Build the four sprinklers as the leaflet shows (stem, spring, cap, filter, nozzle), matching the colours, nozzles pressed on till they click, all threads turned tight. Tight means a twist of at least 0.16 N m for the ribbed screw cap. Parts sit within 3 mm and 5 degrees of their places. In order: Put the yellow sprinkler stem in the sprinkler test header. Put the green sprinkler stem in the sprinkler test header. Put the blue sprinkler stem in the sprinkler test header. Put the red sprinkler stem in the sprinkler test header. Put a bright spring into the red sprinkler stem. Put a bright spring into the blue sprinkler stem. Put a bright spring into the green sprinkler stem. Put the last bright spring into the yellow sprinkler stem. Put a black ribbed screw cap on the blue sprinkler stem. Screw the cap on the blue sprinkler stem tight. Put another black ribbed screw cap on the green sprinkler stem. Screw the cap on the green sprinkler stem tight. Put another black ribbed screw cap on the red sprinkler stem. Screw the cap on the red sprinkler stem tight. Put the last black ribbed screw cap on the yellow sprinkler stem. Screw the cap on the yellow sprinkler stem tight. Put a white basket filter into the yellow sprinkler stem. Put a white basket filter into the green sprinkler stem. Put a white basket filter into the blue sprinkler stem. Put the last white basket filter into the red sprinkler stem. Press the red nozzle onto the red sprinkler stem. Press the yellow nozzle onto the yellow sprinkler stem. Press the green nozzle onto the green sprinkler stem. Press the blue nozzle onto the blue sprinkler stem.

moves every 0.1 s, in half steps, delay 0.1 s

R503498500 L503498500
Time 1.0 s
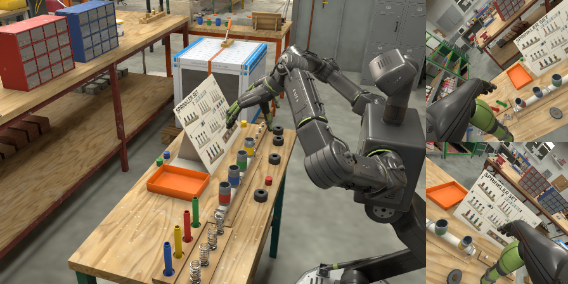C530 R545662608500600499405501532096t515488623i521606624m504606625r487607622l472604602e616643653 L523637512500600500595500468096t515512623i521394624m504394625r487393622l472396602e561624438

hold
Ri501500500r500489501l500498501
Ri502500500m501500500r500458494l502476507
Ri502500500m502500500r502437467l506446496
Rm502500500r503450448l507440468
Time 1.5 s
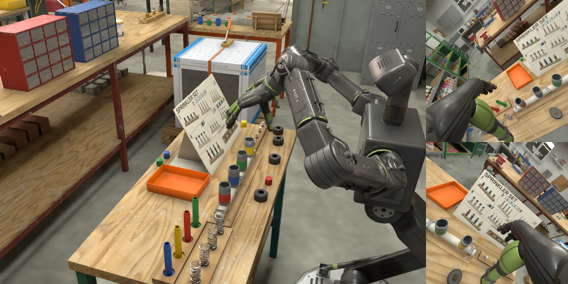C530 R546662608501600499405501532096t515488623i523605624m505606625r487576620l473588608e616643653 L523637512500600500595500468096t515512623i521394624m504394625r487393622l472396602e561624438

Rl505463455
Rl501489465
Rl500500486
Rr500501495l500501494
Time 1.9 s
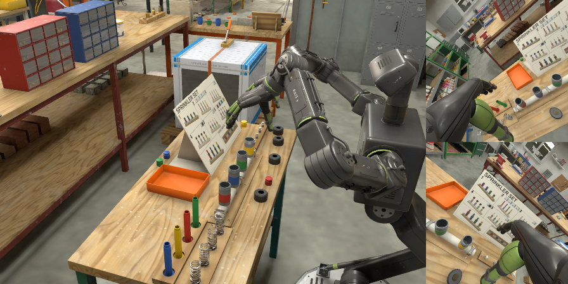C530 R546662608501600499405501532096t515488623i523606624m506606625r490539571l478538564e616643653 L523637512500600500595500468096t515512623i521394624m504394625r487393622l472396602e561624438

hold
Rr500500498 Li501500500r500511501l500502501
Rr500500499 Li502500500m501500500r500542494l502524507
Li502500500m502500500r502563467l506554496
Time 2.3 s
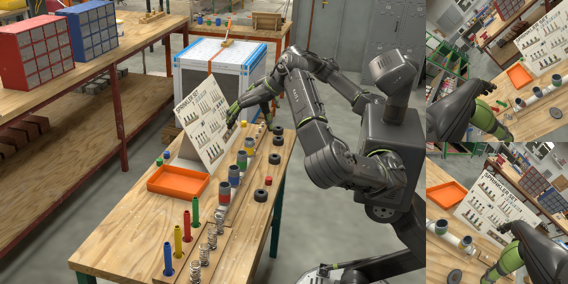C530 R546662608501600499405501532096t515488623i523606624m506606625r490540567l479539560e616643653 L523637512500600500595500468096t515512623i522395624m504394625r487401622l472398603e561624438

Lr503550448l507560468
Ll505537455
Ll501511465
Ll500500486
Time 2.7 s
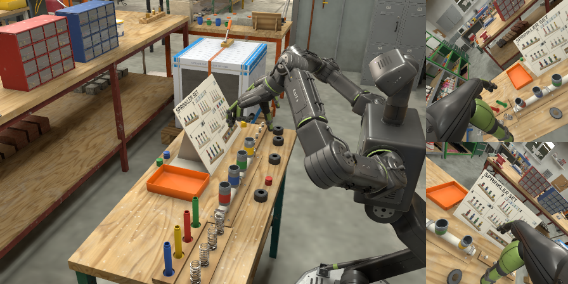C530 R546662608501600499405501532096t515488623i523606624m506606625r490540566l479539560e616643653 L523637512500600500595500468096t515512623i523394624m506394625r490461572l479462570e561624438

Rt500501500i500499500m500499500 Lt500499500i501501500m500501500r500499495l500499494
R505502507500502500500t500512501i500485501m500488500 L495502493t500488501i500515501m500512500
R510510516500506500500 L486510486i500515501
R519524534500514500500t500513501i501489500m500488500 L469526469t500486501i500513500m500512500
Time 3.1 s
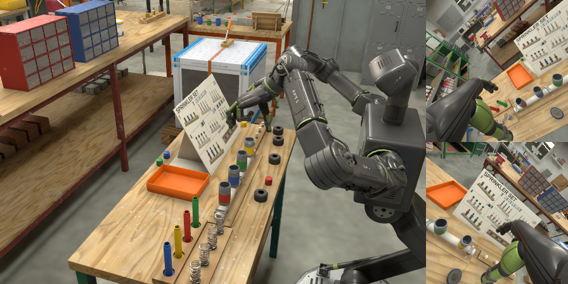C530 R546663609501600499406501533088t515495624i523596626m506599625r490540566l479539560e617643653 L522637511499600500595500468087t515505624i523404626m506401625r490460567l479461560e561625438

R528538551500524500500t500504500m500495500 L451540452t500488500i500511500m500512500
R534548562500530500500t500504500i500499500m500495500 L439550442t500487500i500512500m500512500
R535548565502534501500t500513500i499494500m500494499r500500499l500500499 L433554437t500488500i500511500m500512500
R535546565502536501500t500503500i500498500m500499500r500501500l501500500 L431554436t500496500i500505500m500506500
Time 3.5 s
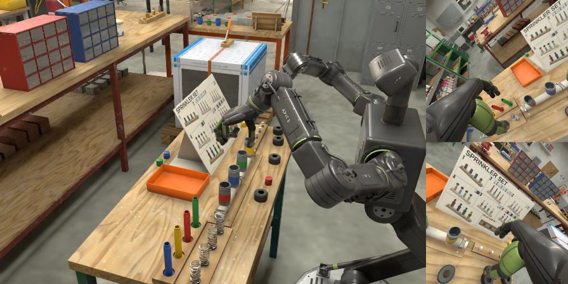C530 R552672620500600499413501550071t515503624i524589625m506590625r490540566l479539560e624648658 L511647500500600499595500468056t515489624i523420625m506416625r490460566l479461560e562633432

R534544562500536500500t500498500i500501500m500501500 L431554436502500501500t500497500i500503500m500505500e510538472
R533544561500534500500m500501500 L431554436t500497500m500504500e512530476
R531544559500534500500t500497500 L431554436
R531544559500536500500 L431554436t500494499i500504499m500503499l500500499
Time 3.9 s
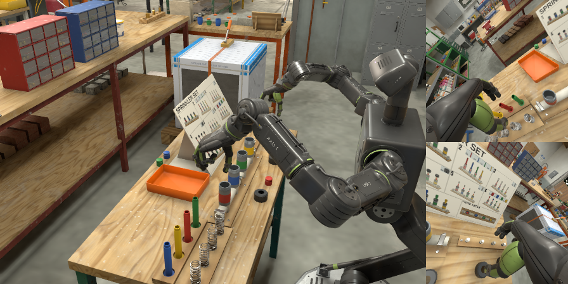C530 R559682634500600499430500571069t515505625i524589625m506589625r490541566l479539560e634654662 L495660486500600500595500468046t515484624i523424625m506423625r490460566l479461560e563641426

R531542557500536500500 L433552437t501482497i499509499m500509498r500500497l500500498
R531544559501536498500e536508506 L433554437t500499500i500499500m501500500r499500500l501500500
R532544562501534498500e535510505 L433556440t500505501r500500501
R533546564502534501500 L442556447l500500501
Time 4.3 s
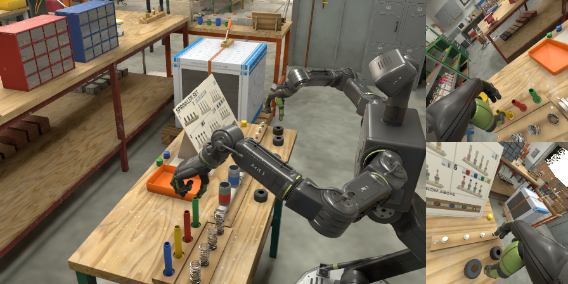C530 R566692648500600499452501588070t515504625i524589625m506589625r490541566l479539560e642657663 L479673472500600500595499468033t515476624i523428625m506427625r490460565l479461559e563647424

R535554565500534500500 L456554459
R529554555500530500500 L473544476502500501500
R524550543500524500500 L489528488
R517542527502516501500 L498516496
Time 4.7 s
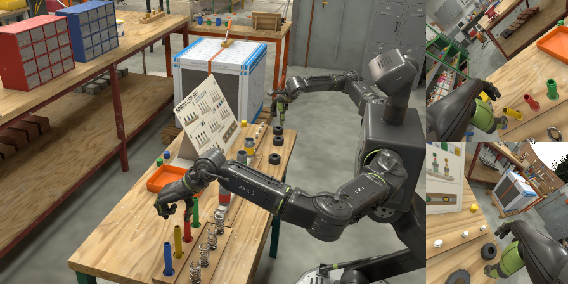C530 R572704661500600499475501597070t515504625i524589625m506589625r490541566l479539560e650661664 L470684464500600500595500468042t515482625i523424625m507425625r490460566l478461560e561651425

R508530512
R503516503500502500500
hold
hold
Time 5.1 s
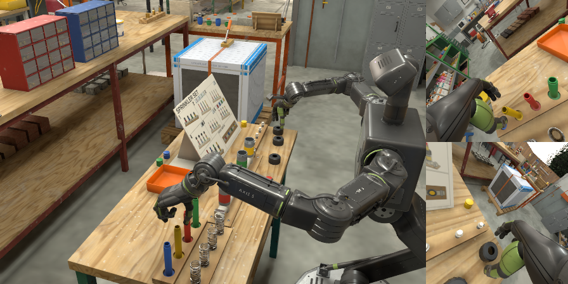C530 R573710663500600500480500598070t515504625i524589625m506589625r490541566l479539560e652663664 L470686464500600500595500468043t515482625i523424625m507425625r490460566l478461560e561652425

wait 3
R503496500 L503494500
hold
hold
L503500500t500498500i500501500m500501500
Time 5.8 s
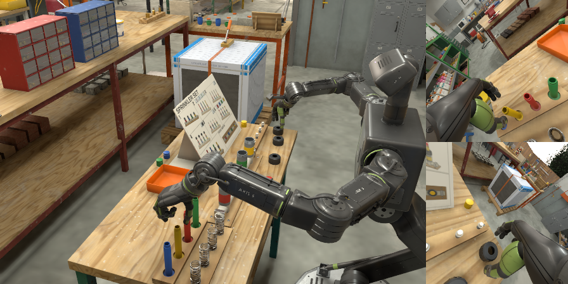C530 R574710663500600500480500598070t515504625i524589625m506589625r490541566l479539560e652663664 L470685464500600500595500468043t515482625i523424625m507425625r490460566l478461560e561652425

R503498500 L506514499t500494500i500504500m500505500
L507532498499500502500
L507542498t500495500i500504500m500505500
L504542498t500496500i500504500m500505500
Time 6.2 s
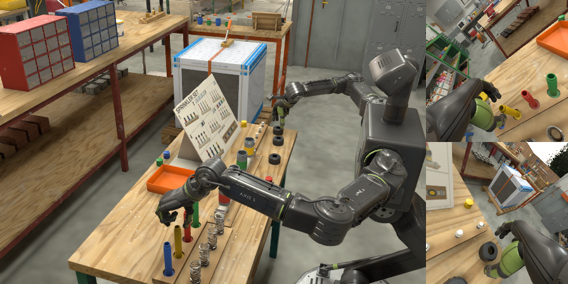C530 R574710663500600500480500598070t515504625i524589625m506589625r490541566l479539560e652663664 L471690464499600499595500468033t515477625i523428625m507429625r490460566l478461560e562653424

L503536500t500496500i500504500m500505500
L503528500t500496500i500504500m500505500
L503518500t500495500i500504500m500505500
L501508498t500495500i500504500m500505500
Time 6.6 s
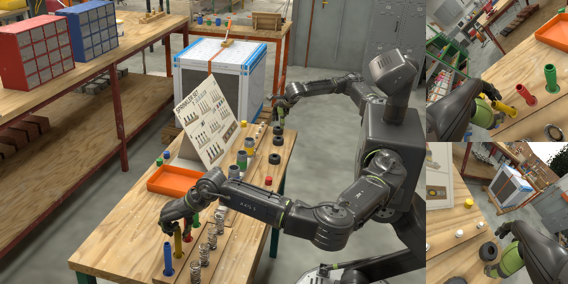C530 R574710663500600500480500598070t515504625i524589625m506589625r490541566l479539560e652663664 L471698463499600499595500468023t516472625i523433625m507435625r490460566l478461560e562656423

L501502498t499495500i500504500m500505500
Lt499495500i500504500m500505500
Lt499500500i500504500m499500500
L502496501i500504500
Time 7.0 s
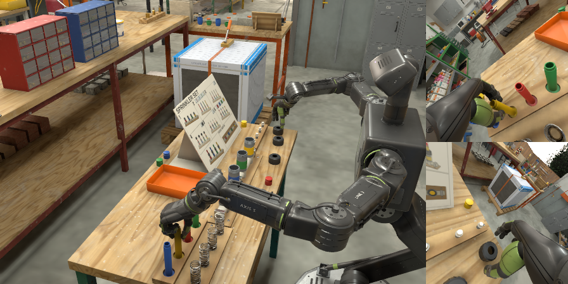C530 R574710663500600500480500598070t515504625i524589625m506589625r490541566l479539560e652663664 L471699463499600500595500468015t515468625i523438625m507439626r490460566l478461560e563656423

L502484501i500505500e497488503
L503468500t500495499i500501500m500502499
L504454501t501489497i500501499m500504498r500500498l501500499
L503444503500502500500t502489497i499501499m500505498r500500497l501500497
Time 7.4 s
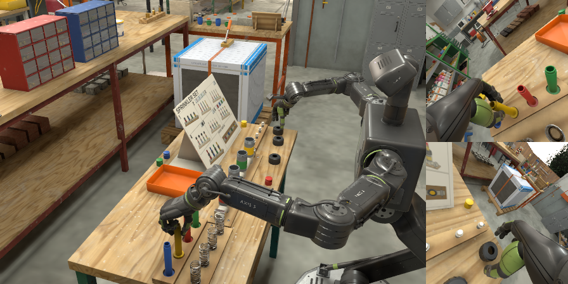C530 R574710663500600500480500598070t515504625i524589625m506589625r490541566l479539560e652663664 L471695463499600499595500468014t515468625i524440626m506439625r490460566l478461560e563654423

L505424507500506500500t501490497i499504498m500506498
L509408515500508500500r500500497l501500497
L517400530500510500500r500500497
L524402543498512499500t500490497r500500497l500500498e489460522
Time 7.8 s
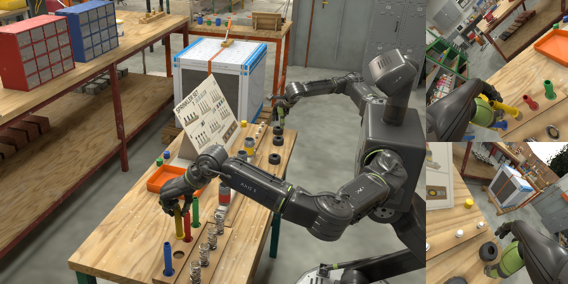C530 R574710663500600500480500598070t515504625i524589625m506589625r490541566l479539560e652663664 L472678466499600500593500464012t515467624i523440625m506439625r490460562l479461556e561650425

L530412558498512499500r500500497l500500498e491458524
L537422572500512500500t500489497m500507497l500500498
L541440583500514500500r500499497l500499498
L544452591500514500500i499504499l500499498
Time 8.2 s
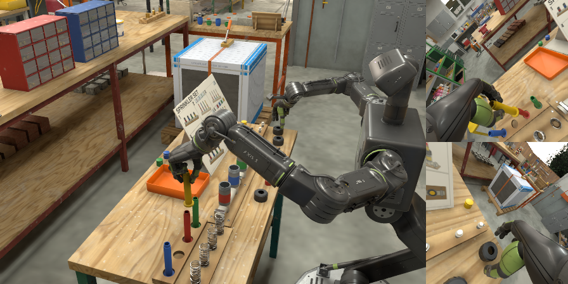C530 R574710663500600500480500598070t515504625i524589625m506589625r490541566l479539560e652663664 L479660480500600499589500455012t515467624i523440625m506439625r491460559l479461554e559642430

L546464595500514500500
L549474598500514500500t501488497r499499499l500499499e486478530
L549486598500514500500t501488496r499499499e489476530
L549492598500514500500i500505498l500499499
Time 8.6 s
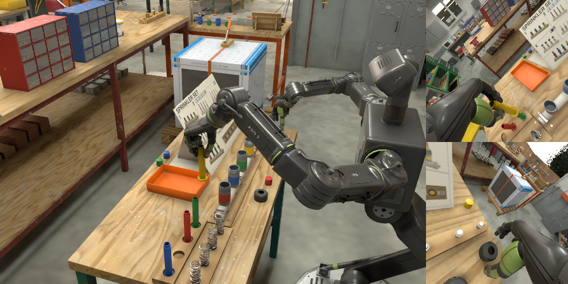C530 R574710663500600500480500598070t515504625i524589625m506589625r490541566l479539560e652663664 L489653501499600499584500446012t515466624i523440625m506439625r490459557l479459552e556637436

L548496599501516498500m499508497r500499499l500499499
L548502599501516498500
L546506598500514500500t500487496r500499499e483484543
L548508596502514501500e485482547
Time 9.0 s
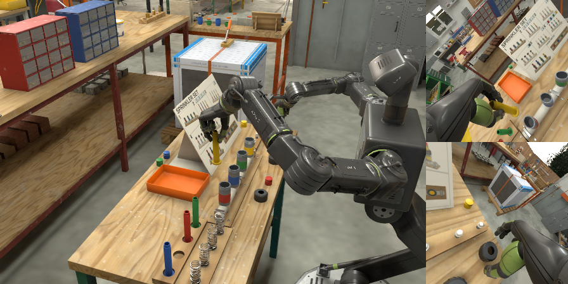C530 R574710663500600500480500598070t515504625i524589625m506589625r490541566l479539560e652663664 L499653524500600499577500436011t515466624i524441625m506439625r490458556l478458551e552634445

L549508598502514501500e484486551
L549510598500514500500r500499500e482488560
R501496498 L546510598501514498500e483488564
L545512597501514498500e485490568
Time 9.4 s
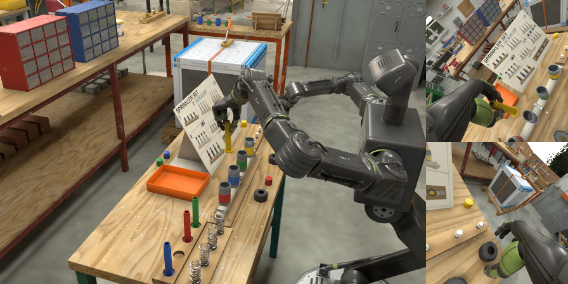C530 R574710663500600500480500598070t515504625i524589625m506589625r490541566l479539560e652663664 L510655546499600499570500428011t515466624i524441624m505439625r490457556l478458551e548630457

L546512595500514500500e488490571
L548510596502514501500e492492576
L548510596502512501500e495494579
L548510596502512501500e499494582
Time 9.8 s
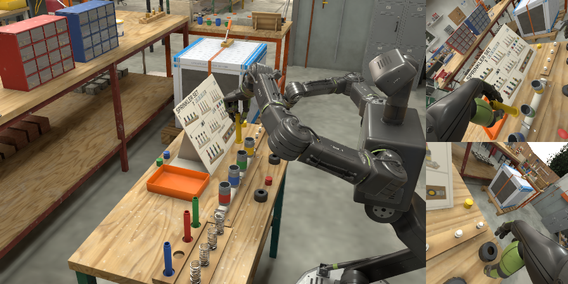C530 R574710663500600500480500598070t515504625i524589625m506589625r490541566l479539560e652663664 L520659569499600499561500421011t515466624i524441624m505439625r490457556l478458551e545627473

L548512596500512500500e504496586
L544516591501510498500m500509496e507502583
L539522579503510500500e507508570
L530528558502508501500
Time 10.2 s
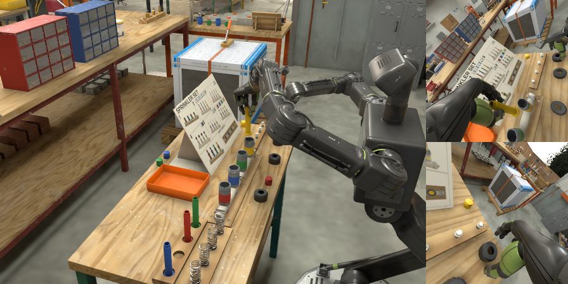C530 R574710663500600499480500598070t515504625i524589625m506589625r490541566l479539560e652663664 L530662590500600499554500416011t515466624i524441624m506439625r490457556l478458551e546627492

L517526532
L507522511
L503512500
hold
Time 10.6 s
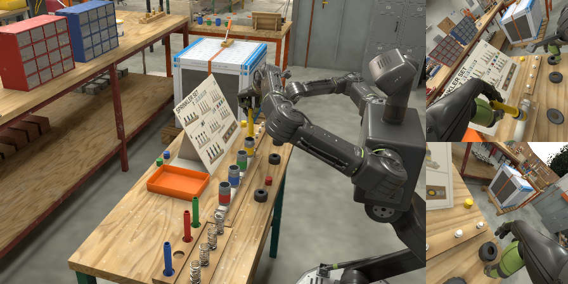C530 R574710663500600500480500598070t515504625i524589625m506589625r490541566l479539560e652663664 L533668597499600500552500415011t515466624i524441624m506439625r490457556l478458551e547629500

hold
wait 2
L501498496
L499498494
L499498494
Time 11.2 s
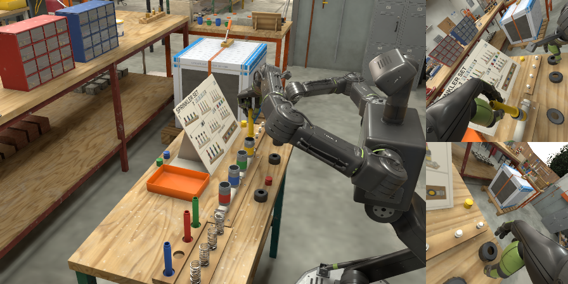C530 R574710663500600499480500598070t515504625i524589625m506589625r490541566l479539560e652663664 L533668597499600500552500415011t515466624i524441624m506439625r490457556l478458551e547629499

hold
hold
L501504498499500504500
L501510498496500507500
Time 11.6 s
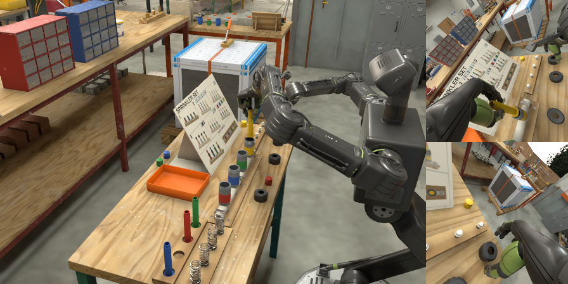C530 R574710663500600500480500598070t515504625i524589625m506589625r490541566l479539560e652663664 L533668597499600500552500415011t515466624i524441624m506439625r490457556l478458551e546629499

L501514498498500506500
L500514497
L499514494
L501514496
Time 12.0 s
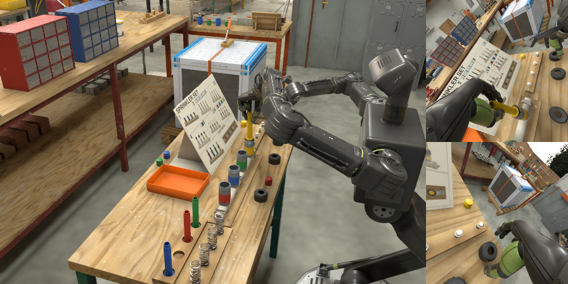C530 R574710663500600499480500598070t515504625i524589625m506589625r490541566l479539560e652663664 L533672597495600498552501415011t515466624i524441624m506439625r490457556l478458551e546630500

L501512498
L501508498
hold
hold
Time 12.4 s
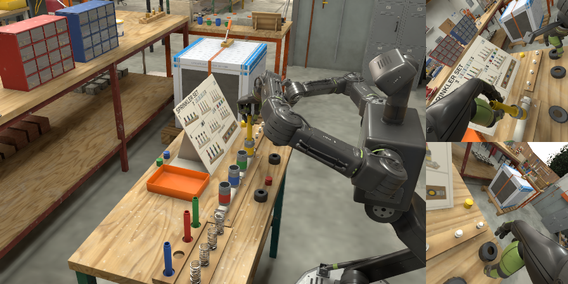C530 R574710663500600499480500598070t515504625i524589625m506589625r490541566l479539560e652663664 L533675597495600498552501415011t515466624i524441624m506439625r490457556l478458551e546631499

hold
L501508498
L501520498
L500534497e496510502
L500542497
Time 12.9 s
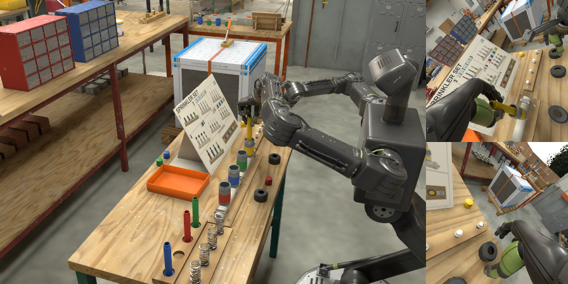C530 R574710663500600500480500598070t515504625i524589625m506589625r490541566l479539560e652663664 L533677597495600498552501415011t515466624i524441624m506439625r490457556l478458551e545633499

L503542497
L500534497
L500522497
L503512497
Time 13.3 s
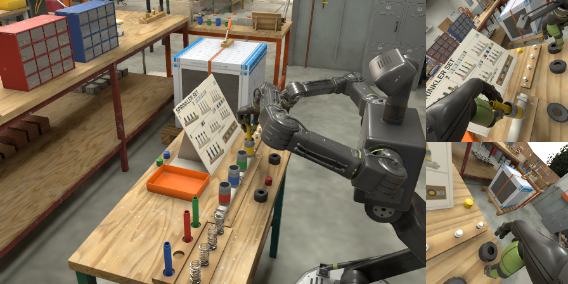C530 R574710663500600499480500598070t515504625i524589625m506589625r490541566l479539560e652663664 L532686597495600498552501415011t515466624i524441624m506439625r490457556l478458551e544636499

L503504497
hold
hold
Lt500493498i499502500m500505498
L500498497499502502500t500501500i500501500m500501500
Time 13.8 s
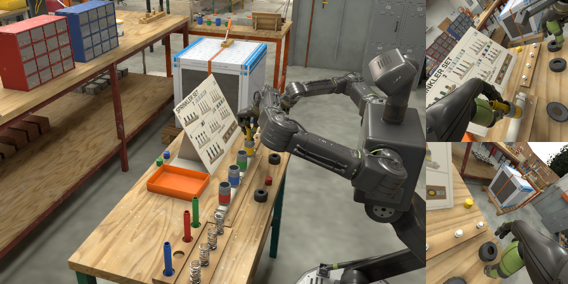C530 R574710663500600500480500598070t515504625i524589625m506589625r490541566l479539560e652663664 L533688597495600498552501415011t515466624i524441624m506440625r490457556l478458551e543637499

Lt500502500i500498500m500498500
L501496498t500504500i500496500m500496500
L503484497t500510500i500488500m500489500r500501502l500501501
L503470497503498500500t500514500i500486501m500486500r500500504l501503503
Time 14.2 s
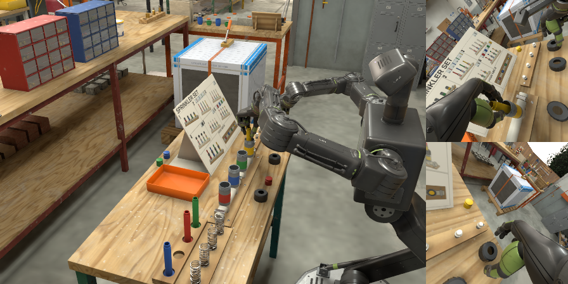C530 R574710663500600500480500598070t515504625i524589625m506589625r490541566l479539560e652663664 L532688597495600498551501414016t515469624i524439625m506437625r490457556l478458551e544637499

L503458497t500510500m500490500r500501504l501502505
L501452493r500503504
L489456473500498500500r500503504l500500502e505476481
L475466448500496500500m501500500r500501505l500500503
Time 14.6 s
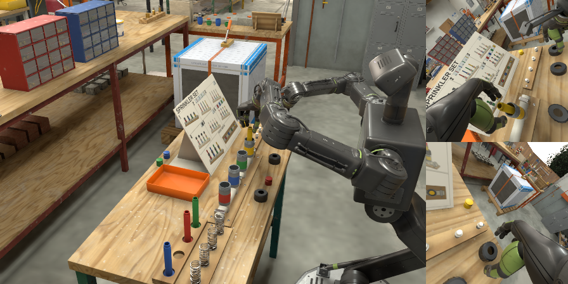C530 R574710663500600500480500598070t515504625i524589625m506589625r490541566l479539560e652663664 L532680596495600499552502415042t515482624i524425626m506424625r490459561l479461555e544634499

L464480424500494500500i500499500
L455490406500492500500r500500502l500500503
L452498401500490497500r500500501e493508414
L452502401500490497500e497510415
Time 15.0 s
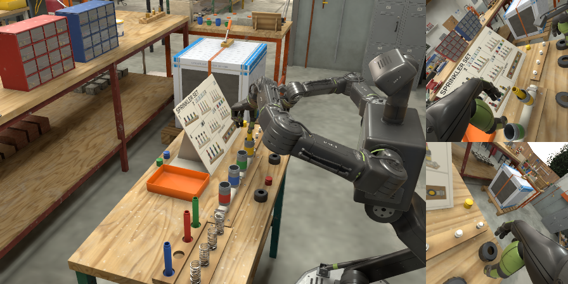C530 R574710663500600499480500598070t515504625i524589625m506589625r490541566l479539560e652663664 L525675581495600499556502417043t515482624i524424626m507424625r490460565l478461558e543632484

L454502402500490500500e503512417
L452504401500490500500e508516418
L451504400500490497500e511518421
L452504401500490497500e514518426
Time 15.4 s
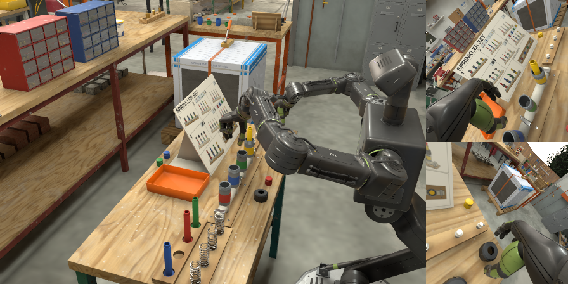C530 R574710663500600499480500598070t515504625i524589625m506589625r490541566l479539560e652663664 L514676560496600499562502422043t515482624i524424626m507424625r490460566l478461559e543635465

L452502401500488500500e516518433
L452502401500488500500e521518434
L454502402501490498500
L452502401501490498500
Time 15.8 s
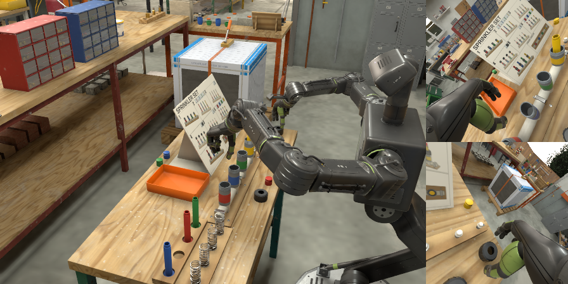C530 R574710663500600499480500598070t515504625i524589625m506589625r490541566l479539560e652663664 L503678538497600499569501427043t515482624i524424626m507424625r490460566l478461559e547639449

L451502400501490498500
L452504401500490500500
L454506402500490500500e522514461
L454506405500492500500e522508467
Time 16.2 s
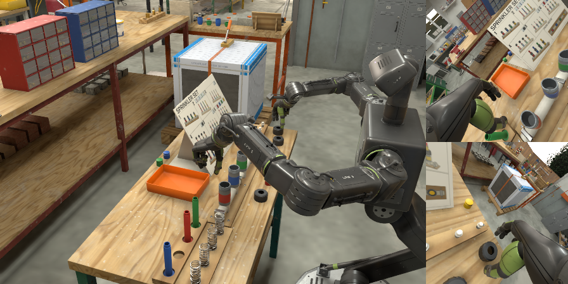C530 R574710663500600500480500598070t515504625i524589625m506589625r490541566l479539560e652663664 L492679516498600499574501433043t515482624i524424626m507424625r490460566l478461559e552645438

L460514420500494500500e515514476
L470522436500494500500
L482524462
L494522485
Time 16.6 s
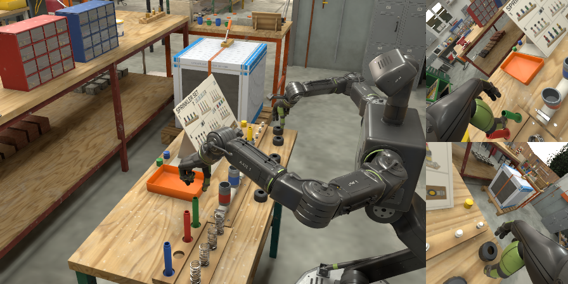C530 R574710663500600500480500598070t515504625i524589625m506589625r490541566l479539560e652663664 L483682498499600499578500437043t515482624i524424626m507424625r490460566l478461559e556648432

hold
L503502500
hold
hold
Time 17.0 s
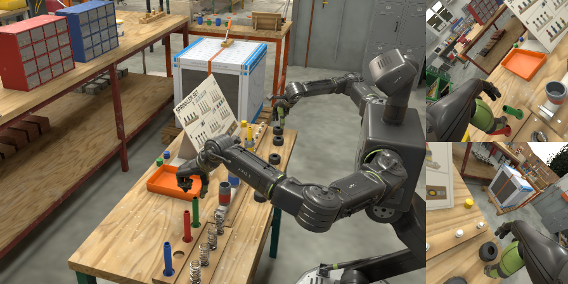C530 R574710663500600500480500598070t515504625i524589625m506589625r490541566l479539560e652663664 L482686496499600499578500437043t515482624i524424626m507424625r490460566l478461559e556649431

hold
hold
L503498503
hold
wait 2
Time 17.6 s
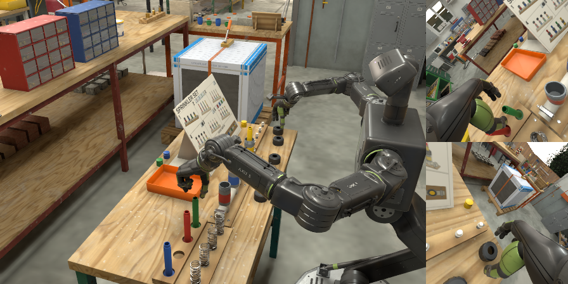C530 R574710663500600500480500598070t515504625i524589625m506589625r490541566l479539560e652663664 L482686497499600499578500437043t515482624i524424626m507424625r490460566l478461559e556649431

L503514500t500495500i500506500m500505500
L504532501
L503542500t500495500i500506500m500505500
L503542500501500498500t500496500i500506500m500505500
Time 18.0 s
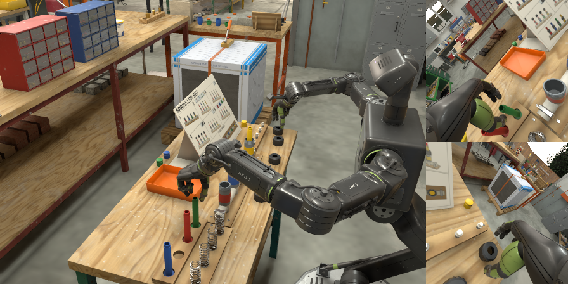C530 R574710663500600500480500598070t515504625i524589625m506589625r490541566l479539560e652663664 L482691497499600499578500437034t515478624i524429626m507429625r490460566l478461559e556651430

L503534500t500496500i500506500m500505500
L503526500t500496500i500506500m500505500
L503518500t500495500i500506500m500505500
L501510498t500495500i500506500m500505500
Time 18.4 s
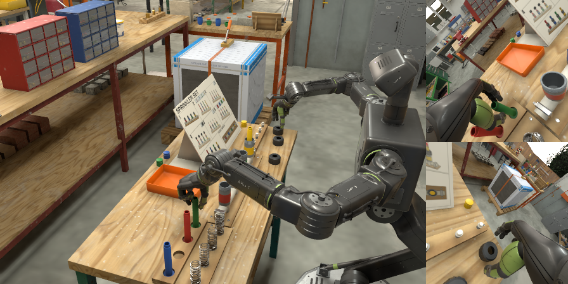C530 R574710663500600500480500598070t515504625i524589625m506589625r490541566l479539560e652663664 L482698497500600500578500437023t515474625i524437626m507435625r490460566l478461559e556654430

L501502498t500495500i500507500m500506500
Lt500495500i500507500m500506500
Lt500500499i500503500m500506500
L501496498t500495499i499503499m500502499
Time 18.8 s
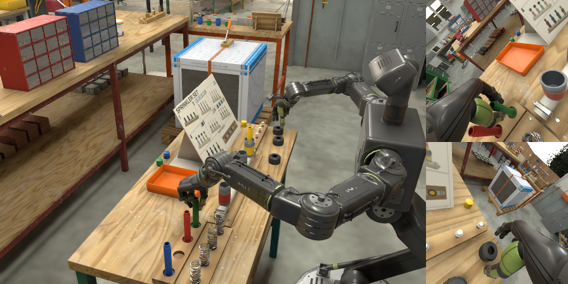C530 R574710663500600500480500598070t515504625i524589625m506589625r490541566l479539560e652663664 L482699497500600500578500437013t515470625i525443627m507441626r490460566l478461559e556654430

L501486498t501488497i498505498m499503498r500500498l501500498
L503470500t502482495i498506497m499504497r500500497
L505456504i498507497m499506497l501499497e498480506
L507450514i498510496m500508496r500500497e498472509
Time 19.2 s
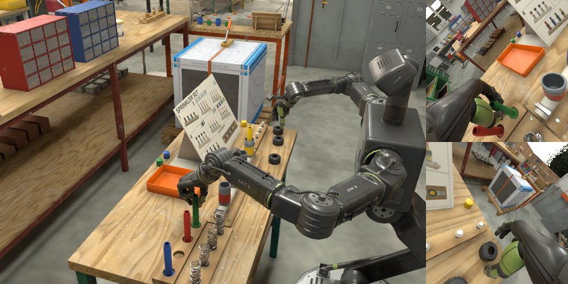C530 R574710663500600500480500598070t515504625i524589625m506589625r490541566l479539560e652663664 L482695497500600500578500437011t515468624i524443626m506441626r490460564l479461557e556653430

L510450542499502502500t501485496r500500497l500500498e485474524
L513454573500504500500r500500497l500500498
L512462593498504499500
L508468603500506500500i498509497r500500497l500499498
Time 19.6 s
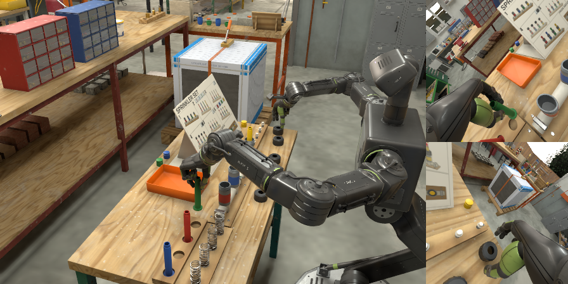C530 R574710663500600500480500598070t515504625i524589625m506589625r490541566l479539560e652663664 L484685508500600500577500436011t515468625i524444626m506441625r490460560l479460555e553648435

L509470606500506500500
L514470605500506500500e471472572
L525472601502506501500r500499498l500499498e478472567
L538470596502506501500e485474563
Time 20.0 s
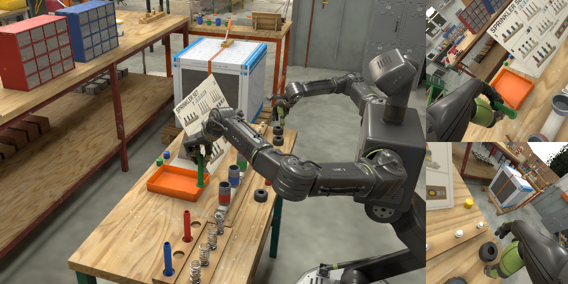C530 R574710663500600500480500598070t515504625i524589625m506589625r490541566l479539560e652663664 L487679532500600499574499432011t515468625i524444626m507441625r490460558l479459553e546642450

L554470589500508500500e491474555
L566470580500508500500r499498499e496472546
L576470571502506501500
L583472563502506501500
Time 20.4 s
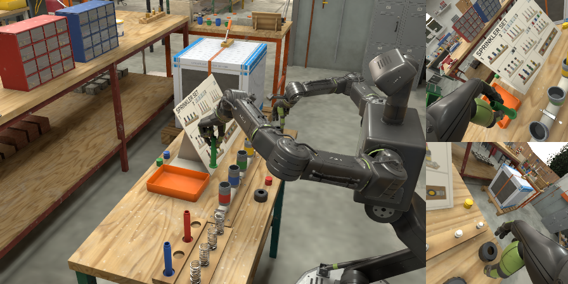C530 R574710663500600500480500598070t515504625i524589625m506589625r490541566l479539560e652663664 L499673552499600499570500428011t515468625i524444626m507441625r490458556l478458551e544636463

L587474558500506500500
L585476554500504500500
L570480550500504500500e508472538
L554488542e508476535
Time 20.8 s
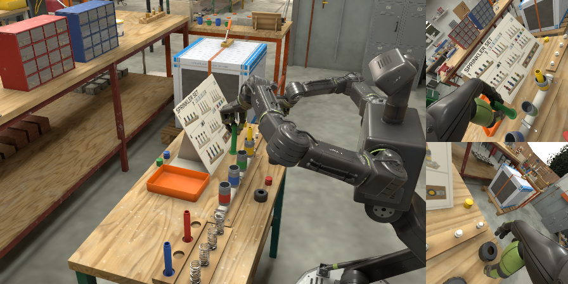C530 R574710663500600500480500598070t515504625i524589625m506589625r490541566l479539560e652663664 L518668565499600500567501426011t515468625i524444626m507441625r490458556l478458551e544630470

L532500527
L515508513501502498500
L504508501
hold
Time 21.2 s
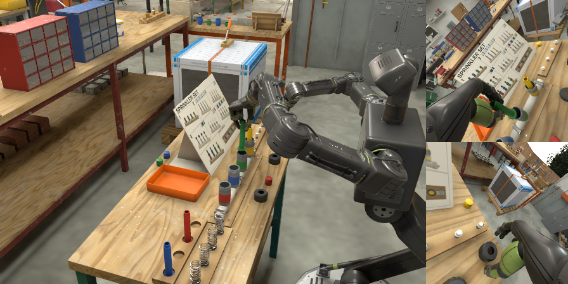C530 R574710663500600499480500598070t515504625i524589625m506589625r490541566l479539560e652663664 L524668571499600500566500425011t515468625i524444626m507441625r490458556l478458551e545628476

hold
hold
L501498498
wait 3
L501498496
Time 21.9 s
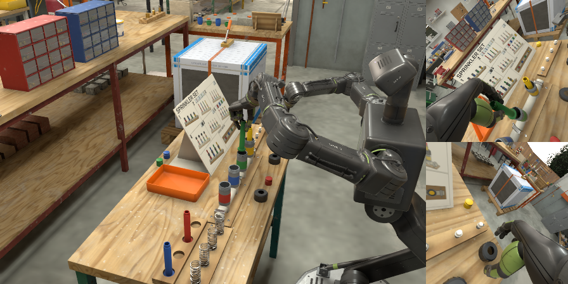C530 R574710663500600499480500598070t515504625i524589625m506589625r490541566l479539560e652663664 L524668571500600500566500425011t515468625i524444626m507441625r490458556l478458551e545628476

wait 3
L500502497504500498500
L500508497508500494500t503484495m499507497
L501514498508500494500
L501514498
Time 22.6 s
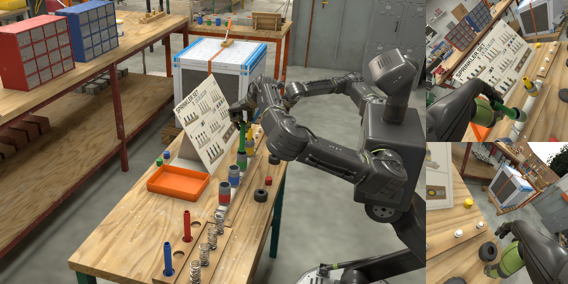C530 R574710663500600499480500598070t515504625i524589625m506589625r490541566l479539560e652663664 L523670571502600503566501425011t515468625i524444626m506441625r490458556l478458551e544630475

L501514498
L501514498
L501512498
L501508496
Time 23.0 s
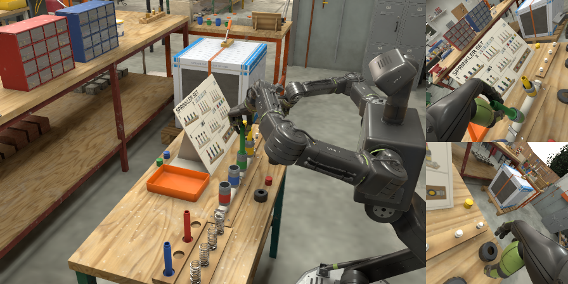C530 R574710663500600499480500598070t515504625i524589625m506589625r490541566l479539560e652663664 L524673571503600504566501425010t515468625i524444626m506441625r490458556l478458551e543632474

L501504496
hold
hold
hold
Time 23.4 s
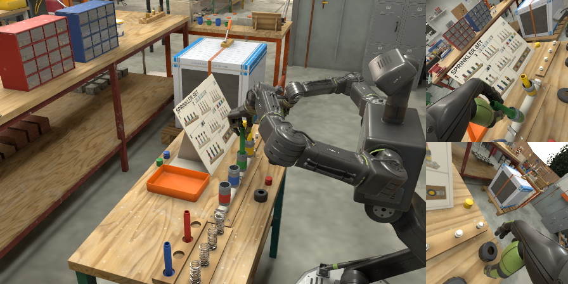C530 R574710663500600500480500598070t515504625i524589625m506589625r490541566l479539560e652663664 L523675571503600504566501425010t515468625i524444626m506441625r490458556l478458551e543633474

L501508498
L501520498t501484495
L503534497
L503542497
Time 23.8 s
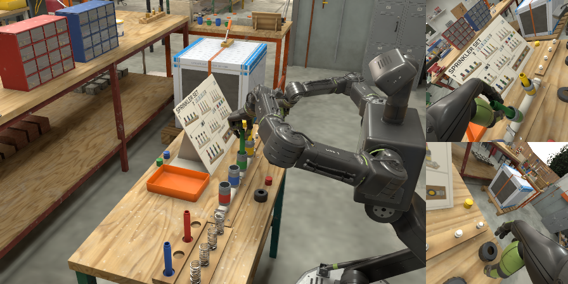C530 R574710663500600499480500598070t515504625i524589625m506589625r490541566l479539560e652663664 L524678571503600504566501425010t515468625i524444626m506441625r490458556l478458551e543634474

L503542497e496514499
L500534497e497510500
L500522497e497508500
L501512498
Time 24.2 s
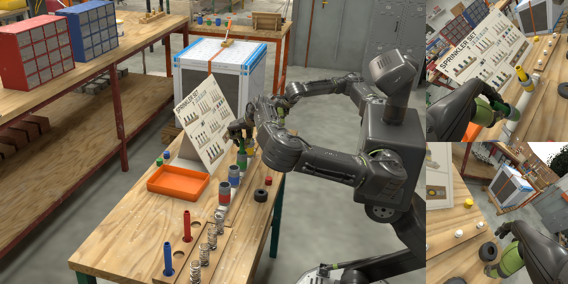C530 R574710663500600499480500598070t515504625i524589625m506589625r490541566l479539560e652663664 L524687571503600504566501425010t515468625i524444626m506441625r490458556l478458551e542637473

L501504498
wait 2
Lt501492498i499504499m500504499
Lt501500500i500501500m500501500
L501500496502502501500t500502500i500498500m500498500
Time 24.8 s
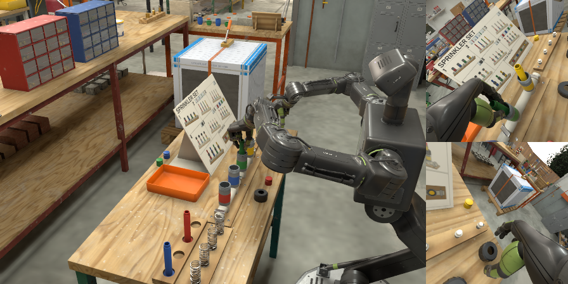C530 R574710663500600500480500598070t515504625i524589625m506589625r490541566l479539560e652663664 L524688571503600504566501425011t515468625i524443626m506441626r490458556l478458551e541638474

L501498496t500504500i500496500m500496500
L501484498501498498500t500509499i500486499m500489499r500501502l500501501
L501470498t500516499i499479498m500483499r500503503l500500503
L503458497500498500500t500510500i500485500m500488500r500502506l500501504
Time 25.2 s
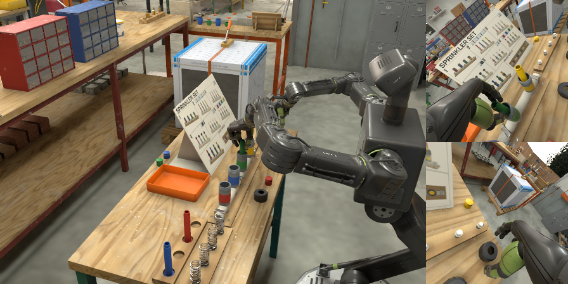C530 R574710663500600500480500598070t515504625i524589625m506589625r490541566l479539560e652663664 L524686571503600505566502425027t515475624i524434626m506433625r490458557l478459552e541638473

L501452493t500504500i500494500r500501504
L490456474500496500500r500500503l501502504
L478468448500492500500m501500500r500500502e510488459
L468482422499490502500r500500502l501501503e513496441
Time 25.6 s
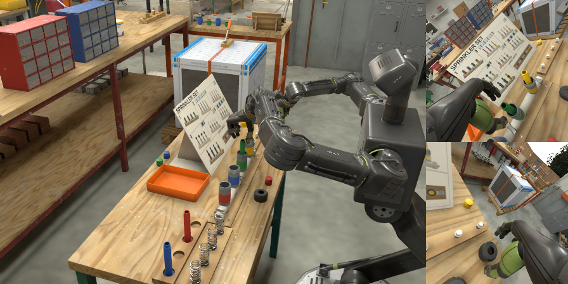C530 R574710663500600499480500598070t515504625i524589625m506589625r490541566l479539560e652663664 L522677568503600505568502427044t515483624i524424625m506424625r490460562l478460557e543634471

L458494406499488502500r500500502e514508426
L455500398500486500500r500500502l500500502e517516423
L456502399500486500500r500500502e520516428
L458506400497484500500e523514434
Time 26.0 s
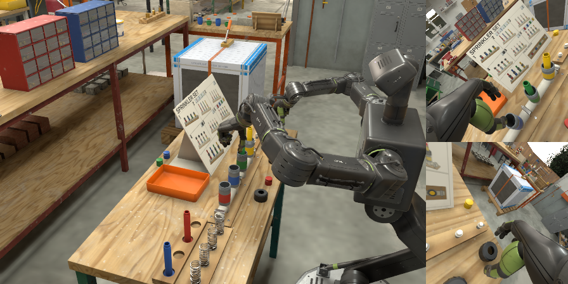C530 R574710663500600500480500598070t515504625i524589625m506589625r490541566l479539560e652663664 L512676547502600505575502434043t515482624i524424625m507424625r490460565l479461559e546635456

L456506399497482500500
L456504402499482502500
L456506402499484502500
L456506399497482500500
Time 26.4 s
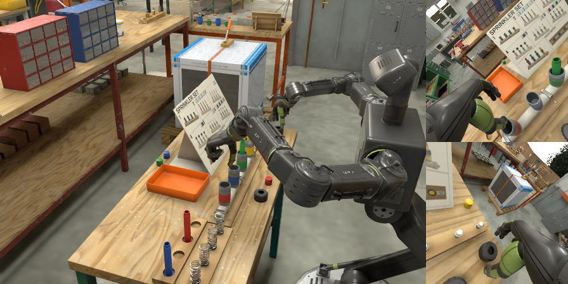C530 R574710663500600499480500598070t515504625i524589625m506589625r490541566l479539560e652663664 L502678526501600504583502444043t515482624i524424625m507424625r490460566l478461560e551640441

L456504399497482500500e528514456
L455502401499482502500e527512460
L456504402499482502500e525512466
L456506402497482500500
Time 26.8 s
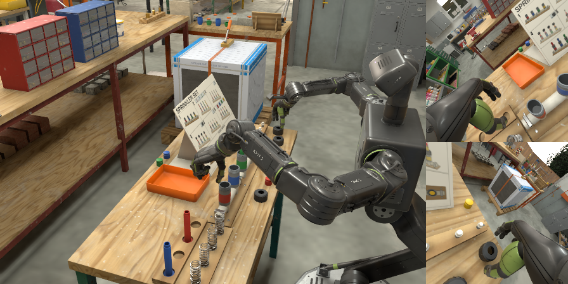C530 R574710663500600500480500598070t515504625i524589625m506589625r490541566l479539560e652663664 L492679503500600503590501456043t515482624i524424625m507424625r490460566l478461560e558644431

L455504401497482500500
L456504402499482502500
L456504402499482502500
L456504402497484500500
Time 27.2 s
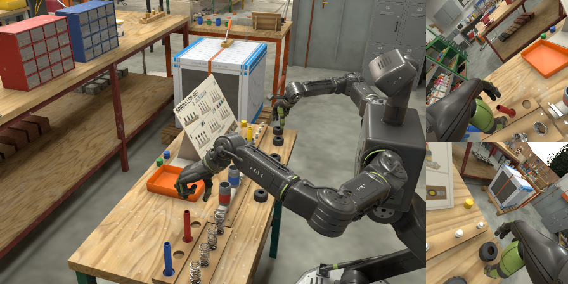C530 R574710663500600500480500598070t515504625i524589625m506589625r490541566l479539560e652663664 L482681481500600501595501469043t515482624i524424625m507424625r490460566l478461560e562647425

L456504402497486500500e506506492
L456504402499486502500e504500495
L458506406499486502500
L462508417499488502500
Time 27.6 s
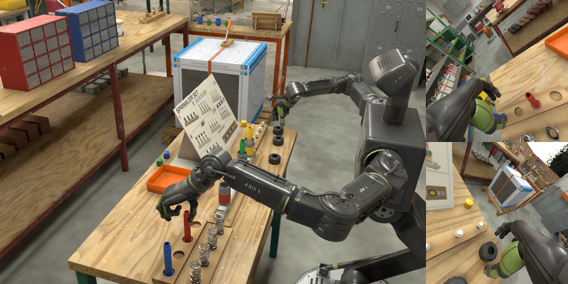C530 R574710663500600500480500598070t515504625i524589625m506589625r490541566l479539560e652663664 L472683459500600500598500480043t515482624i524424625m507424625r490460566l478461560e563649423

L471510435499492502500
L483512460499494502500
L494512482
L498506493
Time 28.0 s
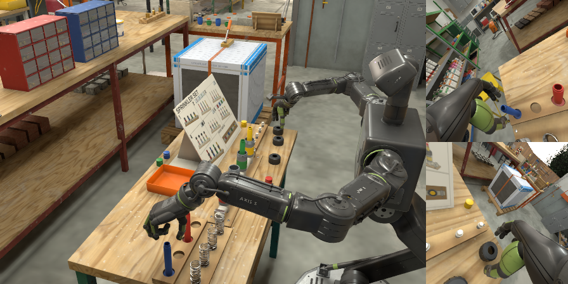C530 R574710663500600500480500598070t515504625i524589625m506589625r490541566l479539560e652663664 L466686447500600500599500486043t515482624i524424625m507424625r490460566l478461560e562650424

L501500498500500500500
hold
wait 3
L503498503
L505496504
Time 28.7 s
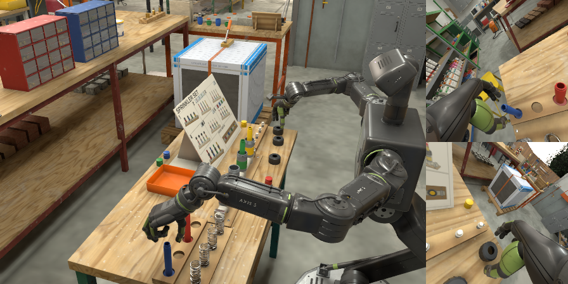C530 R574710663500600500480500598070t515504625i524589625m506589625r490541566l479539560e652663664 L466686446500600499599500486043t515482624i524424625m507424625r490460566l478461560e562651424

hold
hold
hold
L500514500t500495500i500505500m500505500
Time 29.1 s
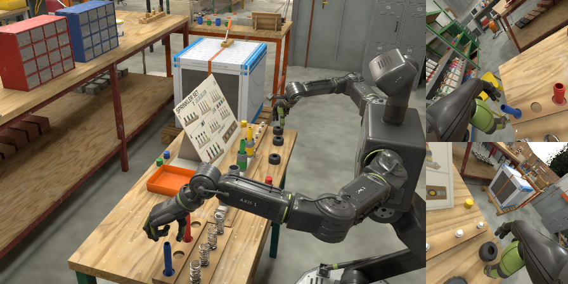C530 R574710663500600500480500598070t515504625i524589625m506589625r490541566l479539560e652663664 L466686447500600499599500486043t515482624i524424625m507424625r490460566l478461560e562651424

L499532502
L500540500i500505500m500505500
L500538500t500496500i500505500m500505500
L502532501i500505500m500505500
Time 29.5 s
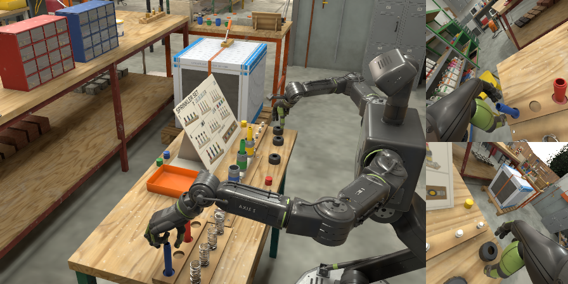C530 R574710663500600500480500598070t515504625i524589625m506589625r490541566l479539560e652663664 L466694447500600499599500486033t515478624i524430625m507429625r490460566l478461560e562653423

L503526500t500496500i500505500m500505500
L503516500t500496500i500505500m500505500
L502508501t500496500i500505500m500505500
Lt500496500i500505500m500505500
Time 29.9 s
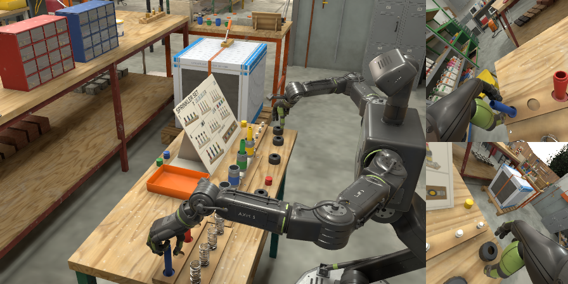C530 R574710663500600500480500598070t515504625i524589625m506589625r490541566l479539560e652663664 L466699447500600499599500485022t515473624i524436625m507436625r490460566l478461560e563655423

Lt500496500i500505500m500505500
Lt500496500i500505500m500505500
Lt500501500i500505500m500501500
Li500506500
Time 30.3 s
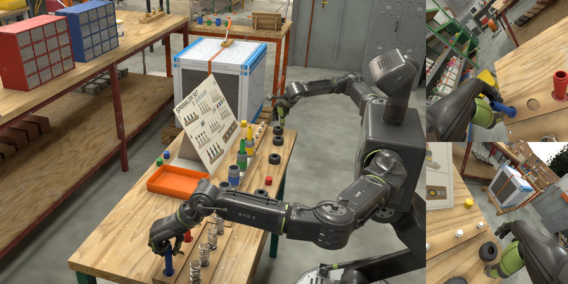C530 R574710663500600500480500598070t515504625i524589625m506589625r490541566l479539560e652663664 L466699447500600499599500485014t515471625i524442626m507441626r490460566l478461560e563655423

L503496500t500495499i499501500m499503499
L503484500t501487497i499502498m499506498r500499498l501500498
L503472500t501488497m500505498r500500497e497484503
L502458501500502500500t501489497i499503498m500505498r500500497l501500497
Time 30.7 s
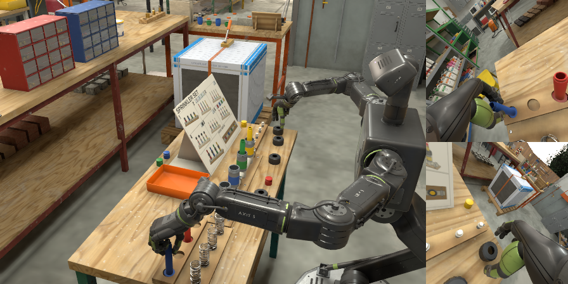C530 R574710663500600500480500598070t515504625i524589625m506589625r490541566l479539560e652663664 L466697447500600499599500485012t515469624i524443625m506441626r490460565l479461559e563655423

L505448504i499504498m500506497r500500497
L514438514500504500500i499505499r500500497l501500497
L526430529500504500500t500489497r500500497
L544434547498506499500r500500497l500500498
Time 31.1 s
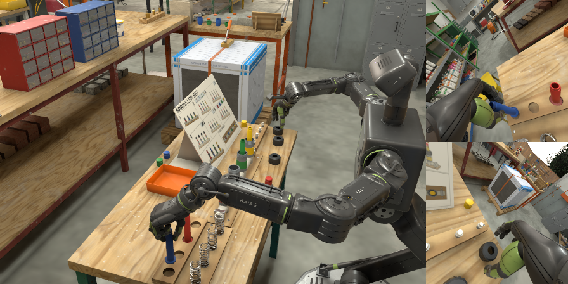C530 R574710663500600500480500598070t515504625i524589625m506589625r490541566l479539560e652663664 L467686449500600500599500483012t515469624i524443625m506441625r490460561l479461556e563651424

L560442560500508500500m499507497r500499497l500500498
L570456566500508500500t501488497i499505498l500500498
L576468568500508500500t501486496m500508497r500499498l500499498
L576476568500510500500i499506498e520494485
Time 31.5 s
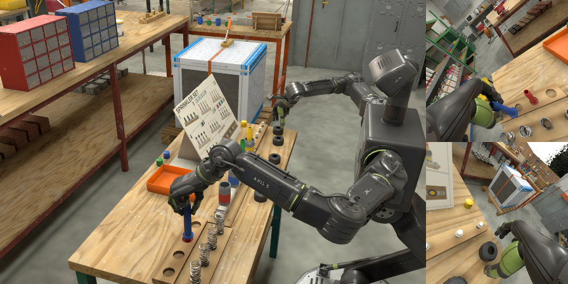C530 R574710663500600500480500598070t515504625i524589625m506589625r490541566l479539560e652663664 L480675463499600499598501478011t515469624i524444625m506441625r490459558l479461553e566649421

L576482571501510498500r500499499l500499499e516490490
L575484575500510497500m499508496l500499499
L569486580500510497500
L559486585501510498500r499499499l500499499
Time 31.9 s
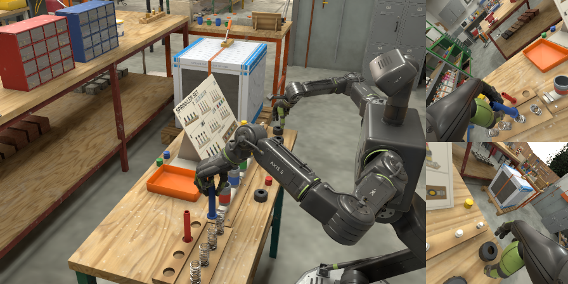C530 R574710663500600500480500598070t515504625i524589625m506589625r490541566l479539560e652663664 L497671479499600499596500471011t515469624i524444625m506441626r490459557l478459552e570647418

L553484590501510498500
L545484594500510500500
L534486598500510500500e466462544
L524486600501510498500
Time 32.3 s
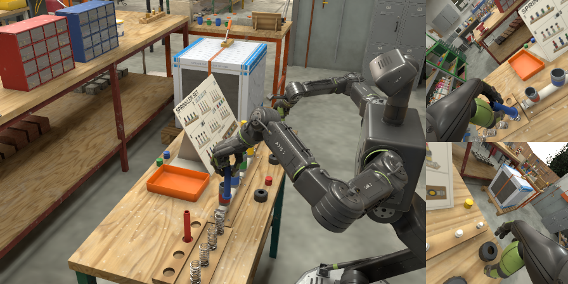C530 R574710663500600500480500598070t515504625i524589625m506589625r490541566l479539560e652663664 L507668499499600499593501464011t515469624i524444625m506442625r490458556l478458551e565643424

L518484601500510500500
L514486602500508500500
L511486600500508500500e465464574
L511488600500508500500e469466575
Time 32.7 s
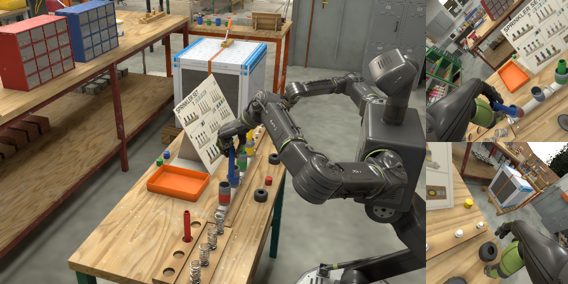C530 R574710663500600500480500598070t515504625i524589625m506589625r490541566l479539560e652663664 L511665522500600499590500457011t515469624i524444625m506442625r490458556l478458551e556634438

L515490595502506501500e472474575
L516502581503506500500e479482563
L516512560
L510516532502502501500
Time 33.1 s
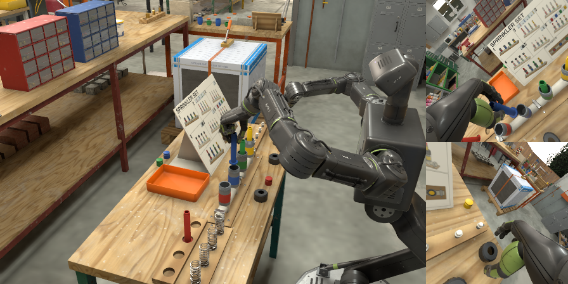C530 R574710663500600500480500598070t515504625i524589625m506589625r490541566l479539560e652663664 L514665542500600499588500453011t515469624i524444625m506442625r490458556l478458551e550628454

L505516509
L504510498
hold
L500500497
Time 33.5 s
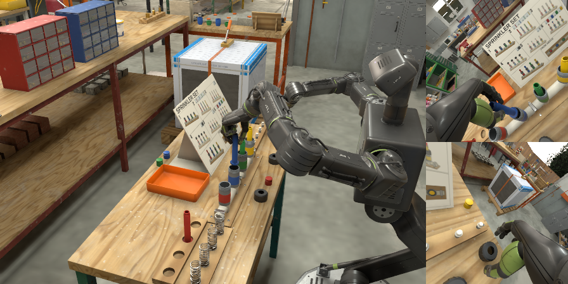C530 R574710663500600500480500598070t515504625i524589625m506589625r490541566l479539560e652663664 L515668545499600500588501452011t515469624i524444625m506442625r490458556l478458551e548629457

hold
hold
hold
L501498496
L501498493
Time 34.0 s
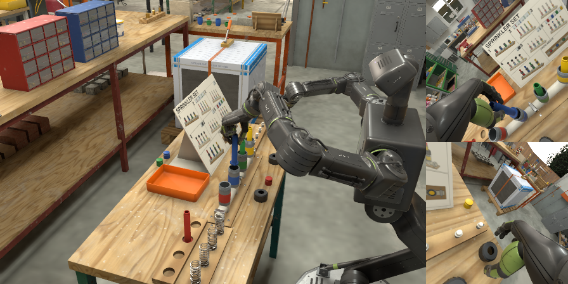C530 R574710663500600499480500598070t515504625i524589625m506589625r490541566l479539560e652663664 L515668545499600500588501452011t515469624i524444625m506442625r490458556l478458551e548629457

hold
hold
hold
L502504501498500499500
L500512503
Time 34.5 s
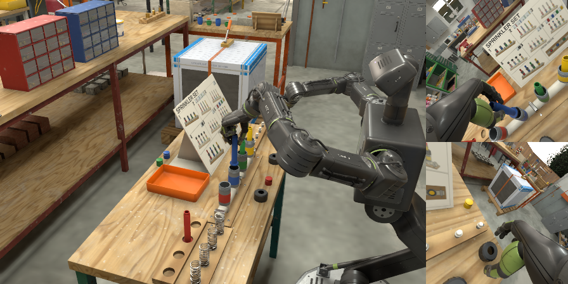C530 R574710663500600500480500598070t515504625i524589625m506589625r490541566l479539560e652663664 L515668545499600500588501452011t515469624i524444625m506442625r490458556l478458551e548629457

L502516501
L501516498t500486496m500508496r500499500
L500514497500500500500
L500514497
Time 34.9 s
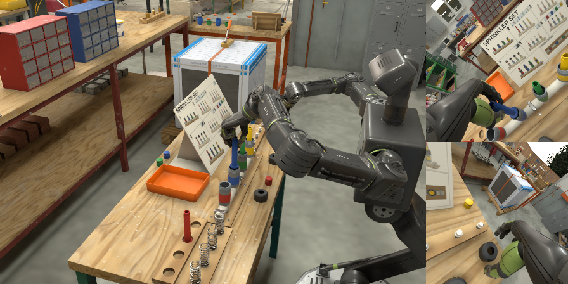C530 R574710663500600499480500598070t515504625i524589625m506589625r490541566l479539560e652663664 L515672545500600499588500452011t515469624i524444625m506442625r490458556l478458551e548630458

L501512498
L503508497
L503502497
hold
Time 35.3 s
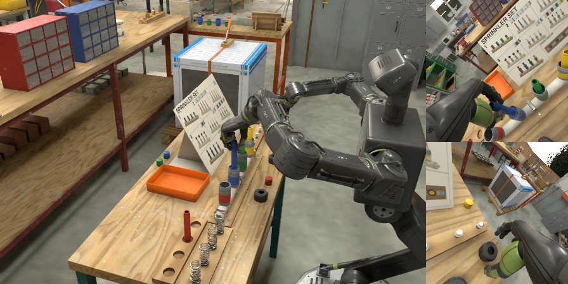C530 R574710663500600499480500598070t515504625i524589625m506589625r490541566l479539560e652663664 L514675545500600499588499452011t515469624i524444625m506441625r490457556l478458551e547631457

L501498498
hold
L501500498
L503508497
L501520496
L500532497499500502500
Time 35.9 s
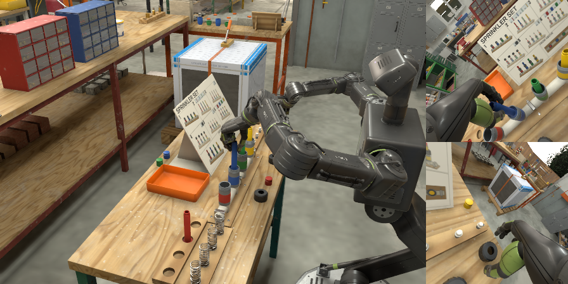C530 R574710663500600499480500598070t515504625i524589625m506589625r490541566l479539560e652663664 L515676545500600499588500452011t515469624i524444625m506441625r490457556l478458551e547632457

L500542497
L501542498
L503536497e497510497
L503524497
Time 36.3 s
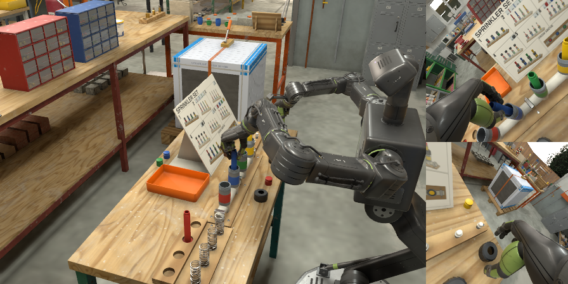C530 R574710663500600499480500598070t515504625i524589625m506589625r490541566l479539560e652663664 L514685545499600498588500452011t515469624i524444625m506441625r490457556l478458551e545636457

L500512497
L500504497
hold
hold
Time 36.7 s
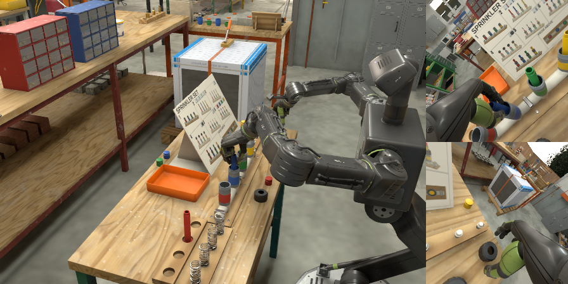C530 R574710663500600500480500598070t515504625i524589625m506589625r490541566l479539560e652663664 L514688545499600498588500452011t515469624i524444625m506441625r490457556l478458551e545637457

L503498497500502500500t500489497i499504498m500506497
Lt500496499i500501499m500502499
L501498498t500501500i500499500m500499500
L501496498t500503500i500497500m500497500
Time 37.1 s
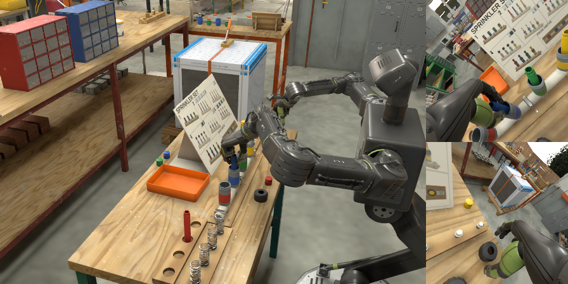C530 R574710663500600500480500598070t515504625i524589625m506589625r490541566l479539560e652663664 L515688545499600498587500451012t515469624i524443625m507440626r490457556l478458551e545637457

L501484498t500505500i500495500m500495500
L501470498500498500500t500516499i500481500m500483499r500502503l501501504
L501458498t500511500m500486500r500503504l500501503
L499452494i500489500r500500505l501502506
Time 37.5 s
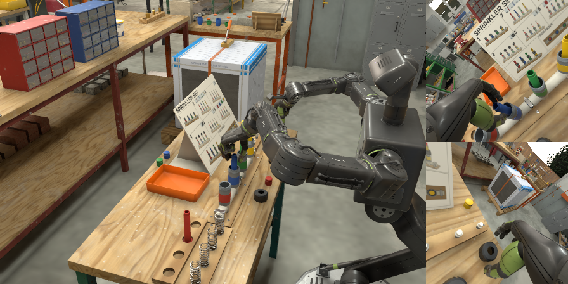C530 R574710663500600500480500598070t515504625i524589625m506589625r490541566l479539560e652663664 L514684545500600498588500452035t515480624i524431625m507429625r490458558l478459553e545636457

L488458474r500500503l500501503
L475466451t501499500r500500502l500500503
L462480427r500500502l500500502e520508444
L452494411501500498500r500500502e524516437
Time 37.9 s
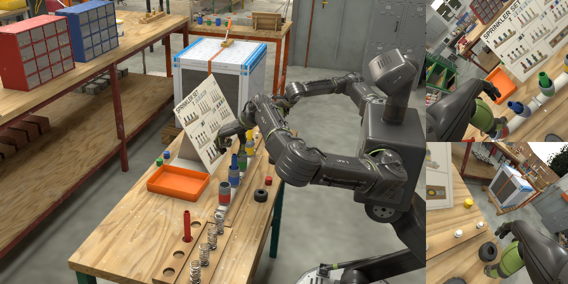C530 R574710663500600499480500598070t515504625i524589625m506589625r490541566l479539560e652663664 L510676538499600498588500452043t515483624i524425625m507424625r490459562l478460557e548634453

L447502404r500500502e525528432
L447504404502500501500r500500502l501500501e524530439
L445506403e526530444
L447506404r500501501e524526455
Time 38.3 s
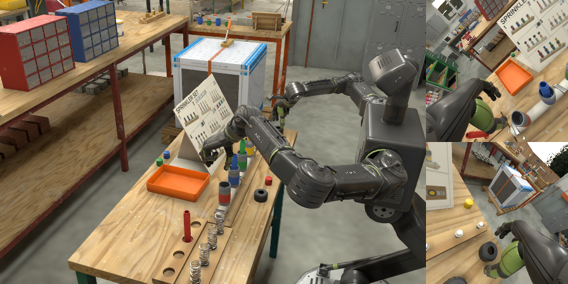C530 R574710663500600500480500598070t515504625i524589625m506589625r490541566l479539560e652663664 L498677517500600499588500452043t515482624i524425625m507424625r490459565l478461559e553639439

L447506404500500500500r500501501e521526463
L448504406e520524467
L448506406e516520474
L449510408e514516480
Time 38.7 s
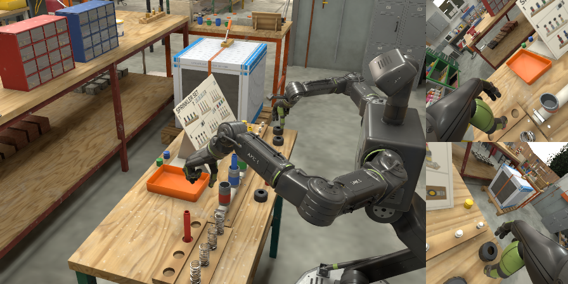C530 R574710663500600500480500598070t515504625i524589625m506589625r490541566l479539560e652663664 L486679496500600499588499452043t515482624i524425625m507424625r490460566l479460559e557645431

L458518422502500501500e510514485
L467526439
L482524465
L493520486
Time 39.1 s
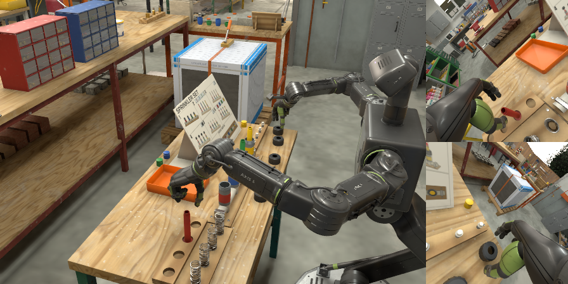C530 R574710663500600500480500598070t515504625i524589625m506589625r490541566l479539560e652663664 L477684481500600499588500452043t515482624i524425625m507424625r490460566l479460559e560648427

L501510498
hold
hold
hold
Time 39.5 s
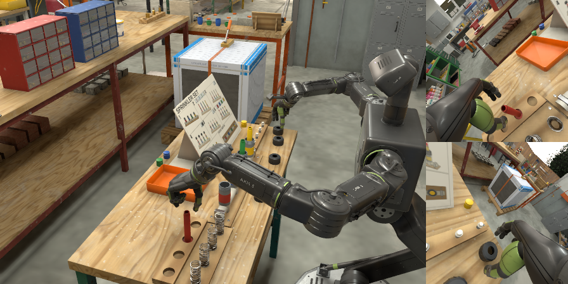C530 R574710663500600500480500598070t515504625i524589625m506589625r490541566l479539560e652663664 L477686480500600499588500452043t515482624i524425625m507424625r490460566l479460559e560650426

hold
hold
hold
L503498503
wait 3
L501514498t500495500i500504500m500505500
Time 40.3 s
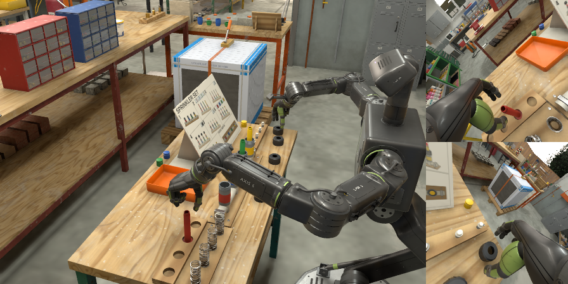C530 R574710663500600500480500598070t515504625i524589625m506589625r490541566l479539560e652663664 L477686480500600499588500452043t515482624i524425625m507424625r490460566l479460559e560649427

L501530498
L501540498i500505500m500505500
L503540500t500496500i500504500m500505500
L503536500i500504500m500505500
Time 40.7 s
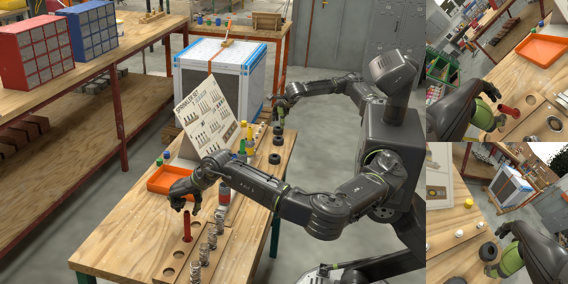C530 R574710663500600500480500598070t515504625i524589625m506589625r490541566l479539560e652663664 L477692480500600499588500452034t515478624i524429625m507429625r490460566l479460559e560652426

L501526498t500496500i500504500m500505500
L501516498t500496500i500504500m500505500
L503508500t500496500i500504500m500505500
Lt500496500i500504500m500506500
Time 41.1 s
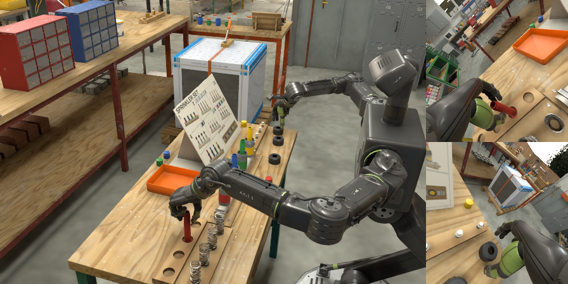C530 R574710663500600500480500598070t515504625i524589625m506589625r490541566l479539560e652663664 L477698480500600499588500452024t515474624i524434625m507435626r490460566l479460559e560654425

Lt499496500i500505500m500506500
Lt499496500i500505500m500506500
L501498498t500501500i499505500m500500499
Li499505500
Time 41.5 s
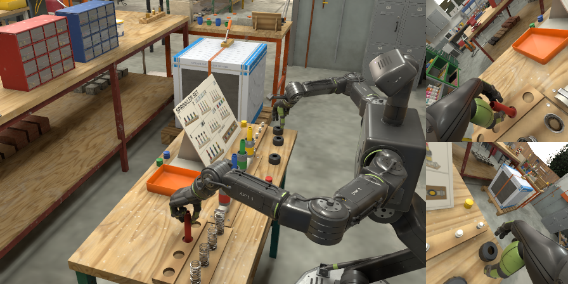C530 R574710663500600500480500598070t515504625i524589625m506589625r490541566l479539560e652663664 L477699480500600499588500452015t515471625i524440625m507441626r490460566l479460559e560654425

L503496500i500505500
L503484500t500495499i500501500m500502500
L503470500t500489498i499501499m500504499r500500499l500500499
L503456503t500490498i499500499r500500497l500500497
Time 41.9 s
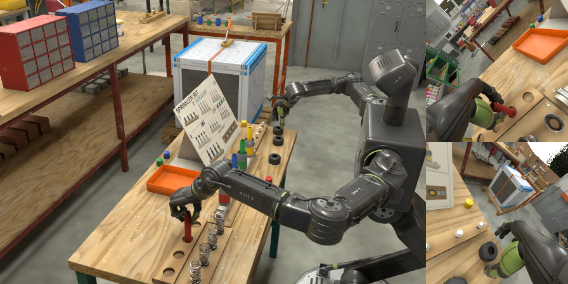C530 R574710663500600500480500598070t515504625i524589625m506589625r490541566l479539560e652663664 L477698480500600499588500452015t515472625i524444626m507440625r490460566l479460559e560654425

L508446509i499503499m499505498e498476506
L523442529t500491497i499504498m499506497r500500497
L542440550i499505498r500500497l501499498
L553442565l501499498
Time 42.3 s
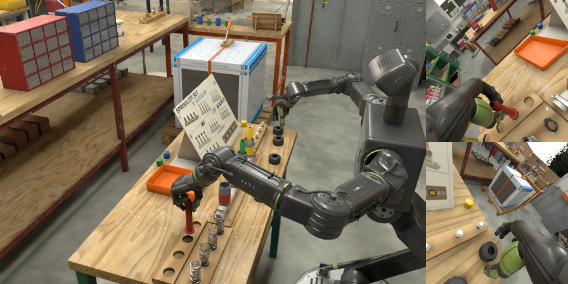C530 R574710663500600500480500598070t515504625i524589625m506589625r490541566l479539560e652663664 L479687483500600500588500452012t515469624i523443625m506440625r490460563l478460556e560649426

L557442573t500490498m500506498r500500497l501499498
L559446577498500499500t501489497l500500498
L560448578t501487496i499505498m500507497r500499497l500500498e488462527
L560450575i499506498m500508497l500500498e489460530
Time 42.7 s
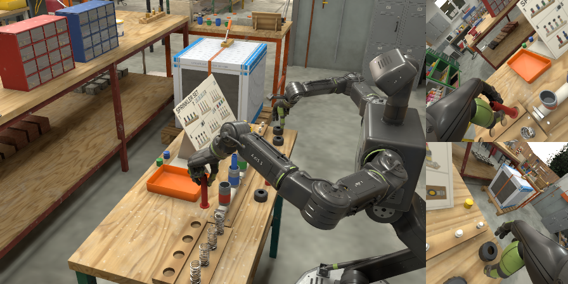C530 R574710663500600500480500598070t515504625i524589625m506589625r490541566l479539560e652663664 L491675499500600499588500452012t515469624i523443625m506441625r490460559l479459554e559644429

L558454571l500499498e489466530
L550468562t500487496r500499499e489472530
L537486549
L524504528
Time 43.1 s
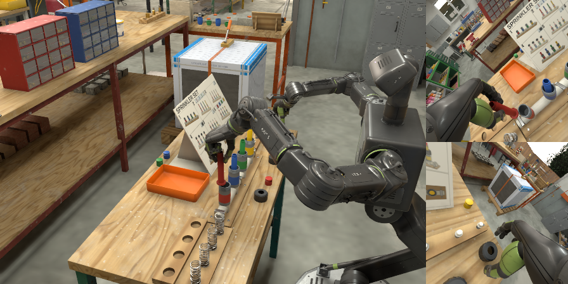C530 R574710663500600500480500598070t515504625i524589625m506589625r490541566l479539560e652663664 L503666515500600499588500452011t515468624i523443625m506441625r490459557l478459551e556636436

L510514510m499508496r499499499
L503512500
hold
hold
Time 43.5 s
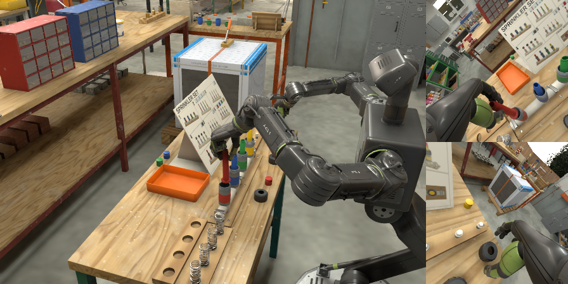C530 R574710663500600500480500598070t515504625i524589625m506589625r490541566l479539560e652663664 L506668519500600499588500452011t515468624i523443625m506441625r490458556l478458551e555636438

hold
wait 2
L501498496
hold
hold
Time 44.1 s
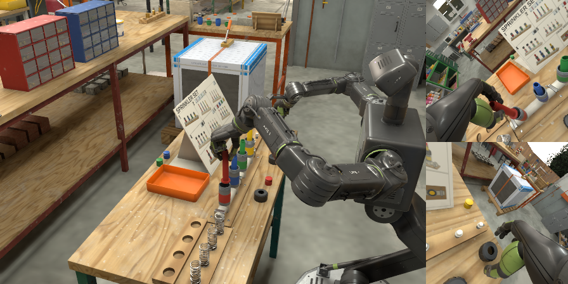C530 R574710663500600500480500598070t515504625i524589625m506589625r490541566l479539560e652663664 L506668519500600499588500452011t515468624i523444625m506441625r490458556l478458551e555636437

hold
L502504501503500503500
L502512501505500504500
L502516501
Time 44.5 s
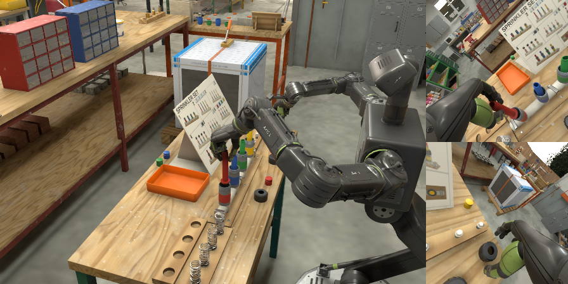C530 R574710663500600500480500598070t515504625i524589625m506589625r490541566l479539560e652663664 L506669519499600501588501452011t515468624i523444625m506441625r490458556l478458551e555637437

L500514500t499488496i499505498m500508496r500499500
L501514498
L501514498
L501512498t499492498i500502499m500506497
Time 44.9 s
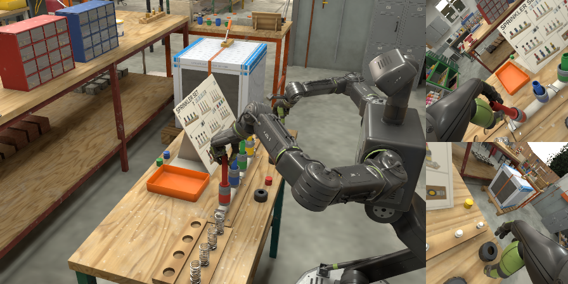C530 R574710663500600500480500598070t515504625i524589625m506589625r490541566l479539560e652663664 L506673519498600501588502452011t515469624i523444625m506441625r490457556l478458551e555639436

L501508498
hold
hold
hold
L503508497502500501500
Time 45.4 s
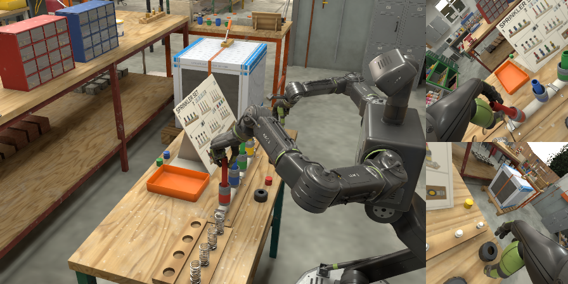C530 R574710663500600500480500598070t515504625i524589625m506589625r490541566l479539560e652663664 L505675519498600501588502452011t514469624i524444624m506441625r490457556l478458551e555640436

L504520498
L504534498
L501542498
L501542498e500508497
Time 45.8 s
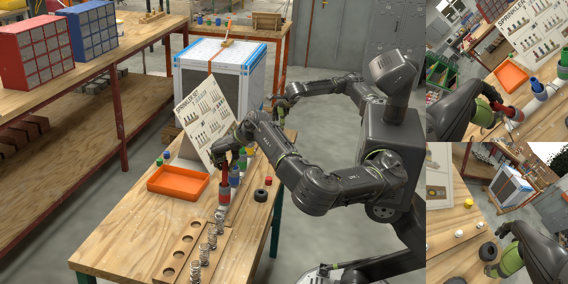C530 R574710663500600500480500598070t515504625i524589625m506589625r490541566l479539560e652663664 L506679519498600502588503452011t514469624i524444624m506441625r490457556l478458551e555642435

L501536498
L501522498
L503514497
hold
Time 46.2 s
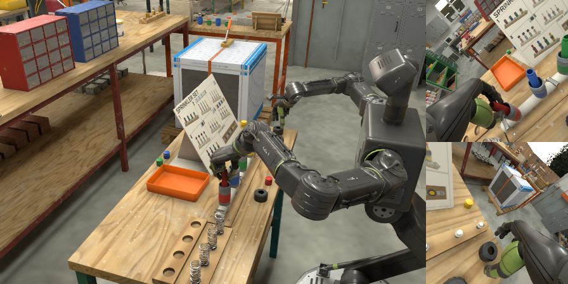C530 R574710663500600500480500598070t515504625i524589625m506589625r490541566l479539560e652663664 L506687519498600502588503452011t514469624i524444624m506441625r490457556l478458551e555644434

hold
hold
Lt500495499i500501500m500503499
L501498498500502500500t500499500i500501500m500501500
Lt500502500i500498500m500498500
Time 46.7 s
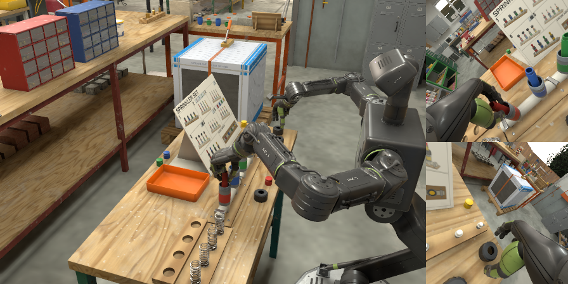C530 R574710663500600500480500598070t515504625i524589625m506589625r490541566l479539560e652663664 L506688519498600502588503452012t514469624i524444625m506441625r490457556l478458551e555644434

L501498498t500504500i500496500m500496500
L501486498t500510500i501486500m500488500r500501502l500501501
L501472498500498500500t500516500i500479501m500481500r500500504l500501504
L503458500t501511500i500483501m500485500r500501504l500501503
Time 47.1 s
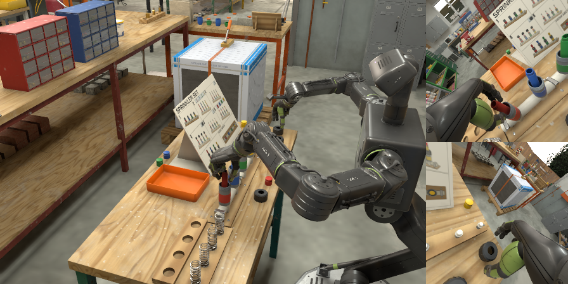C530 R574710663500600500480500598070t515504625i524589625m506589625r490541566l479539560e652663664 L506686519498600502587502451028t514477624i524434625m506432625r490458557l478459552e555644434

L501454496m500493500l501501505
L496460476r500503504l500500503
L488472454r500502504l500500503
L480490427r500501504
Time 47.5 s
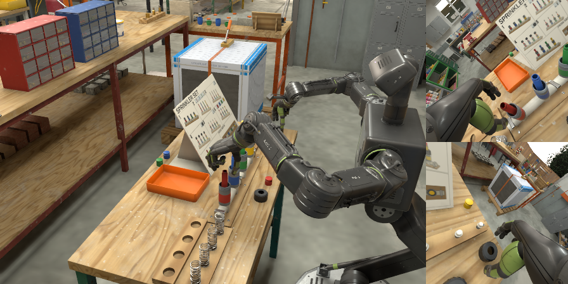C530 R574710663500600499480500598070t515504625i524589625m506589625r490541566l479539560e652663664 L505678516498600502588503452049t515485624i524421626m506421625r490460562l478460557e556642434

L478506407
L475516399l501500501e544524450
L473518397498500499500r500500501
L475518399
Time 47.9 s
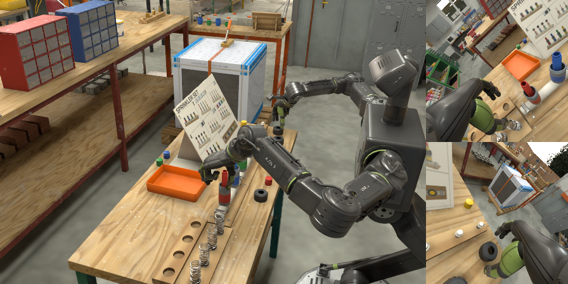C530 R574710663500600500480500598070t515504625i524589625m506589625r490541566l479539560e652663664 L499680496498600502588502452049t515485624i524421626m506422625r490460565l478460558e564647423

L475520399l500501501
L473520400
L473520400
L473518400497500500500
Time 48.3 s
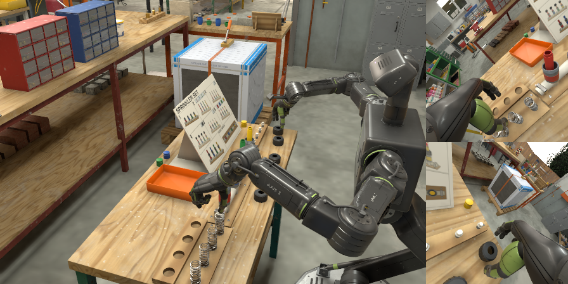C530 R574710663500600500480500598070t515504625i524589625m506589625r490541566l479539560e652663664 L493685473499600501588501452049t515485624i524421626m506422625r490460566l478461559e572653416

L473520400
L475522402
L475524407
L480530421
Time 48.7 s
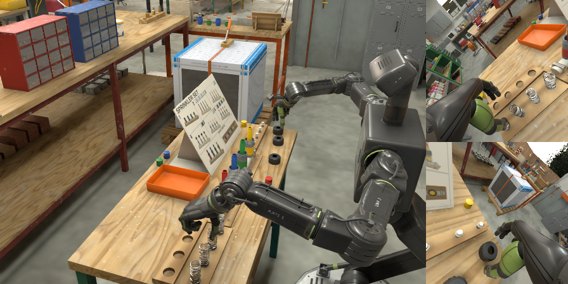C530 R574710663500600500480500598070t515504625i524589625m506589625r490541566l479539560e652663664 L487690451500600500588500452049t515485624i524421626m506422625r490460566l478461560e576657412

L484532440
L493528468
L498520490
L501510498
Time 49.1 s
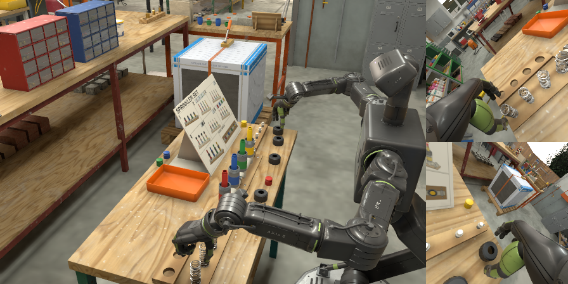C530 R574710663500600500480500598070t515504625i524589625m506589625r490541566l479539560e652663664 L484697440500600499588500452049t515485624i524421626m506422625r490460566l478461560e577658412

L502502501
hold
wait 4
L502496504
hold
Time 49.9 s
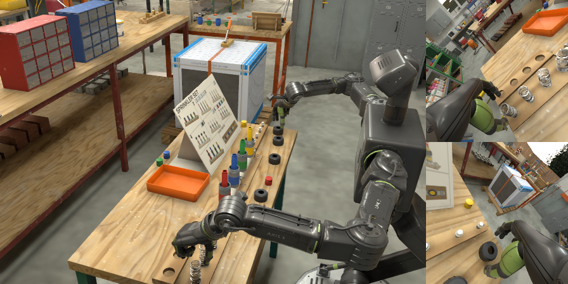C530 R574710663500600500480500598070t515504625i524589625m506589625r490541566l479539560e652663664 L484698440500600499588500452049t515485624i524421626m506422625r490460566l478461560e577659412

hold
hold
L503510500t500495500i500506500m501505500
L503522500
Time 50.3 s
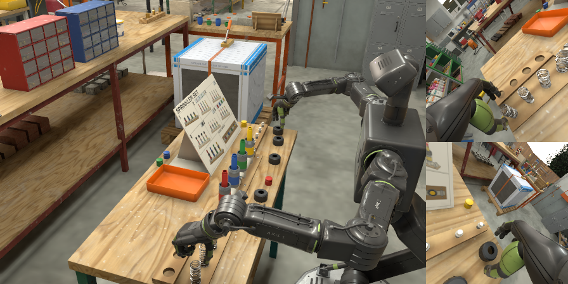C530 R574710663500600500480500598070t515504625i524589625m506589625r490541566l479539560e652663664 L484698441500600499588500452049t515485624i524421626m506422625r490460566l478461560e577659412

L501526498t500495500i500506500m500505500e502496501
L500522500t500496500i500506500m500505500
L500514500500500500500t500496500i500506500m500505500
L503510500t500496500i500506500m500505500
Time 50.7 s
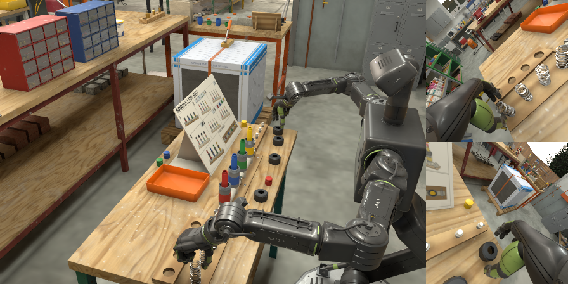C530 R574710663500600500480500598070t515504625i524589625m506589625r490541566l479539560e652663664 L484703440500600499588500452036t515480624i524429626m506428625r490460566l478461560e578658411

L502502501t500496500i500506500m500505500
Lt500496500i500506500m500505500
Lt499495500i500506500m500505500
Lt499500500i499507500m500505500
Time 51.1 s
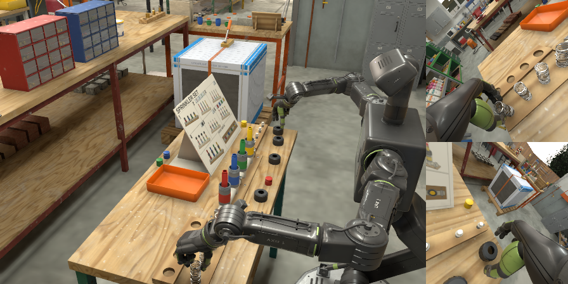C530 R574710663500600500480500598070t515504625i524589625m506589625r490541566l479539560e652663664 L484705440500600499588500452025t516475625i524437626m506434625r490460566l478461560e578659411

Lt500496499i499502499m500501499
L502496501t501491498i499503499m500502499r500499498l501500499
L503484500t502485497i499504498m500503498r500500497l501500497
L502468501r500500497
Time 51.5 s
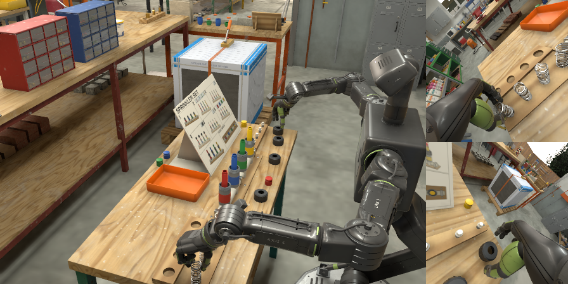C530 R574710663500600500480500598070t515504625i524589625m506589625r490541566l479539560e652663664 L484705441500600499588499452023t515475625i524439626m507436625r490460566l478461559e578659411

L502456501i499508498m499506498r500500497l501500497
L502446504t501488497m499507498r500500497
L506434518r500500497l501499498
L511424537m500506498r500500497l500500498
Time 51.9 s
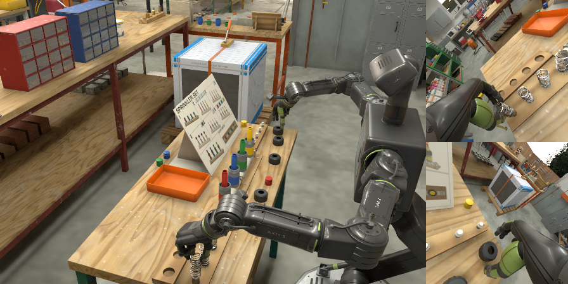C530 R574710663500600500480500598070t515504625i524589625m506589625r490541566l479539560e652663664 L484696441500600499588500452021t515473624i524439626m506436625r490460562l479461556e577657412

L519424559
L523430579r500499497l500500498
L527440590
L528450595e482474516
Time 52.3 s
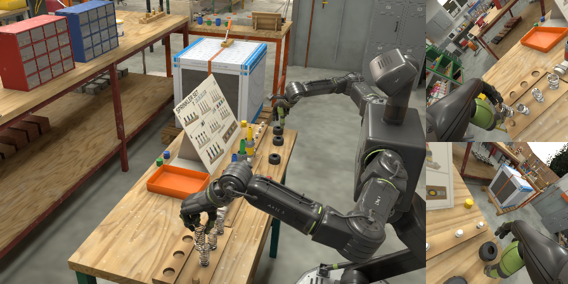C530 R574710663500600500480500598070t515504625i524589625m506589625r490541566l479539560e652663664 L488680453500600499588500452021t515474624i524439626m506436625r490460559l479461553e575654414

L529460599r500499499l500499499e479470519
L530464602
L530466602
L528468601i498507497r499499499l500499499
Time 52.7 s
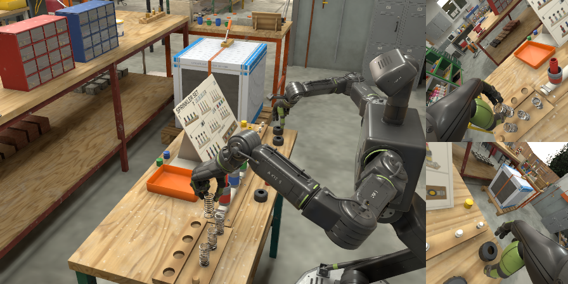C530 R574710663500600500480500598070t515504625i524589625m506589625r490541566l479539560e652663664 L494671475499600499588500453021t515474624i524439626m506436625r490459557l478459552e570648418

L528468601
L531468601e467458546
L531468598
L528468595
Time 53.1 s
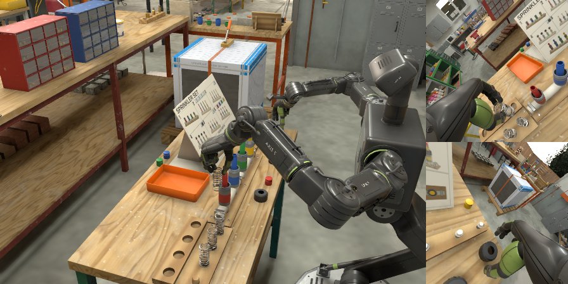C530 R574710663500600500480500598070t515504625i524589625m506589625r490541566l479539560e652663664 L500664498499600499588500453021t515474624i524439626m506436625r490458556l478458551e562641427

L525476583
L519486565
L514498540
L507506516
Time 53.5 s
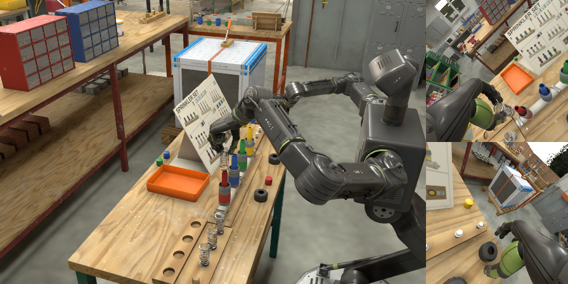C530 R574710663500600500480500598070t515504625i524589625m506589625r490541566l479539560e652663664 L505659517499600499588500452021t515474624i524439625m506436625r490458556l478458551e556634438

L503506503
L501502498
hold
hold
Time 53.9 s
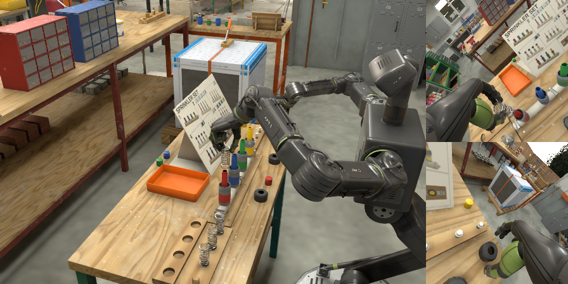C530 R574710663500600500480500598070t515504625i524589625m506589625r490541566l479539560e652663664 L506660519499600500588501452021t515474624i524439625m506436625r490458556l478458551e555634439

hold
hold
L502498494
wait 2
L503498500498500499500
hold
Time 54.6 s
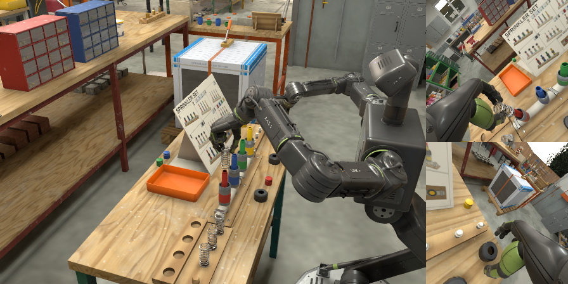C530 R574710663500600500480500598070t515504625i524589625m506589625r490541566l479539560e652663664 L506660519499600500588501452021t515474624i524439625m506436625r490458556l478458551e556634439

L501500498
L500504500
L500510503497500500500e499494504
L500514503
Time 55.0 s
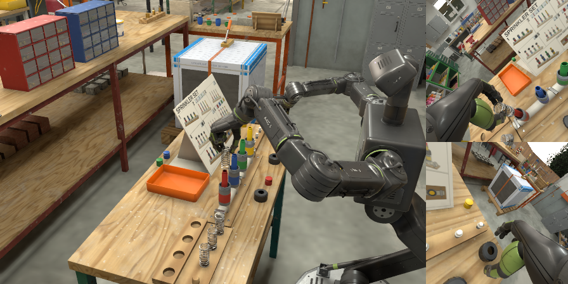C530 R574710663500600500480500598070t515504625i524589625m506589625r490541566l479539560e652663664 L506661519500600499588500452021t515474624i524439625m506436625r490458556l478458551e555634439

L502514501
L501516498
L500514497
L500512497
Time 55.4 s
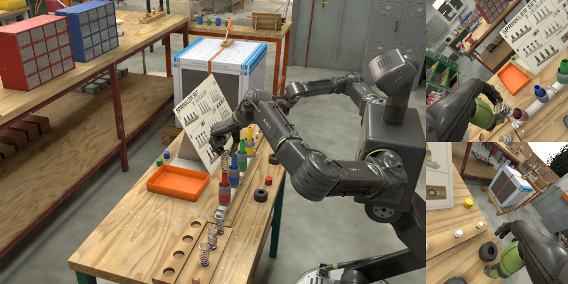C530 R574710663500600500480500598070t515504625i524589625m506589625r490541566l479539560e652663664 L506665520500600498588499452021t515474624i524439625m506436625r490458556l478458551e555634439

L501508498
hold
hold
hold
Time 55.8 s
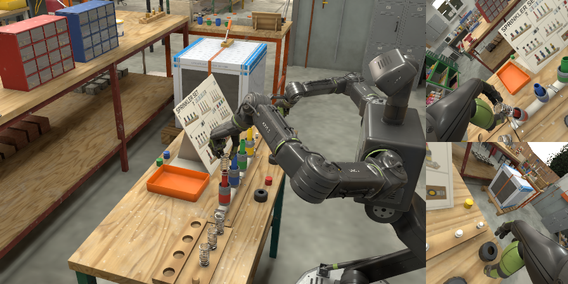C530 R574710663500600500480500598070t515504625i524589625m506589625r490541566l479539560e652663664 L505667519500600498588499452021t515474624i524439625m506436625r490458556l478458551e555635439

L504510498t500488497i499507498r500499500
L504522498
L503536497
L501542496
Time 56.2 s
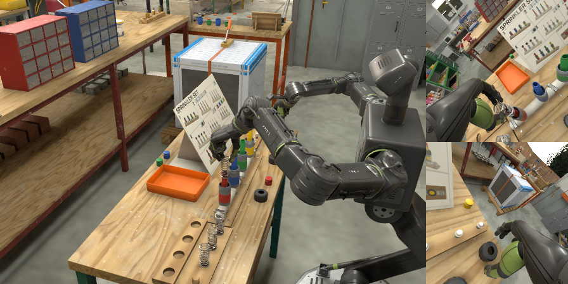C530 R574710663500600500480500598070t515504625i524589625m506589625r490541566l479539560e652663664 L506671520500600498588499452021t515474624i524439626m506436625r490457556l478458551e555636438

L503542497
L503538497
L503540497e501510493
L503546497
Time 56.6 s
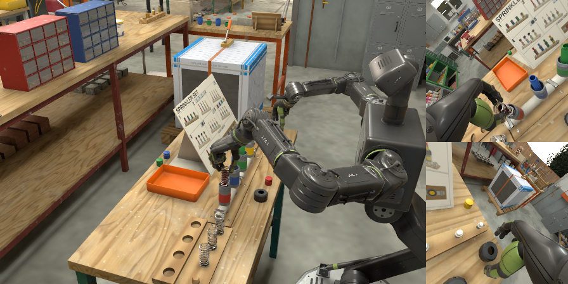C530 R574710663500600500480500598070t515504625i524589625m506589625r490541566l479539560e652663664 L506680519500600498588499452021t515474624i524439626m506436625r490457556l478458551e554640437

L503544497
L503540497
L503526497
L503514497
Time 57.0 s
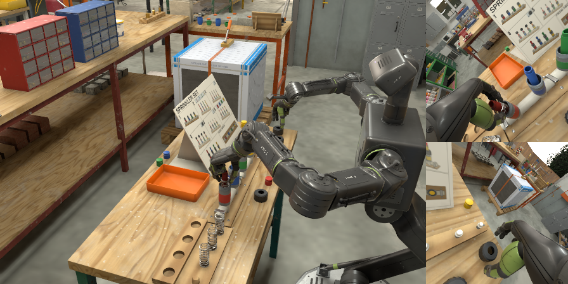C530 R574710663500600500480500598070t515504625i524589625m506589625r490541566l479539560e652663664 L506690519500600498588499452021t515474624i524439626m506436625r490457556l478458551e554643436

L503506497
hold
hold
L501498496500502500500t501491498i499505499m500505498
Lt500497499i500502499m500502499
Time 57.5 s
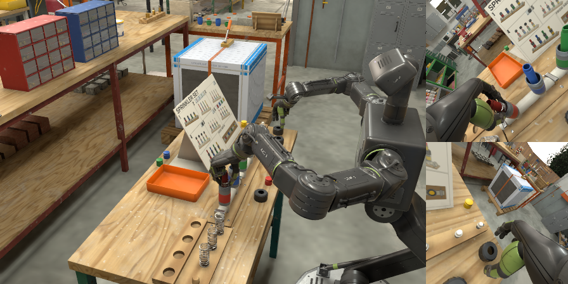C530 R574710663500600500480500598070t515504625i524589625m506589625r490541566l479539560e652663664 L506691519500600498588499452021t515473624i524439626m506436625r490457556l478458551e554644435

Lt500501500i500499500m500499500
L501496498t500503500i500497500m500497500
L501486498t500505500i500495500m500495500
L501470498500498500500t500514500i500482499m500486500r500501502l500501504
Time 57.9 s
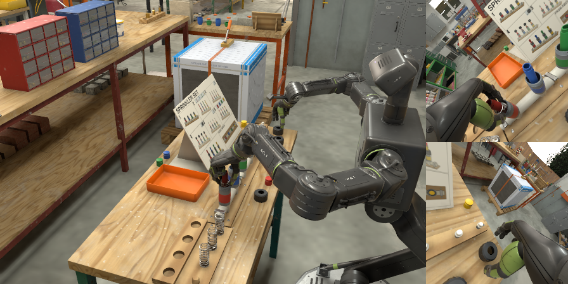C530 R574710663500600500480500598070t515504625i524589625m506589625r490541566l479539560e652663664 L506691519500600498587499451025t515475624i525436626m506434626r490457556l478458551e554644435

L501458498t500509500i499485500m500488500r500502506l500501503
L501452498i499491500r500501504l501502506
L501452493m500498500l501500503
L498458480r500500502l500500503e512484492
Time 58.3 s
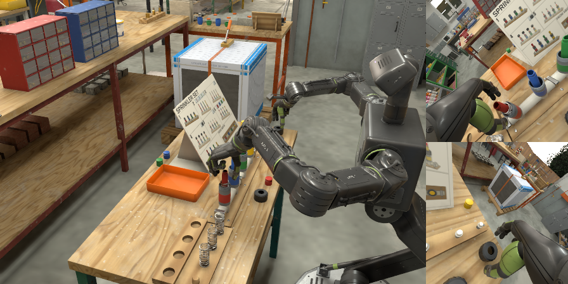C530 R574710663500600500480500598070t515504625i524589625m506589625r490541566l479539560e652663664 L506683519500600498588499452049t515485624i524421626m506421626r490459561l478460555e554642436

L491476454l500500502
L483494426r500500502
L478510407503500500500r500500502
L476520400r500500502l501500501
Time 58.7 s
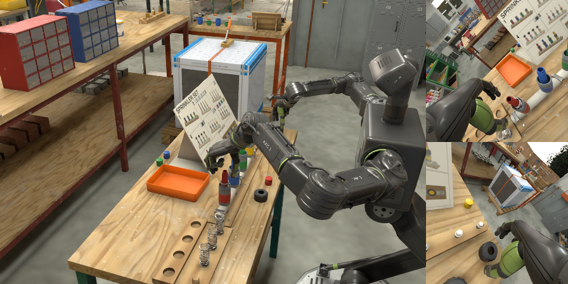C530 R574710663500600499480500598070t515504625i524589625m506589625r490541566l479539560e652663664 L504678509500600498588499452050t515486624i524421626m506421626r490459563l478460558e558642430

L475526399r500500502
L476526400
L475526399r500501501l500501501
L476526400502500501500r500501501
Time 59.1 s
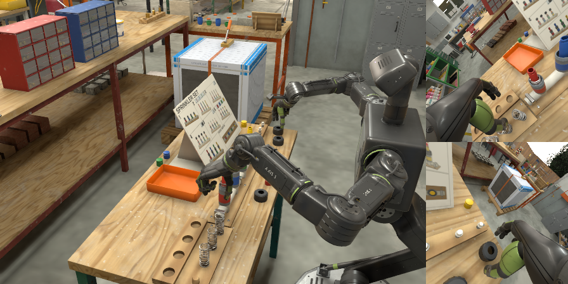C530 R574710663500600500480500598070t515504625i524589625m506589625r490541566l479539560e652663664 L498684487500600499588499452050t515486624i524421626m506421626r490459565l479460559e567651419

L476528400
L478530404
L480534421
L484536440
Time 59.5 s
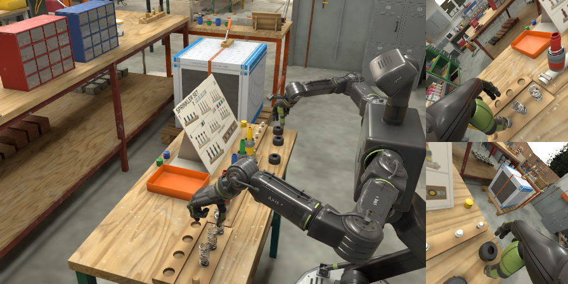C530 R574710663500600500480500598070t515504625i524589625m506589625r490541566l479539560e652663664 L492690465500600499588500452050t515486624i524421626m506421626r490460566l478461560e575656413

L493530468
L497522487
L501510498
L502502501
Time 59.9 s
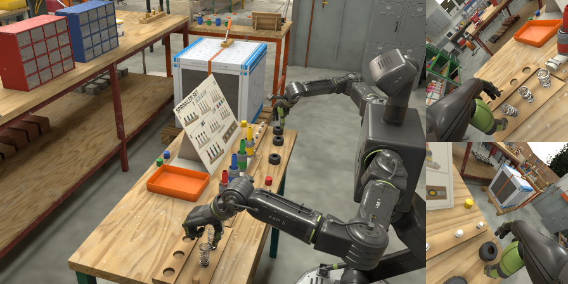C530 R574710663500600500480500598070t515504625i524589625m506589625r490541566l479539560e652663664 L490697457500600499588499452050t515486624i524421626m506421626r490460566l478461560e578658412

hold
hold
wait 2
L500496503
hold
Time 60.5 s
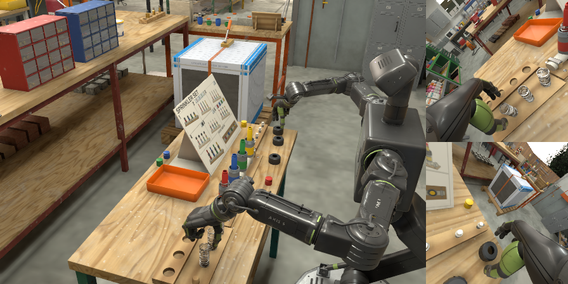C530 R574710663500600500480500598070t515504625i524589625m506589625r490541566l479539560e652663664 L490698457500600499588499452050t515486624i524421626m506421626r490460566l478461560e578658412

L502498501
L502498501
hold
L502500501t500495500i500506500m500505500
L503510500
L503520500t500495500i500506500m500506500
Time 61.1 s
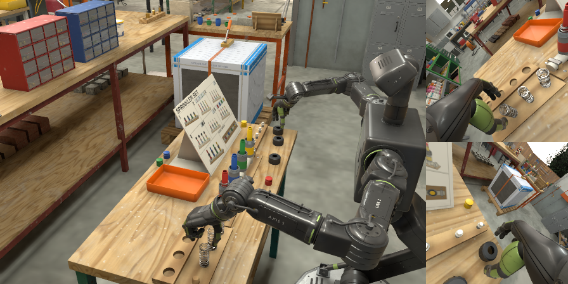C530 R574710663500600500480500598070t515504625i524589625m506589625r490541566l479539560e652663664 L490698457500600499588499452044t515483624i524424626m506423626r490460566l478461560e577658412

L501524498t500496500i500506500m500506500
L501522498t500496500i500506500m500506500
L501516498t500496500i500507500m500506500
L502510501t500496500i500507500m500506500
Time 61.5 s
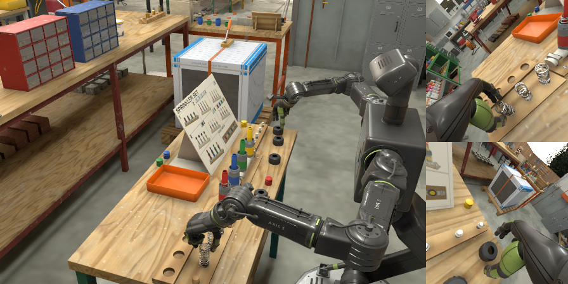C530 R574710663500600500480500598070t515504625i524589625m506589625r490541566l479539560e652663664 L490704457500600499588499452032t515478624i524432626m506431626r490460566l478461560e578659411

Lt500495500i500507500m500506500
Lt500495500i500507500m500506500
Lt500499499i500502499m500501499
Lt500495499i499503499m500502499l500499499
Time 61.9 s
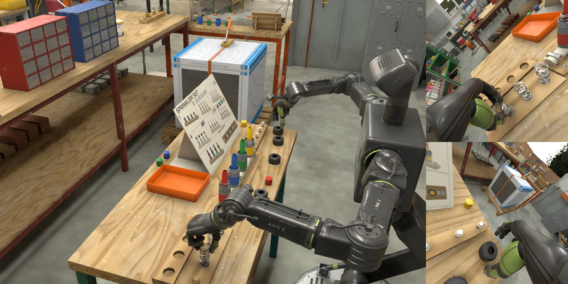C530 R574710663500600500480500598070t515504625i524589625m506589625r490541566l479539560e652663664 L490705457500600499588499452023t515476625i524439626m506437626r490460566l478461560e578660411

Lt501489498i499504498m500504498r500500497l501500498
L500496500t501487497i499506498m500505498l501500497
L500486500r500500497l501499497
L502472501t501488497i499508498m500507498r500500497l501499497
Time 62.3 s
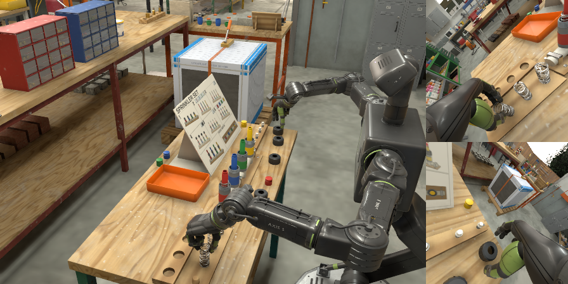C530 R574710663500600500480500598070t515504625i524589625m506589625r490541566l479539560e652663664 L490704457500600499588499452021t515474624i524439626m506437625r490460563l479461557e578660411

L502460501r500500497e500488503
L503450503r500500497l500500498e497486503
L508438512e493486505
L515430526r500499497l500500498e493486505
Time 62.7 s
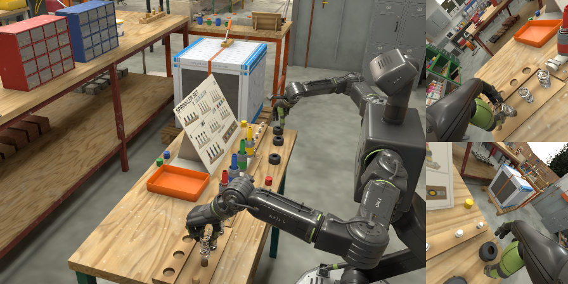C530 R574710663500600500480500598070t515504625i524589625m506589625r490541566l479539560e652663664 L490695457500600499588499452021t515474624i524439626m506437626r490460560l479460554e578658412

L528430544
L543434558r500499498l500499498
L556444567
L562454572
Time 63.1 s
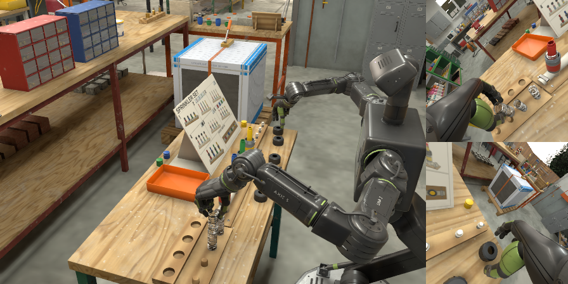C530 R574710663500600500480500598070t515504625i524589625m506589625r490541566l479539560e652663664 L497681468500600499588500452021t515474624i524439626m506437626r490459557l478460552e576655413

L562462572r500499499l500499499
L560466575
L556470583e479468519
L550472588r499499499
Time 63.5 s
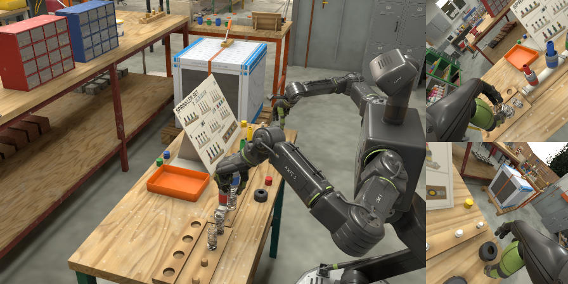C530 R574710663500600500480500598070t515504625i524589625m506589625r490541566l479539560e652663664 L511673485499600499588500452021t515474624i524439626m506437626r490458556l478458551e574652414

L539472591
L525474596
L511474597
L500474598e450446573
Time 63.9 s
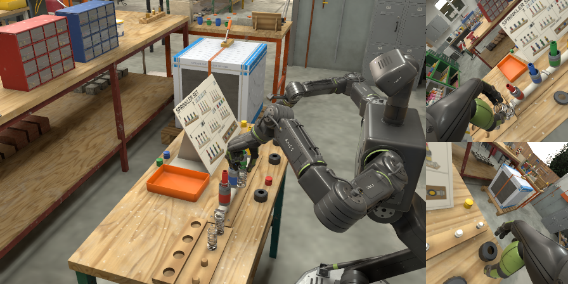C530 R574710663500600500480500598070t515504625i524589625m506589625r490541566l479539560e652663664 L518667506499600499588500452021t515474624i524439626m506437626r490458556l478458551e566642423

L491474599
L488474599
L488476596
L489476589
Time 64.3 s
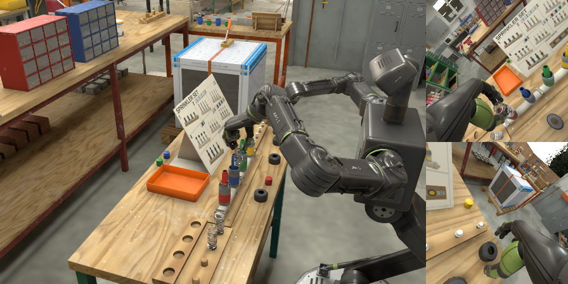C530 R574710663500600500480500598070t515504625i524589625m506589625r490541566l479539560e652663664 L516662528500600499588500452021t515474624i524439626m506437626r490458556l478458551e555632441

L495482576e481470573
L499490558
L503500534
L503508513
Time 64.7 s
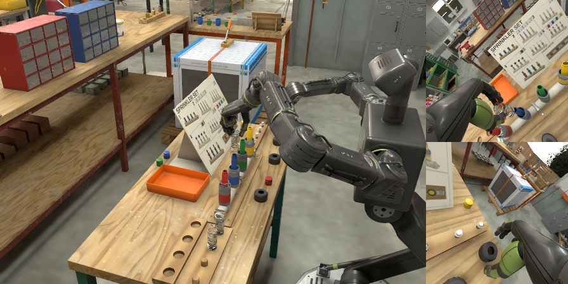C530 R574710663500600500480500598070t515504625i524589625m506589625r490541566l479539560e652663664 L515659544500600499588500452021t515474624i524439626m506437626r490458556l478458551e550625457

L502506501
hold
hold
hold
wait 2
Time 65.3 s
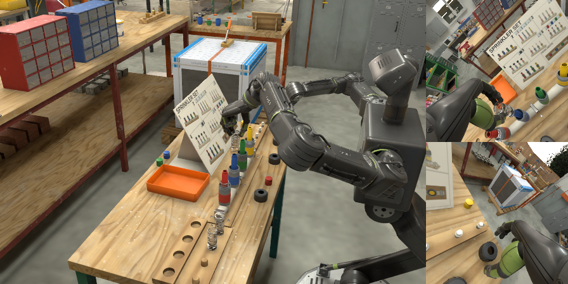C530 R574710663500600499480500598070t515504625i524589625m506589625r490541566l479539560e652663664 L515660545500600500588500452021t515474624i524439626m506437626r490458556l478458551e550626458

L501500493
hold
hold
hold
L500504500
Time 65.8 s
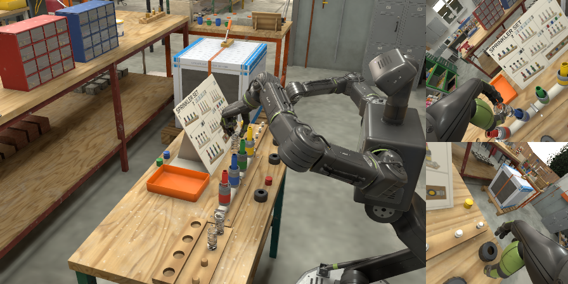C530 R574710663500600500480500598070t515504625i524589625m506589625r490541566l479539560e652663664 L515660545500600500588500452021t515474624i524439626m506437626r490458556l478458551e550626458

L499510502498500499500
L500514500
L500516497
L500516497
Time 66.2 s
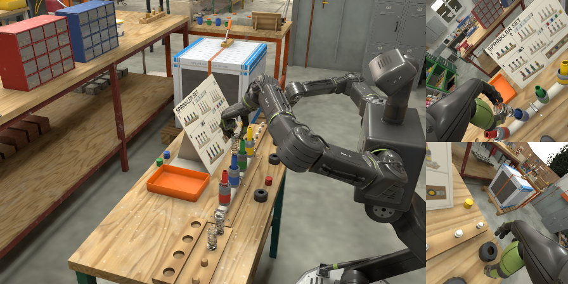C530 R574710663500600499480500598070t515504625i524589625m506589625r490541566l479539560e652663664 L514663545500600499588499452021t515474624i524439626m506437626r490458556l478458551e549627458

L501514498
L503510497
L501508496
hold
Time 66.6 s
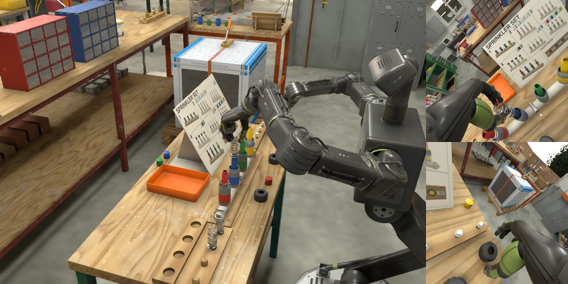C530 R574710663500600499480500598070t515504625i524589625m506589625r490541566l479539560e652663664 L514666545500600499588499452021t515474624i524439626m506437626r490458556l478458551e548628458

L501500498
hold
hold
L503510497
L503522497499498502500t502488497m500506497r500499500
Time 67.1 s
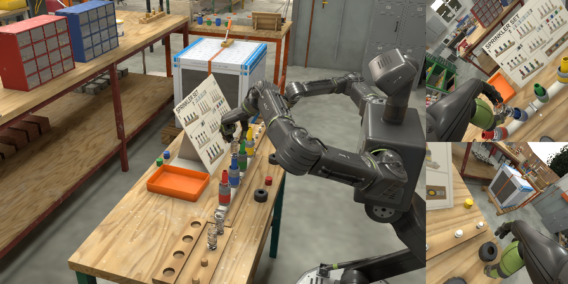C530 R574710663500600499480500598070t515504625i524589625m506589625r490541566l479539560e652663664 L514667545500600499588499452021t515474624i524439626m506437626r490458556l478458551e548629458

L501534496
L500542497
L501544496e497514495
L501540496e498510493
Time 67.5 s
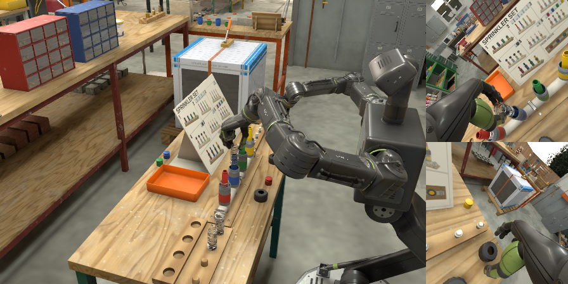C530 R574710663500600499480500598070t515504625i524589625m506589625r490541566l479539560e652663664 L514674545500600498588500453021t516475624i524439626m506438625r490457556l478458551e547632457

L503540497
L504548495
L502552494
L501548493
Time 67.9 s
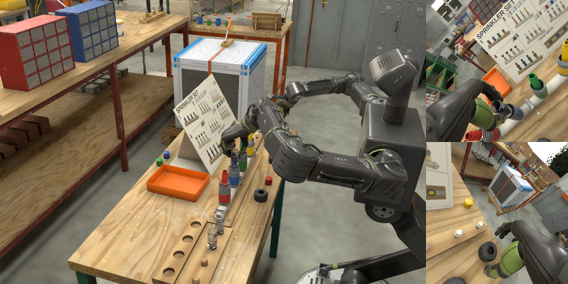C530 R574710663500600499480500598070t515504625i524589625m506589625r490541566l479539560e652663664 L515683545499600499588500452021t516474624i525439626m506438624r490457556l478458551e546634457

L502536494
L502524494
L502514494
hold
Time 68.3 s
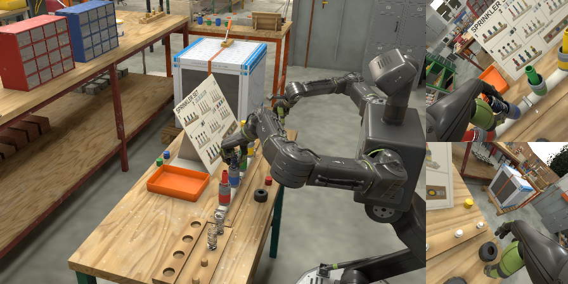C530 R574710663500600500480500598070t515504625i524589625m506589625r490541566l479539560e652663664 L514690545499600499588500452021t516474624i525439626m506438624r490457556l478458551e545638456

Lm500504499
hold
hold
L502502494
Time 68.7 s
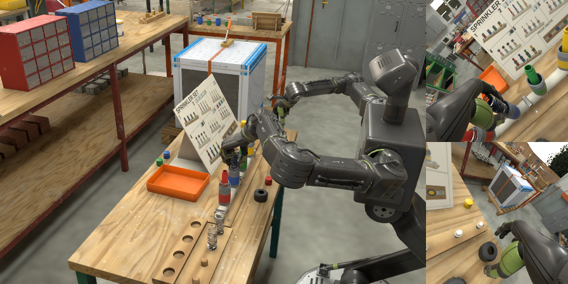C530 R574710663500600499480500598070t515504625i524589625m506589625r490541566l479539560e652663664 L515690545499600499588500452021t517474624i525439626m506438625r490457556l478458551e545638456

L501500496
L503500497t499488498i498509497
L503502500
L503504500
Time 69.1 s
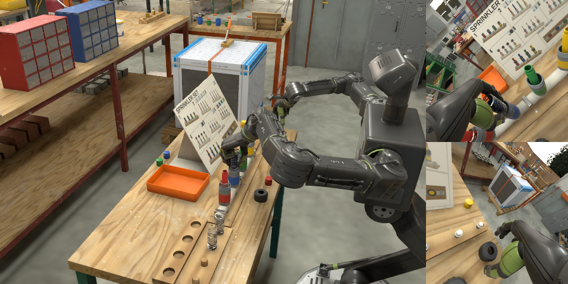C530 R574710663500600500480500598070t515504625i524589625m506589625r490541566l479539560e652663664 L515690545499600499588500452021t516474624i525439626m506438625r490457556l478458551e545638457

L501504498
hold
Lt502487497
hold
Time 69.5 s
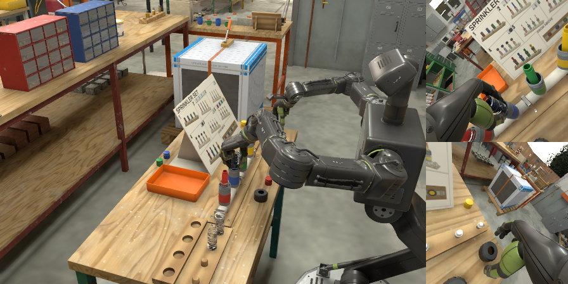C530 R574710663500600500480500598070t515504625i524589625m506589625r490541566l479539560e652663664 L515692545500600498588500453021t515474625i525439626m506437625r490457556l478458551e544638457

hold
L501498498500502500500t501494499i499504499m500502500
Lt499500500i500501500m500501500
Lt500502500i500498500m500498500
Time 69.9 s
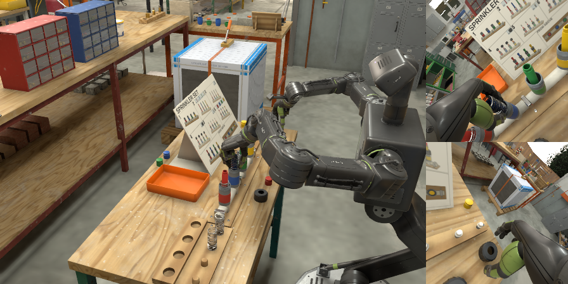C530 R574710663500600500480500598070t515504625i524589625m506589625r490541566l479539560e652663664 L515692545500600498588500452021t515475625i525439626m506437625r490457556l478458551e544638457

Lt500504500i500496500m500496500
Lt500509499i500485499m500488499r500501502l500501501
L503496497t500511499i499482499m500485499r500500504l500500503
L503484497t500506500i499487500m500489500r500501504l500501503
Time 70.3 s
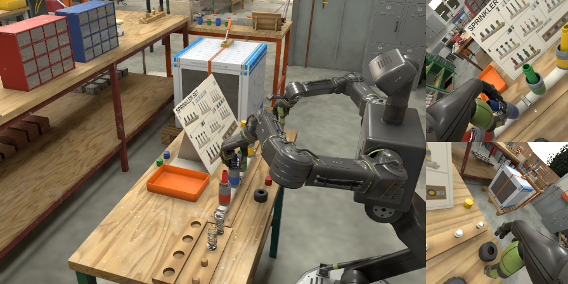C530 R574710663500600499480500598070t515504625i524589625m506589625r490541566l479539560e652663664 L515692546500600498588499452032t515480625i525433626m506432625r490457556l478459551e544638457

L500470497i499495500l501502506
L500458497502498501500r500503504e507478501
L501452498i500501500r500502504e510474500
L504452498500500500500r500501505l500500502
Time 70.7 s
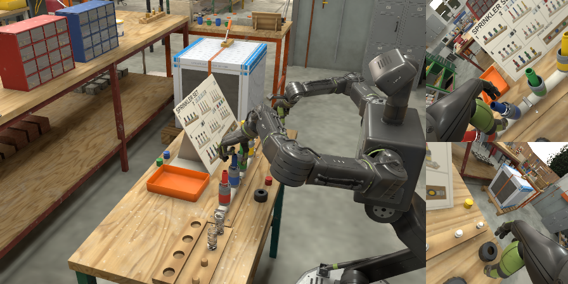C530 R574710663500600500480500598070t515504625i524589625m506589625r490541566l479539560e652663664 L515686545499600499588500452050t514486625i524421625m506421625r490459561l478461557e545636457

L503452497r500500502
L497454485500498500500r500500502
L494462466500496500500
L485476436500494500500l501500500
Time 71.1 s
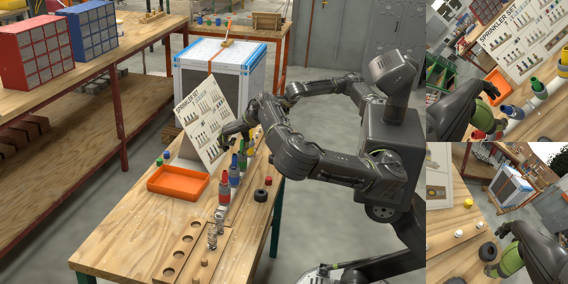C530 R574710663500600499480500598070t515504625i524589625m506589625r490541566l479539560e652663664 L515676544499600499588500453050t514486625i524421625m506421625r490460565l478461559e547632457

L479492413500490500500
L475502399501488498500e530520426
L474508396500488500500e534522424
L474512396500486500500e536528428
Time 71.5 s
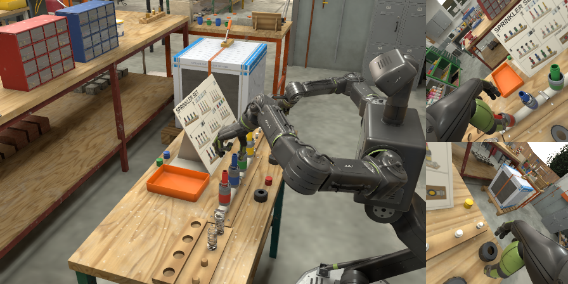C530 R574710663500600499480500598070t515504625i524589625m506589625r490541566l479539560e652663664 L510674527500600499591500459050t514486625i524421625m506421625r490460566l479461559e552634443

L474512396500486500500e538530435
L474514396500486500500
L476514397500486500500
L475520399500486500500
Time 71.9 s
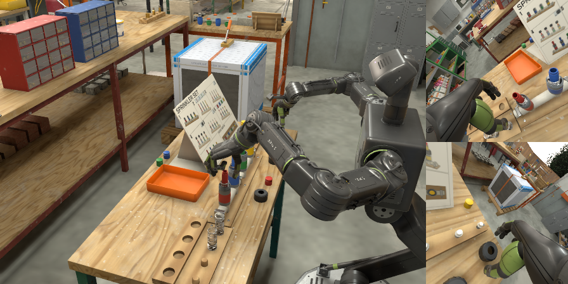C530 R574710663500600499480500598070t515504625i524589625m506589625r490541566l479539560e652663664 L504677504500600499595500469050t514486625i524421625m506421625r490460566l479461559e560641428

L475528402499486502500
L477542408499486502500
L479552418500488500500
L486558442500490500500
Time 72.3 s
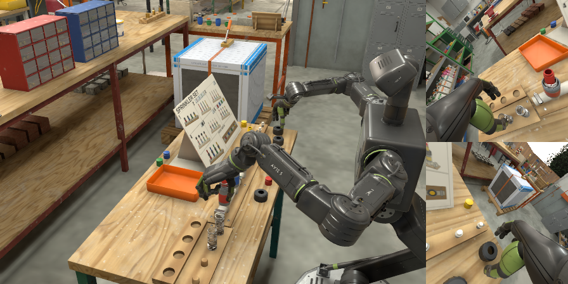C530 R574710663500600500480500598070t515504625i524589625m506589625r490541566l479539560e652663664 L498684483500600499598500480050t514486625i524421625m506421625r490460566l479461559e569650418

L492560465500492500500
L499544486
L501526496
L501510498
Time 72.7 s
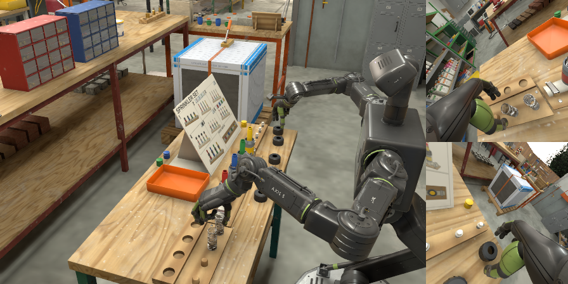C530 R574710663500600500480500598070t515504625i524589625m506589625r490541566l479539560e652663664 L496696474500600499599500485050t514486625i524421625m506421625r490460566l479461559e573655415

L502502501
hold
hold
hold
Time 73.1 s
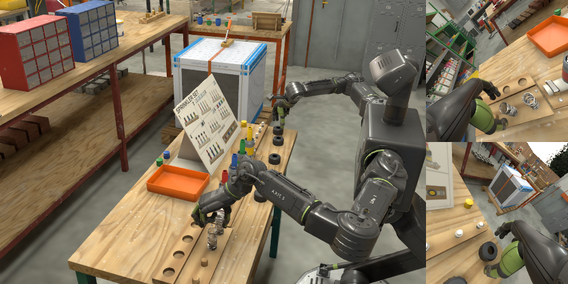C530 R574710663500600500480500598070t515504625i524589625m506589625r490541566l479539560e652663664 L496698473500600499599500485050t514486625i524421625m506421625r490460566l479461559e573656414

L501498498
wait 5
L500510500t501495500i500505500m500505500e499496502
L499522502e499496502
L499524502t500495500i500505500m500505500
L500522500t500495500i500505500m500505500
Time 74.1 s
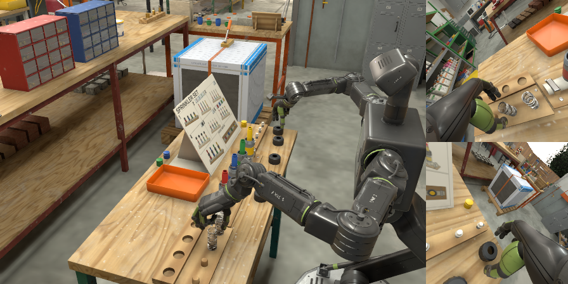C530 R574710663500600500480500598070t515504625i524589625m506589625r490541566l479539560e652663664 L496700474500600499599500485043t515483625i524425626m506425625r490460566l479461559e573655415

L501516498t500495500i500505500m500505500
L501510498t500495500i500505500m500505500
Lt500495500i500506500m500505500
Lt500495500i500505500m500505500
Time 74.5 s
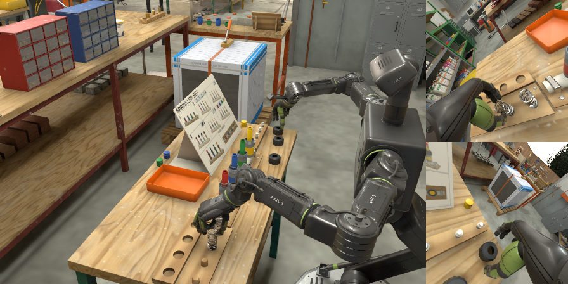C530 R574710663500600500480500598070t515504625i524589625m506589625r490541566l479539560e652663664 L496704473500600499599500485031t515477625i524431626m506431625r490460566l479461559e573656414

Lt500495500i500506500m500505500
Lt500499500i500506500m500505500
Lt500496499i500502499m500501499
L500496500t501490497i499502498m500502498r500499498l500500499
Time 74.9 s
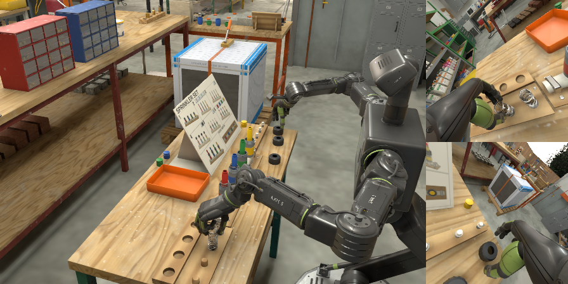C530 R574710663500600500480500598070t515504625i524589625m506589625r490541566l479539560e652663664 L496704474500600499599500485023t515474625i524436626m506436626r490460566l479461559e573656414

L502486501t501485496i499504498m500503498r500500497l500500497
L502470501t501487497m500505499r500500497l501500497
L503456500t501489497i499507498m500506498r500500497
L503446503499502502500r500500497l501499498
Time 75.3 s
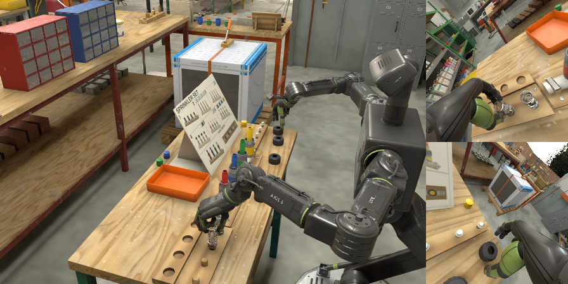C530 R574710663500600500480500598070t515504625i524589625m506589625r490541566l479539560e652663664 L496701474500600499599500485022t515472624i524435625m507435625r490460563l479461557e573655415

L509434518499506502500r500500497l500500498
L520426535500512500500r500500497l500500498
L536428553500516500500r500499497l500500498
L549438566500516500500e483472517
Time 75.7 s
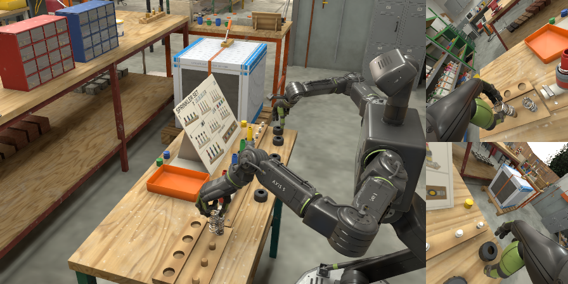C530 R574710663500600500480500598070t515504625i524589625m506589625r490541566l479539560e652663664 L498688477499600499598501480021t515472624i524436625m507435625r490460560l479460554e572652416

L559448577500518500500r500499498l500499498e485466519
L564458579500520500500
L565466582500520500500
L564470586501520498500r500499499l500499499
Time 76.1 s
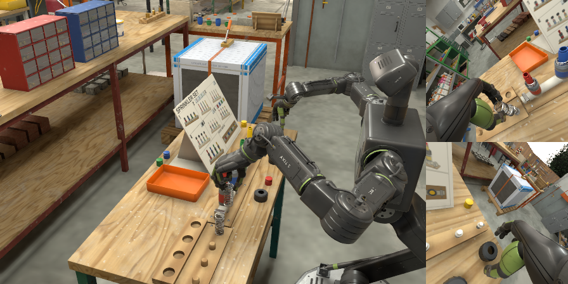C530 R574710663500600500480500598070t515504625i524589625m506589625r490541566l479539560e652663664 L510676494499600499594501467021t515472624i524436625m507435625r490459557l478459552e568646420

L558474590501522498500
L550474593500522500500e466456550
L536474597500522500500r499499499e462454562
L525474601501522498500e461456572
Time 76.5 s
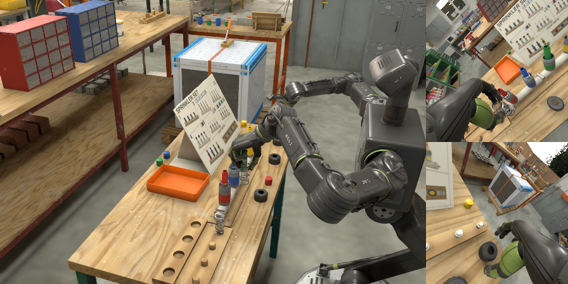C530 R574710663500600500480500598070t515504625i524589625m506589625r490541566l479539560e652663664 L522670514499600499588501452021t515472624i524436625m507435625r490458557l478458551e562638429

L513474604501520498500e461460582
L504474605500520500500e463464586
L497474604500520500500e466472589
L490476603502518501500e471478592
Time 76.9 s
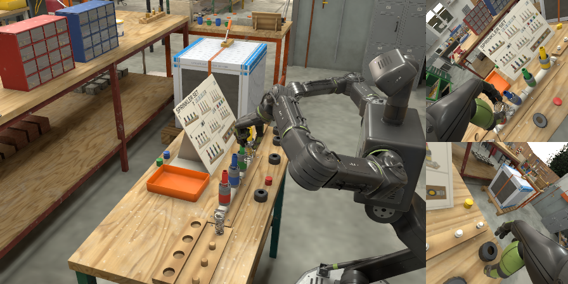C530 R574710663500600500480500598070t515504625i524589625m506589625r490541566l479539560e652663664 L526665537499600499579500439021t515472624i524436625m507435625r490458556l478458551e553629447

L489476602503518500500e476484592
L491476599503516500500e483486593
L497482586502512501500
L501488565502510501500
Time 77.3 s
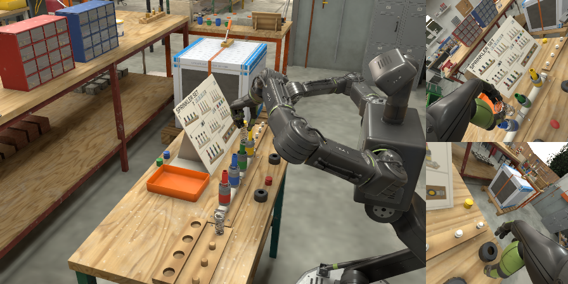C530 R574710663500600500480500598070t515504625i524589625m506589625r490541566l479539560e652663664 L523660561500600499570500428021t515472624i524436625m507435625r490458556l478458551e548624467

L502500538502506501500
L503508515
L502506501
hold
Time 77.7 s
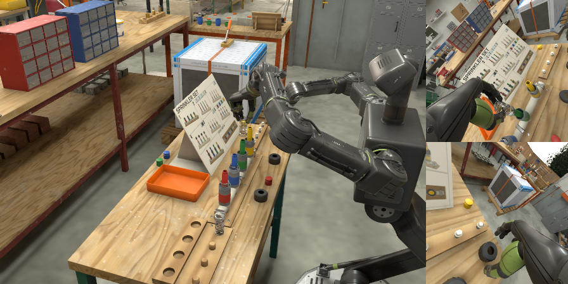C530 R574710663500600500480500598070t515504625i524589625m506589625r490541566l479539560e652663664 L524660571499600499566500425021t515472624i524436625m507435625r490458556l478458551e547625477

hold
L501498498
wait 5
L503504497t502489498i499506499m499506498
L504512495
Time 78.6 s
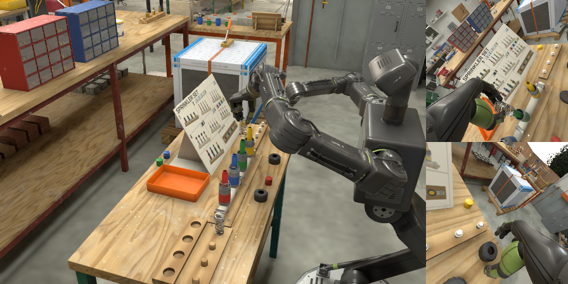C530 R574710663500600500480500598070t515504625i524589625m506589625r490541566l479539560e652663664 L523661571499600499566500425021t515472624i524436625m507435625r490458556l478458551e547625477

L502514494
L501514496
L501514498
L501514498
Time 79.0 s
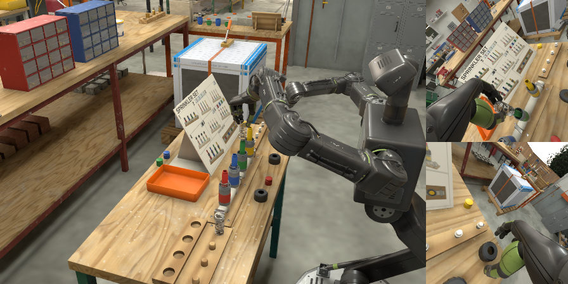C530 R574710663500600500480500598070t515504625i524589625m506589625r490541566l479539560e652663664 L524664571499600500566500425021t516472625i524436626m506436625r490458556l478458551e546626476

L503512497
L503508497
hold
L500500497
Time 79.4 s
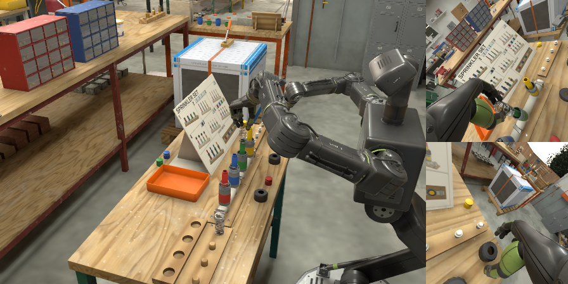C530 R574710663500600499480500598070t515504625i524589625m506589625r490541566l479539560e652663664 L524667571499600500566500425021t516472625i524436626m506436625r490458556l478458551e545627476

hold
hold
L503508497
L503522497
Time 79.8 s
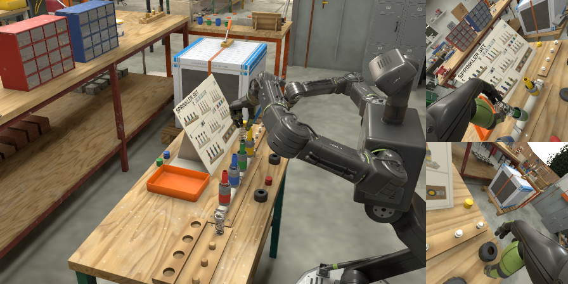C530 R574710663500600500480500598070t515504625i524589625m506589625r490541566l479539560e652663664 L524667571499600500566500425021t516472625i524436626m506436625r490458556l478458551e545627476

L500534497e496510499
L500542497e494512498
L501540498e493514499
L503538497t500489497i499507498m500504498e493516499
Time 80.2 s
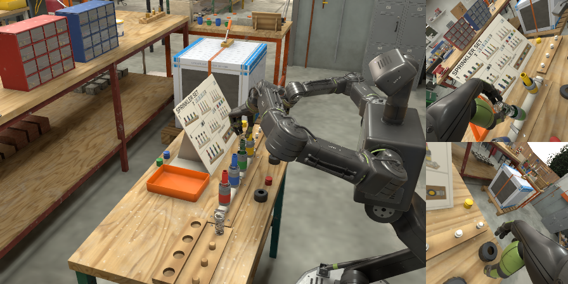C530 R574710663500600499480500598070t515504625i524589625m506589625r490541566l479539560e652663664 L524676571499600499566500425021t516472625i524436626m506436625r490458556l478458551e544630475

L503542497e493518499
L501546498e492522501
L501542498e493520502
L500538497e494516501
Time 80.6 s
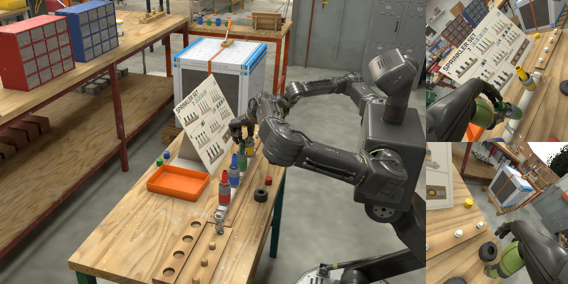C530 R574710663500600500480500598070t515504625i524589625m506589625r490541566l479539560e652663664 L524686571499600500566500425021t515472624i524436625m506436625r490458556l478458551e542634475

L500526497
L501514498
L501506498
hold
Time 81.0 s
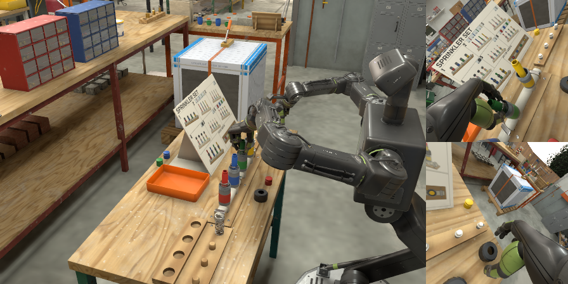C530 R574710663500600500480500598070t515504625i524589625m506589625r490541566l479539560e652663664 L524691571499600500566500425021t515472624i524436625m506436625r490458556l478458551e541637475

hold
hold
L503496497500502500500t501494499i499503499m500502499
Lt501500500i500501500m500501500
Lt500502500i500498500m500498500
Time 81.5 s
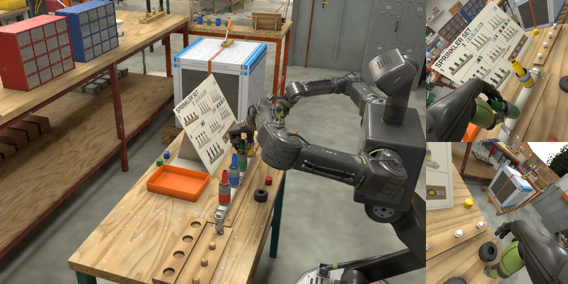C530 R574710663500600499480500598070t515504625i524589625m506589625r490541566l479539560e652663664 L524691571499600499565500424022t515472625i524435625m506435625r490458556l478458551e541637475

L500496497t500504500i500496500m500496500
L500486497t500510500i500488500m500489500r500501502l500501501
L501472498t500512500i500487500m500488501r501503503l500501503
L501460498t500508500r500501506
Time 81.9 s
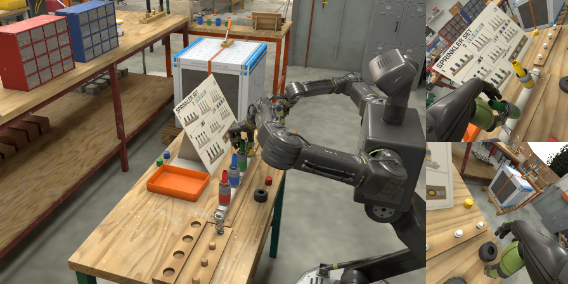C530 R574710663500600500480500598070t515504625i524589625m506589625r490541566l479539560e652663664 L524689571499600499566500424037t515480625i524427626m506428625r490458557l478459552e541636475

L503454497500498500500r500501504l501501506
L501452496r500500503
L500450490i499500500r500500502l500500503
L494450469r500500502l500500502e512478476
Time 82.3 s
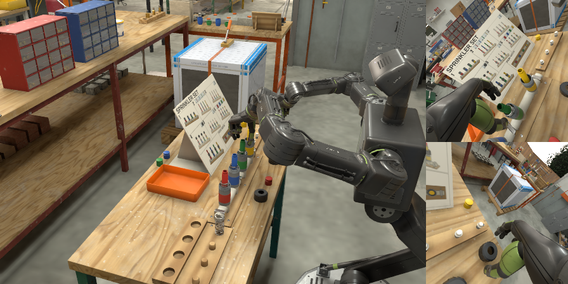C530 R574710663500600499480500598070t515504625i524589625m506589625r490541566l479539560e652663664 L524679571499600500566500425049t515485625i524421626m506422626r490460562l478460558e543633475

L486454445500498500500r500500502
L480466421500496500500r500500502
L477482406500494500500r500500502l501501501
L475494399500494500500e517516416
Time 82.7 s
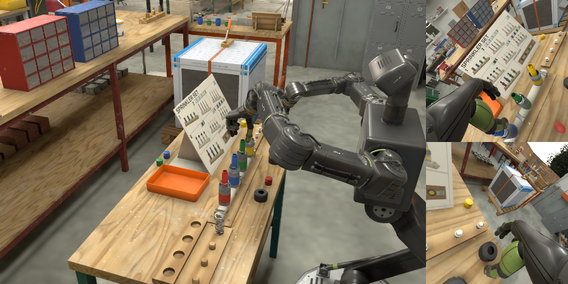C530 R574710663500600499480500598070t515504625i524589625m506589625r490541566l479539560e652663664 L520671557499600499568500427049t515486625i523421626m506422626r490460565l478460559e545630466

L473500400500494500500e523516418
L473502400500494500500e526520421
L475502402500496500500e528526425
L475506399500494500500e531530427
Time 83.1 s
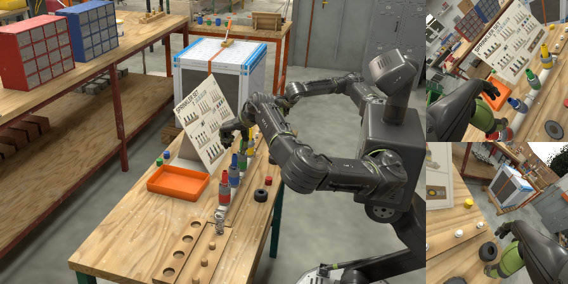C530 R574710663500600499480500598070t515504625i524589625m506589625r490541566l479539560e652663664 L514672536499600500571501430049t515486625i523421626m506422626r490460566l479461560e550634447

L475510399498494499500e533530434
L473514400498494499500e535532438
L474516403500494500500e537532442
L475526404500494500500
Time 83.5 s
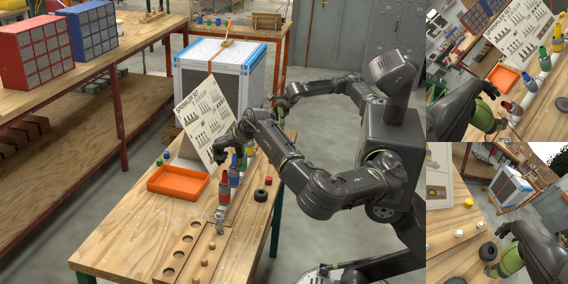C530 R574710663500600500480500598070t515504625i524589625m506589625r490541566l479539560e652663664 L508674513499600500574500433049t515486625i523421626m506422626r490460566l479461560e558641432

L476538410500494500500
L480554421
L484564435500496500500
L489566457500496500500
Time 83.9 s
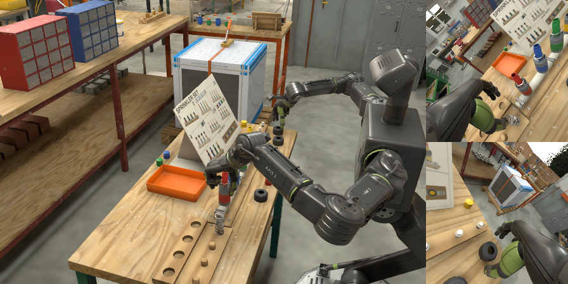C530 R574710663500600500480500598070t515504625i524589625m506589625r490541566l479539560e652663664 L503685495500600500577500436049t515486625i523421626m506422626r490460566l479461560e566650421

L495560478
L499544492499498502500
L501526498
L501510498
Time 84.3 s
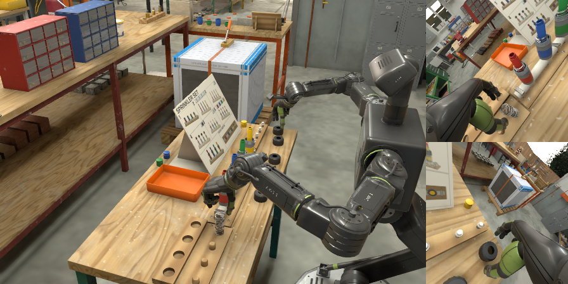C530 R574710663500600500480500598070t515504625i524589625m506589625r490541566l479539560e652663664 L501697490499600499578500437049t515486625i523421626m506422626r490460566l479461560e569655417

L501502498
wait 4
L502496501
L500496503
hold
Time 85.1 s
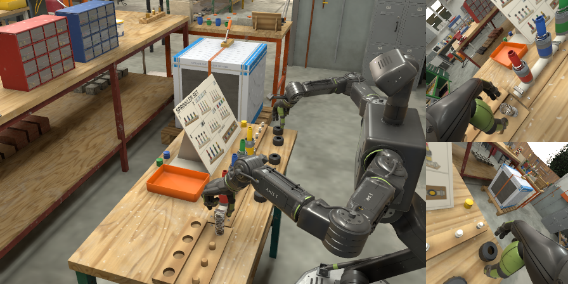C530 R574710663500600500480500598070t515504625i524589625m506589625r490541566l479539560e652663664 L501698490499600499578500437049t515486625i523421626m506422626r490460566l479461560e569655417

hold
hold
L503512500t500495500i500505500m500506500
L503524500
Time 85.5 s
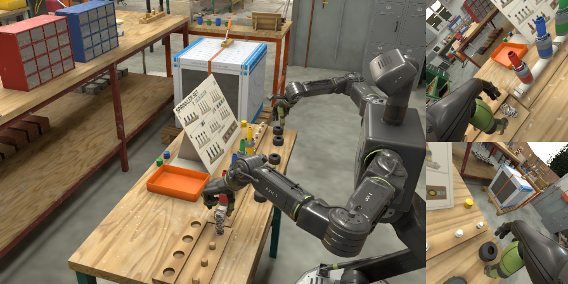C530 R574710663500600500480500598070t515504625i524589625m506589625r490541566l479539560e652663664 L501698490499600499578500437049t515485625i523421626m506422626r490460566l479461560e569655417

L501526498t500495500i500505500m500506500
L500522500t500495500i500506500m501506500
L501518498t500495500i500506500m501506500
L503512500t500495500i500506500m500506500
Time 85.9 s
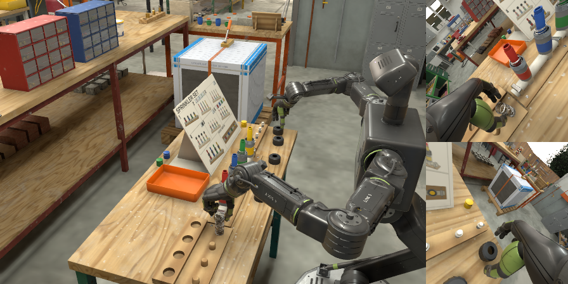C530 R574710663500600500480500598070t515504625i524589625m506589625r490541566l479539560e652663664 L501703490499600499578500437034t515479625i523429626m506430626r490460566l479461560e569656417

Lt500495500i500506500m500506500
Lt500494500i500506500m500506500
Lt500494500i500506500m500506500
Lt500499499m500501499
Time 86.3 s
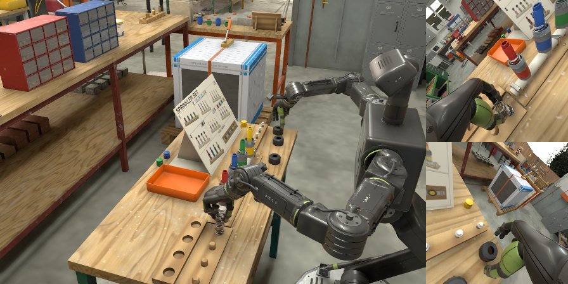C530 R574710663500600500480500598070t515504625i524589625m506589625r490541566l479539560e652663664 L501705490499600499578500437023t515474625i523435626m507436626r490460566l479461560e569657417

Lt500493498i500502499m500504498l500500499
L500496500t500488497i500503498m500505497r500499498l500500498
L500484500t501486497i499504498m499506498r500500497l501500497
L503470500t501490498m499505498r500500497e500484503
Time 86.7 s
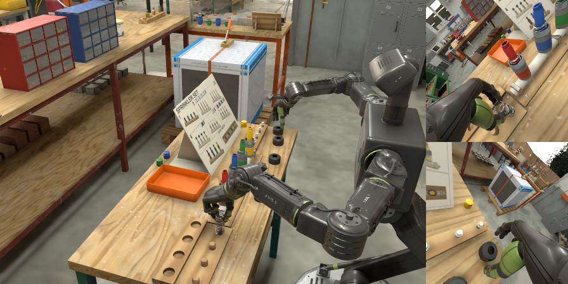C530 R574710663500600500480500598070t515504625i524589625m506589625r490541566l479539560e652663664 L501704490499600499578500437022t515474625i524436625m507437626r490459565l479461559e569657417

Re499498502 L503458500i499504499r500500497l501500497e497486503
L503448503r500500497e496488505
L509438515500504500500r500500497l500500498
L516428531500506500500r500500497l500500498
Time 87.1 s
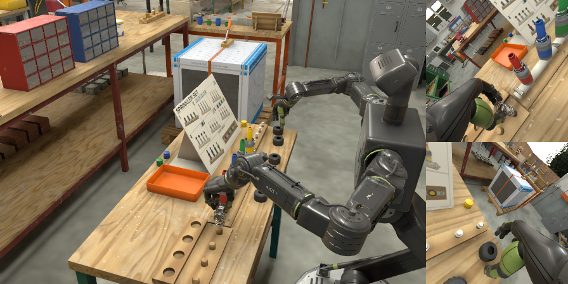C530 R574710663500600500480500598070t515504625i524589625m506589625r490541566l479539560e652663664 L502695491499600499578500437022t515473625i523436625m506437626r490460561l479461555e569654417

L532430552500506500500
L546438567498506499500r500499498l500499498
L555448574498508499500
L562458579500510500500t500489497i499505499m500506498r500499498e476464532
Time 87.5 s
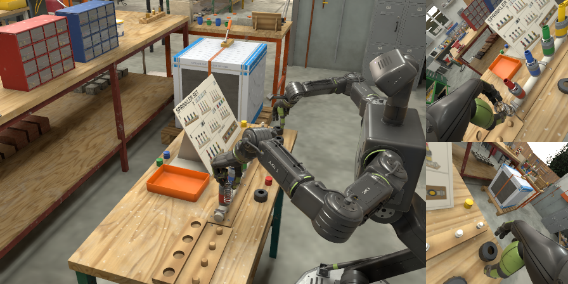C530 R574710663500600500480500598070t515504625i524589625m506589625r490541566l479539560e652663664 L509680503499600499575500433022t515473625i523436625m506437626r490459558l479460553e565649422

L562468582500510500500l500499499e475460536
L562474582500508500500r499499499e473462542
L559476585501508498500t501489497i500506498r499499499l500499499e468464551
L554476589501510498500l500499499e468462561
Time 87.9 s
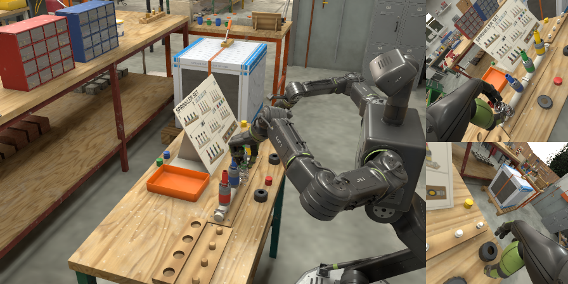C530 R574710663500600500480500598070t515504625i524589625m506589625r490541566l479539560e652663664 L523674522499600499570500428021t515473624i523436626m506437626r490458557l478459552e559640430

L545476594500510500500t501488497r500499499e467458571
L538476596502510501500e468462580
L527474600503510500500e470466587
L518476601501510498500e475468593
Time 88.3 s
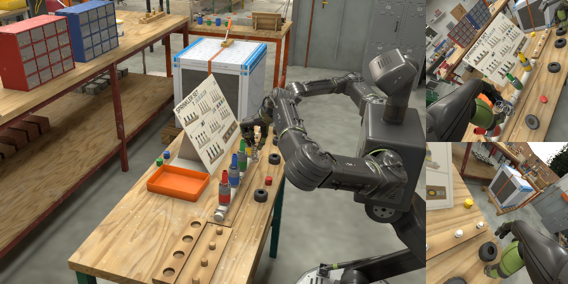C530 R574710663500600500480500598070t515504625i524589625m506589625r490541566l479539560e652663664 L532668544499600499564500423021t515473624i524437625m506437626r490458556l478458551e552631446

L510478601500510500500e480472597
L503476603502510501500t501487497r500499500e485478599
L499476602502508501500e491484599
L494476601502508501500e496490603
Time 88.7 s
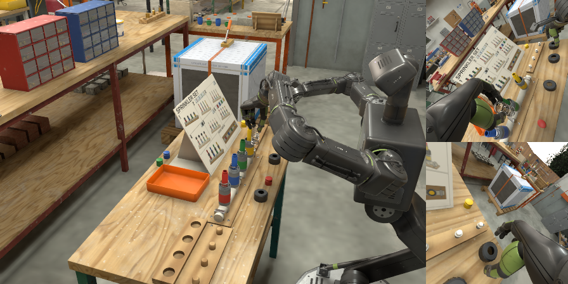C530 R574710663500600500480500598070t515504625i524589625m506589625r490541566l479539560e652663664 L533664567500600499558499419021t515473624i524437625m506437626r490457556l478458551e547625468

L493476600502508501500i498506498m500507497e501494602
L495480594502508501500e508498597
L499484582503506500500e511500584
L503490565503504500500
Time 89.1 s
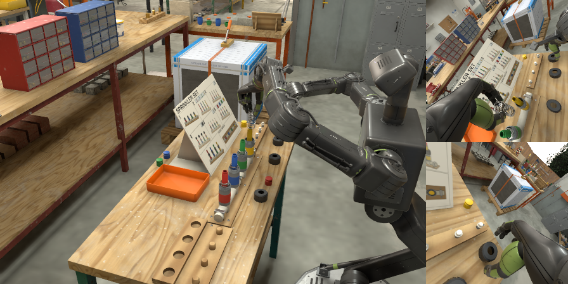C530 R574710663500600500480500598070t515504625i524589625m506589625r490541566l479539560e652663664 L532659589500600499553499415021t515473624i523436625m506437626r490457556l478458551e548624491

L505500538
L503510515
hold
hold
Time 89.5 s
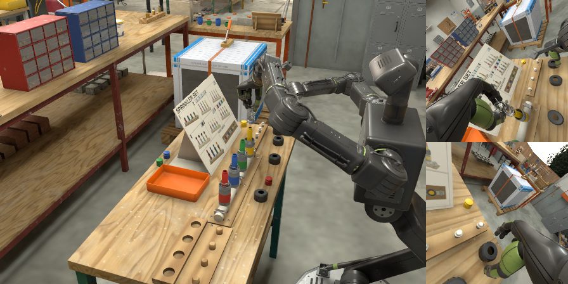C530 R574710663500600500480500598070t515504625i524589625m506589625r490541566l479539560e652663664 L533660597500600500552500415021t515473624i523436625m506437625r490457556l478458551e549625500

L503498497
hold
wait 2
L501498496
L502498494
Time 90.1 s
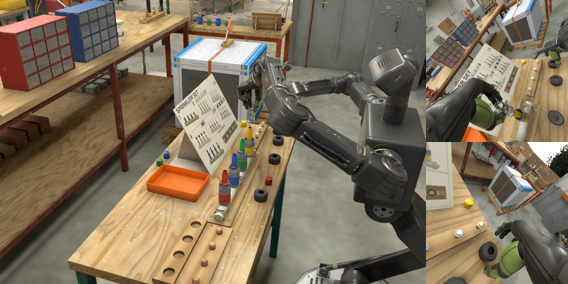C530 R574710663500600499480500598070t515504625i524589625m506589625r490541566l479539560e652663664 L533661597499600500552500415021t515473624i523436625m506437625r490457556l478458551e549625500

hold
hold
hold
L498504499499500502500
L497510497
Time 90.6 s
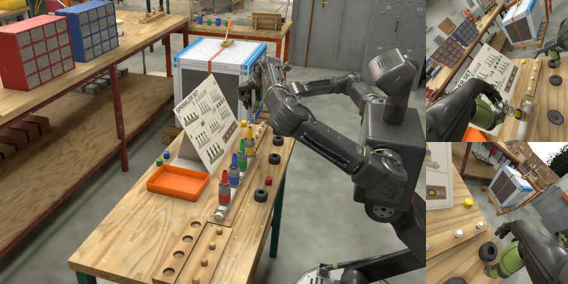C530 R574710663500600499480500598070t515504625i524589625m506589625r490541566l479539560e652663664 L533661597499600500552500415021t515473624i523436625m506437625r490457556l478458551e549625500

L498514496
L500514497
L500514497
L501514498
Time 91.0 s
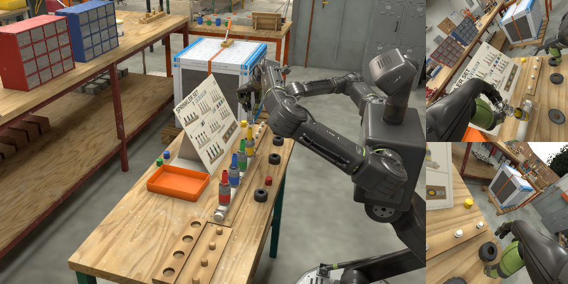C530 R574710663500600500480500598070t515504625i524589625m506589625r490541566l479539560e652663664 L532664597499600499552500415021t515473624i523436625m506437625r490457556l478458551e548626500

L503510497
L501508496
hold
hold
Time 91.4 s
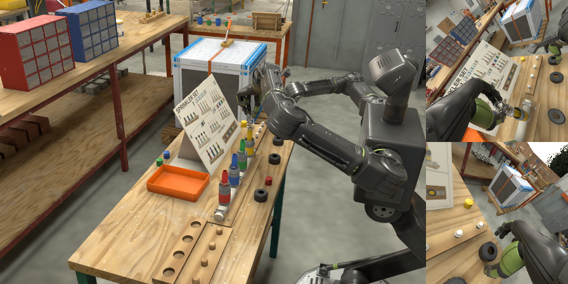C530 R574710663500600499480500598070t515504625i524589625m506589625r490541566l479539560e652663664 L532667597499600499552500415021t515473624i523436625m506437625r490457556l478458551e548627500

hold
L504508498
L506522499
L503536500
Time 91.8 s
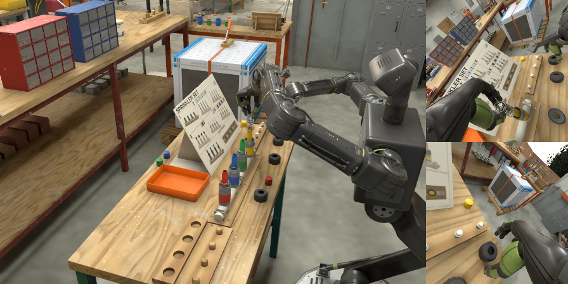C530 R574710663500600500480500598070t515504625i524589625m506589625r490541566l479539560e652663664 L532668597499600499552500415021t515473624i523436625m506437625r490457556l478458551e547628500

L500542497e494512501
L501542496
L503536497
L503542497
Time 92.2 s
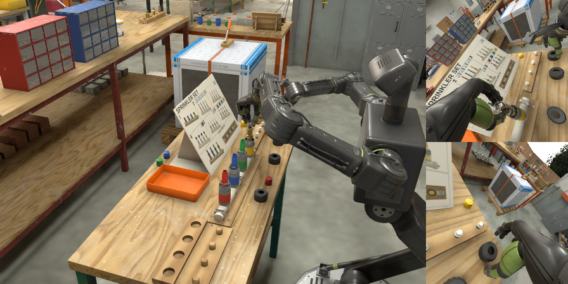C530 R574710663500600499480500598070t515504625i524589625m506589625r490541566l479539560e652663664 L533677597499600499552500415021t515473624i523436625m506437625r490457556l478458551e546630499

L503546497
L503544497
L501538496
L501526496
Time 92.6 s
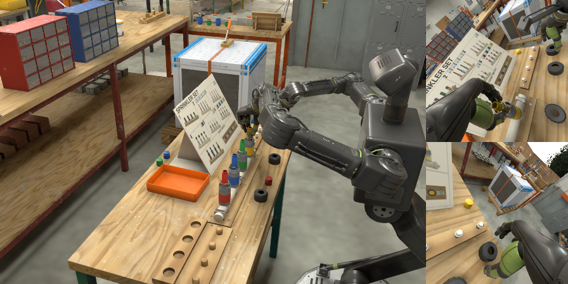C530 R574710663500600499480500598070t515504625i524589625m506589625r490541566l479539560e652663664 L533687597499600499552500414021t515473624i523436625m506437625r490457556l478458551e544635499

L501514498
L501504498
hold
hold
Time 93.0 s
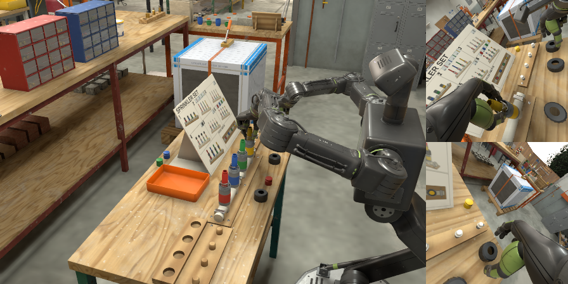C530 R574710663500600500480500598070t515504625i524589625m506589625r490541566l479539560e652663664 L533691597499600499552500414021t515473624i523436625m506437625r490457556l478458551e543637499

L501498496t500493499i500503499m500503499
L501498496500502500500t500499500i500501500m500501500
Lt500502500i500498500m500498500
L501496498t500504500i500496500m500496500
L501484498t500510499i500489500m500487499r500501502l500501501e505488504
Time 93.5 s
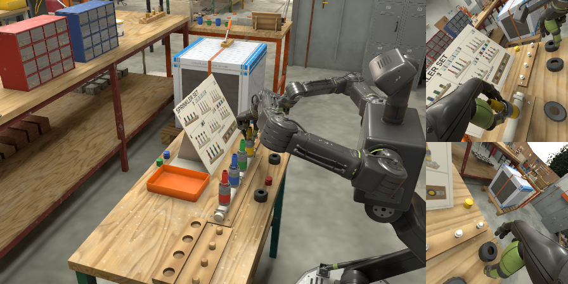C530 R574710663500600499480500598070t515504625i524589625m506589625r490541566l479539560e652663664 L533691597499600499551500414024t515475625i524435625m506436626r490457556l478458551e543637499

L503472497500498500500t500520499i500478500m500476499r500500504l501503503
L503460497t500518500i500480500m500479500r500501504l501502505
L503454497t500511500r500503504
L506452499r500503504l500500502
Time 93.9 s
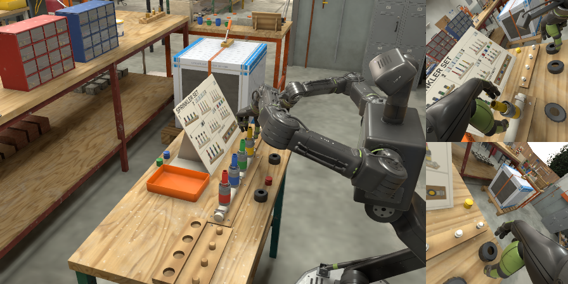C530 R574710663500600500480500598070t515504625i524589625m506589625r490541566l479539560e652663664 L533686597499600499552500414062t515492624i524415625m506414625r490457560l479461554e544634499

L514454499500502500500r500501504l500499503
L542468503500504500500r500499503l500500504
L567484506500506500500r500500502l500500502e514476509
L582504508500508500500r500500502l500500501e514480511
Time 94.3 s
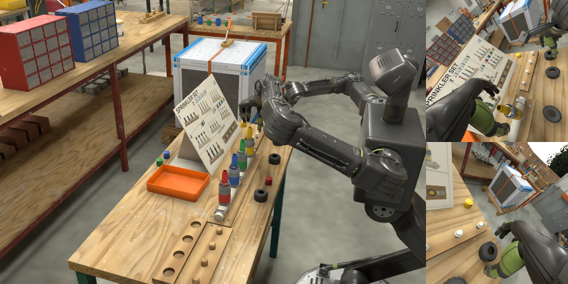C530 R574710663500600500480500598070t515504625i524589625m506589625r490541566l479539560e652663664 L537677597499600499551500414070t515496624i524411625m506411626r490460564l478460558e546630499

L583524506500510500500e509492515
L571552504500510500500
L553572502500510500500
L536588501501510498500
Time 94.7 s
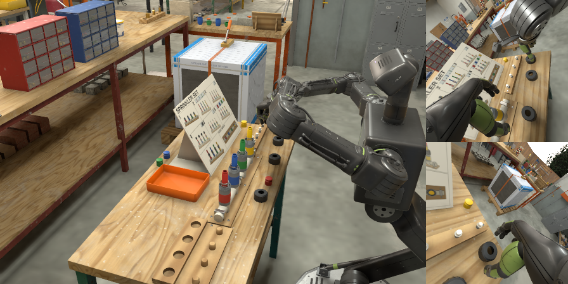C530 R574710663500600499480500598070t515504625i524589625m506589625r490541566l479539560e652663664 L554683599499600499544500410070t515496624i524411625m506411626r490460566l478461559e548628503

L523592501501510498500e489542517
L514584499500508500500e492538516
L507568498502506501500e491536511
L503544497e494526508
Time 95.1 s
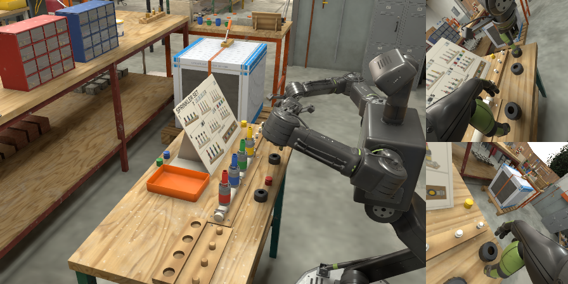C530 R574710663500600499480500598070t515504625i524589625m506589625r490541566l479539560e652663664 L560703600499600499538500407070t515496624i524411625m506411626r490460566l478461559e545637506

L500526497
L500510497
L501502498
hold
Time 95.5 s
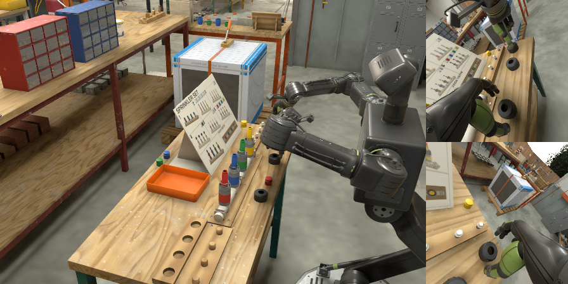C530 R574710663500600500480500598070t515504625i524589625m506589625r490541566l479539560e652663664 L560710600499600500536500407070t515496624i524411625m506411626r490460566l478461559e544641507

hold
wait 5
L501512498t500494500i500505500m500505500
L503528500500502500500i500506500
L503532500t500495500i500506500m500505500
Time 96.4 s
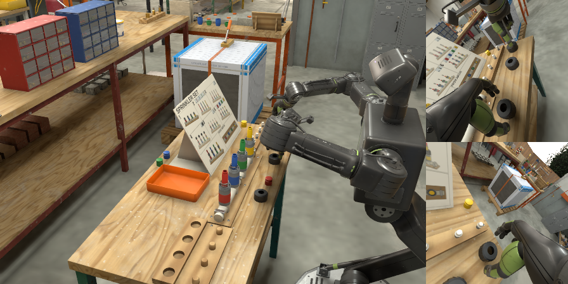C530 R574710663500600500480500598070t515504625i524589625m506589625r490541566l479539560e652663664 L560712600499600500536500407064t515493624i524414625m506413626r490460566l478461559e544642507

L501528498t500495500i500505500m500505500
L503520497t500495500i500505500m500505500
L503512497i500505500m500505500
Lt500496500i500505500m500505500
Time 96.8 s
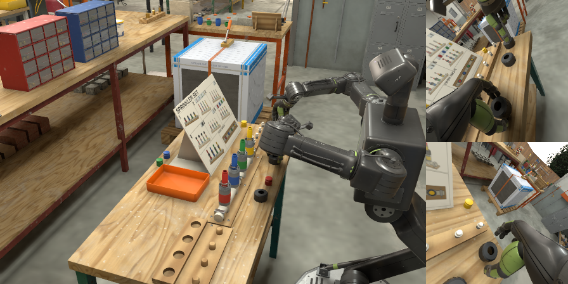C530 R574710663500600499480500598070t515504625i524589625m506589625r490541566l479539560e652663664 L561718600499600500536500407052t515487624i524421625m506419626r490460566l478461559e544646508

L500500497t500496500i500505500m500506500
Lt500496500i500505500m500506500
Lt500501500i500499500m500506500
Lt500496500i500501500m500502499
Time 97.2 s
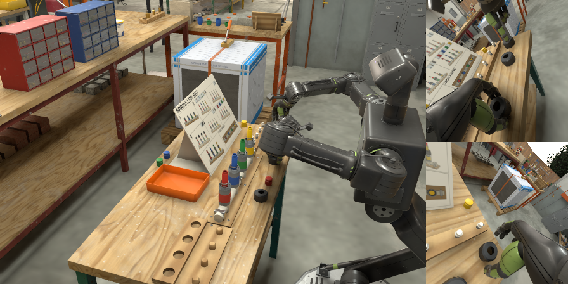C530 R574710663500600500480500598070t515504625i524589625m506589625r490541566l479539560e652663664 L561719600499600500536500407044t515485624i524425625m506425626r490460566l478461559e543647508

L501496498t501487498i499505499m500504498r500500498l501500499
L501484498t501479496i499509498m500507497r500500497l501500497
L499470494t501479496i499509498m500509497
L491456477502498501500i499511498m500511497r500500497l501500497e501468477
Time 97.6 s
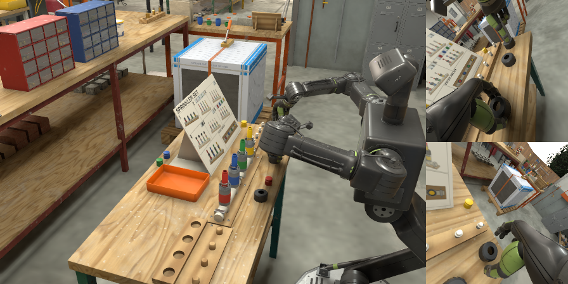C530 R574710663500600499480500598070t515504625i524589625m506589625r490541566l479539560e652663664 L561717600499600500536500407041t515482624i523426625m506426625r490460564l479460557e544646508

L484448456502496504500t501480496r500500497
L481444435502496504500r500500497l500500498
L481442419502496504500r500500497l500500498
L482446412502494507500e499462413
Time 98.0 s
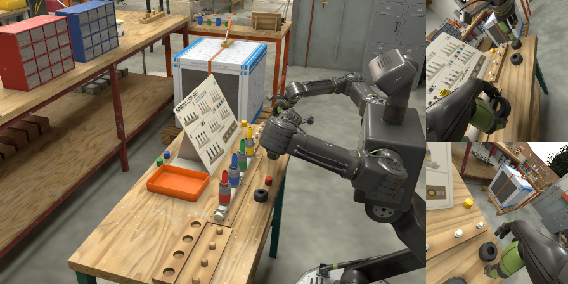C530 R574710663500600499480500598070t515504625i524589625m506589625r490541566l479539560e652663664 L557706590497600501538503408041t515482624i524426625m506426625r490460561l479460554e543639498

L480448411502494507500r500499497l500499498e507462410
L476450413502494507500e511470408
L469450418501494506500e515478406
L459446424501494506500r499499499l500499499e518482412
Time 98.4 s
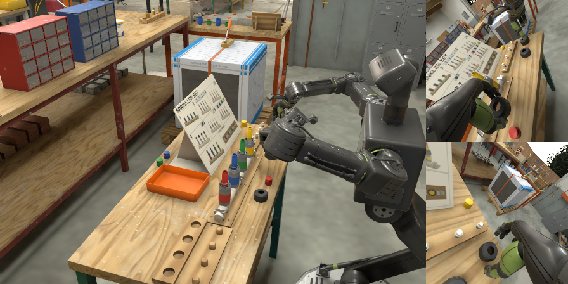C530 R574710663500600499480500598070t515504625i524589625m506589625r490541566l479539560e652663664 L551694571491600503542507410041t515482624i524426625m506426625r491459558l479459552e543631477

L447446433502494507500e522488417
L435446444501494508500
L427448453499494507500r500499499
L421448464501494506500
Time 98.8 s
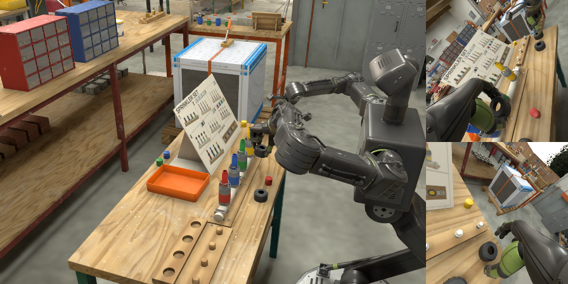C530 R574710663500600500480500598070t515504625i524589625m506589625r490541566l479539560e652663664 L538683557485599504546510412041t515482624i524426625m506426625r490458557l478459551e548629459

L419450469502494507500
L418452471502496507500
L425460472501496506500e506502484
L438474472502496504500e506502487
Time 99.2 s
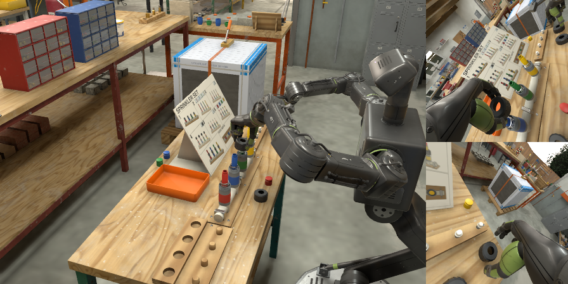C530 R574710663500600499480500598070t515504625i524589625m506589625r490541566l479539560e652663664 L519672550481598504549513414041t515482624i524426625m506426625r490458556l478459551e550630452

L455488473502498504500
L476504482
L491514492
hold
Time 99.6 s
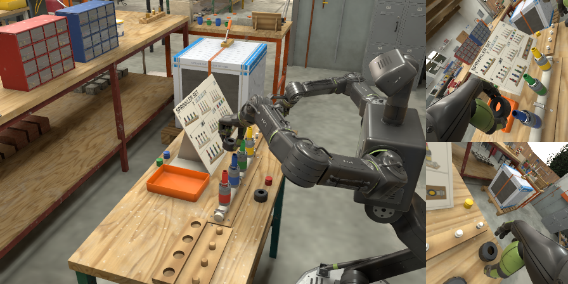C530 R574710663500600500480500598070t515504625i524589625m506589625r490541566l479539560e652663664 L511672546479598504550514414041t515482624i524426625m506426625r490458556l478459551e551631449

L503502497
hold
hold
hold
hold
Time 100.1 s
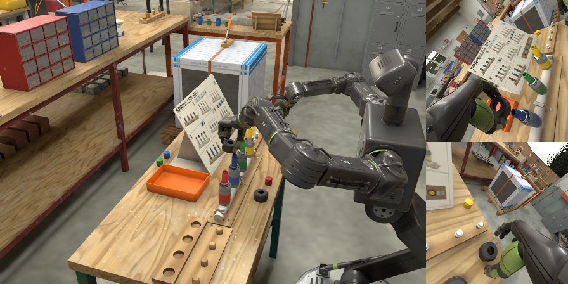C530 R574710663500600500480500598070t515504625i524589625m506589625r490541566l479539560e652663664 L511673546479598504550514415041t515482624i524426625m506426625r490458556l478459551e550632449

hold
L501498498
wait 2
L508502496498498493500
L517508496496498486500
L518514494497500485500
L517520496497500487500
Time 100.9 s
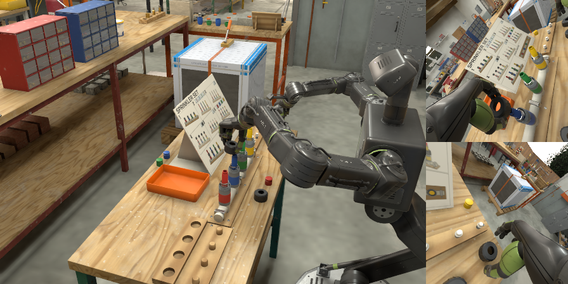C530 R574710663500600500480500598070t515504625i524589625m506589625r490541566l479539560e652663664 L513674546485599502551509415041t515482624i524426625m506426625r490458556l478459551e550632449

L512526495499500492500
L507528495
L501524496
L501518498
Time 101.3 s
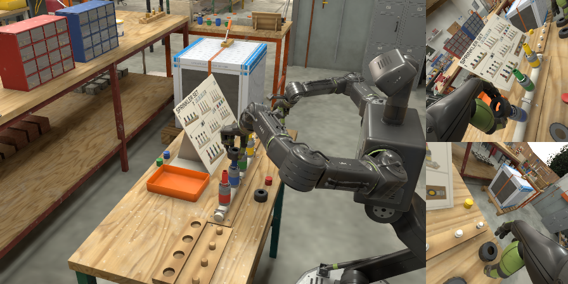C530 R574710663500600500480500598070t515504625i524589625m506589625r490541566l479539560e652663664 L515680545491600501552506415041t515482624i524426625m506426625r490458556l478459551e549634449

L501516498500500500500
L503518497e500500500
L505512497500500503500
L508502496502500510500
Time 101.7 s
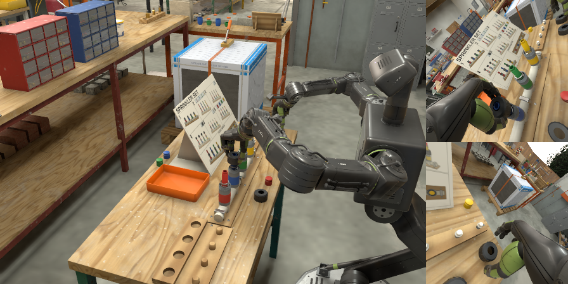C530 R574710663500600500480500598070t515504625i524589625m506589625r490541566l479539560e652663664 L515685545491600501552506415041t515482624i524426625m506426625r490458556l478459551e549636449

L509502495503500518500
L505506497505500525500
L498504499506500518500
L492500501t502479496r500499499
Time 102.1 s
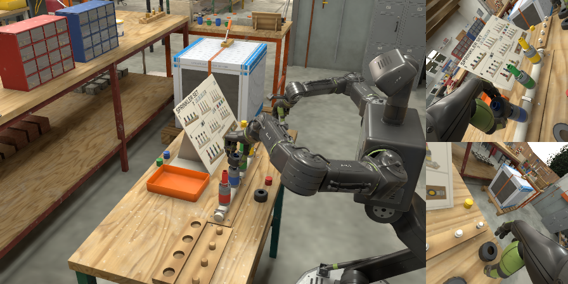C530 R574710663500600500480500598070t515504625i524589625m506589625r490541566l479539560e652663664 L516685545477597504550516415041t515482624i524426625m506426625r490458556l478459551e550636446

L489498501
L492498501
L496502499498500490500
L503504497494500479500
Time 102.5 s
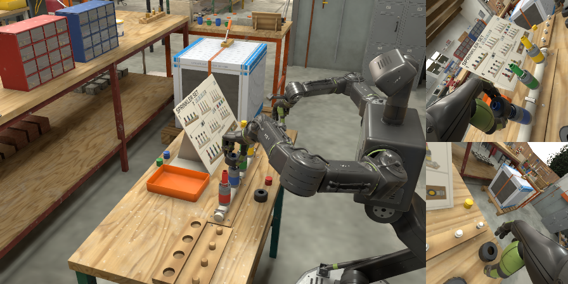C530 R574710663500600500480500598070t515504625i524589625m506589625r490541566l479539560e652663664 L514686546477597505550516415041t515482624i524426625m506426625r490457556l478459551e549637447

L505504497493500474500
L507504498495500475500
L504500498497500485500
L503498497499500494500
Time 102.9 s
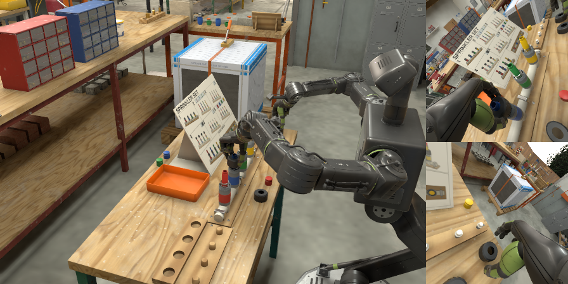C530 R574710663500600500480500598070t515504625i524589625m506589625r490541566l479539560e652663664 L515687545495600500552503415041t515482624i524426625m506426625r490457556l478459551e548637450

hold
hold
L501506498500500497500e499496504
L500516500498500493500
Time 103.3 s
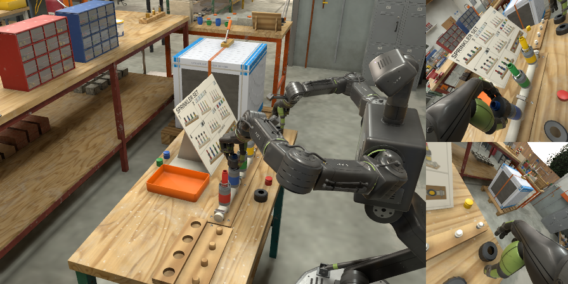C530 R574710663500600500480500598070t515504625i524589625m506589625r490541566l479539560e652663664 L515687545496600500552502415041t515482624i524426625m506426625r490457556l478459551e548637450

L498516499
L501514498501504498500
L503506497500528500500
L503500497500554500500
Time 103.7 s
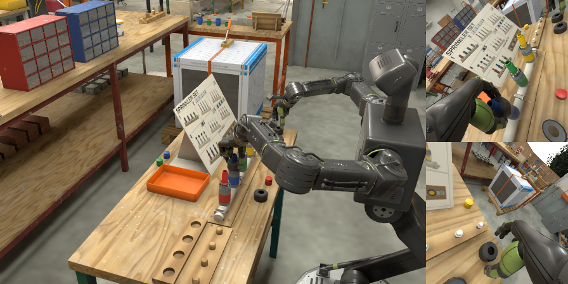C530 R574710663500600499480500598070t515504625i524589625m506589625r490541566l479539560e652663664 L515691545499600499548500412041t515482624i524426625m506426625r490457556l478459551e547638451

L503498500500572500500e480562509
L504498498500582500500e472584524
L503498497500592500500
L503498497500604500500
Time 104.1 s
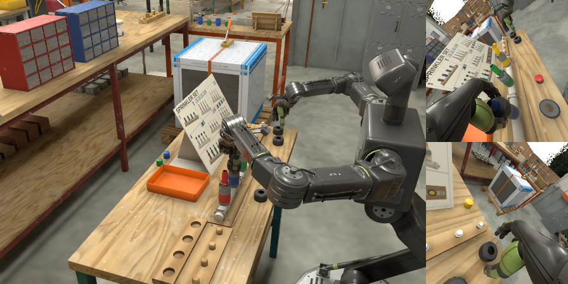C530 R574710663500600500480500598070t515504625i524589625m506589625r490541566l479539560e652663664 L515691545499600499495499400041t515482624i524426625m506426625r490457556l478459551e543650453

L504498498503598500500
L504498498503576500500
L504498498500548500500
L504498498499522502500
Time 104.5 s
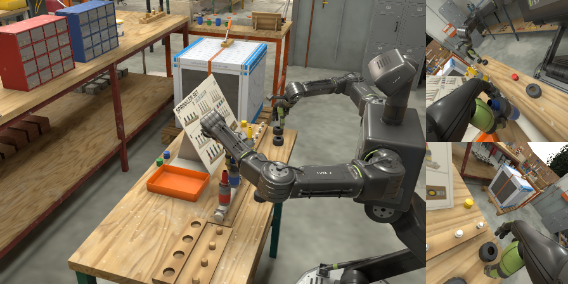C530 R574710663500600500480500598070t515504625i524589625m506589625r490541566l479539560e652663664 L515691545500600500436500423041t515483624i523427625m506426625r490457556l478459551e538657468

hold
Li499509499m500509498
hold
L501498498500500500500
hold
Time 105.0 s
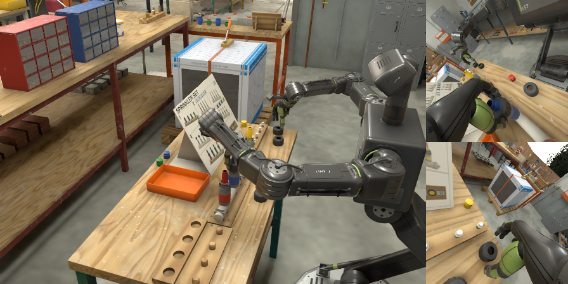C530 R574710663500600500480500598070t515504625i524589625m506589625r490541566l479539560e652663664 L515691545500600499432499427041t515483624i523427626m506426626r490457556l478459551e538657471

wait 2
Lt501487498i500506499m500506499
L504498498499500502500t500498500i500501500m500501500
Lt500502500i500498500m500498500
L503498497499496502500t500503500i500496500m500496500
L498498499503472500500t500506500i500491500m500491500r500501501l500501501
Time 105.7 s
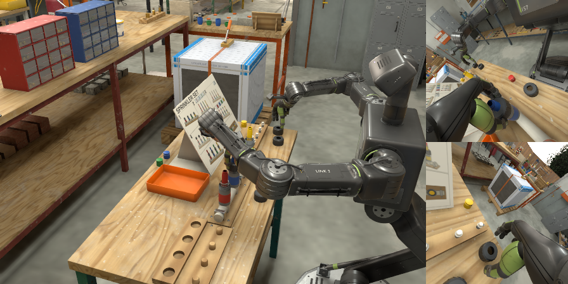C530 R574710663500600500480500598070t515504625i524589625m506589625r490541566l479539560e652663664 L515691545500600499431500427044t515485625i524426626m506426626r490457556l478459551e538657471

L496496502504442498500t500516500i500484500m500484500r500501502l500501504
L495492503507418498500t500513500r500502506l500501503
L495490503510404498500t500506499m500492499r500501504l501501506e523486418
L496490505511406499500r500503504e526474428
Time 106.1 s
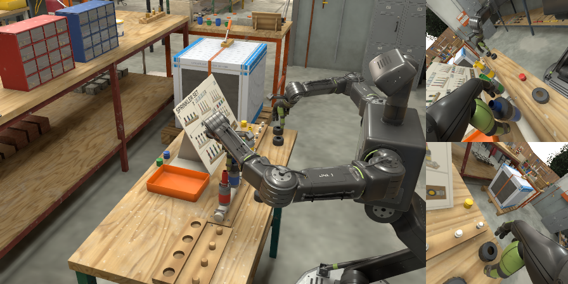C530 R574710663500600499480500598070t515504625i524589625m506589625r490541566l479539560e652663664 L515691546501600502464502407073t515499625i524411626m506411626r490458559l478460554e540657461

L496492505509416502500t500498500r500502503l501501504e524462449
L496492505509424502500r500501503e520460467
L499492504510430503500
L495494503507444504500
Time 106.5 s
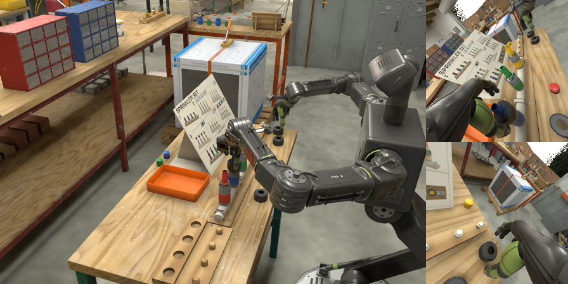C530 R574710663500600500480500598070t515504625i524589625m506589625r490541566l479539560e652663664 L513689548496600509528510405074t515498624i524409626m506408625r490461564l479461559e545650449

L479494501504470501500r500499501
L468498505r500499501
L465498510t500494501r500499501
L471498520t500491501r500500501
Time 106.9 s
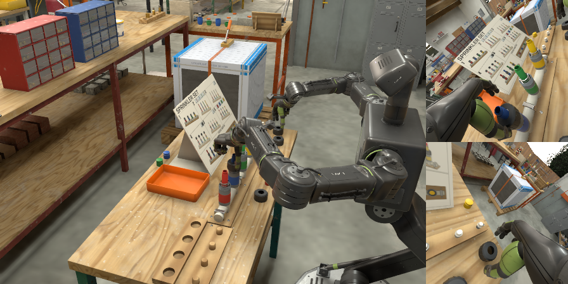C530 R574710663500600500480500598070t515504625i524589625m506589625r490541566l479539560e652663664 L509688549492599511552514415080t515504624i524409626m506408625r490460565l479461559e545647449

L479498529t503490501
L489498535t505488501
L505498538t508489501
L518498535t509493501
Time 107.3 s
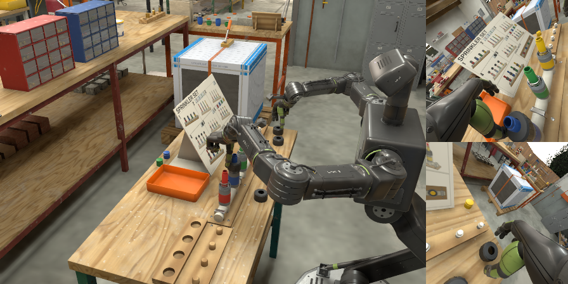C530 R573710663500600500480500598070t515504625i524589625m506589625r490541566l479539560e652663664 L503689554492599511551514415075t509498624i524409626m506408625r490460566l479461559e543648455

L528498529t511497501
L536498516t511503501e500488510
L539500503t508507500
L536502491t504509500
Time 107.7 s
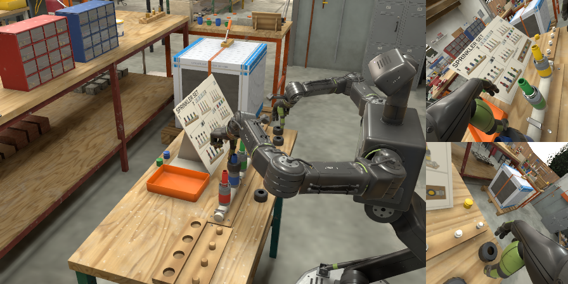C530 R574710663500600499480500598070t515504625i524589625m506589625r490541566l479539560e652663664 L508688560492599512551514415064t517487625i524409626m506408625r490460566l479461559e542646459

L528502476t500509500
L518500468t497509500
L508500465t495509499
L498500465t493507499
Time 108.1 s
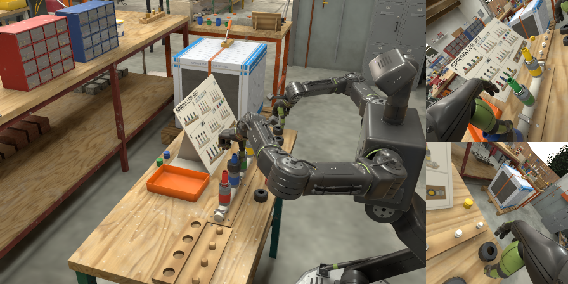C530 R574710663500600499480500598070t515504625i524589625m506589625r490541566l479539560e652663664 L514689557492599512551514415071t523495625i524409626m506408625r490460566l479461559e543646455

L487500466t492505499
L478498474t491502499
L470498483t490498500
L465498492t491495500
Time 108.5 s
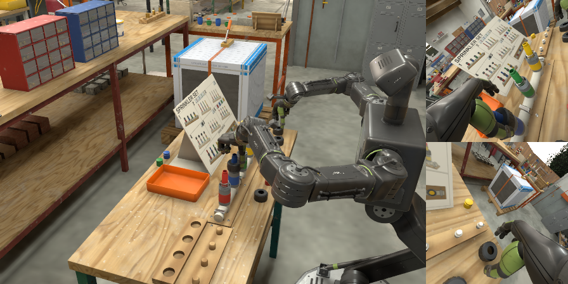C530 R574710663500600500480500598070t515504625i524589625m506589625r490541566l479539560e652663664 L513689550492599511552514415081t520505624i524409626m506408625r490460566l479461559e545647450

L466498503t492492500
L470498517t496490501e491496524
L478498526t500491501
L489496532t504492501
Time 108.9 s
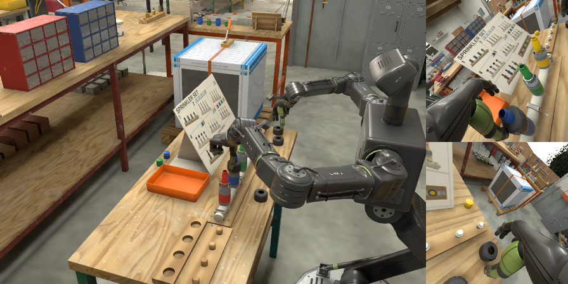C530 R574710663500600500480500598070t515504625i524589625m506589625r490541566l479539560e652663664 L506689550492599511551513415078t508502623i524409626m506408625r490460566l479461559e544648452

L502498535t507493501
L515498536t509495501
L528498529t511498501
L536498516t511502501
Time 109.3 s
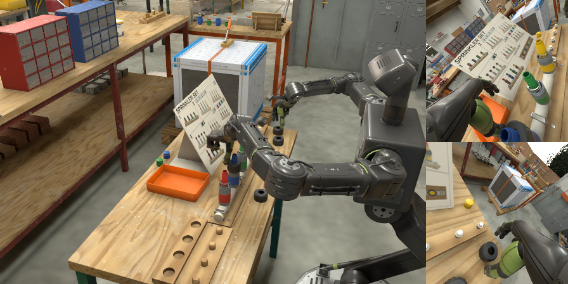C530 R574710663500600500480500598070t515504625i524589625m506589625r490541566l479539560e652663664 L504689558492599511551514415068t507492624i524409626m506408625r490460566l479461559e542647458

L539500503t510507501
L536502488t507510500
L528502476t504511500
L520502470t500512499
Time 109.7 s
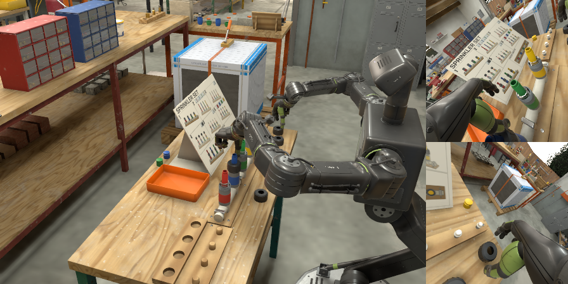C530 R574710664500600499480500598070t515504625i524589625m506589625r490541566l479539560e652663664 L512689560492599512551514415066t520490625i524409626m506408625r490460566l479461559e542646458

L509500464t496511499e511498470
L496500463t494508499e512496473
L487500469t493505499
L485498474t491502499
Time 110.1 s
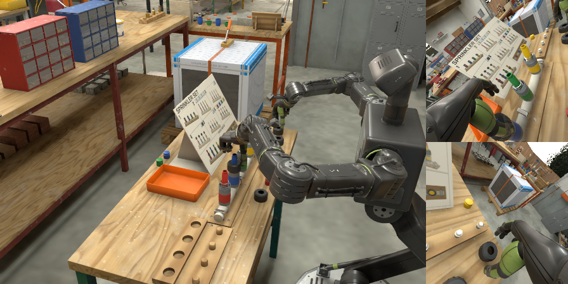C530 R574710663500600500480500598070t515504625i524589625m506589625r490541566l479539560e652663664 L515689553492599512551514415078t523501624i524409626m506408625r490460566l479461559e545646451

L489498485t491498500
L494498495t492496500
Lt493494501
Lt494493501
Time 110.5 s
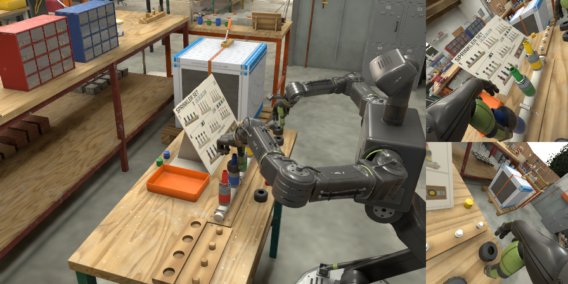C530 R574710663500600500480500598070t515504625i524589625m506589625r490541566l479539560e652663664 L513689550492599511552514415081t516505624i524409626m506408625r490460566l479461559e545646449

Lt496492501
Lt497490501
L494498498t498489501
L481498495t499488501
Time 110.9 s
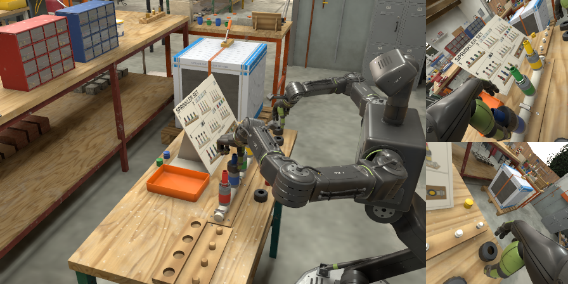C530 R574710663500600500480500598070t515504625i524589625m506589625r490541566l479539560e652663664 L513689550492599511552514415081t513504624i524409626m506408625r490460566l479461559e545646449

L468498497t500487501
L465498508t500486501
L472498518t502486501
L480496528t505487501
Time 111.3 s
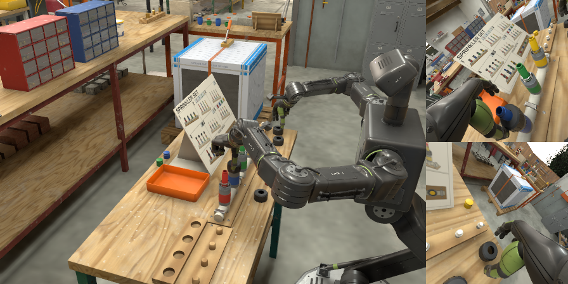C530 R574710663500600500480500598070t515504625i524589625m506589625r490541566l479539560e652663664 L507690549492599511551513415077t509501624i524409626m506408625r490460566l479461559e545647450

L490496534t508490501
L504496537t509494500
L516498534t509498500
L526500529t509503500
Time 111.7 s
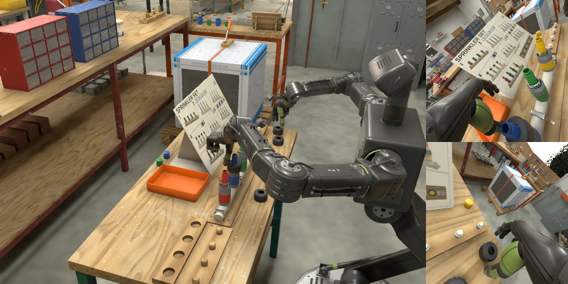C530 R574710663500600500480500598070t515504625i524589625m506589625r490541566l479539560e652663664 L504690556492599511551514415064t511488624i524409626m506408625r490460566l479461559e542647456

L532500518t507507501
L537500505t505509501
L536500491t502510500e506492487
L532500477t500510500e509488479
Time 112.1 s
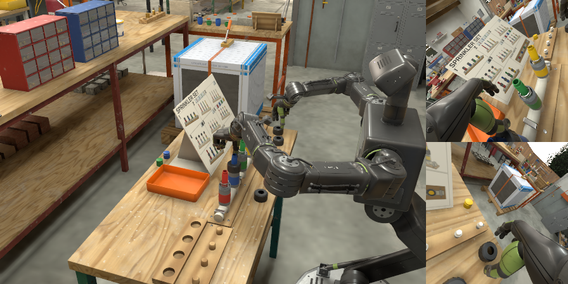C530 R574710663500600499480500598070t515504625i524589625m506589625r490541566l479539560e652663664 L510690561492599511551514415065t519489625i524409626m506408625r490460566l479461559e542646459

L523498469t497509499e510496472
L511498462t495508499
L499500460t495505499
L488500461t494503499
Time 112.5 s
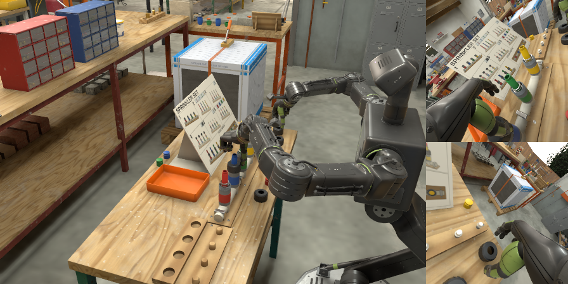C530 R574710663500600500480500598070t515504625i524589625m506589625r490541566l479539560e652663664 L515690555492599512551514415076t521499624i524409626m506408625r490460566l479461559e544645453

L484498469500492500500t494500500
L494500482497470497500t495498500
L502502491495446496500t497496501
L507502495494424495500t501496501
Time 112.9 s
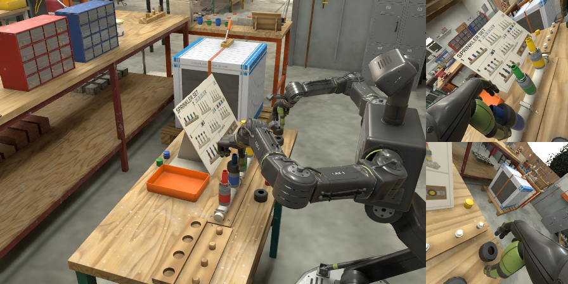C530 R574710663500600500480500598070t515504625i524589625m506589625r490541566l479539560e652663664 L513690548492599510560513421078t514502624i524409626m506408625r490460566l479461559e546646449

L507502495494412495500e485464565
L505502494497408495500e486464579
L506502492498408493500e487472585
L508504491498408490500e488482586
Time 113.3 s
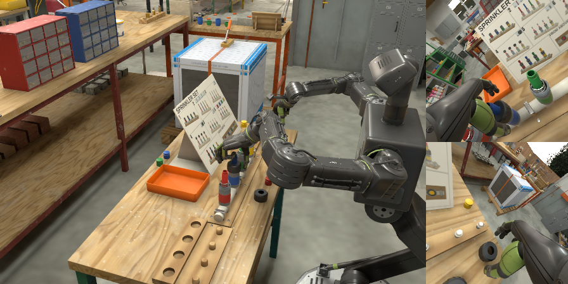C530 R574710663500600500480500598070t515504625i524589625m506589625r490541566l479539560e652663664 L514691547492600502595508471074t514498625i524409626m506408625r490460566l479461559e543639461

L505504491499412492500e492488582
L505504491501426493500
L505502494501448496500
L504500495500476497500
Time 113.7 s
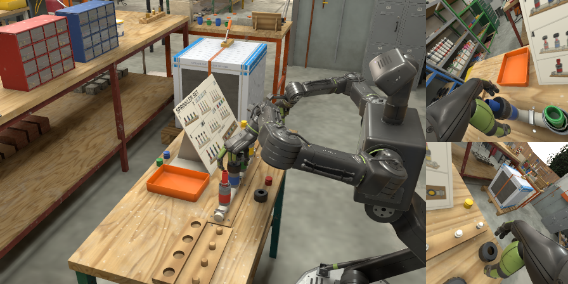C530 R574710663500600499480500598070t515504625i524589625m506589625r490541566l479539560e652663664 L515692546498600500594502534074t515498625i524409626m506408625r490460566l479461559e541637477

hold
L501498498500500500500
hold
Lt500497500i500504500m500505500
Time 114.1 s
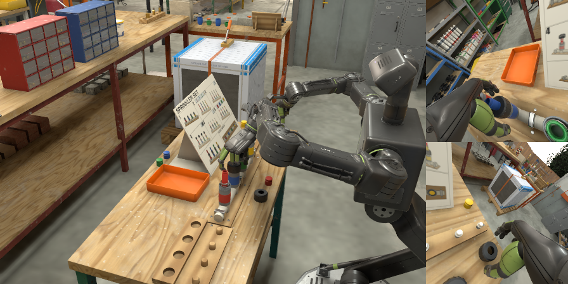C530 R574710663500600500480500598070t515504625i524589625m506589625r490541566l479539560e652663664 L515693545499600500590501544074t515498625i524409626m506408625r490460566l479461559e541637480

L501498498500502500500
Lt500497500i500504500m500505500
L501498496500502500500t500497500i500504500m500505500
Lt500497500i500504500m500505500
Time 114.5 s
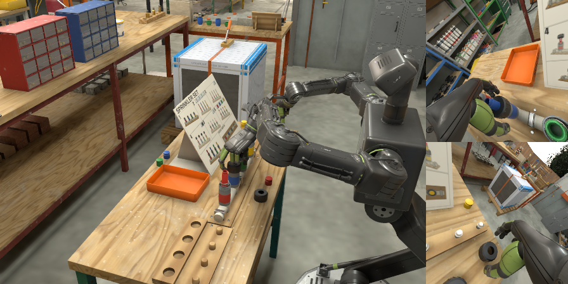C530 R574710663500600499480500598070t515504625i524589625m506589625r490541566l479539560e652663664 L515693545499600500590501544066t515495625i524413626m506414625r490460566l479461559e541637480

Lt500497500i500504500m500505500
Lt500497500i500504500m500505500
Lt500497500i500505500m500505500
Lt500497500i500505500m500505500
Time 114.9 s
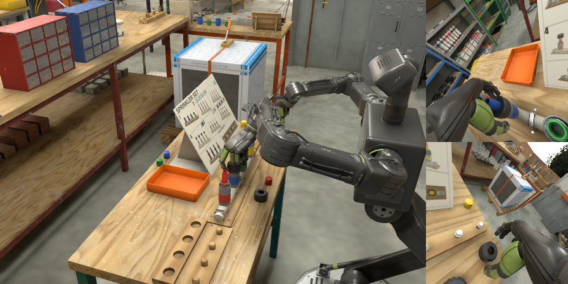C530 R574710663500600499480500598070t515504625i524589625m506589625r490541566l479539560e652663664 L515693545499600499590501543057t515492625i524419626m506420625r490460566l479461559e541637480

Lt500496500i500505500m500505500
L501498498500508500500t500496500i500505500m500505500
L501498498500528500500t500496500i500506500m501500500
L501498498500546500500t500495500i500501500m500499500
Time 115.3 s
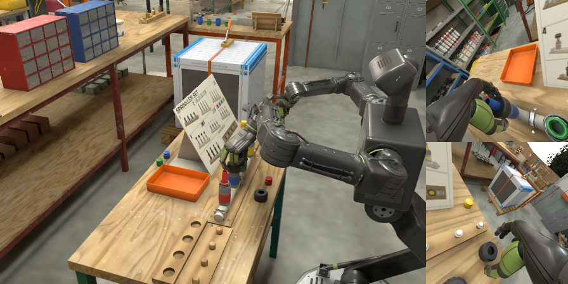C530 R574710663500600499480500598070t515504625i524589625m506589625r490541566l479539560e652663664 L515693545499600499592501538048t515487625i524424626m506425626r490460566l479461559e541637479

L504498498500554500500t500495500
L504500498503554500500t500495500e505506450
L501500498503554500500i500504499m500502499
L500498497500554500500t501482496i499512498m500510497r500499498l500500499
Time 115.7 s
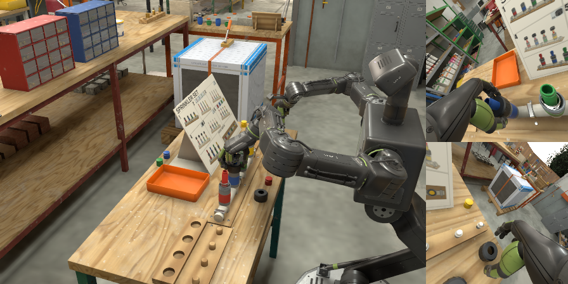C530 R574710663500600499480500598070t515504625i524589625m506589625r490541566l479539560e652663664 L515693545499600500600501499044t515483625i524423626m506423625r490460566l479461559e542638469

L500498497500554500500t503468491i498519496m500517495r500500497l500500497
L501498498500554500500t504461487i498522495m500519494l501500497e508512455
L503498497500554500500r500500497
L503498497501554498500r500500497l501499497
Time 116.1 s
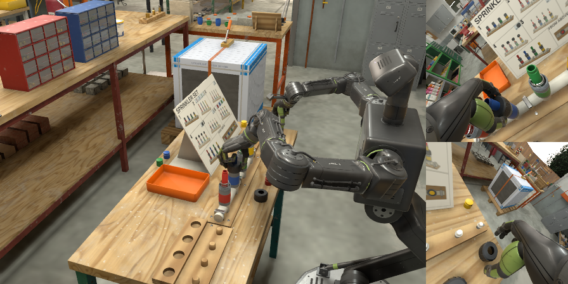C530 R574710663500600500480500598070t515504625i524589625m506589625r490541566l479539560e652663664 L515693545499600499591500459040t515481625i524426626m506426625r491460563l479461557e543641459

L501498498501554498500t502470491i498518496m499514496
L503498500500556500500t502472492i498517496r500500497l500500498e507512472
L504498498502556501500l500500498
L503498497500554500500r499499497l500500498
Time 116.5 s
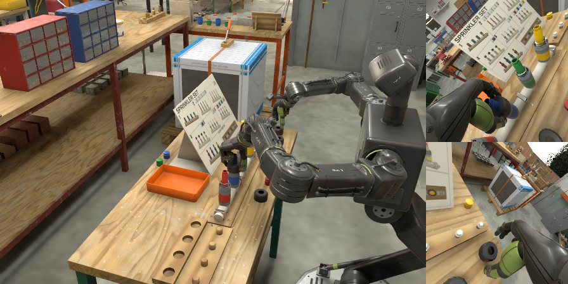C530 R574710663500600500480500598070t515504625i524589625m506589625r490541566l479539560e652663664 L515693545499600499566500425040t514481625i524425626m506426625r491460559l479460554e545645452

L503498497500554500500t504470491i498518496m500515496l500499498
L503498497500556500500t504472492i498517496m500514496
L504498498500556500500t504471492r500499499l500499499
L504498498500556500500t503470491i498518496m500515496l500499499
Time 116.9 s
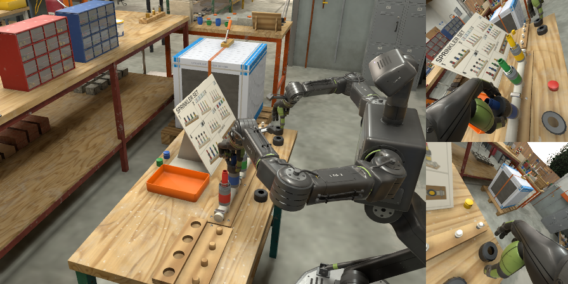C530 R574710663500600500480500598070t515504625i524589625m506589625r490541566l479539560e652663664 L515693545499600499531500405040t515481625i524425626m505426625r490459557l479460552e544649450

L504496498500556500500t504466489i498520495m500516495r500498499
L504496498500556500500t504462487i498522494m500518494e487514528
L504496498500556500500t505461486i498523494m500519494
L504496498500554500500
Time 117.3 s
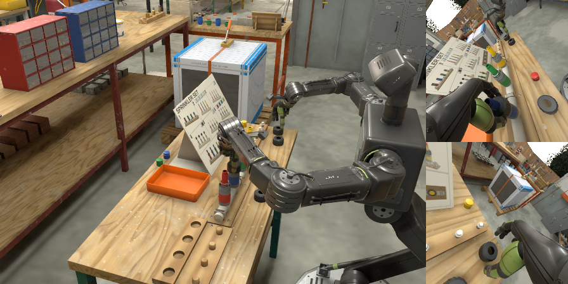C530 R574710663500600500480500598070t515504625i524589625m506589625r490541566l479539560e652663664 L515693545499600499489499401040t514481625i524426626m505426625r490457556l478459551e542654454

L504496498500556500500
L504496498500556500500e487502547
L504496498500556500500
L505496497499556502500
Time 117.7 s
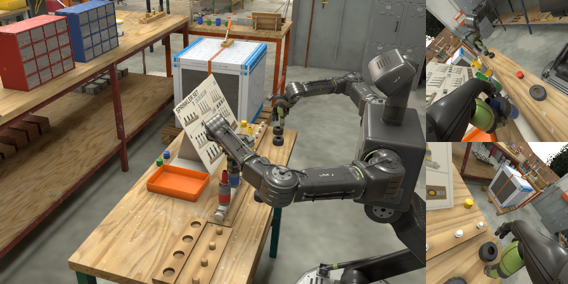C530 R574710663500600500480500598070t515504625i524589625m506589625r490541566l479539560e652663664 L515694545499600500450500413040t516481625i524426626m505427625r490457556l478459551e539656462

L505496497497556500500
L505496497498550499500
L505496494500538500500t499460485m501516494
L503498497500494500500
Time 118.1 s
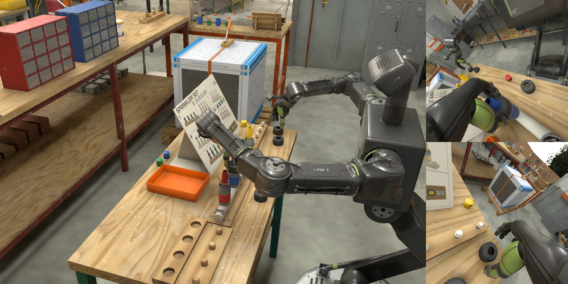C530 R574710663500600499480500598070t515504625i524589625m506589625r490541566l479539560e652663664 L515694546499600500422500438039t520481625i524426626m505428625r490457556l478459551e538657474

L503498497
Lt497460485
hold
hold
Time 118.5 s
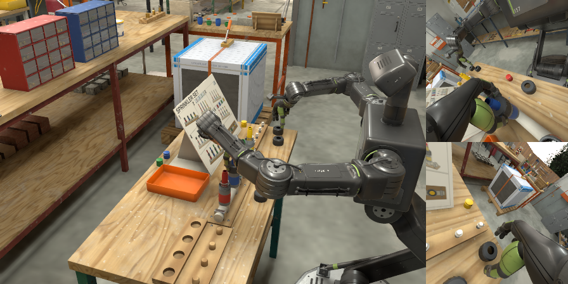C530 R574710663500600500480500598070t515504625i524589625m506589625r490541566l479539560e652663664 L515694545500600500426500433039t518481625i525426626m505427625r490457556l478459551e538658473

R503514500t500504500i500495500m500495500 L501498498499502502500t498467490i497518496m501514496
R504528501 L501498498499504502500t499487498i499507499m500505499
R504532501t500504500i500495500m500495500 Lt500501500i500499500m500499500
R503528500t500504500i500495500m500495500 L503496497t500503500i500497500m500497500
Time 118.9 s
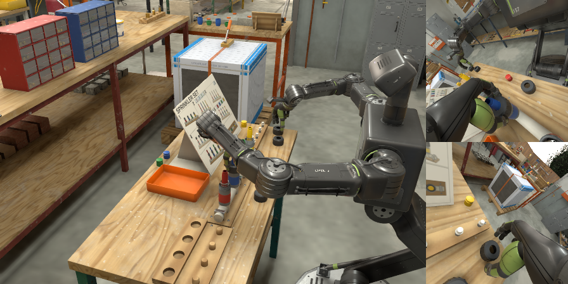C530 R574714664500600500480500598062t515507625i523585625m506585625r490541566l479539560e652664664 L515694545499600500425499434041t518482625i526426626m505427625r490457556l478459551e538658474

R501522498t500504500i500495500m500495500 L503486497500500500500t499504500i500495500m500495500
R501512498t500504500i500495500m500495500 L503472497500498500500t498513499i499486499m500484499r500502503l501502502
R503504497t500504500i500495500m500495500 L501462498t497514499m501486500r500502506l500502505
Rt500504500i500495500m500496500 L501456498t498509500i499492500r500502506l500501504
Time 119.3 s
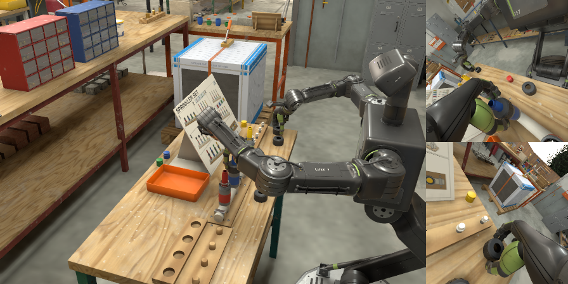C530 R574719664500600499480500598052t515512625i523579625m506579625r490541566l479539560e652665664 L515690545499600500425499434061t517492625i525415625m505416625r490459558l479460552e538656474

Rt500504500i500495500m500496500 L500452497t499502500i499498500r500500502l500500503e504472508
Rt500504500i500495500m500496500 L504456495500498500500r500500502e504472501
Rt500500499i501500500m500496500 L515470491500494500500t500498500r500500502l500500502
R500494497i500501500m500496500 L527490489500486500500
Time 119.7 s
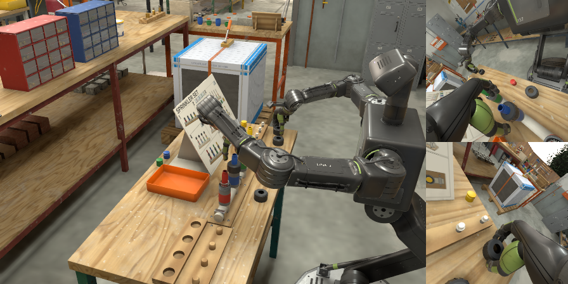C530 R575719664500600499480500598044t515515625i524574626m506574625r490541566l479539560e653665664 L516680545499600499426499433071t515497624i524411625m506410625r490460562l478460556e538651475

R500484497t500505500i500497500m500499500r500500499 L540514483500476500500r500500502l500500502
R499468494500496500500t501514499i499493499m500497499r500500497l500500498 L549534481500470500500r500500502
R497444487501490498500t501521497i499490498m500493498l500500497 L552542481500468500500r500500502l501500502
R491426480504484498500t501521496i499490498m500491497r500500497 L548542483500466500500
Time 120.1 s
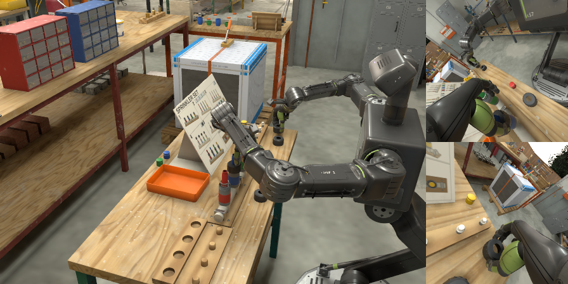C530 R574714663500600499478501597042t515516624i524573626m506573625r490541565l479539559e653665664 L524685542499600499440499420070t515496624i524411625m506410625r490460565l478461558e540653463

R481418463504478498500t501521496i499488498m500489497r500500497l501500497 L544544484500466500500
R471414447504474498500t502521496r500500497 L543548486500466500500e523508441
R462422433504472498500r500500497l500500498e449472496 L538552485500464500500
R459434424504470498500m500490497r500500497l500500498e437472492 L536554485500466500500
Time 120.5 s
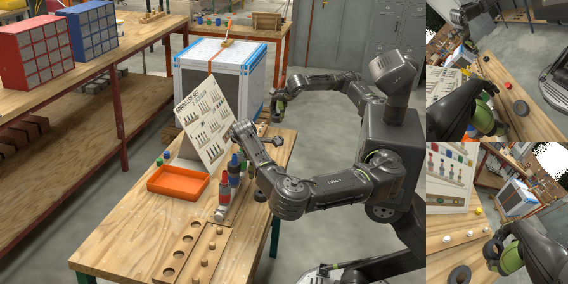C530 R569697654501600503461498592041t515517624i524573626m506572625r491540561l480539555e648661664 L534695539498600499463498407070t515496624i524411625m506410625r490460566l479461559e544656449

R457442418507468498500e429478488 L529558487501470498500
R453450415507468498500r499501497l500501498e429476486 L519556492500476500500
R450456412506466499500 L511542496500486500500
R453462412506466499500e434468477 L504524498
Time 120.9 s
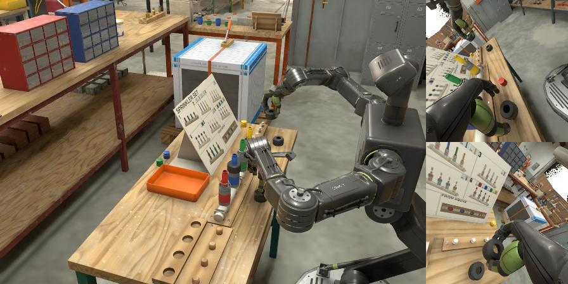C530 R558685637501600508440495580041t515517624i524573626m506572625r490541558l479540553e633655661 L539708537499600498483498401070t515496624i524411625m506410625r490460566l479461559e547659441

R453464409504466501500r500501499l500501499e438460472 L501510498
R452464411504466501500e437464466
R452464411504466501500e437468461
R452466411506466502500r500501499l500501499
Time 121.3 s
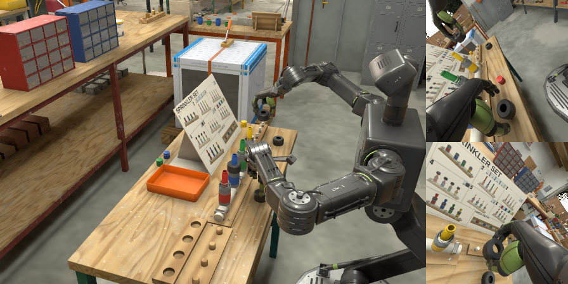C530 R547677617499599512421492561041t515517624i524573626m506572625r490542557l478541552e618648655 L539710537499600499484499401070t515496624i524411625m506410625r490460566l479461559e548660441

R452466411506466502500
R453466412506468502500
R452466411503468503500
R452468411503470503500e450480448
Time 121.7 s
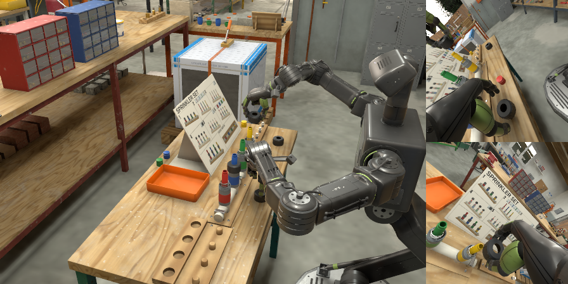C530 R536670597495599515408489538041t515517624i524573626m506572625r490543556l478542551e604642645 L539710537499600499484499401070t515496624i524411625m506410625r490460566l479461559e548661441

R455478413505472504500e452482445
R457488418505476504500e456488446
R465508435503480503500e466502459
R476524454500484503500e476514475
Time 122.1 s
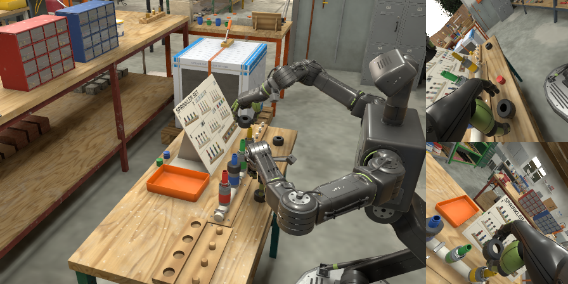C530 R525666579490598517403487519041t515517624i524573626m506572625r490543556l478542551e593638632 L539710537499600499484499401070t515496624i524411625m506410625r490460566l479461559e548660441

R488528477e488516493
R498522496t503522496
R504512501
R504504501
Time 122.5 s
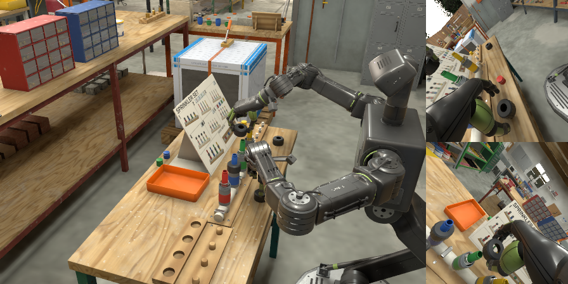C530 R522672574488598516402486514041t515517624i524573626m506572625r490543556l478542551e589641629 L539710537499600499484499401070t515496624i524411625m506410625r490460566l479461559e548660441

hold
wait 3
R503496503 L503498503
R502496504 L503498505
hold
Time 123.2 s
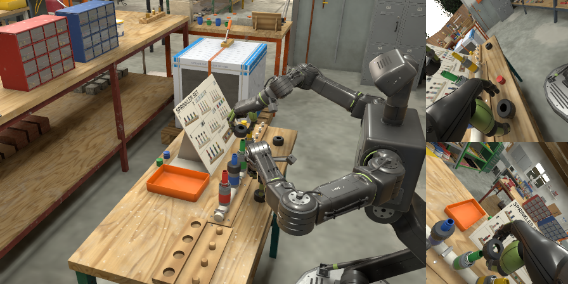C530 R522673574488598516402486514041t516517625i524573626m506572625r490543556l478542551e590641630 L539710537499600499484499401070t515496624i524411625m506410625r490460566l479461559e548660441

hold
hold
R507502495495500496500
R509508489489498491500
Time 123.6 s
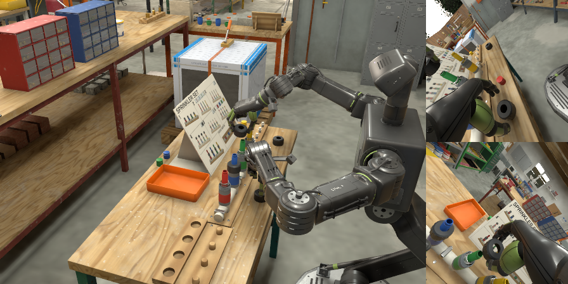C530 R522672574488598516402486514041t516517625i524573626m506572625r490543556l478542551e590641630 L539710538499600499484499401070t515496624i524411625m506410625r490460566l479461559e548660441

R509518489488498490500
R508524491488500493500
R504526495
R504526498497500497500
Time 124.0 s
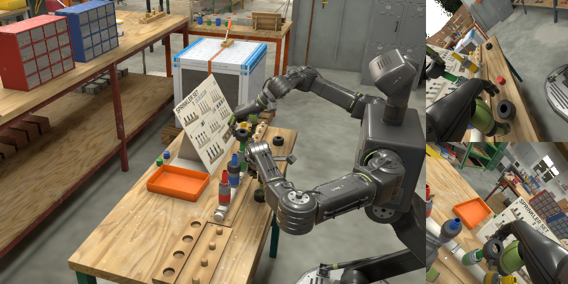C530 R524676572494600508401493514041t516517625i524573626m506572625r490543556l478542551e589644630 L539710538499600499484499401070t515496624i524411625m506410625r490460566l479461559e548660441

R503524500
R502518501
R503518503
R504518501502500501500
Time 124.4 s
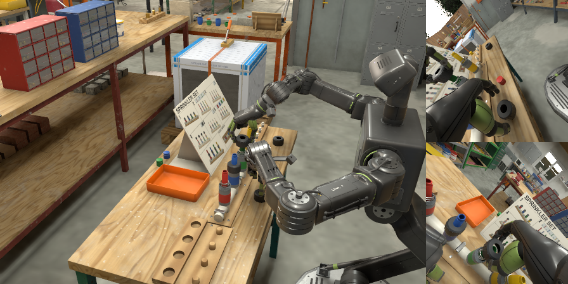C530 R524682571495600506401495514041t516517625i524573626m506572625r490543556l478542551e589648631 L539710538499600499484499401070t515496624i524411625m506410625r490460566l479461559e548660441

R505510497503500503500
R508502494508500506500
R508502494515500513500
R505504497521500515500
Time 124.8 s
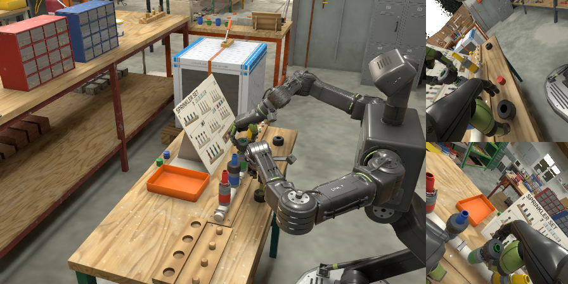C530 R525685571493599509401492514041t516517625i524573626m506572625r490543556l478542551e588649630 L539710538499600499484499401070t515496624i524411625m506410625r490460566l479461559e548660441

R500502503514500509500
R495500509505500504500
R494498513
R495500512498500499500
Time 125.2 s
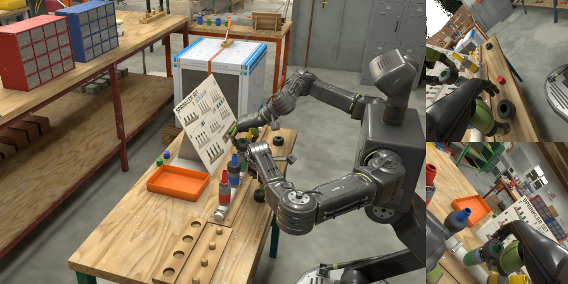C530 R524686571486597519402483513041t516517625i524573626m506572625r490543556l478542551e587648629 L539710538499600499484499401070t515496624i524411625m506410625r490460566l479461559e548660441

R499502504491500492500
R503504500482500488500e507506511
R504506498479500485500
R506504499479500485500
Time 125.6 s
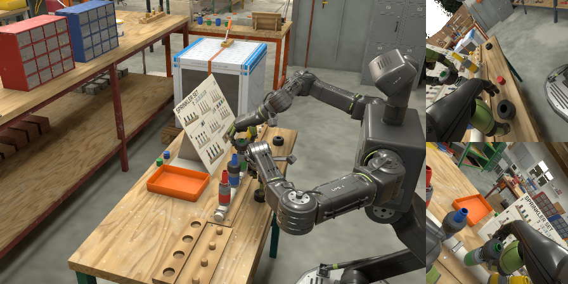C530 R523686572491599512402489514041t516517625i524573626m506572625r490543556l478542551e588649631 L539710538499600499484499401070t515496624i524411625m506410625r490460566l479461559e548661441

R504500498486500491500
hold
hold
hold
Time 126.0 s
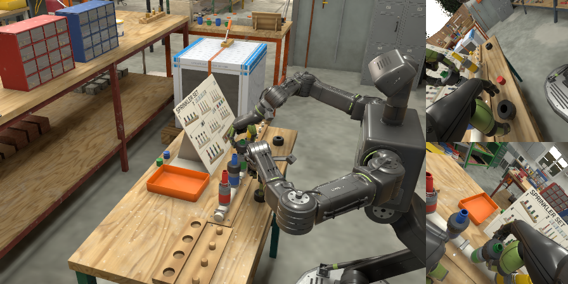C530 R524687571498600502401498515041t516517625i524573626m506572625r490543556l478542551e589650632 L539710538499600499484499401070t515496624i524411625m506410625r490460566l479461559e548661441

hold
hold
R503508503497500497500
R503518503494500495500
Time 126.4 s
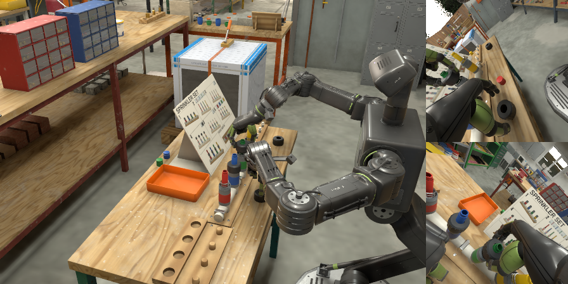C530 R524687571498600502401498514041t516517625i524573626m506572625r490543556l478542551e589650632 L539710538499600499484499401070t515496624i524411625m506410625r490460566l479461559e548661441

R502518504
R503512503497504500500 L502498501
R503506503499528502500
R503500503500554500500
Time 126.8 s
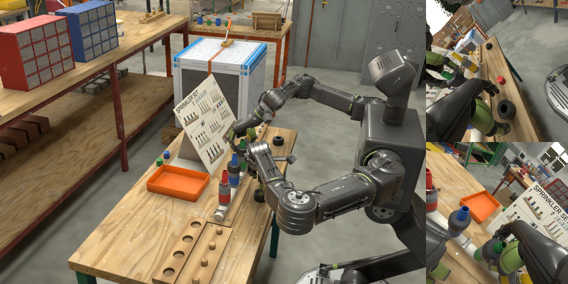C530 R524691571500600499402500519041t516517625i524573626m506572625r490543556l478542551e589653633 L539710538499600499484499401070t515496624i524411625m506410625r490460566l479461559e548661441

R504500501501582498500e464476440
R504502501501600498500e464444418 L502498501500498500500
R506502499500608500500t501521496i498488497e471422406
R506500499500606500500e481424401 L503498500
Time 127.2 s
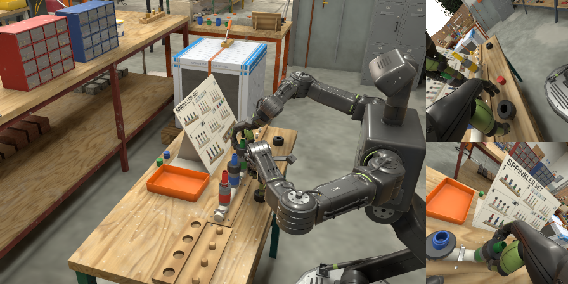C530 R524691571500600499433501574041t516517625i524573626m506572625r490543556l478542551e583646621 L539710538499600499484499401070t515496624i524411625m506410625r490460566l479461559e548660441

R504500501500588500500e488446415
R504500501500562500500e494468438
R504498501500532500500
R504498501500510500500
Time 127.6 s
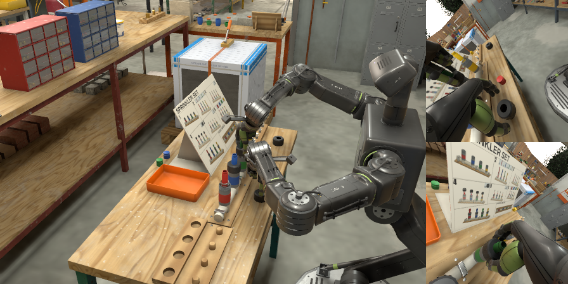C530 R525691571500600500485500599041t515517625i524573625m506572625r490543556l478542551e580634603 L539710538499600499484499401070t515496624i524411625m506410625r490460566l479461559e548660441

hold
hold
Rt501516497i499491498m500493498
R502500501500502500500t500505499i499497499m500497499
Rt500499500i500501500m500501500
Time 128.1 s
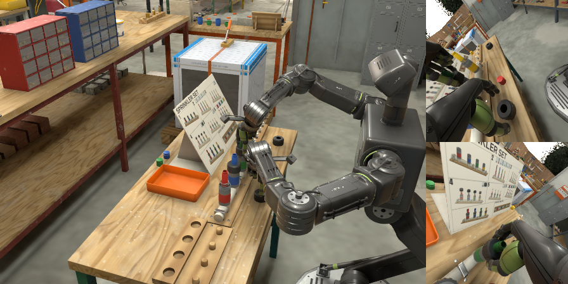C530 R525691571500600500488500599041t516516624i524573625m506572625r490543556l478542551e580634602 L539710538499600499484499401070t515496624i524411625m506410625r490460566l479461559e548660441

R503498500500496500500t500497500i500503500m500503500e501496498
R500496500502474501500t500496500i500505500m500505500e512474505
R497496500504450501500t500485500i500518500m500519500r500500503l501498504
R494492501506430502500t500488500i499516500m500518500r500499504l500499503e522476539
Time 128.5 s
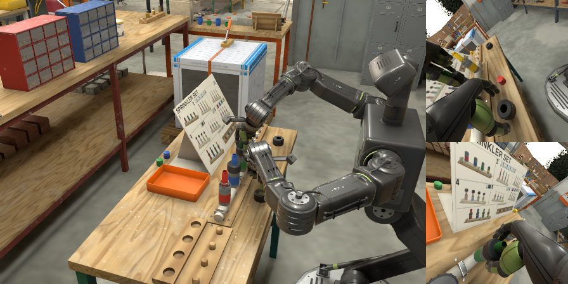C530 R524691571500600501475499597050t515512624i524578625m506577625r490543556l478542551e581631602 L539710538499600499484499401070t515496624i524411625m506410625r490460566l479461559e548660441

R493492499505416504500i499510500m500511500r500498507l501498506e526488560
R494492501506410505500t500499500r500499504l500499503
R494492501505410507500r500500504l500500503
R494490501504410508500r500500502l500500502
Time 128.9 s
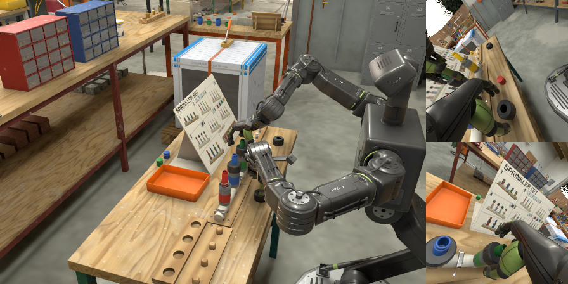C530 R522690571495600504422493562075t515502625i524591626m506592625r490541563l478539557e586628614 L539710538499600499484499401070t515496624i524411625m506410625r490460566l479461559e548660441

R496492499504412508500r500500502e542516578
R497492500502426507500r500500502e536516563
R496494499501442506500l501500501e526520547
R489496488499468504500r500499501
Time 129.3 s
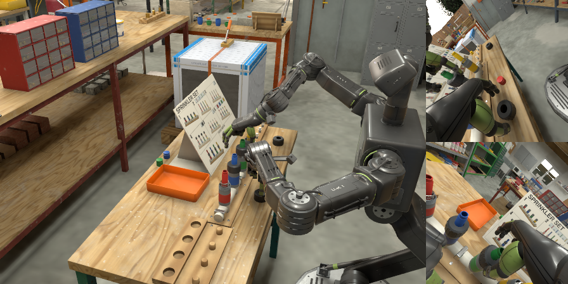C530 R521688570487599501401487506076t516501625i524591626m506592625r490541565l478539558e595631630 L539710538499600499484499401070t515496624i524411625m506410625r490460566l479461559e548660441

R482500478
R475500474498500499500t499505500
R470500480t500509501
R464500494t498511501
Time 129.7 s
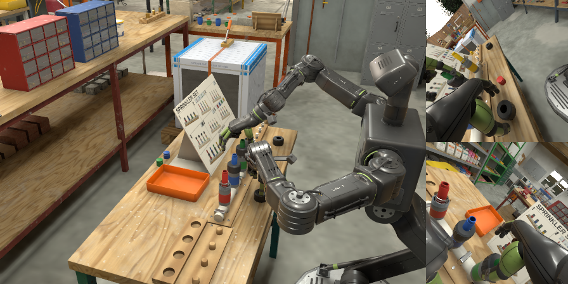C530 R517688566487599499401487496081t517495624i524591626m506592625r490540566l479540559e593633630 L540710538499600499484499401070t515496624i524411625m506410625r490460566l479461559e548660441

R464498506t496511501
R468498520t493511500
R475500531t491508500
R485500540t489504500e507502511
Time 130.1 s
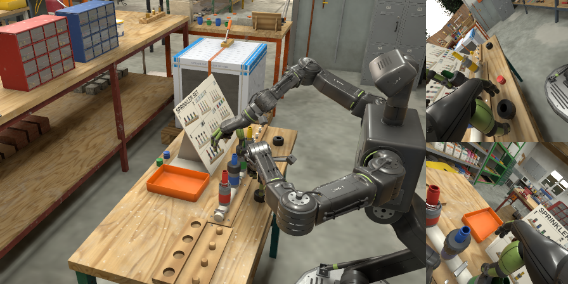C530 R510688566486599499401486497069t522507625i524591626m506592625r490540566l479540559e590635627 L539710537499600499484499401070t515496624i524411625m506410625r490460566l479461559e548660441

R500500541t489499500
R512500539t492494499
R524502530t495491499
R532502518t498489499
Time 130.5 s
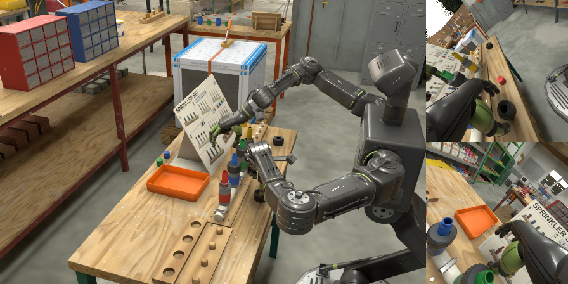C530 R509688574486599499401486497064t510512624i524591626m506592625r490540566l479540559e593635631 L539710538499600499484499401070t515496624i524411625m506410625r490460566l479461559e548660441

R535500508t501489499
R535500495t504489500
R531500484t506491500
R523500475t508493500
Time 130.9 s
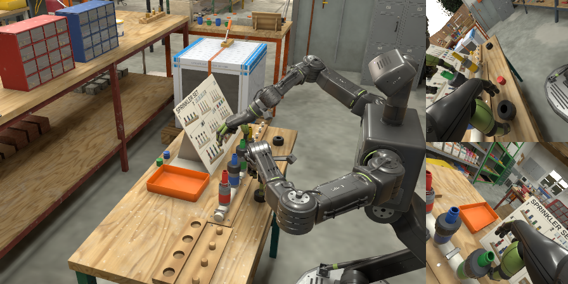C530 R516689575486599499401486496075t507502623i524591626m506592625r490540566l479540559e597635635 L539710538499600499484499401070t515496624i524411625m506410625r490460566l479461559e548660441

R515498469t510497501
R504498467t510500501e483490476
R492498465t509504501e480490471
R482500472t507507501
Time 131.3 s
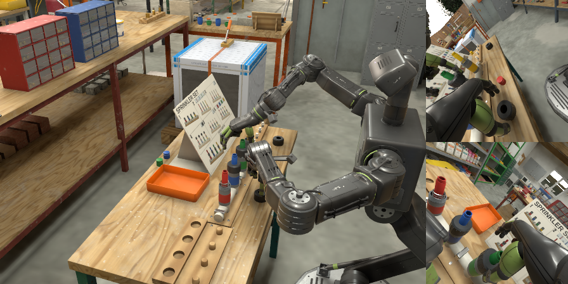C530 R519689569486599499401486496083t515493623i524591626m506592625r490540566l479540559e595634633 L540710538499600499484499401070t515496624i524411625m506410625r490460566l479461559e548660441

R472500480t504509501
R468498492t500509501
R466498503t497509501
R470498517t495509501
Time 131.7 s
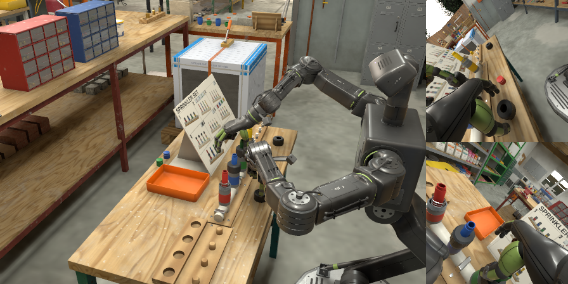C530 R513689565487599499401487497078t523499624i524591626m506592625r490540566l479540559e591634628 L539710537499600499484499401070t515496624i524411625m506410625r490460566l479461559e548660441

R474498528t493507500
R485500537t490504500
R498500540t489500500
R512500539t489495500
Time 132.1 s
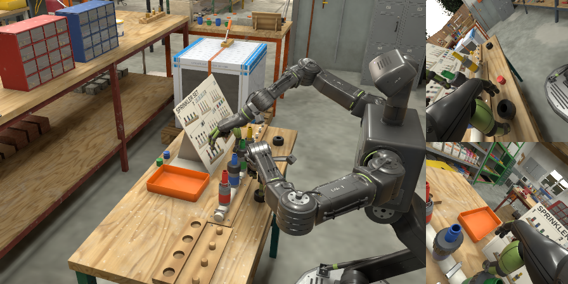C530 R508689570486599499401486497065t520512625i524591626m506592625r490540566l479540559e591636628 L539710537499600499484499401070t515496624i524411625m506410625r490460566l479461559e548660441

R525502533t491491499e521496525
R533502520t495488499
R538500508t499487499
R536500494t503488499
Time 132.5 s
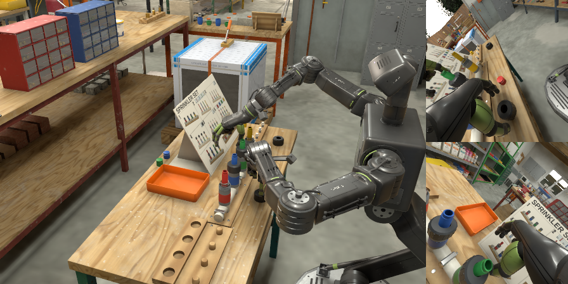C530 R513689576486599499401486497069t508508624i524591626m506592625r490540566l479540559e595635634 L539710538499600499484499401070t515496624i524411625m506410625r490460566l479461559e548660441

R530500486t505491499
R517498488t507494500
R507498495t508498501
R503498497t508500501
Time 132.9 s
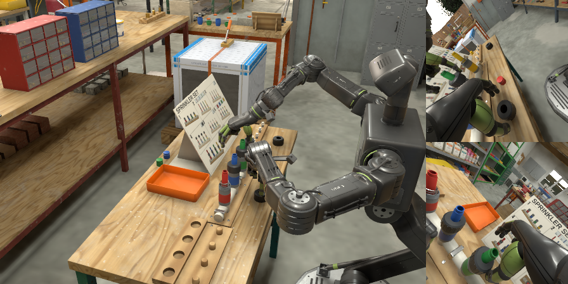C530 R518690574486599499401486497080t509497623i524591626m506592625r490540566l479540559e597635635 L539710538499600499484499401070t515496624i524411625m506410625r490460566l479461559e548660441

Rt508502501
Rt508504501
Rt508506501
R501498496t507507501
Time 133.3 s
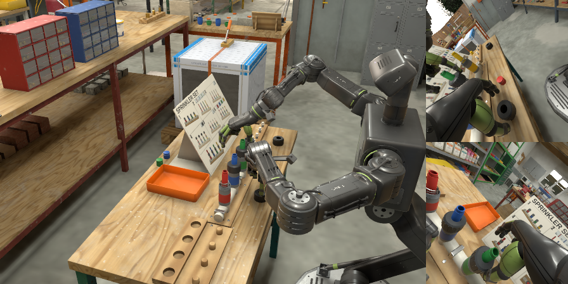C530 R518690574486599499401486496081t513496624i524591626m506592625r490540566l479540559e597635635 L540710538499600499484499401070t515496624i524411625m506410625r490460566l479461559e548660441

R504498485t507508501
R506498471t507509501
R501498464t508510501
R490498465t508511501
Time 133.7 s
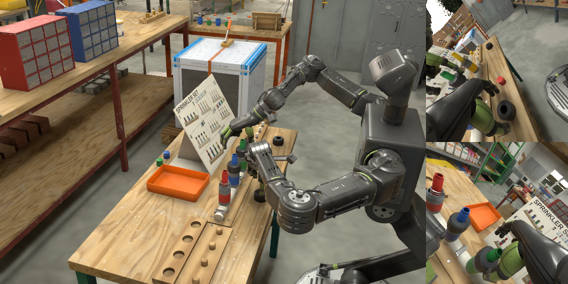C530 R519690571487599499401487496081t515496624i524591626m506592625r490540566l479540559e596635634 L540710538499600499484499401070t515496624i524411625m506410625r490460566l479461559e548660441

R479498472t505513501
R472498480t500513501
R468498492t496511500e483498476
R468498505t494508500
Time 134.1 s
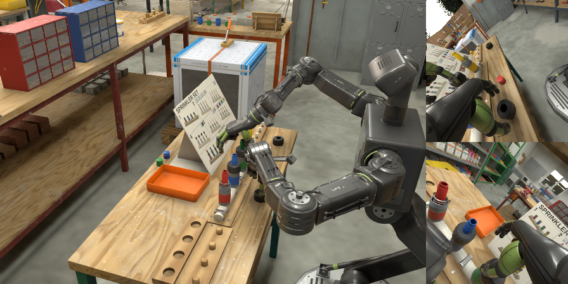C530 R515690565487599499401487497072t523505625i524591626m506592625r490540566l479540559e592635629 L539710537499600499484499401070t515496624i524411625m506410625r490460566l479461559e548660441

R470498517t493504500
R478500526t493500500
R488500534t492497500
R497500539t492495500
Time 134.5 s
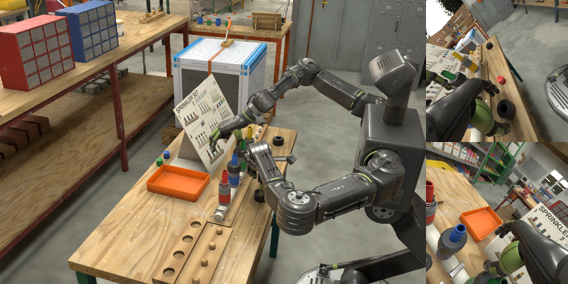C530 R508690568487599499401486497065t520512624i524591626m506592625r490540566l479540559e590636627 L539710538499600499484499401070t515496624i524411625m506410625r490460566l479461559e548660441

R511500540t492492500
R523500535t494490500
R533500522t497488499
R541500510t500488499
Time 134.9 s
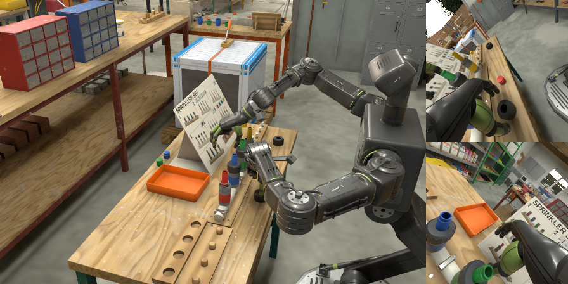C530 R510690576486599499401486497068t510509625i524591626m506592625r490540566l479540559e594637633 L539710538499600499484499401070t515496624i524411625m506410625r490460566l479461559e548660441

R541500495t503489499e515492513
R537500484t504492499e507488501
R529500474t506496500
R520498470500496500500t505499500
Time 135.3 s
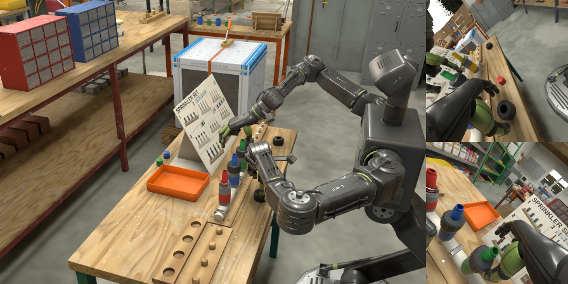C530 R519690574486599499401486497080t511497623i524591626m506592625r490540566l479540559e597635636 L540710538499600499484499401070t515496624i524411625m506410625r490460566l479461559e548660441

R514500480500472497500t504502501
R509502495502446494500t502504501e517514524
R506502505502434494500t500505501e518514525
R506500505501432496500e511524522
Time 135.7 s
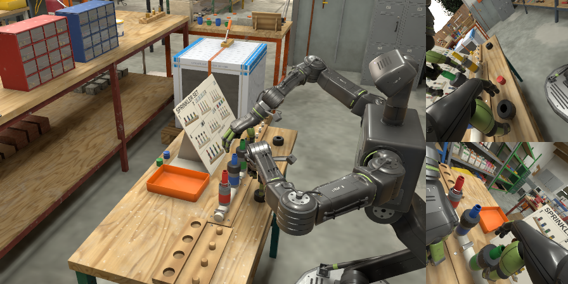C530 R521691570490599497405489470078t516499624i524591626m506592625r490540566l479540559e598636637 L539710538499600499484499401070t515496624i524411625m506410625r490460566l479461559e548661441

R506500502501434496500e499544517
R506502499503428497500e481582510
R506502499504422495500t500501500e468592495
R509504502505418497500
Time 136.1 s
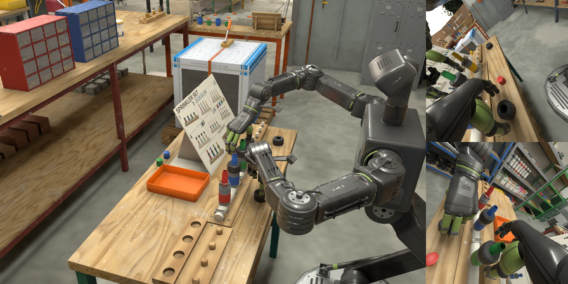C530 R522691571495600494433492426075t515501625i524591626m506592625r490540566l479540559e598646641 L539710538499600499484499401070t515496624i524411625m506410625r490460566l479461559e548660441

R510504500507408498500
R510502498508398499500
R510502498508404499500
R508502499506418499500e453496425
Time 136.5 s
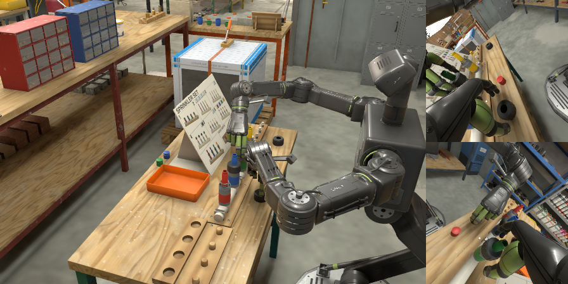C530 R524692571500600497497497400074t515502625i524591626m506592625r490540566l479540559e588657632 L539710538499600499484499401070t515496624i524411625m506410625r490460566l479461559e548660441

R507500501504448501500
hold
hold
hold
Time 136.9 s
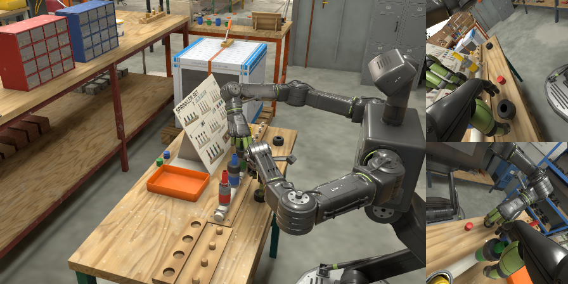C530 R524693571500600499528499404074t515502625i524591626m506592625r490540566l479540559e581657622 L539710538499600499484499401070t515496624i524411625m506410625r490460566l479461559e548660441

Rt500501500i500498500m500498500
R501498498500502500500t500504500i500496500m500495500
R503498500i500496500
Rt500504500i500496500m500495500
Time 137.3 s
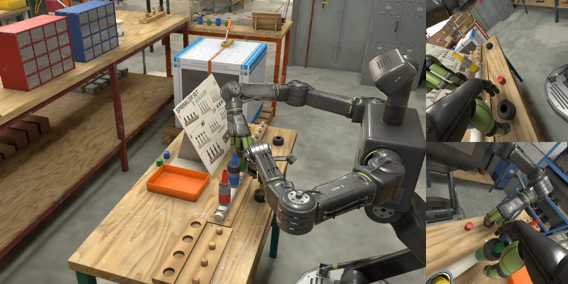C530 R524693571500600499527499404069t515504625i523589626m506588625r490540566l479540559e581657622 L539710538499600499484499401070t515496624i524411625m506410625r490460566l479461559e548660441

Rt500503500i500496500m500495500
Rt500503500i500496500m500495500
R502498501t500503500i500495500m500495500
Rt500504500i500495500m500495500
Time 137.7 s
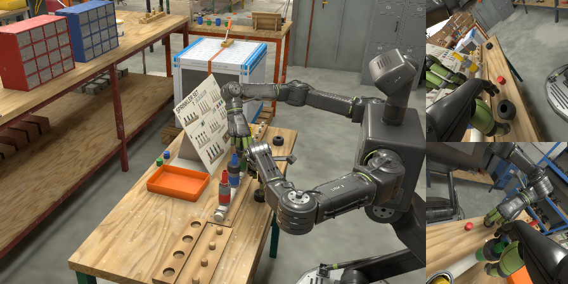C530 R524693571500600499527499404060t515508625i523584626m506582625r490540566l479540559e582657622 L539710538499600499484499401070t515496624i524411625m506410625r490460566l479461559e548660441

Ri500495500m500495500
R503498500500504500500t500504500i500495500m500495500
R503498500500522500500t500504500i500495500m500495500
R503498503500542500500t500504500i500495500m500495500
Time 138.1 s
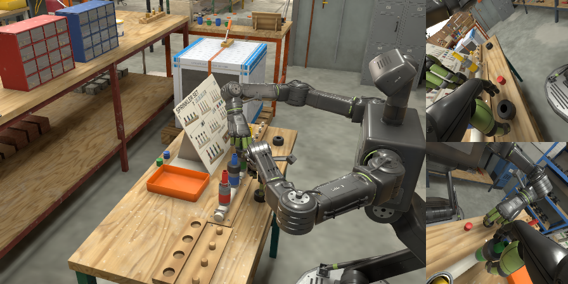C530 R524693570500600500524499403049t515512625i523577626m506576625r490540566l479540559e582657622 L539710538499600499484499401070t515496624i524411625m506410625r490460566l479461559e548660441

R505498504499552502500t500504500i500495500m500495500
R503498503499554502500t500505500i500498500m500499500e530492545
R500500503500554500500t500501500m500498500
R500500503500556500500t501515497i499492498m500491497r500500499l500500499
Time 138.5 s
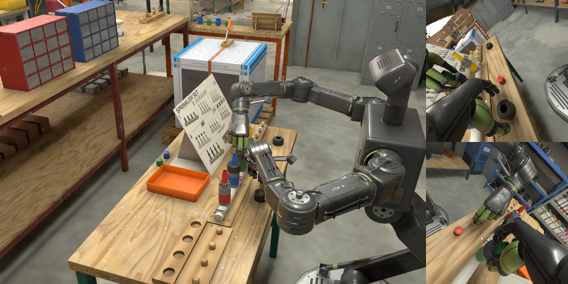C530 R525693571500600499486499401044t515516625i524574626m507575626r490540566l479540559e587657631 L540710538499600499484499401070t515496624i524411625m506410625r490460566l479461559e548660441

R502498504499556502500t503529492i498484496m499483494r500500497l500500497
R503498503499554502500t505539487i498479494m499479492e525476526
R503498503500556500500r500500497l501500498
R502498501500554500500t508539487i497478494m499478492r500500497l501501498
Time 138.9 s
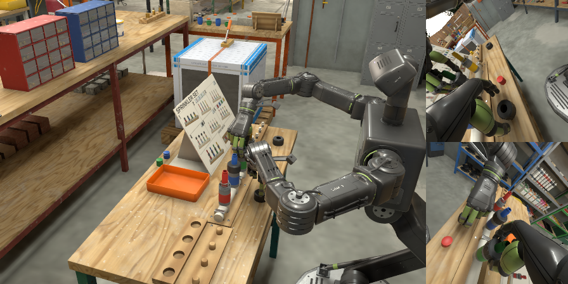C530 R525693571500600499447499415040t512518624i524573625m507574625r490540563l479540556e594653638 L539710538499600499484499401070t515496624i524411625m506410625r490460566l479461559e548660441

R502498501500540500500l501501498
R500498503500528500500t511539487r500500497l500500498
R502498504500522500500t512539487r500500497l500500498
R502498504500520500500
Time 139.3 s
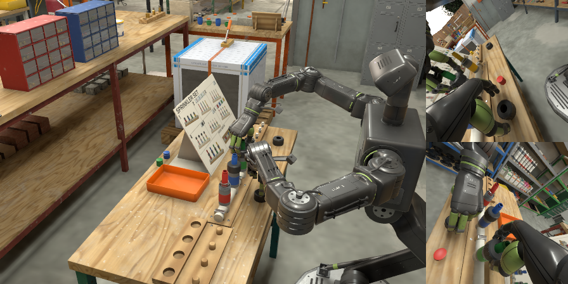C530 R525693570500600499426499432040t510518624i524572625m507573625r490540560l479540554e596648640 L539710538499600499484499401070t515496624i524411625m506410625r490460566l479461559e548660441

R502498504500520500500t513539486r500501498l500501498e503480497
R502498501500494500500
Rt516540486
R503498503500498500500r499501499l500501499
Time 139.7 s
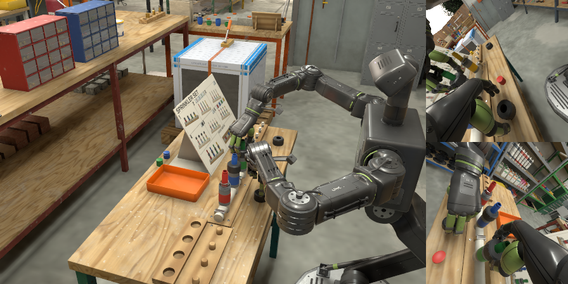C530 R524693570500600499425499434040t511518624i525572625m507573625r491541558l479541552e597647640 L539710538499600499484499401070t515496624i524411625m506410625r490460566l479461559e548660441

R504498501
hold
Rt509525494i498487497m499486496 L503504500t500495500i500506500m500505500
R503498500500504500500t502504500i500498500m500498500 L502518501
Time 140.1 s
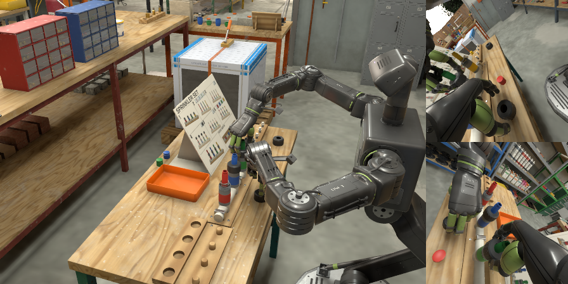C530 R524693571500600499425499434040t511518624i525572625m506573625r490541557l478542551e597647640 L539710538499600499484499401070t515496624i524411625m506410625r490460566l479461559e548660441

Rt500498500i500502500m500502500 L502528501t499495500i500506500m500505500
Rt501497500i500504500m500504500 L502530501t499496500i500505500m500505500
R503494503t502493500i499508500m500507500r500500502l500499501 L502528501t500496500i500505500m500505500
R502480501t504484499i499517499m500518499r501498503l500498503 L503518500t500496500i500505500m500505500
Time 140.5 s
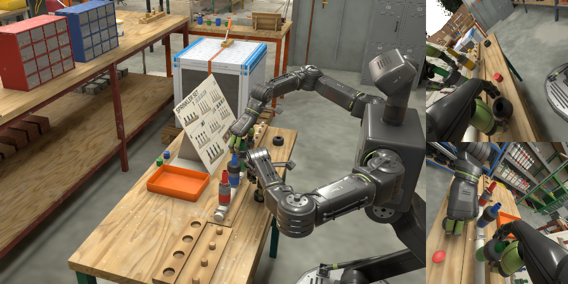C530 R525693571500600499424499435046t511515624i525576626m506577626r490541557l478542551e597647640 L539717538499600499484499401056t515489624i524419625m506418625r490460566l479461559e548663441

R503466500500500500500t503488500i499513500m500512500r500499506l501498505 L503510500t500496500i500505500m500505500
R503456500500498500500t502495500i499507500r500500504l500499503 Lt500496500i500505500m500505500
R503450500r500500502 Lt500496500i500505500m500505500
R503450500500500500500t501502500m500499500r500500502l500500502 Lt500496500i500505500m500505500
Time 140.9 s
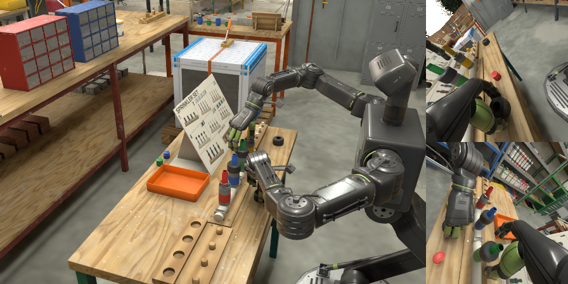C530 R525686571500600499425499434072t514503624i524590626m507590626r490540562l478540556e597644640 L539719538499600499484499401046t515485624i524425625m506424625r490460566l479461559e548664441

R508450506500504500500r500500502 Lt500501500i500499500m500505500
R522456518500508500500r500500502 Lt500497500i500501500m500501500
R541466532500514500500r500500502l500500502 L502492501500498500500t501488498i499505499m500504498r500500498l500500499
R567486542500520500500r500500502 L502482501t501480496i499509498m500507497r500500497l500500497
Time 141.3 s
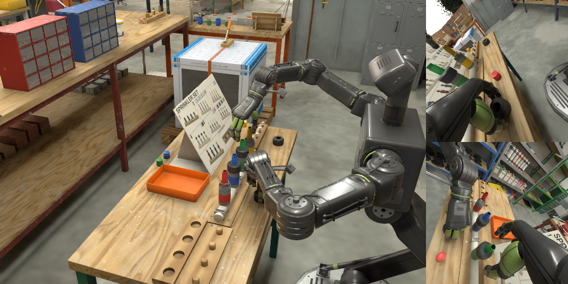C530 R528676573500600499422499438070t515504624i523590626m506589626r490540564l478540557e599640640 L539719538499600499484499401044t515486625i524426625m506426626r490460566l479461559e548664441

R586506550500524500500 L502466501502496501500t501479496i499510498m500509497
R595520552500526500500 L500444500503492503500t501479496i499512498m500511497r500500497l501500497
R592526552500528500500l501499501e589508550 L497426497505488504500r500500497e505466488
R585532557500528497500e588512544 L489412494505482504500r500500497l501499498e511460486
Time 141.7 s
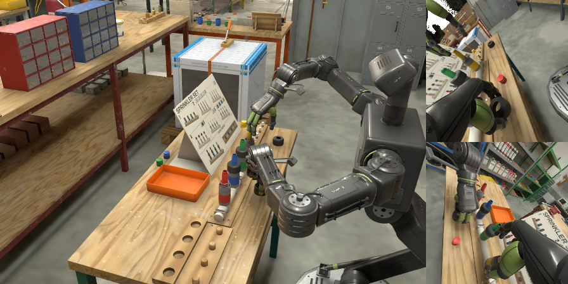C530 R546678584499600499411499454070t515504624i523590626m506589626r490540566l478540559e615640652 L539710538498600501489501401041t515483624i524427625m506427625r490460562l479460556e548662440

R579534565500530497500 L482406488505478507500t502479496r500500497l500500498e514460483
R565534575501530498500 L471408484505478507500
R553534583501530498500 L460412480506476508500r500499497l500500498
R539532591501530498500 L446422474506476508500
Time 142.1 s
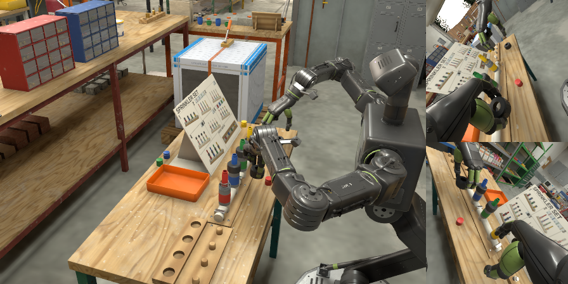C530 R562686599500600499403499475070t515504624i523590626m506589626r490540566l479539560e636645661 L533690535493600504506505400041t515483624i524427625m506427625r490460559l479460554e551653436

R528532595501530498500 L437432469505476507500
R521536597501530498500 L429442467505476507500r499499499l500499499
R515538595500528500500 L426452465505478509500
R513544594500526500500 L424458463504480508500
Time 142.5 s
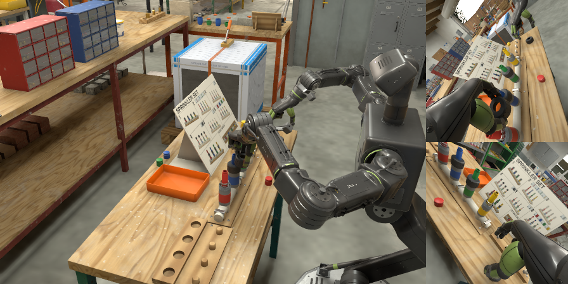C530 R568694621500600499400500498070t515504624i523590626m506589626r490540566l479539560e654654664 L518675529486599507524510403041t515483624i524427625m506427625r490459557l479459552e554650434

R515550582501522498500 L430468466502482507500r500499499l500499499e504488498
R517554558501518498500 L444484474502488507500
R512550536502514501500 L460498480502492504500
R507536514 L480512489
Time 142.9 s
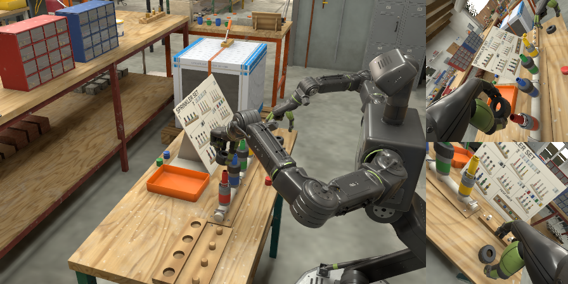C530 R571705637501600499401501514070t515504624i523590626m506589626r490540566l479539560e665660663 L504670522481598507534513407041t515483624i524427625m506427625r490458556l478458551e554648433

R503522503500502500500 L494514495
R501508498 L500508497
hold
R501498498
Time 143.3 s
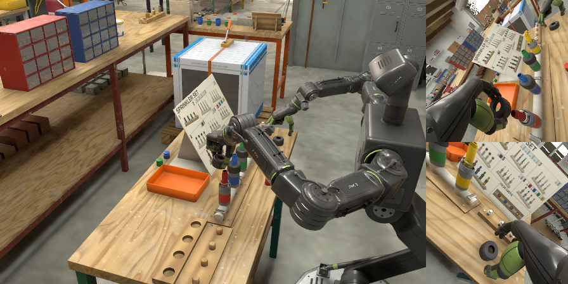C530 R572710638500600499401500516070t515504624i523590626m506589626r490540566l479539560e667661662 L502673521481598507535513407041t515483624i524427625m506427625r490458556l478458551e554649433

R501498498
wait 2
R500498497 L503498497
R498498496
hold
R501498498
hold
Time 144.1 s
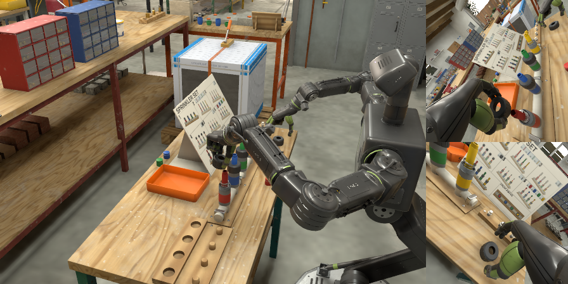C530 R571710637500600499401500516070t515504624i523590626m506589626r490540566l479539560e666661663 L502673521481598507535513407041t515483624i524427625m506427625r490458556l478458551e555649433

L501498498
L505502497498498496500
L511506493496498489500
L515514491494500485500
L514522493495500488500
L509526495496500492500
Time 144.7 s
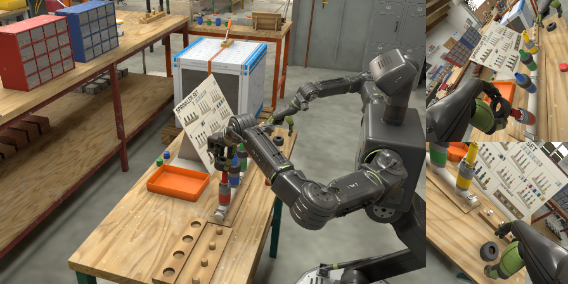C530 R571710637500600499401500516070t515504624i523590626m506589626r490540566l479539560e667661663 L504675520487599504536509407041t515483624i524427625m506427625r490458556l478458551e554649433

L505526497
L504524498
L503518500t503479496m499509498r500499500
L500516500
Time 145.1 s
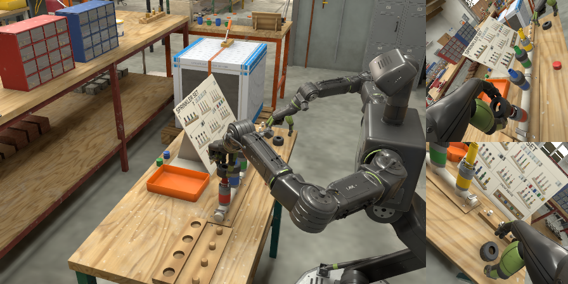C530 R571710637500600499401501516070t515504624i523590626m506589626r490540566l479539560e667661663 L505681519491600503536506407041t515483624i524427625m506427625r490458556l478458551e554652432

L501518498
L505512497500500503500
L509504495502500507500
L508504496506500515500
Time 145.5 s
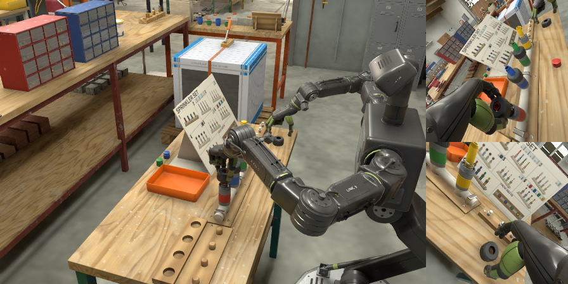C530 R571710638500600499401501516070t515504624i523590626m506589626r490540566l479539560e667661663 L506685519490599503536506407041t516483624i524427626m506427625r490457556l478458551e555653431

L505506497509500523500
L500504500509500518500
L493500502
L489498504
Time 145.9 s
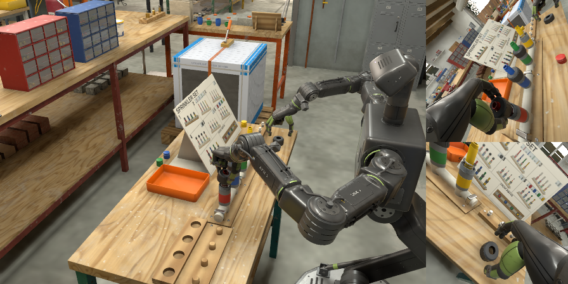C530 R571710637500600499401500516070t515504624i523590626m506589626r490540566l479539560e667661663 L506686519478597508535516408041t516483624i524427626m506427625r490457556l478458551e558655427

L491498505e496492505
L496500502496500492500
L501502498492500481500
L504504498491500477500t501479496
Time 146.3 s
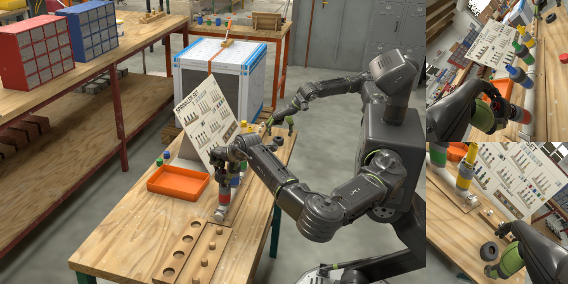C530 R571710637500600499401500516070t515504624i523590626m506589626r490540566l479539560e667661663 L504686520480598507535514407041t516483624i524427626m506427625r490457556l478458551e557654429

L505504497491500477500
L507502498493500484500
L504498498
hold
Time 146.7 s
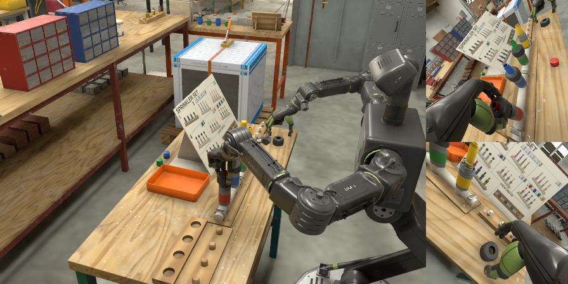C530 R571710638500600499401501516070t515504624i523590626m506589626r490540566l479539560e667661663 L505687519496600501537502407041t516483624i524427626m506427625r490457556l478458551e554653433

hold
L500508500498500496500
L500516500498500493500
L502518501
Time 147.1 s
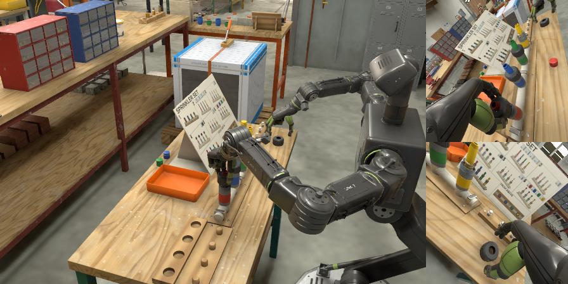C530 R571710637500600499401500516070t515504624i523590626m506589626r490540566l479539560e667661663 L506688519497600500537501407041t516483624i524427626m506427625r490457556l478458551e553653434

L501514498498504499500t500479496m501509497
L501506498500528500500
L501500498500554500500
L501498498500580500500e473510540
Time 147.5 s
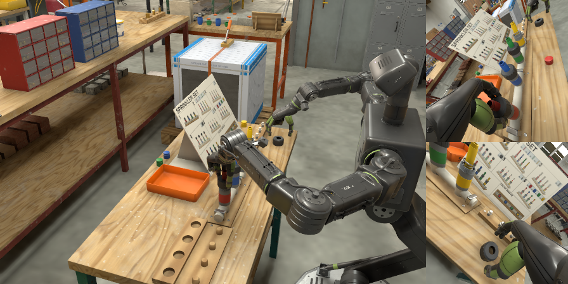C530 R571710638500600499401500516070t515504624i523590626m506589626r490540566l479539560e667661663 L506691519499600499528499404041t515483624i524427626m507427625r490457556l478458551e552655435

L501498498500596500500
L503498497500606500500
L503498497500608500500e456496594
L501498498500588500500
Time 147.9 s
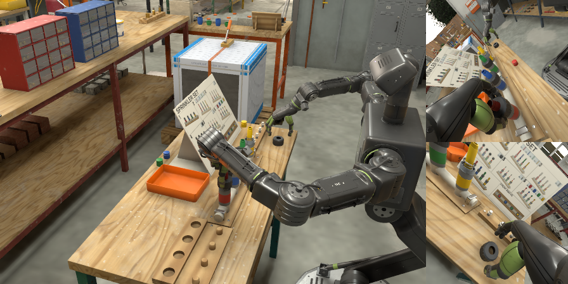C530 R571710638500600499401500516070t515504624i523590626m506589626r490540566l479539560e667660663 L506691519500600499461499408041t515483624i524427626m507427625r490457556l478458551e545657447

L501498498500564500500
L503498497499536502500
hold
hold
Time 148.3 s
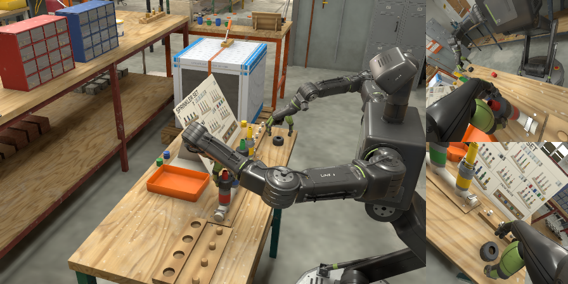C530 R571710638500600499401501516070t515504624i523590626m506589626r490540566l479539560e667660663 L506691519500600499421499438041t515483624i524427626m507427625r490457556l478458551e540656461

L501498498500502500500t501484497i498509498m499508498
Lt500494499i499504499m500503499
Lt500501500i500499500m500499500
L501498498502496501500t500503500i501497500m501497500
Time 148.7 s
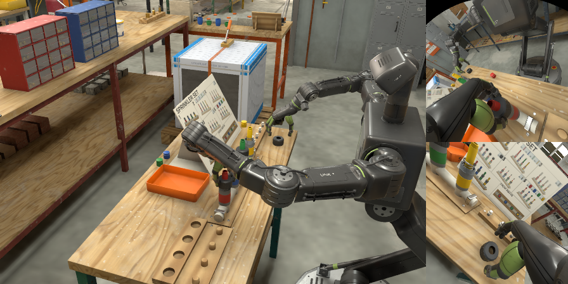C530 R571710638500600499401500516070t515504624i523590626m506589626r490540566l479539560e667660663 L506691519500600499420499440042t515484624i524427625m506427625r490457556l478458551e540656462

L500496500503474500500t500504500i500495500m500495500
L497494500503446497500t500514500i500483500m500484500r500500503l500501501
L494494501505422497500t500515500m500485500r500500504l501502505
L494494501507404498500t500508500r500501504l500502504e538504410
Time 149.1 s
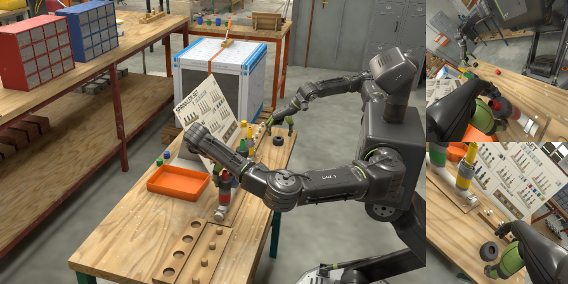C530 R571710638500600499401501516070t515504624i523590626m506589626r490540566l479539560e667660663 L506691520501600500434500425056t515490624i524419626m507419626r490457557l478458551e541657456

L496492502510398498500i499497500r500503506l501502504
L497492503510398498500i499500500l501502503
L496492505510406500500m499500500
L496492505507414504500r500500502l500500502e535478454
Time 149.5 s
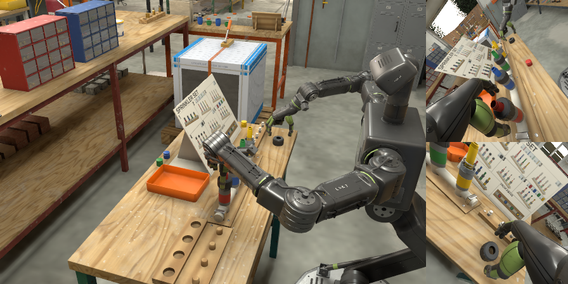C530 R571710637500600499401500516070t515504624i523590626m506589626r490540566l479539560e667660663 L504690521499600506503506400075t515498624i524408626m507409625r490460564l479461557e550657438

L499492504507422504500r500500502e525478469
L499492504507430504500e515486481
L490496502506450502500l500499501e504492495
L474498497502476501500t501498500e496496505
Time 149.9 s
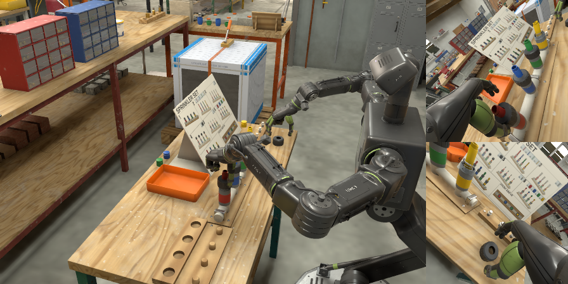C530 R571710637500600499401500516070t515504624i523590626m506589626r490540566l479539560e667660663 L503688522491599510557513419075t514499624i523409626m506409626r490460566l479462559e555654431

L466500498
L464500506t500493501
L468500517t501492501
L474500528t503491501
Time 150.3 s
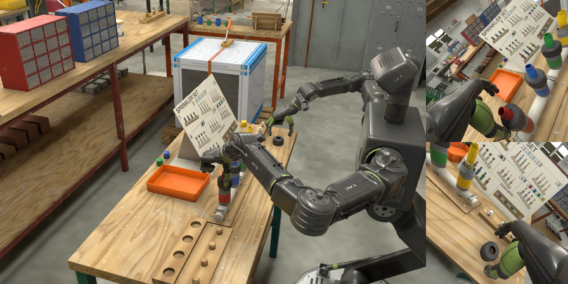C530 R571710637500600499401500516070t515504624i523590626m506589626r490540566l479539560e666660663 L497688521490599509566514426079t513503624i523409626m506409625r490460566l478461559e554653433

L485498534t506490501
L499498538t508491501
L512498539t510494501
L526500532t511499501
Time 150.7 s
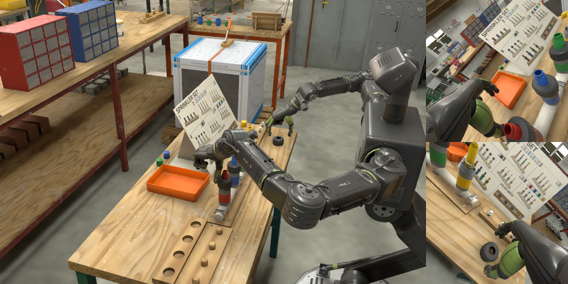C530 R571710637500600499401501516070t515504624i523590626m506589626r490540566l479539560e667660663 L493688528489599509565514425069t509493624i523409626m506409625r490460566l478461559e550653439

L533500520t509504501
L536502506t506508500
L535502492t503509500
L532502480t501510500
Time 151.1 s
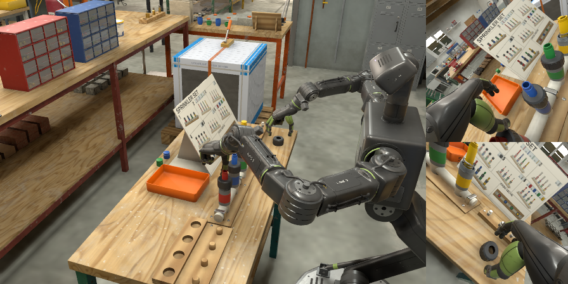C530 R571710638500600499401500516070t515504624i523590626m506589626r490540566l479539560e667660663 L499688533489599510565514425065t520489625i523409626m506409625r490460566l478461559e549652440

L521502471t498511499e518494476
L511502465t495510499e519496474
L501500462t492508499
L491500464t491505499
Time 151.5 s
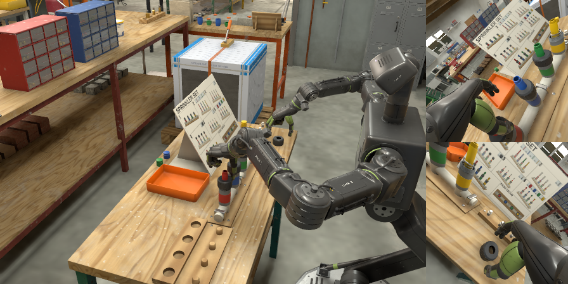C530 R571710638500600499401500516070t515504624i523590626m506589626r490540566l479539560e667660663 L504689529489599510566514426074t524498625i523409626m506409625r490460566l478461559e552652435

L480500471t489501499
L471500479t490497500
L468500489t491494500
L464500499t494492500
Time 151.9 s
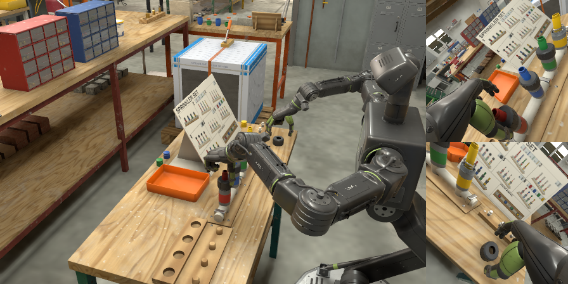C530 R571710637500600499401500516070t515504624i523590626m506589626r490540566l479539560e666660663 L501689522490599509566514426082t516506623i523409626m506409625r490460566l478461559e554653432

L469500513t498491501
L475498524t501492501
L485498531t504493501
L496498536t506493501
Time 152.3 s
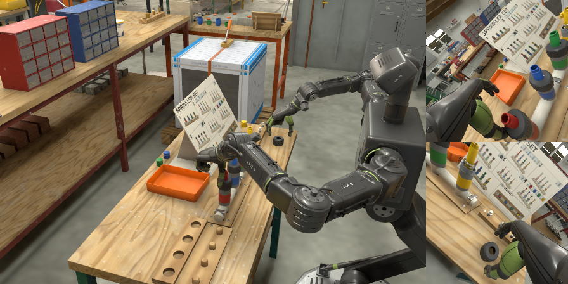C530 R571710637500600499401501516070t515504624i523590626m506589626r490540566l479539560e666660663 L494689524490599509566514426077t507501623i523409626m506409626r490460566l478461559e552653436

L509498536t508495501
L523500532t510498501
L533500520t511502501
L539500506t510507500
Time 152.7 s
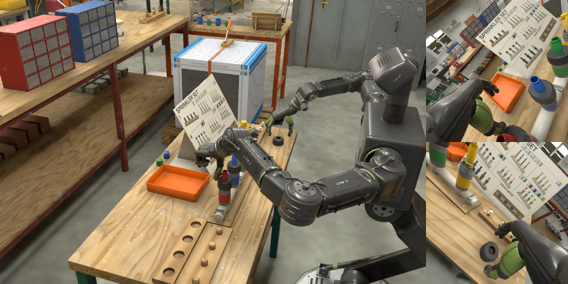C530 R571710638500600499401501516070t515504624i523590626m506589626r490540566l479539560e667660663 L494689531489599509565514425065t509489624i523409626m506409625r490460566l478461559e549653440

L538502492t507510500
L532502480t503512500e514496480
L521502471t499513499
L511502465t496511499
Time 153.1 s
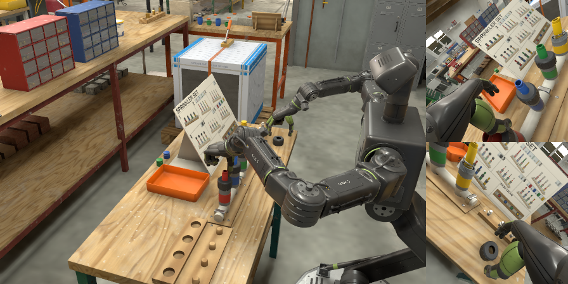C530 R571710638500600499401500516070t515504624i523590626m506589626r490540566l479539560e667660663 L502689532489599510565514426068t522492625i523409626m506409626r490460566l478461559e550652438

L504502470t493509499
L500502482t492505499
Lt491501500
Lt492498500
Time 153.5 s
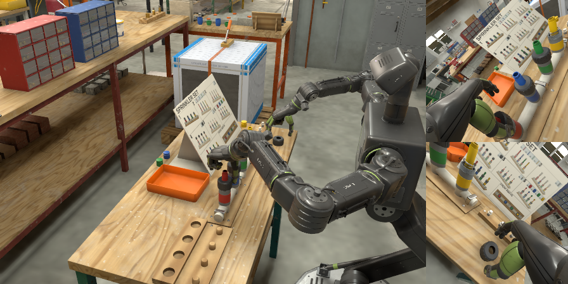C530 R571710637500600499401500516070t515504624i523590626m506589626r490540566l479539560e667660663 L504689527489599510566514426080t520504624i523409626m506409626r490460566l478461559e553653433

Lt492496500
Lt493494500
Lt493493500
L492498491t493492500
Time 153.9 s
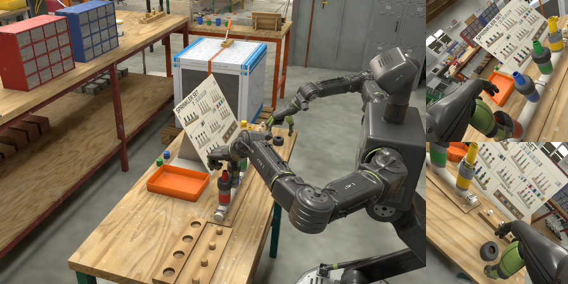C530 R571710638500600499401500516070t515504624i523590626m506589626r490540566l479539560e667660663 L504689527490599510566514426080t517504624i523409626m506409626r490460566l478461559e553653433

L485498480t492492500
L475498474t492491500
L468498479t492490500
L464498491t493488500
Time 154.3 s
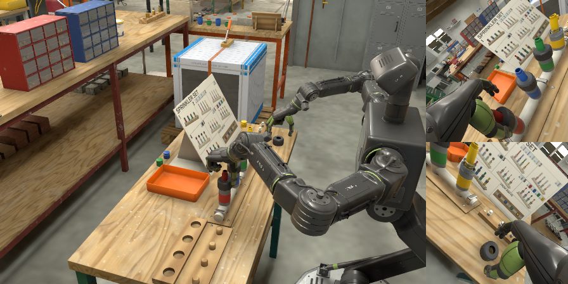C530 R572710637500600499401500516070t515504624i523590626m506589626r490540566l479539560e667660663 L503689523490599509566514426080t516504624i523409626m506409626r490460566l478461559e554653432

L463498504t497488501
L469500516t501489501
L477500525t504492501
L486498530t506495501
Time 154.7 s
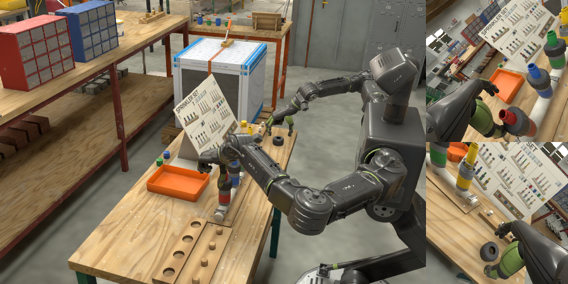C530 R571710637500600499401500516070t515504624i523590626m506589626r490540566l479539560e666660663 L495690523490599509566514426071t506495624i523409626m506409626r490460566l478461559e552654434

L498498534t508497501
L510498535t508500501e487490523
L521500531t509503501
L532500521t509506500
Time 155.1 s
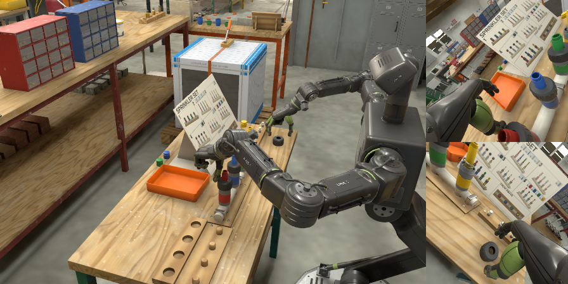C530 R571710638500600499401501516070t515504624i523590626m506589626r490540566l479539560e667660663 L494690530490599509565514426065t510489624i523409626m506409626r490460566l478461559e549653440

L538502508t508508500
L538502495t505511499
L535502482t502512499
L527500470t498511499
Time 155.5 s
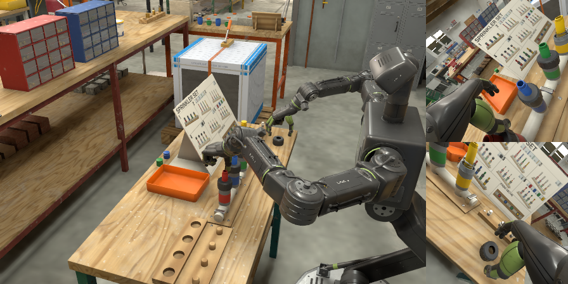C530 R571710638500600499401500516070t515504624i523590626m506589626r490540566l479539560e667660663 L501690533489599510565514426067t520491625i523409626m506409626r490460566l478461559e549652439

L516500462t496509499
L505500460t495505499
L492500460t494503500
L490502468500486497500t494500500
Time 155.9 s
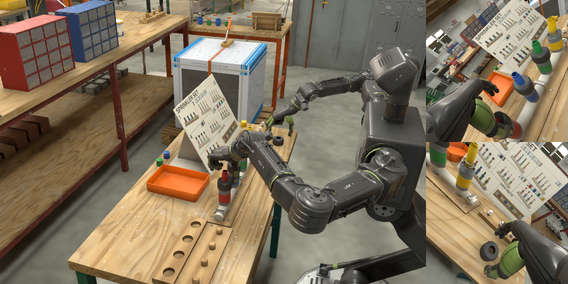C530 R571710638500600499401500516070t515504624i523590626m506589626r490540566l479539560e667660663 L505690526489599510566514426078t520502624i523409626m506409626r490460566l478461559e554653433

L498504483497460495500t496497501
L505504494495432493500t499495501
L507504495495410493500
L508504494495396491500t501497500
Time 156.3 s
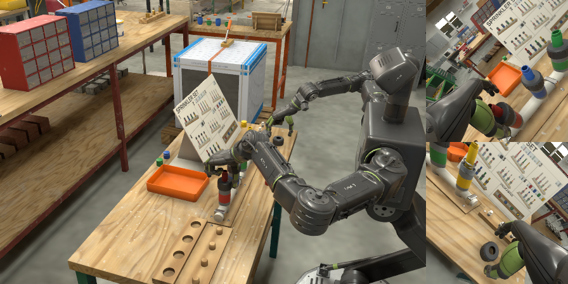C530 R571710637500600499401500516070t515504624i523590626m506589626r490540566l479539560e667660663 L504691521491599505585510448077t514501624i523409626m506409626r490460566l478461559e553652433

L508504491498392490500
L506504492499402492500e462480580
L506504492499418492500e472484568
L505500494499446494500e483492546
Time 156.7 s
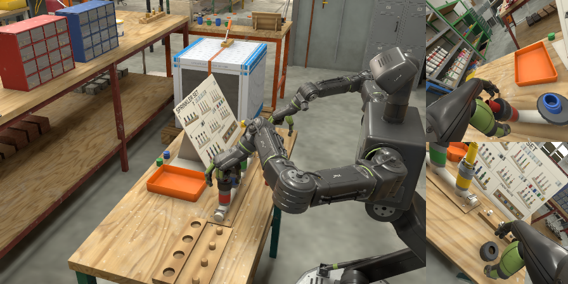C530 R571710638500600499401501516070t515504624i523590626m506589626r490540566l479539560e667660663 L505692520496600500598504521074t515498624i523409626m506409626r490460566l478461559e545649449

L505498497500476497500
hold
hold
hold
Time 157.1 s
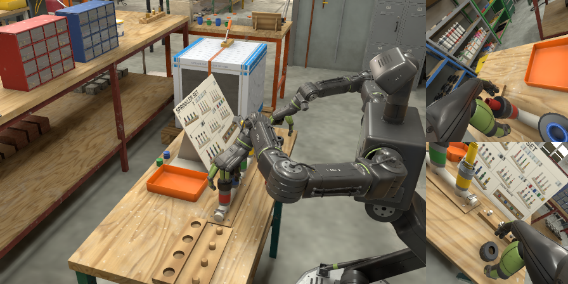C530 R571710638500600499401500516070t515504624i523590626m506589626r490540566l479539560e667660663 L506693519499600499589501545074t515498624i523409626m506409626r490460566l478461559e543648455

L501500498500502500500t500495500i500504500m500505500
L501498498500504500500
L500498497t500495500i500504500m500505500
Lt500495500i500504500m500505500
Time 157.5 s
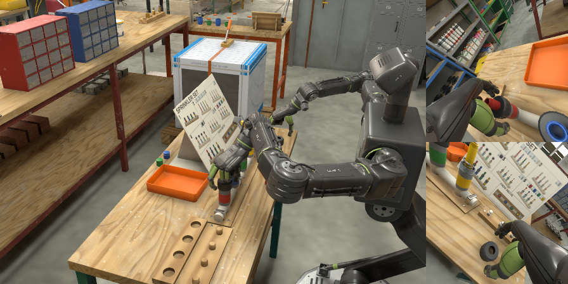C530 R571710638500600499401501516070t515504624i523590626m506589626r490540566l479539560e667660663 L506693519499600499590501543066t515494624i523412626m506413626r490460566l478461559e543648455

Li500504500m500505500
Lt500496500i500504500m500505500
Lt500496500i500504500m500505500
Lt500496500i500505500m500505500
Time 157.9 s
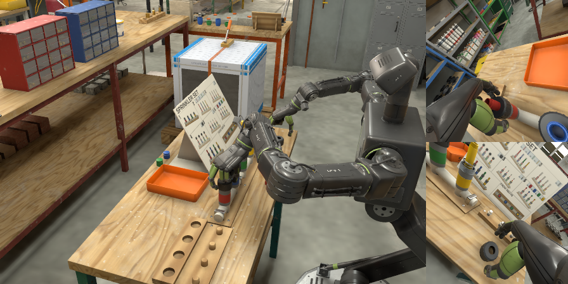C530 R571710638500600499401501516070t515504624i523590626m506589626r490540566l479539560e667660663 L506693519499600499590501543056t515489624i523417626m506419626r490460566l478461559e543648455

Lt500496500i500504500m500505500
L501498498500504500500t500496500i500505500m500505500
L501498498500522500500t500496500i500505500m500505500
L501498498500540500500t500496500i500506500m501501500
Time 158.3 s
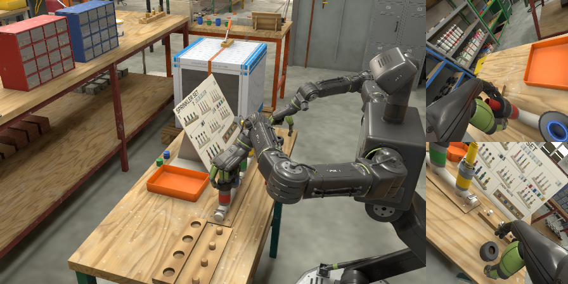C530 R571710638500600499401501516070t515504624i523590626m506589626r490540566l479539560e667660663 L506693519499600499592501540046t515485624i523423626m506425626r490460566l478461559e543648454

L503498497502550501500t500501500i500506500
L503498497502554501500t500494499i500503499m500504498
L503500497500556500500t501478496i499510498m499512497r500500498l500500498e523506454
L501498498501556498500t502464490i498517496m499518494r500500497l501500497
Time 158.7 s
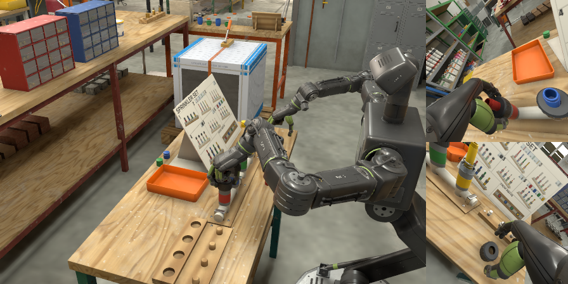C530 R571710638500600499401501516070t515504624i523590626m506589626r490540566l479539560e667660663 L506693519499600499600501503043t516484624i524426626m506426625r490460566l478461559e546650446

L501498498501554498500t502460487i498520495m500519493r500500497
L501498498500554500500t502460486i498521494m500521492r500500497l501499497
L503498497500554500500r500500497
L503498497500554500500r500500497l500500498
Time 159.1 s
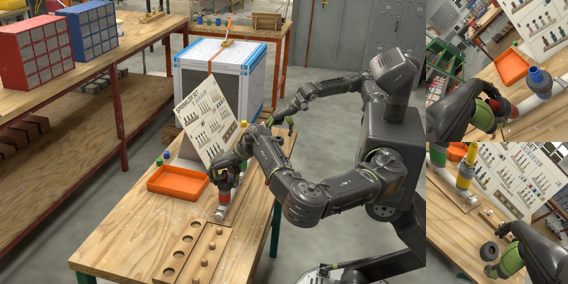C530 R571710638500600499401500516070t515504624i523590626m506589626r490540566l479539560e667660663 L506693519499600499592500462040t516482624i524427625m506427625r490460562l479460555e551652437

L501498498500554500500r500500497l500500498e515502479
L501498498501556498500
L503498497501556498500m499521493r500499497l500499498
L503498497500556500500
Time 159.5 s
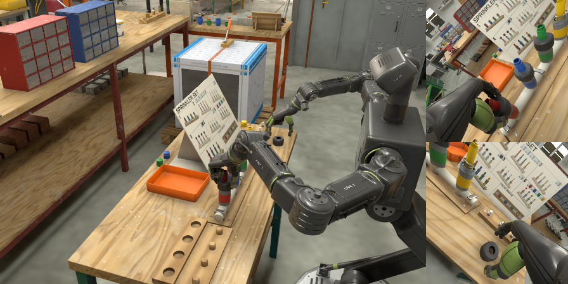C530 R571710638500600499401500516070t515504624i523590626m506589626r490540566l479539560e667660663 L506693519499600499569500428040t518482624i524426625m506427625r490460559l479460553e554653433

L503498500500556500500
L504498498500554500500t498461486r499499499l500499499
L506498499500542500500
L506498499500528500500t495461486i499522494m501519493r500499499
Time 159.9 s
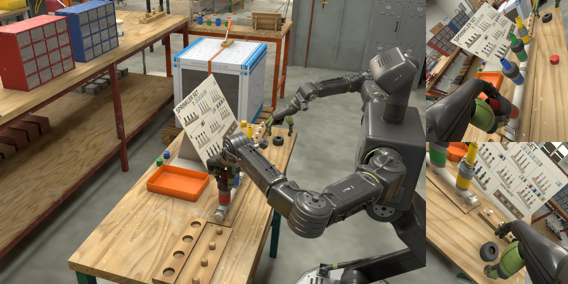C530 R571710638500600499401501516070t515504624i523590626m506589626r490540566l479539560e667660663 L505693519499600499537500407039t522481624i523426625m505428625r490459557l478459552e553656433

L504498498500496500500
L504498498t491461486r500498499
hold
Lt491461486
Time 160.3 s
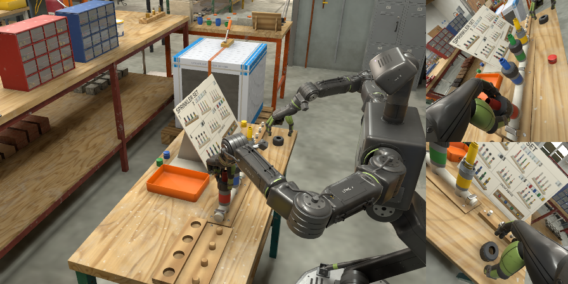C530 R571710637500600499401500516070t515504624i523590626m506589626r490540566l479539560e667660663 L505693519499600500537500407039t522481624i524426625m506428625r490457556l478458551e553656433

hold
R501500498t500506501i500496500m500495500 Lt495468490i499517496m500515495
R500512503 L503498500500504500500t496487498i500507499m500506498
R499524504t500505500i500496500m500495500 L503498500500506500500t500501500i500499500m500499500
R499530504i500496500m500495500 Lt500503500i500497500m500497500
R499528502t500502500i500496500m500495500 L504496498t500504500i500495500m500495500
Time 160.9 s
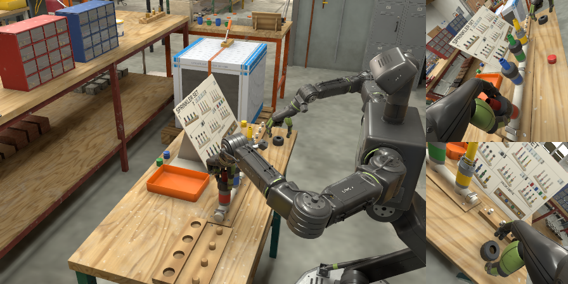C530 R571713638500600499401501516061t515510625i523586626m506585626r490540566l479539560e666660663 L505693519499600500536500407042t523483625i524425626m505427626r490457556l478458551e553656434

R500522500t500504500i500496500m500495500 L503486497500500500500t496511500i500488500m501488500r500500503l500500502
R501514498i500495500m500494500 L501472498500498500500t494508500i500492500r500503506l500501503
Rt500504500i500495500m500494500 L501460498t494504500i500497500m501494500r500501504
Rt500504500i500495500m500494500 L501452498t496499500r500502505l501502505
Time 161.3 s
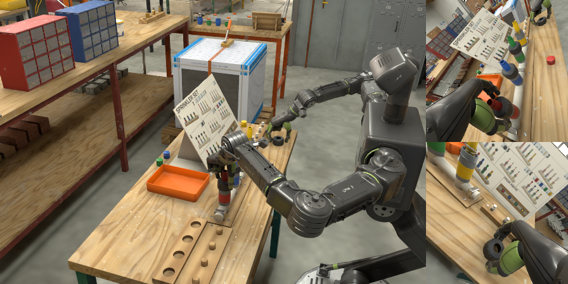C530 R571719638500600499401501516051t515513625i523580626m506578626r490540566l479539560e666661663 L505690519499600500536500407061t519492625i524415626m506416626r490458559l478459553e553656434

Rt500504500i500495500m500494500 L501450498r500501505l500501503
Rt500499500i500495500m500499500 L501450496500498500500l500500503
Ri500494500m500500499 L490458474500490500500l500500502
Ri500494500 L479470447500482500500r500500501e518488478
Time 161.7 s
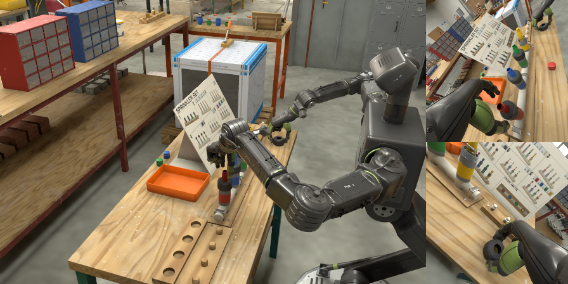C530 R571719638500600499401501516045t515514625i523574626m506574626r490540566l479539560e666661663 L505680519499600499536500407061t516491625i524416626m506415626r490460565l478460557e552652435

R501486498t500506499i500498499m500496499 L470484423500474500500e528492466
R500472497t501515498i500496499m500493499r500500498l500501498 L463498407500468500500l501500501
R489454485503498503500t502522496i499493498m500490497r500500497l501500497 L462512401500466500500
R474440471506498502500t502522496i499490498m499490497r500500497l501500497 L464524405500466500500l500501501
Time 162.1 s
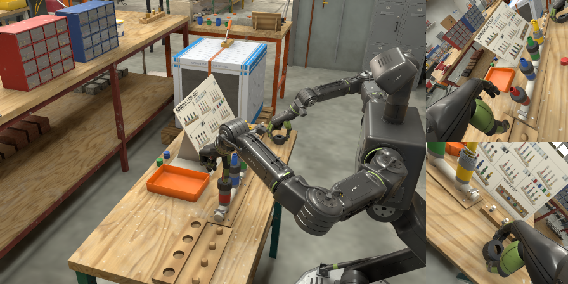C530 R570716638500600499401500516043t515514624i524572625m506573625r490540566l479539559e666661663 L499676503499600499553500415060t516491625i524416626m506415626r490460566l478460559e557651429

R459432458506500502500t501522496i499489498m499488497r500500497l501500497 L469538428500472500500
R448430450506500505500r500500497 L480548452497478500500
R444430446508500506500t501519497i499490498m500490497r500500497l500500498e413466498 L489542475497488500500
R445430444508500506500t501516498i499492499m500492498r500500497l500500498e410456490 L499528492
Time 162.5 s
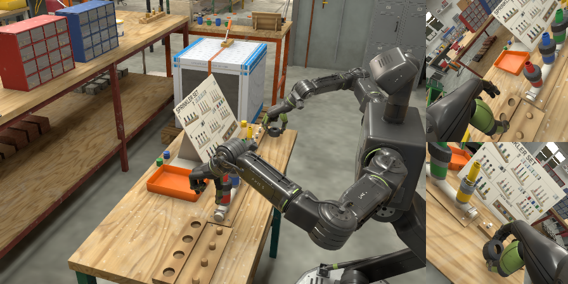C530 R562702630497600503401497515041t515516624i524572626m506572625r490540562l479539555e654657664 L492685487500600499570499429060t516491625i524416626m506415626r490460566l478461560e563655422

R446432443508500506500l500500498 L503512500
R445432441508500506500r500501497l500501498 L503502500
R445432444508500506500l500501498
R445432444508500506500
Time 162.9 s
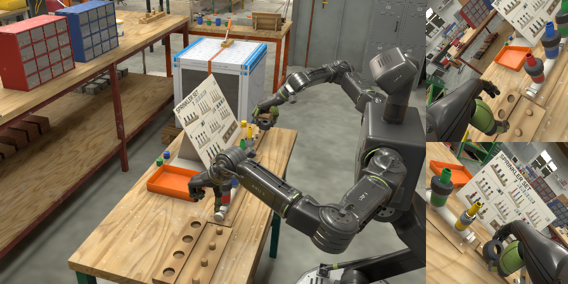C530 R549687618493599509401492515042t515515624i524572626m506572626r491540559l479540553e634647661 L492689486500600498571499430060t516491625i524416626m506415626r490460566l478461560e564656421

R446436445506500505500r499501499l500501499
R450442448506500505500e433454455
R457458454505500504500
R467476465503500503500m500492497r500502499l500501499
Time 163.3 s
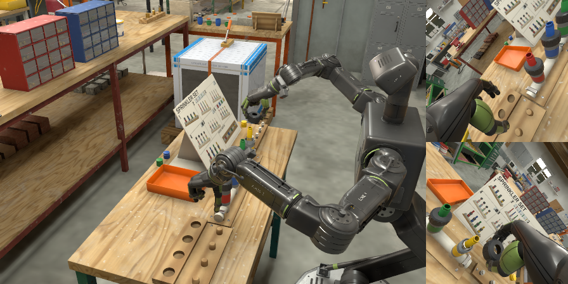C530 R536673606490598515402488514042t515515624i524572626m506572626r490541557l478541551e617637652 L492689486500600498571499430060t516491625i524416626m506415626r490460566l478461560e564656421

R480496481
R492510494
R500510500
hold
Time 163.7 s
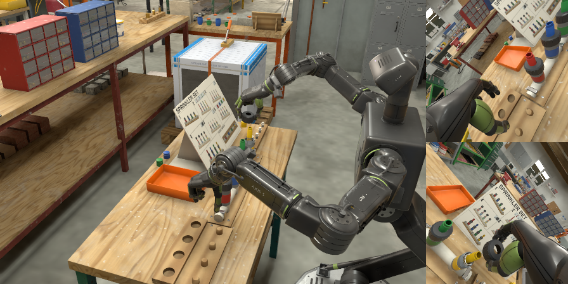C530 R530672600489598516402487514042t515515624i524572626m506572625r490543556l478542551e611635648 L491689486500600498571499430060t516491625i524416626m506415626r490460566l478461560e564656421

R504500501
hold
hold
hold
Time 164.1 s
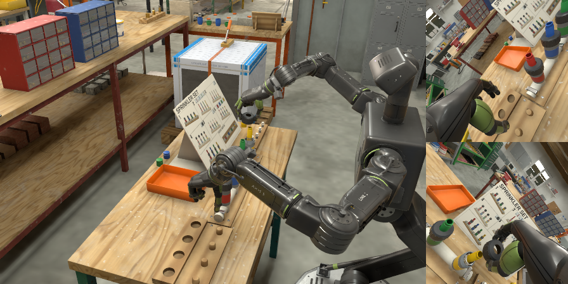C530 R531673600489598516402487514042t515515624i524572626m506572625r490543556l478542550e611636648 L492689486500600498571499430060t516491625i524416626m506415626r490460566l478461560e564656421

R503498503 L503498503
R503498505 L503498505
hold
hold
hold
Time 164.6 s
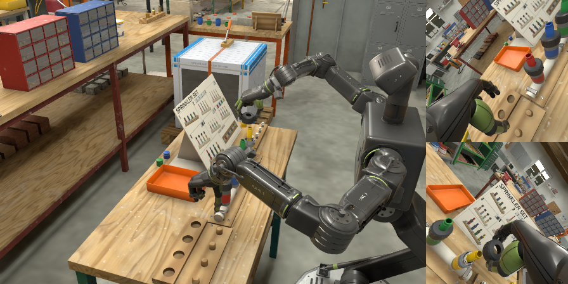C530 R531673601489598516402487514042t515515624i524572626m506572625r490543556l478542550e611636648 L492689486500600498571499430060t516491625i524416626m506415626r490460566l478461560e564656421

R506502492494500498500
R510508485488500493500
R510516485488500490500
R507522488491500492500
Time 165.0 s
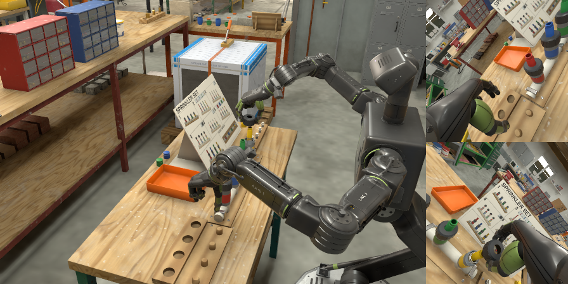C530 R532674599492599511402491515042t515515624i524572626m506572625r490543556l478542550e611636648 L492689486500600498571499430060t516491625i524416626m506415626r490460566l478461560e564656421

R505526494493500496500
R504526498
R503522500
R503518500
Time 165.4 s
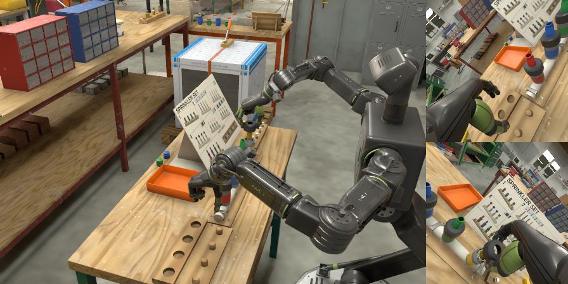C530 R533680597495600506401494515042t515515624i524572626m506572625r490543556l478542550e610639649 L492689486500600498571499430060t516491625i524416626m506415626r490460566l478461560e564656421

R503516503
R503516503
R505512497503500503500
R508504494506500505500e497492495
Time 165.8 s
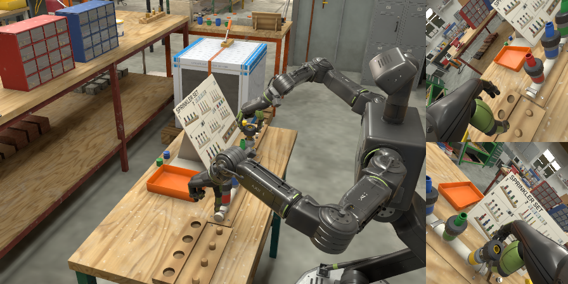C530 R533684597495600507401494515042t515515624i524572626m506572625r490543556l478542550e610641649 L492689486500600498571499430060t516491625i524416626m506415626r490460566l478461560e564656421

R507502495515500510500
R504504498521500515500 L503496500
R500502503514500511500
R497500510505500504500
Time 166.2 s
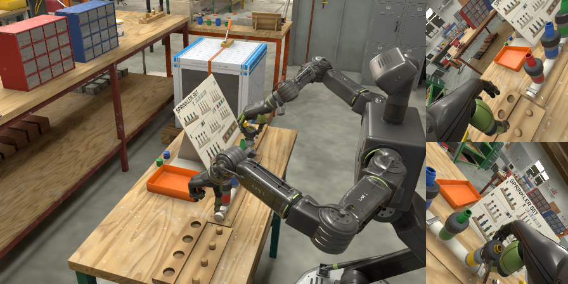C530 R533685596487597518402484514042t515515624i524572626m506572625r490543556l478542550e608640648 L492689486500600498571499430060t516491625i524416626m506415626r490460566l478461560e564656421

R494500513
R495498512498500499500
R501500506489500494500
R503504500482500488500
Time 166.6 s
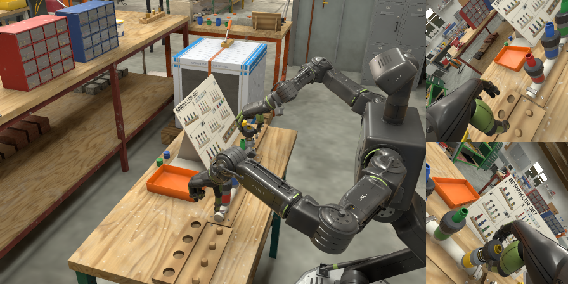C530 R532686598488598518402485514042t515515624i524572626m506572625r490543556l478542550e608641648 L492689486500600498571499430060t516491625i524416626m506415626r490460566l478461560e564656421

R505504497479500485500
R505504497479500485500
R504500498486500491500
hold
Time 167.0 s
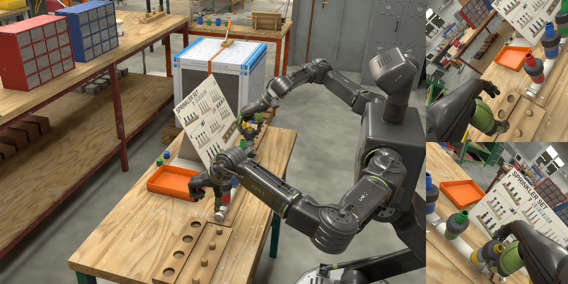C530 R533687597498600503401498516042t515515624i524572626m506572625r490543556l478542550e610643649 L492689486500600498571499430060t516491625i524416626m506415626r490460566l478461560e564656421

hold
hold
R503508503497500497500
R503518503495500496500
R502518504497500497500
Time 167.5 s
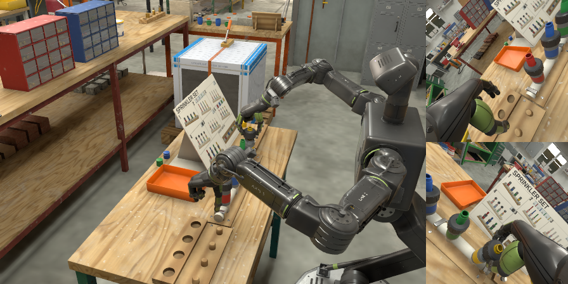C530 R533688597499600501401499515042t515515624i524572626m506572625r490543556l478542550e610643650 L492689486500600498571499430060t516491625i524416626m506415626r490460566l478461560e564656421

R503512503498504499500t502516498i498492498
R503506503499526502500e488492490
R503502503500554500500
R503500503500582500500
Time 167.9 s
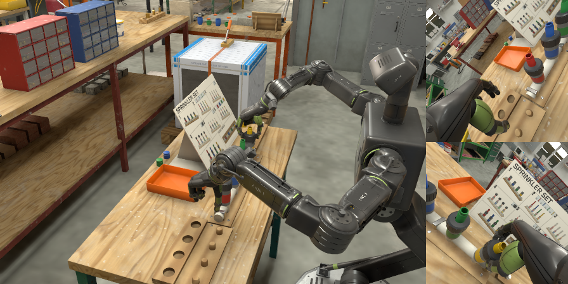C530 R533691597500600499403500524042t516515625i523572626m506571625r490543556l478542550e609644649 L492689486500600498571499430060t516491625i524416626m506415626r490460566l478461560e564656421

R503500503500602500500e436476439
R505500504500608500500t501519497i499491498m501492498e435472428
R506500502500604500500t501521497i499490498m501491498e446456421
R506498502500586500500t501523496i499489497m500490497e462450427
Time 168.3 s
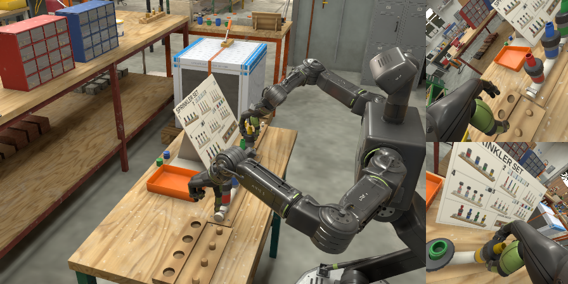C530 R533691597500600499442501581042t516515625i523572626m506571625r490543556l478542550e596639637 L492689486500600498571499430060t516491625i524416626m506415626r490460566l478461560e564656421

R504498501500564500500e476458441
R503498503500534500500t501519497i499491498m500491498
Rt501516497i499492498m500493498
hold
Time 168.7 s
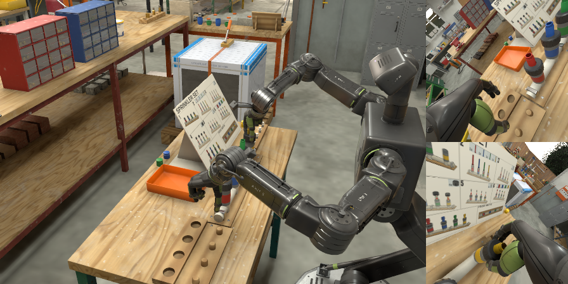C530 R533691598500600499487501599041t515515625i524571625m507571625r490543556l478542550e591631626 L492689486500600498571499430060t516491625i524416626m506415626r490460566l478461560e564656421

R503498503500500500500
Rt501513499i499494499m500495499
Rt500505500i500498500m500498500e499492494
R503498500500502500500t500499500i500501500m500501500
Rt500497500i500503500m500503500
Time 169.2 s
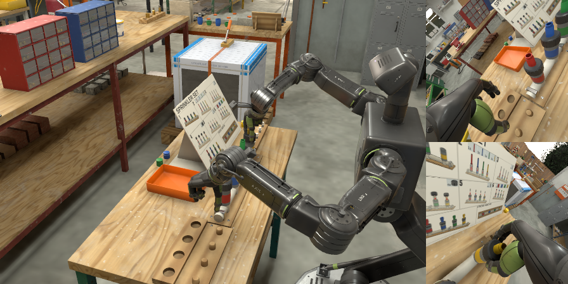C530 R533691598501600499488501599043t515514625i524571625m507571625r490543556l478542550e591630625 L492689486500600498571499430060t516491625i524416626m506415626r490460566l478461560e564656421

R502498501500496500500t500495500i500505500m500505500e504492498
R499496502502472501500t500485500i500519500m500520500r500498504l500498504e515480504
R497494500506444502500t500490500i500517500m500517500r500499504l500499503
R496492502507420504500r500498507l501498505
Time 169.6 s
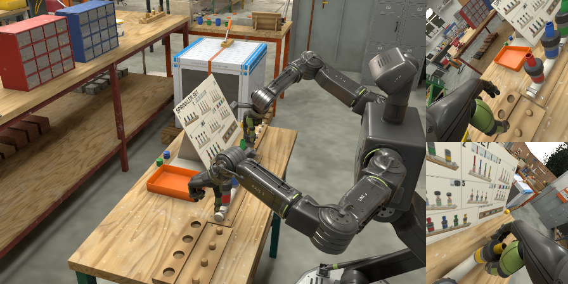C530 R533691598500600500480500598058t515507625i524580626m507580625r490542557l478541551e592627625 L492689486500600498571499430060t516491625i524416626m506415626r490460566l478461560e564656421

R494490501508402506500t500501500l500499502
R493490499506396508500r500500503l500500502
R493490499505398509500t500501500r500500502l500500502
R494492501505414509500r500500502
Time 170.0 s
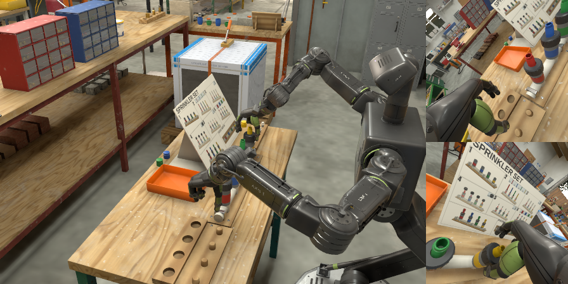C530 R531689598494600504422493562074t515502625i524591625m507591625r490540563l478540556e603628638 L492689486500600498571499430060t516491625i524416626m506415626r490460566l478461560e564656421

R494492501504432508500e547522544
R486496489499462504500r500500501l500500502e514508514
R478498479t499502500r500500501
R470500480t500505500l501500501
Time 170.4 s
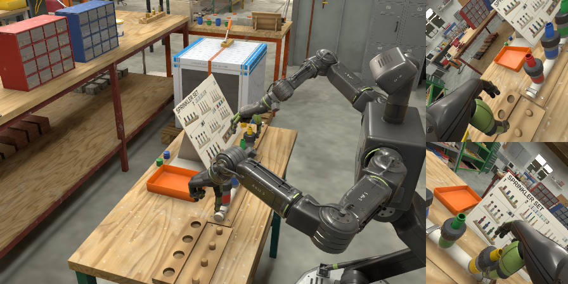C530 R529688596487599502402487516078t515498624i524591625m507591625r490540565l478540558e612633647 L492688486500600498571499430060t516491625i524416626m506415626r490460566l478461560e564656421

R466498488t501508501l501500501
R463498501t499510501
R466500513t496511501
R473500527t494511500
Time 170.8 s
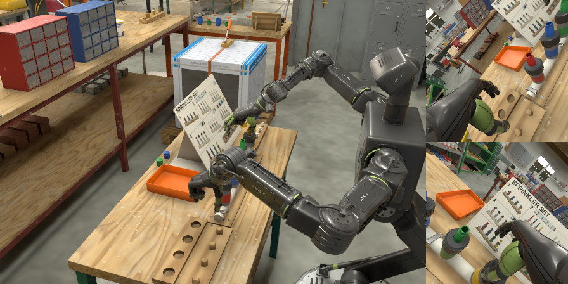C530 R522688592487599501402487515079t520497624i524591625m507591625r490540566l479540559e606633644 L492689486500600499571499430060t516491625i524416626m506415626r490460566l478461560e564656421

R481500536t491508500
R493500541t489504499
R505500541500500500500t489498499
R520502535t492495499
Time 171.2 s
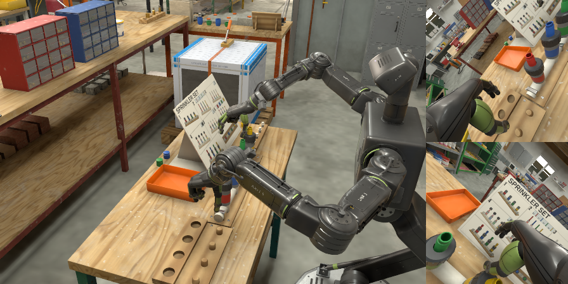C530 R517688598487599501402487515065t517511624i524591625m507591625r490540566l479540560e606635645 L491689486500600498571499430060t516491625i524416626m506415626r490460566l478461560e564656421

R531502525t495492500e527500517
R535502514t498490500e525494513
R536502501t501489500
R532500490t503489500
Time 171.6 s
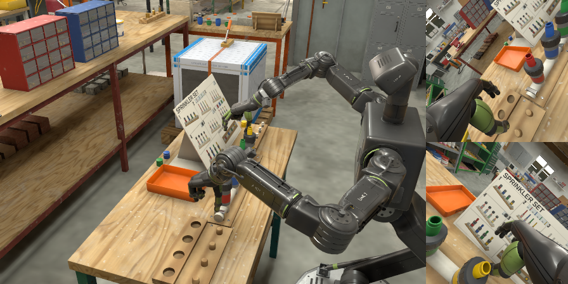C530 R522688604487599501402486515067t508510624i524591625m507591625r490540566l479540560e612635649 L492689486500600498571499430060t516491625i524416626m506415626r490460566l478461560e564656421

R528500479t506490500
R519500471t508493500
R508498468t509497500
R498498467t509501501
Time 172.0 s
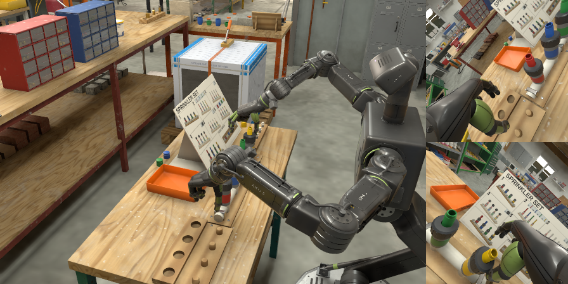C530 R528689601487599502402487515080t508497623i524591625m507591625r490540566l479540560e614634649 L492689486500600498571499430060t516491625i524416626m506415626r490460566l478461560e564656421

R487498469t509504501
R476498475t508506501
R470500486t505509501
R467500499t501509501
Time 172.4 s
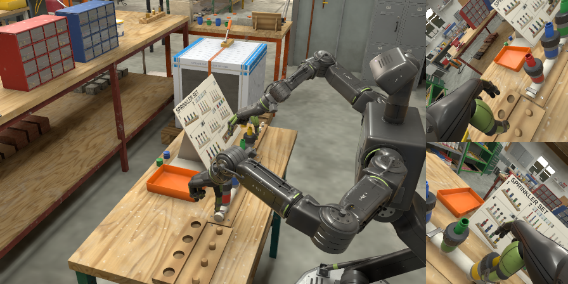C530 R526689594487599501402487515082t519494624i524591625m507591625r490540566l479540560e609634646 L492689486500600498571499430060t516491625i524416626m506415626r490460566l478461560e564656421

R467498509t497509501
R472498521t495509501
R480498533t493508501e502502501
R493500541t490504500e512500510
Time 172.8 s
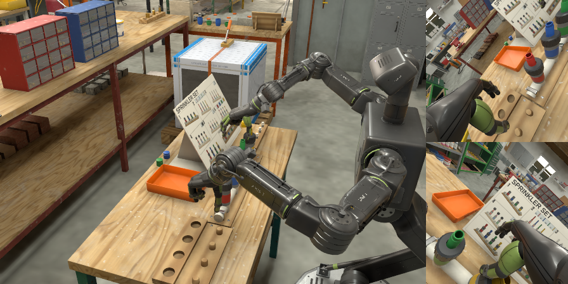C530 R519689594487599501402487515073t524503625i524591625m507591625r490540566l479540560e605635643 L492689486500600498571499430060t516491625i524416626m506415626r490460566l478461560e564656421

R505500541t488500500
R519500537t489495499
R530502527t491491499
R535502514t495488499
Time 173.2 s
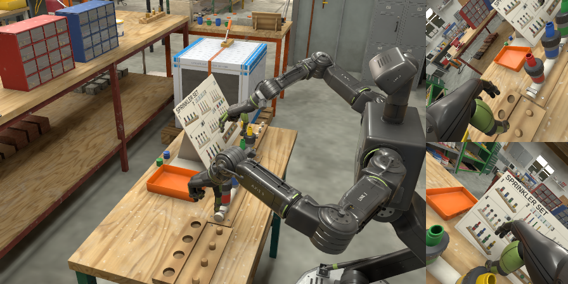C530 R518689602487599501402487515063t514513625i524591625m507591625r490540566l479540560e609635647 L492689486500600498571499430060t516491625i524416626m506415626r490460566l478461560e564656421

R536502501t499487499
R533500488t503488499
R528500479t505490499
R519500474t507494500
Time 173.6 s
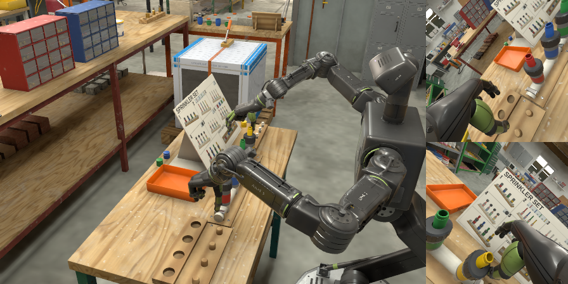C530 R526689603487599502402487515074t507503624i524591625m507591625r490540566l479540560e614635650 L492689486500600498571499430060t516491625i524416626m506415626r490460566l478461560e564656421

R510498472t509498501
R504498480t509501501
Rt508503501
Rt507505501
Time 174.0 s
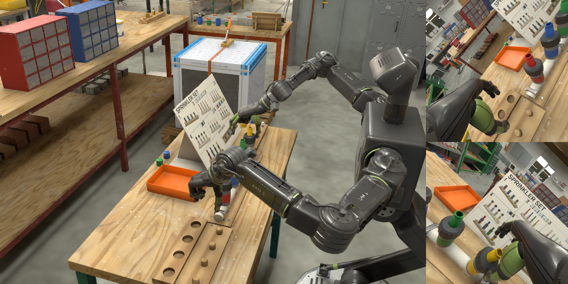C530 R528689598487599502402487515081t512495623i524591625m507591625r490540566l479540560e613635649 L492689486500600498571499430060t516491625i524416626m506415626r490460566l478461560e564656421

Rt505507501
Rt504508501
Rt503509501
R497498497t502510501
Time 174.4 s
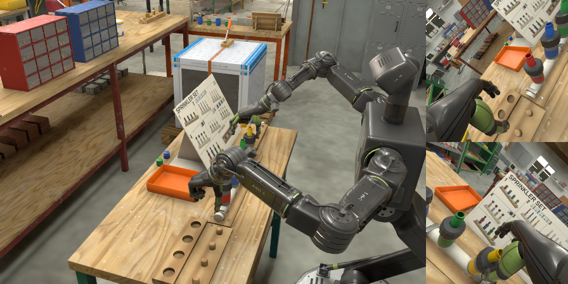C530 R528690598487599501402487515081t517496624i524591625m507591625r490540566l479540560e613635649 L492689486500600498571499430060t516491625i524416626m506415626r490460566l478461560e564656421

R490498487t502511501e486494489
R484498479t501512501e477490481
R474498481t500513501
R468498489t499514501
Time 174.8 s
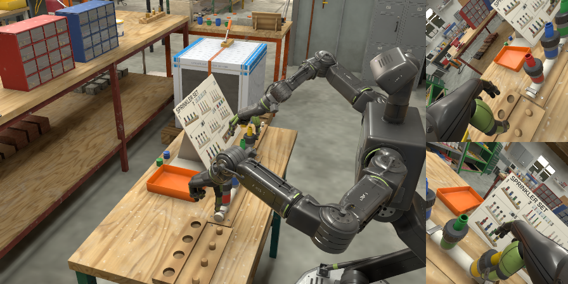C530 R527690595487599501402487515080t519497624i524591625m507591625r490540566l479540560e610634647 L492688486500600498571499430060t516491625i524416626m506415626r490460566l478461560e564656421

R466498500t496515501
R466498513t494512500
R472498524t493507500
R482500534t491502499
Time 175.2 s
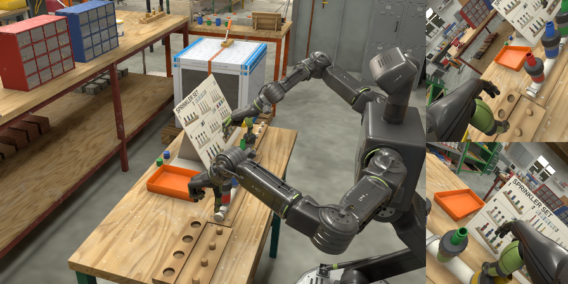C530 R520690593487599501402487515067t521509625i524591625m507591625r490540566l479540560e605634644 L492689486500600498571499430060t516491625i524416626m506415626r490460566l478461560e564656421

R494500539t492498500
R505500541t493495500
R518500535t495492500
R528502526t496490499e527500517
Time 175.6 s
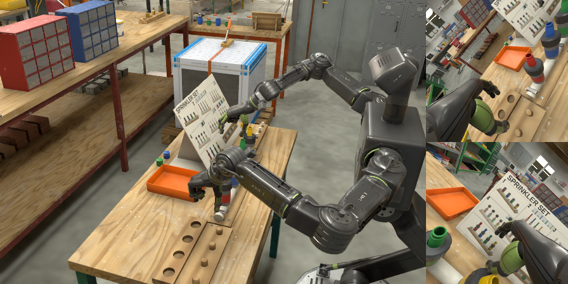C530 R518690601487599501402487515063t514513625i524591625m507591625r490540566l479540560e608636646 L492689486500600498571499430060t516491625i524416626m506415626r490460566l478461560e564656421

R535500514t499490499e529496516
R540500502t501489499e524498515
R537498489t503490500
R531498479t505492500
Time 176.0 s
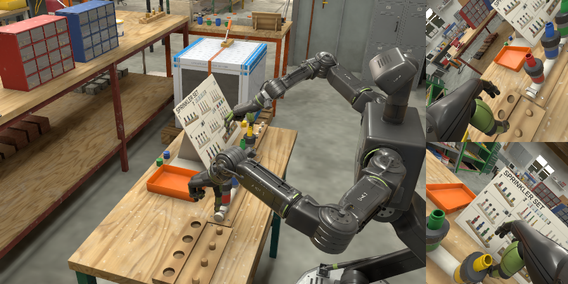C530 R524690604487599501402487515071t509505624i524591625m507591625r490540566l479540560e614636650 L492689486500600498571499430060t516491625i524416626m506415626r490460566l478461560e564656421

R523498469t506496500
R514500467500494500500t506499500
R508500481500472497500
R507502495499448494500t502503501e526506516
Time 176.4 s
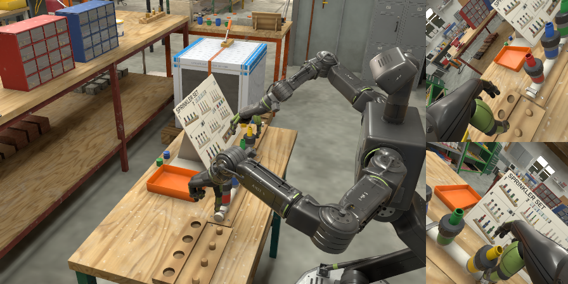C530 R529690598487599501402487513079t514497624i524591625m507591625r490540566l479540560e614635650 L492689486500600498571499430060t516491625i524416626m506415626r490460566l478461560e564656421

R507502504499436494500t500504501e529504516
R507500504501434496500t499504501
R507500501501434496500
R507502501501432496500e490558512
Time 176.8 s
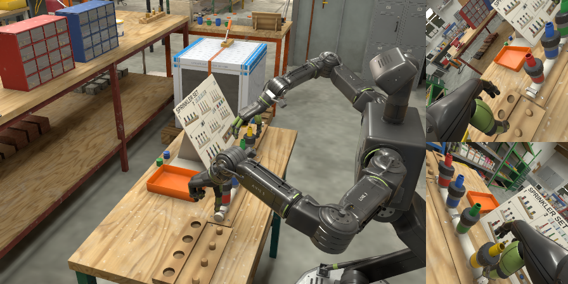C530 R531691597491600497405491470076t516501625i524591625m507591625r490540566l479540560e619637653 L492689486500600498571499430060t516491625i524416626m506415626r490460566l478461560e564656421

R507502501503430497500e478574508
R507504501504424495500e463578495
R508504499507412495500
R510504498507406498500
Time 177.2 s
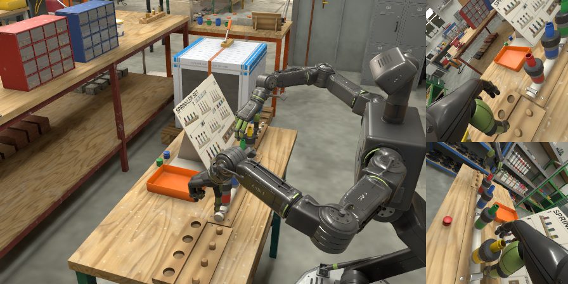C530 R532692597497600495433494426074t515502625i524591625m507591625r490540566l479540560e614651654 L492689486500600498571499430060t516491625i524416626m506415626r490460566l478461560e564656421

R510500498506416499500
R510500498506436499500
R506500499503466500500
hold
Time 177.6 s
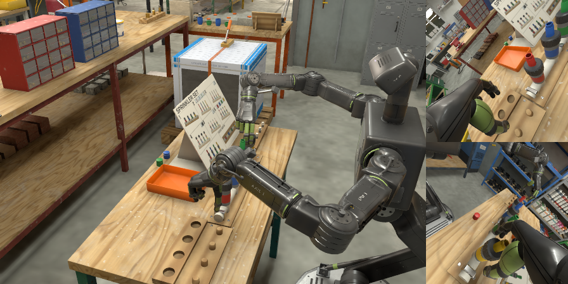C530 R533693597500600498488498401074t515502625i524591625m507591625r490540566l479540560e602656647 L492689486500600498571499430060t516491625i524416626m506415626r490460566l478461560e564656421

hold
hold
Rt500503500i500495500m500495500
R503498500502502501500
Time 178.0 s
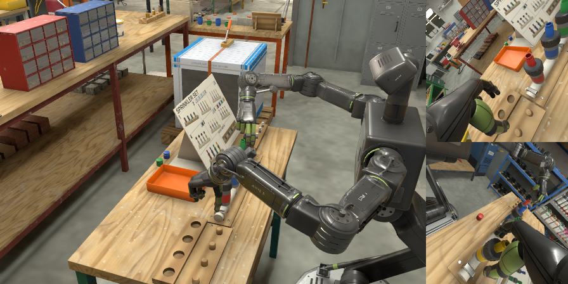C530 R534693597500600499493499400074t515502625i524591625m507591625r490540566l479540560e601656646 L492689486500600498571499430060t516491625i524416626m506415626r490460566l478461560e564656421

Ri500495500m500495500
R503498503t500503500i500495500m500495500
Ri500495500m500495500
Rt500503500i500495500m500495500
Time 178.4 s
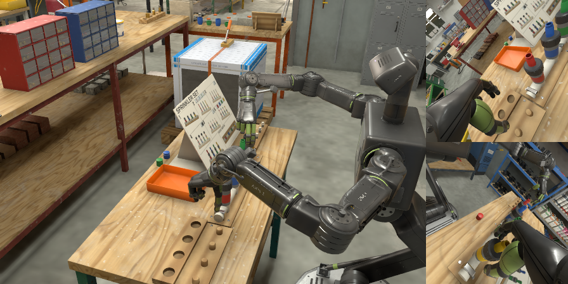C530 R534693597500600499492499400063t515506625i524584625m507584625r490540566l479540560e601656646 L492689486500600498571499430060t516491625i524416626m506415626r490460566l478461560e564656421

Rt500503500i500495500m500495500
Rt500503500i500495500m500495500
Rt500503500i500495500m500495500
R503498500500504500500t500503500i500495500m500495500
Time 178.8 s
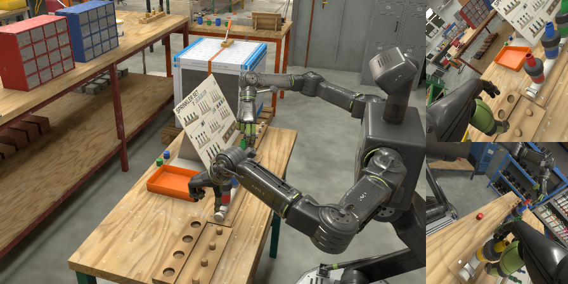C530 R534693597500600499492499400054t515509625i524578625m507578625r490540566l479540560e601656646 L492689486500600498571499430060t516491625i524416626m506415626r490460566l478461560e564656421

R503498500500522500500t500504500i500495500m499500500
R503498503500542500500t500504500i500495500m500501500
R502498504500552500500t500504500i499500500
R502500504500554500500t500505500i499500500e533488522
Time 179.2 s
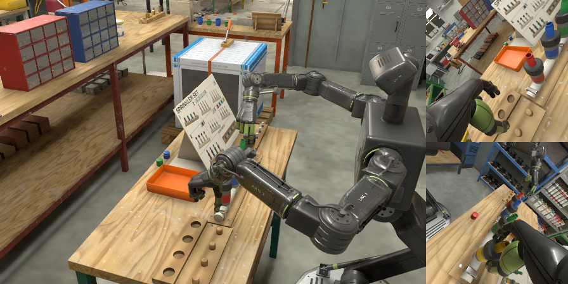C530 R534693597500600500471500404047t515513625i524574626m506577625r490540566l479540560e605656649 L492689486500600498571499430060t516491625i524416626m506415626r490460566l478461560e564656421

R502500501499554502500t500505500
R502498501499554502500t500506500
R502498501500556500500t500501500i500498500m500499500
R502498501500556500500t501515497i499490498m499492498r500500498l500500499e524472509
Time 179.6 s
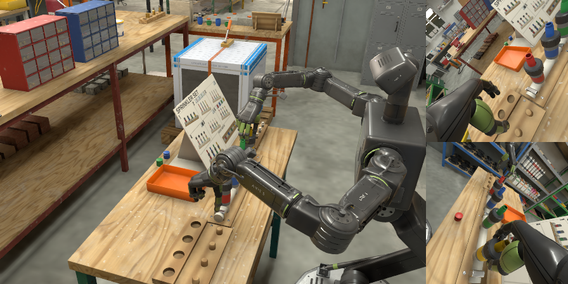C530 R534693597500600499435500424045t515518625i524576626m507578625r490540566l479540560e612653653 L492689486500600498571499430060t516491625i524416626m506415626r490460566l478461560e564656421

R503498500500556500500t503529492i498482496m499485496r500500497l500500497
R504498501500556500500t506540486i498478494m499482494
R502498501499554502500r500500497l501500497
R502498501499556502500t509539486i497476494m500481494r500500497
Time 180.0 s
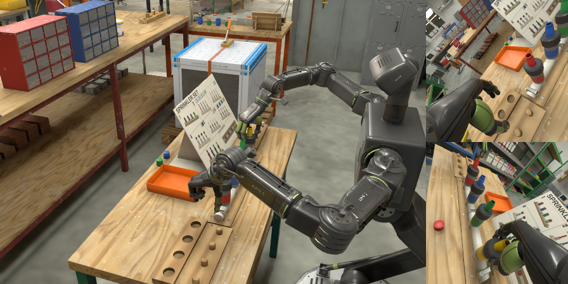C530 R534693597500600500410500457040t511520624i525574626m506575625r490540563l479540557e616648654 L492689486500600498571499430060t516491625i524416626m506415626r490460566l478461560e564656421

R502498501500556500500r500500497l501501498
R502498501500554500500t511539486r500500497l500500498
R500498503500542500500e486480489
R502498504500528500500t515539485m498480493r500501497l500500498
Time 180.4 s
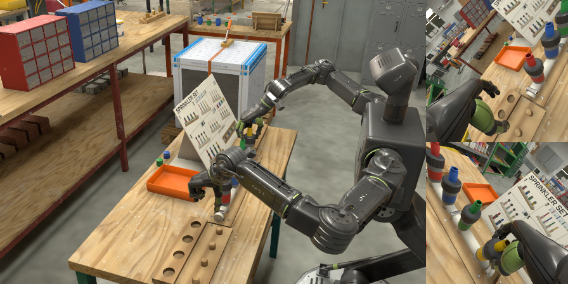C530 R534693596500600499400500494039t507520624i526573626m508575625r490540560l479540554e614644653 L492689486500600498571499430060t516491625i524416626m506415626r490460566l478461560e564656421

R503498503500496500500
Rt520540485l500501498
Rt520540485i495479493r499501499
hold
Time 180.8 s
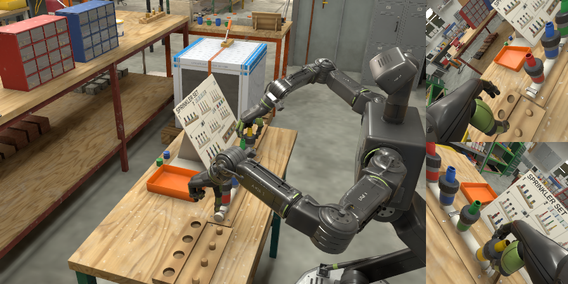C530 R534693597500600499400499494039t508520624i526573626m507575625r490541557l479541552e614643652 L492689486500600498571499430060t516491625i524416626m506415626r490460566l478461560e564656421

Rt520540484i495478493r500501499l500501499
Rt516531491i496483496m499485496r500501499
Rt506511499i499494499m499495499r500501500
R503498503500506500500t500499500i500501500m500501500r500499501l500499501
Rt500497500i500503500m500503500
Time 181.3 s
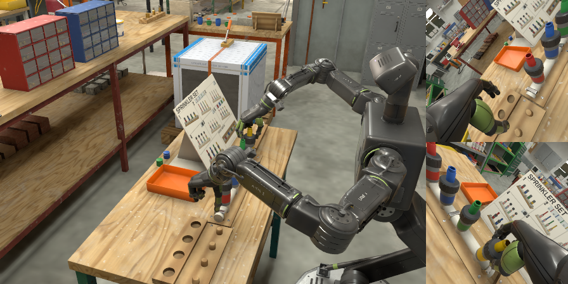C530 R534693596500600499400500494040t508520624i526573626m507576625r490542556l478542551e614643652 L492689486500600498571499430060t516491625i524416626m506415626r490460566l478461560e564656421

R503496500t500495500i500505500m500505500
R503486500500500500500t504487500i499512500m500513500r500500502l501498502
R503472500t506490500i498510499m500509500r500499506l501499505
R502460501t506495500i498505499m500502500
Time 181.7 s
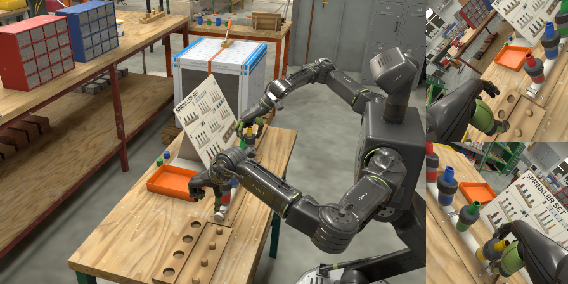C530 R534692597500600500400500495054t508513624i526580626m507583625r490541558l478540552e614643652 L492689486500600498571499430060t516491625i524416626m506415626r490460566l478461560e564656421

R502452501t504501500i499500500r500500503l500500503
R502450501i499499500m499497500r500500502l500499502
R505454504r500500502l500500502
R511466522
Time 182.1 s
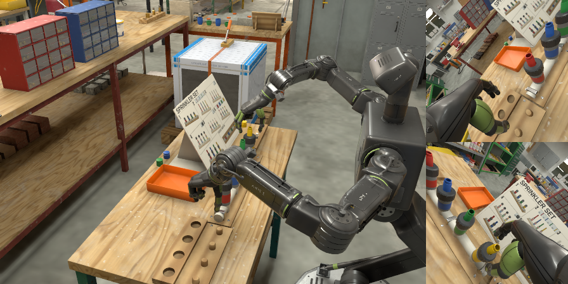C530 R534683597500600500400500495061t514509624i524585625m507585625r490540563l478539557e614639651 L492689486500600498571499430060t516491625i524416626m506415626r490460566l478461560e564656421

R517480545r500500502l501500502
R522500570
R530516589
R533528595e571528533
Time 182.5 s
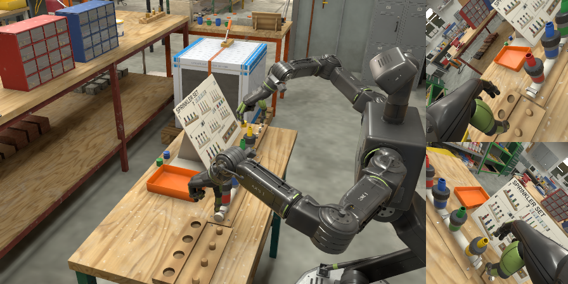C530 R537678606500600500400500495061t515509624i523585625m506584625r490540566l479539560e621640655 L492689486500600499571499430060t516491625i524416626m506415626r490460566l478461560e564656421

R533530595500502500500
R532530594
R530532595498502499500
R530530595
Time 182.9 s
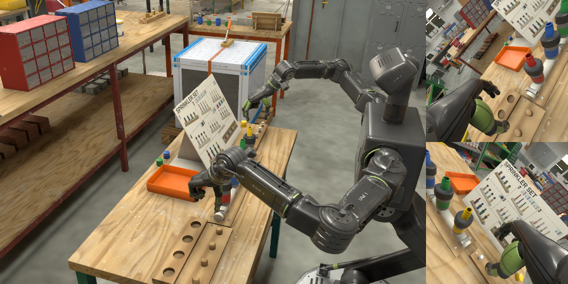C530 R544685627500600499400499496061t515509624i523585625m506584625r490540566l479539560e636647661 L492689486500600498571499430060t516491625i524416626m506415626r490460566l478461560e564656421

R532530596
R532530594501502498500
R532532594
R531532591
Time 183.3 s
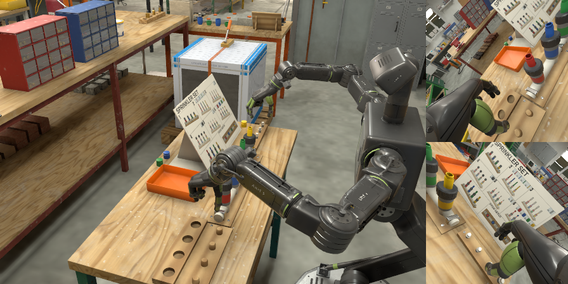C530 R550692648500600499400500497061t515509624i523585625m506584625r490540566l479539560e648654664 L492689486500600498571499430060t516491625i524416626m506415626r490460566l478461560e564656421

R530534587500502500500
R524538572
R519538552
R513532529
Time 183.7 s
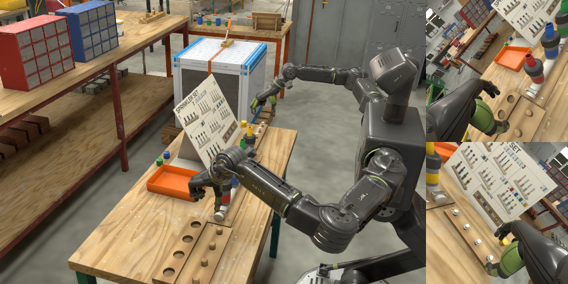C530 R556701667501600499400501499061t515509624i523585625m506584625r490540566l479539560e655658664 L492689486500600498571499430060t516491625i524416626m506415626r490460566l478461560e564656421

R505522509e504498498
R502510501
hold
hold
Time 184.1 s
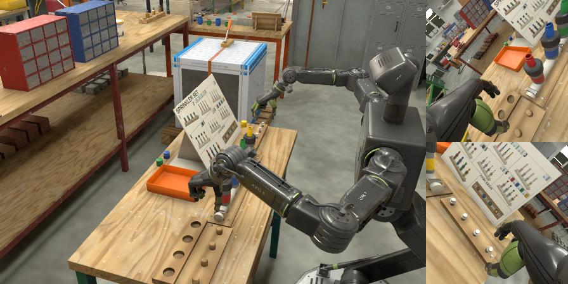C530 R558706671501600499400501499061t515509624i523585625m506584625r490540566l479539560e656658664 L492689486500600498571499430060t516491625i524416626m506415626r490460566l478461560e564656421

hold
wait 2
R499496494
hold
hold
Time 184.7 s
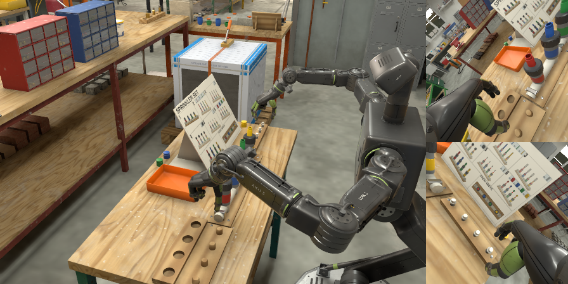C530 R557706670501600499400501499061t515509624i523585625m506584625r490540566l479539560e656658664 L492689486500600498571499430060t516491625i524416626m506415626r490460566l478461560e564656421

hold
R500508500t500506500i500495500m500495500
R497518500
R498522499i500495500m500495500
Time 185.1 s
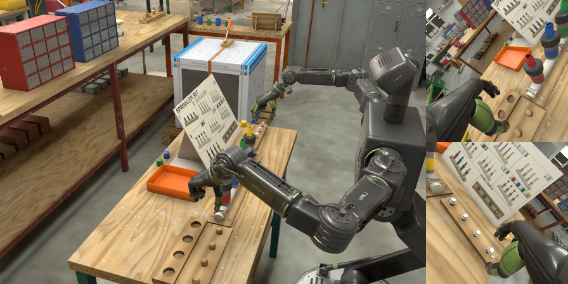C530 R557708671500600499400500499055t515512624i523582625m506582625r490540566l479539560e656658664 L492689486500600498571499430060t516491625i524416626m506415626r490460566l478461560e564656421

R500520500t500504500i500495500m500495500
R501512498t500504500i500495500m500495500
R501508498i500495500m500495500
Rt500504500i500496500m500495500
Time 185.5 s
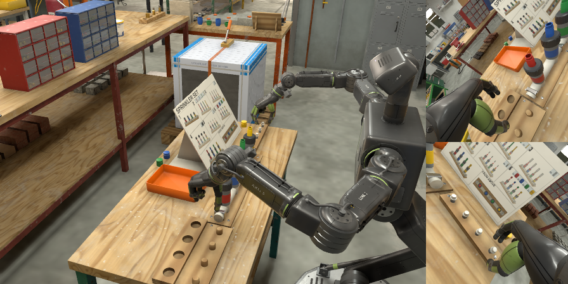C530 R557712670501600499400501499044t515517624i523576625m506575625r490540566l479539560e655659664 L492689486500600498571499430060t516491625i524416626m506415626r490460566l478461560e564656421

Rt500504500i500496500m500495500
Rt500504500i500496500m500495500
Rt500504500i500496500m500495500
Rt500504500i500496500m500495500
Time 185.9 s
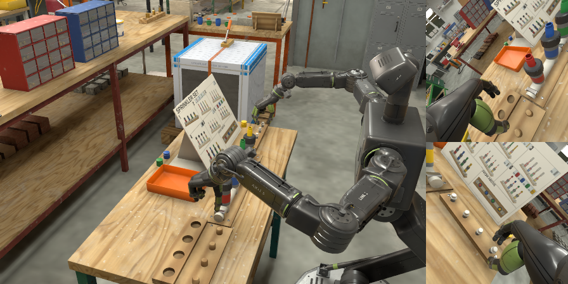C530 R557712671501600499400501499034t515521624i523571625m506569625r490540566l479539560e655659664 L492689486500600498571499430060t516491625i524416626m506415626r490460566l478461560e564656421

Rt500504500i500496500m500495500
Rt500504500i500496500m500495500
Rt500504500i500496500m500495500
Rt500504500i500496500m500495500
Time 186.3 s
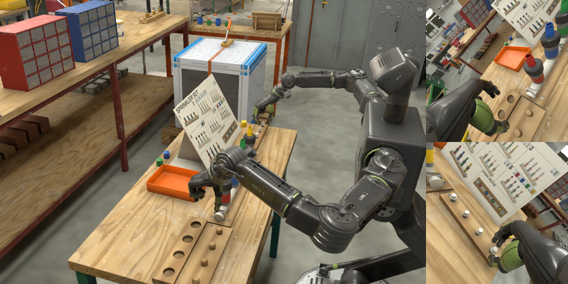C530 R557712671501600499400501499023t515526624i523566625m506563626r490540566l479539560e655659664 L492689486500600498571499430060t516491625i524416626m506415626r490460566l478461560e564656421

Rt500504500i500496500m500495500
Rt500504500i500496500m500494500
Rt500504500i500496500m500494500
Rt500504500i500496500m500494499
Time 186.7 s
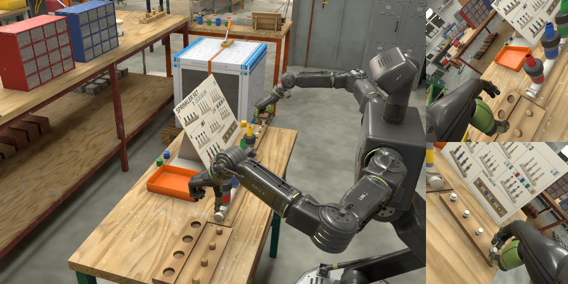C530 R557712671501600499400501499013t515531624i523561625m506556626r490540566l479539560e655659664 L492689486500600498571499430060t516491625i524416626m506415626r490460566l478461560e564656421

Rt500505500i500495500m500499499
Rt500499500i500495500
Ri500495500
Ri500495500
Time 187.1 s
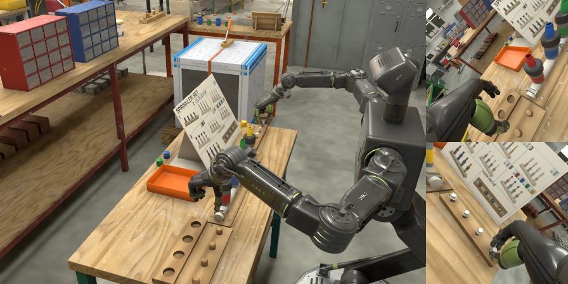C530 R557712671501600499400501499008t515532625i524555625m506556626r490540566l479539560e655659664 L492689486500600498571499430060t516491625i524416626m506415626r490460566l478461560e564656421

R503496500t500505499i500500499m500498499
R503486500t500510498i499499499m500496499r500500498l500501498
R501472498t501513497i499498499m500495498r500500497l500500497
R501460493m500494497
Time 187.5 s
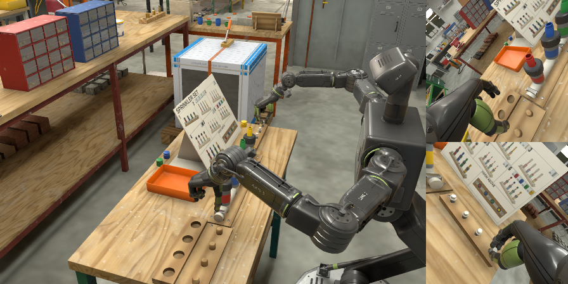C530 R557710671500600499400500499005t516534624i523553625m506556626r490540565l479539559e655659664 L492689486500600498571499430060t516491625i524416626m506415626r490460566l478461560e564656421

R497452482i499496498m500492496r500500497l501500497
R489446460t500508498r500500497
R482446436m499492496l501501498
R477446421r500500497l500500498
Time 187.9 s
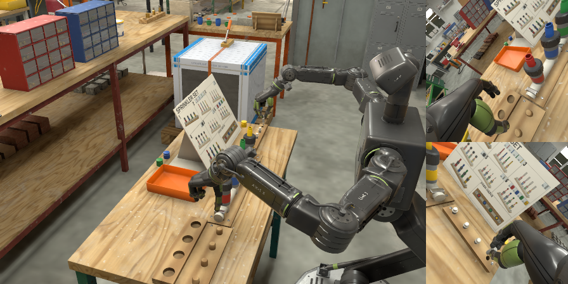C530 R555700664500600499400500499004t516536624i523552624m507556626r491540561l479539555e654657664 L492689486500600498571499430060t516491625i524416626m506415626r490460566l478461560e564656421

R475452414t500507498i500498499l500500498e466476498
R474454412r500501497l500500498e464472496
R474454412l500501498e458470494
R473456413r499501498
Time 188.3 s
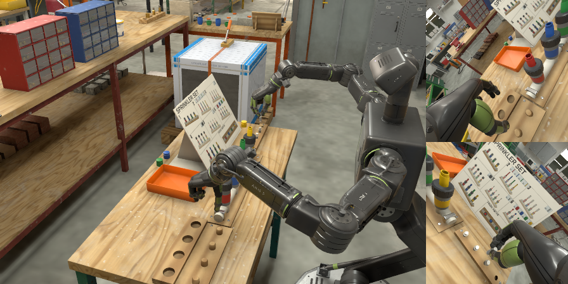C530 R549690646501600499400501499003t516536624i523552624m506556626r491541558l479540553e647652663 L492689486500600498571499430060t516491625i524416626m506415626r490460566l478461560e564656421

R473454413
R474456412r499501499l500501499
R474454412t500508498
R474454412r500502499l500501499
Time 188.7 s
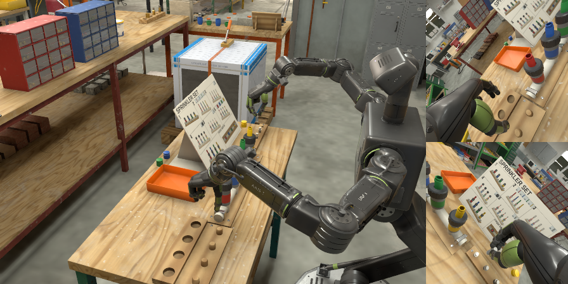C530 R542680626501600499400501498003t516536624i523552624m506556626r490542557l478541551e636646661 L492689486500600498571499430060t516491625i524416626m506415626r490460566l478461560e564656421

R474454412m500491496e437460469
R476456416e443456466
R477460421
R481470432
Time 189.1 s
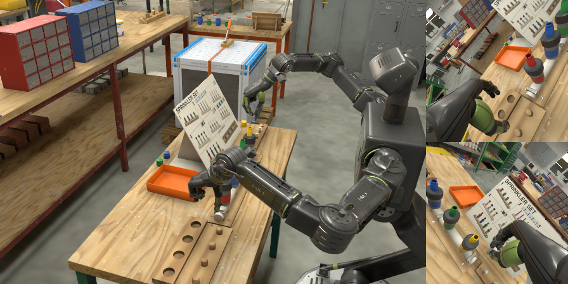C530 R536671607501600499400501498003t516536624i523552624m507556626r490543556l478542551e622637655 L492689486500600498571499430060t516491625i524416626m506415626r490460566l478461560e564656421

R486480447
R493492471500500503500
R497504487
R501508496
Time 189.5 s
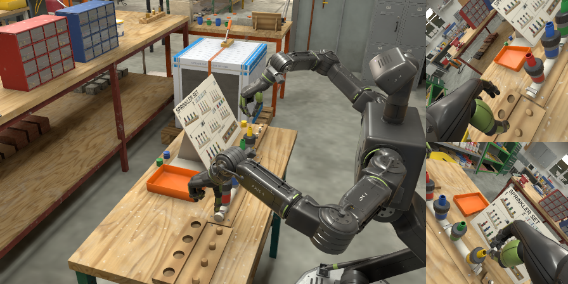C530 R533668597500600499400500498003t516536624i523552624m507556626r490543556l478542551e614633649 L492689486500600498571499430060t516491625i524416626m506415626r490460566l478461560e564656421

hold
hold
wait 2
R503498503
R503498505
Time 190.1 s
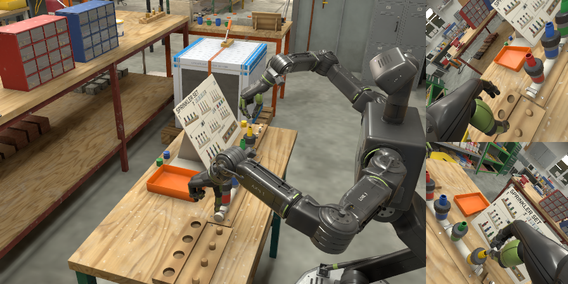C530 R533669596500600499400500498003t516536624i523552624m507556626r490543556l478542551e613633649 L492689486500600498571499430060t516491625i524416626m506415626r490460566l478461560e564656421

Rt500508497i500499500m499490494
hold
hold
R506502499505500507500m499492496
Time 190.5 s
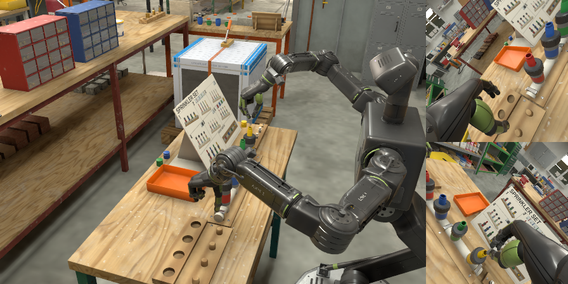C530 R533669597500600499400500498003t516536624i524552624m506555625r490543556l478542551e614633649 L492689486500600498571499430060t516491625i524416626m506415626r490460566l478461560e564656421

R508506499508500512500
R507510498507500511500
R504512501
R503514503
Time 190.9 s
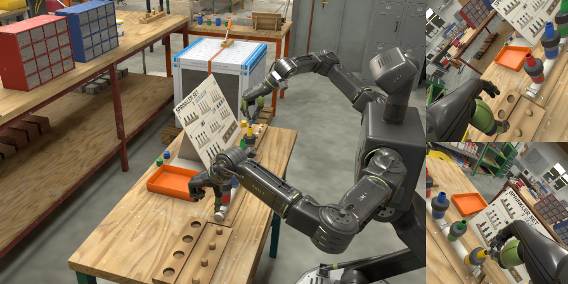C530 R534671596494600504400494498003t516536624i524552624m506555625r490543556l478542551e615634650 L492689486500600498571499430060t516491625i524416626m506415626r490460566l478461560e564656421

R502512501
hold
hold
hold
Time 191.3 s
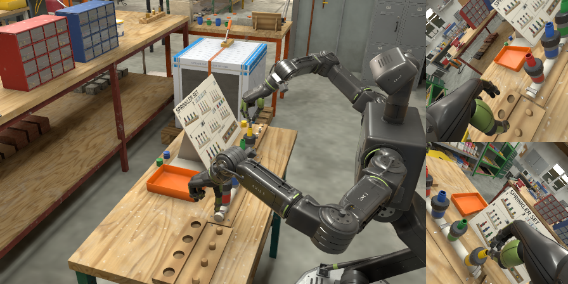C530 R533672596493600504400493498002t517536624i524552624m506554625r490543556l478542551e615635650 L492689486500600498571499430060t516491625i524416626m506415626r490460566l478461560e564656421

R503502503
R503496503
R504494501t498508497m500494497
R504490501e503490497
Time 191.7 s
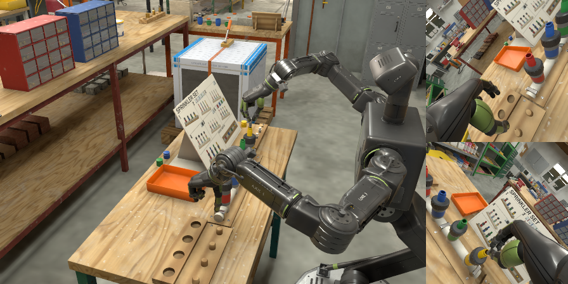C530 R533672597494600504400494498003t517536624i524552625m506555625r490543556l478542551e615635650 L492689486500600498571499430060t516491625i524416626m506415626r490460566l478461560e564656421

R503488503498500496500
R502488504495500491500
R500488503495498491500
R500490503495498493500
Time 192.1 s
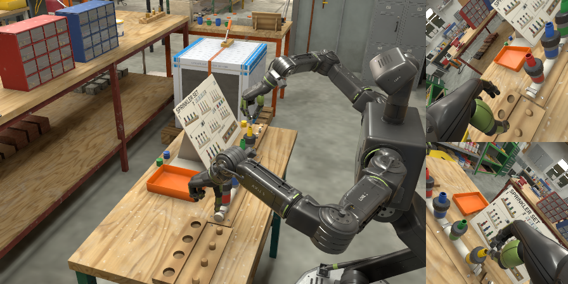C530 R534670597498600501400498498003t516536624i524552624m506555625r490543556l478542551e615633649 L492689486500600498571499430060t516491625i524416626m506415626r490460566l478461560e564656421

hold
R504496501498500499500
hold
hold
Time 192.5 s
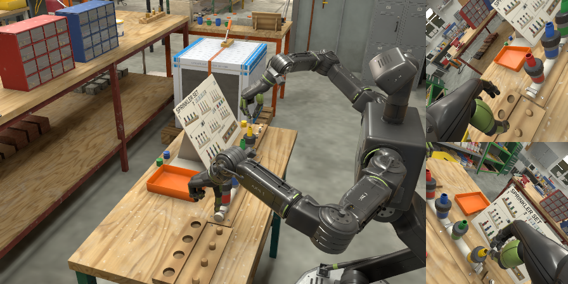C530 R534669597501600499400501497003t516536624i524552624m506555625r490543556l478542551e614633649 L492689486500600498571499430060t516491625i524416626m506415626r490460566l478461560e564656421

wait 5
L502498517500504500500t499496500i500504500m500505500
L502498538500508500500
Rt498507498i499498499 L498500566500514500500t500496500i500504500
L492500589500522500500i500501500
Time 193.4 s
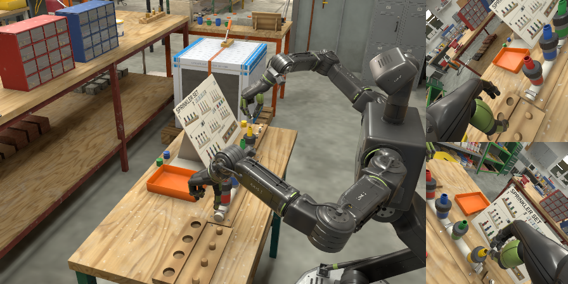C530 R534669597501600500400501498003t516536624i524552624m506555625r490543556l478542551e614633649 L492689490500600499569499428055t515488625i524419626m506419626r490460566l478461560e562656423

L484502604500528500500t501491499i499504499m500505499r500500498l501499498
L482502607500532500500t500497499i500502499m500503499r499500500l501500500
L483502608500534500500t500501500i500499500m500499500r500500501e446496585
L488500609502534501500i500498500m500498500r500500501l500500501e452496590
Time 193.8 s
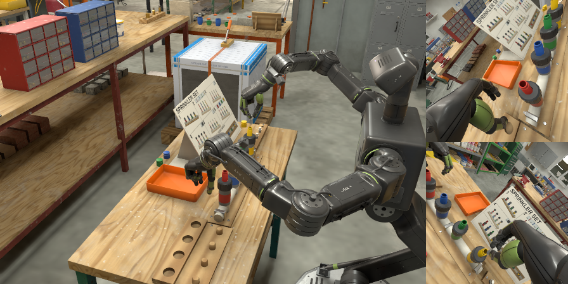C530 R534669597501600500400501498003t515535624i523552624m506555625r490543556l478542551e614633649 L488690511500600498553498415044t515482624i523423625m506423625r490460565l479461559e550656437

L495500607502534501500e459498591
L503502606502536501500e465502593
L516500606502536501500
L528506604500536500500
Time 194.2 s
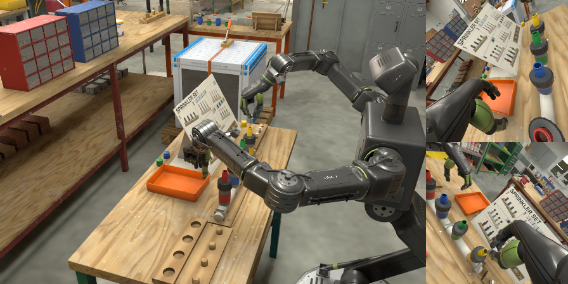C530 R534668597501600500400501497003t515535624i523552624m506555625r490543556l478542551e614632649 L486690536500600499528499404050t515486624i523421625m506421625r490460566l479461560e541655458

L541502601499538502500
L551500599502536501500
L556502593502534501500e496500577
L558504590500534500500e502498579
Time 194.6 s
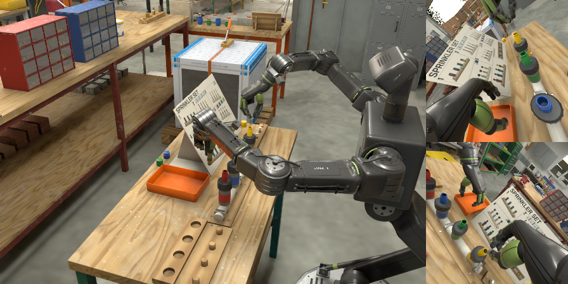C530 R534669597501600499400501498003t515535624i523552624m506555625r490543556l478542551e614633649 L495692559500600498500498400050t515486624i523421625m506421625r490460566l479461560e537657477

L561504589500532500500e506498580
L558506590500528500500
L546514577502524501500
L533522561503518500500
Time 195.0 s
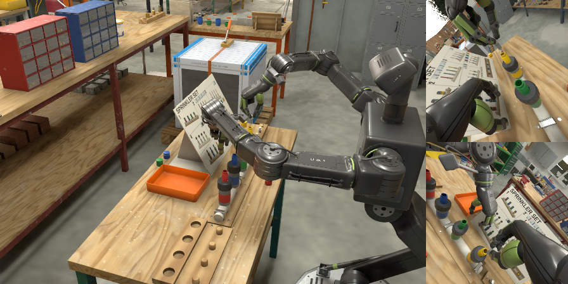C530 R534669597501600499400501498003t515535624i523552624m506555625r490543556l478542551e614633649 L507693579499600498475498403050t515486624i523421625m506421625r490460566l479461560e538656495

L517524532501510498500
L507520511
R501498496 L501510498
hold
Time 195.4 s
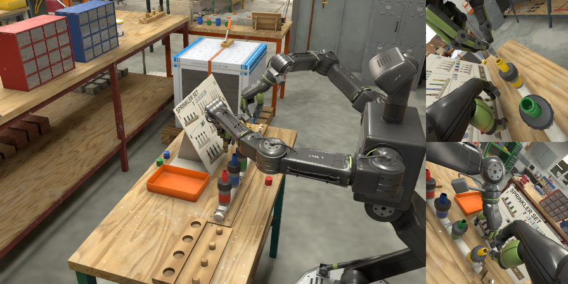C530 R534669597501600499400501498003t515535624i523552624m506555625r490543556l478542551e614633649 L512699588500600499467499406050t515486624i523421625m506421625r490460566l479461560e541659504

hold
L501498498
hold
hold
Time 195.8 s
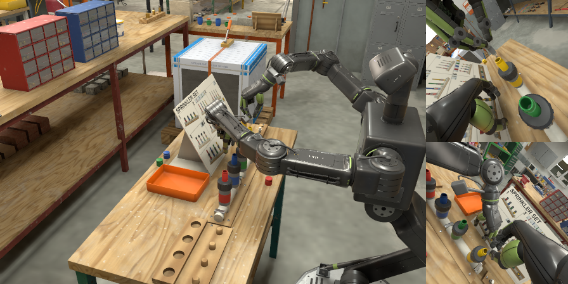C530 R534669597501600499400501497003t515535624i523552624m506555625r490543556l478542551e614633649 L512699588500600499467499406050t515486624i523421625m506421625r490460566l479461560e541659504

R501502496499500504500 L503498497
R501504496498500509500
R503504497495500509500
R501504498496502507500
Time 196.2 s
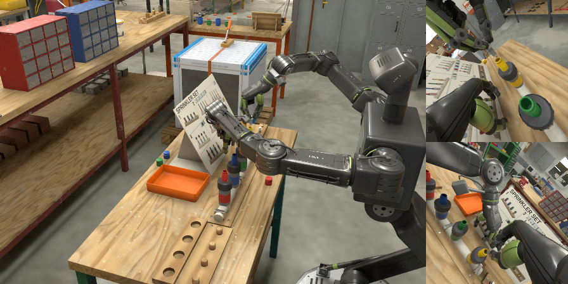C530 R534670597498600498400498497003t515535624i523552624m506555625r490543556l478542551e615634650 L512699588500600499467499406050t515486624i523421625m506421625r490460566l479461560e541659504

hold
hold
hold
hold
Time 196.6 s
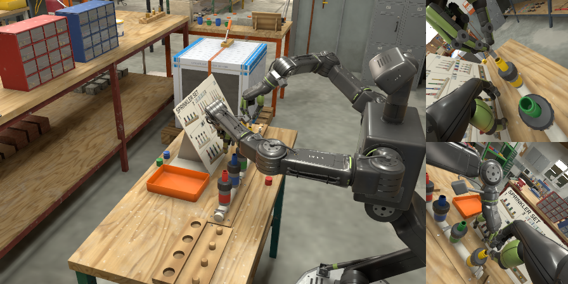C530 R533670597495600497400494498003t515535624i523552624m506555625r490543556l478542551e616635651 L512699588500600499467499406050t515486624i523421625m506421625r490460566l479461560e541660504

hold
R499498494
hold
R501498496
hold
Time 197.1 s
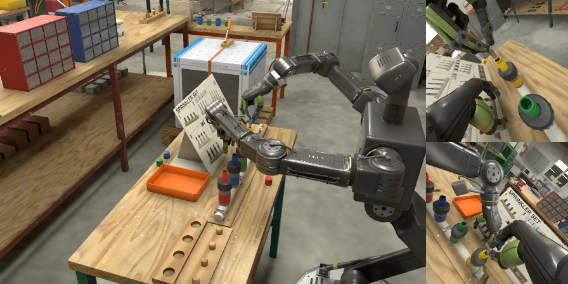C530 R533670596495600497400495498003t515535624i523552624m506555625r490543556l478542551e616635651 L512699588500600499467499406050t515486624i523421625m506421625r490460566l479461560e541660504

hold
R501502496
R501508496502498501500
R501510496
R503508497
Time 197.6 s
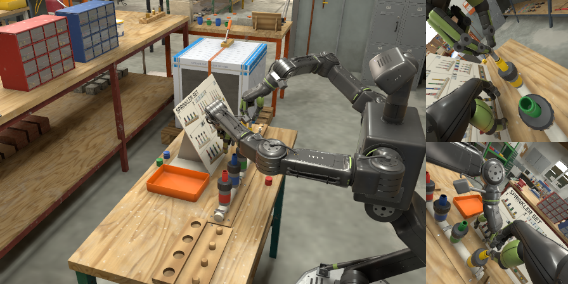C530 R533672596494600497400494498003t515535624i523552624m506555625r490543556l478542551e616635651 L512699588500600499467499406050t515486624i523421625m506421625r490460566l479461560e541659504

hold
R501500498
hold
hold
R500500497t500511497m499492497
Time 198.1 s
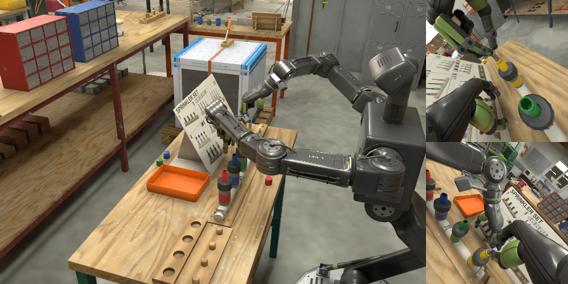C530 R533673596494600497400494497003t515535624i523552624m506555625r490543556l478542551e616636651 L512699588500600499467499406050t515486624i523421625m506421625r490460566l479461560e541659504

R500506497t500517494i499495498m499489494l500500501
R503512497500500497500t500518493
R504516498t500517494m500488494
R503520497501500498500
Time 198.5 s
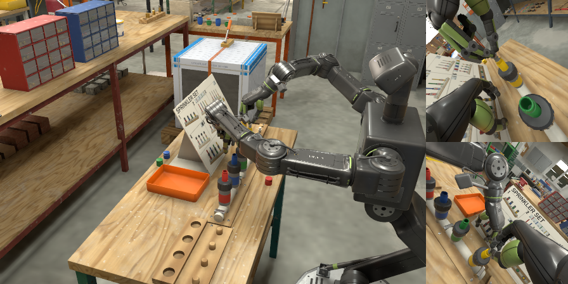C530 R533675596495600497400495498001t516537623i523551624m506555625r490543556l478542551e616637651 L512699588500600499467499406050t515486624i523421625m506421625r490460566l479461560e541660504

R503522497501500498500l501500500
R503522497500500497500
R503522497e497504500
R504526498501500496500e497504500
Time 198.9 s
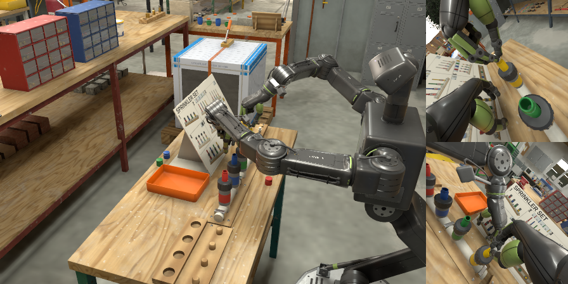C530 R533678596495600497400495498001t516536624i523550624m507555624r490543556l478542551e615639651 L512699588500600499467499406050t515486624i523421625m506421625r490460566l479461560e541659504

R504530498t501519493i498495498m499491496e496506499
hold
hold
hold
Rt500510497i500497499m499495499 Lt500499500i500501500
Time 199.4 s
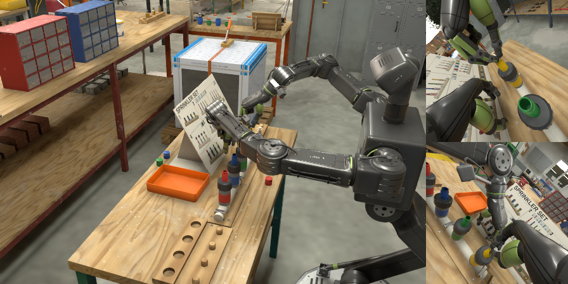C530 R533679596495600498400495498001t516536624i523550624m507555623r490543556l478542551e615638651 L512699588500600499467499406050t515486624i523421625m506421625r490460566l479461560e541660505

R506526499t500501500i501500500m500499500 L498498499500502500500
R506524499t500498500i500503500m500502500
Rt500496500i500505500m501505501
R506520499499500494500t499490500i501514501m501512502r500499502l500499501
R506514499t499488499i500520501m500519504r500500504l500500503 L503494500
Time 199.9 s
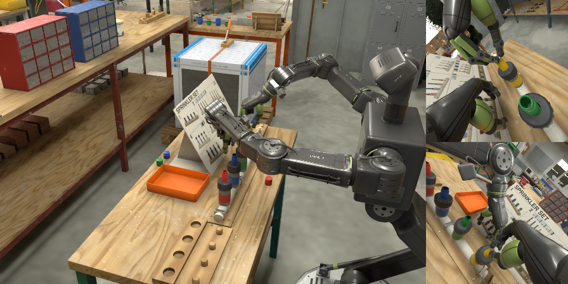C530 R533679596496600498400496497006t517532625i523552623m506555620r490543556l478542551e615638651 L512699588500600499466499406048t515485624i523421625m506421625r490460566l479461560e541660505

R506500499i500517501m500522506r500499504l500499504 L503484497500498500500
R503486500t499497500i500507501m500522508r500497504l501497504 L505468494500494500500
R502466501m500506503r500498504l501498504 L510444485499490502500
R506454508m500495500r500499505l501499504 L519422474500488503500e492458460
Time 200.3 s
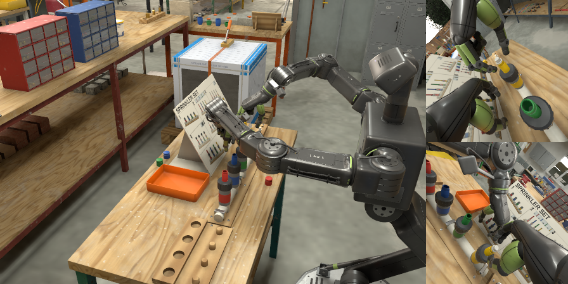C530 R534679597498600497400498497038t516521624i523572625m506576626r490541561l478540555e615638651 L512696588500600499468499405048t515485624i523421625m506421625r490460566l479461560e541658504

R514466530t500501500m500492499 L530416457502484501500e490456437
R519486552t500501500 L539420447500482500500e493460427
R524512572501500498500r500500501 L544428438500482500500e496464419
R525530583 L548438433501480498500e501468418
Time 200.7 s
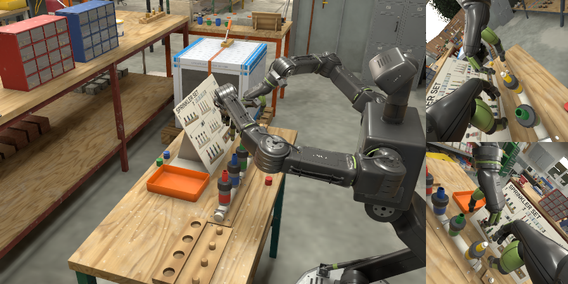C530 R536673603498600498400498497033t515523624i524571625m506571626r490540565l479539559e620637654 L517679580499600499479499402048t515485624i523421625m506421625r490460566l479461560e539649490

R525540586501500498500 L551446428500480497500e506472417
R527544584 L554450425498480499500e513472415
R525544583501500498500 L556454422500478500500
R525546583 L556458419498478499500
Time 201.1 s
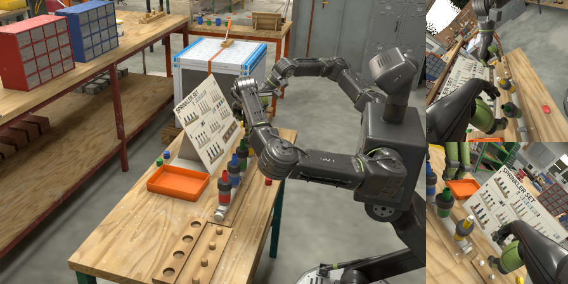C530 R542681622499600498400499498032t515523624i524571625m506570626r490540566l479539559e633645660 L528666565499600499495499400048t515485624i523421625m506421625r490460566l479461560e540642471

R526546581501500498500 L556462419498480499500
R527546584 L556462419498480499500
R523546579 L556464419498480499500
R523548573 L556464419500480500500e540482429
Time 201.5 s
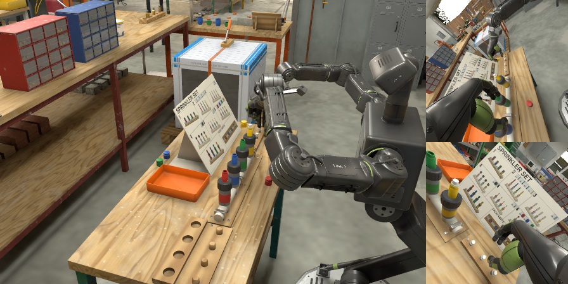C530 R547692641500600499400500497032t515523624i524571625m506570626r490540566l479539559e644652663 L540658547499600500511500401048t515485624i523421625m506421625r490460566l479461560e546637453

R519548559501500498500 L556462419500480500500e543482432
R514544543 L558462421500482497500e544488438
R508532522 L555466421500484497500
R503522505 L552468424498484499500
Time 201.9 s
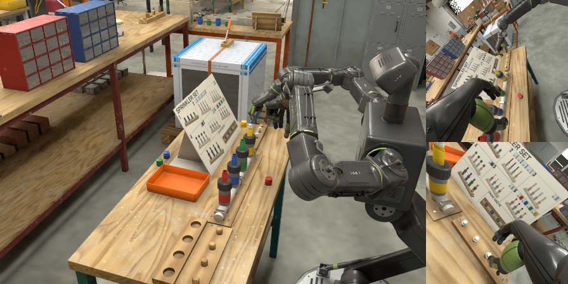C530 R551703655500600499400500497032t515523624i524571625m506570626r490540566l479539559e650657664 L553650530499600500526500404048t515485624i523421625m506421625r490460566l479461560e555634438

R501510498 L545474436498488499500
L536482450498492499500
L521496468
L510508485
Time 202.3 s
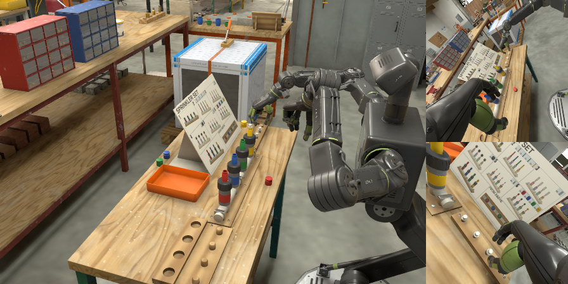C530 R552706656500600499400500498032t515523624i524571625m506570626r490540566l479539559e651658664 L563645516499600500536500407048t515485624i523421625m506421625r490460566l479461560e563635428

L504506495500500500500
hold
hold
hold
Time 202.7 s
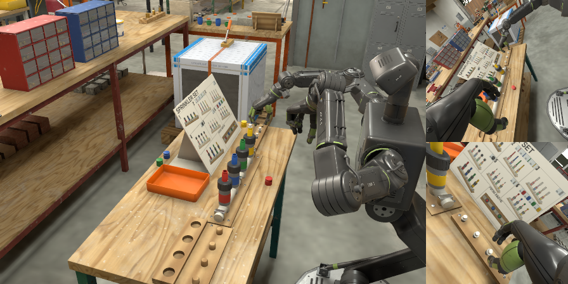C530 R552706656500600499400500498032t515523624i524571625m506570626r490540566l479539559e651658664 L564646514499600500536500407048t515485624i523421625m506421625r490460566l479461560e564636427

hold
L500500497
L499500494
hold
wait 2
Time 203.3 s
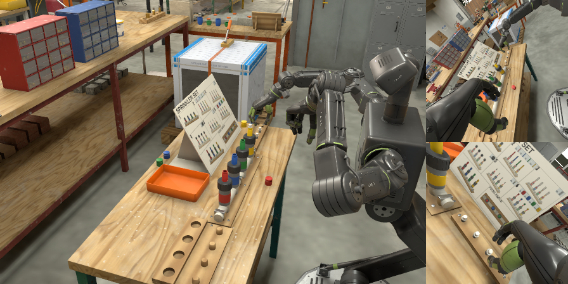C530 R552706656500600499400500498032t515523624i524571625m506570626r490540566l479539559e651658664 L564646514499600500536500407048t515485624i523421625m506421625r490460566l479461560e564636426

R502508501t500504500i500495500m500494500
R503518503
R503522503t500504500i500495500m500494500
R502518501t500504500i500495500m500494500e498496499
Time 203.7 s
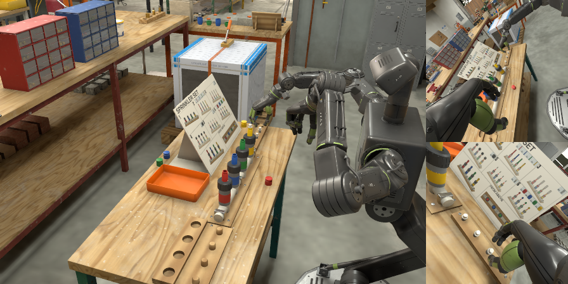C530 R552708656500600499400500498026t515526624i524567625m506566626r490540566l479539559e651658664 L564646514499600500536500407048t515485624i523421625m506421625r490460566l479461560e564636426

R500514500t500504500i500495500m500494500
R500506500t500504500i500495500m500494500
R501504498t500504500i500495500m500494500
Rt500504500i500495500m500494500
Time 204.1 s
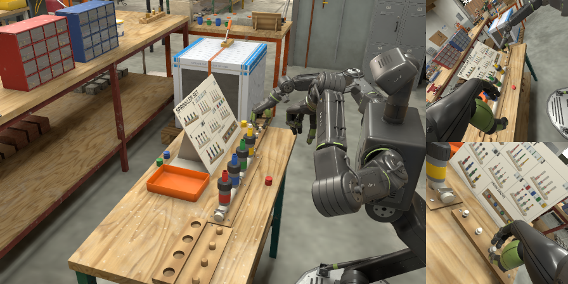C530 R552712657500600499400500498014t515531624i524561625m506559626r490540566l479539559e651658664 L564646514499600500536500407048t515485624i523421625m506421625r490460566l479461560e564636426

Rt500504500i500494500m500494499
Rt500504500i500494500m500495499
Rt500501500i500498500m500498499
Rt500506498i499498498m499497498r500500499
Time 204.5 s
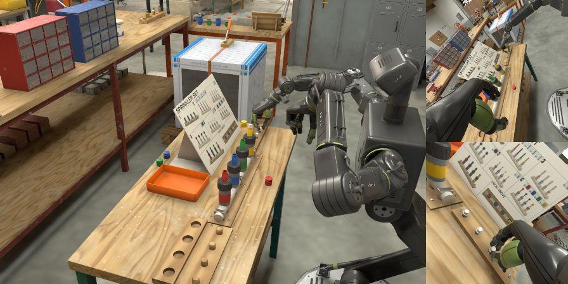C530 R552712657500600499400500498006t515533625i524555626m507554626r490540566l479539559e651658664 L564646514499600500536500407048t515485624i523421625m506421625r490460566l479461560e564636426

Rt501510496i498496497m499495497r500500497l500500498
R501496498t501511496l501500497
R501484498t500508498i499496499r500500497
R500470497t500505499m500496498r500500497l501501497
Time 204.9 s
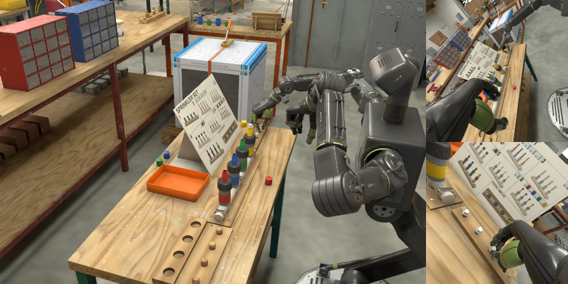C530 R552712657500600499400500498004t516535624i524556625m506553625r490540563l479539557e651658664 L564646514499600500536500407048t515485624i523421625m506421625r490460566l479461560e564636426

R498458490r500500497
R491450480502498501500i499494498m500499500r500500497l500500498
R475448458t500506499i499493498m500501501l500500498
R456450440500496500500
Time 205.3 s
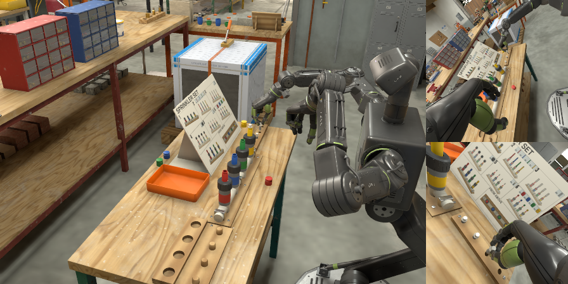C530 R551704655500600499400500497003t515535624i524556626m506550624r490540560l479540554e650656664 L564646514499600500536500407048t515485624i523421625m506421625r490460566l479461560e564636426

R442454429t501507498m500500501r500501499l500501499
R435458425500496500500
R435460425500494500500e421468479
R439462424500494500500r499501499l500501499
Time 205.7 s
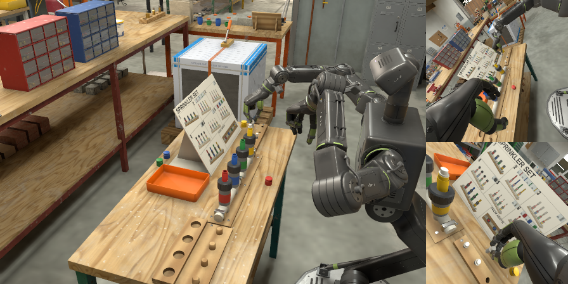C530 R539694640500600499400500494002t514536624i524556626m506550625r490541559l479540553e636652662 L564646514499600500536500407048t515485624i523421625m506421625r490460566l479461560e564636426

R444460420500494500500
R451460415502494501500
R464458411502494501500e438468465
R477458406499494502500e448466465
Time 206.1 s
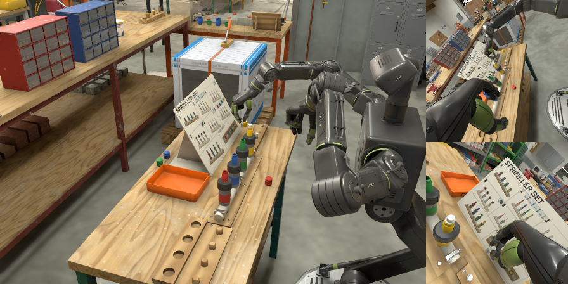C530 R526686623501600500401501489002t514536624i524556626m506550625r490542558l478541552e620645656 L563646514499600500536500407048t515485624i523421625m506421625r490460566l479461560e564636426

R488460405499494502500e456468466
R499460403
R508460403500496500500
R513462402500494500500t503506498i498493497r500501500
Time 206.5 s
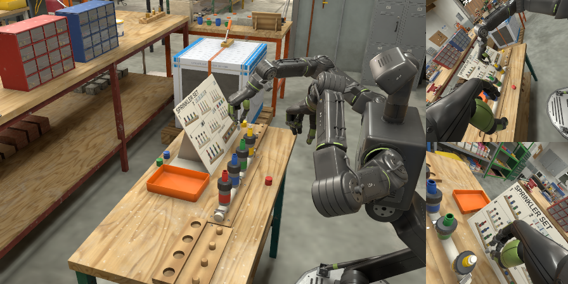C530 R522677602500600499401500485002t514536624i524556626m506550625r490542558l478541552e609638648 L564646514499600500536500407048t515485624i523421625m506421625r490460566l479461560e564636426

R515464403500494500500
R514466408500496500500e470464455
R510472422500496500500e475468458
R503480440
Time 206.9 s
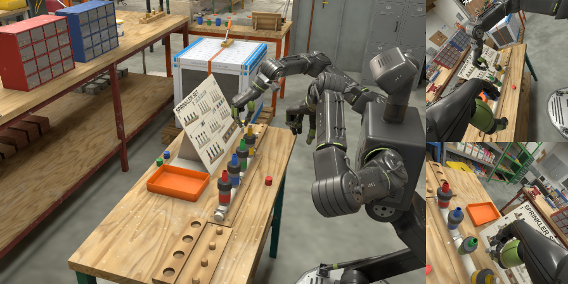C530 R525670580501600500402501482002t515535624i524555625m506550625r490542558l478541552e602631639 L563646514499600500536500407048t515485624i523421625m506421625r490460566l479461560e564636426

R499496463
R500506484
R503506497
L503498503
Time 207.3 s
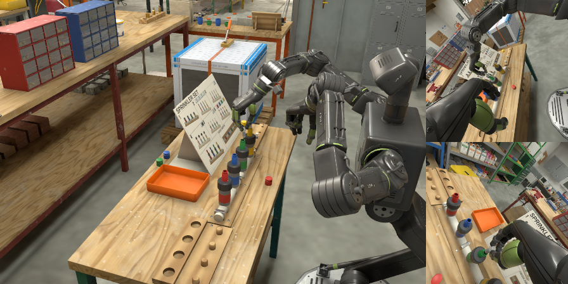C530 R524669571501600500402501481002t515535624i524555625m506550625r490542558l478541552e598629634 L563646513499600500536500407048t515485624i523421625m506421625r490460566l479461560e564636426

hold
R502498501
hold
hold
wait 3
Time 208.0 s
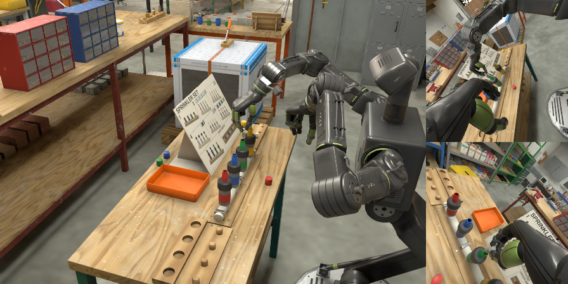C530 R524669571501600500402501480002t516535624i524555625m506550625r490542558l478541552e598629634 L563646513499600500536500407048t515485624i523421625m506421625r490460566l479461560e564636426

R502502504503500503500
R499506507506500505500
R501508506
R502510501t501507498m500501501
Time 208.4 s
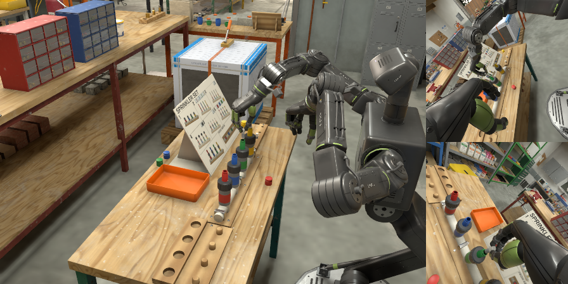C530 R524670571499600502402499480002t516535624i524555625m506550625r490542558l478541552e598629634 L563646513499600500536500407048t515485624i523421625m506421625r490460566l479461560e564636426

R502512501
R503510503
hold
hold
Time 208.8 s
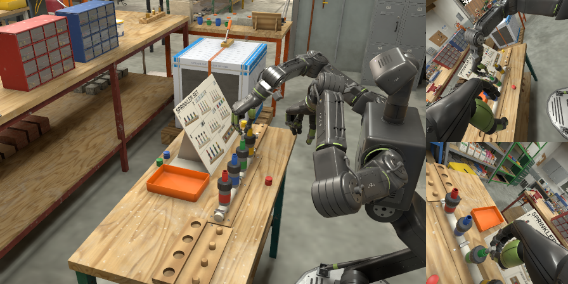C530 R524673571499600503402499480003t515535624i524555625m506551626r490542558l478541552e598630634 L563646513499600500536500407048t515485624i523421625m506421625r490460566l479461560e564636426

R503498500
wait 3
R503496503
R505496504
hold
hold
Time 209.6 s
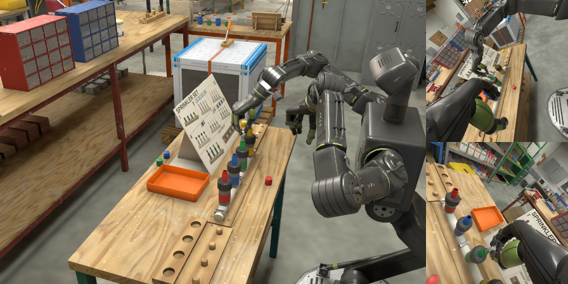C530 R524673572499600502402499480003t515535624i524555625m506551626r490542558l478541552e598630634 L563646513499600500536500407048t515485624i523421625m506421625r490460566l479461560e564636426

hold
R502502501t502511497i498491497m500498499
R502506501t502514496i498490497m500497498r500500499
R504514501i497490496r500501499l500500499
R504520501501500498500t502514495i497488495m500496497
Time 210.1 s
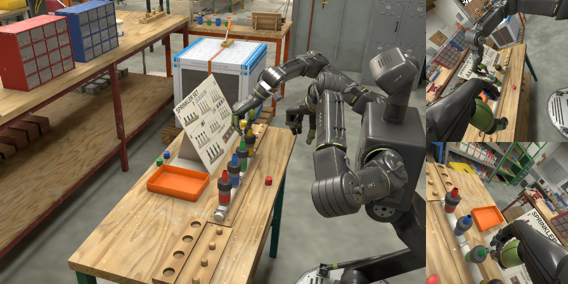C530 R524673572499600503402499480001t515537624i524556626m506550625r490542557l478541552e598630635 L563646513499600500536500407048t515485624i523421625m506421625r490460566l479461560e564636426

R503524503t502512496m500497499r500501499
R503522503m500499500
R505528504500500497500t503514495i497487495
R505532504501500496500t503516494i496486494e496506499
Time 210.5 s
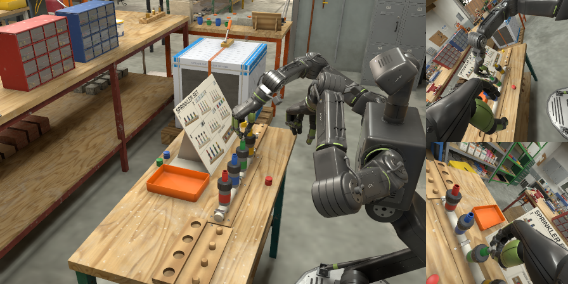C530 R524677572498600503402499480000t515537624i525555626m506547624r490543556l478541551e597632635 L564646513499600500536500407048t515485624i523421625m506421625r490460566l479461560e564636426

R503530503502500494500t504518493i496485494m500499500
R503526503t504518493i496486495
Rt503518493i497489496m500495497
R505526504i496489496
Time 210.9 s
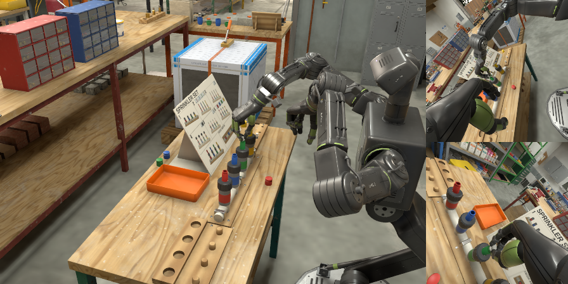C530 R524679572500600503402500480000t515538623i525555626m506547623r490543556l478541551e597632635 L564646513499600500536500407048t515485624i523421625m506421625r490460566l479461560e564636426

hold
hold
Rt501509497i498494498m499498499
R502524504t500501500i501500500m500500501
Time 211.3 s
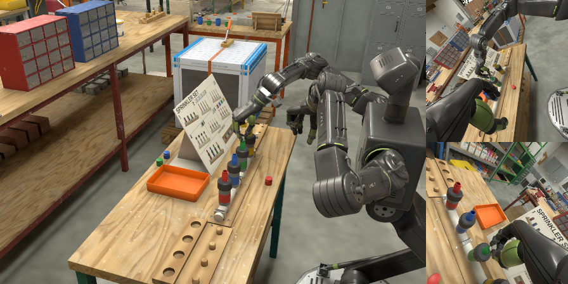C530 R524679571499600503402500480000t514538623i525555626m506546623r490543556l478541551e597632635 L564646513499600500536500407048t515485624i523421625m506421625r490460566l479461560e564636426

R502522504t500498500i501502500m500503500
Rt500496500i500505500m501505501
R503518503t500490500i500511500m501519502r500499502l500499501
R502502501t501484500i498514498m501529503r500498506l501497503
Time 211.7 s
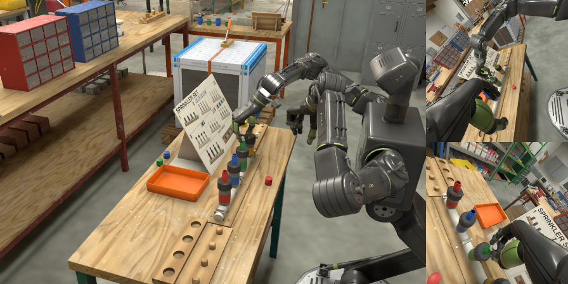C530 R524681572501600503402502480004t514534624i526560626m506546621r490543556l478541551e597633635 L564646513499600500536500407048t515485624i523421625m506421625r490460566l479461560e564636426

R504482501t501488500i498513498m500524501r500499504l501498505
R504468501t501496500i498505500m499509501r500497504
R505458507t500502500i499499501m500499501r500498504
R503456518m500496501l500500502
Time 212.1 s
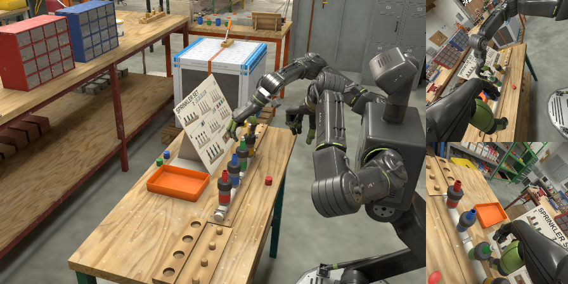C530 R524678572501600504402502480038t515521624i524573625m507574624r490541561l479539556e597632635 L563646513499600500536500407048t515485624i523421625m506421625r490460566l479461560e564636426

R499468548498502499500i500498500
R494484573497504500500r500501502l500500502e530506533
R487504591499506502500e532516537
R483516600499506502500l501500502e529524537
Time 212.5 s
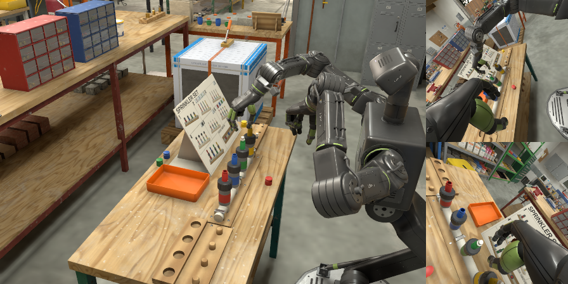C530 R524672581502600503402502482032t515523624i523571625m507570625r490540565l478539558e601631639 L563646513499600500536500407048t515485624i523421625m506421625r490460566l479461560e564636426

R486526602498506499500
R493532600500506500500
R507536599499506502500
R522534596499506502500
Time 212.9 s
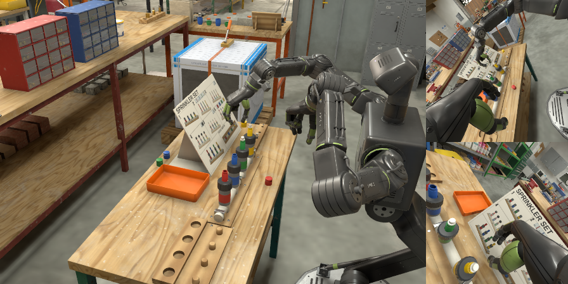C530 R520678603502600502401502486032t515523624i524570625m507570625r490540566l479539559e608638647 L563646514499600500536500407048t515485624i523421625m506421625r490460566l479461560e564636426

R543534590499506502500e565524543
R558534581499506502500
R565534575499508502500
R571538569500506500500
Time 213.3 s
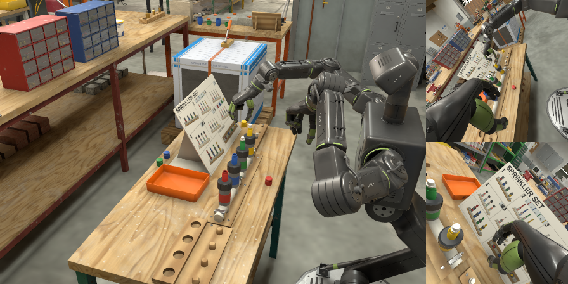C530 R528686623500600501400500491032t515523624i524570625m507570625r490540566l479539559e622644656 L563646514499600500536500407048t515485624i523421625m506421625r490460566l479461560e564636426

R569544564498506499500
R563550562498506499500
R545556550500504500500
R527554533500502500500
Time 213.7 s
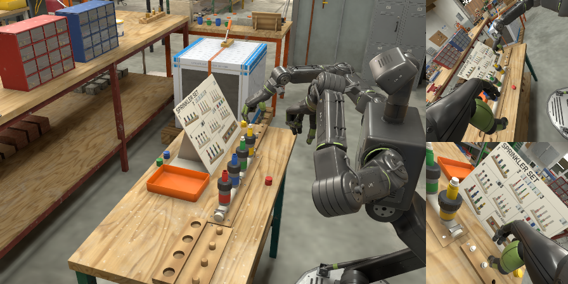C530 R543696638500600500400500496032t515523624i524570625m507570625r490540566l479539559e640652663 L564646514499600500536500407048t515485624i523421625m506421625r490460566l479461560e564636426

R513542516
R503526505
R500510500
hold
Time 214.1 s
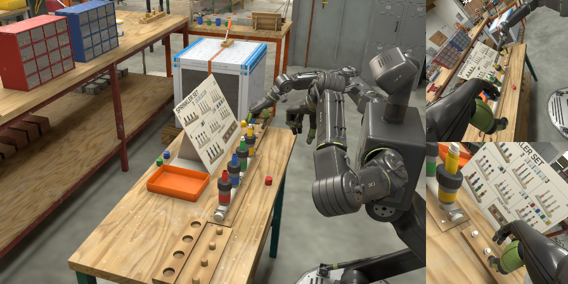C530 R547705643500600500400500497032t515523624i524570625m507570625r490540566l479539559e644656664 L564646514499600500536500407048t515485624i523421625m506421625r490460566l479461560e564636426

hold
R501498498
hold
R500498497
R498498496
hold
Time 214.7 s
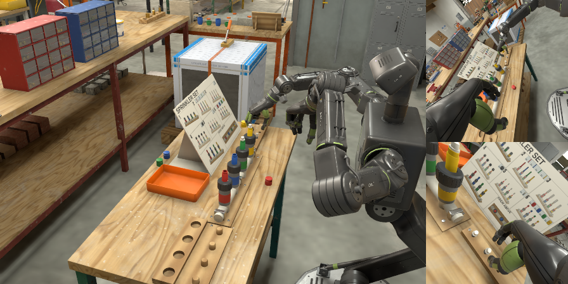C530 R547706643500600500400500497032t515523624i524570625m507570625r490540566l479539559e644656664 L564646514499600500536500407048t515485624i523421625m506421625r490460566l479461560e564636426

hold
hold
R503508500t500504500i500495500m500495500
R504520498500502500500e503496500
R504524498i500495500m500495500e504500501
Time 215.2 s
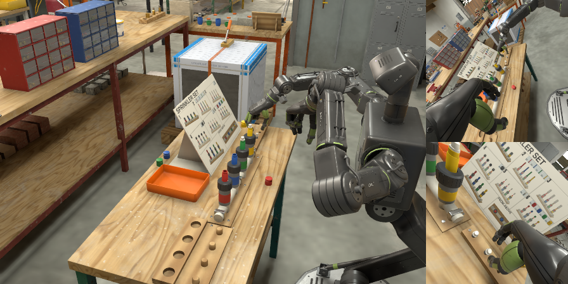C530 R547707643500600500400500497030t515524624i524569625m507569625r490540566l479539559e644656664 L564646514499600500536500407048t515485624i523421625m506421625r490460566l479461560e564636426

R501518498t500503500i500495500m500495500e502508501
R501514498t500503500i500495500m500495500e500502500
R500508500t500503500i500495500m500495500
R501502498t500503500i500495500m500494500
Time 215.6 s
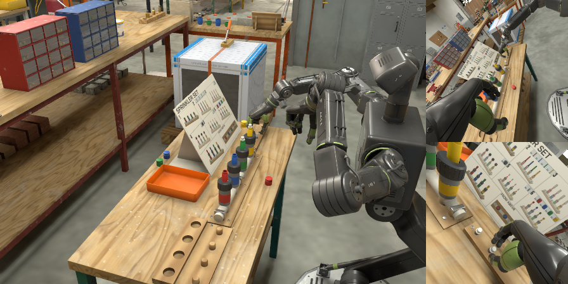C530 R547712643501600500400501498019t515528624i524562625m507562626r490540566l479539559e644656664 L564646514499600500536500407048t515485624i523421625m506421625r490460566l479461560e564636426

Rt500504500i500495500m500494500
Rt500504500i500495500m500494500
Rt500504501i500494500m500494500
Rt500502500i500494500m500499499
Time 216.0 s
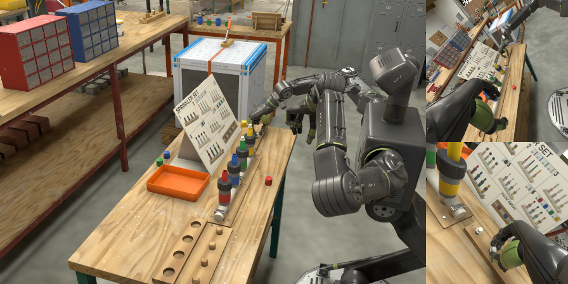C530 R547712642500600500400500498008t515532624i524556626m507555626r490540566l479539559e644656664 L564646514499600500536500407048t515485624i523421625m506421625r490460566l479461560e564636426

Rt500503499i500498499m499497498
Rt501507497i499498498m499495497r500500498l500501498
R501496498r500500497l500500497
R501486498m500496498r500500497
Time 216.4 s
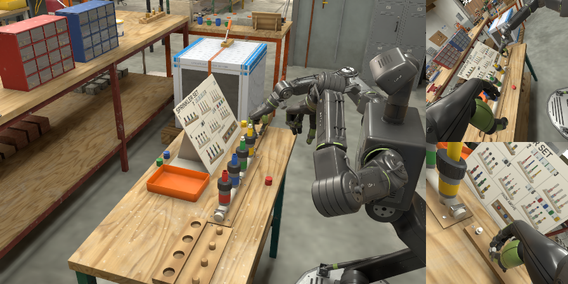C530 R547712642500600500400500498006t515533624i524554626m506554626r490540566l479539559e644656664 L564646514499600500536500407048t515485624i523421625m506421625r490460566l479461560e564636426

R501472498i499497499m500495498r500500497l501500498
R499458492500498500500t500505499r500500497l501501498
R491450480r500500497l501501498
R475450458500496500500t500505499i499495498m500498499r500500497l500500498
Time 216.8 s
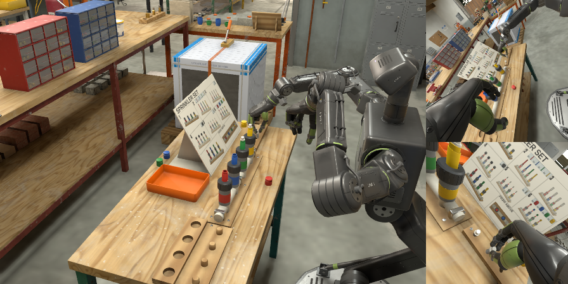C530 R547707642501600499400500498005t516534624i524555625m506553625r490540562l479539556e644655663 L564646514499600500536500407048t515485624i523421625m506421625r490460566l479461560e564636426

R458452437500492500500
R446458427500492500500t500506499r500501498l500501498
R437462422500492500500e419470475
R437464422500490500500e417470468
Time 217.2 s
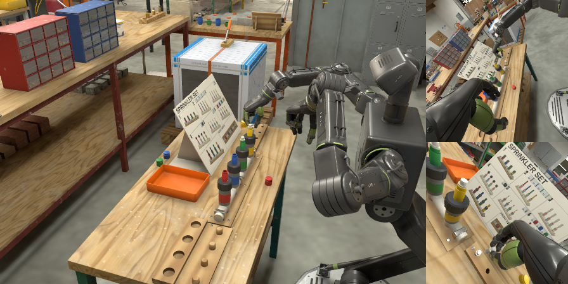C530 R538697630501600499400500493004t515534624i524554625m506552625r490541559l479540553e633651661 L564646514499600500536500407048t515485624i523421625m506421625r490460566l479461560e564636426

R438464421500490500500t501506498i499496499m500499500r499501499e421474464
R444466420500490500500e427478460
R448462416500490503500e430474456
R456462412500490503500
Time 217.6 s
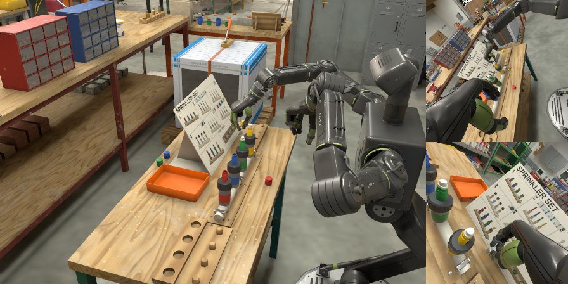C530 R524690612501600499401501485004t515535624i524554625m506553625r490542558l479541552e615645653 L563646514499600500536500407048t515485624i523421625m506421625r490460566l479461560e564636426

R464462408500490500500
R474464406500490500500
R484464404499490502500
R495464402499490502500e463472451
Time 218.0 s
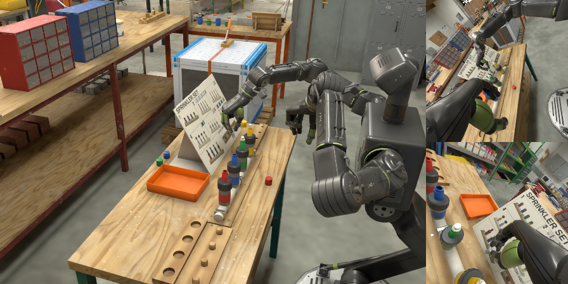C530 R515682592501600500403501478004t515535624i524554626m506553625r490542558l479541552e601640642 L563646514499600500536500407048t515485624i523421625m506421625r490460566l479461560e564636426

R502464403500490503500
R508464403502490501500
R510464402500490500500
R509466404499492502500e473472442
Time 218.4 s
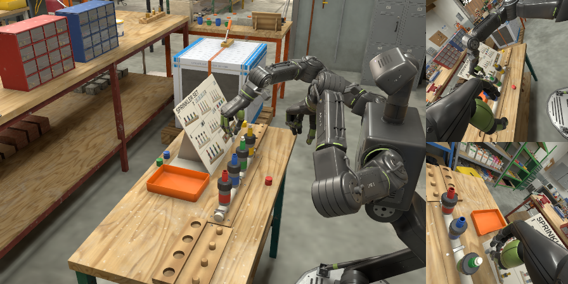C530 R515674570501600500405500470004t515535624i524554626m506553625r490542558l479541552e593634631 L563646513499600500536500407048t515485624i523421625m506421625r490460566l479461560e564636426

R508468408499492502500
R505476421
R500484440500496500500
R498496465
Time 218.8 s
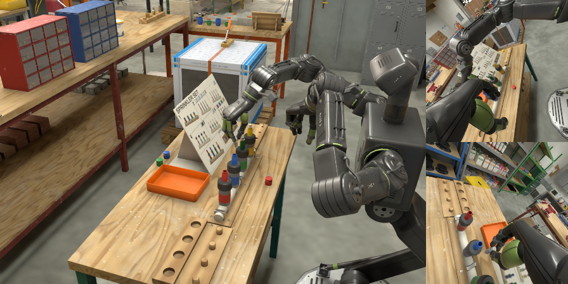C530 R516668550500600500406500465004t515535624i524554626m506553625r490542558l479541552e587629618 L563646513499600500536500407048t515485624i523421625m506421625r490460566l479461560e564636426

R500506484
hold
hold
R503498503t502505499i499494498
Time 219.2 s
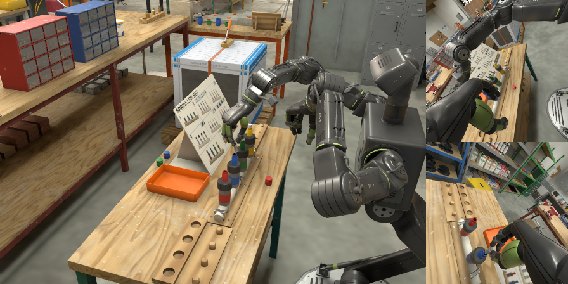C530 R515669544501600500407500464004t515535624i524554626m506553625r490542558l479541552e585629614 L563646514499600500536500407048t515485624i523421625m506421625r490460566l479461560e564636427

hold
hold
hold
R503498503
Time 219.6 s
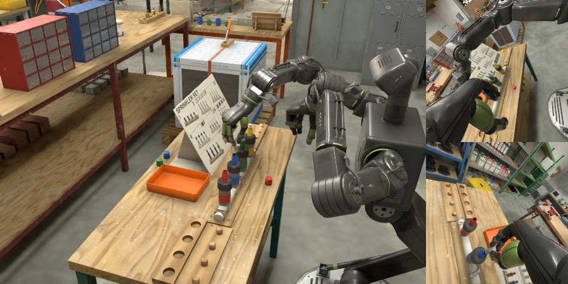C530 R515669545500600500407500464004t515534624i524554625m506552625r490542558l479541552e585629614 L563646513499600500536500407048t515485624i523421625m506421625r490460566l479461560e564636426

R505498504
hold
hold
hold
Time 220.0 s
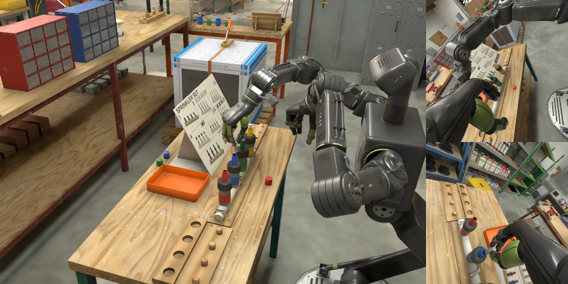C530 R515669545500600500407500464004t515534624i524554625m506552625r490542558l479541552e585629614 L563646513499600500536500407048t515485624i523421625m506421625r490460566l479461560e564636426

R502502501503500505500
R502506501507500511500
R503508503505500509500
R504510501
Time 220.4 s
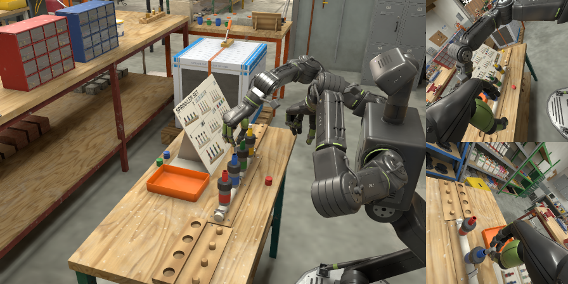C530 R515670545496600503407497464004t515534624i524554625m506552625r490542558l479541552e585629614 L563646513499600500536500407048t515485624i523421625m506421625r490460566l479461560e564636426

R503512500
R502510501
hold
hold
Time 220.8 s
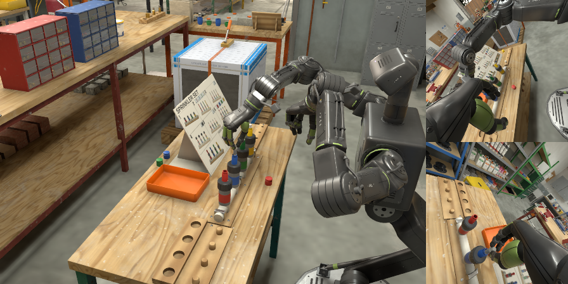C530 R515673545495600503407497464004t515534624i524554625m506552625r490542558l479541552e585630615 L563646513499600500536500407048t515485624i523421625m506421625r490460566l479461560e564636426

hold
R503502503t503511497i498493497m500498499
R502508501t503513496i497492497m500497499r500501499l500501499e502498501
R503514500
R504516501501500498500t503514495i497490496m500495498r500501498
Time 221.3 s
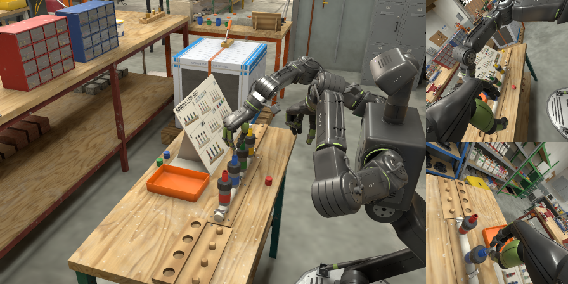C530 R515674545495600503407496464003t515535624i524554625m506552625r490542558l479541552e585630615 L563646513499600500536500407048t515485624i523421625m506421625r490460566l479461560e564636426

R504520501
R503522503m499496499
R503522503500500497500
R503520503
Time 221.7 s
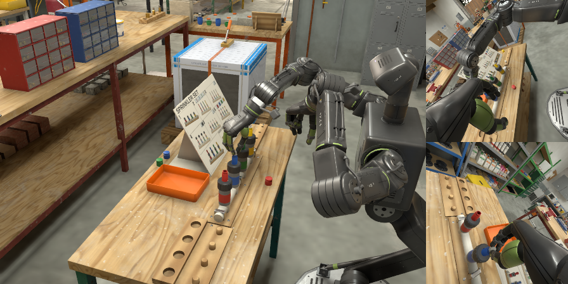C530 R515678545496600504407497464002t516535624i523554626m507551625r490543556l478542551e585631615 L563646513499600500536500407048t515485624i523421625m506421625r490460566l479461560e564636426

R503526503t502516495i498489496
R505528504501500496500t502519493i498488495
R505528504t501520493i498490496m500494497
Rm500493497
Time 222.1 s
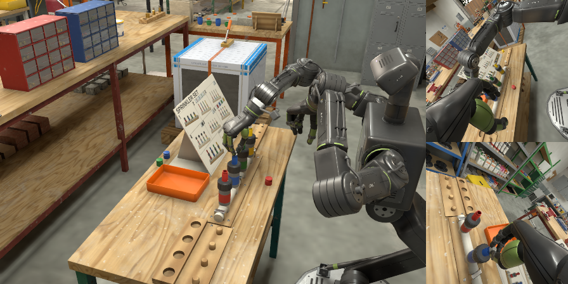C530 R515679545496600503407497464001t516535624i524553625m506549623r490543556l478542551e584632616 L564646513499600500536500407048t515485624i523421625m506421625r490460566l479461560e564636426

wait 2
Rt501510497i498495498m500498499
R503524503t500501500i500499500m499500500
R503522503503500497500t500498500i500502500m500502500
R503520503t500496500i500504500m500505501
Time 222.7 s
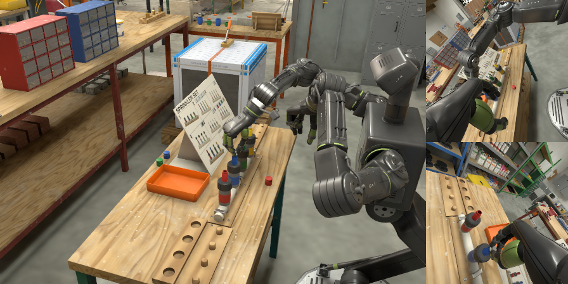C530 R516679545497600503407498464000t515535624i524553625m506547622r490543556l478542551e584632615 L564646513499600500536500407048t515485624i523421625m506421625r490460566l479461560e564636426

Rt500490500i500514500m501517502r500499502l500499501
R505514504t500485500i501521500m501526503r500498504l500500503
R503500505t500490500i500521500m501529504r500499503l500499504
R502482504t500498500i499508500m501528506r500499506
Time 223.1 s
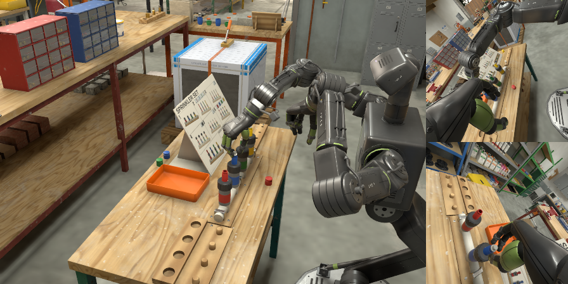C530 R516680545497600504407499464020t515525624i525565625m506555619r490542558l478541552e584632615 L564646513499600500536500407048t515485624i523421625m506421625r490460566l479461560e564636426

R502464507i499499501m500510503l501497504
R505450519500502500500i499495501m500496501r500499505l501498503e513476506
R503458549m500491500r500500502l501499503e520484527
R500476578498504499500m500493500r500500502e524500546
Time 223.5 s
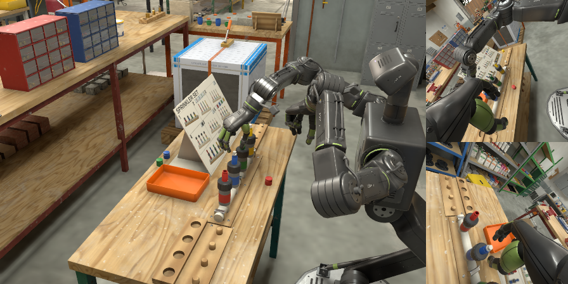C530 R516674547498600504407500464037t515523624i524572626m507577625r490540564l479539557e586629616 L563646513499600500536500407048t515485624i523421625m506421625r490460566l479461560e564636426

R492496597498504499500e527514556
R487510604498504499500l500500501e527520556
R489518605498506499500
R494522604498506499500
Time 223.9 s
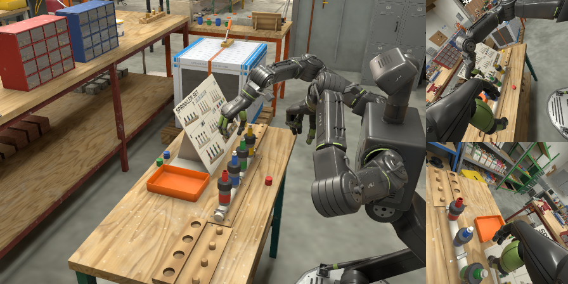C530 R514672567499600503406500467033t515523624i523570626m507571625r490540566l479539559e592631628 L563646514499600500536500407048t515485624i523421625m506421625r490460566l479461560e564636426

R504522602498504499500
R514524602500504500500
R531524598499506502500e555518559
R545524594497506500500
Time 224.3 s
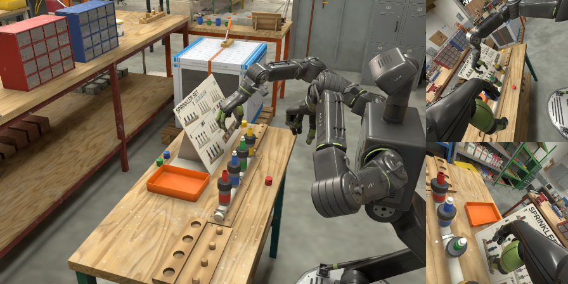C530 R514678590500600502404500470032t515523624i523570626m507571625r490540566l479539560e600638640 L563646513499600500536500407048t515485624i523421625m506421625r490460566l479461560e564636426

R557524588498506499500
R565528582498506499500
R569534577498506499500
R568540572498506499500e582524542
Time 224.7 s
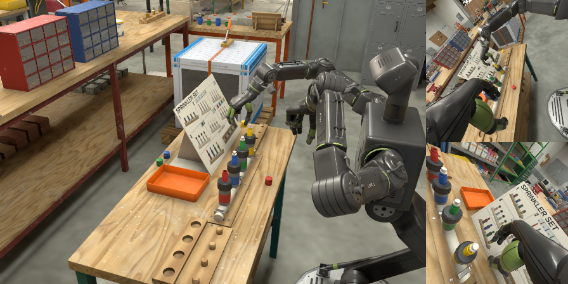C530 R526684609499600500403500475032t515523624i523570626m507571625r490540566l479539560e615643653 L564646514499600500536500407048t515485624i523421625m506421625r490460566l479461560e564636426

R562550567
R551560560498504499500
R536566545
R520560527501502498500
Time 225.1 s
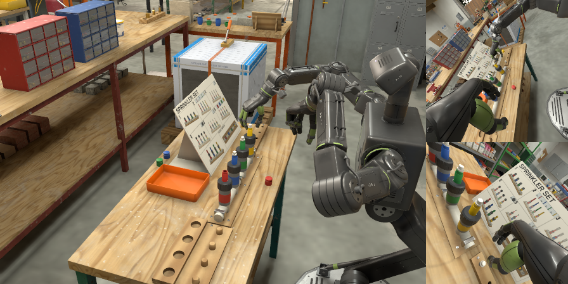C530 R539695624500600499402500479032t515523624i523570626m507571625r490540566l479539560e632650661 L564646514499600500536500407048t515485624i523421625m506421625r490460566l479461560e564636426

R508544512501502498500
R502528504
R500512500
R501502498
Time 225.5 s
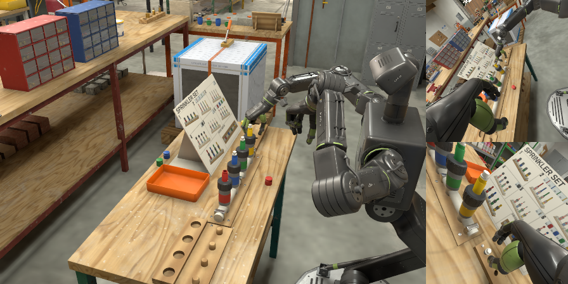C530 R542706628501600500402501480032t515523624i523570626m507571625r490540566l479539560e636655662 L563646514499600500536500407048t515485624i523421625m506421625r490460566l479461560e564636426

hold
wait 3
R500498497
hold
R500496497
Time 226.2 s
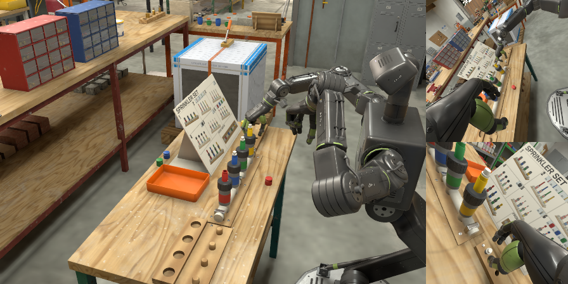C530 R542706628501600500402501480032t515523624i523570626m507571625r490540566l479539560e636655662 L564646514499600500536500407048t515485624i523421625m506421625r490460566l479461560e564636426

hold
R500498500
hold
R503504500t500504500i500494500m500495500 L500504503
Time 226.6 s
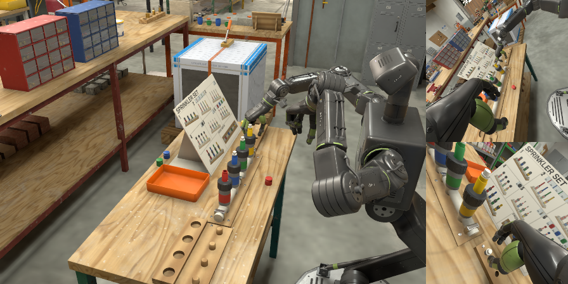C530 R542706628501600500402501480032t515523624i523570626m507571625r490540566l479539560e635655662 L564646514499600500536500407048t515485624i523421625m506421625r490460566l479461560e564636426

R504514501 L498514512
R503520503t500504500i500494500m500495500 L493534528500498500500
R502522501t500504500i500494500m500495500 L486554545500496500500
R502518501i500494500m500495500 L483568556500494500500
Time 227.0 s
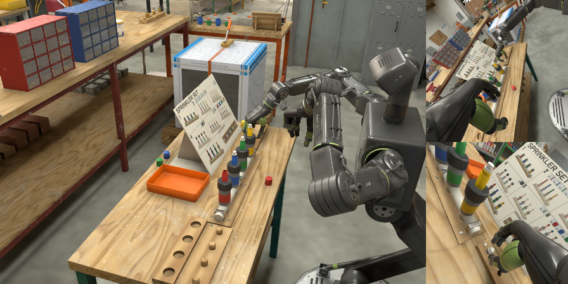C530 R542710628501600500402501480022t515527624i523564626m506565625r490540566l479539560e636656662 L562652518499600500537500407048t515485624i523421625m506421625r490460566l479461560e563637428

R500510500t500504500i500494500m500495500 L482574560500494500500e470502533
R501504498t500504500i500494500m500495500 L482578563502492501500
Rt499504500i500494500m500495500 L482580563502492501500
Rt499504500i500493500m500494500 L482578563502492501500
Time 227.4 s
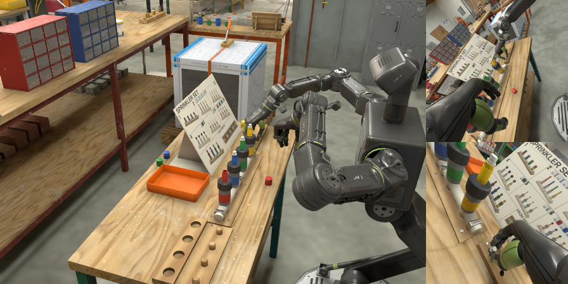C530 R542712628501600500402501480011t516532624i524556626m507559626r490540566l479539560e635657662 L558669532499600499542500409048t515485624i523421625m506421625r490460566l479461560e556638435

Rt500504500m500494500 L480578562502492501500
Rt500501500i500497499m500499499 L479580563502492501500
Rt501505498i499497498m499497497r500500499l500500499 L481578564502492501500
Rt501510497i499496498m499495497r500500497l501500497 L482578563502492501500e467526569
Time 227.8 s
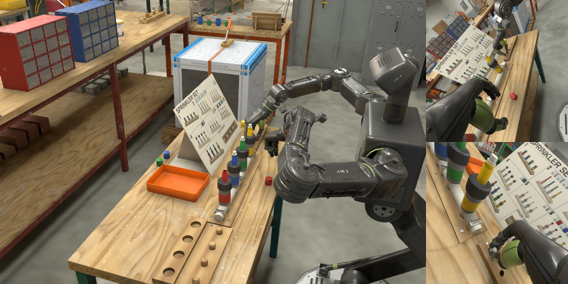C530 R542712628501600500402501480006t515533625i524551626m507556626r490540566l479539560e635657662 L554687546500600500546500411048t515485624i523421625m506421625r490460566l479461560e547642448

Rt501511497 L482578560502492501500e471532564
R501490498i499496499r500500497l501501497 L484574551502494501500e477536556
R501478498m500492497r500500497l501501497 L488568537502494501500
R503460497i499495498m500491496r500500497e503484500 L492552522
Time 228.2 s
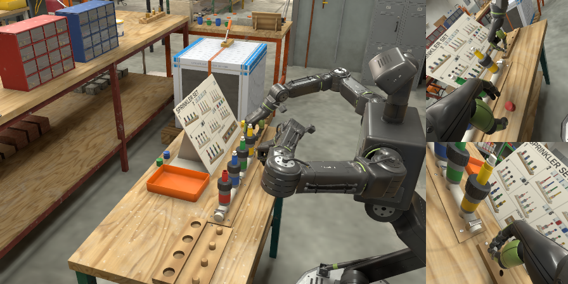C530 R542711629501600500402501480003t515536624i524551625m506557626r490540563l479539556e636657662 L550704559500600500550500414048t515485624i523421625m506421625r490460566l479461560e540649463

R501446493r500500497l500500498e503478500 L496532507
R494432482500498500500e488476495 L500518500
R484418466t501509497i499497499r500501497l500500498e472470490
R472416449500496500500e454464483
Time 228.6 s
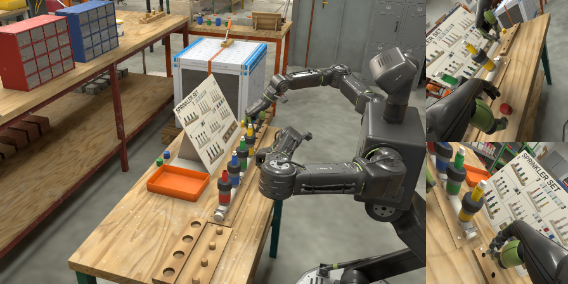C530 R541699626500600499402500479002t515536624i524549625m507556626r490540559l479540553e635653662 L550711561499600500551501414048t515485624i523421625m506421625r490460566l479461560e539654466

R458424434500496500500e438460475
R449438424500496500500r500501498l500501499e423464465 L500498497
R442450419500496500500e421466458
R439460416500496500500e419470451
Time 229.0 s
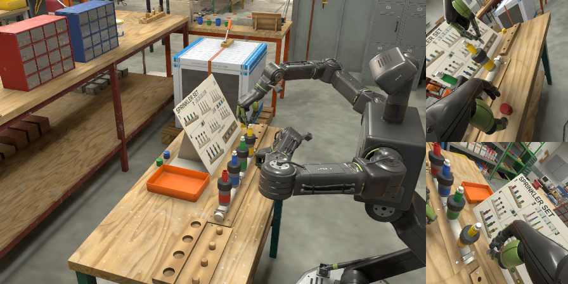C530 R531684612501600499403500476002t515536624i524549625m507556626r490541557l479540552e622645656 L549711561499600500551501414048t515485624i523421625m506421625r490460566l479461560e539654466

R438464415502496501500r499502499l500501499e419472444
R440470412502496501500e422478438
R444474407499496502500e430480434
R451478402499494502500e435482431
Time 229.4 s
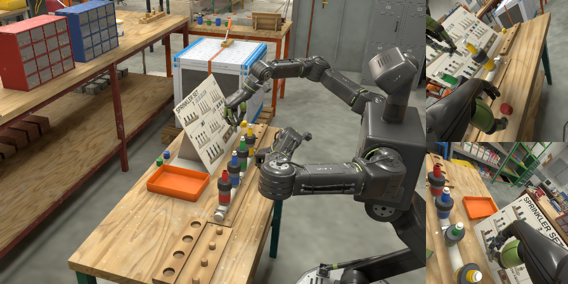C530 R517677593501600499404501473002t515536624i524549625m507556626r490543556l478542551e604638644 L549711561499600500551501414048t515485624i523421625m506421625r490460566l479461560e539654466

R459478402e440482428
R469476396500496503500e447482426
R478476394500496503500e455484426
R488478395500496500500i499498499m499491495e463482425
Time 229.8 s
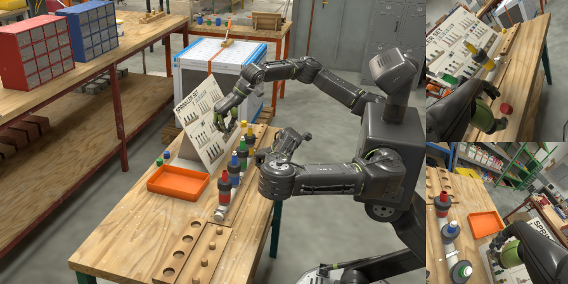C530 R508672570501600499405500470002t515536624i524549625m507556626r490543556l478542551e591634628 L549711561499600500551501414048t515485624i523421625m506421625r490460566l479461560e539654466

R496478395500496500500
R502478393499496502500
R505478393499496502500
R507480394500496500500
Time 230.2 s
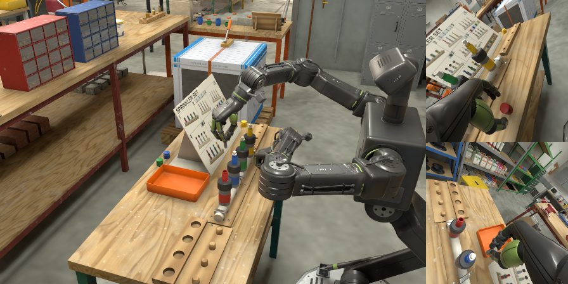C530 R507668546501600499406501467002t515536624i524550625m506556626r490543556l478542551e583630611 L549711561499600500551501414048t515485624i523421625m506421625r490460566l479461560e539654466

R507482394500496500500e484488412
R502488403499496502500e489492416
R498500421
R498512446
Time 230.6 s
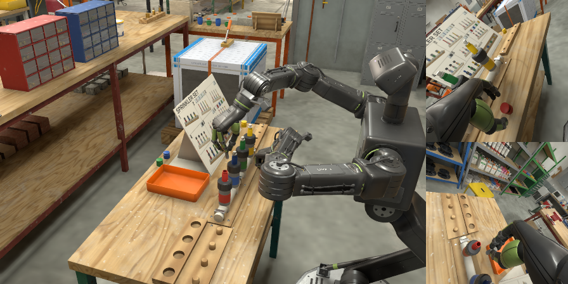C530 R507665524501600499407501464002t515536624i524550625m506556626r490543556l478542551e580628592 L549711560499600500551501414048t515485624i523421625m506421625r490460566l479461560e539654466

R499518476
R501514496
hold
hold
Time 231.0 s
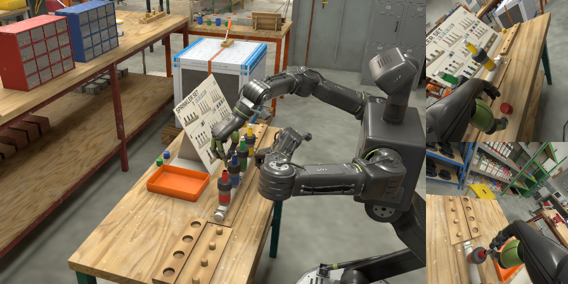C530 R506669519501600499407500464002t515536624i524550625m506556626r490543556l478542551e578630586 L549711561499600500551501414048t515485624i523421625m506421625r490460566l479461560e539654466

hold
R502498501500498500500
hold
hold
hold
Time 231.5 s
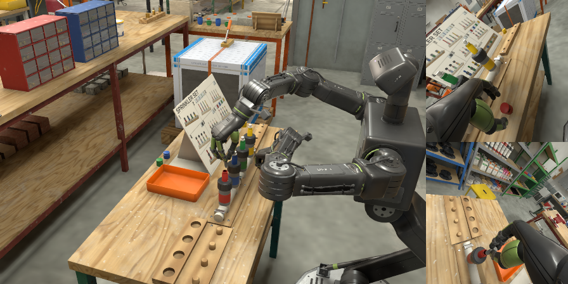C530 R506669519501600499407501463002t515536624i524550625m506556626r490543556l478542551e578630586 L549711560499600501551501414048t515485624i523421625m506421625r490460566l479461560e539654466

hold
R505498504 L503496503
R506498505
L503498503
hold
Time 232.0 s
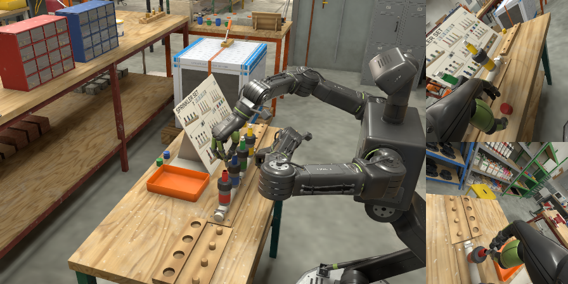C530 R507669519501600499407501463002t515536624i524550625m506556626r490543556l478542551e578630587 L549710561499600500551501414048t515485624i523421625m506421625r490460566l479461560e539654467

hold
R503500497502500510500
R504506495504500517500
R504510498504500514500
R503512500
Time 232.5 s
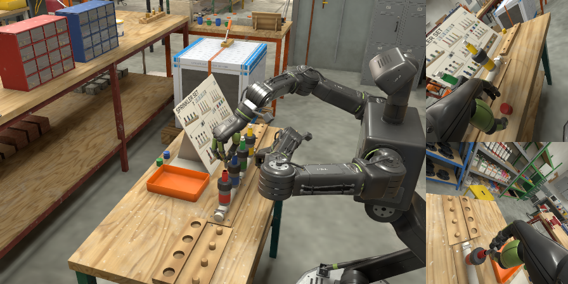C530 R506670518495600501407496463002t515536624i524550625m506556626r490543556l478542551e579629588 L549711561499600500551501414048t515485624i523421625m506421625r490460566l479461560e539654467

R502512501500502503500t499509498m499490495e495514503
R502510501e493518505
hold
hold
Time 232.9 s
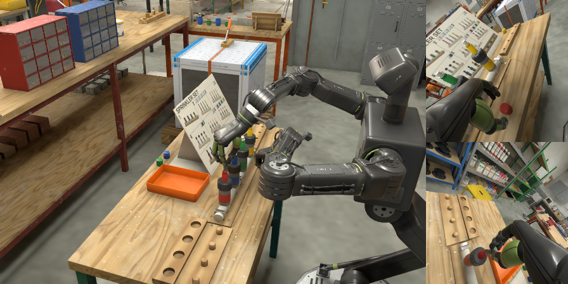C530 R506673518491600502407493464002t515536624i524550625m506556626r490543556l478542551e578631589 L549711561499600500551501414048t515485624i523421625m506421625r490460566l479461560e539654467

R504498501t500506498i499499500m500493496
Rm500494497r500500501l500500501
Rt500508497m500493496
R503502503t500513496i499496499m500491496
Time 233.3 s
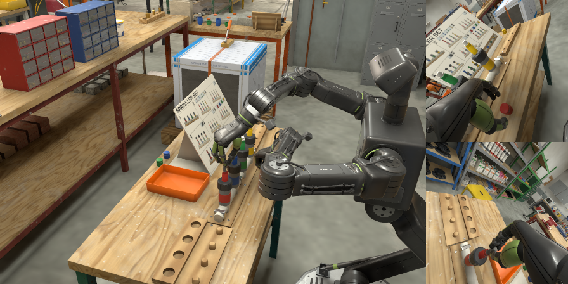C530 R506673518492600502407493464002t515535624i524550625m506555625r490543556l478542551e578632589 L549711561499600500551501414048t515485624i523421625m506421625r490460566l479461560e539654467

R503506503t500513495i499495498
R503512503t500514495m500490495r500500499
R502516501501500498500
R502520501
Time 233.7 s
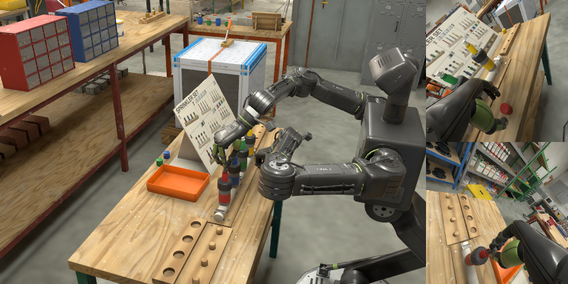C530 R507675518492600502407493464001t515536624i524549625m506555625r490543557l478542551e578632590 L549711561499600500551501414048t515485624i523421625m506421625r490460566l479461560e539654467

R504522501500500497500
R504522501
R504520501501500498500
R504524501t501516494l501500499
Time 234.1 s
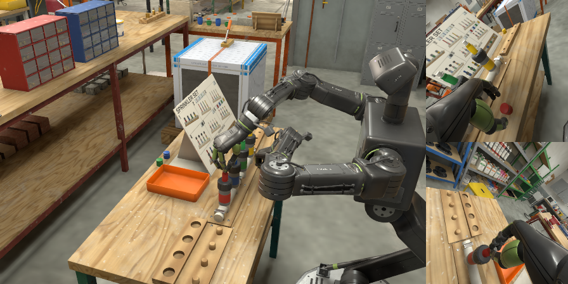C530 R507678518493600502407494464001t515536624i524548625m506554624r490543556l478542551e577634590 L549711561499600500551501414048t515485624i523421625m506421625r490460566l479461560e539654467

R503528503501500496500t501518493i498496498m499490496
Rt502520493i497492497m499490497e493522502
hold
hold
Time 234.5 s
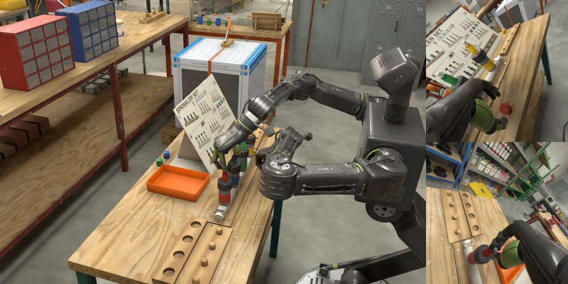C530 R507679518493600502407494464000t515536624i523548625m506554623r490543556l478542551e576636590 L550711561499600500551501414048t515485624i523421625m506421625r490460566l479461560e539654467

hold
Rt502515495i498494498m500493498 L500512503t500495500i500504500m500504500
R503526503t501505498i499498499m500497499 L500526503
R503524503t500499500i500501500m500501500 L502530501498500499500t500495500i500504500m500504500
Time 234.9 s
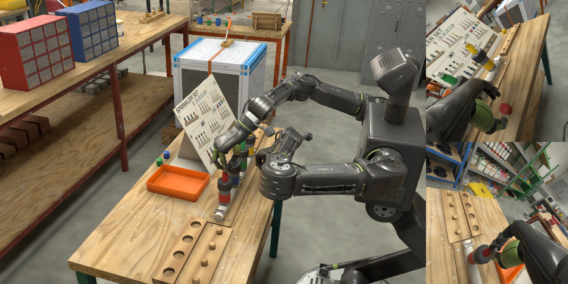C530 R507679518493600502407494464000t515535624i523547625m506554624r490543556l478542551e576636590 L550711561499600501551501414046t515484624i523422625m506422625r490460566l479461560e539655467

R502522504t500497500i501506502m500504501 L500526500t500496500i500504500m500504500
R503520503t500496500i501507501m500506501 L500518503t500496500i500504500m500504500
R503514503t501484500i501527500m500521503r500498504l500499503 L500510503t500496500i500504500m500504500
R502502504t501476499i501537498m501531503r500499504 L502506501t500496500i500504500m500504500
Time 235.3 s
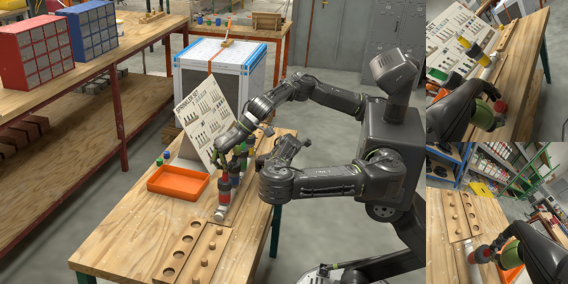C530 R507679518494600502407495464005t514531624i523548625m506555622r490543556l478542551e576636589 L550717561500600500551500414035t515478625i523428625m506428625r490460566l479461560e538659468

R502486507t500486500i500536495m501532503r500498507l501498506 Lt500496500i500504501m500504501
R506462515t500496500i500514498m500509500l500499503 Lt500495500i500504501m500504501
R512454533500502500500i500498501m500496500r500500503 Lt500495500i500505500m500505500
R516464565500506500500i500493502r500500502l500500502 Lt499495500i500507500m500506500
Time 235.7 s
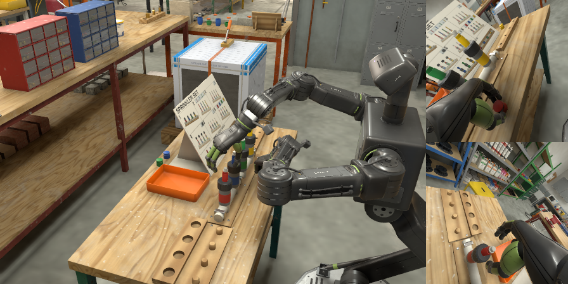C530 R507677520495600503407496464058t515513624i524586623m506586625r490540563l478539556e577635590 L549719561500600500551500414025t516473625i523433626m506432626r490460566l479461560e538659468

R519478593500506500500t500501500i500495502m500496500r500500502e519484581 L502496501t499500500i500502500m500506500
R519488606498506499500r500500502e526488591 L500486503t500495499i500503499m500502499
R521494610500508497500l501500502e530496589 L500470500500498503500t502486496i499506498m500504497r500500498l500500498
R521498610500508497500r500500501e532504586 L500448497500496503500t503478493i499509497m500507496r500500497l501500497
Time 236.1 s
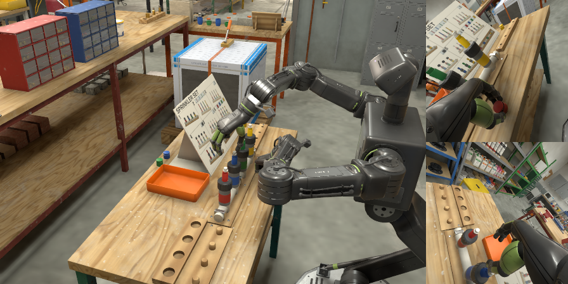C530 R510671538495600502405496468049t515515624i524579625m506579625r490541565l478539558e581631607 L550717561500600500551500414021t515473625i524436626m506437626r490460566l479461560e538658468

R522496609498508499500e538506583 L498428493501494506500t502483495i499507498m500506497r500500497
R522496609500510500500e542506578 L490412487499490507500i499509497m500508497r500500497l501499497
R521496610501510498500e544510572 L481406479501488508500t502484495r500500497
R521496610500510497500e546512569 L469408469501488508500t502483495r500500497l500500498
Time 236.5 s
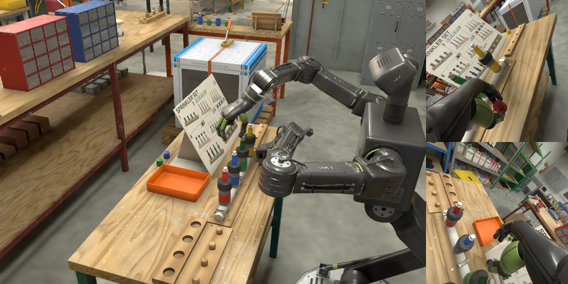C530 R514671562496600502403496475049t515515624i524578626m506579625r490541566l479539559e590632626 L548703559496600500556502417019t515470624i524436626m506436625r490460563l479461557e539650466

R520498607500510497500e550514565 L459416458501488508500i498509497m499508497r500500497l500500498
R520498607498510499500e550516559 L450426451501486508500t502482494l500500498
R520496607498510499500e552512553 L443438443500486510500i498510497r500499497l500499498
R520496607501510498500 L439448439500486510500t503481494l500499498
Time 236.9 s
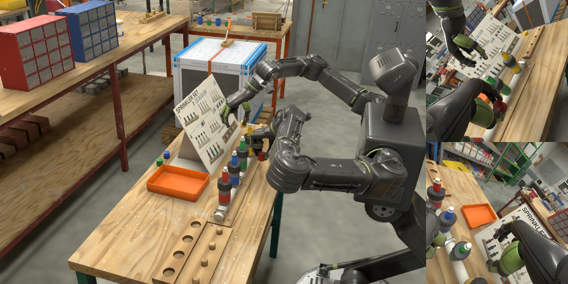C530 R519671587497600502402497482049t515515624i524578626m506579625r490541566l479539559e601635640 L538684551489599500563507423018t515470624i524436625m506437625r490460559l479460554e544641456

R520496607501510498500 L436456437500486510500m500509497
R520498607498510499500 L433464434500486510500i498511497r500499499l500499499
R519498609498510499500 L431466433500488510500t502480494l500499499e528500450
R519500609500510500500 L433466434500488510500r499499499
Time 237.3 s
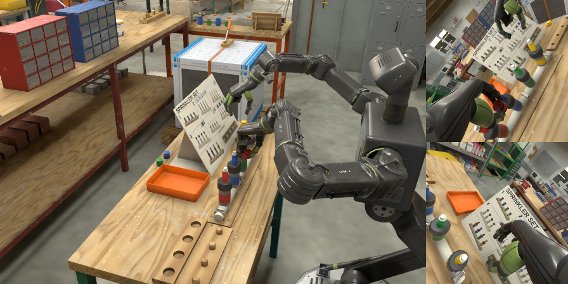C530 R523671611498600501401498490049t515515624i524578626m506579625r490541566l479539559e613639650 L523675537482598499571512430018t516470624i524436626m506437625r490459557l478459552e549641444

R520502607500510500500e542512524 L438470436499490507500t502479493m500509496r499499499
R520506607500510497500e537514521 L448478447501492506500t502478493i498512496m500510496r499498499
R519510606498510499500e534516518 L459486458499494504500
R519518606500510500500e533518517 L475498474r500499500
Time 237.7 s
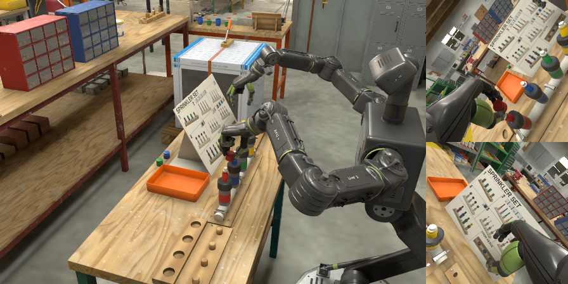C530 R527671635499600501400499498049t515515624i524578626m506579625r490541566l479539559e623643656 L509669523477597497575516436018t516470624i524436626m507437625r490458556l478458551e554642435

R520524605500510500500e527520514 L489508488499498502500
R520532602500508500500e521522512
R518542598500508500500e518520510 L501502498
R517554592500510500500
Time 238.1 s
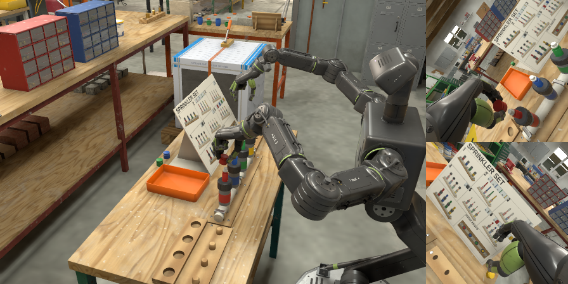C530 R531677658499600500400499504049t515515624i524578626m506579625r490541566l479539559e629647660 L505669520476597496576516437018t516470625i524436626m507437625r490457556l478458551e555643434

R516566581500508500500
R512580564500508500500
R508588550500508500500
R506584531500506500500
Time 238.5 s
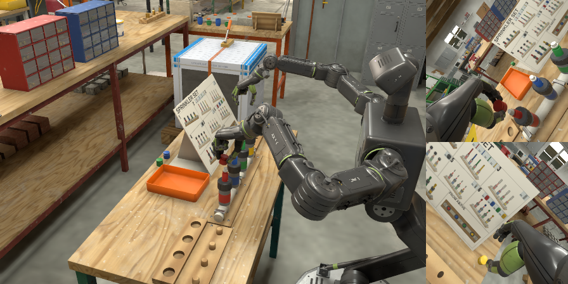C530 R534692677500600500401500511049t515515624i524578626m506579625r490541566l479539559e632653661 L505669520476597496576516437018t516470625i524436626m507437625r490457556l478458551e555643434

R504570514500504500500
R503550505500504500500
R503530500
R501510498
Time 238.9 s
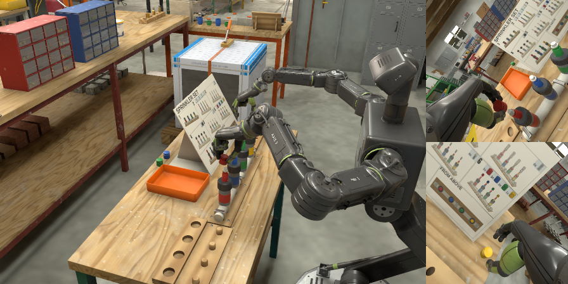C530 R535709682500600499401500515049t515515624i524578626m506579625r490541566l479539559e633660662 L505670520476597496576516437018t516470625i524436626m507437625r490457556l478458551e555643434

hold
R500496497
hold
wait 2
R501496496
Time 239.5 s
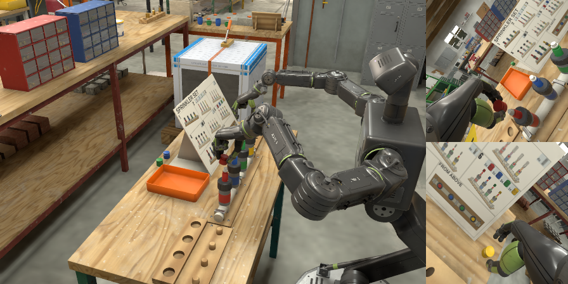C530 R535711682500600499401500515049t515515624i524578626m506579625r490541566l479539559e633660662 L505670520476597496576516437018t516470625i524436626m507437625r490457556l478458551e555643434

R499496494 L501498496
hold
hold
hold
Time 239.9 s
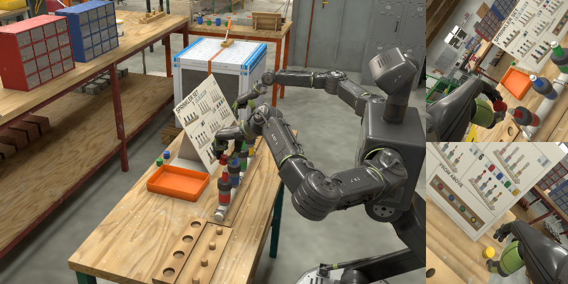C530 R535710681500600499401500515049t515515624i524578626m506579625r490541566l479539559e632660662 L505670519476597496576516437018t516470625i524436626m507437625r490457556l478458551e555643433

L510500498502500501500
L515504497
L514506496
L508508496
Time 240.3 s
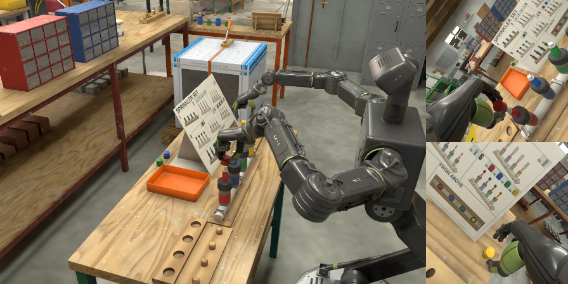C530 R535710681500600499401500515049t515515624i524578626m506579625r490541566l479539559e632660662 L507670519475597496576517437018t516470625i524436626m507437625r490457556l478458551e556643433

L504508495
L503508497
L503510500
L503512500
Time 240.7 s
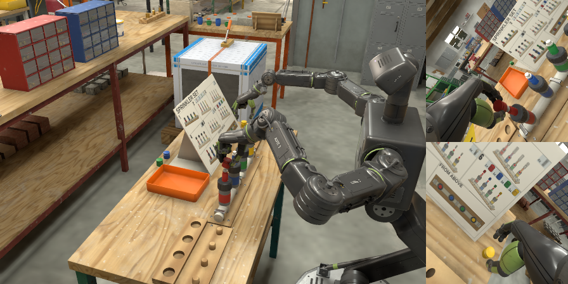C530 R535710681500600499401500515049t515515624i524578626m506579625r490541566l479539559e632660662 L508672519475597496576517437018t516470625i524436626m507437625r490457556l478458551e556644432

L504510498
L504510498
L504508498
L501506498
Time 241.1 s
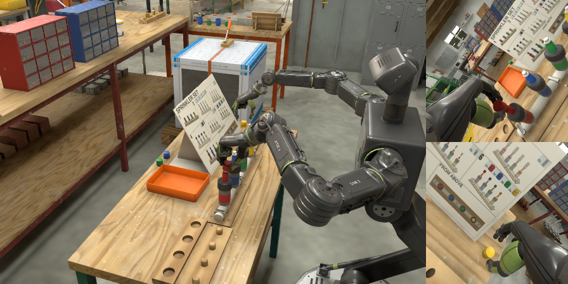C530 R535710681500600499401500515049t515515624i524578626m506579625r490541566l479539559e632660662 L508675519475597496576517437018t516470625i524436626m507437625r490457556l478458551e556646431

L497504497
L493502496500500497500
L490500497501500486500
L490500497505500475500
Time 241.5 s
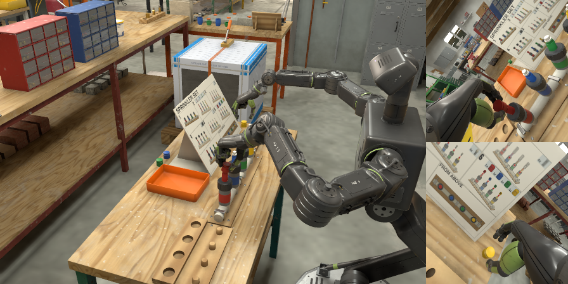C530 R535710681500600499401500515049t515515624i524578626m506579625r490541566l479539559e632660662 L507676519477597496576515437018t516470625i524436626m507437625r490457556l478458551e556646431

L493500496504500470500
L495500496503500471500
L498500499502500481500
hold
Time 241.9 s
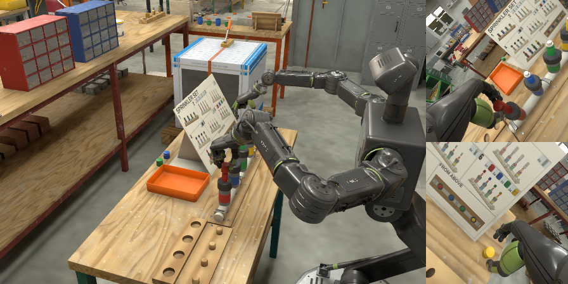C530 R535710681500600499401500515049t515515624i524578626m506579625r490541566l479539559e632660662 L506677519498600499578501437018t516470625i524436626m507437625r490457556l478458551e554646434

hold
hold
hold
L500502497t505464483i497520493m499517492r500500501l501500501
Lt509448466i495529486m498526485
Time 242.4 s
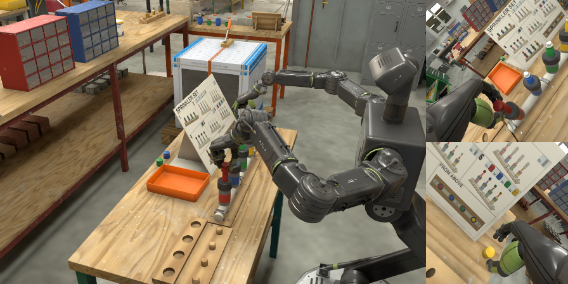C530 R535710681500600499401500515049t515515624i524578626m506579625r490541566l479539559e632660662 L506677519499600499578500437018t516470625i524436626m507437625r490457556l478458551e554646435

L503504497t510445460i494532484m498529483
L503506497t510445460i493533483m498531482r500500499
L503514497498500499500l500500499
L503522497497500497500
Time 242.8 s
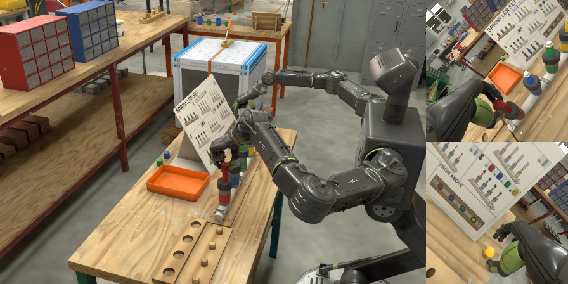C530 R535710681500600499401500515049t515515624i524578626m506579625r490541566l479539559e632660662 L506677519499600499578500438016t516467624i526437626m505437625r490457557l479458552e554646434

L501530496497500495500
L501536496497500495500
L501536496497500495500
L502538494
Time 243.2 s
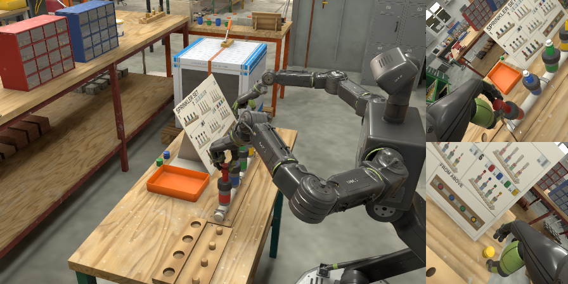C530 R535710681500600499401500515049t515515624i524578626m506579625r490541566l479539559e632660662 L506678519500600499578500438015t517467624i526436626m505437625r490457556l478458551e553647435

L502538494
Le500500500
hold
hold
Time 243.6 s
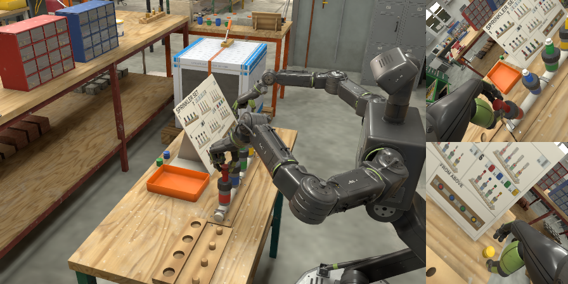C530 R535710681500600499401500515049t515515624i524578626m506579625r490541566l479539559e632660662 L506679519500600499578499438015t517467623i526437626m505437625r490457556l478458551e554646434

R498514499t500505500i500495500m500496500 Lt505455474i494525489m500523487
R500526500 L503528497t501483495i498509498m500508497
R502530501i500495500m500496500 L503528497t500501500i501500500m500499500
R500526500t500504500i500494500m500496500 L501526496t500503500i502498500m499497501
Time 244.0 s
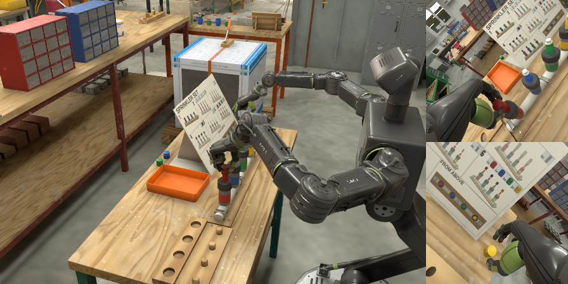C530 R535713681500600499401500515042t515518624i524574626m506576625r490541566l479539559e632661662 L506679519500600499578499438017t516468624i523435626m505437625r490457556l478458551e554646434

R498518499i500494500m500496500 L501514496497500497500t500504499i501496499m500495500
R501510498t500504500i500494500m500496500 L503496497t500517500i500485499m500483500r500502504l500502504
Rt500504500i500494500m500496500 L504482498t499517500i499485499m501485499r500501504l500501503
Rt500504500i500494500m500496500 L504470498t499512501i498491500m501491500r500502507l501502505
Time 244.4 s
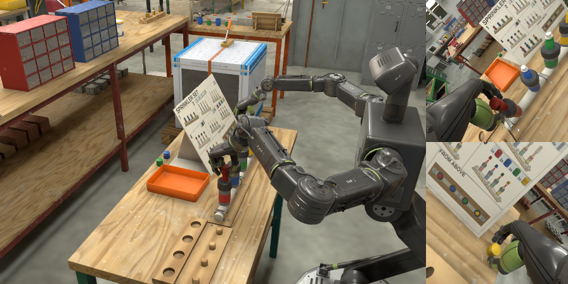C530 R535718682500600499401500515032t515522624i524568626m506571625r490541566l479539559e632663662 L506683518502600497578496438031t516475624i526429625m504429625r490458557l478459552e553647435

Rt500504500i500494500m500496501 L503462500t499503500m501499500l500500503
Rt500504500i500494500m500496501 L501456498500502500500i499501500m501501500r500501505l500500503
Rt500499500i500499500m500495500 L495448493502506501500r500500502l500500502
R501496498t500499500m500494500 L489444488505510504500i500501500r500500502
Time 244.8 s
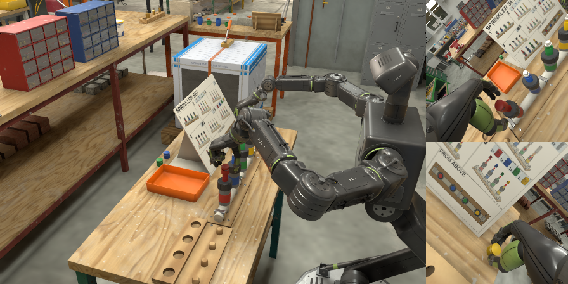C530 R535718682500600499401500515023t515526625i524561626m506566626r490541566l479539559e633663662 L506675518502600497578496437051t515486624i524420625m506421625r490460564l478460557e553644436

R503484497m500494500e499490502 L481452482505512504500l501500501
R502468494502500501500t500502500i500498500m500499500e503484503 L478464479503510503500l501500501
R500446484503500503500t500510498i499494498m500498498r500500499l500500499e504476501 L486486486
R500430472504500501500t501516496i499492497m500495497r500500497l500500497e510472500 L494504492l500501501
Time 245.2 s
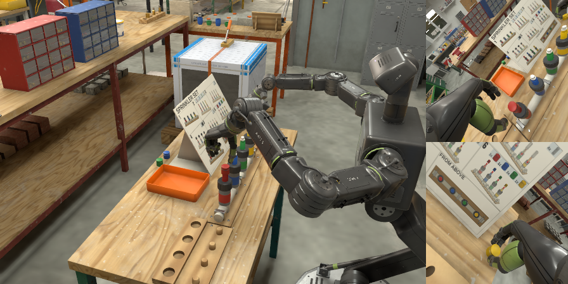C530 R535715681499600500401500515022t515524625i524561626m506561626r490541566l479539559e633661662 L502665515500600499573500431050t515486624i524421625m506421625r490460566l479460558e554642435

R502422450506500502500t501517495i499492497m500493496 L498508496e501500498
R502424429505500504500i499492498r500500497l501500497
R500430415505500504500t502517496i498491498m499492497r500500497
R500442409507500504500t502518495i498490497m499491497l501501498
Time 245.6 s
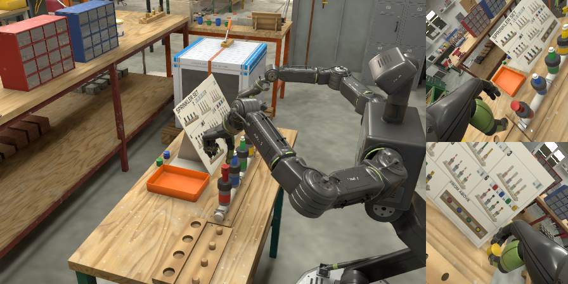C530 R535699671497600503401497515019t515527624i524560625m506562625r490540563l479539556e636654662 L501666515500600499572500431050t515486624i524421625m506421625r490460566l479461559e554642435

R499448406506500505500t502520494i497489496m499490496r500500497l500500498
R499452401506500505500t502522493i498488495l500500498
R500456399506500505500r500501497l500500498 L501498498
R499458398506500505500l500501498
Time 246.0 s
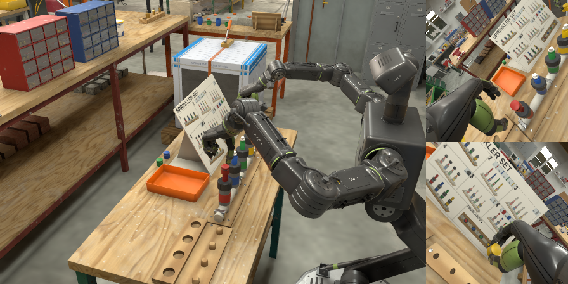C530 R534688651494599508401493515018t515527624i524559626m505561625r490540560l479540554e635651662 L501666514500600499573500431050t515486624i524421625m506421625r490460566l478461559e554643435

R500458399506500505500
R500460399507500504500t503521493i497489496r500501498l500501499e458468481
R500460399507500504500e452462476
R500460399505500504500e449462471
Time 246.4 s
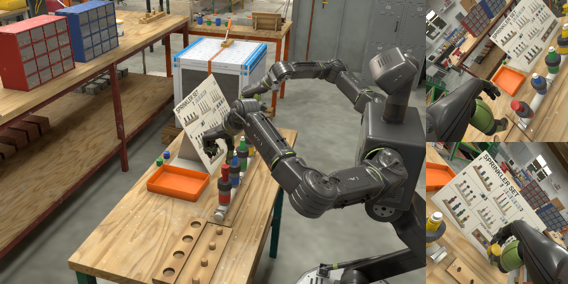C530 R534679629490599514402488515018t514527624i525559625m505561625r490542557l478541552e628645659 L501666514500600499573500431050t515486624i524421625m506421625r490460566l478461559e554643435

R499460401505498504500t503521494r499501499l500501499e446462465
R501462408506498502500e447462461
R501468420503500503500t503518495i498490496m500492496e452464461
R501482439502500501500t502515496i498492497m501493497
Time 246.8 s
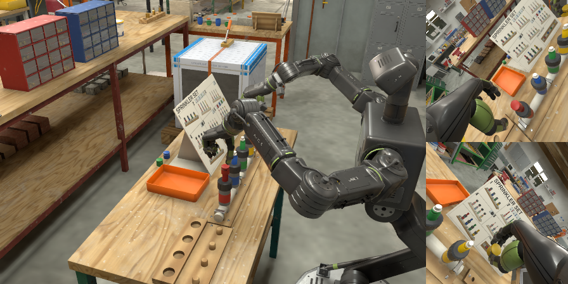C530 R533671607487598518402485513018t515527624i524559625m505561625r490543556l478542551e616636651 L501666514500600499573500431050t515486624i524421625m506421625r490460566l478461559e554643435

R501496462502500501500
R502506481
R502506494
R503502500
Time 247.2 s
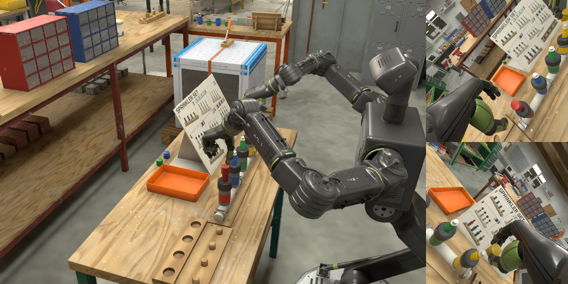C530 R533669597487597520402484513019t515527624i524559625m507561625r490543556l478542551e610633646 L501666514500600499573500431050t515486624i524421625m506421625r490460566l478461559e554643435

hold
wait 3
R503500503
R503500505 L503498503
hold
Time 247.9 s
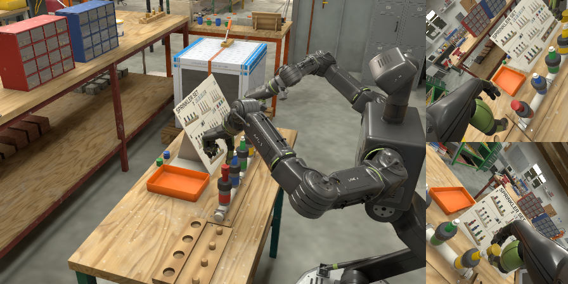C530 R533670597487597519402484513019t515527624i524559625m507561625r490543556l478542551e610633646 L501666514500600499573500431050t515486624i524421625m506421625r490460566l478461559e554643435

hold
R503498500
hold
R503500497
R503502490
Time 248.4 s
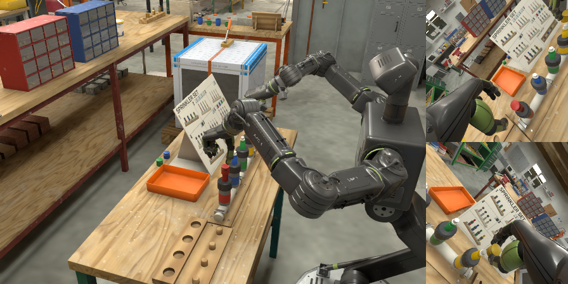C530 R533670598487597519402484513019t515527624i524559625m507561625r490543556l478542551e610633647 L501666514500600499573500431050t515486624i524421625m506421625r490460566l478461559e554643435

R505504488
R505504491
R504504495
R501504498
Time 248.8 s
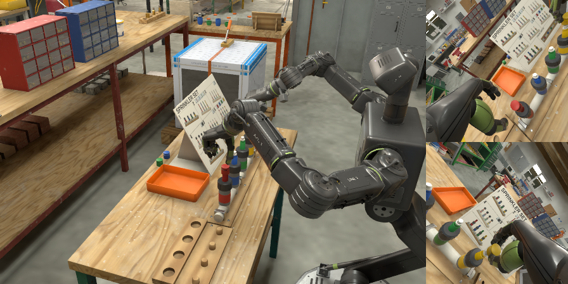C530 R534671595487597519402484513019t515527624i524559625m507561625r490543556l478542551e609633646 L501666514500600499573500431050t515486624i524421625m506421625r490460566l478461559e554643435

R503508500
R503510500
R503512500
R504510498
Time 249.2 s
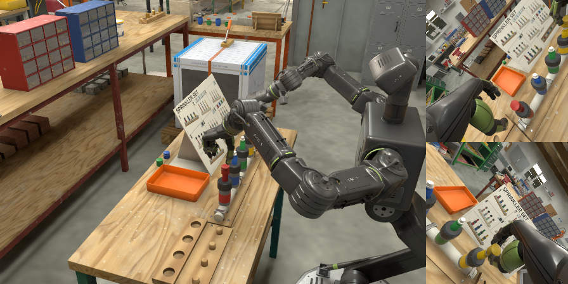C530 R534674595487597519402484513019t515527624i524559625m507561625r490543556l478542551e609634646 L501666514500600499573500431050t515486624i524421625m506421625r490460566l478461559e554643435

R504508498
R503508500
R500506503
R499502507
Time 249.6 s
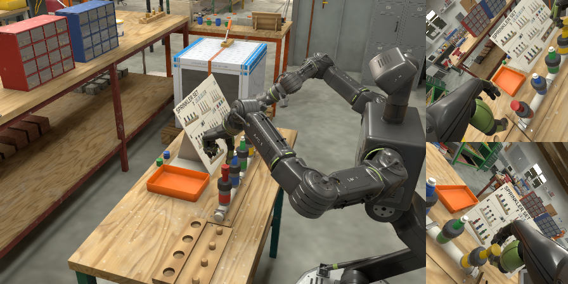C530 R534676595487597519402484513019t515527624i524559625m507561625r490543556l478542551e608636646 L501666514500600499573500431050t515486624i524421625m506421625r490460566l478461559e554643435

R497500510494500498500
R495500509483500489500
R495500509476500482500
R498502509474500481500t502516496
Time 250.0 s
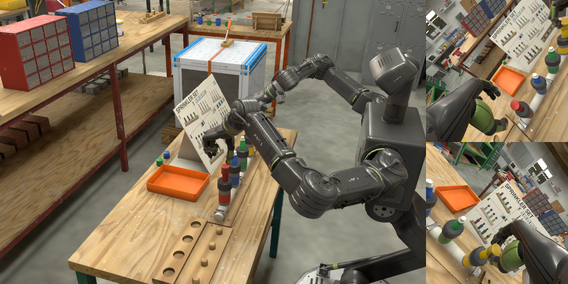C530 R533676596492599511401491514019t515527624i524559625m507561625r490543556l478542551e609637647 L501666514500600499573500431050t515486624i524421625m506421625r490460566l478461559e554643435

R499502507480500486500t502517495m499493497
R500502503491500495500t502519495i498490497m499492497
Rt503521494m499491497
R503500500500500500500t503522493i498489496m500491496
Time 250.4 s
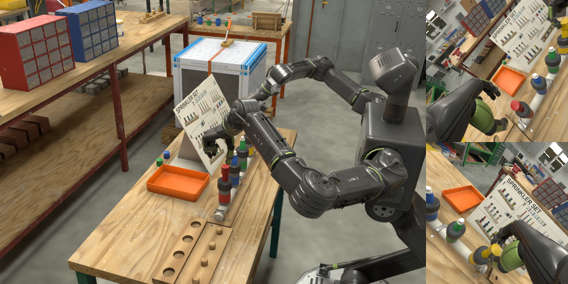C530 R532677597500600499401500515019t515527624i524559626m506561625r490543556l478542551e610639649 L501666514500600499573500431050t515486624i524421625m506421625r490460566l478461559e554643435

hold
Ri498488496m500490496
Rt503532488i497483493m499486493r500500501l501500501
R503502500t506546476i495475488m499478488
R503504500t508554465i494470484m498473484
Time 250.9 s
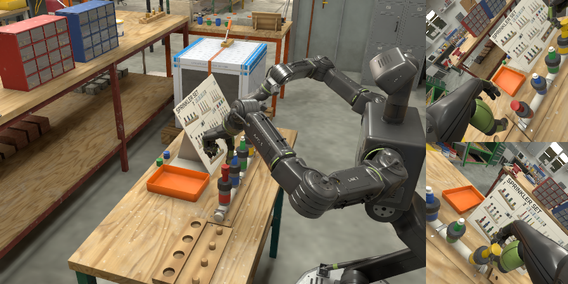C530 R533677596500600499401500515017t515528624i524559626m506561625r490543556l478542551e610639649 L501666514500600499573500431050t515486624i524421625m506421625r490460566l478461559e554643435

R503506503501500498500t509555462i493469483m500472483r500500499
R503512503m500472482
R503520500500500497500t509554463i492468482r500501499l500500499
R504528501499500494500m499471481
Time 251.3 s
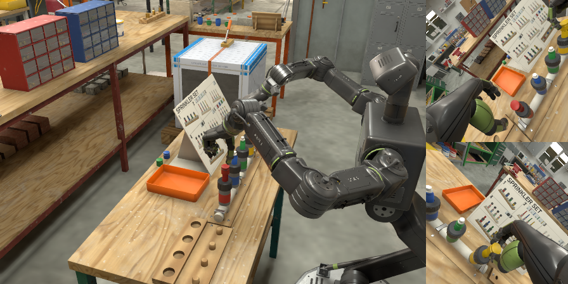C530 R533677596501600499401501515016t515530623i525559626m505561625r490543556l478542551e610640649 L501666514500600499573500431050t515486624i524421625m506421625r490460566l478461559e554643435

R503534503e499506502
R503536503499500494500 L500498503
R504534501t509554462i492469483m499471482
R504536501
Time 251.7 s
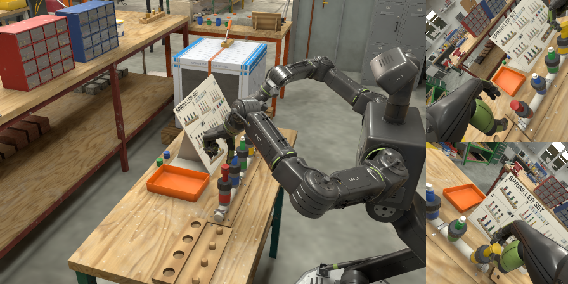C530 R533679596502600499401502515016t515529623i525558625m506561625r490543556l478542551e609640649 L502666514500600499573500431050t515486624i524421625m506421625r490460566l478461559e554642435

hold
hold
R503534503t505533487i496484494m500484493 L500486503500498500500t500496500i500502500m500501500
R503532503t501500500i500500501m500499500 L506470502500494500500t500489499i499505499m500505499r500500498l500500498
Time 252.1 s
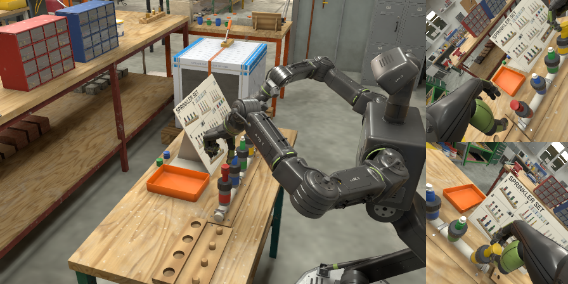C530 R533679596501600499401502515016t513529623i525558625m505561624r490543556l478542551e609640649 L502666514500600499573500431050t515486624i524421625m506421625r490460566l478461559e554642435

R505530504t500498500i500502500m500502500 L520448504500486500500t500495500i500502500m500502500r500500499l501500500
R503518503t500497499i500504499m500504500 L536432504499478502500t500503501i500499501m500499501r500500501
Rt501493500i501512499m500511500r500499502l500499501 L550424502499474502500t500506501i500497501r500500501l500500501
R506494499t501486500i501521499m501519500r500500504l501497503 L557428500500476500500
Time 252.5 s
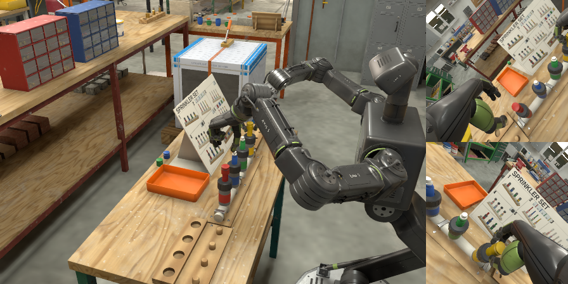C530 R533683597504600499401504515023t513525623i525562625m505564625r490543556l478542551e609641649 L507654515499600499581500441044t515482624i524422626m506422625r490460566l479461559e555638436

R504482498t501490501i498516500m501513500r500499504l500499504 L550442499500482500500
R503472500t501495501i498507500m501505500r500497504l500499503 L538460501500488500500e511470506
R500462500t501500501r500497504l501499506 L524482499498494499500
R504456501r500499505 L513498500
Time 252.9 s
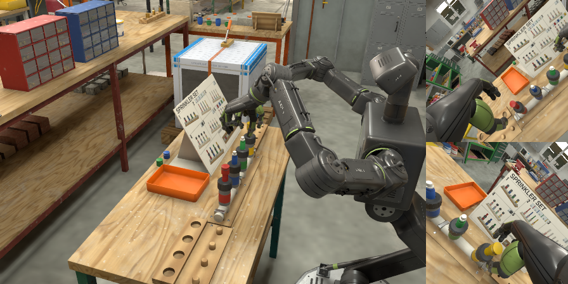C530 R533679596504600499401504515050t515514624i524579625m506579625r490541561l478540555e609640649 L516643515499600500588501452048t515485625i523421626m506422626r490460566l478461559e557630438

R518454507t500501500 L507502501500500500500
R536454516r500500502
R558458530500500503500r500500501 L503498500
R576460540
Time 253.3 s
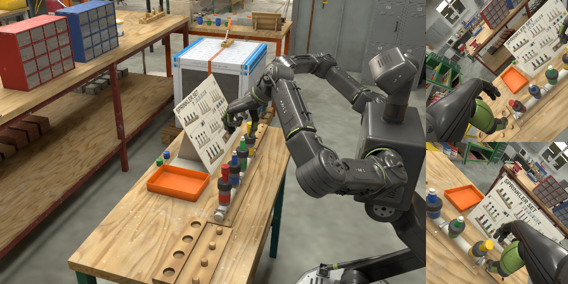C530 R538669599503600499401504515048t515515624i524578625m506578625r490540565l479539559e612636649 L517643514499600500588500452048t515485625i523421626m506422626r490460566l478461559e558630437

R581468541500500503500e576498534
R578474538500500503500
R565482531
R549490525502500501500
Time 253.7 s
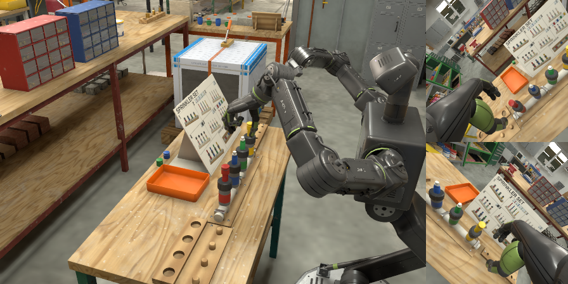C530 R555663608500600499401501515048t515515624i524578625m506578625r490540566l479539559e629637657 L517643515499600499588501452048t515485625i523421626m506422626r490460566l478461559e558630437

R530500514
R513508506
R506506502
hold
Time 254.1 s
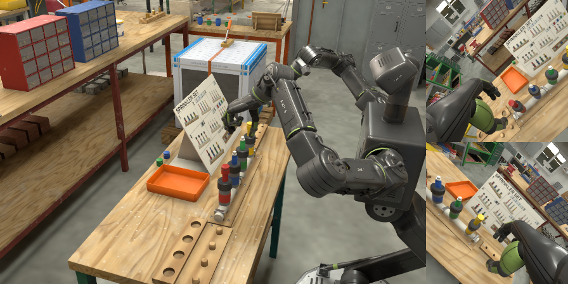C530 R561663611500600500401500515048t515515624i524578625m506578625r490540566l479539559e636639659 L517643515499600499588500452048t515485625i523421626m506422626r490460566l478461559e558630437

R501498498
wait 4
R501498498
hold
hold
hold
B500497501
B499491503
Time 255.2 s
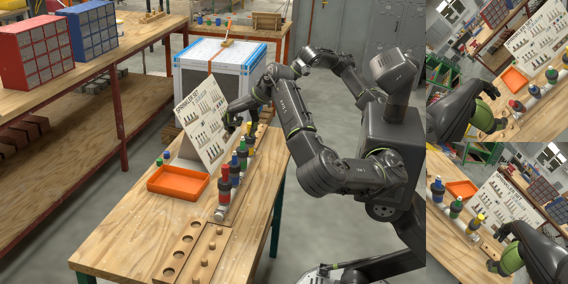C530 R561663610500600500401500515048t515515624i524578625m506578625r490540566l479539559e636639659 L517643515499600499588500452048t515485625i523421626m506422626r490460566l478461559e558630437

B498485506
B497479509
B496472511
B495466512
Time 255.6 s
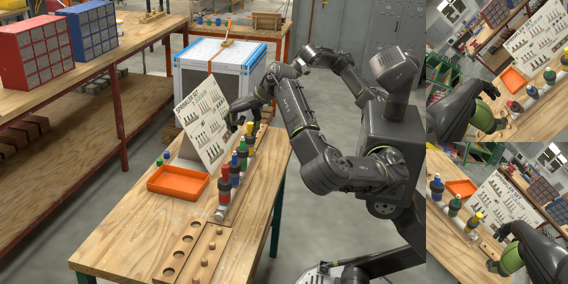C530 R562663614500600500401500513048t515515624i524578625m506578625r490540566l479539559e636639665 L520644517499600500589500454048t515485625i523421626m506422626r490460566l478461559e562630442

B495461514
B495457516
B494452519
B493448520
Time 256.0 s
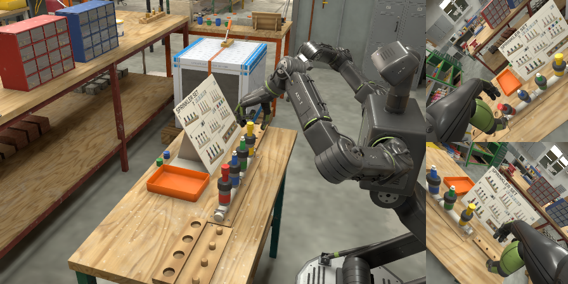C530 R566663626500600500400500509048t515515624i524578625m506578625r490540566l479539559e638639680 L528643528499600499590501457048t515485625i523421626m506422626r490460566l478461559e573630453

B493444521
B493440523
B493436524
B492434525
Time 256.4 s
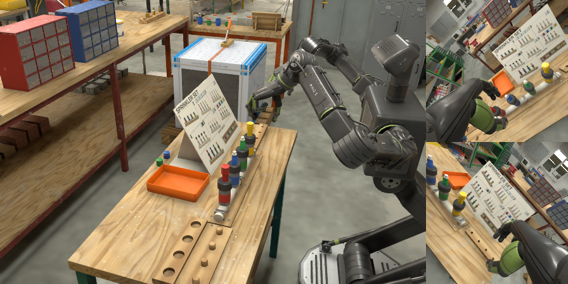C530 R570663643500600500400500502048t515515624i524578625m506578625r490540566l479539559e638639701 L539643542499600500593501463048t515485625i523421626m506422626r490460566l478461559e589630471

B492433525
B492432526
B492432526
B492431527
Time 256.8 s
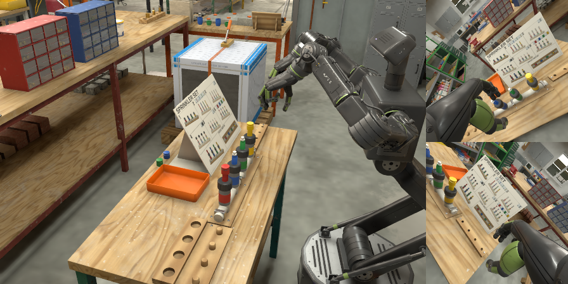C530 R574663665500600500400500494048t515515624i524578625m506578625r490540566l479539559e637639728 L551643562499600499596501471048t515485625i523421626m506422626r490460566l478461559e606630495

B492431526
B491432526
B492434525
B492436525
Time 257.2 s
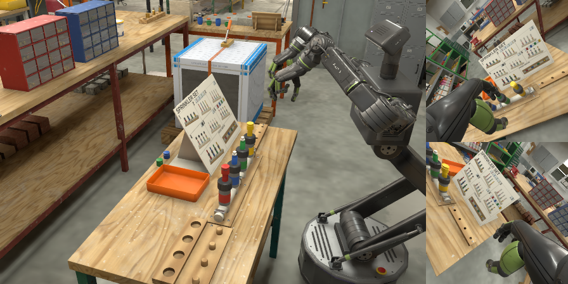C530 R576663687500600500401500486048t515515624i524578625m506578625r490540566l479539559e634639755 L561643582499600499598500479048t515485625i523421626m506422626r490460566l478461559e622630520

B493438523
B493442522
B493445521
B494449520
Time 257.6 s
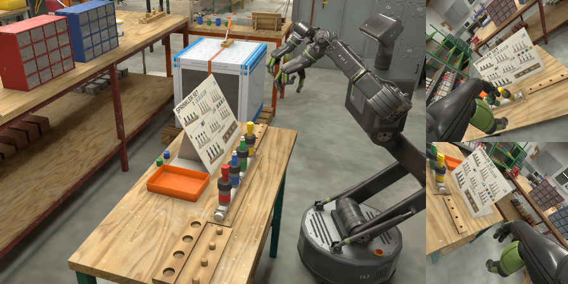C530 R576663707500600500402500479048t515515624i524578625m506578625r490540566l479539559e629639779 L569643602499600499599501486048t515485625i523421626m506422626r490460566l478461559e634630543

B494454518
R501498496 B495458516
B495463514
B496469511
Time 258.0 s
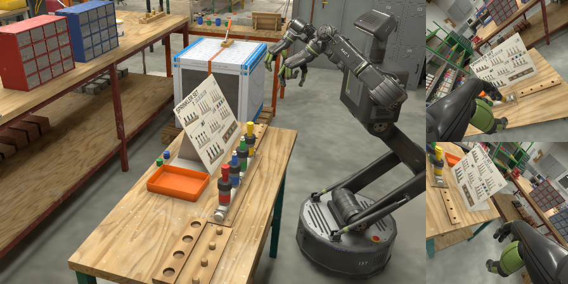C530 R575663722500600500404500473048t515515624i524578625m506578625r490540566l479539559e624639797 L574643617499600499600500492048t515485625i523421626m506422626r490460566l478461559e642630562

B496475509
B497481507
B498487505
B499494503
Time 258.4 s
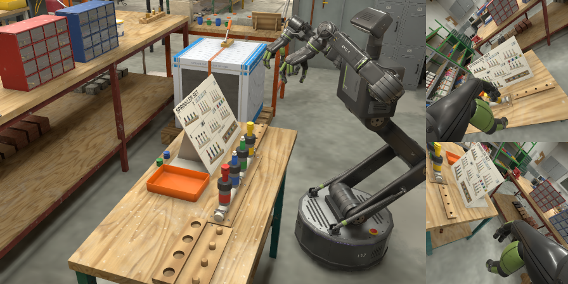C530 R575664730500600500404500471048t515515624i524578625m506578625r490540566l479539559e621639806 L577643625499600499600500495048t515485625i523421626m506422626r490460566l478461559e647630572

B501497502
B503496503
B505491506
B508485510
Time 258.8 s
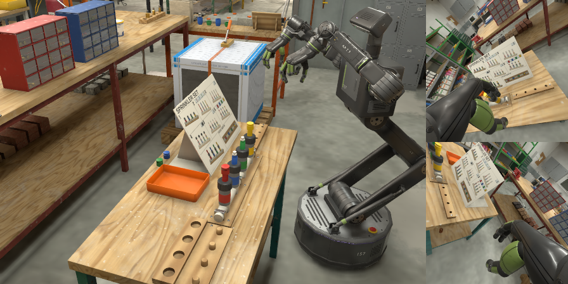C530 R574663731500600500405500470048t515515624i524578625m506578625r490540566l479539559e620639808 L577643626499600499600501496048t515485625i523421626m506422626r490460566l478461559e647630574

B511480513
B514476516
B516471519
B519467523
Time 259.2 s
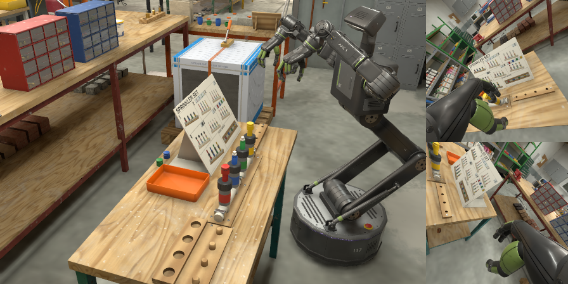C530 R567663734500600500406500466048t515515624i524578625m506578625r490540566l479539559e610639813 L574643630499600499600501499048t515485625i523421626m506422626r490460566l478461559e646630581

B521463525
B523459527
B525456530
B528453533
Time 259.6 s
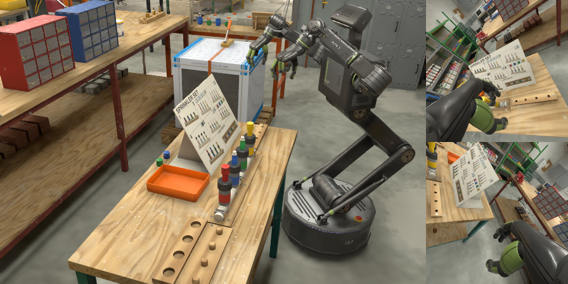C530 R553663740500600500409500459048t515515624i524578625m506578625r490540566l479539559e590639822 L568643636499600499600501507048t515485625i523421626m506422626r490460566l478461559e643630593

B530449535
B531447536
B533444538
B534442540
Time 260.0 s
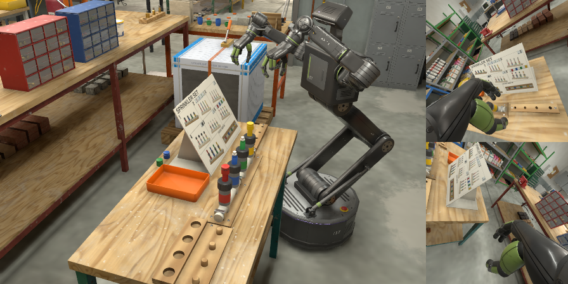C530 R533663746500600500414500450048t515515624i524578625m506578625r490540566l479539559e560639831 L559643644500600499598501517048t515485625i523421626m506422626r490460566l478461559e638630609

B535440541
B536439542
B537439542
B537438543
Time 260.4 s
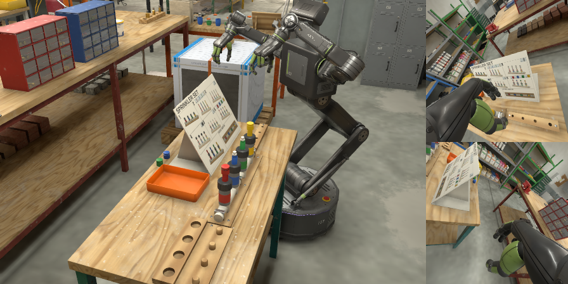C530 R508663750500600500421500439048t515515624i524578625m506578625r490540566l479539559e525639838 L547643653500600499595501530048t515485625i523421626m506422626r490460566l478461559e630630628

B537438543
B537437543
B537438542
B536439542
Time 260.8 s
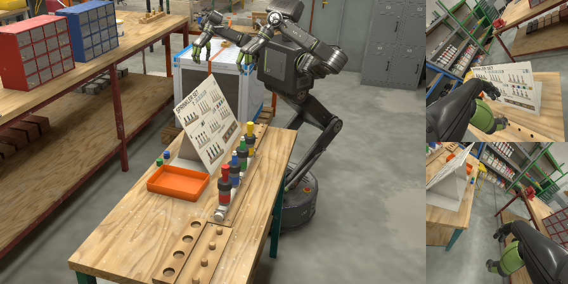C530 R482663751500600500429500429048t515515624i524578625m506578625r490540566l479539559e487639841 L533643659500600499591501542048t515485625i523421626m506422626r490460566l478461559e619630646

B535440541
B534442540
B533445538
B531447536
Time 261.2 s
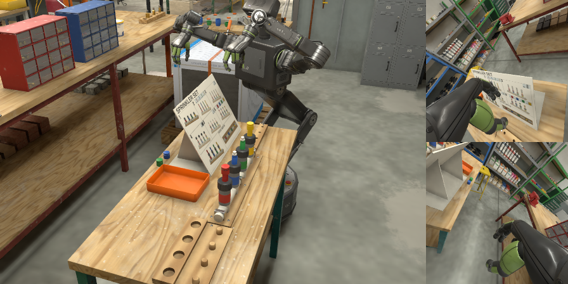C530 R456664749500600500439500421048t515515624i524578625m506578625r490540566l479539559e450639838 L519643665500600499585500553048t515485625i523421626m506422626r490460566l478461559e606630662

B529449535
B528452533
B526456530
B524459528
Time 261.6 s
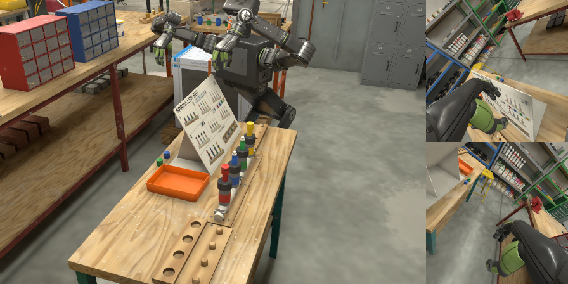C530 R435664745500600500448500415048t515515624i524578625m506578625r490540566l479539559e419639833 L506643667500600499578500562048t515485625i523421626m506422626r490460566l478461559e594630674

B521463525
B518467522
B516472519
B514476516
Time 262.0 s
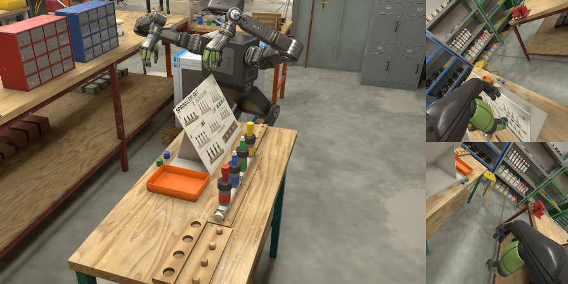C530 R420664740500600500455500411048t515515624i524578625m506578625r490540566l479539559e397639826 L497643668501600499573500568048t515485625i523421626m506422626r490460566l478461559e583630683

B511480513
B508485510
B505490507
hold
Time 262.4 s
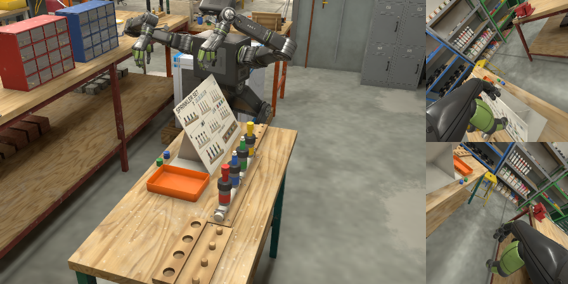C530 R412664737500600500459500409048t515515624i524578625m506578625r490540566l479539559e386639822 L492643669501600499570500571048t515485625i523421626m506422626r490460566l478461559e578630686

hold
hold
hold
hold
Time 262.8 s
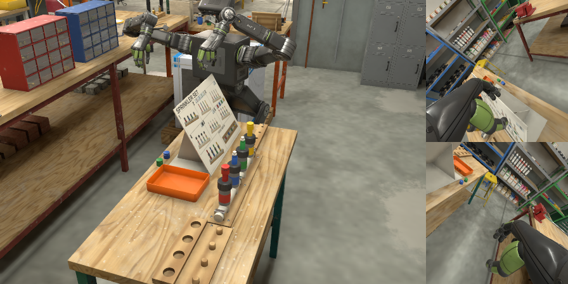C530 R412663736500600500459500409048t515515624i524578625m506578625r490540566l479539559e384639822 L492643669500600499570501572048t515485625i523421626m506422626r490460566l478461559e577630687

hold
hold
hold
hold
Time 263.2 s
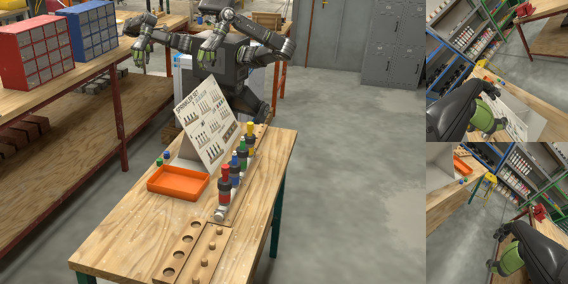C530 R411664736500600500459500409048t515515624i524578625m506578625r490540566l479539559e384639822 L492643669500600499570500572048t515485625i523421626m506422626r490460566l478461559e577630687

B501498502
B504493508
B508486516
B511480525
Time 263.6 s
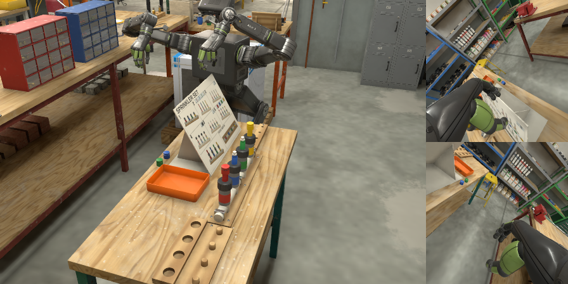C530 R411663735500600500461500408048t515515624i524578625m506578625r490540566l479539559e383639821 L493643669500600499569501573048t515485625i523421626m506422626r490460566l478461559e577630688

B515473532
B519467540
B523462546
B526457552
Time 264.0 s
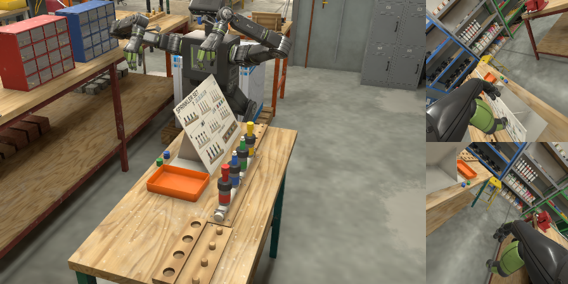C530 R403663725500600500471500404048t515515624i524578625m506578625r490540566l479539559e368639809 L491643668500600499560501580048t515485625i523421626m506422626r490460566l478461559e573630695

B528452558
B530449562
B533446567
B535444569
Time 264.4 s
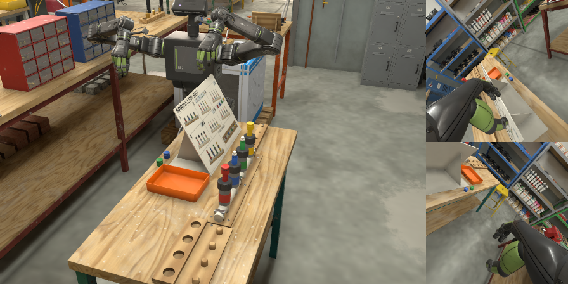C530 R392663707500600500489500401048t515515624i524578625m506578625r490540566l479539559e343639784 L489643667500600499545501589048t515485625i523421626m506422626r490460566l478461559e566630708

B536442571
B537440573
B537440573
B537441572
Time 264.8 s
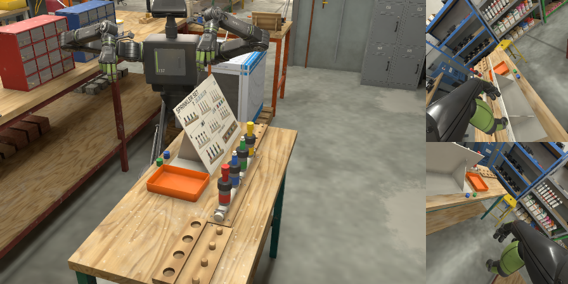C530 R383663683500600500511500401048t515515624i524578625m506578625r490540566l479539559e319639748 L487643665501600499524501597048t515485625i523421626m506422626r490460566l478461559e553630722

B536443570
B534445568
B532448565
B530451560
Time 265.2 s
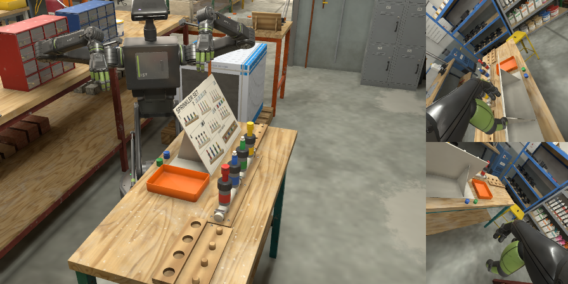C530 R380664657500600500532500405048t515515624i524578625m506578625r490540566l479539559e304639707 L485643663501600500503500600048t515485625i523421626m506422626r490460566l478461559e538630733

B527454555
B524459550
B522464545
B518470537
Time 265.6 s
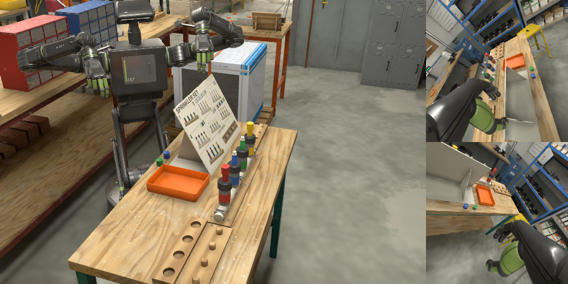C530 R382664638500600500547500412048t515515624i524578625m506578625r490540566l479539559e298639673 L485643661501600500486500599048t515485625i523421626m506422626r490460566l478461559e524630739

B514475529
B510482521
B506488514
hold
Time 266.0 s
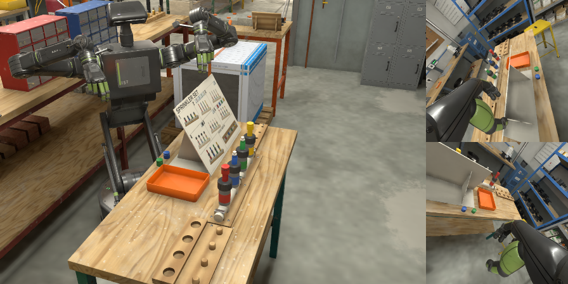C530 R384664629500600500555500416048t515515624i524578625m506578625r490540566l479539559e298639654 L485643659501600500478500598048t515485625i523421626m506422626r490460566l478461559e517630741

hold
hold
hold
hold
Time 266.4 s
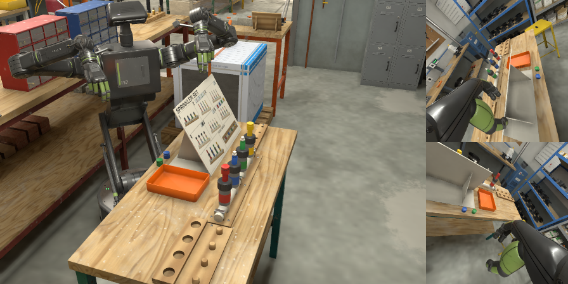C530 R385663629500600500555500416048t515515624i524578625m506578625r490540566l479539559e298639652 L485643660501600500477501597048t515485625i523421626m506422626r490460566l478461559e516630742

hold
hold
hold
hold
R511506496500498500500
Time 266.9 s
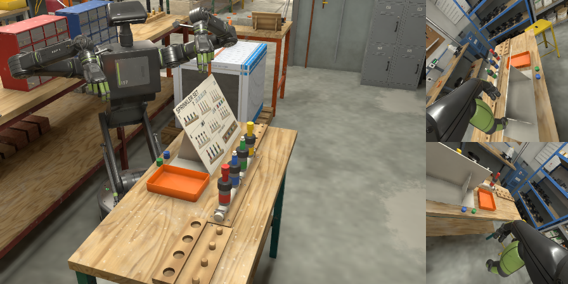C530 R385664628500600500555500416048t515515624i524578625m506578625r490540566l479539559e298639652 L485643660501600500477500597048t515485625i523421626m506422626r490460566l478461559e516630741

R523516488500496500500
R543530476500494500500
R562542466500490500500
R574550460500486500500
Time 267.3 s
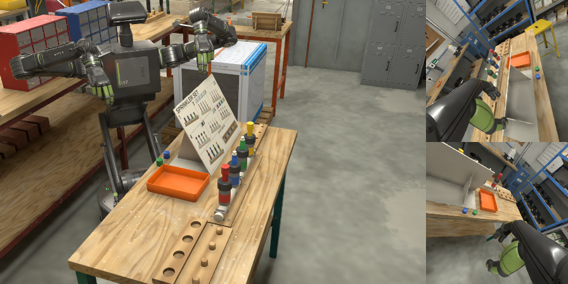C530 R390667625500600500557500418048t515515624i524578625m506578625r490540566l479539559e302640649 L485643660501600500477500597048t515485625i523421626m506422626r490460566l478461559e516630741

R577552457498484499500
R578552456498484499500
R577552457498484499500e564514473
R577552457498482499500
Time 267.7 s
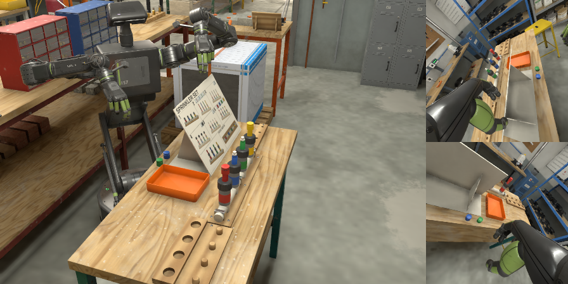C530 R407679616500600501566501425048t515515624i524578625m506578625r490540566l479539559e315644641 L485643660501600500477500597048t515485625i523421626m506422626r490460566l478461559e516630741

R578552456498482499500
R578554456498482499500
R577554457498484499500
R574554457500486497500
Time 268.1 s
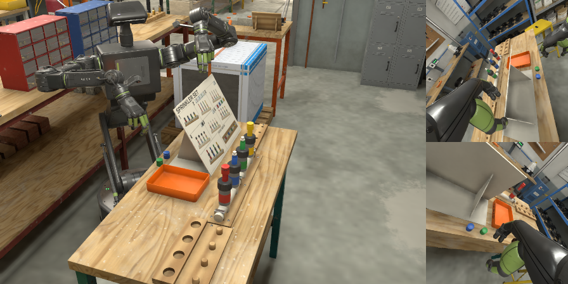C530 R424691606500600501576501435048t515515624i524578625m506578625r490540566l479539559e331649636 L485643660501600500477500597048t515485625i523421626m506422626r490460566l478461559e516630742

R570554459500486497500
R558552467498488499500
R542550477498492499500
R521536487498496499500e530518501
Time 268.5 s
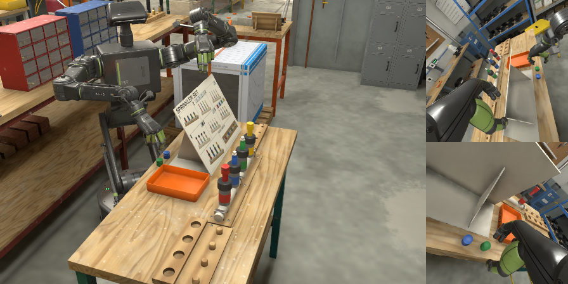C530 R440704597500600501582501443048t515515624i524578625m506578625r490540566l479539559e347657634 L485643660501600500477500597048t515485625i523421626m506422626r490460566l478461559e516630742

R507524495e509508502
R498508499
hold
R497498500
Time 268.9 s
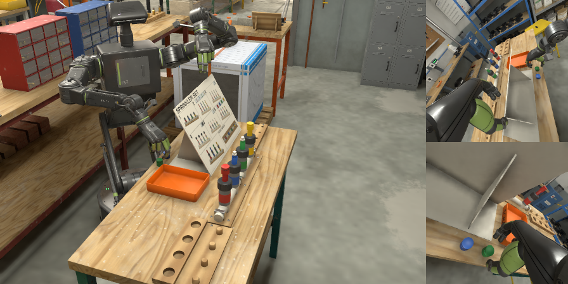C530 R443710595500600501583500444048t515515624i524578625m506578625r490540566l479539559e351660634 L485643660501600500477501597048t515485625i523421626m506422626r490460566l478461559e516630742

hold
hold
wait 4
R497510500t500505500i500495500m501496500
R497524500 L497498500500502500500
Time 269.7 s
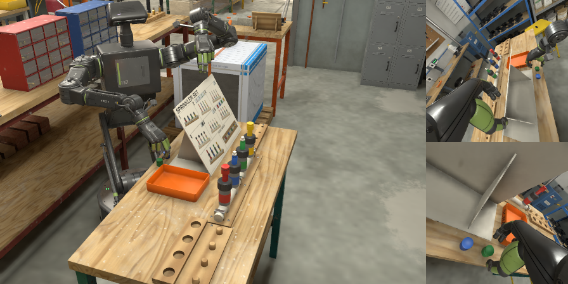C530 R443711595500600500583500444048t515515624i524578625m506578625r490540566l479539559e351660634 L485643660501600500477500597048t515485625i523421626m506422626r490460566l478461559e516630742

R496530502m500496500
R496528502t500504500i500496500m500496500
R497518500i500496500m500496500
R499510502t500504500i500496500m500496500
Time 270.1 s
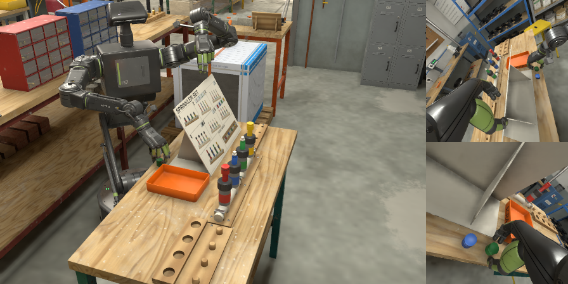C530 R443717595500600501583500444036t515521624i524572625m506572625r490540566l479539559e351663634 L485644660501600500478500598048t515485625i523421626m506422626r490460566l478461559e516630742

R499504502t500504500i500496500m500496500
Rt500504500i500496500m500496500
Rt500504500i500496500m500496500
Rt500504500i500496500m500496500
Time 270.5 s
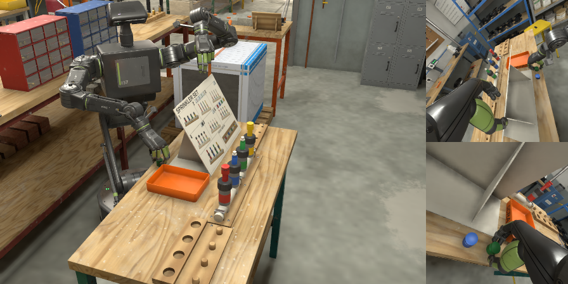C530 R443718595500600501583500444027t515525624i524567625m506567625r490540566l479539559e351664634 L485643660501600500478500598048t515485625i523421626m506422626r490460566l478461559e516630742

Rt500504500i500496500m500496500
R499496502t500504500i499496500m500496500
R499484502t500499500i499501500m500496500
R496468502t500508498i499497499m500498499
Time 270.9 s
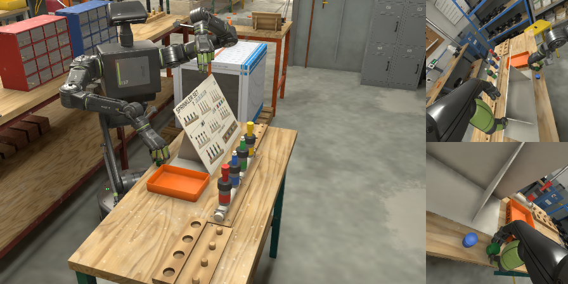C530 R443718595500600501583500444021t515527625i524564626m506563625r490540566l479539559e351664634 L485643660501600500478500598048t515485625i523421626m506422626r490460566l478461559e516630742

R489448504t501517495i499493498m500495497r500500497l500500498
R481432508t501520494i499491498m499494497
R469416513m499492497r500500497l501500497e466454500
R455406517500502500500i498490497m499491497r500500497 L494496501
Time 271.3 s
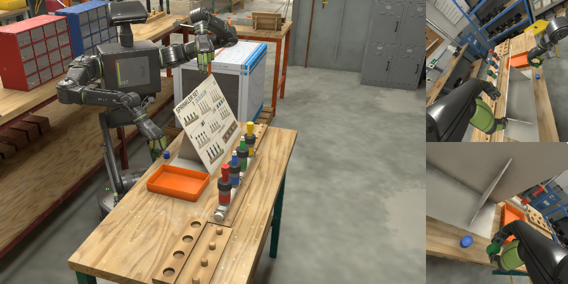C530 R440706596500600500583500444019t515530624i524564625m506563625r490540563l479539558e348659634 L485644660501600500478500598048t515485625i523421626m506422626r490460566l478461559e516630742

R447404521502506501500t502519494i498489496m500490496l501501497 L481496498500494500500
R443410523502512501500t502520494r500500497 L465498492500488500500
R436416525500514500500l500500498 L441502480500478500500
R432420526500516500500r500501497l500500498e440456516 L422506469501470498500
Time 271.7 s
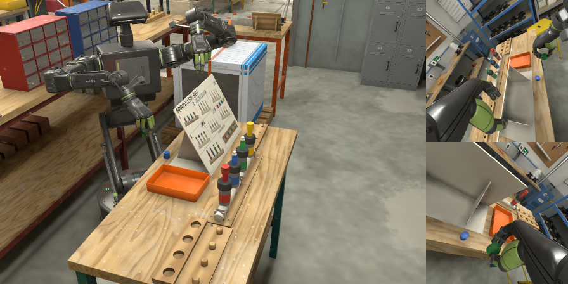C530 R429686600500600500579500439018t515530624i523563625m506563625r490540560l479540554e338649635 L480643658500600500472500596048t515485625i523421626m506422626r490460566l478461559e514628739

R426420527502518501500 L415512461500466497500
R425424529502518501500 L421518458498464499500
R422426532500518500500r500501498l500501499 L432526454500462500500e439468429
R422430532500518500500 L442532454499462502500e437474432
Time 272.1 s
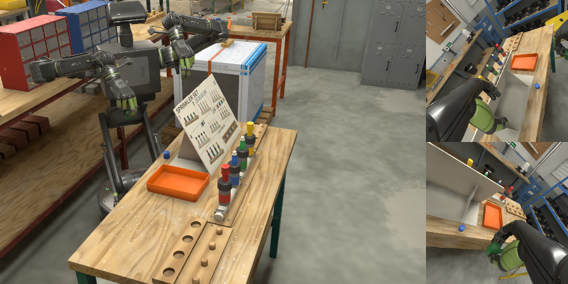C530 R412669606500600500570500429018t515530624i523563625m506563625r490541558l479540553e324640639 L463647649501600500448501585048t515485625i523421626m506422626r490460566l478461559e504620724

R421432533502516501500 L449536455499462502500
R420432535502516501500r499501499l500501499 L454542452500462500500
R421438533502516501500 L461548450500464500500
R421438533500514500500 L467552449498464499500
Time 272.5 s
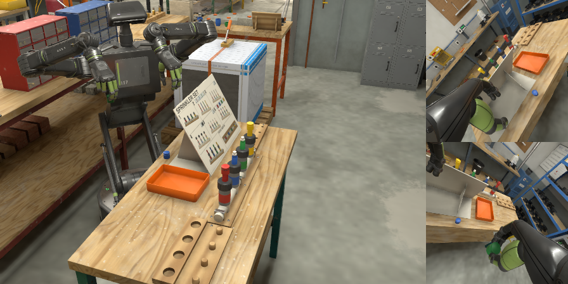C530 R395654613501600500561500421018t515530624i523563625m506563625r490542556l478541551e311635645 L451656638501600500426501567048t515485625i523421626m506422626r490460566l478461559e490616709

R429446530502510501500 L472558449497462500500
R443456525502506501500 L477564450499462502500
R462470518 L484572448500464500500
R479482513e484494513 L489580444500466500500e436546445
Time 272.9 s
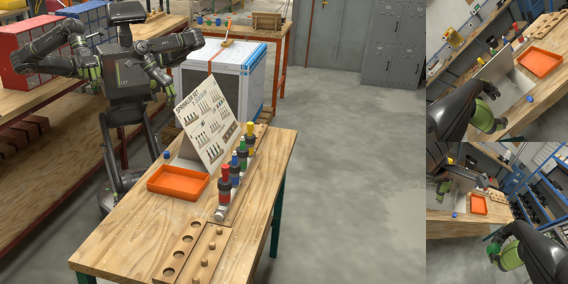C530 R380644619501600501555500417018t515530624i523563625m506563625r490542556l478541551e302633651 L445670626501600500410501543048t515485625i523421626m506422626r490460566l478461559e476622695

R492492506 L495586447498478499500e450554454
L501590452497490500500e470574457
R502496504 L510596456499496502500e488594464
L515594463e494598472
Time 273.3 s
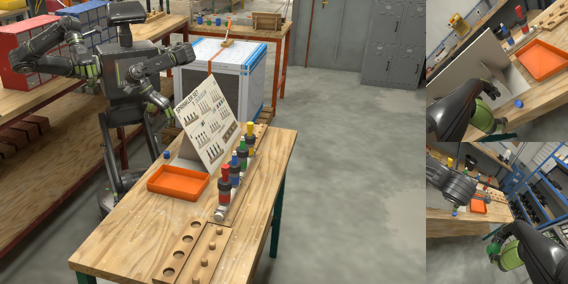C530 R378643620500600501555501417018t515530624i523563625m506563625r490542556l478541551e300633653 L444690614501600500404501529048t515485625i523421626m506422626r490460566l478461559e466635685

L519582474e500580484
L517568486e504564493
L511546493e503544497
L507526498
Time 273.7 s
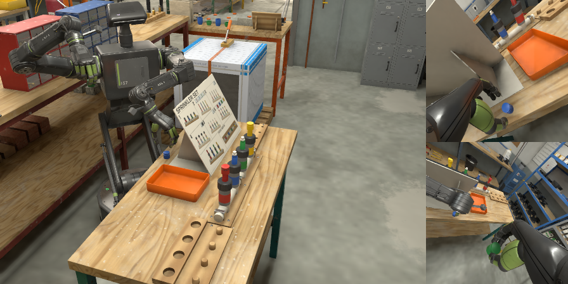C530 R378642620500600501555501417018t515530624i523563625m506563625r490542556l478541551e300633653 L448708609501600500404501529048t515485625i523421626m506422626r490460566l478461559e466653681

L504512501
hold
hold
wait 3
L502496504
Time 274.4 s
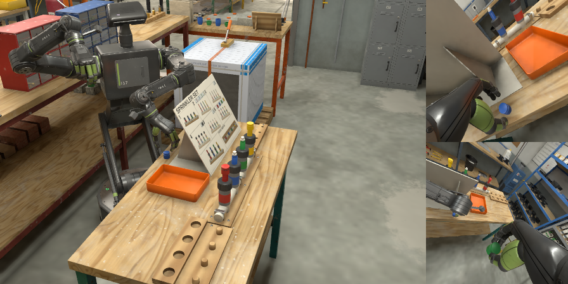C530 R378642620500600501555501417018t515530624i523563625m506563625r490542556l478541551e300633653 L448710608501600500404501529048t515485625i523421626m506422626r490460566l478461559e466656680

R503498503
L503498503
R502496504
hold
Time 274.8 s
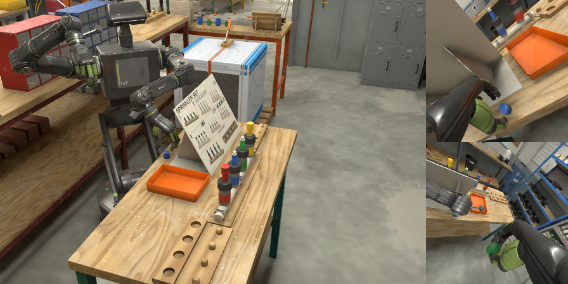C530 R378642620500600501555501417018t515530624i523563625m506563625r490542556l478541551e300633653 L449710608501600500404501529048t515485625i523421626m506422626r490460566l478461559e466656680

L500500503t500494500i500506500m500506500
L502512504
L502524504t500494500i500506500m500506500
L503528503t500495500i500506500m500506500
Re498500499 L502524501t500496500i500506500m500506500e498530499
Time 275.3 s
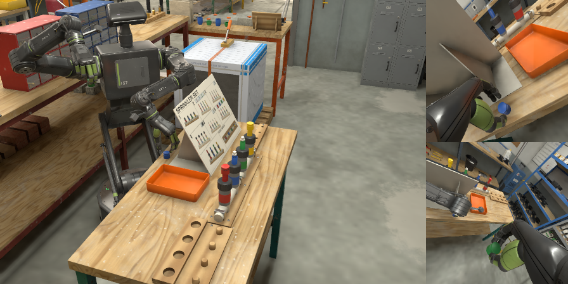C530 R378642620500600501555501417018t515530624i523563625m506563625r490542556l478541551e300633653 L449713609501600500404501529036t515479625i523427626m506428626r490460566l478461559e466658680

L502518501t500495500i500506500m500506500e497526497
Re501502498 L503510503t500495500i500506500m500506500e497514500
L500504503t500495500i500506500m500506500
L500498503t500495500i500506500m500506500
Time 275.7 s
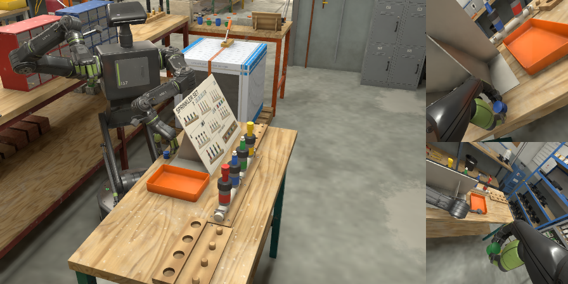C530 R378642620500600501555501417018t515530624i523563625m506563625r490542556l478541551e300633653 L449718608501600500404501529024t515474625i523435626m506435626r490460566l478461559e467662680

Lt500498499i500502499m500502499
Lt500489497i499504498m500504497r500500499l501500499
Lt501481494i499507497m500508496r500500497l501500497
L500496503t502476492i499510496m500510495
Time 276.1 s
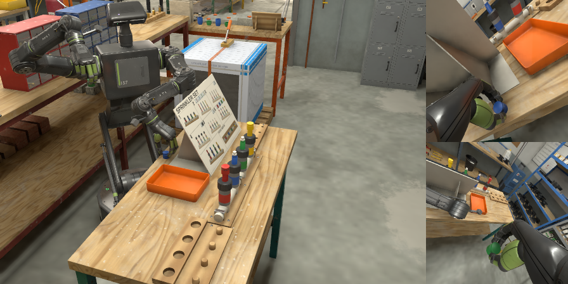C530 R378642620500600501555501417018t515530624i523563625m506563625r490542556l478541551e300633653 L449718609501600500404501529020t515473625i524438625m506437626r490460566l479461559e467662680

L500484503t502478493r500500497l501500497
L499466504i498511497m499511496r500500497l501499497
L492446509i498510497r500500497
L486430514r500500497l500500498
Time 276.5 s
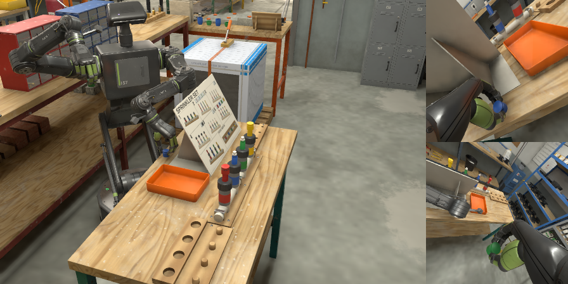C530 R378642620500600501555501417018t515530624i523563625m506563625r490542556l478541551e300633653 L449715609501600500404501529018t515471624i524438625m506438625r490460562l479461555e467661680

L485412521r500500497l500500498e499446502
L484398529500504500500e507428511
L488394537500516500500e519416521
L493398543500528500500r500499499l500499499e531412531
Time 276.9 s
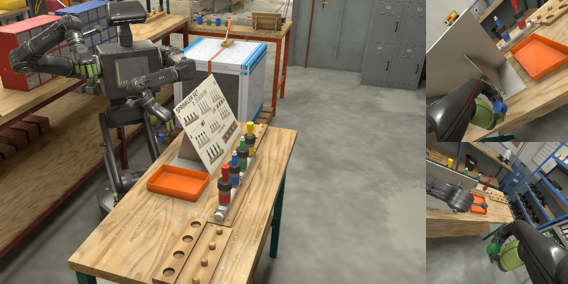C530 R378642620500600501555501417018t515530624i523563625m506563625r490542556l478541551e300633653 L445696612501600499405501530018t515471624i524438625m506438625r491460558l479460553e468649682

L499400546500534500500e537410543
L505404548500536500500e541426547
Rt503520493r500501500 L509408552502538501500r499499499l500499499e547446549
L514414553502538501500
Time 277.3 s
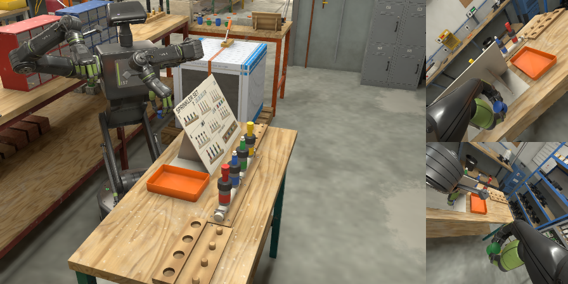C530 R378642620500600501555501417018t515530624i523563625m506563625r490542556l478541551e300633653 L444675622501600499415502552018t515471624i524438625m506438625r491459558l479459552e477631691

L521422553500538500500
L528426554500538500500r500499499
L537430556502538501500
L544434560502538501500
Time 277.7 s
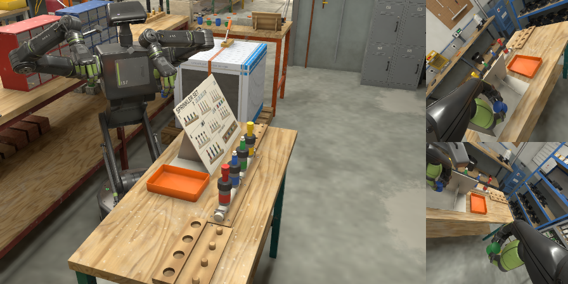C530 R378642620500600501555501417018t516530624i523564625m506563625r490543556l478542551e300633653 L449657633501600499434502575018t515471624i524438625m506438625r490459557l478458551e489623703

L556442561500538500500e561496571
L566450562500536500500e561506576
L577460561500536500500e561520576
L585472557500534500500e558532574
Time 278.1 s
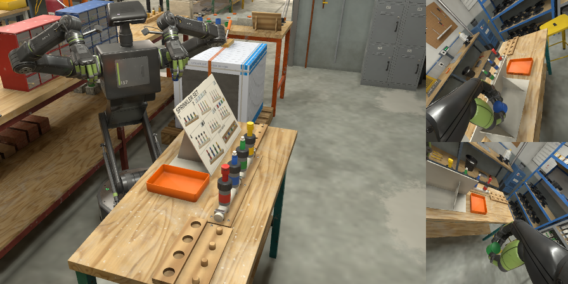C530 R378642620500600501555501417018t516530624i523564625m506563625r490543556l478541551e300633653 L460644646501600499457501590018t515471624i524438625m506438625r490458556l478458551e503623718

L580484548502526501500e547534565
L570494537502516501500e534528554
L548498524501508498500
L528500513
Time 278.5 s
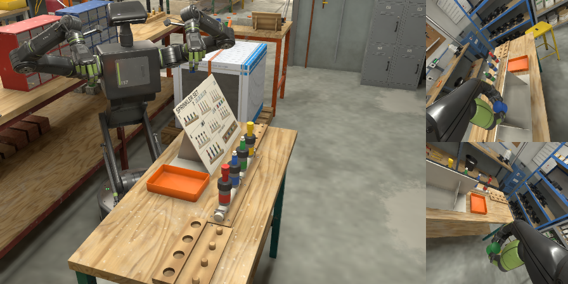C530 R378642620500600501555501417018t516530624i523564625m506563625r490543556l478542551e300633653 L478641656500600499476501597018t515471624i524438625m506438625r490458556l478458551e513630733

L512500507
hold
hold
Rt501520494i498488497
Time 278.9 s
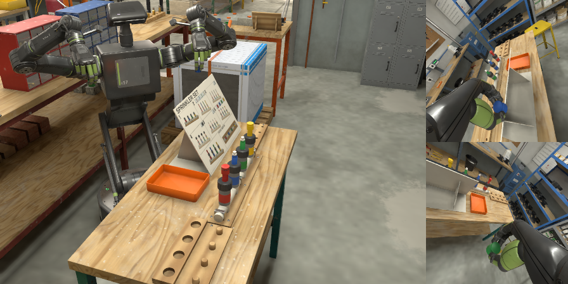C530 R378642620500600501555501417018t516530624i523564625m506563625r490543556l478541551e300633653 L482641658501600500477500597018t515471624i524438625m506438625r490458556l478458551e515631736

hold
L499498502
hold
hold
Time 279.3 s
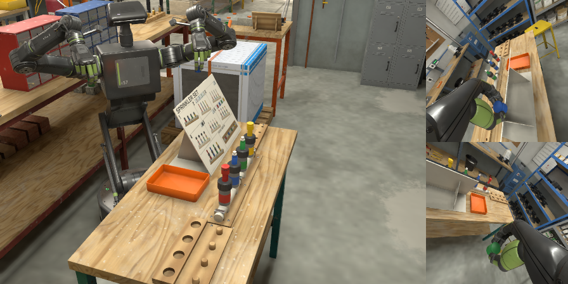C530 R378642620500600501555501417018t515530624i523563626m506562625r490543556l478541551e300633653 L482641658501600500477500597018t515471624i524438625m506438625r490458556l478458551e515631735

hold
L497498503 B498504497
B495510491
B491518483
L506498508499500502500 B488525477
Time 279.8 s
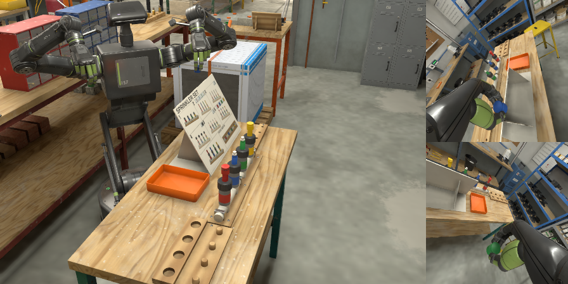C530 R378643621500600501554501416018t515530624i523563626m506562625r490543556l478542551e301633655 L481641658501600500478500598018t515471624i524438625m506438625r490458556l478458551e516631735

L506498508 B485531471
B482537466
B480543460
B478548455
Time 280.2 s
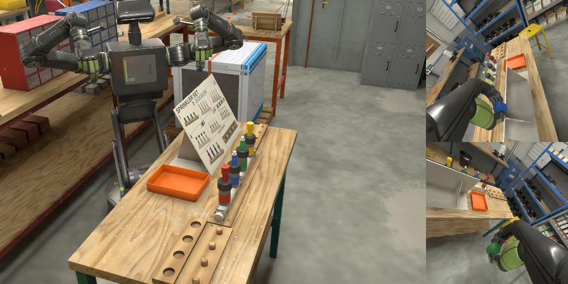C530 R377642634500600501547501412018t515530624i523563626m506562625r490543556l478541551e303633674 L484641662501600500487500599018t515471624i524438625m506438625r490458556l478458551e525631736

B476553451
B475556449
R503498503 B474560446
Li498511496r500499499 B472562443
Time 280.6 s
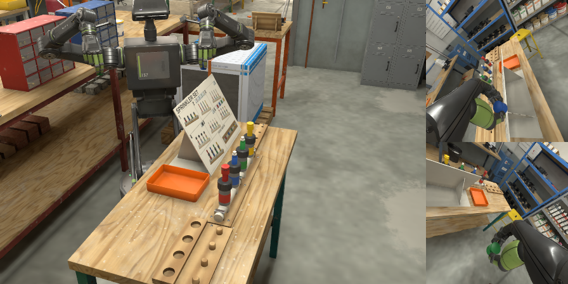C530 R379642655501600501533501406018t515530624i523563626m506562625r490543556l478541551e311633706 L488641667501600500501500600018t515471624i524438625m506438625r490458556l478458551e539631734

B472563442
B472564441
B472564441
B472562443
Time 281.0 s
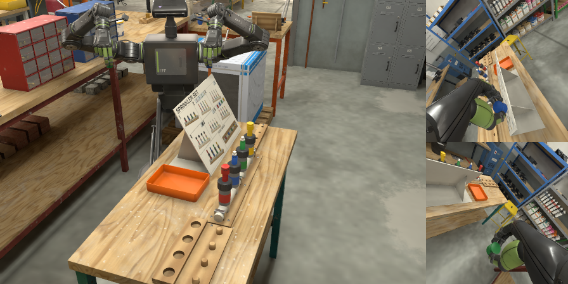C530 R385642680501600501516501401018t515530624i523563626m506562625r490543556l478541551e327633742 L494641672501600499519500598018t515471624i524439625m506438625r490457556l478458551e557631729

B473559446
B474557447
B476553451
B478549455
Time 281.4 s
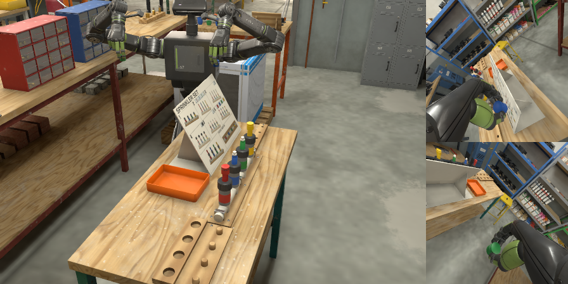C530 R395642703501600500499500400018t515530624i523563626m506562625r490543556l478541551e349633774 L502641676500600499536500593018t515471624i524439625m506438625r490457556l478458551e572631721

B480544460
B482538464
B485531471
B488526476
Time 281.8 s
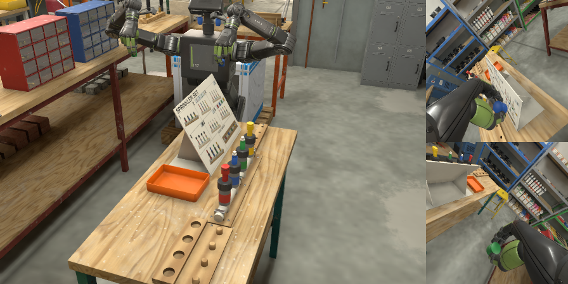C530 R405642718501600500486500401018t515530624i523563626m506562625r490543556l478541551e368633794 L508641678500600499547501588018t515471624i524439625m506438625r490457556l478458551e583631714

B491519483
B494511489
B498504496
B500503499
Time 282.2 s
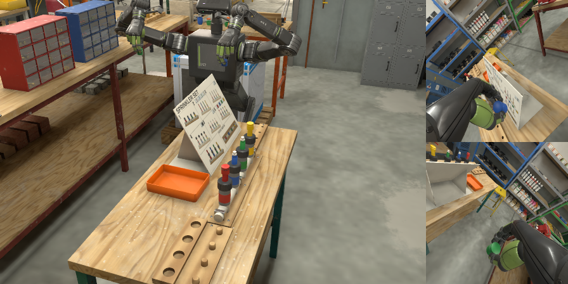C530 R410642725501600500480501402018t515530624i523563626m506562625r490543556l478541551e377633803 L510641679500600499552501585018t515471624i524439625m506438625r490457556l478458551e587631711

B500507499
B500514497
B500520496
B500525494
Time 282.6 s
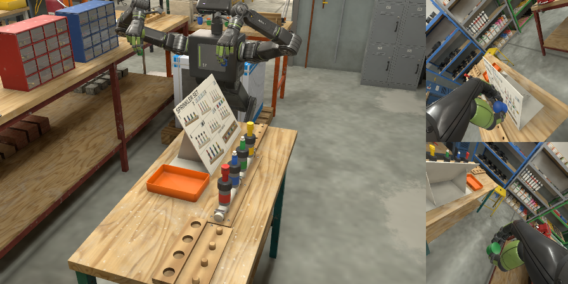C530 R411643724501600500480501402018t515530624i523563626m506562625r490543556l478541551e380633802 L510641678501600499553500585018t515471624i524439625m506438625r490457556l478458551e590631709

B500530493
B500535492
Rt501520493i499488495 B500539491
B500544490
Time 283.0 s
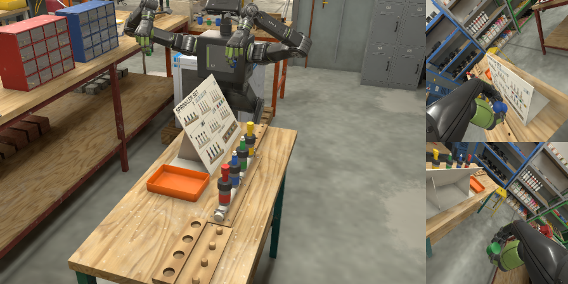C530 R422642721501600500478501402018t515530624i523563626m506562625r490543556l478541551e392633800 L521641673500600499554500584018t515471624i524439625m506438625r490457556l478458551e600631702

B500549489
B501552489
B501556488
B501560487
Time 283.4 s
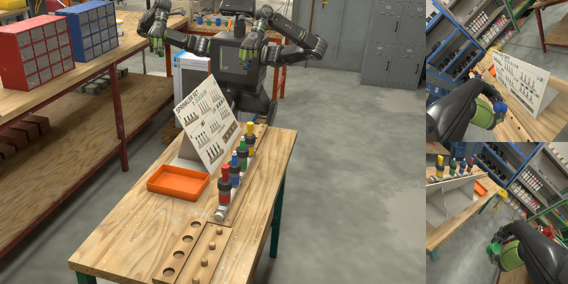C530 R439642716501600500475501403018t514529624i524563625m506563625r490543556l478541551e412633796 L536641664500600499557500582018t515471624i524439625m506438625r490457556l478458551e616631691

B500562486
B500564486
B501567485
B501568485
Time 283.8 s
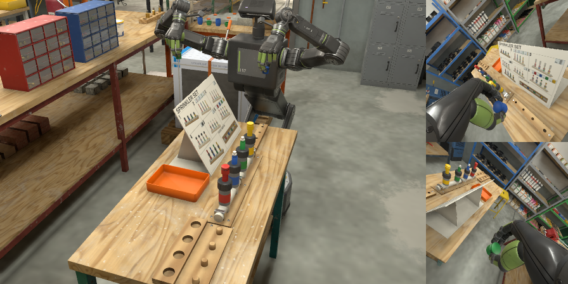C530 R460642708501600500471501404018t514529624i524563625m506563625r490543556l478542551e437633789 L555641652500600499560500580018t515471624i524439625m506438625r490457556l478458551e636631676

B501568485
B501570484
B501571484
Rt503520494 B500570484
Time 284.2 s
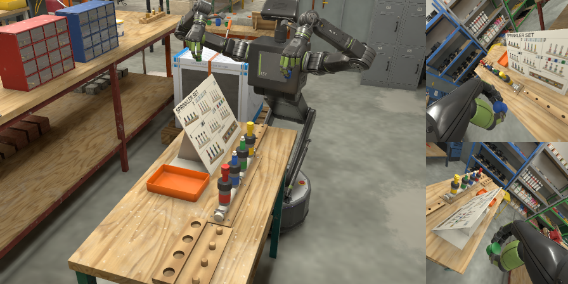C530 R484642698501600500466501406018t514529624i524563625m506563625r490543556l478541551e464633780 L576641638500600499564500577018t515471624i524439625m506438625r490457556l478458551e658631658

B500568485
B501568485
B501567485
B501565485
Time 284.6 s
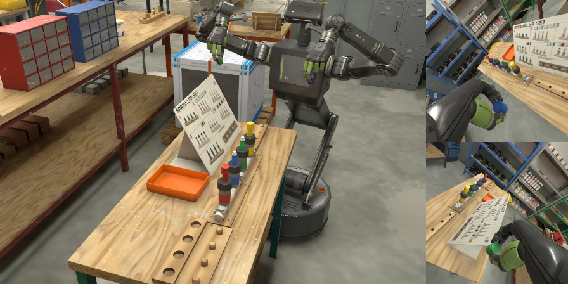C530 R508642688501600500462501408018t515529624i524562625m506562625r490543556l478541551e491633770 L597641623500600499568500573018t515471624i524439625m506438625r490457556l478458551e680631639

B500562486
B500560487
B500556488
B501553488
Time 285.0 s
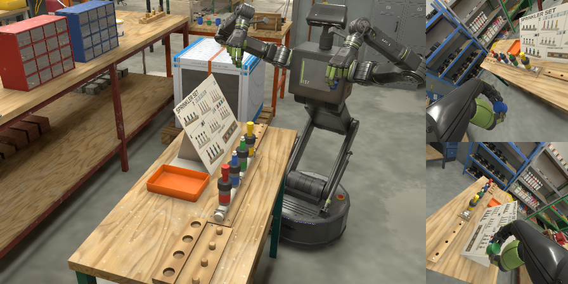C530 R529642676501600500458501409018t515529624i524562625m506562625r490543556l478542551e516633760 L615641608500600499571500570018t515471624i524439625m506438625r490457556l478458551e698631621

Rt504521493 B501549489
B500545490
B500540491
B500535492
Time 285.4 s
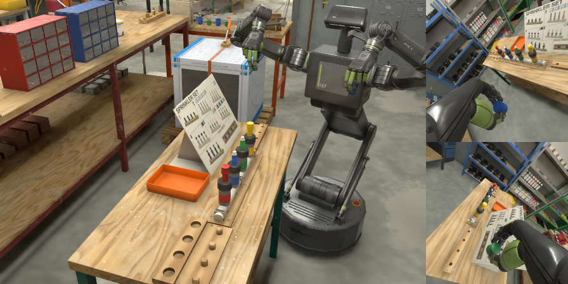C530 R545642667501600500455501411018t516529624i524563625m506562625r490543556l478542551e535633751 L629641596500600499573500568018t515471624i524439625m506438625r490457556l478458551e712631605

B500530493
B500525495
B500520496
B500515497
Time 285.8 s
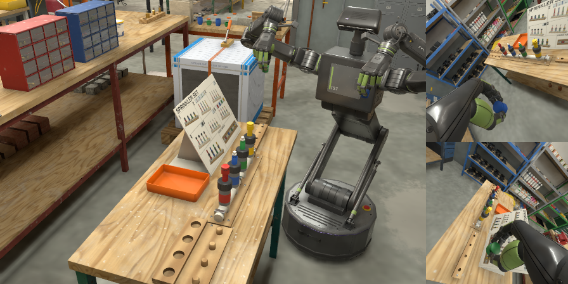C530 R555642661501600500453501412018t516529624i524563625m506562625r490543556l478541551e546633746 L637641588500600499575500566018t515471624i524439625m506438625r490457556l478458551e720631596

B500509498
B500504498
B503504495
B508510487
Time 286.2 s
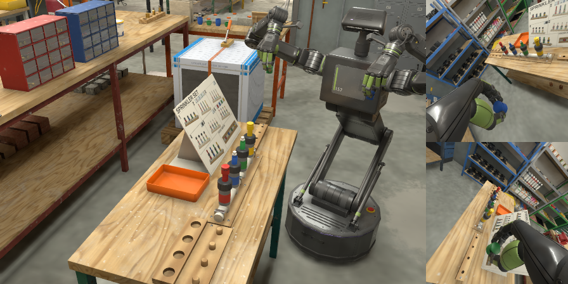C530 R558642659501600500452501412018t516529624i524563625m506562625r490543556l478541551e550633744 L640641585500600499575500566018t515471624i524439625m506438625r490457556l478458551e723631593

B515518477
B521526468
B526532460
B530538453
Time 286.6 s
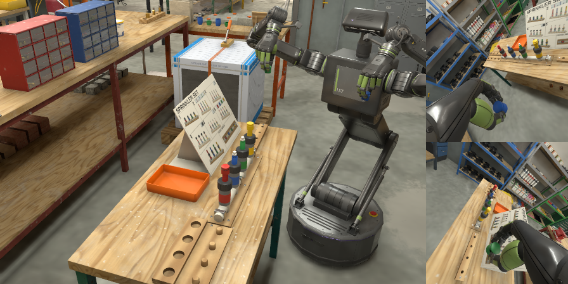C530 R556642659501600500446500416018t516529624i524563625m506562625r490543556l478541551e555633742 L633640580500600499579501561018t515471624i524439625m506438625r490457556l478458551e718632580

B535542447
B538546442
B541548438
B543550435
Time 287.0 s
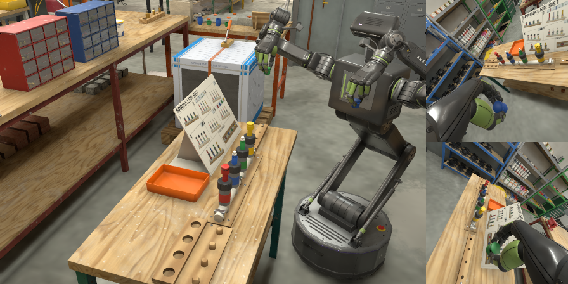C530 R554642654501600500434500425018t516529624i524563625m506562625r490543556l478542551e566633737 L618641564500600499588501547018t515471624i524439625m506438625r490457556l478458551e700631552

Rt501521494 B544551433
B544551434
B543550436
B541548439
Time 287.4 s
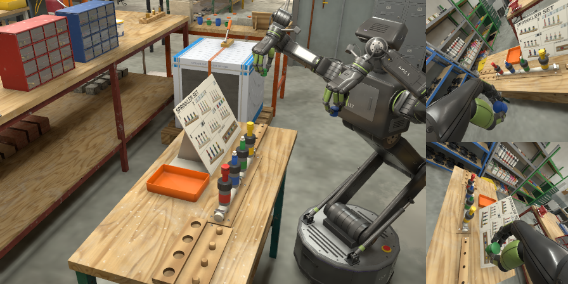C530 R550642649501600500420501440018t515529624i524563625m506562625r490543556l478541551e578633729 L594641548500600499596500528018t515471624i524439625m506438625r490457556l478458551e672631520

B537545443
B533540449
B529535455
B524529462
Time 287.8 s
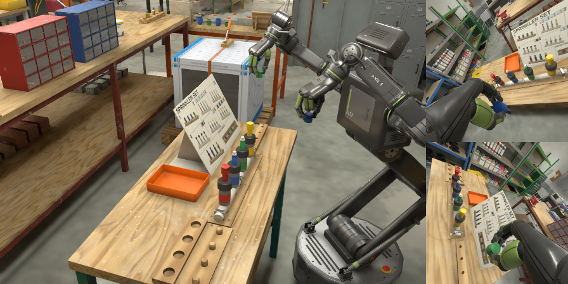C530 R545642645501600500411501455018t515529625i524563625m506562625r490543556l478541551e587633720 L570641538500600500599500511018t515471624i524439625m506438625r490457556l478458551e643631497

B518523471
B512516480
B506508490
hold
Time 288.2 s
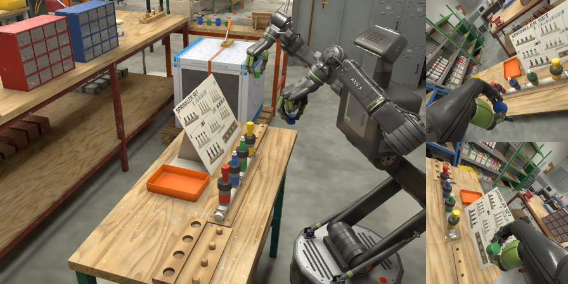C530 R543642645501600500407501464018t515529625i524563625m506562625r490543556l478541551e592633715 L558641536500600500600500502018t515471624i524439625m506438625r490457556l478458551e626631487

hold
hold
Rt503521493i497489497m500492497
hold
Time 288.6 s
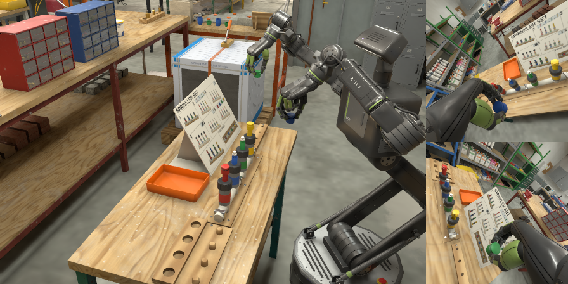C530 R543642646501600499407500464018t515529625i524563625m506562625r490543556l478541551e592633714 L558641537499600499600501501018t515471624i524439625m506438625r490457556l478458551e626631487

hold
hold
hold
L492504504499500502500
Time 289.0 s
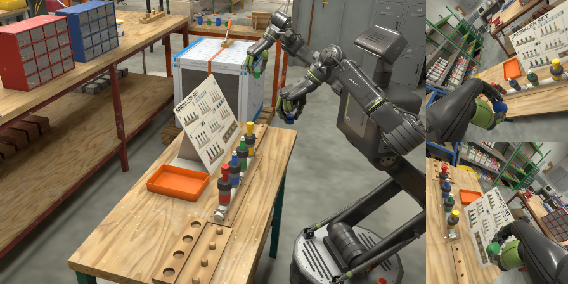C530 R543642645501600500407501464019t516529624i523564625m506562625r490543556l478541551e592633714 L557641536500600499600500501018t515471624i524439625m506438625r490457556l478458551e626631487

L478512505497500503500
L454522509496500505500
L436532512492500506500
L425540516491498508500
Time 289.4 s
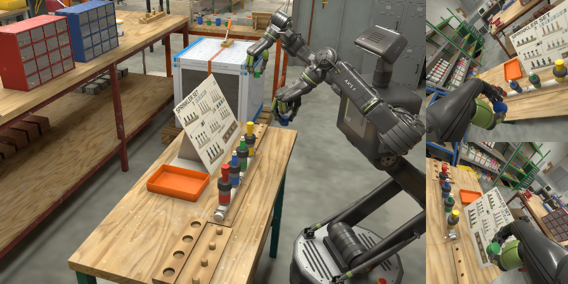C530 R543642645501600500407501464019t516529624i523564625m506562625r490543556l478541551e592633714 L552644537498600498600502501018t515471624i524439625m506438625r490457556l478458551e622632488

L421542518491498511500
Rt501520493 L418542518490498512500e457508530
L419542516488500511500
R503498500 L424544517488500511500
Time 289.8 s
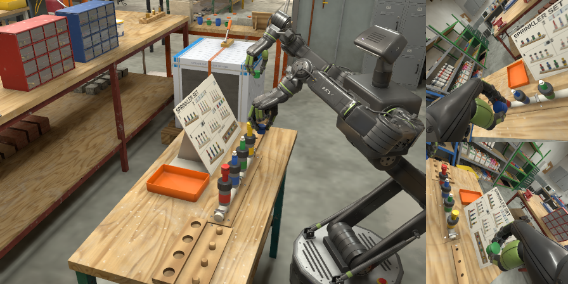C530 R543642645501600500407501464019t516529624i523564625m506562625r490543556l478541551e592633714 L533653540491599490600509502018t515471624i524439625m506438625r490457556l478458551e613634494

L428546515490498512500
L443546513492498509500t503478492i497511496m501510495
L461542507495500506500
L480530502
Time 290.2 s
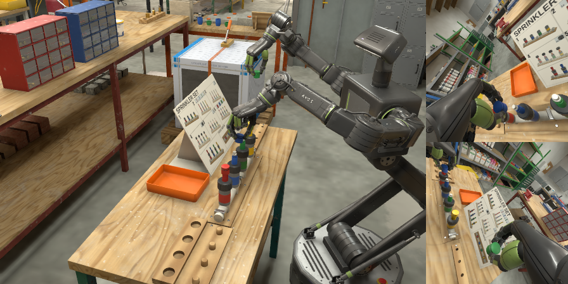C530 R543642645501600500407501464019t516529624i523564625m506562625r490543556l478541551e592633714 L517664544485597482599515501018t516471624i524438625m506438625r490457556l478458551e604638501

L496520499
L503510500
hold
hold
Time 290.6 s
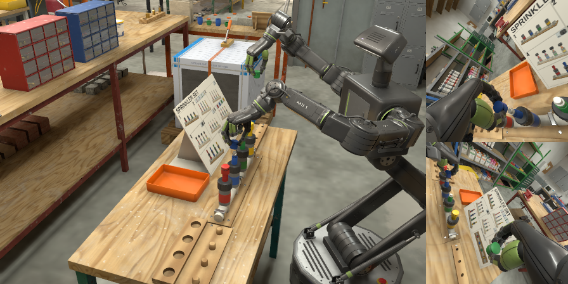C530 R543642645501600500407501464019t516529624i523564625m506562625r490543556l478541551e592633714 L514669544483597481599517501018t517472624i523438625m507438625r490457556l478458551e602641502

Lt500478493i499511497m499509496
hold
hold
L503496497
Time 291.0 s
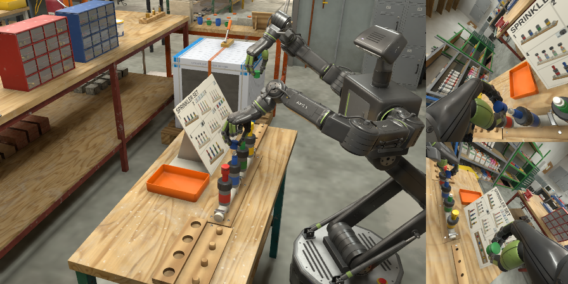C530 R543642645501600499407501464019t516529624i523564625m506562625r490543556l478541551e592633714 L514669544483597481599517501018t516471624i524438625m507438625r490457556l478458551e602641502

Rt500520493
hold
hold
L505502504
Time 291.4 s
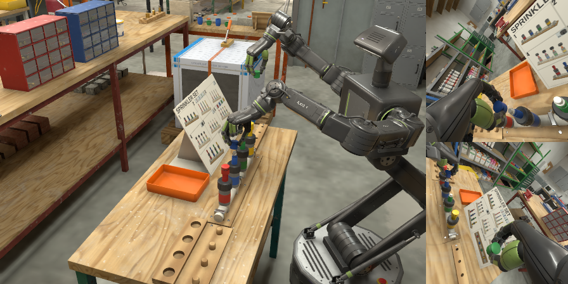C530 R543642645501600500407501464019t515529624i523563625m506562625r490543556l478541551e592633714 L514669544483597481599517501018t516471624i524438626m507437625r490457556l478458551e603641502

L509504508
L509506508
L507508504
L504508501
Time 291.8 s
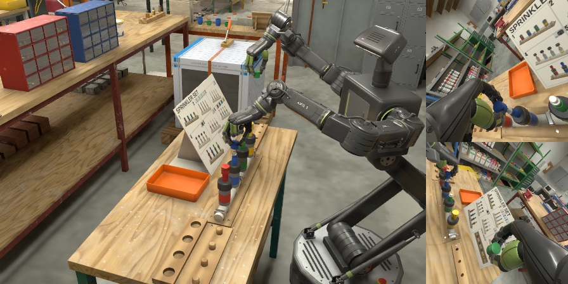C530 R543642645501600500407501464019t514529624i523563625m506563625r490543556l478541551e592633714 L515670545483597481599517501018t516471624i524438626m507437625r490457556l478458551e603642502

L501506498e503494500
L503508500e500500500
L503510500e498506499
L504512501
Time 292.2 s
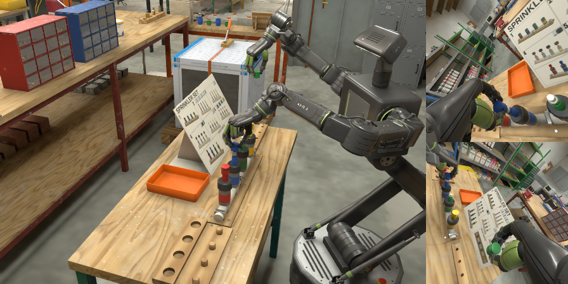C530 R543642645501600500407501464019t514529624i523563625m506563625r490543556l478541551e592633714 L516672546483597481599517501018t516471624i524438626m507437625r490457556l478458551e603642501

L504510501
L504508501
L503506500
L498504496
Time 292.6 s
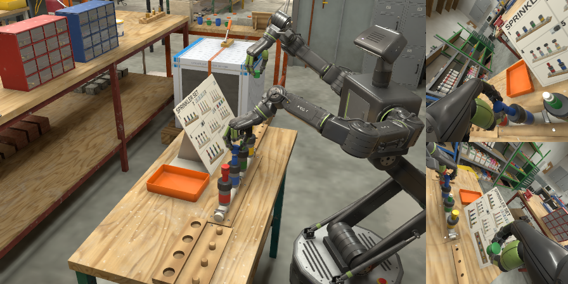C530 R543642645501600500407501464019t514529624i523563625m506563625r490543556l478541551e592633714 L516675546483597481599517501018t516471624i524438626m507437625r490457556l478458551e603643501

L496500492t503478493i498512496m499510496
L495500491509500492500
Rt503520493m500491496 L495500491520500482500
L495500493525500479500
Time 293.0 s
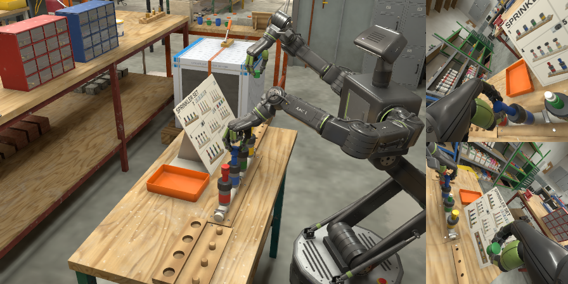C530 R543642645501600499407501464019t514529624i523563625m506563625r490543556l478541551e592633714 L515676545486598484599514501018t516471624i524438626m506438625r490457556l478458551e603644501

L497502495521500481500
L499502494512500489500
L503500497505500497500
hold
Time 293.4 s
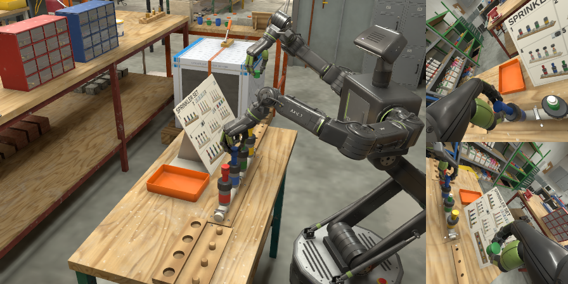C530 R543642645501600499407501464019t515529624i523563625m507562625r490543556l478541551e592633714 L514677544499600498600501502018t517471624i524438626m506438625r490457556l478458551e601645502

hold
L501500498t502472490i497515494m500513494r500500501
L501502498t505456477i496524489m499522489l500500501
L501504498498500499500t508445462i495532483m497529483
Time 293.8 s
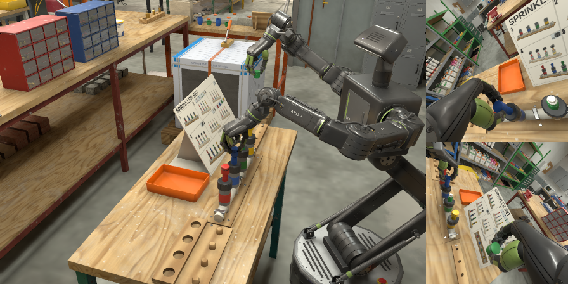C530 R543642645501600500407501464019t515529624i523563625m507562625r490543556l478541551e592633714 L515677544499600499600501502018t517471624i524438625m507438625r490457556l478458551e601645502

L501506498t508445461m500528482
L503514497500498497500t507445461i496533483m502528482
L504522498t505445461i495533482m499528482r499499499l500500499
L504528498499500494500i495534482
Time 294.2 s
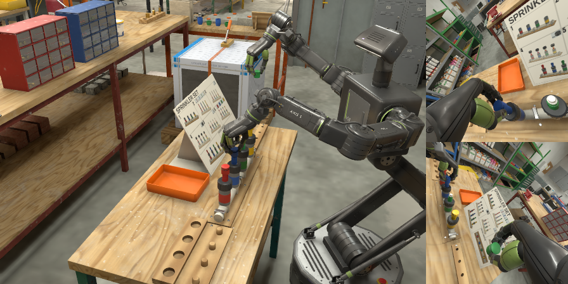C530 R543642645501600499407501464019t515529624i523563625m507562625r490543556l478541551e592633714 L515677544500600499600500503015t520469624i524438626m505440625r490457557l478458552e601645503

L504534498
L503536500499500494500i494532483m499528482
L501534498
L504534498499500494500
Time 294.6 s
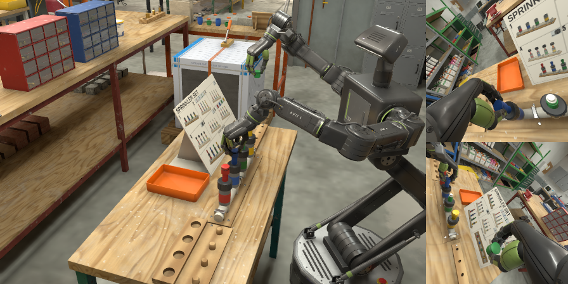C530 R543642645501600499407500464019t515529624i523563625m507562625r490543556l478541551e592633714 L515679544501600499600499503015t521469624i524438625m505440625r489457556l478458551e601646503

L503534497
hold
hold
L503532497t502454474i495525489m500522488
R497500495 Lt500483495i498509498m500508497
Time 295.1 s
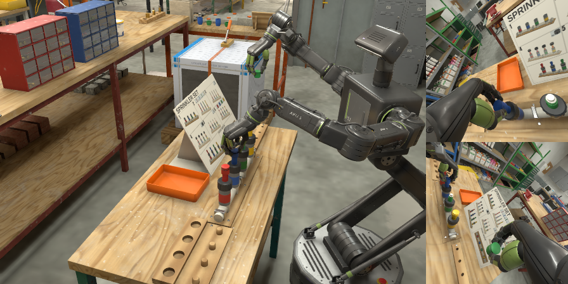C530 R543642646501600499407500464019t515529624i523563625m507562625r490543556l478541551e592633714 L515679544501600499600499503015t521469624i525438625m505440625r489457556l478458551e600647503

R494502482500498500500 L503530497t500501500i499499500m500499500
R491508467502496501500 Lt500503500i499497500m499497500
R484514440502494504500 L501516498t500504499i500495499m500495500
R482520418502492507500 L503498500t497515500i500484499m500482500r500502503l501501504
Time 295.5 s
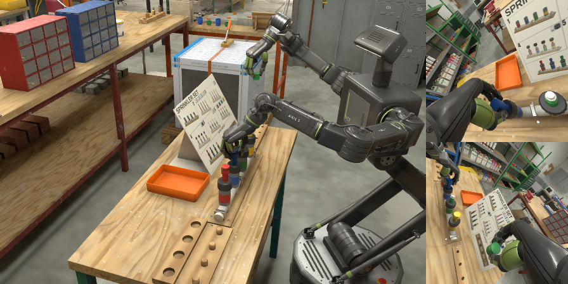C530 R541644641500600500407500462019t515529624i523563625m507562625r490543556l478541551e590632712 L515683544504600499600496503021t521473624i525435626m504438625r489457556l478458551e600648503

R482524405504488508500 L506480499t495516500i499485499m501483500r500501503l500501503
R481526401502486510500 L504468498t495510500i499490500m501488500r500502506l501502505
R479526400502486510500e463490435 L503460500t497502500i499498500m501497500r500501503l500501503e501476508
R479526400504486511500e465490432 L504456501l500500503
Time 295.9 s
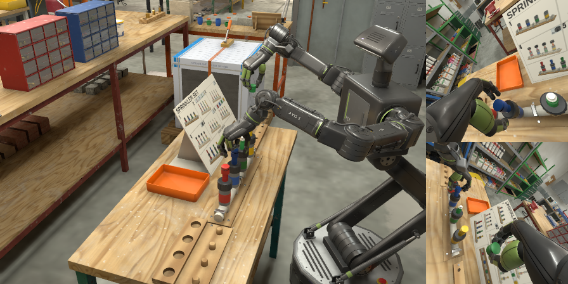C530 R536650620494600502411496454019t515529624i523563625m507562625r490543556l478541551e581631701 L515679544504600499600497503051t516487624i524420625m505421625r490459561l478460555e600646503

R479526400503484513500e466496431 L514452493500498500500r500500502l500500503
R478528401501484511500 L527456483499496502500l501500502
R478526401501486511500 L547474469500494503500r500500502
R479526400501486511500 L565494455500492503500r500500502l501500501
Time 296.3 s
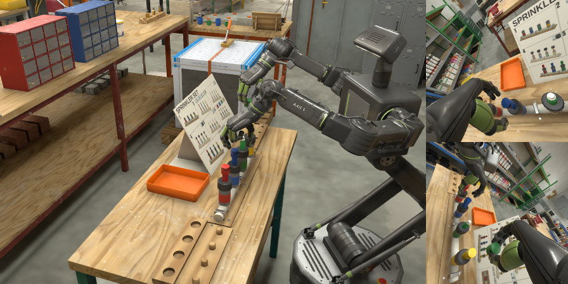C530 R530656597486599503418490444019t515529624i523563625m507562625r490543556l478541551e574629685 L519670542503600499600497505050t516486624i524421625m506421625r490459563l478461558e602641502

R479528403500486510500 L576516446500490503500
R478532407500486510500e481514425 L580530447500488503500r500500502
R483536424501490508500e488514439 L573542452500490500500
R488536446499492507500 L566550458500490500500r500501501
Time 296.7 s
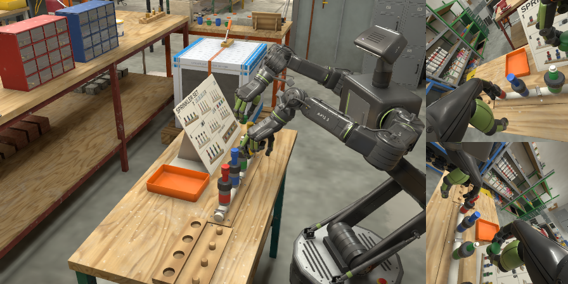C530 R525663576479598503425486435019t515529624i523563625m507562625r490543556l478541551e568632667 L535674530500600499599500513050t516486624i524421625m506421625r490459565l479461559e616644488

R492532472 L547554471499492502500
R498522493t501520494m499491496 L527552486499494502500
R500510503 L514540496
L506524499
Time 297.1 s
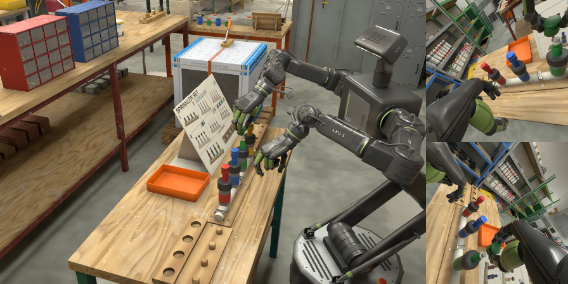C530 R523670570477597502427484434019t515529624i523563625m506562625r490543556l478541551e567635661 L544686524499600499598501518050t516486624i524421625m506421625r490460566l479461559e627651481

hold
L502500501
hold
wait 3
R501498506 L501496506
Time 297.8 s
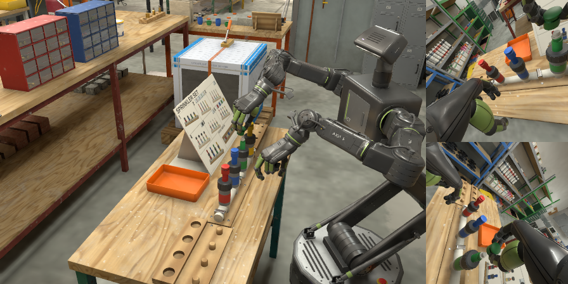C530 R523670570477597502427484434019t515529624i523563625m506562625r490543556l478541551e567635661 L544689524499600499598501518050t516486624i524421625m506421625r490460566l479461559e628652480

hold
R501498506
L500498503
hold
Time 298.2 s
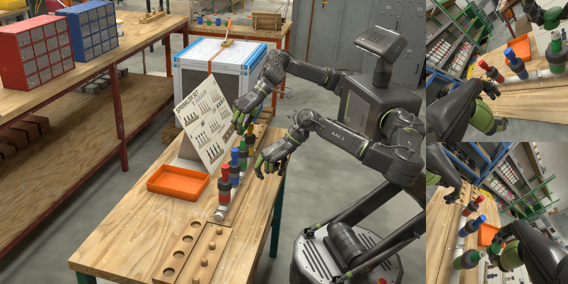C530 R523670571477597502427484434019t515529624i523563625m506562625r490543556l478541551e567635662 L544688524499600499598501518050t516486624i524421625m506421625r490460566l479461559e627652480

hold
R507500504
R515502504
R516504503
R512506502
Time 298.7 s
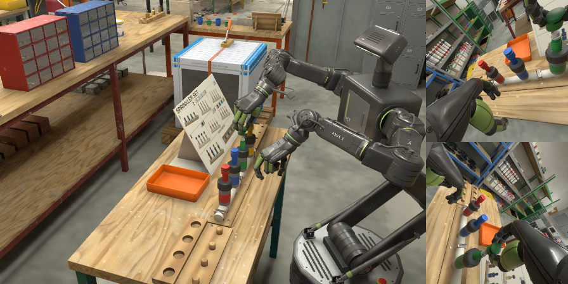C530 R525671571477597502427484434019t515529624i523563625m506562625r490543556l478541551e567636662 L544688524499600499598501518050t516486624i524421625m506421625r490460566l479461559e627652480

R507508504
R503506503
R503508503
R503512503
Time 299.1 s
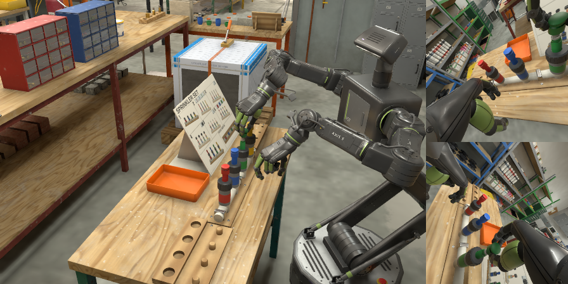C530 R526672571477597502427484434019t515529624i523563625m506562625r490543556l478541551e566636663 L544688524499600499598501518050t516486624i524421625m506421625r490460566l479461559e627652480

R503512503
R506510502
R506508502
R503506503
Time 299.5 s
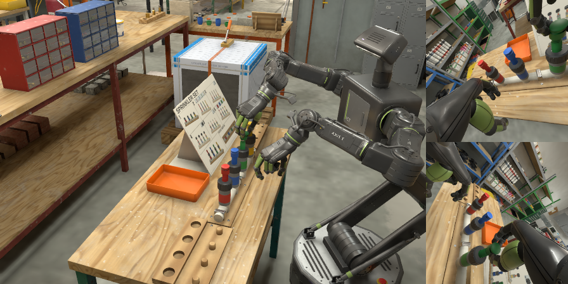C530 R527675571477597502427484434019t515529624i523563625m506562625r490543556l478541551e566638663 L544688524499600499598501518050t516486624i524421625m506421625r490460566l479461559e627652480

R497504503
R492502504
R489500504500500490500
R490500502498500477500
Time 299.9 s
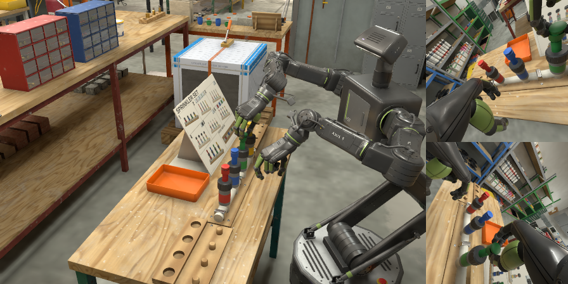C530 R525676571478598502427485434019t515529624i523563625m506562625r490543556l478541551e566638663 L544688524499600499598501518050t516486624i524421625m506421625r490460566l479461559e627652480

R490500502497500472500e497506487
R492502504497500469500e497506485
R497502503498500477500
hold
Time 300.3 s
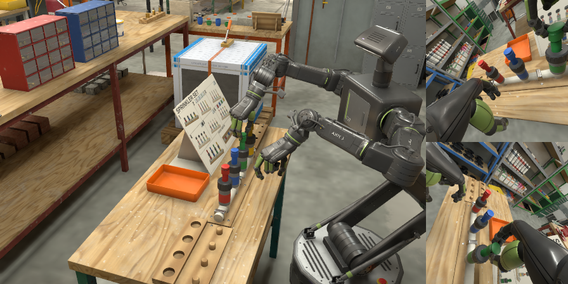C530 R524677571499600500425499434019t515529624i523563625m506562625r490543556l478541551e565640660 L544688524499600499598501518050t516486624i524421625m506421625r490460566l479461559e627652480

hold
R502502501500500500500
R500504503t504535485i498481493m499485493r500500501l500500501
Rt508551468i497472486m499476486
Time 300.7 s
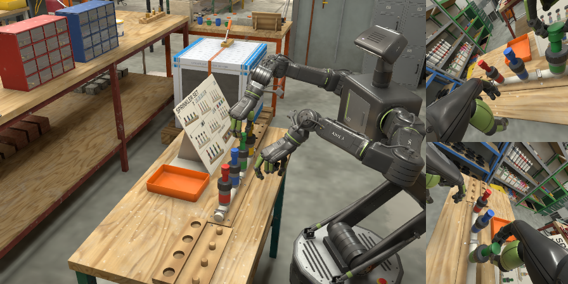C530 R524677571501600500425501434018t515529624i523563625m506562624r490543556l478541551e565640660 L544688524499600499598501518050t516486624i524421625m506421625r490460566l479461559e627652480

R502508504t509555463i496469484m499473484
R503516503503500500500t509555462i495468483m500472483r500500499l501500499
R503522503504500498500
R502530504m499471483
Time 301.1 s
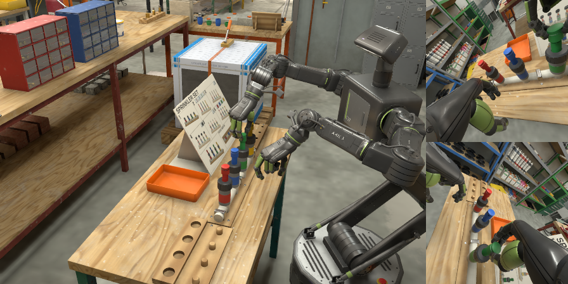C530 R524677571502600500425501434016t514531624i525562625m505562624r490543556l478542551e565641660 L544688524499600499598501518050t516486624i524421625m506421625r490460566l479461559e627652480

R501536506504500495500
R501538506t511554461i493471485
R502534504
hold
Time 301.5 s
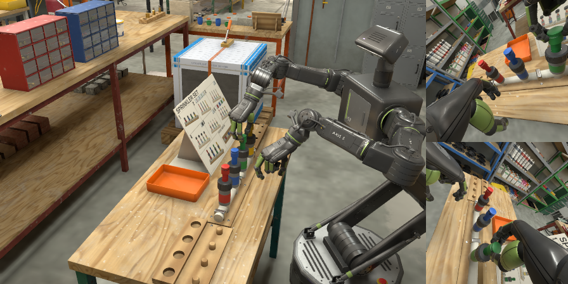C530 R525679571503600500425502434016t513531623i526561625m506562625r490543556l478541551e565642659 L544688524499600499598501518050t516486624i524421625m506421625r490460566l479461559e627652480

hold
Rt508545474i494478490m499477488
R499532504t502517495i497492498m500492497
R499530504t500499500i499501500m500501500
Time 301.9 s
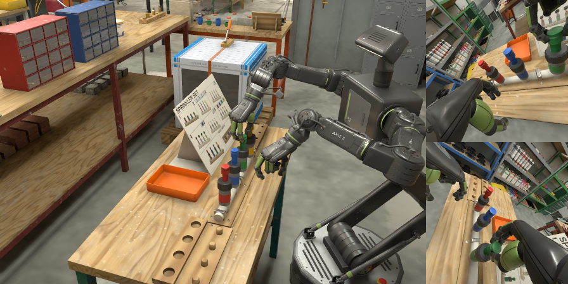C530 R525679571502600501425502434015t513531623i528560624m506563625r490543556l478541551e565642659 L544688524499600499598501518050t516486624i524421625m506421625r490460566l479461559e627652480

R500522503t501497500i499504500m500503500
R503508503t502495500i499504500m500506501
R505496504t502484500i499516500m500518500r500500503l500500503
R505480504t502483500i498518500m500514500r500499504l500499503
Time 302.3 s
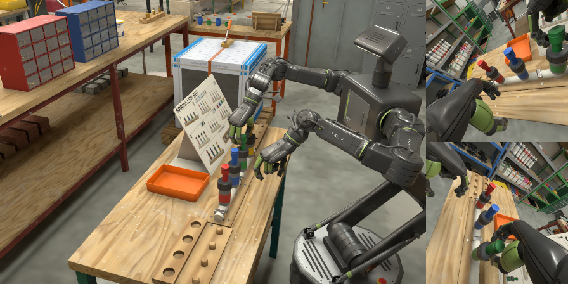C530 R524683571504600502425505434025t513526623i527566625m506567625r490543556l478541551e564643659 L544689524499600499598501518050t516486624i524421625m506421625r490460566l479461559e627652480

R503466503t501489500i497511500r500498507l501498506
R503458503t501498500i498502500r500499504l500499503
R506452508t500501501r500501503l500500503
R519456531500502500500r500500502l500500502
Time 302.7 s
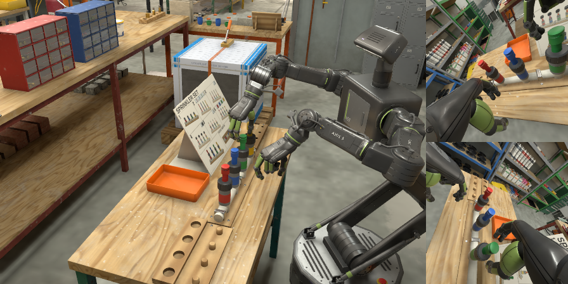C530 R525676572504600502425504434051t515513624i524580625m506579625r490541562l478540556e565641659 L544688524499600499598501518050t516486624i524421625m506421625r490460566l479461559e627652480

R531460559500504500500r500500502e511474559
R545470581499504502500
R550478593499504502500r500499501l500500501
R553484596499506502500r500499501
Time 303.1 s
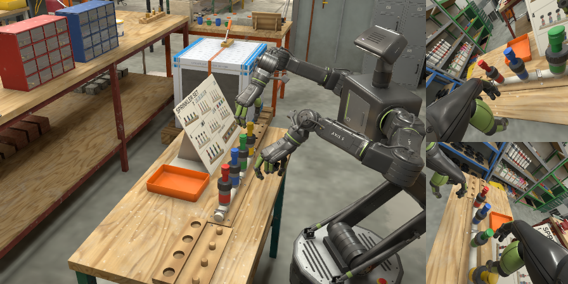C530 R532668585503600501424503436051t515514625i524579625m506579625r490541564l478540558e567636671 L544688524499600499598501518050t516486624i524421625m506421625r490460566l479461559e627652480

R553488596500506500500i499500500r500499501
R553488596500504500500l501499501
R555486597500504500500r500500501e543502590
R555486594500506500500e550502588
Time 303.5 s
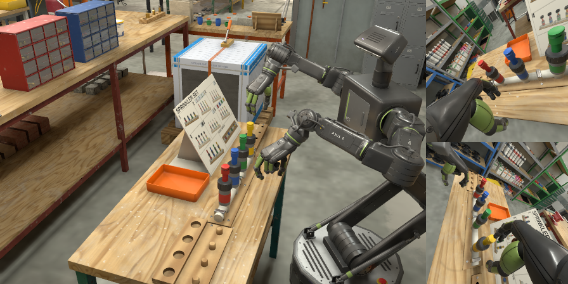C530 R544666606502600500421502439051t515514625i523579625m506579625r490540566l479539560e574636692 L544688524499600499598501518050t516486624i524421625m506421625r490460566l479461559e627652480

R551488592500506500500
R545494581500504500500
R536500563500502500500
R522506539
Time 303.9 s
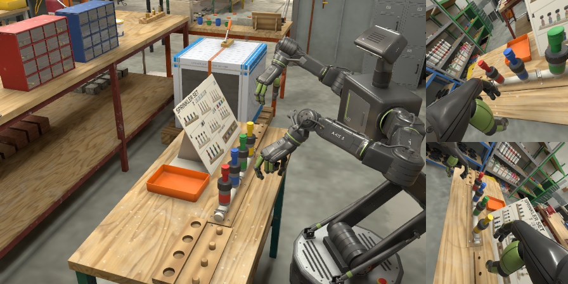C530 R554664625501600500419500442051t515514625i523579625m506579625r490540566l479539560e585638710 L544688524499600499598501518050t516486624i524421625m506421625r490460566l479461559e627652480

R510510519
R506508505
R503502500
hold
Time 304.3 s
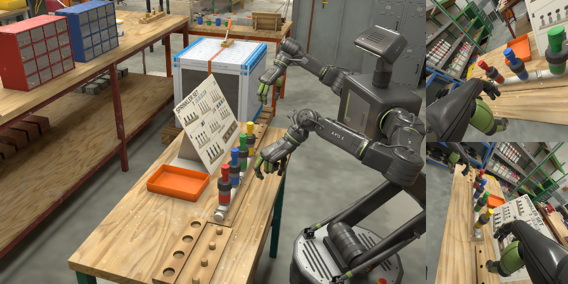C530 R556666628501600500419501442051t515514625i523579625m506579625r490540566l479539560e589641715 L544688524499600499598501518050t516486624i524421625m506421625r490460566l479461559e627652480

hold
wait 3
R501498498
hold
hold
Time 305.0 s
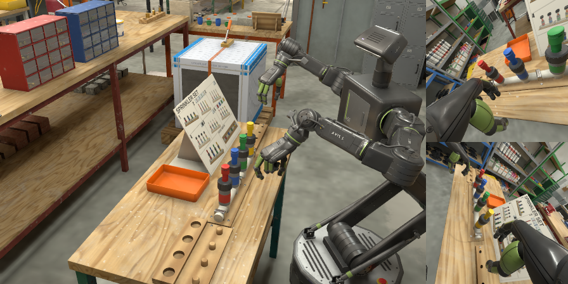C530 R556666628501600500419501442051t515514625i523579625m506579625r490540566l479539560e588641714 L544688524499600499598501518050t516486624i524421625m506421625r490460566l479461559e627652480

hold
hold
hold
hold
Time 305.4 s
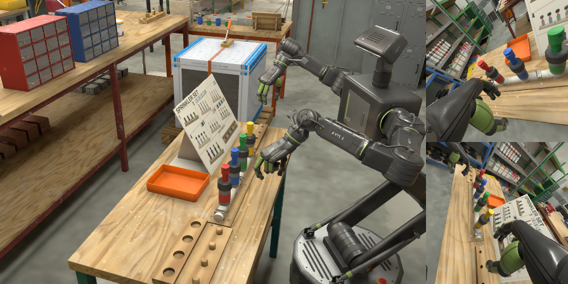C530 R556666628501600500419501442051t515514625i523579625m506579625r490540566l479539560e588641714 L544688524499600499598501518050t516486624i524421625m506421625r490460566l479461559e627652480

hold
hold
hold
hold
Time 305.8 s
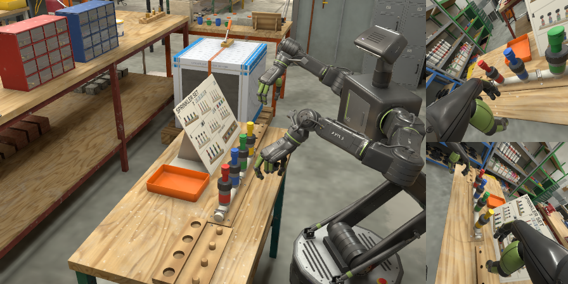C530 R556666628501600500419501442051t515514625i523579625m506579625r490540566l479539560e588641714 L544688524499600499598501518050t516486624i524421625m506421625r490460566l479461559e627652480

done
